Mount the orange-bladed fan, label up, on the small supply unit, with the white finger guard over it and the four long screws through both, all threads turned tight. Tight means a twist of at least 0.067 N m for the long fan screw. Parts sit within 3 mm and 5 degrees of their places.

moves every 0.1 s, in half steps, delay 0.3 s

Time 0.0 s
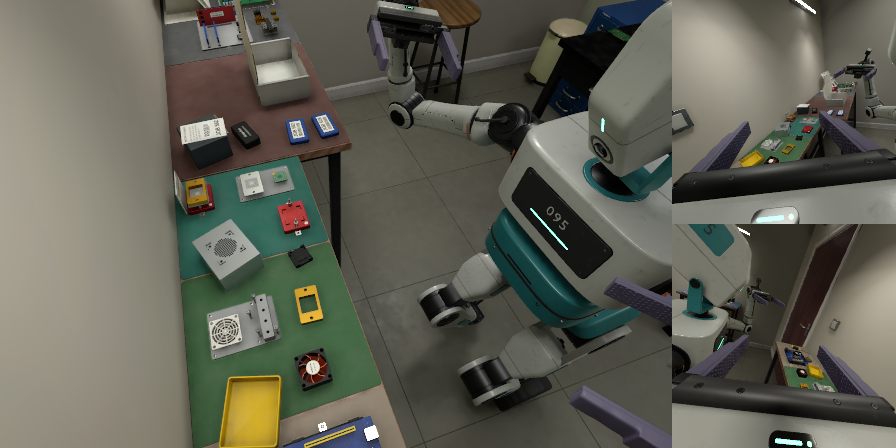C554 R536592402508507401402480491128e547660466 L561589281421507561561507579128e615659230

hold
R500496500 L500496500
R500486500e500486500 L500486500e500486500
R500474500e501474498 L500474500e500474500
R500462500e500464500 L500464500e500464500
R500454500e501454504 L500454500e499454498
R500450500e501450504 L500450500e499448496
R502456501e499456502 L502456501e501456498
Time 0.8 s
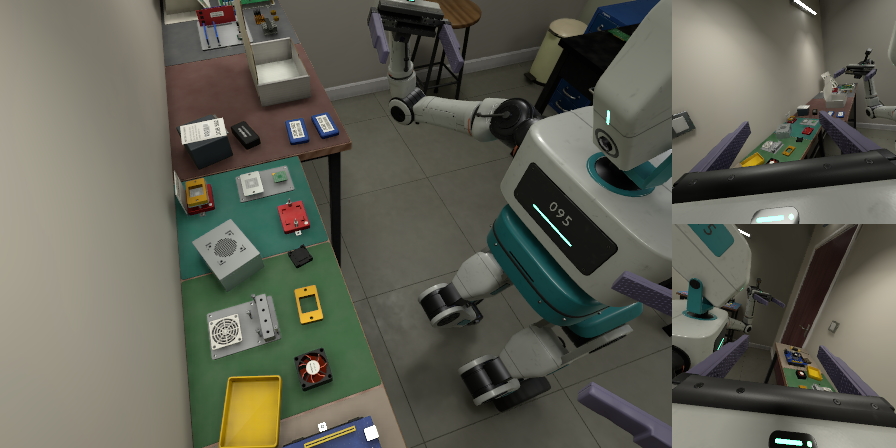C554 R536587402508507401402480491128e547657466 L561584281421507561561507579128e615655230

R500464500e501464498 L500464500e500464500
R500464500e501464498 L500464500e500464500
R500462500e500462500 L500462500e500462500
R500464500e500464500 L500462500e500464500
R500464500e500464500 L500462500e500464500
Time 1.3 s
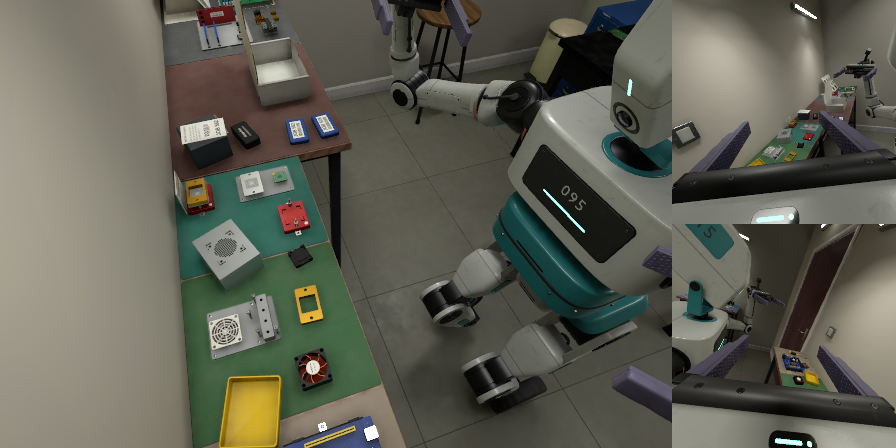C554 R536575402508507401402481491128e547645467 L561572281421507561561507579128e615643229

R500462500e500462500 L500462500e500464500
R500462500e501462498 L500464500e500464500
R500464500e501464498 L500464500e499464502
R498462499e501462498 L500462500e500462500
R500460500e500460500 L500460500e500462500
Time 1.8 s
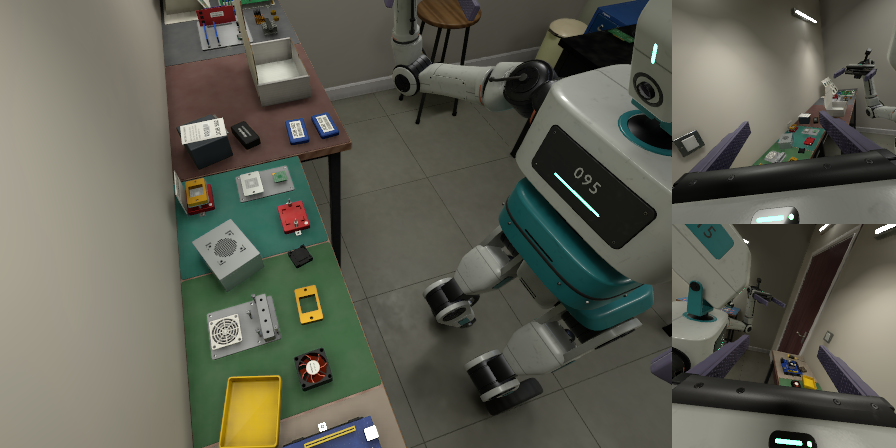C554 R536564402508507401402480491128e547634467 L561561281421507561561507579128e615632229

R500466500e499468496 L500468500e501468502
R500480500e500480494 L500480500e501480504
hold
hold
R500498500
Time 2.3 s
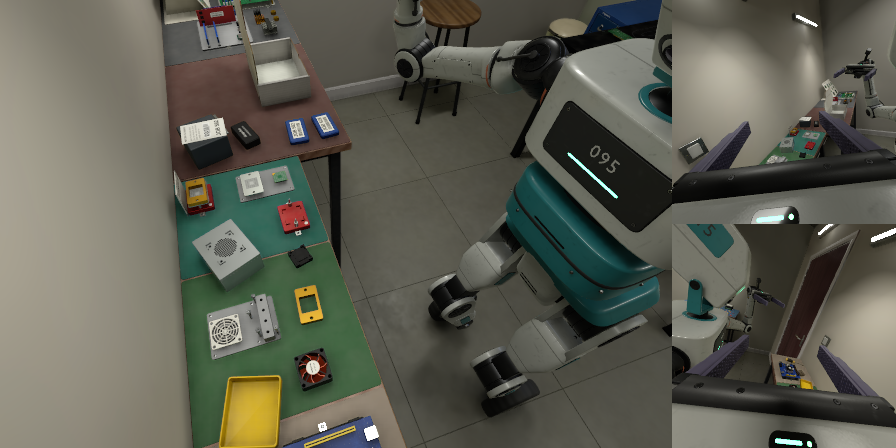C554 R536555402507507401402480491128e547624466 L561552281421507561561507579128e615622230

hold
L500498500
B500500501
B503500510
B507500526
B511500542
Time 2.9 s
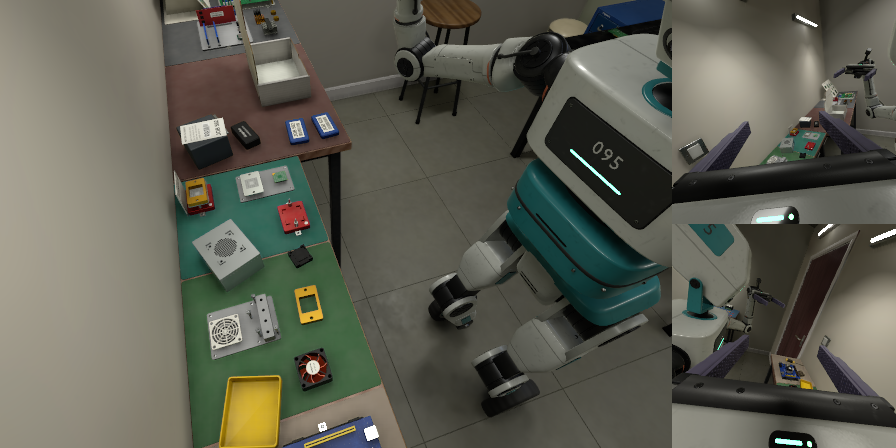C554 R536554402508507401402480491128e547623466 L561551281421507561561507579128e615621230

R497500495 L499500496 B514501555
B516501563
B517501566
B517501564
R500500500 L502500501 B515501558
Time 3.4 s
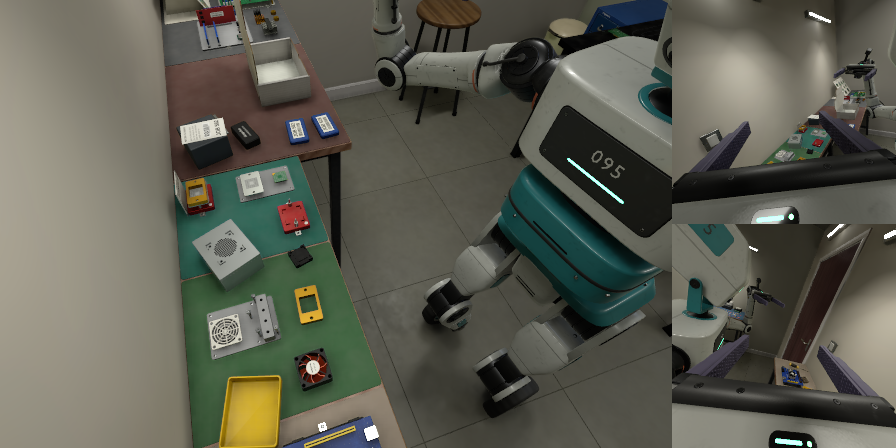C554 R528554388519507402404481480128e531623453 L567551271414507551551507586128e627621227

L502500501 B512501547
B508500532
L499500502 B504500515
R501500506 L498500503 B507500503
B518500499
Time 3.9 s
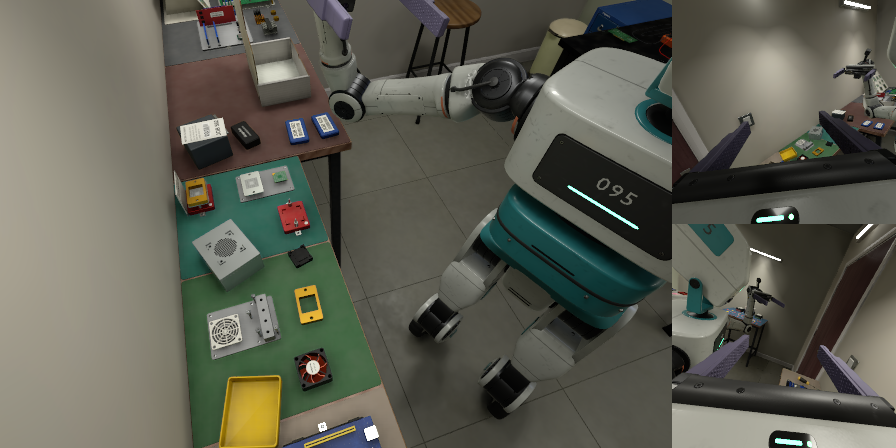C554 R516554360541507409411481458128e505623424 L582551255405507530530507595128e649621226

L495500496 B529500500
R492502494 L492502494 B531500501
B521500500
hold
hold
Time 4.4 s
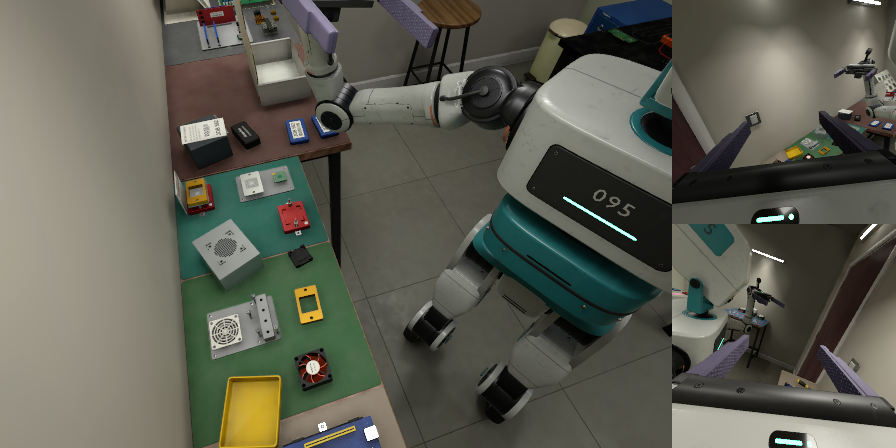C554 R511554353543507410412480456128e497623416 L578551249404507527528507596128e647621222

hold
hold
hold
hold
hold
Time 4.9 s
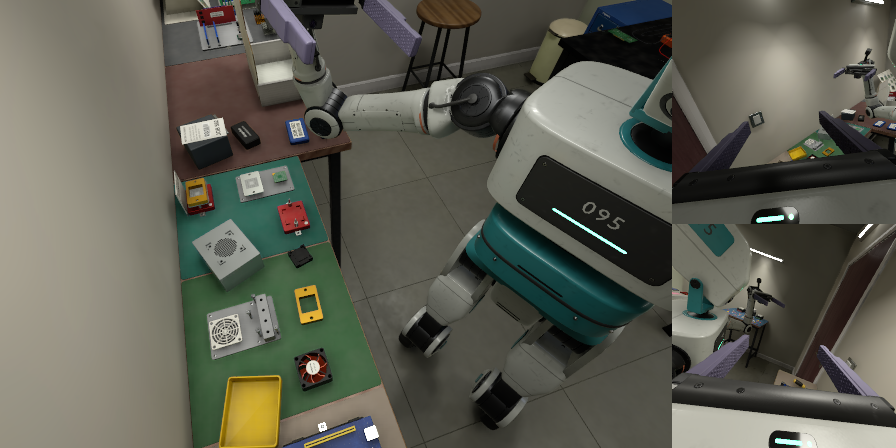C554 R507554349544507410412480456128e493623413 L574551246404507527528507596128e643621218

hold
hold
Re494502485
Re489504472
R500500500500500500460e486502465
R494508488504506498460e497504488
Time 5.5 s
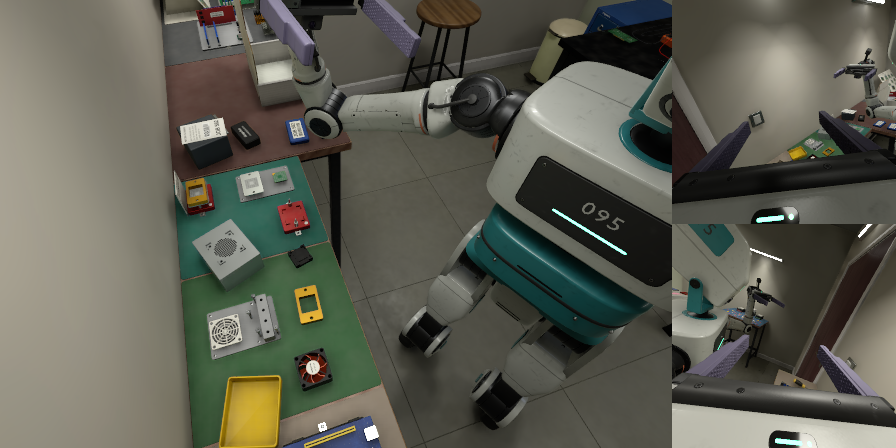C554 R507554349544507410412480456128e493623411 L574551246404507527528507596128e643621218

R484520471509516494460
R475532457514528491500
R466544442518538489500
R463552435521542486465
R464556434521542486500
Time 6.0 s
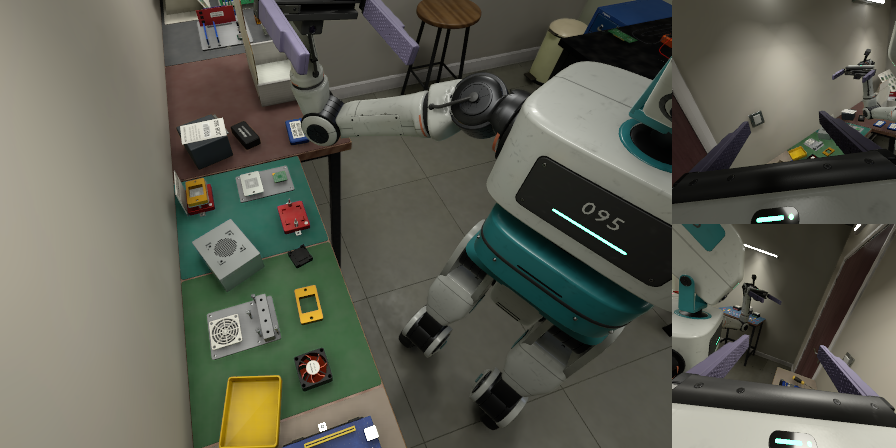C554 R505556346539509408410484460128e492624408 L574551245404507527528507596128e643621218

R467560438521542486500
R469562442521544486500
R470564443522544487500
R473566445524542485500e499446534
R478560456520538487500e497442528
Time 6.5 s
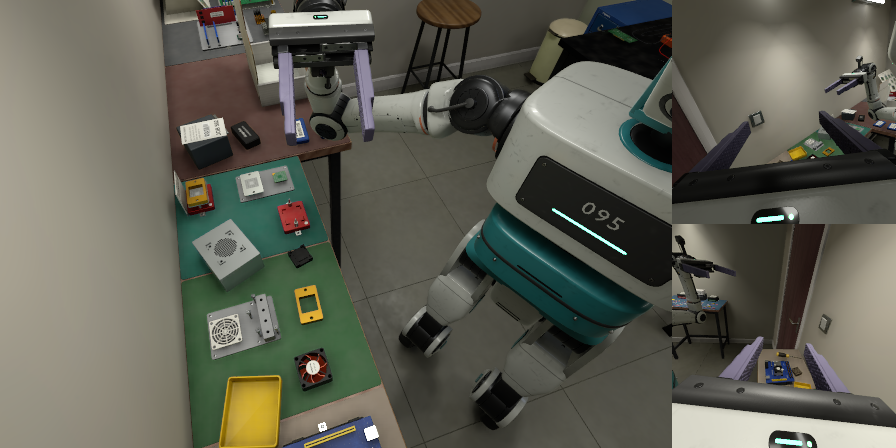C554 R496571329504525403400501496076e496626415 L574551245404507527528507596128e643621218

R484546468513530490500
R489538474510522493500e498444519
R489536477510520493500e490452500
R488544476512524491500e473474460
R487554470516530489500e451502419
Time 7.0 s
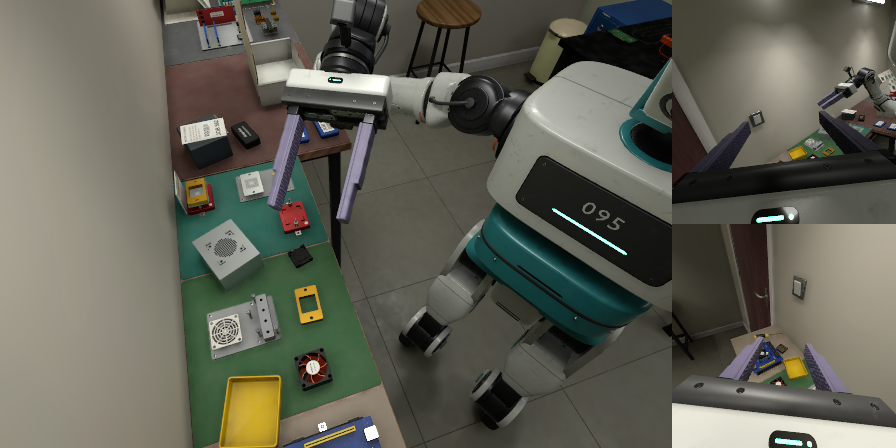C554 R489588315473545415407510535076e497609425 L574551245404507527528507596128e643621218

R488562466517534488500
R490572463520538487500
R493580462521540486500e465504372
R495584464522542487500e475480392
R497588468522544487500e486466402
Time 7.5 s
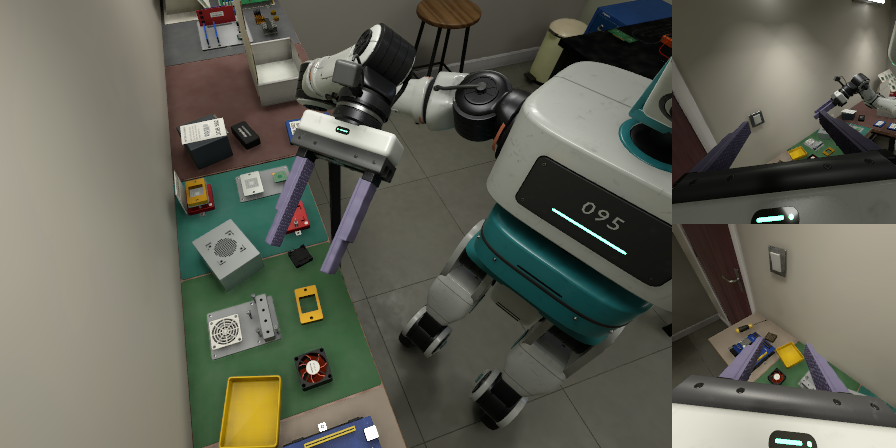C554 R486601308458557429419512557076e488607410 L574551246404507527528507596128e643621218

R500588470521540486500e493466415
R504588471520536487500e498468426
R505582474514528491500e501478441
R505576476510520493500e503484455
R506566479506512495500e504480468
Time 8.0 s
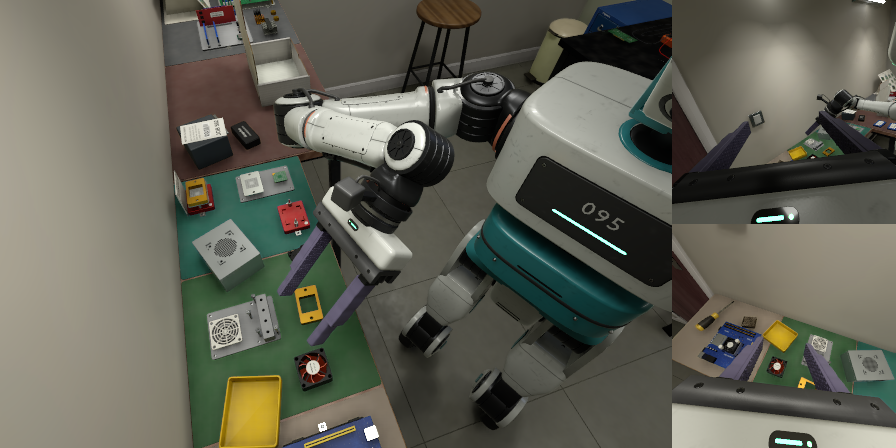C554 R484624298445575462449506586076e482602380 L574551245404507527528507596128e643621218

R507554480502506497500e501482478
R505538486502504497500e501486488
R503522492e502492491
R502510497e500498497
Re499498504
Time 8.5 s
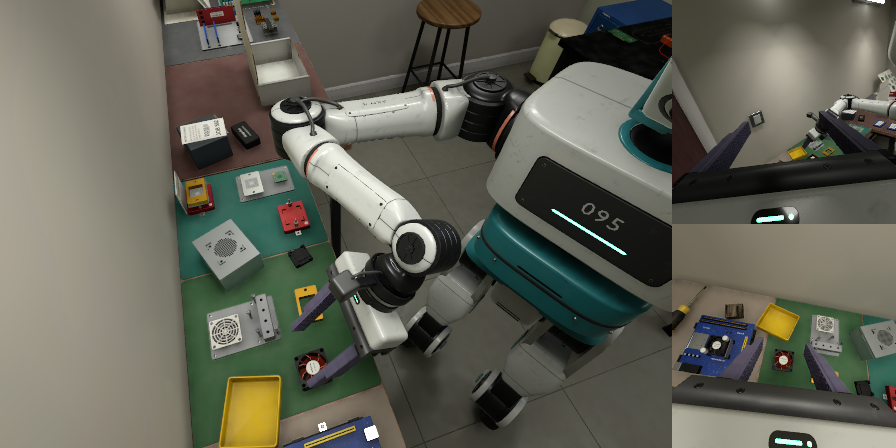C554 R486643291444580480466500594076e483597368 L574551245404507527528507596128e643621218

hold
hold
hold
hold
R499520504
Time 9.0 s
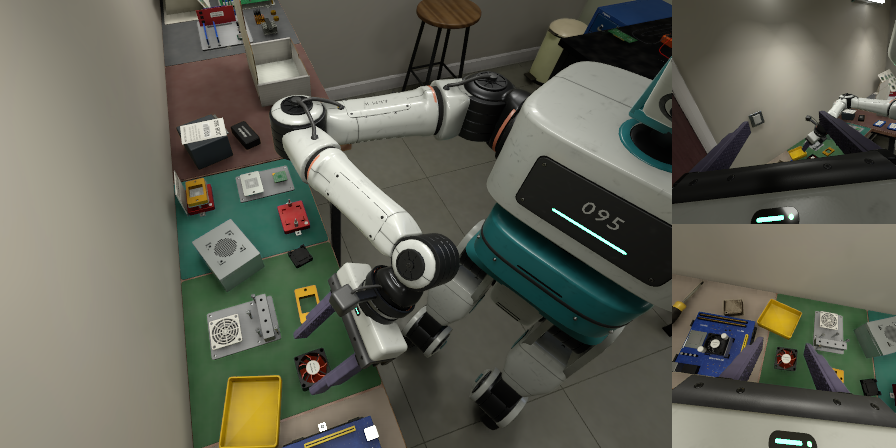C554 R486646290445581481467500594076e483595366 L574551246404507527528507596128e643621218

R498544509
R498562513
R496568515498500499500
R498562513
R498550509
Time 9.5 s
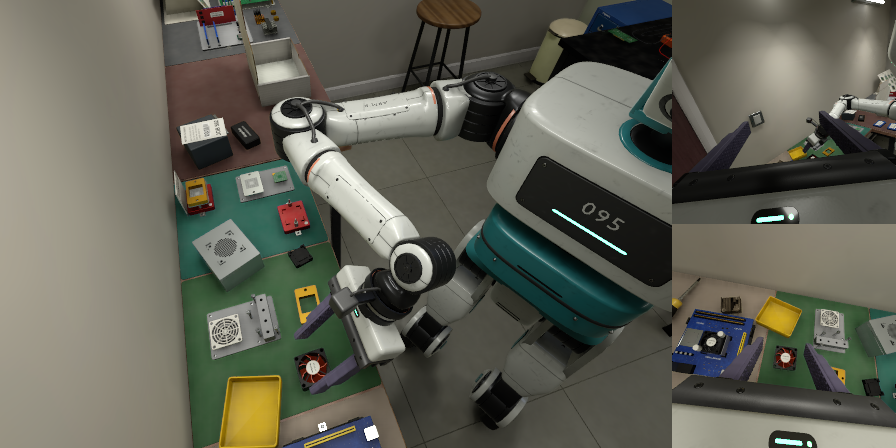C554 R486651291445581481467500594076e483598367 L574551245404507527528507596128e643621218

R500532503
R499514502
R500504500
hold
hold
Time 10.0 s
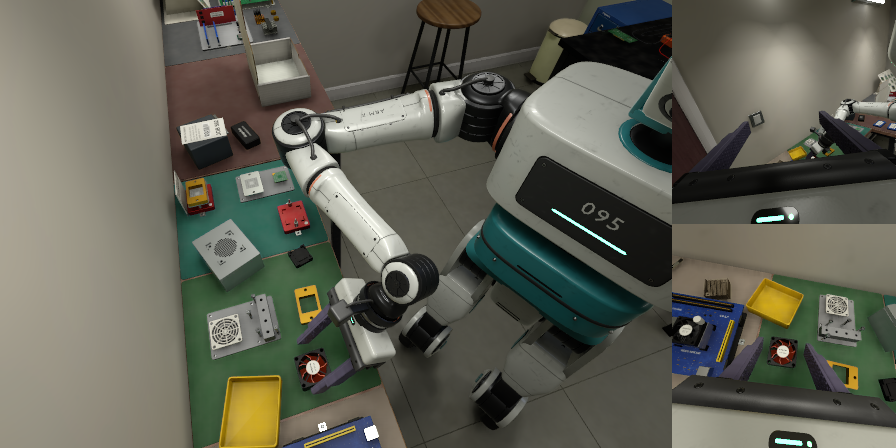C554 R485666294445581480467500594076e483605371 L574551245404507527528507596128e643621218

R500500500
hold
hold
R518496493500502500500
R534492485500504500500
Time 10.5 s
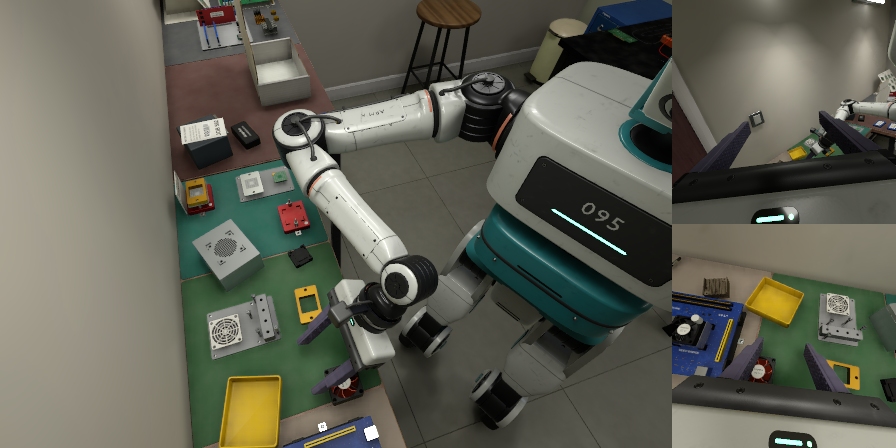C554 R485666294445581480467500594076e483606371 L574551245404507527528507596128e643621218

R546492479502504501500
R551494478502504501500e513498442
R543500482e511490451
R527504487500502500500e507492470
R512508494e504492485
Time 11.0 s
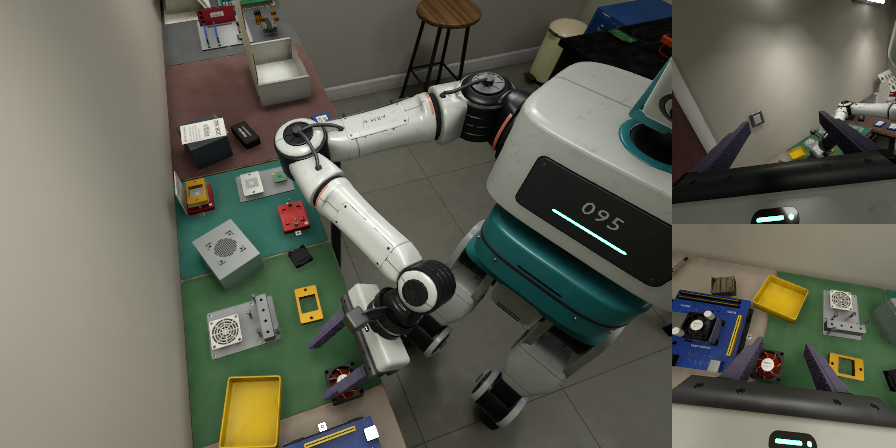C554 R492665291445581482469500595076e484606364 L574551245404507527528507596128e643621218

R501508498e501490496
Re499494502
hold
hold
hold
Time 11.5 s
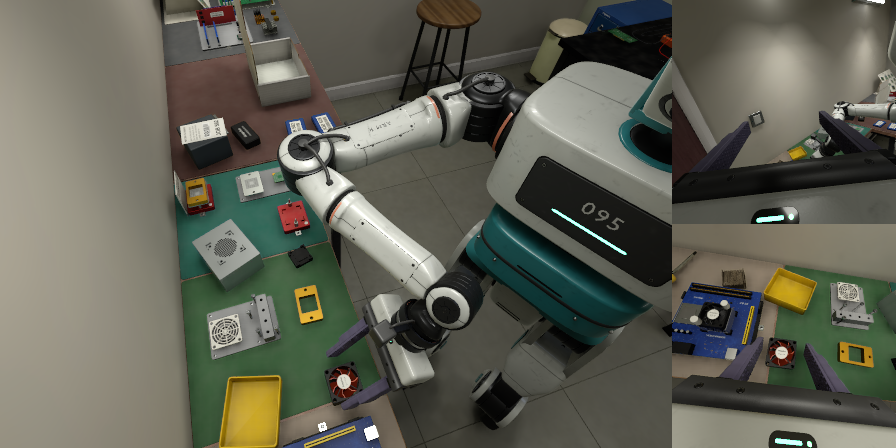C554 R498666288444581483470500596076e486604356 L574551246404507527528507596128e643621218

hold
R503506500
R506514499501500498500
R507522498
R504526498
R503524500
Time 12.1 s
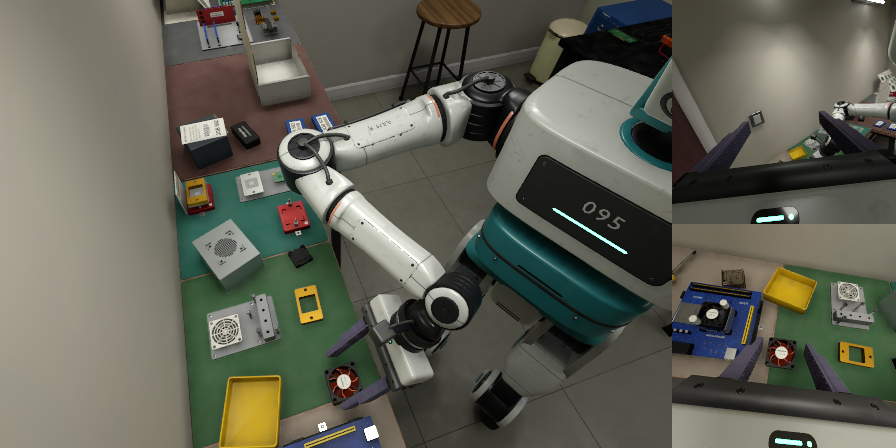C554 R498667288444581483470500596076e486604356 L574551246404507527528507596128e643621218

R500520500
R500512500
R500506500
R500504500
hold
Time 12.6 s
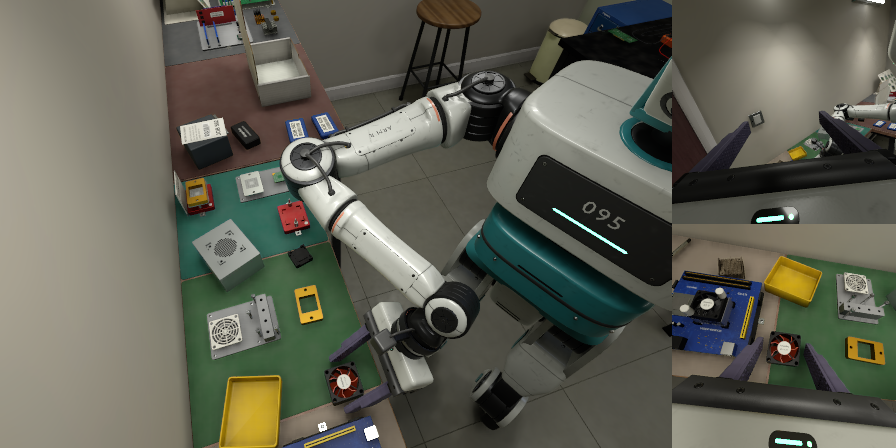C554 R499673288445582483470500596076e487607355 L574551246404507527528507596128e643621218

hold
R500500500498500499477
hold
R500498500500500500500
hold
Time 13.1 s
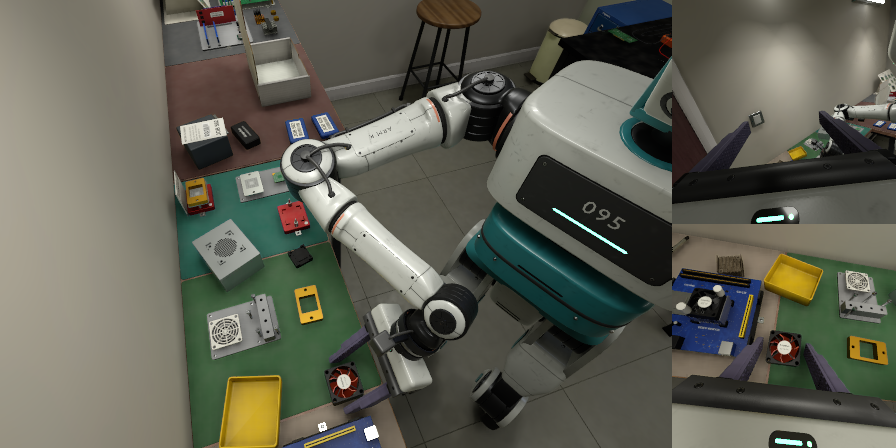C554 R499674288445582483470500596076e487608355 L574551245404507527528507596128e643621218

hold
R500500500
R500500500500500500496
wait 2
R500484500
R500468500
R498450503500498500500
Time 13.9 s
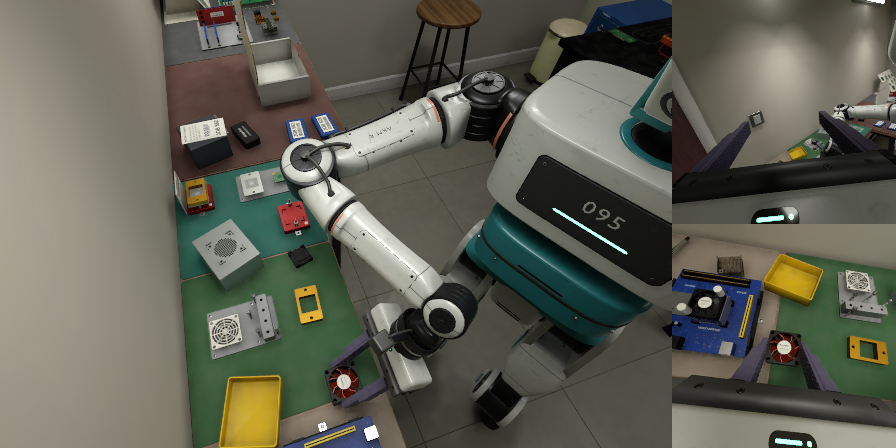C554 R499674288445582483470500596057e487608355 L574551245404507527528507596128e643621218

R492438507500496500500
R485430516500494500500e486458532
R471428529502492501500e482454551
R455436547502488501500e480462587
R441450563500488500500e483470617
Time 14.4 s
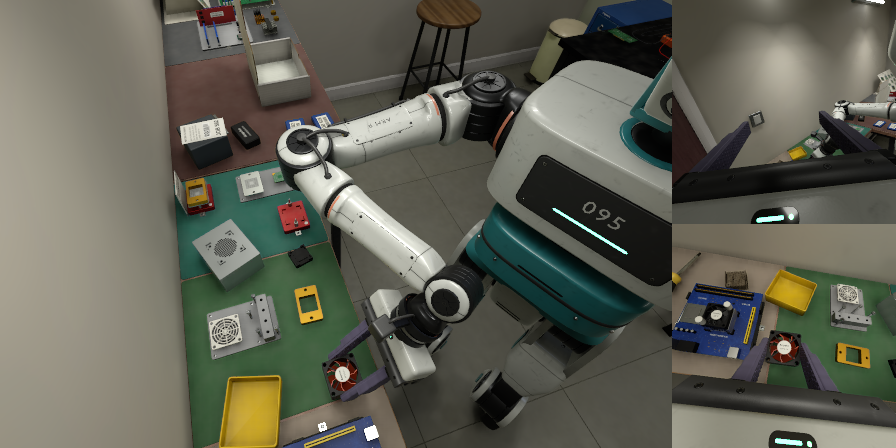C554 R498662289446582481468500595057e486603357 L574551245404507527528507596128e643621218

R428466574500488500500
R423482580500488500500
R422494582500488500500
R421498583502488501500
R420500585502488501500
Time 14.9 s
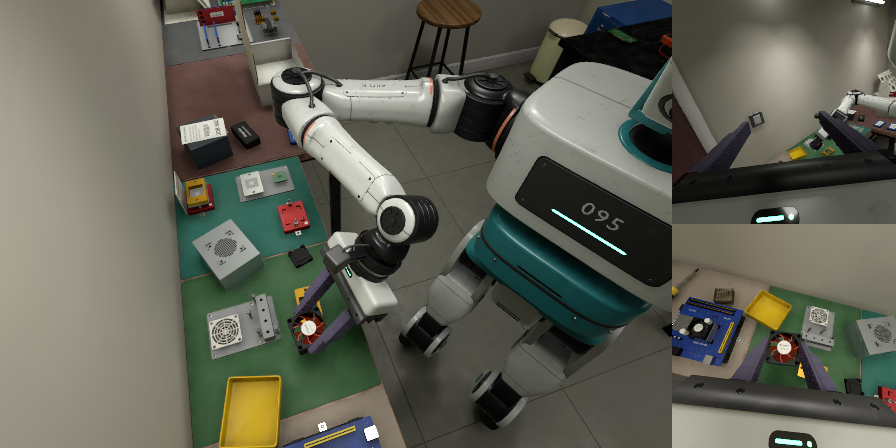C554 R483648305448582475457500590057e482594383 L574551246404507528528507596128e643621218

R421500583502488501500
R421500583502488501500
R421502583499488502500
R424504583499488502500
R427508578502488501500
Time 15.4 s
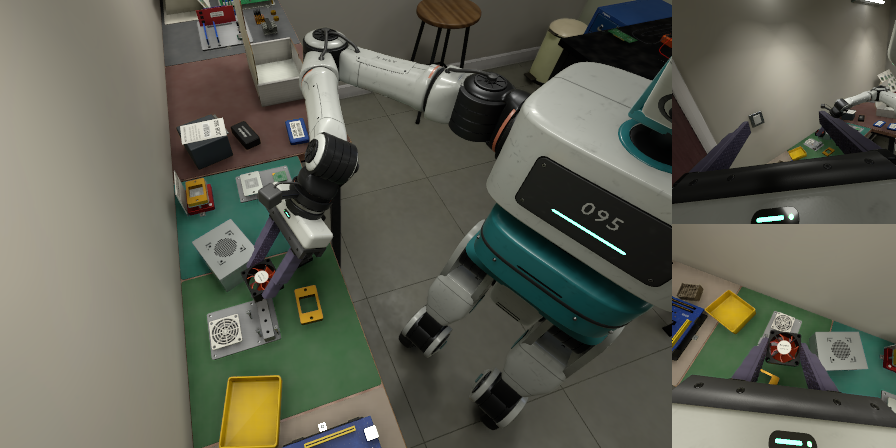C554 R461647328451582470447500585057e493596421 L574551246404507528528507596128e643621218

R438516566502488501500
R452524551502490501500
R468528533502494501500
R481530518500496500500
R493524510
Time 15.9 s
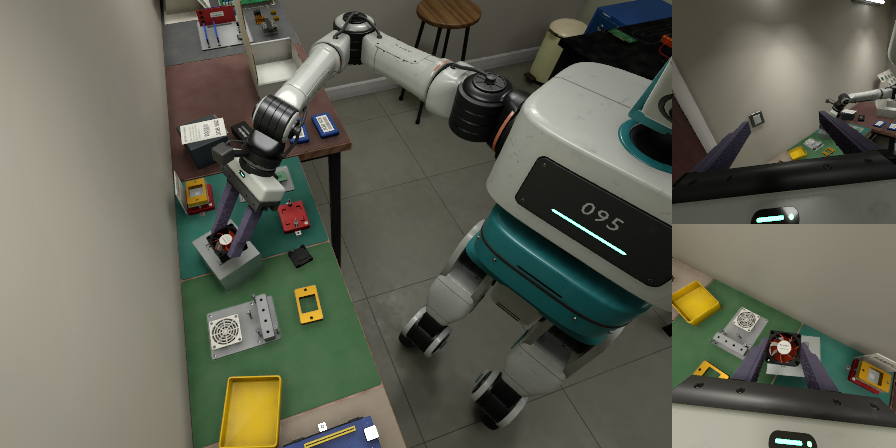C554 R442650348455582464437500578057e507596438 L574551245404507527528507596128e643621218

R498512503
hold
R501502498
hold
hold
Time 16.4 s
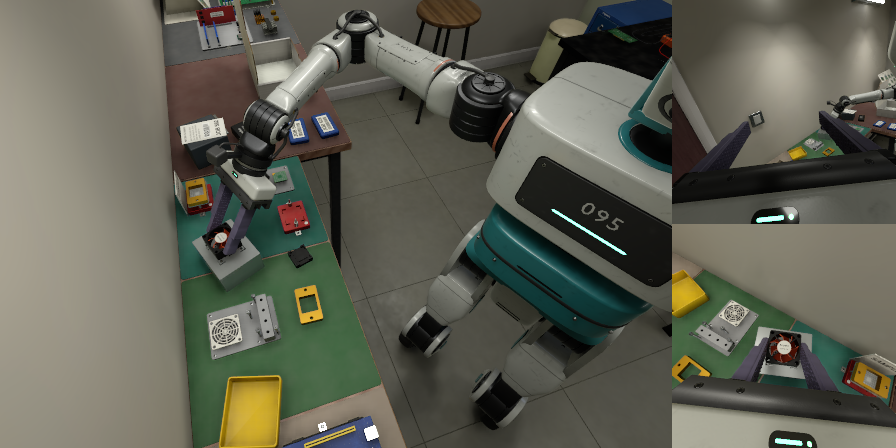C554 R438656352456582463435500576057e509596440 L574551246404507527528507596128e643621218

hold
R500502500
R499506502
R500508503
R502508501
R500508500
R500510500
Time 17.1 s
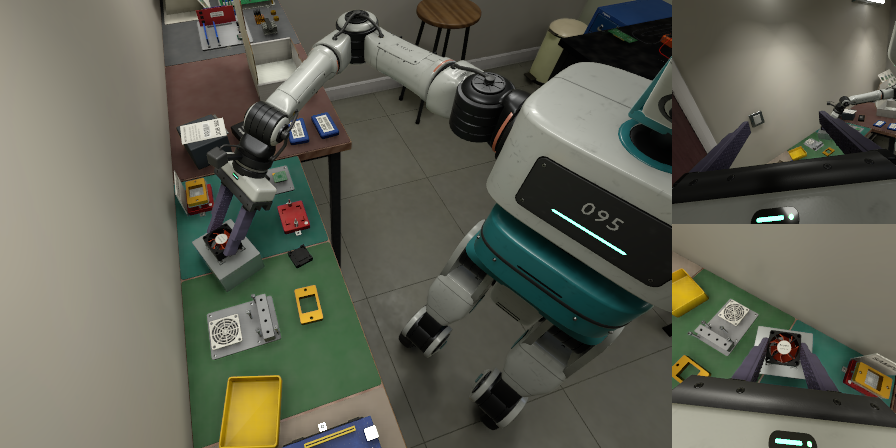C554 R438657352456582463435500576057e509596440 L574551245404507527528507596128e643621218

R500510500
R500508500
R500508500
R500512500
R500500500
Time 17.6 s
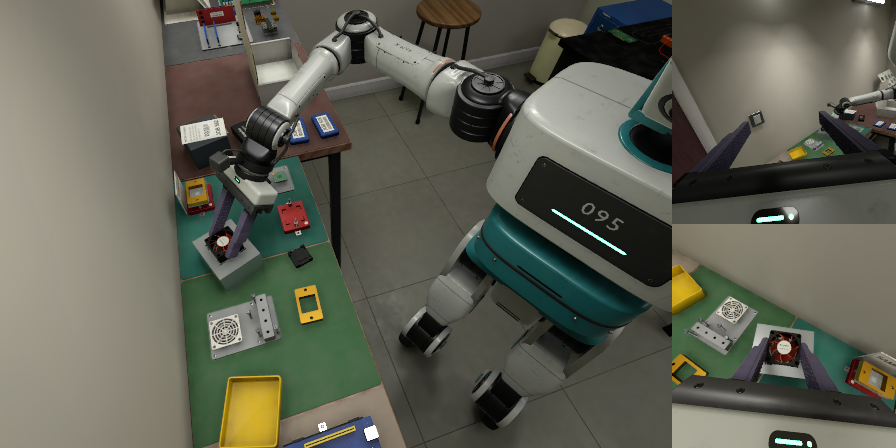C554 R438659352456581463435500576057e509596440 L574551246404507527528507596128e643621218

hold
hold
hold
hold
hold
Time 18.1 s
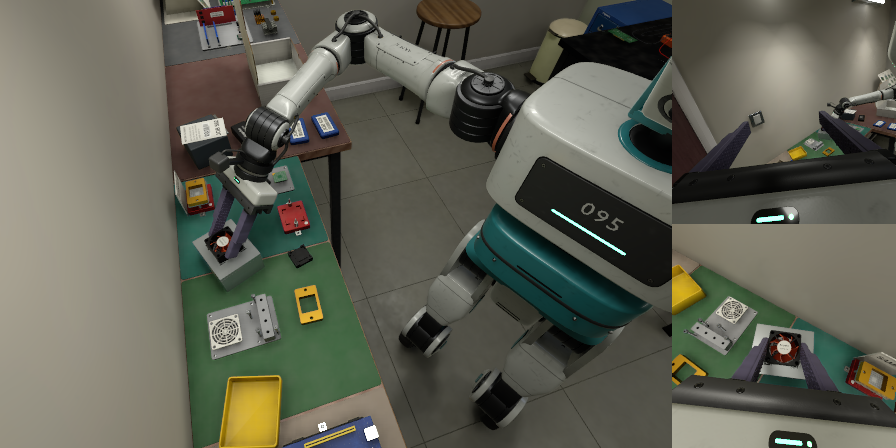C554 R438659352456582463435500576057e509596440 L574551246404507527528507596128e643621218

R500500500500500500525
hold
hold
hold
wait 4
R500486500
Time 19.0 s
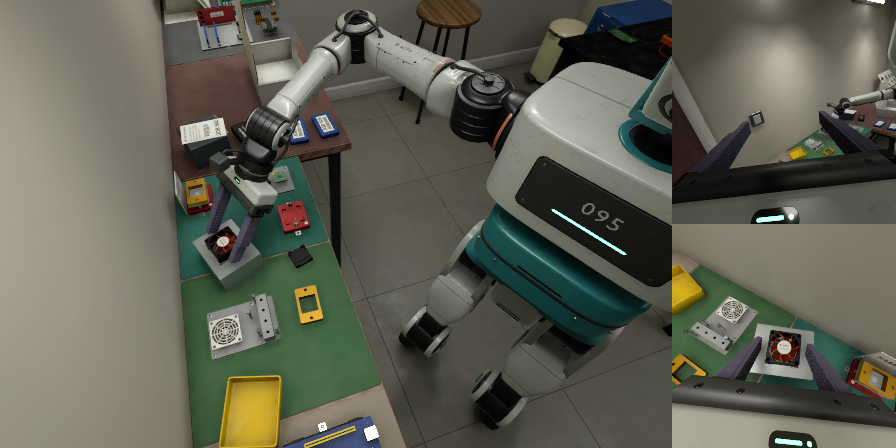C554 R438659352456582463435500576082e509596440 L574551245404507527528507596128e643621218

R500470500500500500494
R501456496
R501452488500504500500
R503456470500508500500
R504464451499512502500
R504476428499518502500
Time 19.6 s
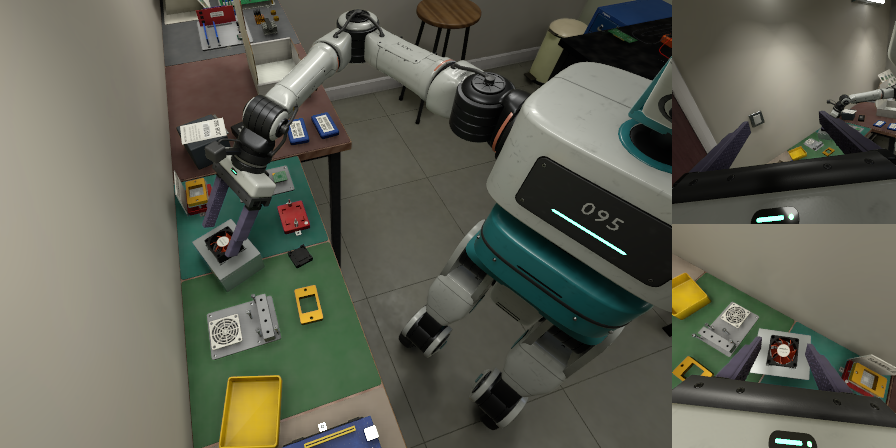C554 R438652352456581463436500577082e509596440 L574551246404507527528507596128e643621218

R507488410499520502500
R510498400499522502500
R510510400499522502500
R508526409499522502500e448508399
R506542422499522502500e461508409
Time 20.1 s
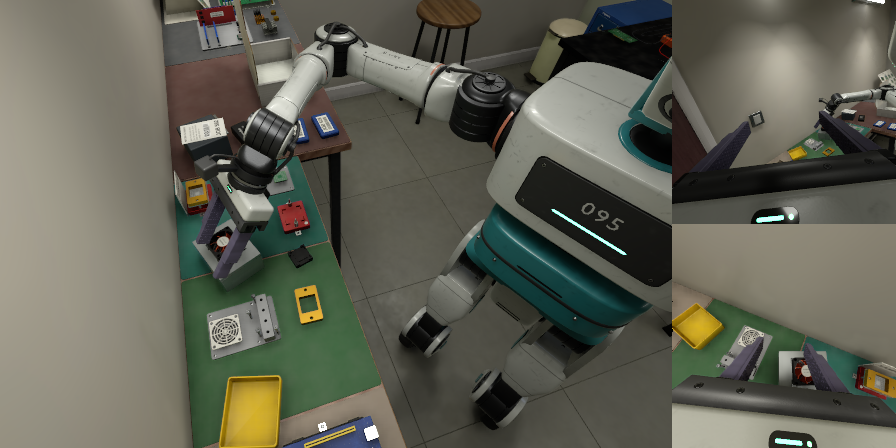C554 R440645333450581469448500585076e498597428 L574551246404507527528507596128e643621218

R503550445498518503500
R504554468499514502500
R502546484499508502500
R500536493499504502500
R501524498500502500500
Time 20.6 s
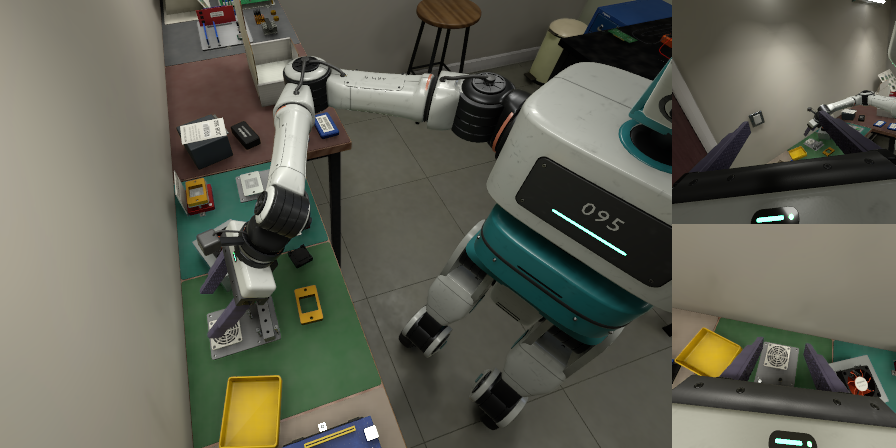C554 R441655313443580479466500594076e485600403 L574551245404507527528507596128e643621218

R500512500
hold
R500502500
hold
hold
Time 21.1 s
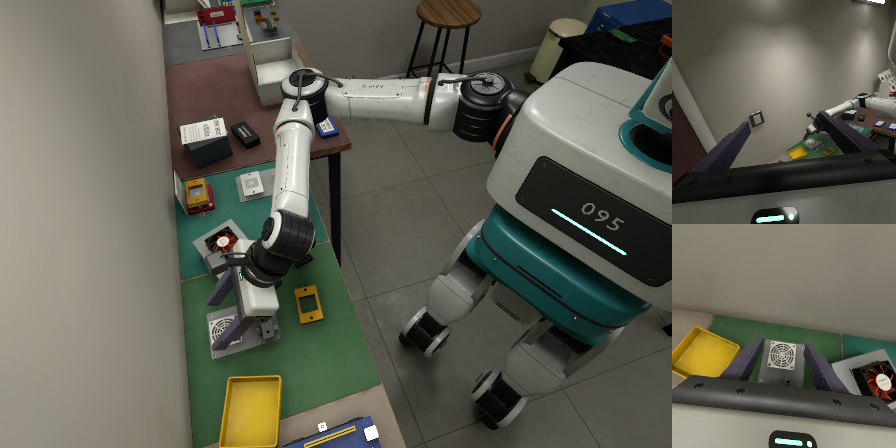C554 R441662311442580481469500595076e484603399 L574551245404507527528507596128e643621218

hold
R499508502500502500500
R499518502
R497528500
R497534500
R500534500
R502528501
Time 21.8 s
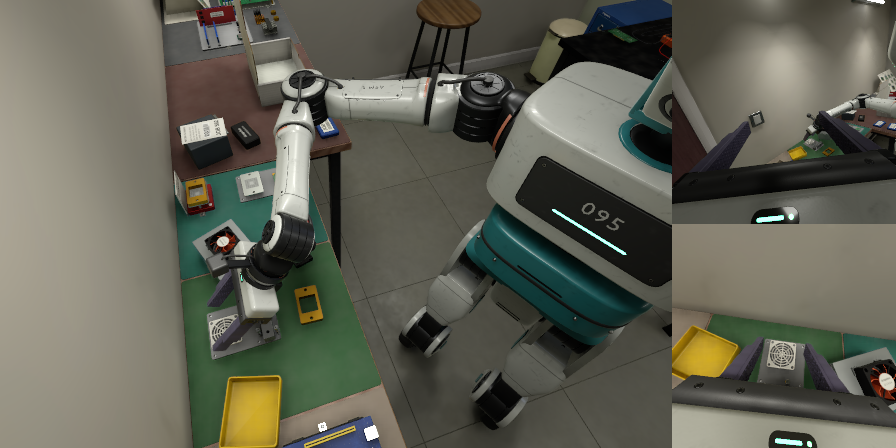C554 R441665311442580482470500595076e484605398 L574551245404507527528507596128e643621218

R500516500
R500508500
hold
hold
R500500500500500500479
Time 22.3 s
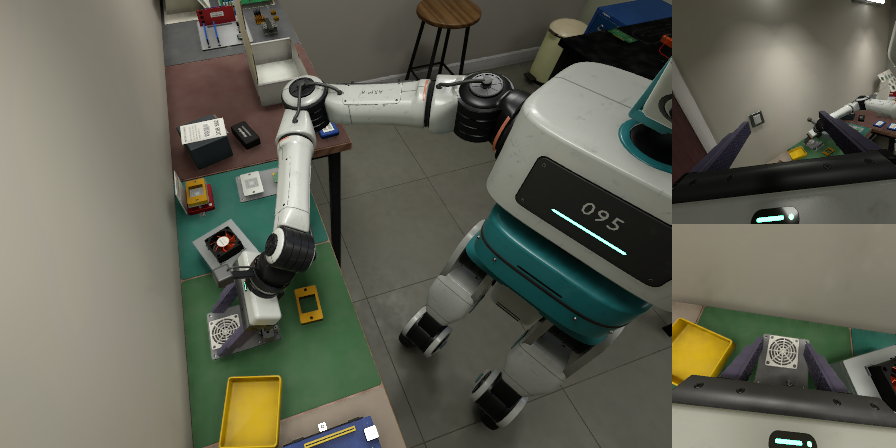C554 R441672311442580482470500595076e484607398 L574551246404507527528507596128e643621218

hold
hold
hold
hold
hold
hold
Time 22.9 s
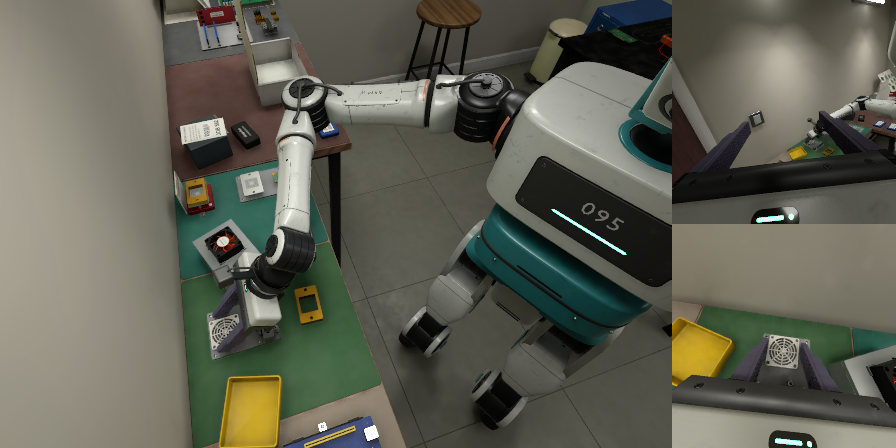C554 R441672311442580482470500595057e484607398 L574551245404507527528507596128e643621218

R500500500500500500497
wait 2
R500484500
R500466500
R499452502
R500442503500496500500e500474510
R500432510500490500500e504468525
R497428520500486500500
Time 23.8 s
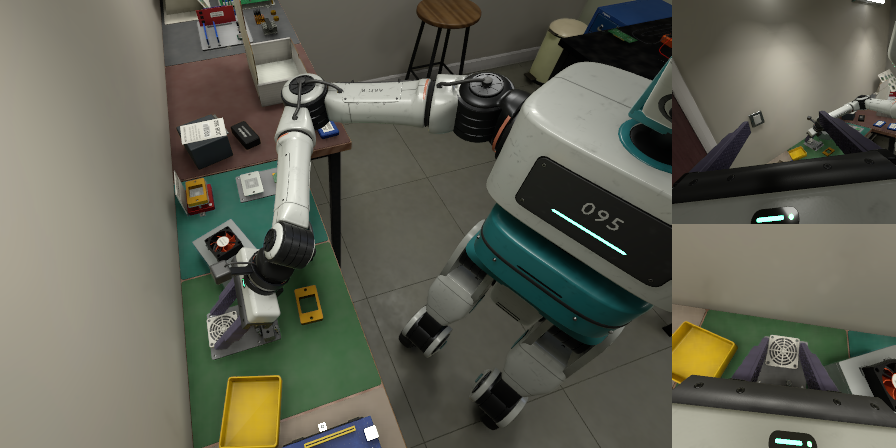C554 R441667311442580482470500595057e484606398 L574551245404507527528507596128e643621218

R495430541500484500500
R493436562500480500500
R492452581500478500500
R491472596500480500500
R490492600500480500500
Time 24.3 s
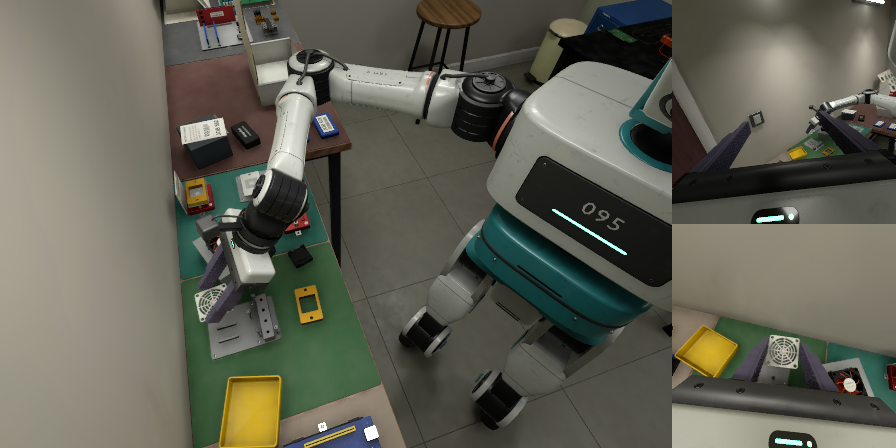C554 R440649318445579475459500591057e486599407 L574551245404507527528507596128e643621218

R490506594500480500500
R492518581501482498500
R493526562501486498500
R496530539502490501500
R499530522502494501500
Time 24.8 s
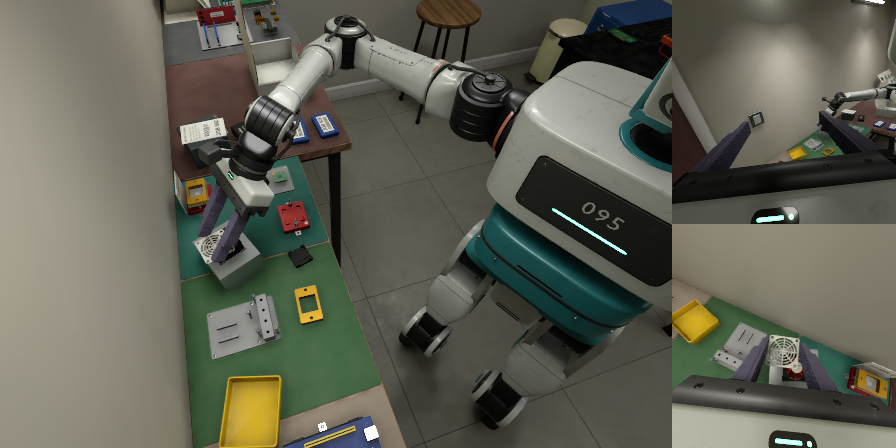C554 R438644344450579464442500581057e502596434 L574551246404507528528507596128e643621218

R498522509
R499512504
R500504500
hold
hold
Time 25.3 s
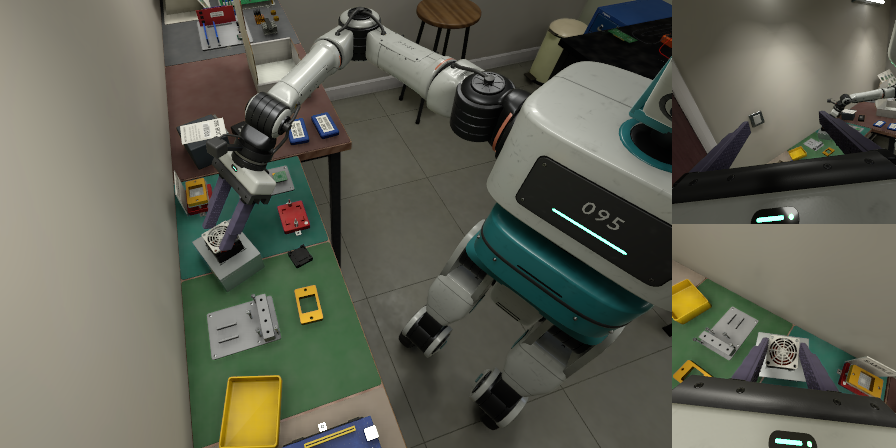C554 R437651352453579461436500577057e510595441 L574551246404507527528507596128e643621218

hold
R500500500
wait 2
R500502500500498500500
R500506500
R500508500
R500508500
R500510500
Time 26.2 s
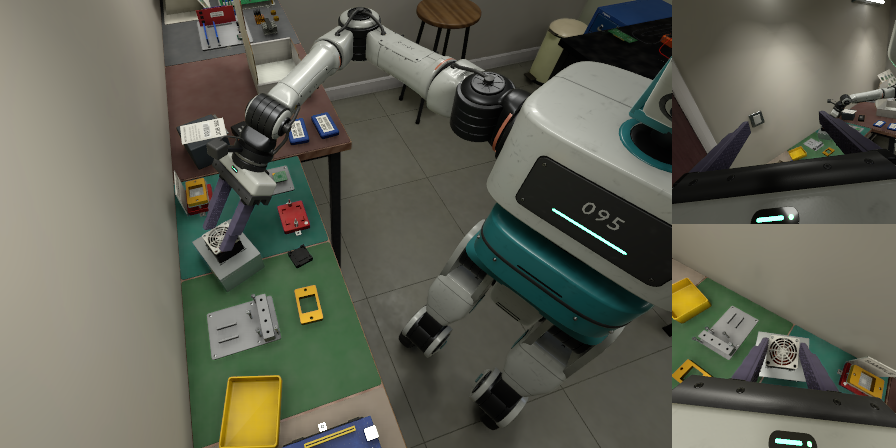C554 R437652352453579461436500577057e510595441 L574551245404507527528507596128e643621218

R500510500
R500510500
R500508500
R502510501
R502514501
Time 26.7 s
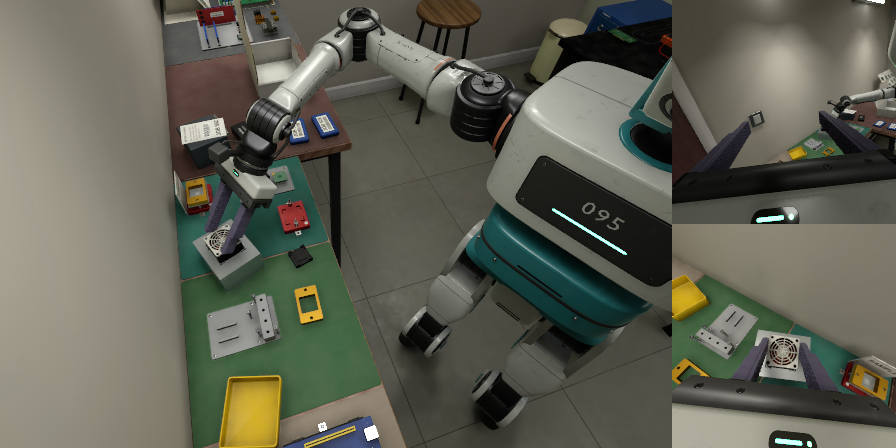C554 R437654352453579461436500576057e510595441 L574551246404507527528507596128e643621218

R500500500
hold
hold
hold
hold
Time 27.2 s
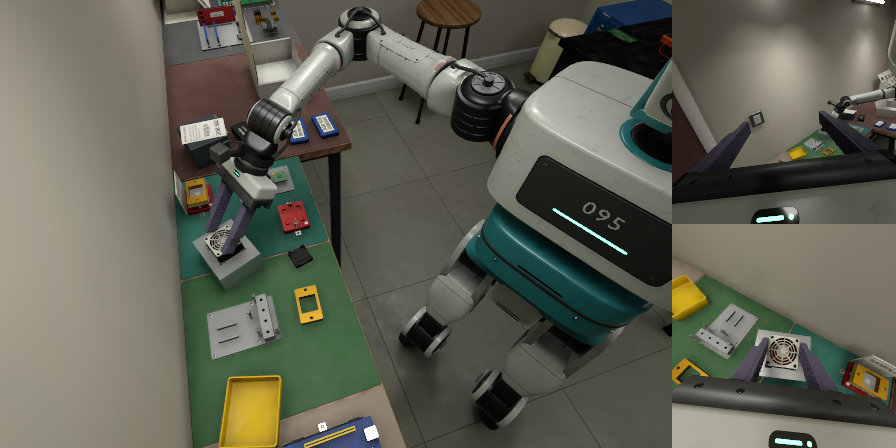C554 R437654352453579461436500577057e510595441 L574551245404507527528507596128e643621218

hold
R500502500500500500519
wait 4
R500500500500498500500
hold
hold
R500496500
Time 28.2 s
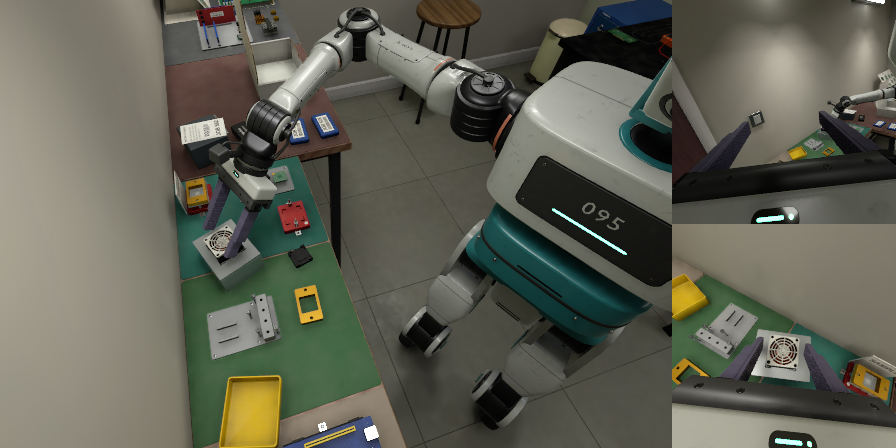C554 R437655352453579461436500577076e510595441 L574551246404507527528507596128e643621218

R500486500
R501474498501500498460
R506466489508496496460
R511464476515490494460
R521470456521484488500
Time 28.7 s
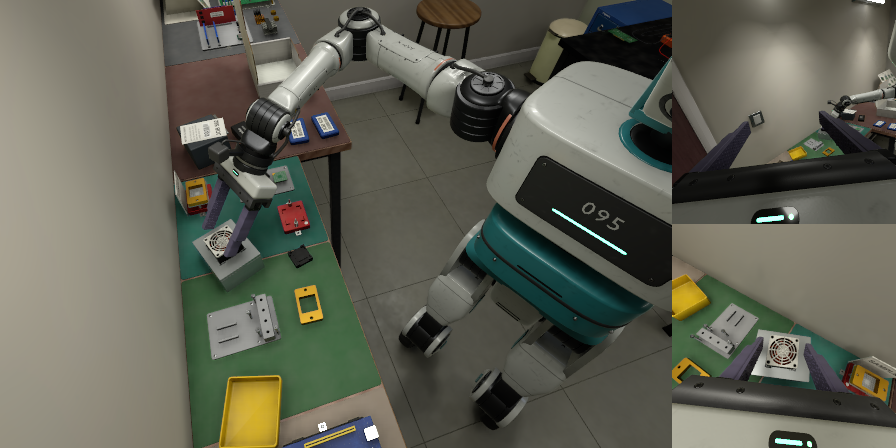C554 R437653352454579461435500576076e510595441 L574551245404507527528507596128e643621218

R532480437530480483460
R540494420536474479474
R543506412535470476500
R544522418533470475500e437496373
R541536428531472475500e454496381
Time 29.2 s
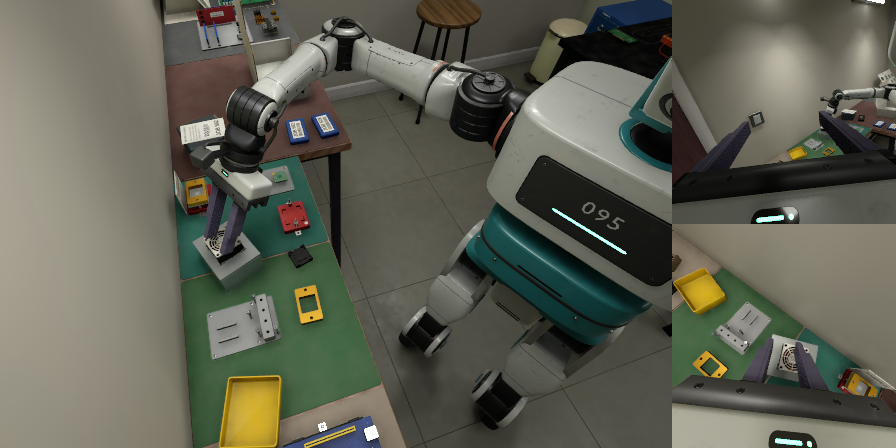C554 R442645342466589470426494567036e498596429 L574551246404507527528507596128e643621218

R532548447526474479500
R522554467519478482500
R512548484512486487500
R505538494508492493500
R501524498502496497500
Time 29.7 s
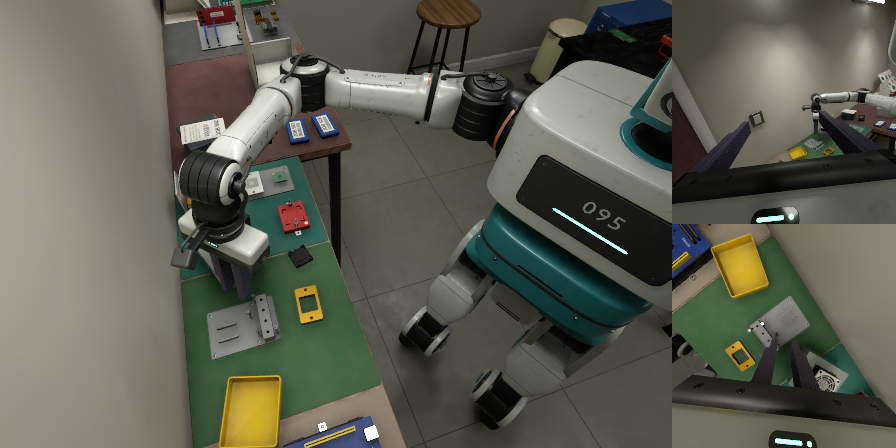C554 R453652322493599493410496543024e483597396 L574551245404507527528507596128e643621218

R500514500
R500506500500500500500
hold
hold
hold
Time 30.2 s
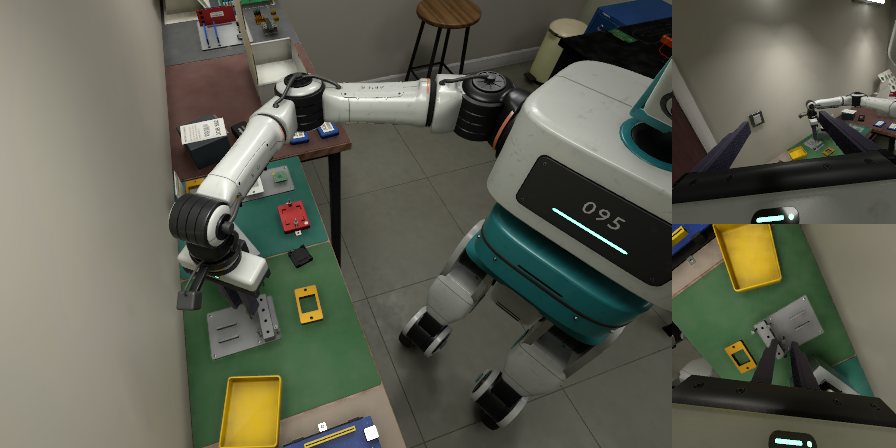C554 R455661320500600500406500535024e482600390 L574551245404507527528507596128e643621218

hold
R500506500500500500496
R500512500
R498518499
R498522499
R500520500
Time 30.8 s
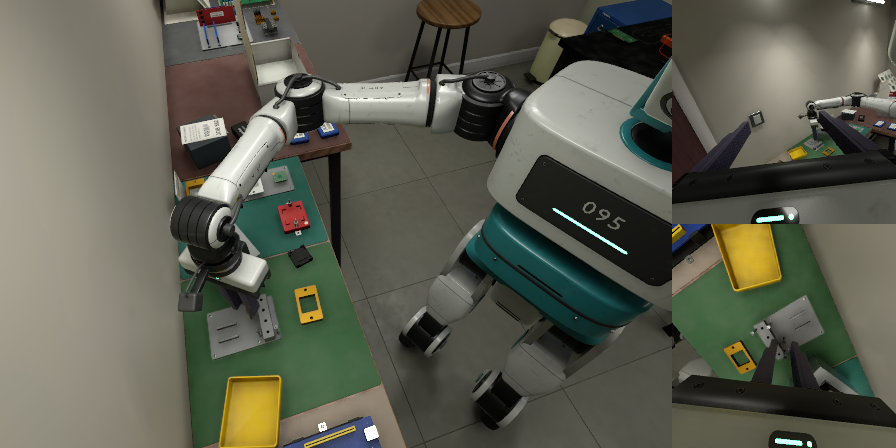C554 R455663320500600500406500535024e482600389 L574551245404507527528507596128e643621218

R500514500
R500510500499500502500
R500506500
R500502500
hold
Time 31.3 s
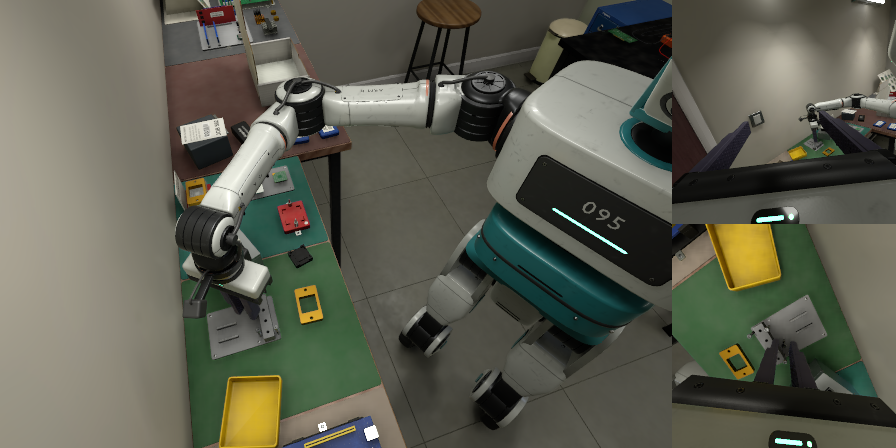C554 R455667319500600500406500535020e482602389 L574551245404507527528507596128e643621218

R500500500500500500487
hold
hold
hold
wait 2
R500500500500500500497
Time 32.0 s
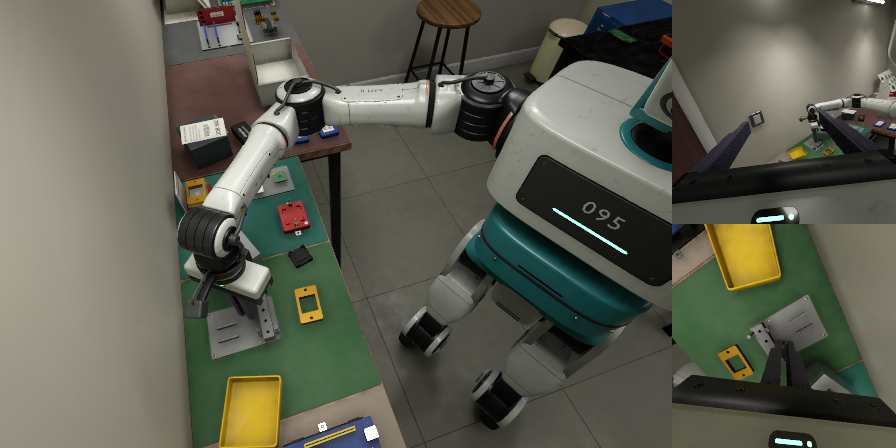C554 R454668319500600500406500535008e482602390 L574551246404507527528507596128e643621218

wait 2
R500484500
R500466500
R500450500
R498440503
R493430510
R487422518
R474424535
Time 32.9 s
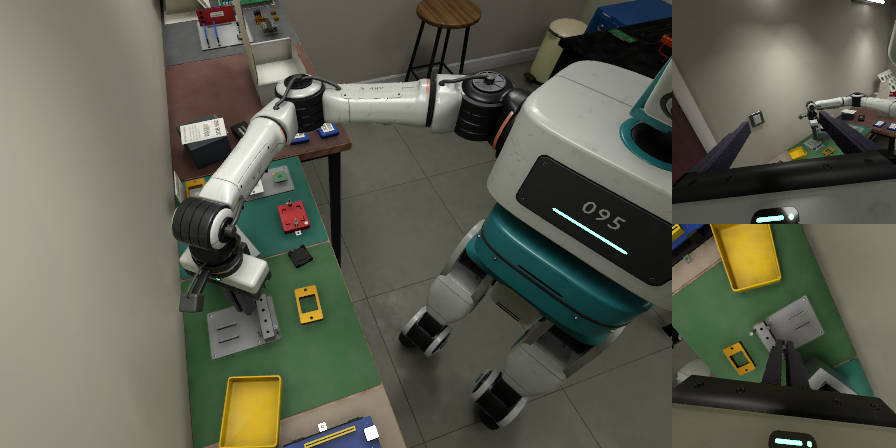C554 R454661320500600500406500535007e482600390 L574551245404507527528507596128e643621218

R462432554
R449450572501500498500
R442472581
R440492585
R442506581
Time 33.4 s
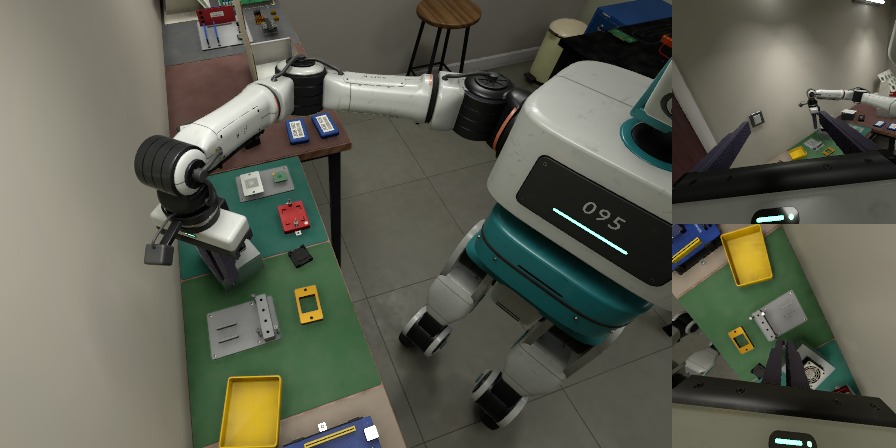C554 R449641327500600499406500535007e483593393 L574551245404507527528507596128e643621218

R453518567
R465528551
R476530532
R488530516
R496522505
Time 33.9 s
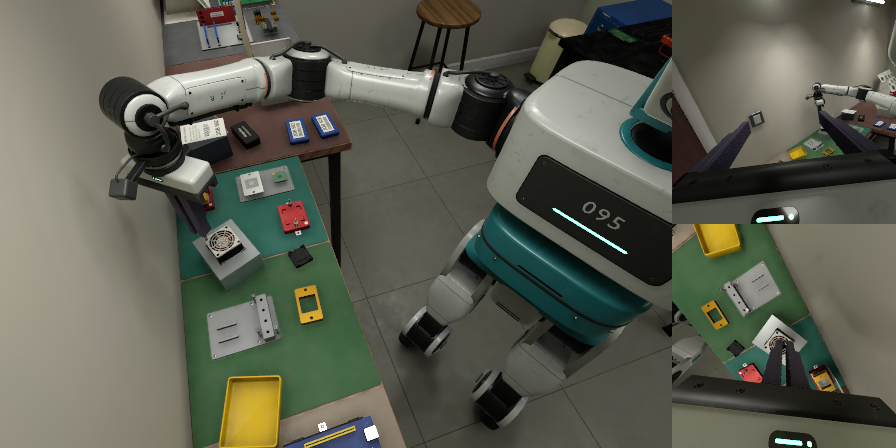C554 R434639349501600499406501535007e484592401 L574551246404507527528507596128e643621218

R499512502
R500506500
hold
hold
hold
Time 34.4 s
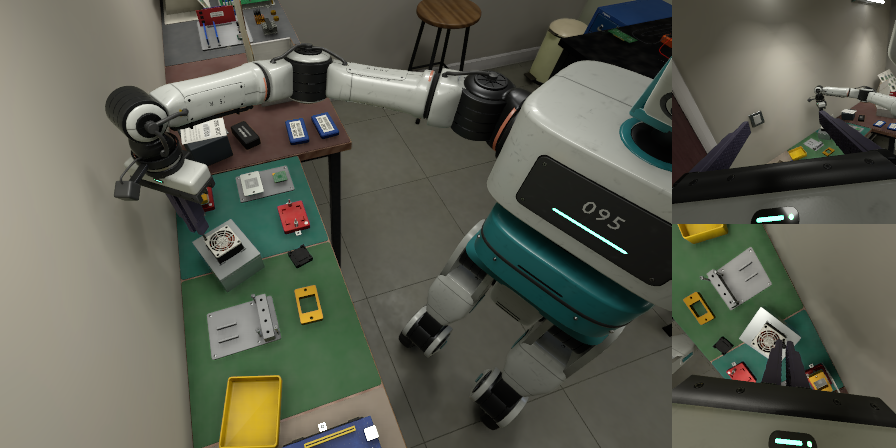C554 R430646354500600500406500535007e485594403 L574551245404507527528507596128e643621218

hold
R500500500
R500506500
R500510500
R500510500
R500510500
R500510500
R500510500
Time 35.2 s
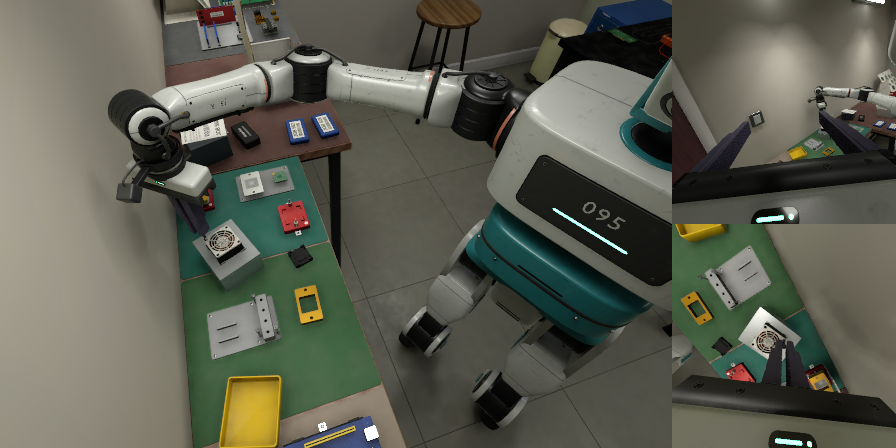C554 R430647354500600500406500535007e485595403 L574551245404507527528507596128e643621218

R500510500
R500510500
R500510500
R500510500
R501510498
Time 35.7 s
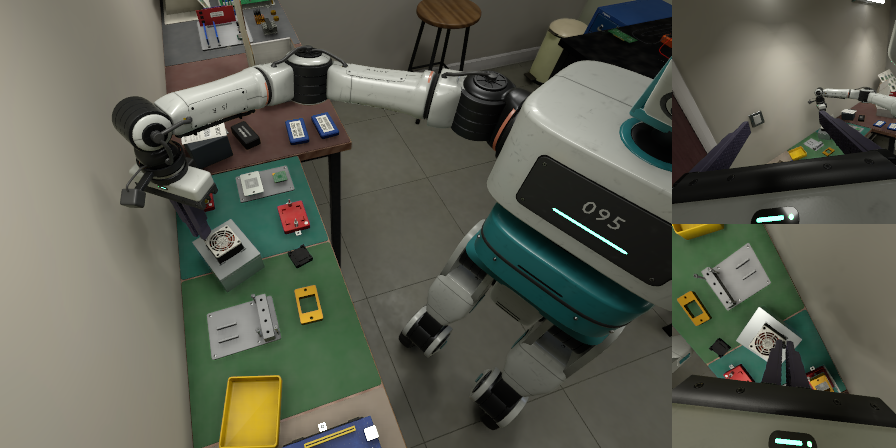C554 R430650354500600500406500535007e485596403 L574551245404507527528507596128e643621218

R501510498
R500510500
R500510500
R500510500
R500510500500500500505
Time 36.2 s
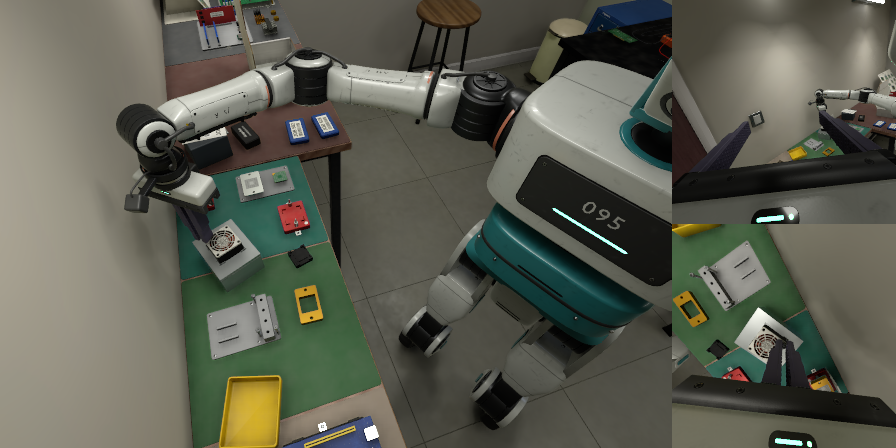C554 R430653353500600500406500535007e485597404 L574551245404507527528507596128e643621218

R500510500
R500500500
hold
hold
hold
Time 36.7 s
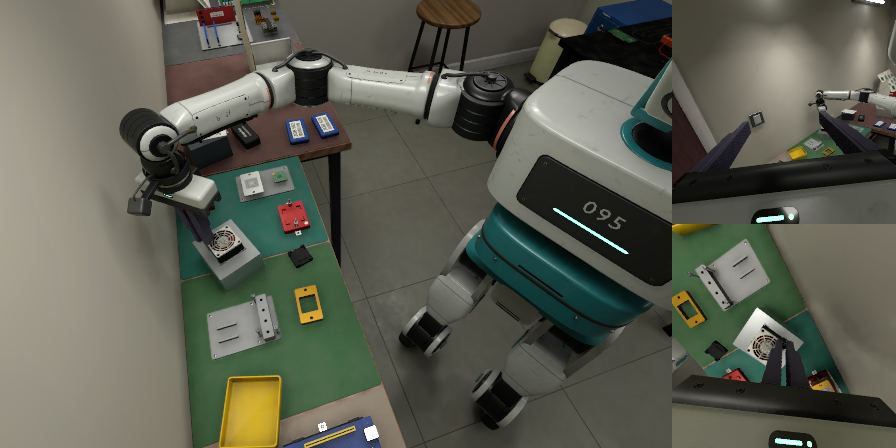C554 R430655353500600500406500535007e485597404 L574551245404507527528507596128e643621218

hold
hold
R500500500500500500510
R500500500500500500507
hold
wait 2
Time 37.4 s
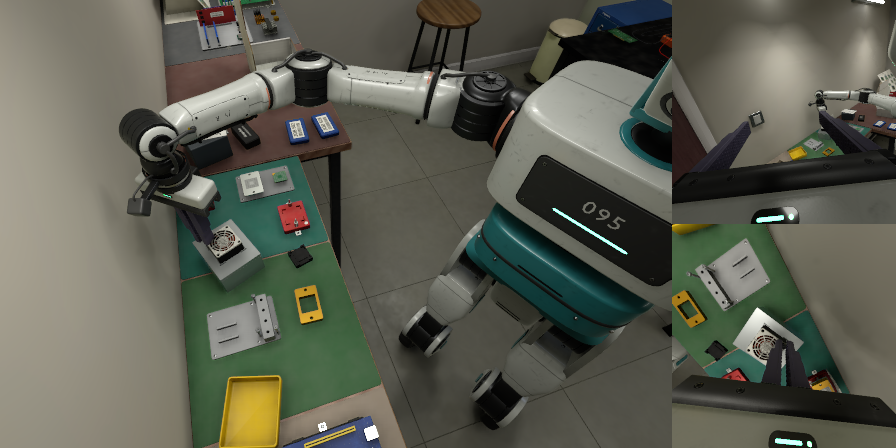C554 R430655353500600500406500535008e485597404 L574551246404507527528507596128e643621218

hold
hold
hold
R500488500
R501474498500500500509
R509462492
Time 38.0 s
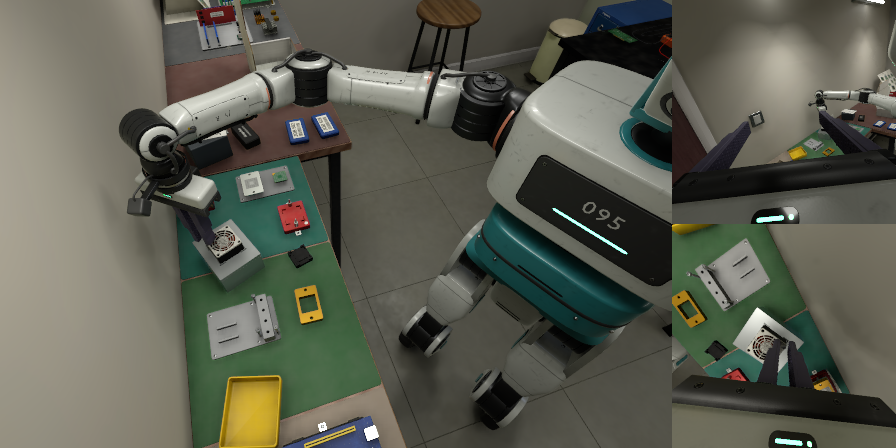C554 R430655353500600500406500535015e485597404 L574551245404507527528507596128e643621218

R519460482
R535466463
R551476445
R563490435
R570506430
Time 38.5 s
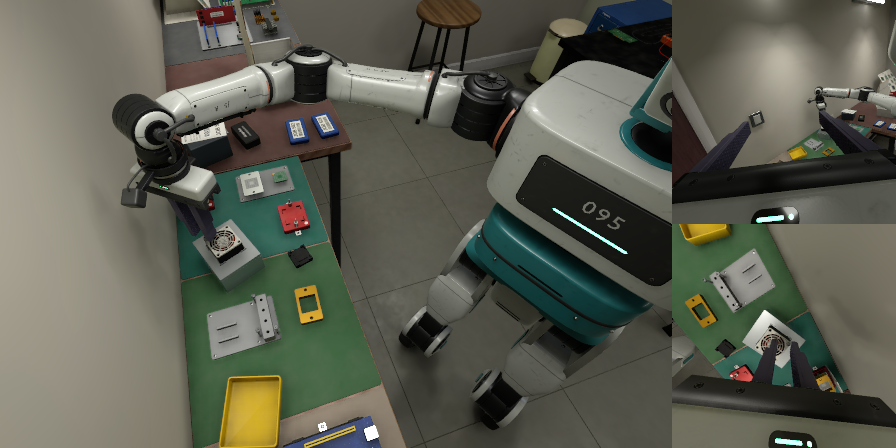C554 R433646350500600500406500535024e485595403 L574551246404507527528507596128e643621218

R566528432
R556544442
R538554459
R523556475
R511548488
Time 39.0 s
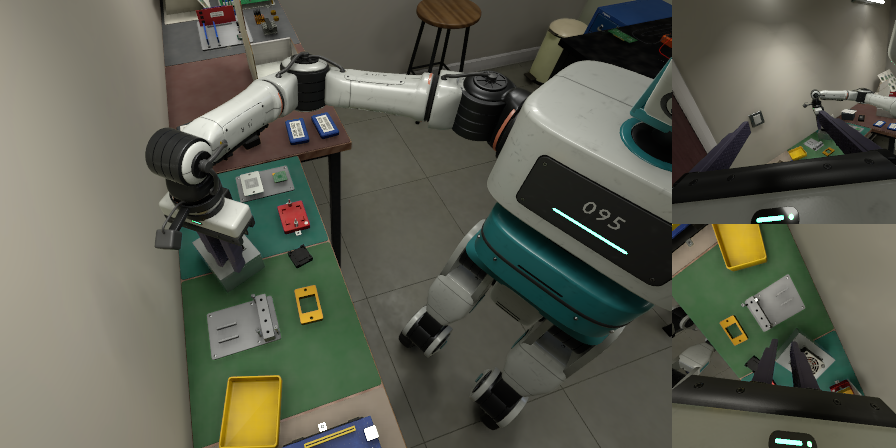C554 R451648332500600500406499535024e484596399 L574551245404507527528507596128e643621218

R505538496
R501524498
R500512500
R500504500
R500502500
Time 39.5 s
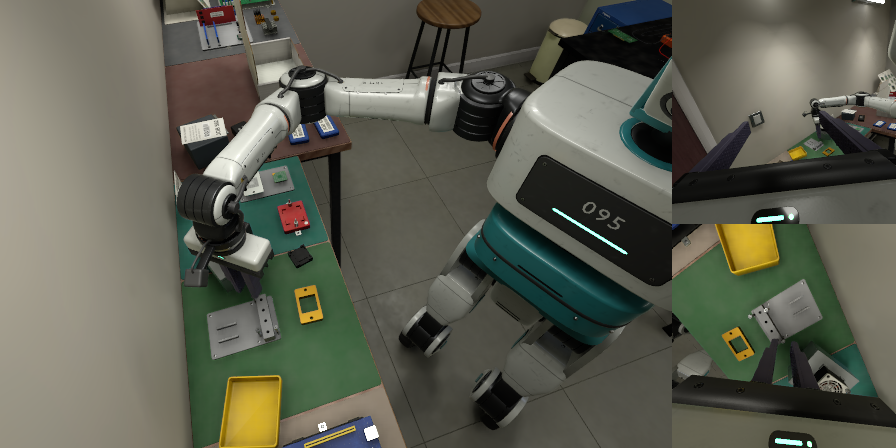C554 R455661328500600500406500535024e483601397 L574551245404507527528507596128e643621218

hold
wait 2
R500506500500498500496
R500512500
R502518501
R502520501
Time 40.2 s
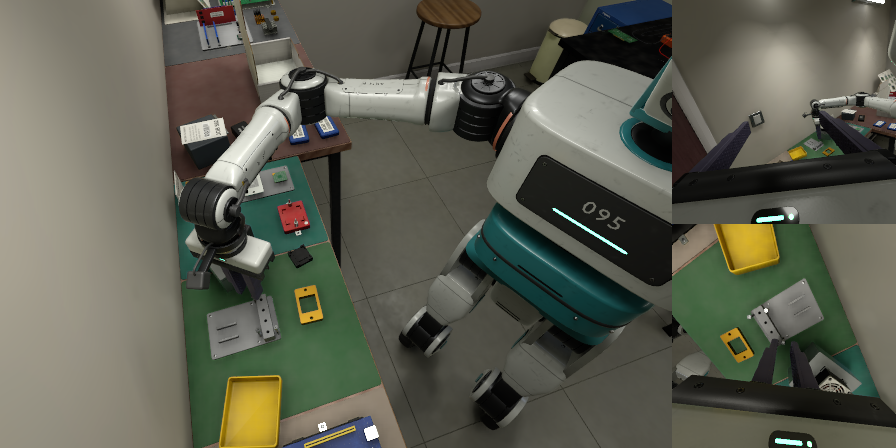C554 R455662328500600500406500535024e483601397 L574551245404507527528507596128e643621218

R502518501
R500514500499500502500
R500510500
R500506500
hold
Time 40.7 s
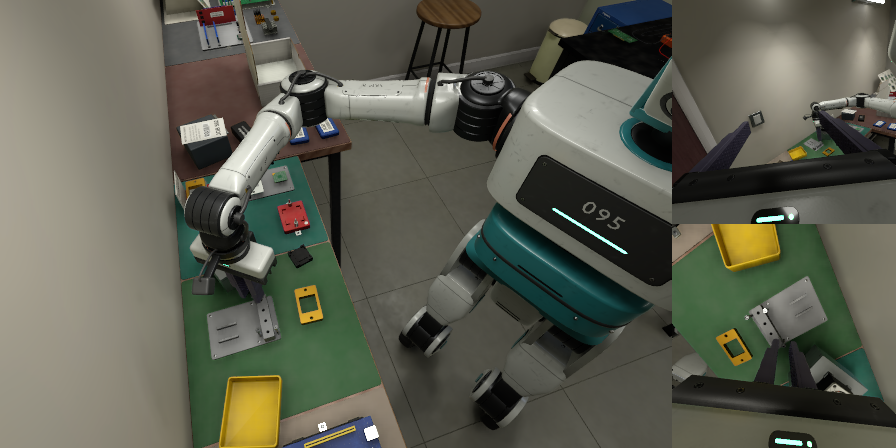C554 R456667328500600500406500534020e484603397 L574551245404507527528507596128e643621218

hold
R500500500500500500488
hold
hold
hold
R500500500500500500497
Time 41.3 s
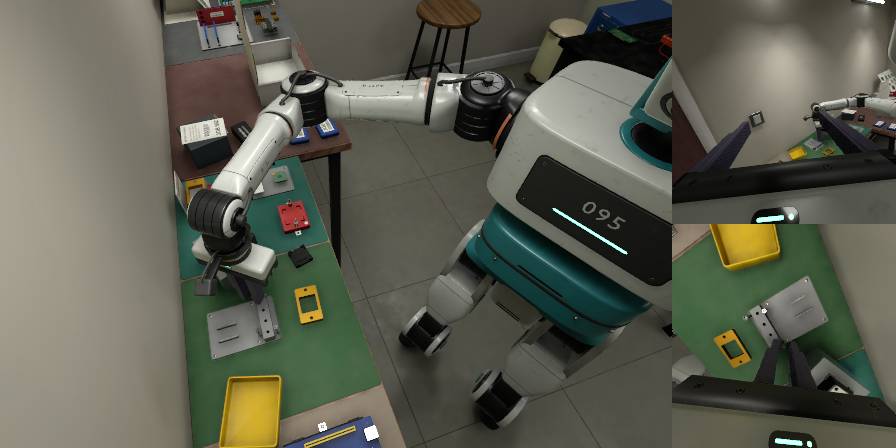C554 R456668328499600500406500534020e484603398 L574551246404507527528507596128e643621218

hold
hold
R500484500
R500468500
R500454500
R499444502e498476499
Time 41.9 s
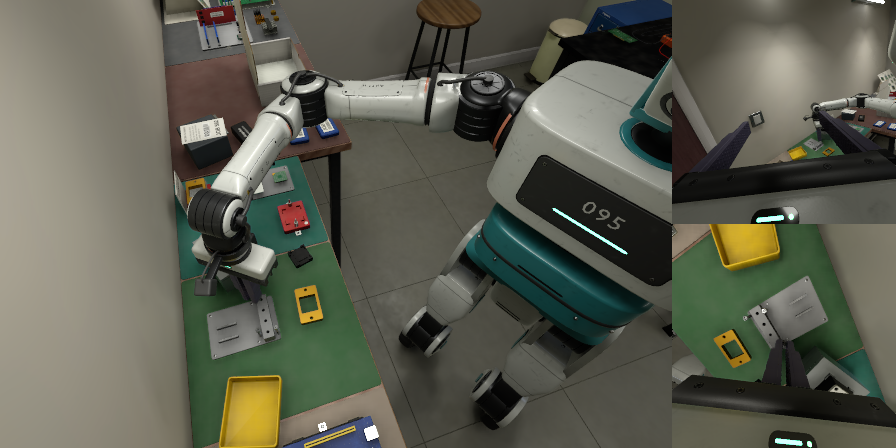C554 R456668328499600500406500535007e484603398 L574551245404507527528507596128e643621218

R496434505e496468495
R490428510e498472496
R476426522501500498500
R462432534
R453454547
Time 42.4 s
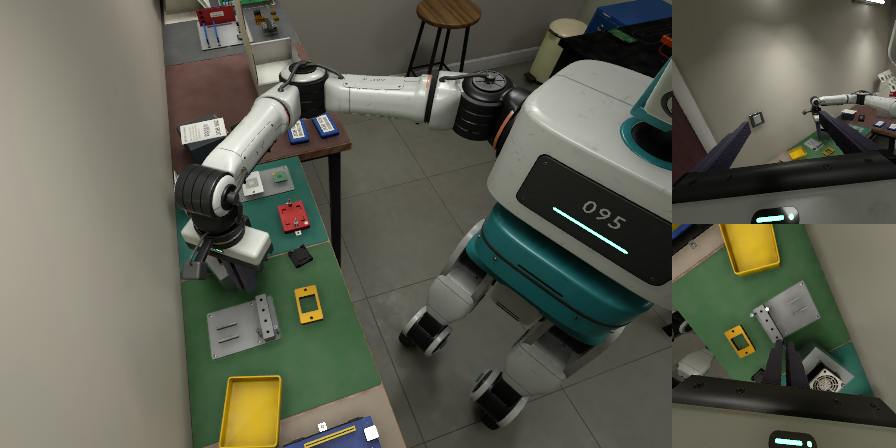C554 R455654328499600500406500534007e483598397 L574551246404507527528507596128e643621218

R445478554500502500500
R449502549
R459520539
R474528525
R488528513
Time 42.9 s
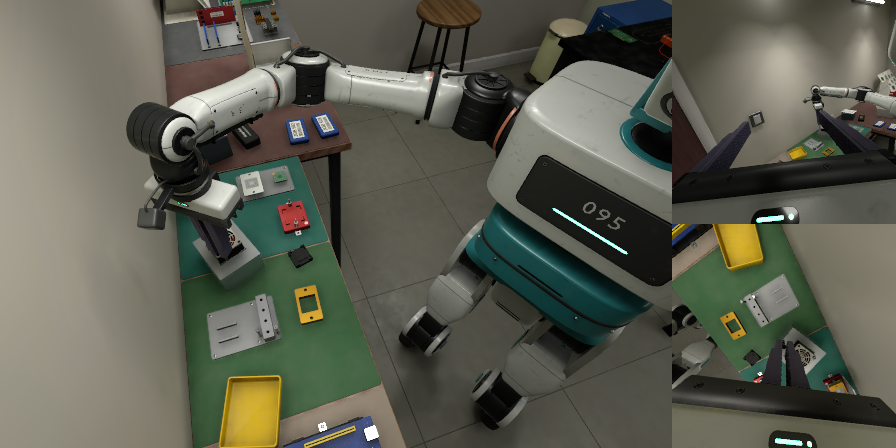C554 R444640338500600500406500535007e484593399 L574551245404507527528507596128e643621218

R496520505
R500512500
hold
hold
hold
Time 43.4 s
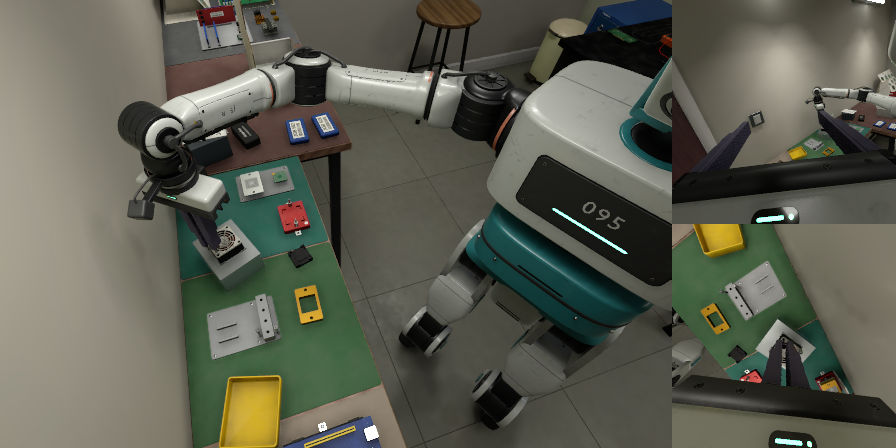C554 R438646345500600500406500535007e484595401 L574551246404507527528507596128e643621218

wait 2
R500502500
R500506500
R500510500
R500510500
R499510502
R499510502
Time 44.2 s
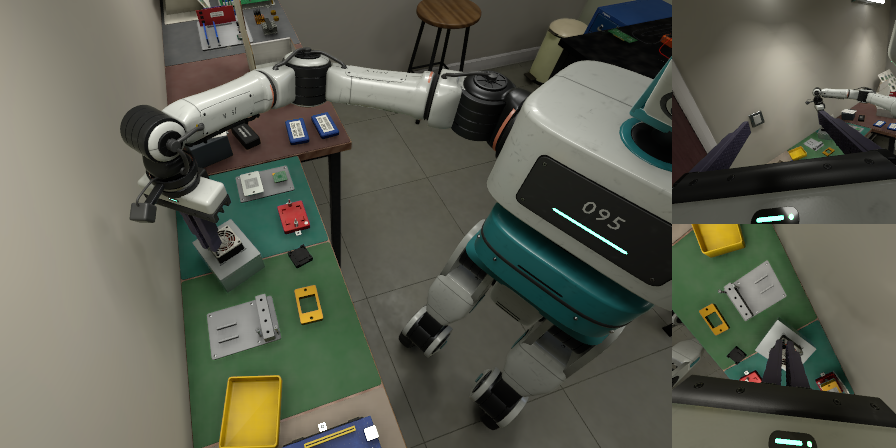C554 R438647344500600500406500535007e484595402 L574551245404507527528507596128e643621218

R500510500
R501510498
R500510500
R500510500
R500510500
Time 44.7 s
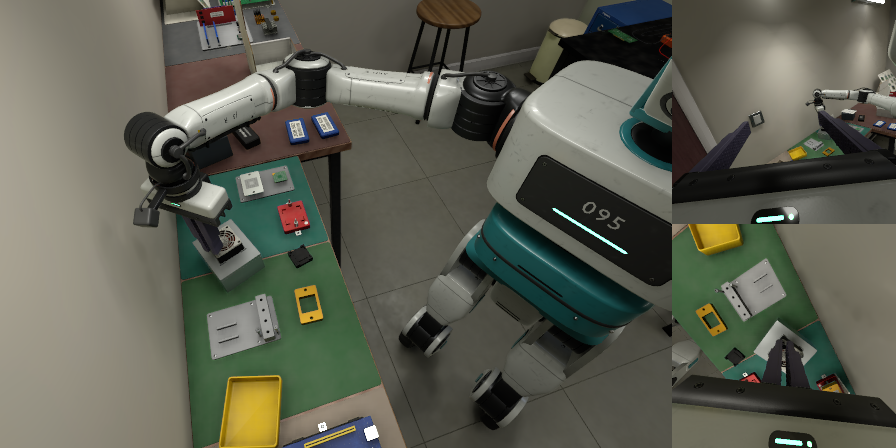C554 R438650345500600500406500535007e485596402 L574551246404507527528507596128e643621218

R500510500
R500510500
R500510500
R500510500
R500510500
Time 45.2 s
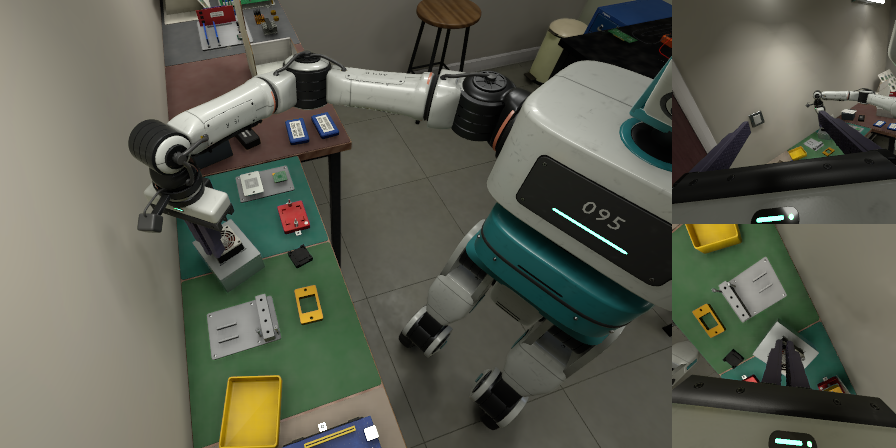C554 R438653344500600500406500535007e485597402 L574551245404507527528507596128e643621218

R500510500
R500512500
R500500500
hold
hold
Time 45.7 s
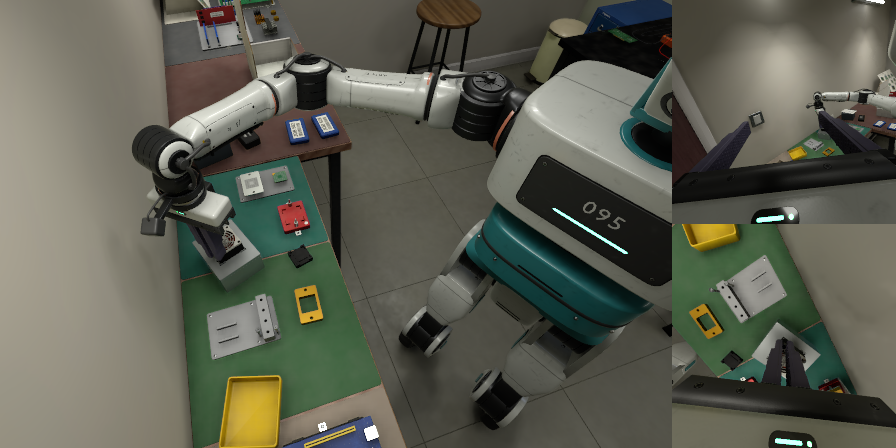C554 R438655344500600500406500535007e485598403 L574551246404507527528507596128e643621218

hold
hold
hold
R500500500500500500508
hold
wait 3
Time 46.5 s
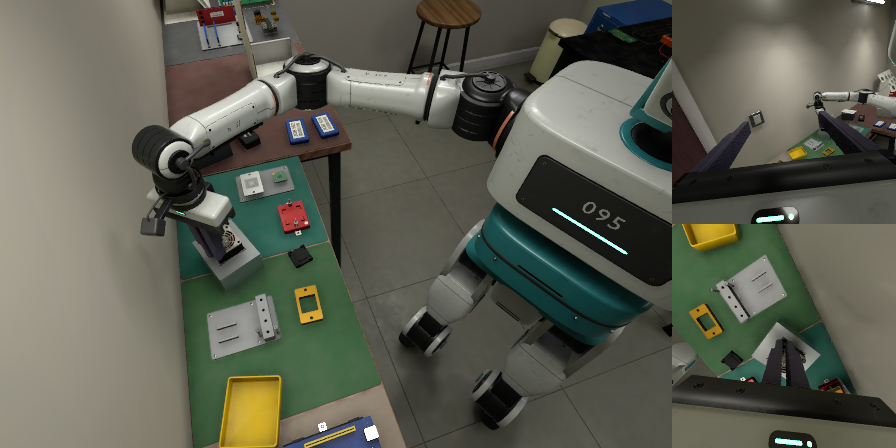C554 R438655344500600500406500535007e485598402 L574551245404507527528507596128e643621218

hold
R500488500
R502476497500500500509
R507466490500502500500
R516462482500506500500
R532466467500510500500
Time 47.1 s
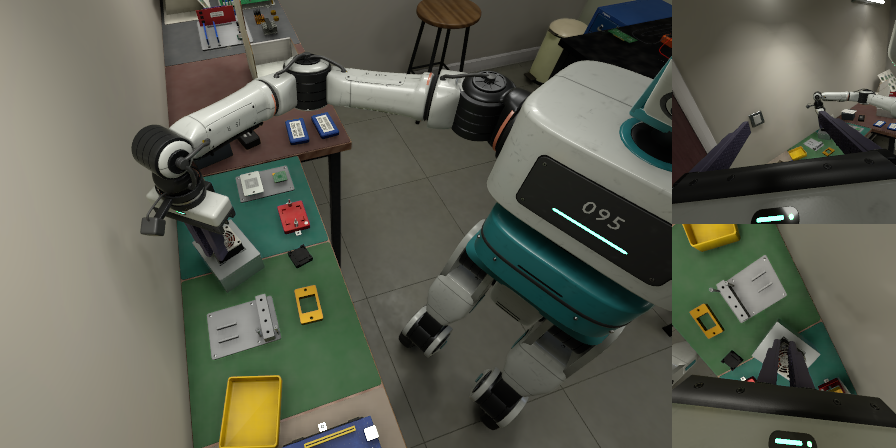C554 R438654344500600500406500535015e485598402 L574551245404507527528507596128e643621218

R547476450501512498500
R558484436501514498500
R566492427500516500500
R570504425500516500500
R569518427500516500500
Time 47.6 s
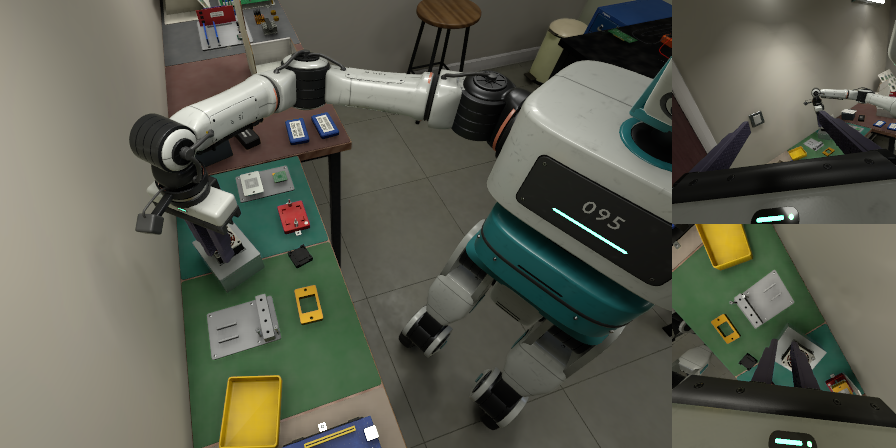C554 R447645335500600500410500543024e483595397 L574551246404507527528507596128e643621218

R560534435498516499500
R549546447498516499500
R535552463500514500500
R521552478500510500500
R511544488498506499500
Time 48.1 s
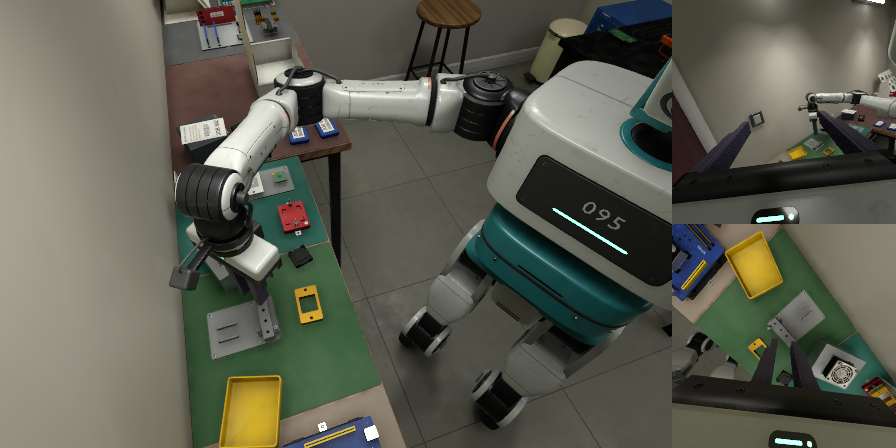C554 R463648317500600500416500555024e482597388 L574551245404507527528507596128e643621218

R504534495
R501522498500502500500
R500512500
hold
hold
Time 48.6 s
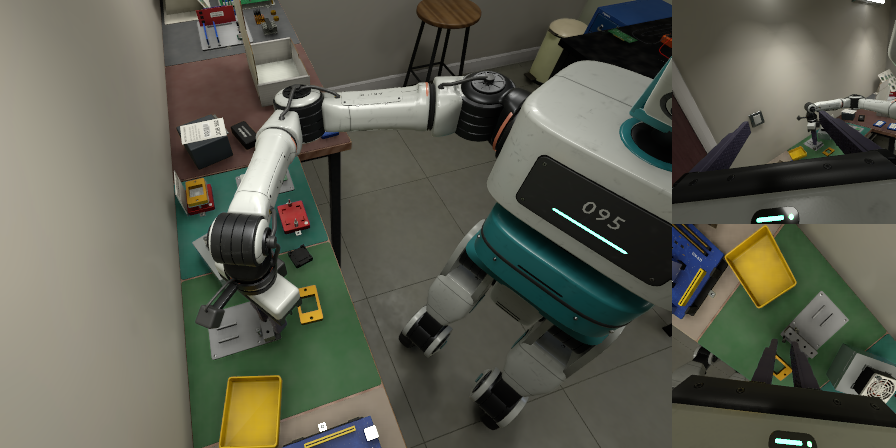C554 R469660312500600500421500562024e482603385 L574551246404507527528507596128e643621218

hold
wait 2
R500506500500500500496
R500514500
R499520502
R499520502e501502506
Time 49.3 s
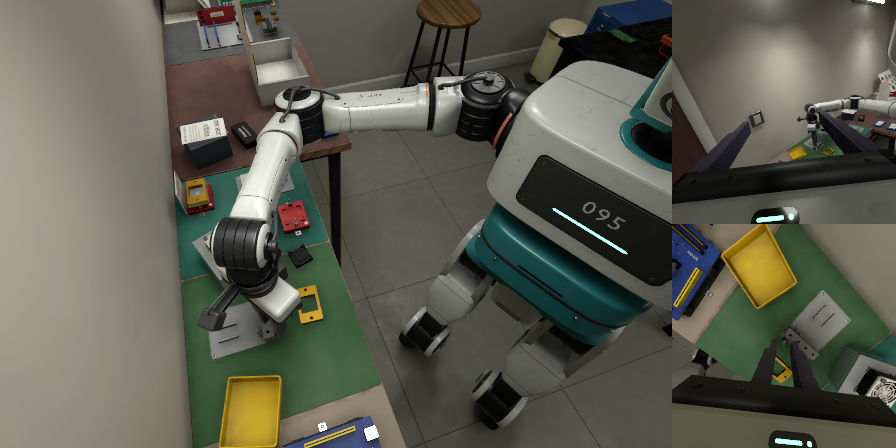C554 R469662311500600500422500562024e482603385 L574551245404507527528507596128e643621218

R500518500e500500503
R500514500
R500510500
hold
R500502500
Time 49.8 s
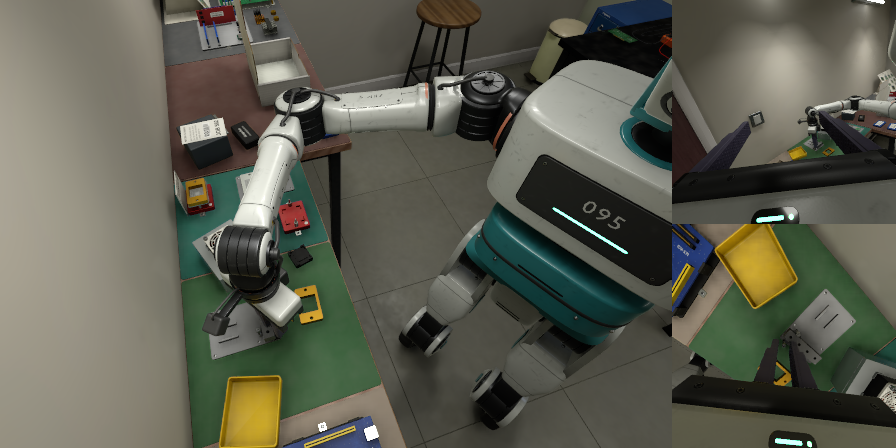C554 R469667312500600500422500562020e482604385 L574551246404507527528507596128e643621218

R500500500498500499487
R500500500
R500500500500500500500
hold
hold
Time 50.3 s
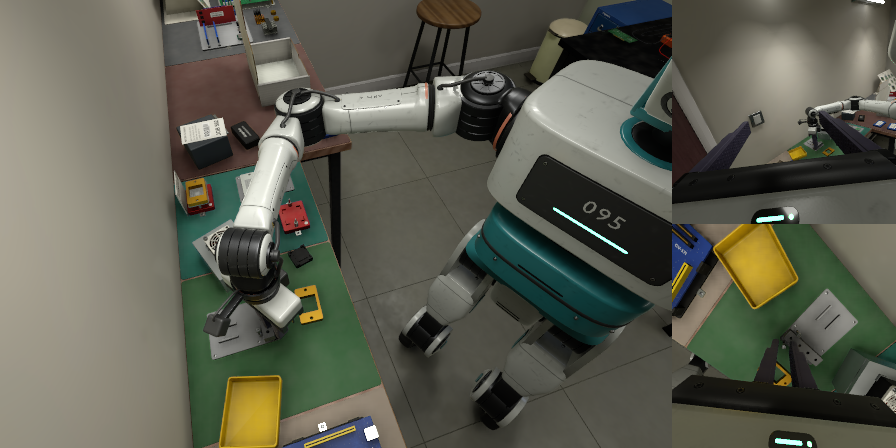C554 R469668312501600500422501562020e482605386 L574551245404507527528507596128e643621218

hold
hold
hold
hold
hold
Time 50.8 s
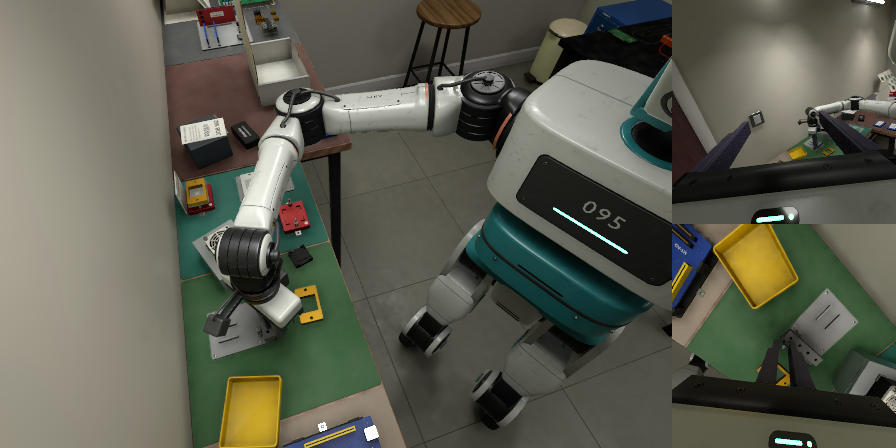C554 R469668312500600500422500562008e482605386 L574551246404507527528507596128e643621218

R500484500500500500497
R500466500
R499450502
R498438506
R493428512
R485422524
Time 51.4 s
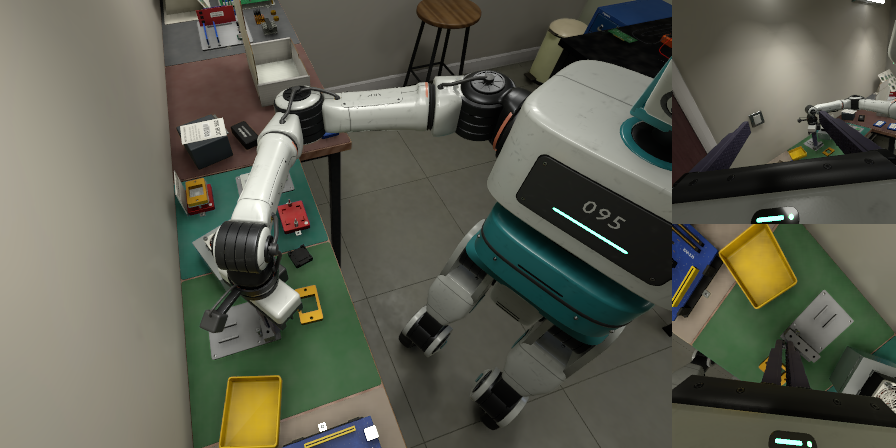C554 R469663312500600500422500562007e482603385 L574551245404507527528507596128e643621218

R475426544
R463434563
R452452581
R446470592
R443486597
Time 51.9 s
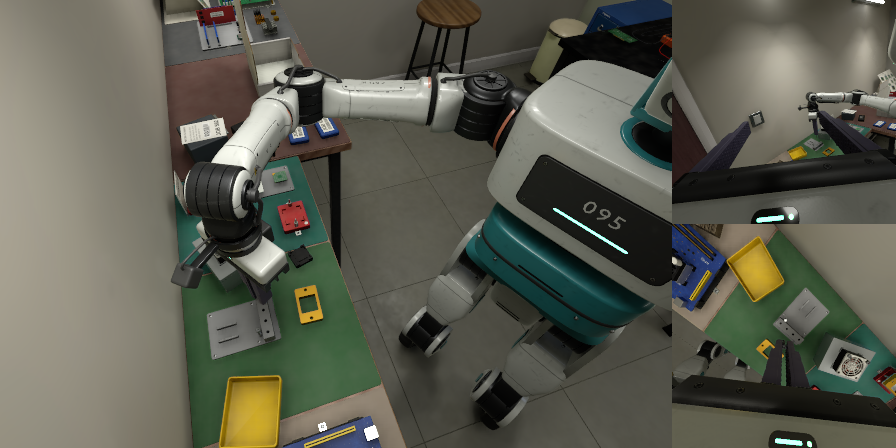C554 R464643319500600500422500562007e482596389 L574551245404507527528507596128e643621218

R443498597502500501500
R444506595
R447512588
R455518574
R465526557
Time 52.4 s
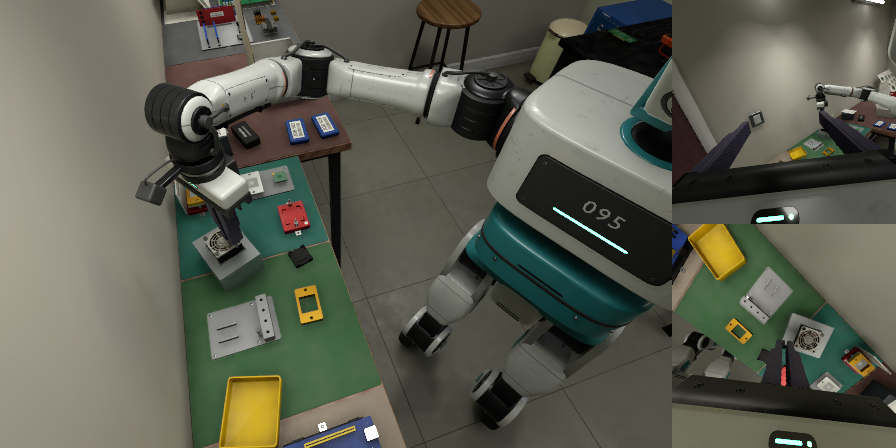C554 R448638348500600500422500562007e486594408 L574551245404507527528507596128e643621218

R478530536
R490530517
R497522508
R499512502
hold
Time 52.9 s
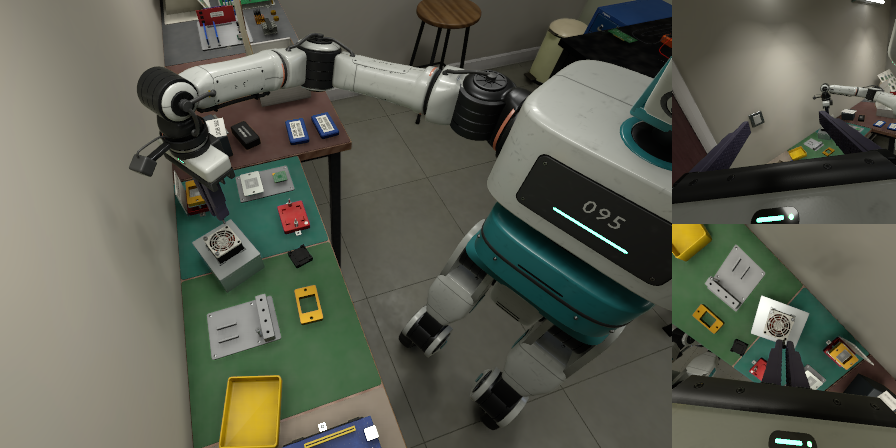C554 R440644361500600500422500562007e489596414 L574551246404507527528507596128e643621218

R501502498
hold
hold
hold
R500502500
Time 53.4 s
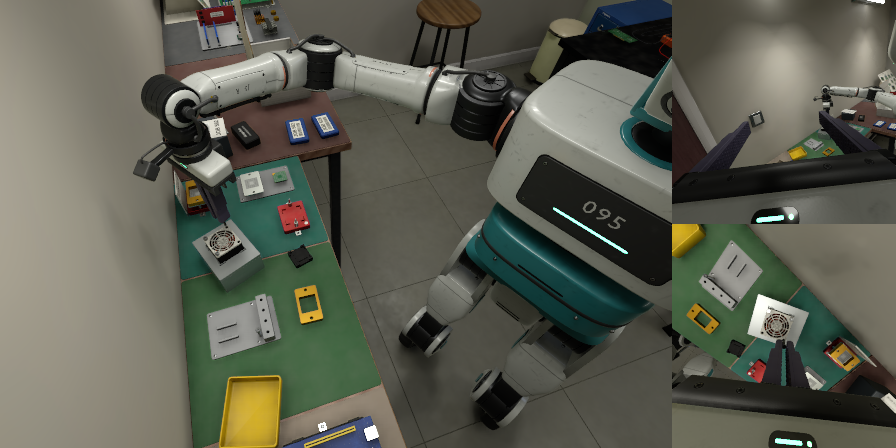C554 R439646361500600500422500562007e489596415 L574551245404507527528507596128e643621218

R501506498
R501508498
R500510500
R500510500
R500510500
R502510501
R502510501
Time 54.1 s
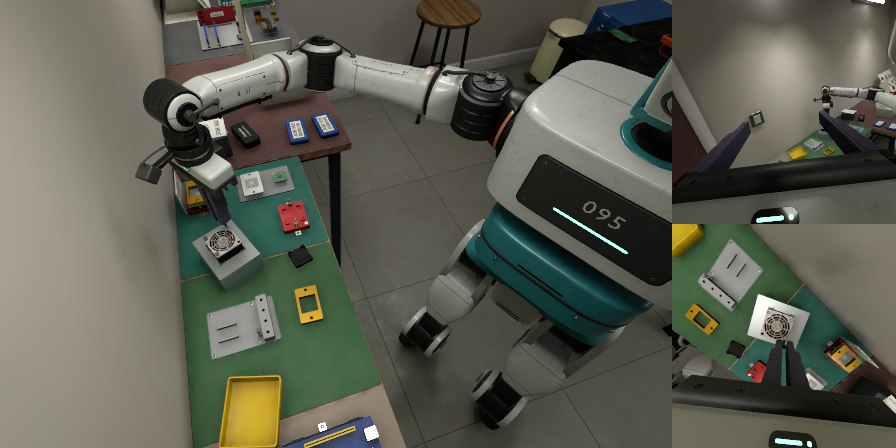C554 R440648361500600500422500562007e490597415 L574551245404507527528507596128e643621218

R500510500
R498510499
R500510500
R500510500
R500510500
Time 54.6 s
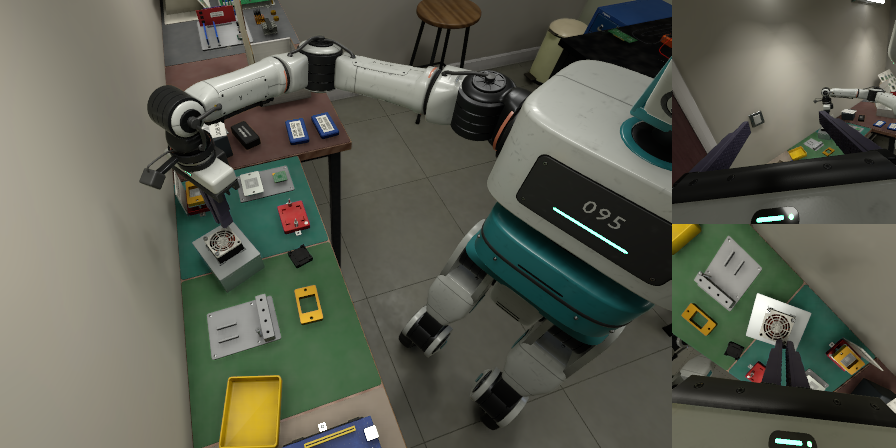C554 R440651361500600500422500562007e490597416 L574551246404507527528507596128e643621218

R500510500
R500510500
R500510500
R500510500
R500510500
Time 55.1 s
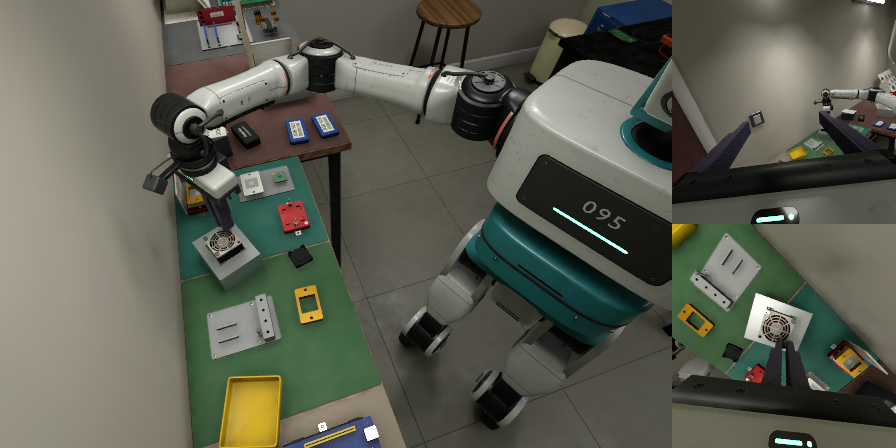C554 R440654361500600500422500562007e490598416 L574551245404507527528507596128e643621218

R500500500
hold
hold
hold
hold
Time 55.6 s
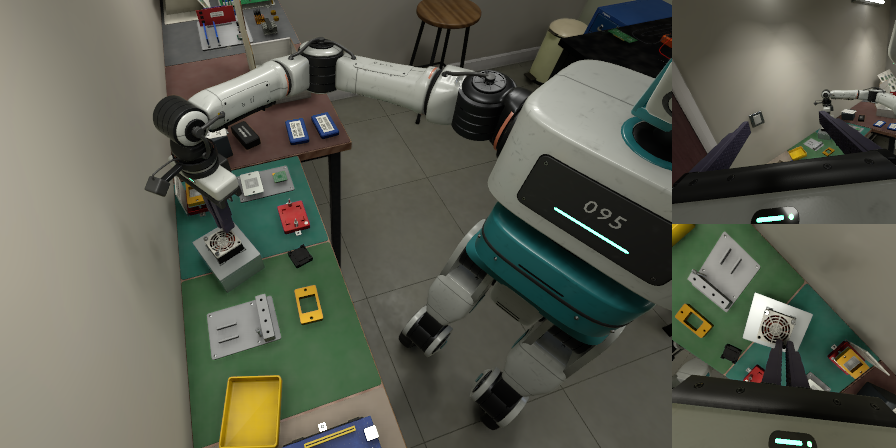C554 R440655361500600500422500562007e490598416 L574551245404507527528507596128e643621218

hold
R500500500500500500508
hold
hold
hold
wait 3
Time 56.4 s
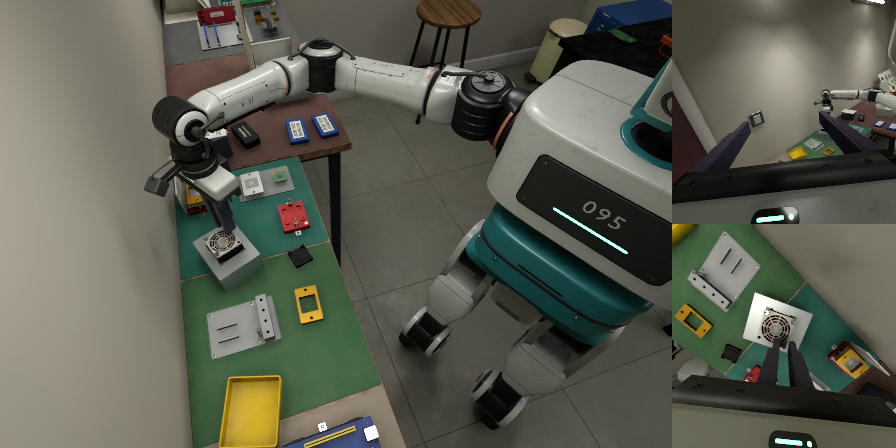C554 R440655361500600500422500562015e490598416 L574551245404507527528507596128e643621218

hold
R500488500
R501476498500500500509
R504466488
R509464477
R515468459
R524474441
R531482421
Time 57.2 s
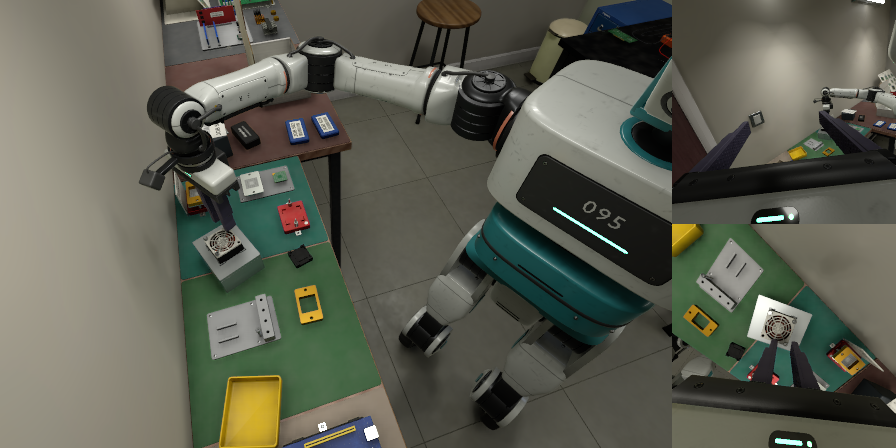C554 R440649360500600500422500562024e490597415 L574551246404507527528507596128e643621218

R535490409
R538496406
R539502404
R539512404498500499500
R535522409
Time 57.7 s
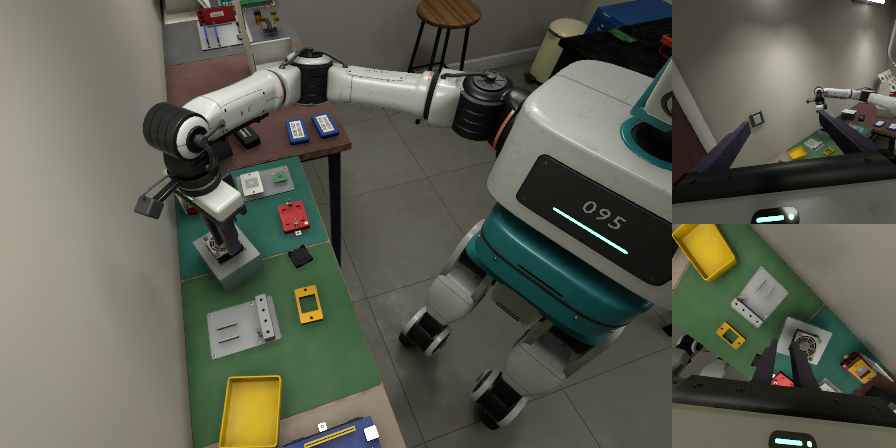C554 R448644340500600500422499562024e485597404 L574551245404507527528507596128e643621218

R531534421
R526544435
R519550454
R510550473
R504542488
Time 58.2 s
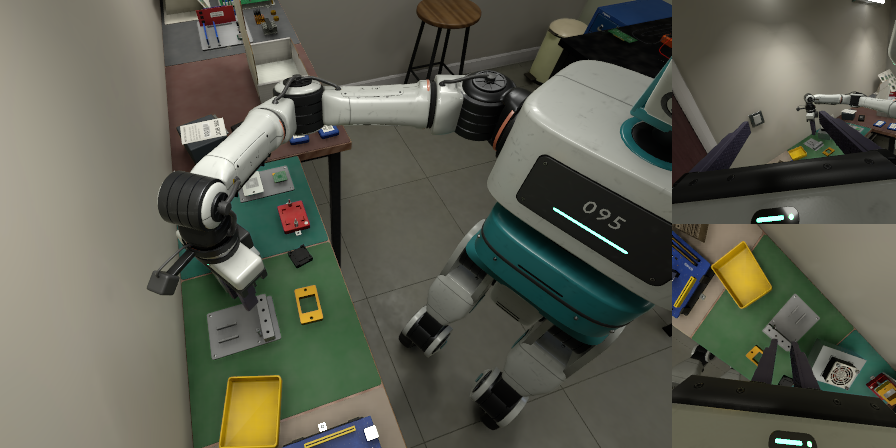C554 R458649316500600500422500562024e482599386 L574551245404507527528507596128e643621218

R502532494
R501520498e501502506
R500510500
R499504502
R500502500
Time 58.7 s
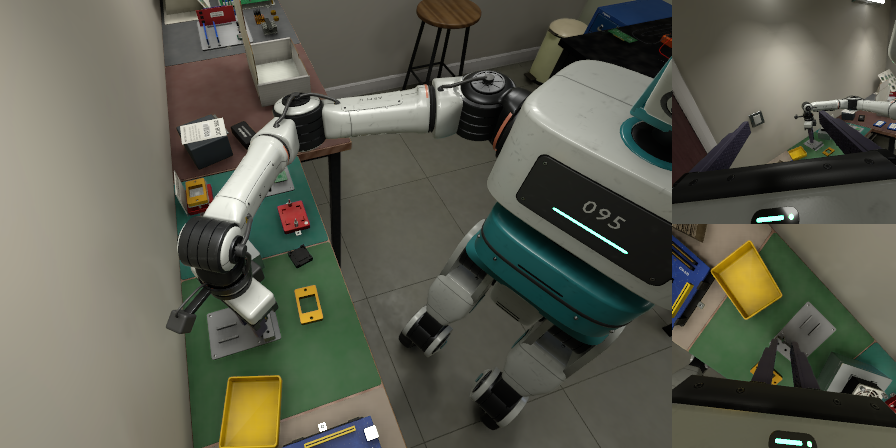C554 R460661310500600500422500562024e482604381 L574551245404507527528507596128e643621218

hold
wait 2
R500506500500500500496
R502514501
R500520503
R499520502
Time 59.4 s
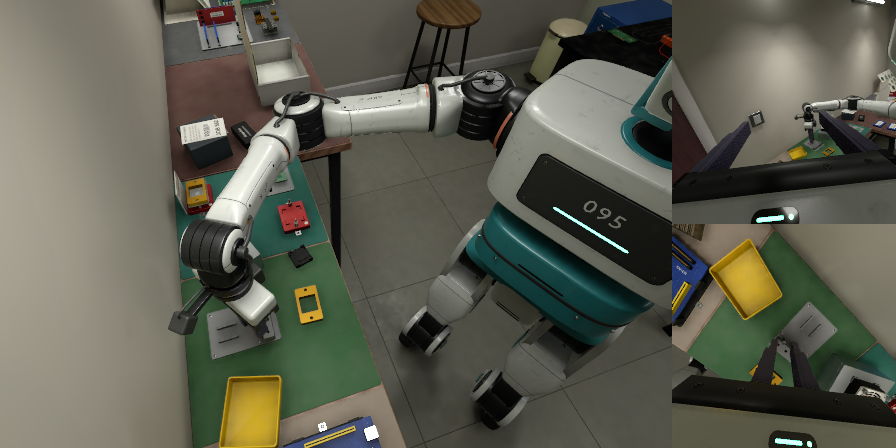C554 R460662310500600500422500562024e482604382 L574551246404507527528507596128e643621218

R500518500
R500514500
R500510500
R500506500
hold
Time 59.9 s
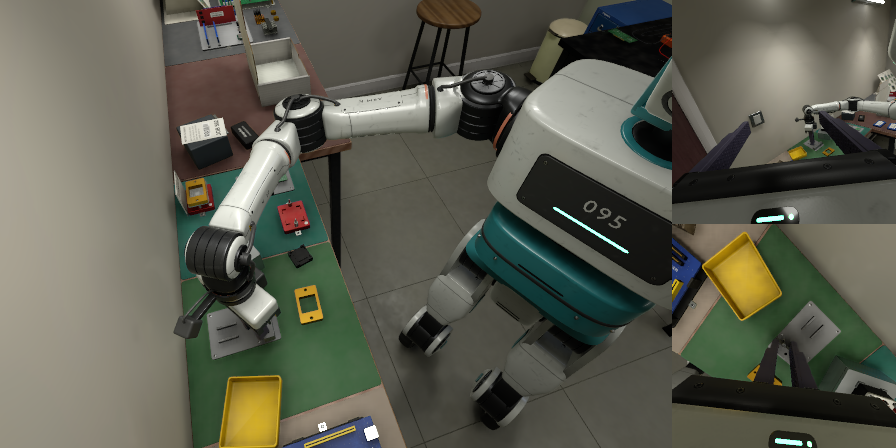C554 R460666310500600500422500562020e482605382 L574551246404507527528507596128e643621218

hold
R500500500500500500487
hold
hold
hold
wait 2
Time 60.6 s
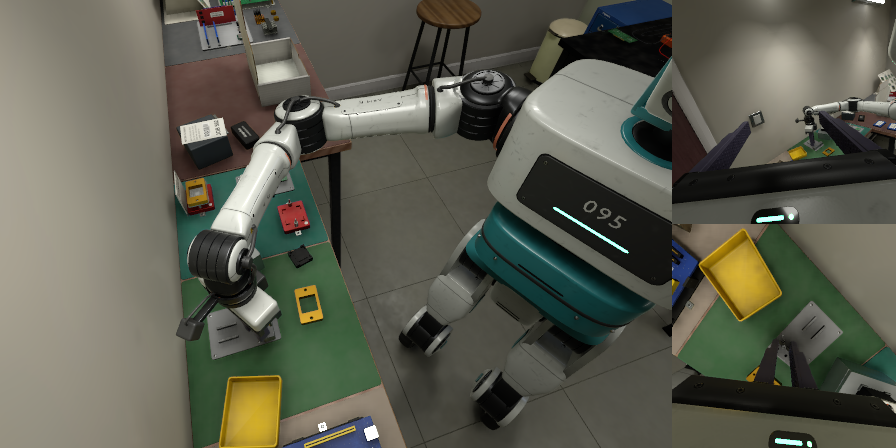C554 R460668310500600500422500562020e482606382 L574551245404507527528507596128e643621218

hold
R500500500500500500497
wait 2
R500484500
R500466500
R500448500
R499438504
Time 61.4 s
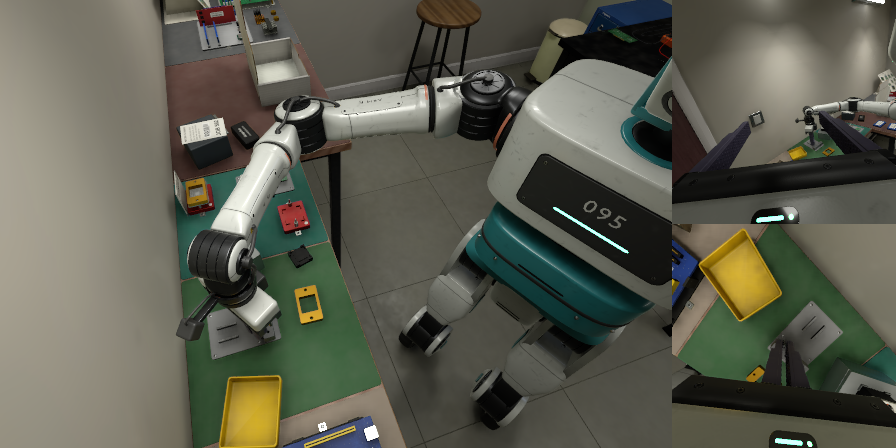C554 R460668310500600500422500562007e482606382 L574551245404507527528507596128e643621218

R496428512
R494422525
R487424545
R480432567e506458549
R473452587e509464569
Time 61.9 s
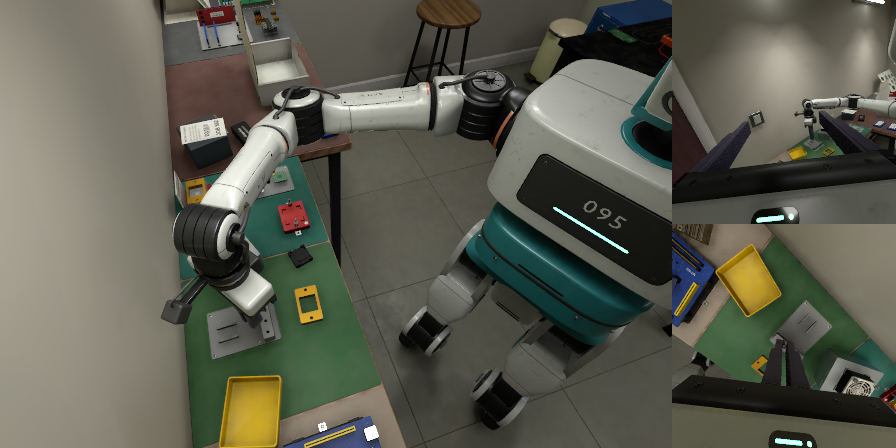C554 R460653312500600500422500562007e482600382 L574551245404507527528507596128e643621218

R470472600
R469492602
R471506596
R475520581
R481526563502500501500
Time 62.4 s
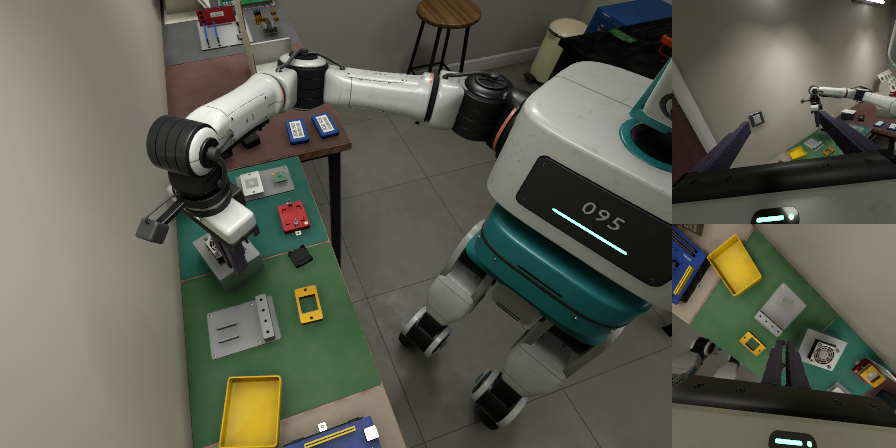C554 R454638331500600499422500562007e483592397 L574551245404507528528507596128e643621218

R489530539
R494530518
R497524508
R499514502
R500506500
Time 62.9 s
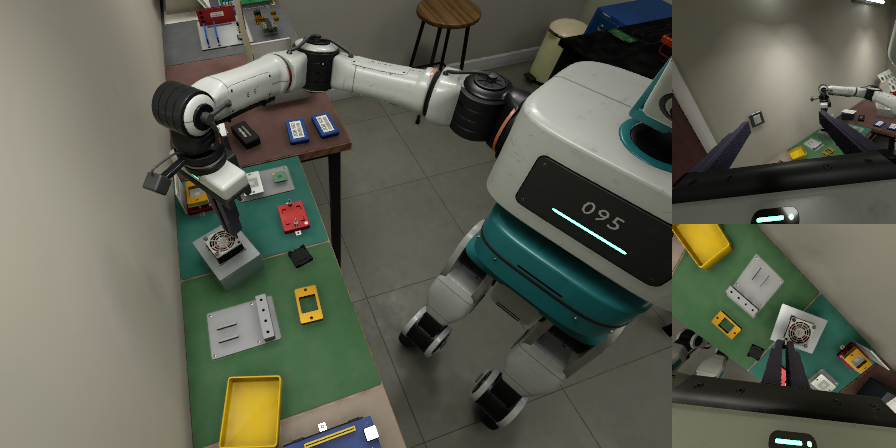C554 R448643351500600500422500562007e488595412 L574551246404507527528507596128e643621218

hold
hold
hold
hold
R500502500
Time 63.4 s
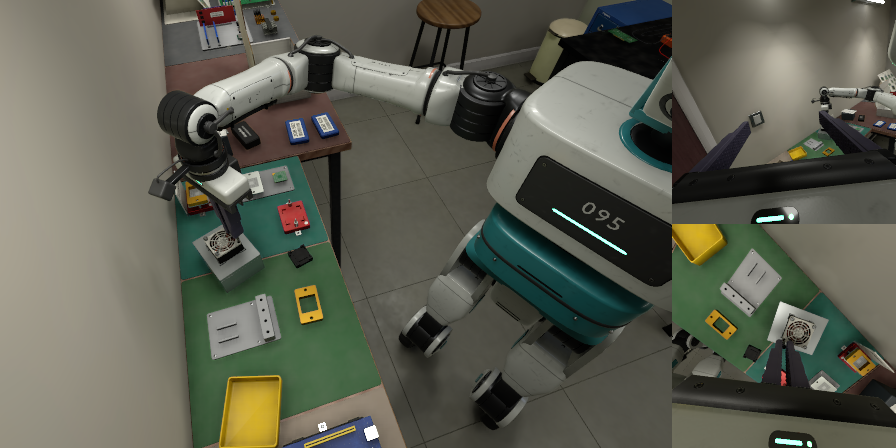C554 R448646352500600500422500562007e489596413 L574551246404507527528507596128e643621218

R500506500
R500510500
R500510500
R500510500
R500510500
R500510500
R500510500
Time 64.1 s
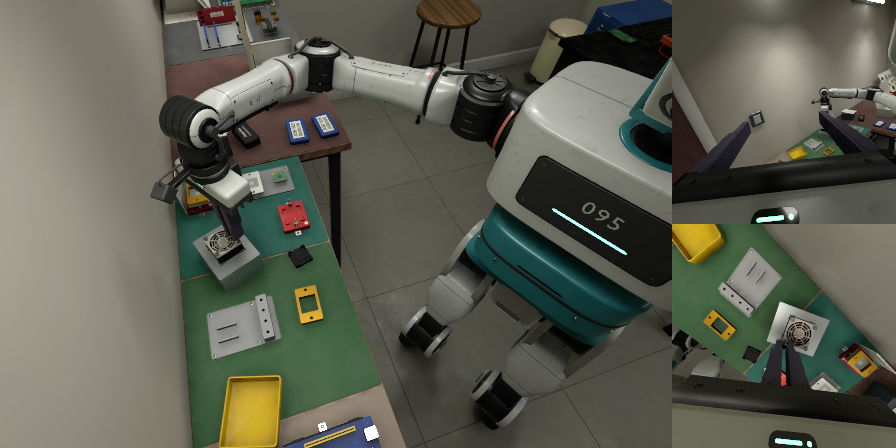C554 R448648352500600500422500562007e489596413 L574551245404507527528507596128e643621218

R500510500
R500510500
R500510500
R500510500
R500510500
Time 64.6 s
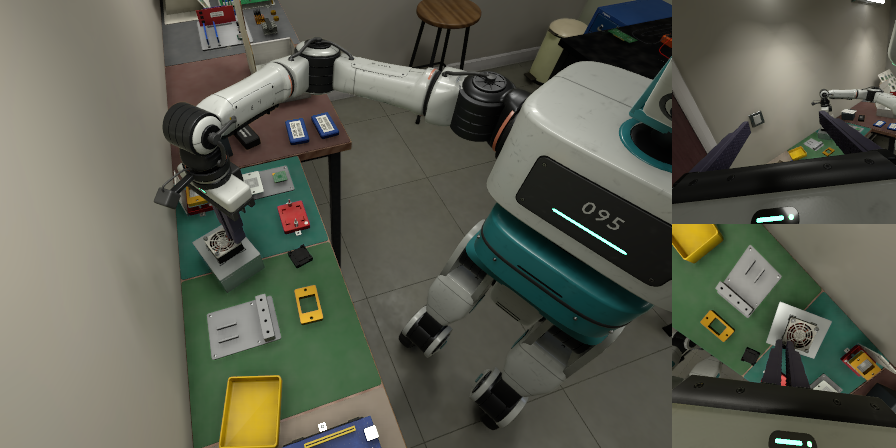C554 R448651352500600500422500562007e489597414 L574551245404507527528507596128e643621218

R500510500
R500510500
R500510500
R500510500
R500510500
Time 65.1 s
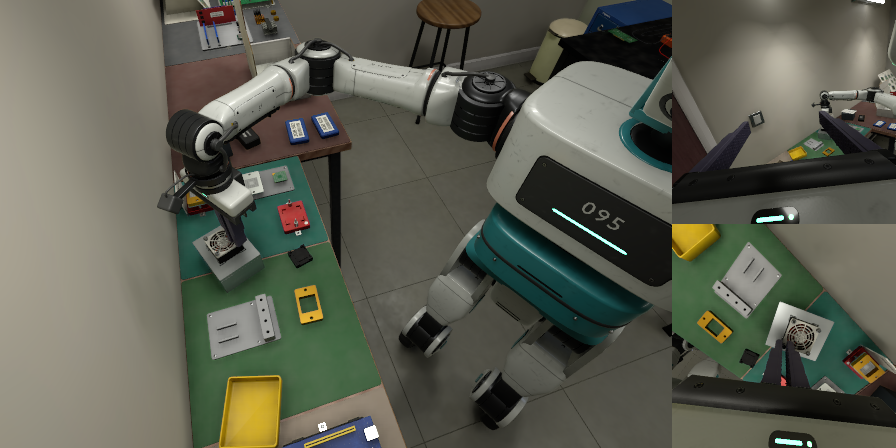C554 R448654352500600500422500562007e489598414 L574551245404507527528507596128e643621218

R500500500
hold
hold
hold
hold
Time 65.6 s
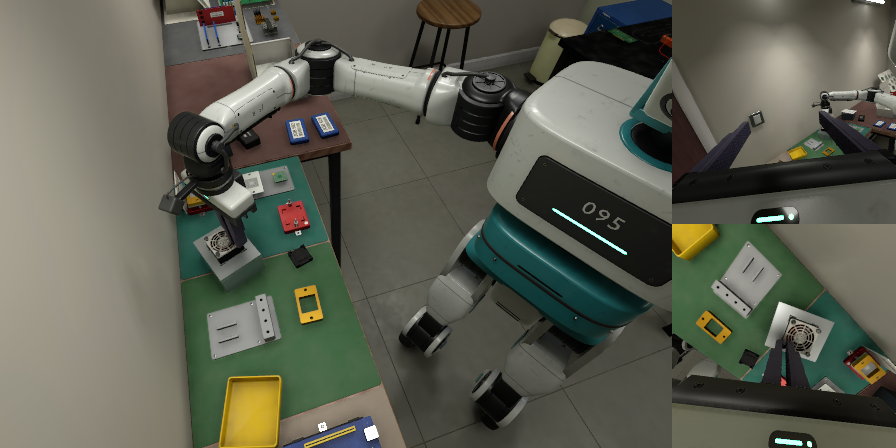C554 R448655352500600500422500562007e489598414 L574551245404507527528507596128e643621218

hold
R500500500500500500508
hold
hold
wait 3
R500500500500472500500
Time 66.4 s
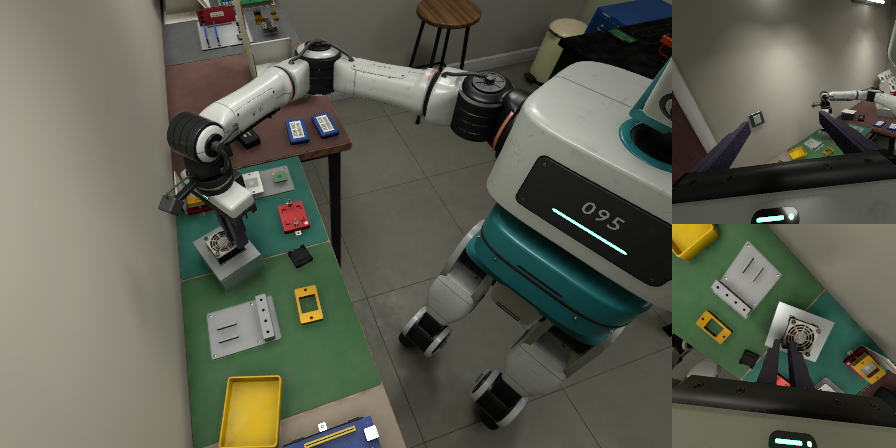C554 R448655352500600500422500562015e489598414 L574551246404507527528507596128e643621218

R500500500500442500500
R500500500500424500500
R500500500500412500500
R500502500501404498500
R500502500501404498500
R500500500500404500500
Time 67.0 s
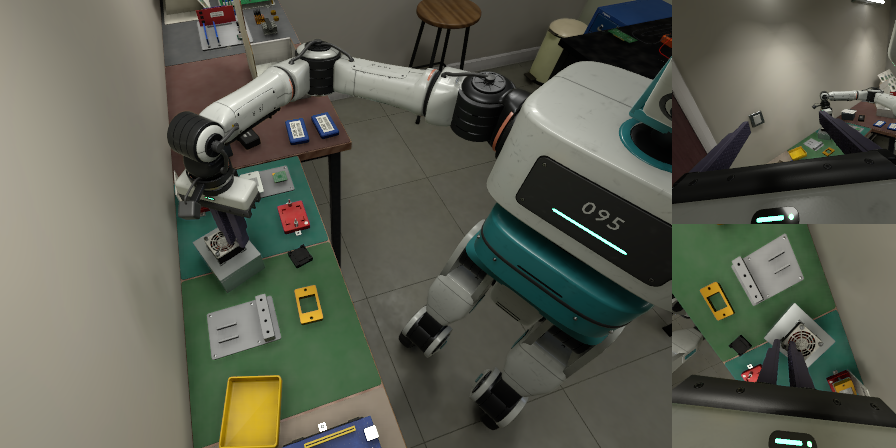C554 R448655352500600500402500521015e489598414 L574551245404507527528507596128e643621218

R500498500500404500500
R500500500500404500500
R500500500500404500500e500494503
R500500500500404500500
R500500500500404500500
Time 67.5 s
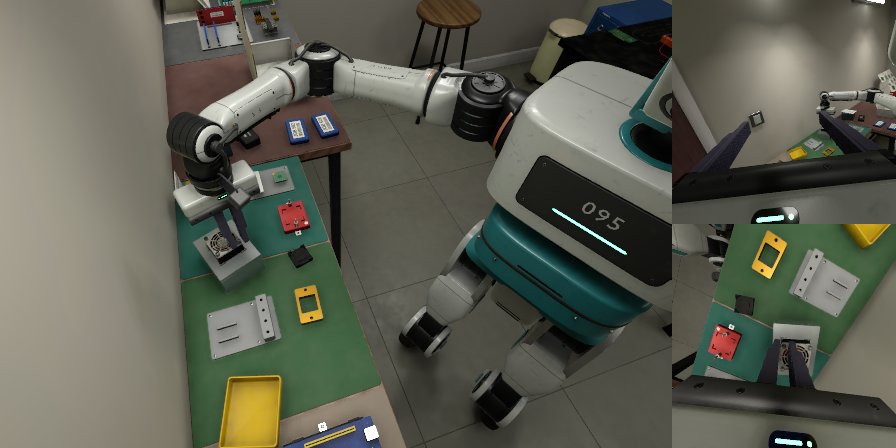C554 R448655352500600500430500428015e489599414 L574551246404507527528507596128e643621218

R500500500500404500500
R500500500500404500500
R502500501500404500500
R500500500500408500500
R500502500500426500500
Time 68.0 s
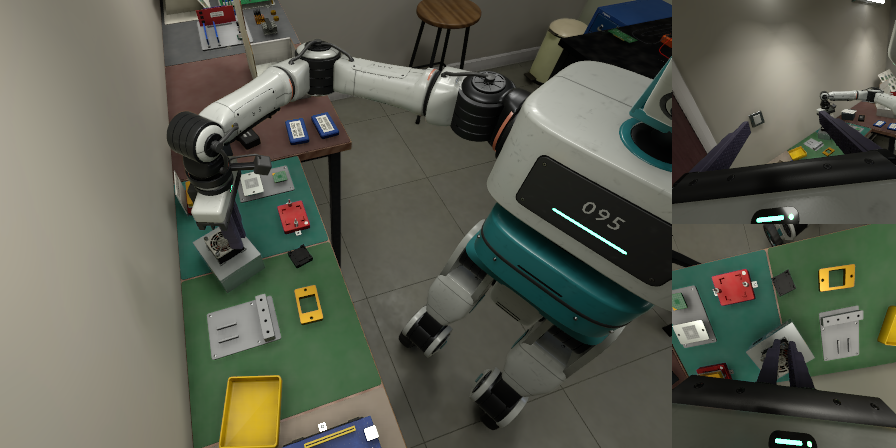C554 R448655352500600500506500400015e489598414 L574551245404507527528507596128e643621218

R500506500500448500500
R500506500500472500500
R500504500
hold
hold
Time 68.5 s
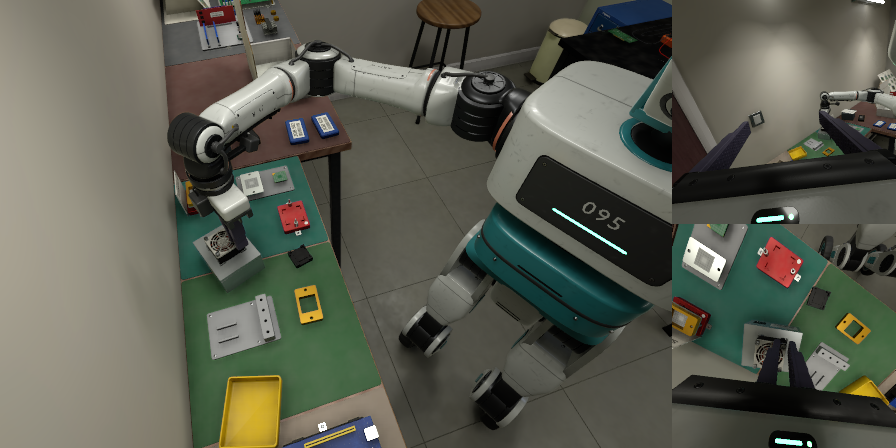C554 R448655352500600499567499426015e489599414 L574551245404507527528507596128e643621218

hold
R498502499502500501492
R498500499502508501500
R498498499500546500500
R500498500500588500500e498494499
R500500500500606500500
R500500500500608500500
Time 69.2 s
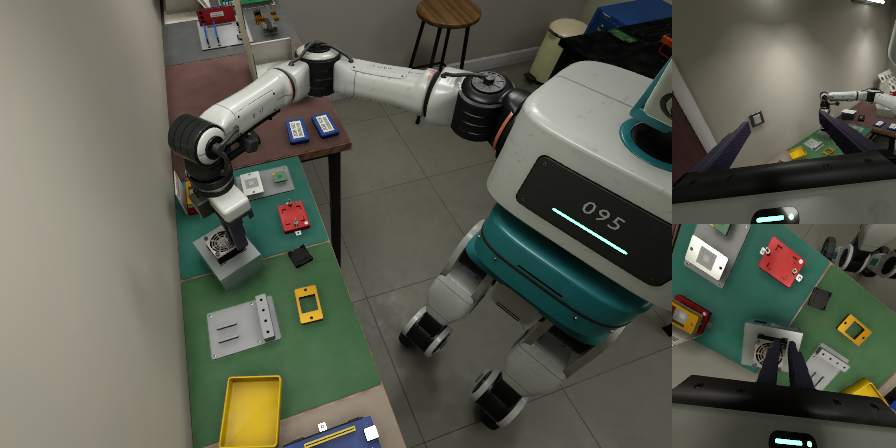C554 R448655352500600500563500423015e489599414 L574551245404507527528507596128e643621218

R500500500500608500500
R500500500500608500500
R501500498499608502500
R501500498499608502500
R500500500500608500500e500496503
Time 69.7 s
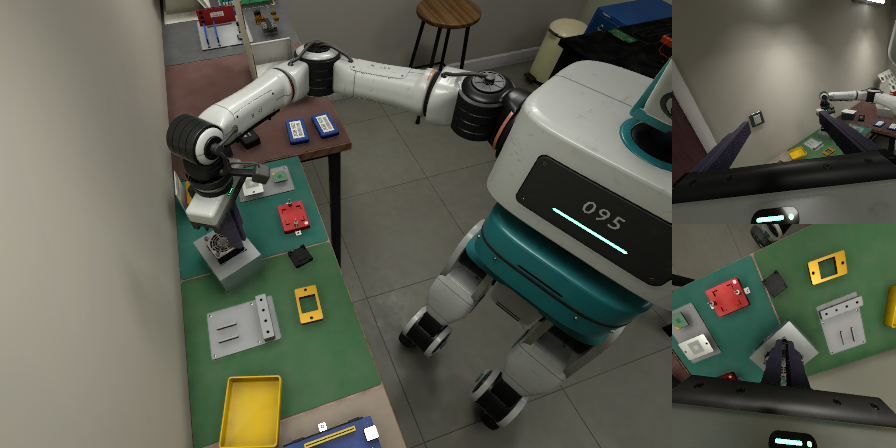C554 R448655352500600501469501405008e489598413 L574551246404507527528507596128e643621218

R500500500500608500500
R500500500499608502500
R500500500499608502500
R500500500500610500500
R499500502500608500500
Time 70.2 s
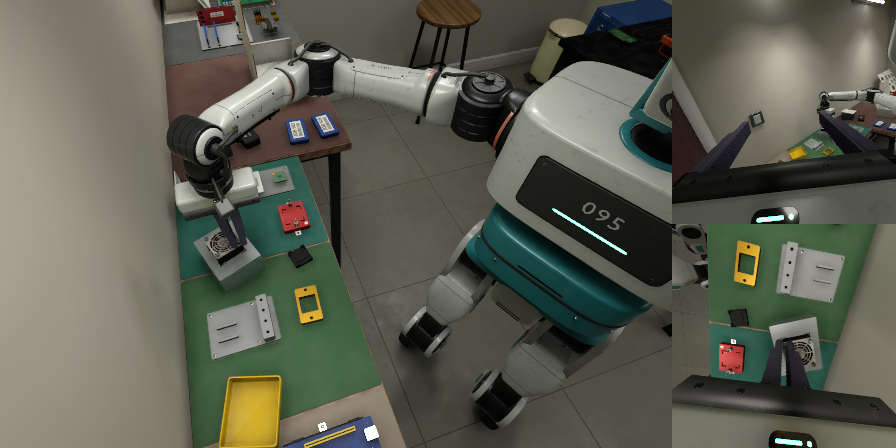C554 R448655352500600501402500478008e489598413 L574551245404507527528507596128e643621218

R499500502500594500500
R500500500500576500507
R500500500500544500500
R500500500499506502500
R500500500500456500500e500492503
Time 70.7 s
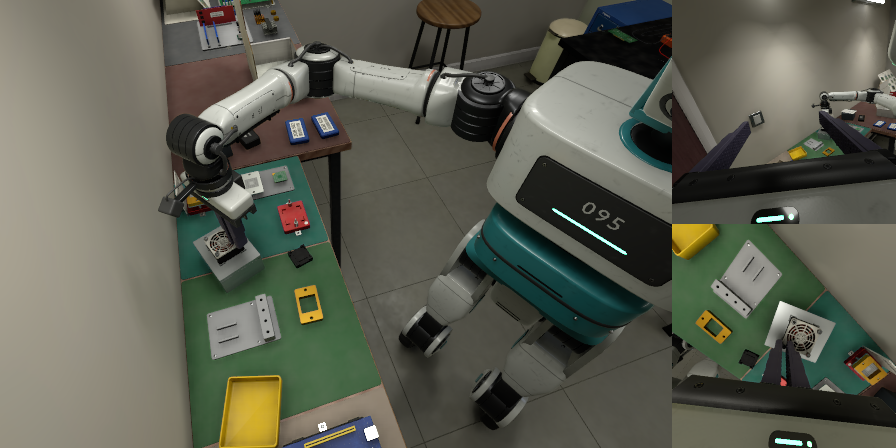C554 R448655352501600500426500567008e489599413 L574551246404507527528507596128e643621218

R500500500500412500500
R498498499500394500500
R500500500500392500500
R500500500500392500500
R500500500500392500500
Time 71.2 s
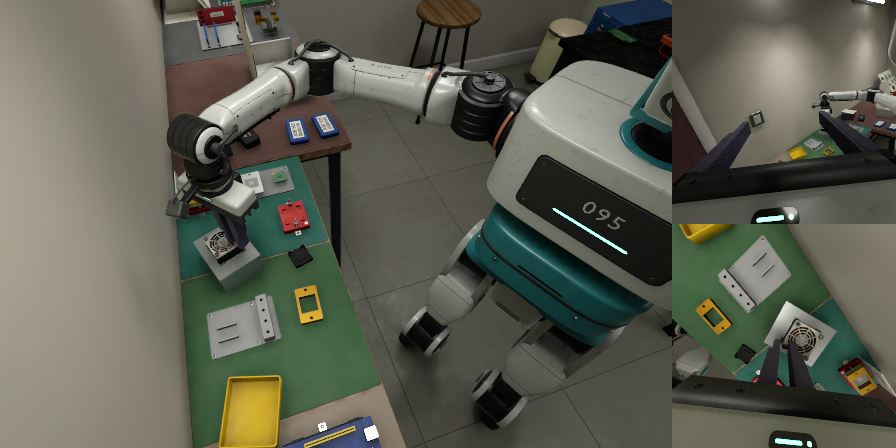C554 R448655352500600500408500540015e489598414 L574551245404507527528507596128e643621218

R500500500500392500500
R500500500501392498500
R500500500501392498500
R500500500500390500500
R500500500500390500500e500494503
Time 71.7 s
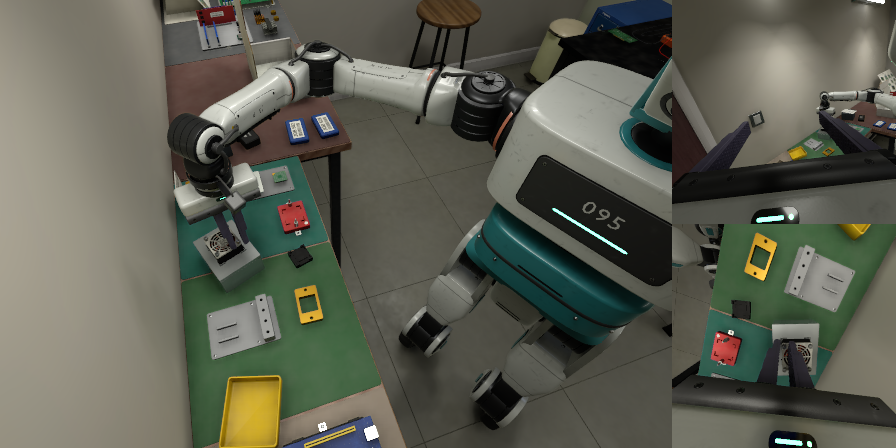C554 R448655352500600500425500434015e489599414 L574551246404507527528507596128e643621218

R500500500500392500500
R500500500500392500500
R500500500500394500500
R500500500500406500500
R500500500500424500493
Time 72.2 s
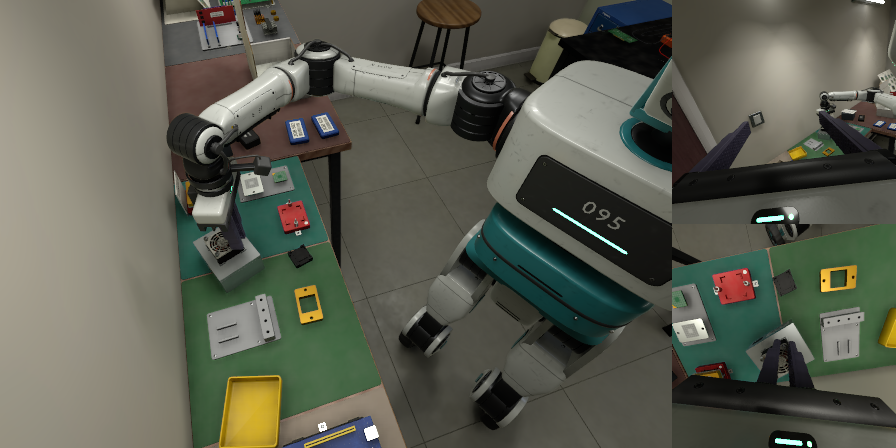C554 R448655352500600500509500400015e489598414 L574551245404507527528507596128e643621218

R500500500500456500500
R500500500500492500500
R500500500500544500500
R500500500500588500500
R500500500500606500497e498496499
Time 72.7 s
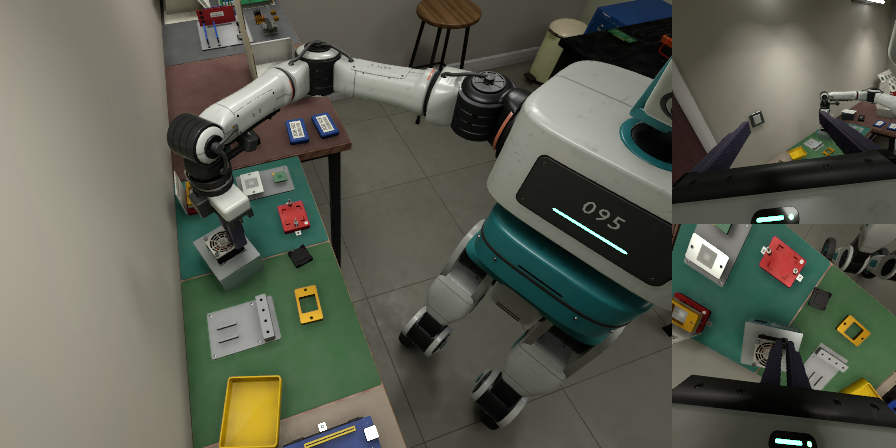C554 R448655352500600500568500427008e489598414 L574551245404507527528507596128e643621218

R500500500500608500507
R500500500500608500500
R500500500500608500500
R500500500500610500500
R500500500500610500500
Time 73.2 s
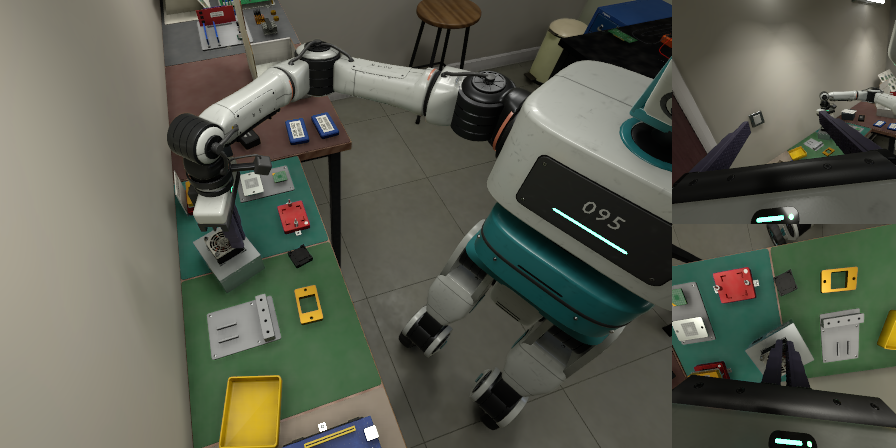C554 R448655352500600500490500401007e489598414 L574551245404507527528507596128e643621218

R500500500500608500500
R500500500500608500500e500496503
R500500500500608500500
R500500500500608500500
R500500500500608500500
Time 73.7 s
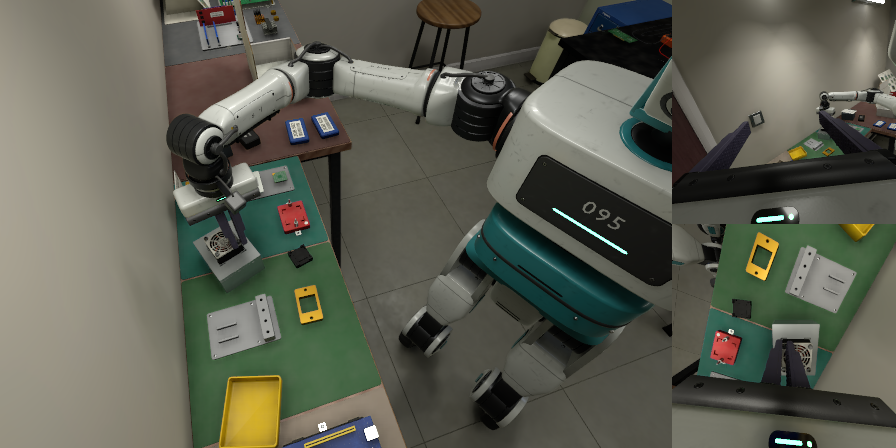C554 R448655352500600500409500458008e489599413 L574551246404507527528507596128e643621218

R500500500500606500500
R500500500502594501500
R500500500502578501500
R500500500500546500500
hold
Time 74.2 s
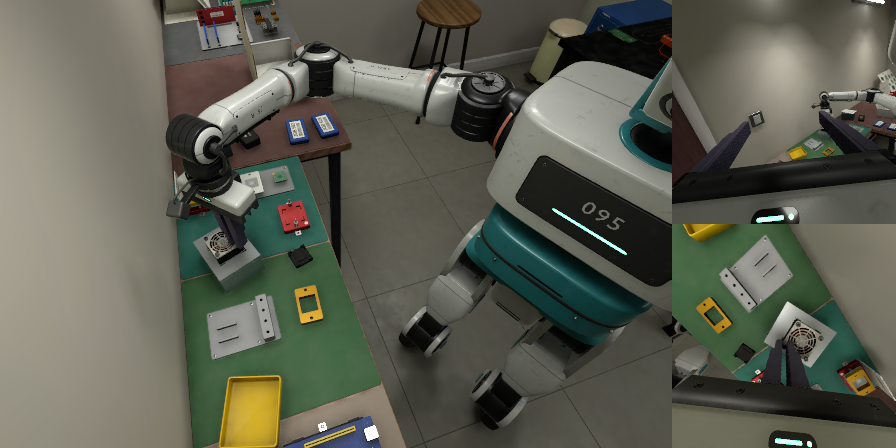C554 R448655352500600500417500555008e489599413 L574551245404507527528507596128e643621218

hold
R500500500500500500510
R500500500500492500507
R500500500500452500500e502492507
R500500500500412500500
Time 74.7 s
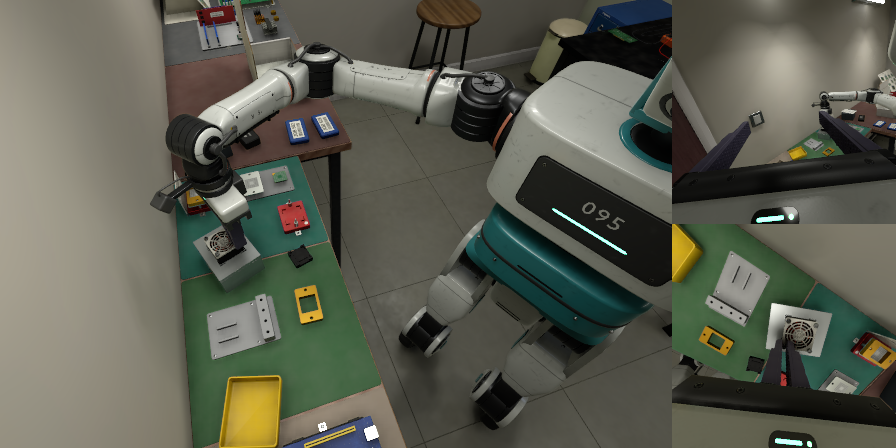C554 R448655352500600500435500576008e489599413 L574551245404507527528507596128e643621218

R500500500500396500500
R500500500500392500500
R502500501500392500500
R500500500500392500500
R499500502501392498500
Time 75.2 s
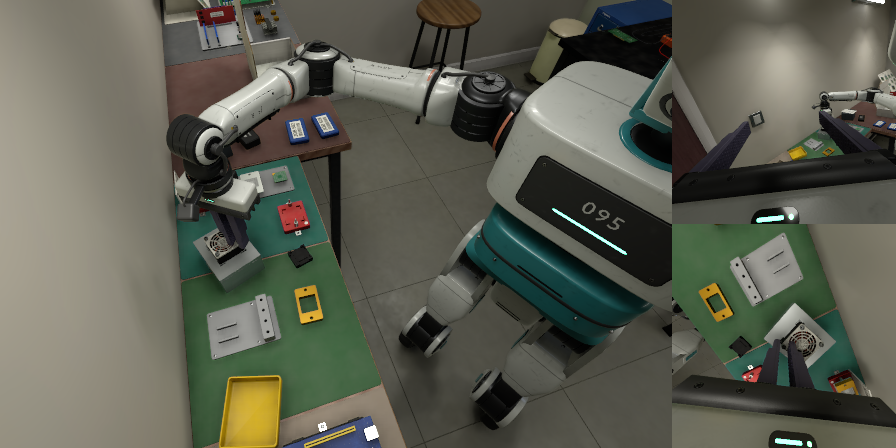C554 R448655352500600500402500521015e489598413 L574551245404507527528507596128e643621218

R500500500501392498500
R500500500500390500500
R500500500500390500500
R500500500500392500500e498496499
R500500500501392498500
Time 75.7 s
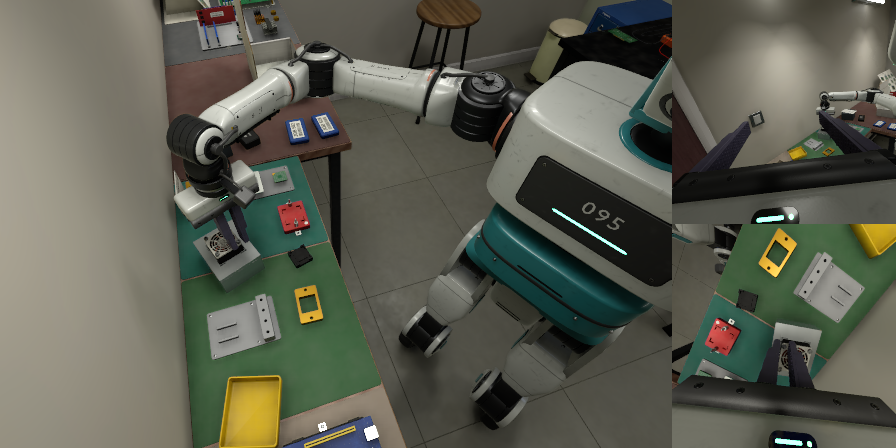C554 R448655352500600500432500426015e489599413 L574551245404507527528507596128e643621218

R500500500501392498500
R500500500500394500500
R500500500500406500500
R500500500500424500493
R500500500500456500500
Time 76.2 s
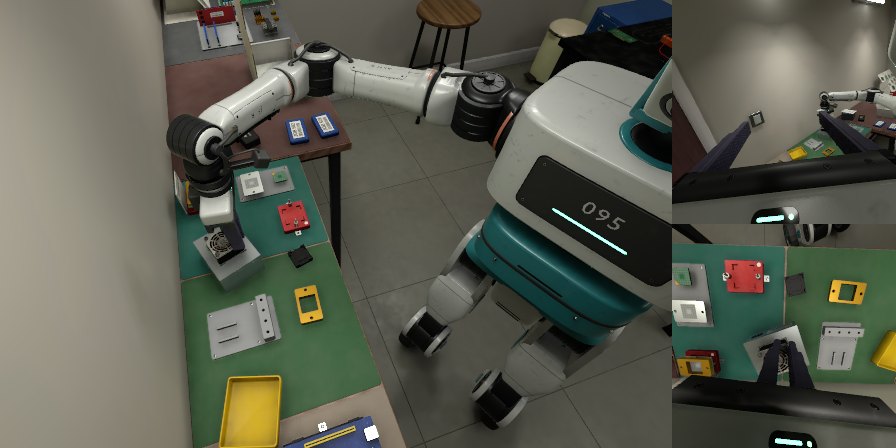C554 R448655352500600501529500404015e489598413 L574551245404507527528507596128e643621218

R500500500500492500500
R500500500500544500500e498496499
R500500500500588500500
R500500500500606500500
R500500500500608500500
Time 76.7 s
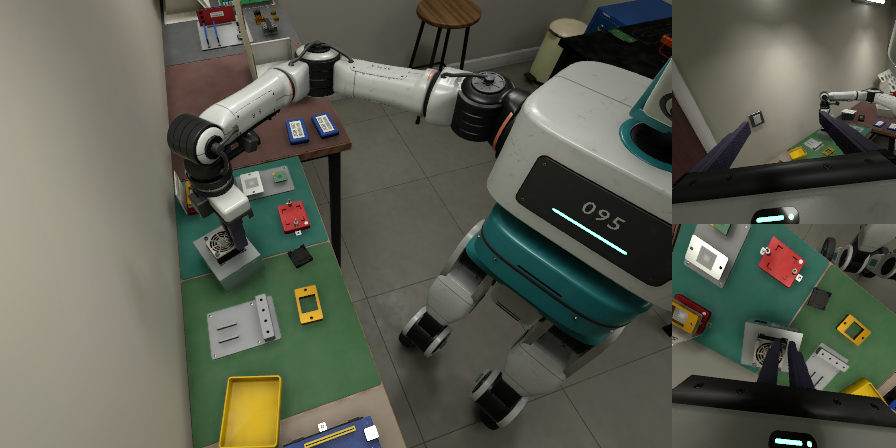C554 R448655352500600500564500423015e489599414 L574551246404507527528507596128e643621218

R500500500500608500500
R500500500500608500500e500494503
R500500500499608502500
R500500500499608502497
R500500500500608500507
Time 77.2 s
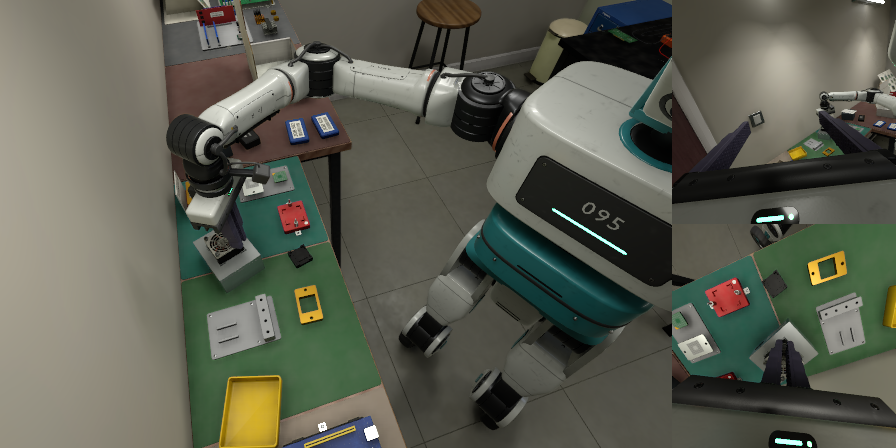C554 R448655352500600501469501405008e489599413 L574551245404507527528507596128e643621218

R500500500500608500500
R500500500500610500500
R500500500500610500500
R500500500500608500500
R500500500499606502500
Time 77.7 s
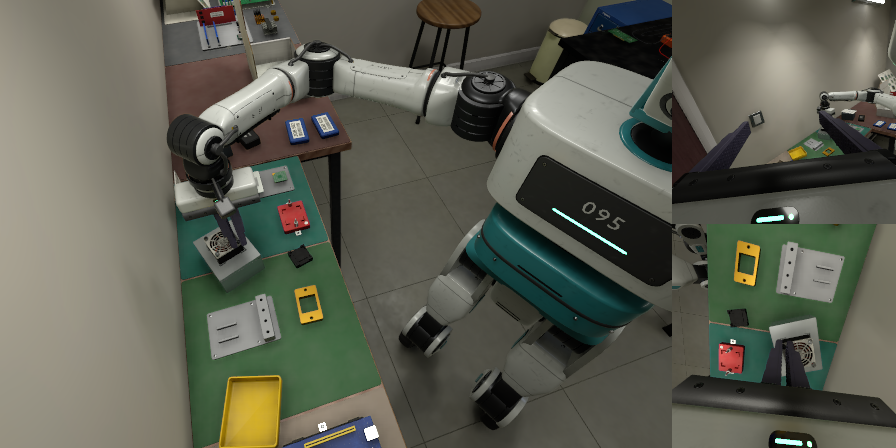C554 R448655352500600500402500478007e489598413 L574551245404507527528507596128e643621218

R500500500499594502500e499494502
R500498500500576500510
R500498500500544500507
R500500500500508500500
R500502500500456500500
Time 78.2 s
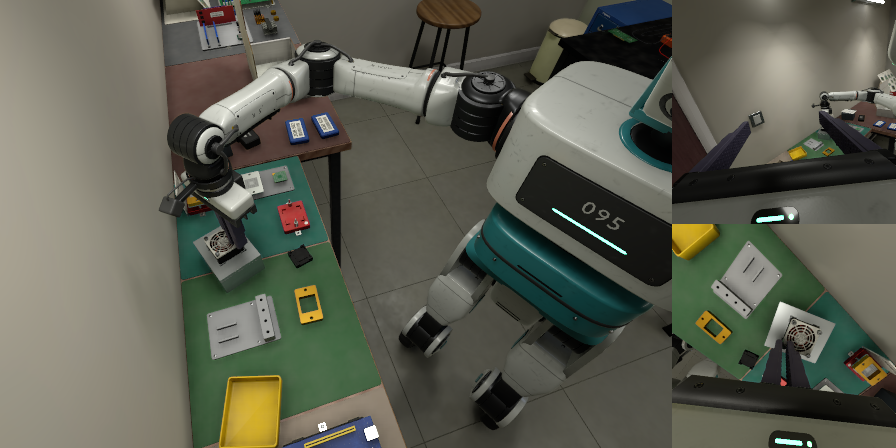C554 R448655352500600500426500567017e489598414 L574551246404507527528507596128e643621218

R500500500500412500500
R500500500500394500500
R500500500500392500500
R500500500500392500500
R500500500501392498500
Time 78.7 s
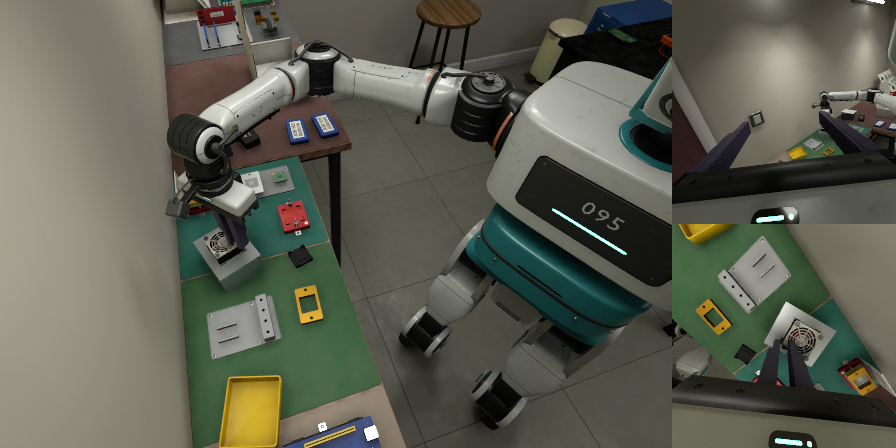C554 R448655352500600500409500541015e489598414 L574551245404507527528507596128e643621218

R500500500501392498500
R500500500500390500500e500494503
R500500500500390500500
R500500500500392500500
R500500500500392500500
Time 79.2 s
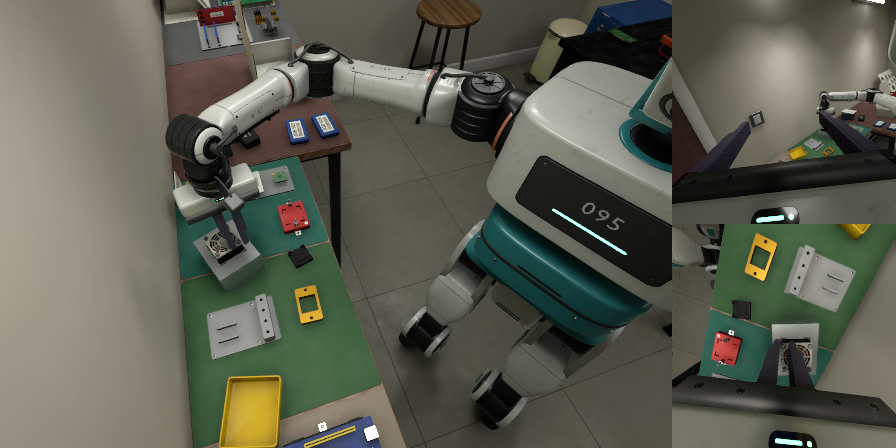C554 R448655352500600500418501442015e489599413 L574551245404507527528507596128e643621218

R500500500500392500500
R500500500500392500500
R500500500500394500500
R500500500500406500500
R500500500500424500500
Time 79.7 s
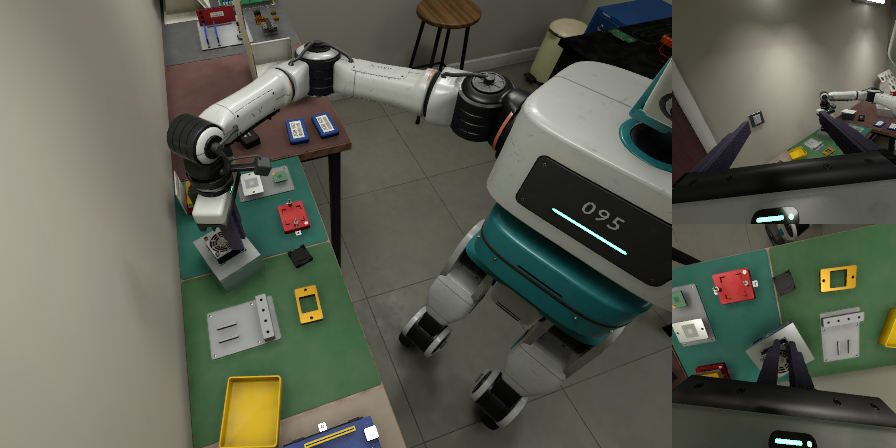C554 R448655352500600500509500400015e489598414 L574551246404507527528507596128e643621218

R499500502500456500500
R499500502502484501500
hold
hold
R500500500500502497493
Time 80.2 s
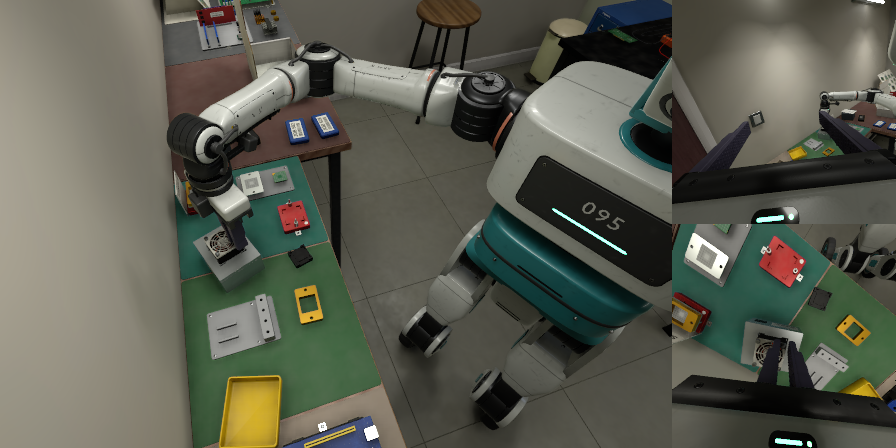C554 R447655352500600500569500427015e489599414 L574551245404507527528507596128e643621218

R500500500500508497500
R501500498500546500500e500494503
R503500500502588501500
R500498500500606500500
R500498500500608500500
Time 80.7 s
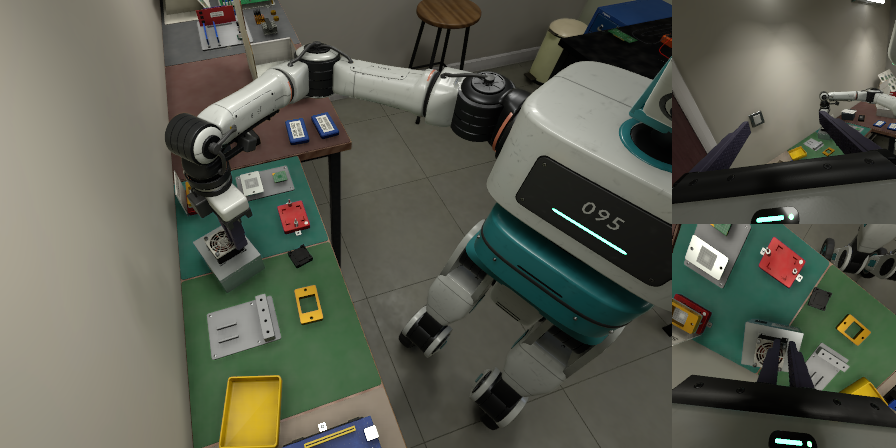C554 R447655352501600500564500423015e489599413 L574551246404507527528507596128e643621218

R500498500500608500497
R500498500499608502500
R500498500499608502500
R500498500500608500500e498496499
R500498500500608500500
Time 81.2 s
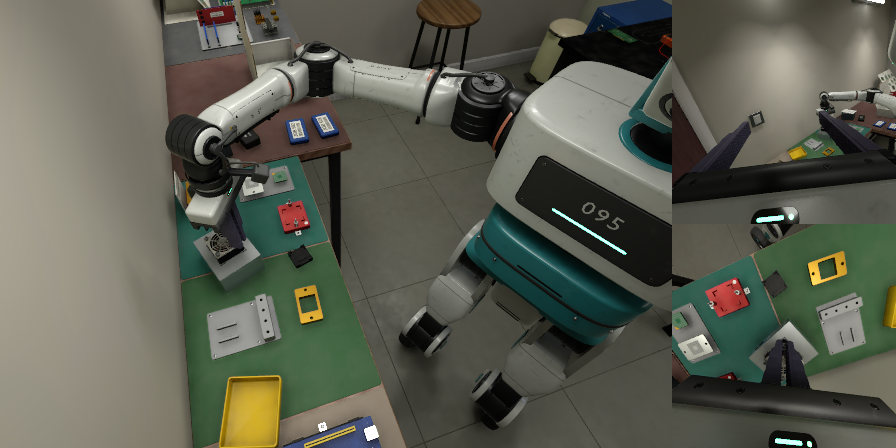C554 R448655352501600500469501405007e489599413 L574551245404507527528507596128e643621218

R500498500500608500500
R500498500500610500500
R500498500500610500500
R500498500502608501500
R500498500502606501500e500494503
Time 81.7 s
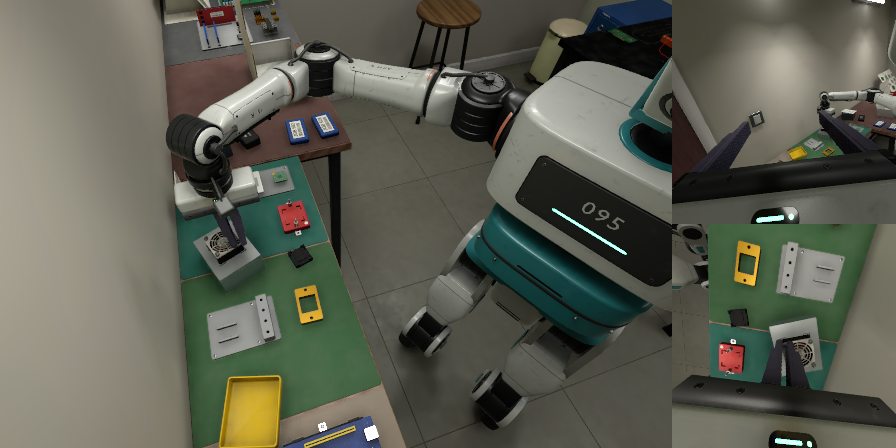C554 R448655352501600500403501478007e489598414 L574551245404507527528507596128e643621218

R501498498500594500500
R500498500500576500508
R502498501500544500500
R502498501500508500500
R500498500500456500500
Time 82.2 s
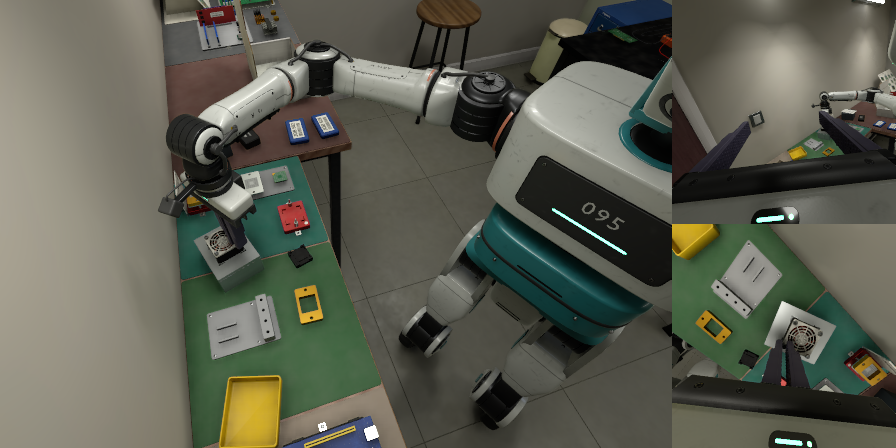C554 R448655352500600500426500567007e489598414 L574551246404507527528507596128e643621218

R500498500500412500500
R500502500500394500500
R500502500500392500500
R500500500500392500500
R500500500500392500500
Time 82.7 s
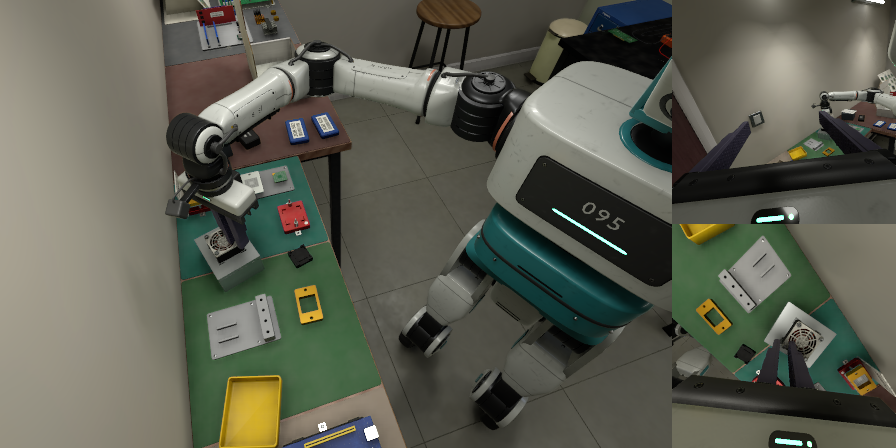C554 R448655352500600500408500540015e489598414 L574551245404507527528507596128e643621218

R500500500501392498500
R500500500501392498500e498494499
R500500500500392500500
R500500500500392500500
R502500501500390500500
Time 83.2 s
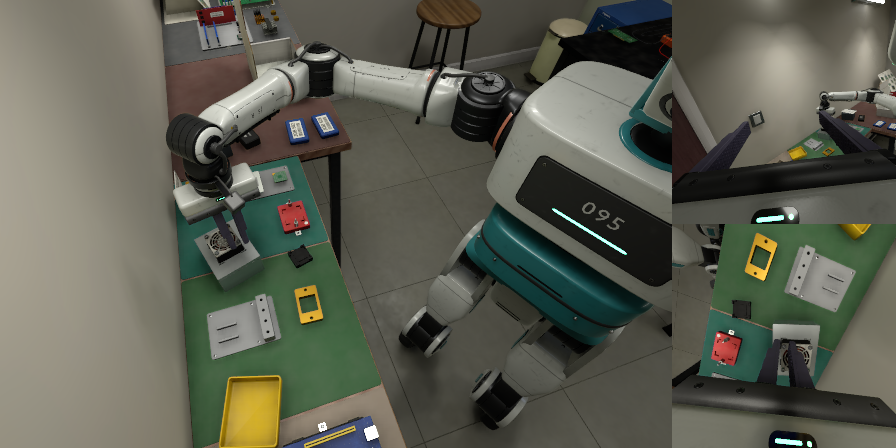C554 R448655352500600500425501434015e489598413 L574551245404507527528507596128e643621218

R500500500500390500500
R500500500500392500500
R500500500501394498500
R500500500501406498500
R500500500500424500492
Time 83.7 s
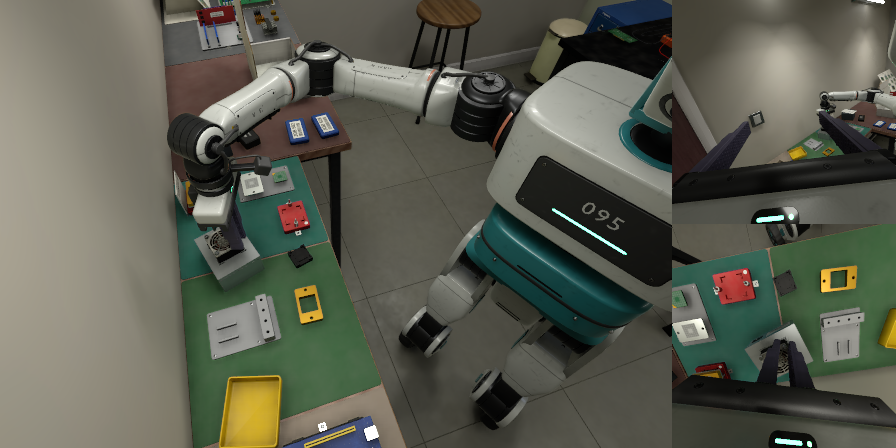C554 R448655352500600500509500400015e489598414 L574551246404507527528507596128e643621218

R500500500500456500500
R500500500500494500500
R500500500500544500500e500492503
R500500500500586500500
R500500500500606500500
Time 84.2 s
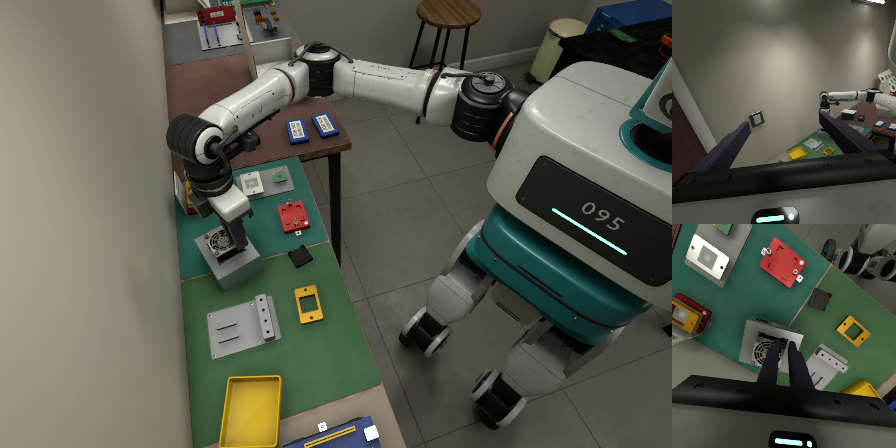C554 R448655352500600501567500426008e489599413 L574551246404507527528507596128e643621218

R500500500500608500500
R500500500500608500500
R500500500500610500500
R500500500502610501500
R500500500502608501500
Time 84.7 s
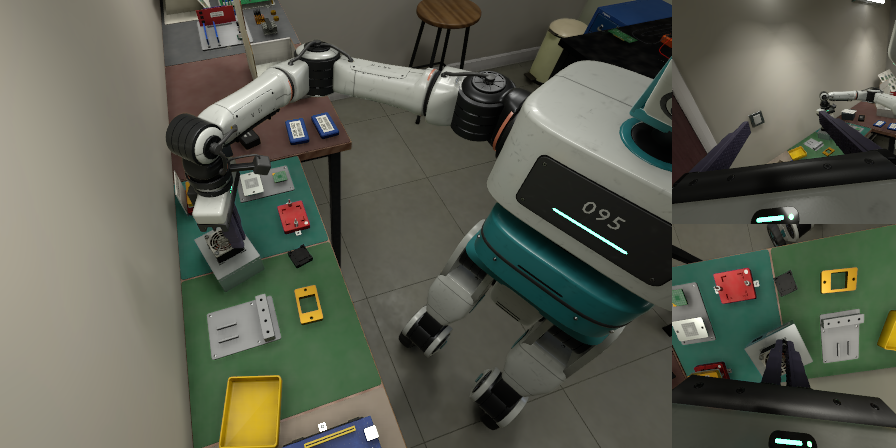C554 R448655352501600500490500400008e489598413 L574551245404507527528507596128e643621218

R500500500500608500500
R500500500500608500500e500496503
R500500500500608500500
R500500500500608500500
R500500500500608500500
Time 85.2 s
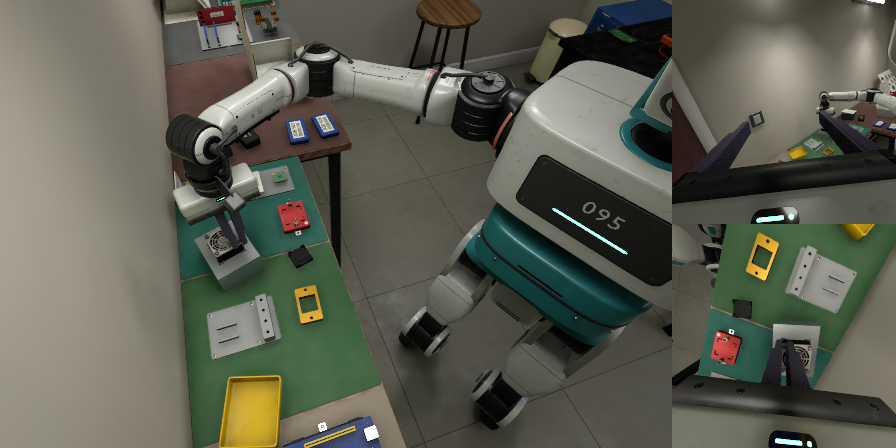C554 R448655352501600500409501458008e489599413 L574551246404507527528507596128e643621218

R500500500502606501500
R500500500502594501500
R500500500500578500500
R500500500499546502500
hold
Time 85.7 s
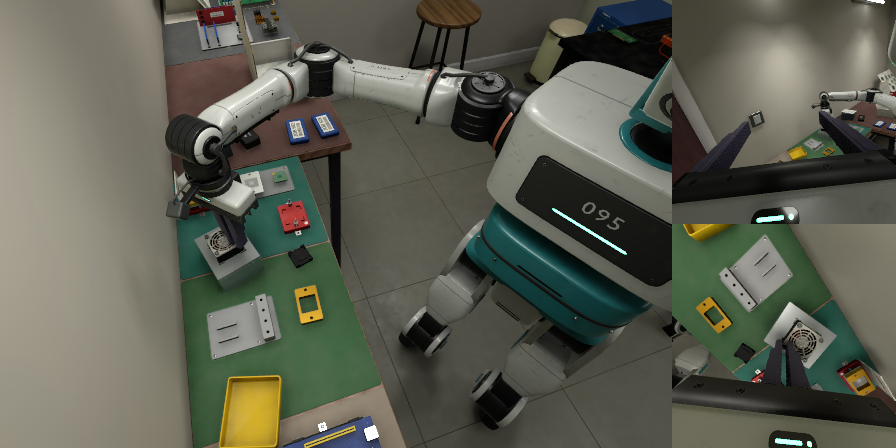C554 R448655352501600501417500555008e489599413 L574551245404507527528507596128e643621218

hold
hold
R500500500501500498507
R500500500500492500500
R500500500500454500500e500492503
R500500500500412500500
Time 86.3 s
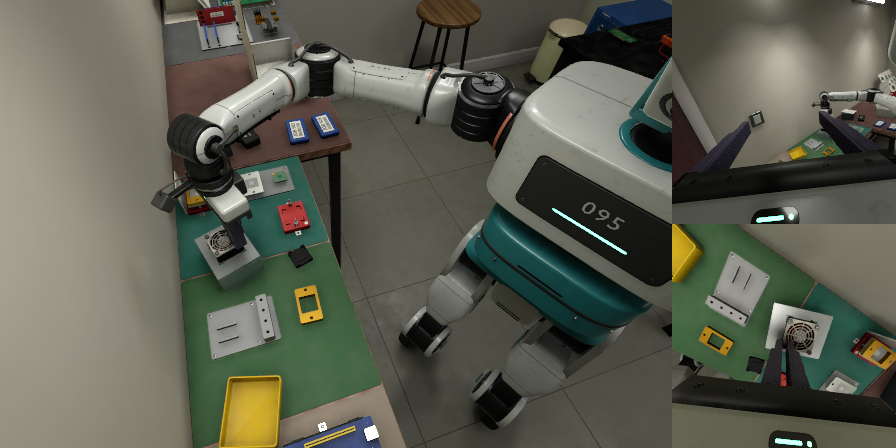C554 R448655352500600500435500576008e489599414 L574551246404507527528507596128e643621218

R500500500500394500500
R500500500500392500500
R500498500500392500500
R500500500500392500500
R500500500501392498500
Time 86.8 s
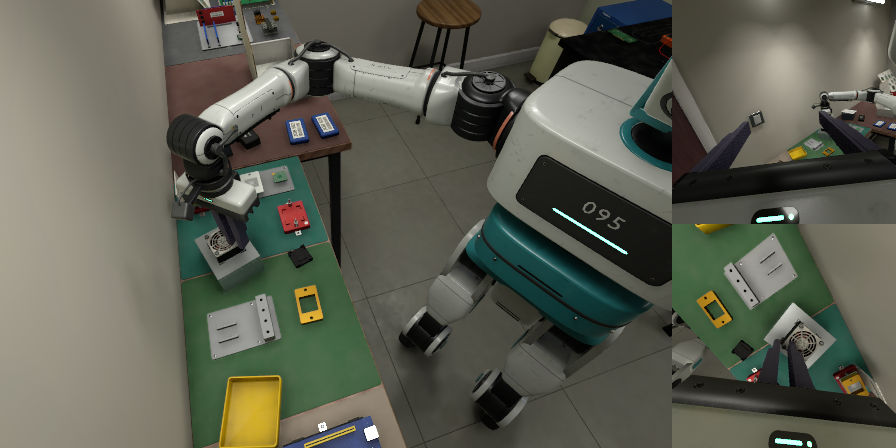C554 R448655352500600500405500531015e489598414 L574551245404507527528507596128e643621218

R500500500501392498500
R500500500500392500500
R500500500500390500500
R500500500500390500500e499492502
R500500500500392500500
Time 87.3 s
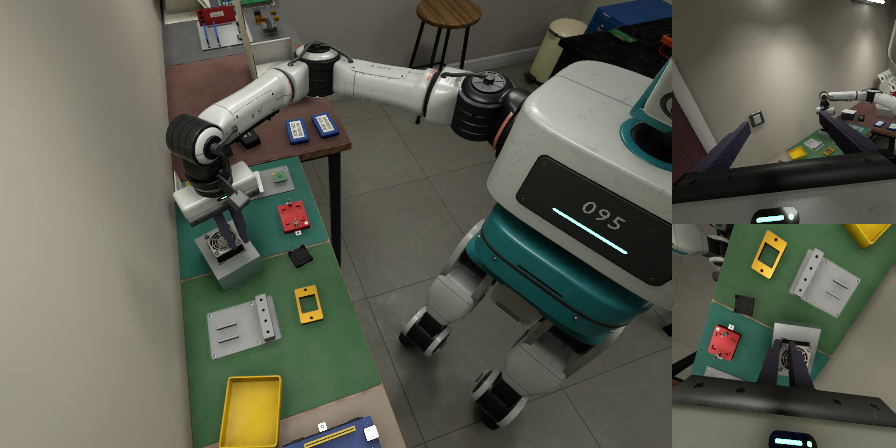C554 R448655352500600500425501434015e489599413 L574551245404507527528507596128e643621218

R500500500500392500500
R502500501501394498500
R500500500501406498500
R500500500500424500493
R500500500500456500500
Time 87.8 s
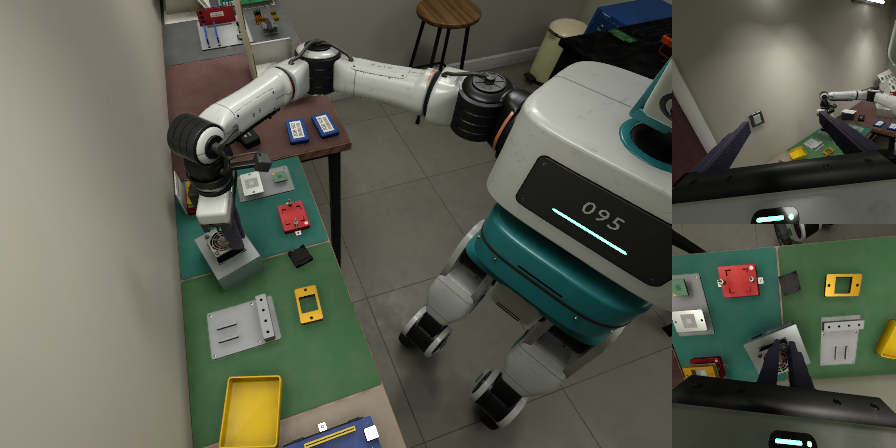C554 R448655352500600500519500402015e489598414 L574551246404507527528507596128e643621218

R500500500500492500500
R500500500500544500500
R500500500500588500500
R500500500500606500500
R500500500500608500500
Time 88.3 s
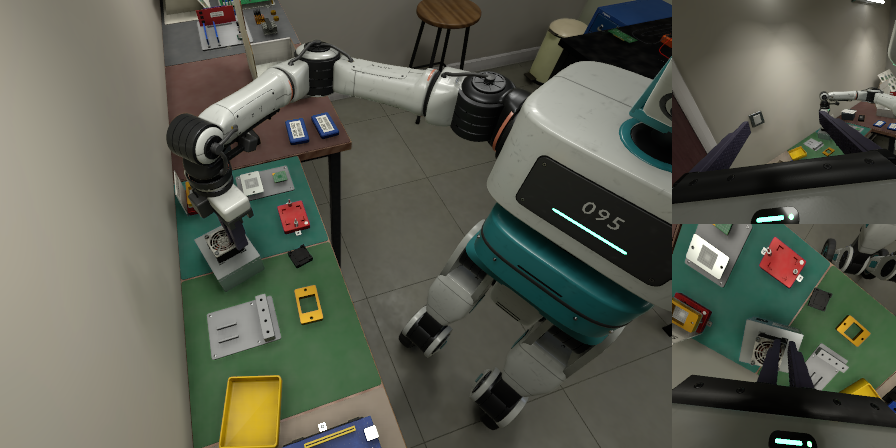C554 R448655352500600500567500426015e489598413 L574551246404507527528507596128e643621218

R500500500500608500497e500494503
R500500500500608500507
R500500500500608500500
R500500500500608500500
R500500500500610500500
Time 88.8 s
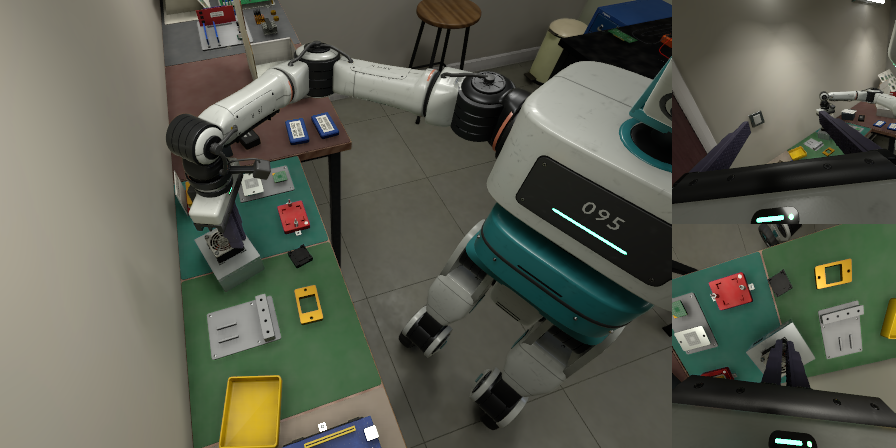C554 R448655352500600500480500402007e489598413 L574551245404507527528507596128e643621218

R500500500502610501500
R500500500502608501500
R500500500500608500500
R500500500499608502500
R500500500499606502500e499494502
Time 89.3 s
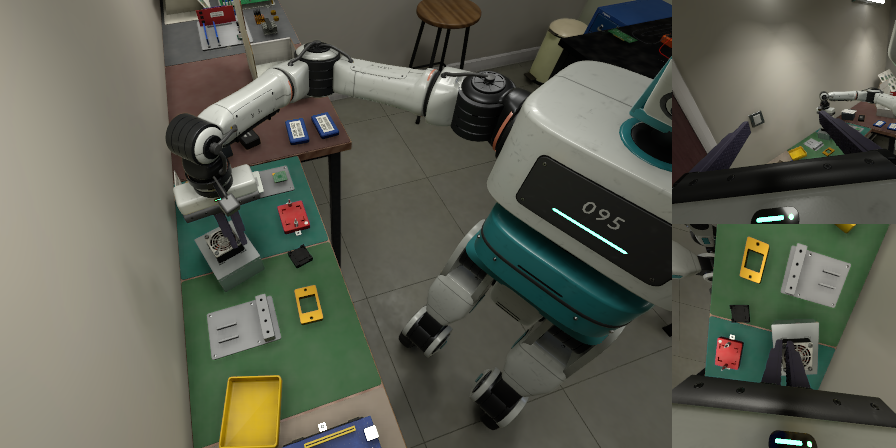C554 R448655352501600500405501468008e489598413 L574551246404507527528507596128e643621218

R500500500500594500500
R500500500500576500510
R500500500500544500507
R500500500500508500500
R500500500500456500500
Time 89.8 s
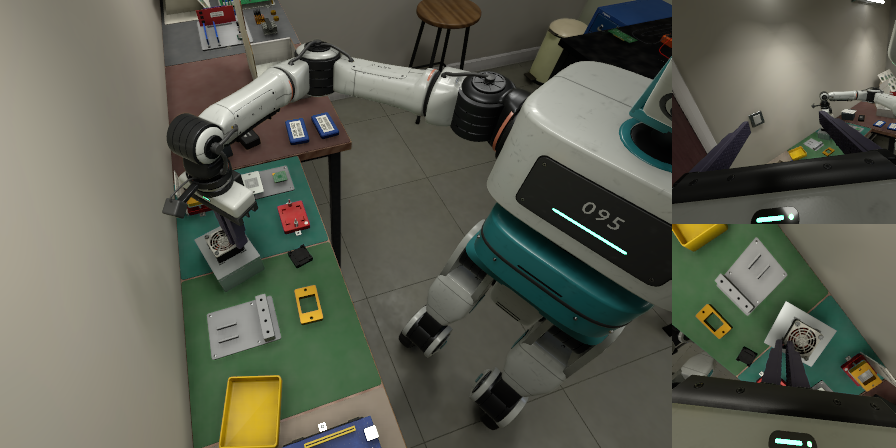C554 R448655352500600500426500567008e489598414 L574551245404507527528507596128e643621218

R500500500500412500500
R500500500500394500500
R500500500500392500500
R500500500500392500500
R500500500500392500500
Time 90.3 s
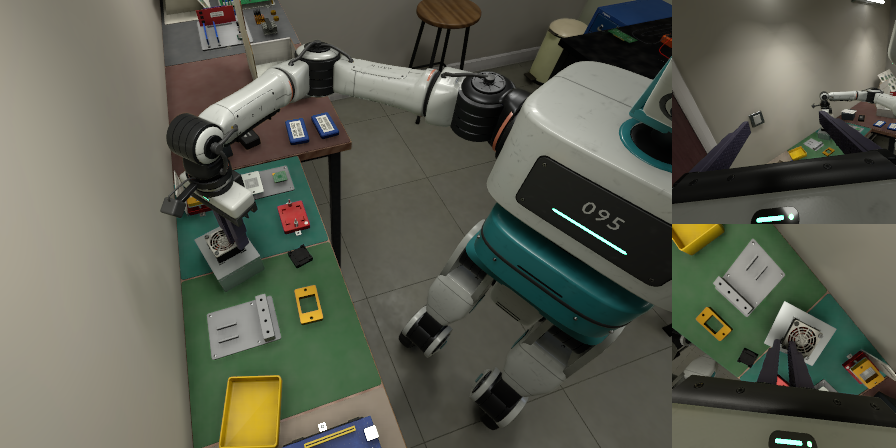C554 R448655352500600500413500550015e489598414 L574551245404507527528507596128e643621218

R500500500500392500500e498496499
R500500500500392500500
R500498500500392500500
R500500500500390500500
R500500500500390500500
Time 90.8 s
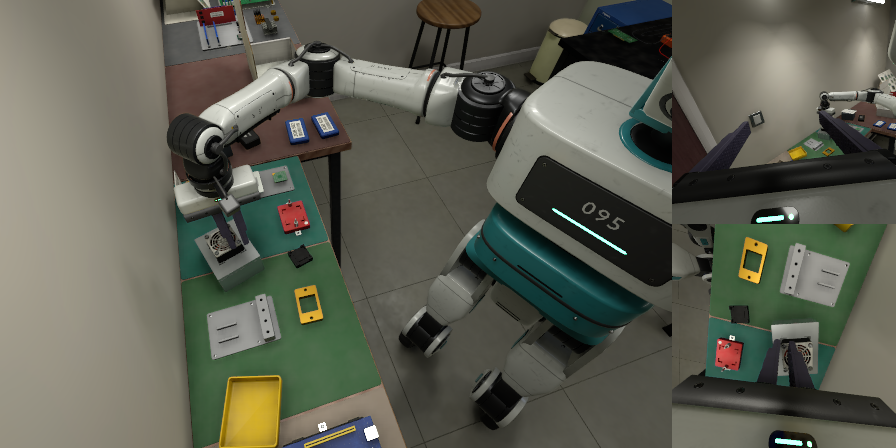C554 R448655352500600500413500451015e489599414 L574551246404507527528507596128e643621218

R500500500500392500500
R499500502501392498500e498494499
R499500502501394498500
R500500500500406500500
R501500498500424500500
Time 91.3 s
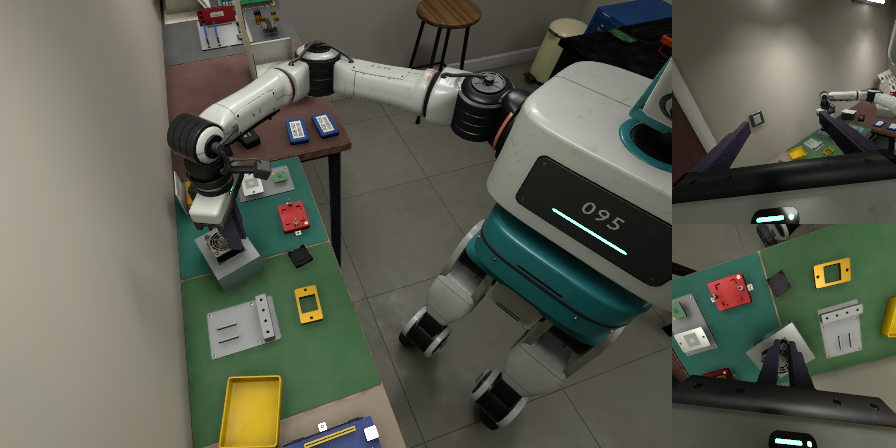C554 R448655352500600500498500400015e489599414 L574551245404507527528507596128e643621218

R500500500500456500500
hold
R500500500500498500500
hold
hold
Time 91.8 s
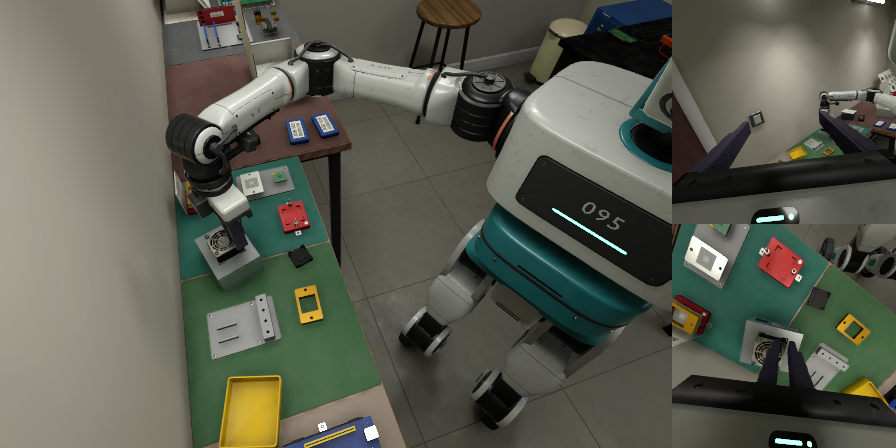C554 R448655352501600500568500427015e489598413 L574551245404507527528507596128e643621218

R500500500500500500493
R500500500499508502500
R500500500499546502500
R500500500500588500500
R500500500500606500500
R500500500500608500500
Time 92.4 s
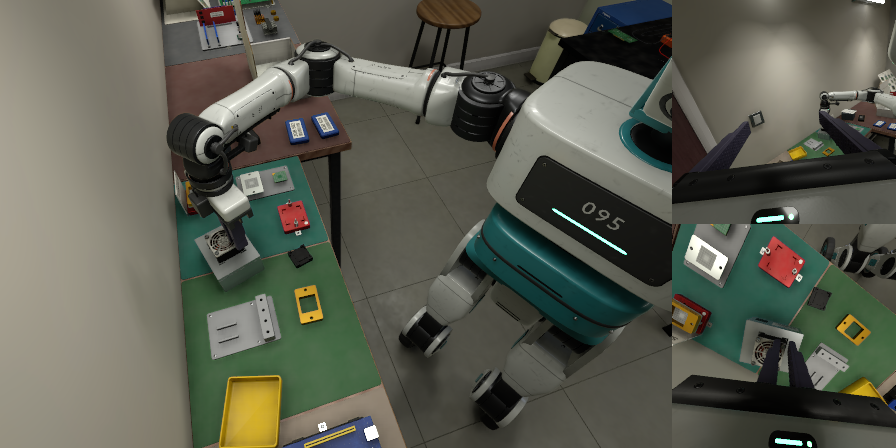C554 R448655352500600500564500423015e489598414 L574551245404507527528507596128e643621218

R500500500500608500497e499492502
R500500500500608500500
R500500500500608500500
R500500500500608500500
R500500500500610500500
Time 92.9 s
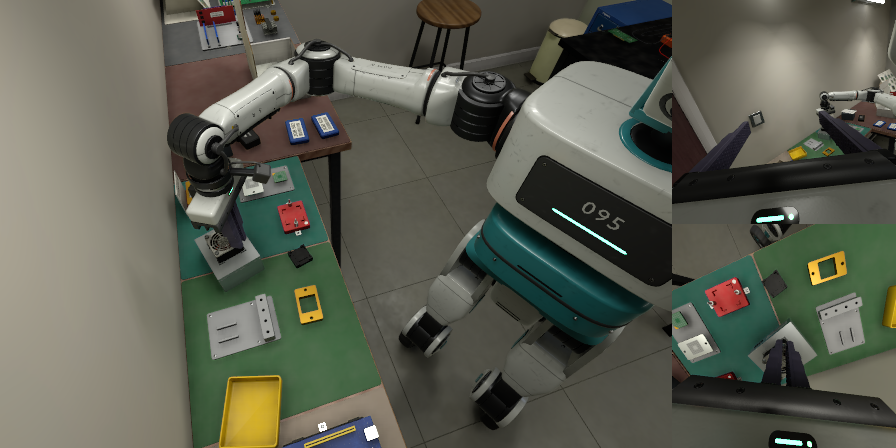C554 R448655352500600500470500405007e489598414 L574551246404507527528507596128e643621218

R500500500500610500500
R500500500500608500500
R500500500499608502500
R500500500499608502500
R500500500500606500500
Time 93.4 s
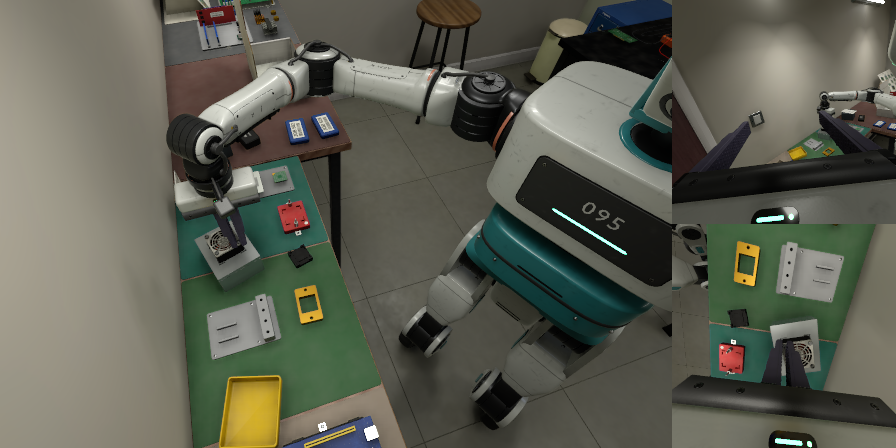C554 R448655352500600500402500478007e489598413 L574551245404507527528507596128e643621218

R500500500500594500500
R500500500500576500508
R500500500500544500500
R500500500500508500500e498494499
R500500500500456500500e500490503
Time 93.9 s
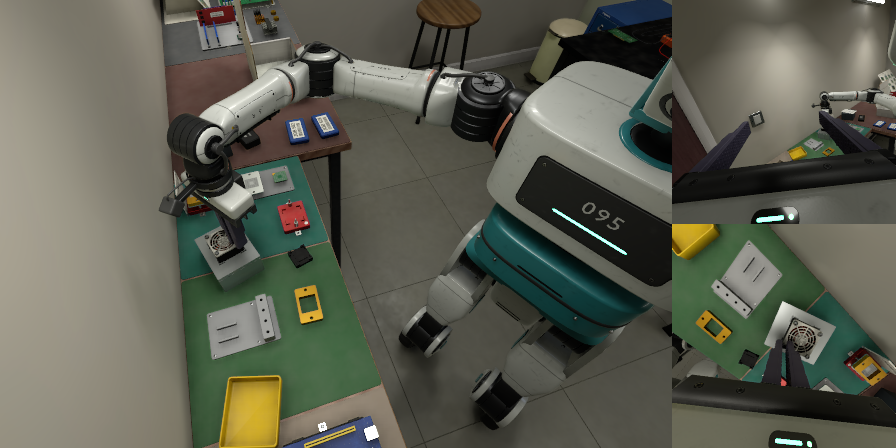C554 R448655352500600500426500567007e489599414 L574551245404507527528507596128e643621218

R500500500500412500500
R500498500500394500500
R500500500500398500500
R500500500500426500500
R500500500500456500492
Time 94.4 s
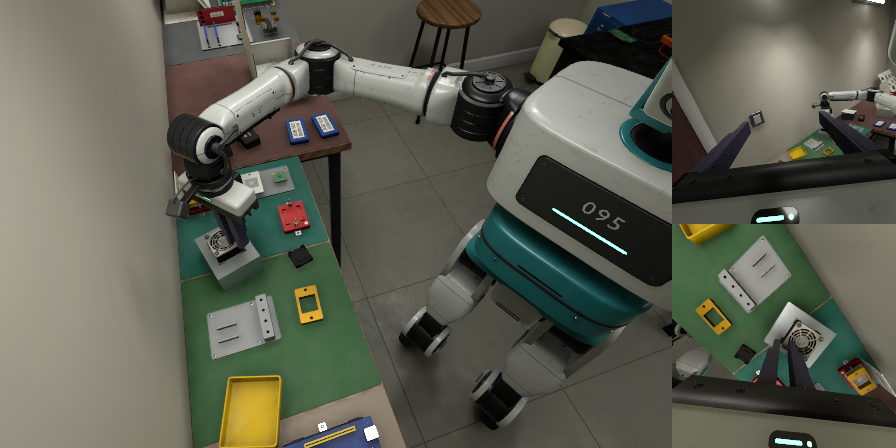C554 R448655352500600500409500540015e489598414 L574551245404507527528507596128e643621218

R500500500500480500500
R500500500500502500500
R500500500500546500500
R500500500500588500500
R500500500500606500500
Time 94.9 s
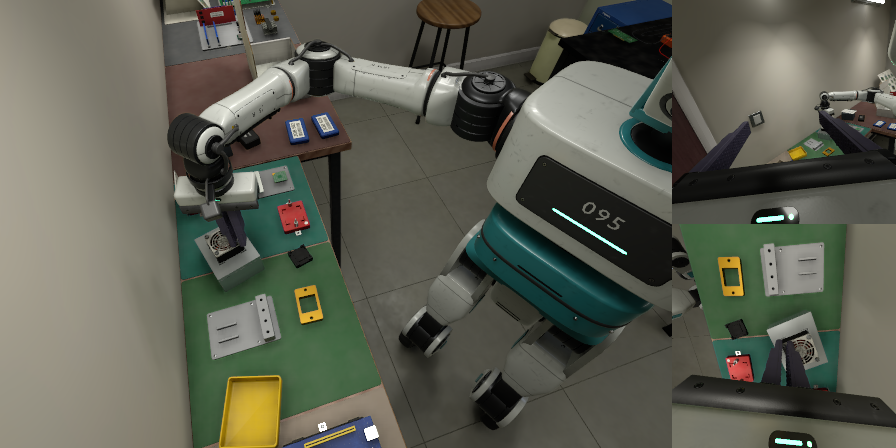C554 R448655352500600500400500492008e489598414 L574551245404507527528507596128e643621218

R500500500500604500500
R500500500500576500500
R500500500500542500507
R500500500500518500500
R500500500500506500500
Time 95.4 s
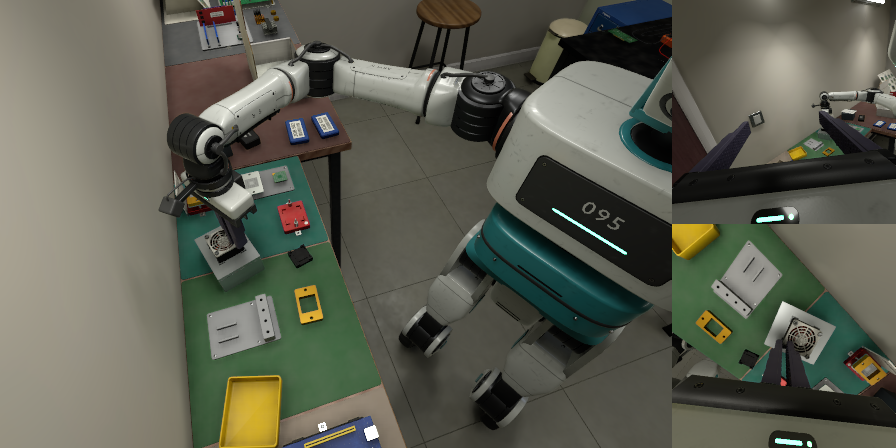C554 R448655352500600500429500570008e489599414 L574551246404507527528507596128e643621218

hold
hold
hold
R500500500500486500500
R500500500500468500500
R500500503500444500500
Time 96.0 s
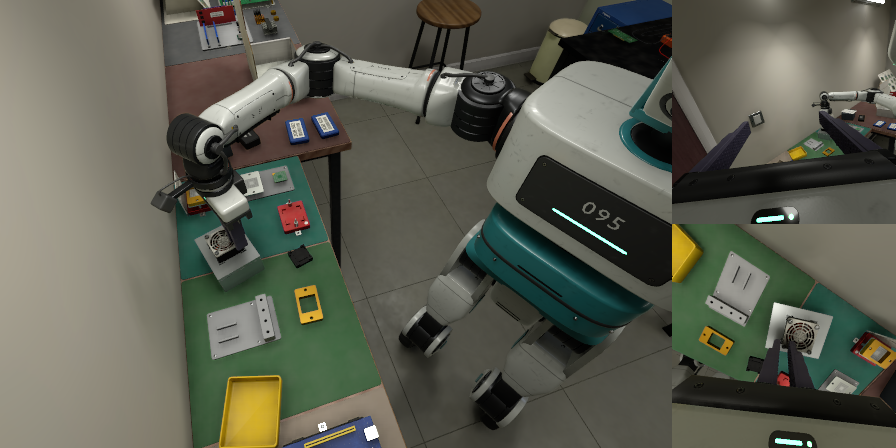C554 R448655352500600500435500576015e489599413 L574551245404507527528507596128e643621218

R500500503500424500500e501490506
R500500500500416500500
R498498499500420500500
R500500500500450500500
R500500500500482500500
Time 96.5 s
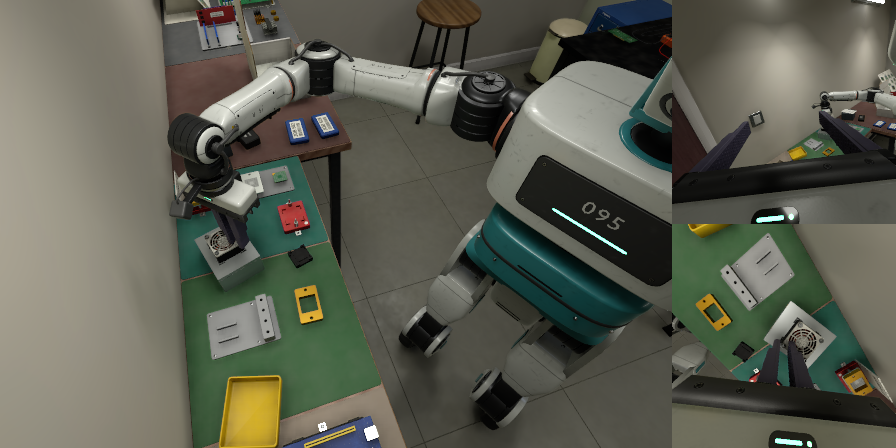C554 R448655352500600500405500530015e489598414 L574551246404507527528507596128e643621218

hold
R500500500498500499492
hold
R500500500500502500500
hold
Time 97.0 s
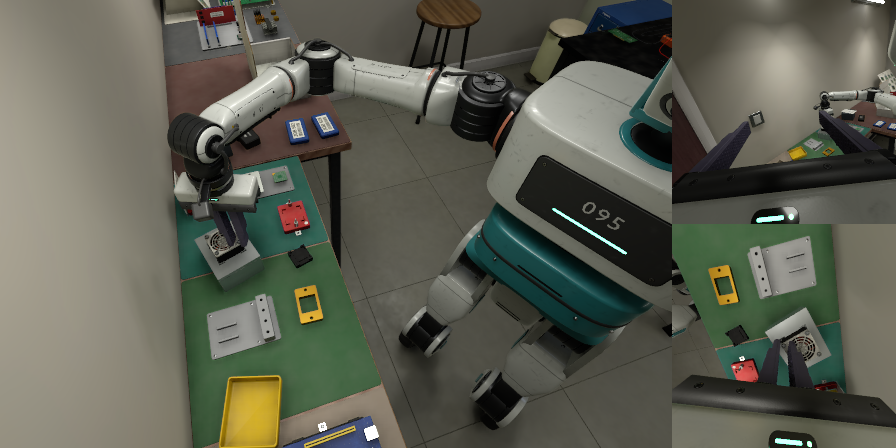C554 R448655352500600500400500507015e489598414 L574551245404507527528507596128e643621218

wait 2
R500502500
R500506500500502500497
R500510500500508500500
R500512500500532500500
R500512500500554500500
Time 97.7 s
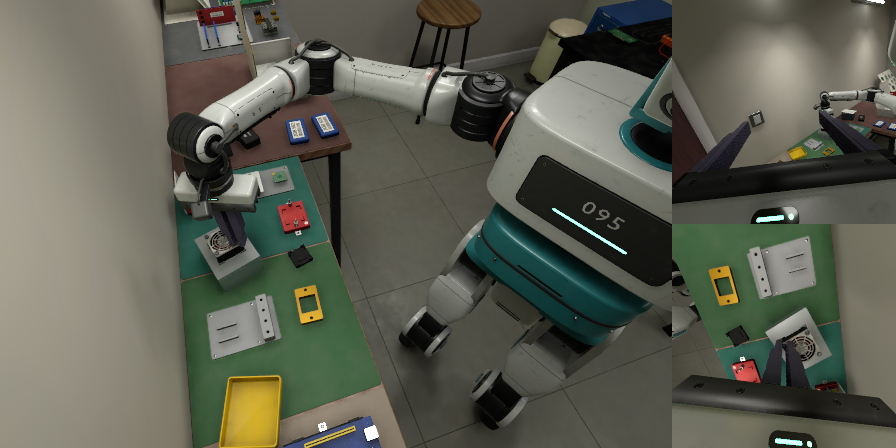C554 R448655352500600500400500508008e489598414 L574551246404507527528507596128e643621218

R500512500501564498500
R500512500501568498500
R500512500500568500500
R500510500500562500508
R500506500500540500500
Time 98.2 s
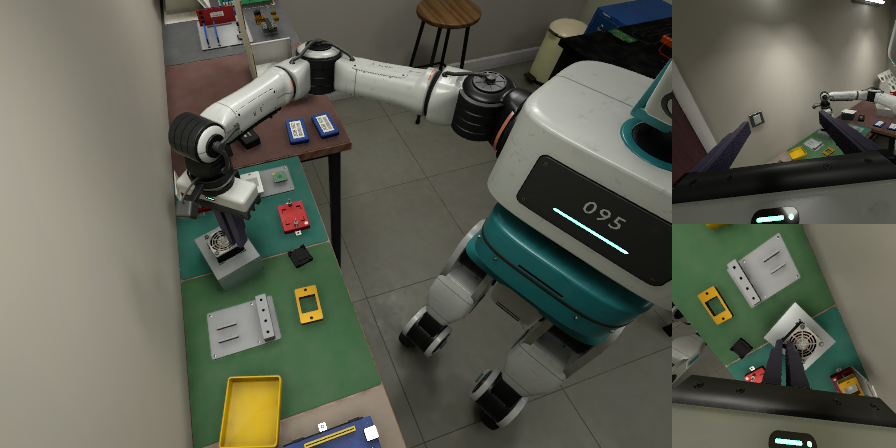C554 R448655352500600500409500541007e489598414 L574551246404506527528507596128e643621218

R500502500
R499500502
hold
hold
R500500500
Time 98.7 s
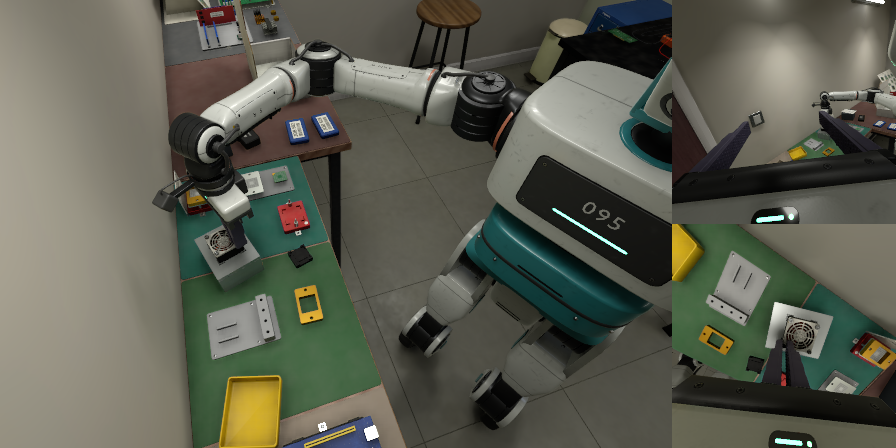C554 R448655352499600500435500576008e489598414 L574551246404507527528507596128e643621218

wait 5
R500500497501492498500
R500500497501454498500
R500500500500414500500
R500500500500396500500
R500500500500392500500
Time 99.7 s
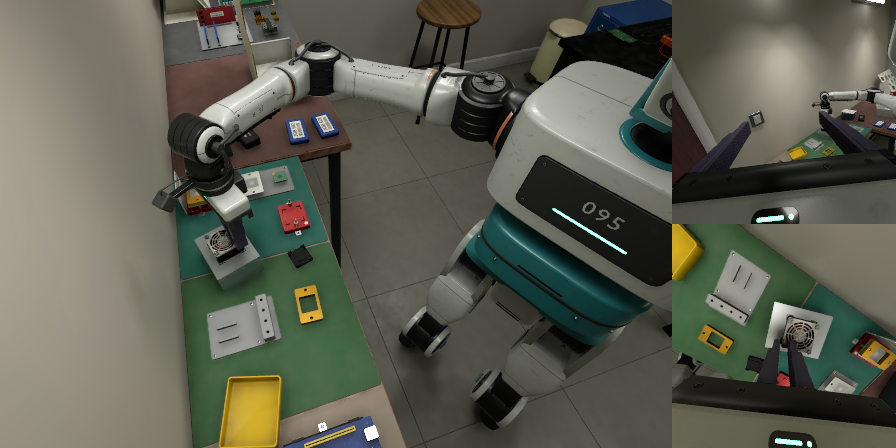C554 R448655352500600500433500574015e489598414 L574551246404507527528507596128e643621218

R500500500500390500500
R500500500500390500500e500494503
R500500500500392500500
R500500500500392500500
R500502500501392498500
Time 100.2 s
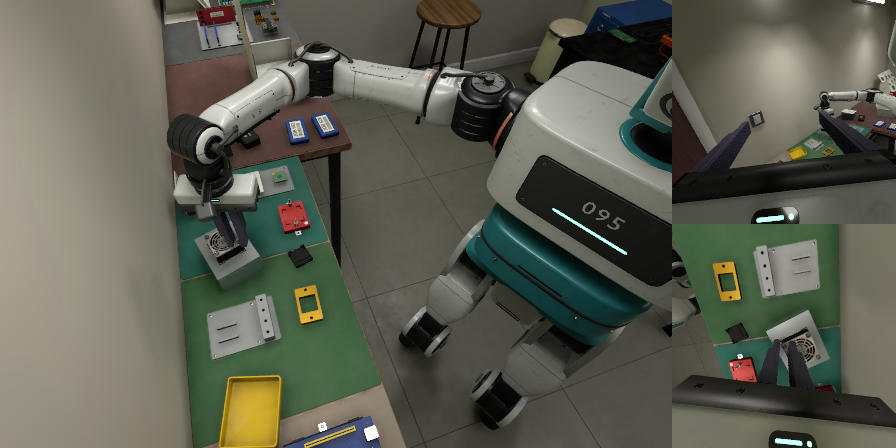C554 R448655352500600500401500489015e489599414 L574551245404507527528507596128e643621218

R500500500501392498500
R500500500500394500500
R500500500500402500493
R500500500500440500500
R500500500500488500500
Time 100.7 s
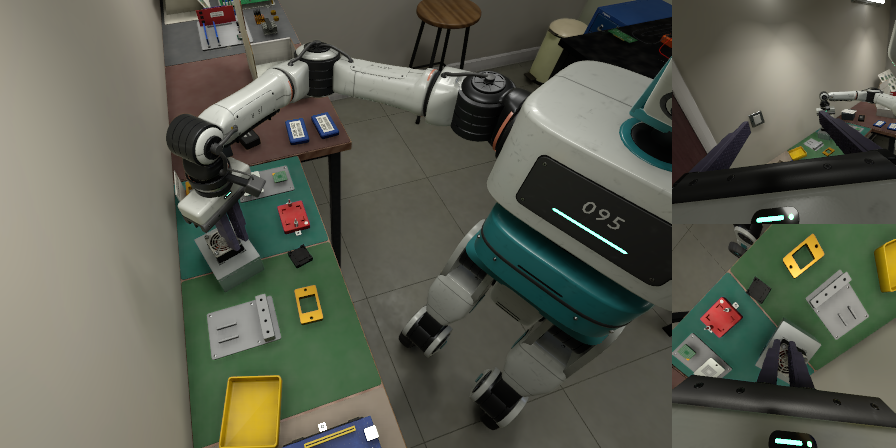C554 R448655352500600500468500405015e489598414 L574551245404507527528507596128e643621218

R500500500500544500500
R500500500500586500497e500496503
R500500500500604500500
R500500500500608500500
R500500500500610500500
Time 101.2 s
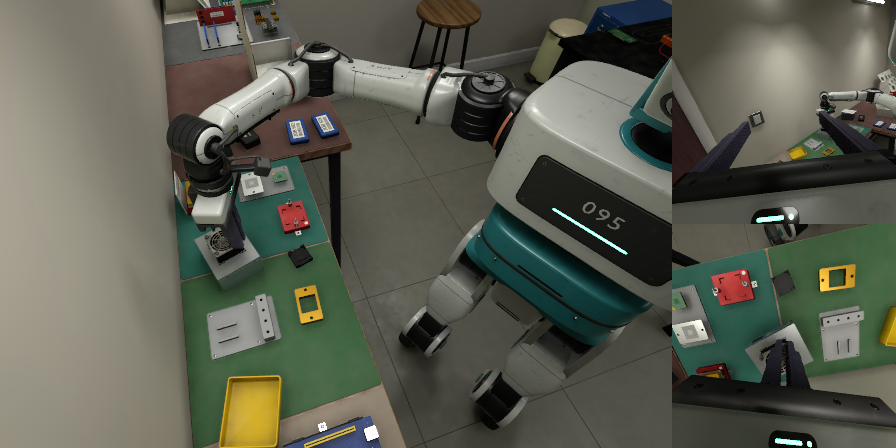C554 R448655352500600500489500401008e489599413 L574551245404507527528507596128e643621218

R500500500500610500500
R500500500500608500500
R500500500500608500500
R500500500500608500500e500494503
R500500500500608500500
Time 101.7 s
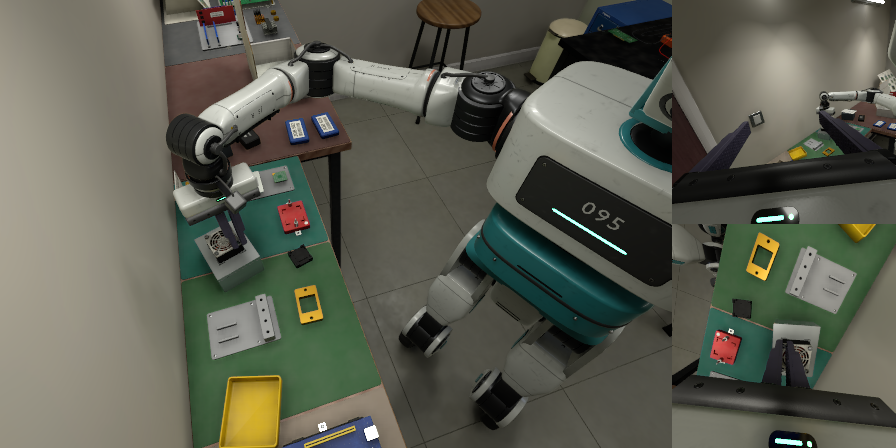C554 R448655352500600500409500458007e489599413 L574551245404507527528507596128e643621218

R500500500500608500500
R500500500500598500508
R500500500500560500500
hold
hold
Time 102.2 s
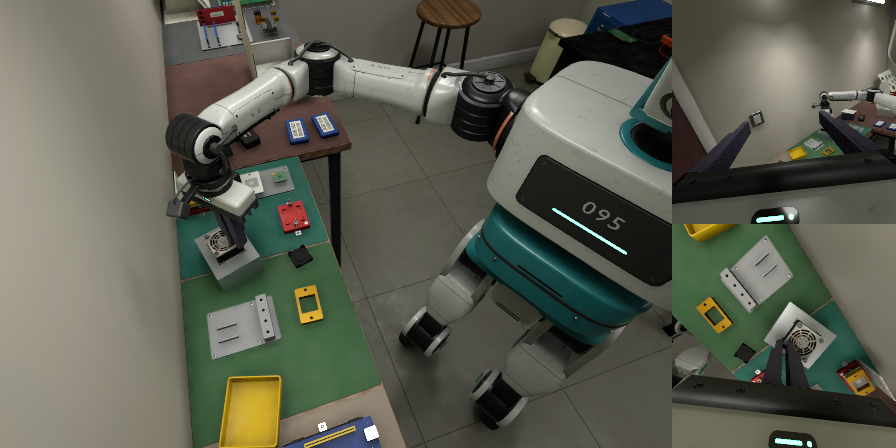C554 R448655352501600500417501556007e489598413 L574551245404507527528507596128e643621218

R500500500500500500500
hold
hold
hold
R502500501502486501500
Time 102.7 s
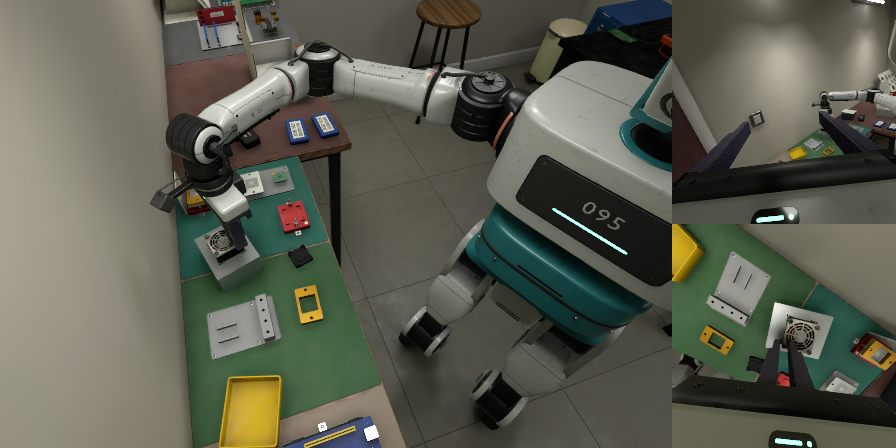C554 R448655352501600500435501576015e489598413 L574551245404507527528507596128e643621218

R502500501502470501500
R500500500500446500500
R499500502500424500500
R500500500500416500500
R500500500500420500500
R500500500500450500500
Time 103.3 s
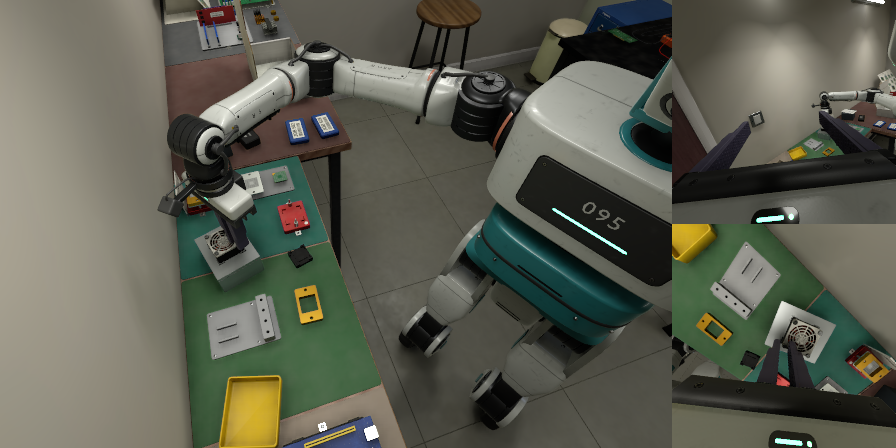C554 R448655352500600500419500559015e489599414 L574551245404507527528507596128e643621218

R500500500500482500500
hold
R500500500500502500492
hold
R500500500500500500500
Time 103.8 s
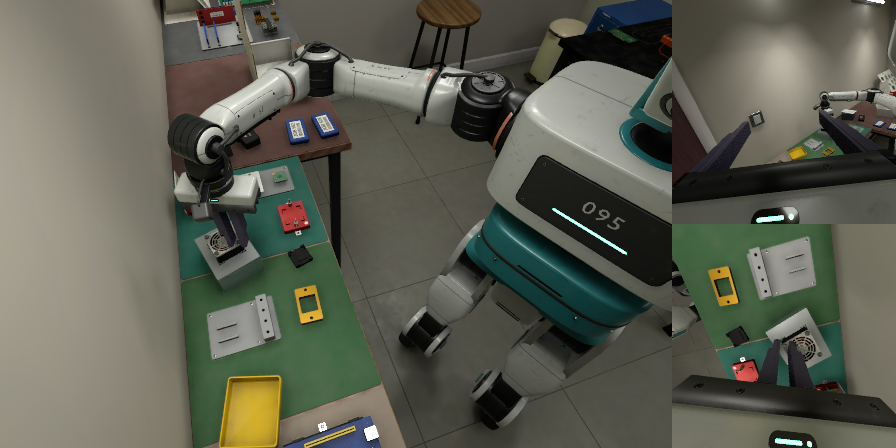C554 R448655352500600500400500507015e489599414 L574551246404507527528507596128e643621218

hold
hold
hold
hold
R500506500500502500497
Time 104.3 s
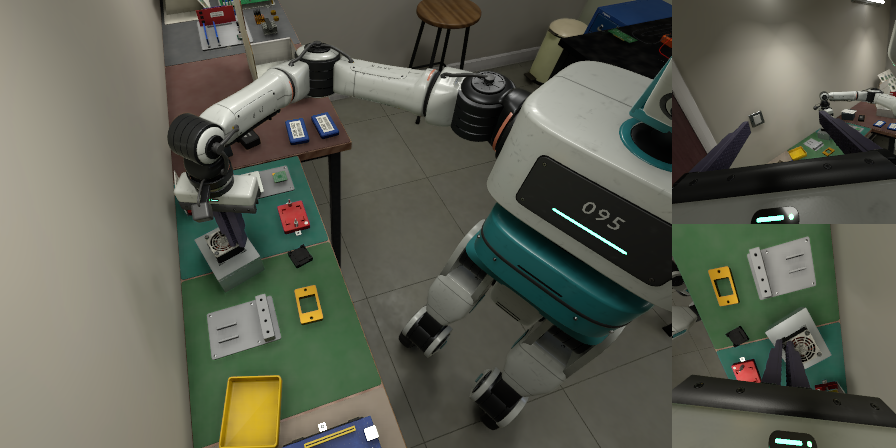C554 R448655352500600500400500508007e489599414 L574551245404507527528507596128e643621218

R500510500500508500500
R500510500500532500500
R500510500500556500500
R500510500500566500500e500496503
R500510500500566500500
R500510500500566500500
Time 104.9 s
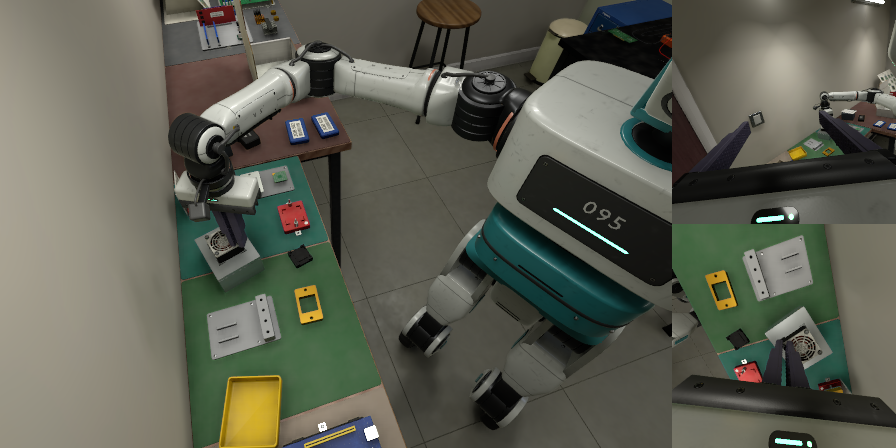C554 R448655352499600500402499519007e489599414 L574551246404507527528507596128e643621218

R500510500500564500508
R500506500500540497500
R499500502
R499500502500502500500
R500500500
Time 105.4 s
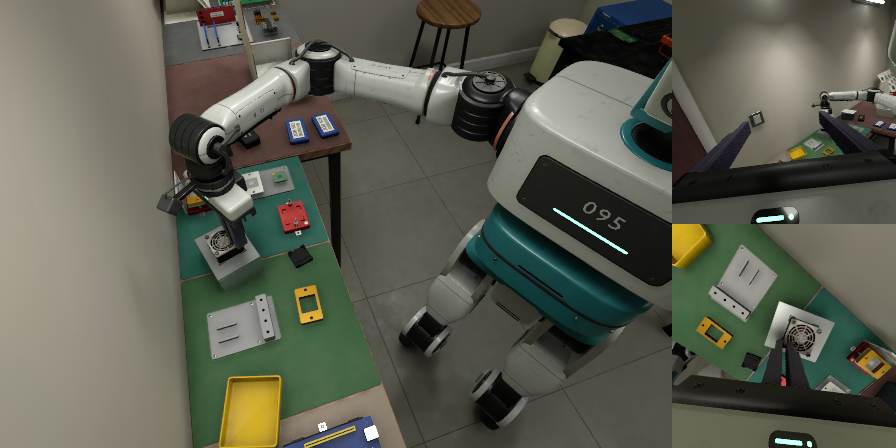C554 R448655352499600500431499572007e489598414 L574551246404507527528507596128e643621218

hold
hold
hold
hold
hold
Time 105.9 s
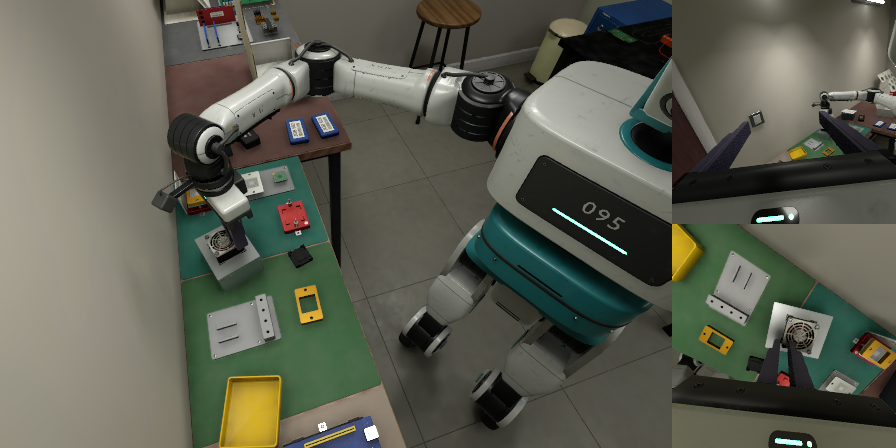C554 R448655352500600500435500576015e489598414 L574551245404507527528507596128e643621218

hold
R500500500500494500500
R500500500500454500500
R500502500500412500500
R500502500500396500500
R500500500500392500500
R500500500500392500500
R500500500500392500500e499492502
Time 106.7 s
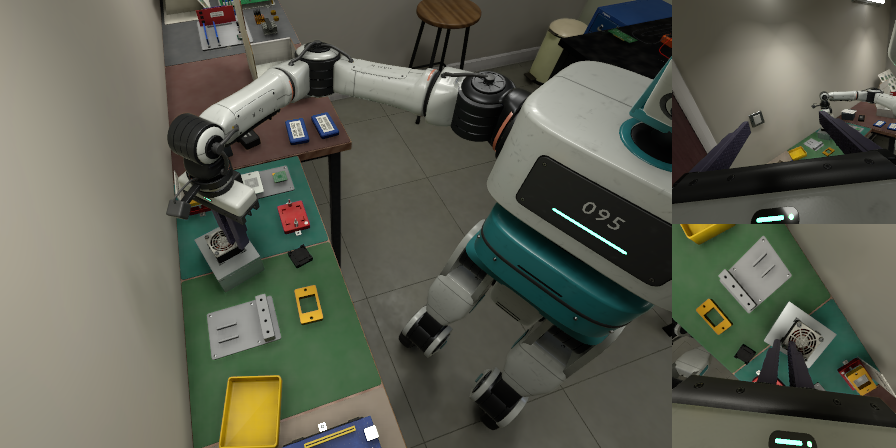C554 R448655352500600500408500540015e489599414 L574551245404507527528507596128e643621218

R500500500500392500500
R500498500500392500500
R500500500501392498500
R500500500500392500500
R500502500500392500500
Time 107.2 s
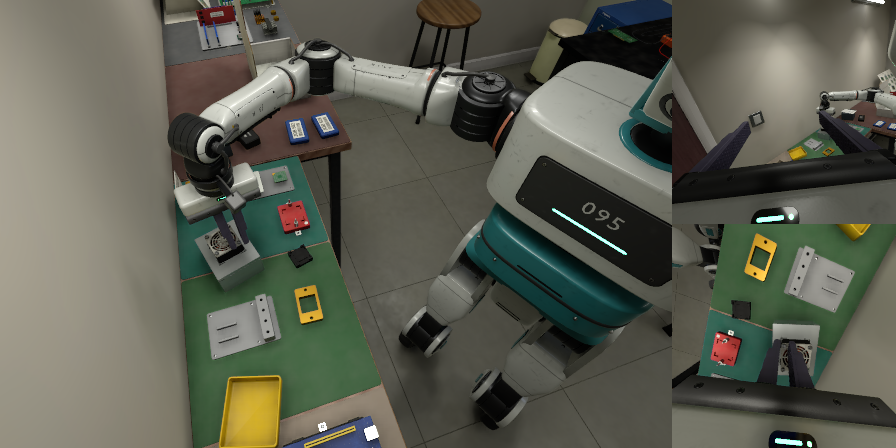C554 R448655352500600500419500442015e489598414 L574551246404507527528507596128e643621218

R500500500502402501493
R500500500502440501500
R500500500500488500500
R500500500500544500500
R500500500500588500500
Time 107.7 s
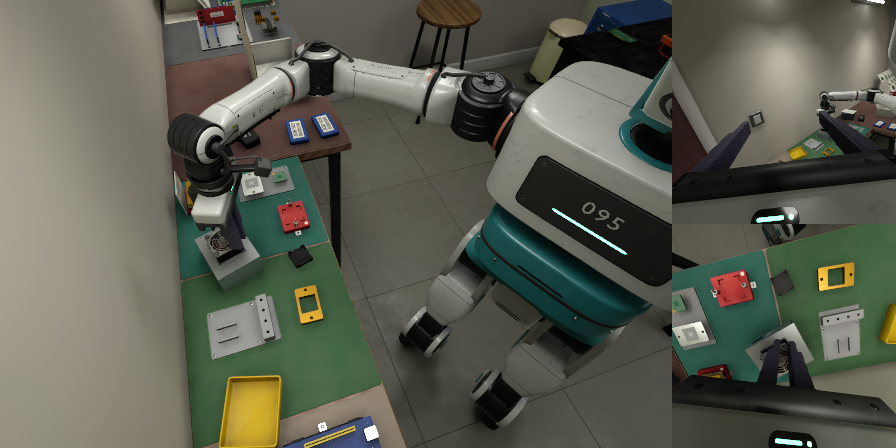C554 R448655352500600500500500400015e489598414 L574551246404507527528507596128e643621218

R500500500500604500500
R500500500500608500500e498496499
R500500500500608500500
R500500500500608500500
R500500500499608502500
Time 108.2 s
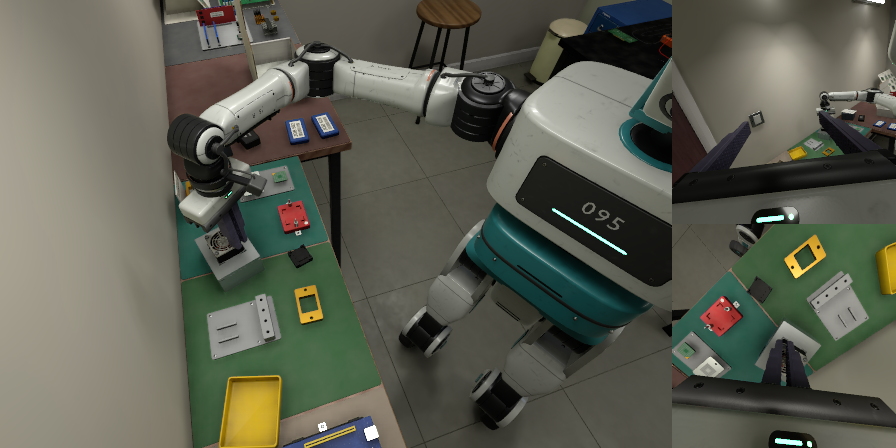C554 R448655352500600500434500425007e489598413 L574551245404507527528507596128e643621218

R500500500499608502500
R500500500500610500500
R500500500500610500500e500494503
R500500500500606500500
R500500500500598500508
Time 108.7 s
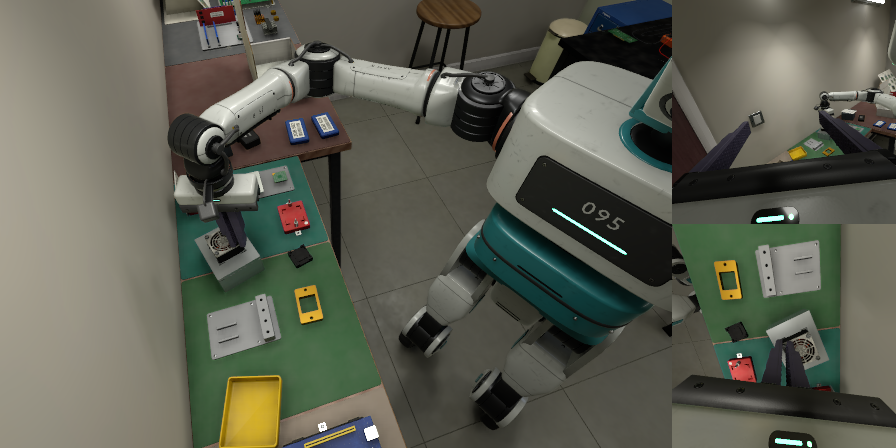C554 R448655352500600500402500519007e489599413 L574551246404507527528507596128e643621218

R500500500500560500500
R500500500499520502500
hold
R500500500500500500500
hold
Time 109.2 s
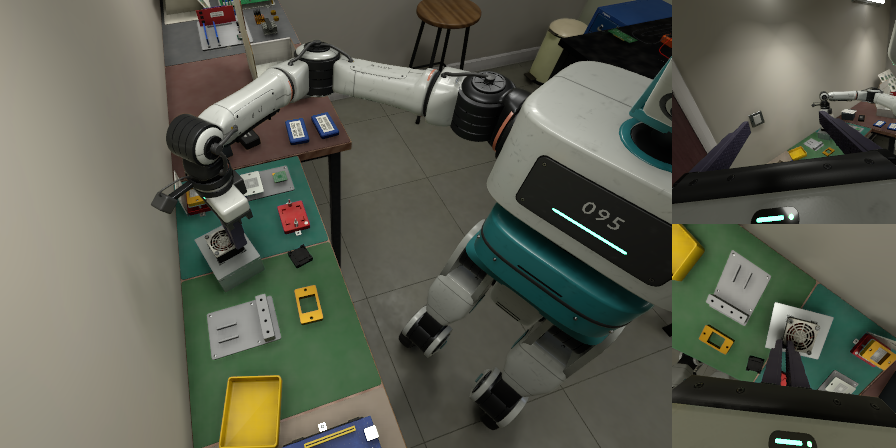C554 R448655352500600500435500576013e489598413 L574551245404507527528507596128e643621218

hold
R500500500500486500500
R500500500500470500500
R500500500500446500500
R500500500500424500500
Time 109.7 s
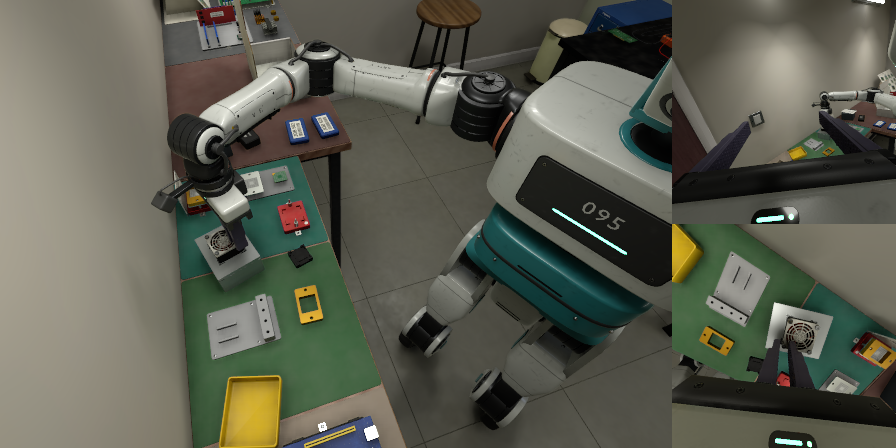C554 R448655352500600500434500575015e489598414 L574551245404507527528507596128e643621218

R502500501500414500500
R502500501500418500500
R499500502500450500500
R499500502500482500500
R500500500
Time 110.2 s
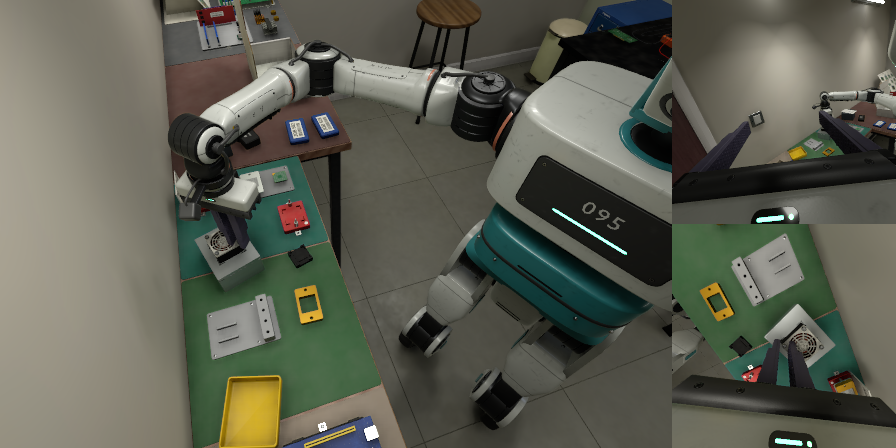C554 R448655352500600500403500522015e489598414 L574551245404507527528507596128e643621218

R501500498500502500491
hold
R500500500
hold
hold
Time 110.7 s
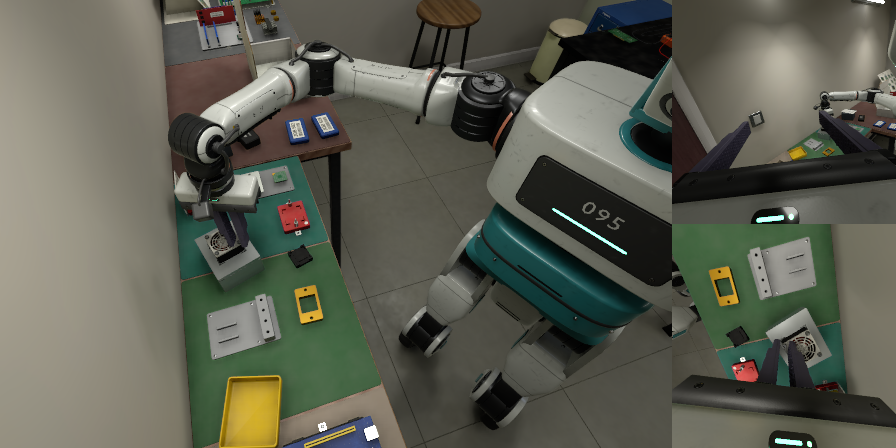C554 R448655352500600500400500508015e489599414 L574551246404507527528507596128e643621218

hold
R500500500501500498497
R500506500501502498505
R500510500500508500500
R500510500500530500500
R500510500500554500500
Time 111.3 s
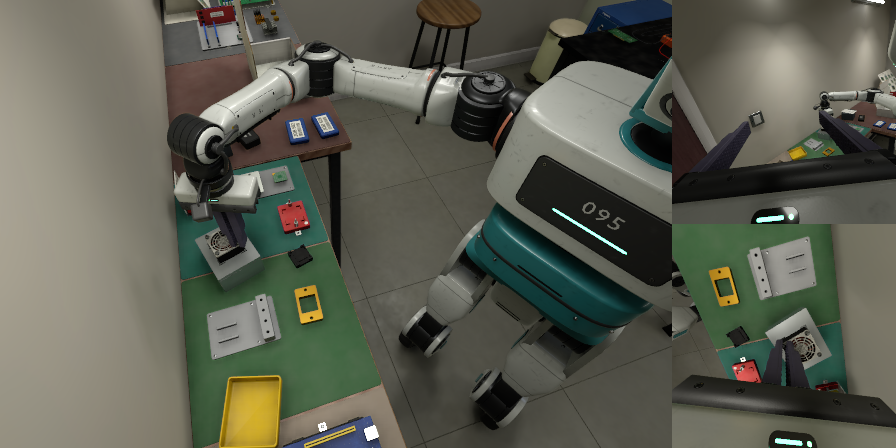C554 R448655352500600500400500508007e489599414 L574551246404507527528507596128e643621218

R500510500500566500500
R499510502500568500500
R499510502500568500500e500496503
R499510502501564498510
R499506502501540498508
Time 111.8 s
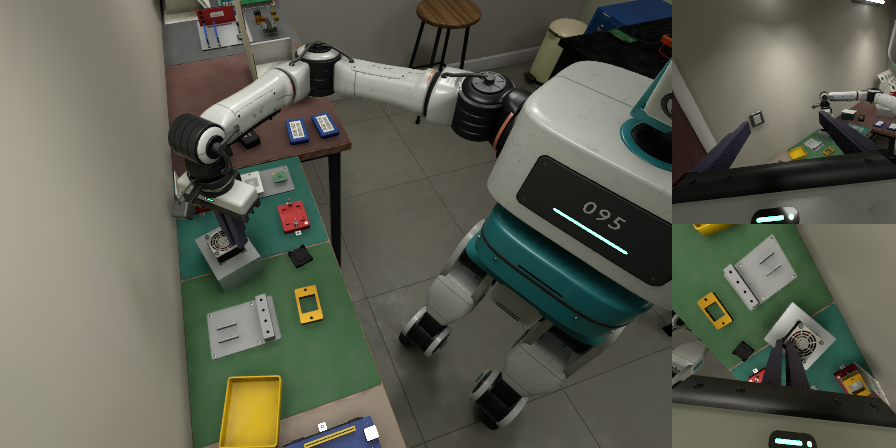C554 R448655352500600500412500547007e489599414 L574551246404507527528507596128e643621218

R500498500500514500500
hold
hold
hold
hold
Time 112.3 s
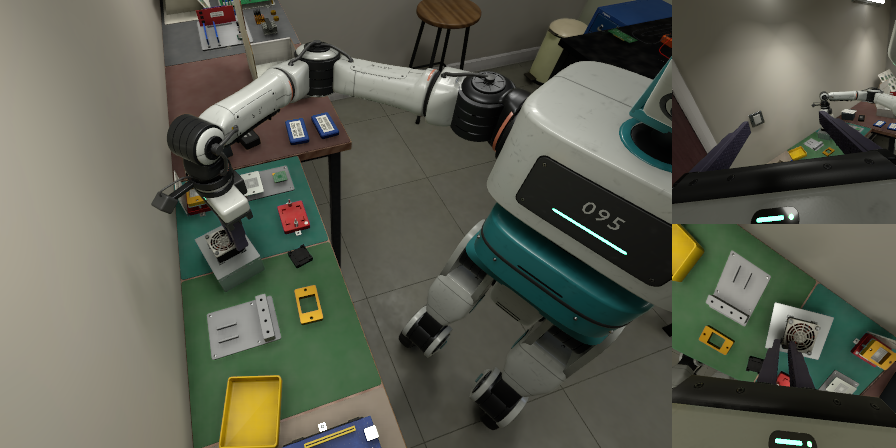C554 R448655352500600500435500576015e489598414 L574551246404507527528507596128e643621218

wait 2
R502500501500492500500
R502500501500454500500
R500500500500414500500
R500500500501396498500
R500500500501392498500
R500500500500392500500
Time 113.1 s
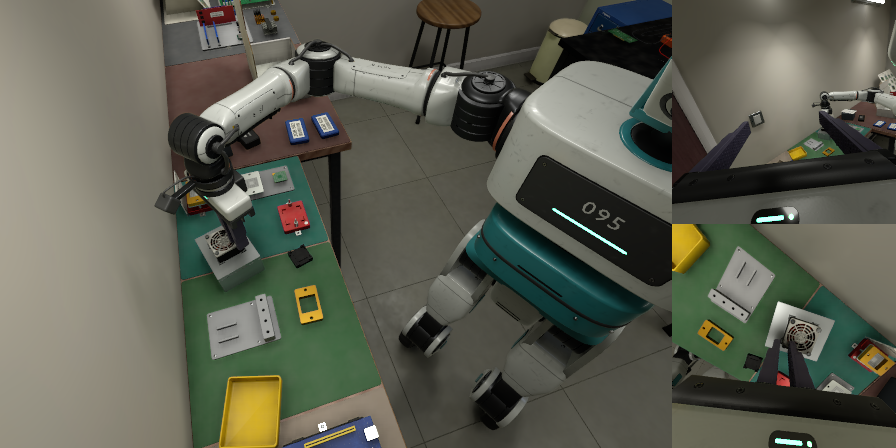C554 R448655352500600500424500565015e489598414 L574551245404507527528507596128e643621218

R500500500500392500500
R500500500500390500500
R500500500500390500500e499492502
R499500502500392500500
R500498500500392500500
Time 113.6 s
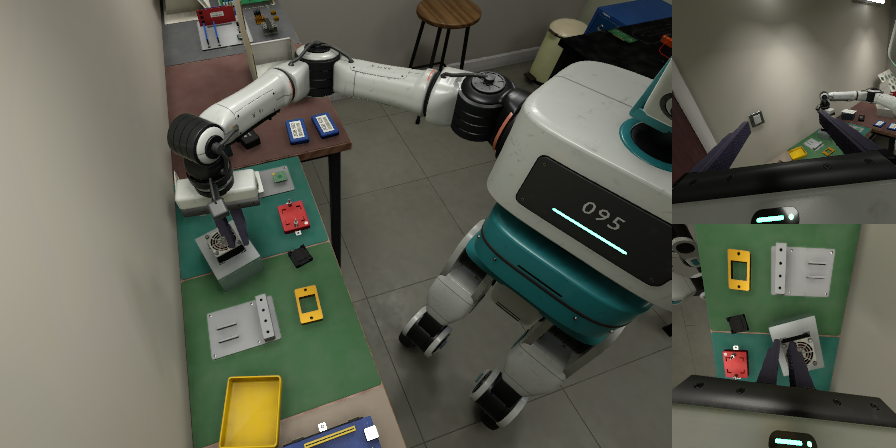C554 R448655352500600500408500460015e489599414 L574551246404507527528507596128e643621218

R500500500501394498500
R500500500501402498492
R500500500500440500500
R500500500500488500500
R500500500500544500500
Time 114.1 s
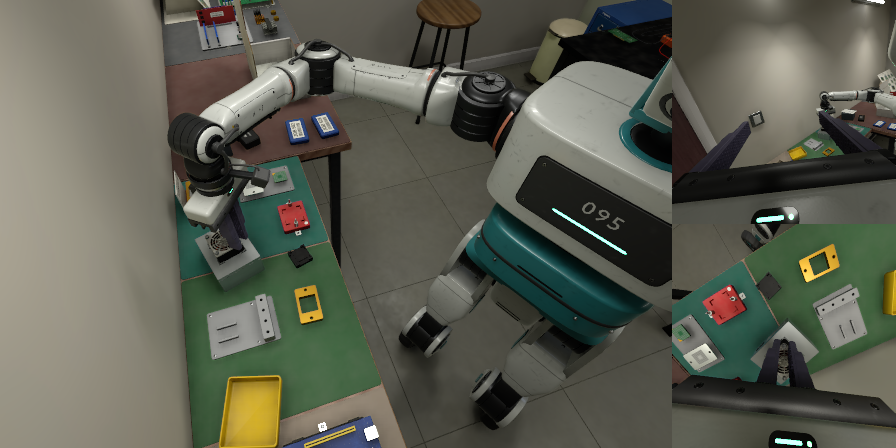C554 R448655352500600500477500403015e489598414 L574551246404507527528507596128e643621218

R500500500500588500500
R500500500500606500500
R500500500500608500500
R500500500500608500500
R500500500500608500500e500494503
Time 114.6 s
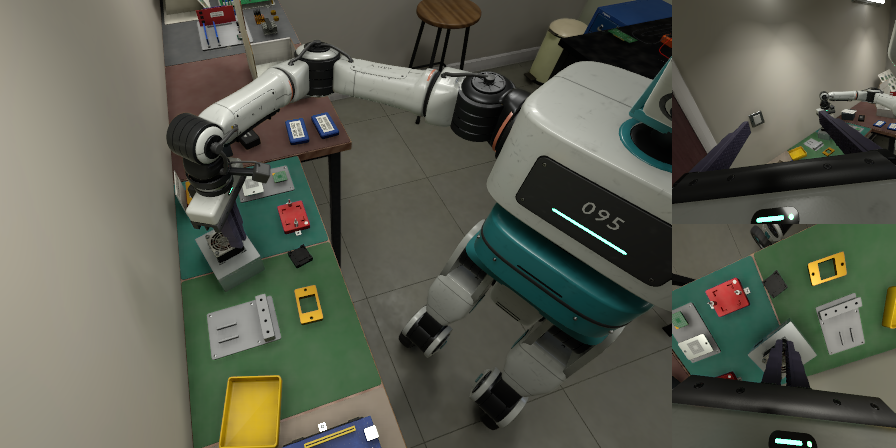C554 R448655352500600500470500405007e489598414 L574551245404507527528507596128e643621218

R500500500499610502500
R500500500499610502500
R500500500500608500500
R500500500500608500500
R500500500500608500500
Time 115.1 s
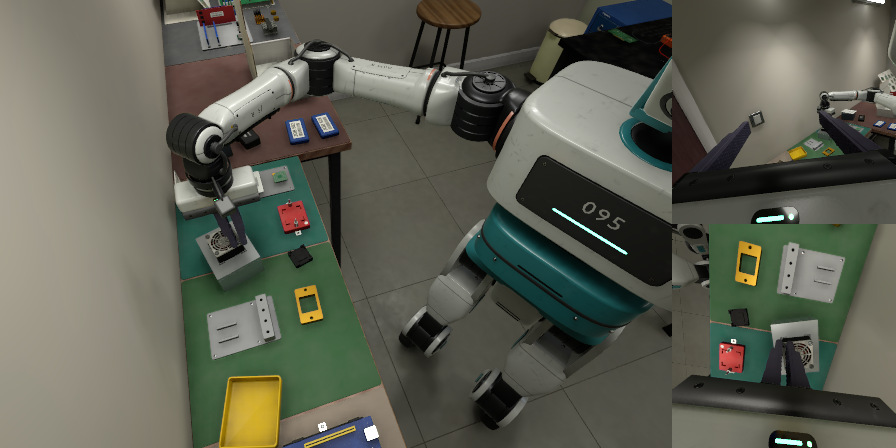C554 R448655352500600500403500477008e489598414 L574551245404507527528507596128e643621218

R500500500500600500508
R500500500500560500500
R500500500500520500500
hold
hold
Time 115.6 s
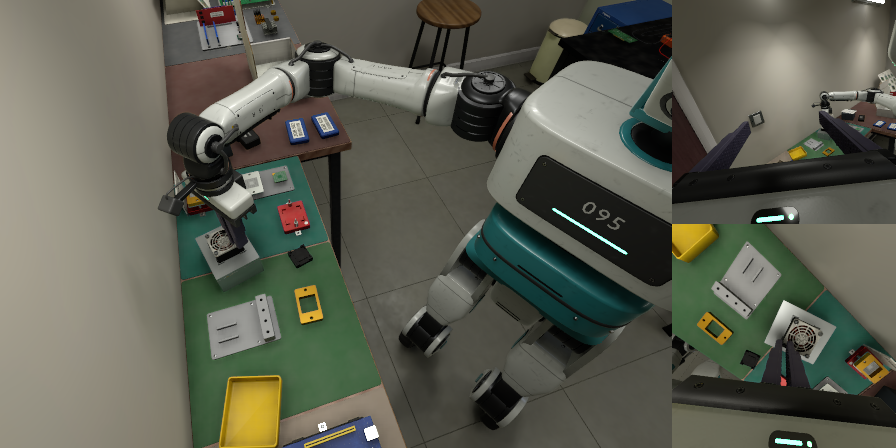C554 R448655352500600500433500574010e489599414 L574551246404507527528507596128e643621218

hold
R498502499502486501500
R497502498502470501500
R498500499500446500500
R500500500500424500500e500494503
R500500500500414500500
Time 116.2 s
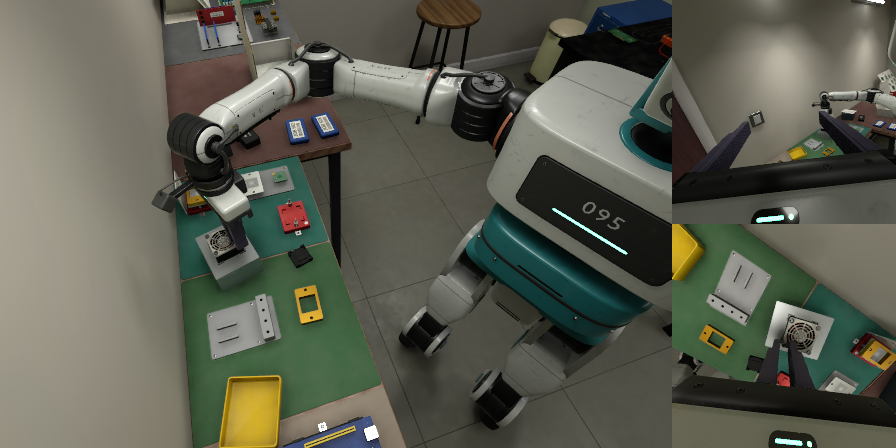C554 R448655352500600500432500574015e489599414 L574551246404507527528507596128e643621218

R500500500500418500500
R500500500500450500500
R500500500500484500500
hold
R500500500500500500491
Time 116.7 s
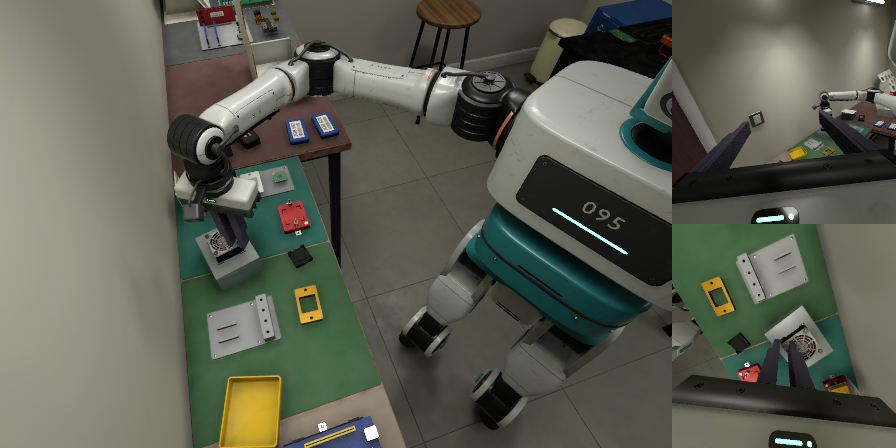C554 R448655352500600500401500515015e489598414 L574551245404507527528507596128e643621218

hold
hold
hold
hold
hold
hold
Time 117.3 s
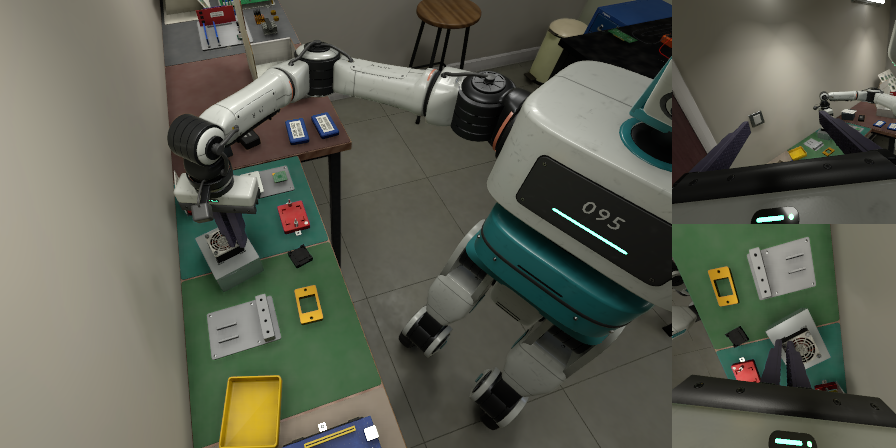C554 R448655352499600500400499508007e489598414 L574551245404507527528507596128e643621218

R500506500500502500497
R500510500500508500500
R500510500501532498500
R499510502501556498500
R499510502500566500500
R500510503500568500500
R502510501500568500500
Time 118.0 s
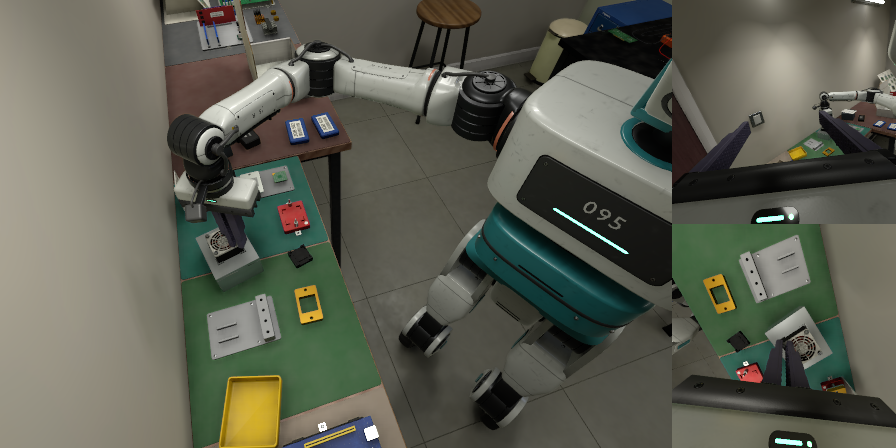C554 R448655351500600500403500524007e489598413 L574551245404507527528507596128e643621218

R502510501501564498508
R499506502501540498500
R499500502
R500500500500504500500
hold
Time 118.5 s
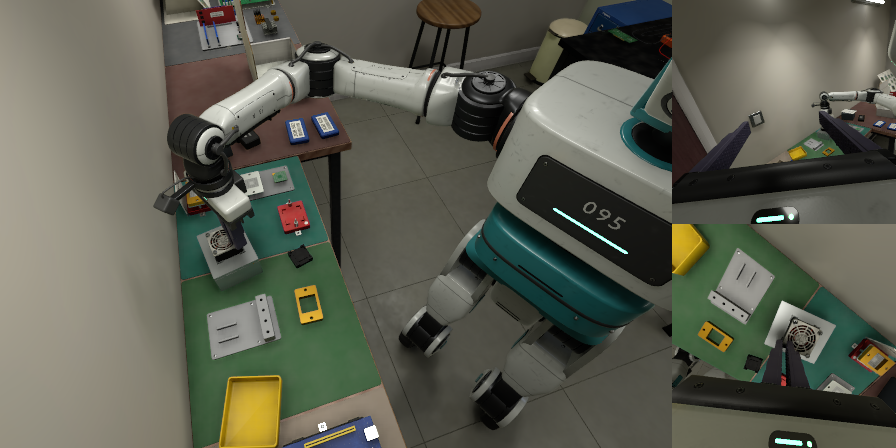C554 R448655351500600500433500574007e489599413 L574551245404507527528507596128e643621218

hold
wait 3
R499500502500486500500
R497500500500472500500
R498500499500462500500
R501500498500458500500
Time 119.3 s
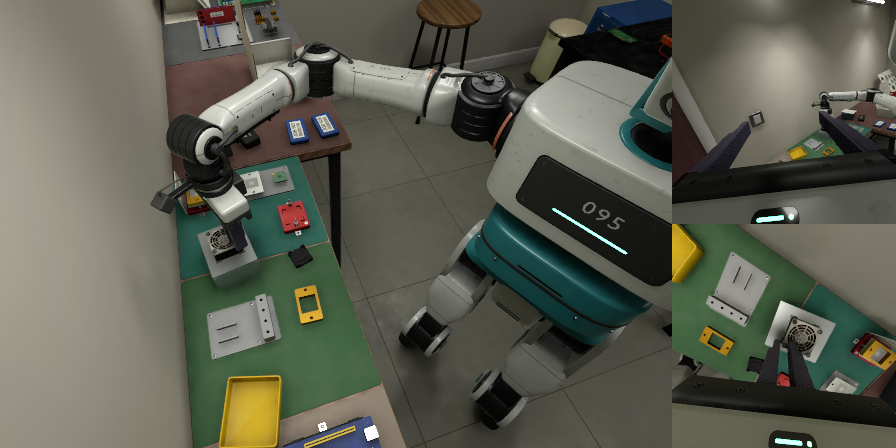C554 R448655351500600500435500576015e489599413 L574551246404507527528507596128e643621218

R500500500500472500500
R500500500500490500500
hold
R500500500500500500485
hold
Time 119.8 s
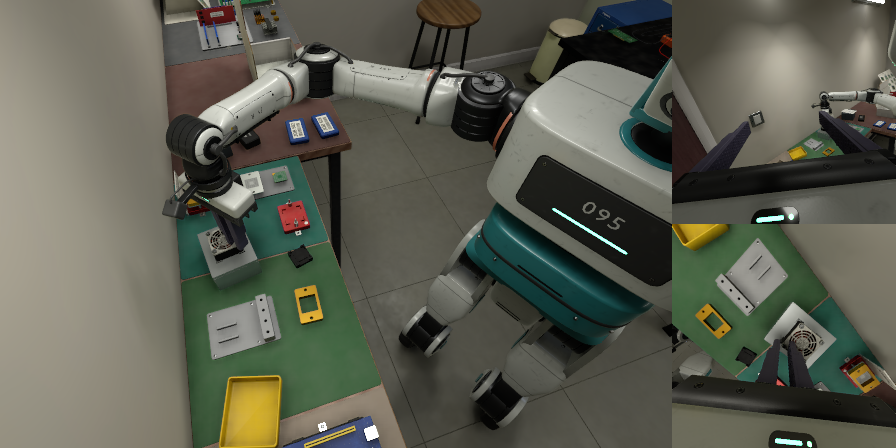C554 R447655351500600500415500553015e489599413 L574551245404507527528507596128e643621218

hold
hold
hold
hold
hold
R500504500500502500500e500494503
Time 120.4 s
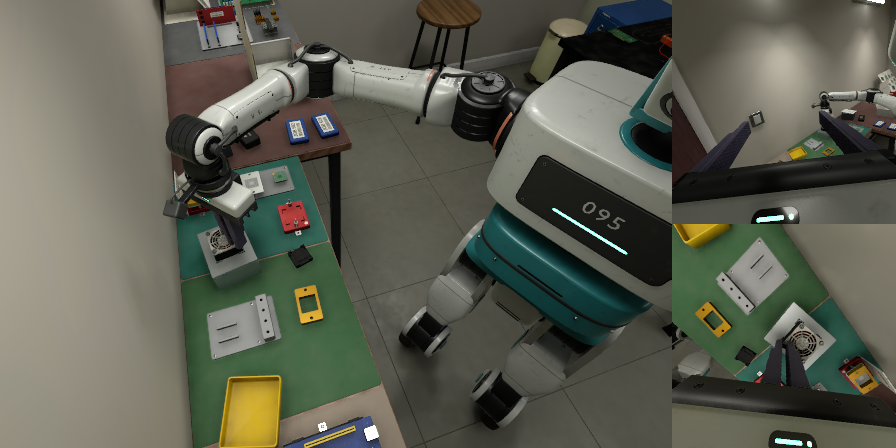C554 R447655351500600500415500552007e489599413 L574551245404507527528507596128e643621218

R500508500500508500500
R500510500500520500500
R500510500500532500500
R500510500501538498500
R502510501501536498510
R500504503500524500508
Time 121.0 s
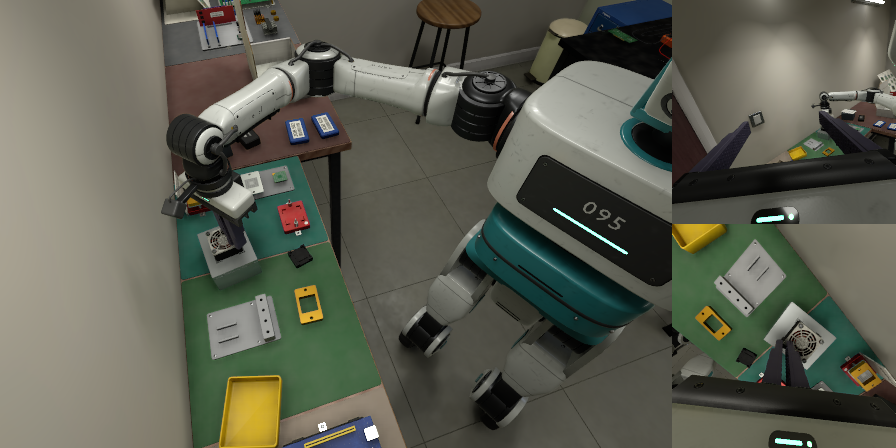C554 R447655351500600500419500558007e489598413 L574551246404507527528507596128e643621218

R500500503
hold
hold
R500500500
hold
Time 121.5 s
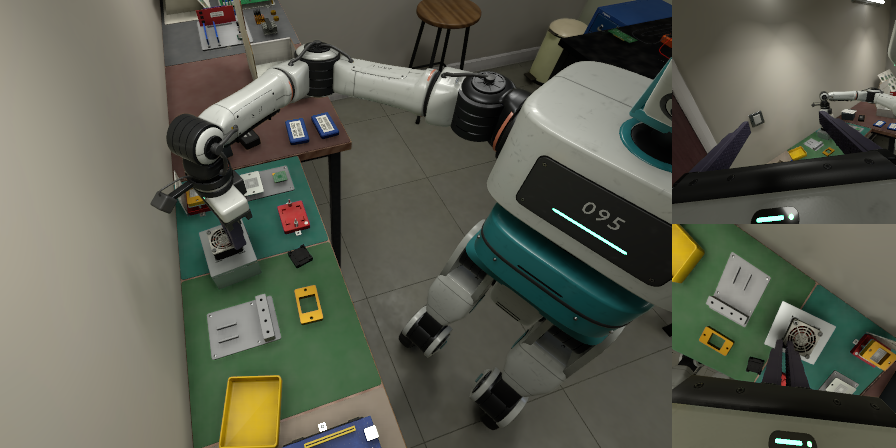C554 R447655351500600500435500576007e489598413 L574551245404507527528507596128e643621218

hold
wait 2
R499490502500500500506
R498482503501498498500
R494482511501482498500
R491488518500462500500
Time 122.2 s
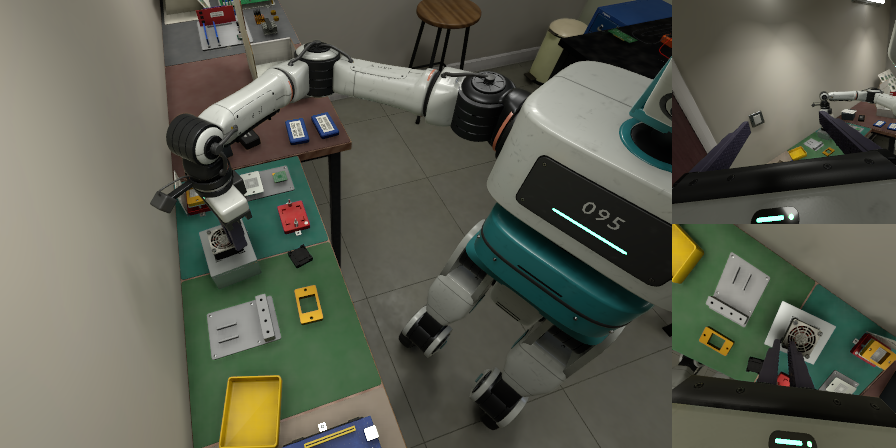C554 R447654352500600500435500576015e489598413 L574551245404507527528507596128e643621218

R491494523500438500500
R492498521500418500500
R491500518500408500500
R491500518500404500500
R491500518500404500500
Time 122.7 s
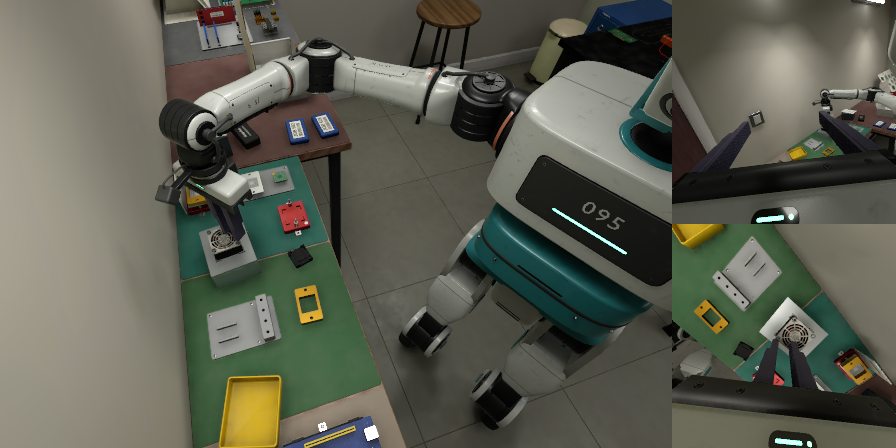C554 R445651356500600500412500548021e489598414 L574551246404507527528507596128e643621218

R491500518500404500500
R492502517500404500500
R492502514500406500500e501494506
R496502509501406498500e499492504
R499504504500404500500
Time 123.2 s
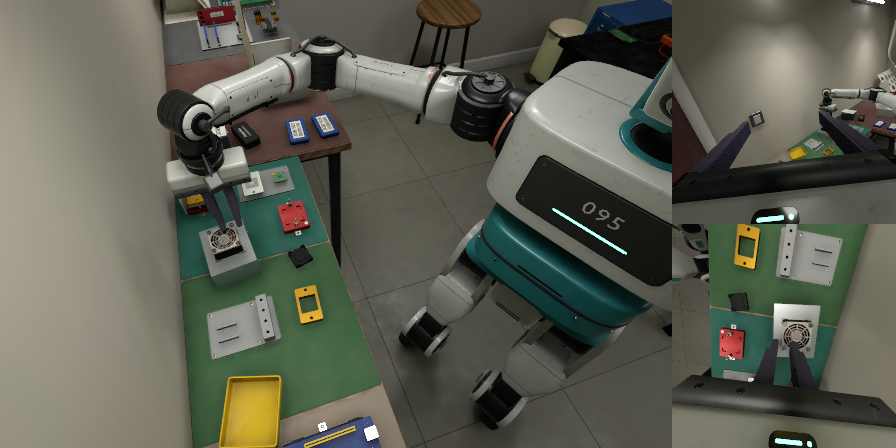C554 R443651361500600500408500460021e491598417 L574551245404507527528507596128e643621218

R500506500500404500500
R500508500500406500500
R500508500500406500500
R500506500500404500500
R500506500500406500500
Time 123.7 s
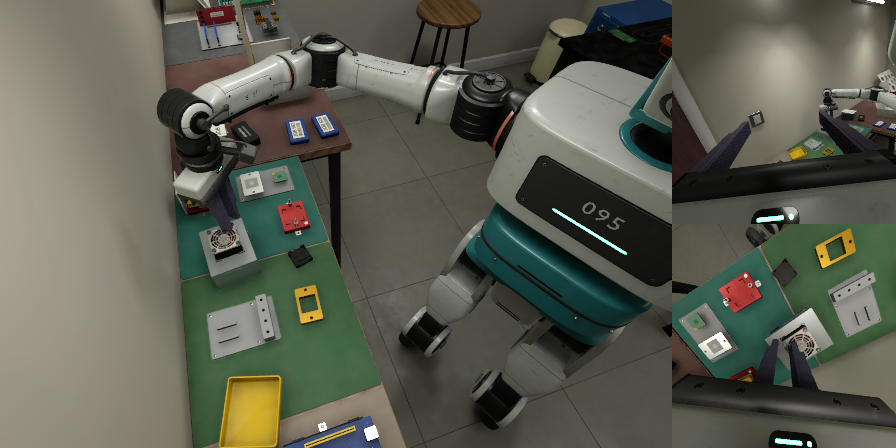C554 R442653362500600500484500401021e491597418 L574551246404507527528507596128e643621218

R500506500500412500500
R500506500500432500500
R500504500500456500500
R500500500500478500500
hold
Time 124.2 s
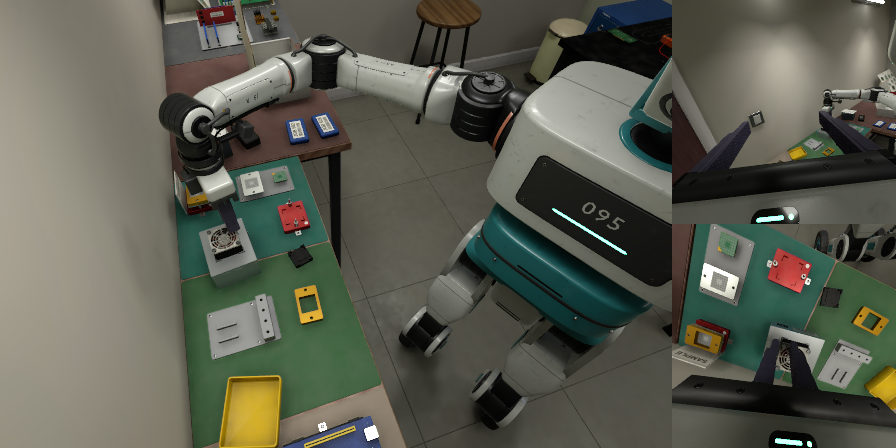C554 R442654362500600500557500418021e491598418 L574551245404507527528507596128e643621218

R500500500
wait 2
R500500500502500501487
R500500500502508501500
R500500500500546500500
R500500500500586500500
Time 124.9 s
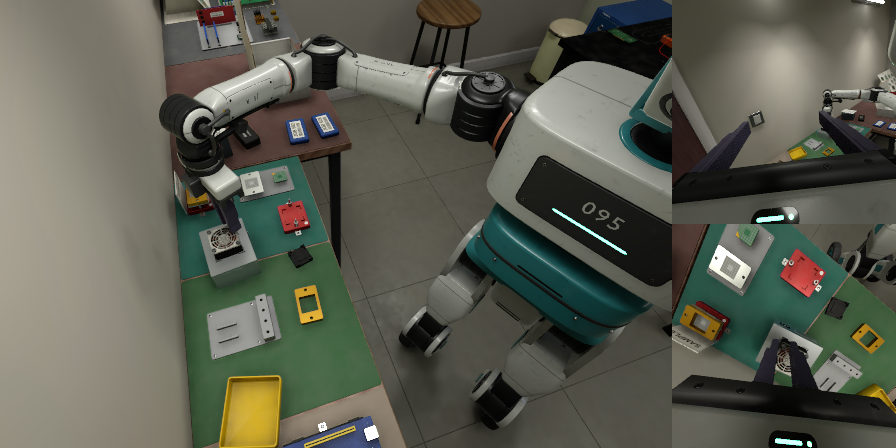C554 R442655362500600500569500427021e491598418 L574551245404507527528507596128e643621218

R500500500500604500500
R500500500500608500500e499494502
R500500500500610500497
R500500500500610500500
R500500500500608500500
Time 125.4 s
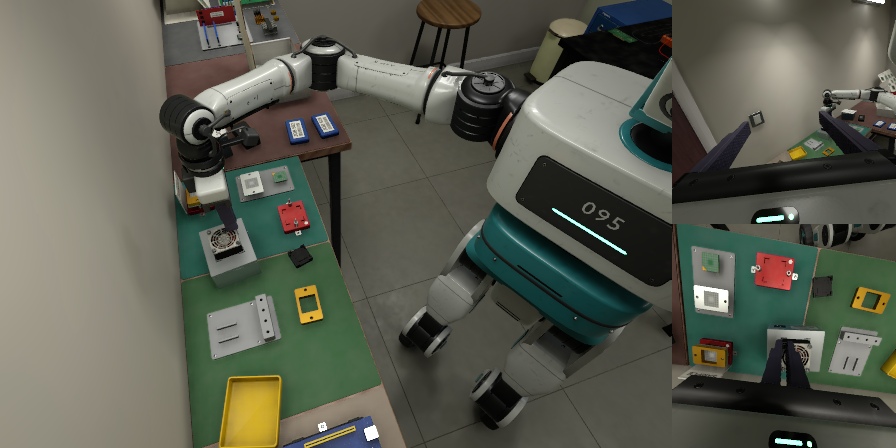C554 R442655362500600500521500402008e491598418 L574551246404507527528507596128e643621218

R500500500499608502500
R500500500500608503500
R500500500500608500500
R500500500500608500500
R500500500500608500500
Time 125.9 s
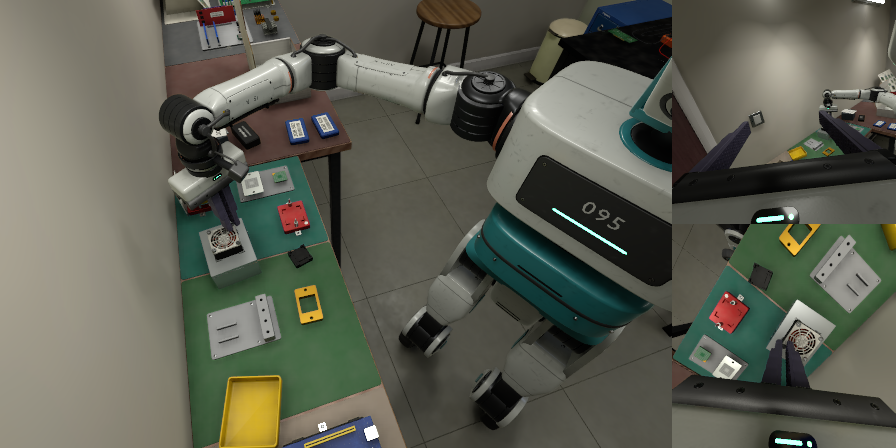C554 R442655362500600500426500433007e491598418 L574551245404507527528507596128e643621218

R500500500500610500500e499494502
R500500500500608500500
R500500500499594502500
R500500500500576500508
R500500500500544500500
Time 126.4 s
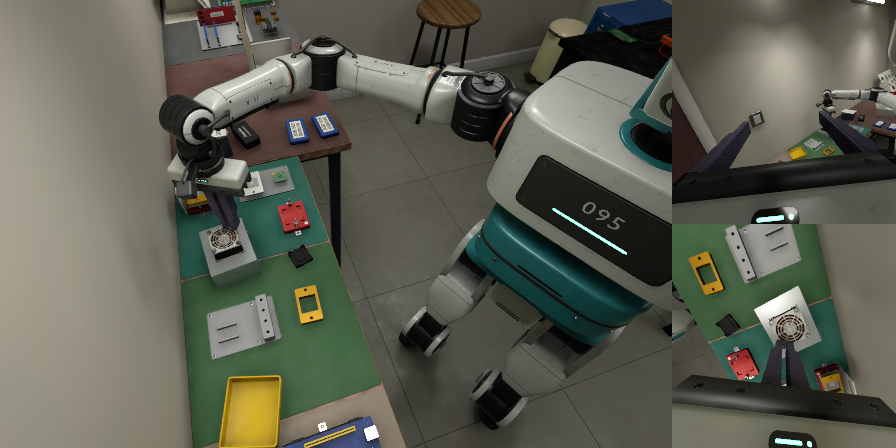C554 R442655362500600500404500529007e491598418 L574551246404507527528507596128e643621218

R500500500502508501500
R500500500500456500500
R500500500500412500500
R500500500500394500500
R500500500500392500500
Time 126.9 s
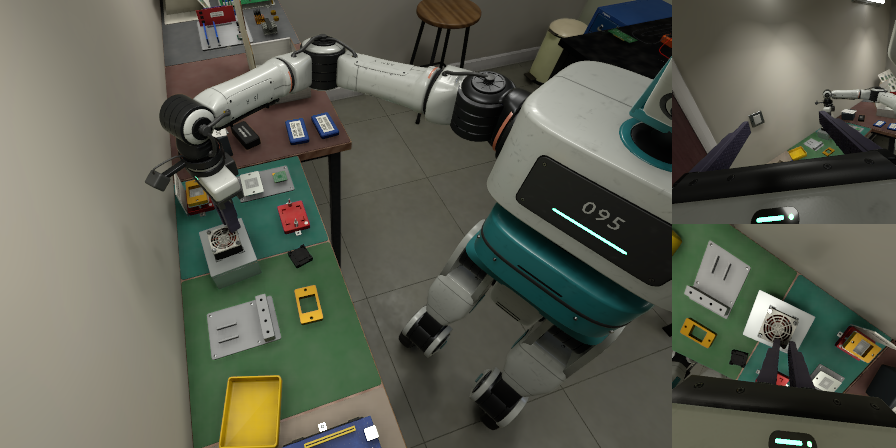C554 R442655362500600500434500575015e491598418 L574551245404507527528507596128e643621218

R500500500500392500500
R499500502501392498500
R499500502501390498500e498494499
R498500499500390500500
R501500498500392500500
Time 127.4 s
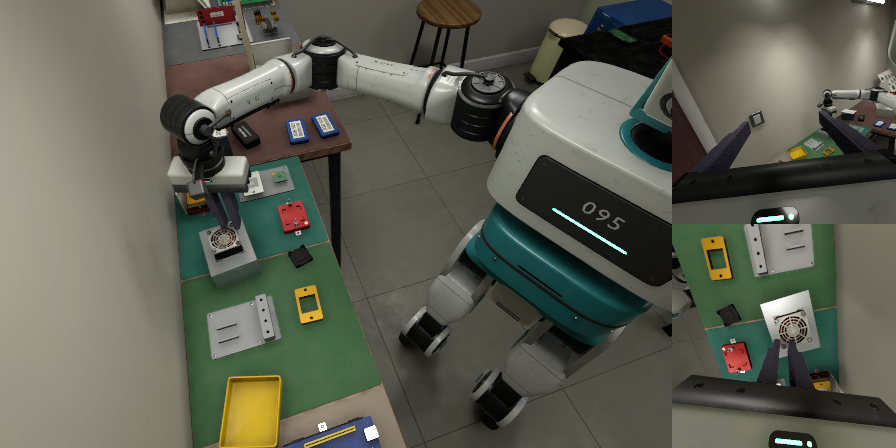C554 R442655362500600500400500490015e491598418 L574551245404507527528507596128e643621218

R500500500500392500500
R500500500500392500500
R500500500501392498500
R500500500501392498500
R500500500500394500500
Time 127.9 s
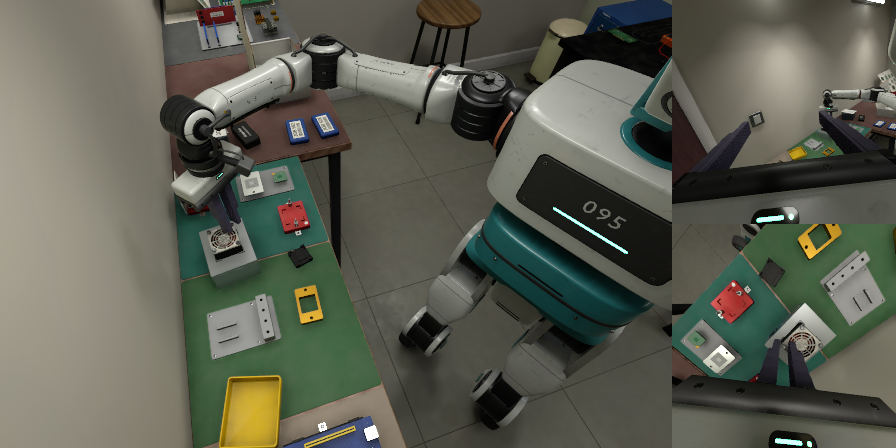C554 R442655362500600500458500409015e491598418 L574551245404507527528507596128e643621218

R500500500500406500500
R500500500500422500492
R500500500500456500500
R500500500500494500500
R500500500500544500500
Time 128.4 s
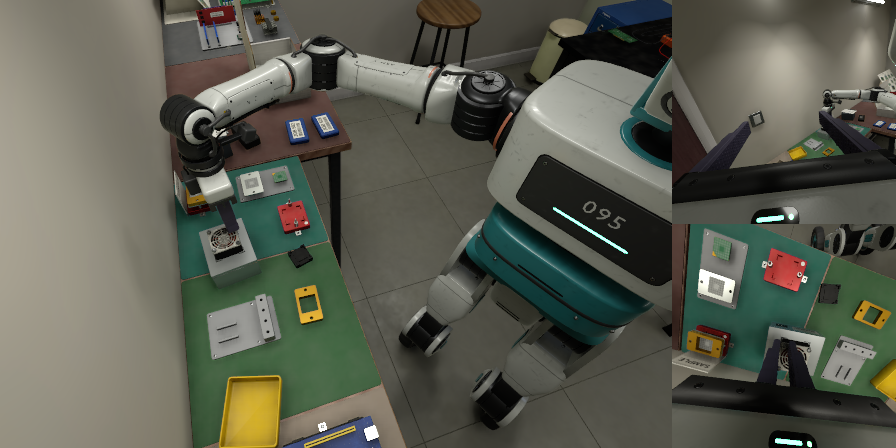C554 R442655362500600500553500415015e491598418 L574551246404507527528507596128e643621218

R500500500500586500500e497494500
R500500500500606500500
R500500500500610500500
R500500500500608500500
R500500500500608500500
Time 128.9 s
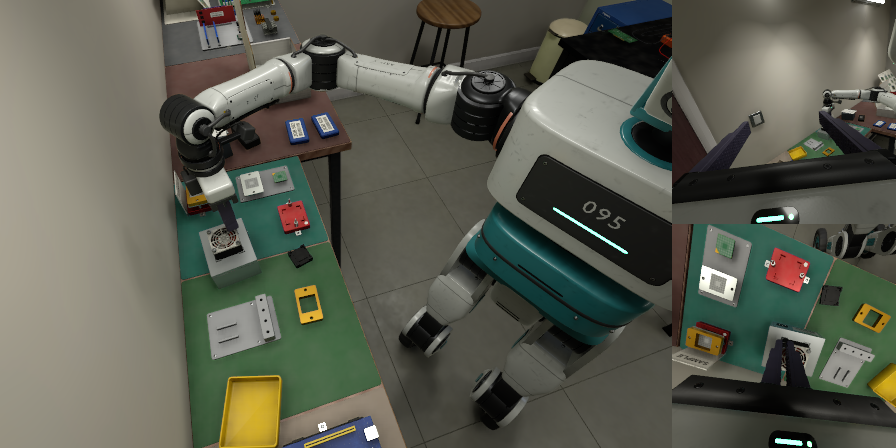C554 R442655362500600500541500409008e491598418 L574551246404507527528507596128e643621218

R500500500500608500500
R500500500500608500500
R500500500499608502500
R500500500499608502500e499496502
R500500500500610500500
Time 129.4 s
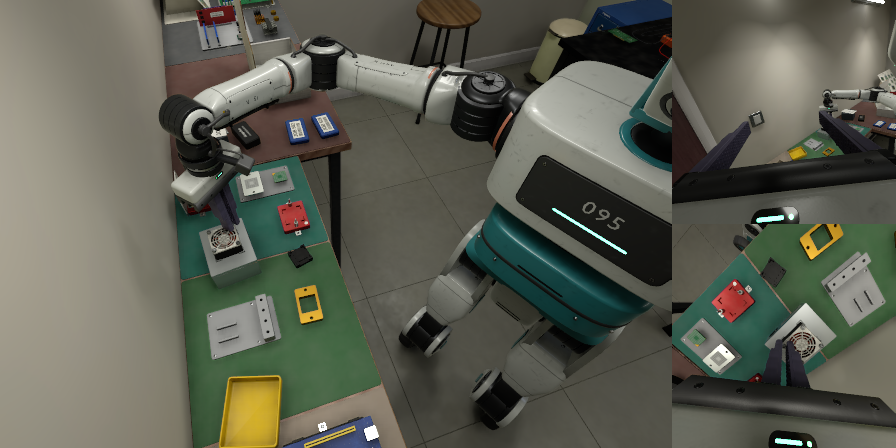C554 R442655362500600500442501419008e491598418 L574551246404507527528507596128e644621218

R498500499500610500500
R498500499500608500500
R500500500500606500500
R500500500502594501500
R500500500502576501500
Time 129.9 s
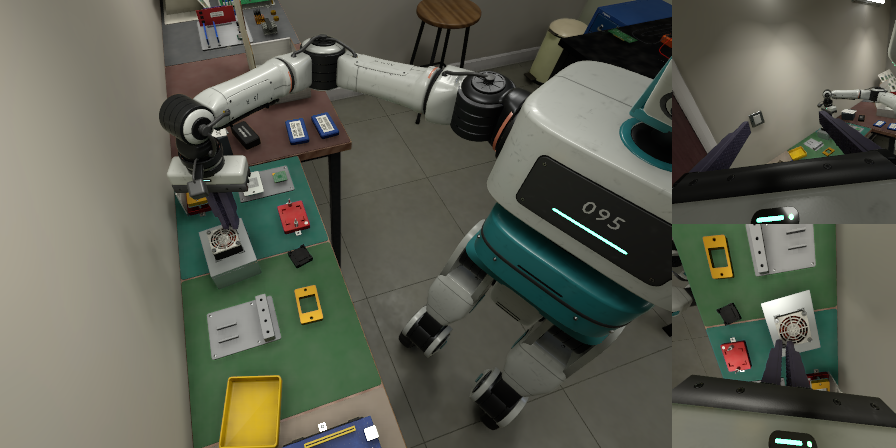C554 R442655362500600500400500509008e491598418 L574551245404507527528507596128e644621218

R500500500500544500500
hold
R500500500499502502500
hold
R500500500500500500500
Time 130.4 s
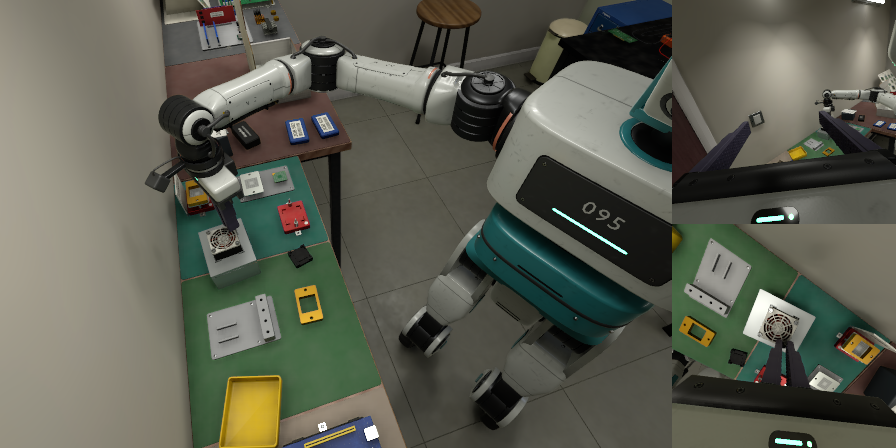C554 R442655362500600501434500576008e491599418 L574551245404507527528507596128e644621218

R500500500501500498507
hold
R500500500500492500500
R500500500500454500500e500494503
R500500500500412500500
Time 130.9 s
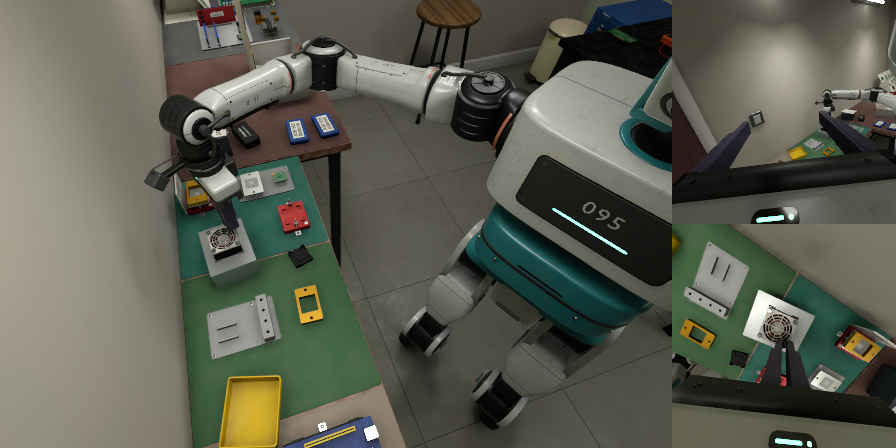C554 R442655362500600500435500576008e491599418 L574551245404507527528507596128e643621218

R500500500500394500500
R500500500500392500500
R500500500500392500500
R502500501500392500500
R500500500501392498500
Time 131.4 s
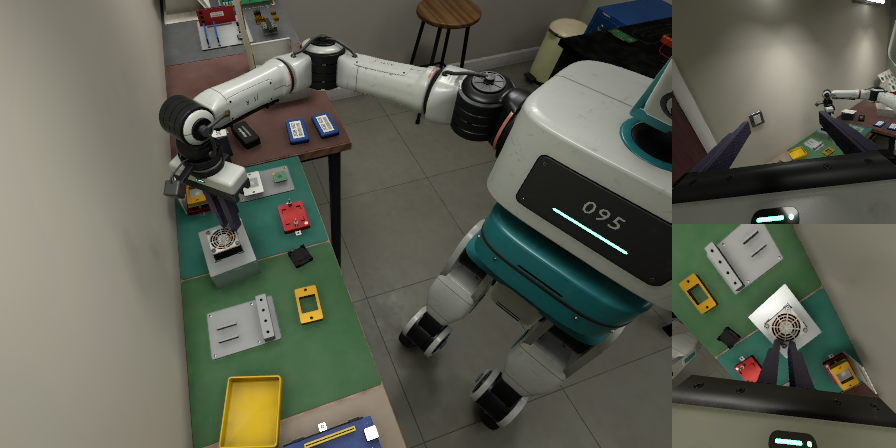C554 R442655362500600501405500531015e491598418 L574551245404507527528507596128e644621218

R500500500501392498500
R500500500498392499500e499494502
R500500500498392499500
R499500502500392500500
R500500500500390500500
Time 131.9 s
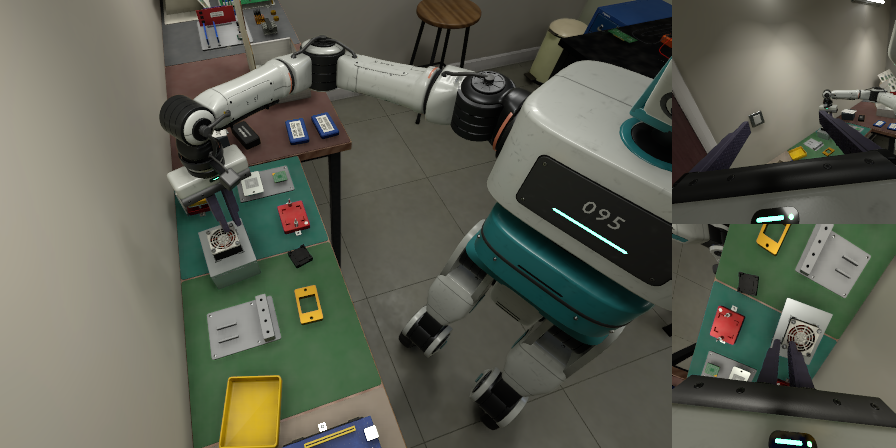C554 R442655362500600501425500434015e491598418 L574551245404507527528507596128e643621218

R500500500500390500500
R500500500502394501500
R500500500502406501500
R500500500501424498493
R500500500501456498500
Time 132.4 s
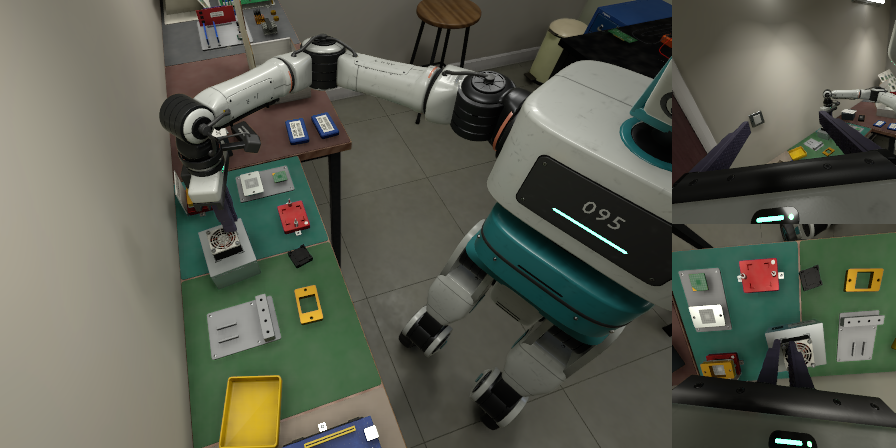C554 R442655362500600500519500402015e491598418 L574551245404507527528507596128e644621218

R500500500500492500500
R500500500500544500500
R500500500500588500500
R500500500500606500500e499494502
R500500500499608502497
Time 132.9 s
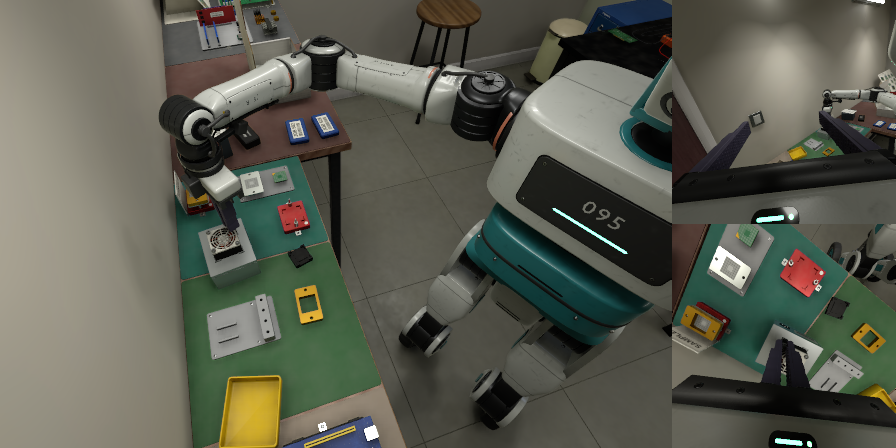C554 R442655362500600500567500426008e491598418 L574551245404507527528507596128e643621218

R500500500500608500500
R500500500500610500500
R500500500502610501500
R500500500500608500500
R500500500500608500500
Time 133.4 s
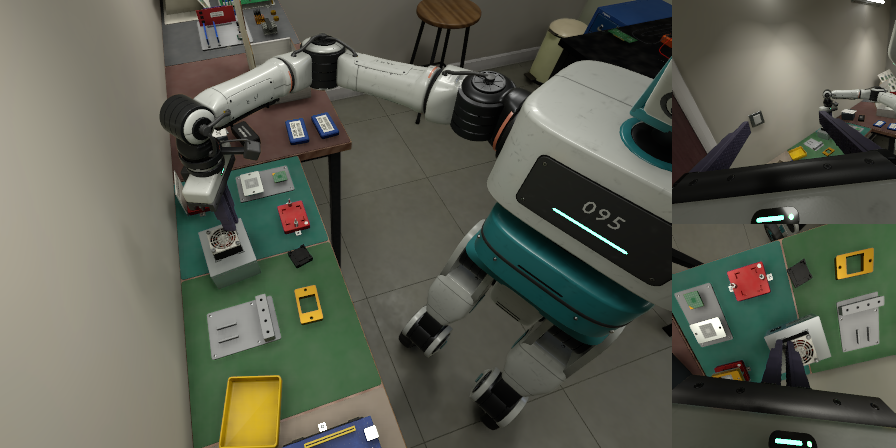C554 R442655362500600500480500402007e491598418 L574551246404507527528507596128e644621218

R500500500500608500500
R500500500500608500500
R502500501500608500500e500494503
R502500501502608501500
R500500500502606501500
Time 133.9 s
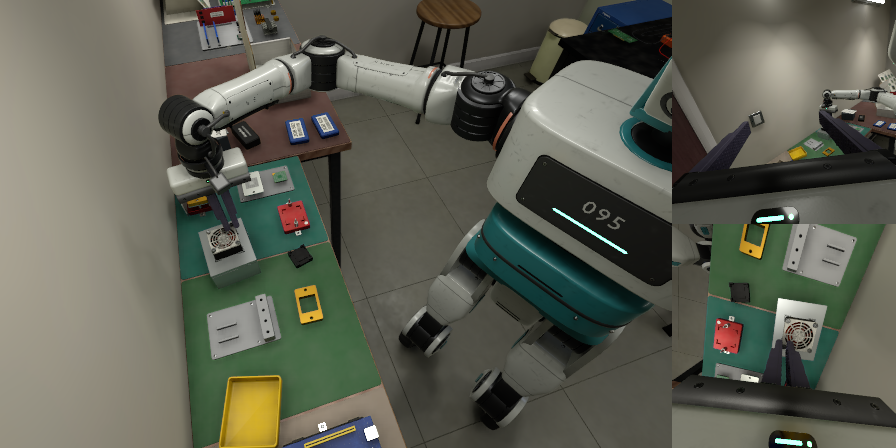C554 R442655362500600500405501468007e491598418 L574551245404507527528507596128e644621218

R500500500499596502500
R500500500499578502508
R500500500500544500500
R500500500500506500500
R500500500500456500500
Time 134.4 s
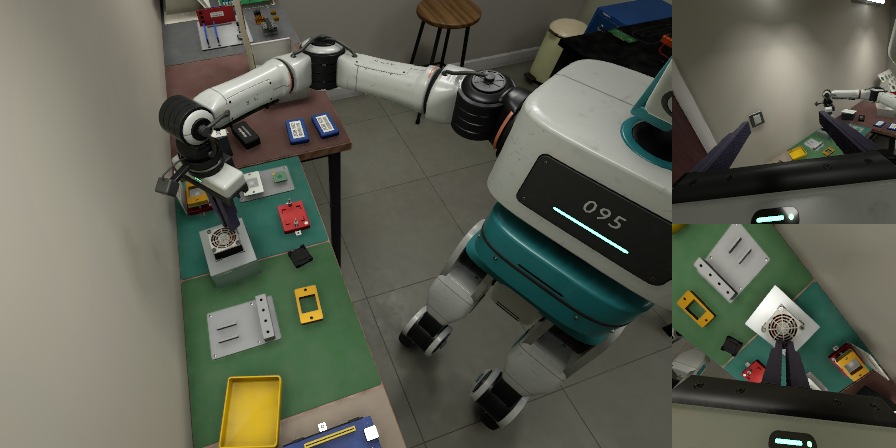C554 R442655362500600500422500562007e491598418 L574551245404507527528507596128e643621218

R500500500500412500500
R500500500500394500500
R500500500500392500500
R500500500500392500500
R500500500500392500500e498494499 Le501500498
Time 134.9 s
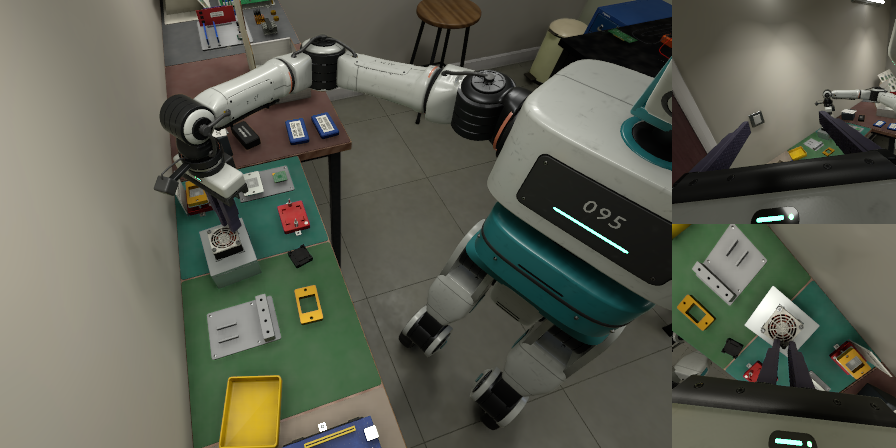C554 R442655362500600500413500550015e491598418 L574551246404507527528507596128e644621218

R500498500501392498500
R500498500500392500500
R500500500500390500500
R499500502500390500500
R500500500500392500500
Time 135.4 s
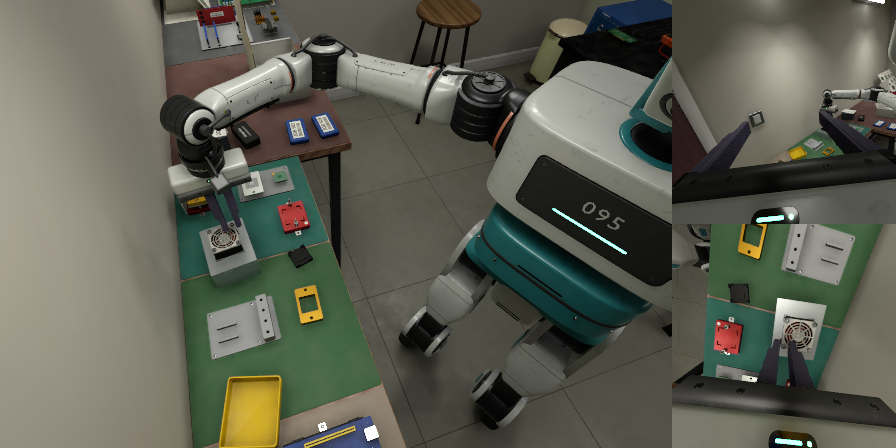C554 R442655362500600500413500451015e491598418 L574551245404507527528507596128e644621218

R500500500500392500500
R500500500501392498500
R500502500501394498500
R500502500500406500500e499494502
R500500500500424500500
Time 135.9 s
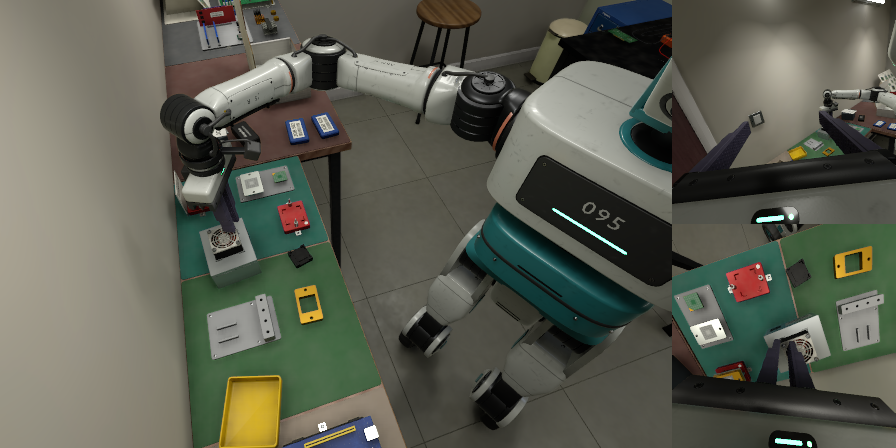C554 R442655362500600500499500400015e491598418 L574551245404507527528507596128e644621218

R500498500500456500500
R500500500500484500500
R500500500
hold
R500500500500502500492
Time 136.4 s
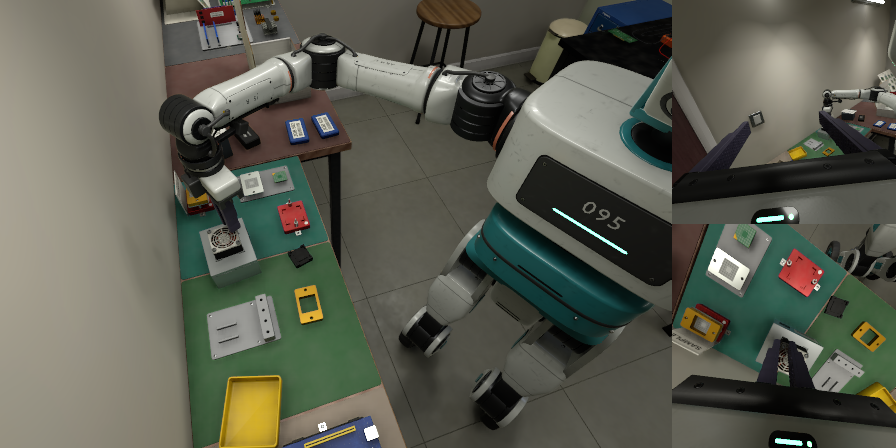C554 R442655362500600500568500427015e491598418 L574551246404507527528507596128e644621218

hold
R500500500499508502500
R500500500499546502500
R500500500500588500500
R500500500500604500500
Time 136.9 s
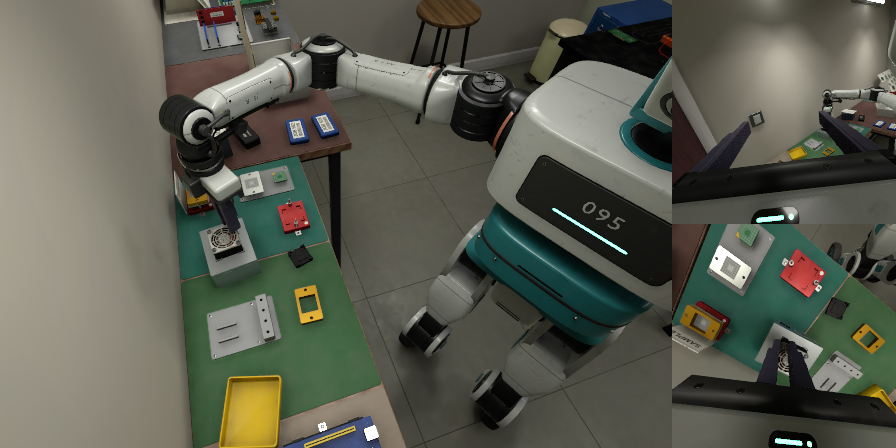C554 R442655362500600500568500427008e491598418 L574551245404507527528507596128e644621218

R501500498500608500500
R501500498500610500500
R500500500500608500500
R500500500500608500500
R500500500499608502500e499494502
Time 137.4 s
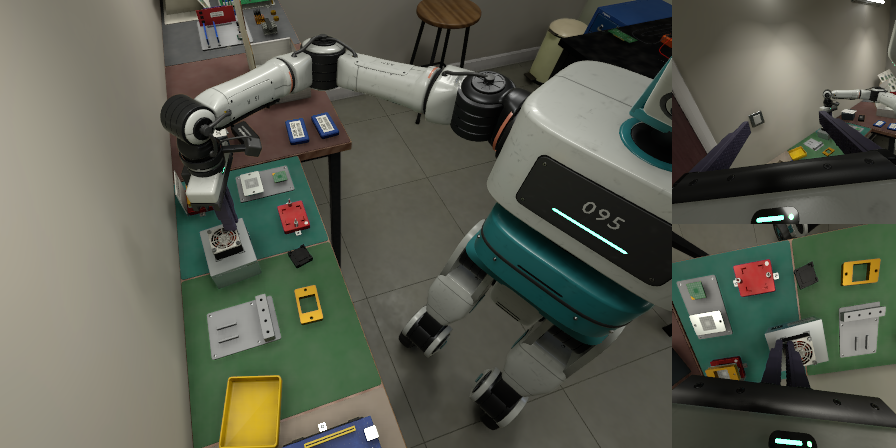C554 R442655362500600500489500401008e491598418 L574551246404507527528507596128e644621218

R500500500499608502500
R500500500500608500500
R500500500500610500500
R498500499499610502500
R500500500499608502500
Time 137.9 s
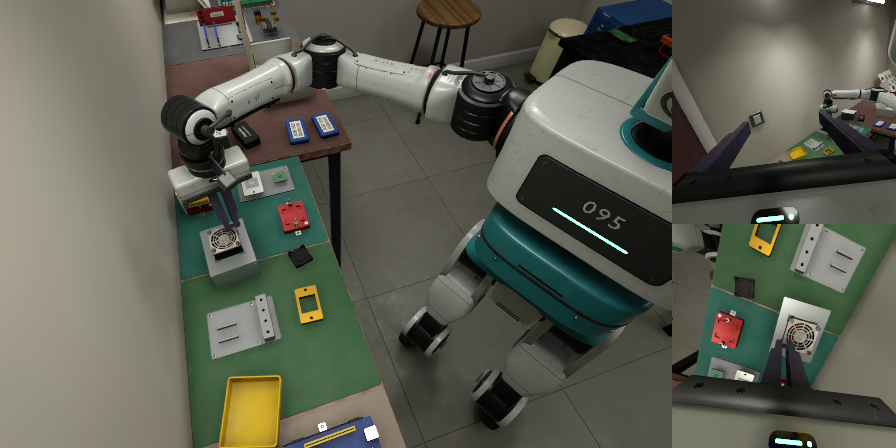C554 R443655362500600500409500458008e491598418 L574551246404507527528507596128e644621218

R500500500500606500500
R499500502500594500500
R499500502499576502507
R500500500499544502500
R500500500500508500500
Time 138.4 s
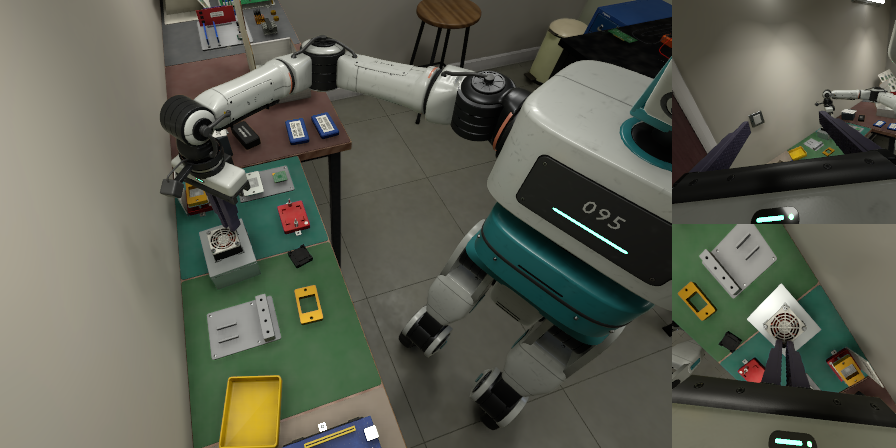C554 R442655362500600501417500555008e491598418 L574551245404507527528507596128e644621218

R500500500500456500500e497494500
R500500500500412500500
R500498500500394500500
R500500500501392498500
R500500500501392498500
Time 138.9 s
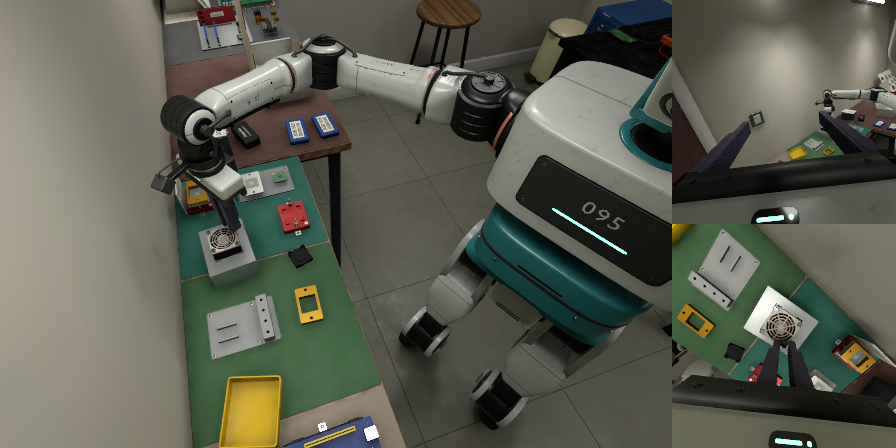C554 R442655362500600500419500558015e491598418 L574551245404507527528507596128e644621218

R500500500500392500500
R500500500500392500500
R500500500500390500500
R500500500500390500500e500496503
R500500500500392500500
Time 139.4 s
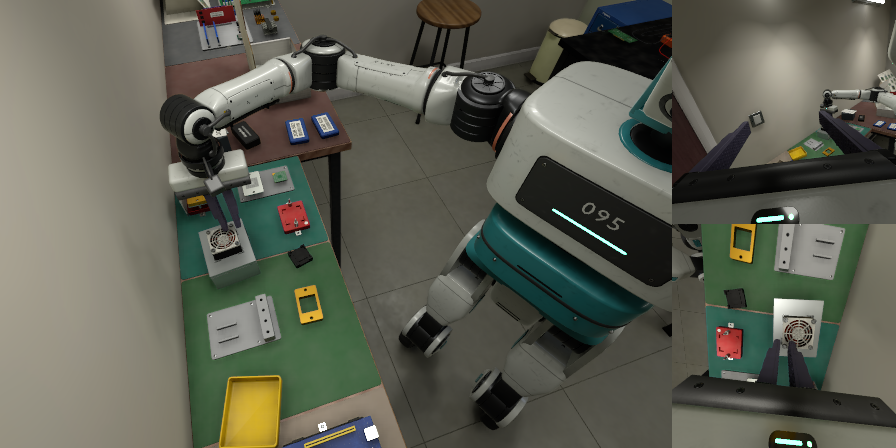C554 R442655362500600500408500460015e491598418 L574551245404507527528507596128e644621218

R500500500500392500500
R500500500500392500500
R500500500500392500500
R500500500502394501500
R500500500502406501500
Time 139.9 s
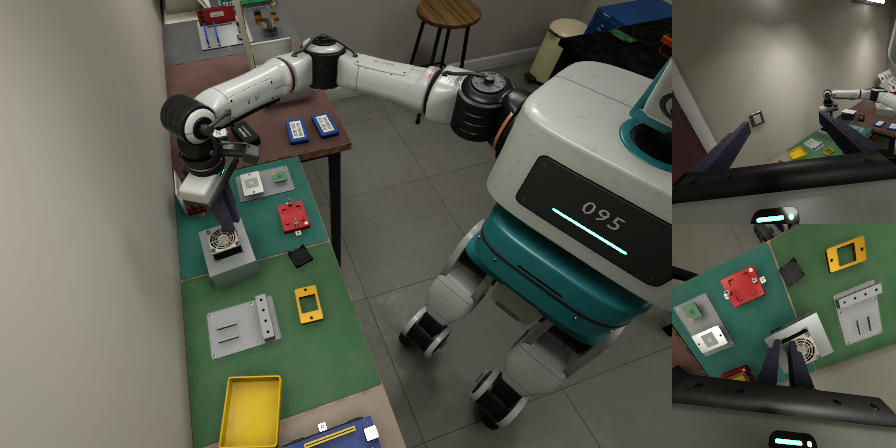C554 R442655362500600500488500401015e491598419 L574551245404507527528507596128e644621218

R500500500501424498493e497492500
R500500500501456498500
R500500500500492500500
R500500500500544500500
R500500500500588500500
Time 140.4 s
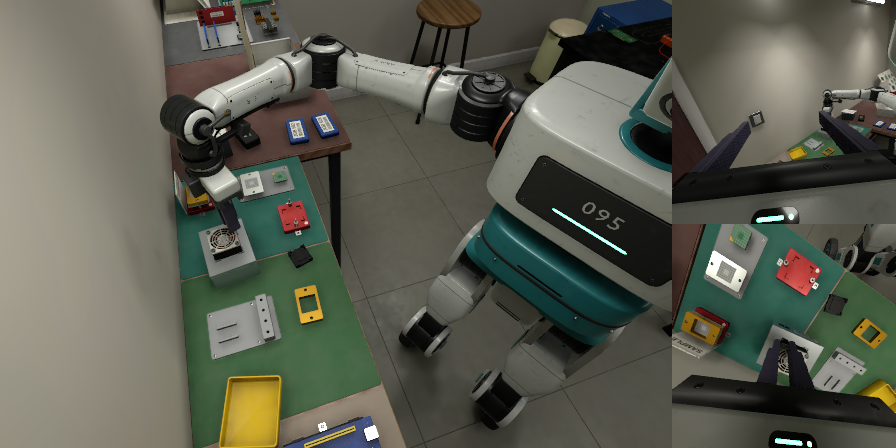C554 R442655362500600500567500425015e491598418 L574551246404507527528507596128e644621218

R500500500500606500500
R500500500499608502497
R500500500499608502500
R500500500500608500500
R500500500500610500500
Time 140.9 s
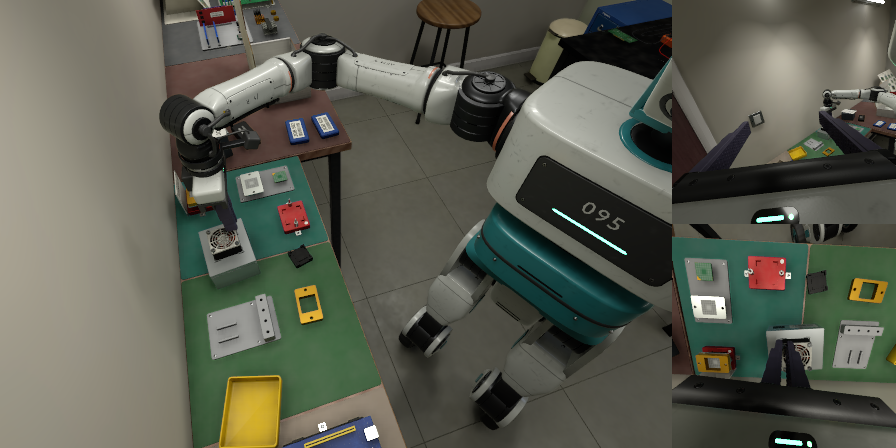C554 R442655362500600500510500401007e491598418 L574551245404507527528507596128e644621218

R500500500500610500500
R500500503500608500500
R500500503500608500500
R500500500500608500500e500494503
R500500500499608502500
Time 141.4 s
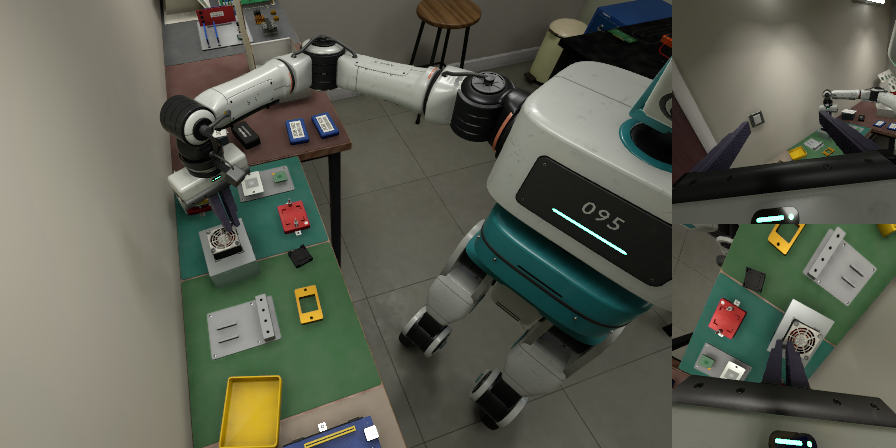C554 R442655362500600500414500449007e491598418 L574551245404507527528507596128e644621218

R500500500499608502500
R500500500500606500500
R500500500500596500500
R501500498499578502500
R501500498500544500500
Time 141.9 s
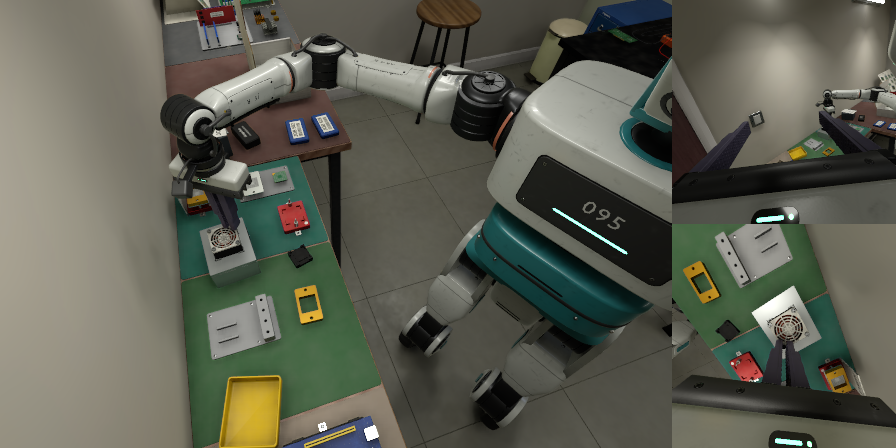C554 R442655362500600500408500539007e491598419 L574551245404507527528507596128e644621218

R500500500500514500500
hold
hold
R500500500500500500508
R500500500500492500500
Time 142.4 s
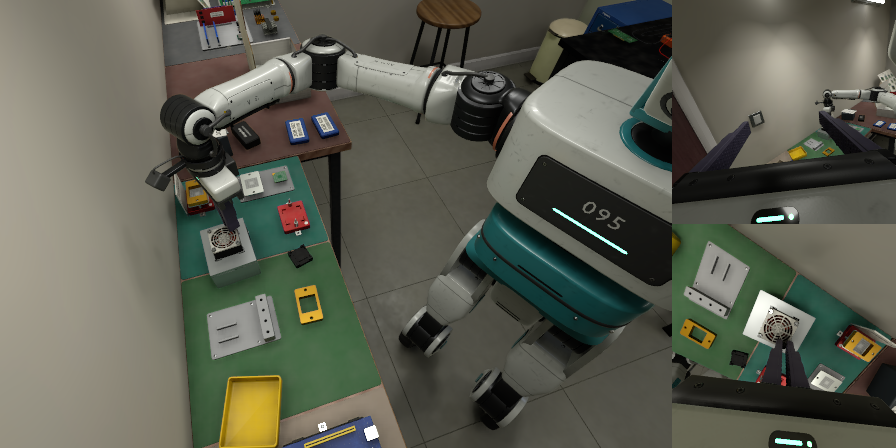C554 R442655362500600500435500576007e491598418 L574551245404507527528507596128e644621218

R500500500500452500500
R500500500500412500500
R500500500500396500500
R500500500500392500500
R500500500501392498500e498494499
R500500500501392498500
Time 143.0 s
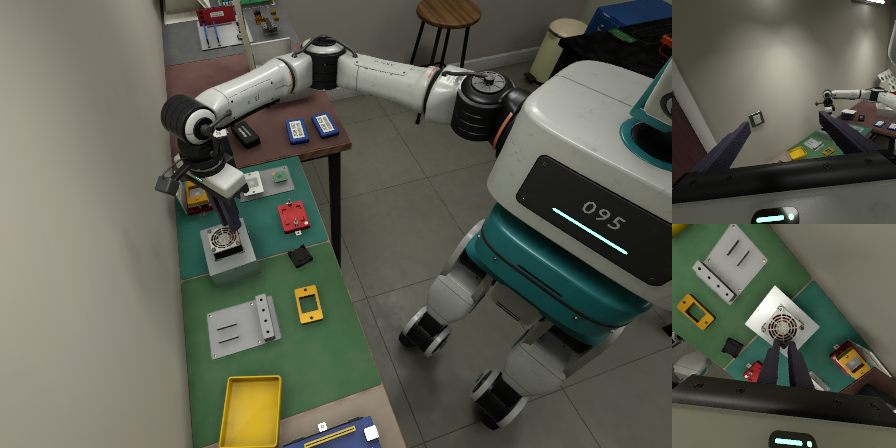C554 R442655362500600500413500549015e491598418 L574551245404507527528507596128e644621218

R498500499500392500500
R500500500500392500500
R500500500500390500500
R500500500500390500500
R500500500500392500500
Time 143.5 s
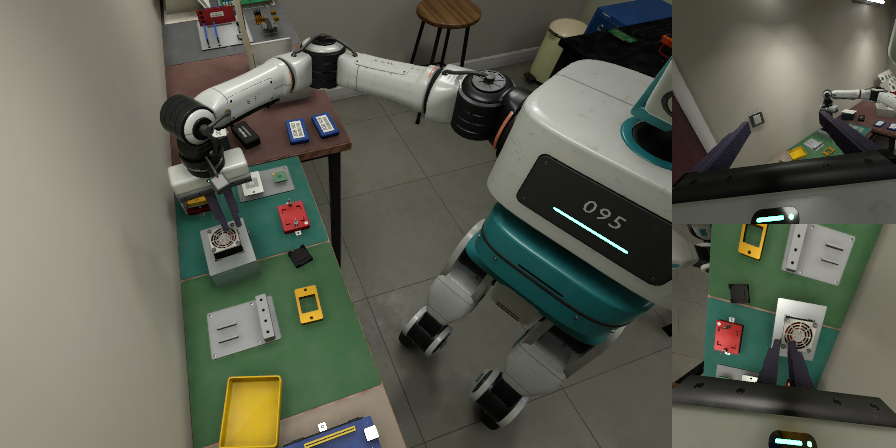C554 R442655362500600500413500451015e491598418 L574551245404507527528507596128e644621218

R500500500500392500500
R500500500500392500500
R500500500503394500500
R499500502503406500500e498494499
R500500500500424500493
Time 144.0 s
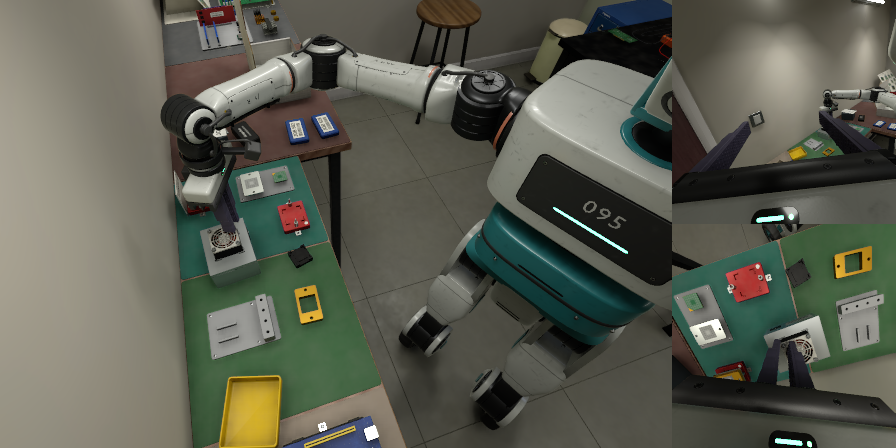C554 R442655362500600500498500400015e491598419 L574551246404507527528507596128e644621218

R500500500500456500500
R500500500500492500500
R500500500500544500500
R500500500500588500500
R500500500500606500497
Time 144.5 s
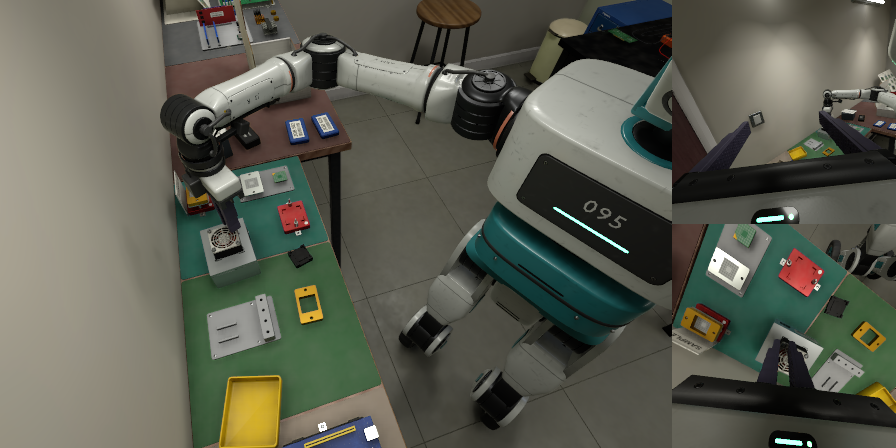C554 R442655362500600500568500427015e491597418 L574551246404507527528507596128e644621218

R500500500500608500500
R500500500499608502500
R501500498499608502500
R500500500500608500500
R500500500500608500500e500494500 Le501500498
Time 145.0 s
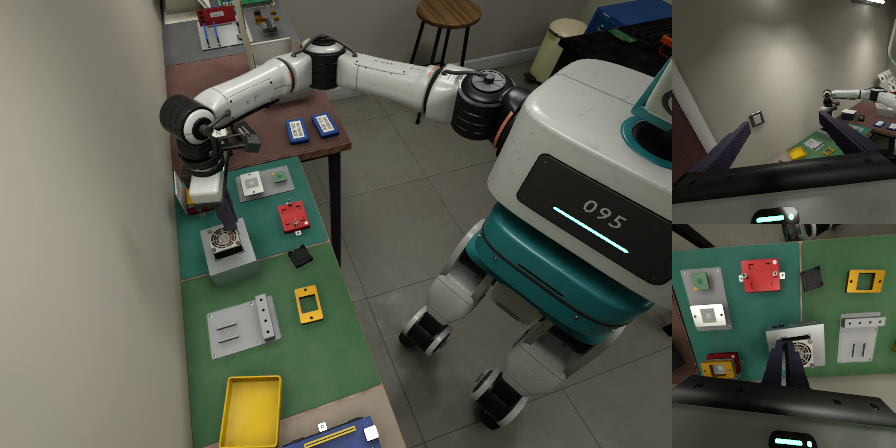C554 R442655362500600501500501400007e491598418 L574551246404507527528507596128e644621218

R500500500500610500500
R500500500500610500500
R498500499499608502500
R500500500499608502500
R500500500499608502500
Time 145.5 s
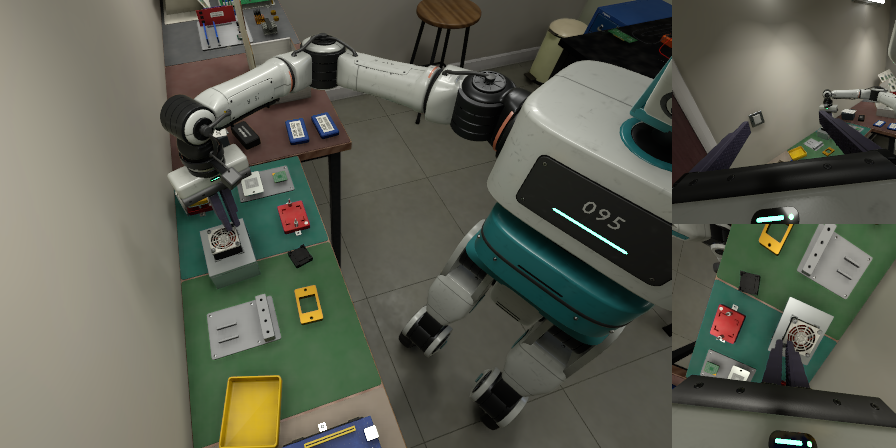C554 R442655362500600501414500449007e491598418 L574551245404507527528507596128e644621218

R500500500500606500500
R500500500500594500500
R500500500500576500508
R500500500499544502500
R500500500499508502500
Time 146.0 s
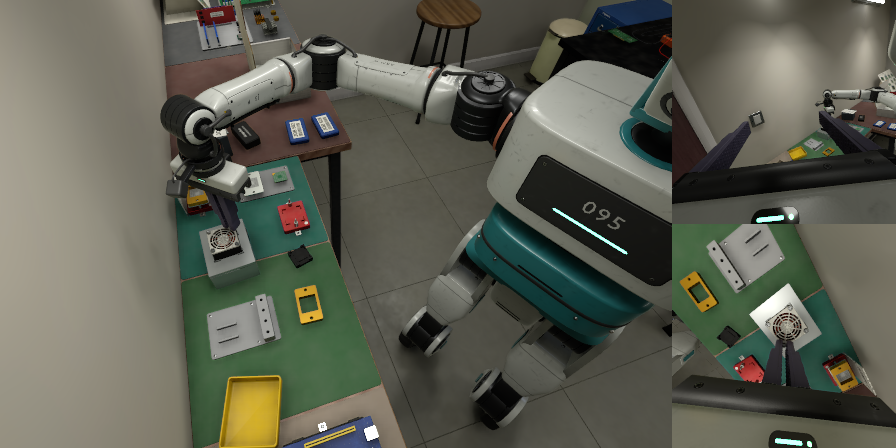C554 R442655362500600500412500548007e491598418 L574551246404507527528507596128e644621218

R499500502500456500500
R500500500501412498500e498494499
R500500500500394500500
R498500499500392500500
R500500500500392500500
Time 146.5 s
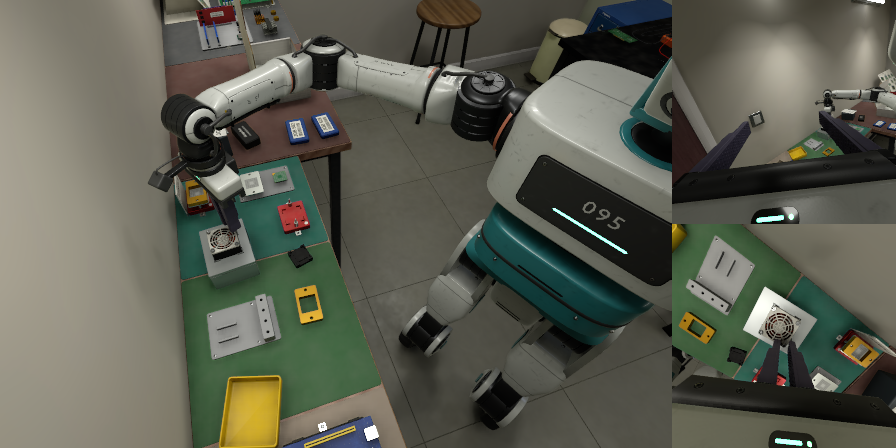C554 R442655362500600500425500566015e491598419 L574551246404507527528507596128e644621218

R500500500500392500500
R500500500500392500500
R500500500500392500500
R500500500500392500500
R500500500500390500500
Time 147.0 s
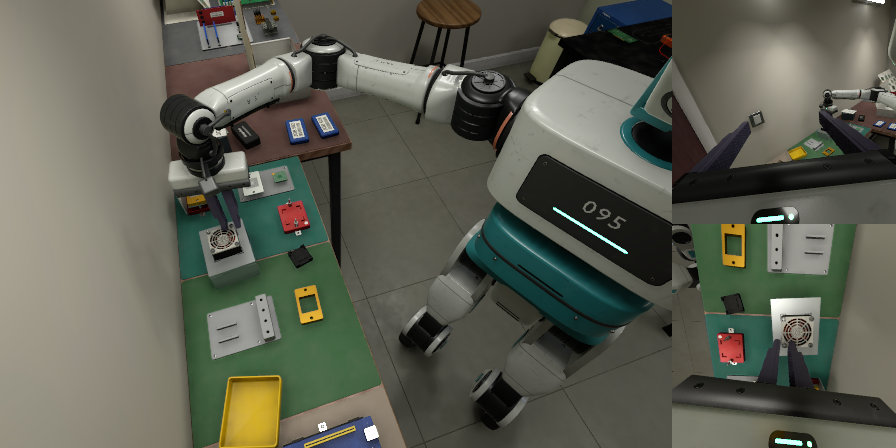C554 R442655362500600500405500470015e491598419 L574551245404507527528507596128e644621218

R500500500502390501500
R500500500502392501500e500494500 Le501500498
R500500500501392498500
R500500500501394498500
R500500500500406500500
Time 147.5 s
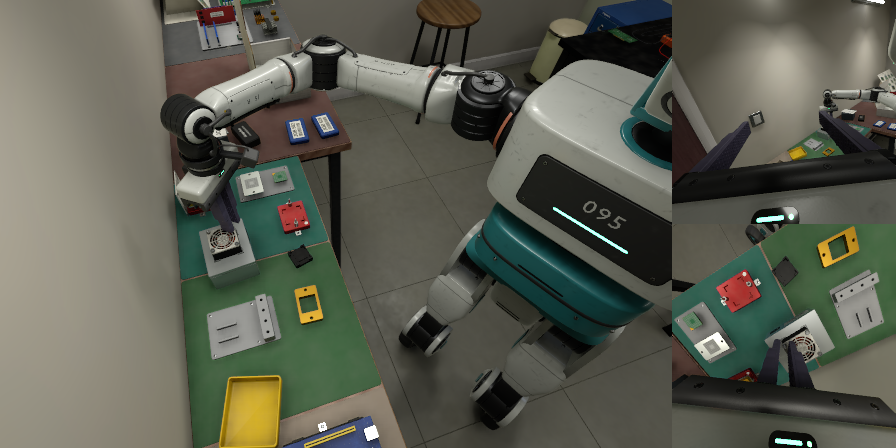C554 R442655362499600500488500401015e491598419 L574551246404507527528507596128e644621218

R500500500500424500500
R500500500500456500500
hold
R500500500500498500500
hold
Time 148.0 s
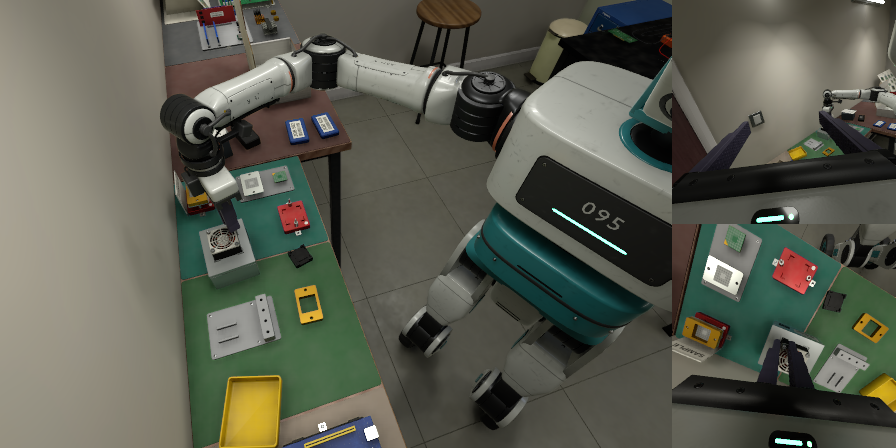C554 R442655362500600500564500423015e491598418 L574551246404507527528507596128e644621218

hold
R498500499500500500493
R498500499500508500500
R498500499500546500500
R500500500500588500500
R500500500500606500500
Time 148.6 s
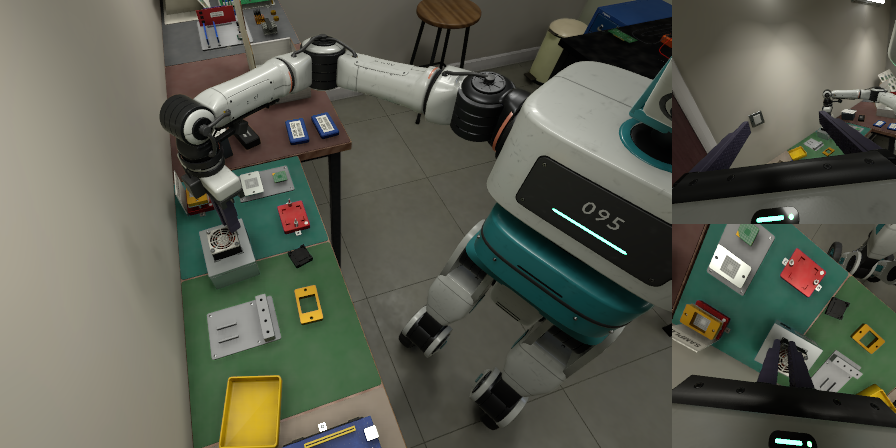C554 R442655362500600500568500427015e491598418 L574551246404507527528507596128e644621218

R500500500500608500500
R500500500500608500500e499494502
R500500500500608500500
R500500500500608500500
R500500500500608500500
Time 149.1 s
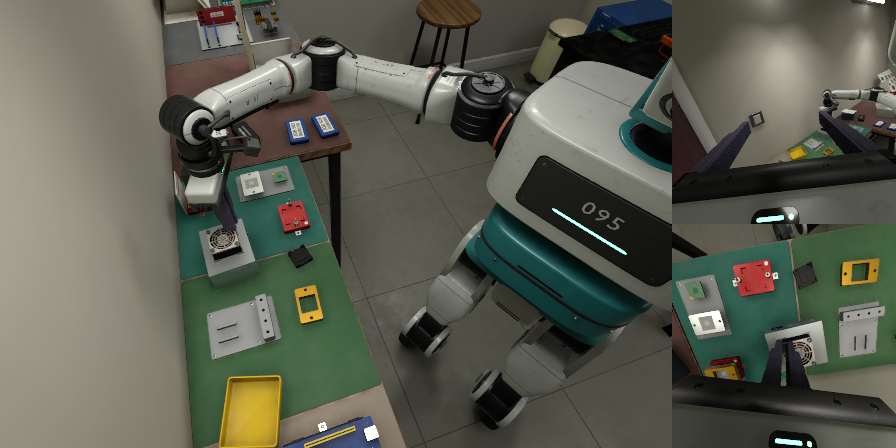C554 R442655362500600500490500401007e491598418 L574551246404507527528507596128e644621218

R500500500500610500500
R500500500500610500500
R500500500500608500500
R500500500502608501500
R500500500502608501500
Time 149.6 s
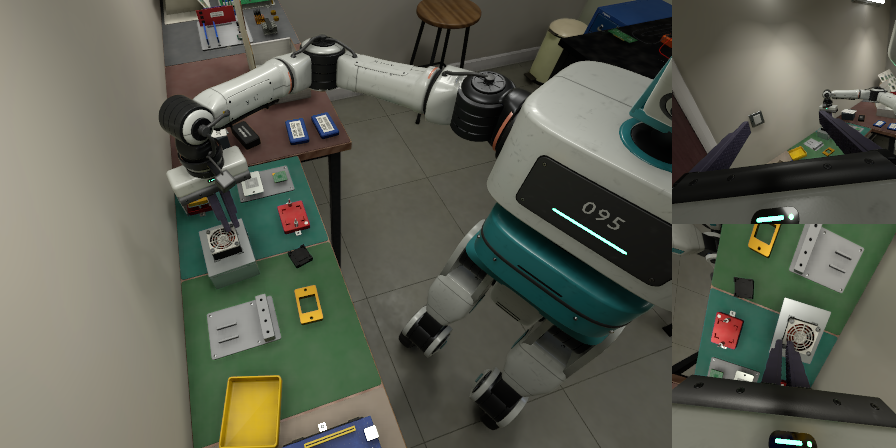C554 R442655362500600500409500459007e491598418 L574551245404507527528507596128e644621218

R500500500499606502500e500494503
R500500500499594502500
R500500500500576500508
R500500500500544500500
R500500500500508500500
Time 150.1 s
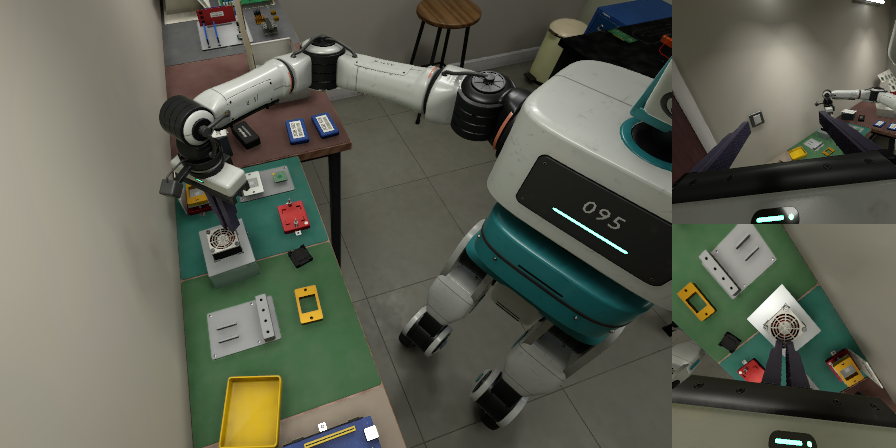C554 R442655362500600500417500555007e491598418 L574551246404507527528507596128e644621218

R500500500500456500500
R500500500500412500500
R500500500500394500500
R500500500500392500500
R500500500500392500500
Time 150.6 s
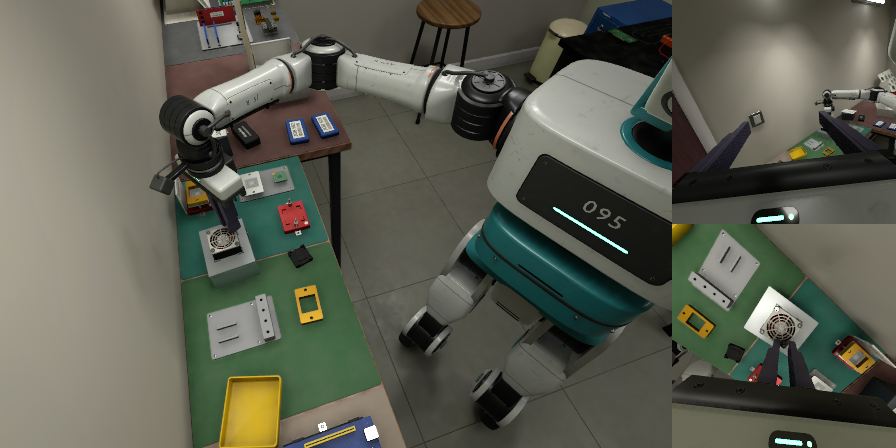C554 R442655362500600500419500558015e491598418 L574551246404507527528507596128e644621218

R500500500500392500500
R500500500501392498500
R500500500501392498500
R500500500500392500500e499494502
R500500500500390500500
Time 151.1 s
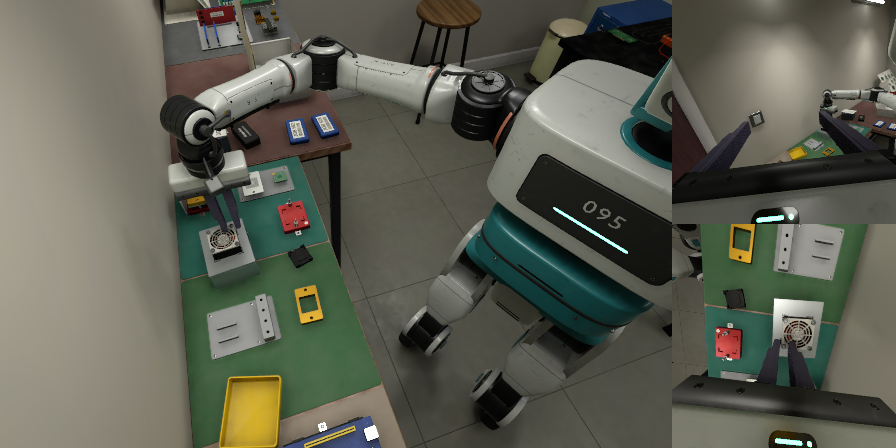C554 R442655362500600500408500460015e491598418 L574551246404507527528507596128e644621218

R500498500500390500500
R500500500500392500500
R500500500500392500500
R500500500500394500500
R500500500502406501500
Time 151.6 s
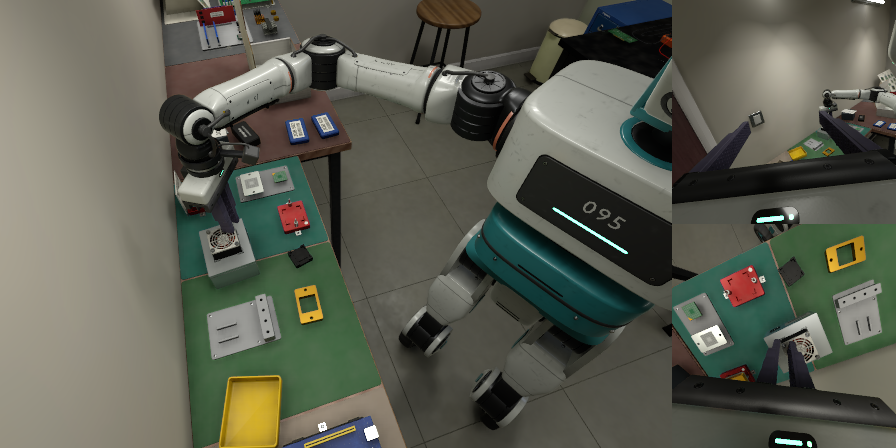C554 R442655362500600500488500401015e491598418 L574551245404507527528507596128e644621218

R500500500502424501492
R500500500500456500500
R500500500500492500500
R500500500500544500500
R500500500500588500500e497494500
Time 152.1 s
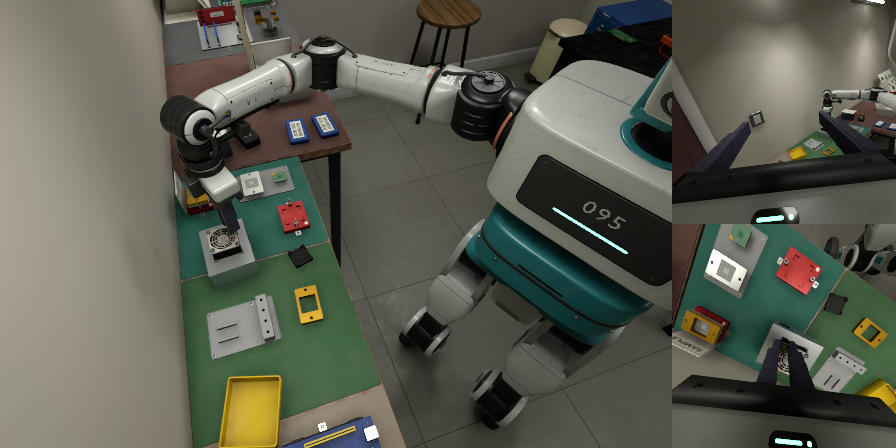C554 R442655362500600500568500427015e491598418 L574551245404507527528507596128e644621218

R500500500500606500500
R500500500500608500500
R500500500500608500500
R500500500500608500500
R500500500499610502500
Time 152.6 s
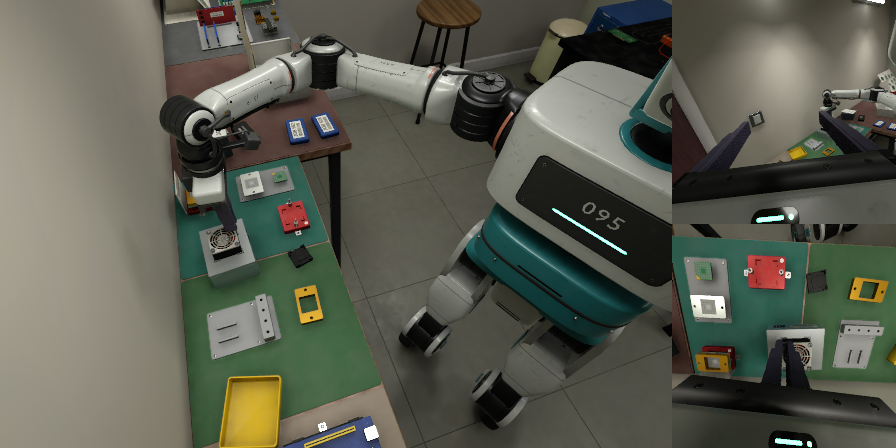C554 R442655362500600500510500401007e491598418 L574551245404507527528507596128e644621218

R500500500499610502500
R500500500500608500500
R500500500500608500500
R500500500499608502500e500494503
R500500500499608502500
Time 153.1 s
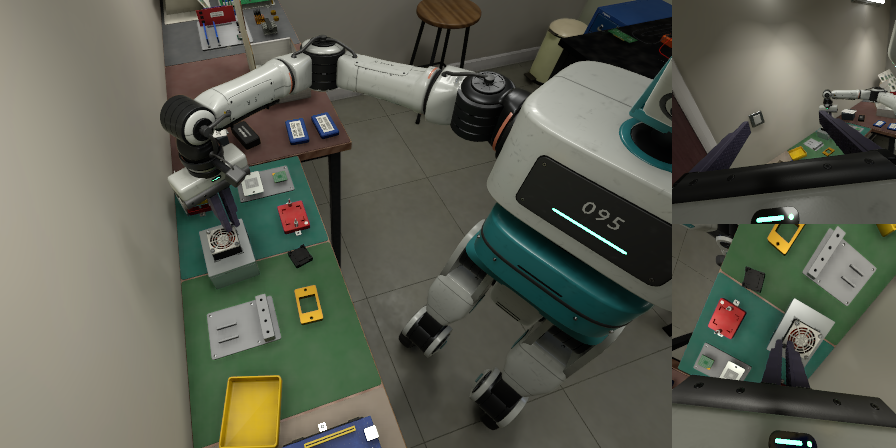C554 R442655362500600500419500441007e491598418 L574551246404507527528507596128e644621218

R500500500498608499500
R500500500500606500500
R500500500500594500500
R500500500499578502500
R500500500499546502500
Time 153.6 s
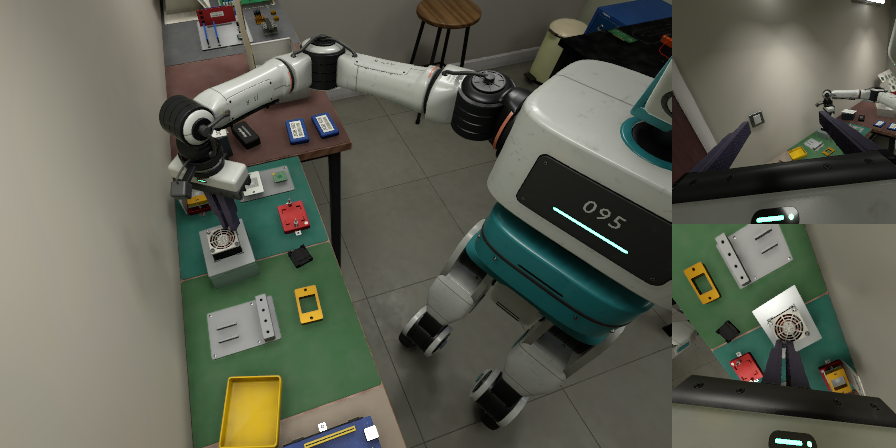C554 R442655362500600500408500539007e491598418 L574551245404507527528507596128e644621218

hold
hold
R500500500500500500508
R500500500500492500500
R500500500501452498500
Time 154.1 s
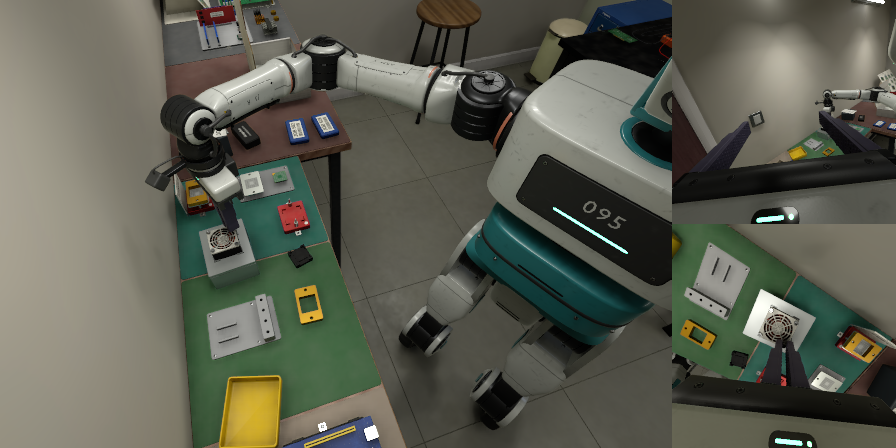C554 R442655362500600500435500576007e491598418 L574551245404507527528507596128e644621218

R500500500501412498500
R500500500500396500500
R500500500500392500500
R500500500500392500500e499494502
R500500500500392500500
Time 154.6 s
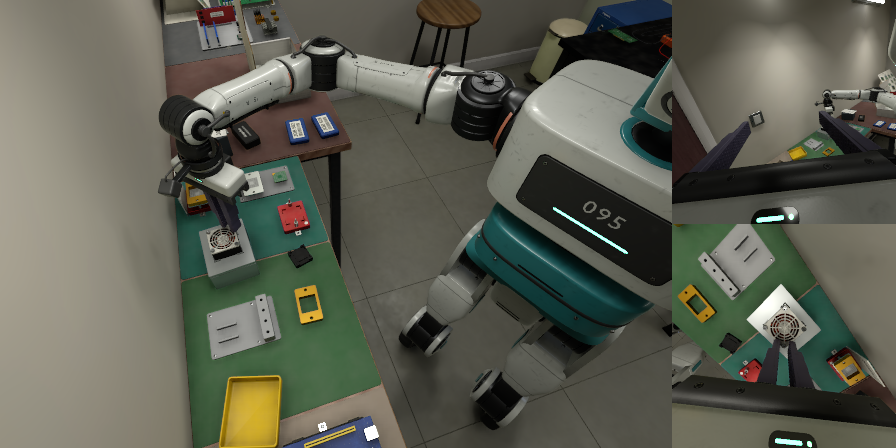C554 R442655362500600500409500541015e491598418 L574551245404507527528507596128e644621218

R500498500500392500500
R500500500500390500500
R500500500500390500500
R500500500500392500500
R500500500500392500500
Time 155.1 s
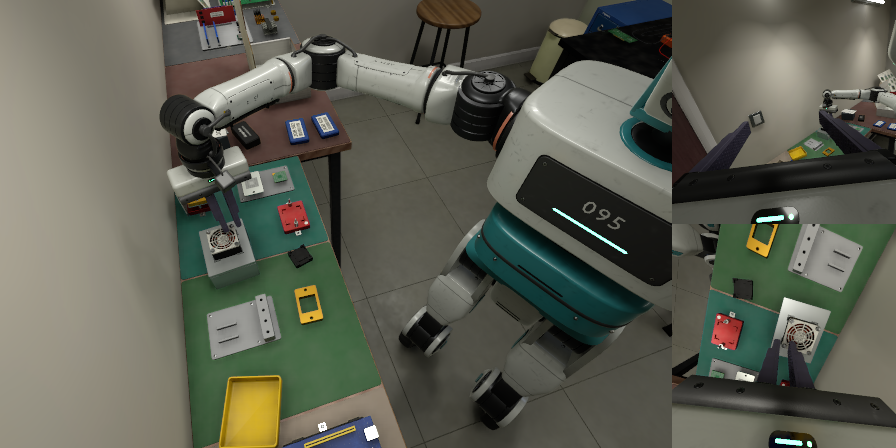C554 R442655362500600500419500442015e491598418 L574551246404507527528507596128e644621218

R500500500502392501500
R500500500502392501500
R500500500501394498500e498494499
R500500500501406498500
R498500499500424500492
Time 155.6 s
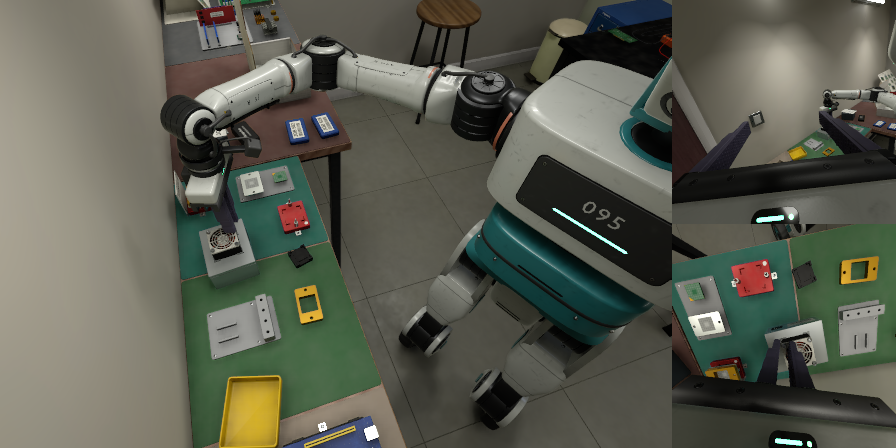C554 R442655362499600500509500400015e491598418 L574551246404507527528507596128e644621218

R500502500500456500500
R500500500500492500500
R500500500500544500500
R500498500500588500500
R500498500500606500500
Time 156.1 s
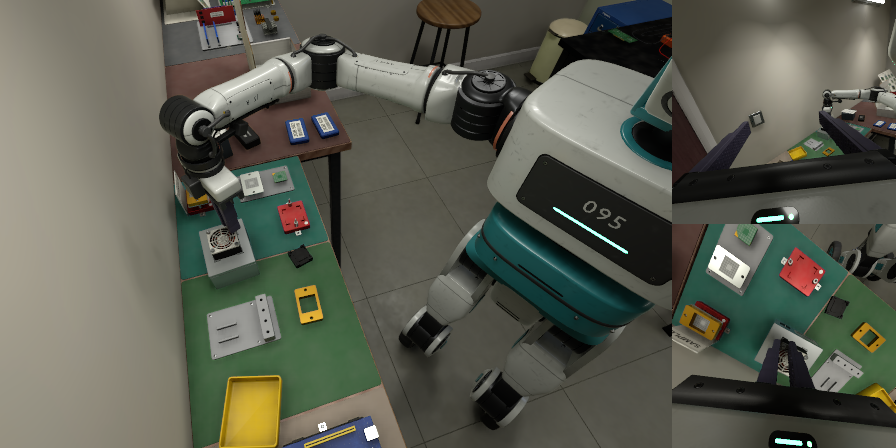C554 R442655362500600500567500426007e491598418 L574551246404507527528507596128e644621218

R500498500500608500500
R500498500500608500500
R500498500499608502500
R500498500499608502500e499494502
R500498500500610500500
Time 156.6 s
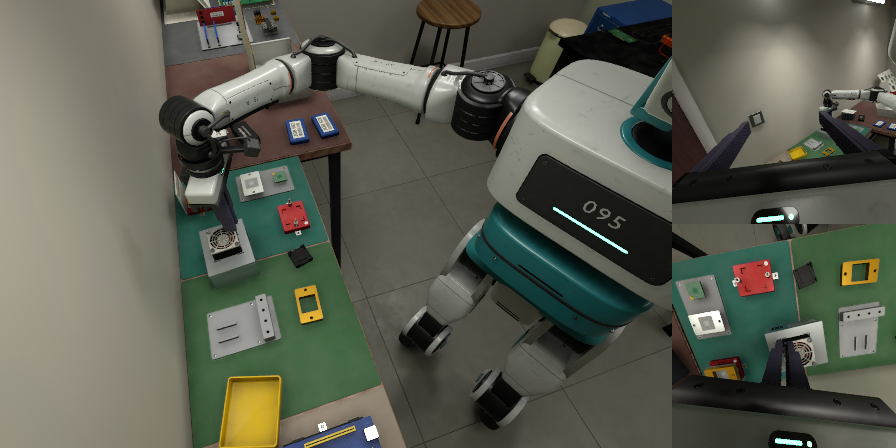C554 R442655362500600500490500401007e491598418 L574551246404507527528507596128e644621218

R500498500500610500500
R500498500500608500500
R500498500500608500500
R500498500500608500500
R500498500499608502500
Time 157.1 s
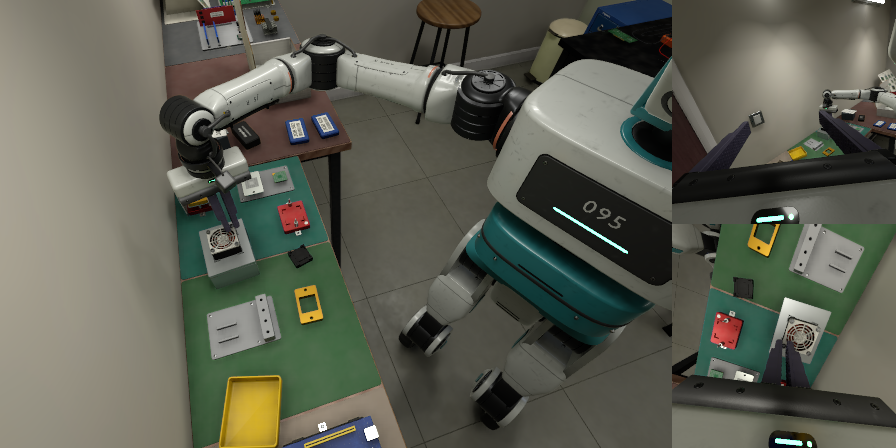C554 R442655362500600500409500459007e491598418 L574551245404507527528507596128e644621218

R500498500499606502500
R500498500500594500500
R500498500500578500507e497494500
R500498500500544500500
R500498500500506500500
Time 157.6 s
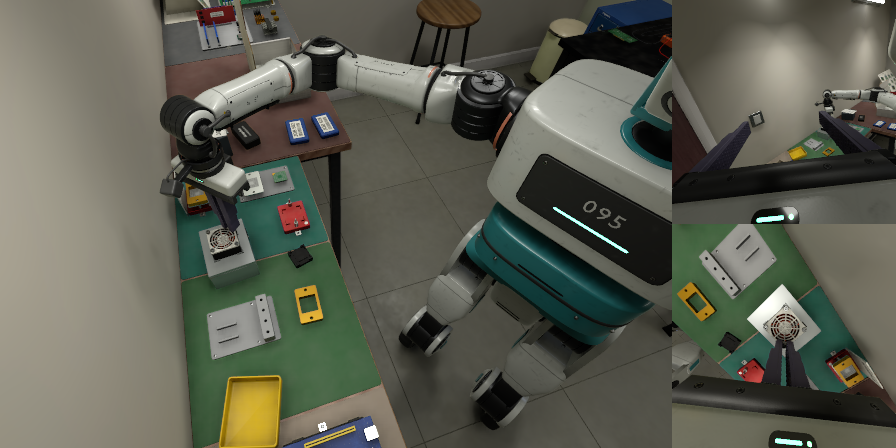C554 R442655362500600500417500555008e491598418 L574551246404507527528507596128e644621218

R500500500500456500500
R500502500500414500500
R500502500500394500500
R502500501500392500500
R502500501500392500500
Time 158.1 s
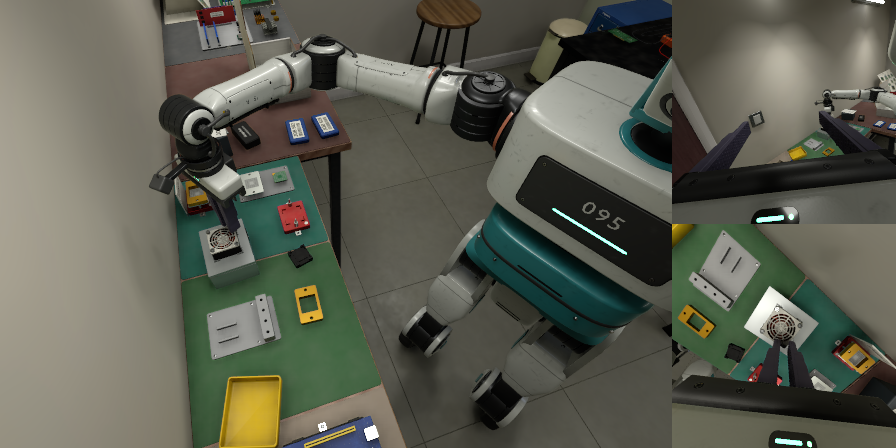C554 R442655362500600500419500558015e491598418 L574551245404507527528507596128e644621218

R500500500500392500500
R500500500502392501500
R500500500502390501500
R500500500501390498500e498494499
R500500500501394498500
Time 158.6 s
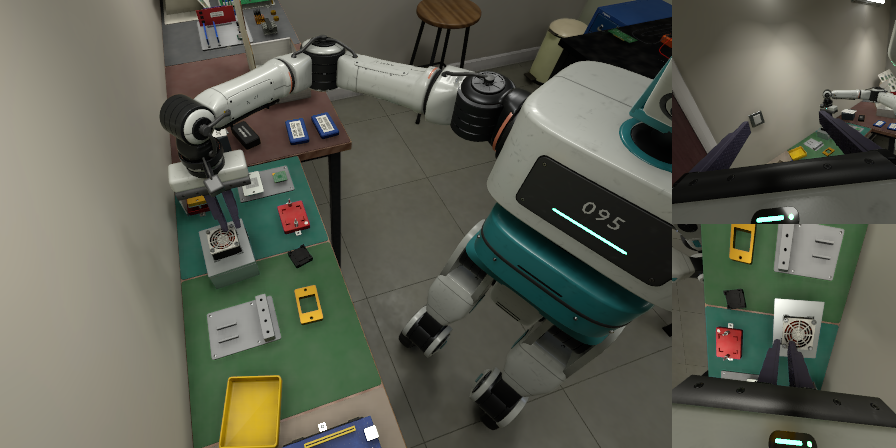C554 R442655362500600500408500460015e491598418 L574551246404507527528507596128e644621218

R500500500500404500500
R500500500500420500500
R500500500500452500500
hold
hold
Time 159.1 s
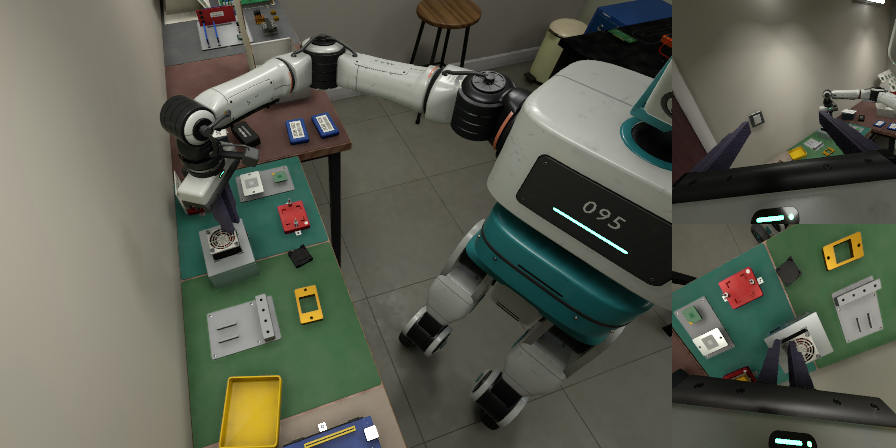C554 R442655362500600500488500401015e491598418 L574551246404507527528507596128e644621218

hold
R500500500500500500493
R498500499500508500500
R498500499500546500500
R500500500500588500500
R500500500500604500500
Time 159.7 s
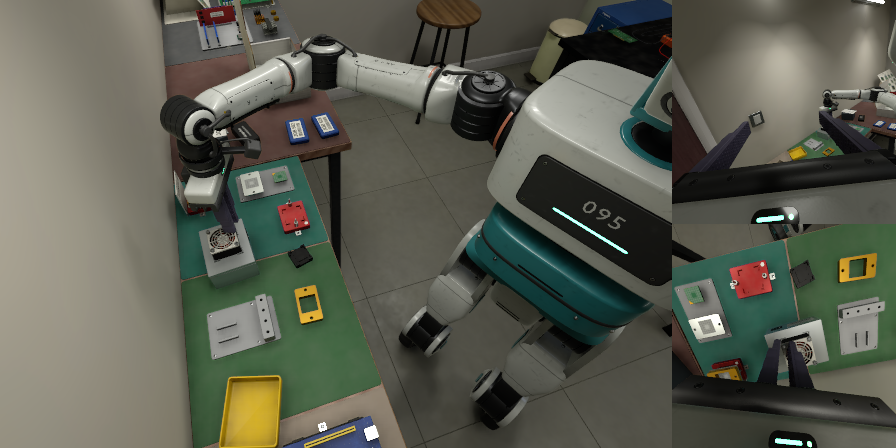C554 R442655362500600500494500400015e491598418 L574551246404507527528507596128e644621218

R500500500500608500500
R500500500500608500500
R500500500500608500500e499496502
R500500500499610502497
R500500500499610502507
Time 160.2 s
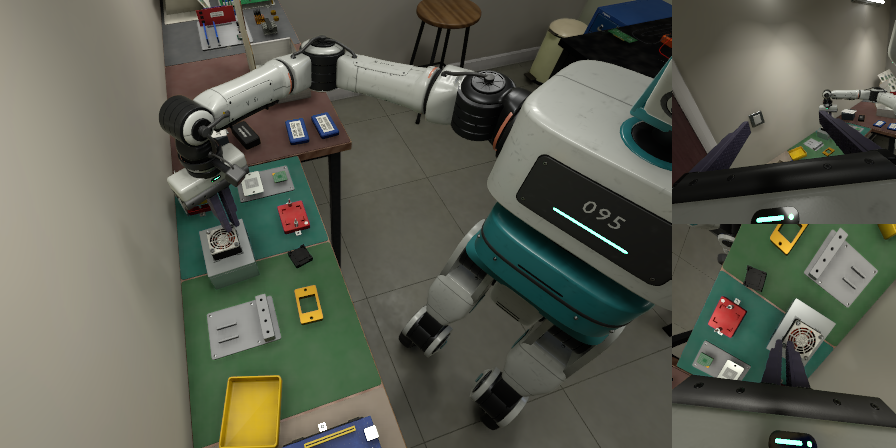C554 R442655362500600501421500439008e491598418 L574551246404507527528507596128e644621218

R500500500500608500500
R500500500500606500500
R498500499500598500500
R500500500500582500510
R500500500500548500507
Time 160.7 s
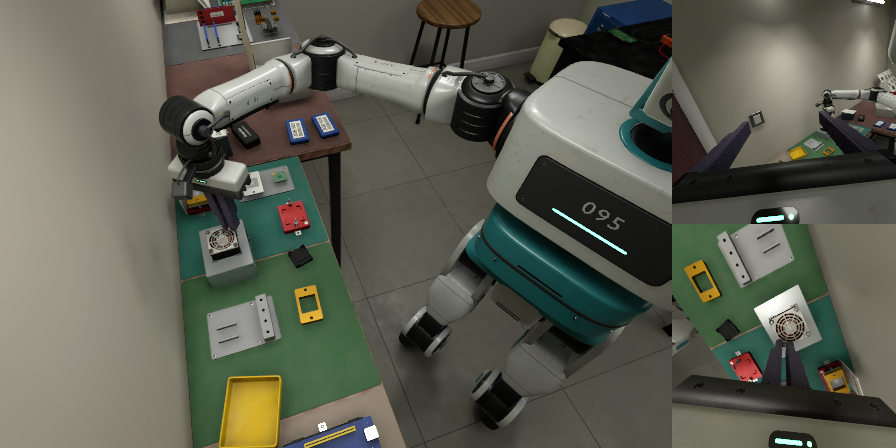C554 R442655362500600500407500537008e491598418 L574551246404507527528507596128e644621218

hold
hold
hold
hold
hold
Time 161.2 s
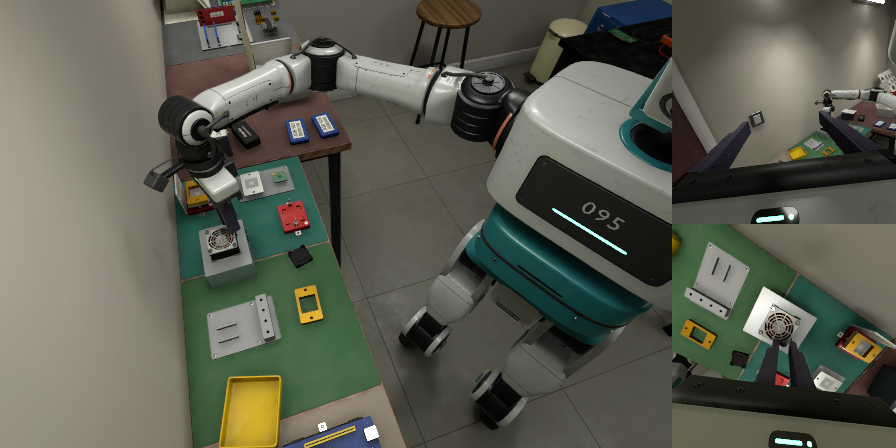C554 R442655362501600500435500576018e491599418 L574551245404507527528507596128e644621218

hold
R498500499499488502500
R498502499499470502500
R498502499500444500500e500494503
R498500499500424500500
R500498500500416500500
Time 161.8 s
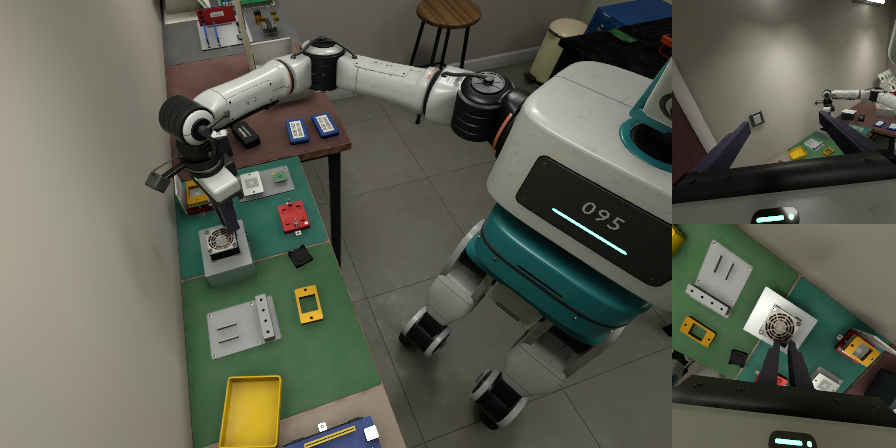C554 R442655362500600500430500571015e491599418 L574551245404507527528507596128e644621218

R500500500502420501500
R500500500502450501500
hold
hold
R500500500498500499492
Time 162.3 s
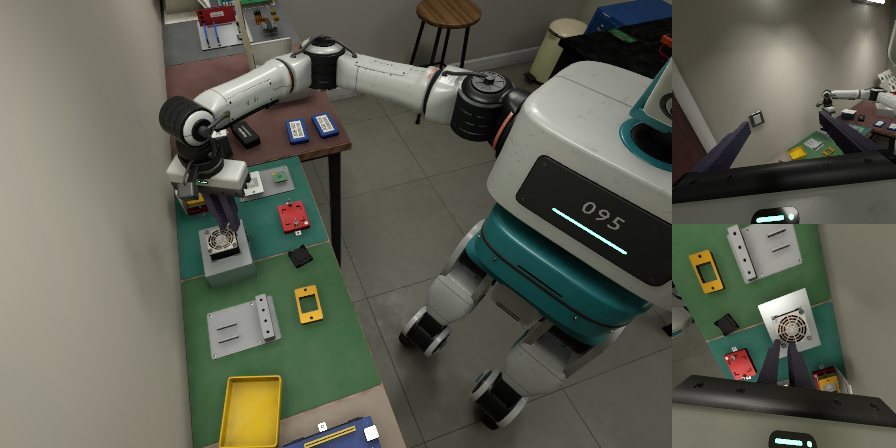C554 R442655362499600500401499511015e491598418 L574551246404507527528507596128e644621218

hold
hold
hold
R500502500
R500508500500502500497
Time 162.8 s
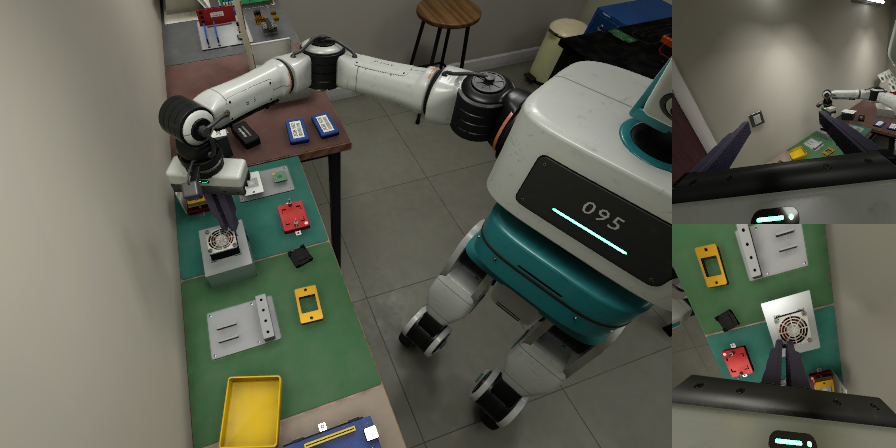C554 R442655362500600500400500508007e491598418 L574551246404507527528507596128e644621218

R500514500500510500500
R500514500501532498500
R500514500501554498500
R500514500501564498500
R499514502500568500500
R499514502500568500500
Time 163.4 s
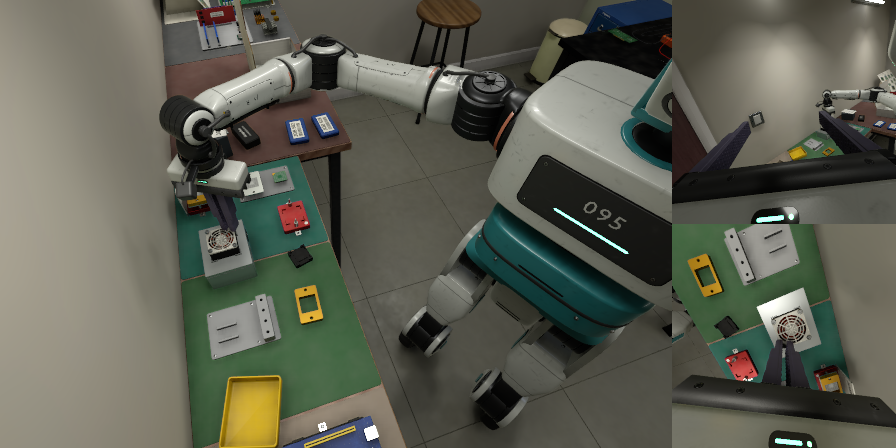C554 R442655362500600500403500524007e491598418 L575551246404506527528507596128e644621218

R500512503501564498508
R500506503501540498500
R499500502
R499500502500504500500
hold
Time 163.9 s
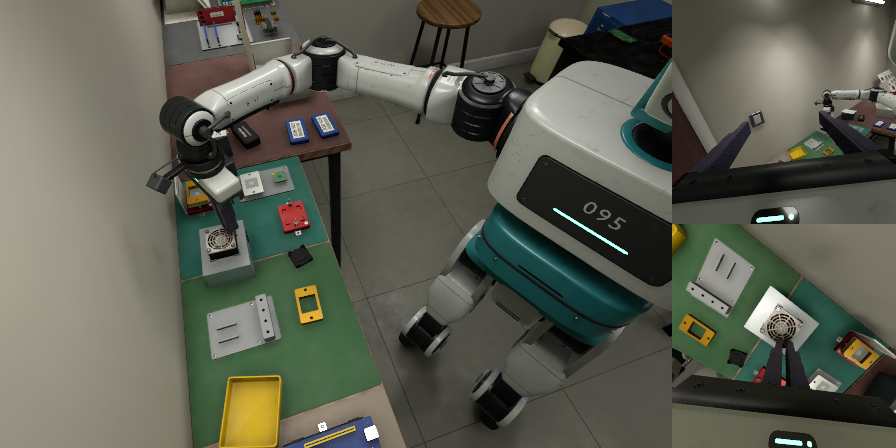C554 R442655361500600500433500574007e491599418 L574551245404507527528507596128e644621218

hold
hold
R501500498500486500500
R501500498500470500500
R501500498501446498500
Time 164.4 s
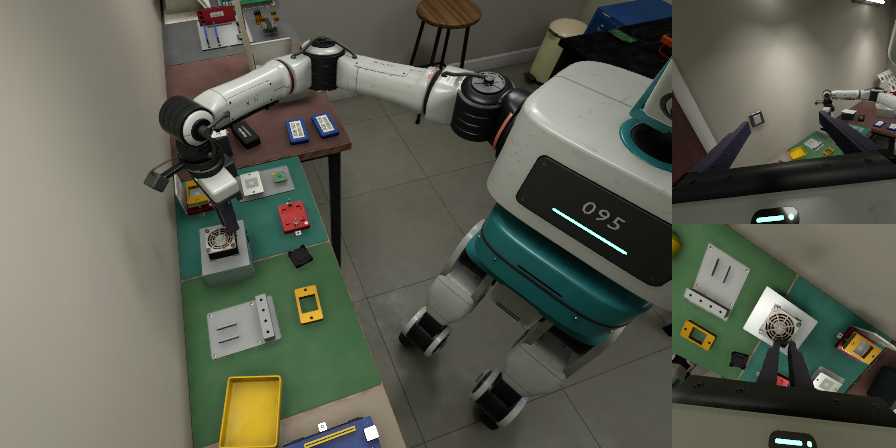C554 R442655362500600500435500576015e491599418 L574551245404507527528507596128e644621218

R500500500501424498500e498494499
R500500500500414500500
R500500500500420500500
R500500500500450500500
hold
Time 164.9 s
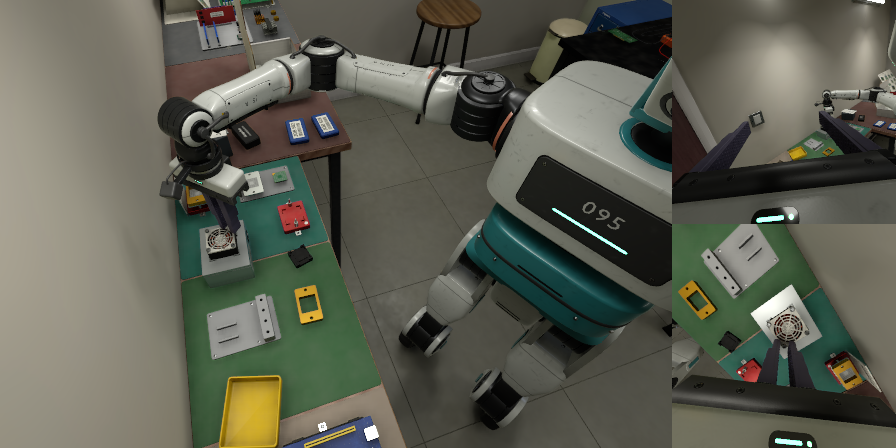C554 R442655361500600500404500530015e491598418 L574551245404507527528507596128e644621218

hold
R500500500500500500492
hold
hold
hold
R500500500500500500497
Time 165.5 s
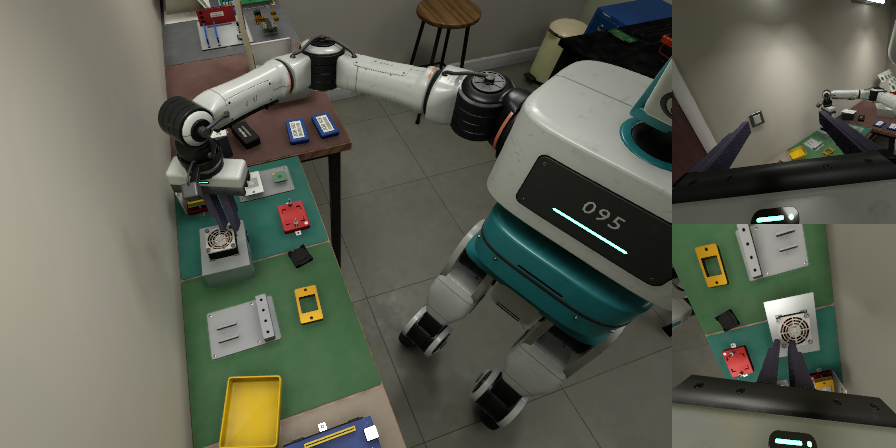C554 R442655361500600500400500508015e491598418 L574551246404507527528507596128e644621218

hold
R500502500
R500508500500504500500
R500514500500510500500
R502514501500532500500
R502514501500554500500
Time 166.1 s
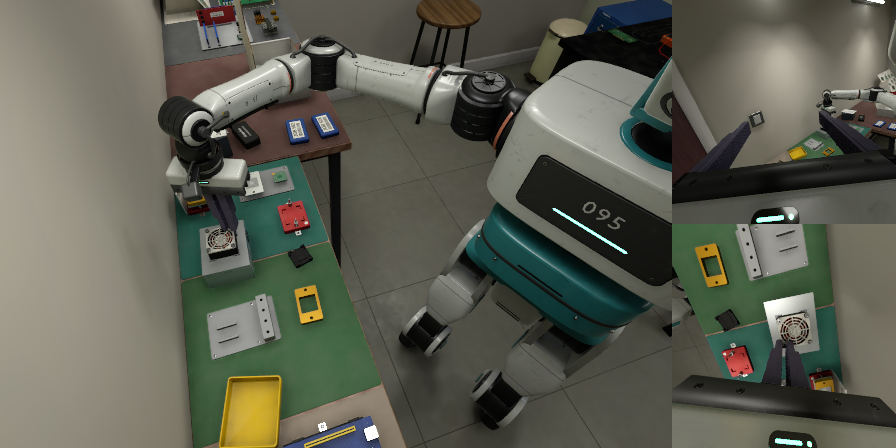C554 R442655361500600500400500508007e491598418 L574551246404507527528507596128e644621218

R499514502501564498500
R499514502501568498500
R499514502501568498500
R500512503500564500508
R500506503500540500500
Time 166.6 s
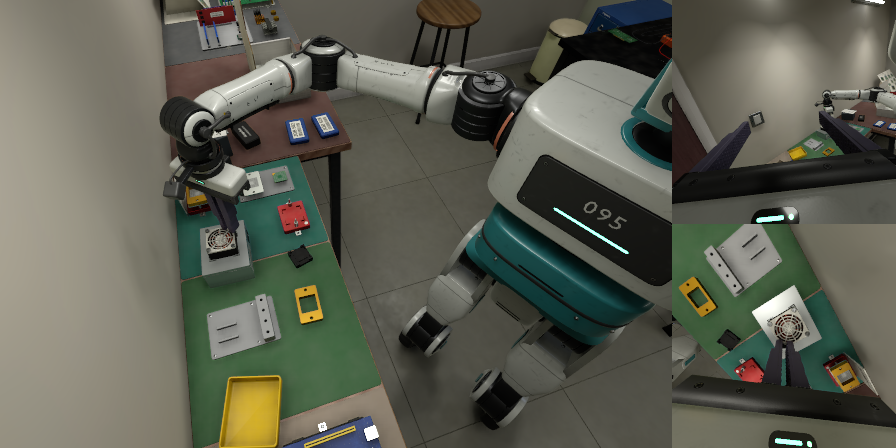C554 R442655361500600500412500547007e491598418 L575551245404506527528507596128e644621218

R499500502
R500500500501504498500
R500498500
hold
hold
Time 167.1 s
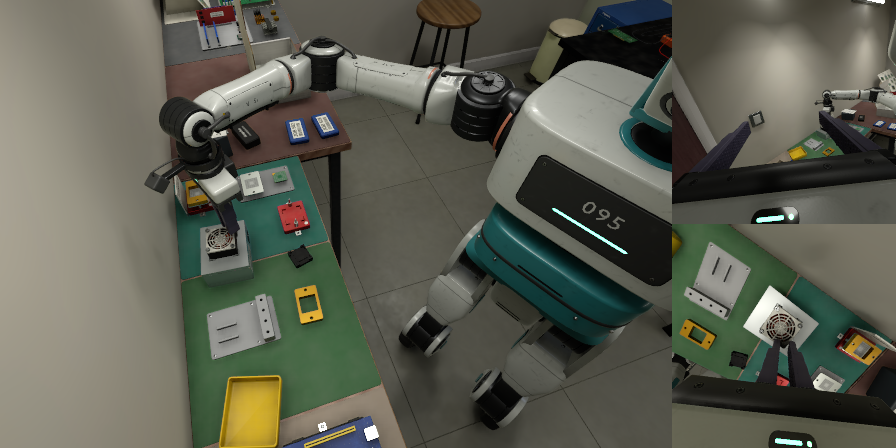C554 R442655362500600500435500576015e491599418 L574551246404507527528507596128e644621218

hold
R501500498500486500500
R503500500499474502500
R503500500500472500500
R500500500500478500500
R498500499500488500500
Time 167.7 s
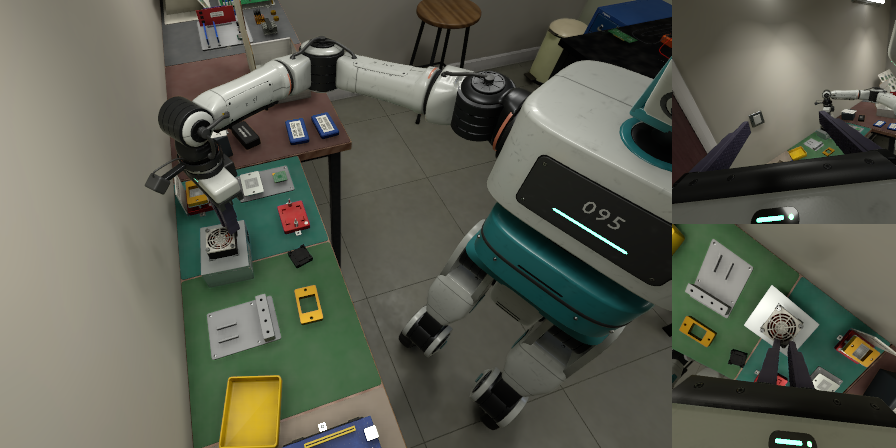C554 R442655361500600500428500569015e491598418 L574551245404507527528507596128e644621218

hold
hold
R500500500500500500485
hold
hold
hold
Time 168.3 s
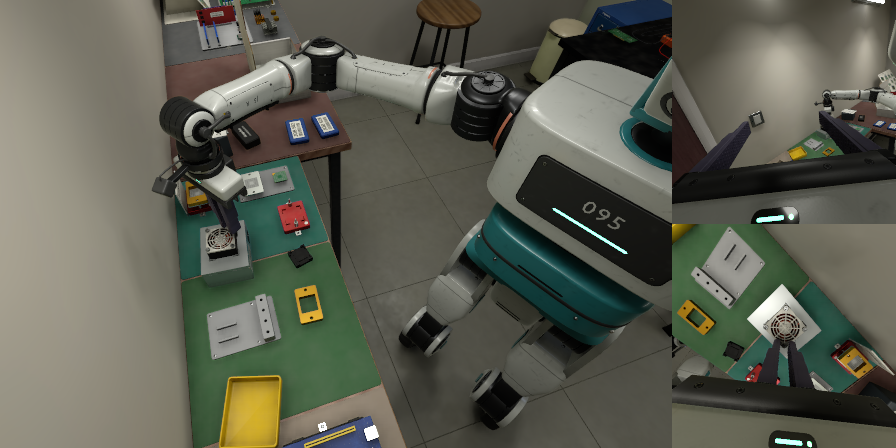C554 R442655361500600500421500561015e491598418 L574551245404507527528507596128e644621218

hold
R500506500500502500500
R500512500500508500500
R500514500500524500500
R500512500498536499510
R500508503500528497508
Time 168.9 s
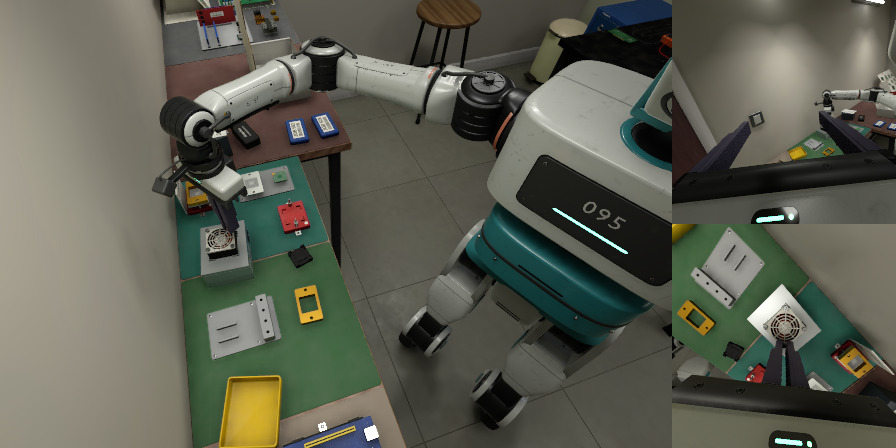C554 R442655361499600500422499562007e491599418 L574551246404507527528507596128e644621218

R500502503501512498500
R499498502
hold
hold
hold
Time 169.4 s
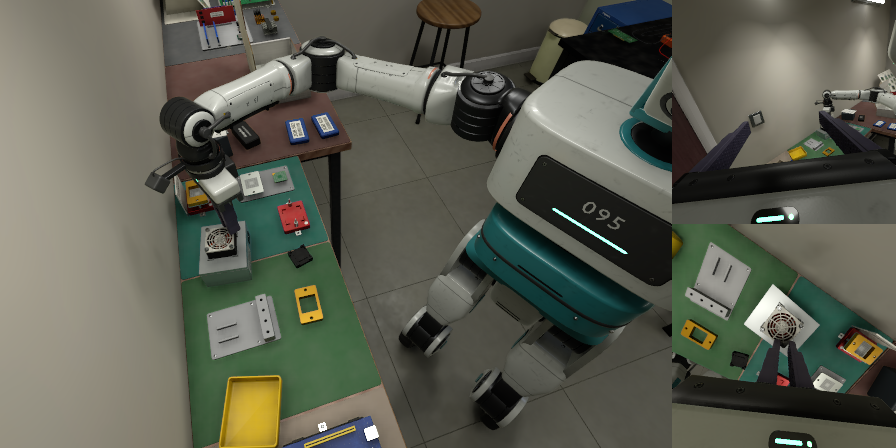C554 R442655361500600500435500576015e491599418 L574551246404507527528507596128e644621218

R500496500500472500506e499492502
R500490500500440500500
R500484500500418500500
R498486499500406500500
R494490498500400500500
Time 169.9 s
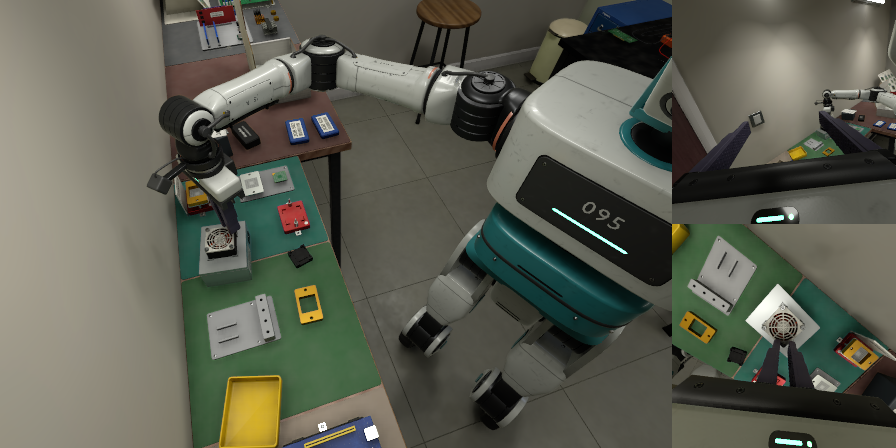C554 R442654361500600500420500560015e491598418 L574551245404507527528507596128e644621218

R493496500500400500500
R491500498500400500500
R491500498502400501500
R487498498502400501500
R484498498501400498500e492494487
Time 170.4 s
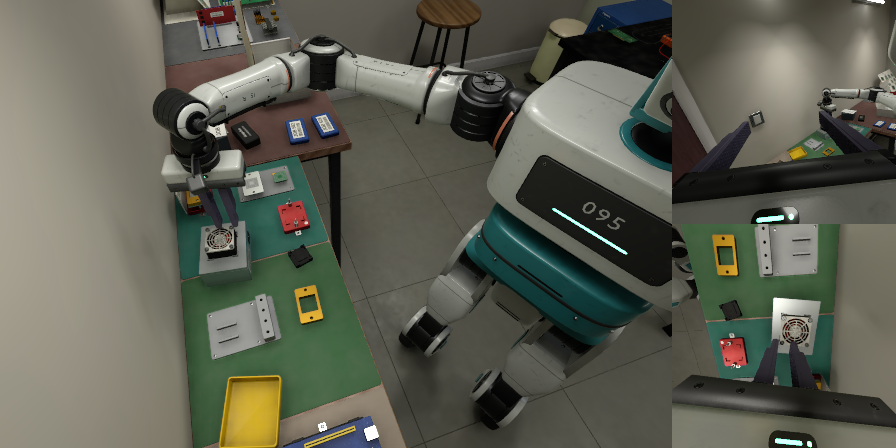C554 R441652361500600500402500481021e490597417 L574551245404507527528507596128e644621218

R481500496501398498500e491492486
R479502494500398500500
R478500496500400500500
R478500496500400500500
R478500496500402500500
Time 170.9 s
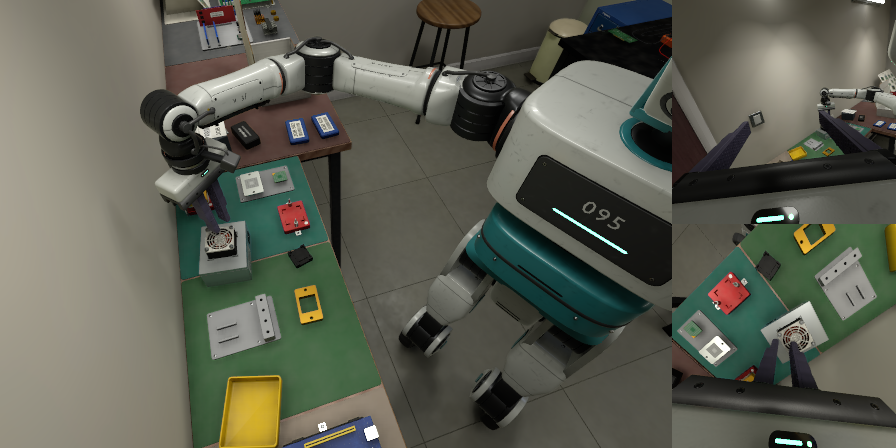C554 R437652360500600500460500408021e489597413 L574551246404507527528507596128e644621218

R481502496500408500500
R487508498499432502500
R491514498500458503500
R494514501502482501500
R498512499500496500500
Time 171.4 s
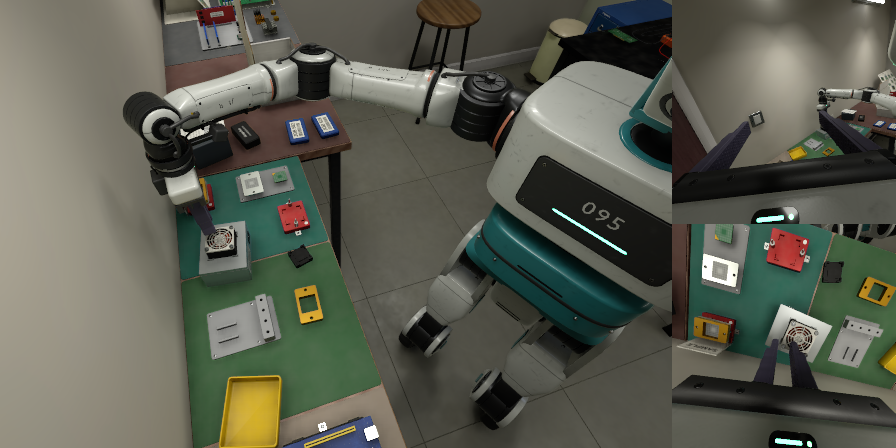C554 R431652359500600500551500414021e487597408 L574551245404507527528507596128e644621218

R500506500
R502502501500500500500
hold
R500500500
hold
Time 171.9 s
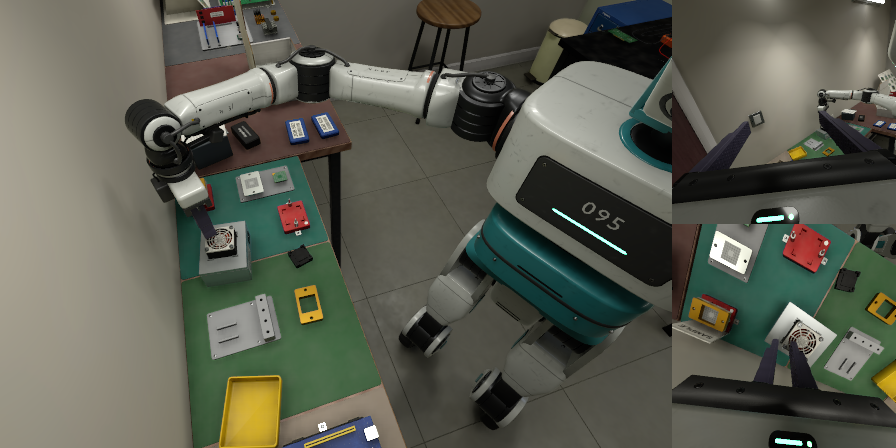C554 R430655359500600500558500418021e487598408 L574551246404507527528507596128e644621218

hold
R500500497500500500487
R500500497500508500500
R500498500500546500500
R500498500500586500500
R500500500500604500500
R500502500500608500497
R500500500500610500500
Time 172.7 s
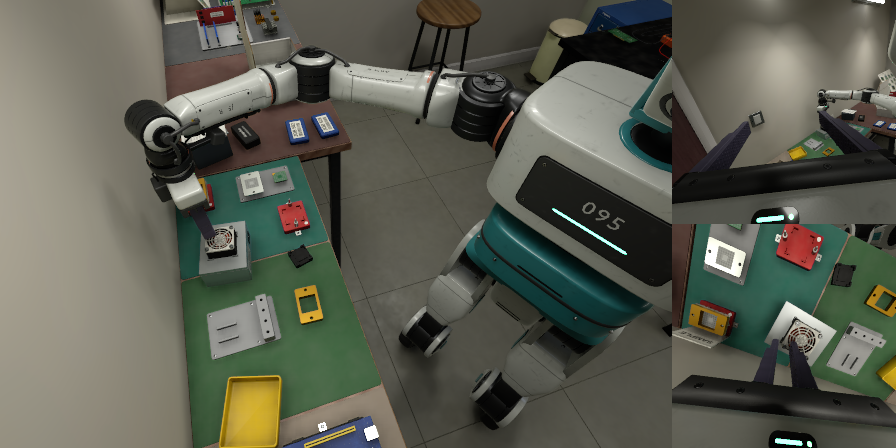C554 R430655359500600500545500411015e486598408 L574551245404507527528507596128e644621218

R500500500500610500500e500494503
R500500500500608500500
R500500500500608500500
R500500500499608502500
R500500500499608502500
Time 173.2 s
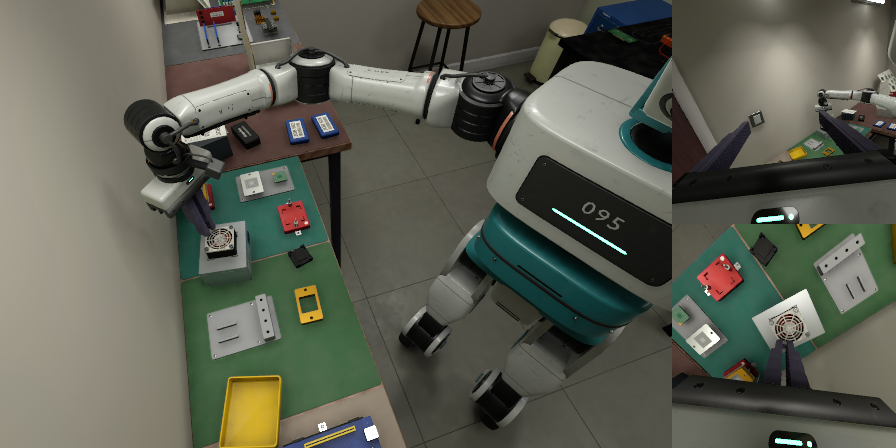C554 R430655359500600500447500415007e486598408 L574551246404507527528507596128e644621218

R500500500500608500500
R500500500500604500500
R500500500500586500500
R500500500500562500508
R500500500500534500500
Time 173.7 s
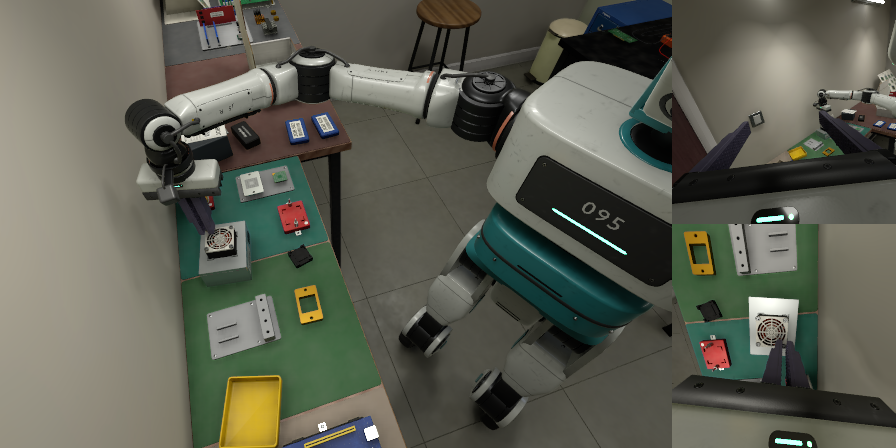C554 R430655359500600500400500502007e486598408 L574551246404507527528507596128e644621218

R500500500500504500500
R500500500500454500500
R500500500500412500500
R500500500500394500500
R500500500500392500500
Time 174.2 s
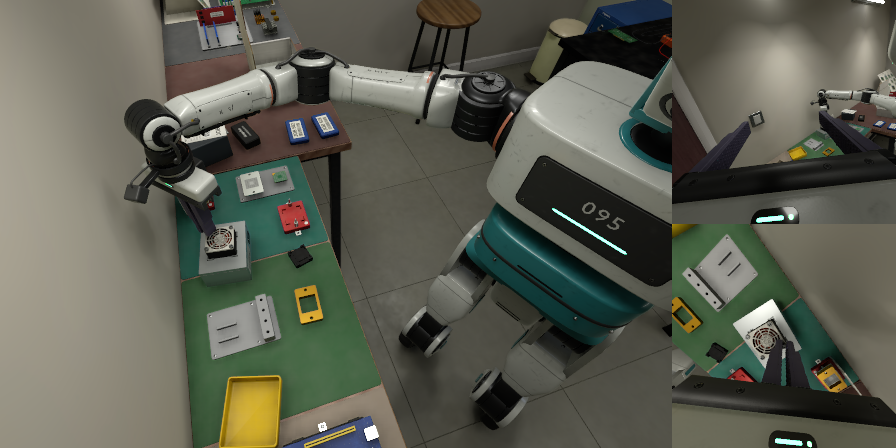C554 R430655359500600500412500548007e486599408 L574551246404507527528507596128e644621218

R500500500500392500500
R500500500500392500500e499492502
R500500500500392500500
R500500500500392500500
R500500500500392500500
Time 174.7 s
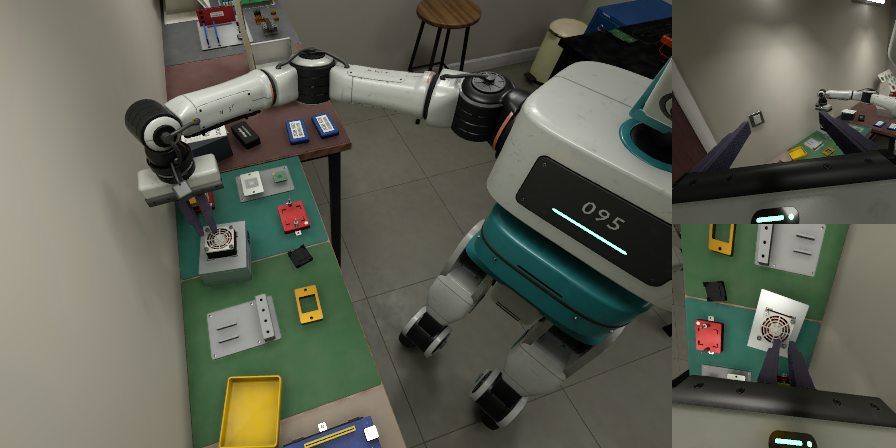C554 R430655359500600500415500447015e486598408 L574551245404507527528507596128e644621218

R500500500500392500500
R500500500501390498500
R500500500501394498500
R498500499500414500500
R500500500500438500492
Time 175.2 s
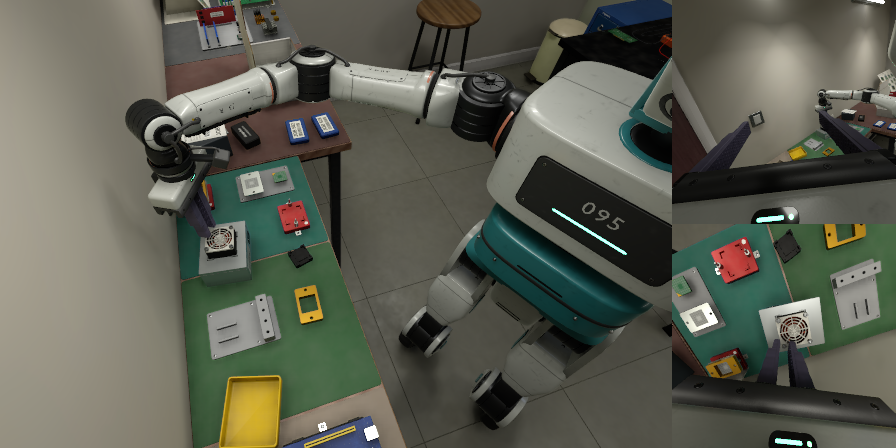C554 R430655359500600500502500400015e486598408 L574551246404507527528507596128e644621218

R500500500500466500500
R500500500500496500500
R500500500500546500500
R500500500500588500500
R500500500500606500500
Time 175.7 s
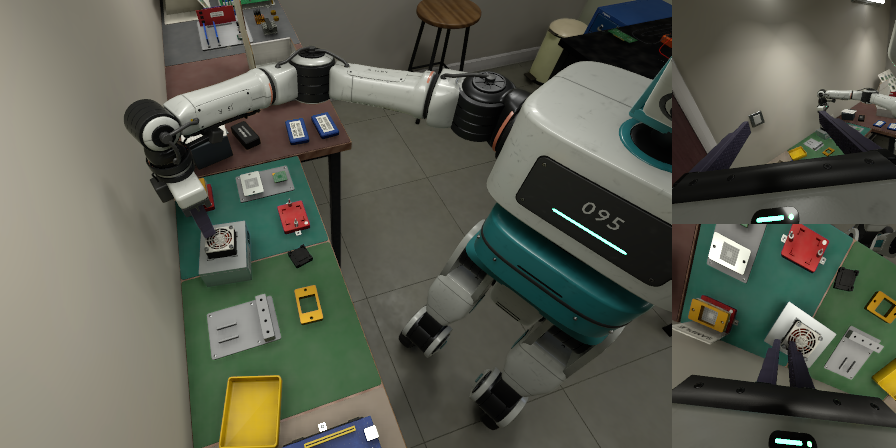C554 R430655359500600500558500418015e486598408 L574551246404507527528507596128e644621218

R500500500500608500500e500494503
R500500500500608500500
R500500500500608500500
R500500500500608500500
R500500500500608500500
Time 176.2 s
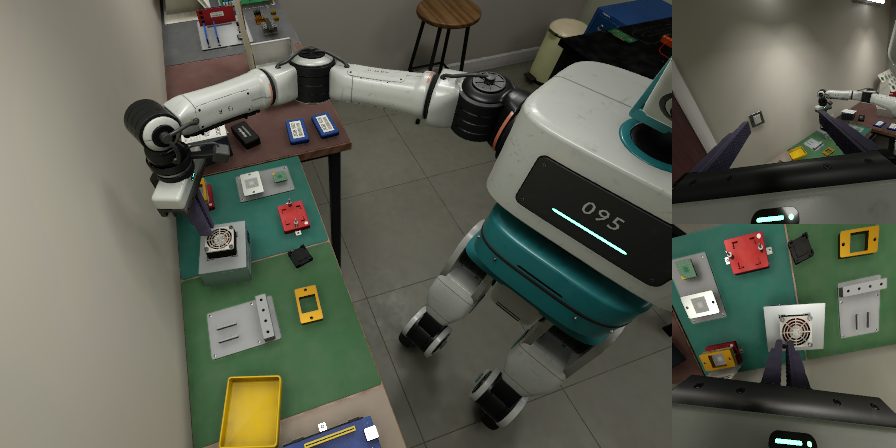C554 R430655359500600500486500401008e486598408 L574551245404507527528507596128e644621218

R500500500500608500500
R500500500500610500500
R500500500500610500500
R500500500500604500500
R500500500500586500500
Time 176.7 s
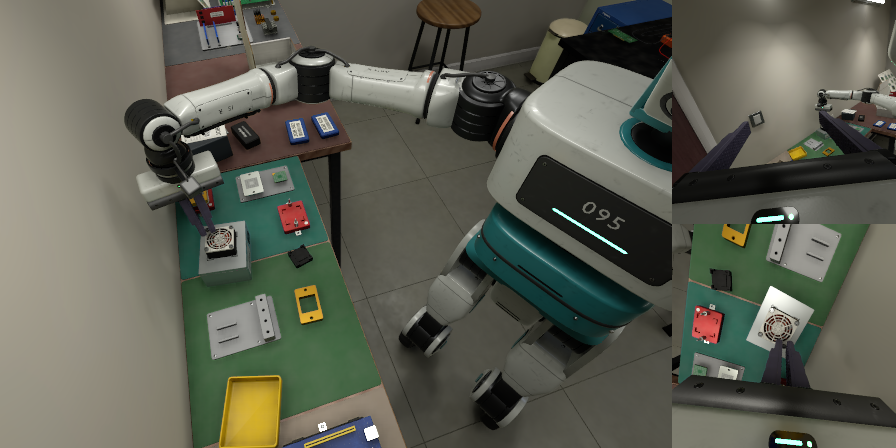C554 R430655359500600500408500461008e486598408 L574551246404507527528507596128e644621218

R500500500500562500500
R500500500500534500500
hold
hold
R500500500500500500507
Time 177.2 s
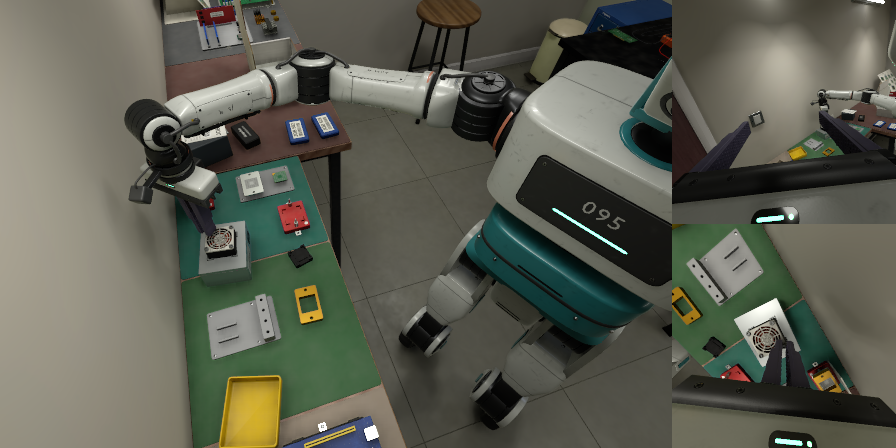C554 R430655359500600500411500545008e486599408 L574551245404507527528507596128e644621218

R500500500500492500500
R500500500500454500500
R500500500500412500500
R500500500500394500500e499490502
R500500500500392500500
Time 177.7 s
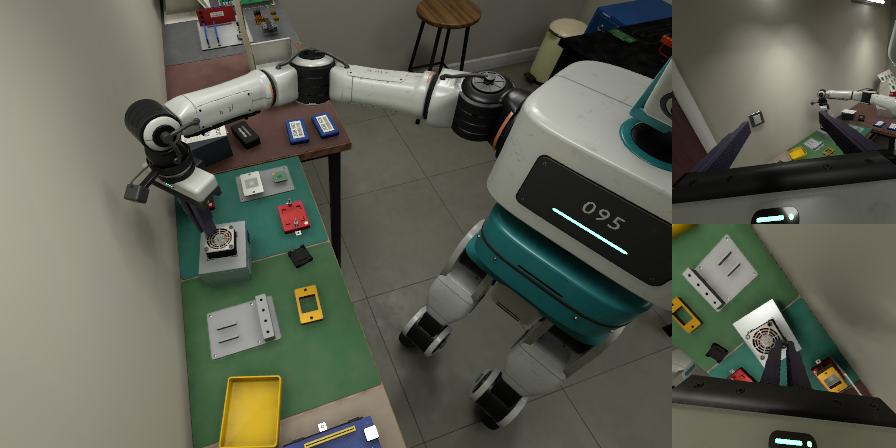C554 R430655359500600500410500543015e486599408 L574551245404507527528507596128e644621218

R500498500500392500500
R500500500500392500500
R500500500500392500500
R500500500500392500500
R500500500500392500500
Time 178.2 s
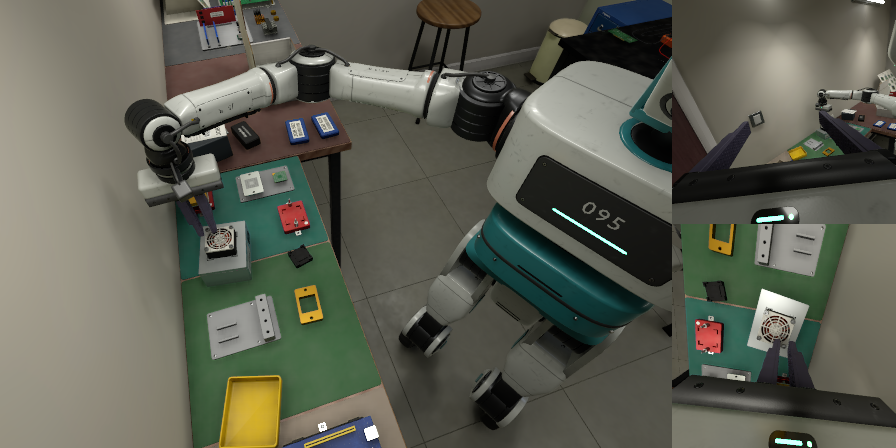C554 R430655359500600500415500447015e487598408 L574551246404507527528507596128e644621218

R500500500500390500500
R500500500500390500500
R500500500500396500500
R500500500502414501500
R500500500502438501493
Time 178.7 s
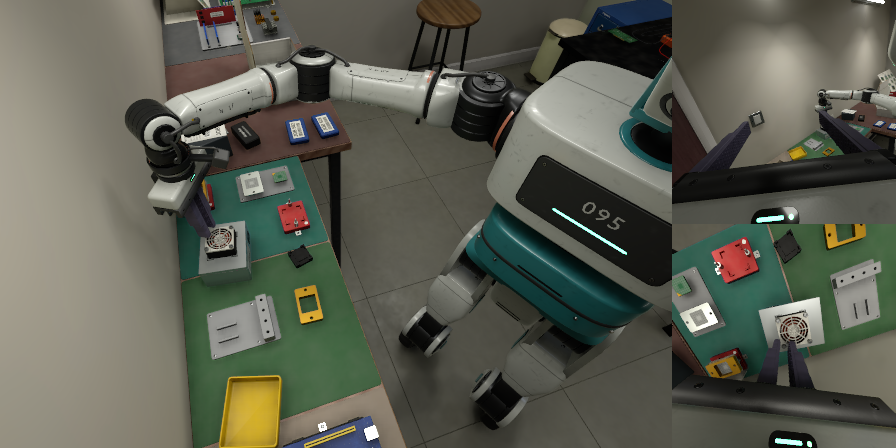C554 R430655359500600500492500400015e487598408 L574551245404507527528507596128e644621218

R500500500500466500500
R500500500500496500500
R500500500500546500500
R500500500500588500500
R500500500500606500497
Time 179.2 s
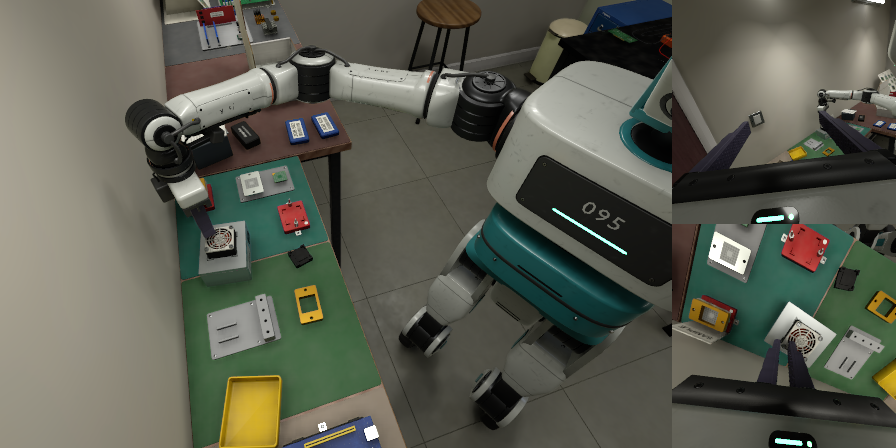C554 R430655359500600500558500418009e487598408 L574551245404507527528507596128e644621218

R500500500500608500500e498496499
R500500500500608500500
R500500500500610500500
R500500500500610500500
R500500500500608500500
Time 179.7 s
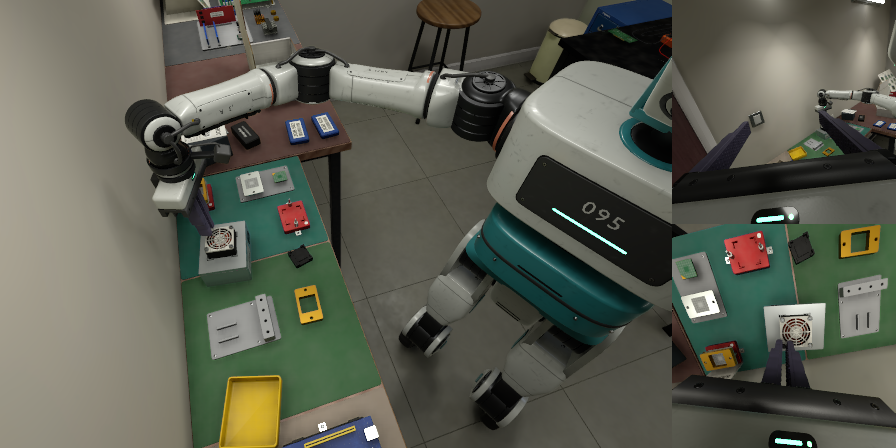C554 R430655359500600500486500401007e486598408 L574551246404507527528507596128e644621218

R500500500499608502500
R500500500499608502500
R500500500500608500500
R500500500500604500500e498496499
R500500500500586500500
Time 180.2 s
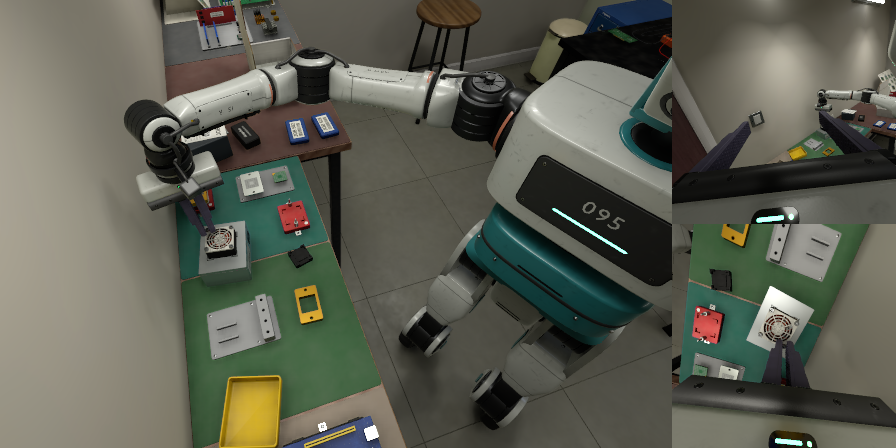C554 R430655359500600500408500462007e486598408 L574551245404507527528507596128e644621218

R500500500500564500508
R500500500500534500500
R500500500499502502500
R500500500500454500500
R500500500500412500500
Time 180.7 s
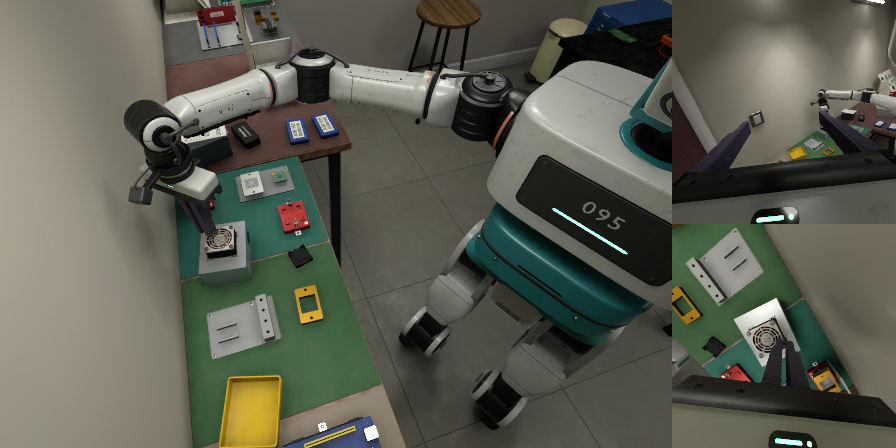C554 R430655359500600500412500548007e486598407 L574551245404507527528507596128e644621218

R498500499500396500500
R500500500500392500500
R500500500500392500500
R500500500500392500500
R500500500501392498500
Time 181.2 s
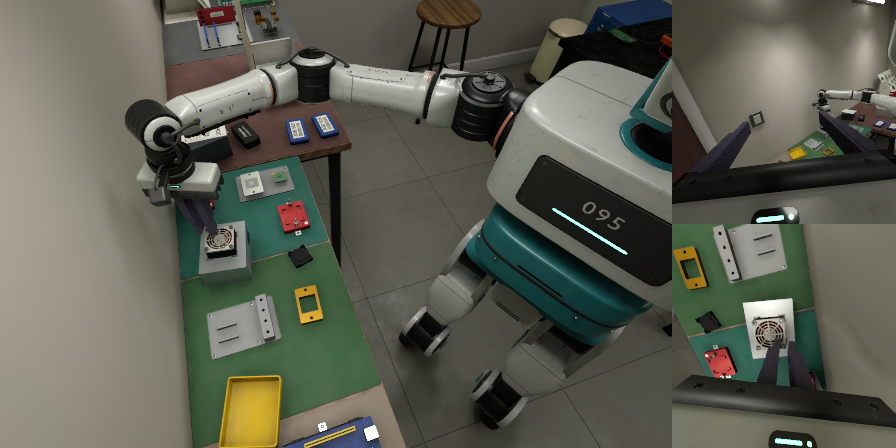C554 R430655359500600500400500497015e486598408 L574551245404507527528507596128e644621218

R500500500501392498500
R500500500500390500500
R500500500500390500500e501490506
R502500501500392500500
R500498500500396500500
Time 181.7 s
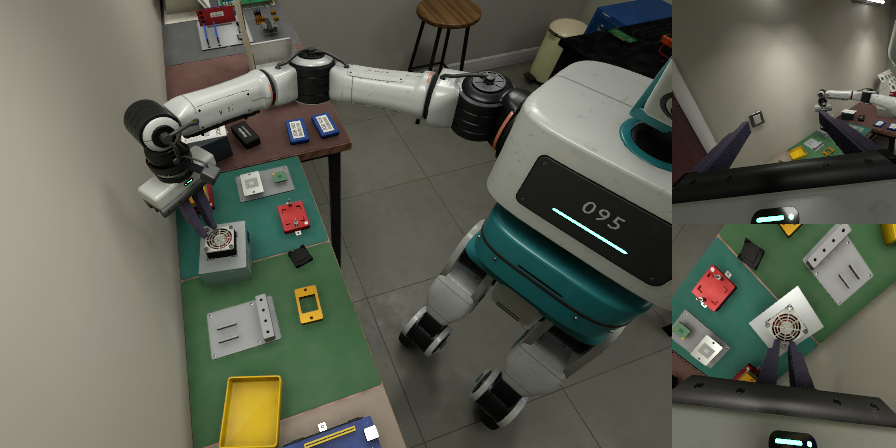C554 R430655359500600500452500412015e486598407 L574551245404507527528507596128e644621218

R500500500500414500500
R500500500500438500500
R500500500500466500500
hold
hold
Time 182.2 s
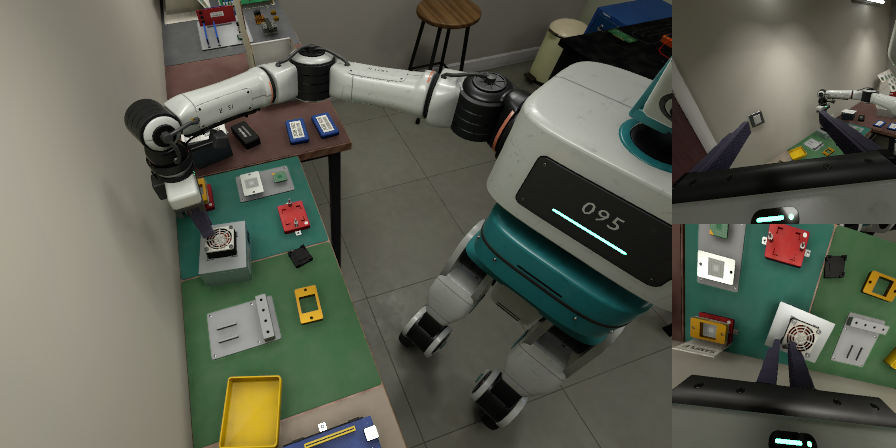C554 R430655359500600500545500411015e487597408 L574551246404507527528507596128e644621218

R498500499500500500492
R498500499500508500500
R500500497500546500500
R500500500500588500500
R500500500500606500500
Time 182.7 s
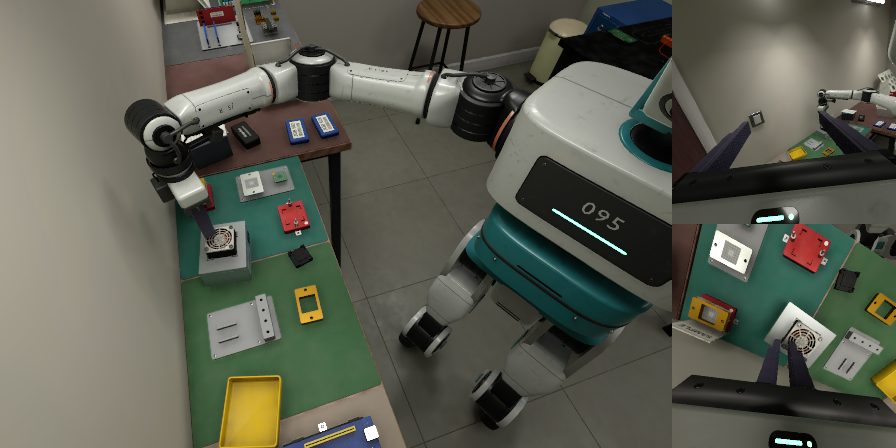C554 R430655359500600500558500418015e486597408 L574551246404507527528507596128e644621218

R500500500500608500500
R500500500500608500500
R500500500500608500500
R501500498500608500500
R501500498500608500500
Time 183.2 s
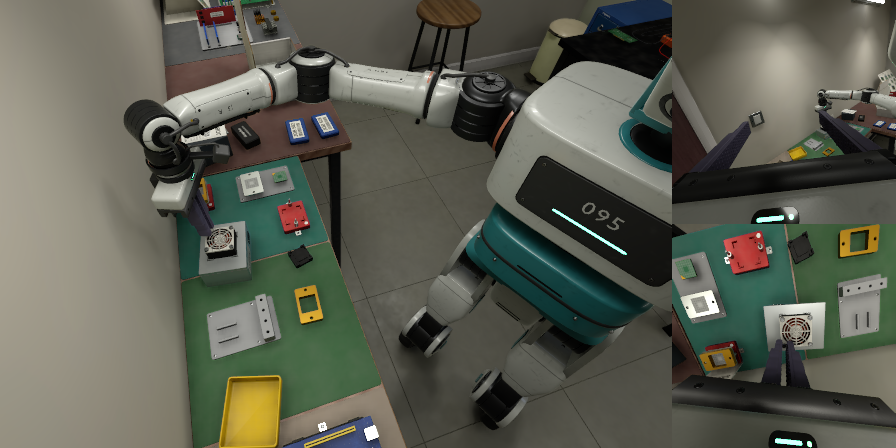C554 R430655359500600500476500403008e486598407 L574551246404507527528507596128e644621218

R500500500499608502500
R500500500499608502500e501494506
R500500500500610500500
R500500500500606500500
R500500500500586500500
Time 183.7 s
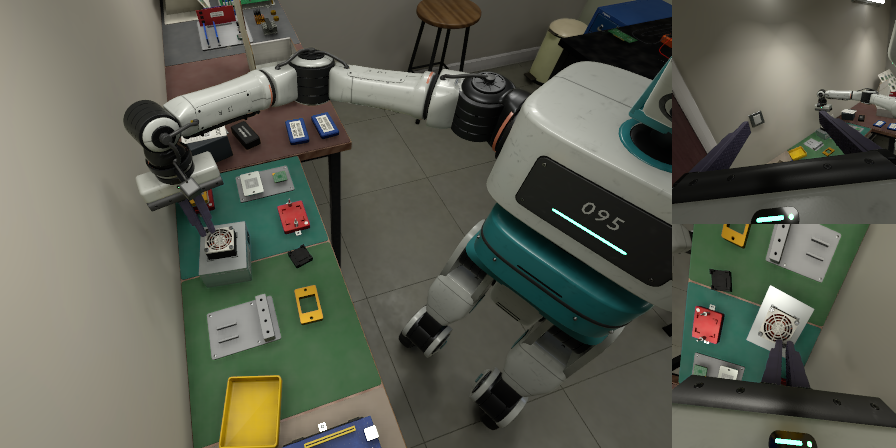C554 R430655359500600500408500461008e486599407 L574551245404507527528507596128e644621218

R500500500500562500507
R499500502500534500500
R499500502500504500500
R500500500500454500500
R500500500500412500500
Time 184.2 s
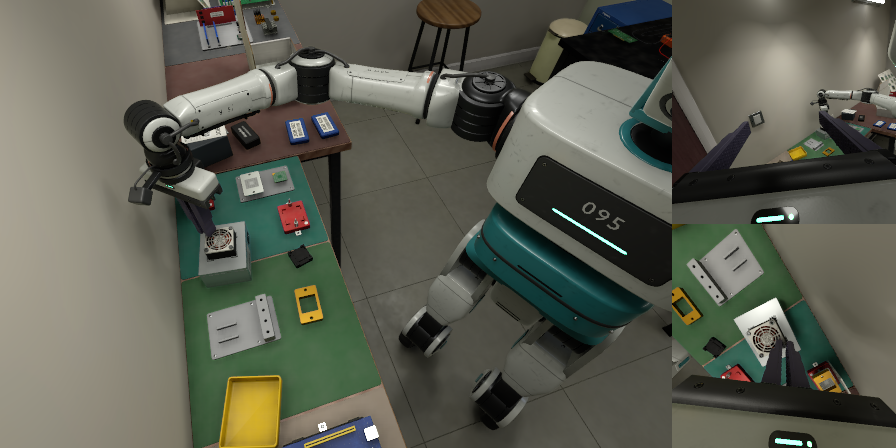C554 R430655359500600500412500548010e486598407 L574551245404507527528507596128e644621218

R500500500500394500500
R500500500500392500500
R500500500500392500500
R500500500500392500500
R500500500500392500500
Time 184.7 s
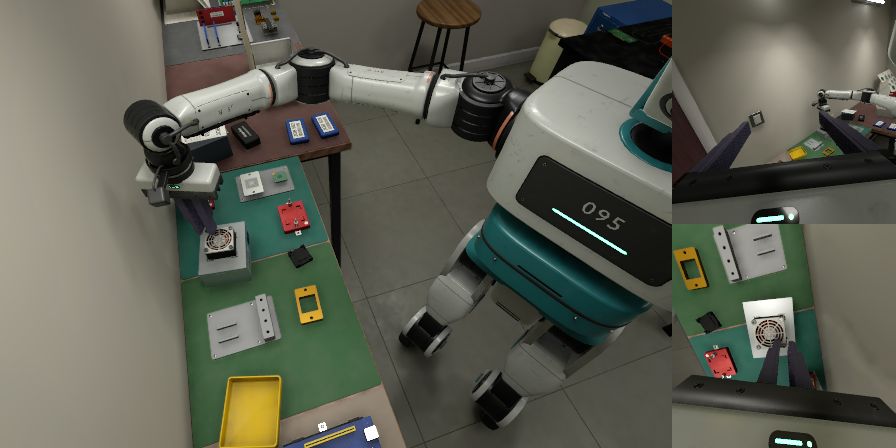C554 R430655359500600500400500496015e486598407 L574551245404507527528507596128e644621218

R500500500500392500500
R500500500500390500500
R500500500500390500500
R500500500501392498500e500492500
R500500500501396498500
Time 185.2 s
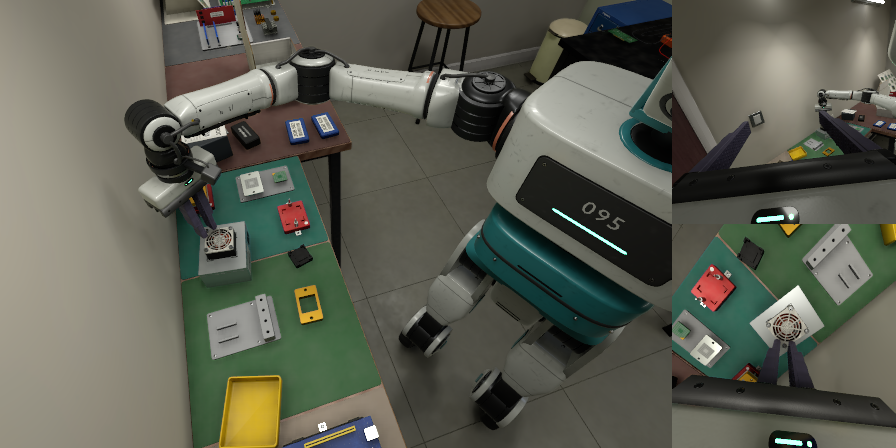C554 R430655359500600500452500412015e486598408 L574551246404507527528507596128e644621218

R500500500500414500500
R500502500500438500493
R500500500500466500500
R500500500502496501500
R500500500502546501500
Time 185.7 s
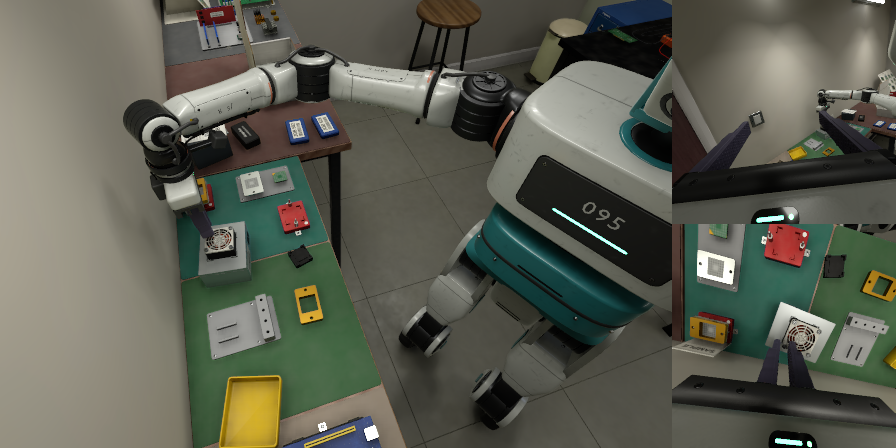C554 R430655359500600500545500411015e486597408 L574551245404507527528507596128e644621218

R500500500500588500500
R500500500500604500500
R500500500499608502500
R500500500499610502497
R500500500500608500507
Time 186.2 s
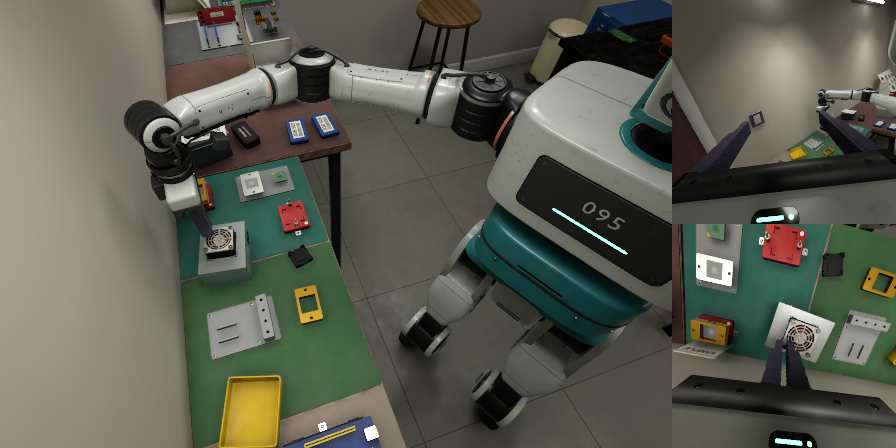C554 R430655359500600500527500404008e486598407 L574551245404507527528507596128e644621218

R500500500498608499500
R500500500500608500500
R500500500500608500500e500494503
R500500500500608500500
R500500500499610502500
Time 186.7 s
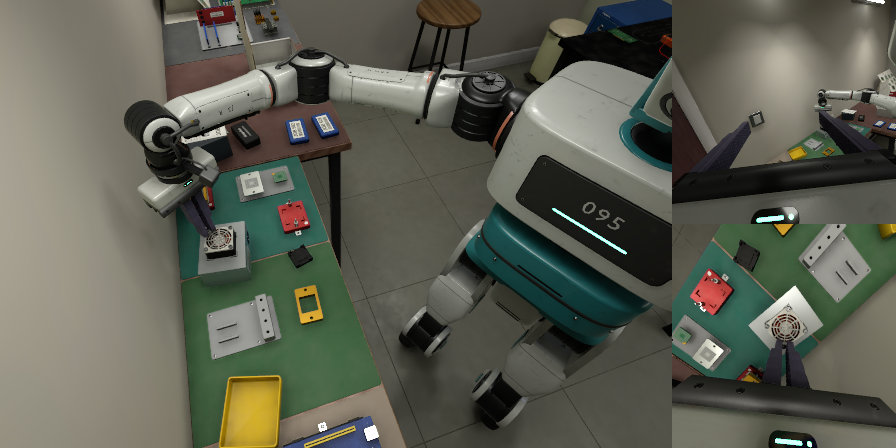C554 R430655359500600500431500428007e486598407 L574551245404507527528507596128e644621218

R500500500499606502500
R500500500500586500500
R500500500500562500500
R500500500500534500500
hold
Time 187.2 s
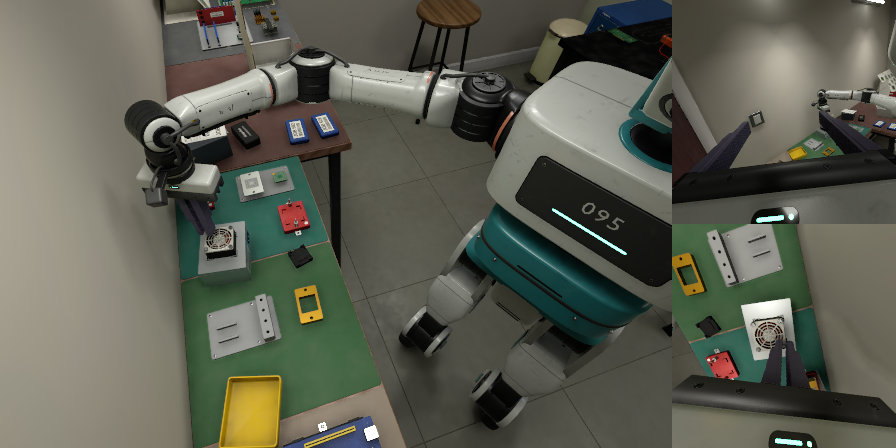C554 R430655359500600500404500529008e486598408 L574551246404507527528507596128e644621218

hold
R500500500500500500510
R500500500500492500507
R500500500500454500500
R500500500500412500500
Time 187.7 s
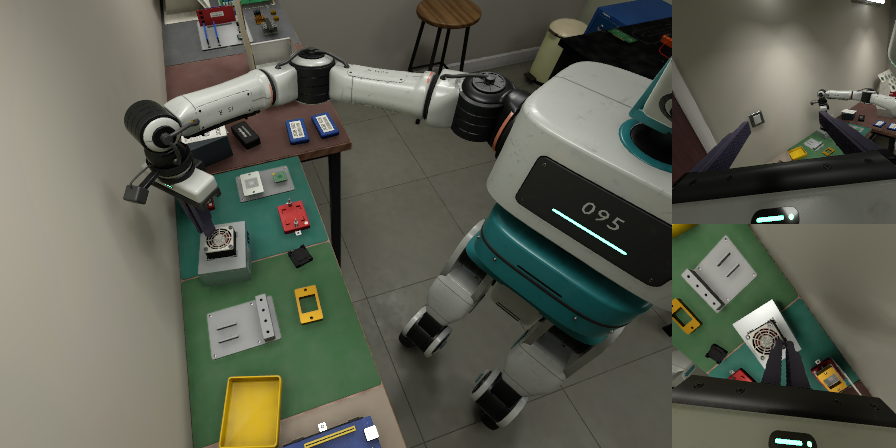C554 R430655359500600500413500549008e486598407 L574551245404507527528507596128e644621218

R502500501500394500500
R502500501500392500500
R500500500500392500500
R498500499501392498500
R500500500501392498500
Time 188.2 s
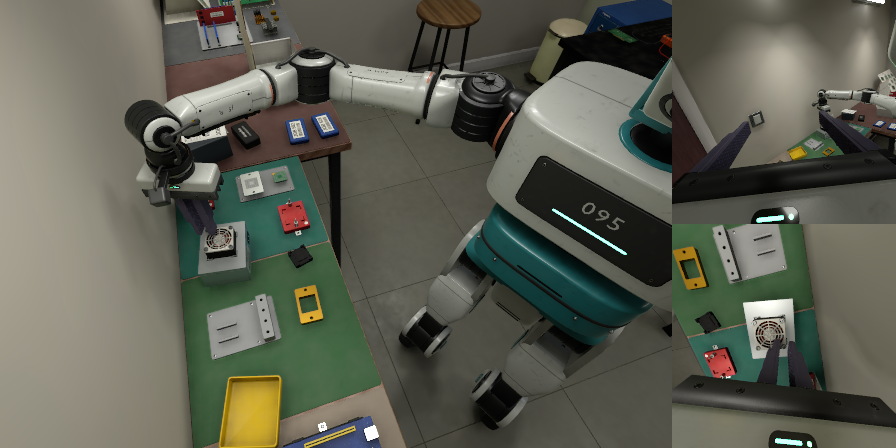C554 R430655359500600500400500496015e486598408 L574551245404507527528507596128e644621218

R500500500500392500500
R500500500500392500500e500492503
R500500500500392500500
R500498500500392500500
R500500500500394500500
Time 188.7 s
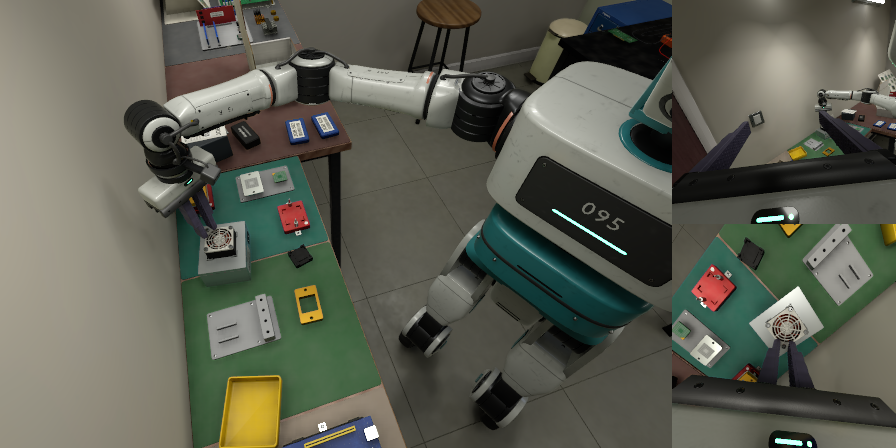C554 R430655359500600500452500412015e486599408 L574551245404507527528507596128e644621218

R500500500500412500500
R500500500500438500493
R500500500502466501500
R500500500502496501500
R500500500500546500500
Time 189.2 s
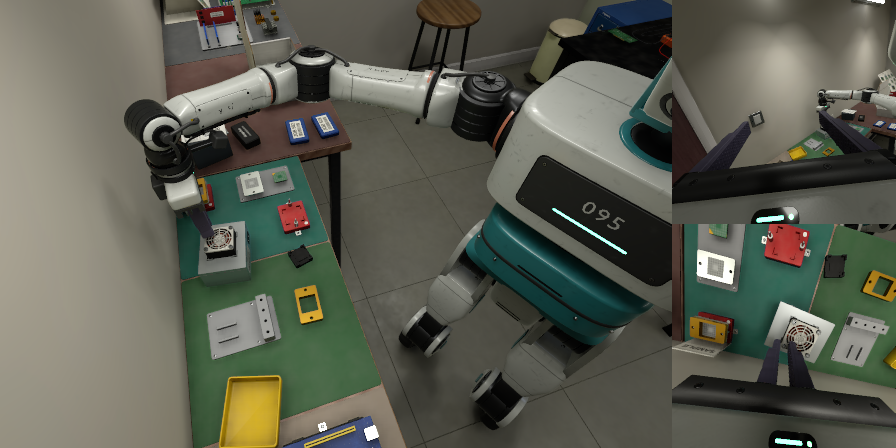C554 R430655359500600500545500411015e486598408 L574551246404507527528507596128e644621218

R500500500498588499500
R500500500498606499500
R500500500500608500497
R500500500500608500500
R500500500500608500500
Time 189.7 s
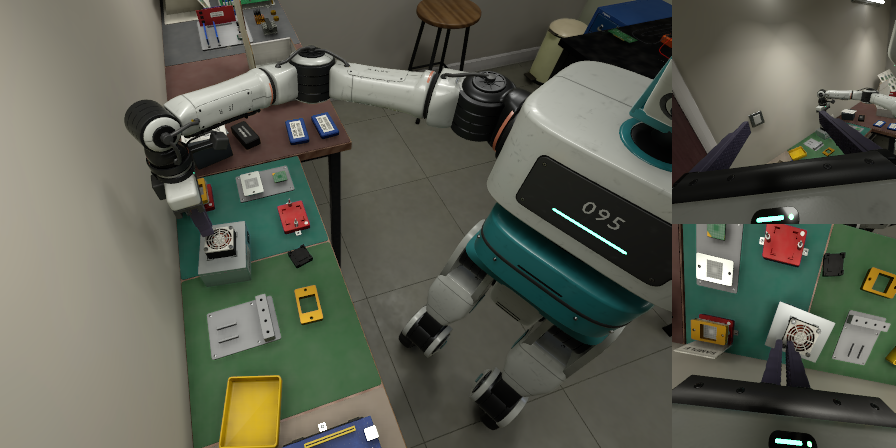C554 R430655359500600500527500404008e486598408 L574551246404507527528507596128e644621218

R500500500500608500500e500494503
R500500500500610500500
R500500500500610500500
R500500500500608500500
R500500500500608500500
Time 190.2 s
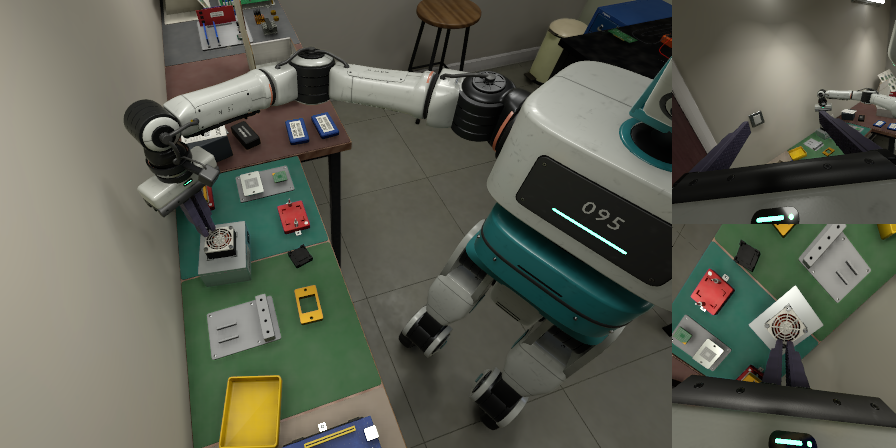C554 R430655359500600500431500427007e486598408 L574551246404507527528507596128e644621218

R500500500500604500500
R500500500500586500500
R500500500502562501508
R500500500502534501500
R500500500500504500500
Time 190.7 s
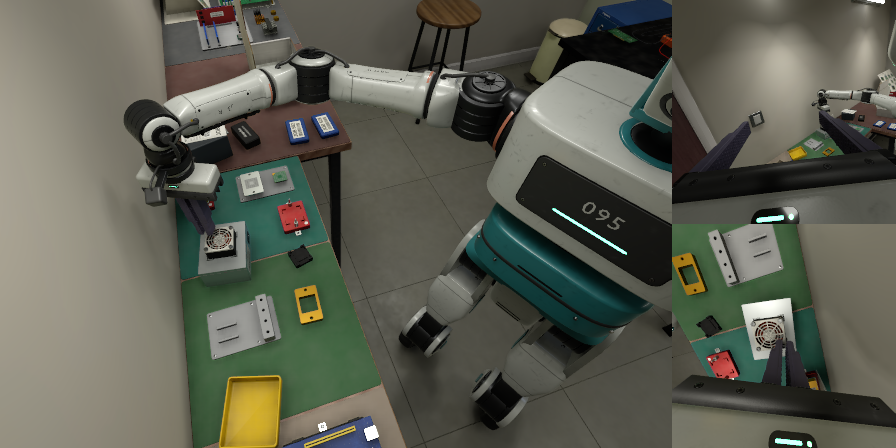C554 R430655359500600500402500521007e486598407 L574551245404507527528507596128e644621218

R500502500500456500500
R500500500500412500500
R500500500500394500500
R500500500500392500500
R500500500500392500500
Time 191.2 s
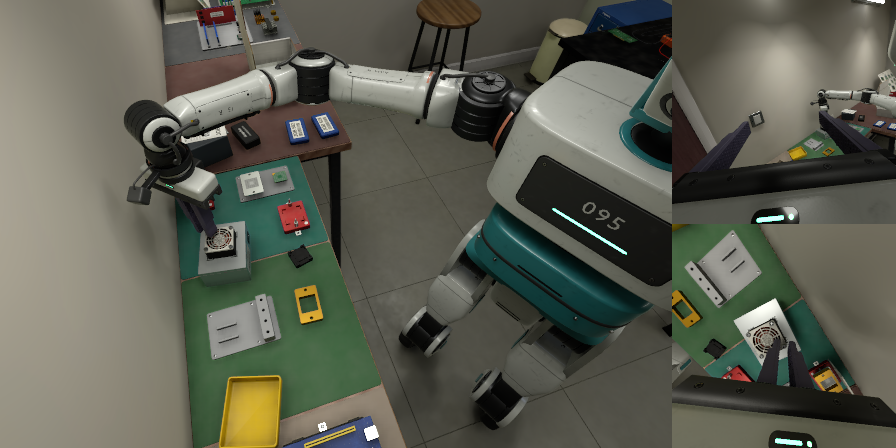C554 R430655359500600500407500536015e486598407 L574551245404507527528507596128e644621218

R500500500500392500500
R500500500500392500500
R500500500501390498500e498492499
R500500500501390498500
R500498500500392500500
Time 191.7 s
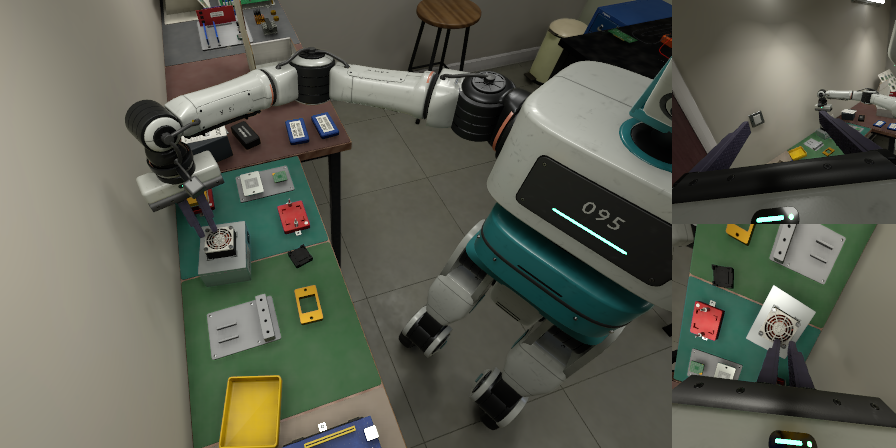C554 R430655359500600500421500439015e486599408 L574551245404507527528507596128e644621218

R500500500500392500500
R500500500500396500500
R500500500500414500500
R500500500500436500500
R500500500500466500500
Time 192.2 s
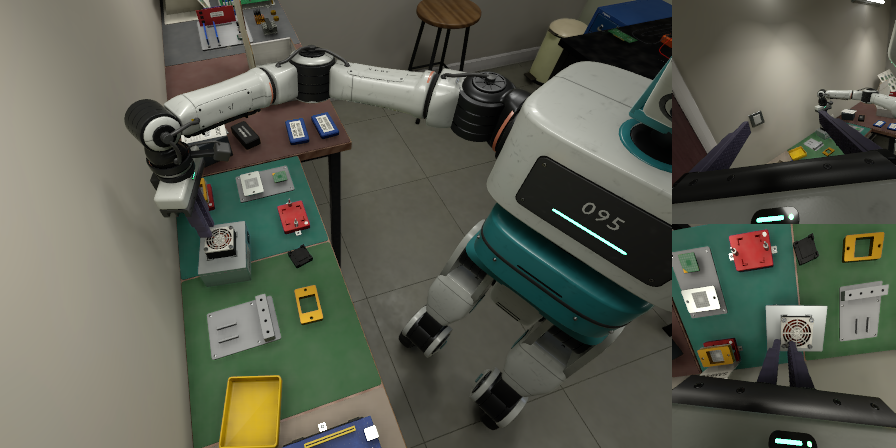C554 R430655359500600500522500403015e486598408 L574551246404507527528507596128e644621218

hold
hold
R500500500500500500493
R500502500500508500500
R500502500500546500500
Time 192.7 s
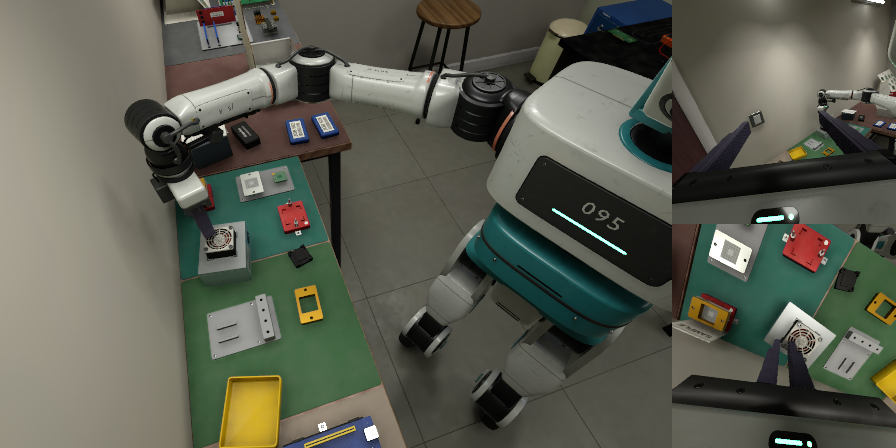C554 R430655359500600500558500419015e486598408 L574551245404507527528507596128e644621218

R498500499500588500500
R498500499500606500497
R500500500500608500500
R500498500500608500500
R500498500500608500500e498496499
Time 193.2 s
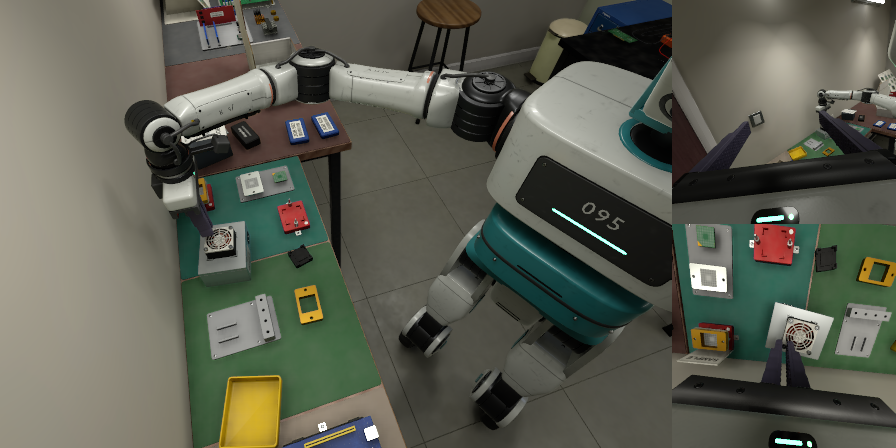C554 R430655359500600500506500400007e486598407 L574551246404507527528507596128e644621218

R500498500500608500500
R502498501500608500500
R500498500500608500500
R500498500500608500500
R500498500500610500500
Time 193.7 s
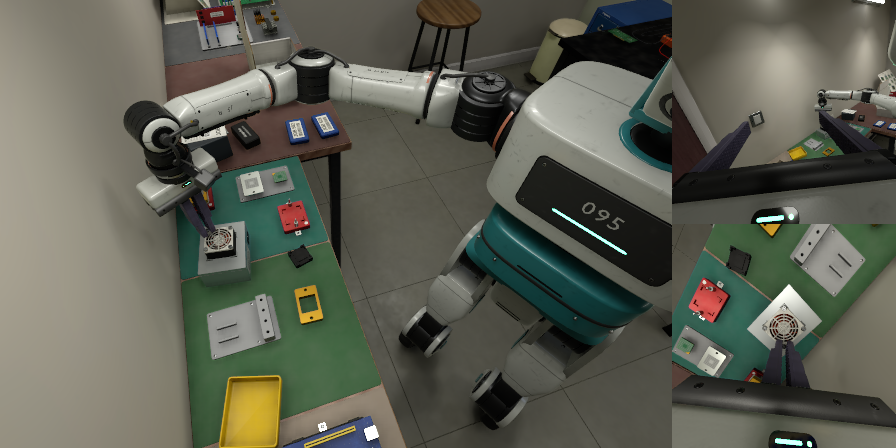C554 R430655359500600500418500443007e486598407 L574551245404507527528507596128e644621218

R500498500502606501500
R500498500502586501500
R500498500499562502508e501492506
R500498500499534502500
R500498500500502500500
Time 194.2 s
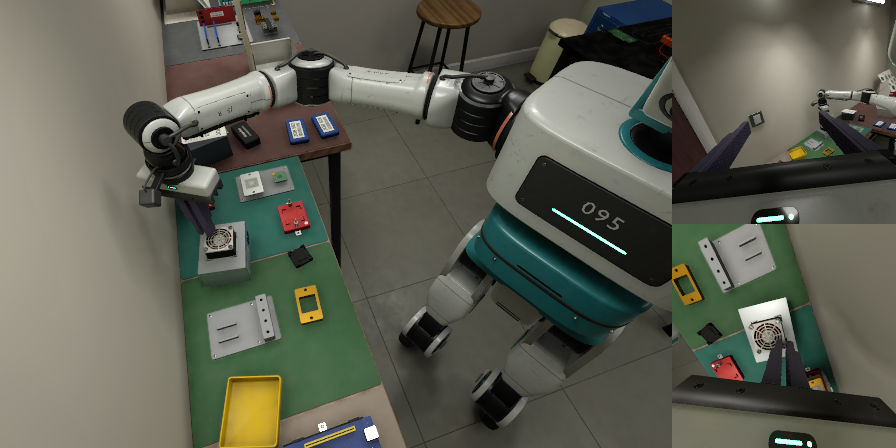C554 R430655359500600501404500530007e486599407 L574551246404507527528507596128e644621218

R501498498500454500500
R500500500500412500500
R500502503500396500500
R502502501500392500500
R501500498501390498500
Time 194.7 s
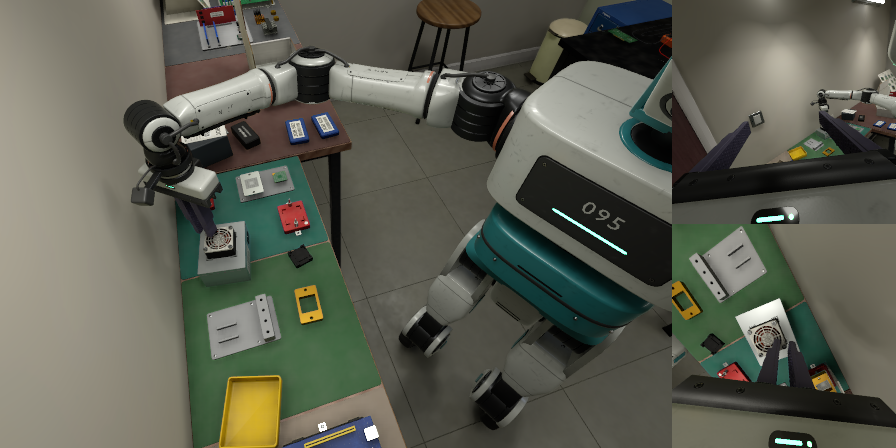C554 R430655359500600500404500527015e486598407 L574551245404507527528507596128e644621218

R500500500501392498500
R500500500500392500500
R500500500500392500500
R500500500500392500500
R500500500500392500500
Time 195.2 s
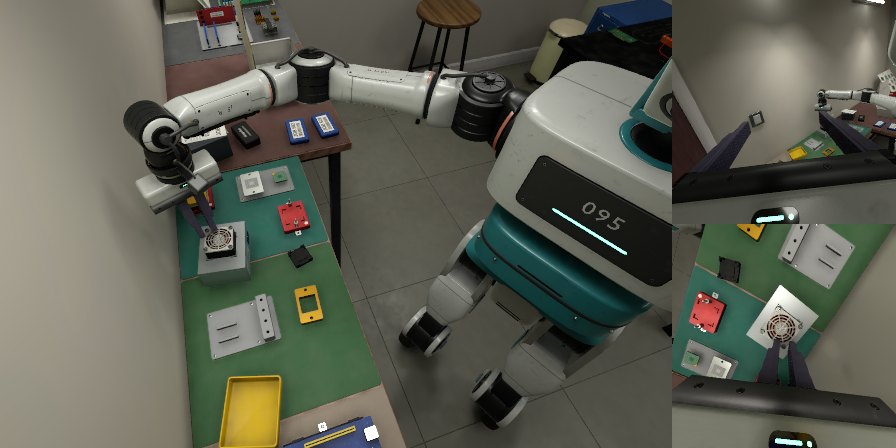C554 R430655359500600500428500431015e486598407 L574551245404507527528507596128e644621218

R500500500500392500500
R500500500501394498500
R500500500501414498500
R500500500500438500492
R500500500500466500500
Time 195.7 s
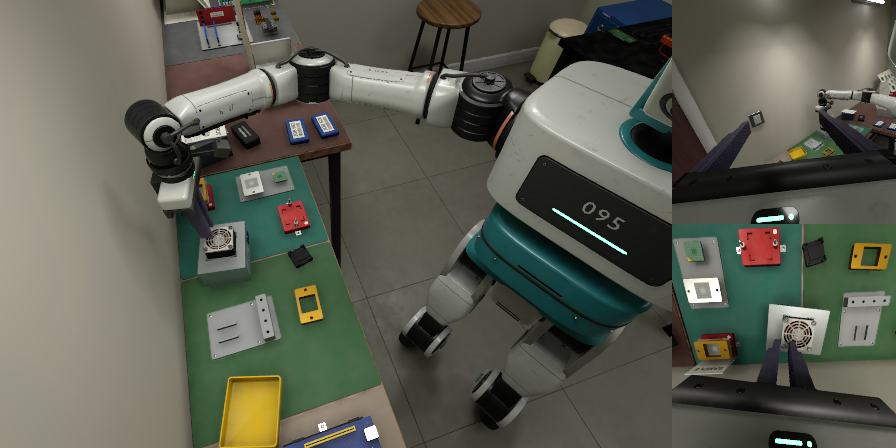C554 R430655359500600500522500402015e486598408 L574551246404507527528507596128e644621218

R500500500500496500500
R500500500500544500500e500494503
R500500500500588500500
R500500500502606501500
R500500500502608501500
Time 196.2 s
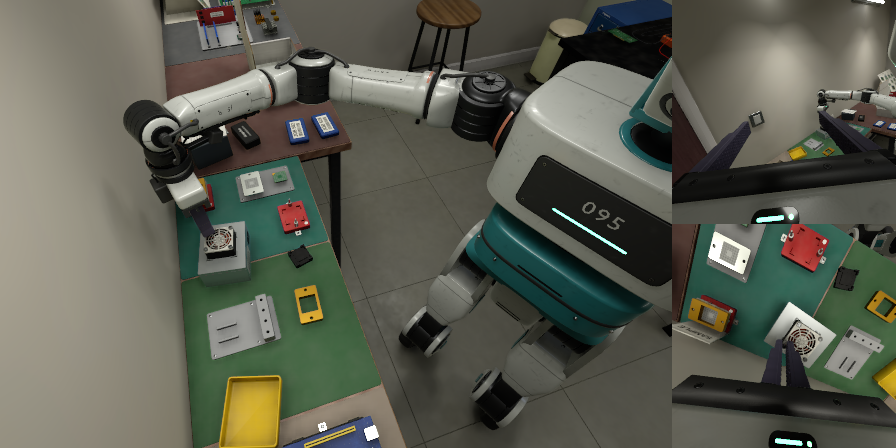C554 R430655359500600500553500415008e486598407 L574551246404507527528507596128e644621218

R500500500499608502500
R500500500499610502500
R500500500500610500500
R500500500500608500500
R500500500500608500500
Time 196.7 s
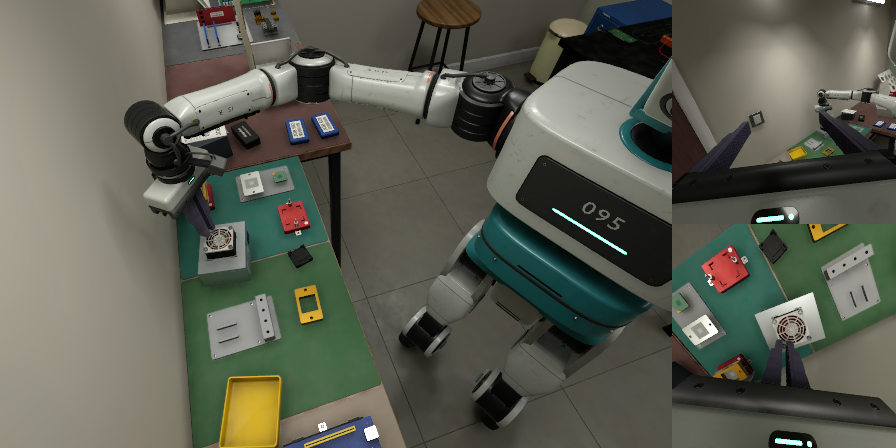C554 R430655359500600500457500410008e486598407 L574551245404507527528507596128e644621218

R500500500499608502500
R500500500499608502500e501494506
R500500500500606500500
R500500500500588500500
R500500500500562500500
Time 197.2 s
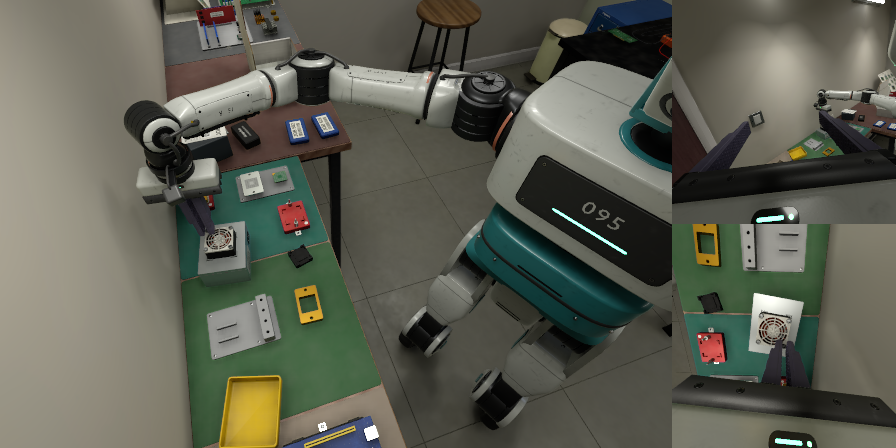C554 R430655359500600500400500502008e486598408 L574551246404507527528507596128e644621218

R500500500500532500500
R500500500500510500500
hold
hold
R500500500500500500507
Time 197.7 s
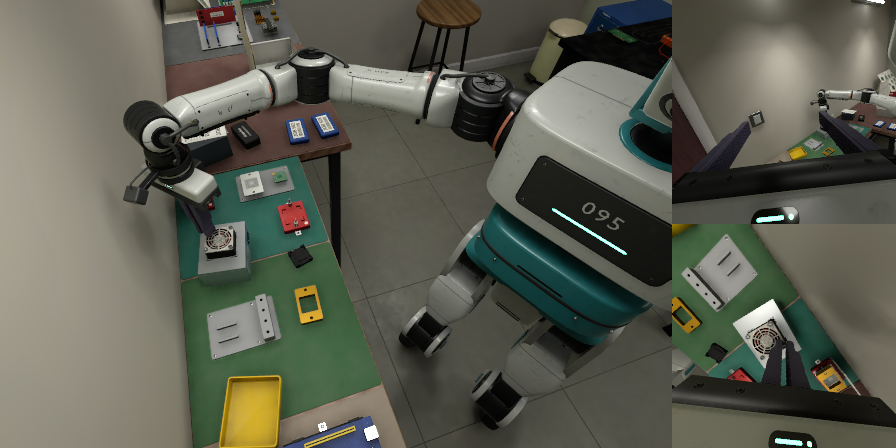C554 R430655359500600501413500549008e486598407 L574551245404507527528507596128e644621218

R500500500500492500500
R500500500500454500500
R500500500500412500500
R500500500500394500500
R500500500500392500500
R500500500500392500500
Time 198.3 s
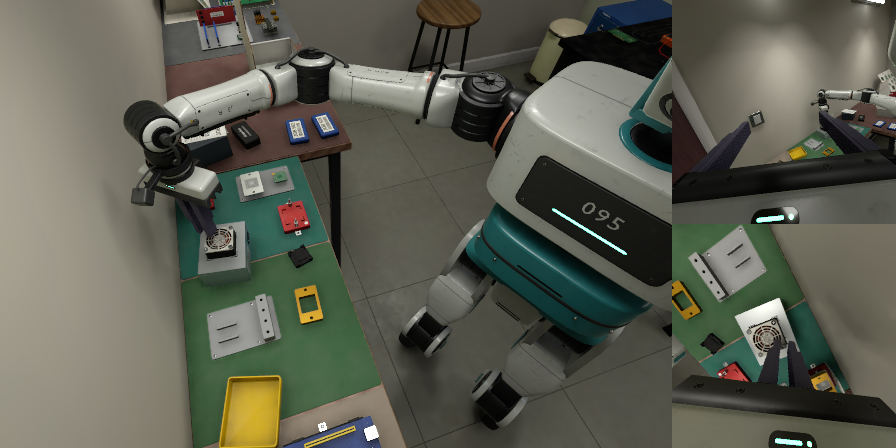C554 R430655359500600500404500527015e486598407 L574551246404507527528507596128e644621218

R500500500500392500500
R500500500501392498500
R500500500501392498500
R500500500500392500500
R500500500500392500500
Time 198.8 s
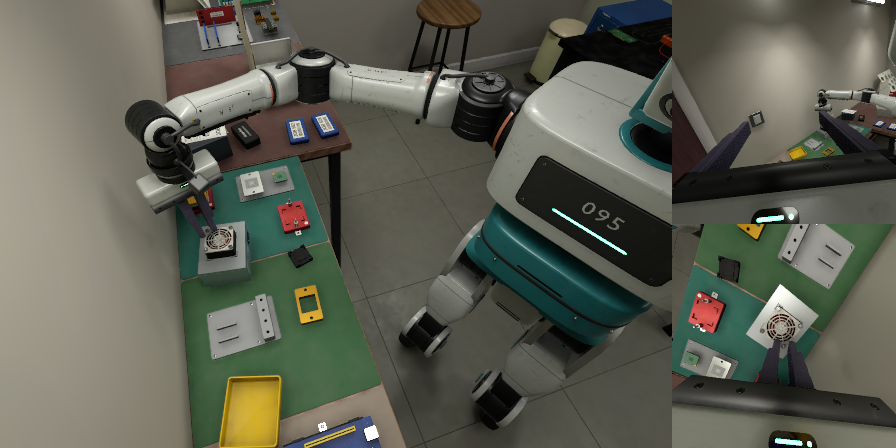C554 R430655359500600500428500431015e486598408 L574551246404507527528507596128e644621218

R500500500500392500500e499492502
R500500500501394498500
R500500500500414500500
R500500500500438500493
R500500500500466500500
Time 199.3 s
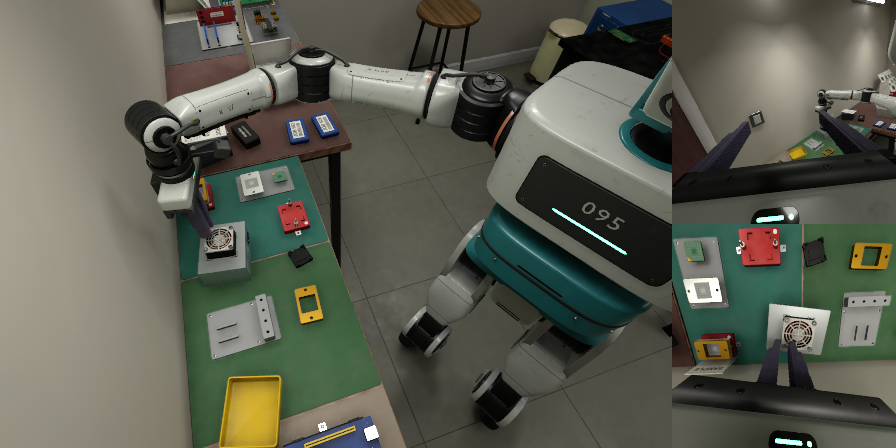C554 R430655359500600500532500405015e486597408 L574551245404507527528507596128e644621218

R500500500500496500500
R500500500500544500500
R500500500500588500500
R500500500500606500500
R500500500500608500500
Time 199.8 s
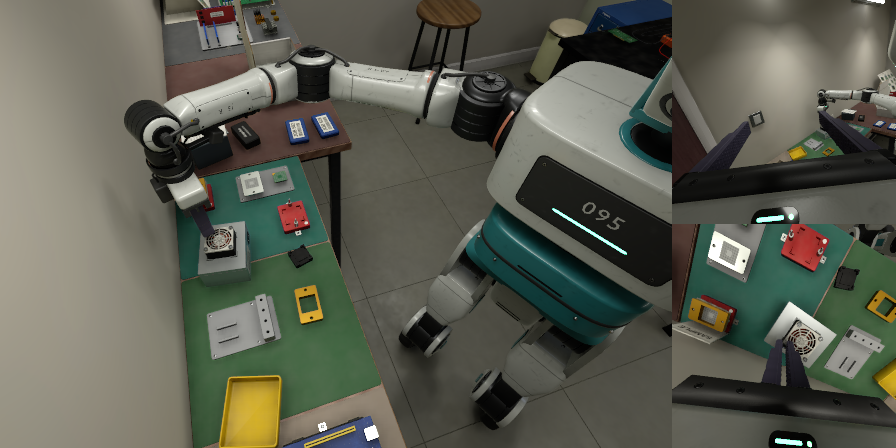C554 R430655359500600500552500415007e486597408 L574551245404507527528507596128e644621218

R500500500500608500500
R500500500500610500500
R500500500500610500500
R500500500499608502500
R500500500499608502500e499492504
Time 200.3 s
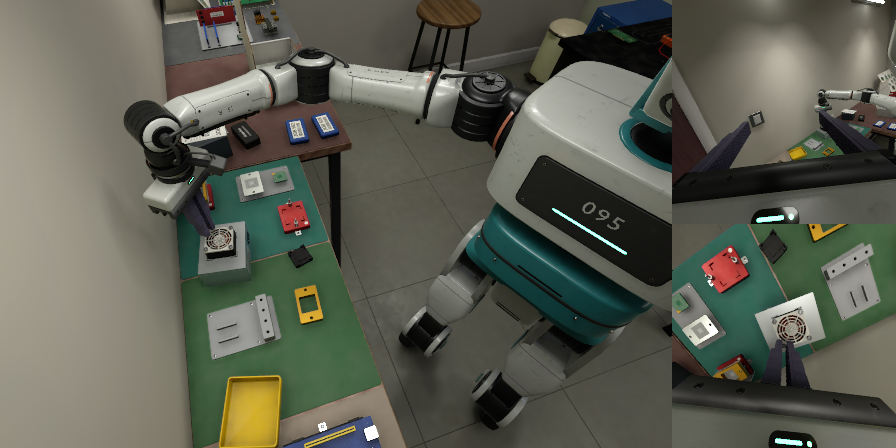C554 R430655359500600500447501415008e486598407 L574551246404507527528507596128e644621218

R500500500500608500500
R500500500500608500500
R500500500500604500500
R500500500500586500500
R500500500500564500507
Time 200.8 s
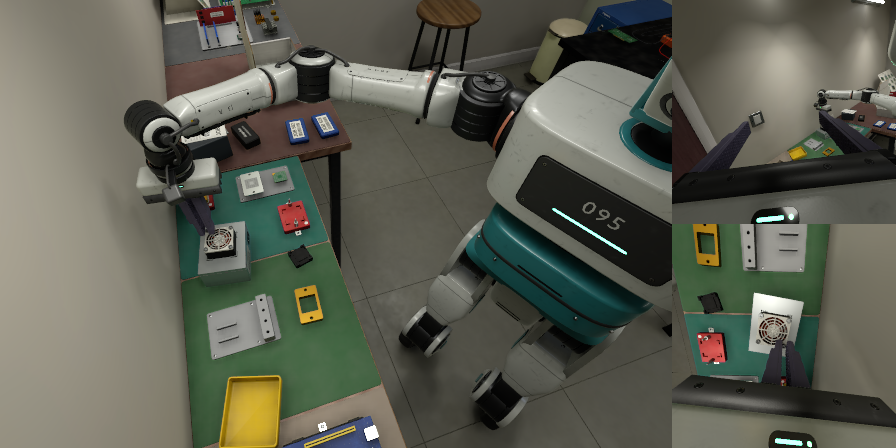C554 R430655359500600500400500492008e486598408 L574551245404507527528507596128e644621218

R500500500499534502500
R500500500500502500500
R500500500500454500500
R500500500500412500500
R500500500500396500500
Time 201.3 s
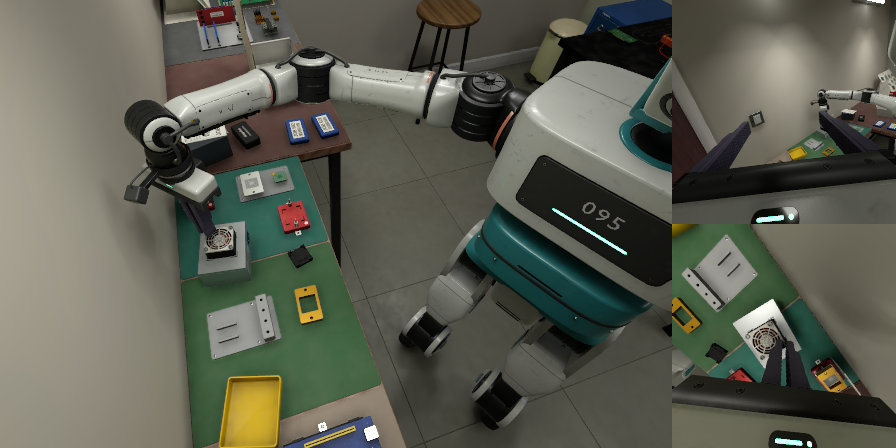C554 R430655359500600500413500549008e486598408 L574551246404507527528507596128e644621218

R500500500500392500500
R500500500500392500500
R500500500500392500500
R500500500500392500500
R500500500500392500500
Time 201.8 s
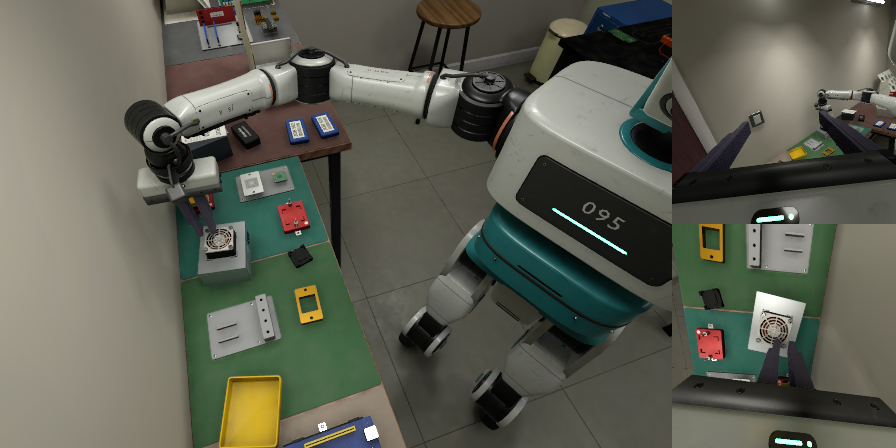C554 R430655359500600500406500466015e486598408 L574551245404507527528507596128e644621218

R500500500501390498500
R500500500501390498500
R500500500500392500500
R500500500500396500500e500494503
R500500500500414500500
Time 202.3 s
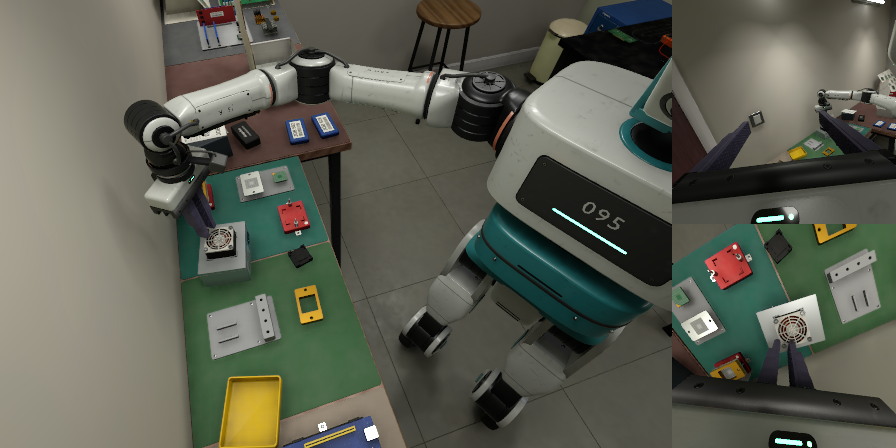C554 R430655359500600500482500402015e486598407 L574551246404507527528507596128e644621218

R500500500500438500500
R500500500500466500500
hold
hold
R500500500500500500493
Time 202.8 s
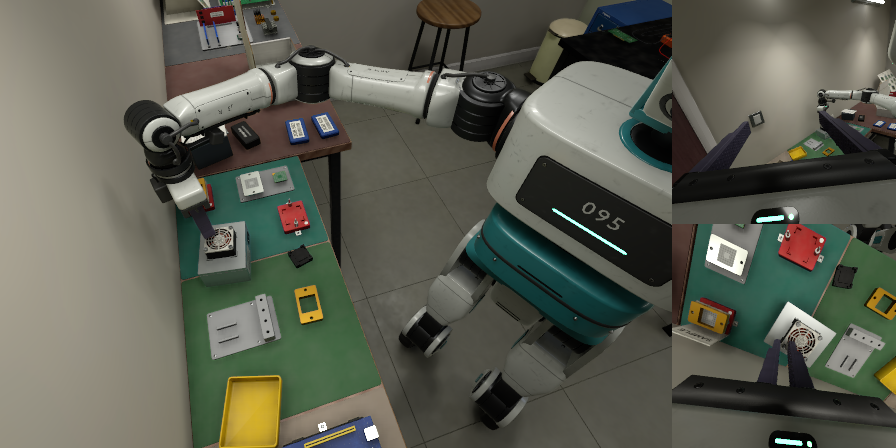C554 R430655359500600500557500418015e486598408 L574551245404507527528507596128e644621218

R500500500502508501500
R499500502502546501500
R500500500499588502500
R500500500497606500500
R500500500498608499500
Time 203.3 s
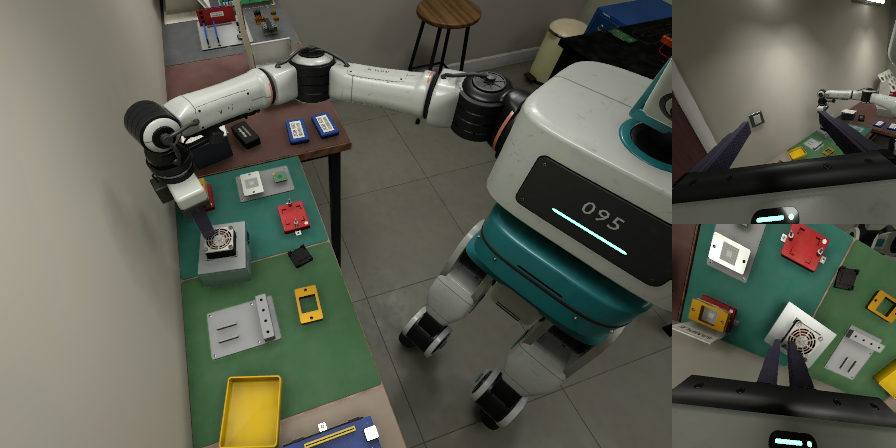C554 R430655359500600501552501415015e486598407 L574551246404507527528507596128e644621218

R500500500500608500500
R500500500500608500500
R500500500500608500500e502494504
R500500500500608500500
R500500500500608500500
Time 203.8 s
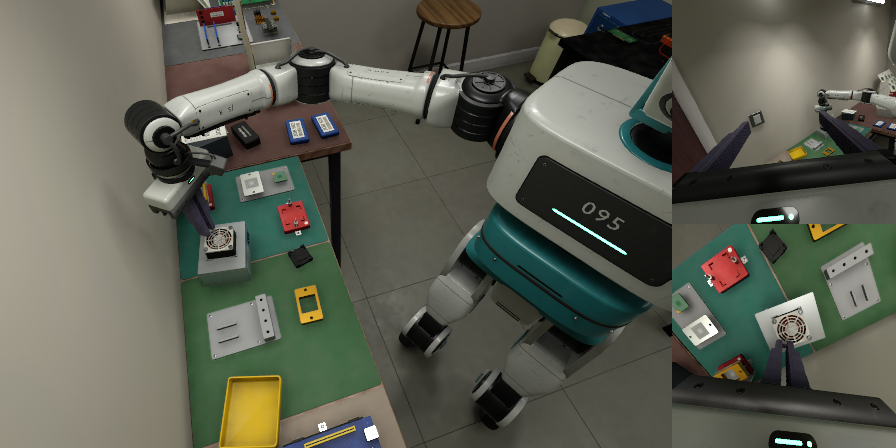C554 R430655359500600500457500410007e486598408 L574551245404507527528507596128e644621218

R500500500499608502500
R500500500499610502500
R500500500500606500500
R500500500500586500500
R500500500500562500508
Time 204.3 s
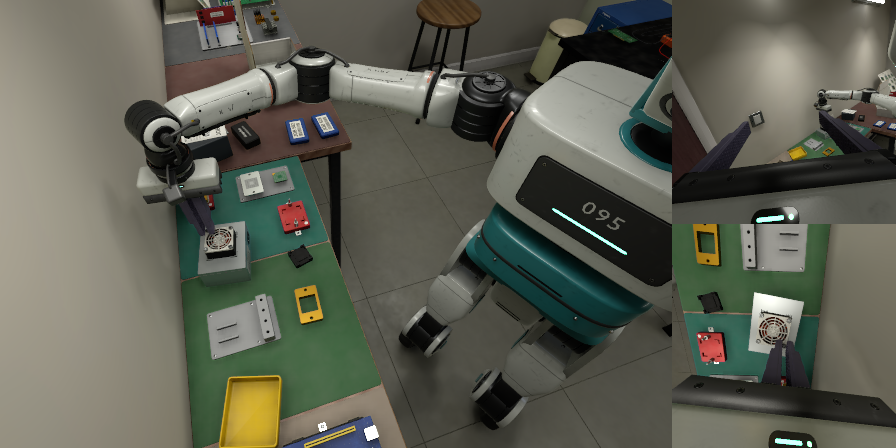C554 R430655359500600500400500492007e486598408 L574551245404507527528507596128e644621218

R500500500500534500500
R500500500500504500500
R500500500500454500500
R500500500500412500500
R500500500500394500500
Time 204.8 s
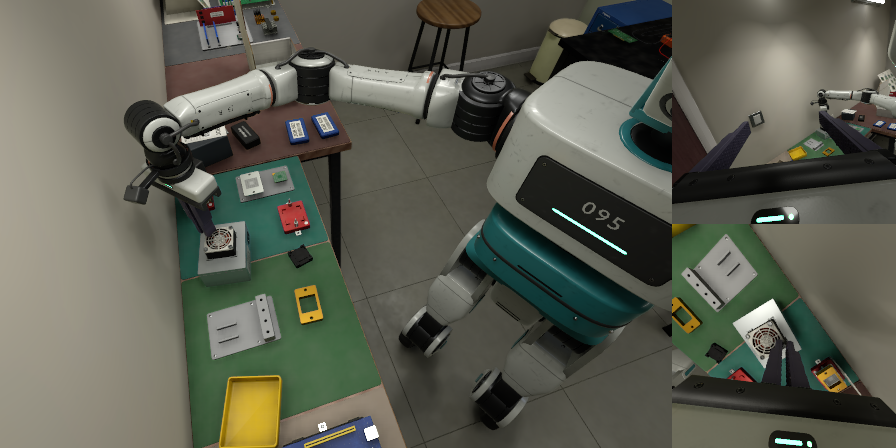C554 R430655359500600500413500549007e486598407 L574551245404507527528507596128e644621218

R500500500500392500500
R500500500500392500500
R500500500500392500500
R500500500500392500500
R500500500500392500500e500492500 Le500502500
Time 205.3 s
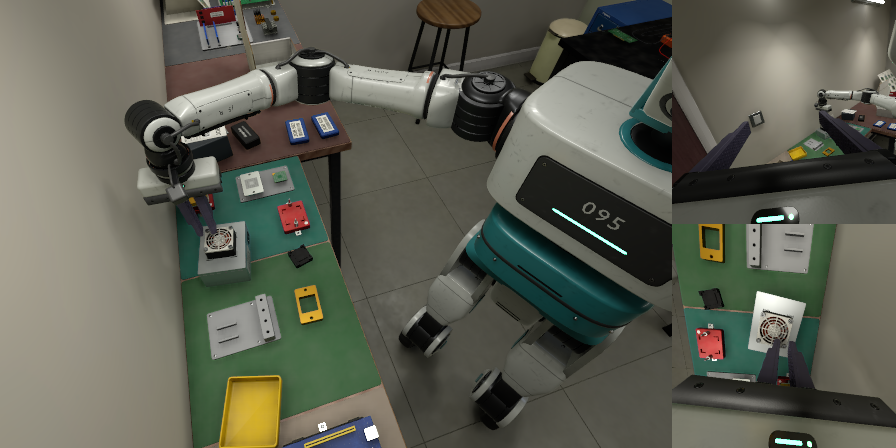C554 R430655359500600500406500466015e486599408 L574551246404507527528507596128e644621218

R500500500501390498500
R500500500501390498500
R500500500500392500500
R500500500500396500500
R500500500500414500500
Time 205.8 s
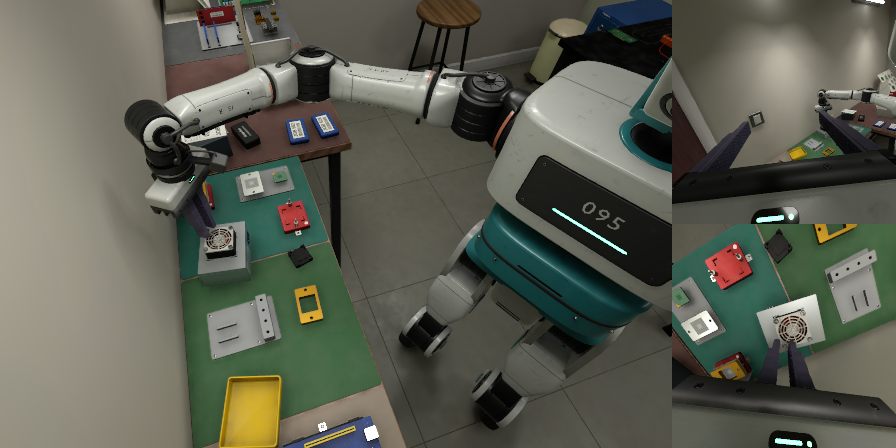C554 R430655359500600500482500402015e486598408 L574551246404507527528507596128e644621218

R498500499500438500492
R500500500500466500500
R500500500500496500500
R500500500500546500500
R500500500500588500500
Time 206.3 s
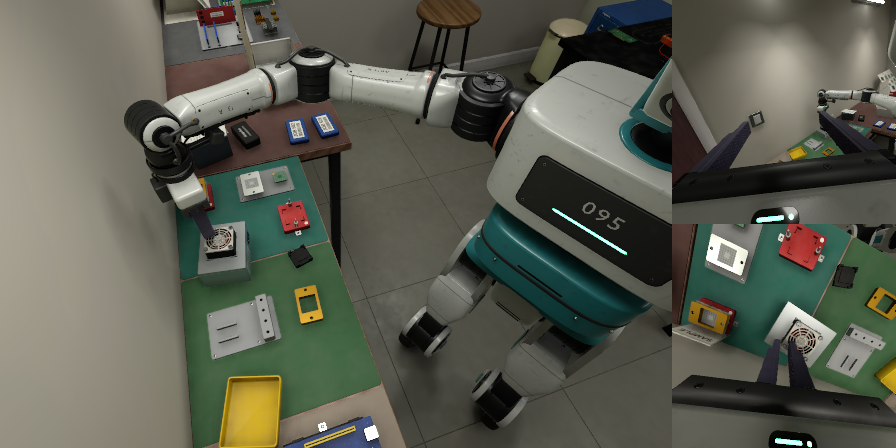C554 R430655359500600500556500417015e486598408 L574551245404507527528507596128e644621218

R500500500500606500500
R500500500500608500500
R500500500500608500500
R500500500500608500500e500494503
R500500500500608500500
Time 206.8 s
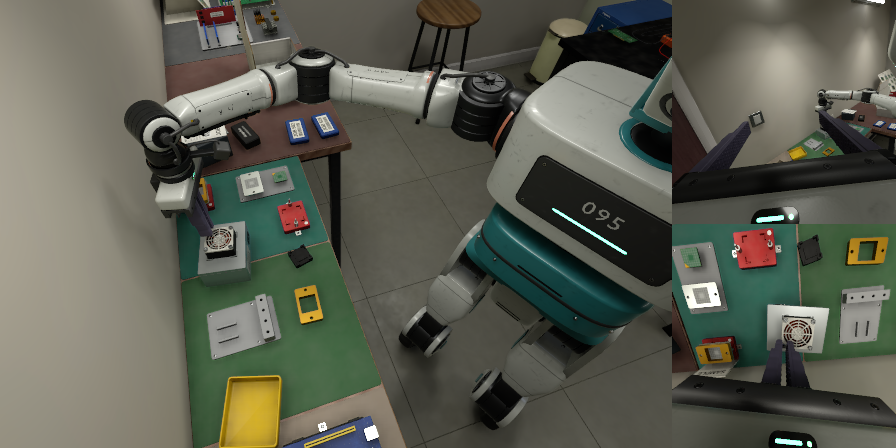C554 R430655359500600500496500400007e486598408 L574551246404507527528507596128e644621218

R500500500500608500500
R500500500500610500500
R500500500500610500500
R500500500502608501500
R500500500500604503500
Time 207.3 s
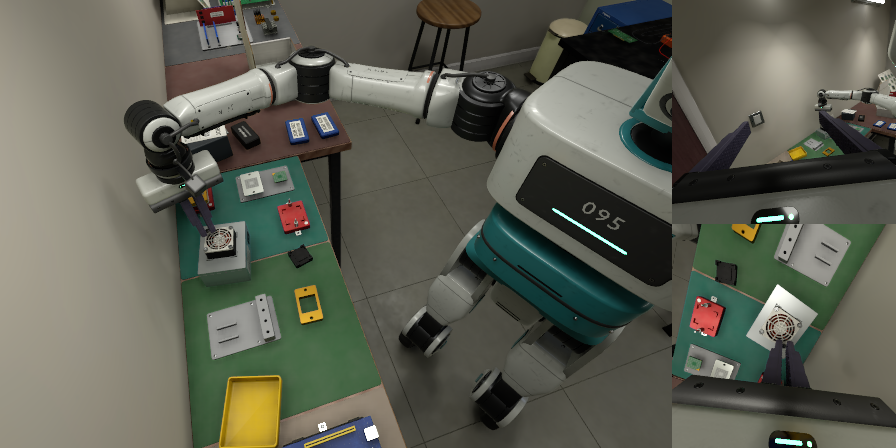C554 R430655359500600500412500452007e486598408 L574551246404507527528507596128e644621218

R500500500499586502500
R500500500500564500507
R500500500500534500500
R500500500500502500500
R500500500500456500500
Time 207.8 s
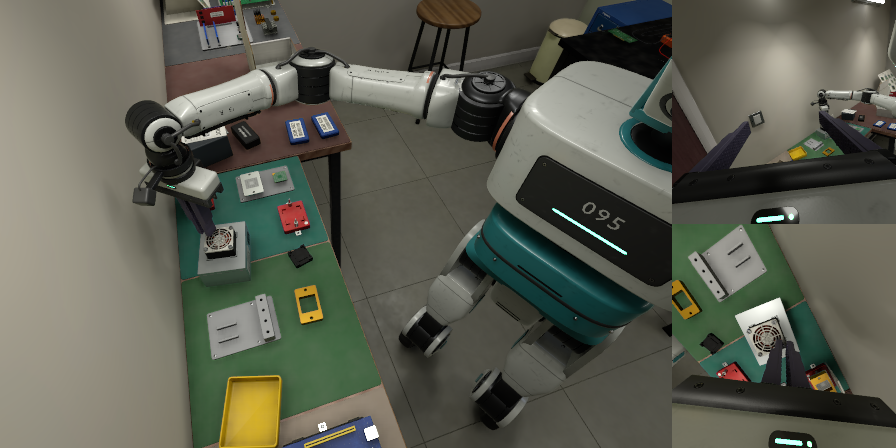C554 R430655359500600500409500541008e486599408 L574551246404507527528507596128e644621218

R500500500500414500500
R500500500500394500500
R500500500500390500500
R500500500500392500500
R500500500501392498500e498492499
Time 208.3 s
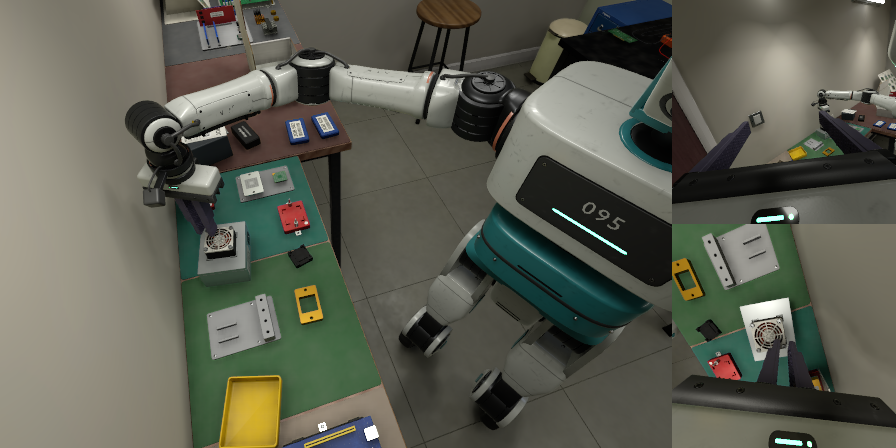C554 R430655359500600500400500507015e486599408 L574551245404507527528507596128e644621218

R500500500501396498500
R498498499500408500500
R500500500500444500500
R500500500500480500500
R500500500
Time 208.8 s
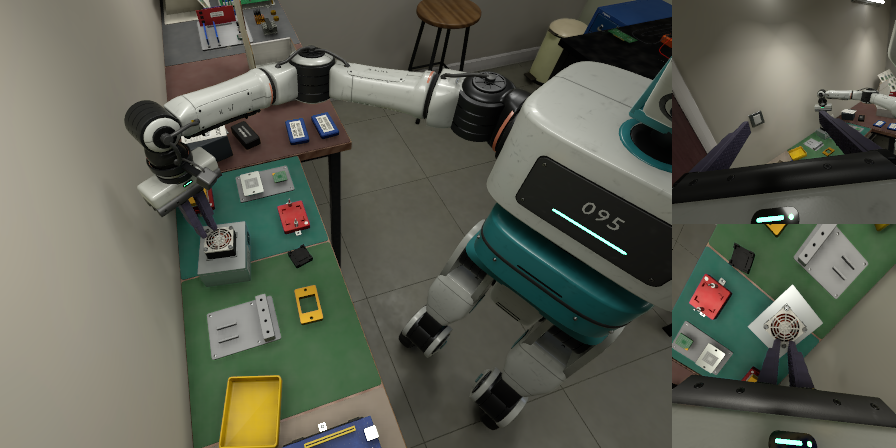C554 R430655359500600500441500419015e486598408 L574551245404507527528507596128e644621218

hold
R500500500500502500493
hold
R500500500500508500500
R500500500500546500500
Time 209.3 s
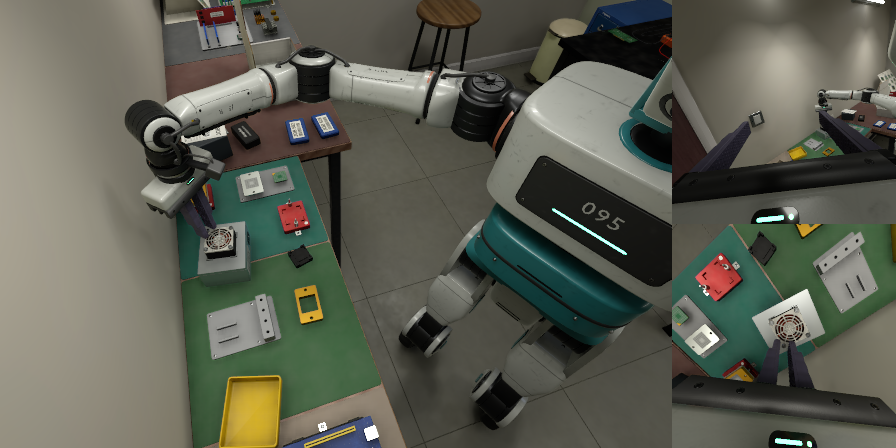C554 R430655359500600500455500411015e486598408 L574551245404507527528507596128e644621218

R500500500500586500500
R500500500500604500500
R501500498500608500500
R501500498500608500497
R500500500499608502500
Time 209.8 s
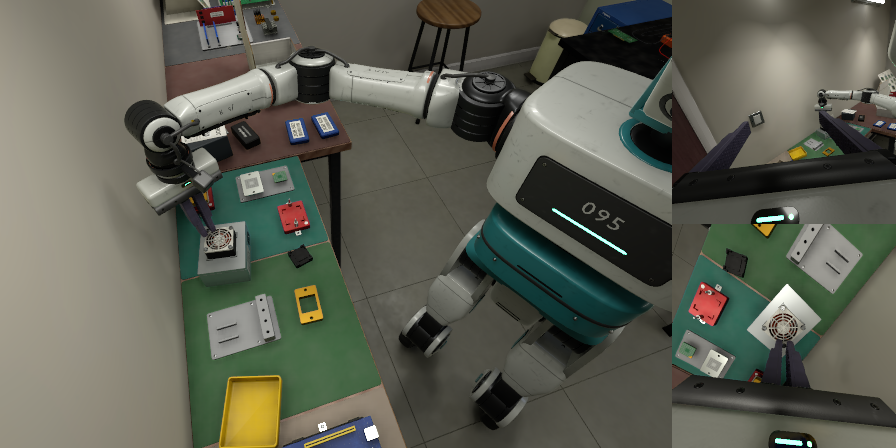C554 R430655359500600500421500439008e486598408 L574551246404507527528507596128e644621218

R499500502499606502500
R499500502500594500508
R500500500500556500500
R500500500500520500500e500492503
R500500500
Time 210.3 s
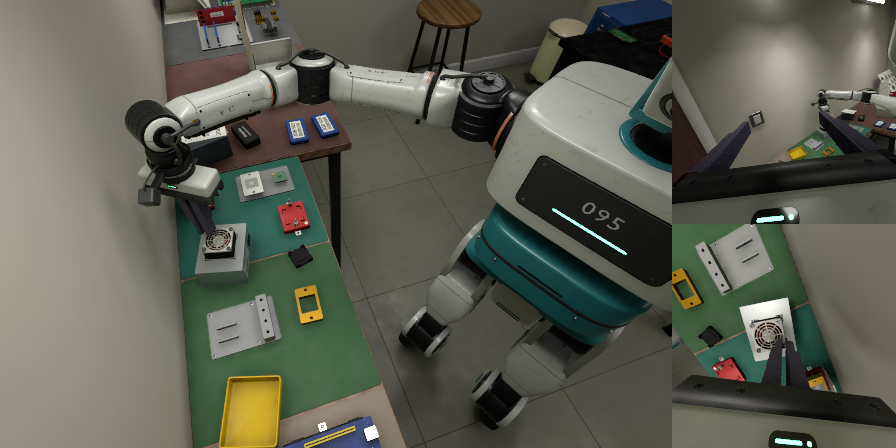C554 R430655359500600500406500534007e486599408 L574551246404507527528507596128e644621218

hold
hold
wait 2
R500500500500486500500
R500500500500468500500
R500500500500444500500
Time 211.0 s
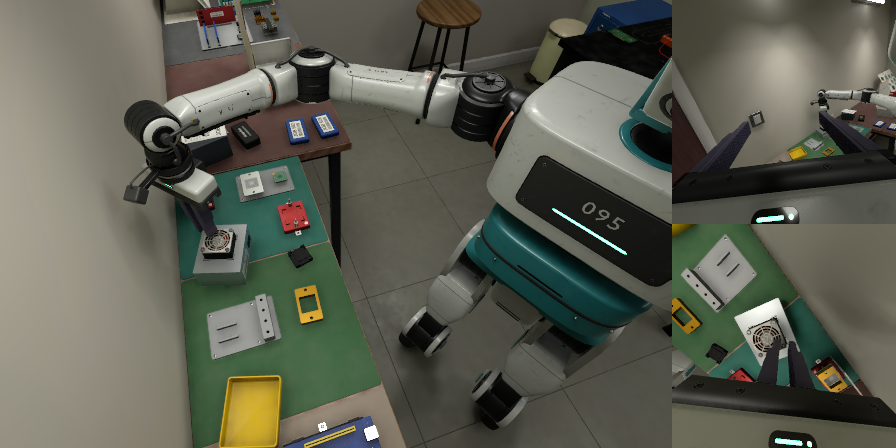C554 R430655359500600500413500550015e486598408 L574551246404507527528507596128e644621218

R500500500500424500500
R500500500500416500500
R500500500500420500500
R500500500500450500500
R500500500500482500500
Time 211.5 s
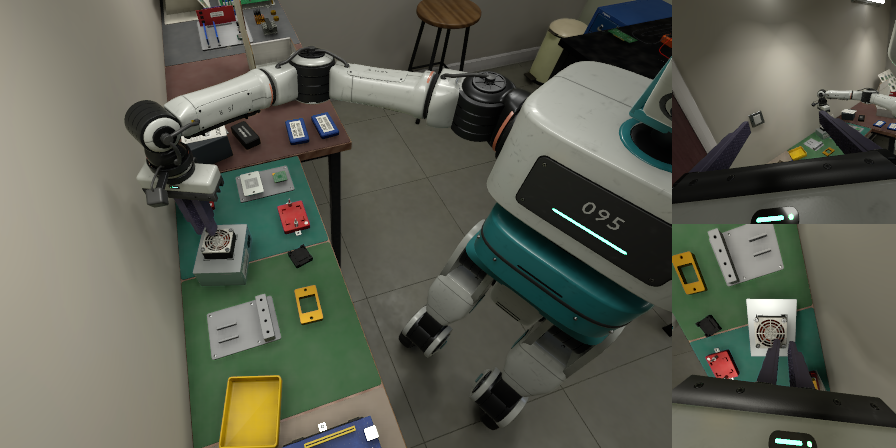C554 R430655359500600500400500503015e486598408 L574551245404507527528507596128e644621218

hold
R500500500500500500491
hold
hold
hold
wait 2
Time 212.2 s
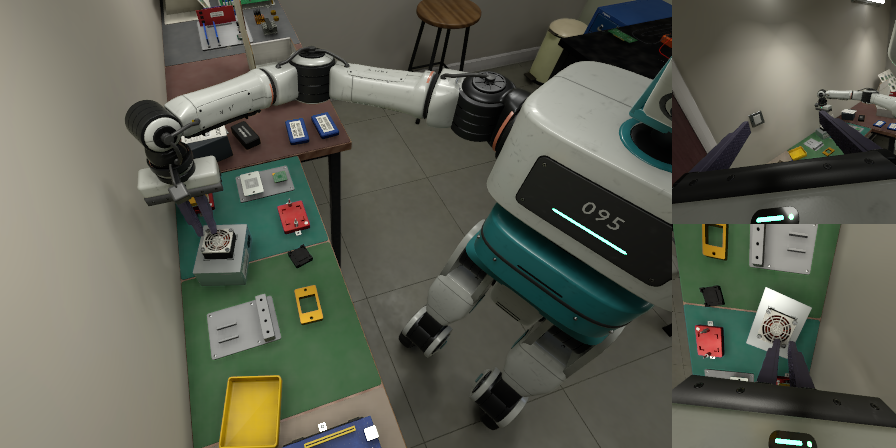C554 R430655359500600500404500472015e486598408 L574551246404507527528507596128e644621218

R500502500
R500508500500504500497
R500514500500510500500
R500514500500532500500
R500514500501554498500
R500514500500566497500
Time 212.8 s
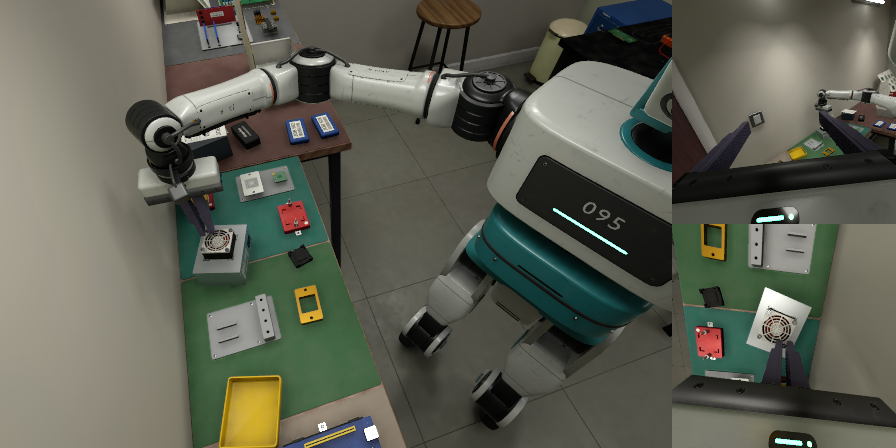C554 R430655359499600500403499474007e486598408 L574551246404507527528507596128e644621218

R500514500498568499500
R500514503500568500505
R500512503501564498510
R500506503501540498508
R499500502
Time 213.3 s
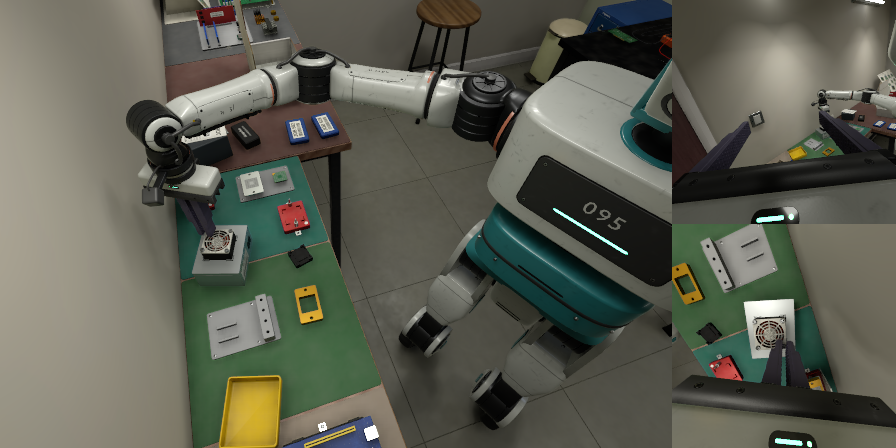C554 R430655359499600499404500526007e487599408 L574551245404507527528507596128e644621218

R500498500
R500498500500502500500
hold
hold
hold
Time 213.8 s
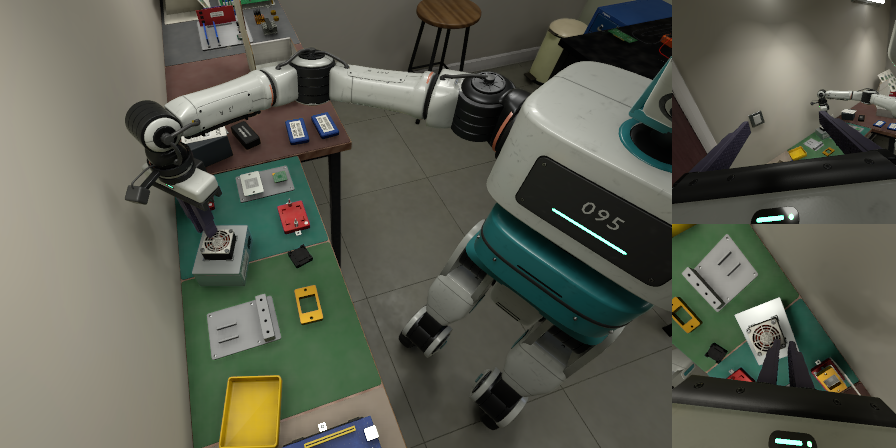C554 R430655359500600500413500549015e486599408 L574551246404507527528507596128e644621218

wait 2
R501500498500486500500
R501500498500474500500
R501500498500472500500
R500500500500476500500
R500500500
hold
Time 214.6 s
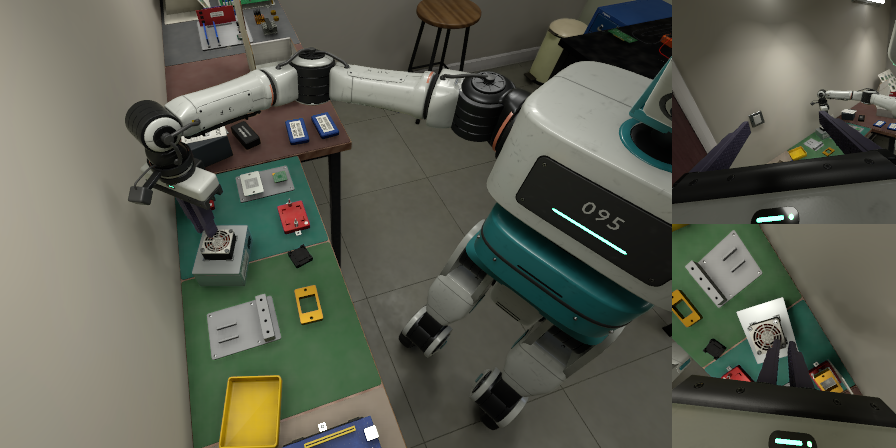C554 R430655359500600500408500540015e486599408 L574551245404507527528507596128e644621218

R500500500500500500500
R500500500500500500485
hold
hold
hold
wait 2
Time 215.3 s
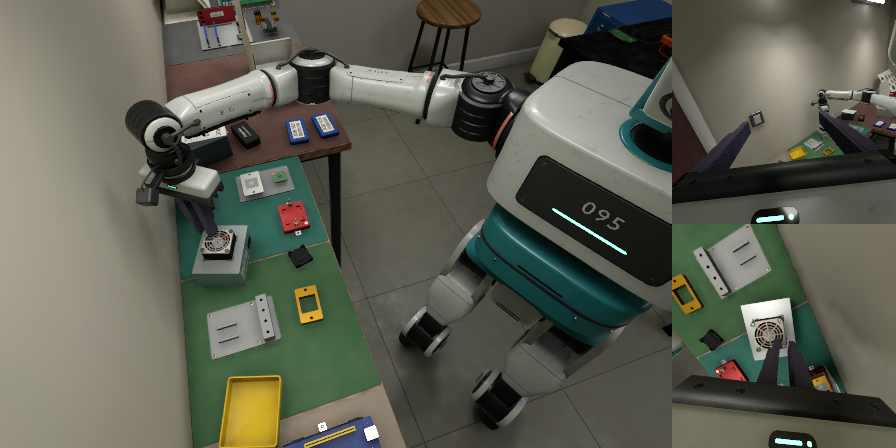C554 R430655359500600500405500530015e486599408 L574551245404507527528507596128e644621218

R500504500
R500510500500502500500
R500514500500516500500
R500514500501534498500
R500510500501534498510
R500504500501518498508
R500500500
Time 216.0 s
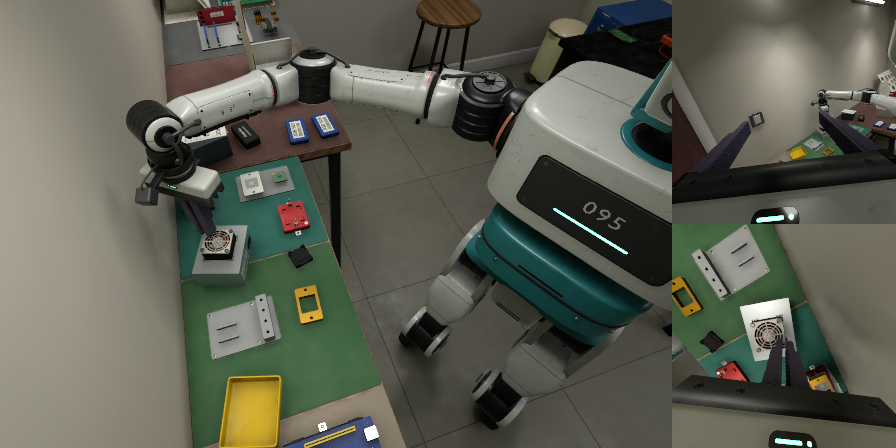C554 R430655359499600500406500535007e487599408 L575551246404506527528507596128e644621218

hold
hold
hold
hold
hold
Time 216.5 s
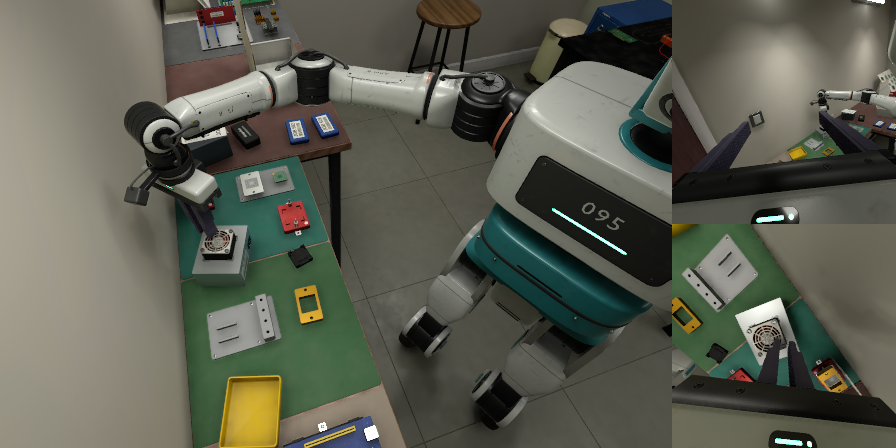C554 R430655359500600500413500549015e486599407 L574551245404507527528507596128e644621218

hold
R501494498500498500500
R506488495500492500540
R515486484499480502540
R521488478499468502540
R524496478500454500540e499492502
R522504481500446500537
R512514487500454500500
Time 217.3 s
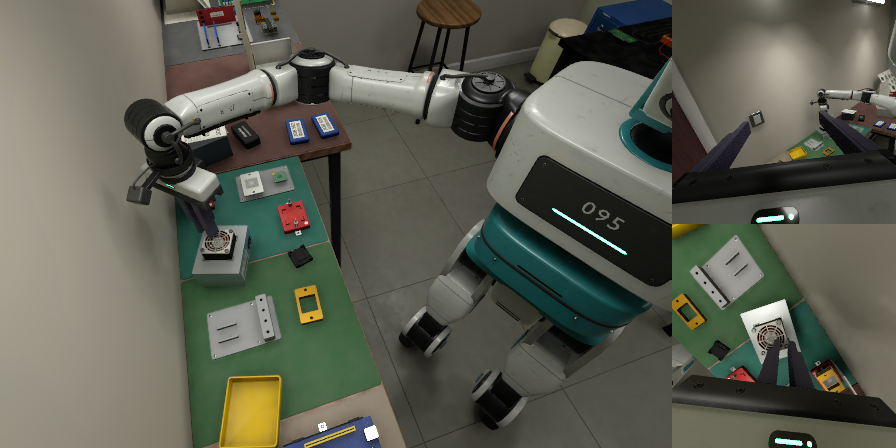C554 R432653357500600500409500542016e486598407 L574551245404507527528507596128e644621218

R505522494500470500500
R501526498501484498500
R500526500
R500520500
R500510500
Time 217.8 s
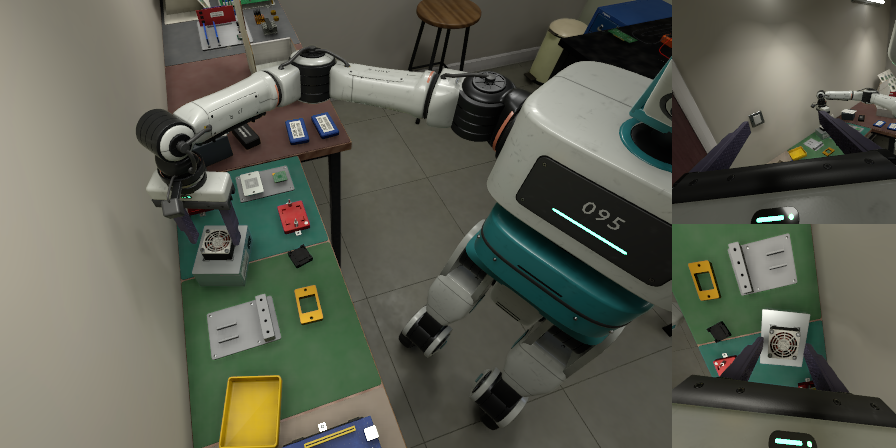C554 R436656353499600500400499501075e487599408 L574551245404507527528507596128e644621218

R500504500
R500502500499500502479
hold
hold
hold
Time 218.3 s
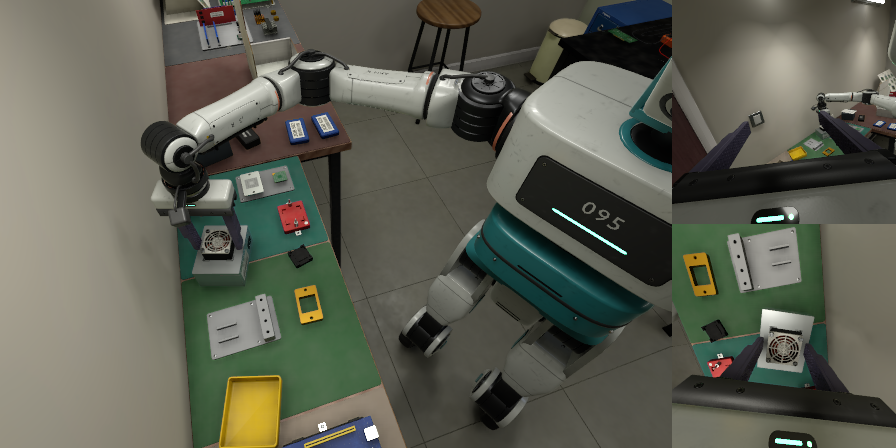C554 R436659353500600500400500501075e487600408 L574551246404507527528507596128e644621218

hold
hold
R500500500501502498496
hold
hold
R502500501501492498500
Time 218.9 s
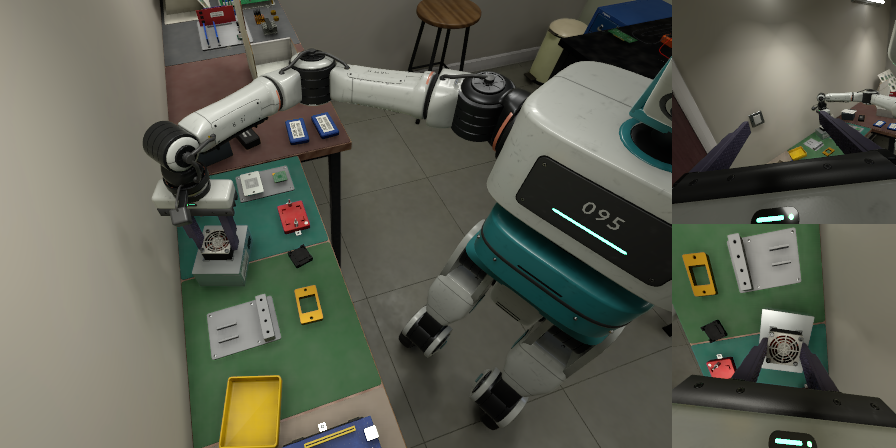C554 R436659353499600500400499500057e487600409 L574551245404507527528507596128e644621218

R502500501501484498500
R504500501498476499500
R504500501498470499500
R503500500500468500500
R503500500500468500500
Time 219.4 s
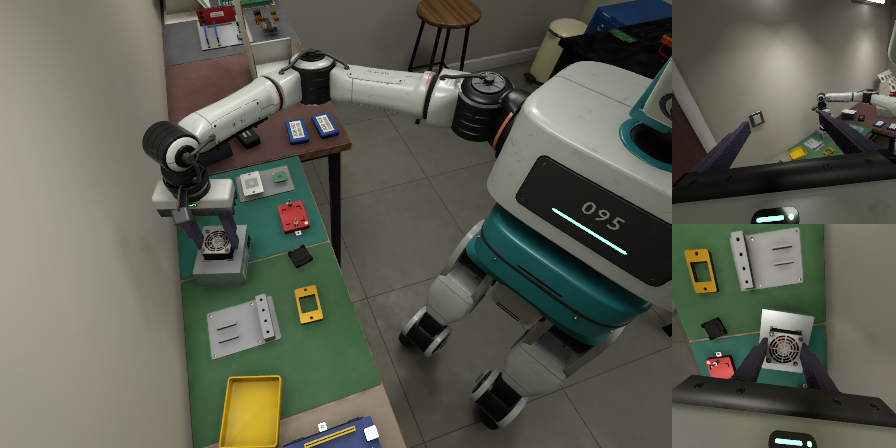C554 R436659353499600500400499493057e487600409 L574551245404507527528507596128e644621218

R504500501500468500500
R504498501500468500500
R504498501500468500500
R504498501500468500500
R504498501498468499500
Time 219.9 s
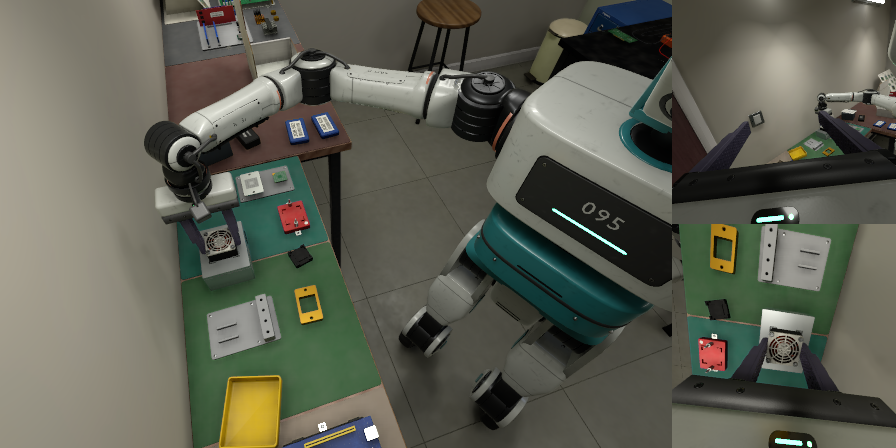C554 R437660353500600500406500466057e487600409 L574551245404507527528507596128e644621218

R503498500498470499500
R502498501500476500500
R503498500500482500519
R502498501500490500500
hold
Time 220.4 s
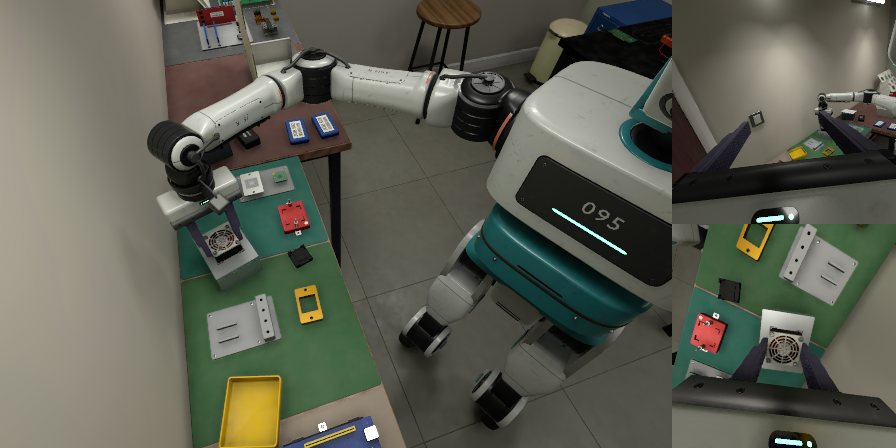C554 R438660353500600500420500439057e487600410 L574551246404507527528507596128e644621218

hold
hold
hold
hold
hold
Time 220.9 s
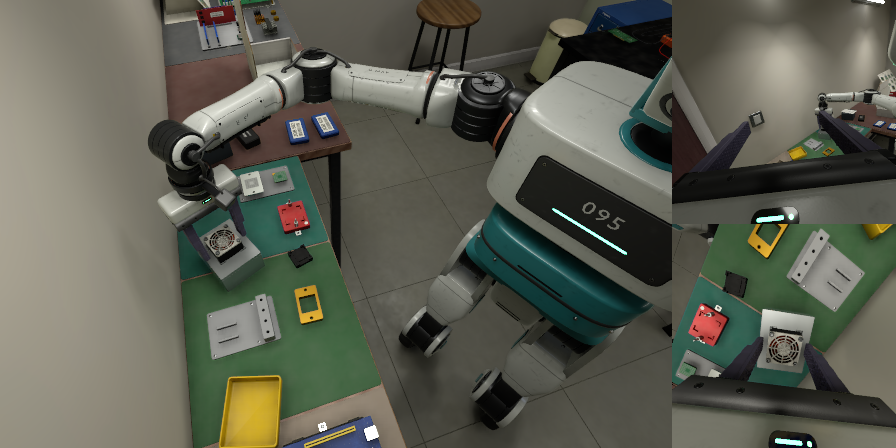C554 R439659353500600500426500433076e487600410 L574551245404507527528507596128e644621218

R501490498
R501480498
R501474498
R500472500
R498478499
R498486499
hold
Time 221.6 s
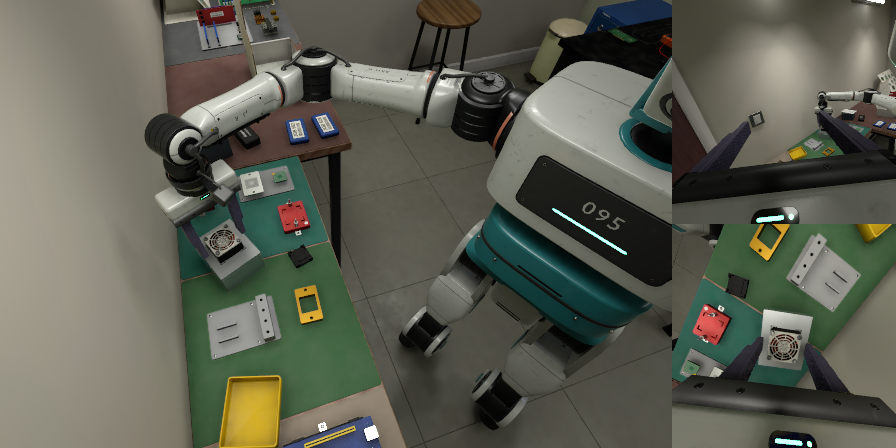C554 R439656353500600500426500433076e487599410 L574551245404507527528507596128e644621218

hold
hold
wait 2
R500498500500472500460
R500498500500444500460
R500496497500424500460
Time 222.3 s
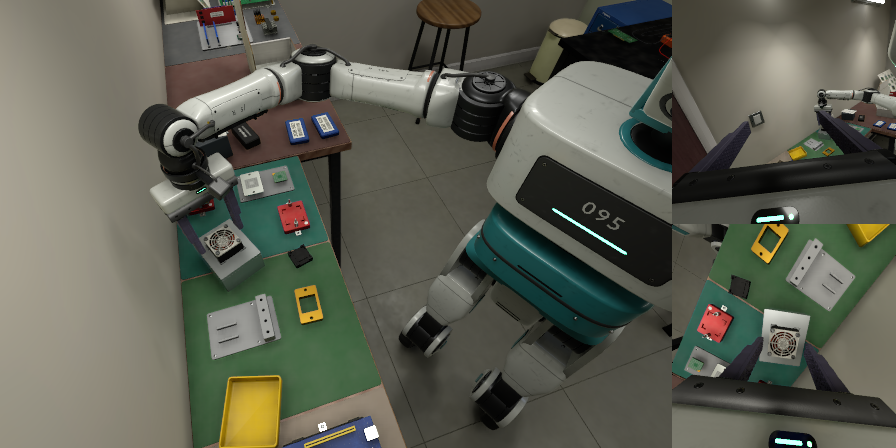C554 R439652353500600500426500433076e487598409 L574551245404507527528507596128e644621218

R500496493500412500500
R500498483500406500460e494492488
R499500474502406501470
R497500470500408500500
R497502473500416500500
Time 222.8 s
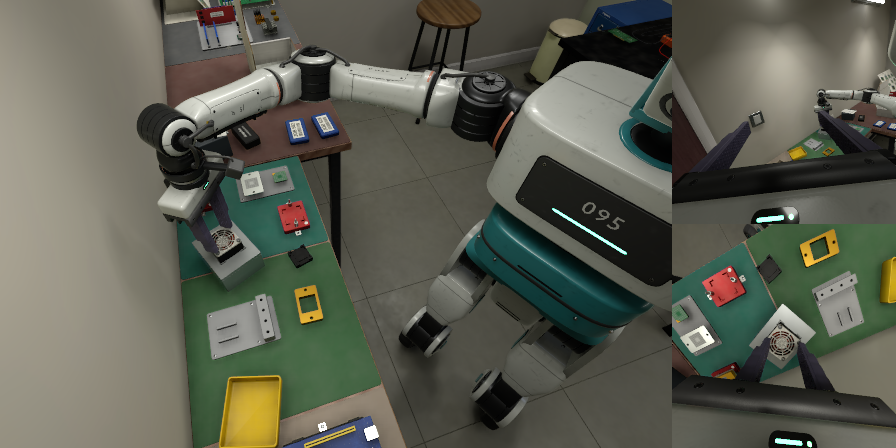C554 R439652352500600500480500402040e487598408 L574551246404507527528507596128e644621218

R499508482500440500500
R500514490500466500500
R500516497500486500500
R498512499
hold
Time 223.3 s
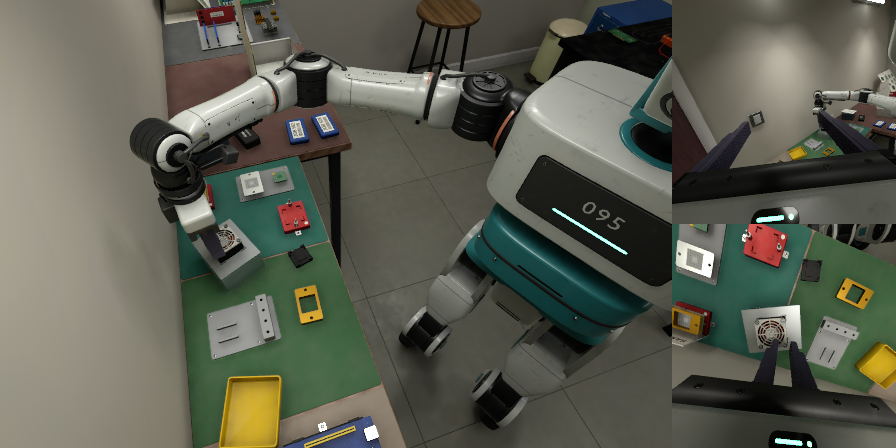C554 R438653345500600500550500413021e485597403 L574551245404507527528507596128e644621218

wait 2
R502500501500500500487
R502500501500508500500
R500500500500546500500
R500500500500588500500
R500500500500606500500
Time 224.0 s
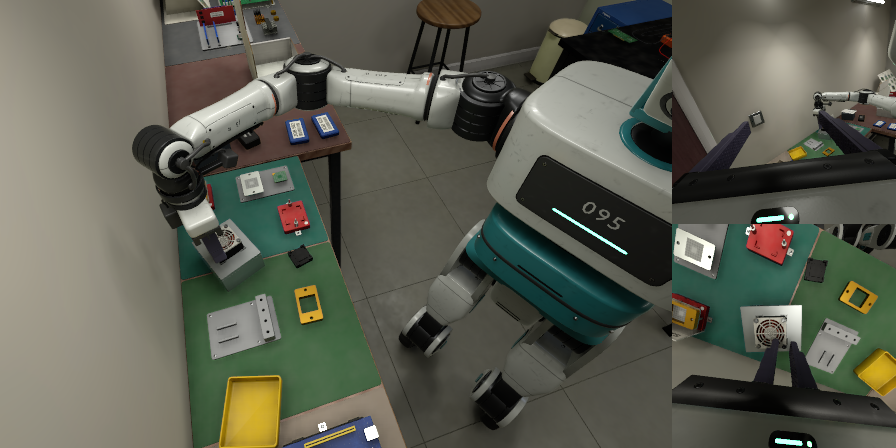C554 R438655345500600500552500415021e485598403 L574551245404507527528507596128e644621218

R500500500500608500500
R500500500500608500500
R500500500500608500500
R500500500502608501500
R500500500502608501500e502496504
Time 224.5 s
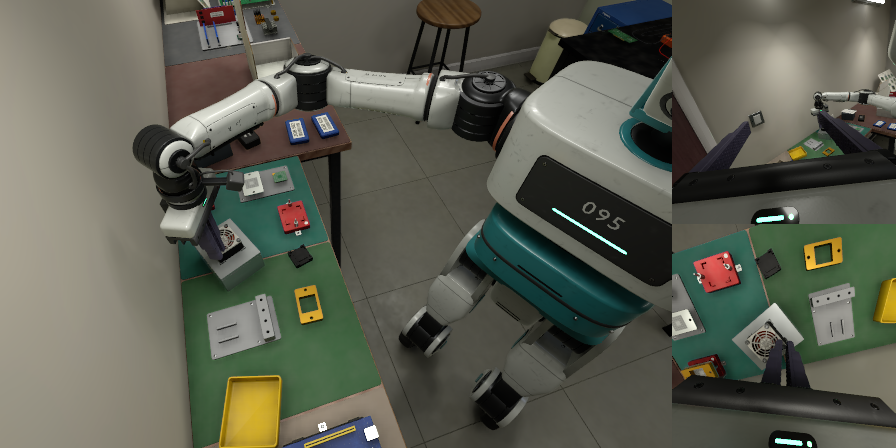C554 R438655345500600500470500405008e485599403 L574551245404507527528507596128e644621218

R500500500500608500500
R500500500500608500500
R500500500500608500500
R500500500499608502500
R502500501499598502500
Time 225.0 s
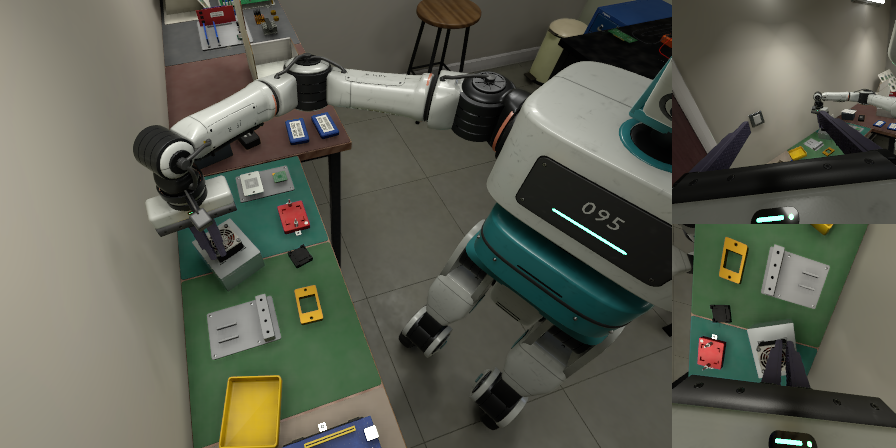C554 R438655345500600500406500467008e485599403 L574551245404507527528507596128e644621218

R502500501500580500507
R500500500500546500500
R500500500500506500500
R500500500500456500500
R500500500500412500500
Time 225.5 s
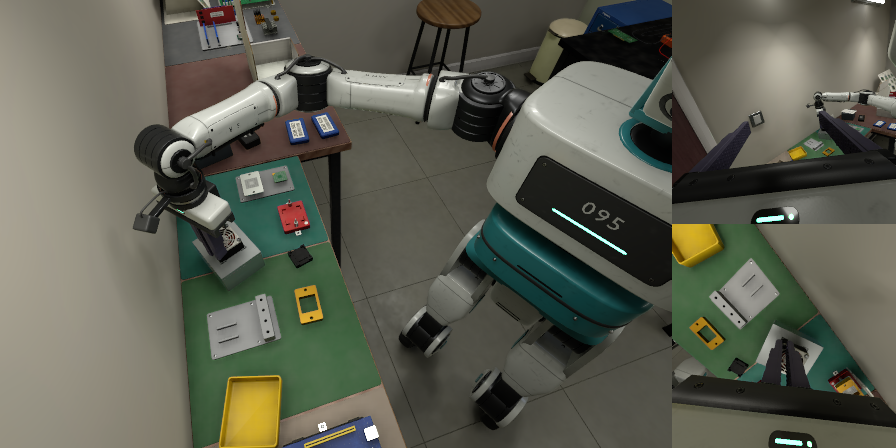C554 R438655345500600500418500557008e485599403 L574551246404507527528507596128e644621218

R498498499500394500500
R500498500500392500500e500492503
R500500500500392500500
R500500500500392500500
R500502500501392498500
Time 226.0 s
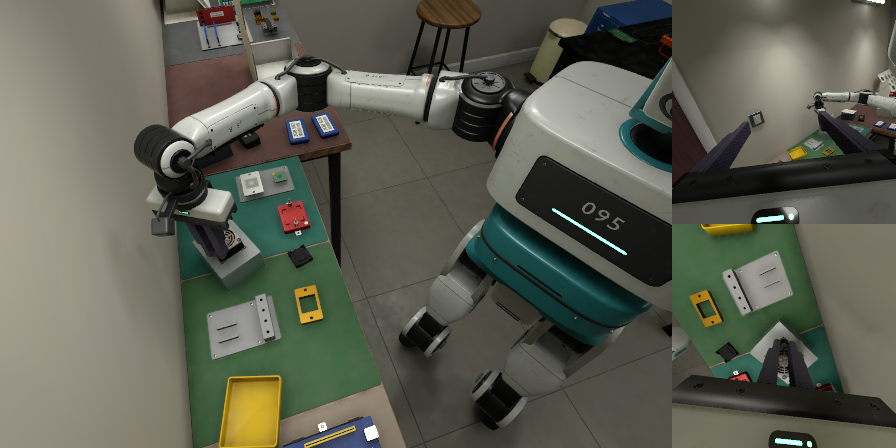C554 R438655345500600500401500511015e485600403 L574551246404507527528507596128e644621218

R500500500501390498500
R500500500500390500500
R500500500500392500500
R500500500500392500500
R500500500500394500500
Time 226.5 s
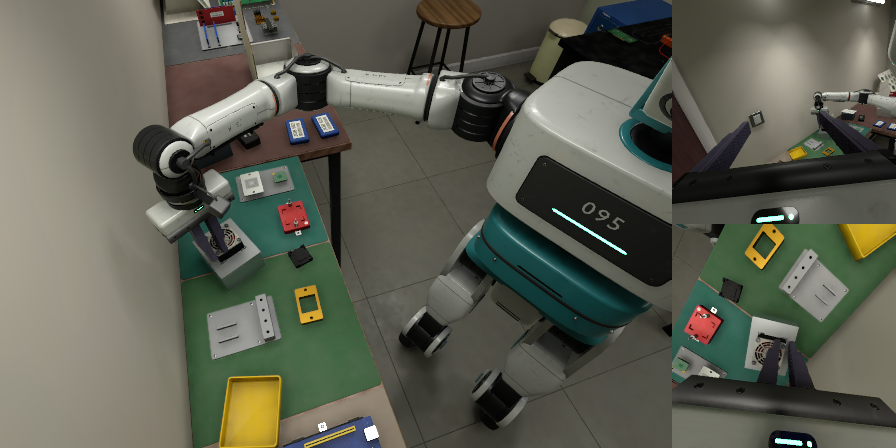C554 R438655345500600500440500420015e485599403 L574551245404507527528507596128e644621218

R500500500500404500500
R500500500500422500493
R500500500500454500500
R500500500500492500500
R500500500500544500500e498494499
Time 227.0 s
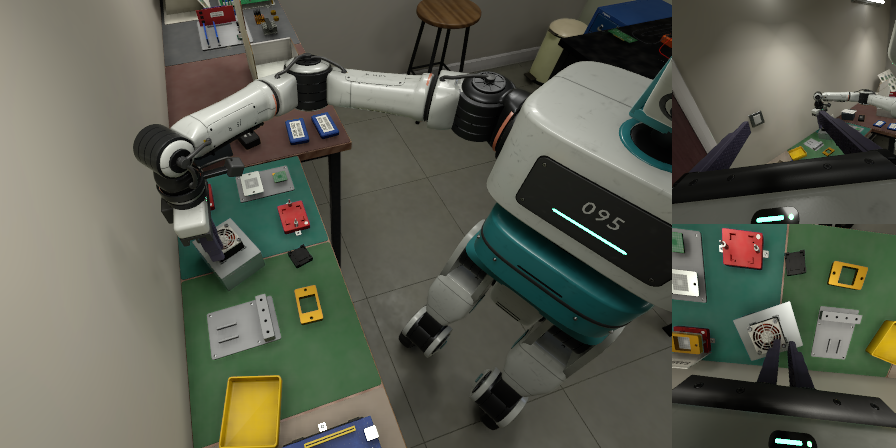C554 R438655345500600500541500409015e485599403 L574551246404507527528507596128e644621218

R500500500500588500500
R500500500500606500497
R500500500500608500507
R501500498500608500500
R501500498500608500500
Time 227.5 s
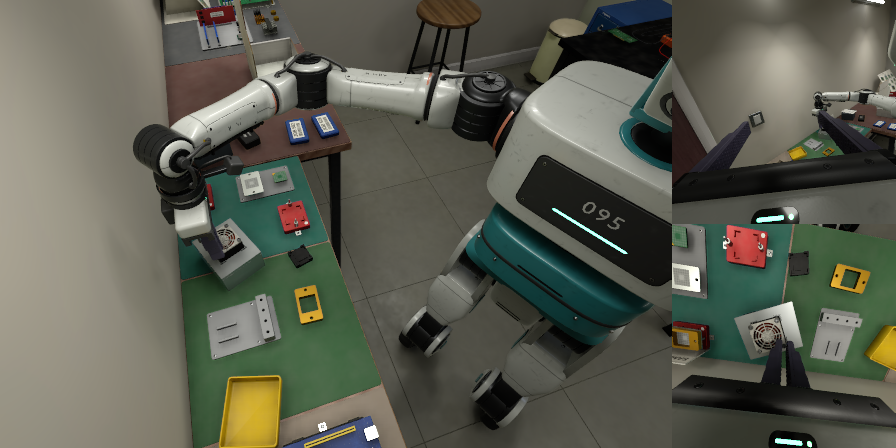C554 R438655345500600500511500401008e485598403 L574551246404507527528507596128e644621218

R500500500500608500500
R500500500500610500500
R500500500500610500500e498496499
R500500500500608500500
R498500499499608502500
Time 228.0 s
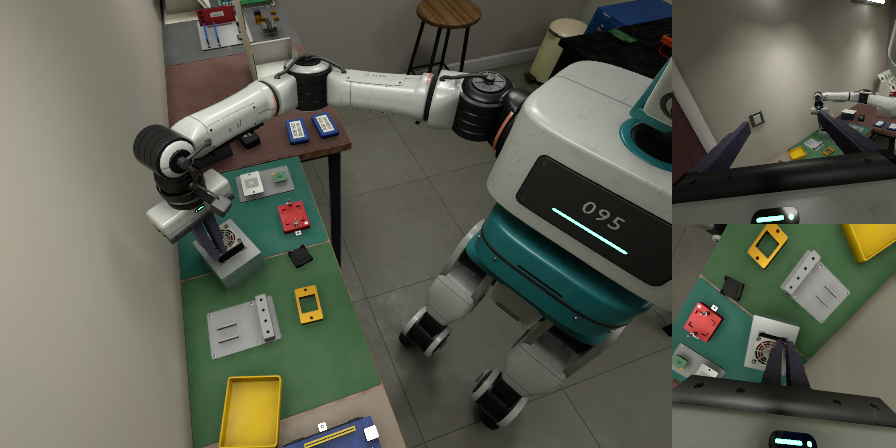C554 R438655345500600500427500432008e485599403 L574551246404507527528507596128e644621218

R500500500499606502500
R500500500500596500500
R500500500500580500500
R500500500500546500500
hold
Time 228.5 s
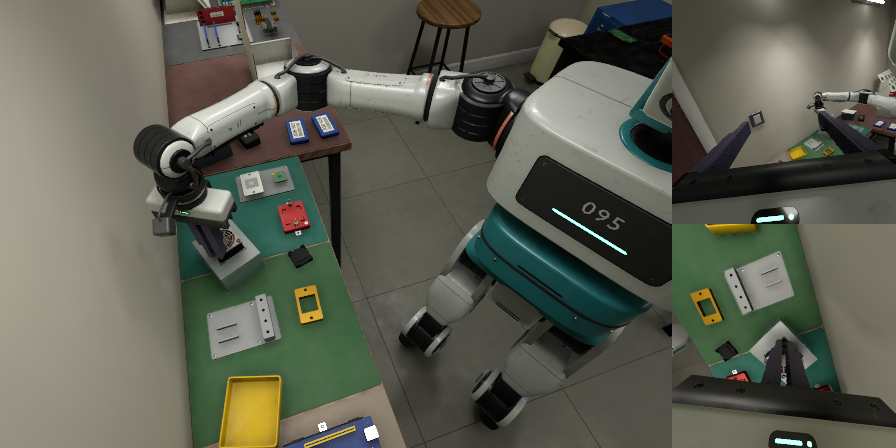C554 R438655345500600500404500528008e485599403 L574551245404507527528507596128e644621218

R500500500500502500500
hold
hold
R500500500500500500510
R500500500500492500507
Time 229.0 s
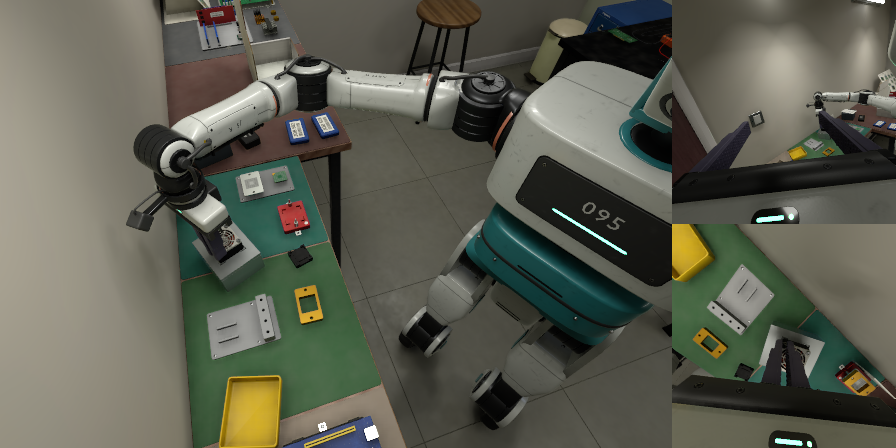C554 R438655345500600500422500562008e485599403 L574551245404507527528507596128e644621218

R500500500500454500500
R500500500500412500500
R500500500500394500500
R500500500500392500500
R500500500500392500500e498494499
R500500500500392500500
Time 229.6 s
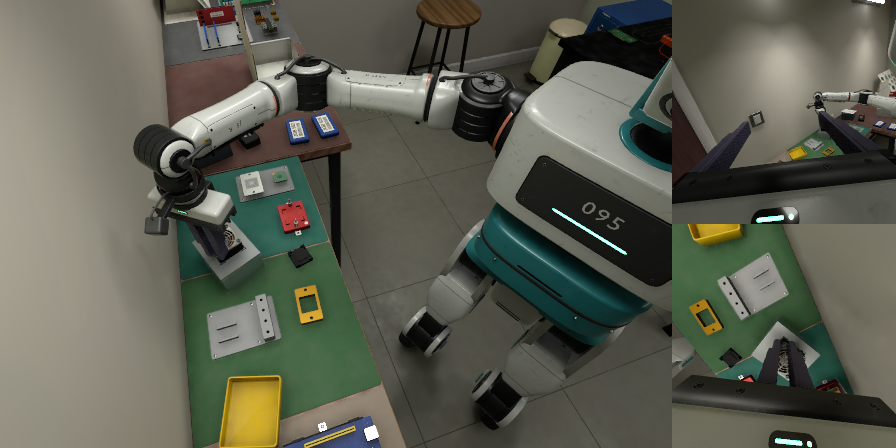C554 R438655345500600500402500522015e485599403 L574551245404507527528507596128e644621218

R500500500500392500500
R500500500500392500500
R500500500500392500500
R500500500502390501500
R499500502502390501500
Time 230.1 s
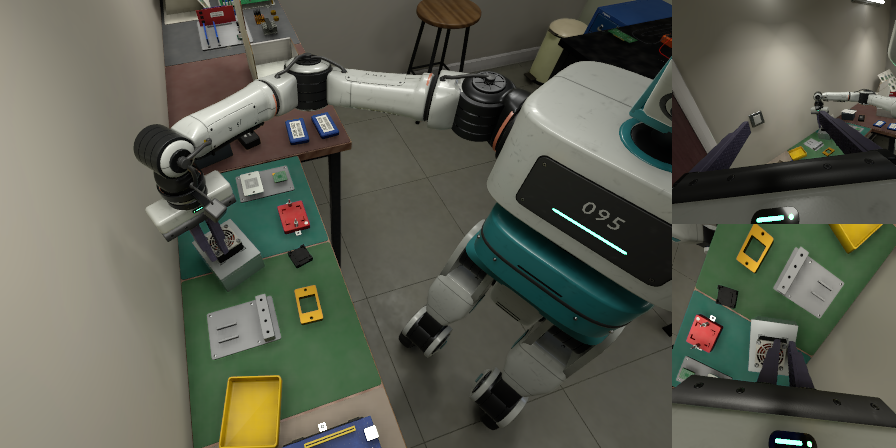C554 R438655345500600500432500427015e485599403 L574551246404507527528507596128e644621218

R500500500501394498500
R500500500501406498500
R500500500500422500493
R500500500500454500500
R500500500500492500500
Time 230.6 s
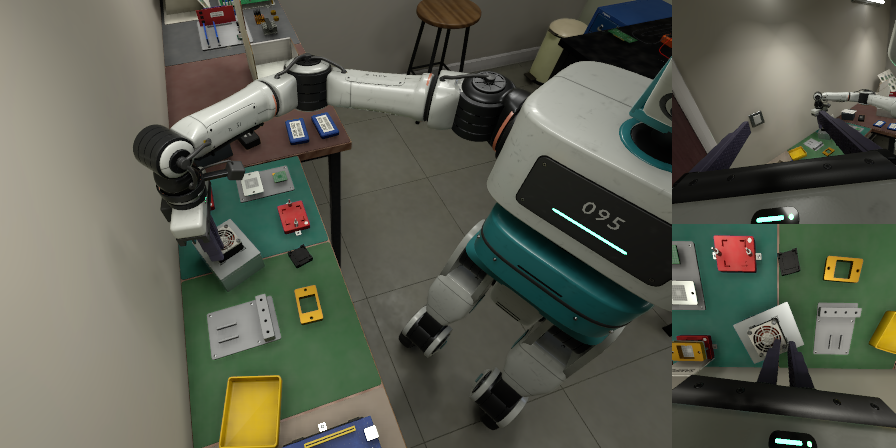C554 R438655345500600500526500404015e485599403 L574551246404507527528507596128e644621218

R500500500500544500500e500492503
R500500500500588500500
R500500500500606500497
R500500500500608500507
R500500500500608500500
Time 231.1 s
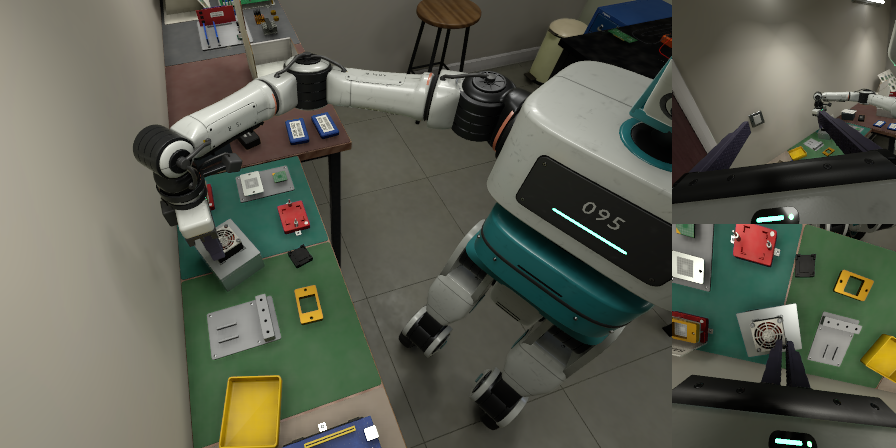C554 R438655345500600500521500402008e485598403 L574551245404507527528507596128e644621218

R500500500500608500500
R499500502500608500500
R500500503500608500500
R502500501500610500500
R500500500500610500500
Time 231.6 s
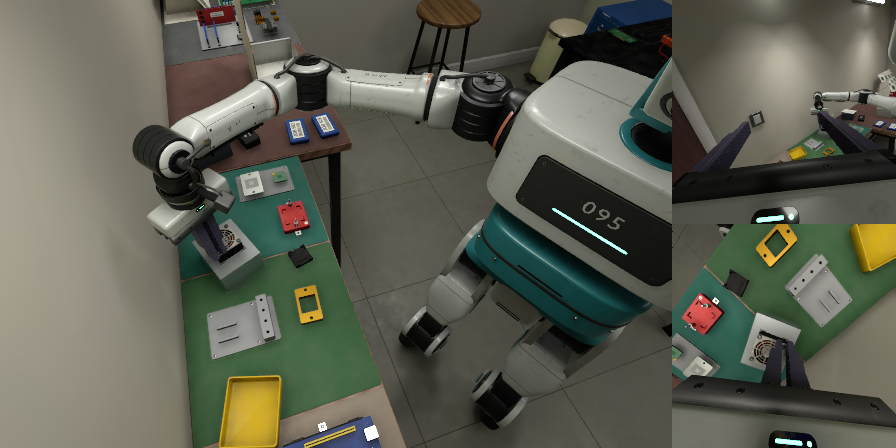C554 R438655345500600500434500425008e485599403 L574551245404507527528507596128e644621218

R500500500500608500500
R500500500500606500500e500494503
R500500500500596500500
R500500500502578501510
R500500500502546501507
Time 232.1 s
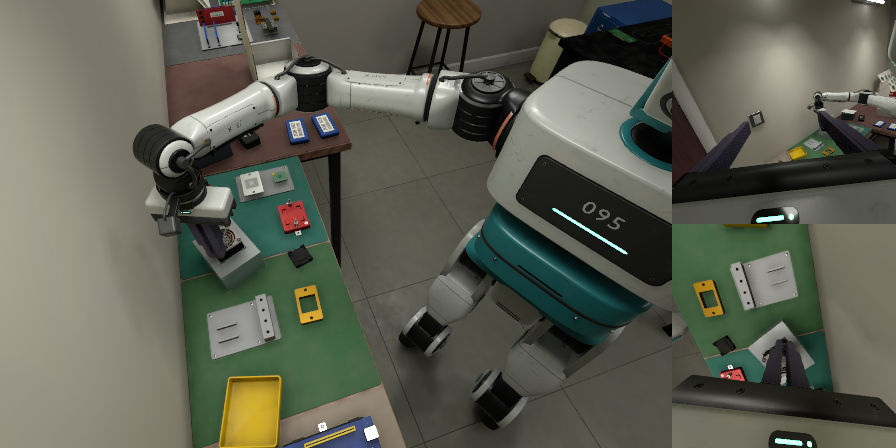C554 R438655345500600500402500519008e485599403 L574551245404507527528507596128e644621218

R501500498500508500500
R501500498500456500500
R500500500500412500500
R500500500500394500500
R500500500500392500500
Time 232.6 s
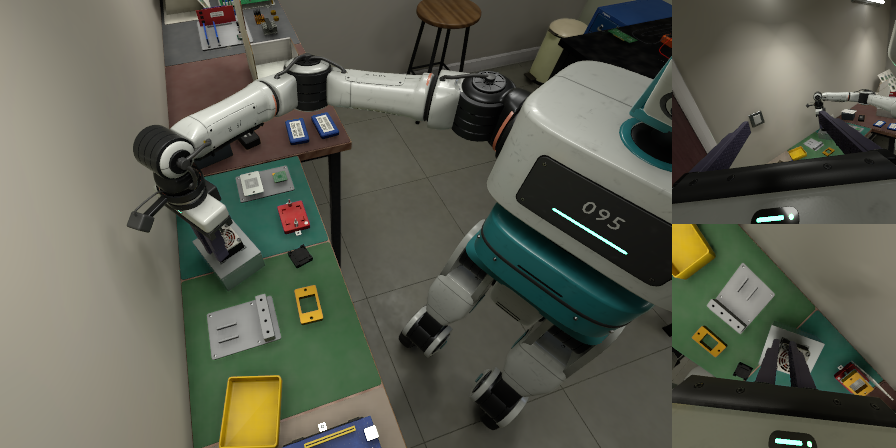C554 R438655345500600500413500550015e485599403 L574551246404507527528507596128e644621218

R500500500500392500500
R500500500500392500500
R500500500501390498500
R500500500501390498500
R500500500500392500500
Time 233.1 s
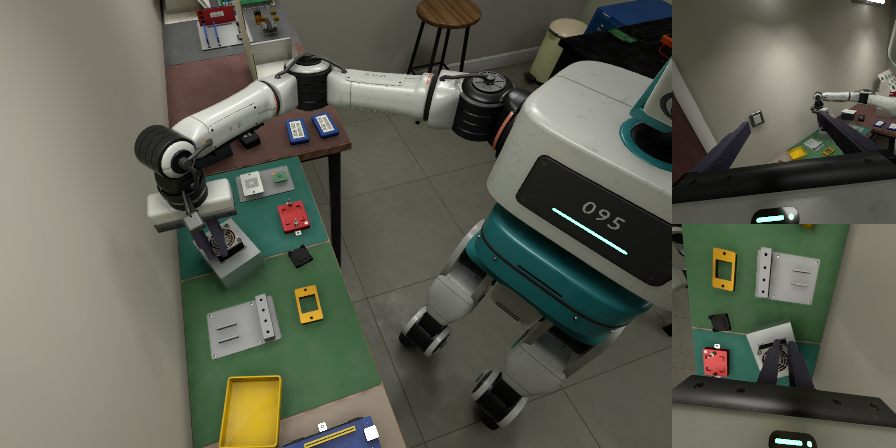C554 R438655345499600500408500461015e485599403 L574551245404507527528507596128e644621218

R500498500500392500500
R500500500500392500500
R498500499500394500500e500492503
R500500500501404498500
R500500500501422498500
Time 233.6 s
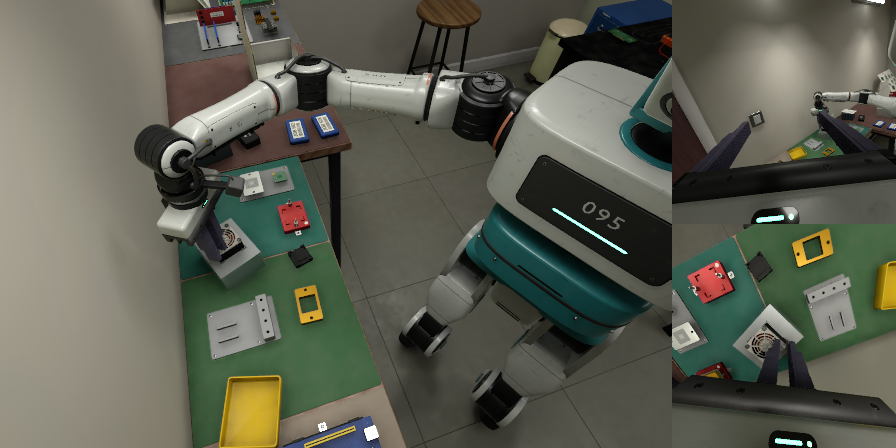C554 R438655345500600500487500401015e485599403 L574551246404507527528507596128e644621218

R500500500500454500500
hold
R502500501500498500500
hold
R500500500500500500493
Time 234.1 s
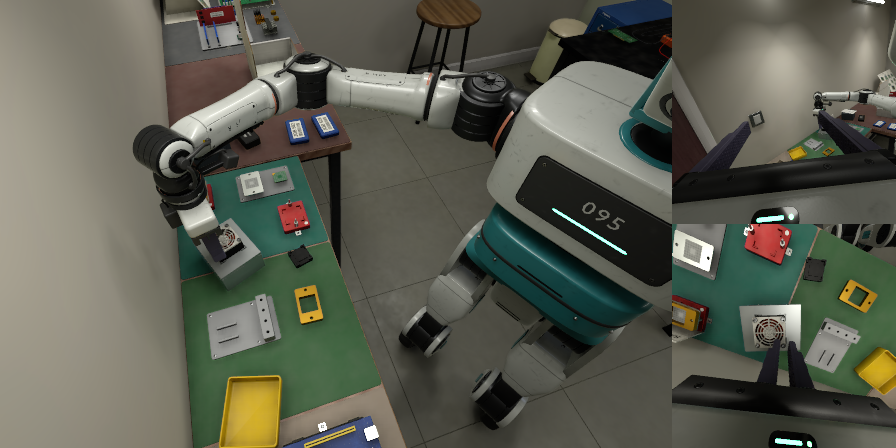C554 R438655345500600500553500415015e485598403 L574551245404507527528507596128e644621218

R499500502
R498502503500508500500
R499502502500546500500
R500500500500588500500
R500498500500606500500
R500500500500608500500
R500500500500608500500
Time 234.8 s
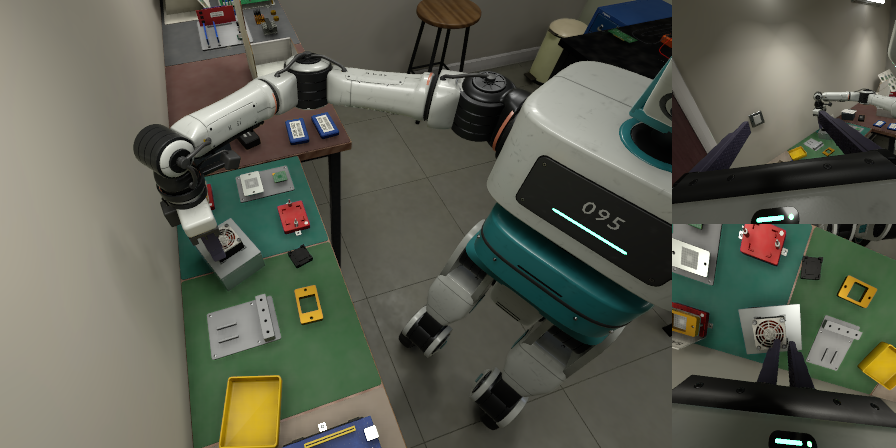C554 R438655345500600500539500408015e485598403 L574551246404507527528507596128e644621218

R500502500500608500500
R500500500500608500500
R500500500500608500497
R500500500500608500507e498496499
R500500500500608500500
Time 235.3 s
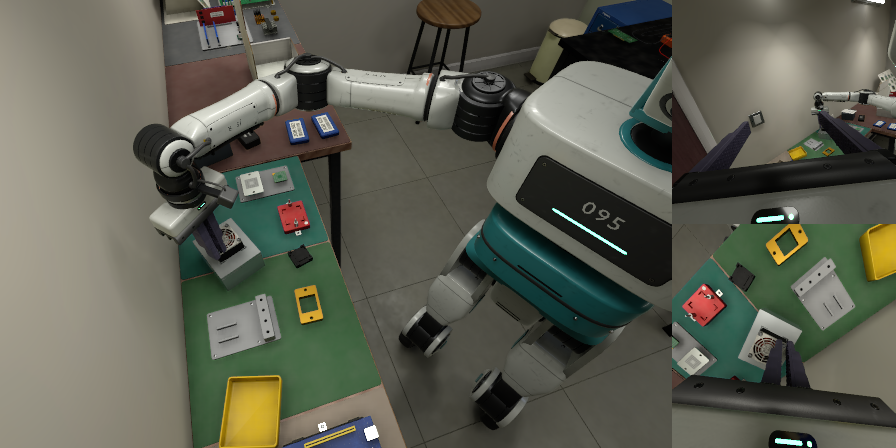C554 R438655345500600500442500419008e485599403 L574551246404507527528507596128e644621218

R500500500500608500500
R500500500500608500500
R498500499499596502500
R498500499500578503510
R500500500500546500507
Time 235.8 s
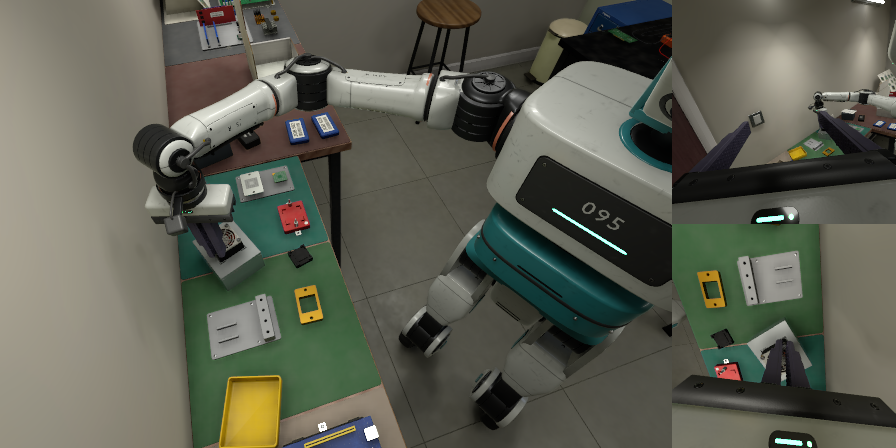C554 R438655346501600500400501508008e485599403 L574551246404507527528507596128e644621218

R501500498500508500500
R500500500500456500500
R500500500500412500500
R500500500500394500500
R500500500500392500500
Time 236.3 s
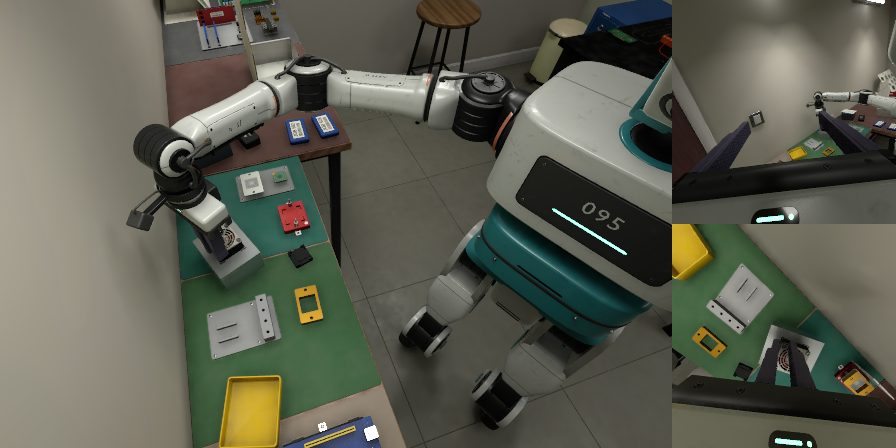C554 R438655345500600500420500560016e485599403 L574551245404507527528507596128e644621218

R500500500500392500500e500492503
R500500500500392500500 Le493500500
R500500500501392498500
R500502500501392498500
R500500500500390500500
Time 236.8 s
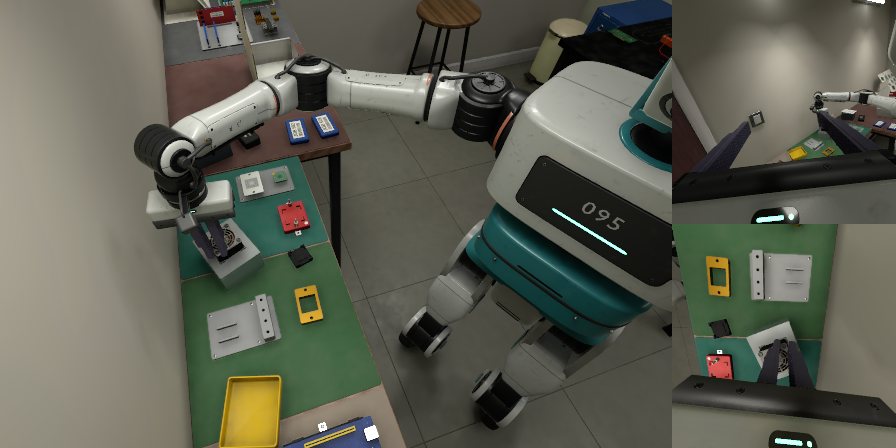C554 R438655345500600500404500471015e485599403 L574551245404507527528507596128e644621218

R500500503500390500500
R499500502500392500500
R500500500500394500500
R501500498500404500500
R500500500500422500493
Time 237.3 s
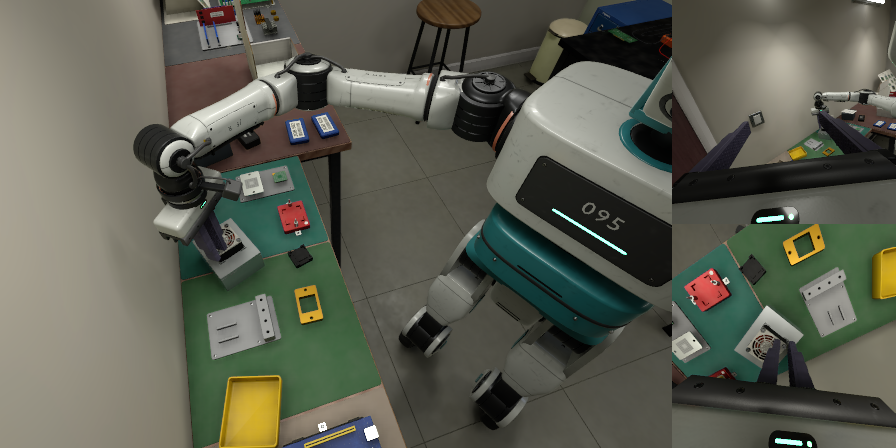C554 R438655345500600500477500403015e485599403 L574551245404507527528507596128e643621218

R500500500500454500500
R500500500500492500500
R500500500502544501500
R500500500502588501500e498492499
R500500500500606500500
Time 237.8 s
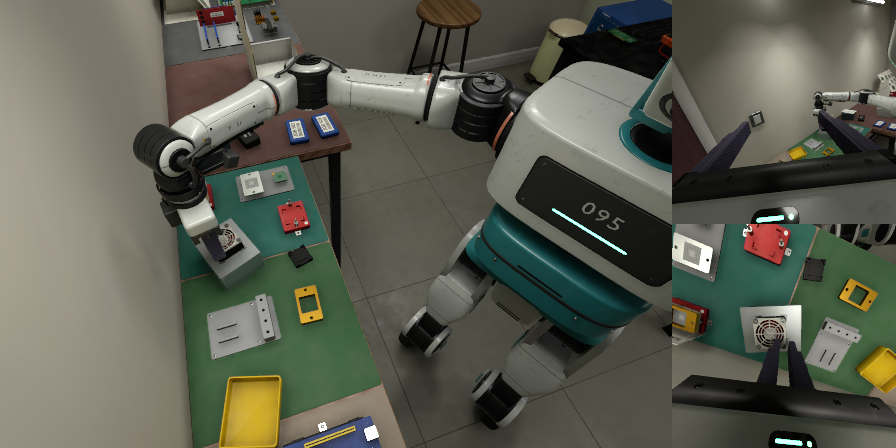C554 R438655345500600500552500415015e485599403 L574551246404507527528507596128e643621218

R500500500500608500497
R500500500500608500507
R500500500500608500500
R500500500499608502500
R500500500499610502500
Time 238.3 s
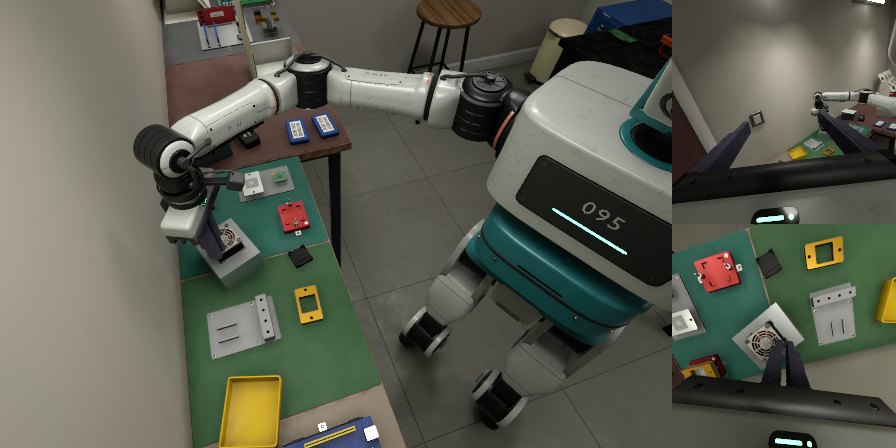C554 R438655345500600500480500402007e485598403 L574551245404507527528507596128e643621218

R500500500500610500500
R500500500500608500500
R500500500500608500500
R500500500500606500500
R500500500500596500500
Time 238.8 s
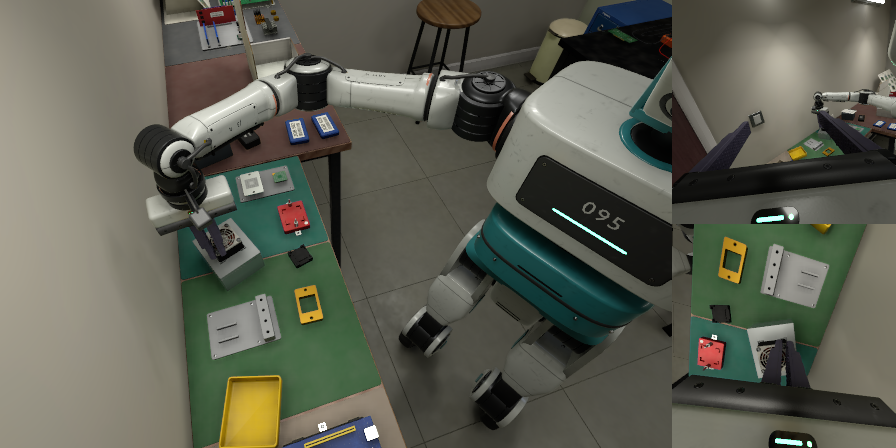C554 R438655345500600500405500468008e485599403 L574551246404507527528507596128e643621218

R502500501499578502500
R502500501499546502500e501496506
R500500500500516500500
hold
hold
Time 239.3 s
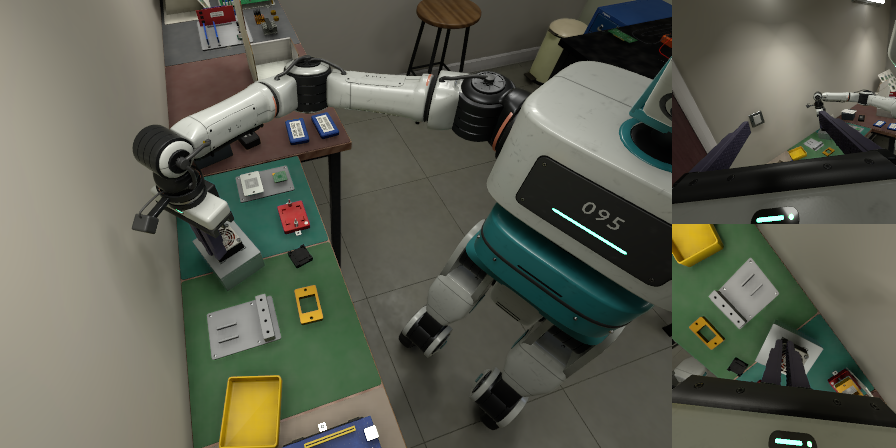C554 R438655345500600500417500556008e485600403 L574551245404507527528507596128e643621218

R500500500500500500510
R500500500500492500507
R500500500500452500500
R500500500500412500500
R500500500500396500500
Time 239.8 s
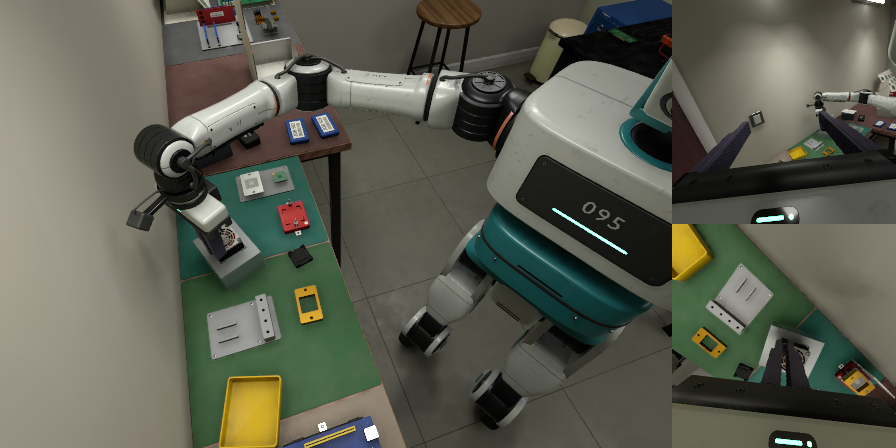C554 R438655345500600500421500562008e485599403 L574551246404507527528507596128e643621218

R500500500500392500500
R500500500500392500500
R500500500500392500500
R500500500501392498500
R500500500501392498500
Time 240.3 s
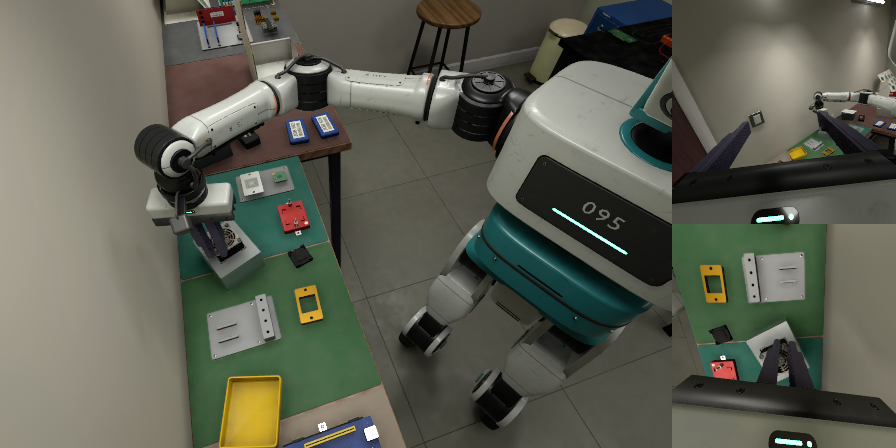C554 R438655345500600500402500481015e485599403 L574551245404507527528507596128e643621218

R500500500500390500500e499490502
R500500500500390500500
R500498500500392500500
R500500500500394500500
R500502500500404500500
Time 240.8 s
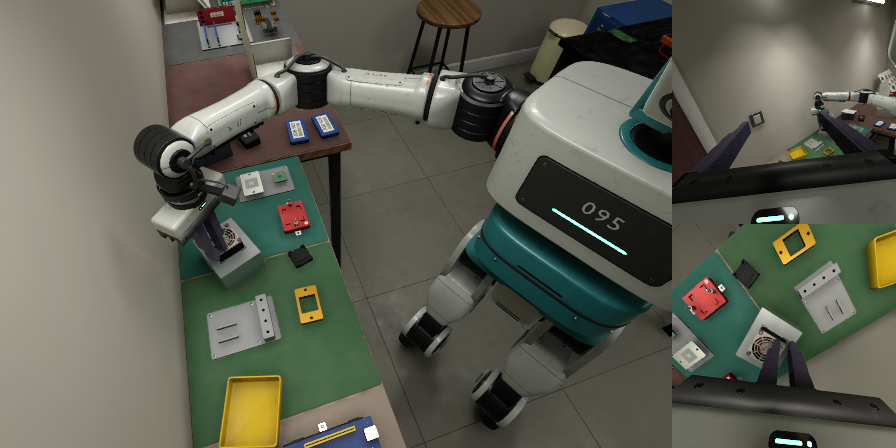C554 R438655345500600500477500403015e485598403 L574551246404507527528507596128e643621218

R500500500500422500493
R500500500500454500500
R500500500500492500500
R500500500500544500500
R500500500500588500500
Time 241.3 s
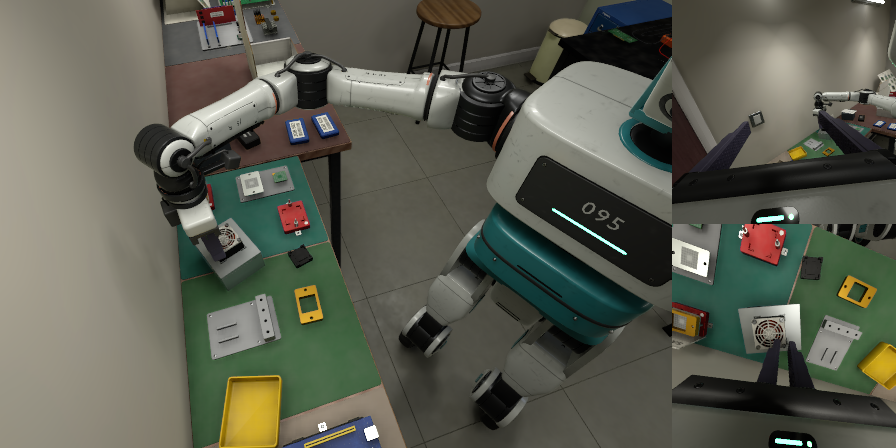C554 R438655345500600500550500414015e485598403 L574551246404507527528507596128e643621218

R500500500500606500500
R500500500500608500497
R500500500500608500507
R500500500500608500500
R500500500500608500500
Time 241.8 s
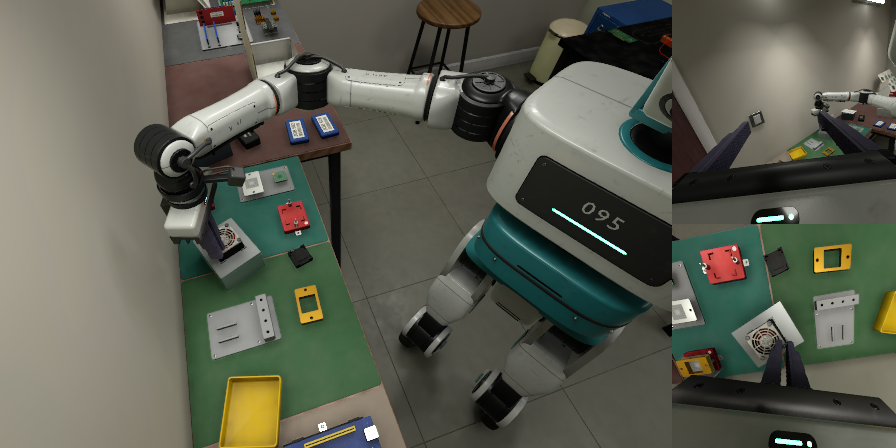C554 R438655346500600500490500401008e485599403 L574551246404507527528507596128e643621218

R501500498500608500500e498494499
R500500497500610500500
R498500499500610500500
R499500502500608500500
R499500502499606502500
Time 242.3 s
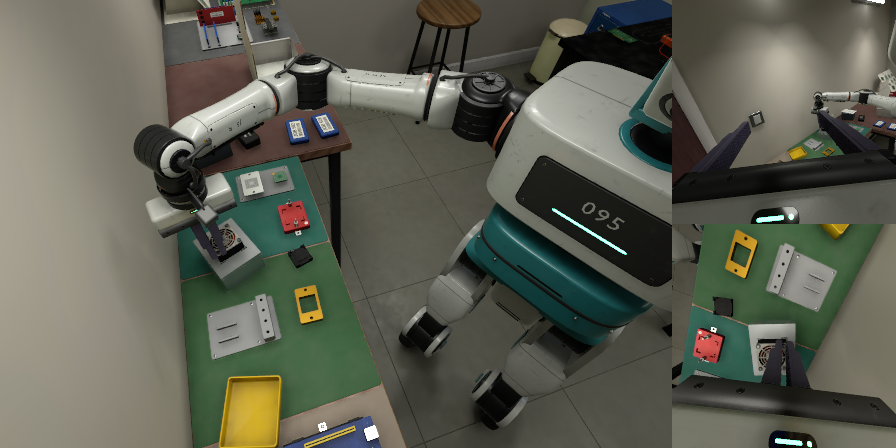C554 R438655345500600500405500468008e485598403 L574551246404507527528507596128e643621218

R500500500499596502500
R500500500500578500510
R500500500500546500507
R500498500500508500500
R500498500500456500500
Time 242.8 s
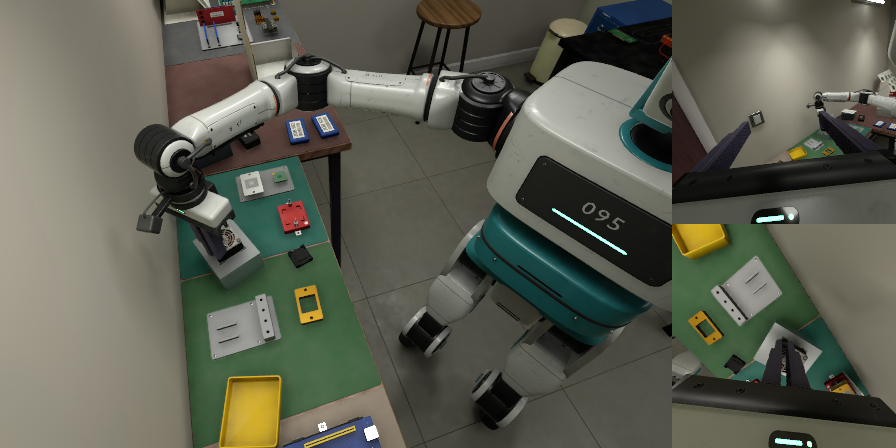C554 R438655345500600500414500551008e485599403 L574551246404507527528507596128e643621218

R500498500500412500500
R500500500500394500500
R500500500500392500500
R500502500500392500500
R500500500500392500500e498494499
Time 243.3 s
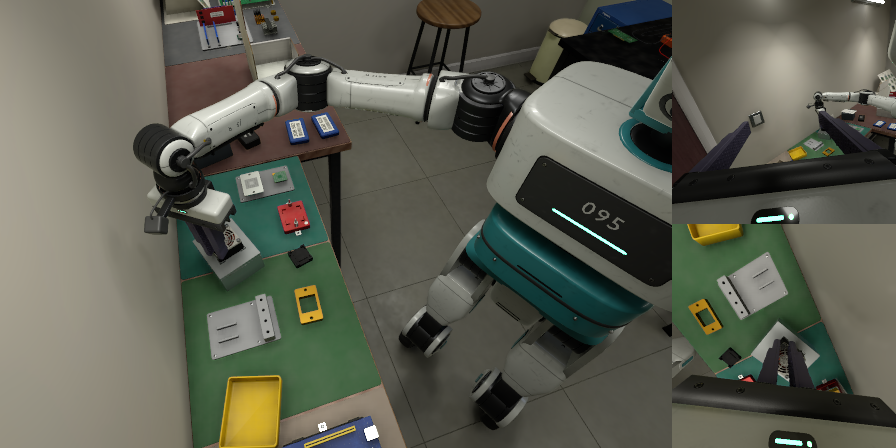C554 R438655345500600500402500522015e485599403 L574551246404507527528507596128e643621218

R500500500500392500500
R500500500500390500500
R502502501502390501500
R500500500502392501500
R500500500501392498500
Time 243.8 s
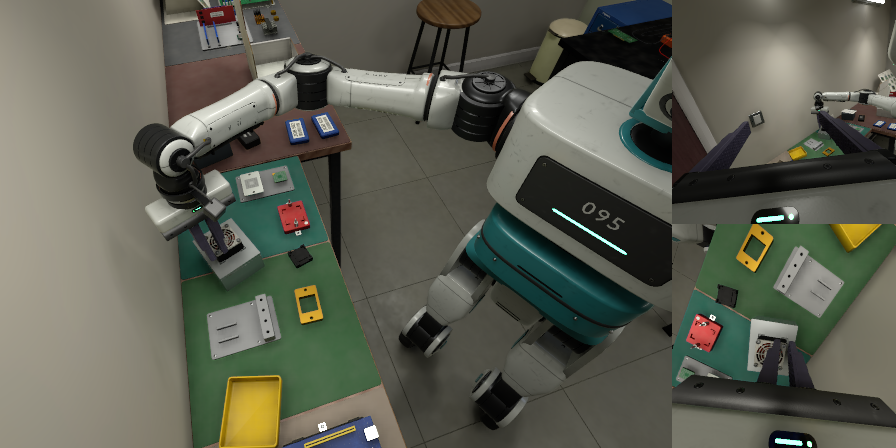C554 R438655345500600500432500427015e485599403 L574551245404507527528507596128e643621218

R500500500501394498500
R500500500500404500500
R500500500500422500500
R500500500500454500500
hold
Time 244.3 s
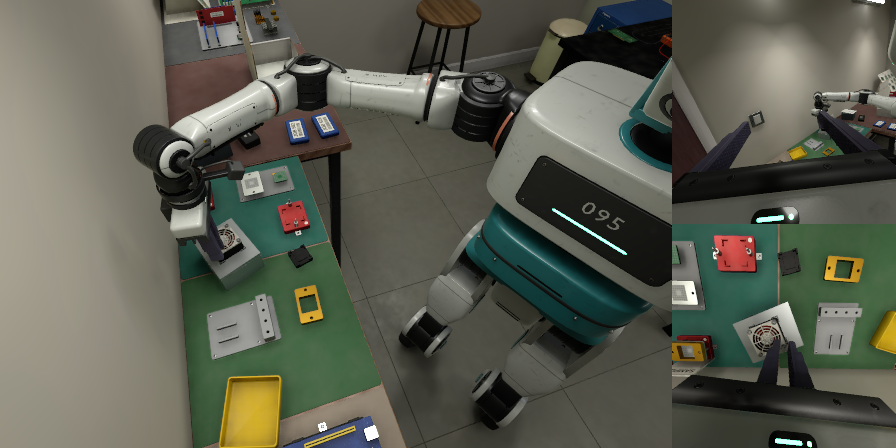C554 R438655345500600500526500404015e485599403 L574551245404507527528507596128e643621218

hold
hold
R500500500500500500493
R498500499500508500500
R498500499500546500500e498492499
R500500500500588500500
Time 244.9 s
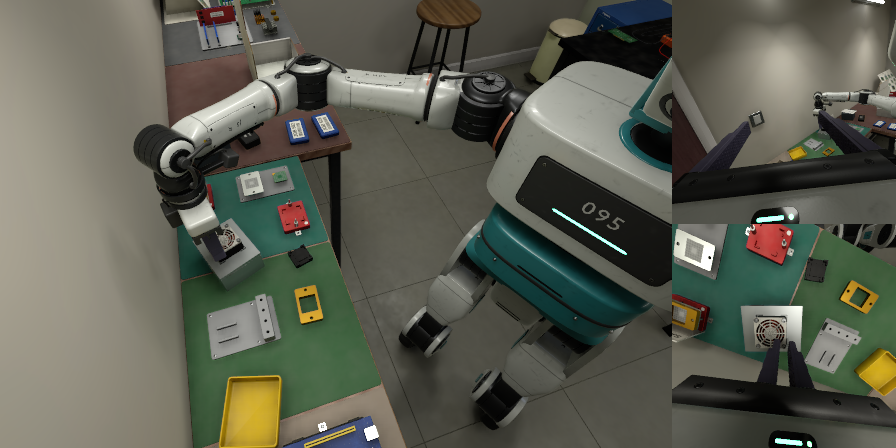C554 R438655345500600500553500415015e485599403 L574551246404507527528507596128e643621218

R500500500500606500500
R500500500500608500500
R500500500500608500497
R500500500500608500507
R500500500499608502500
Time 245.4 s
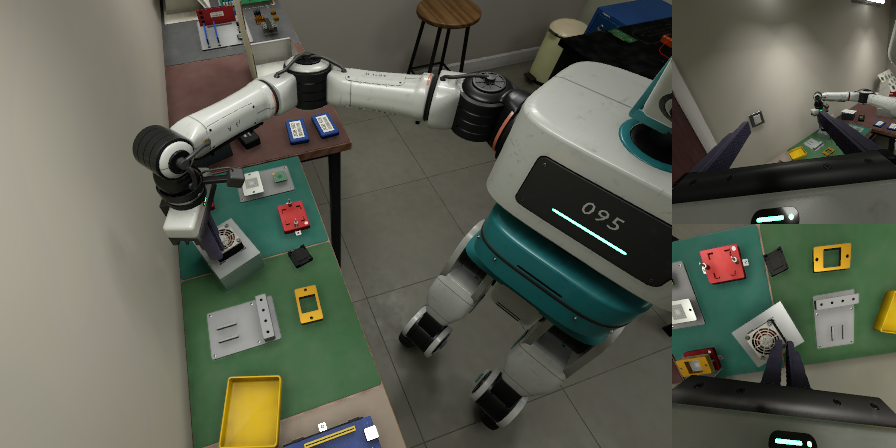C554 R438655345500600500490500401008e485598403 L574551246404507527528507596128e643621218

R500500500499608502500
R500500500500608500500
R500500500500608500500
R500500500500608500500
R500500500499606502500e499494502
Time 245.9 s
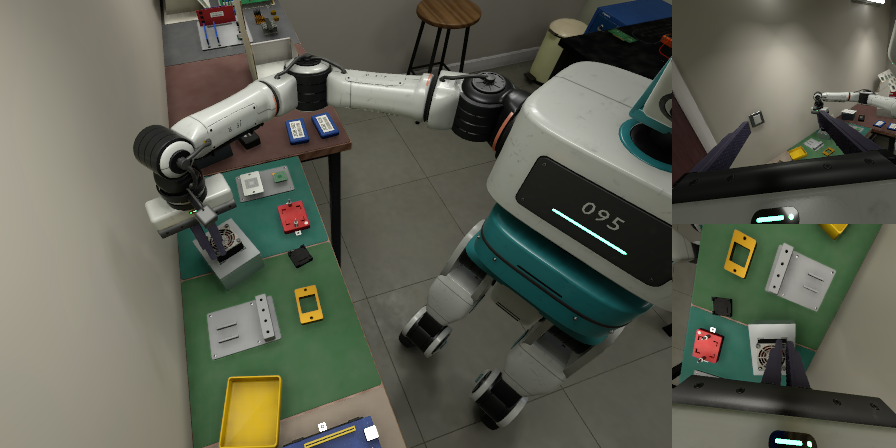C554 R438655345500600500405500468008e485599403 L574551246404507527528507596128e643621218

R500498500499596502500
R500498500500580500510
R500498500500546500507
R500498500500508500500
R500498500500456500500
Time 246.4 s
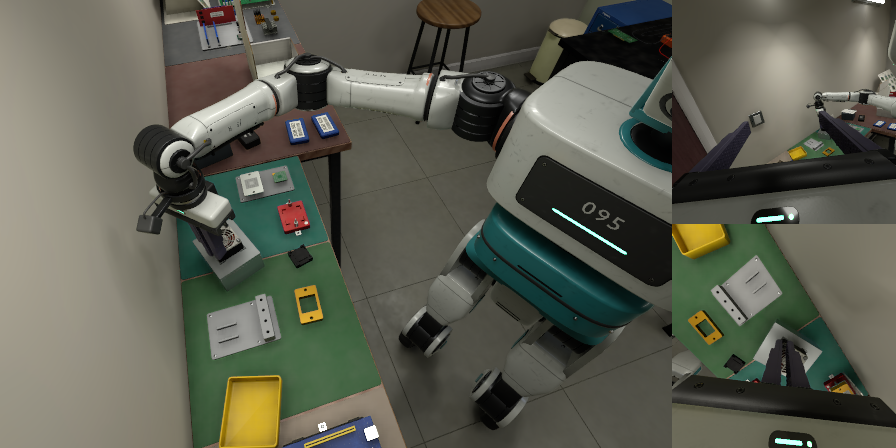C554 R438655345500600500414500551008e485599403 L574551245404507527528507596128e643621218

R501500498500412500500
R501500498500394500500
R500500500500392500500
R500500500500392500500
R500502500500392500500
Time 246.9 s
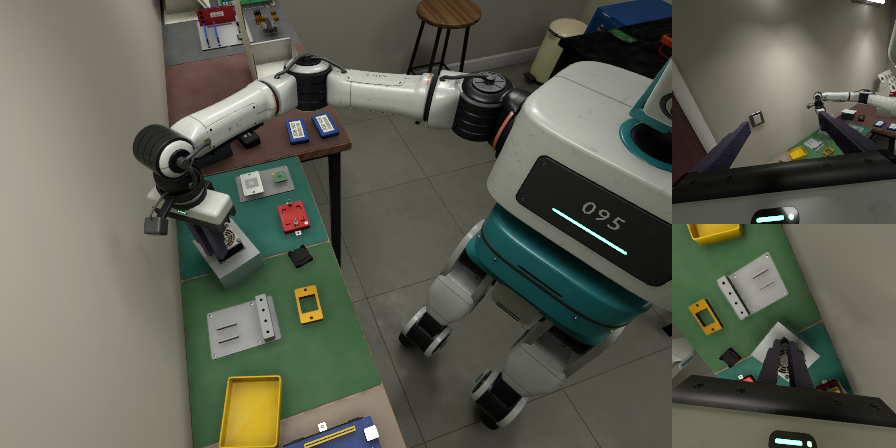C554 R438655345500600500402500522015e485599403 L574551245404507527528507596128e643621218

R500500500500392500500
R500500500500392500500
R500500500500390500500
R500500500500390500500
R500500500501392498500e500492500
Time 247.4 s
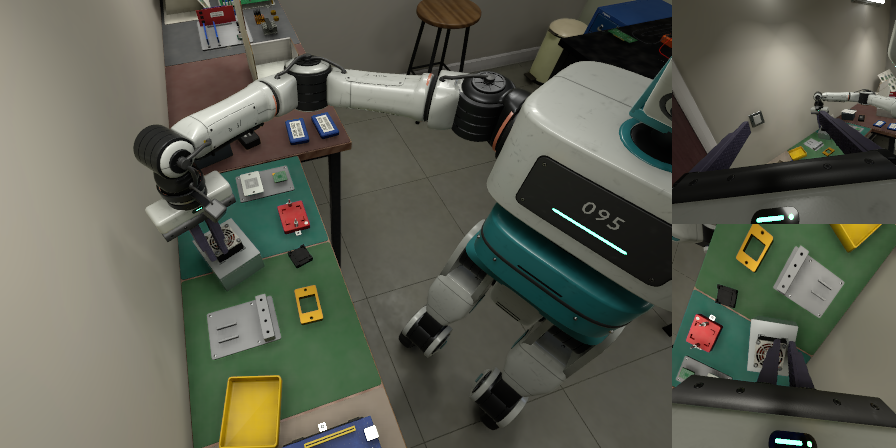C554 R438655345500600500439500421015e485599403 L574551246404507527528507596128e643621218

R500500500501394498500
R500500500500404500500
R500500500500422500493
R499500502500454500500
R500500500500492500500
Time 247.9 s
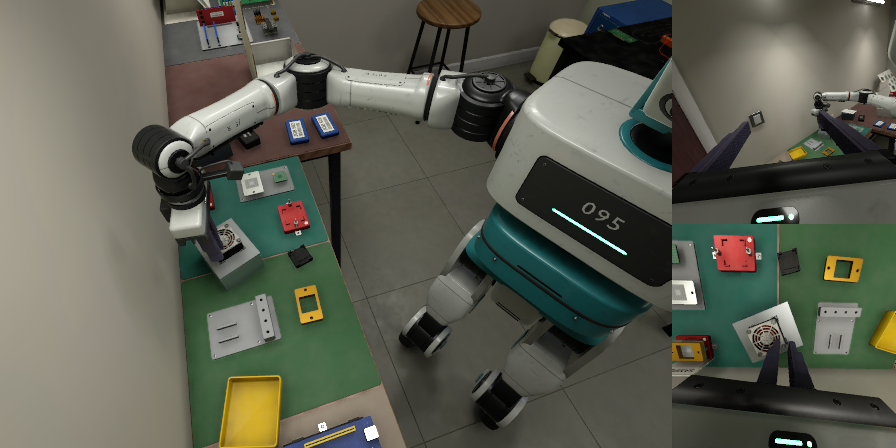C554 R438655345500600500526500404015e485598403 L574551245404507527528507596128e643621218

R500500500502544501500
R500500500502588501500
R500500500500606500500
R500500500499608502500
R500500500499608502497
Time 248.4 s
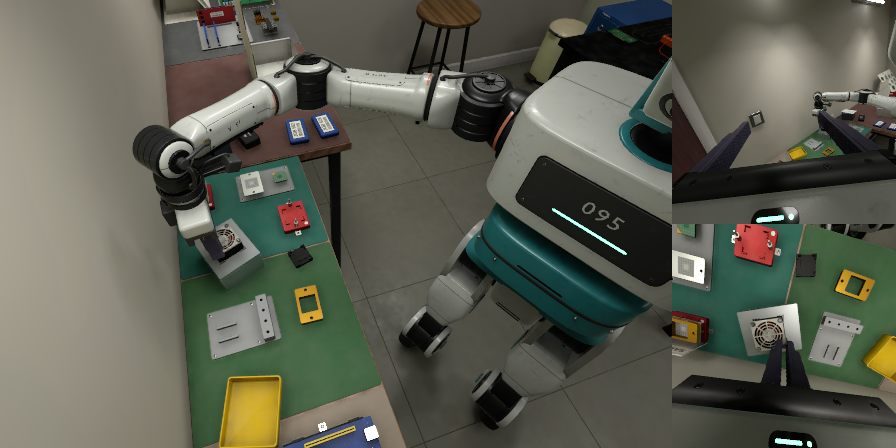C554 R438655345500600501521501402008e485598403 L574551246404507527528507596128e643621218

R500500500498608499500
R500500500498608499500
R500500500500608500500e498494499
R500500500500610500500
R500500500500610500500
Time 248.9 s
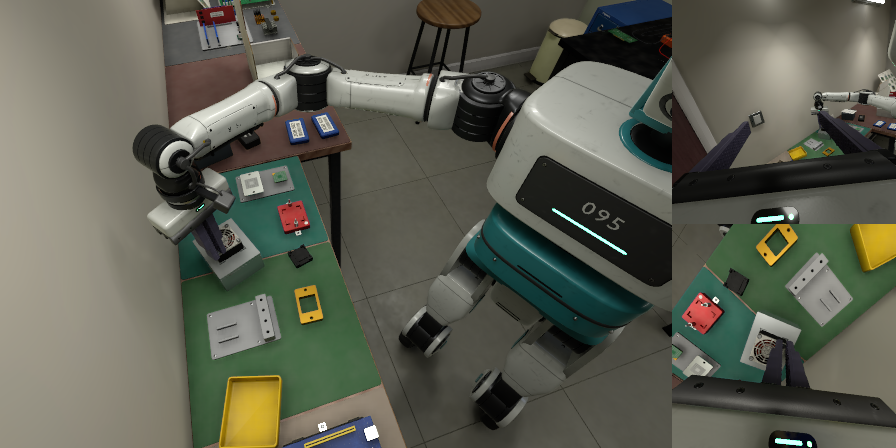C554 R438655345500600500434500425007e485599403 L574551245404507527528507596128e643621218

R500500500500608500500
R500500500500606500500
R500500500500596500500
R500500500500578500500
R500500500502546501500
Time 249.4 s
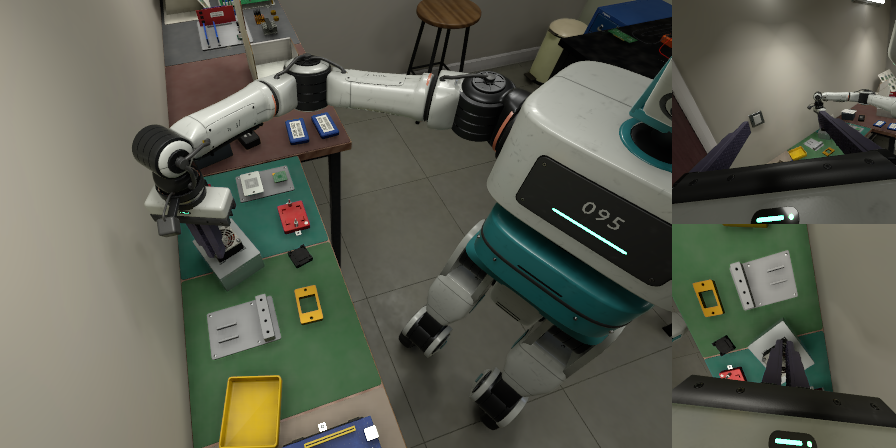C554 R438655345500600500402500519007e485599403 L574551245404507527528507596128e643621218

hold
R500500500500502500500
hold
R500500500500500500508
hold
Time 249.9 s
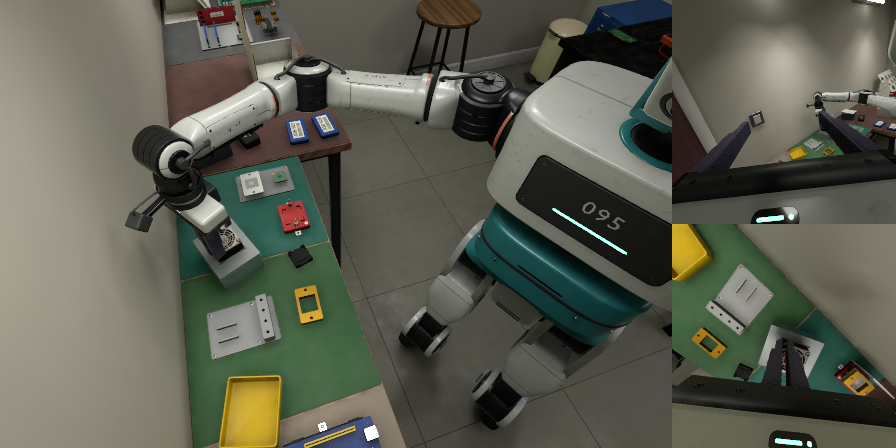C554 R438655345500600500422500562007e485599403 L574551245404507527528507596128e643621218

R500500500500492500500
R500500500500452500500
R500500500500412500500
R500500500500396500500
R500500500500392500500
R500500500500392500500
R500500500500392500500
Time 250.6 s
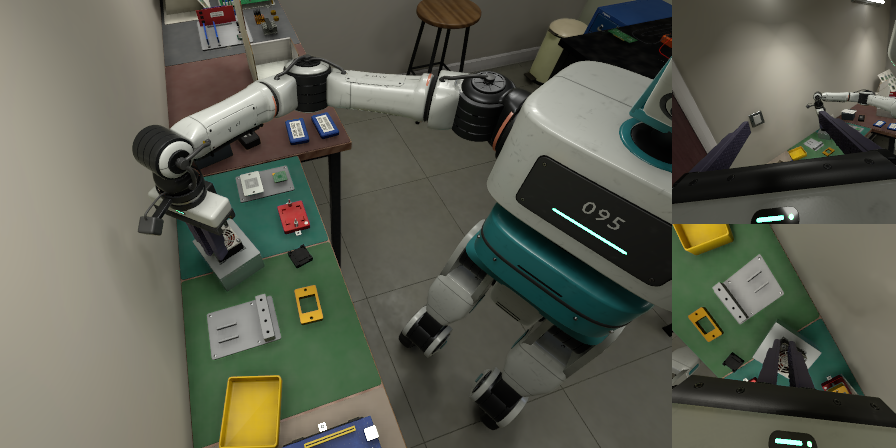C554 R438655345500600500405500531015e485599403 L574551245404507527528507596128e643621218

R500500500500392500500e499490502
R500500500500390500500
R500500500501390498500
R500500500501392498500
R500500500500392500500
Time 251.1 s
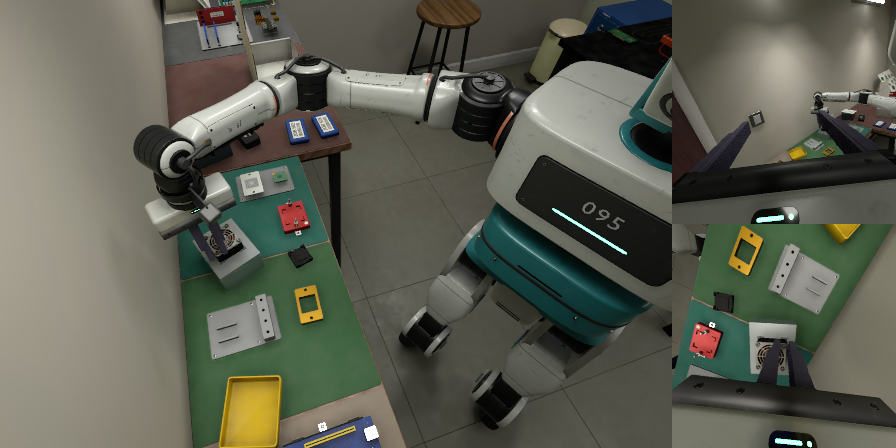C554 R438655345500600500424500435015e485598403 L574551246404507527528507596128e643621218

R502500501500394500500
R500500500500404500500
R500500500500422500493
R500500500500454500500
R500500500500492500500
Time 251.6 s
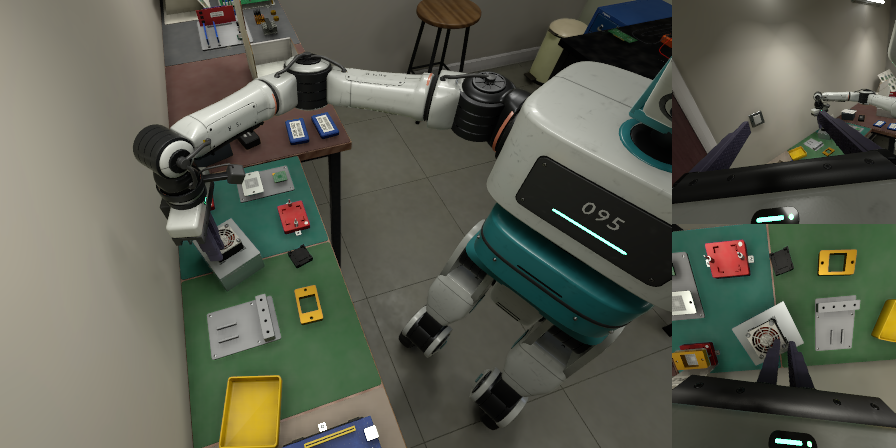C554 R438655345500600500517500402015e485598403 L574551246404507527528507596128e643621218

R500500500500544500500
R500500500500588500500
R500500500500606500497
R500500500500608500500
R500500500500608500500
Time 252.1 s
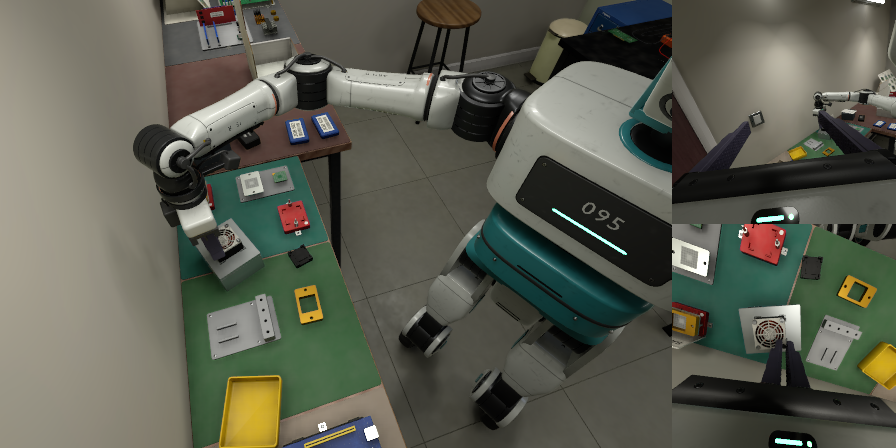C554 R438655345500600500531500405008e485599403 L574551245404507527528507596128e643621218

R500500500500608500500e498494499
R500500500500610500500
R500500500500610500500
R500500500500608500500
R500500500500608500500
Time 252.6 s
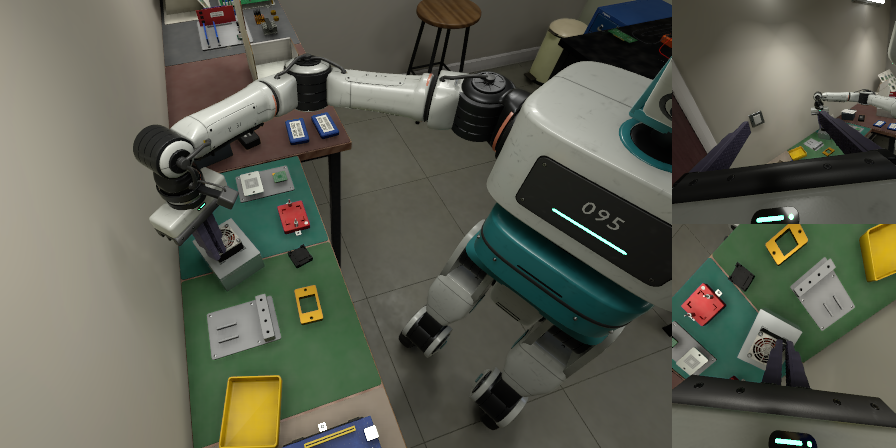C554 R438655345500600500442500418007e485599403 L574551245404507527528507596128e643621218

R500500500500608500500
R500500500500606500500
R500500500500596500500
R500500500500580500508
R500500500500546500500
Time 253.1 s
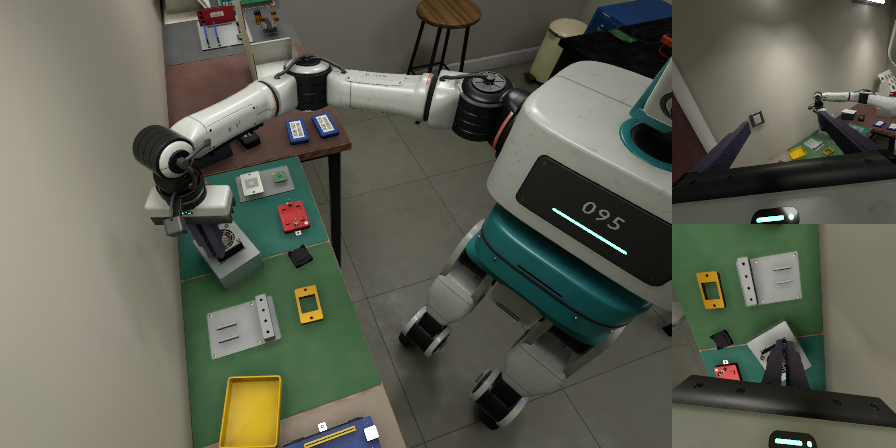C554 R438655345500600500400500509007e485599403 L574551245404507527528507596128e643621218

R500500500500506500500
R500500500500456500500
R500500500500412500500
R500500500500394500500
R500500500500392500500e500492503
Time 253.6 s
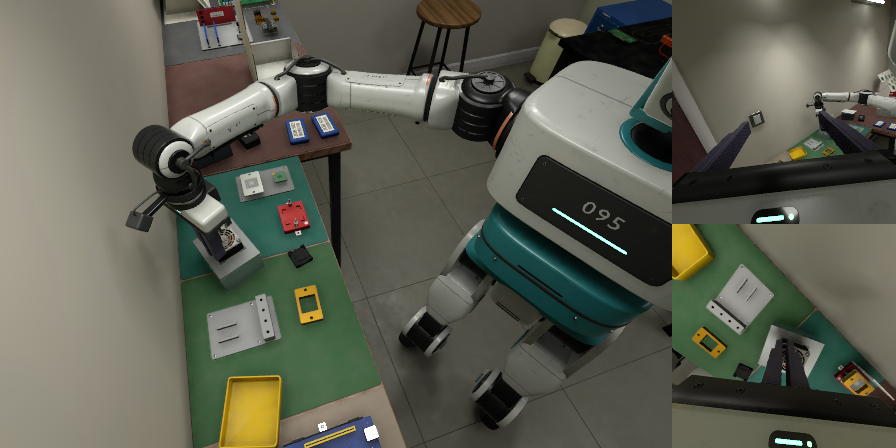C554 R438655345500600500420500560007e485600403 L574551245404507527528507596128e643621218

R500500500500392500500
R500498500500392500500
R502500501500392500500
R500500500500392500500
R500500500500392500500
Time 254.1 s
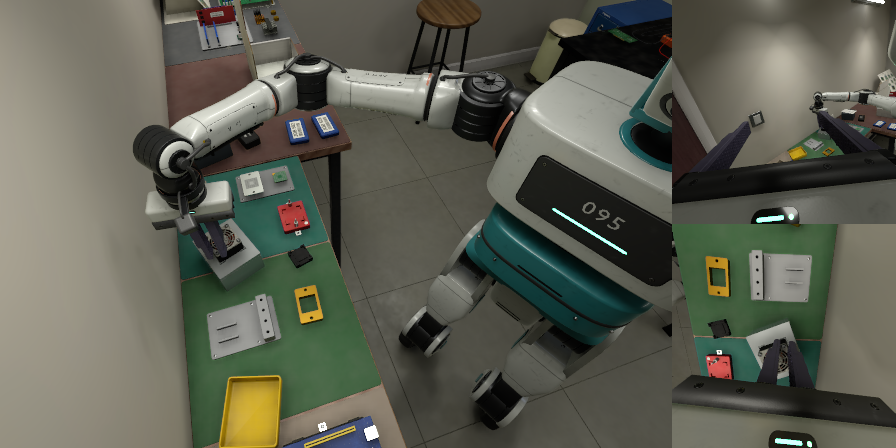C554 R438655345500600500404500470015e485599403 L574551246404507527528507596128e643621218

R500500500500390500500
R500500500500390500500
R500500500502394501500
R500500500502406501500
R500500500501422498500
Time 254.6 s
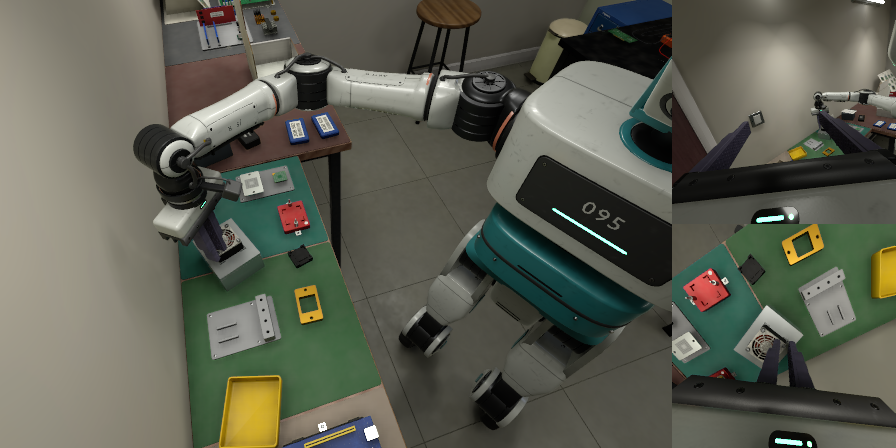C554 R438655345500600500477500403015e485599403 L574551245404507527528507596128e643621218

R500500500501454498500
R500500500500484500500
hold
hold
R500500500500502500493
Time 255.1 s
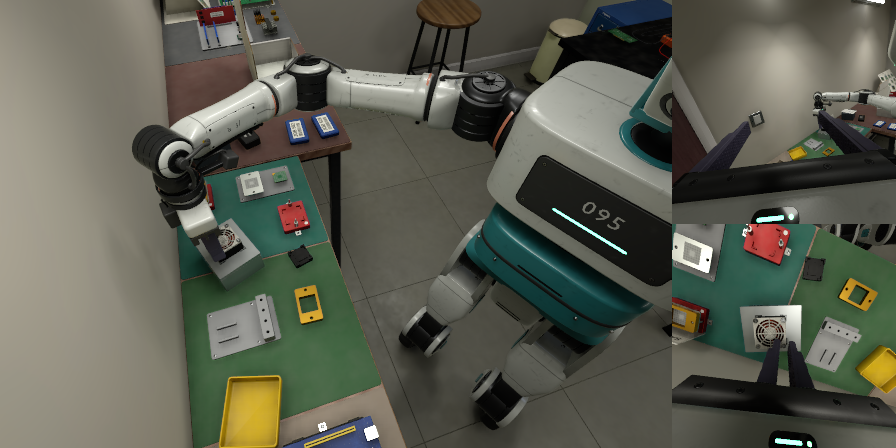C554 R438655345500600500552500414015e485599403 L574551245404507527528507596128e643621218

R500502500500508500500
R500502500500546500500
R500500500500588500500e498496499
R500498500500604500500
R500498500500608500497
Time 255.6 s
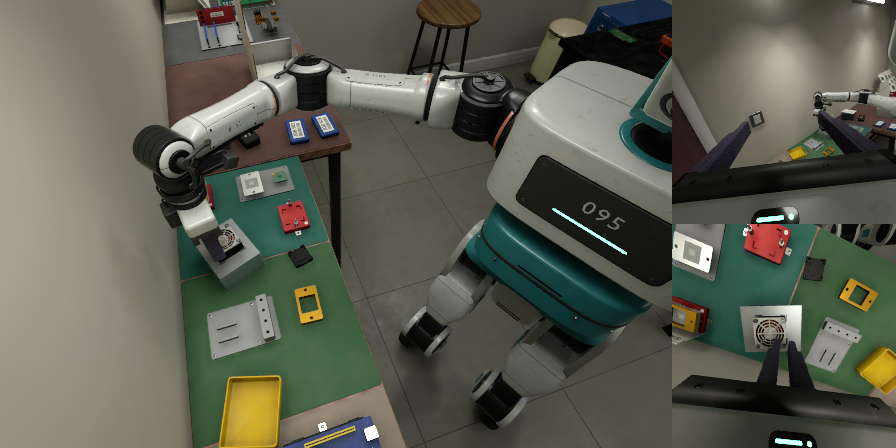C554 R438655345500600500546500411015e485599403 L574551245404507527528507596128e643621218

R500498500499608502500
R500498500499608502500
R500498500500608500500
R500500500500608500500
R500500500500610500500e498494499
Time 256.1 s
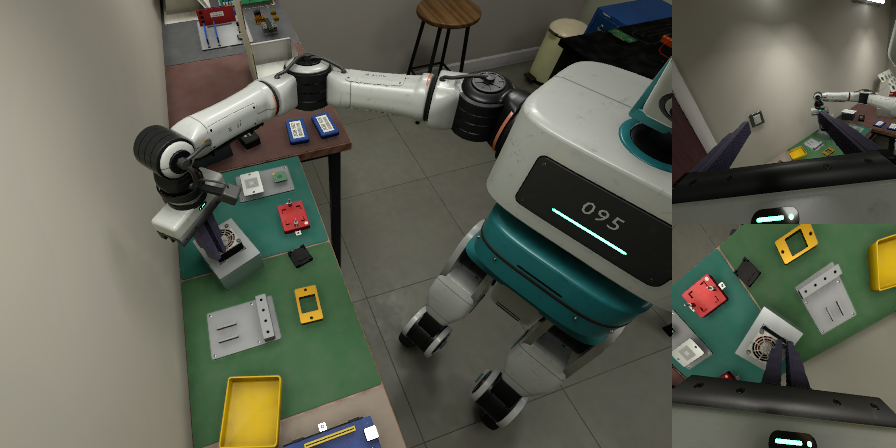C554 R438655345500600500451500413007e485599403 L574551245404507527528507596128e643621218

R500500500500610500500
R500500500500608500500
R500500500499606502500
R500500500499596502500
R500500500500578500508
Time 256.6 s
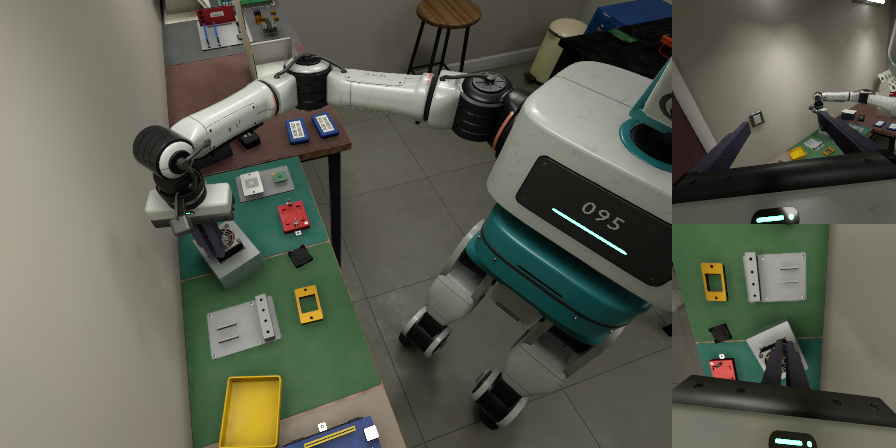C554 R438655345500600500400500499007e485598403 L574551245404507527528507596128e643621218

R500500500500546500500
R500500500500508500500
R500500500500456500500
R501500498500412500500
R500500500500394500500
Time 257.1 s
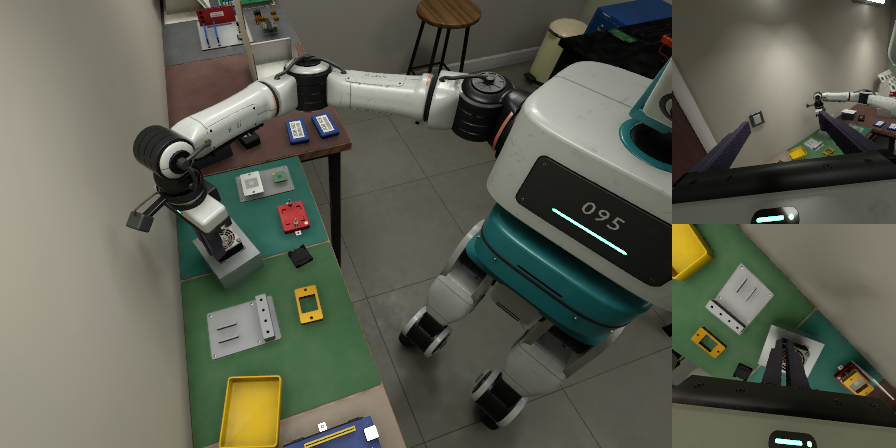C554 R438655345500600500421500561008e485599403 L574551245404507527528507596128e643621218

R500500500500392500500
R500500500500392500500
R500500500500390500500
R500500500501390498500
R500500500501392498500e500492500
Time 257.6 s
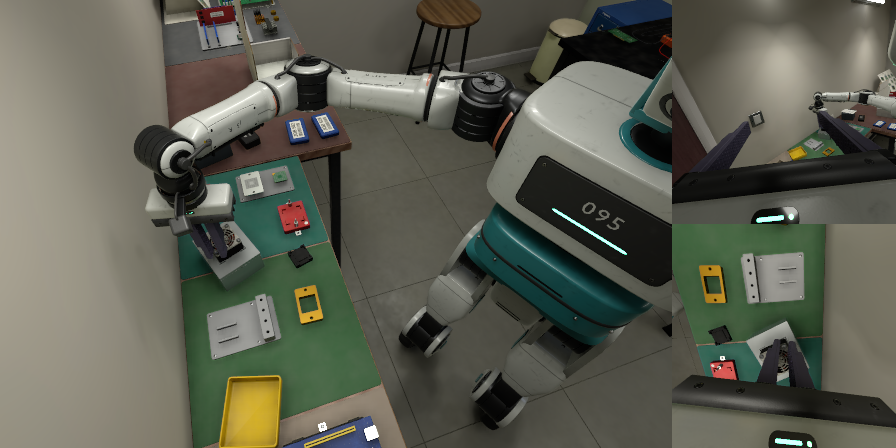C554 R438655345500600500402500481015e485599403 L574551246404507527528507596128e643621218

R500500500500392500500
R500498500500392500500
R500500500500392500500
R500500500500394500500
R500500500500404500500
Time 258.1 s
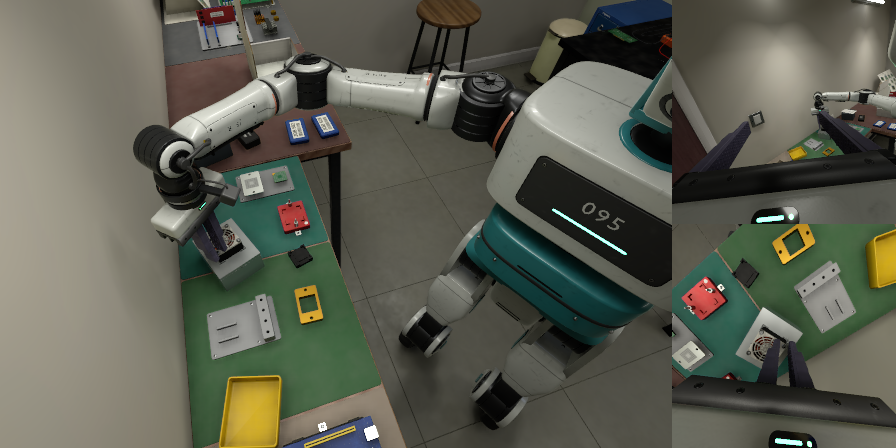C554 R438655345500600500467500406015e485598403 L574551245404507527528507596128e643621218

R500500500500420500492
R500500500500454500500
R500500500502494501500
R500500500502544501500
R500500500500586500500
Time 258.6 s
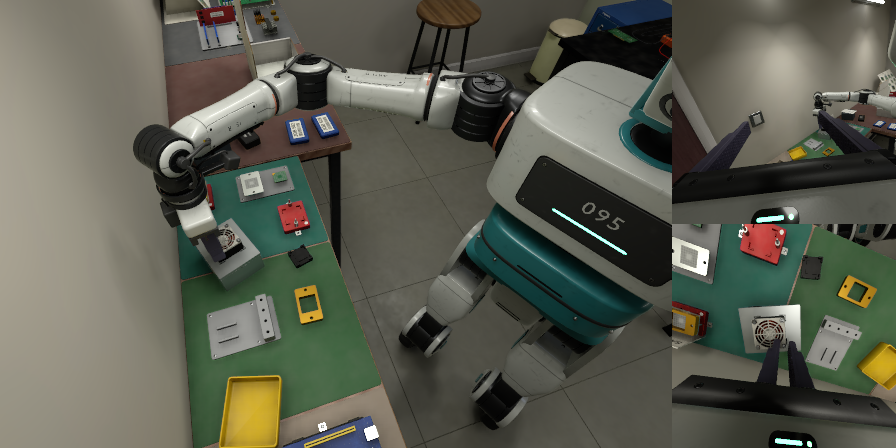C554 R438655345500600500551500414015e485598403 L574551245404507527528507596128e643621218

R500500500498606499500
R500500500500610500500
R500500500500608500500e498494499
R500500500500608500500
R500500500499608502500
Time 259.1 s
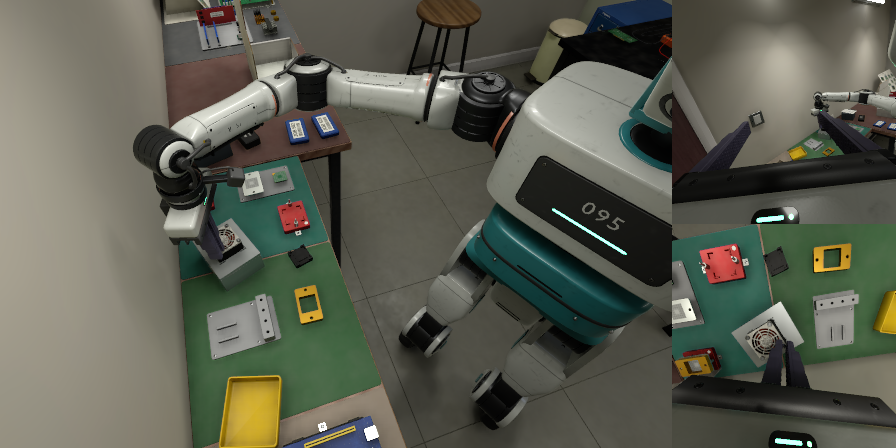C554 R438655345500600500490500401007e485599403 L574551246404507527528507596128e643621218

R500500500499608502500
R500500500500610500500
R500500500500610500500
R500500500500608500500
R500500500500606500500
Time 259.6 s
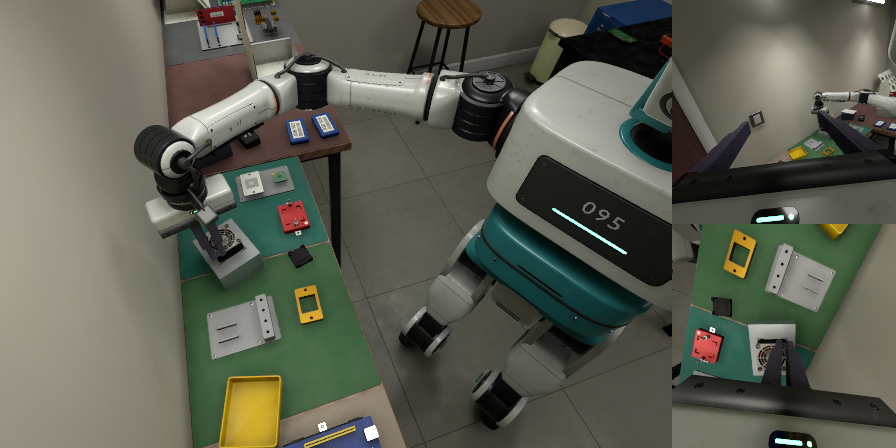C554 R438655345500600500409500458007e485599403 L574551246404507527528507596128e643621218

R500500500500596500500
R500500500499578502507
R500500500499546502500
R500500500500516500500
hold
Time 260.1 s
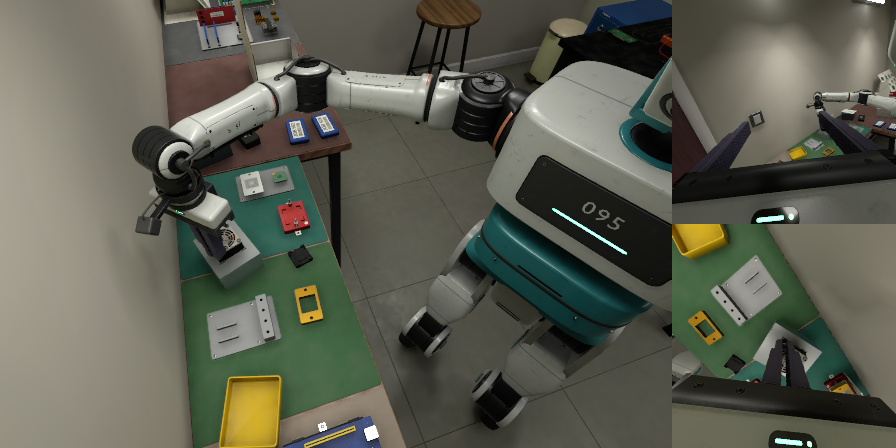C554 R438655345500600500414500551007e485599402 L574551245404507527528507596128e643621218

hold
hold
R500498500500486500500
R500498500500470500500
R500500500500446500500
R500500500500422500500
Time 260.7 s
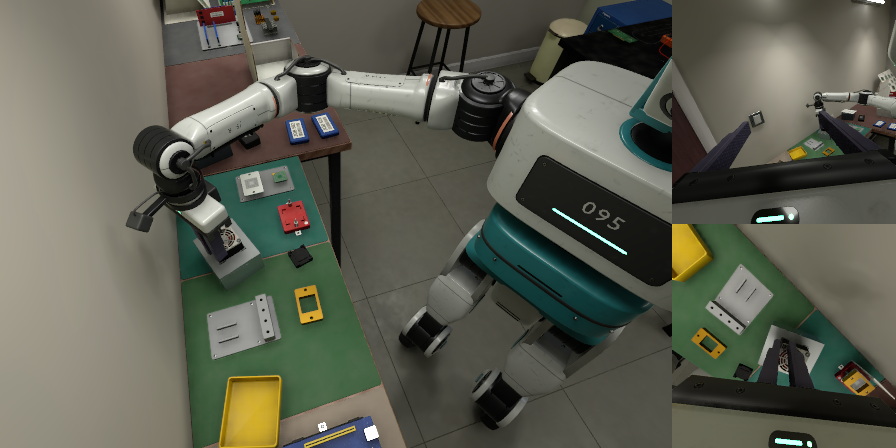C554 R438655345500600500421500562015e485600403 L574551246404507527528507596128e643621218

R499500502500414500500e499490502
R499500502500420500500
R500500500500450500500
R501500498500482500500
hold
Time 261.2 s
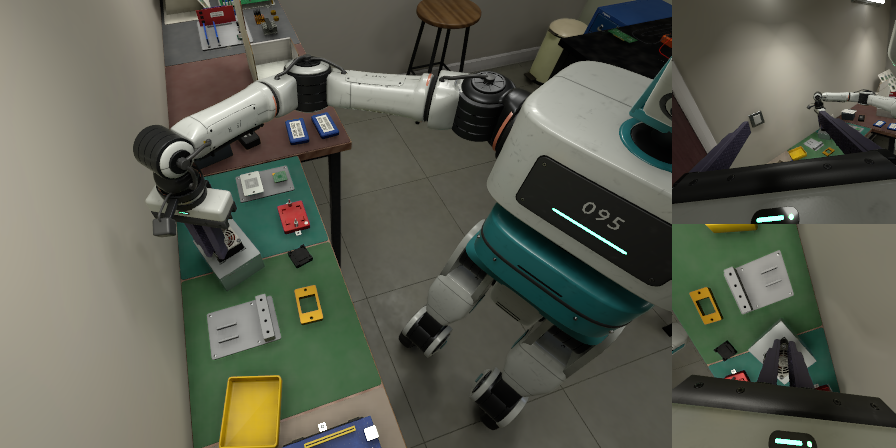C554 R438655345500600500400500510015e485599403 L574551246404507527528507596128e643621218

R500500500500500500492
hold
hold
hold
hold
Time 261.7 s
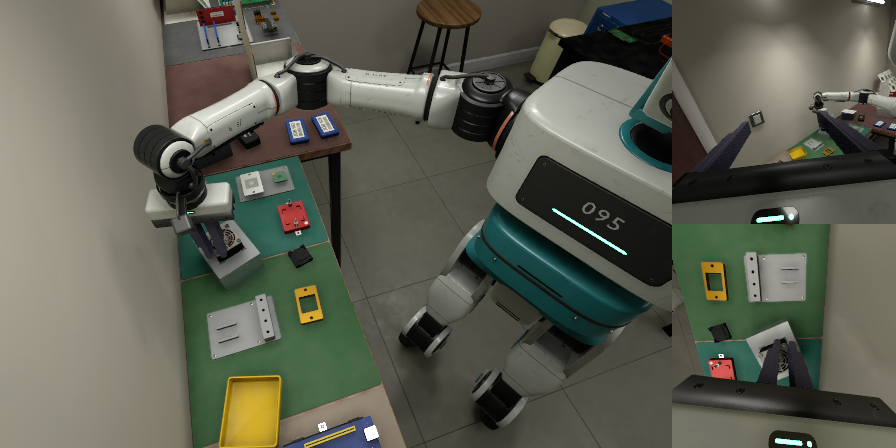C554 R438655345500600500401500487015e485598403 L574551245404507527528507596128e643621218

hold
R500502500500502500497
R500506500
R500512500500508500500
R500514500500532500500
R500514500501554498500
R500514500500566497500
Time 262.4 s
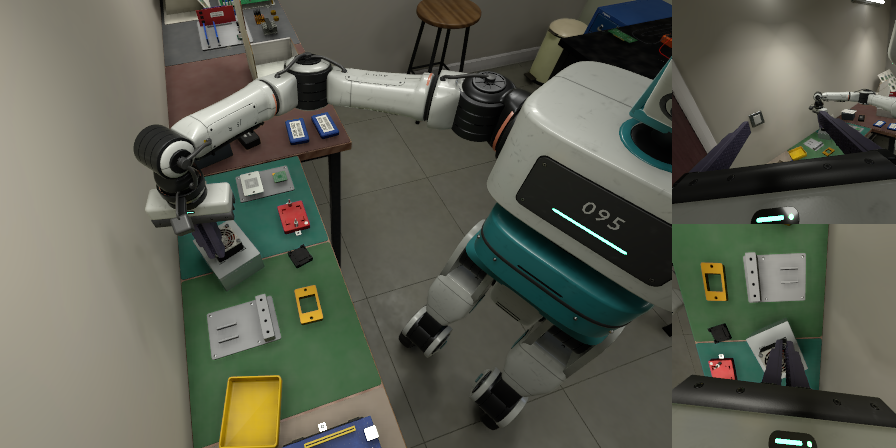C554 R438655345499600500401499488007e485598403 L574551246404507527528507596128e643621218

R502514501498568499500
R500514503501568498500
R500512503501564498508
R500506503501540498500
R500500503
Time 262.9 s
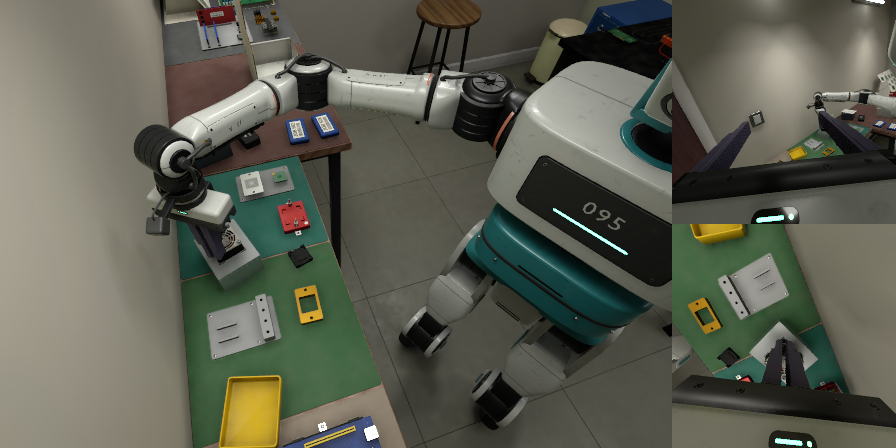C554 R438655345499600499406500535007e485599403 L574551245404507527528507596128e643621218

hold
R500500500500502500500
hold
hold
hold
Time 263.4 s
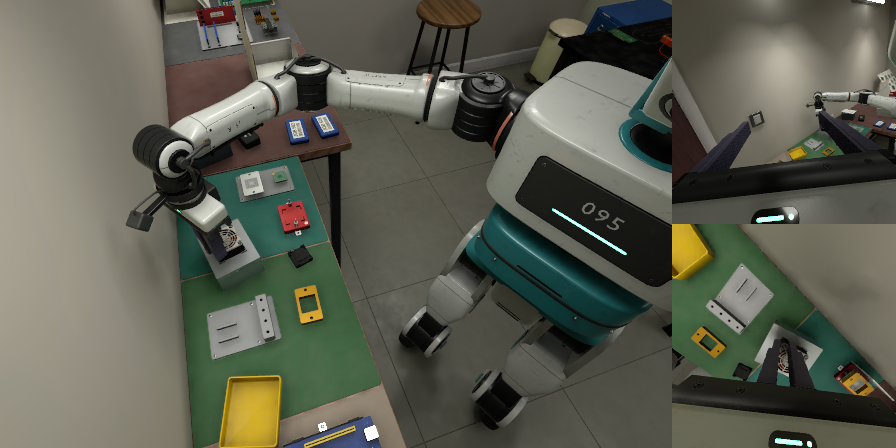C554 R438655345500600500421500561015e485599403 L574551246404507527528507596128e643621218

hold
R500498500500486500500
R500498500500470500500
R500500500500446500500
R501500498500424500500
R501500498500414500500
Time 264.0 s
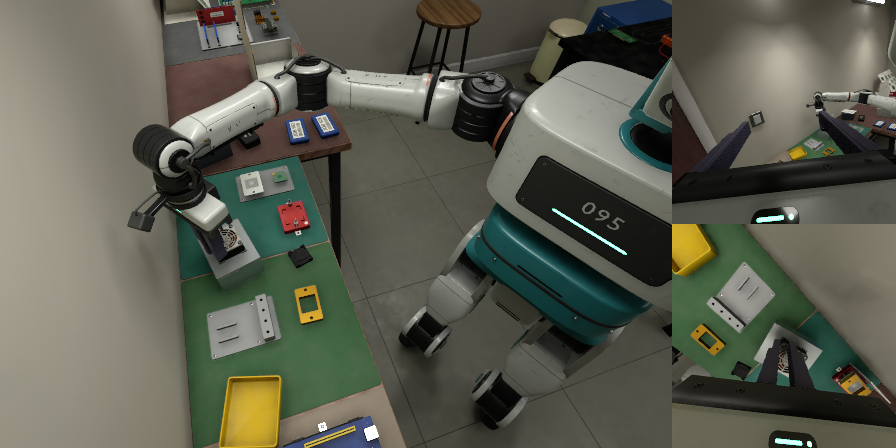C554 R438655345500600500417500555015e485599403 L574551245404507527528507596128e643621218

R500500500500420500500
R500500500500450500500
hold
R500500500500498500500
R500500500500500500492
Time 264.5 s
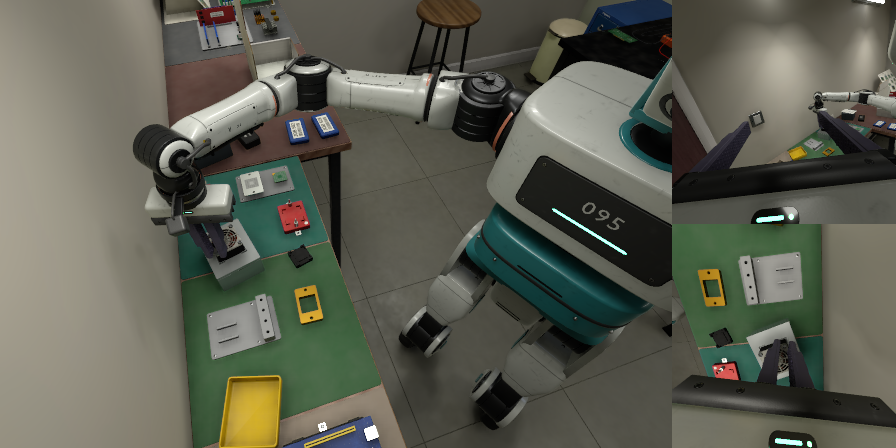C554 R438655345500600500400500491015e485599403 L574551245404507527528507596128e643621218

hold
hold
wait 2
R500502500500500500497
hold
R500508500500502500500
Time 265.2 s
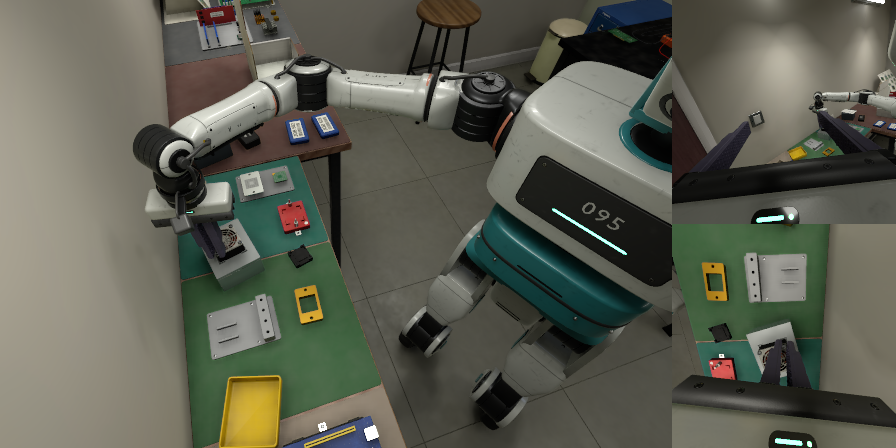C554 R438655345500600500401500487008e485599403 L574551245404507527528507596128e643621218

R500514500500510500500
R500514500500532500500
R499514502501554498500
R500514503501566498500
R500514503501568498500
R502514501500568500500e499496502
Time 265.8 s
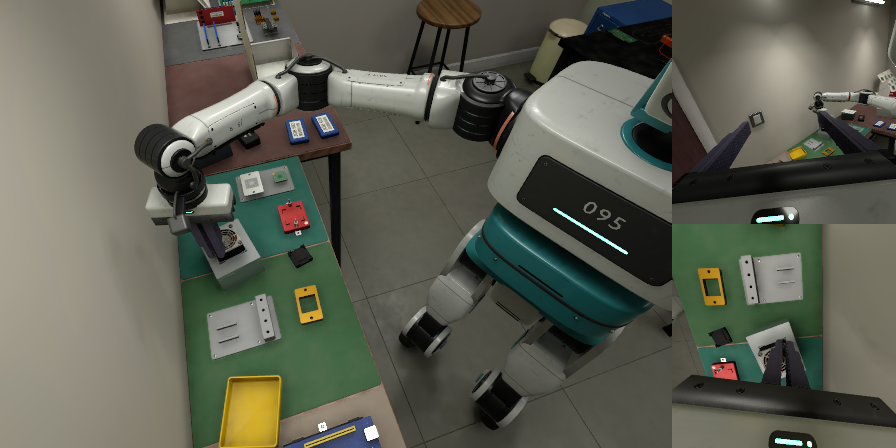C554 R438655345499600499400499498007e485599403 L575551246404506527528507596128e643621218

R502512501500564500508
R500506503501540498500
R500500503
R500498500
R500498500500502500500
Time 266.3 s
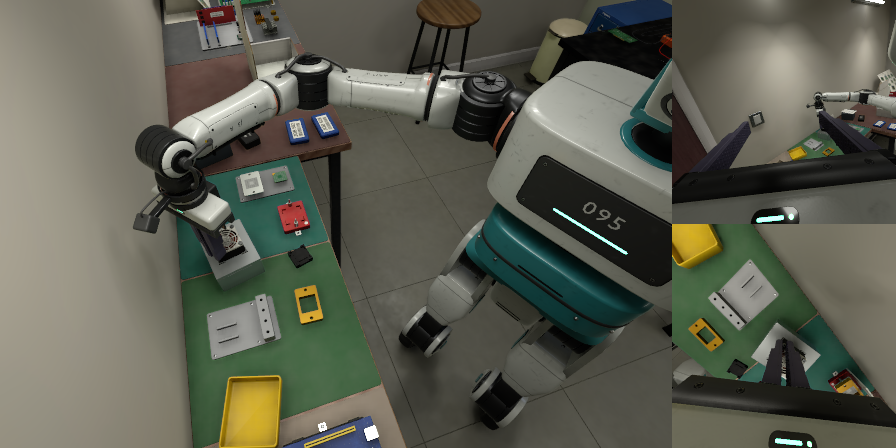C554 R438655345499600499417500556007e485599403 L574551246404507527528507596128e643621218

hold
hold
hold
hold
hold
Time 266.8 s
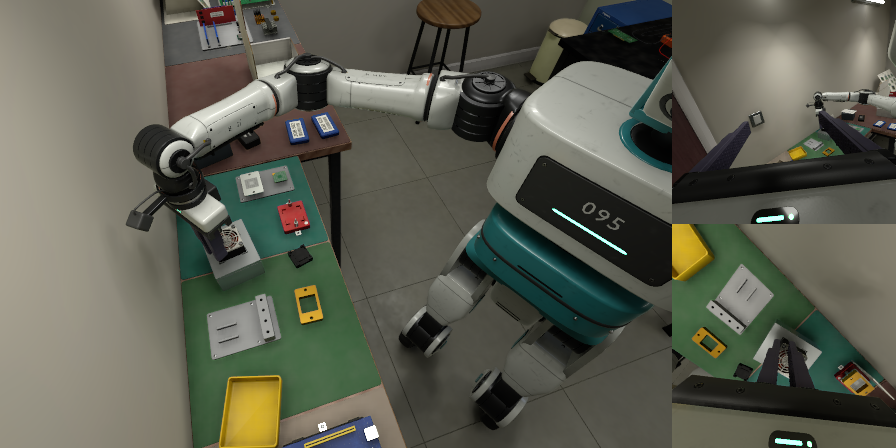C554 R438655345500600500421500562015e485599403 L574551245404507527528507596128e643621218

R502502501500486500500
R502502501500474500500
R500500500500472500500
R500500500500476500500
R500500500500486500500
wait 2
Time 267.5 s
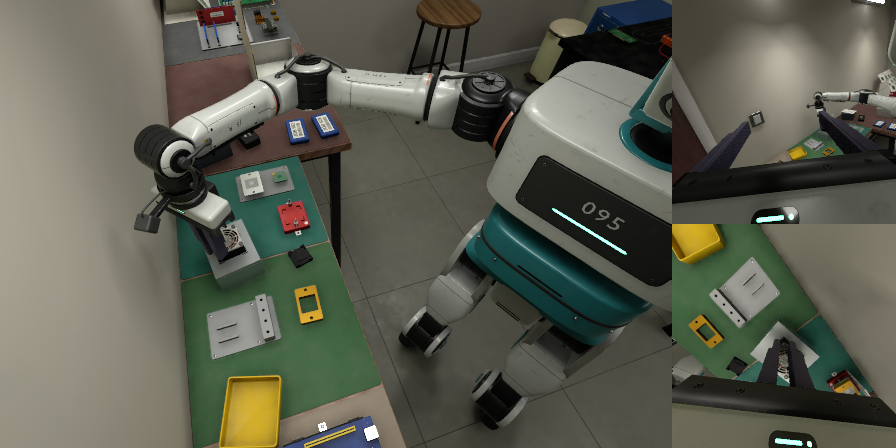C554 R438655345500600500412500547015e485599403 L574551246404507527528507596128e643621218

R500500500500500500485
hold
hold
hold
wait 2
R500502500
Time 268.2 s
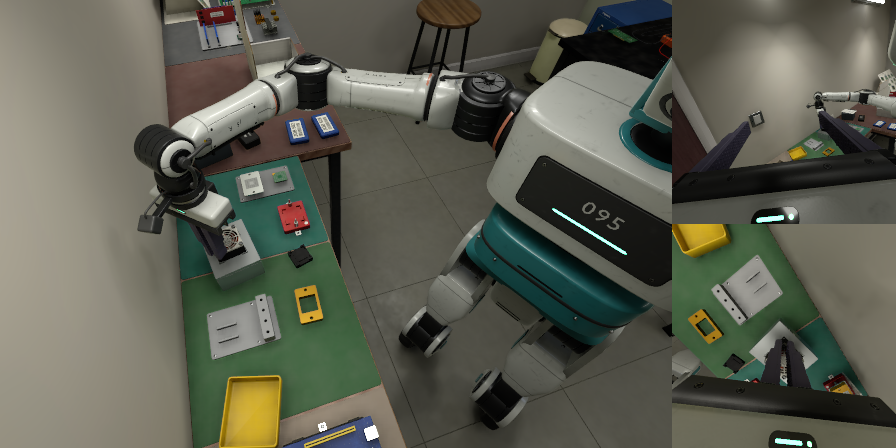C554 R438655345500600500410500543007e485599403 L574551245404507527528507596128e643621218

R500506500500504500500
R500512500500508500500
R500514500500524500500
R499514502500538500510
R500508503501528498508
R500502503501512498500
R500498500
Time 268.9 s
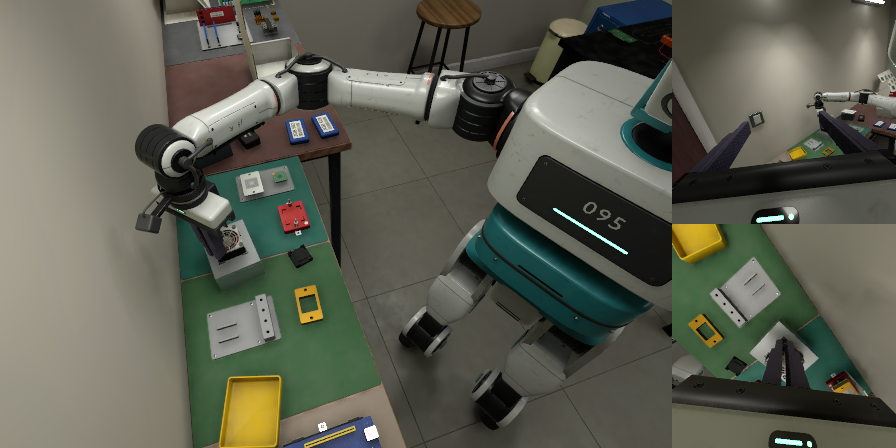C554 R438655345499600499414500551007e485599403 L575551246404506527528507596128e643621218

hold
hold
hold
hold
hold
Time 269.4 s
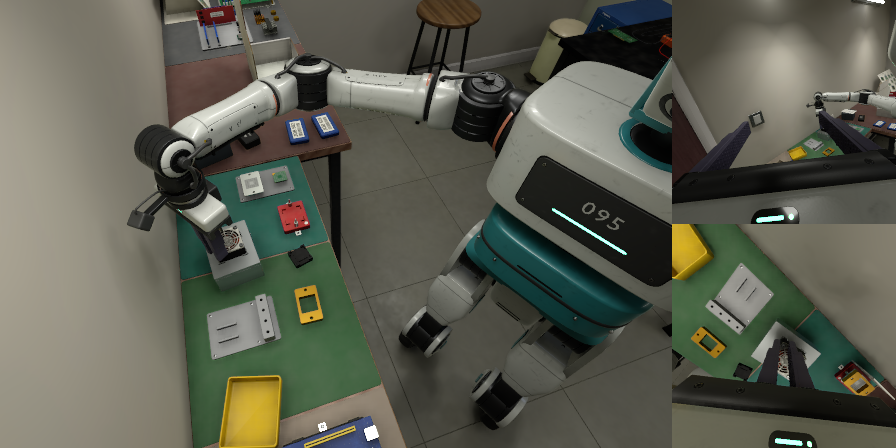C554 R438655345500600500421500561015e485599403 L574551246404507527528507596128e643621218

R502488501
R504476501500500500535
R512462504
R522454507
R534448511
R545448516
R554450518
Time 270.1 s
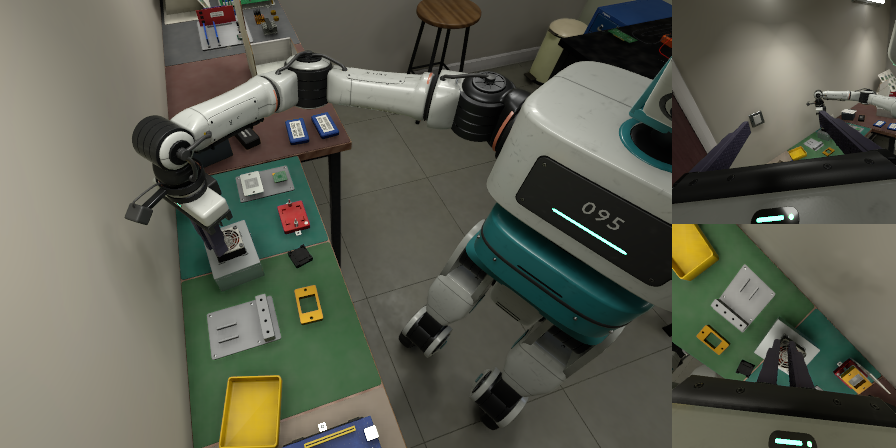C554 R440650346500600500421500561021e485598404 L574551245404507527528507596128e643621218

R558456519
R552466517
R545478513
R530486510
R516492505
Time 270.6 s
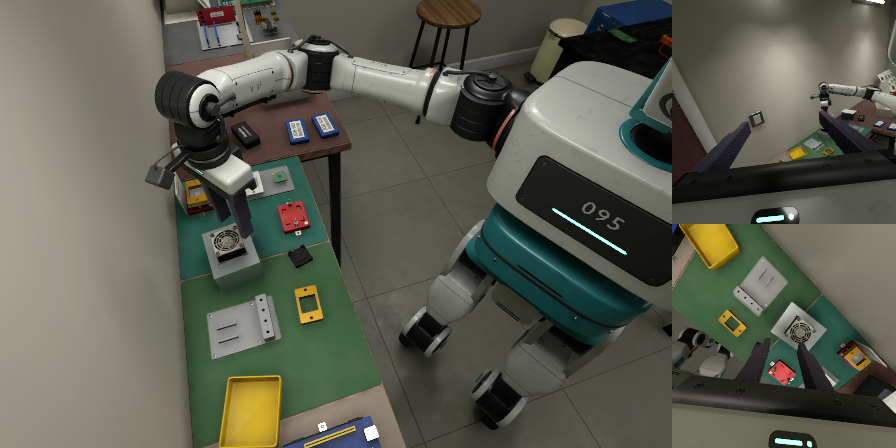C554 R454635350499600500421499561050e489594413 L574551246404507527528507596128e643621218

R506496502
hold
hold
hold
hold
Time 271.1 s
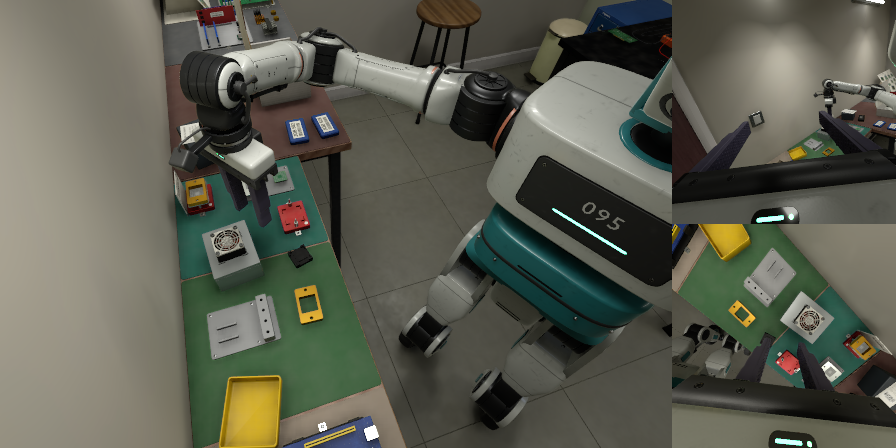C554 R460633352499600500421500561050e490594415 L574551245404507527528507596128e643621218

hold
hold
hold
hold
hold
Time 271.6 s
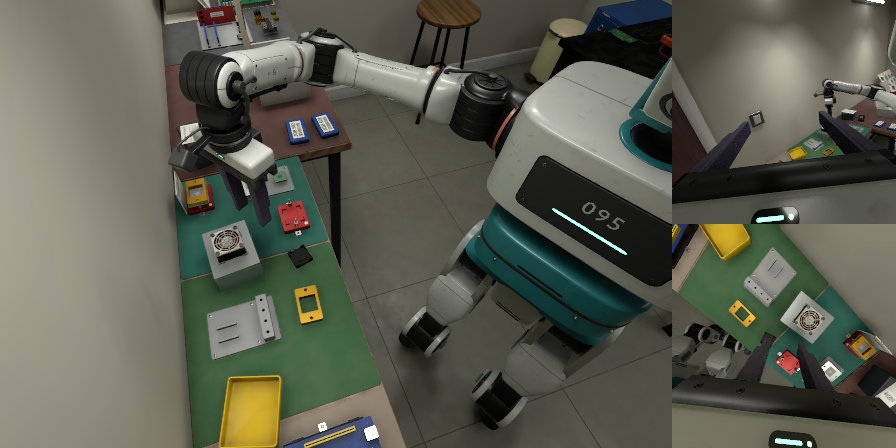C554 R460632352500600500421500561050e490594415 L574551245404507527528507596128e643621218

hold
hold
hold
hold
hold
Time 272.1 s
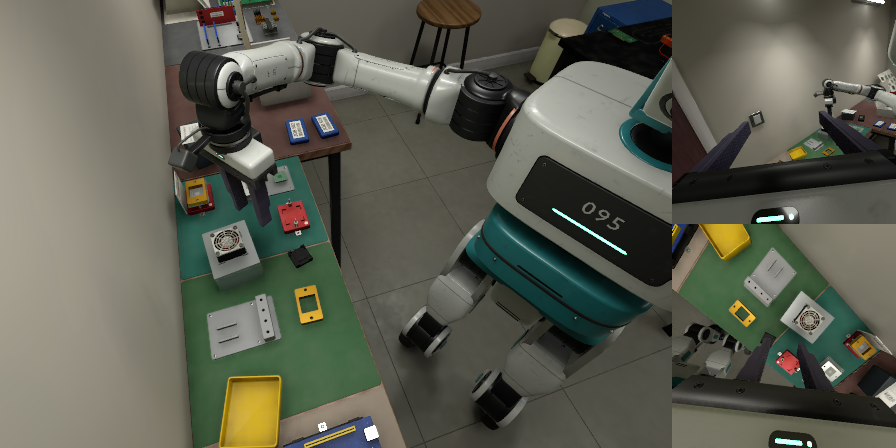C554 R460633352500600500421500561050e490594415 L574551246404507527528507596128e643621218

done
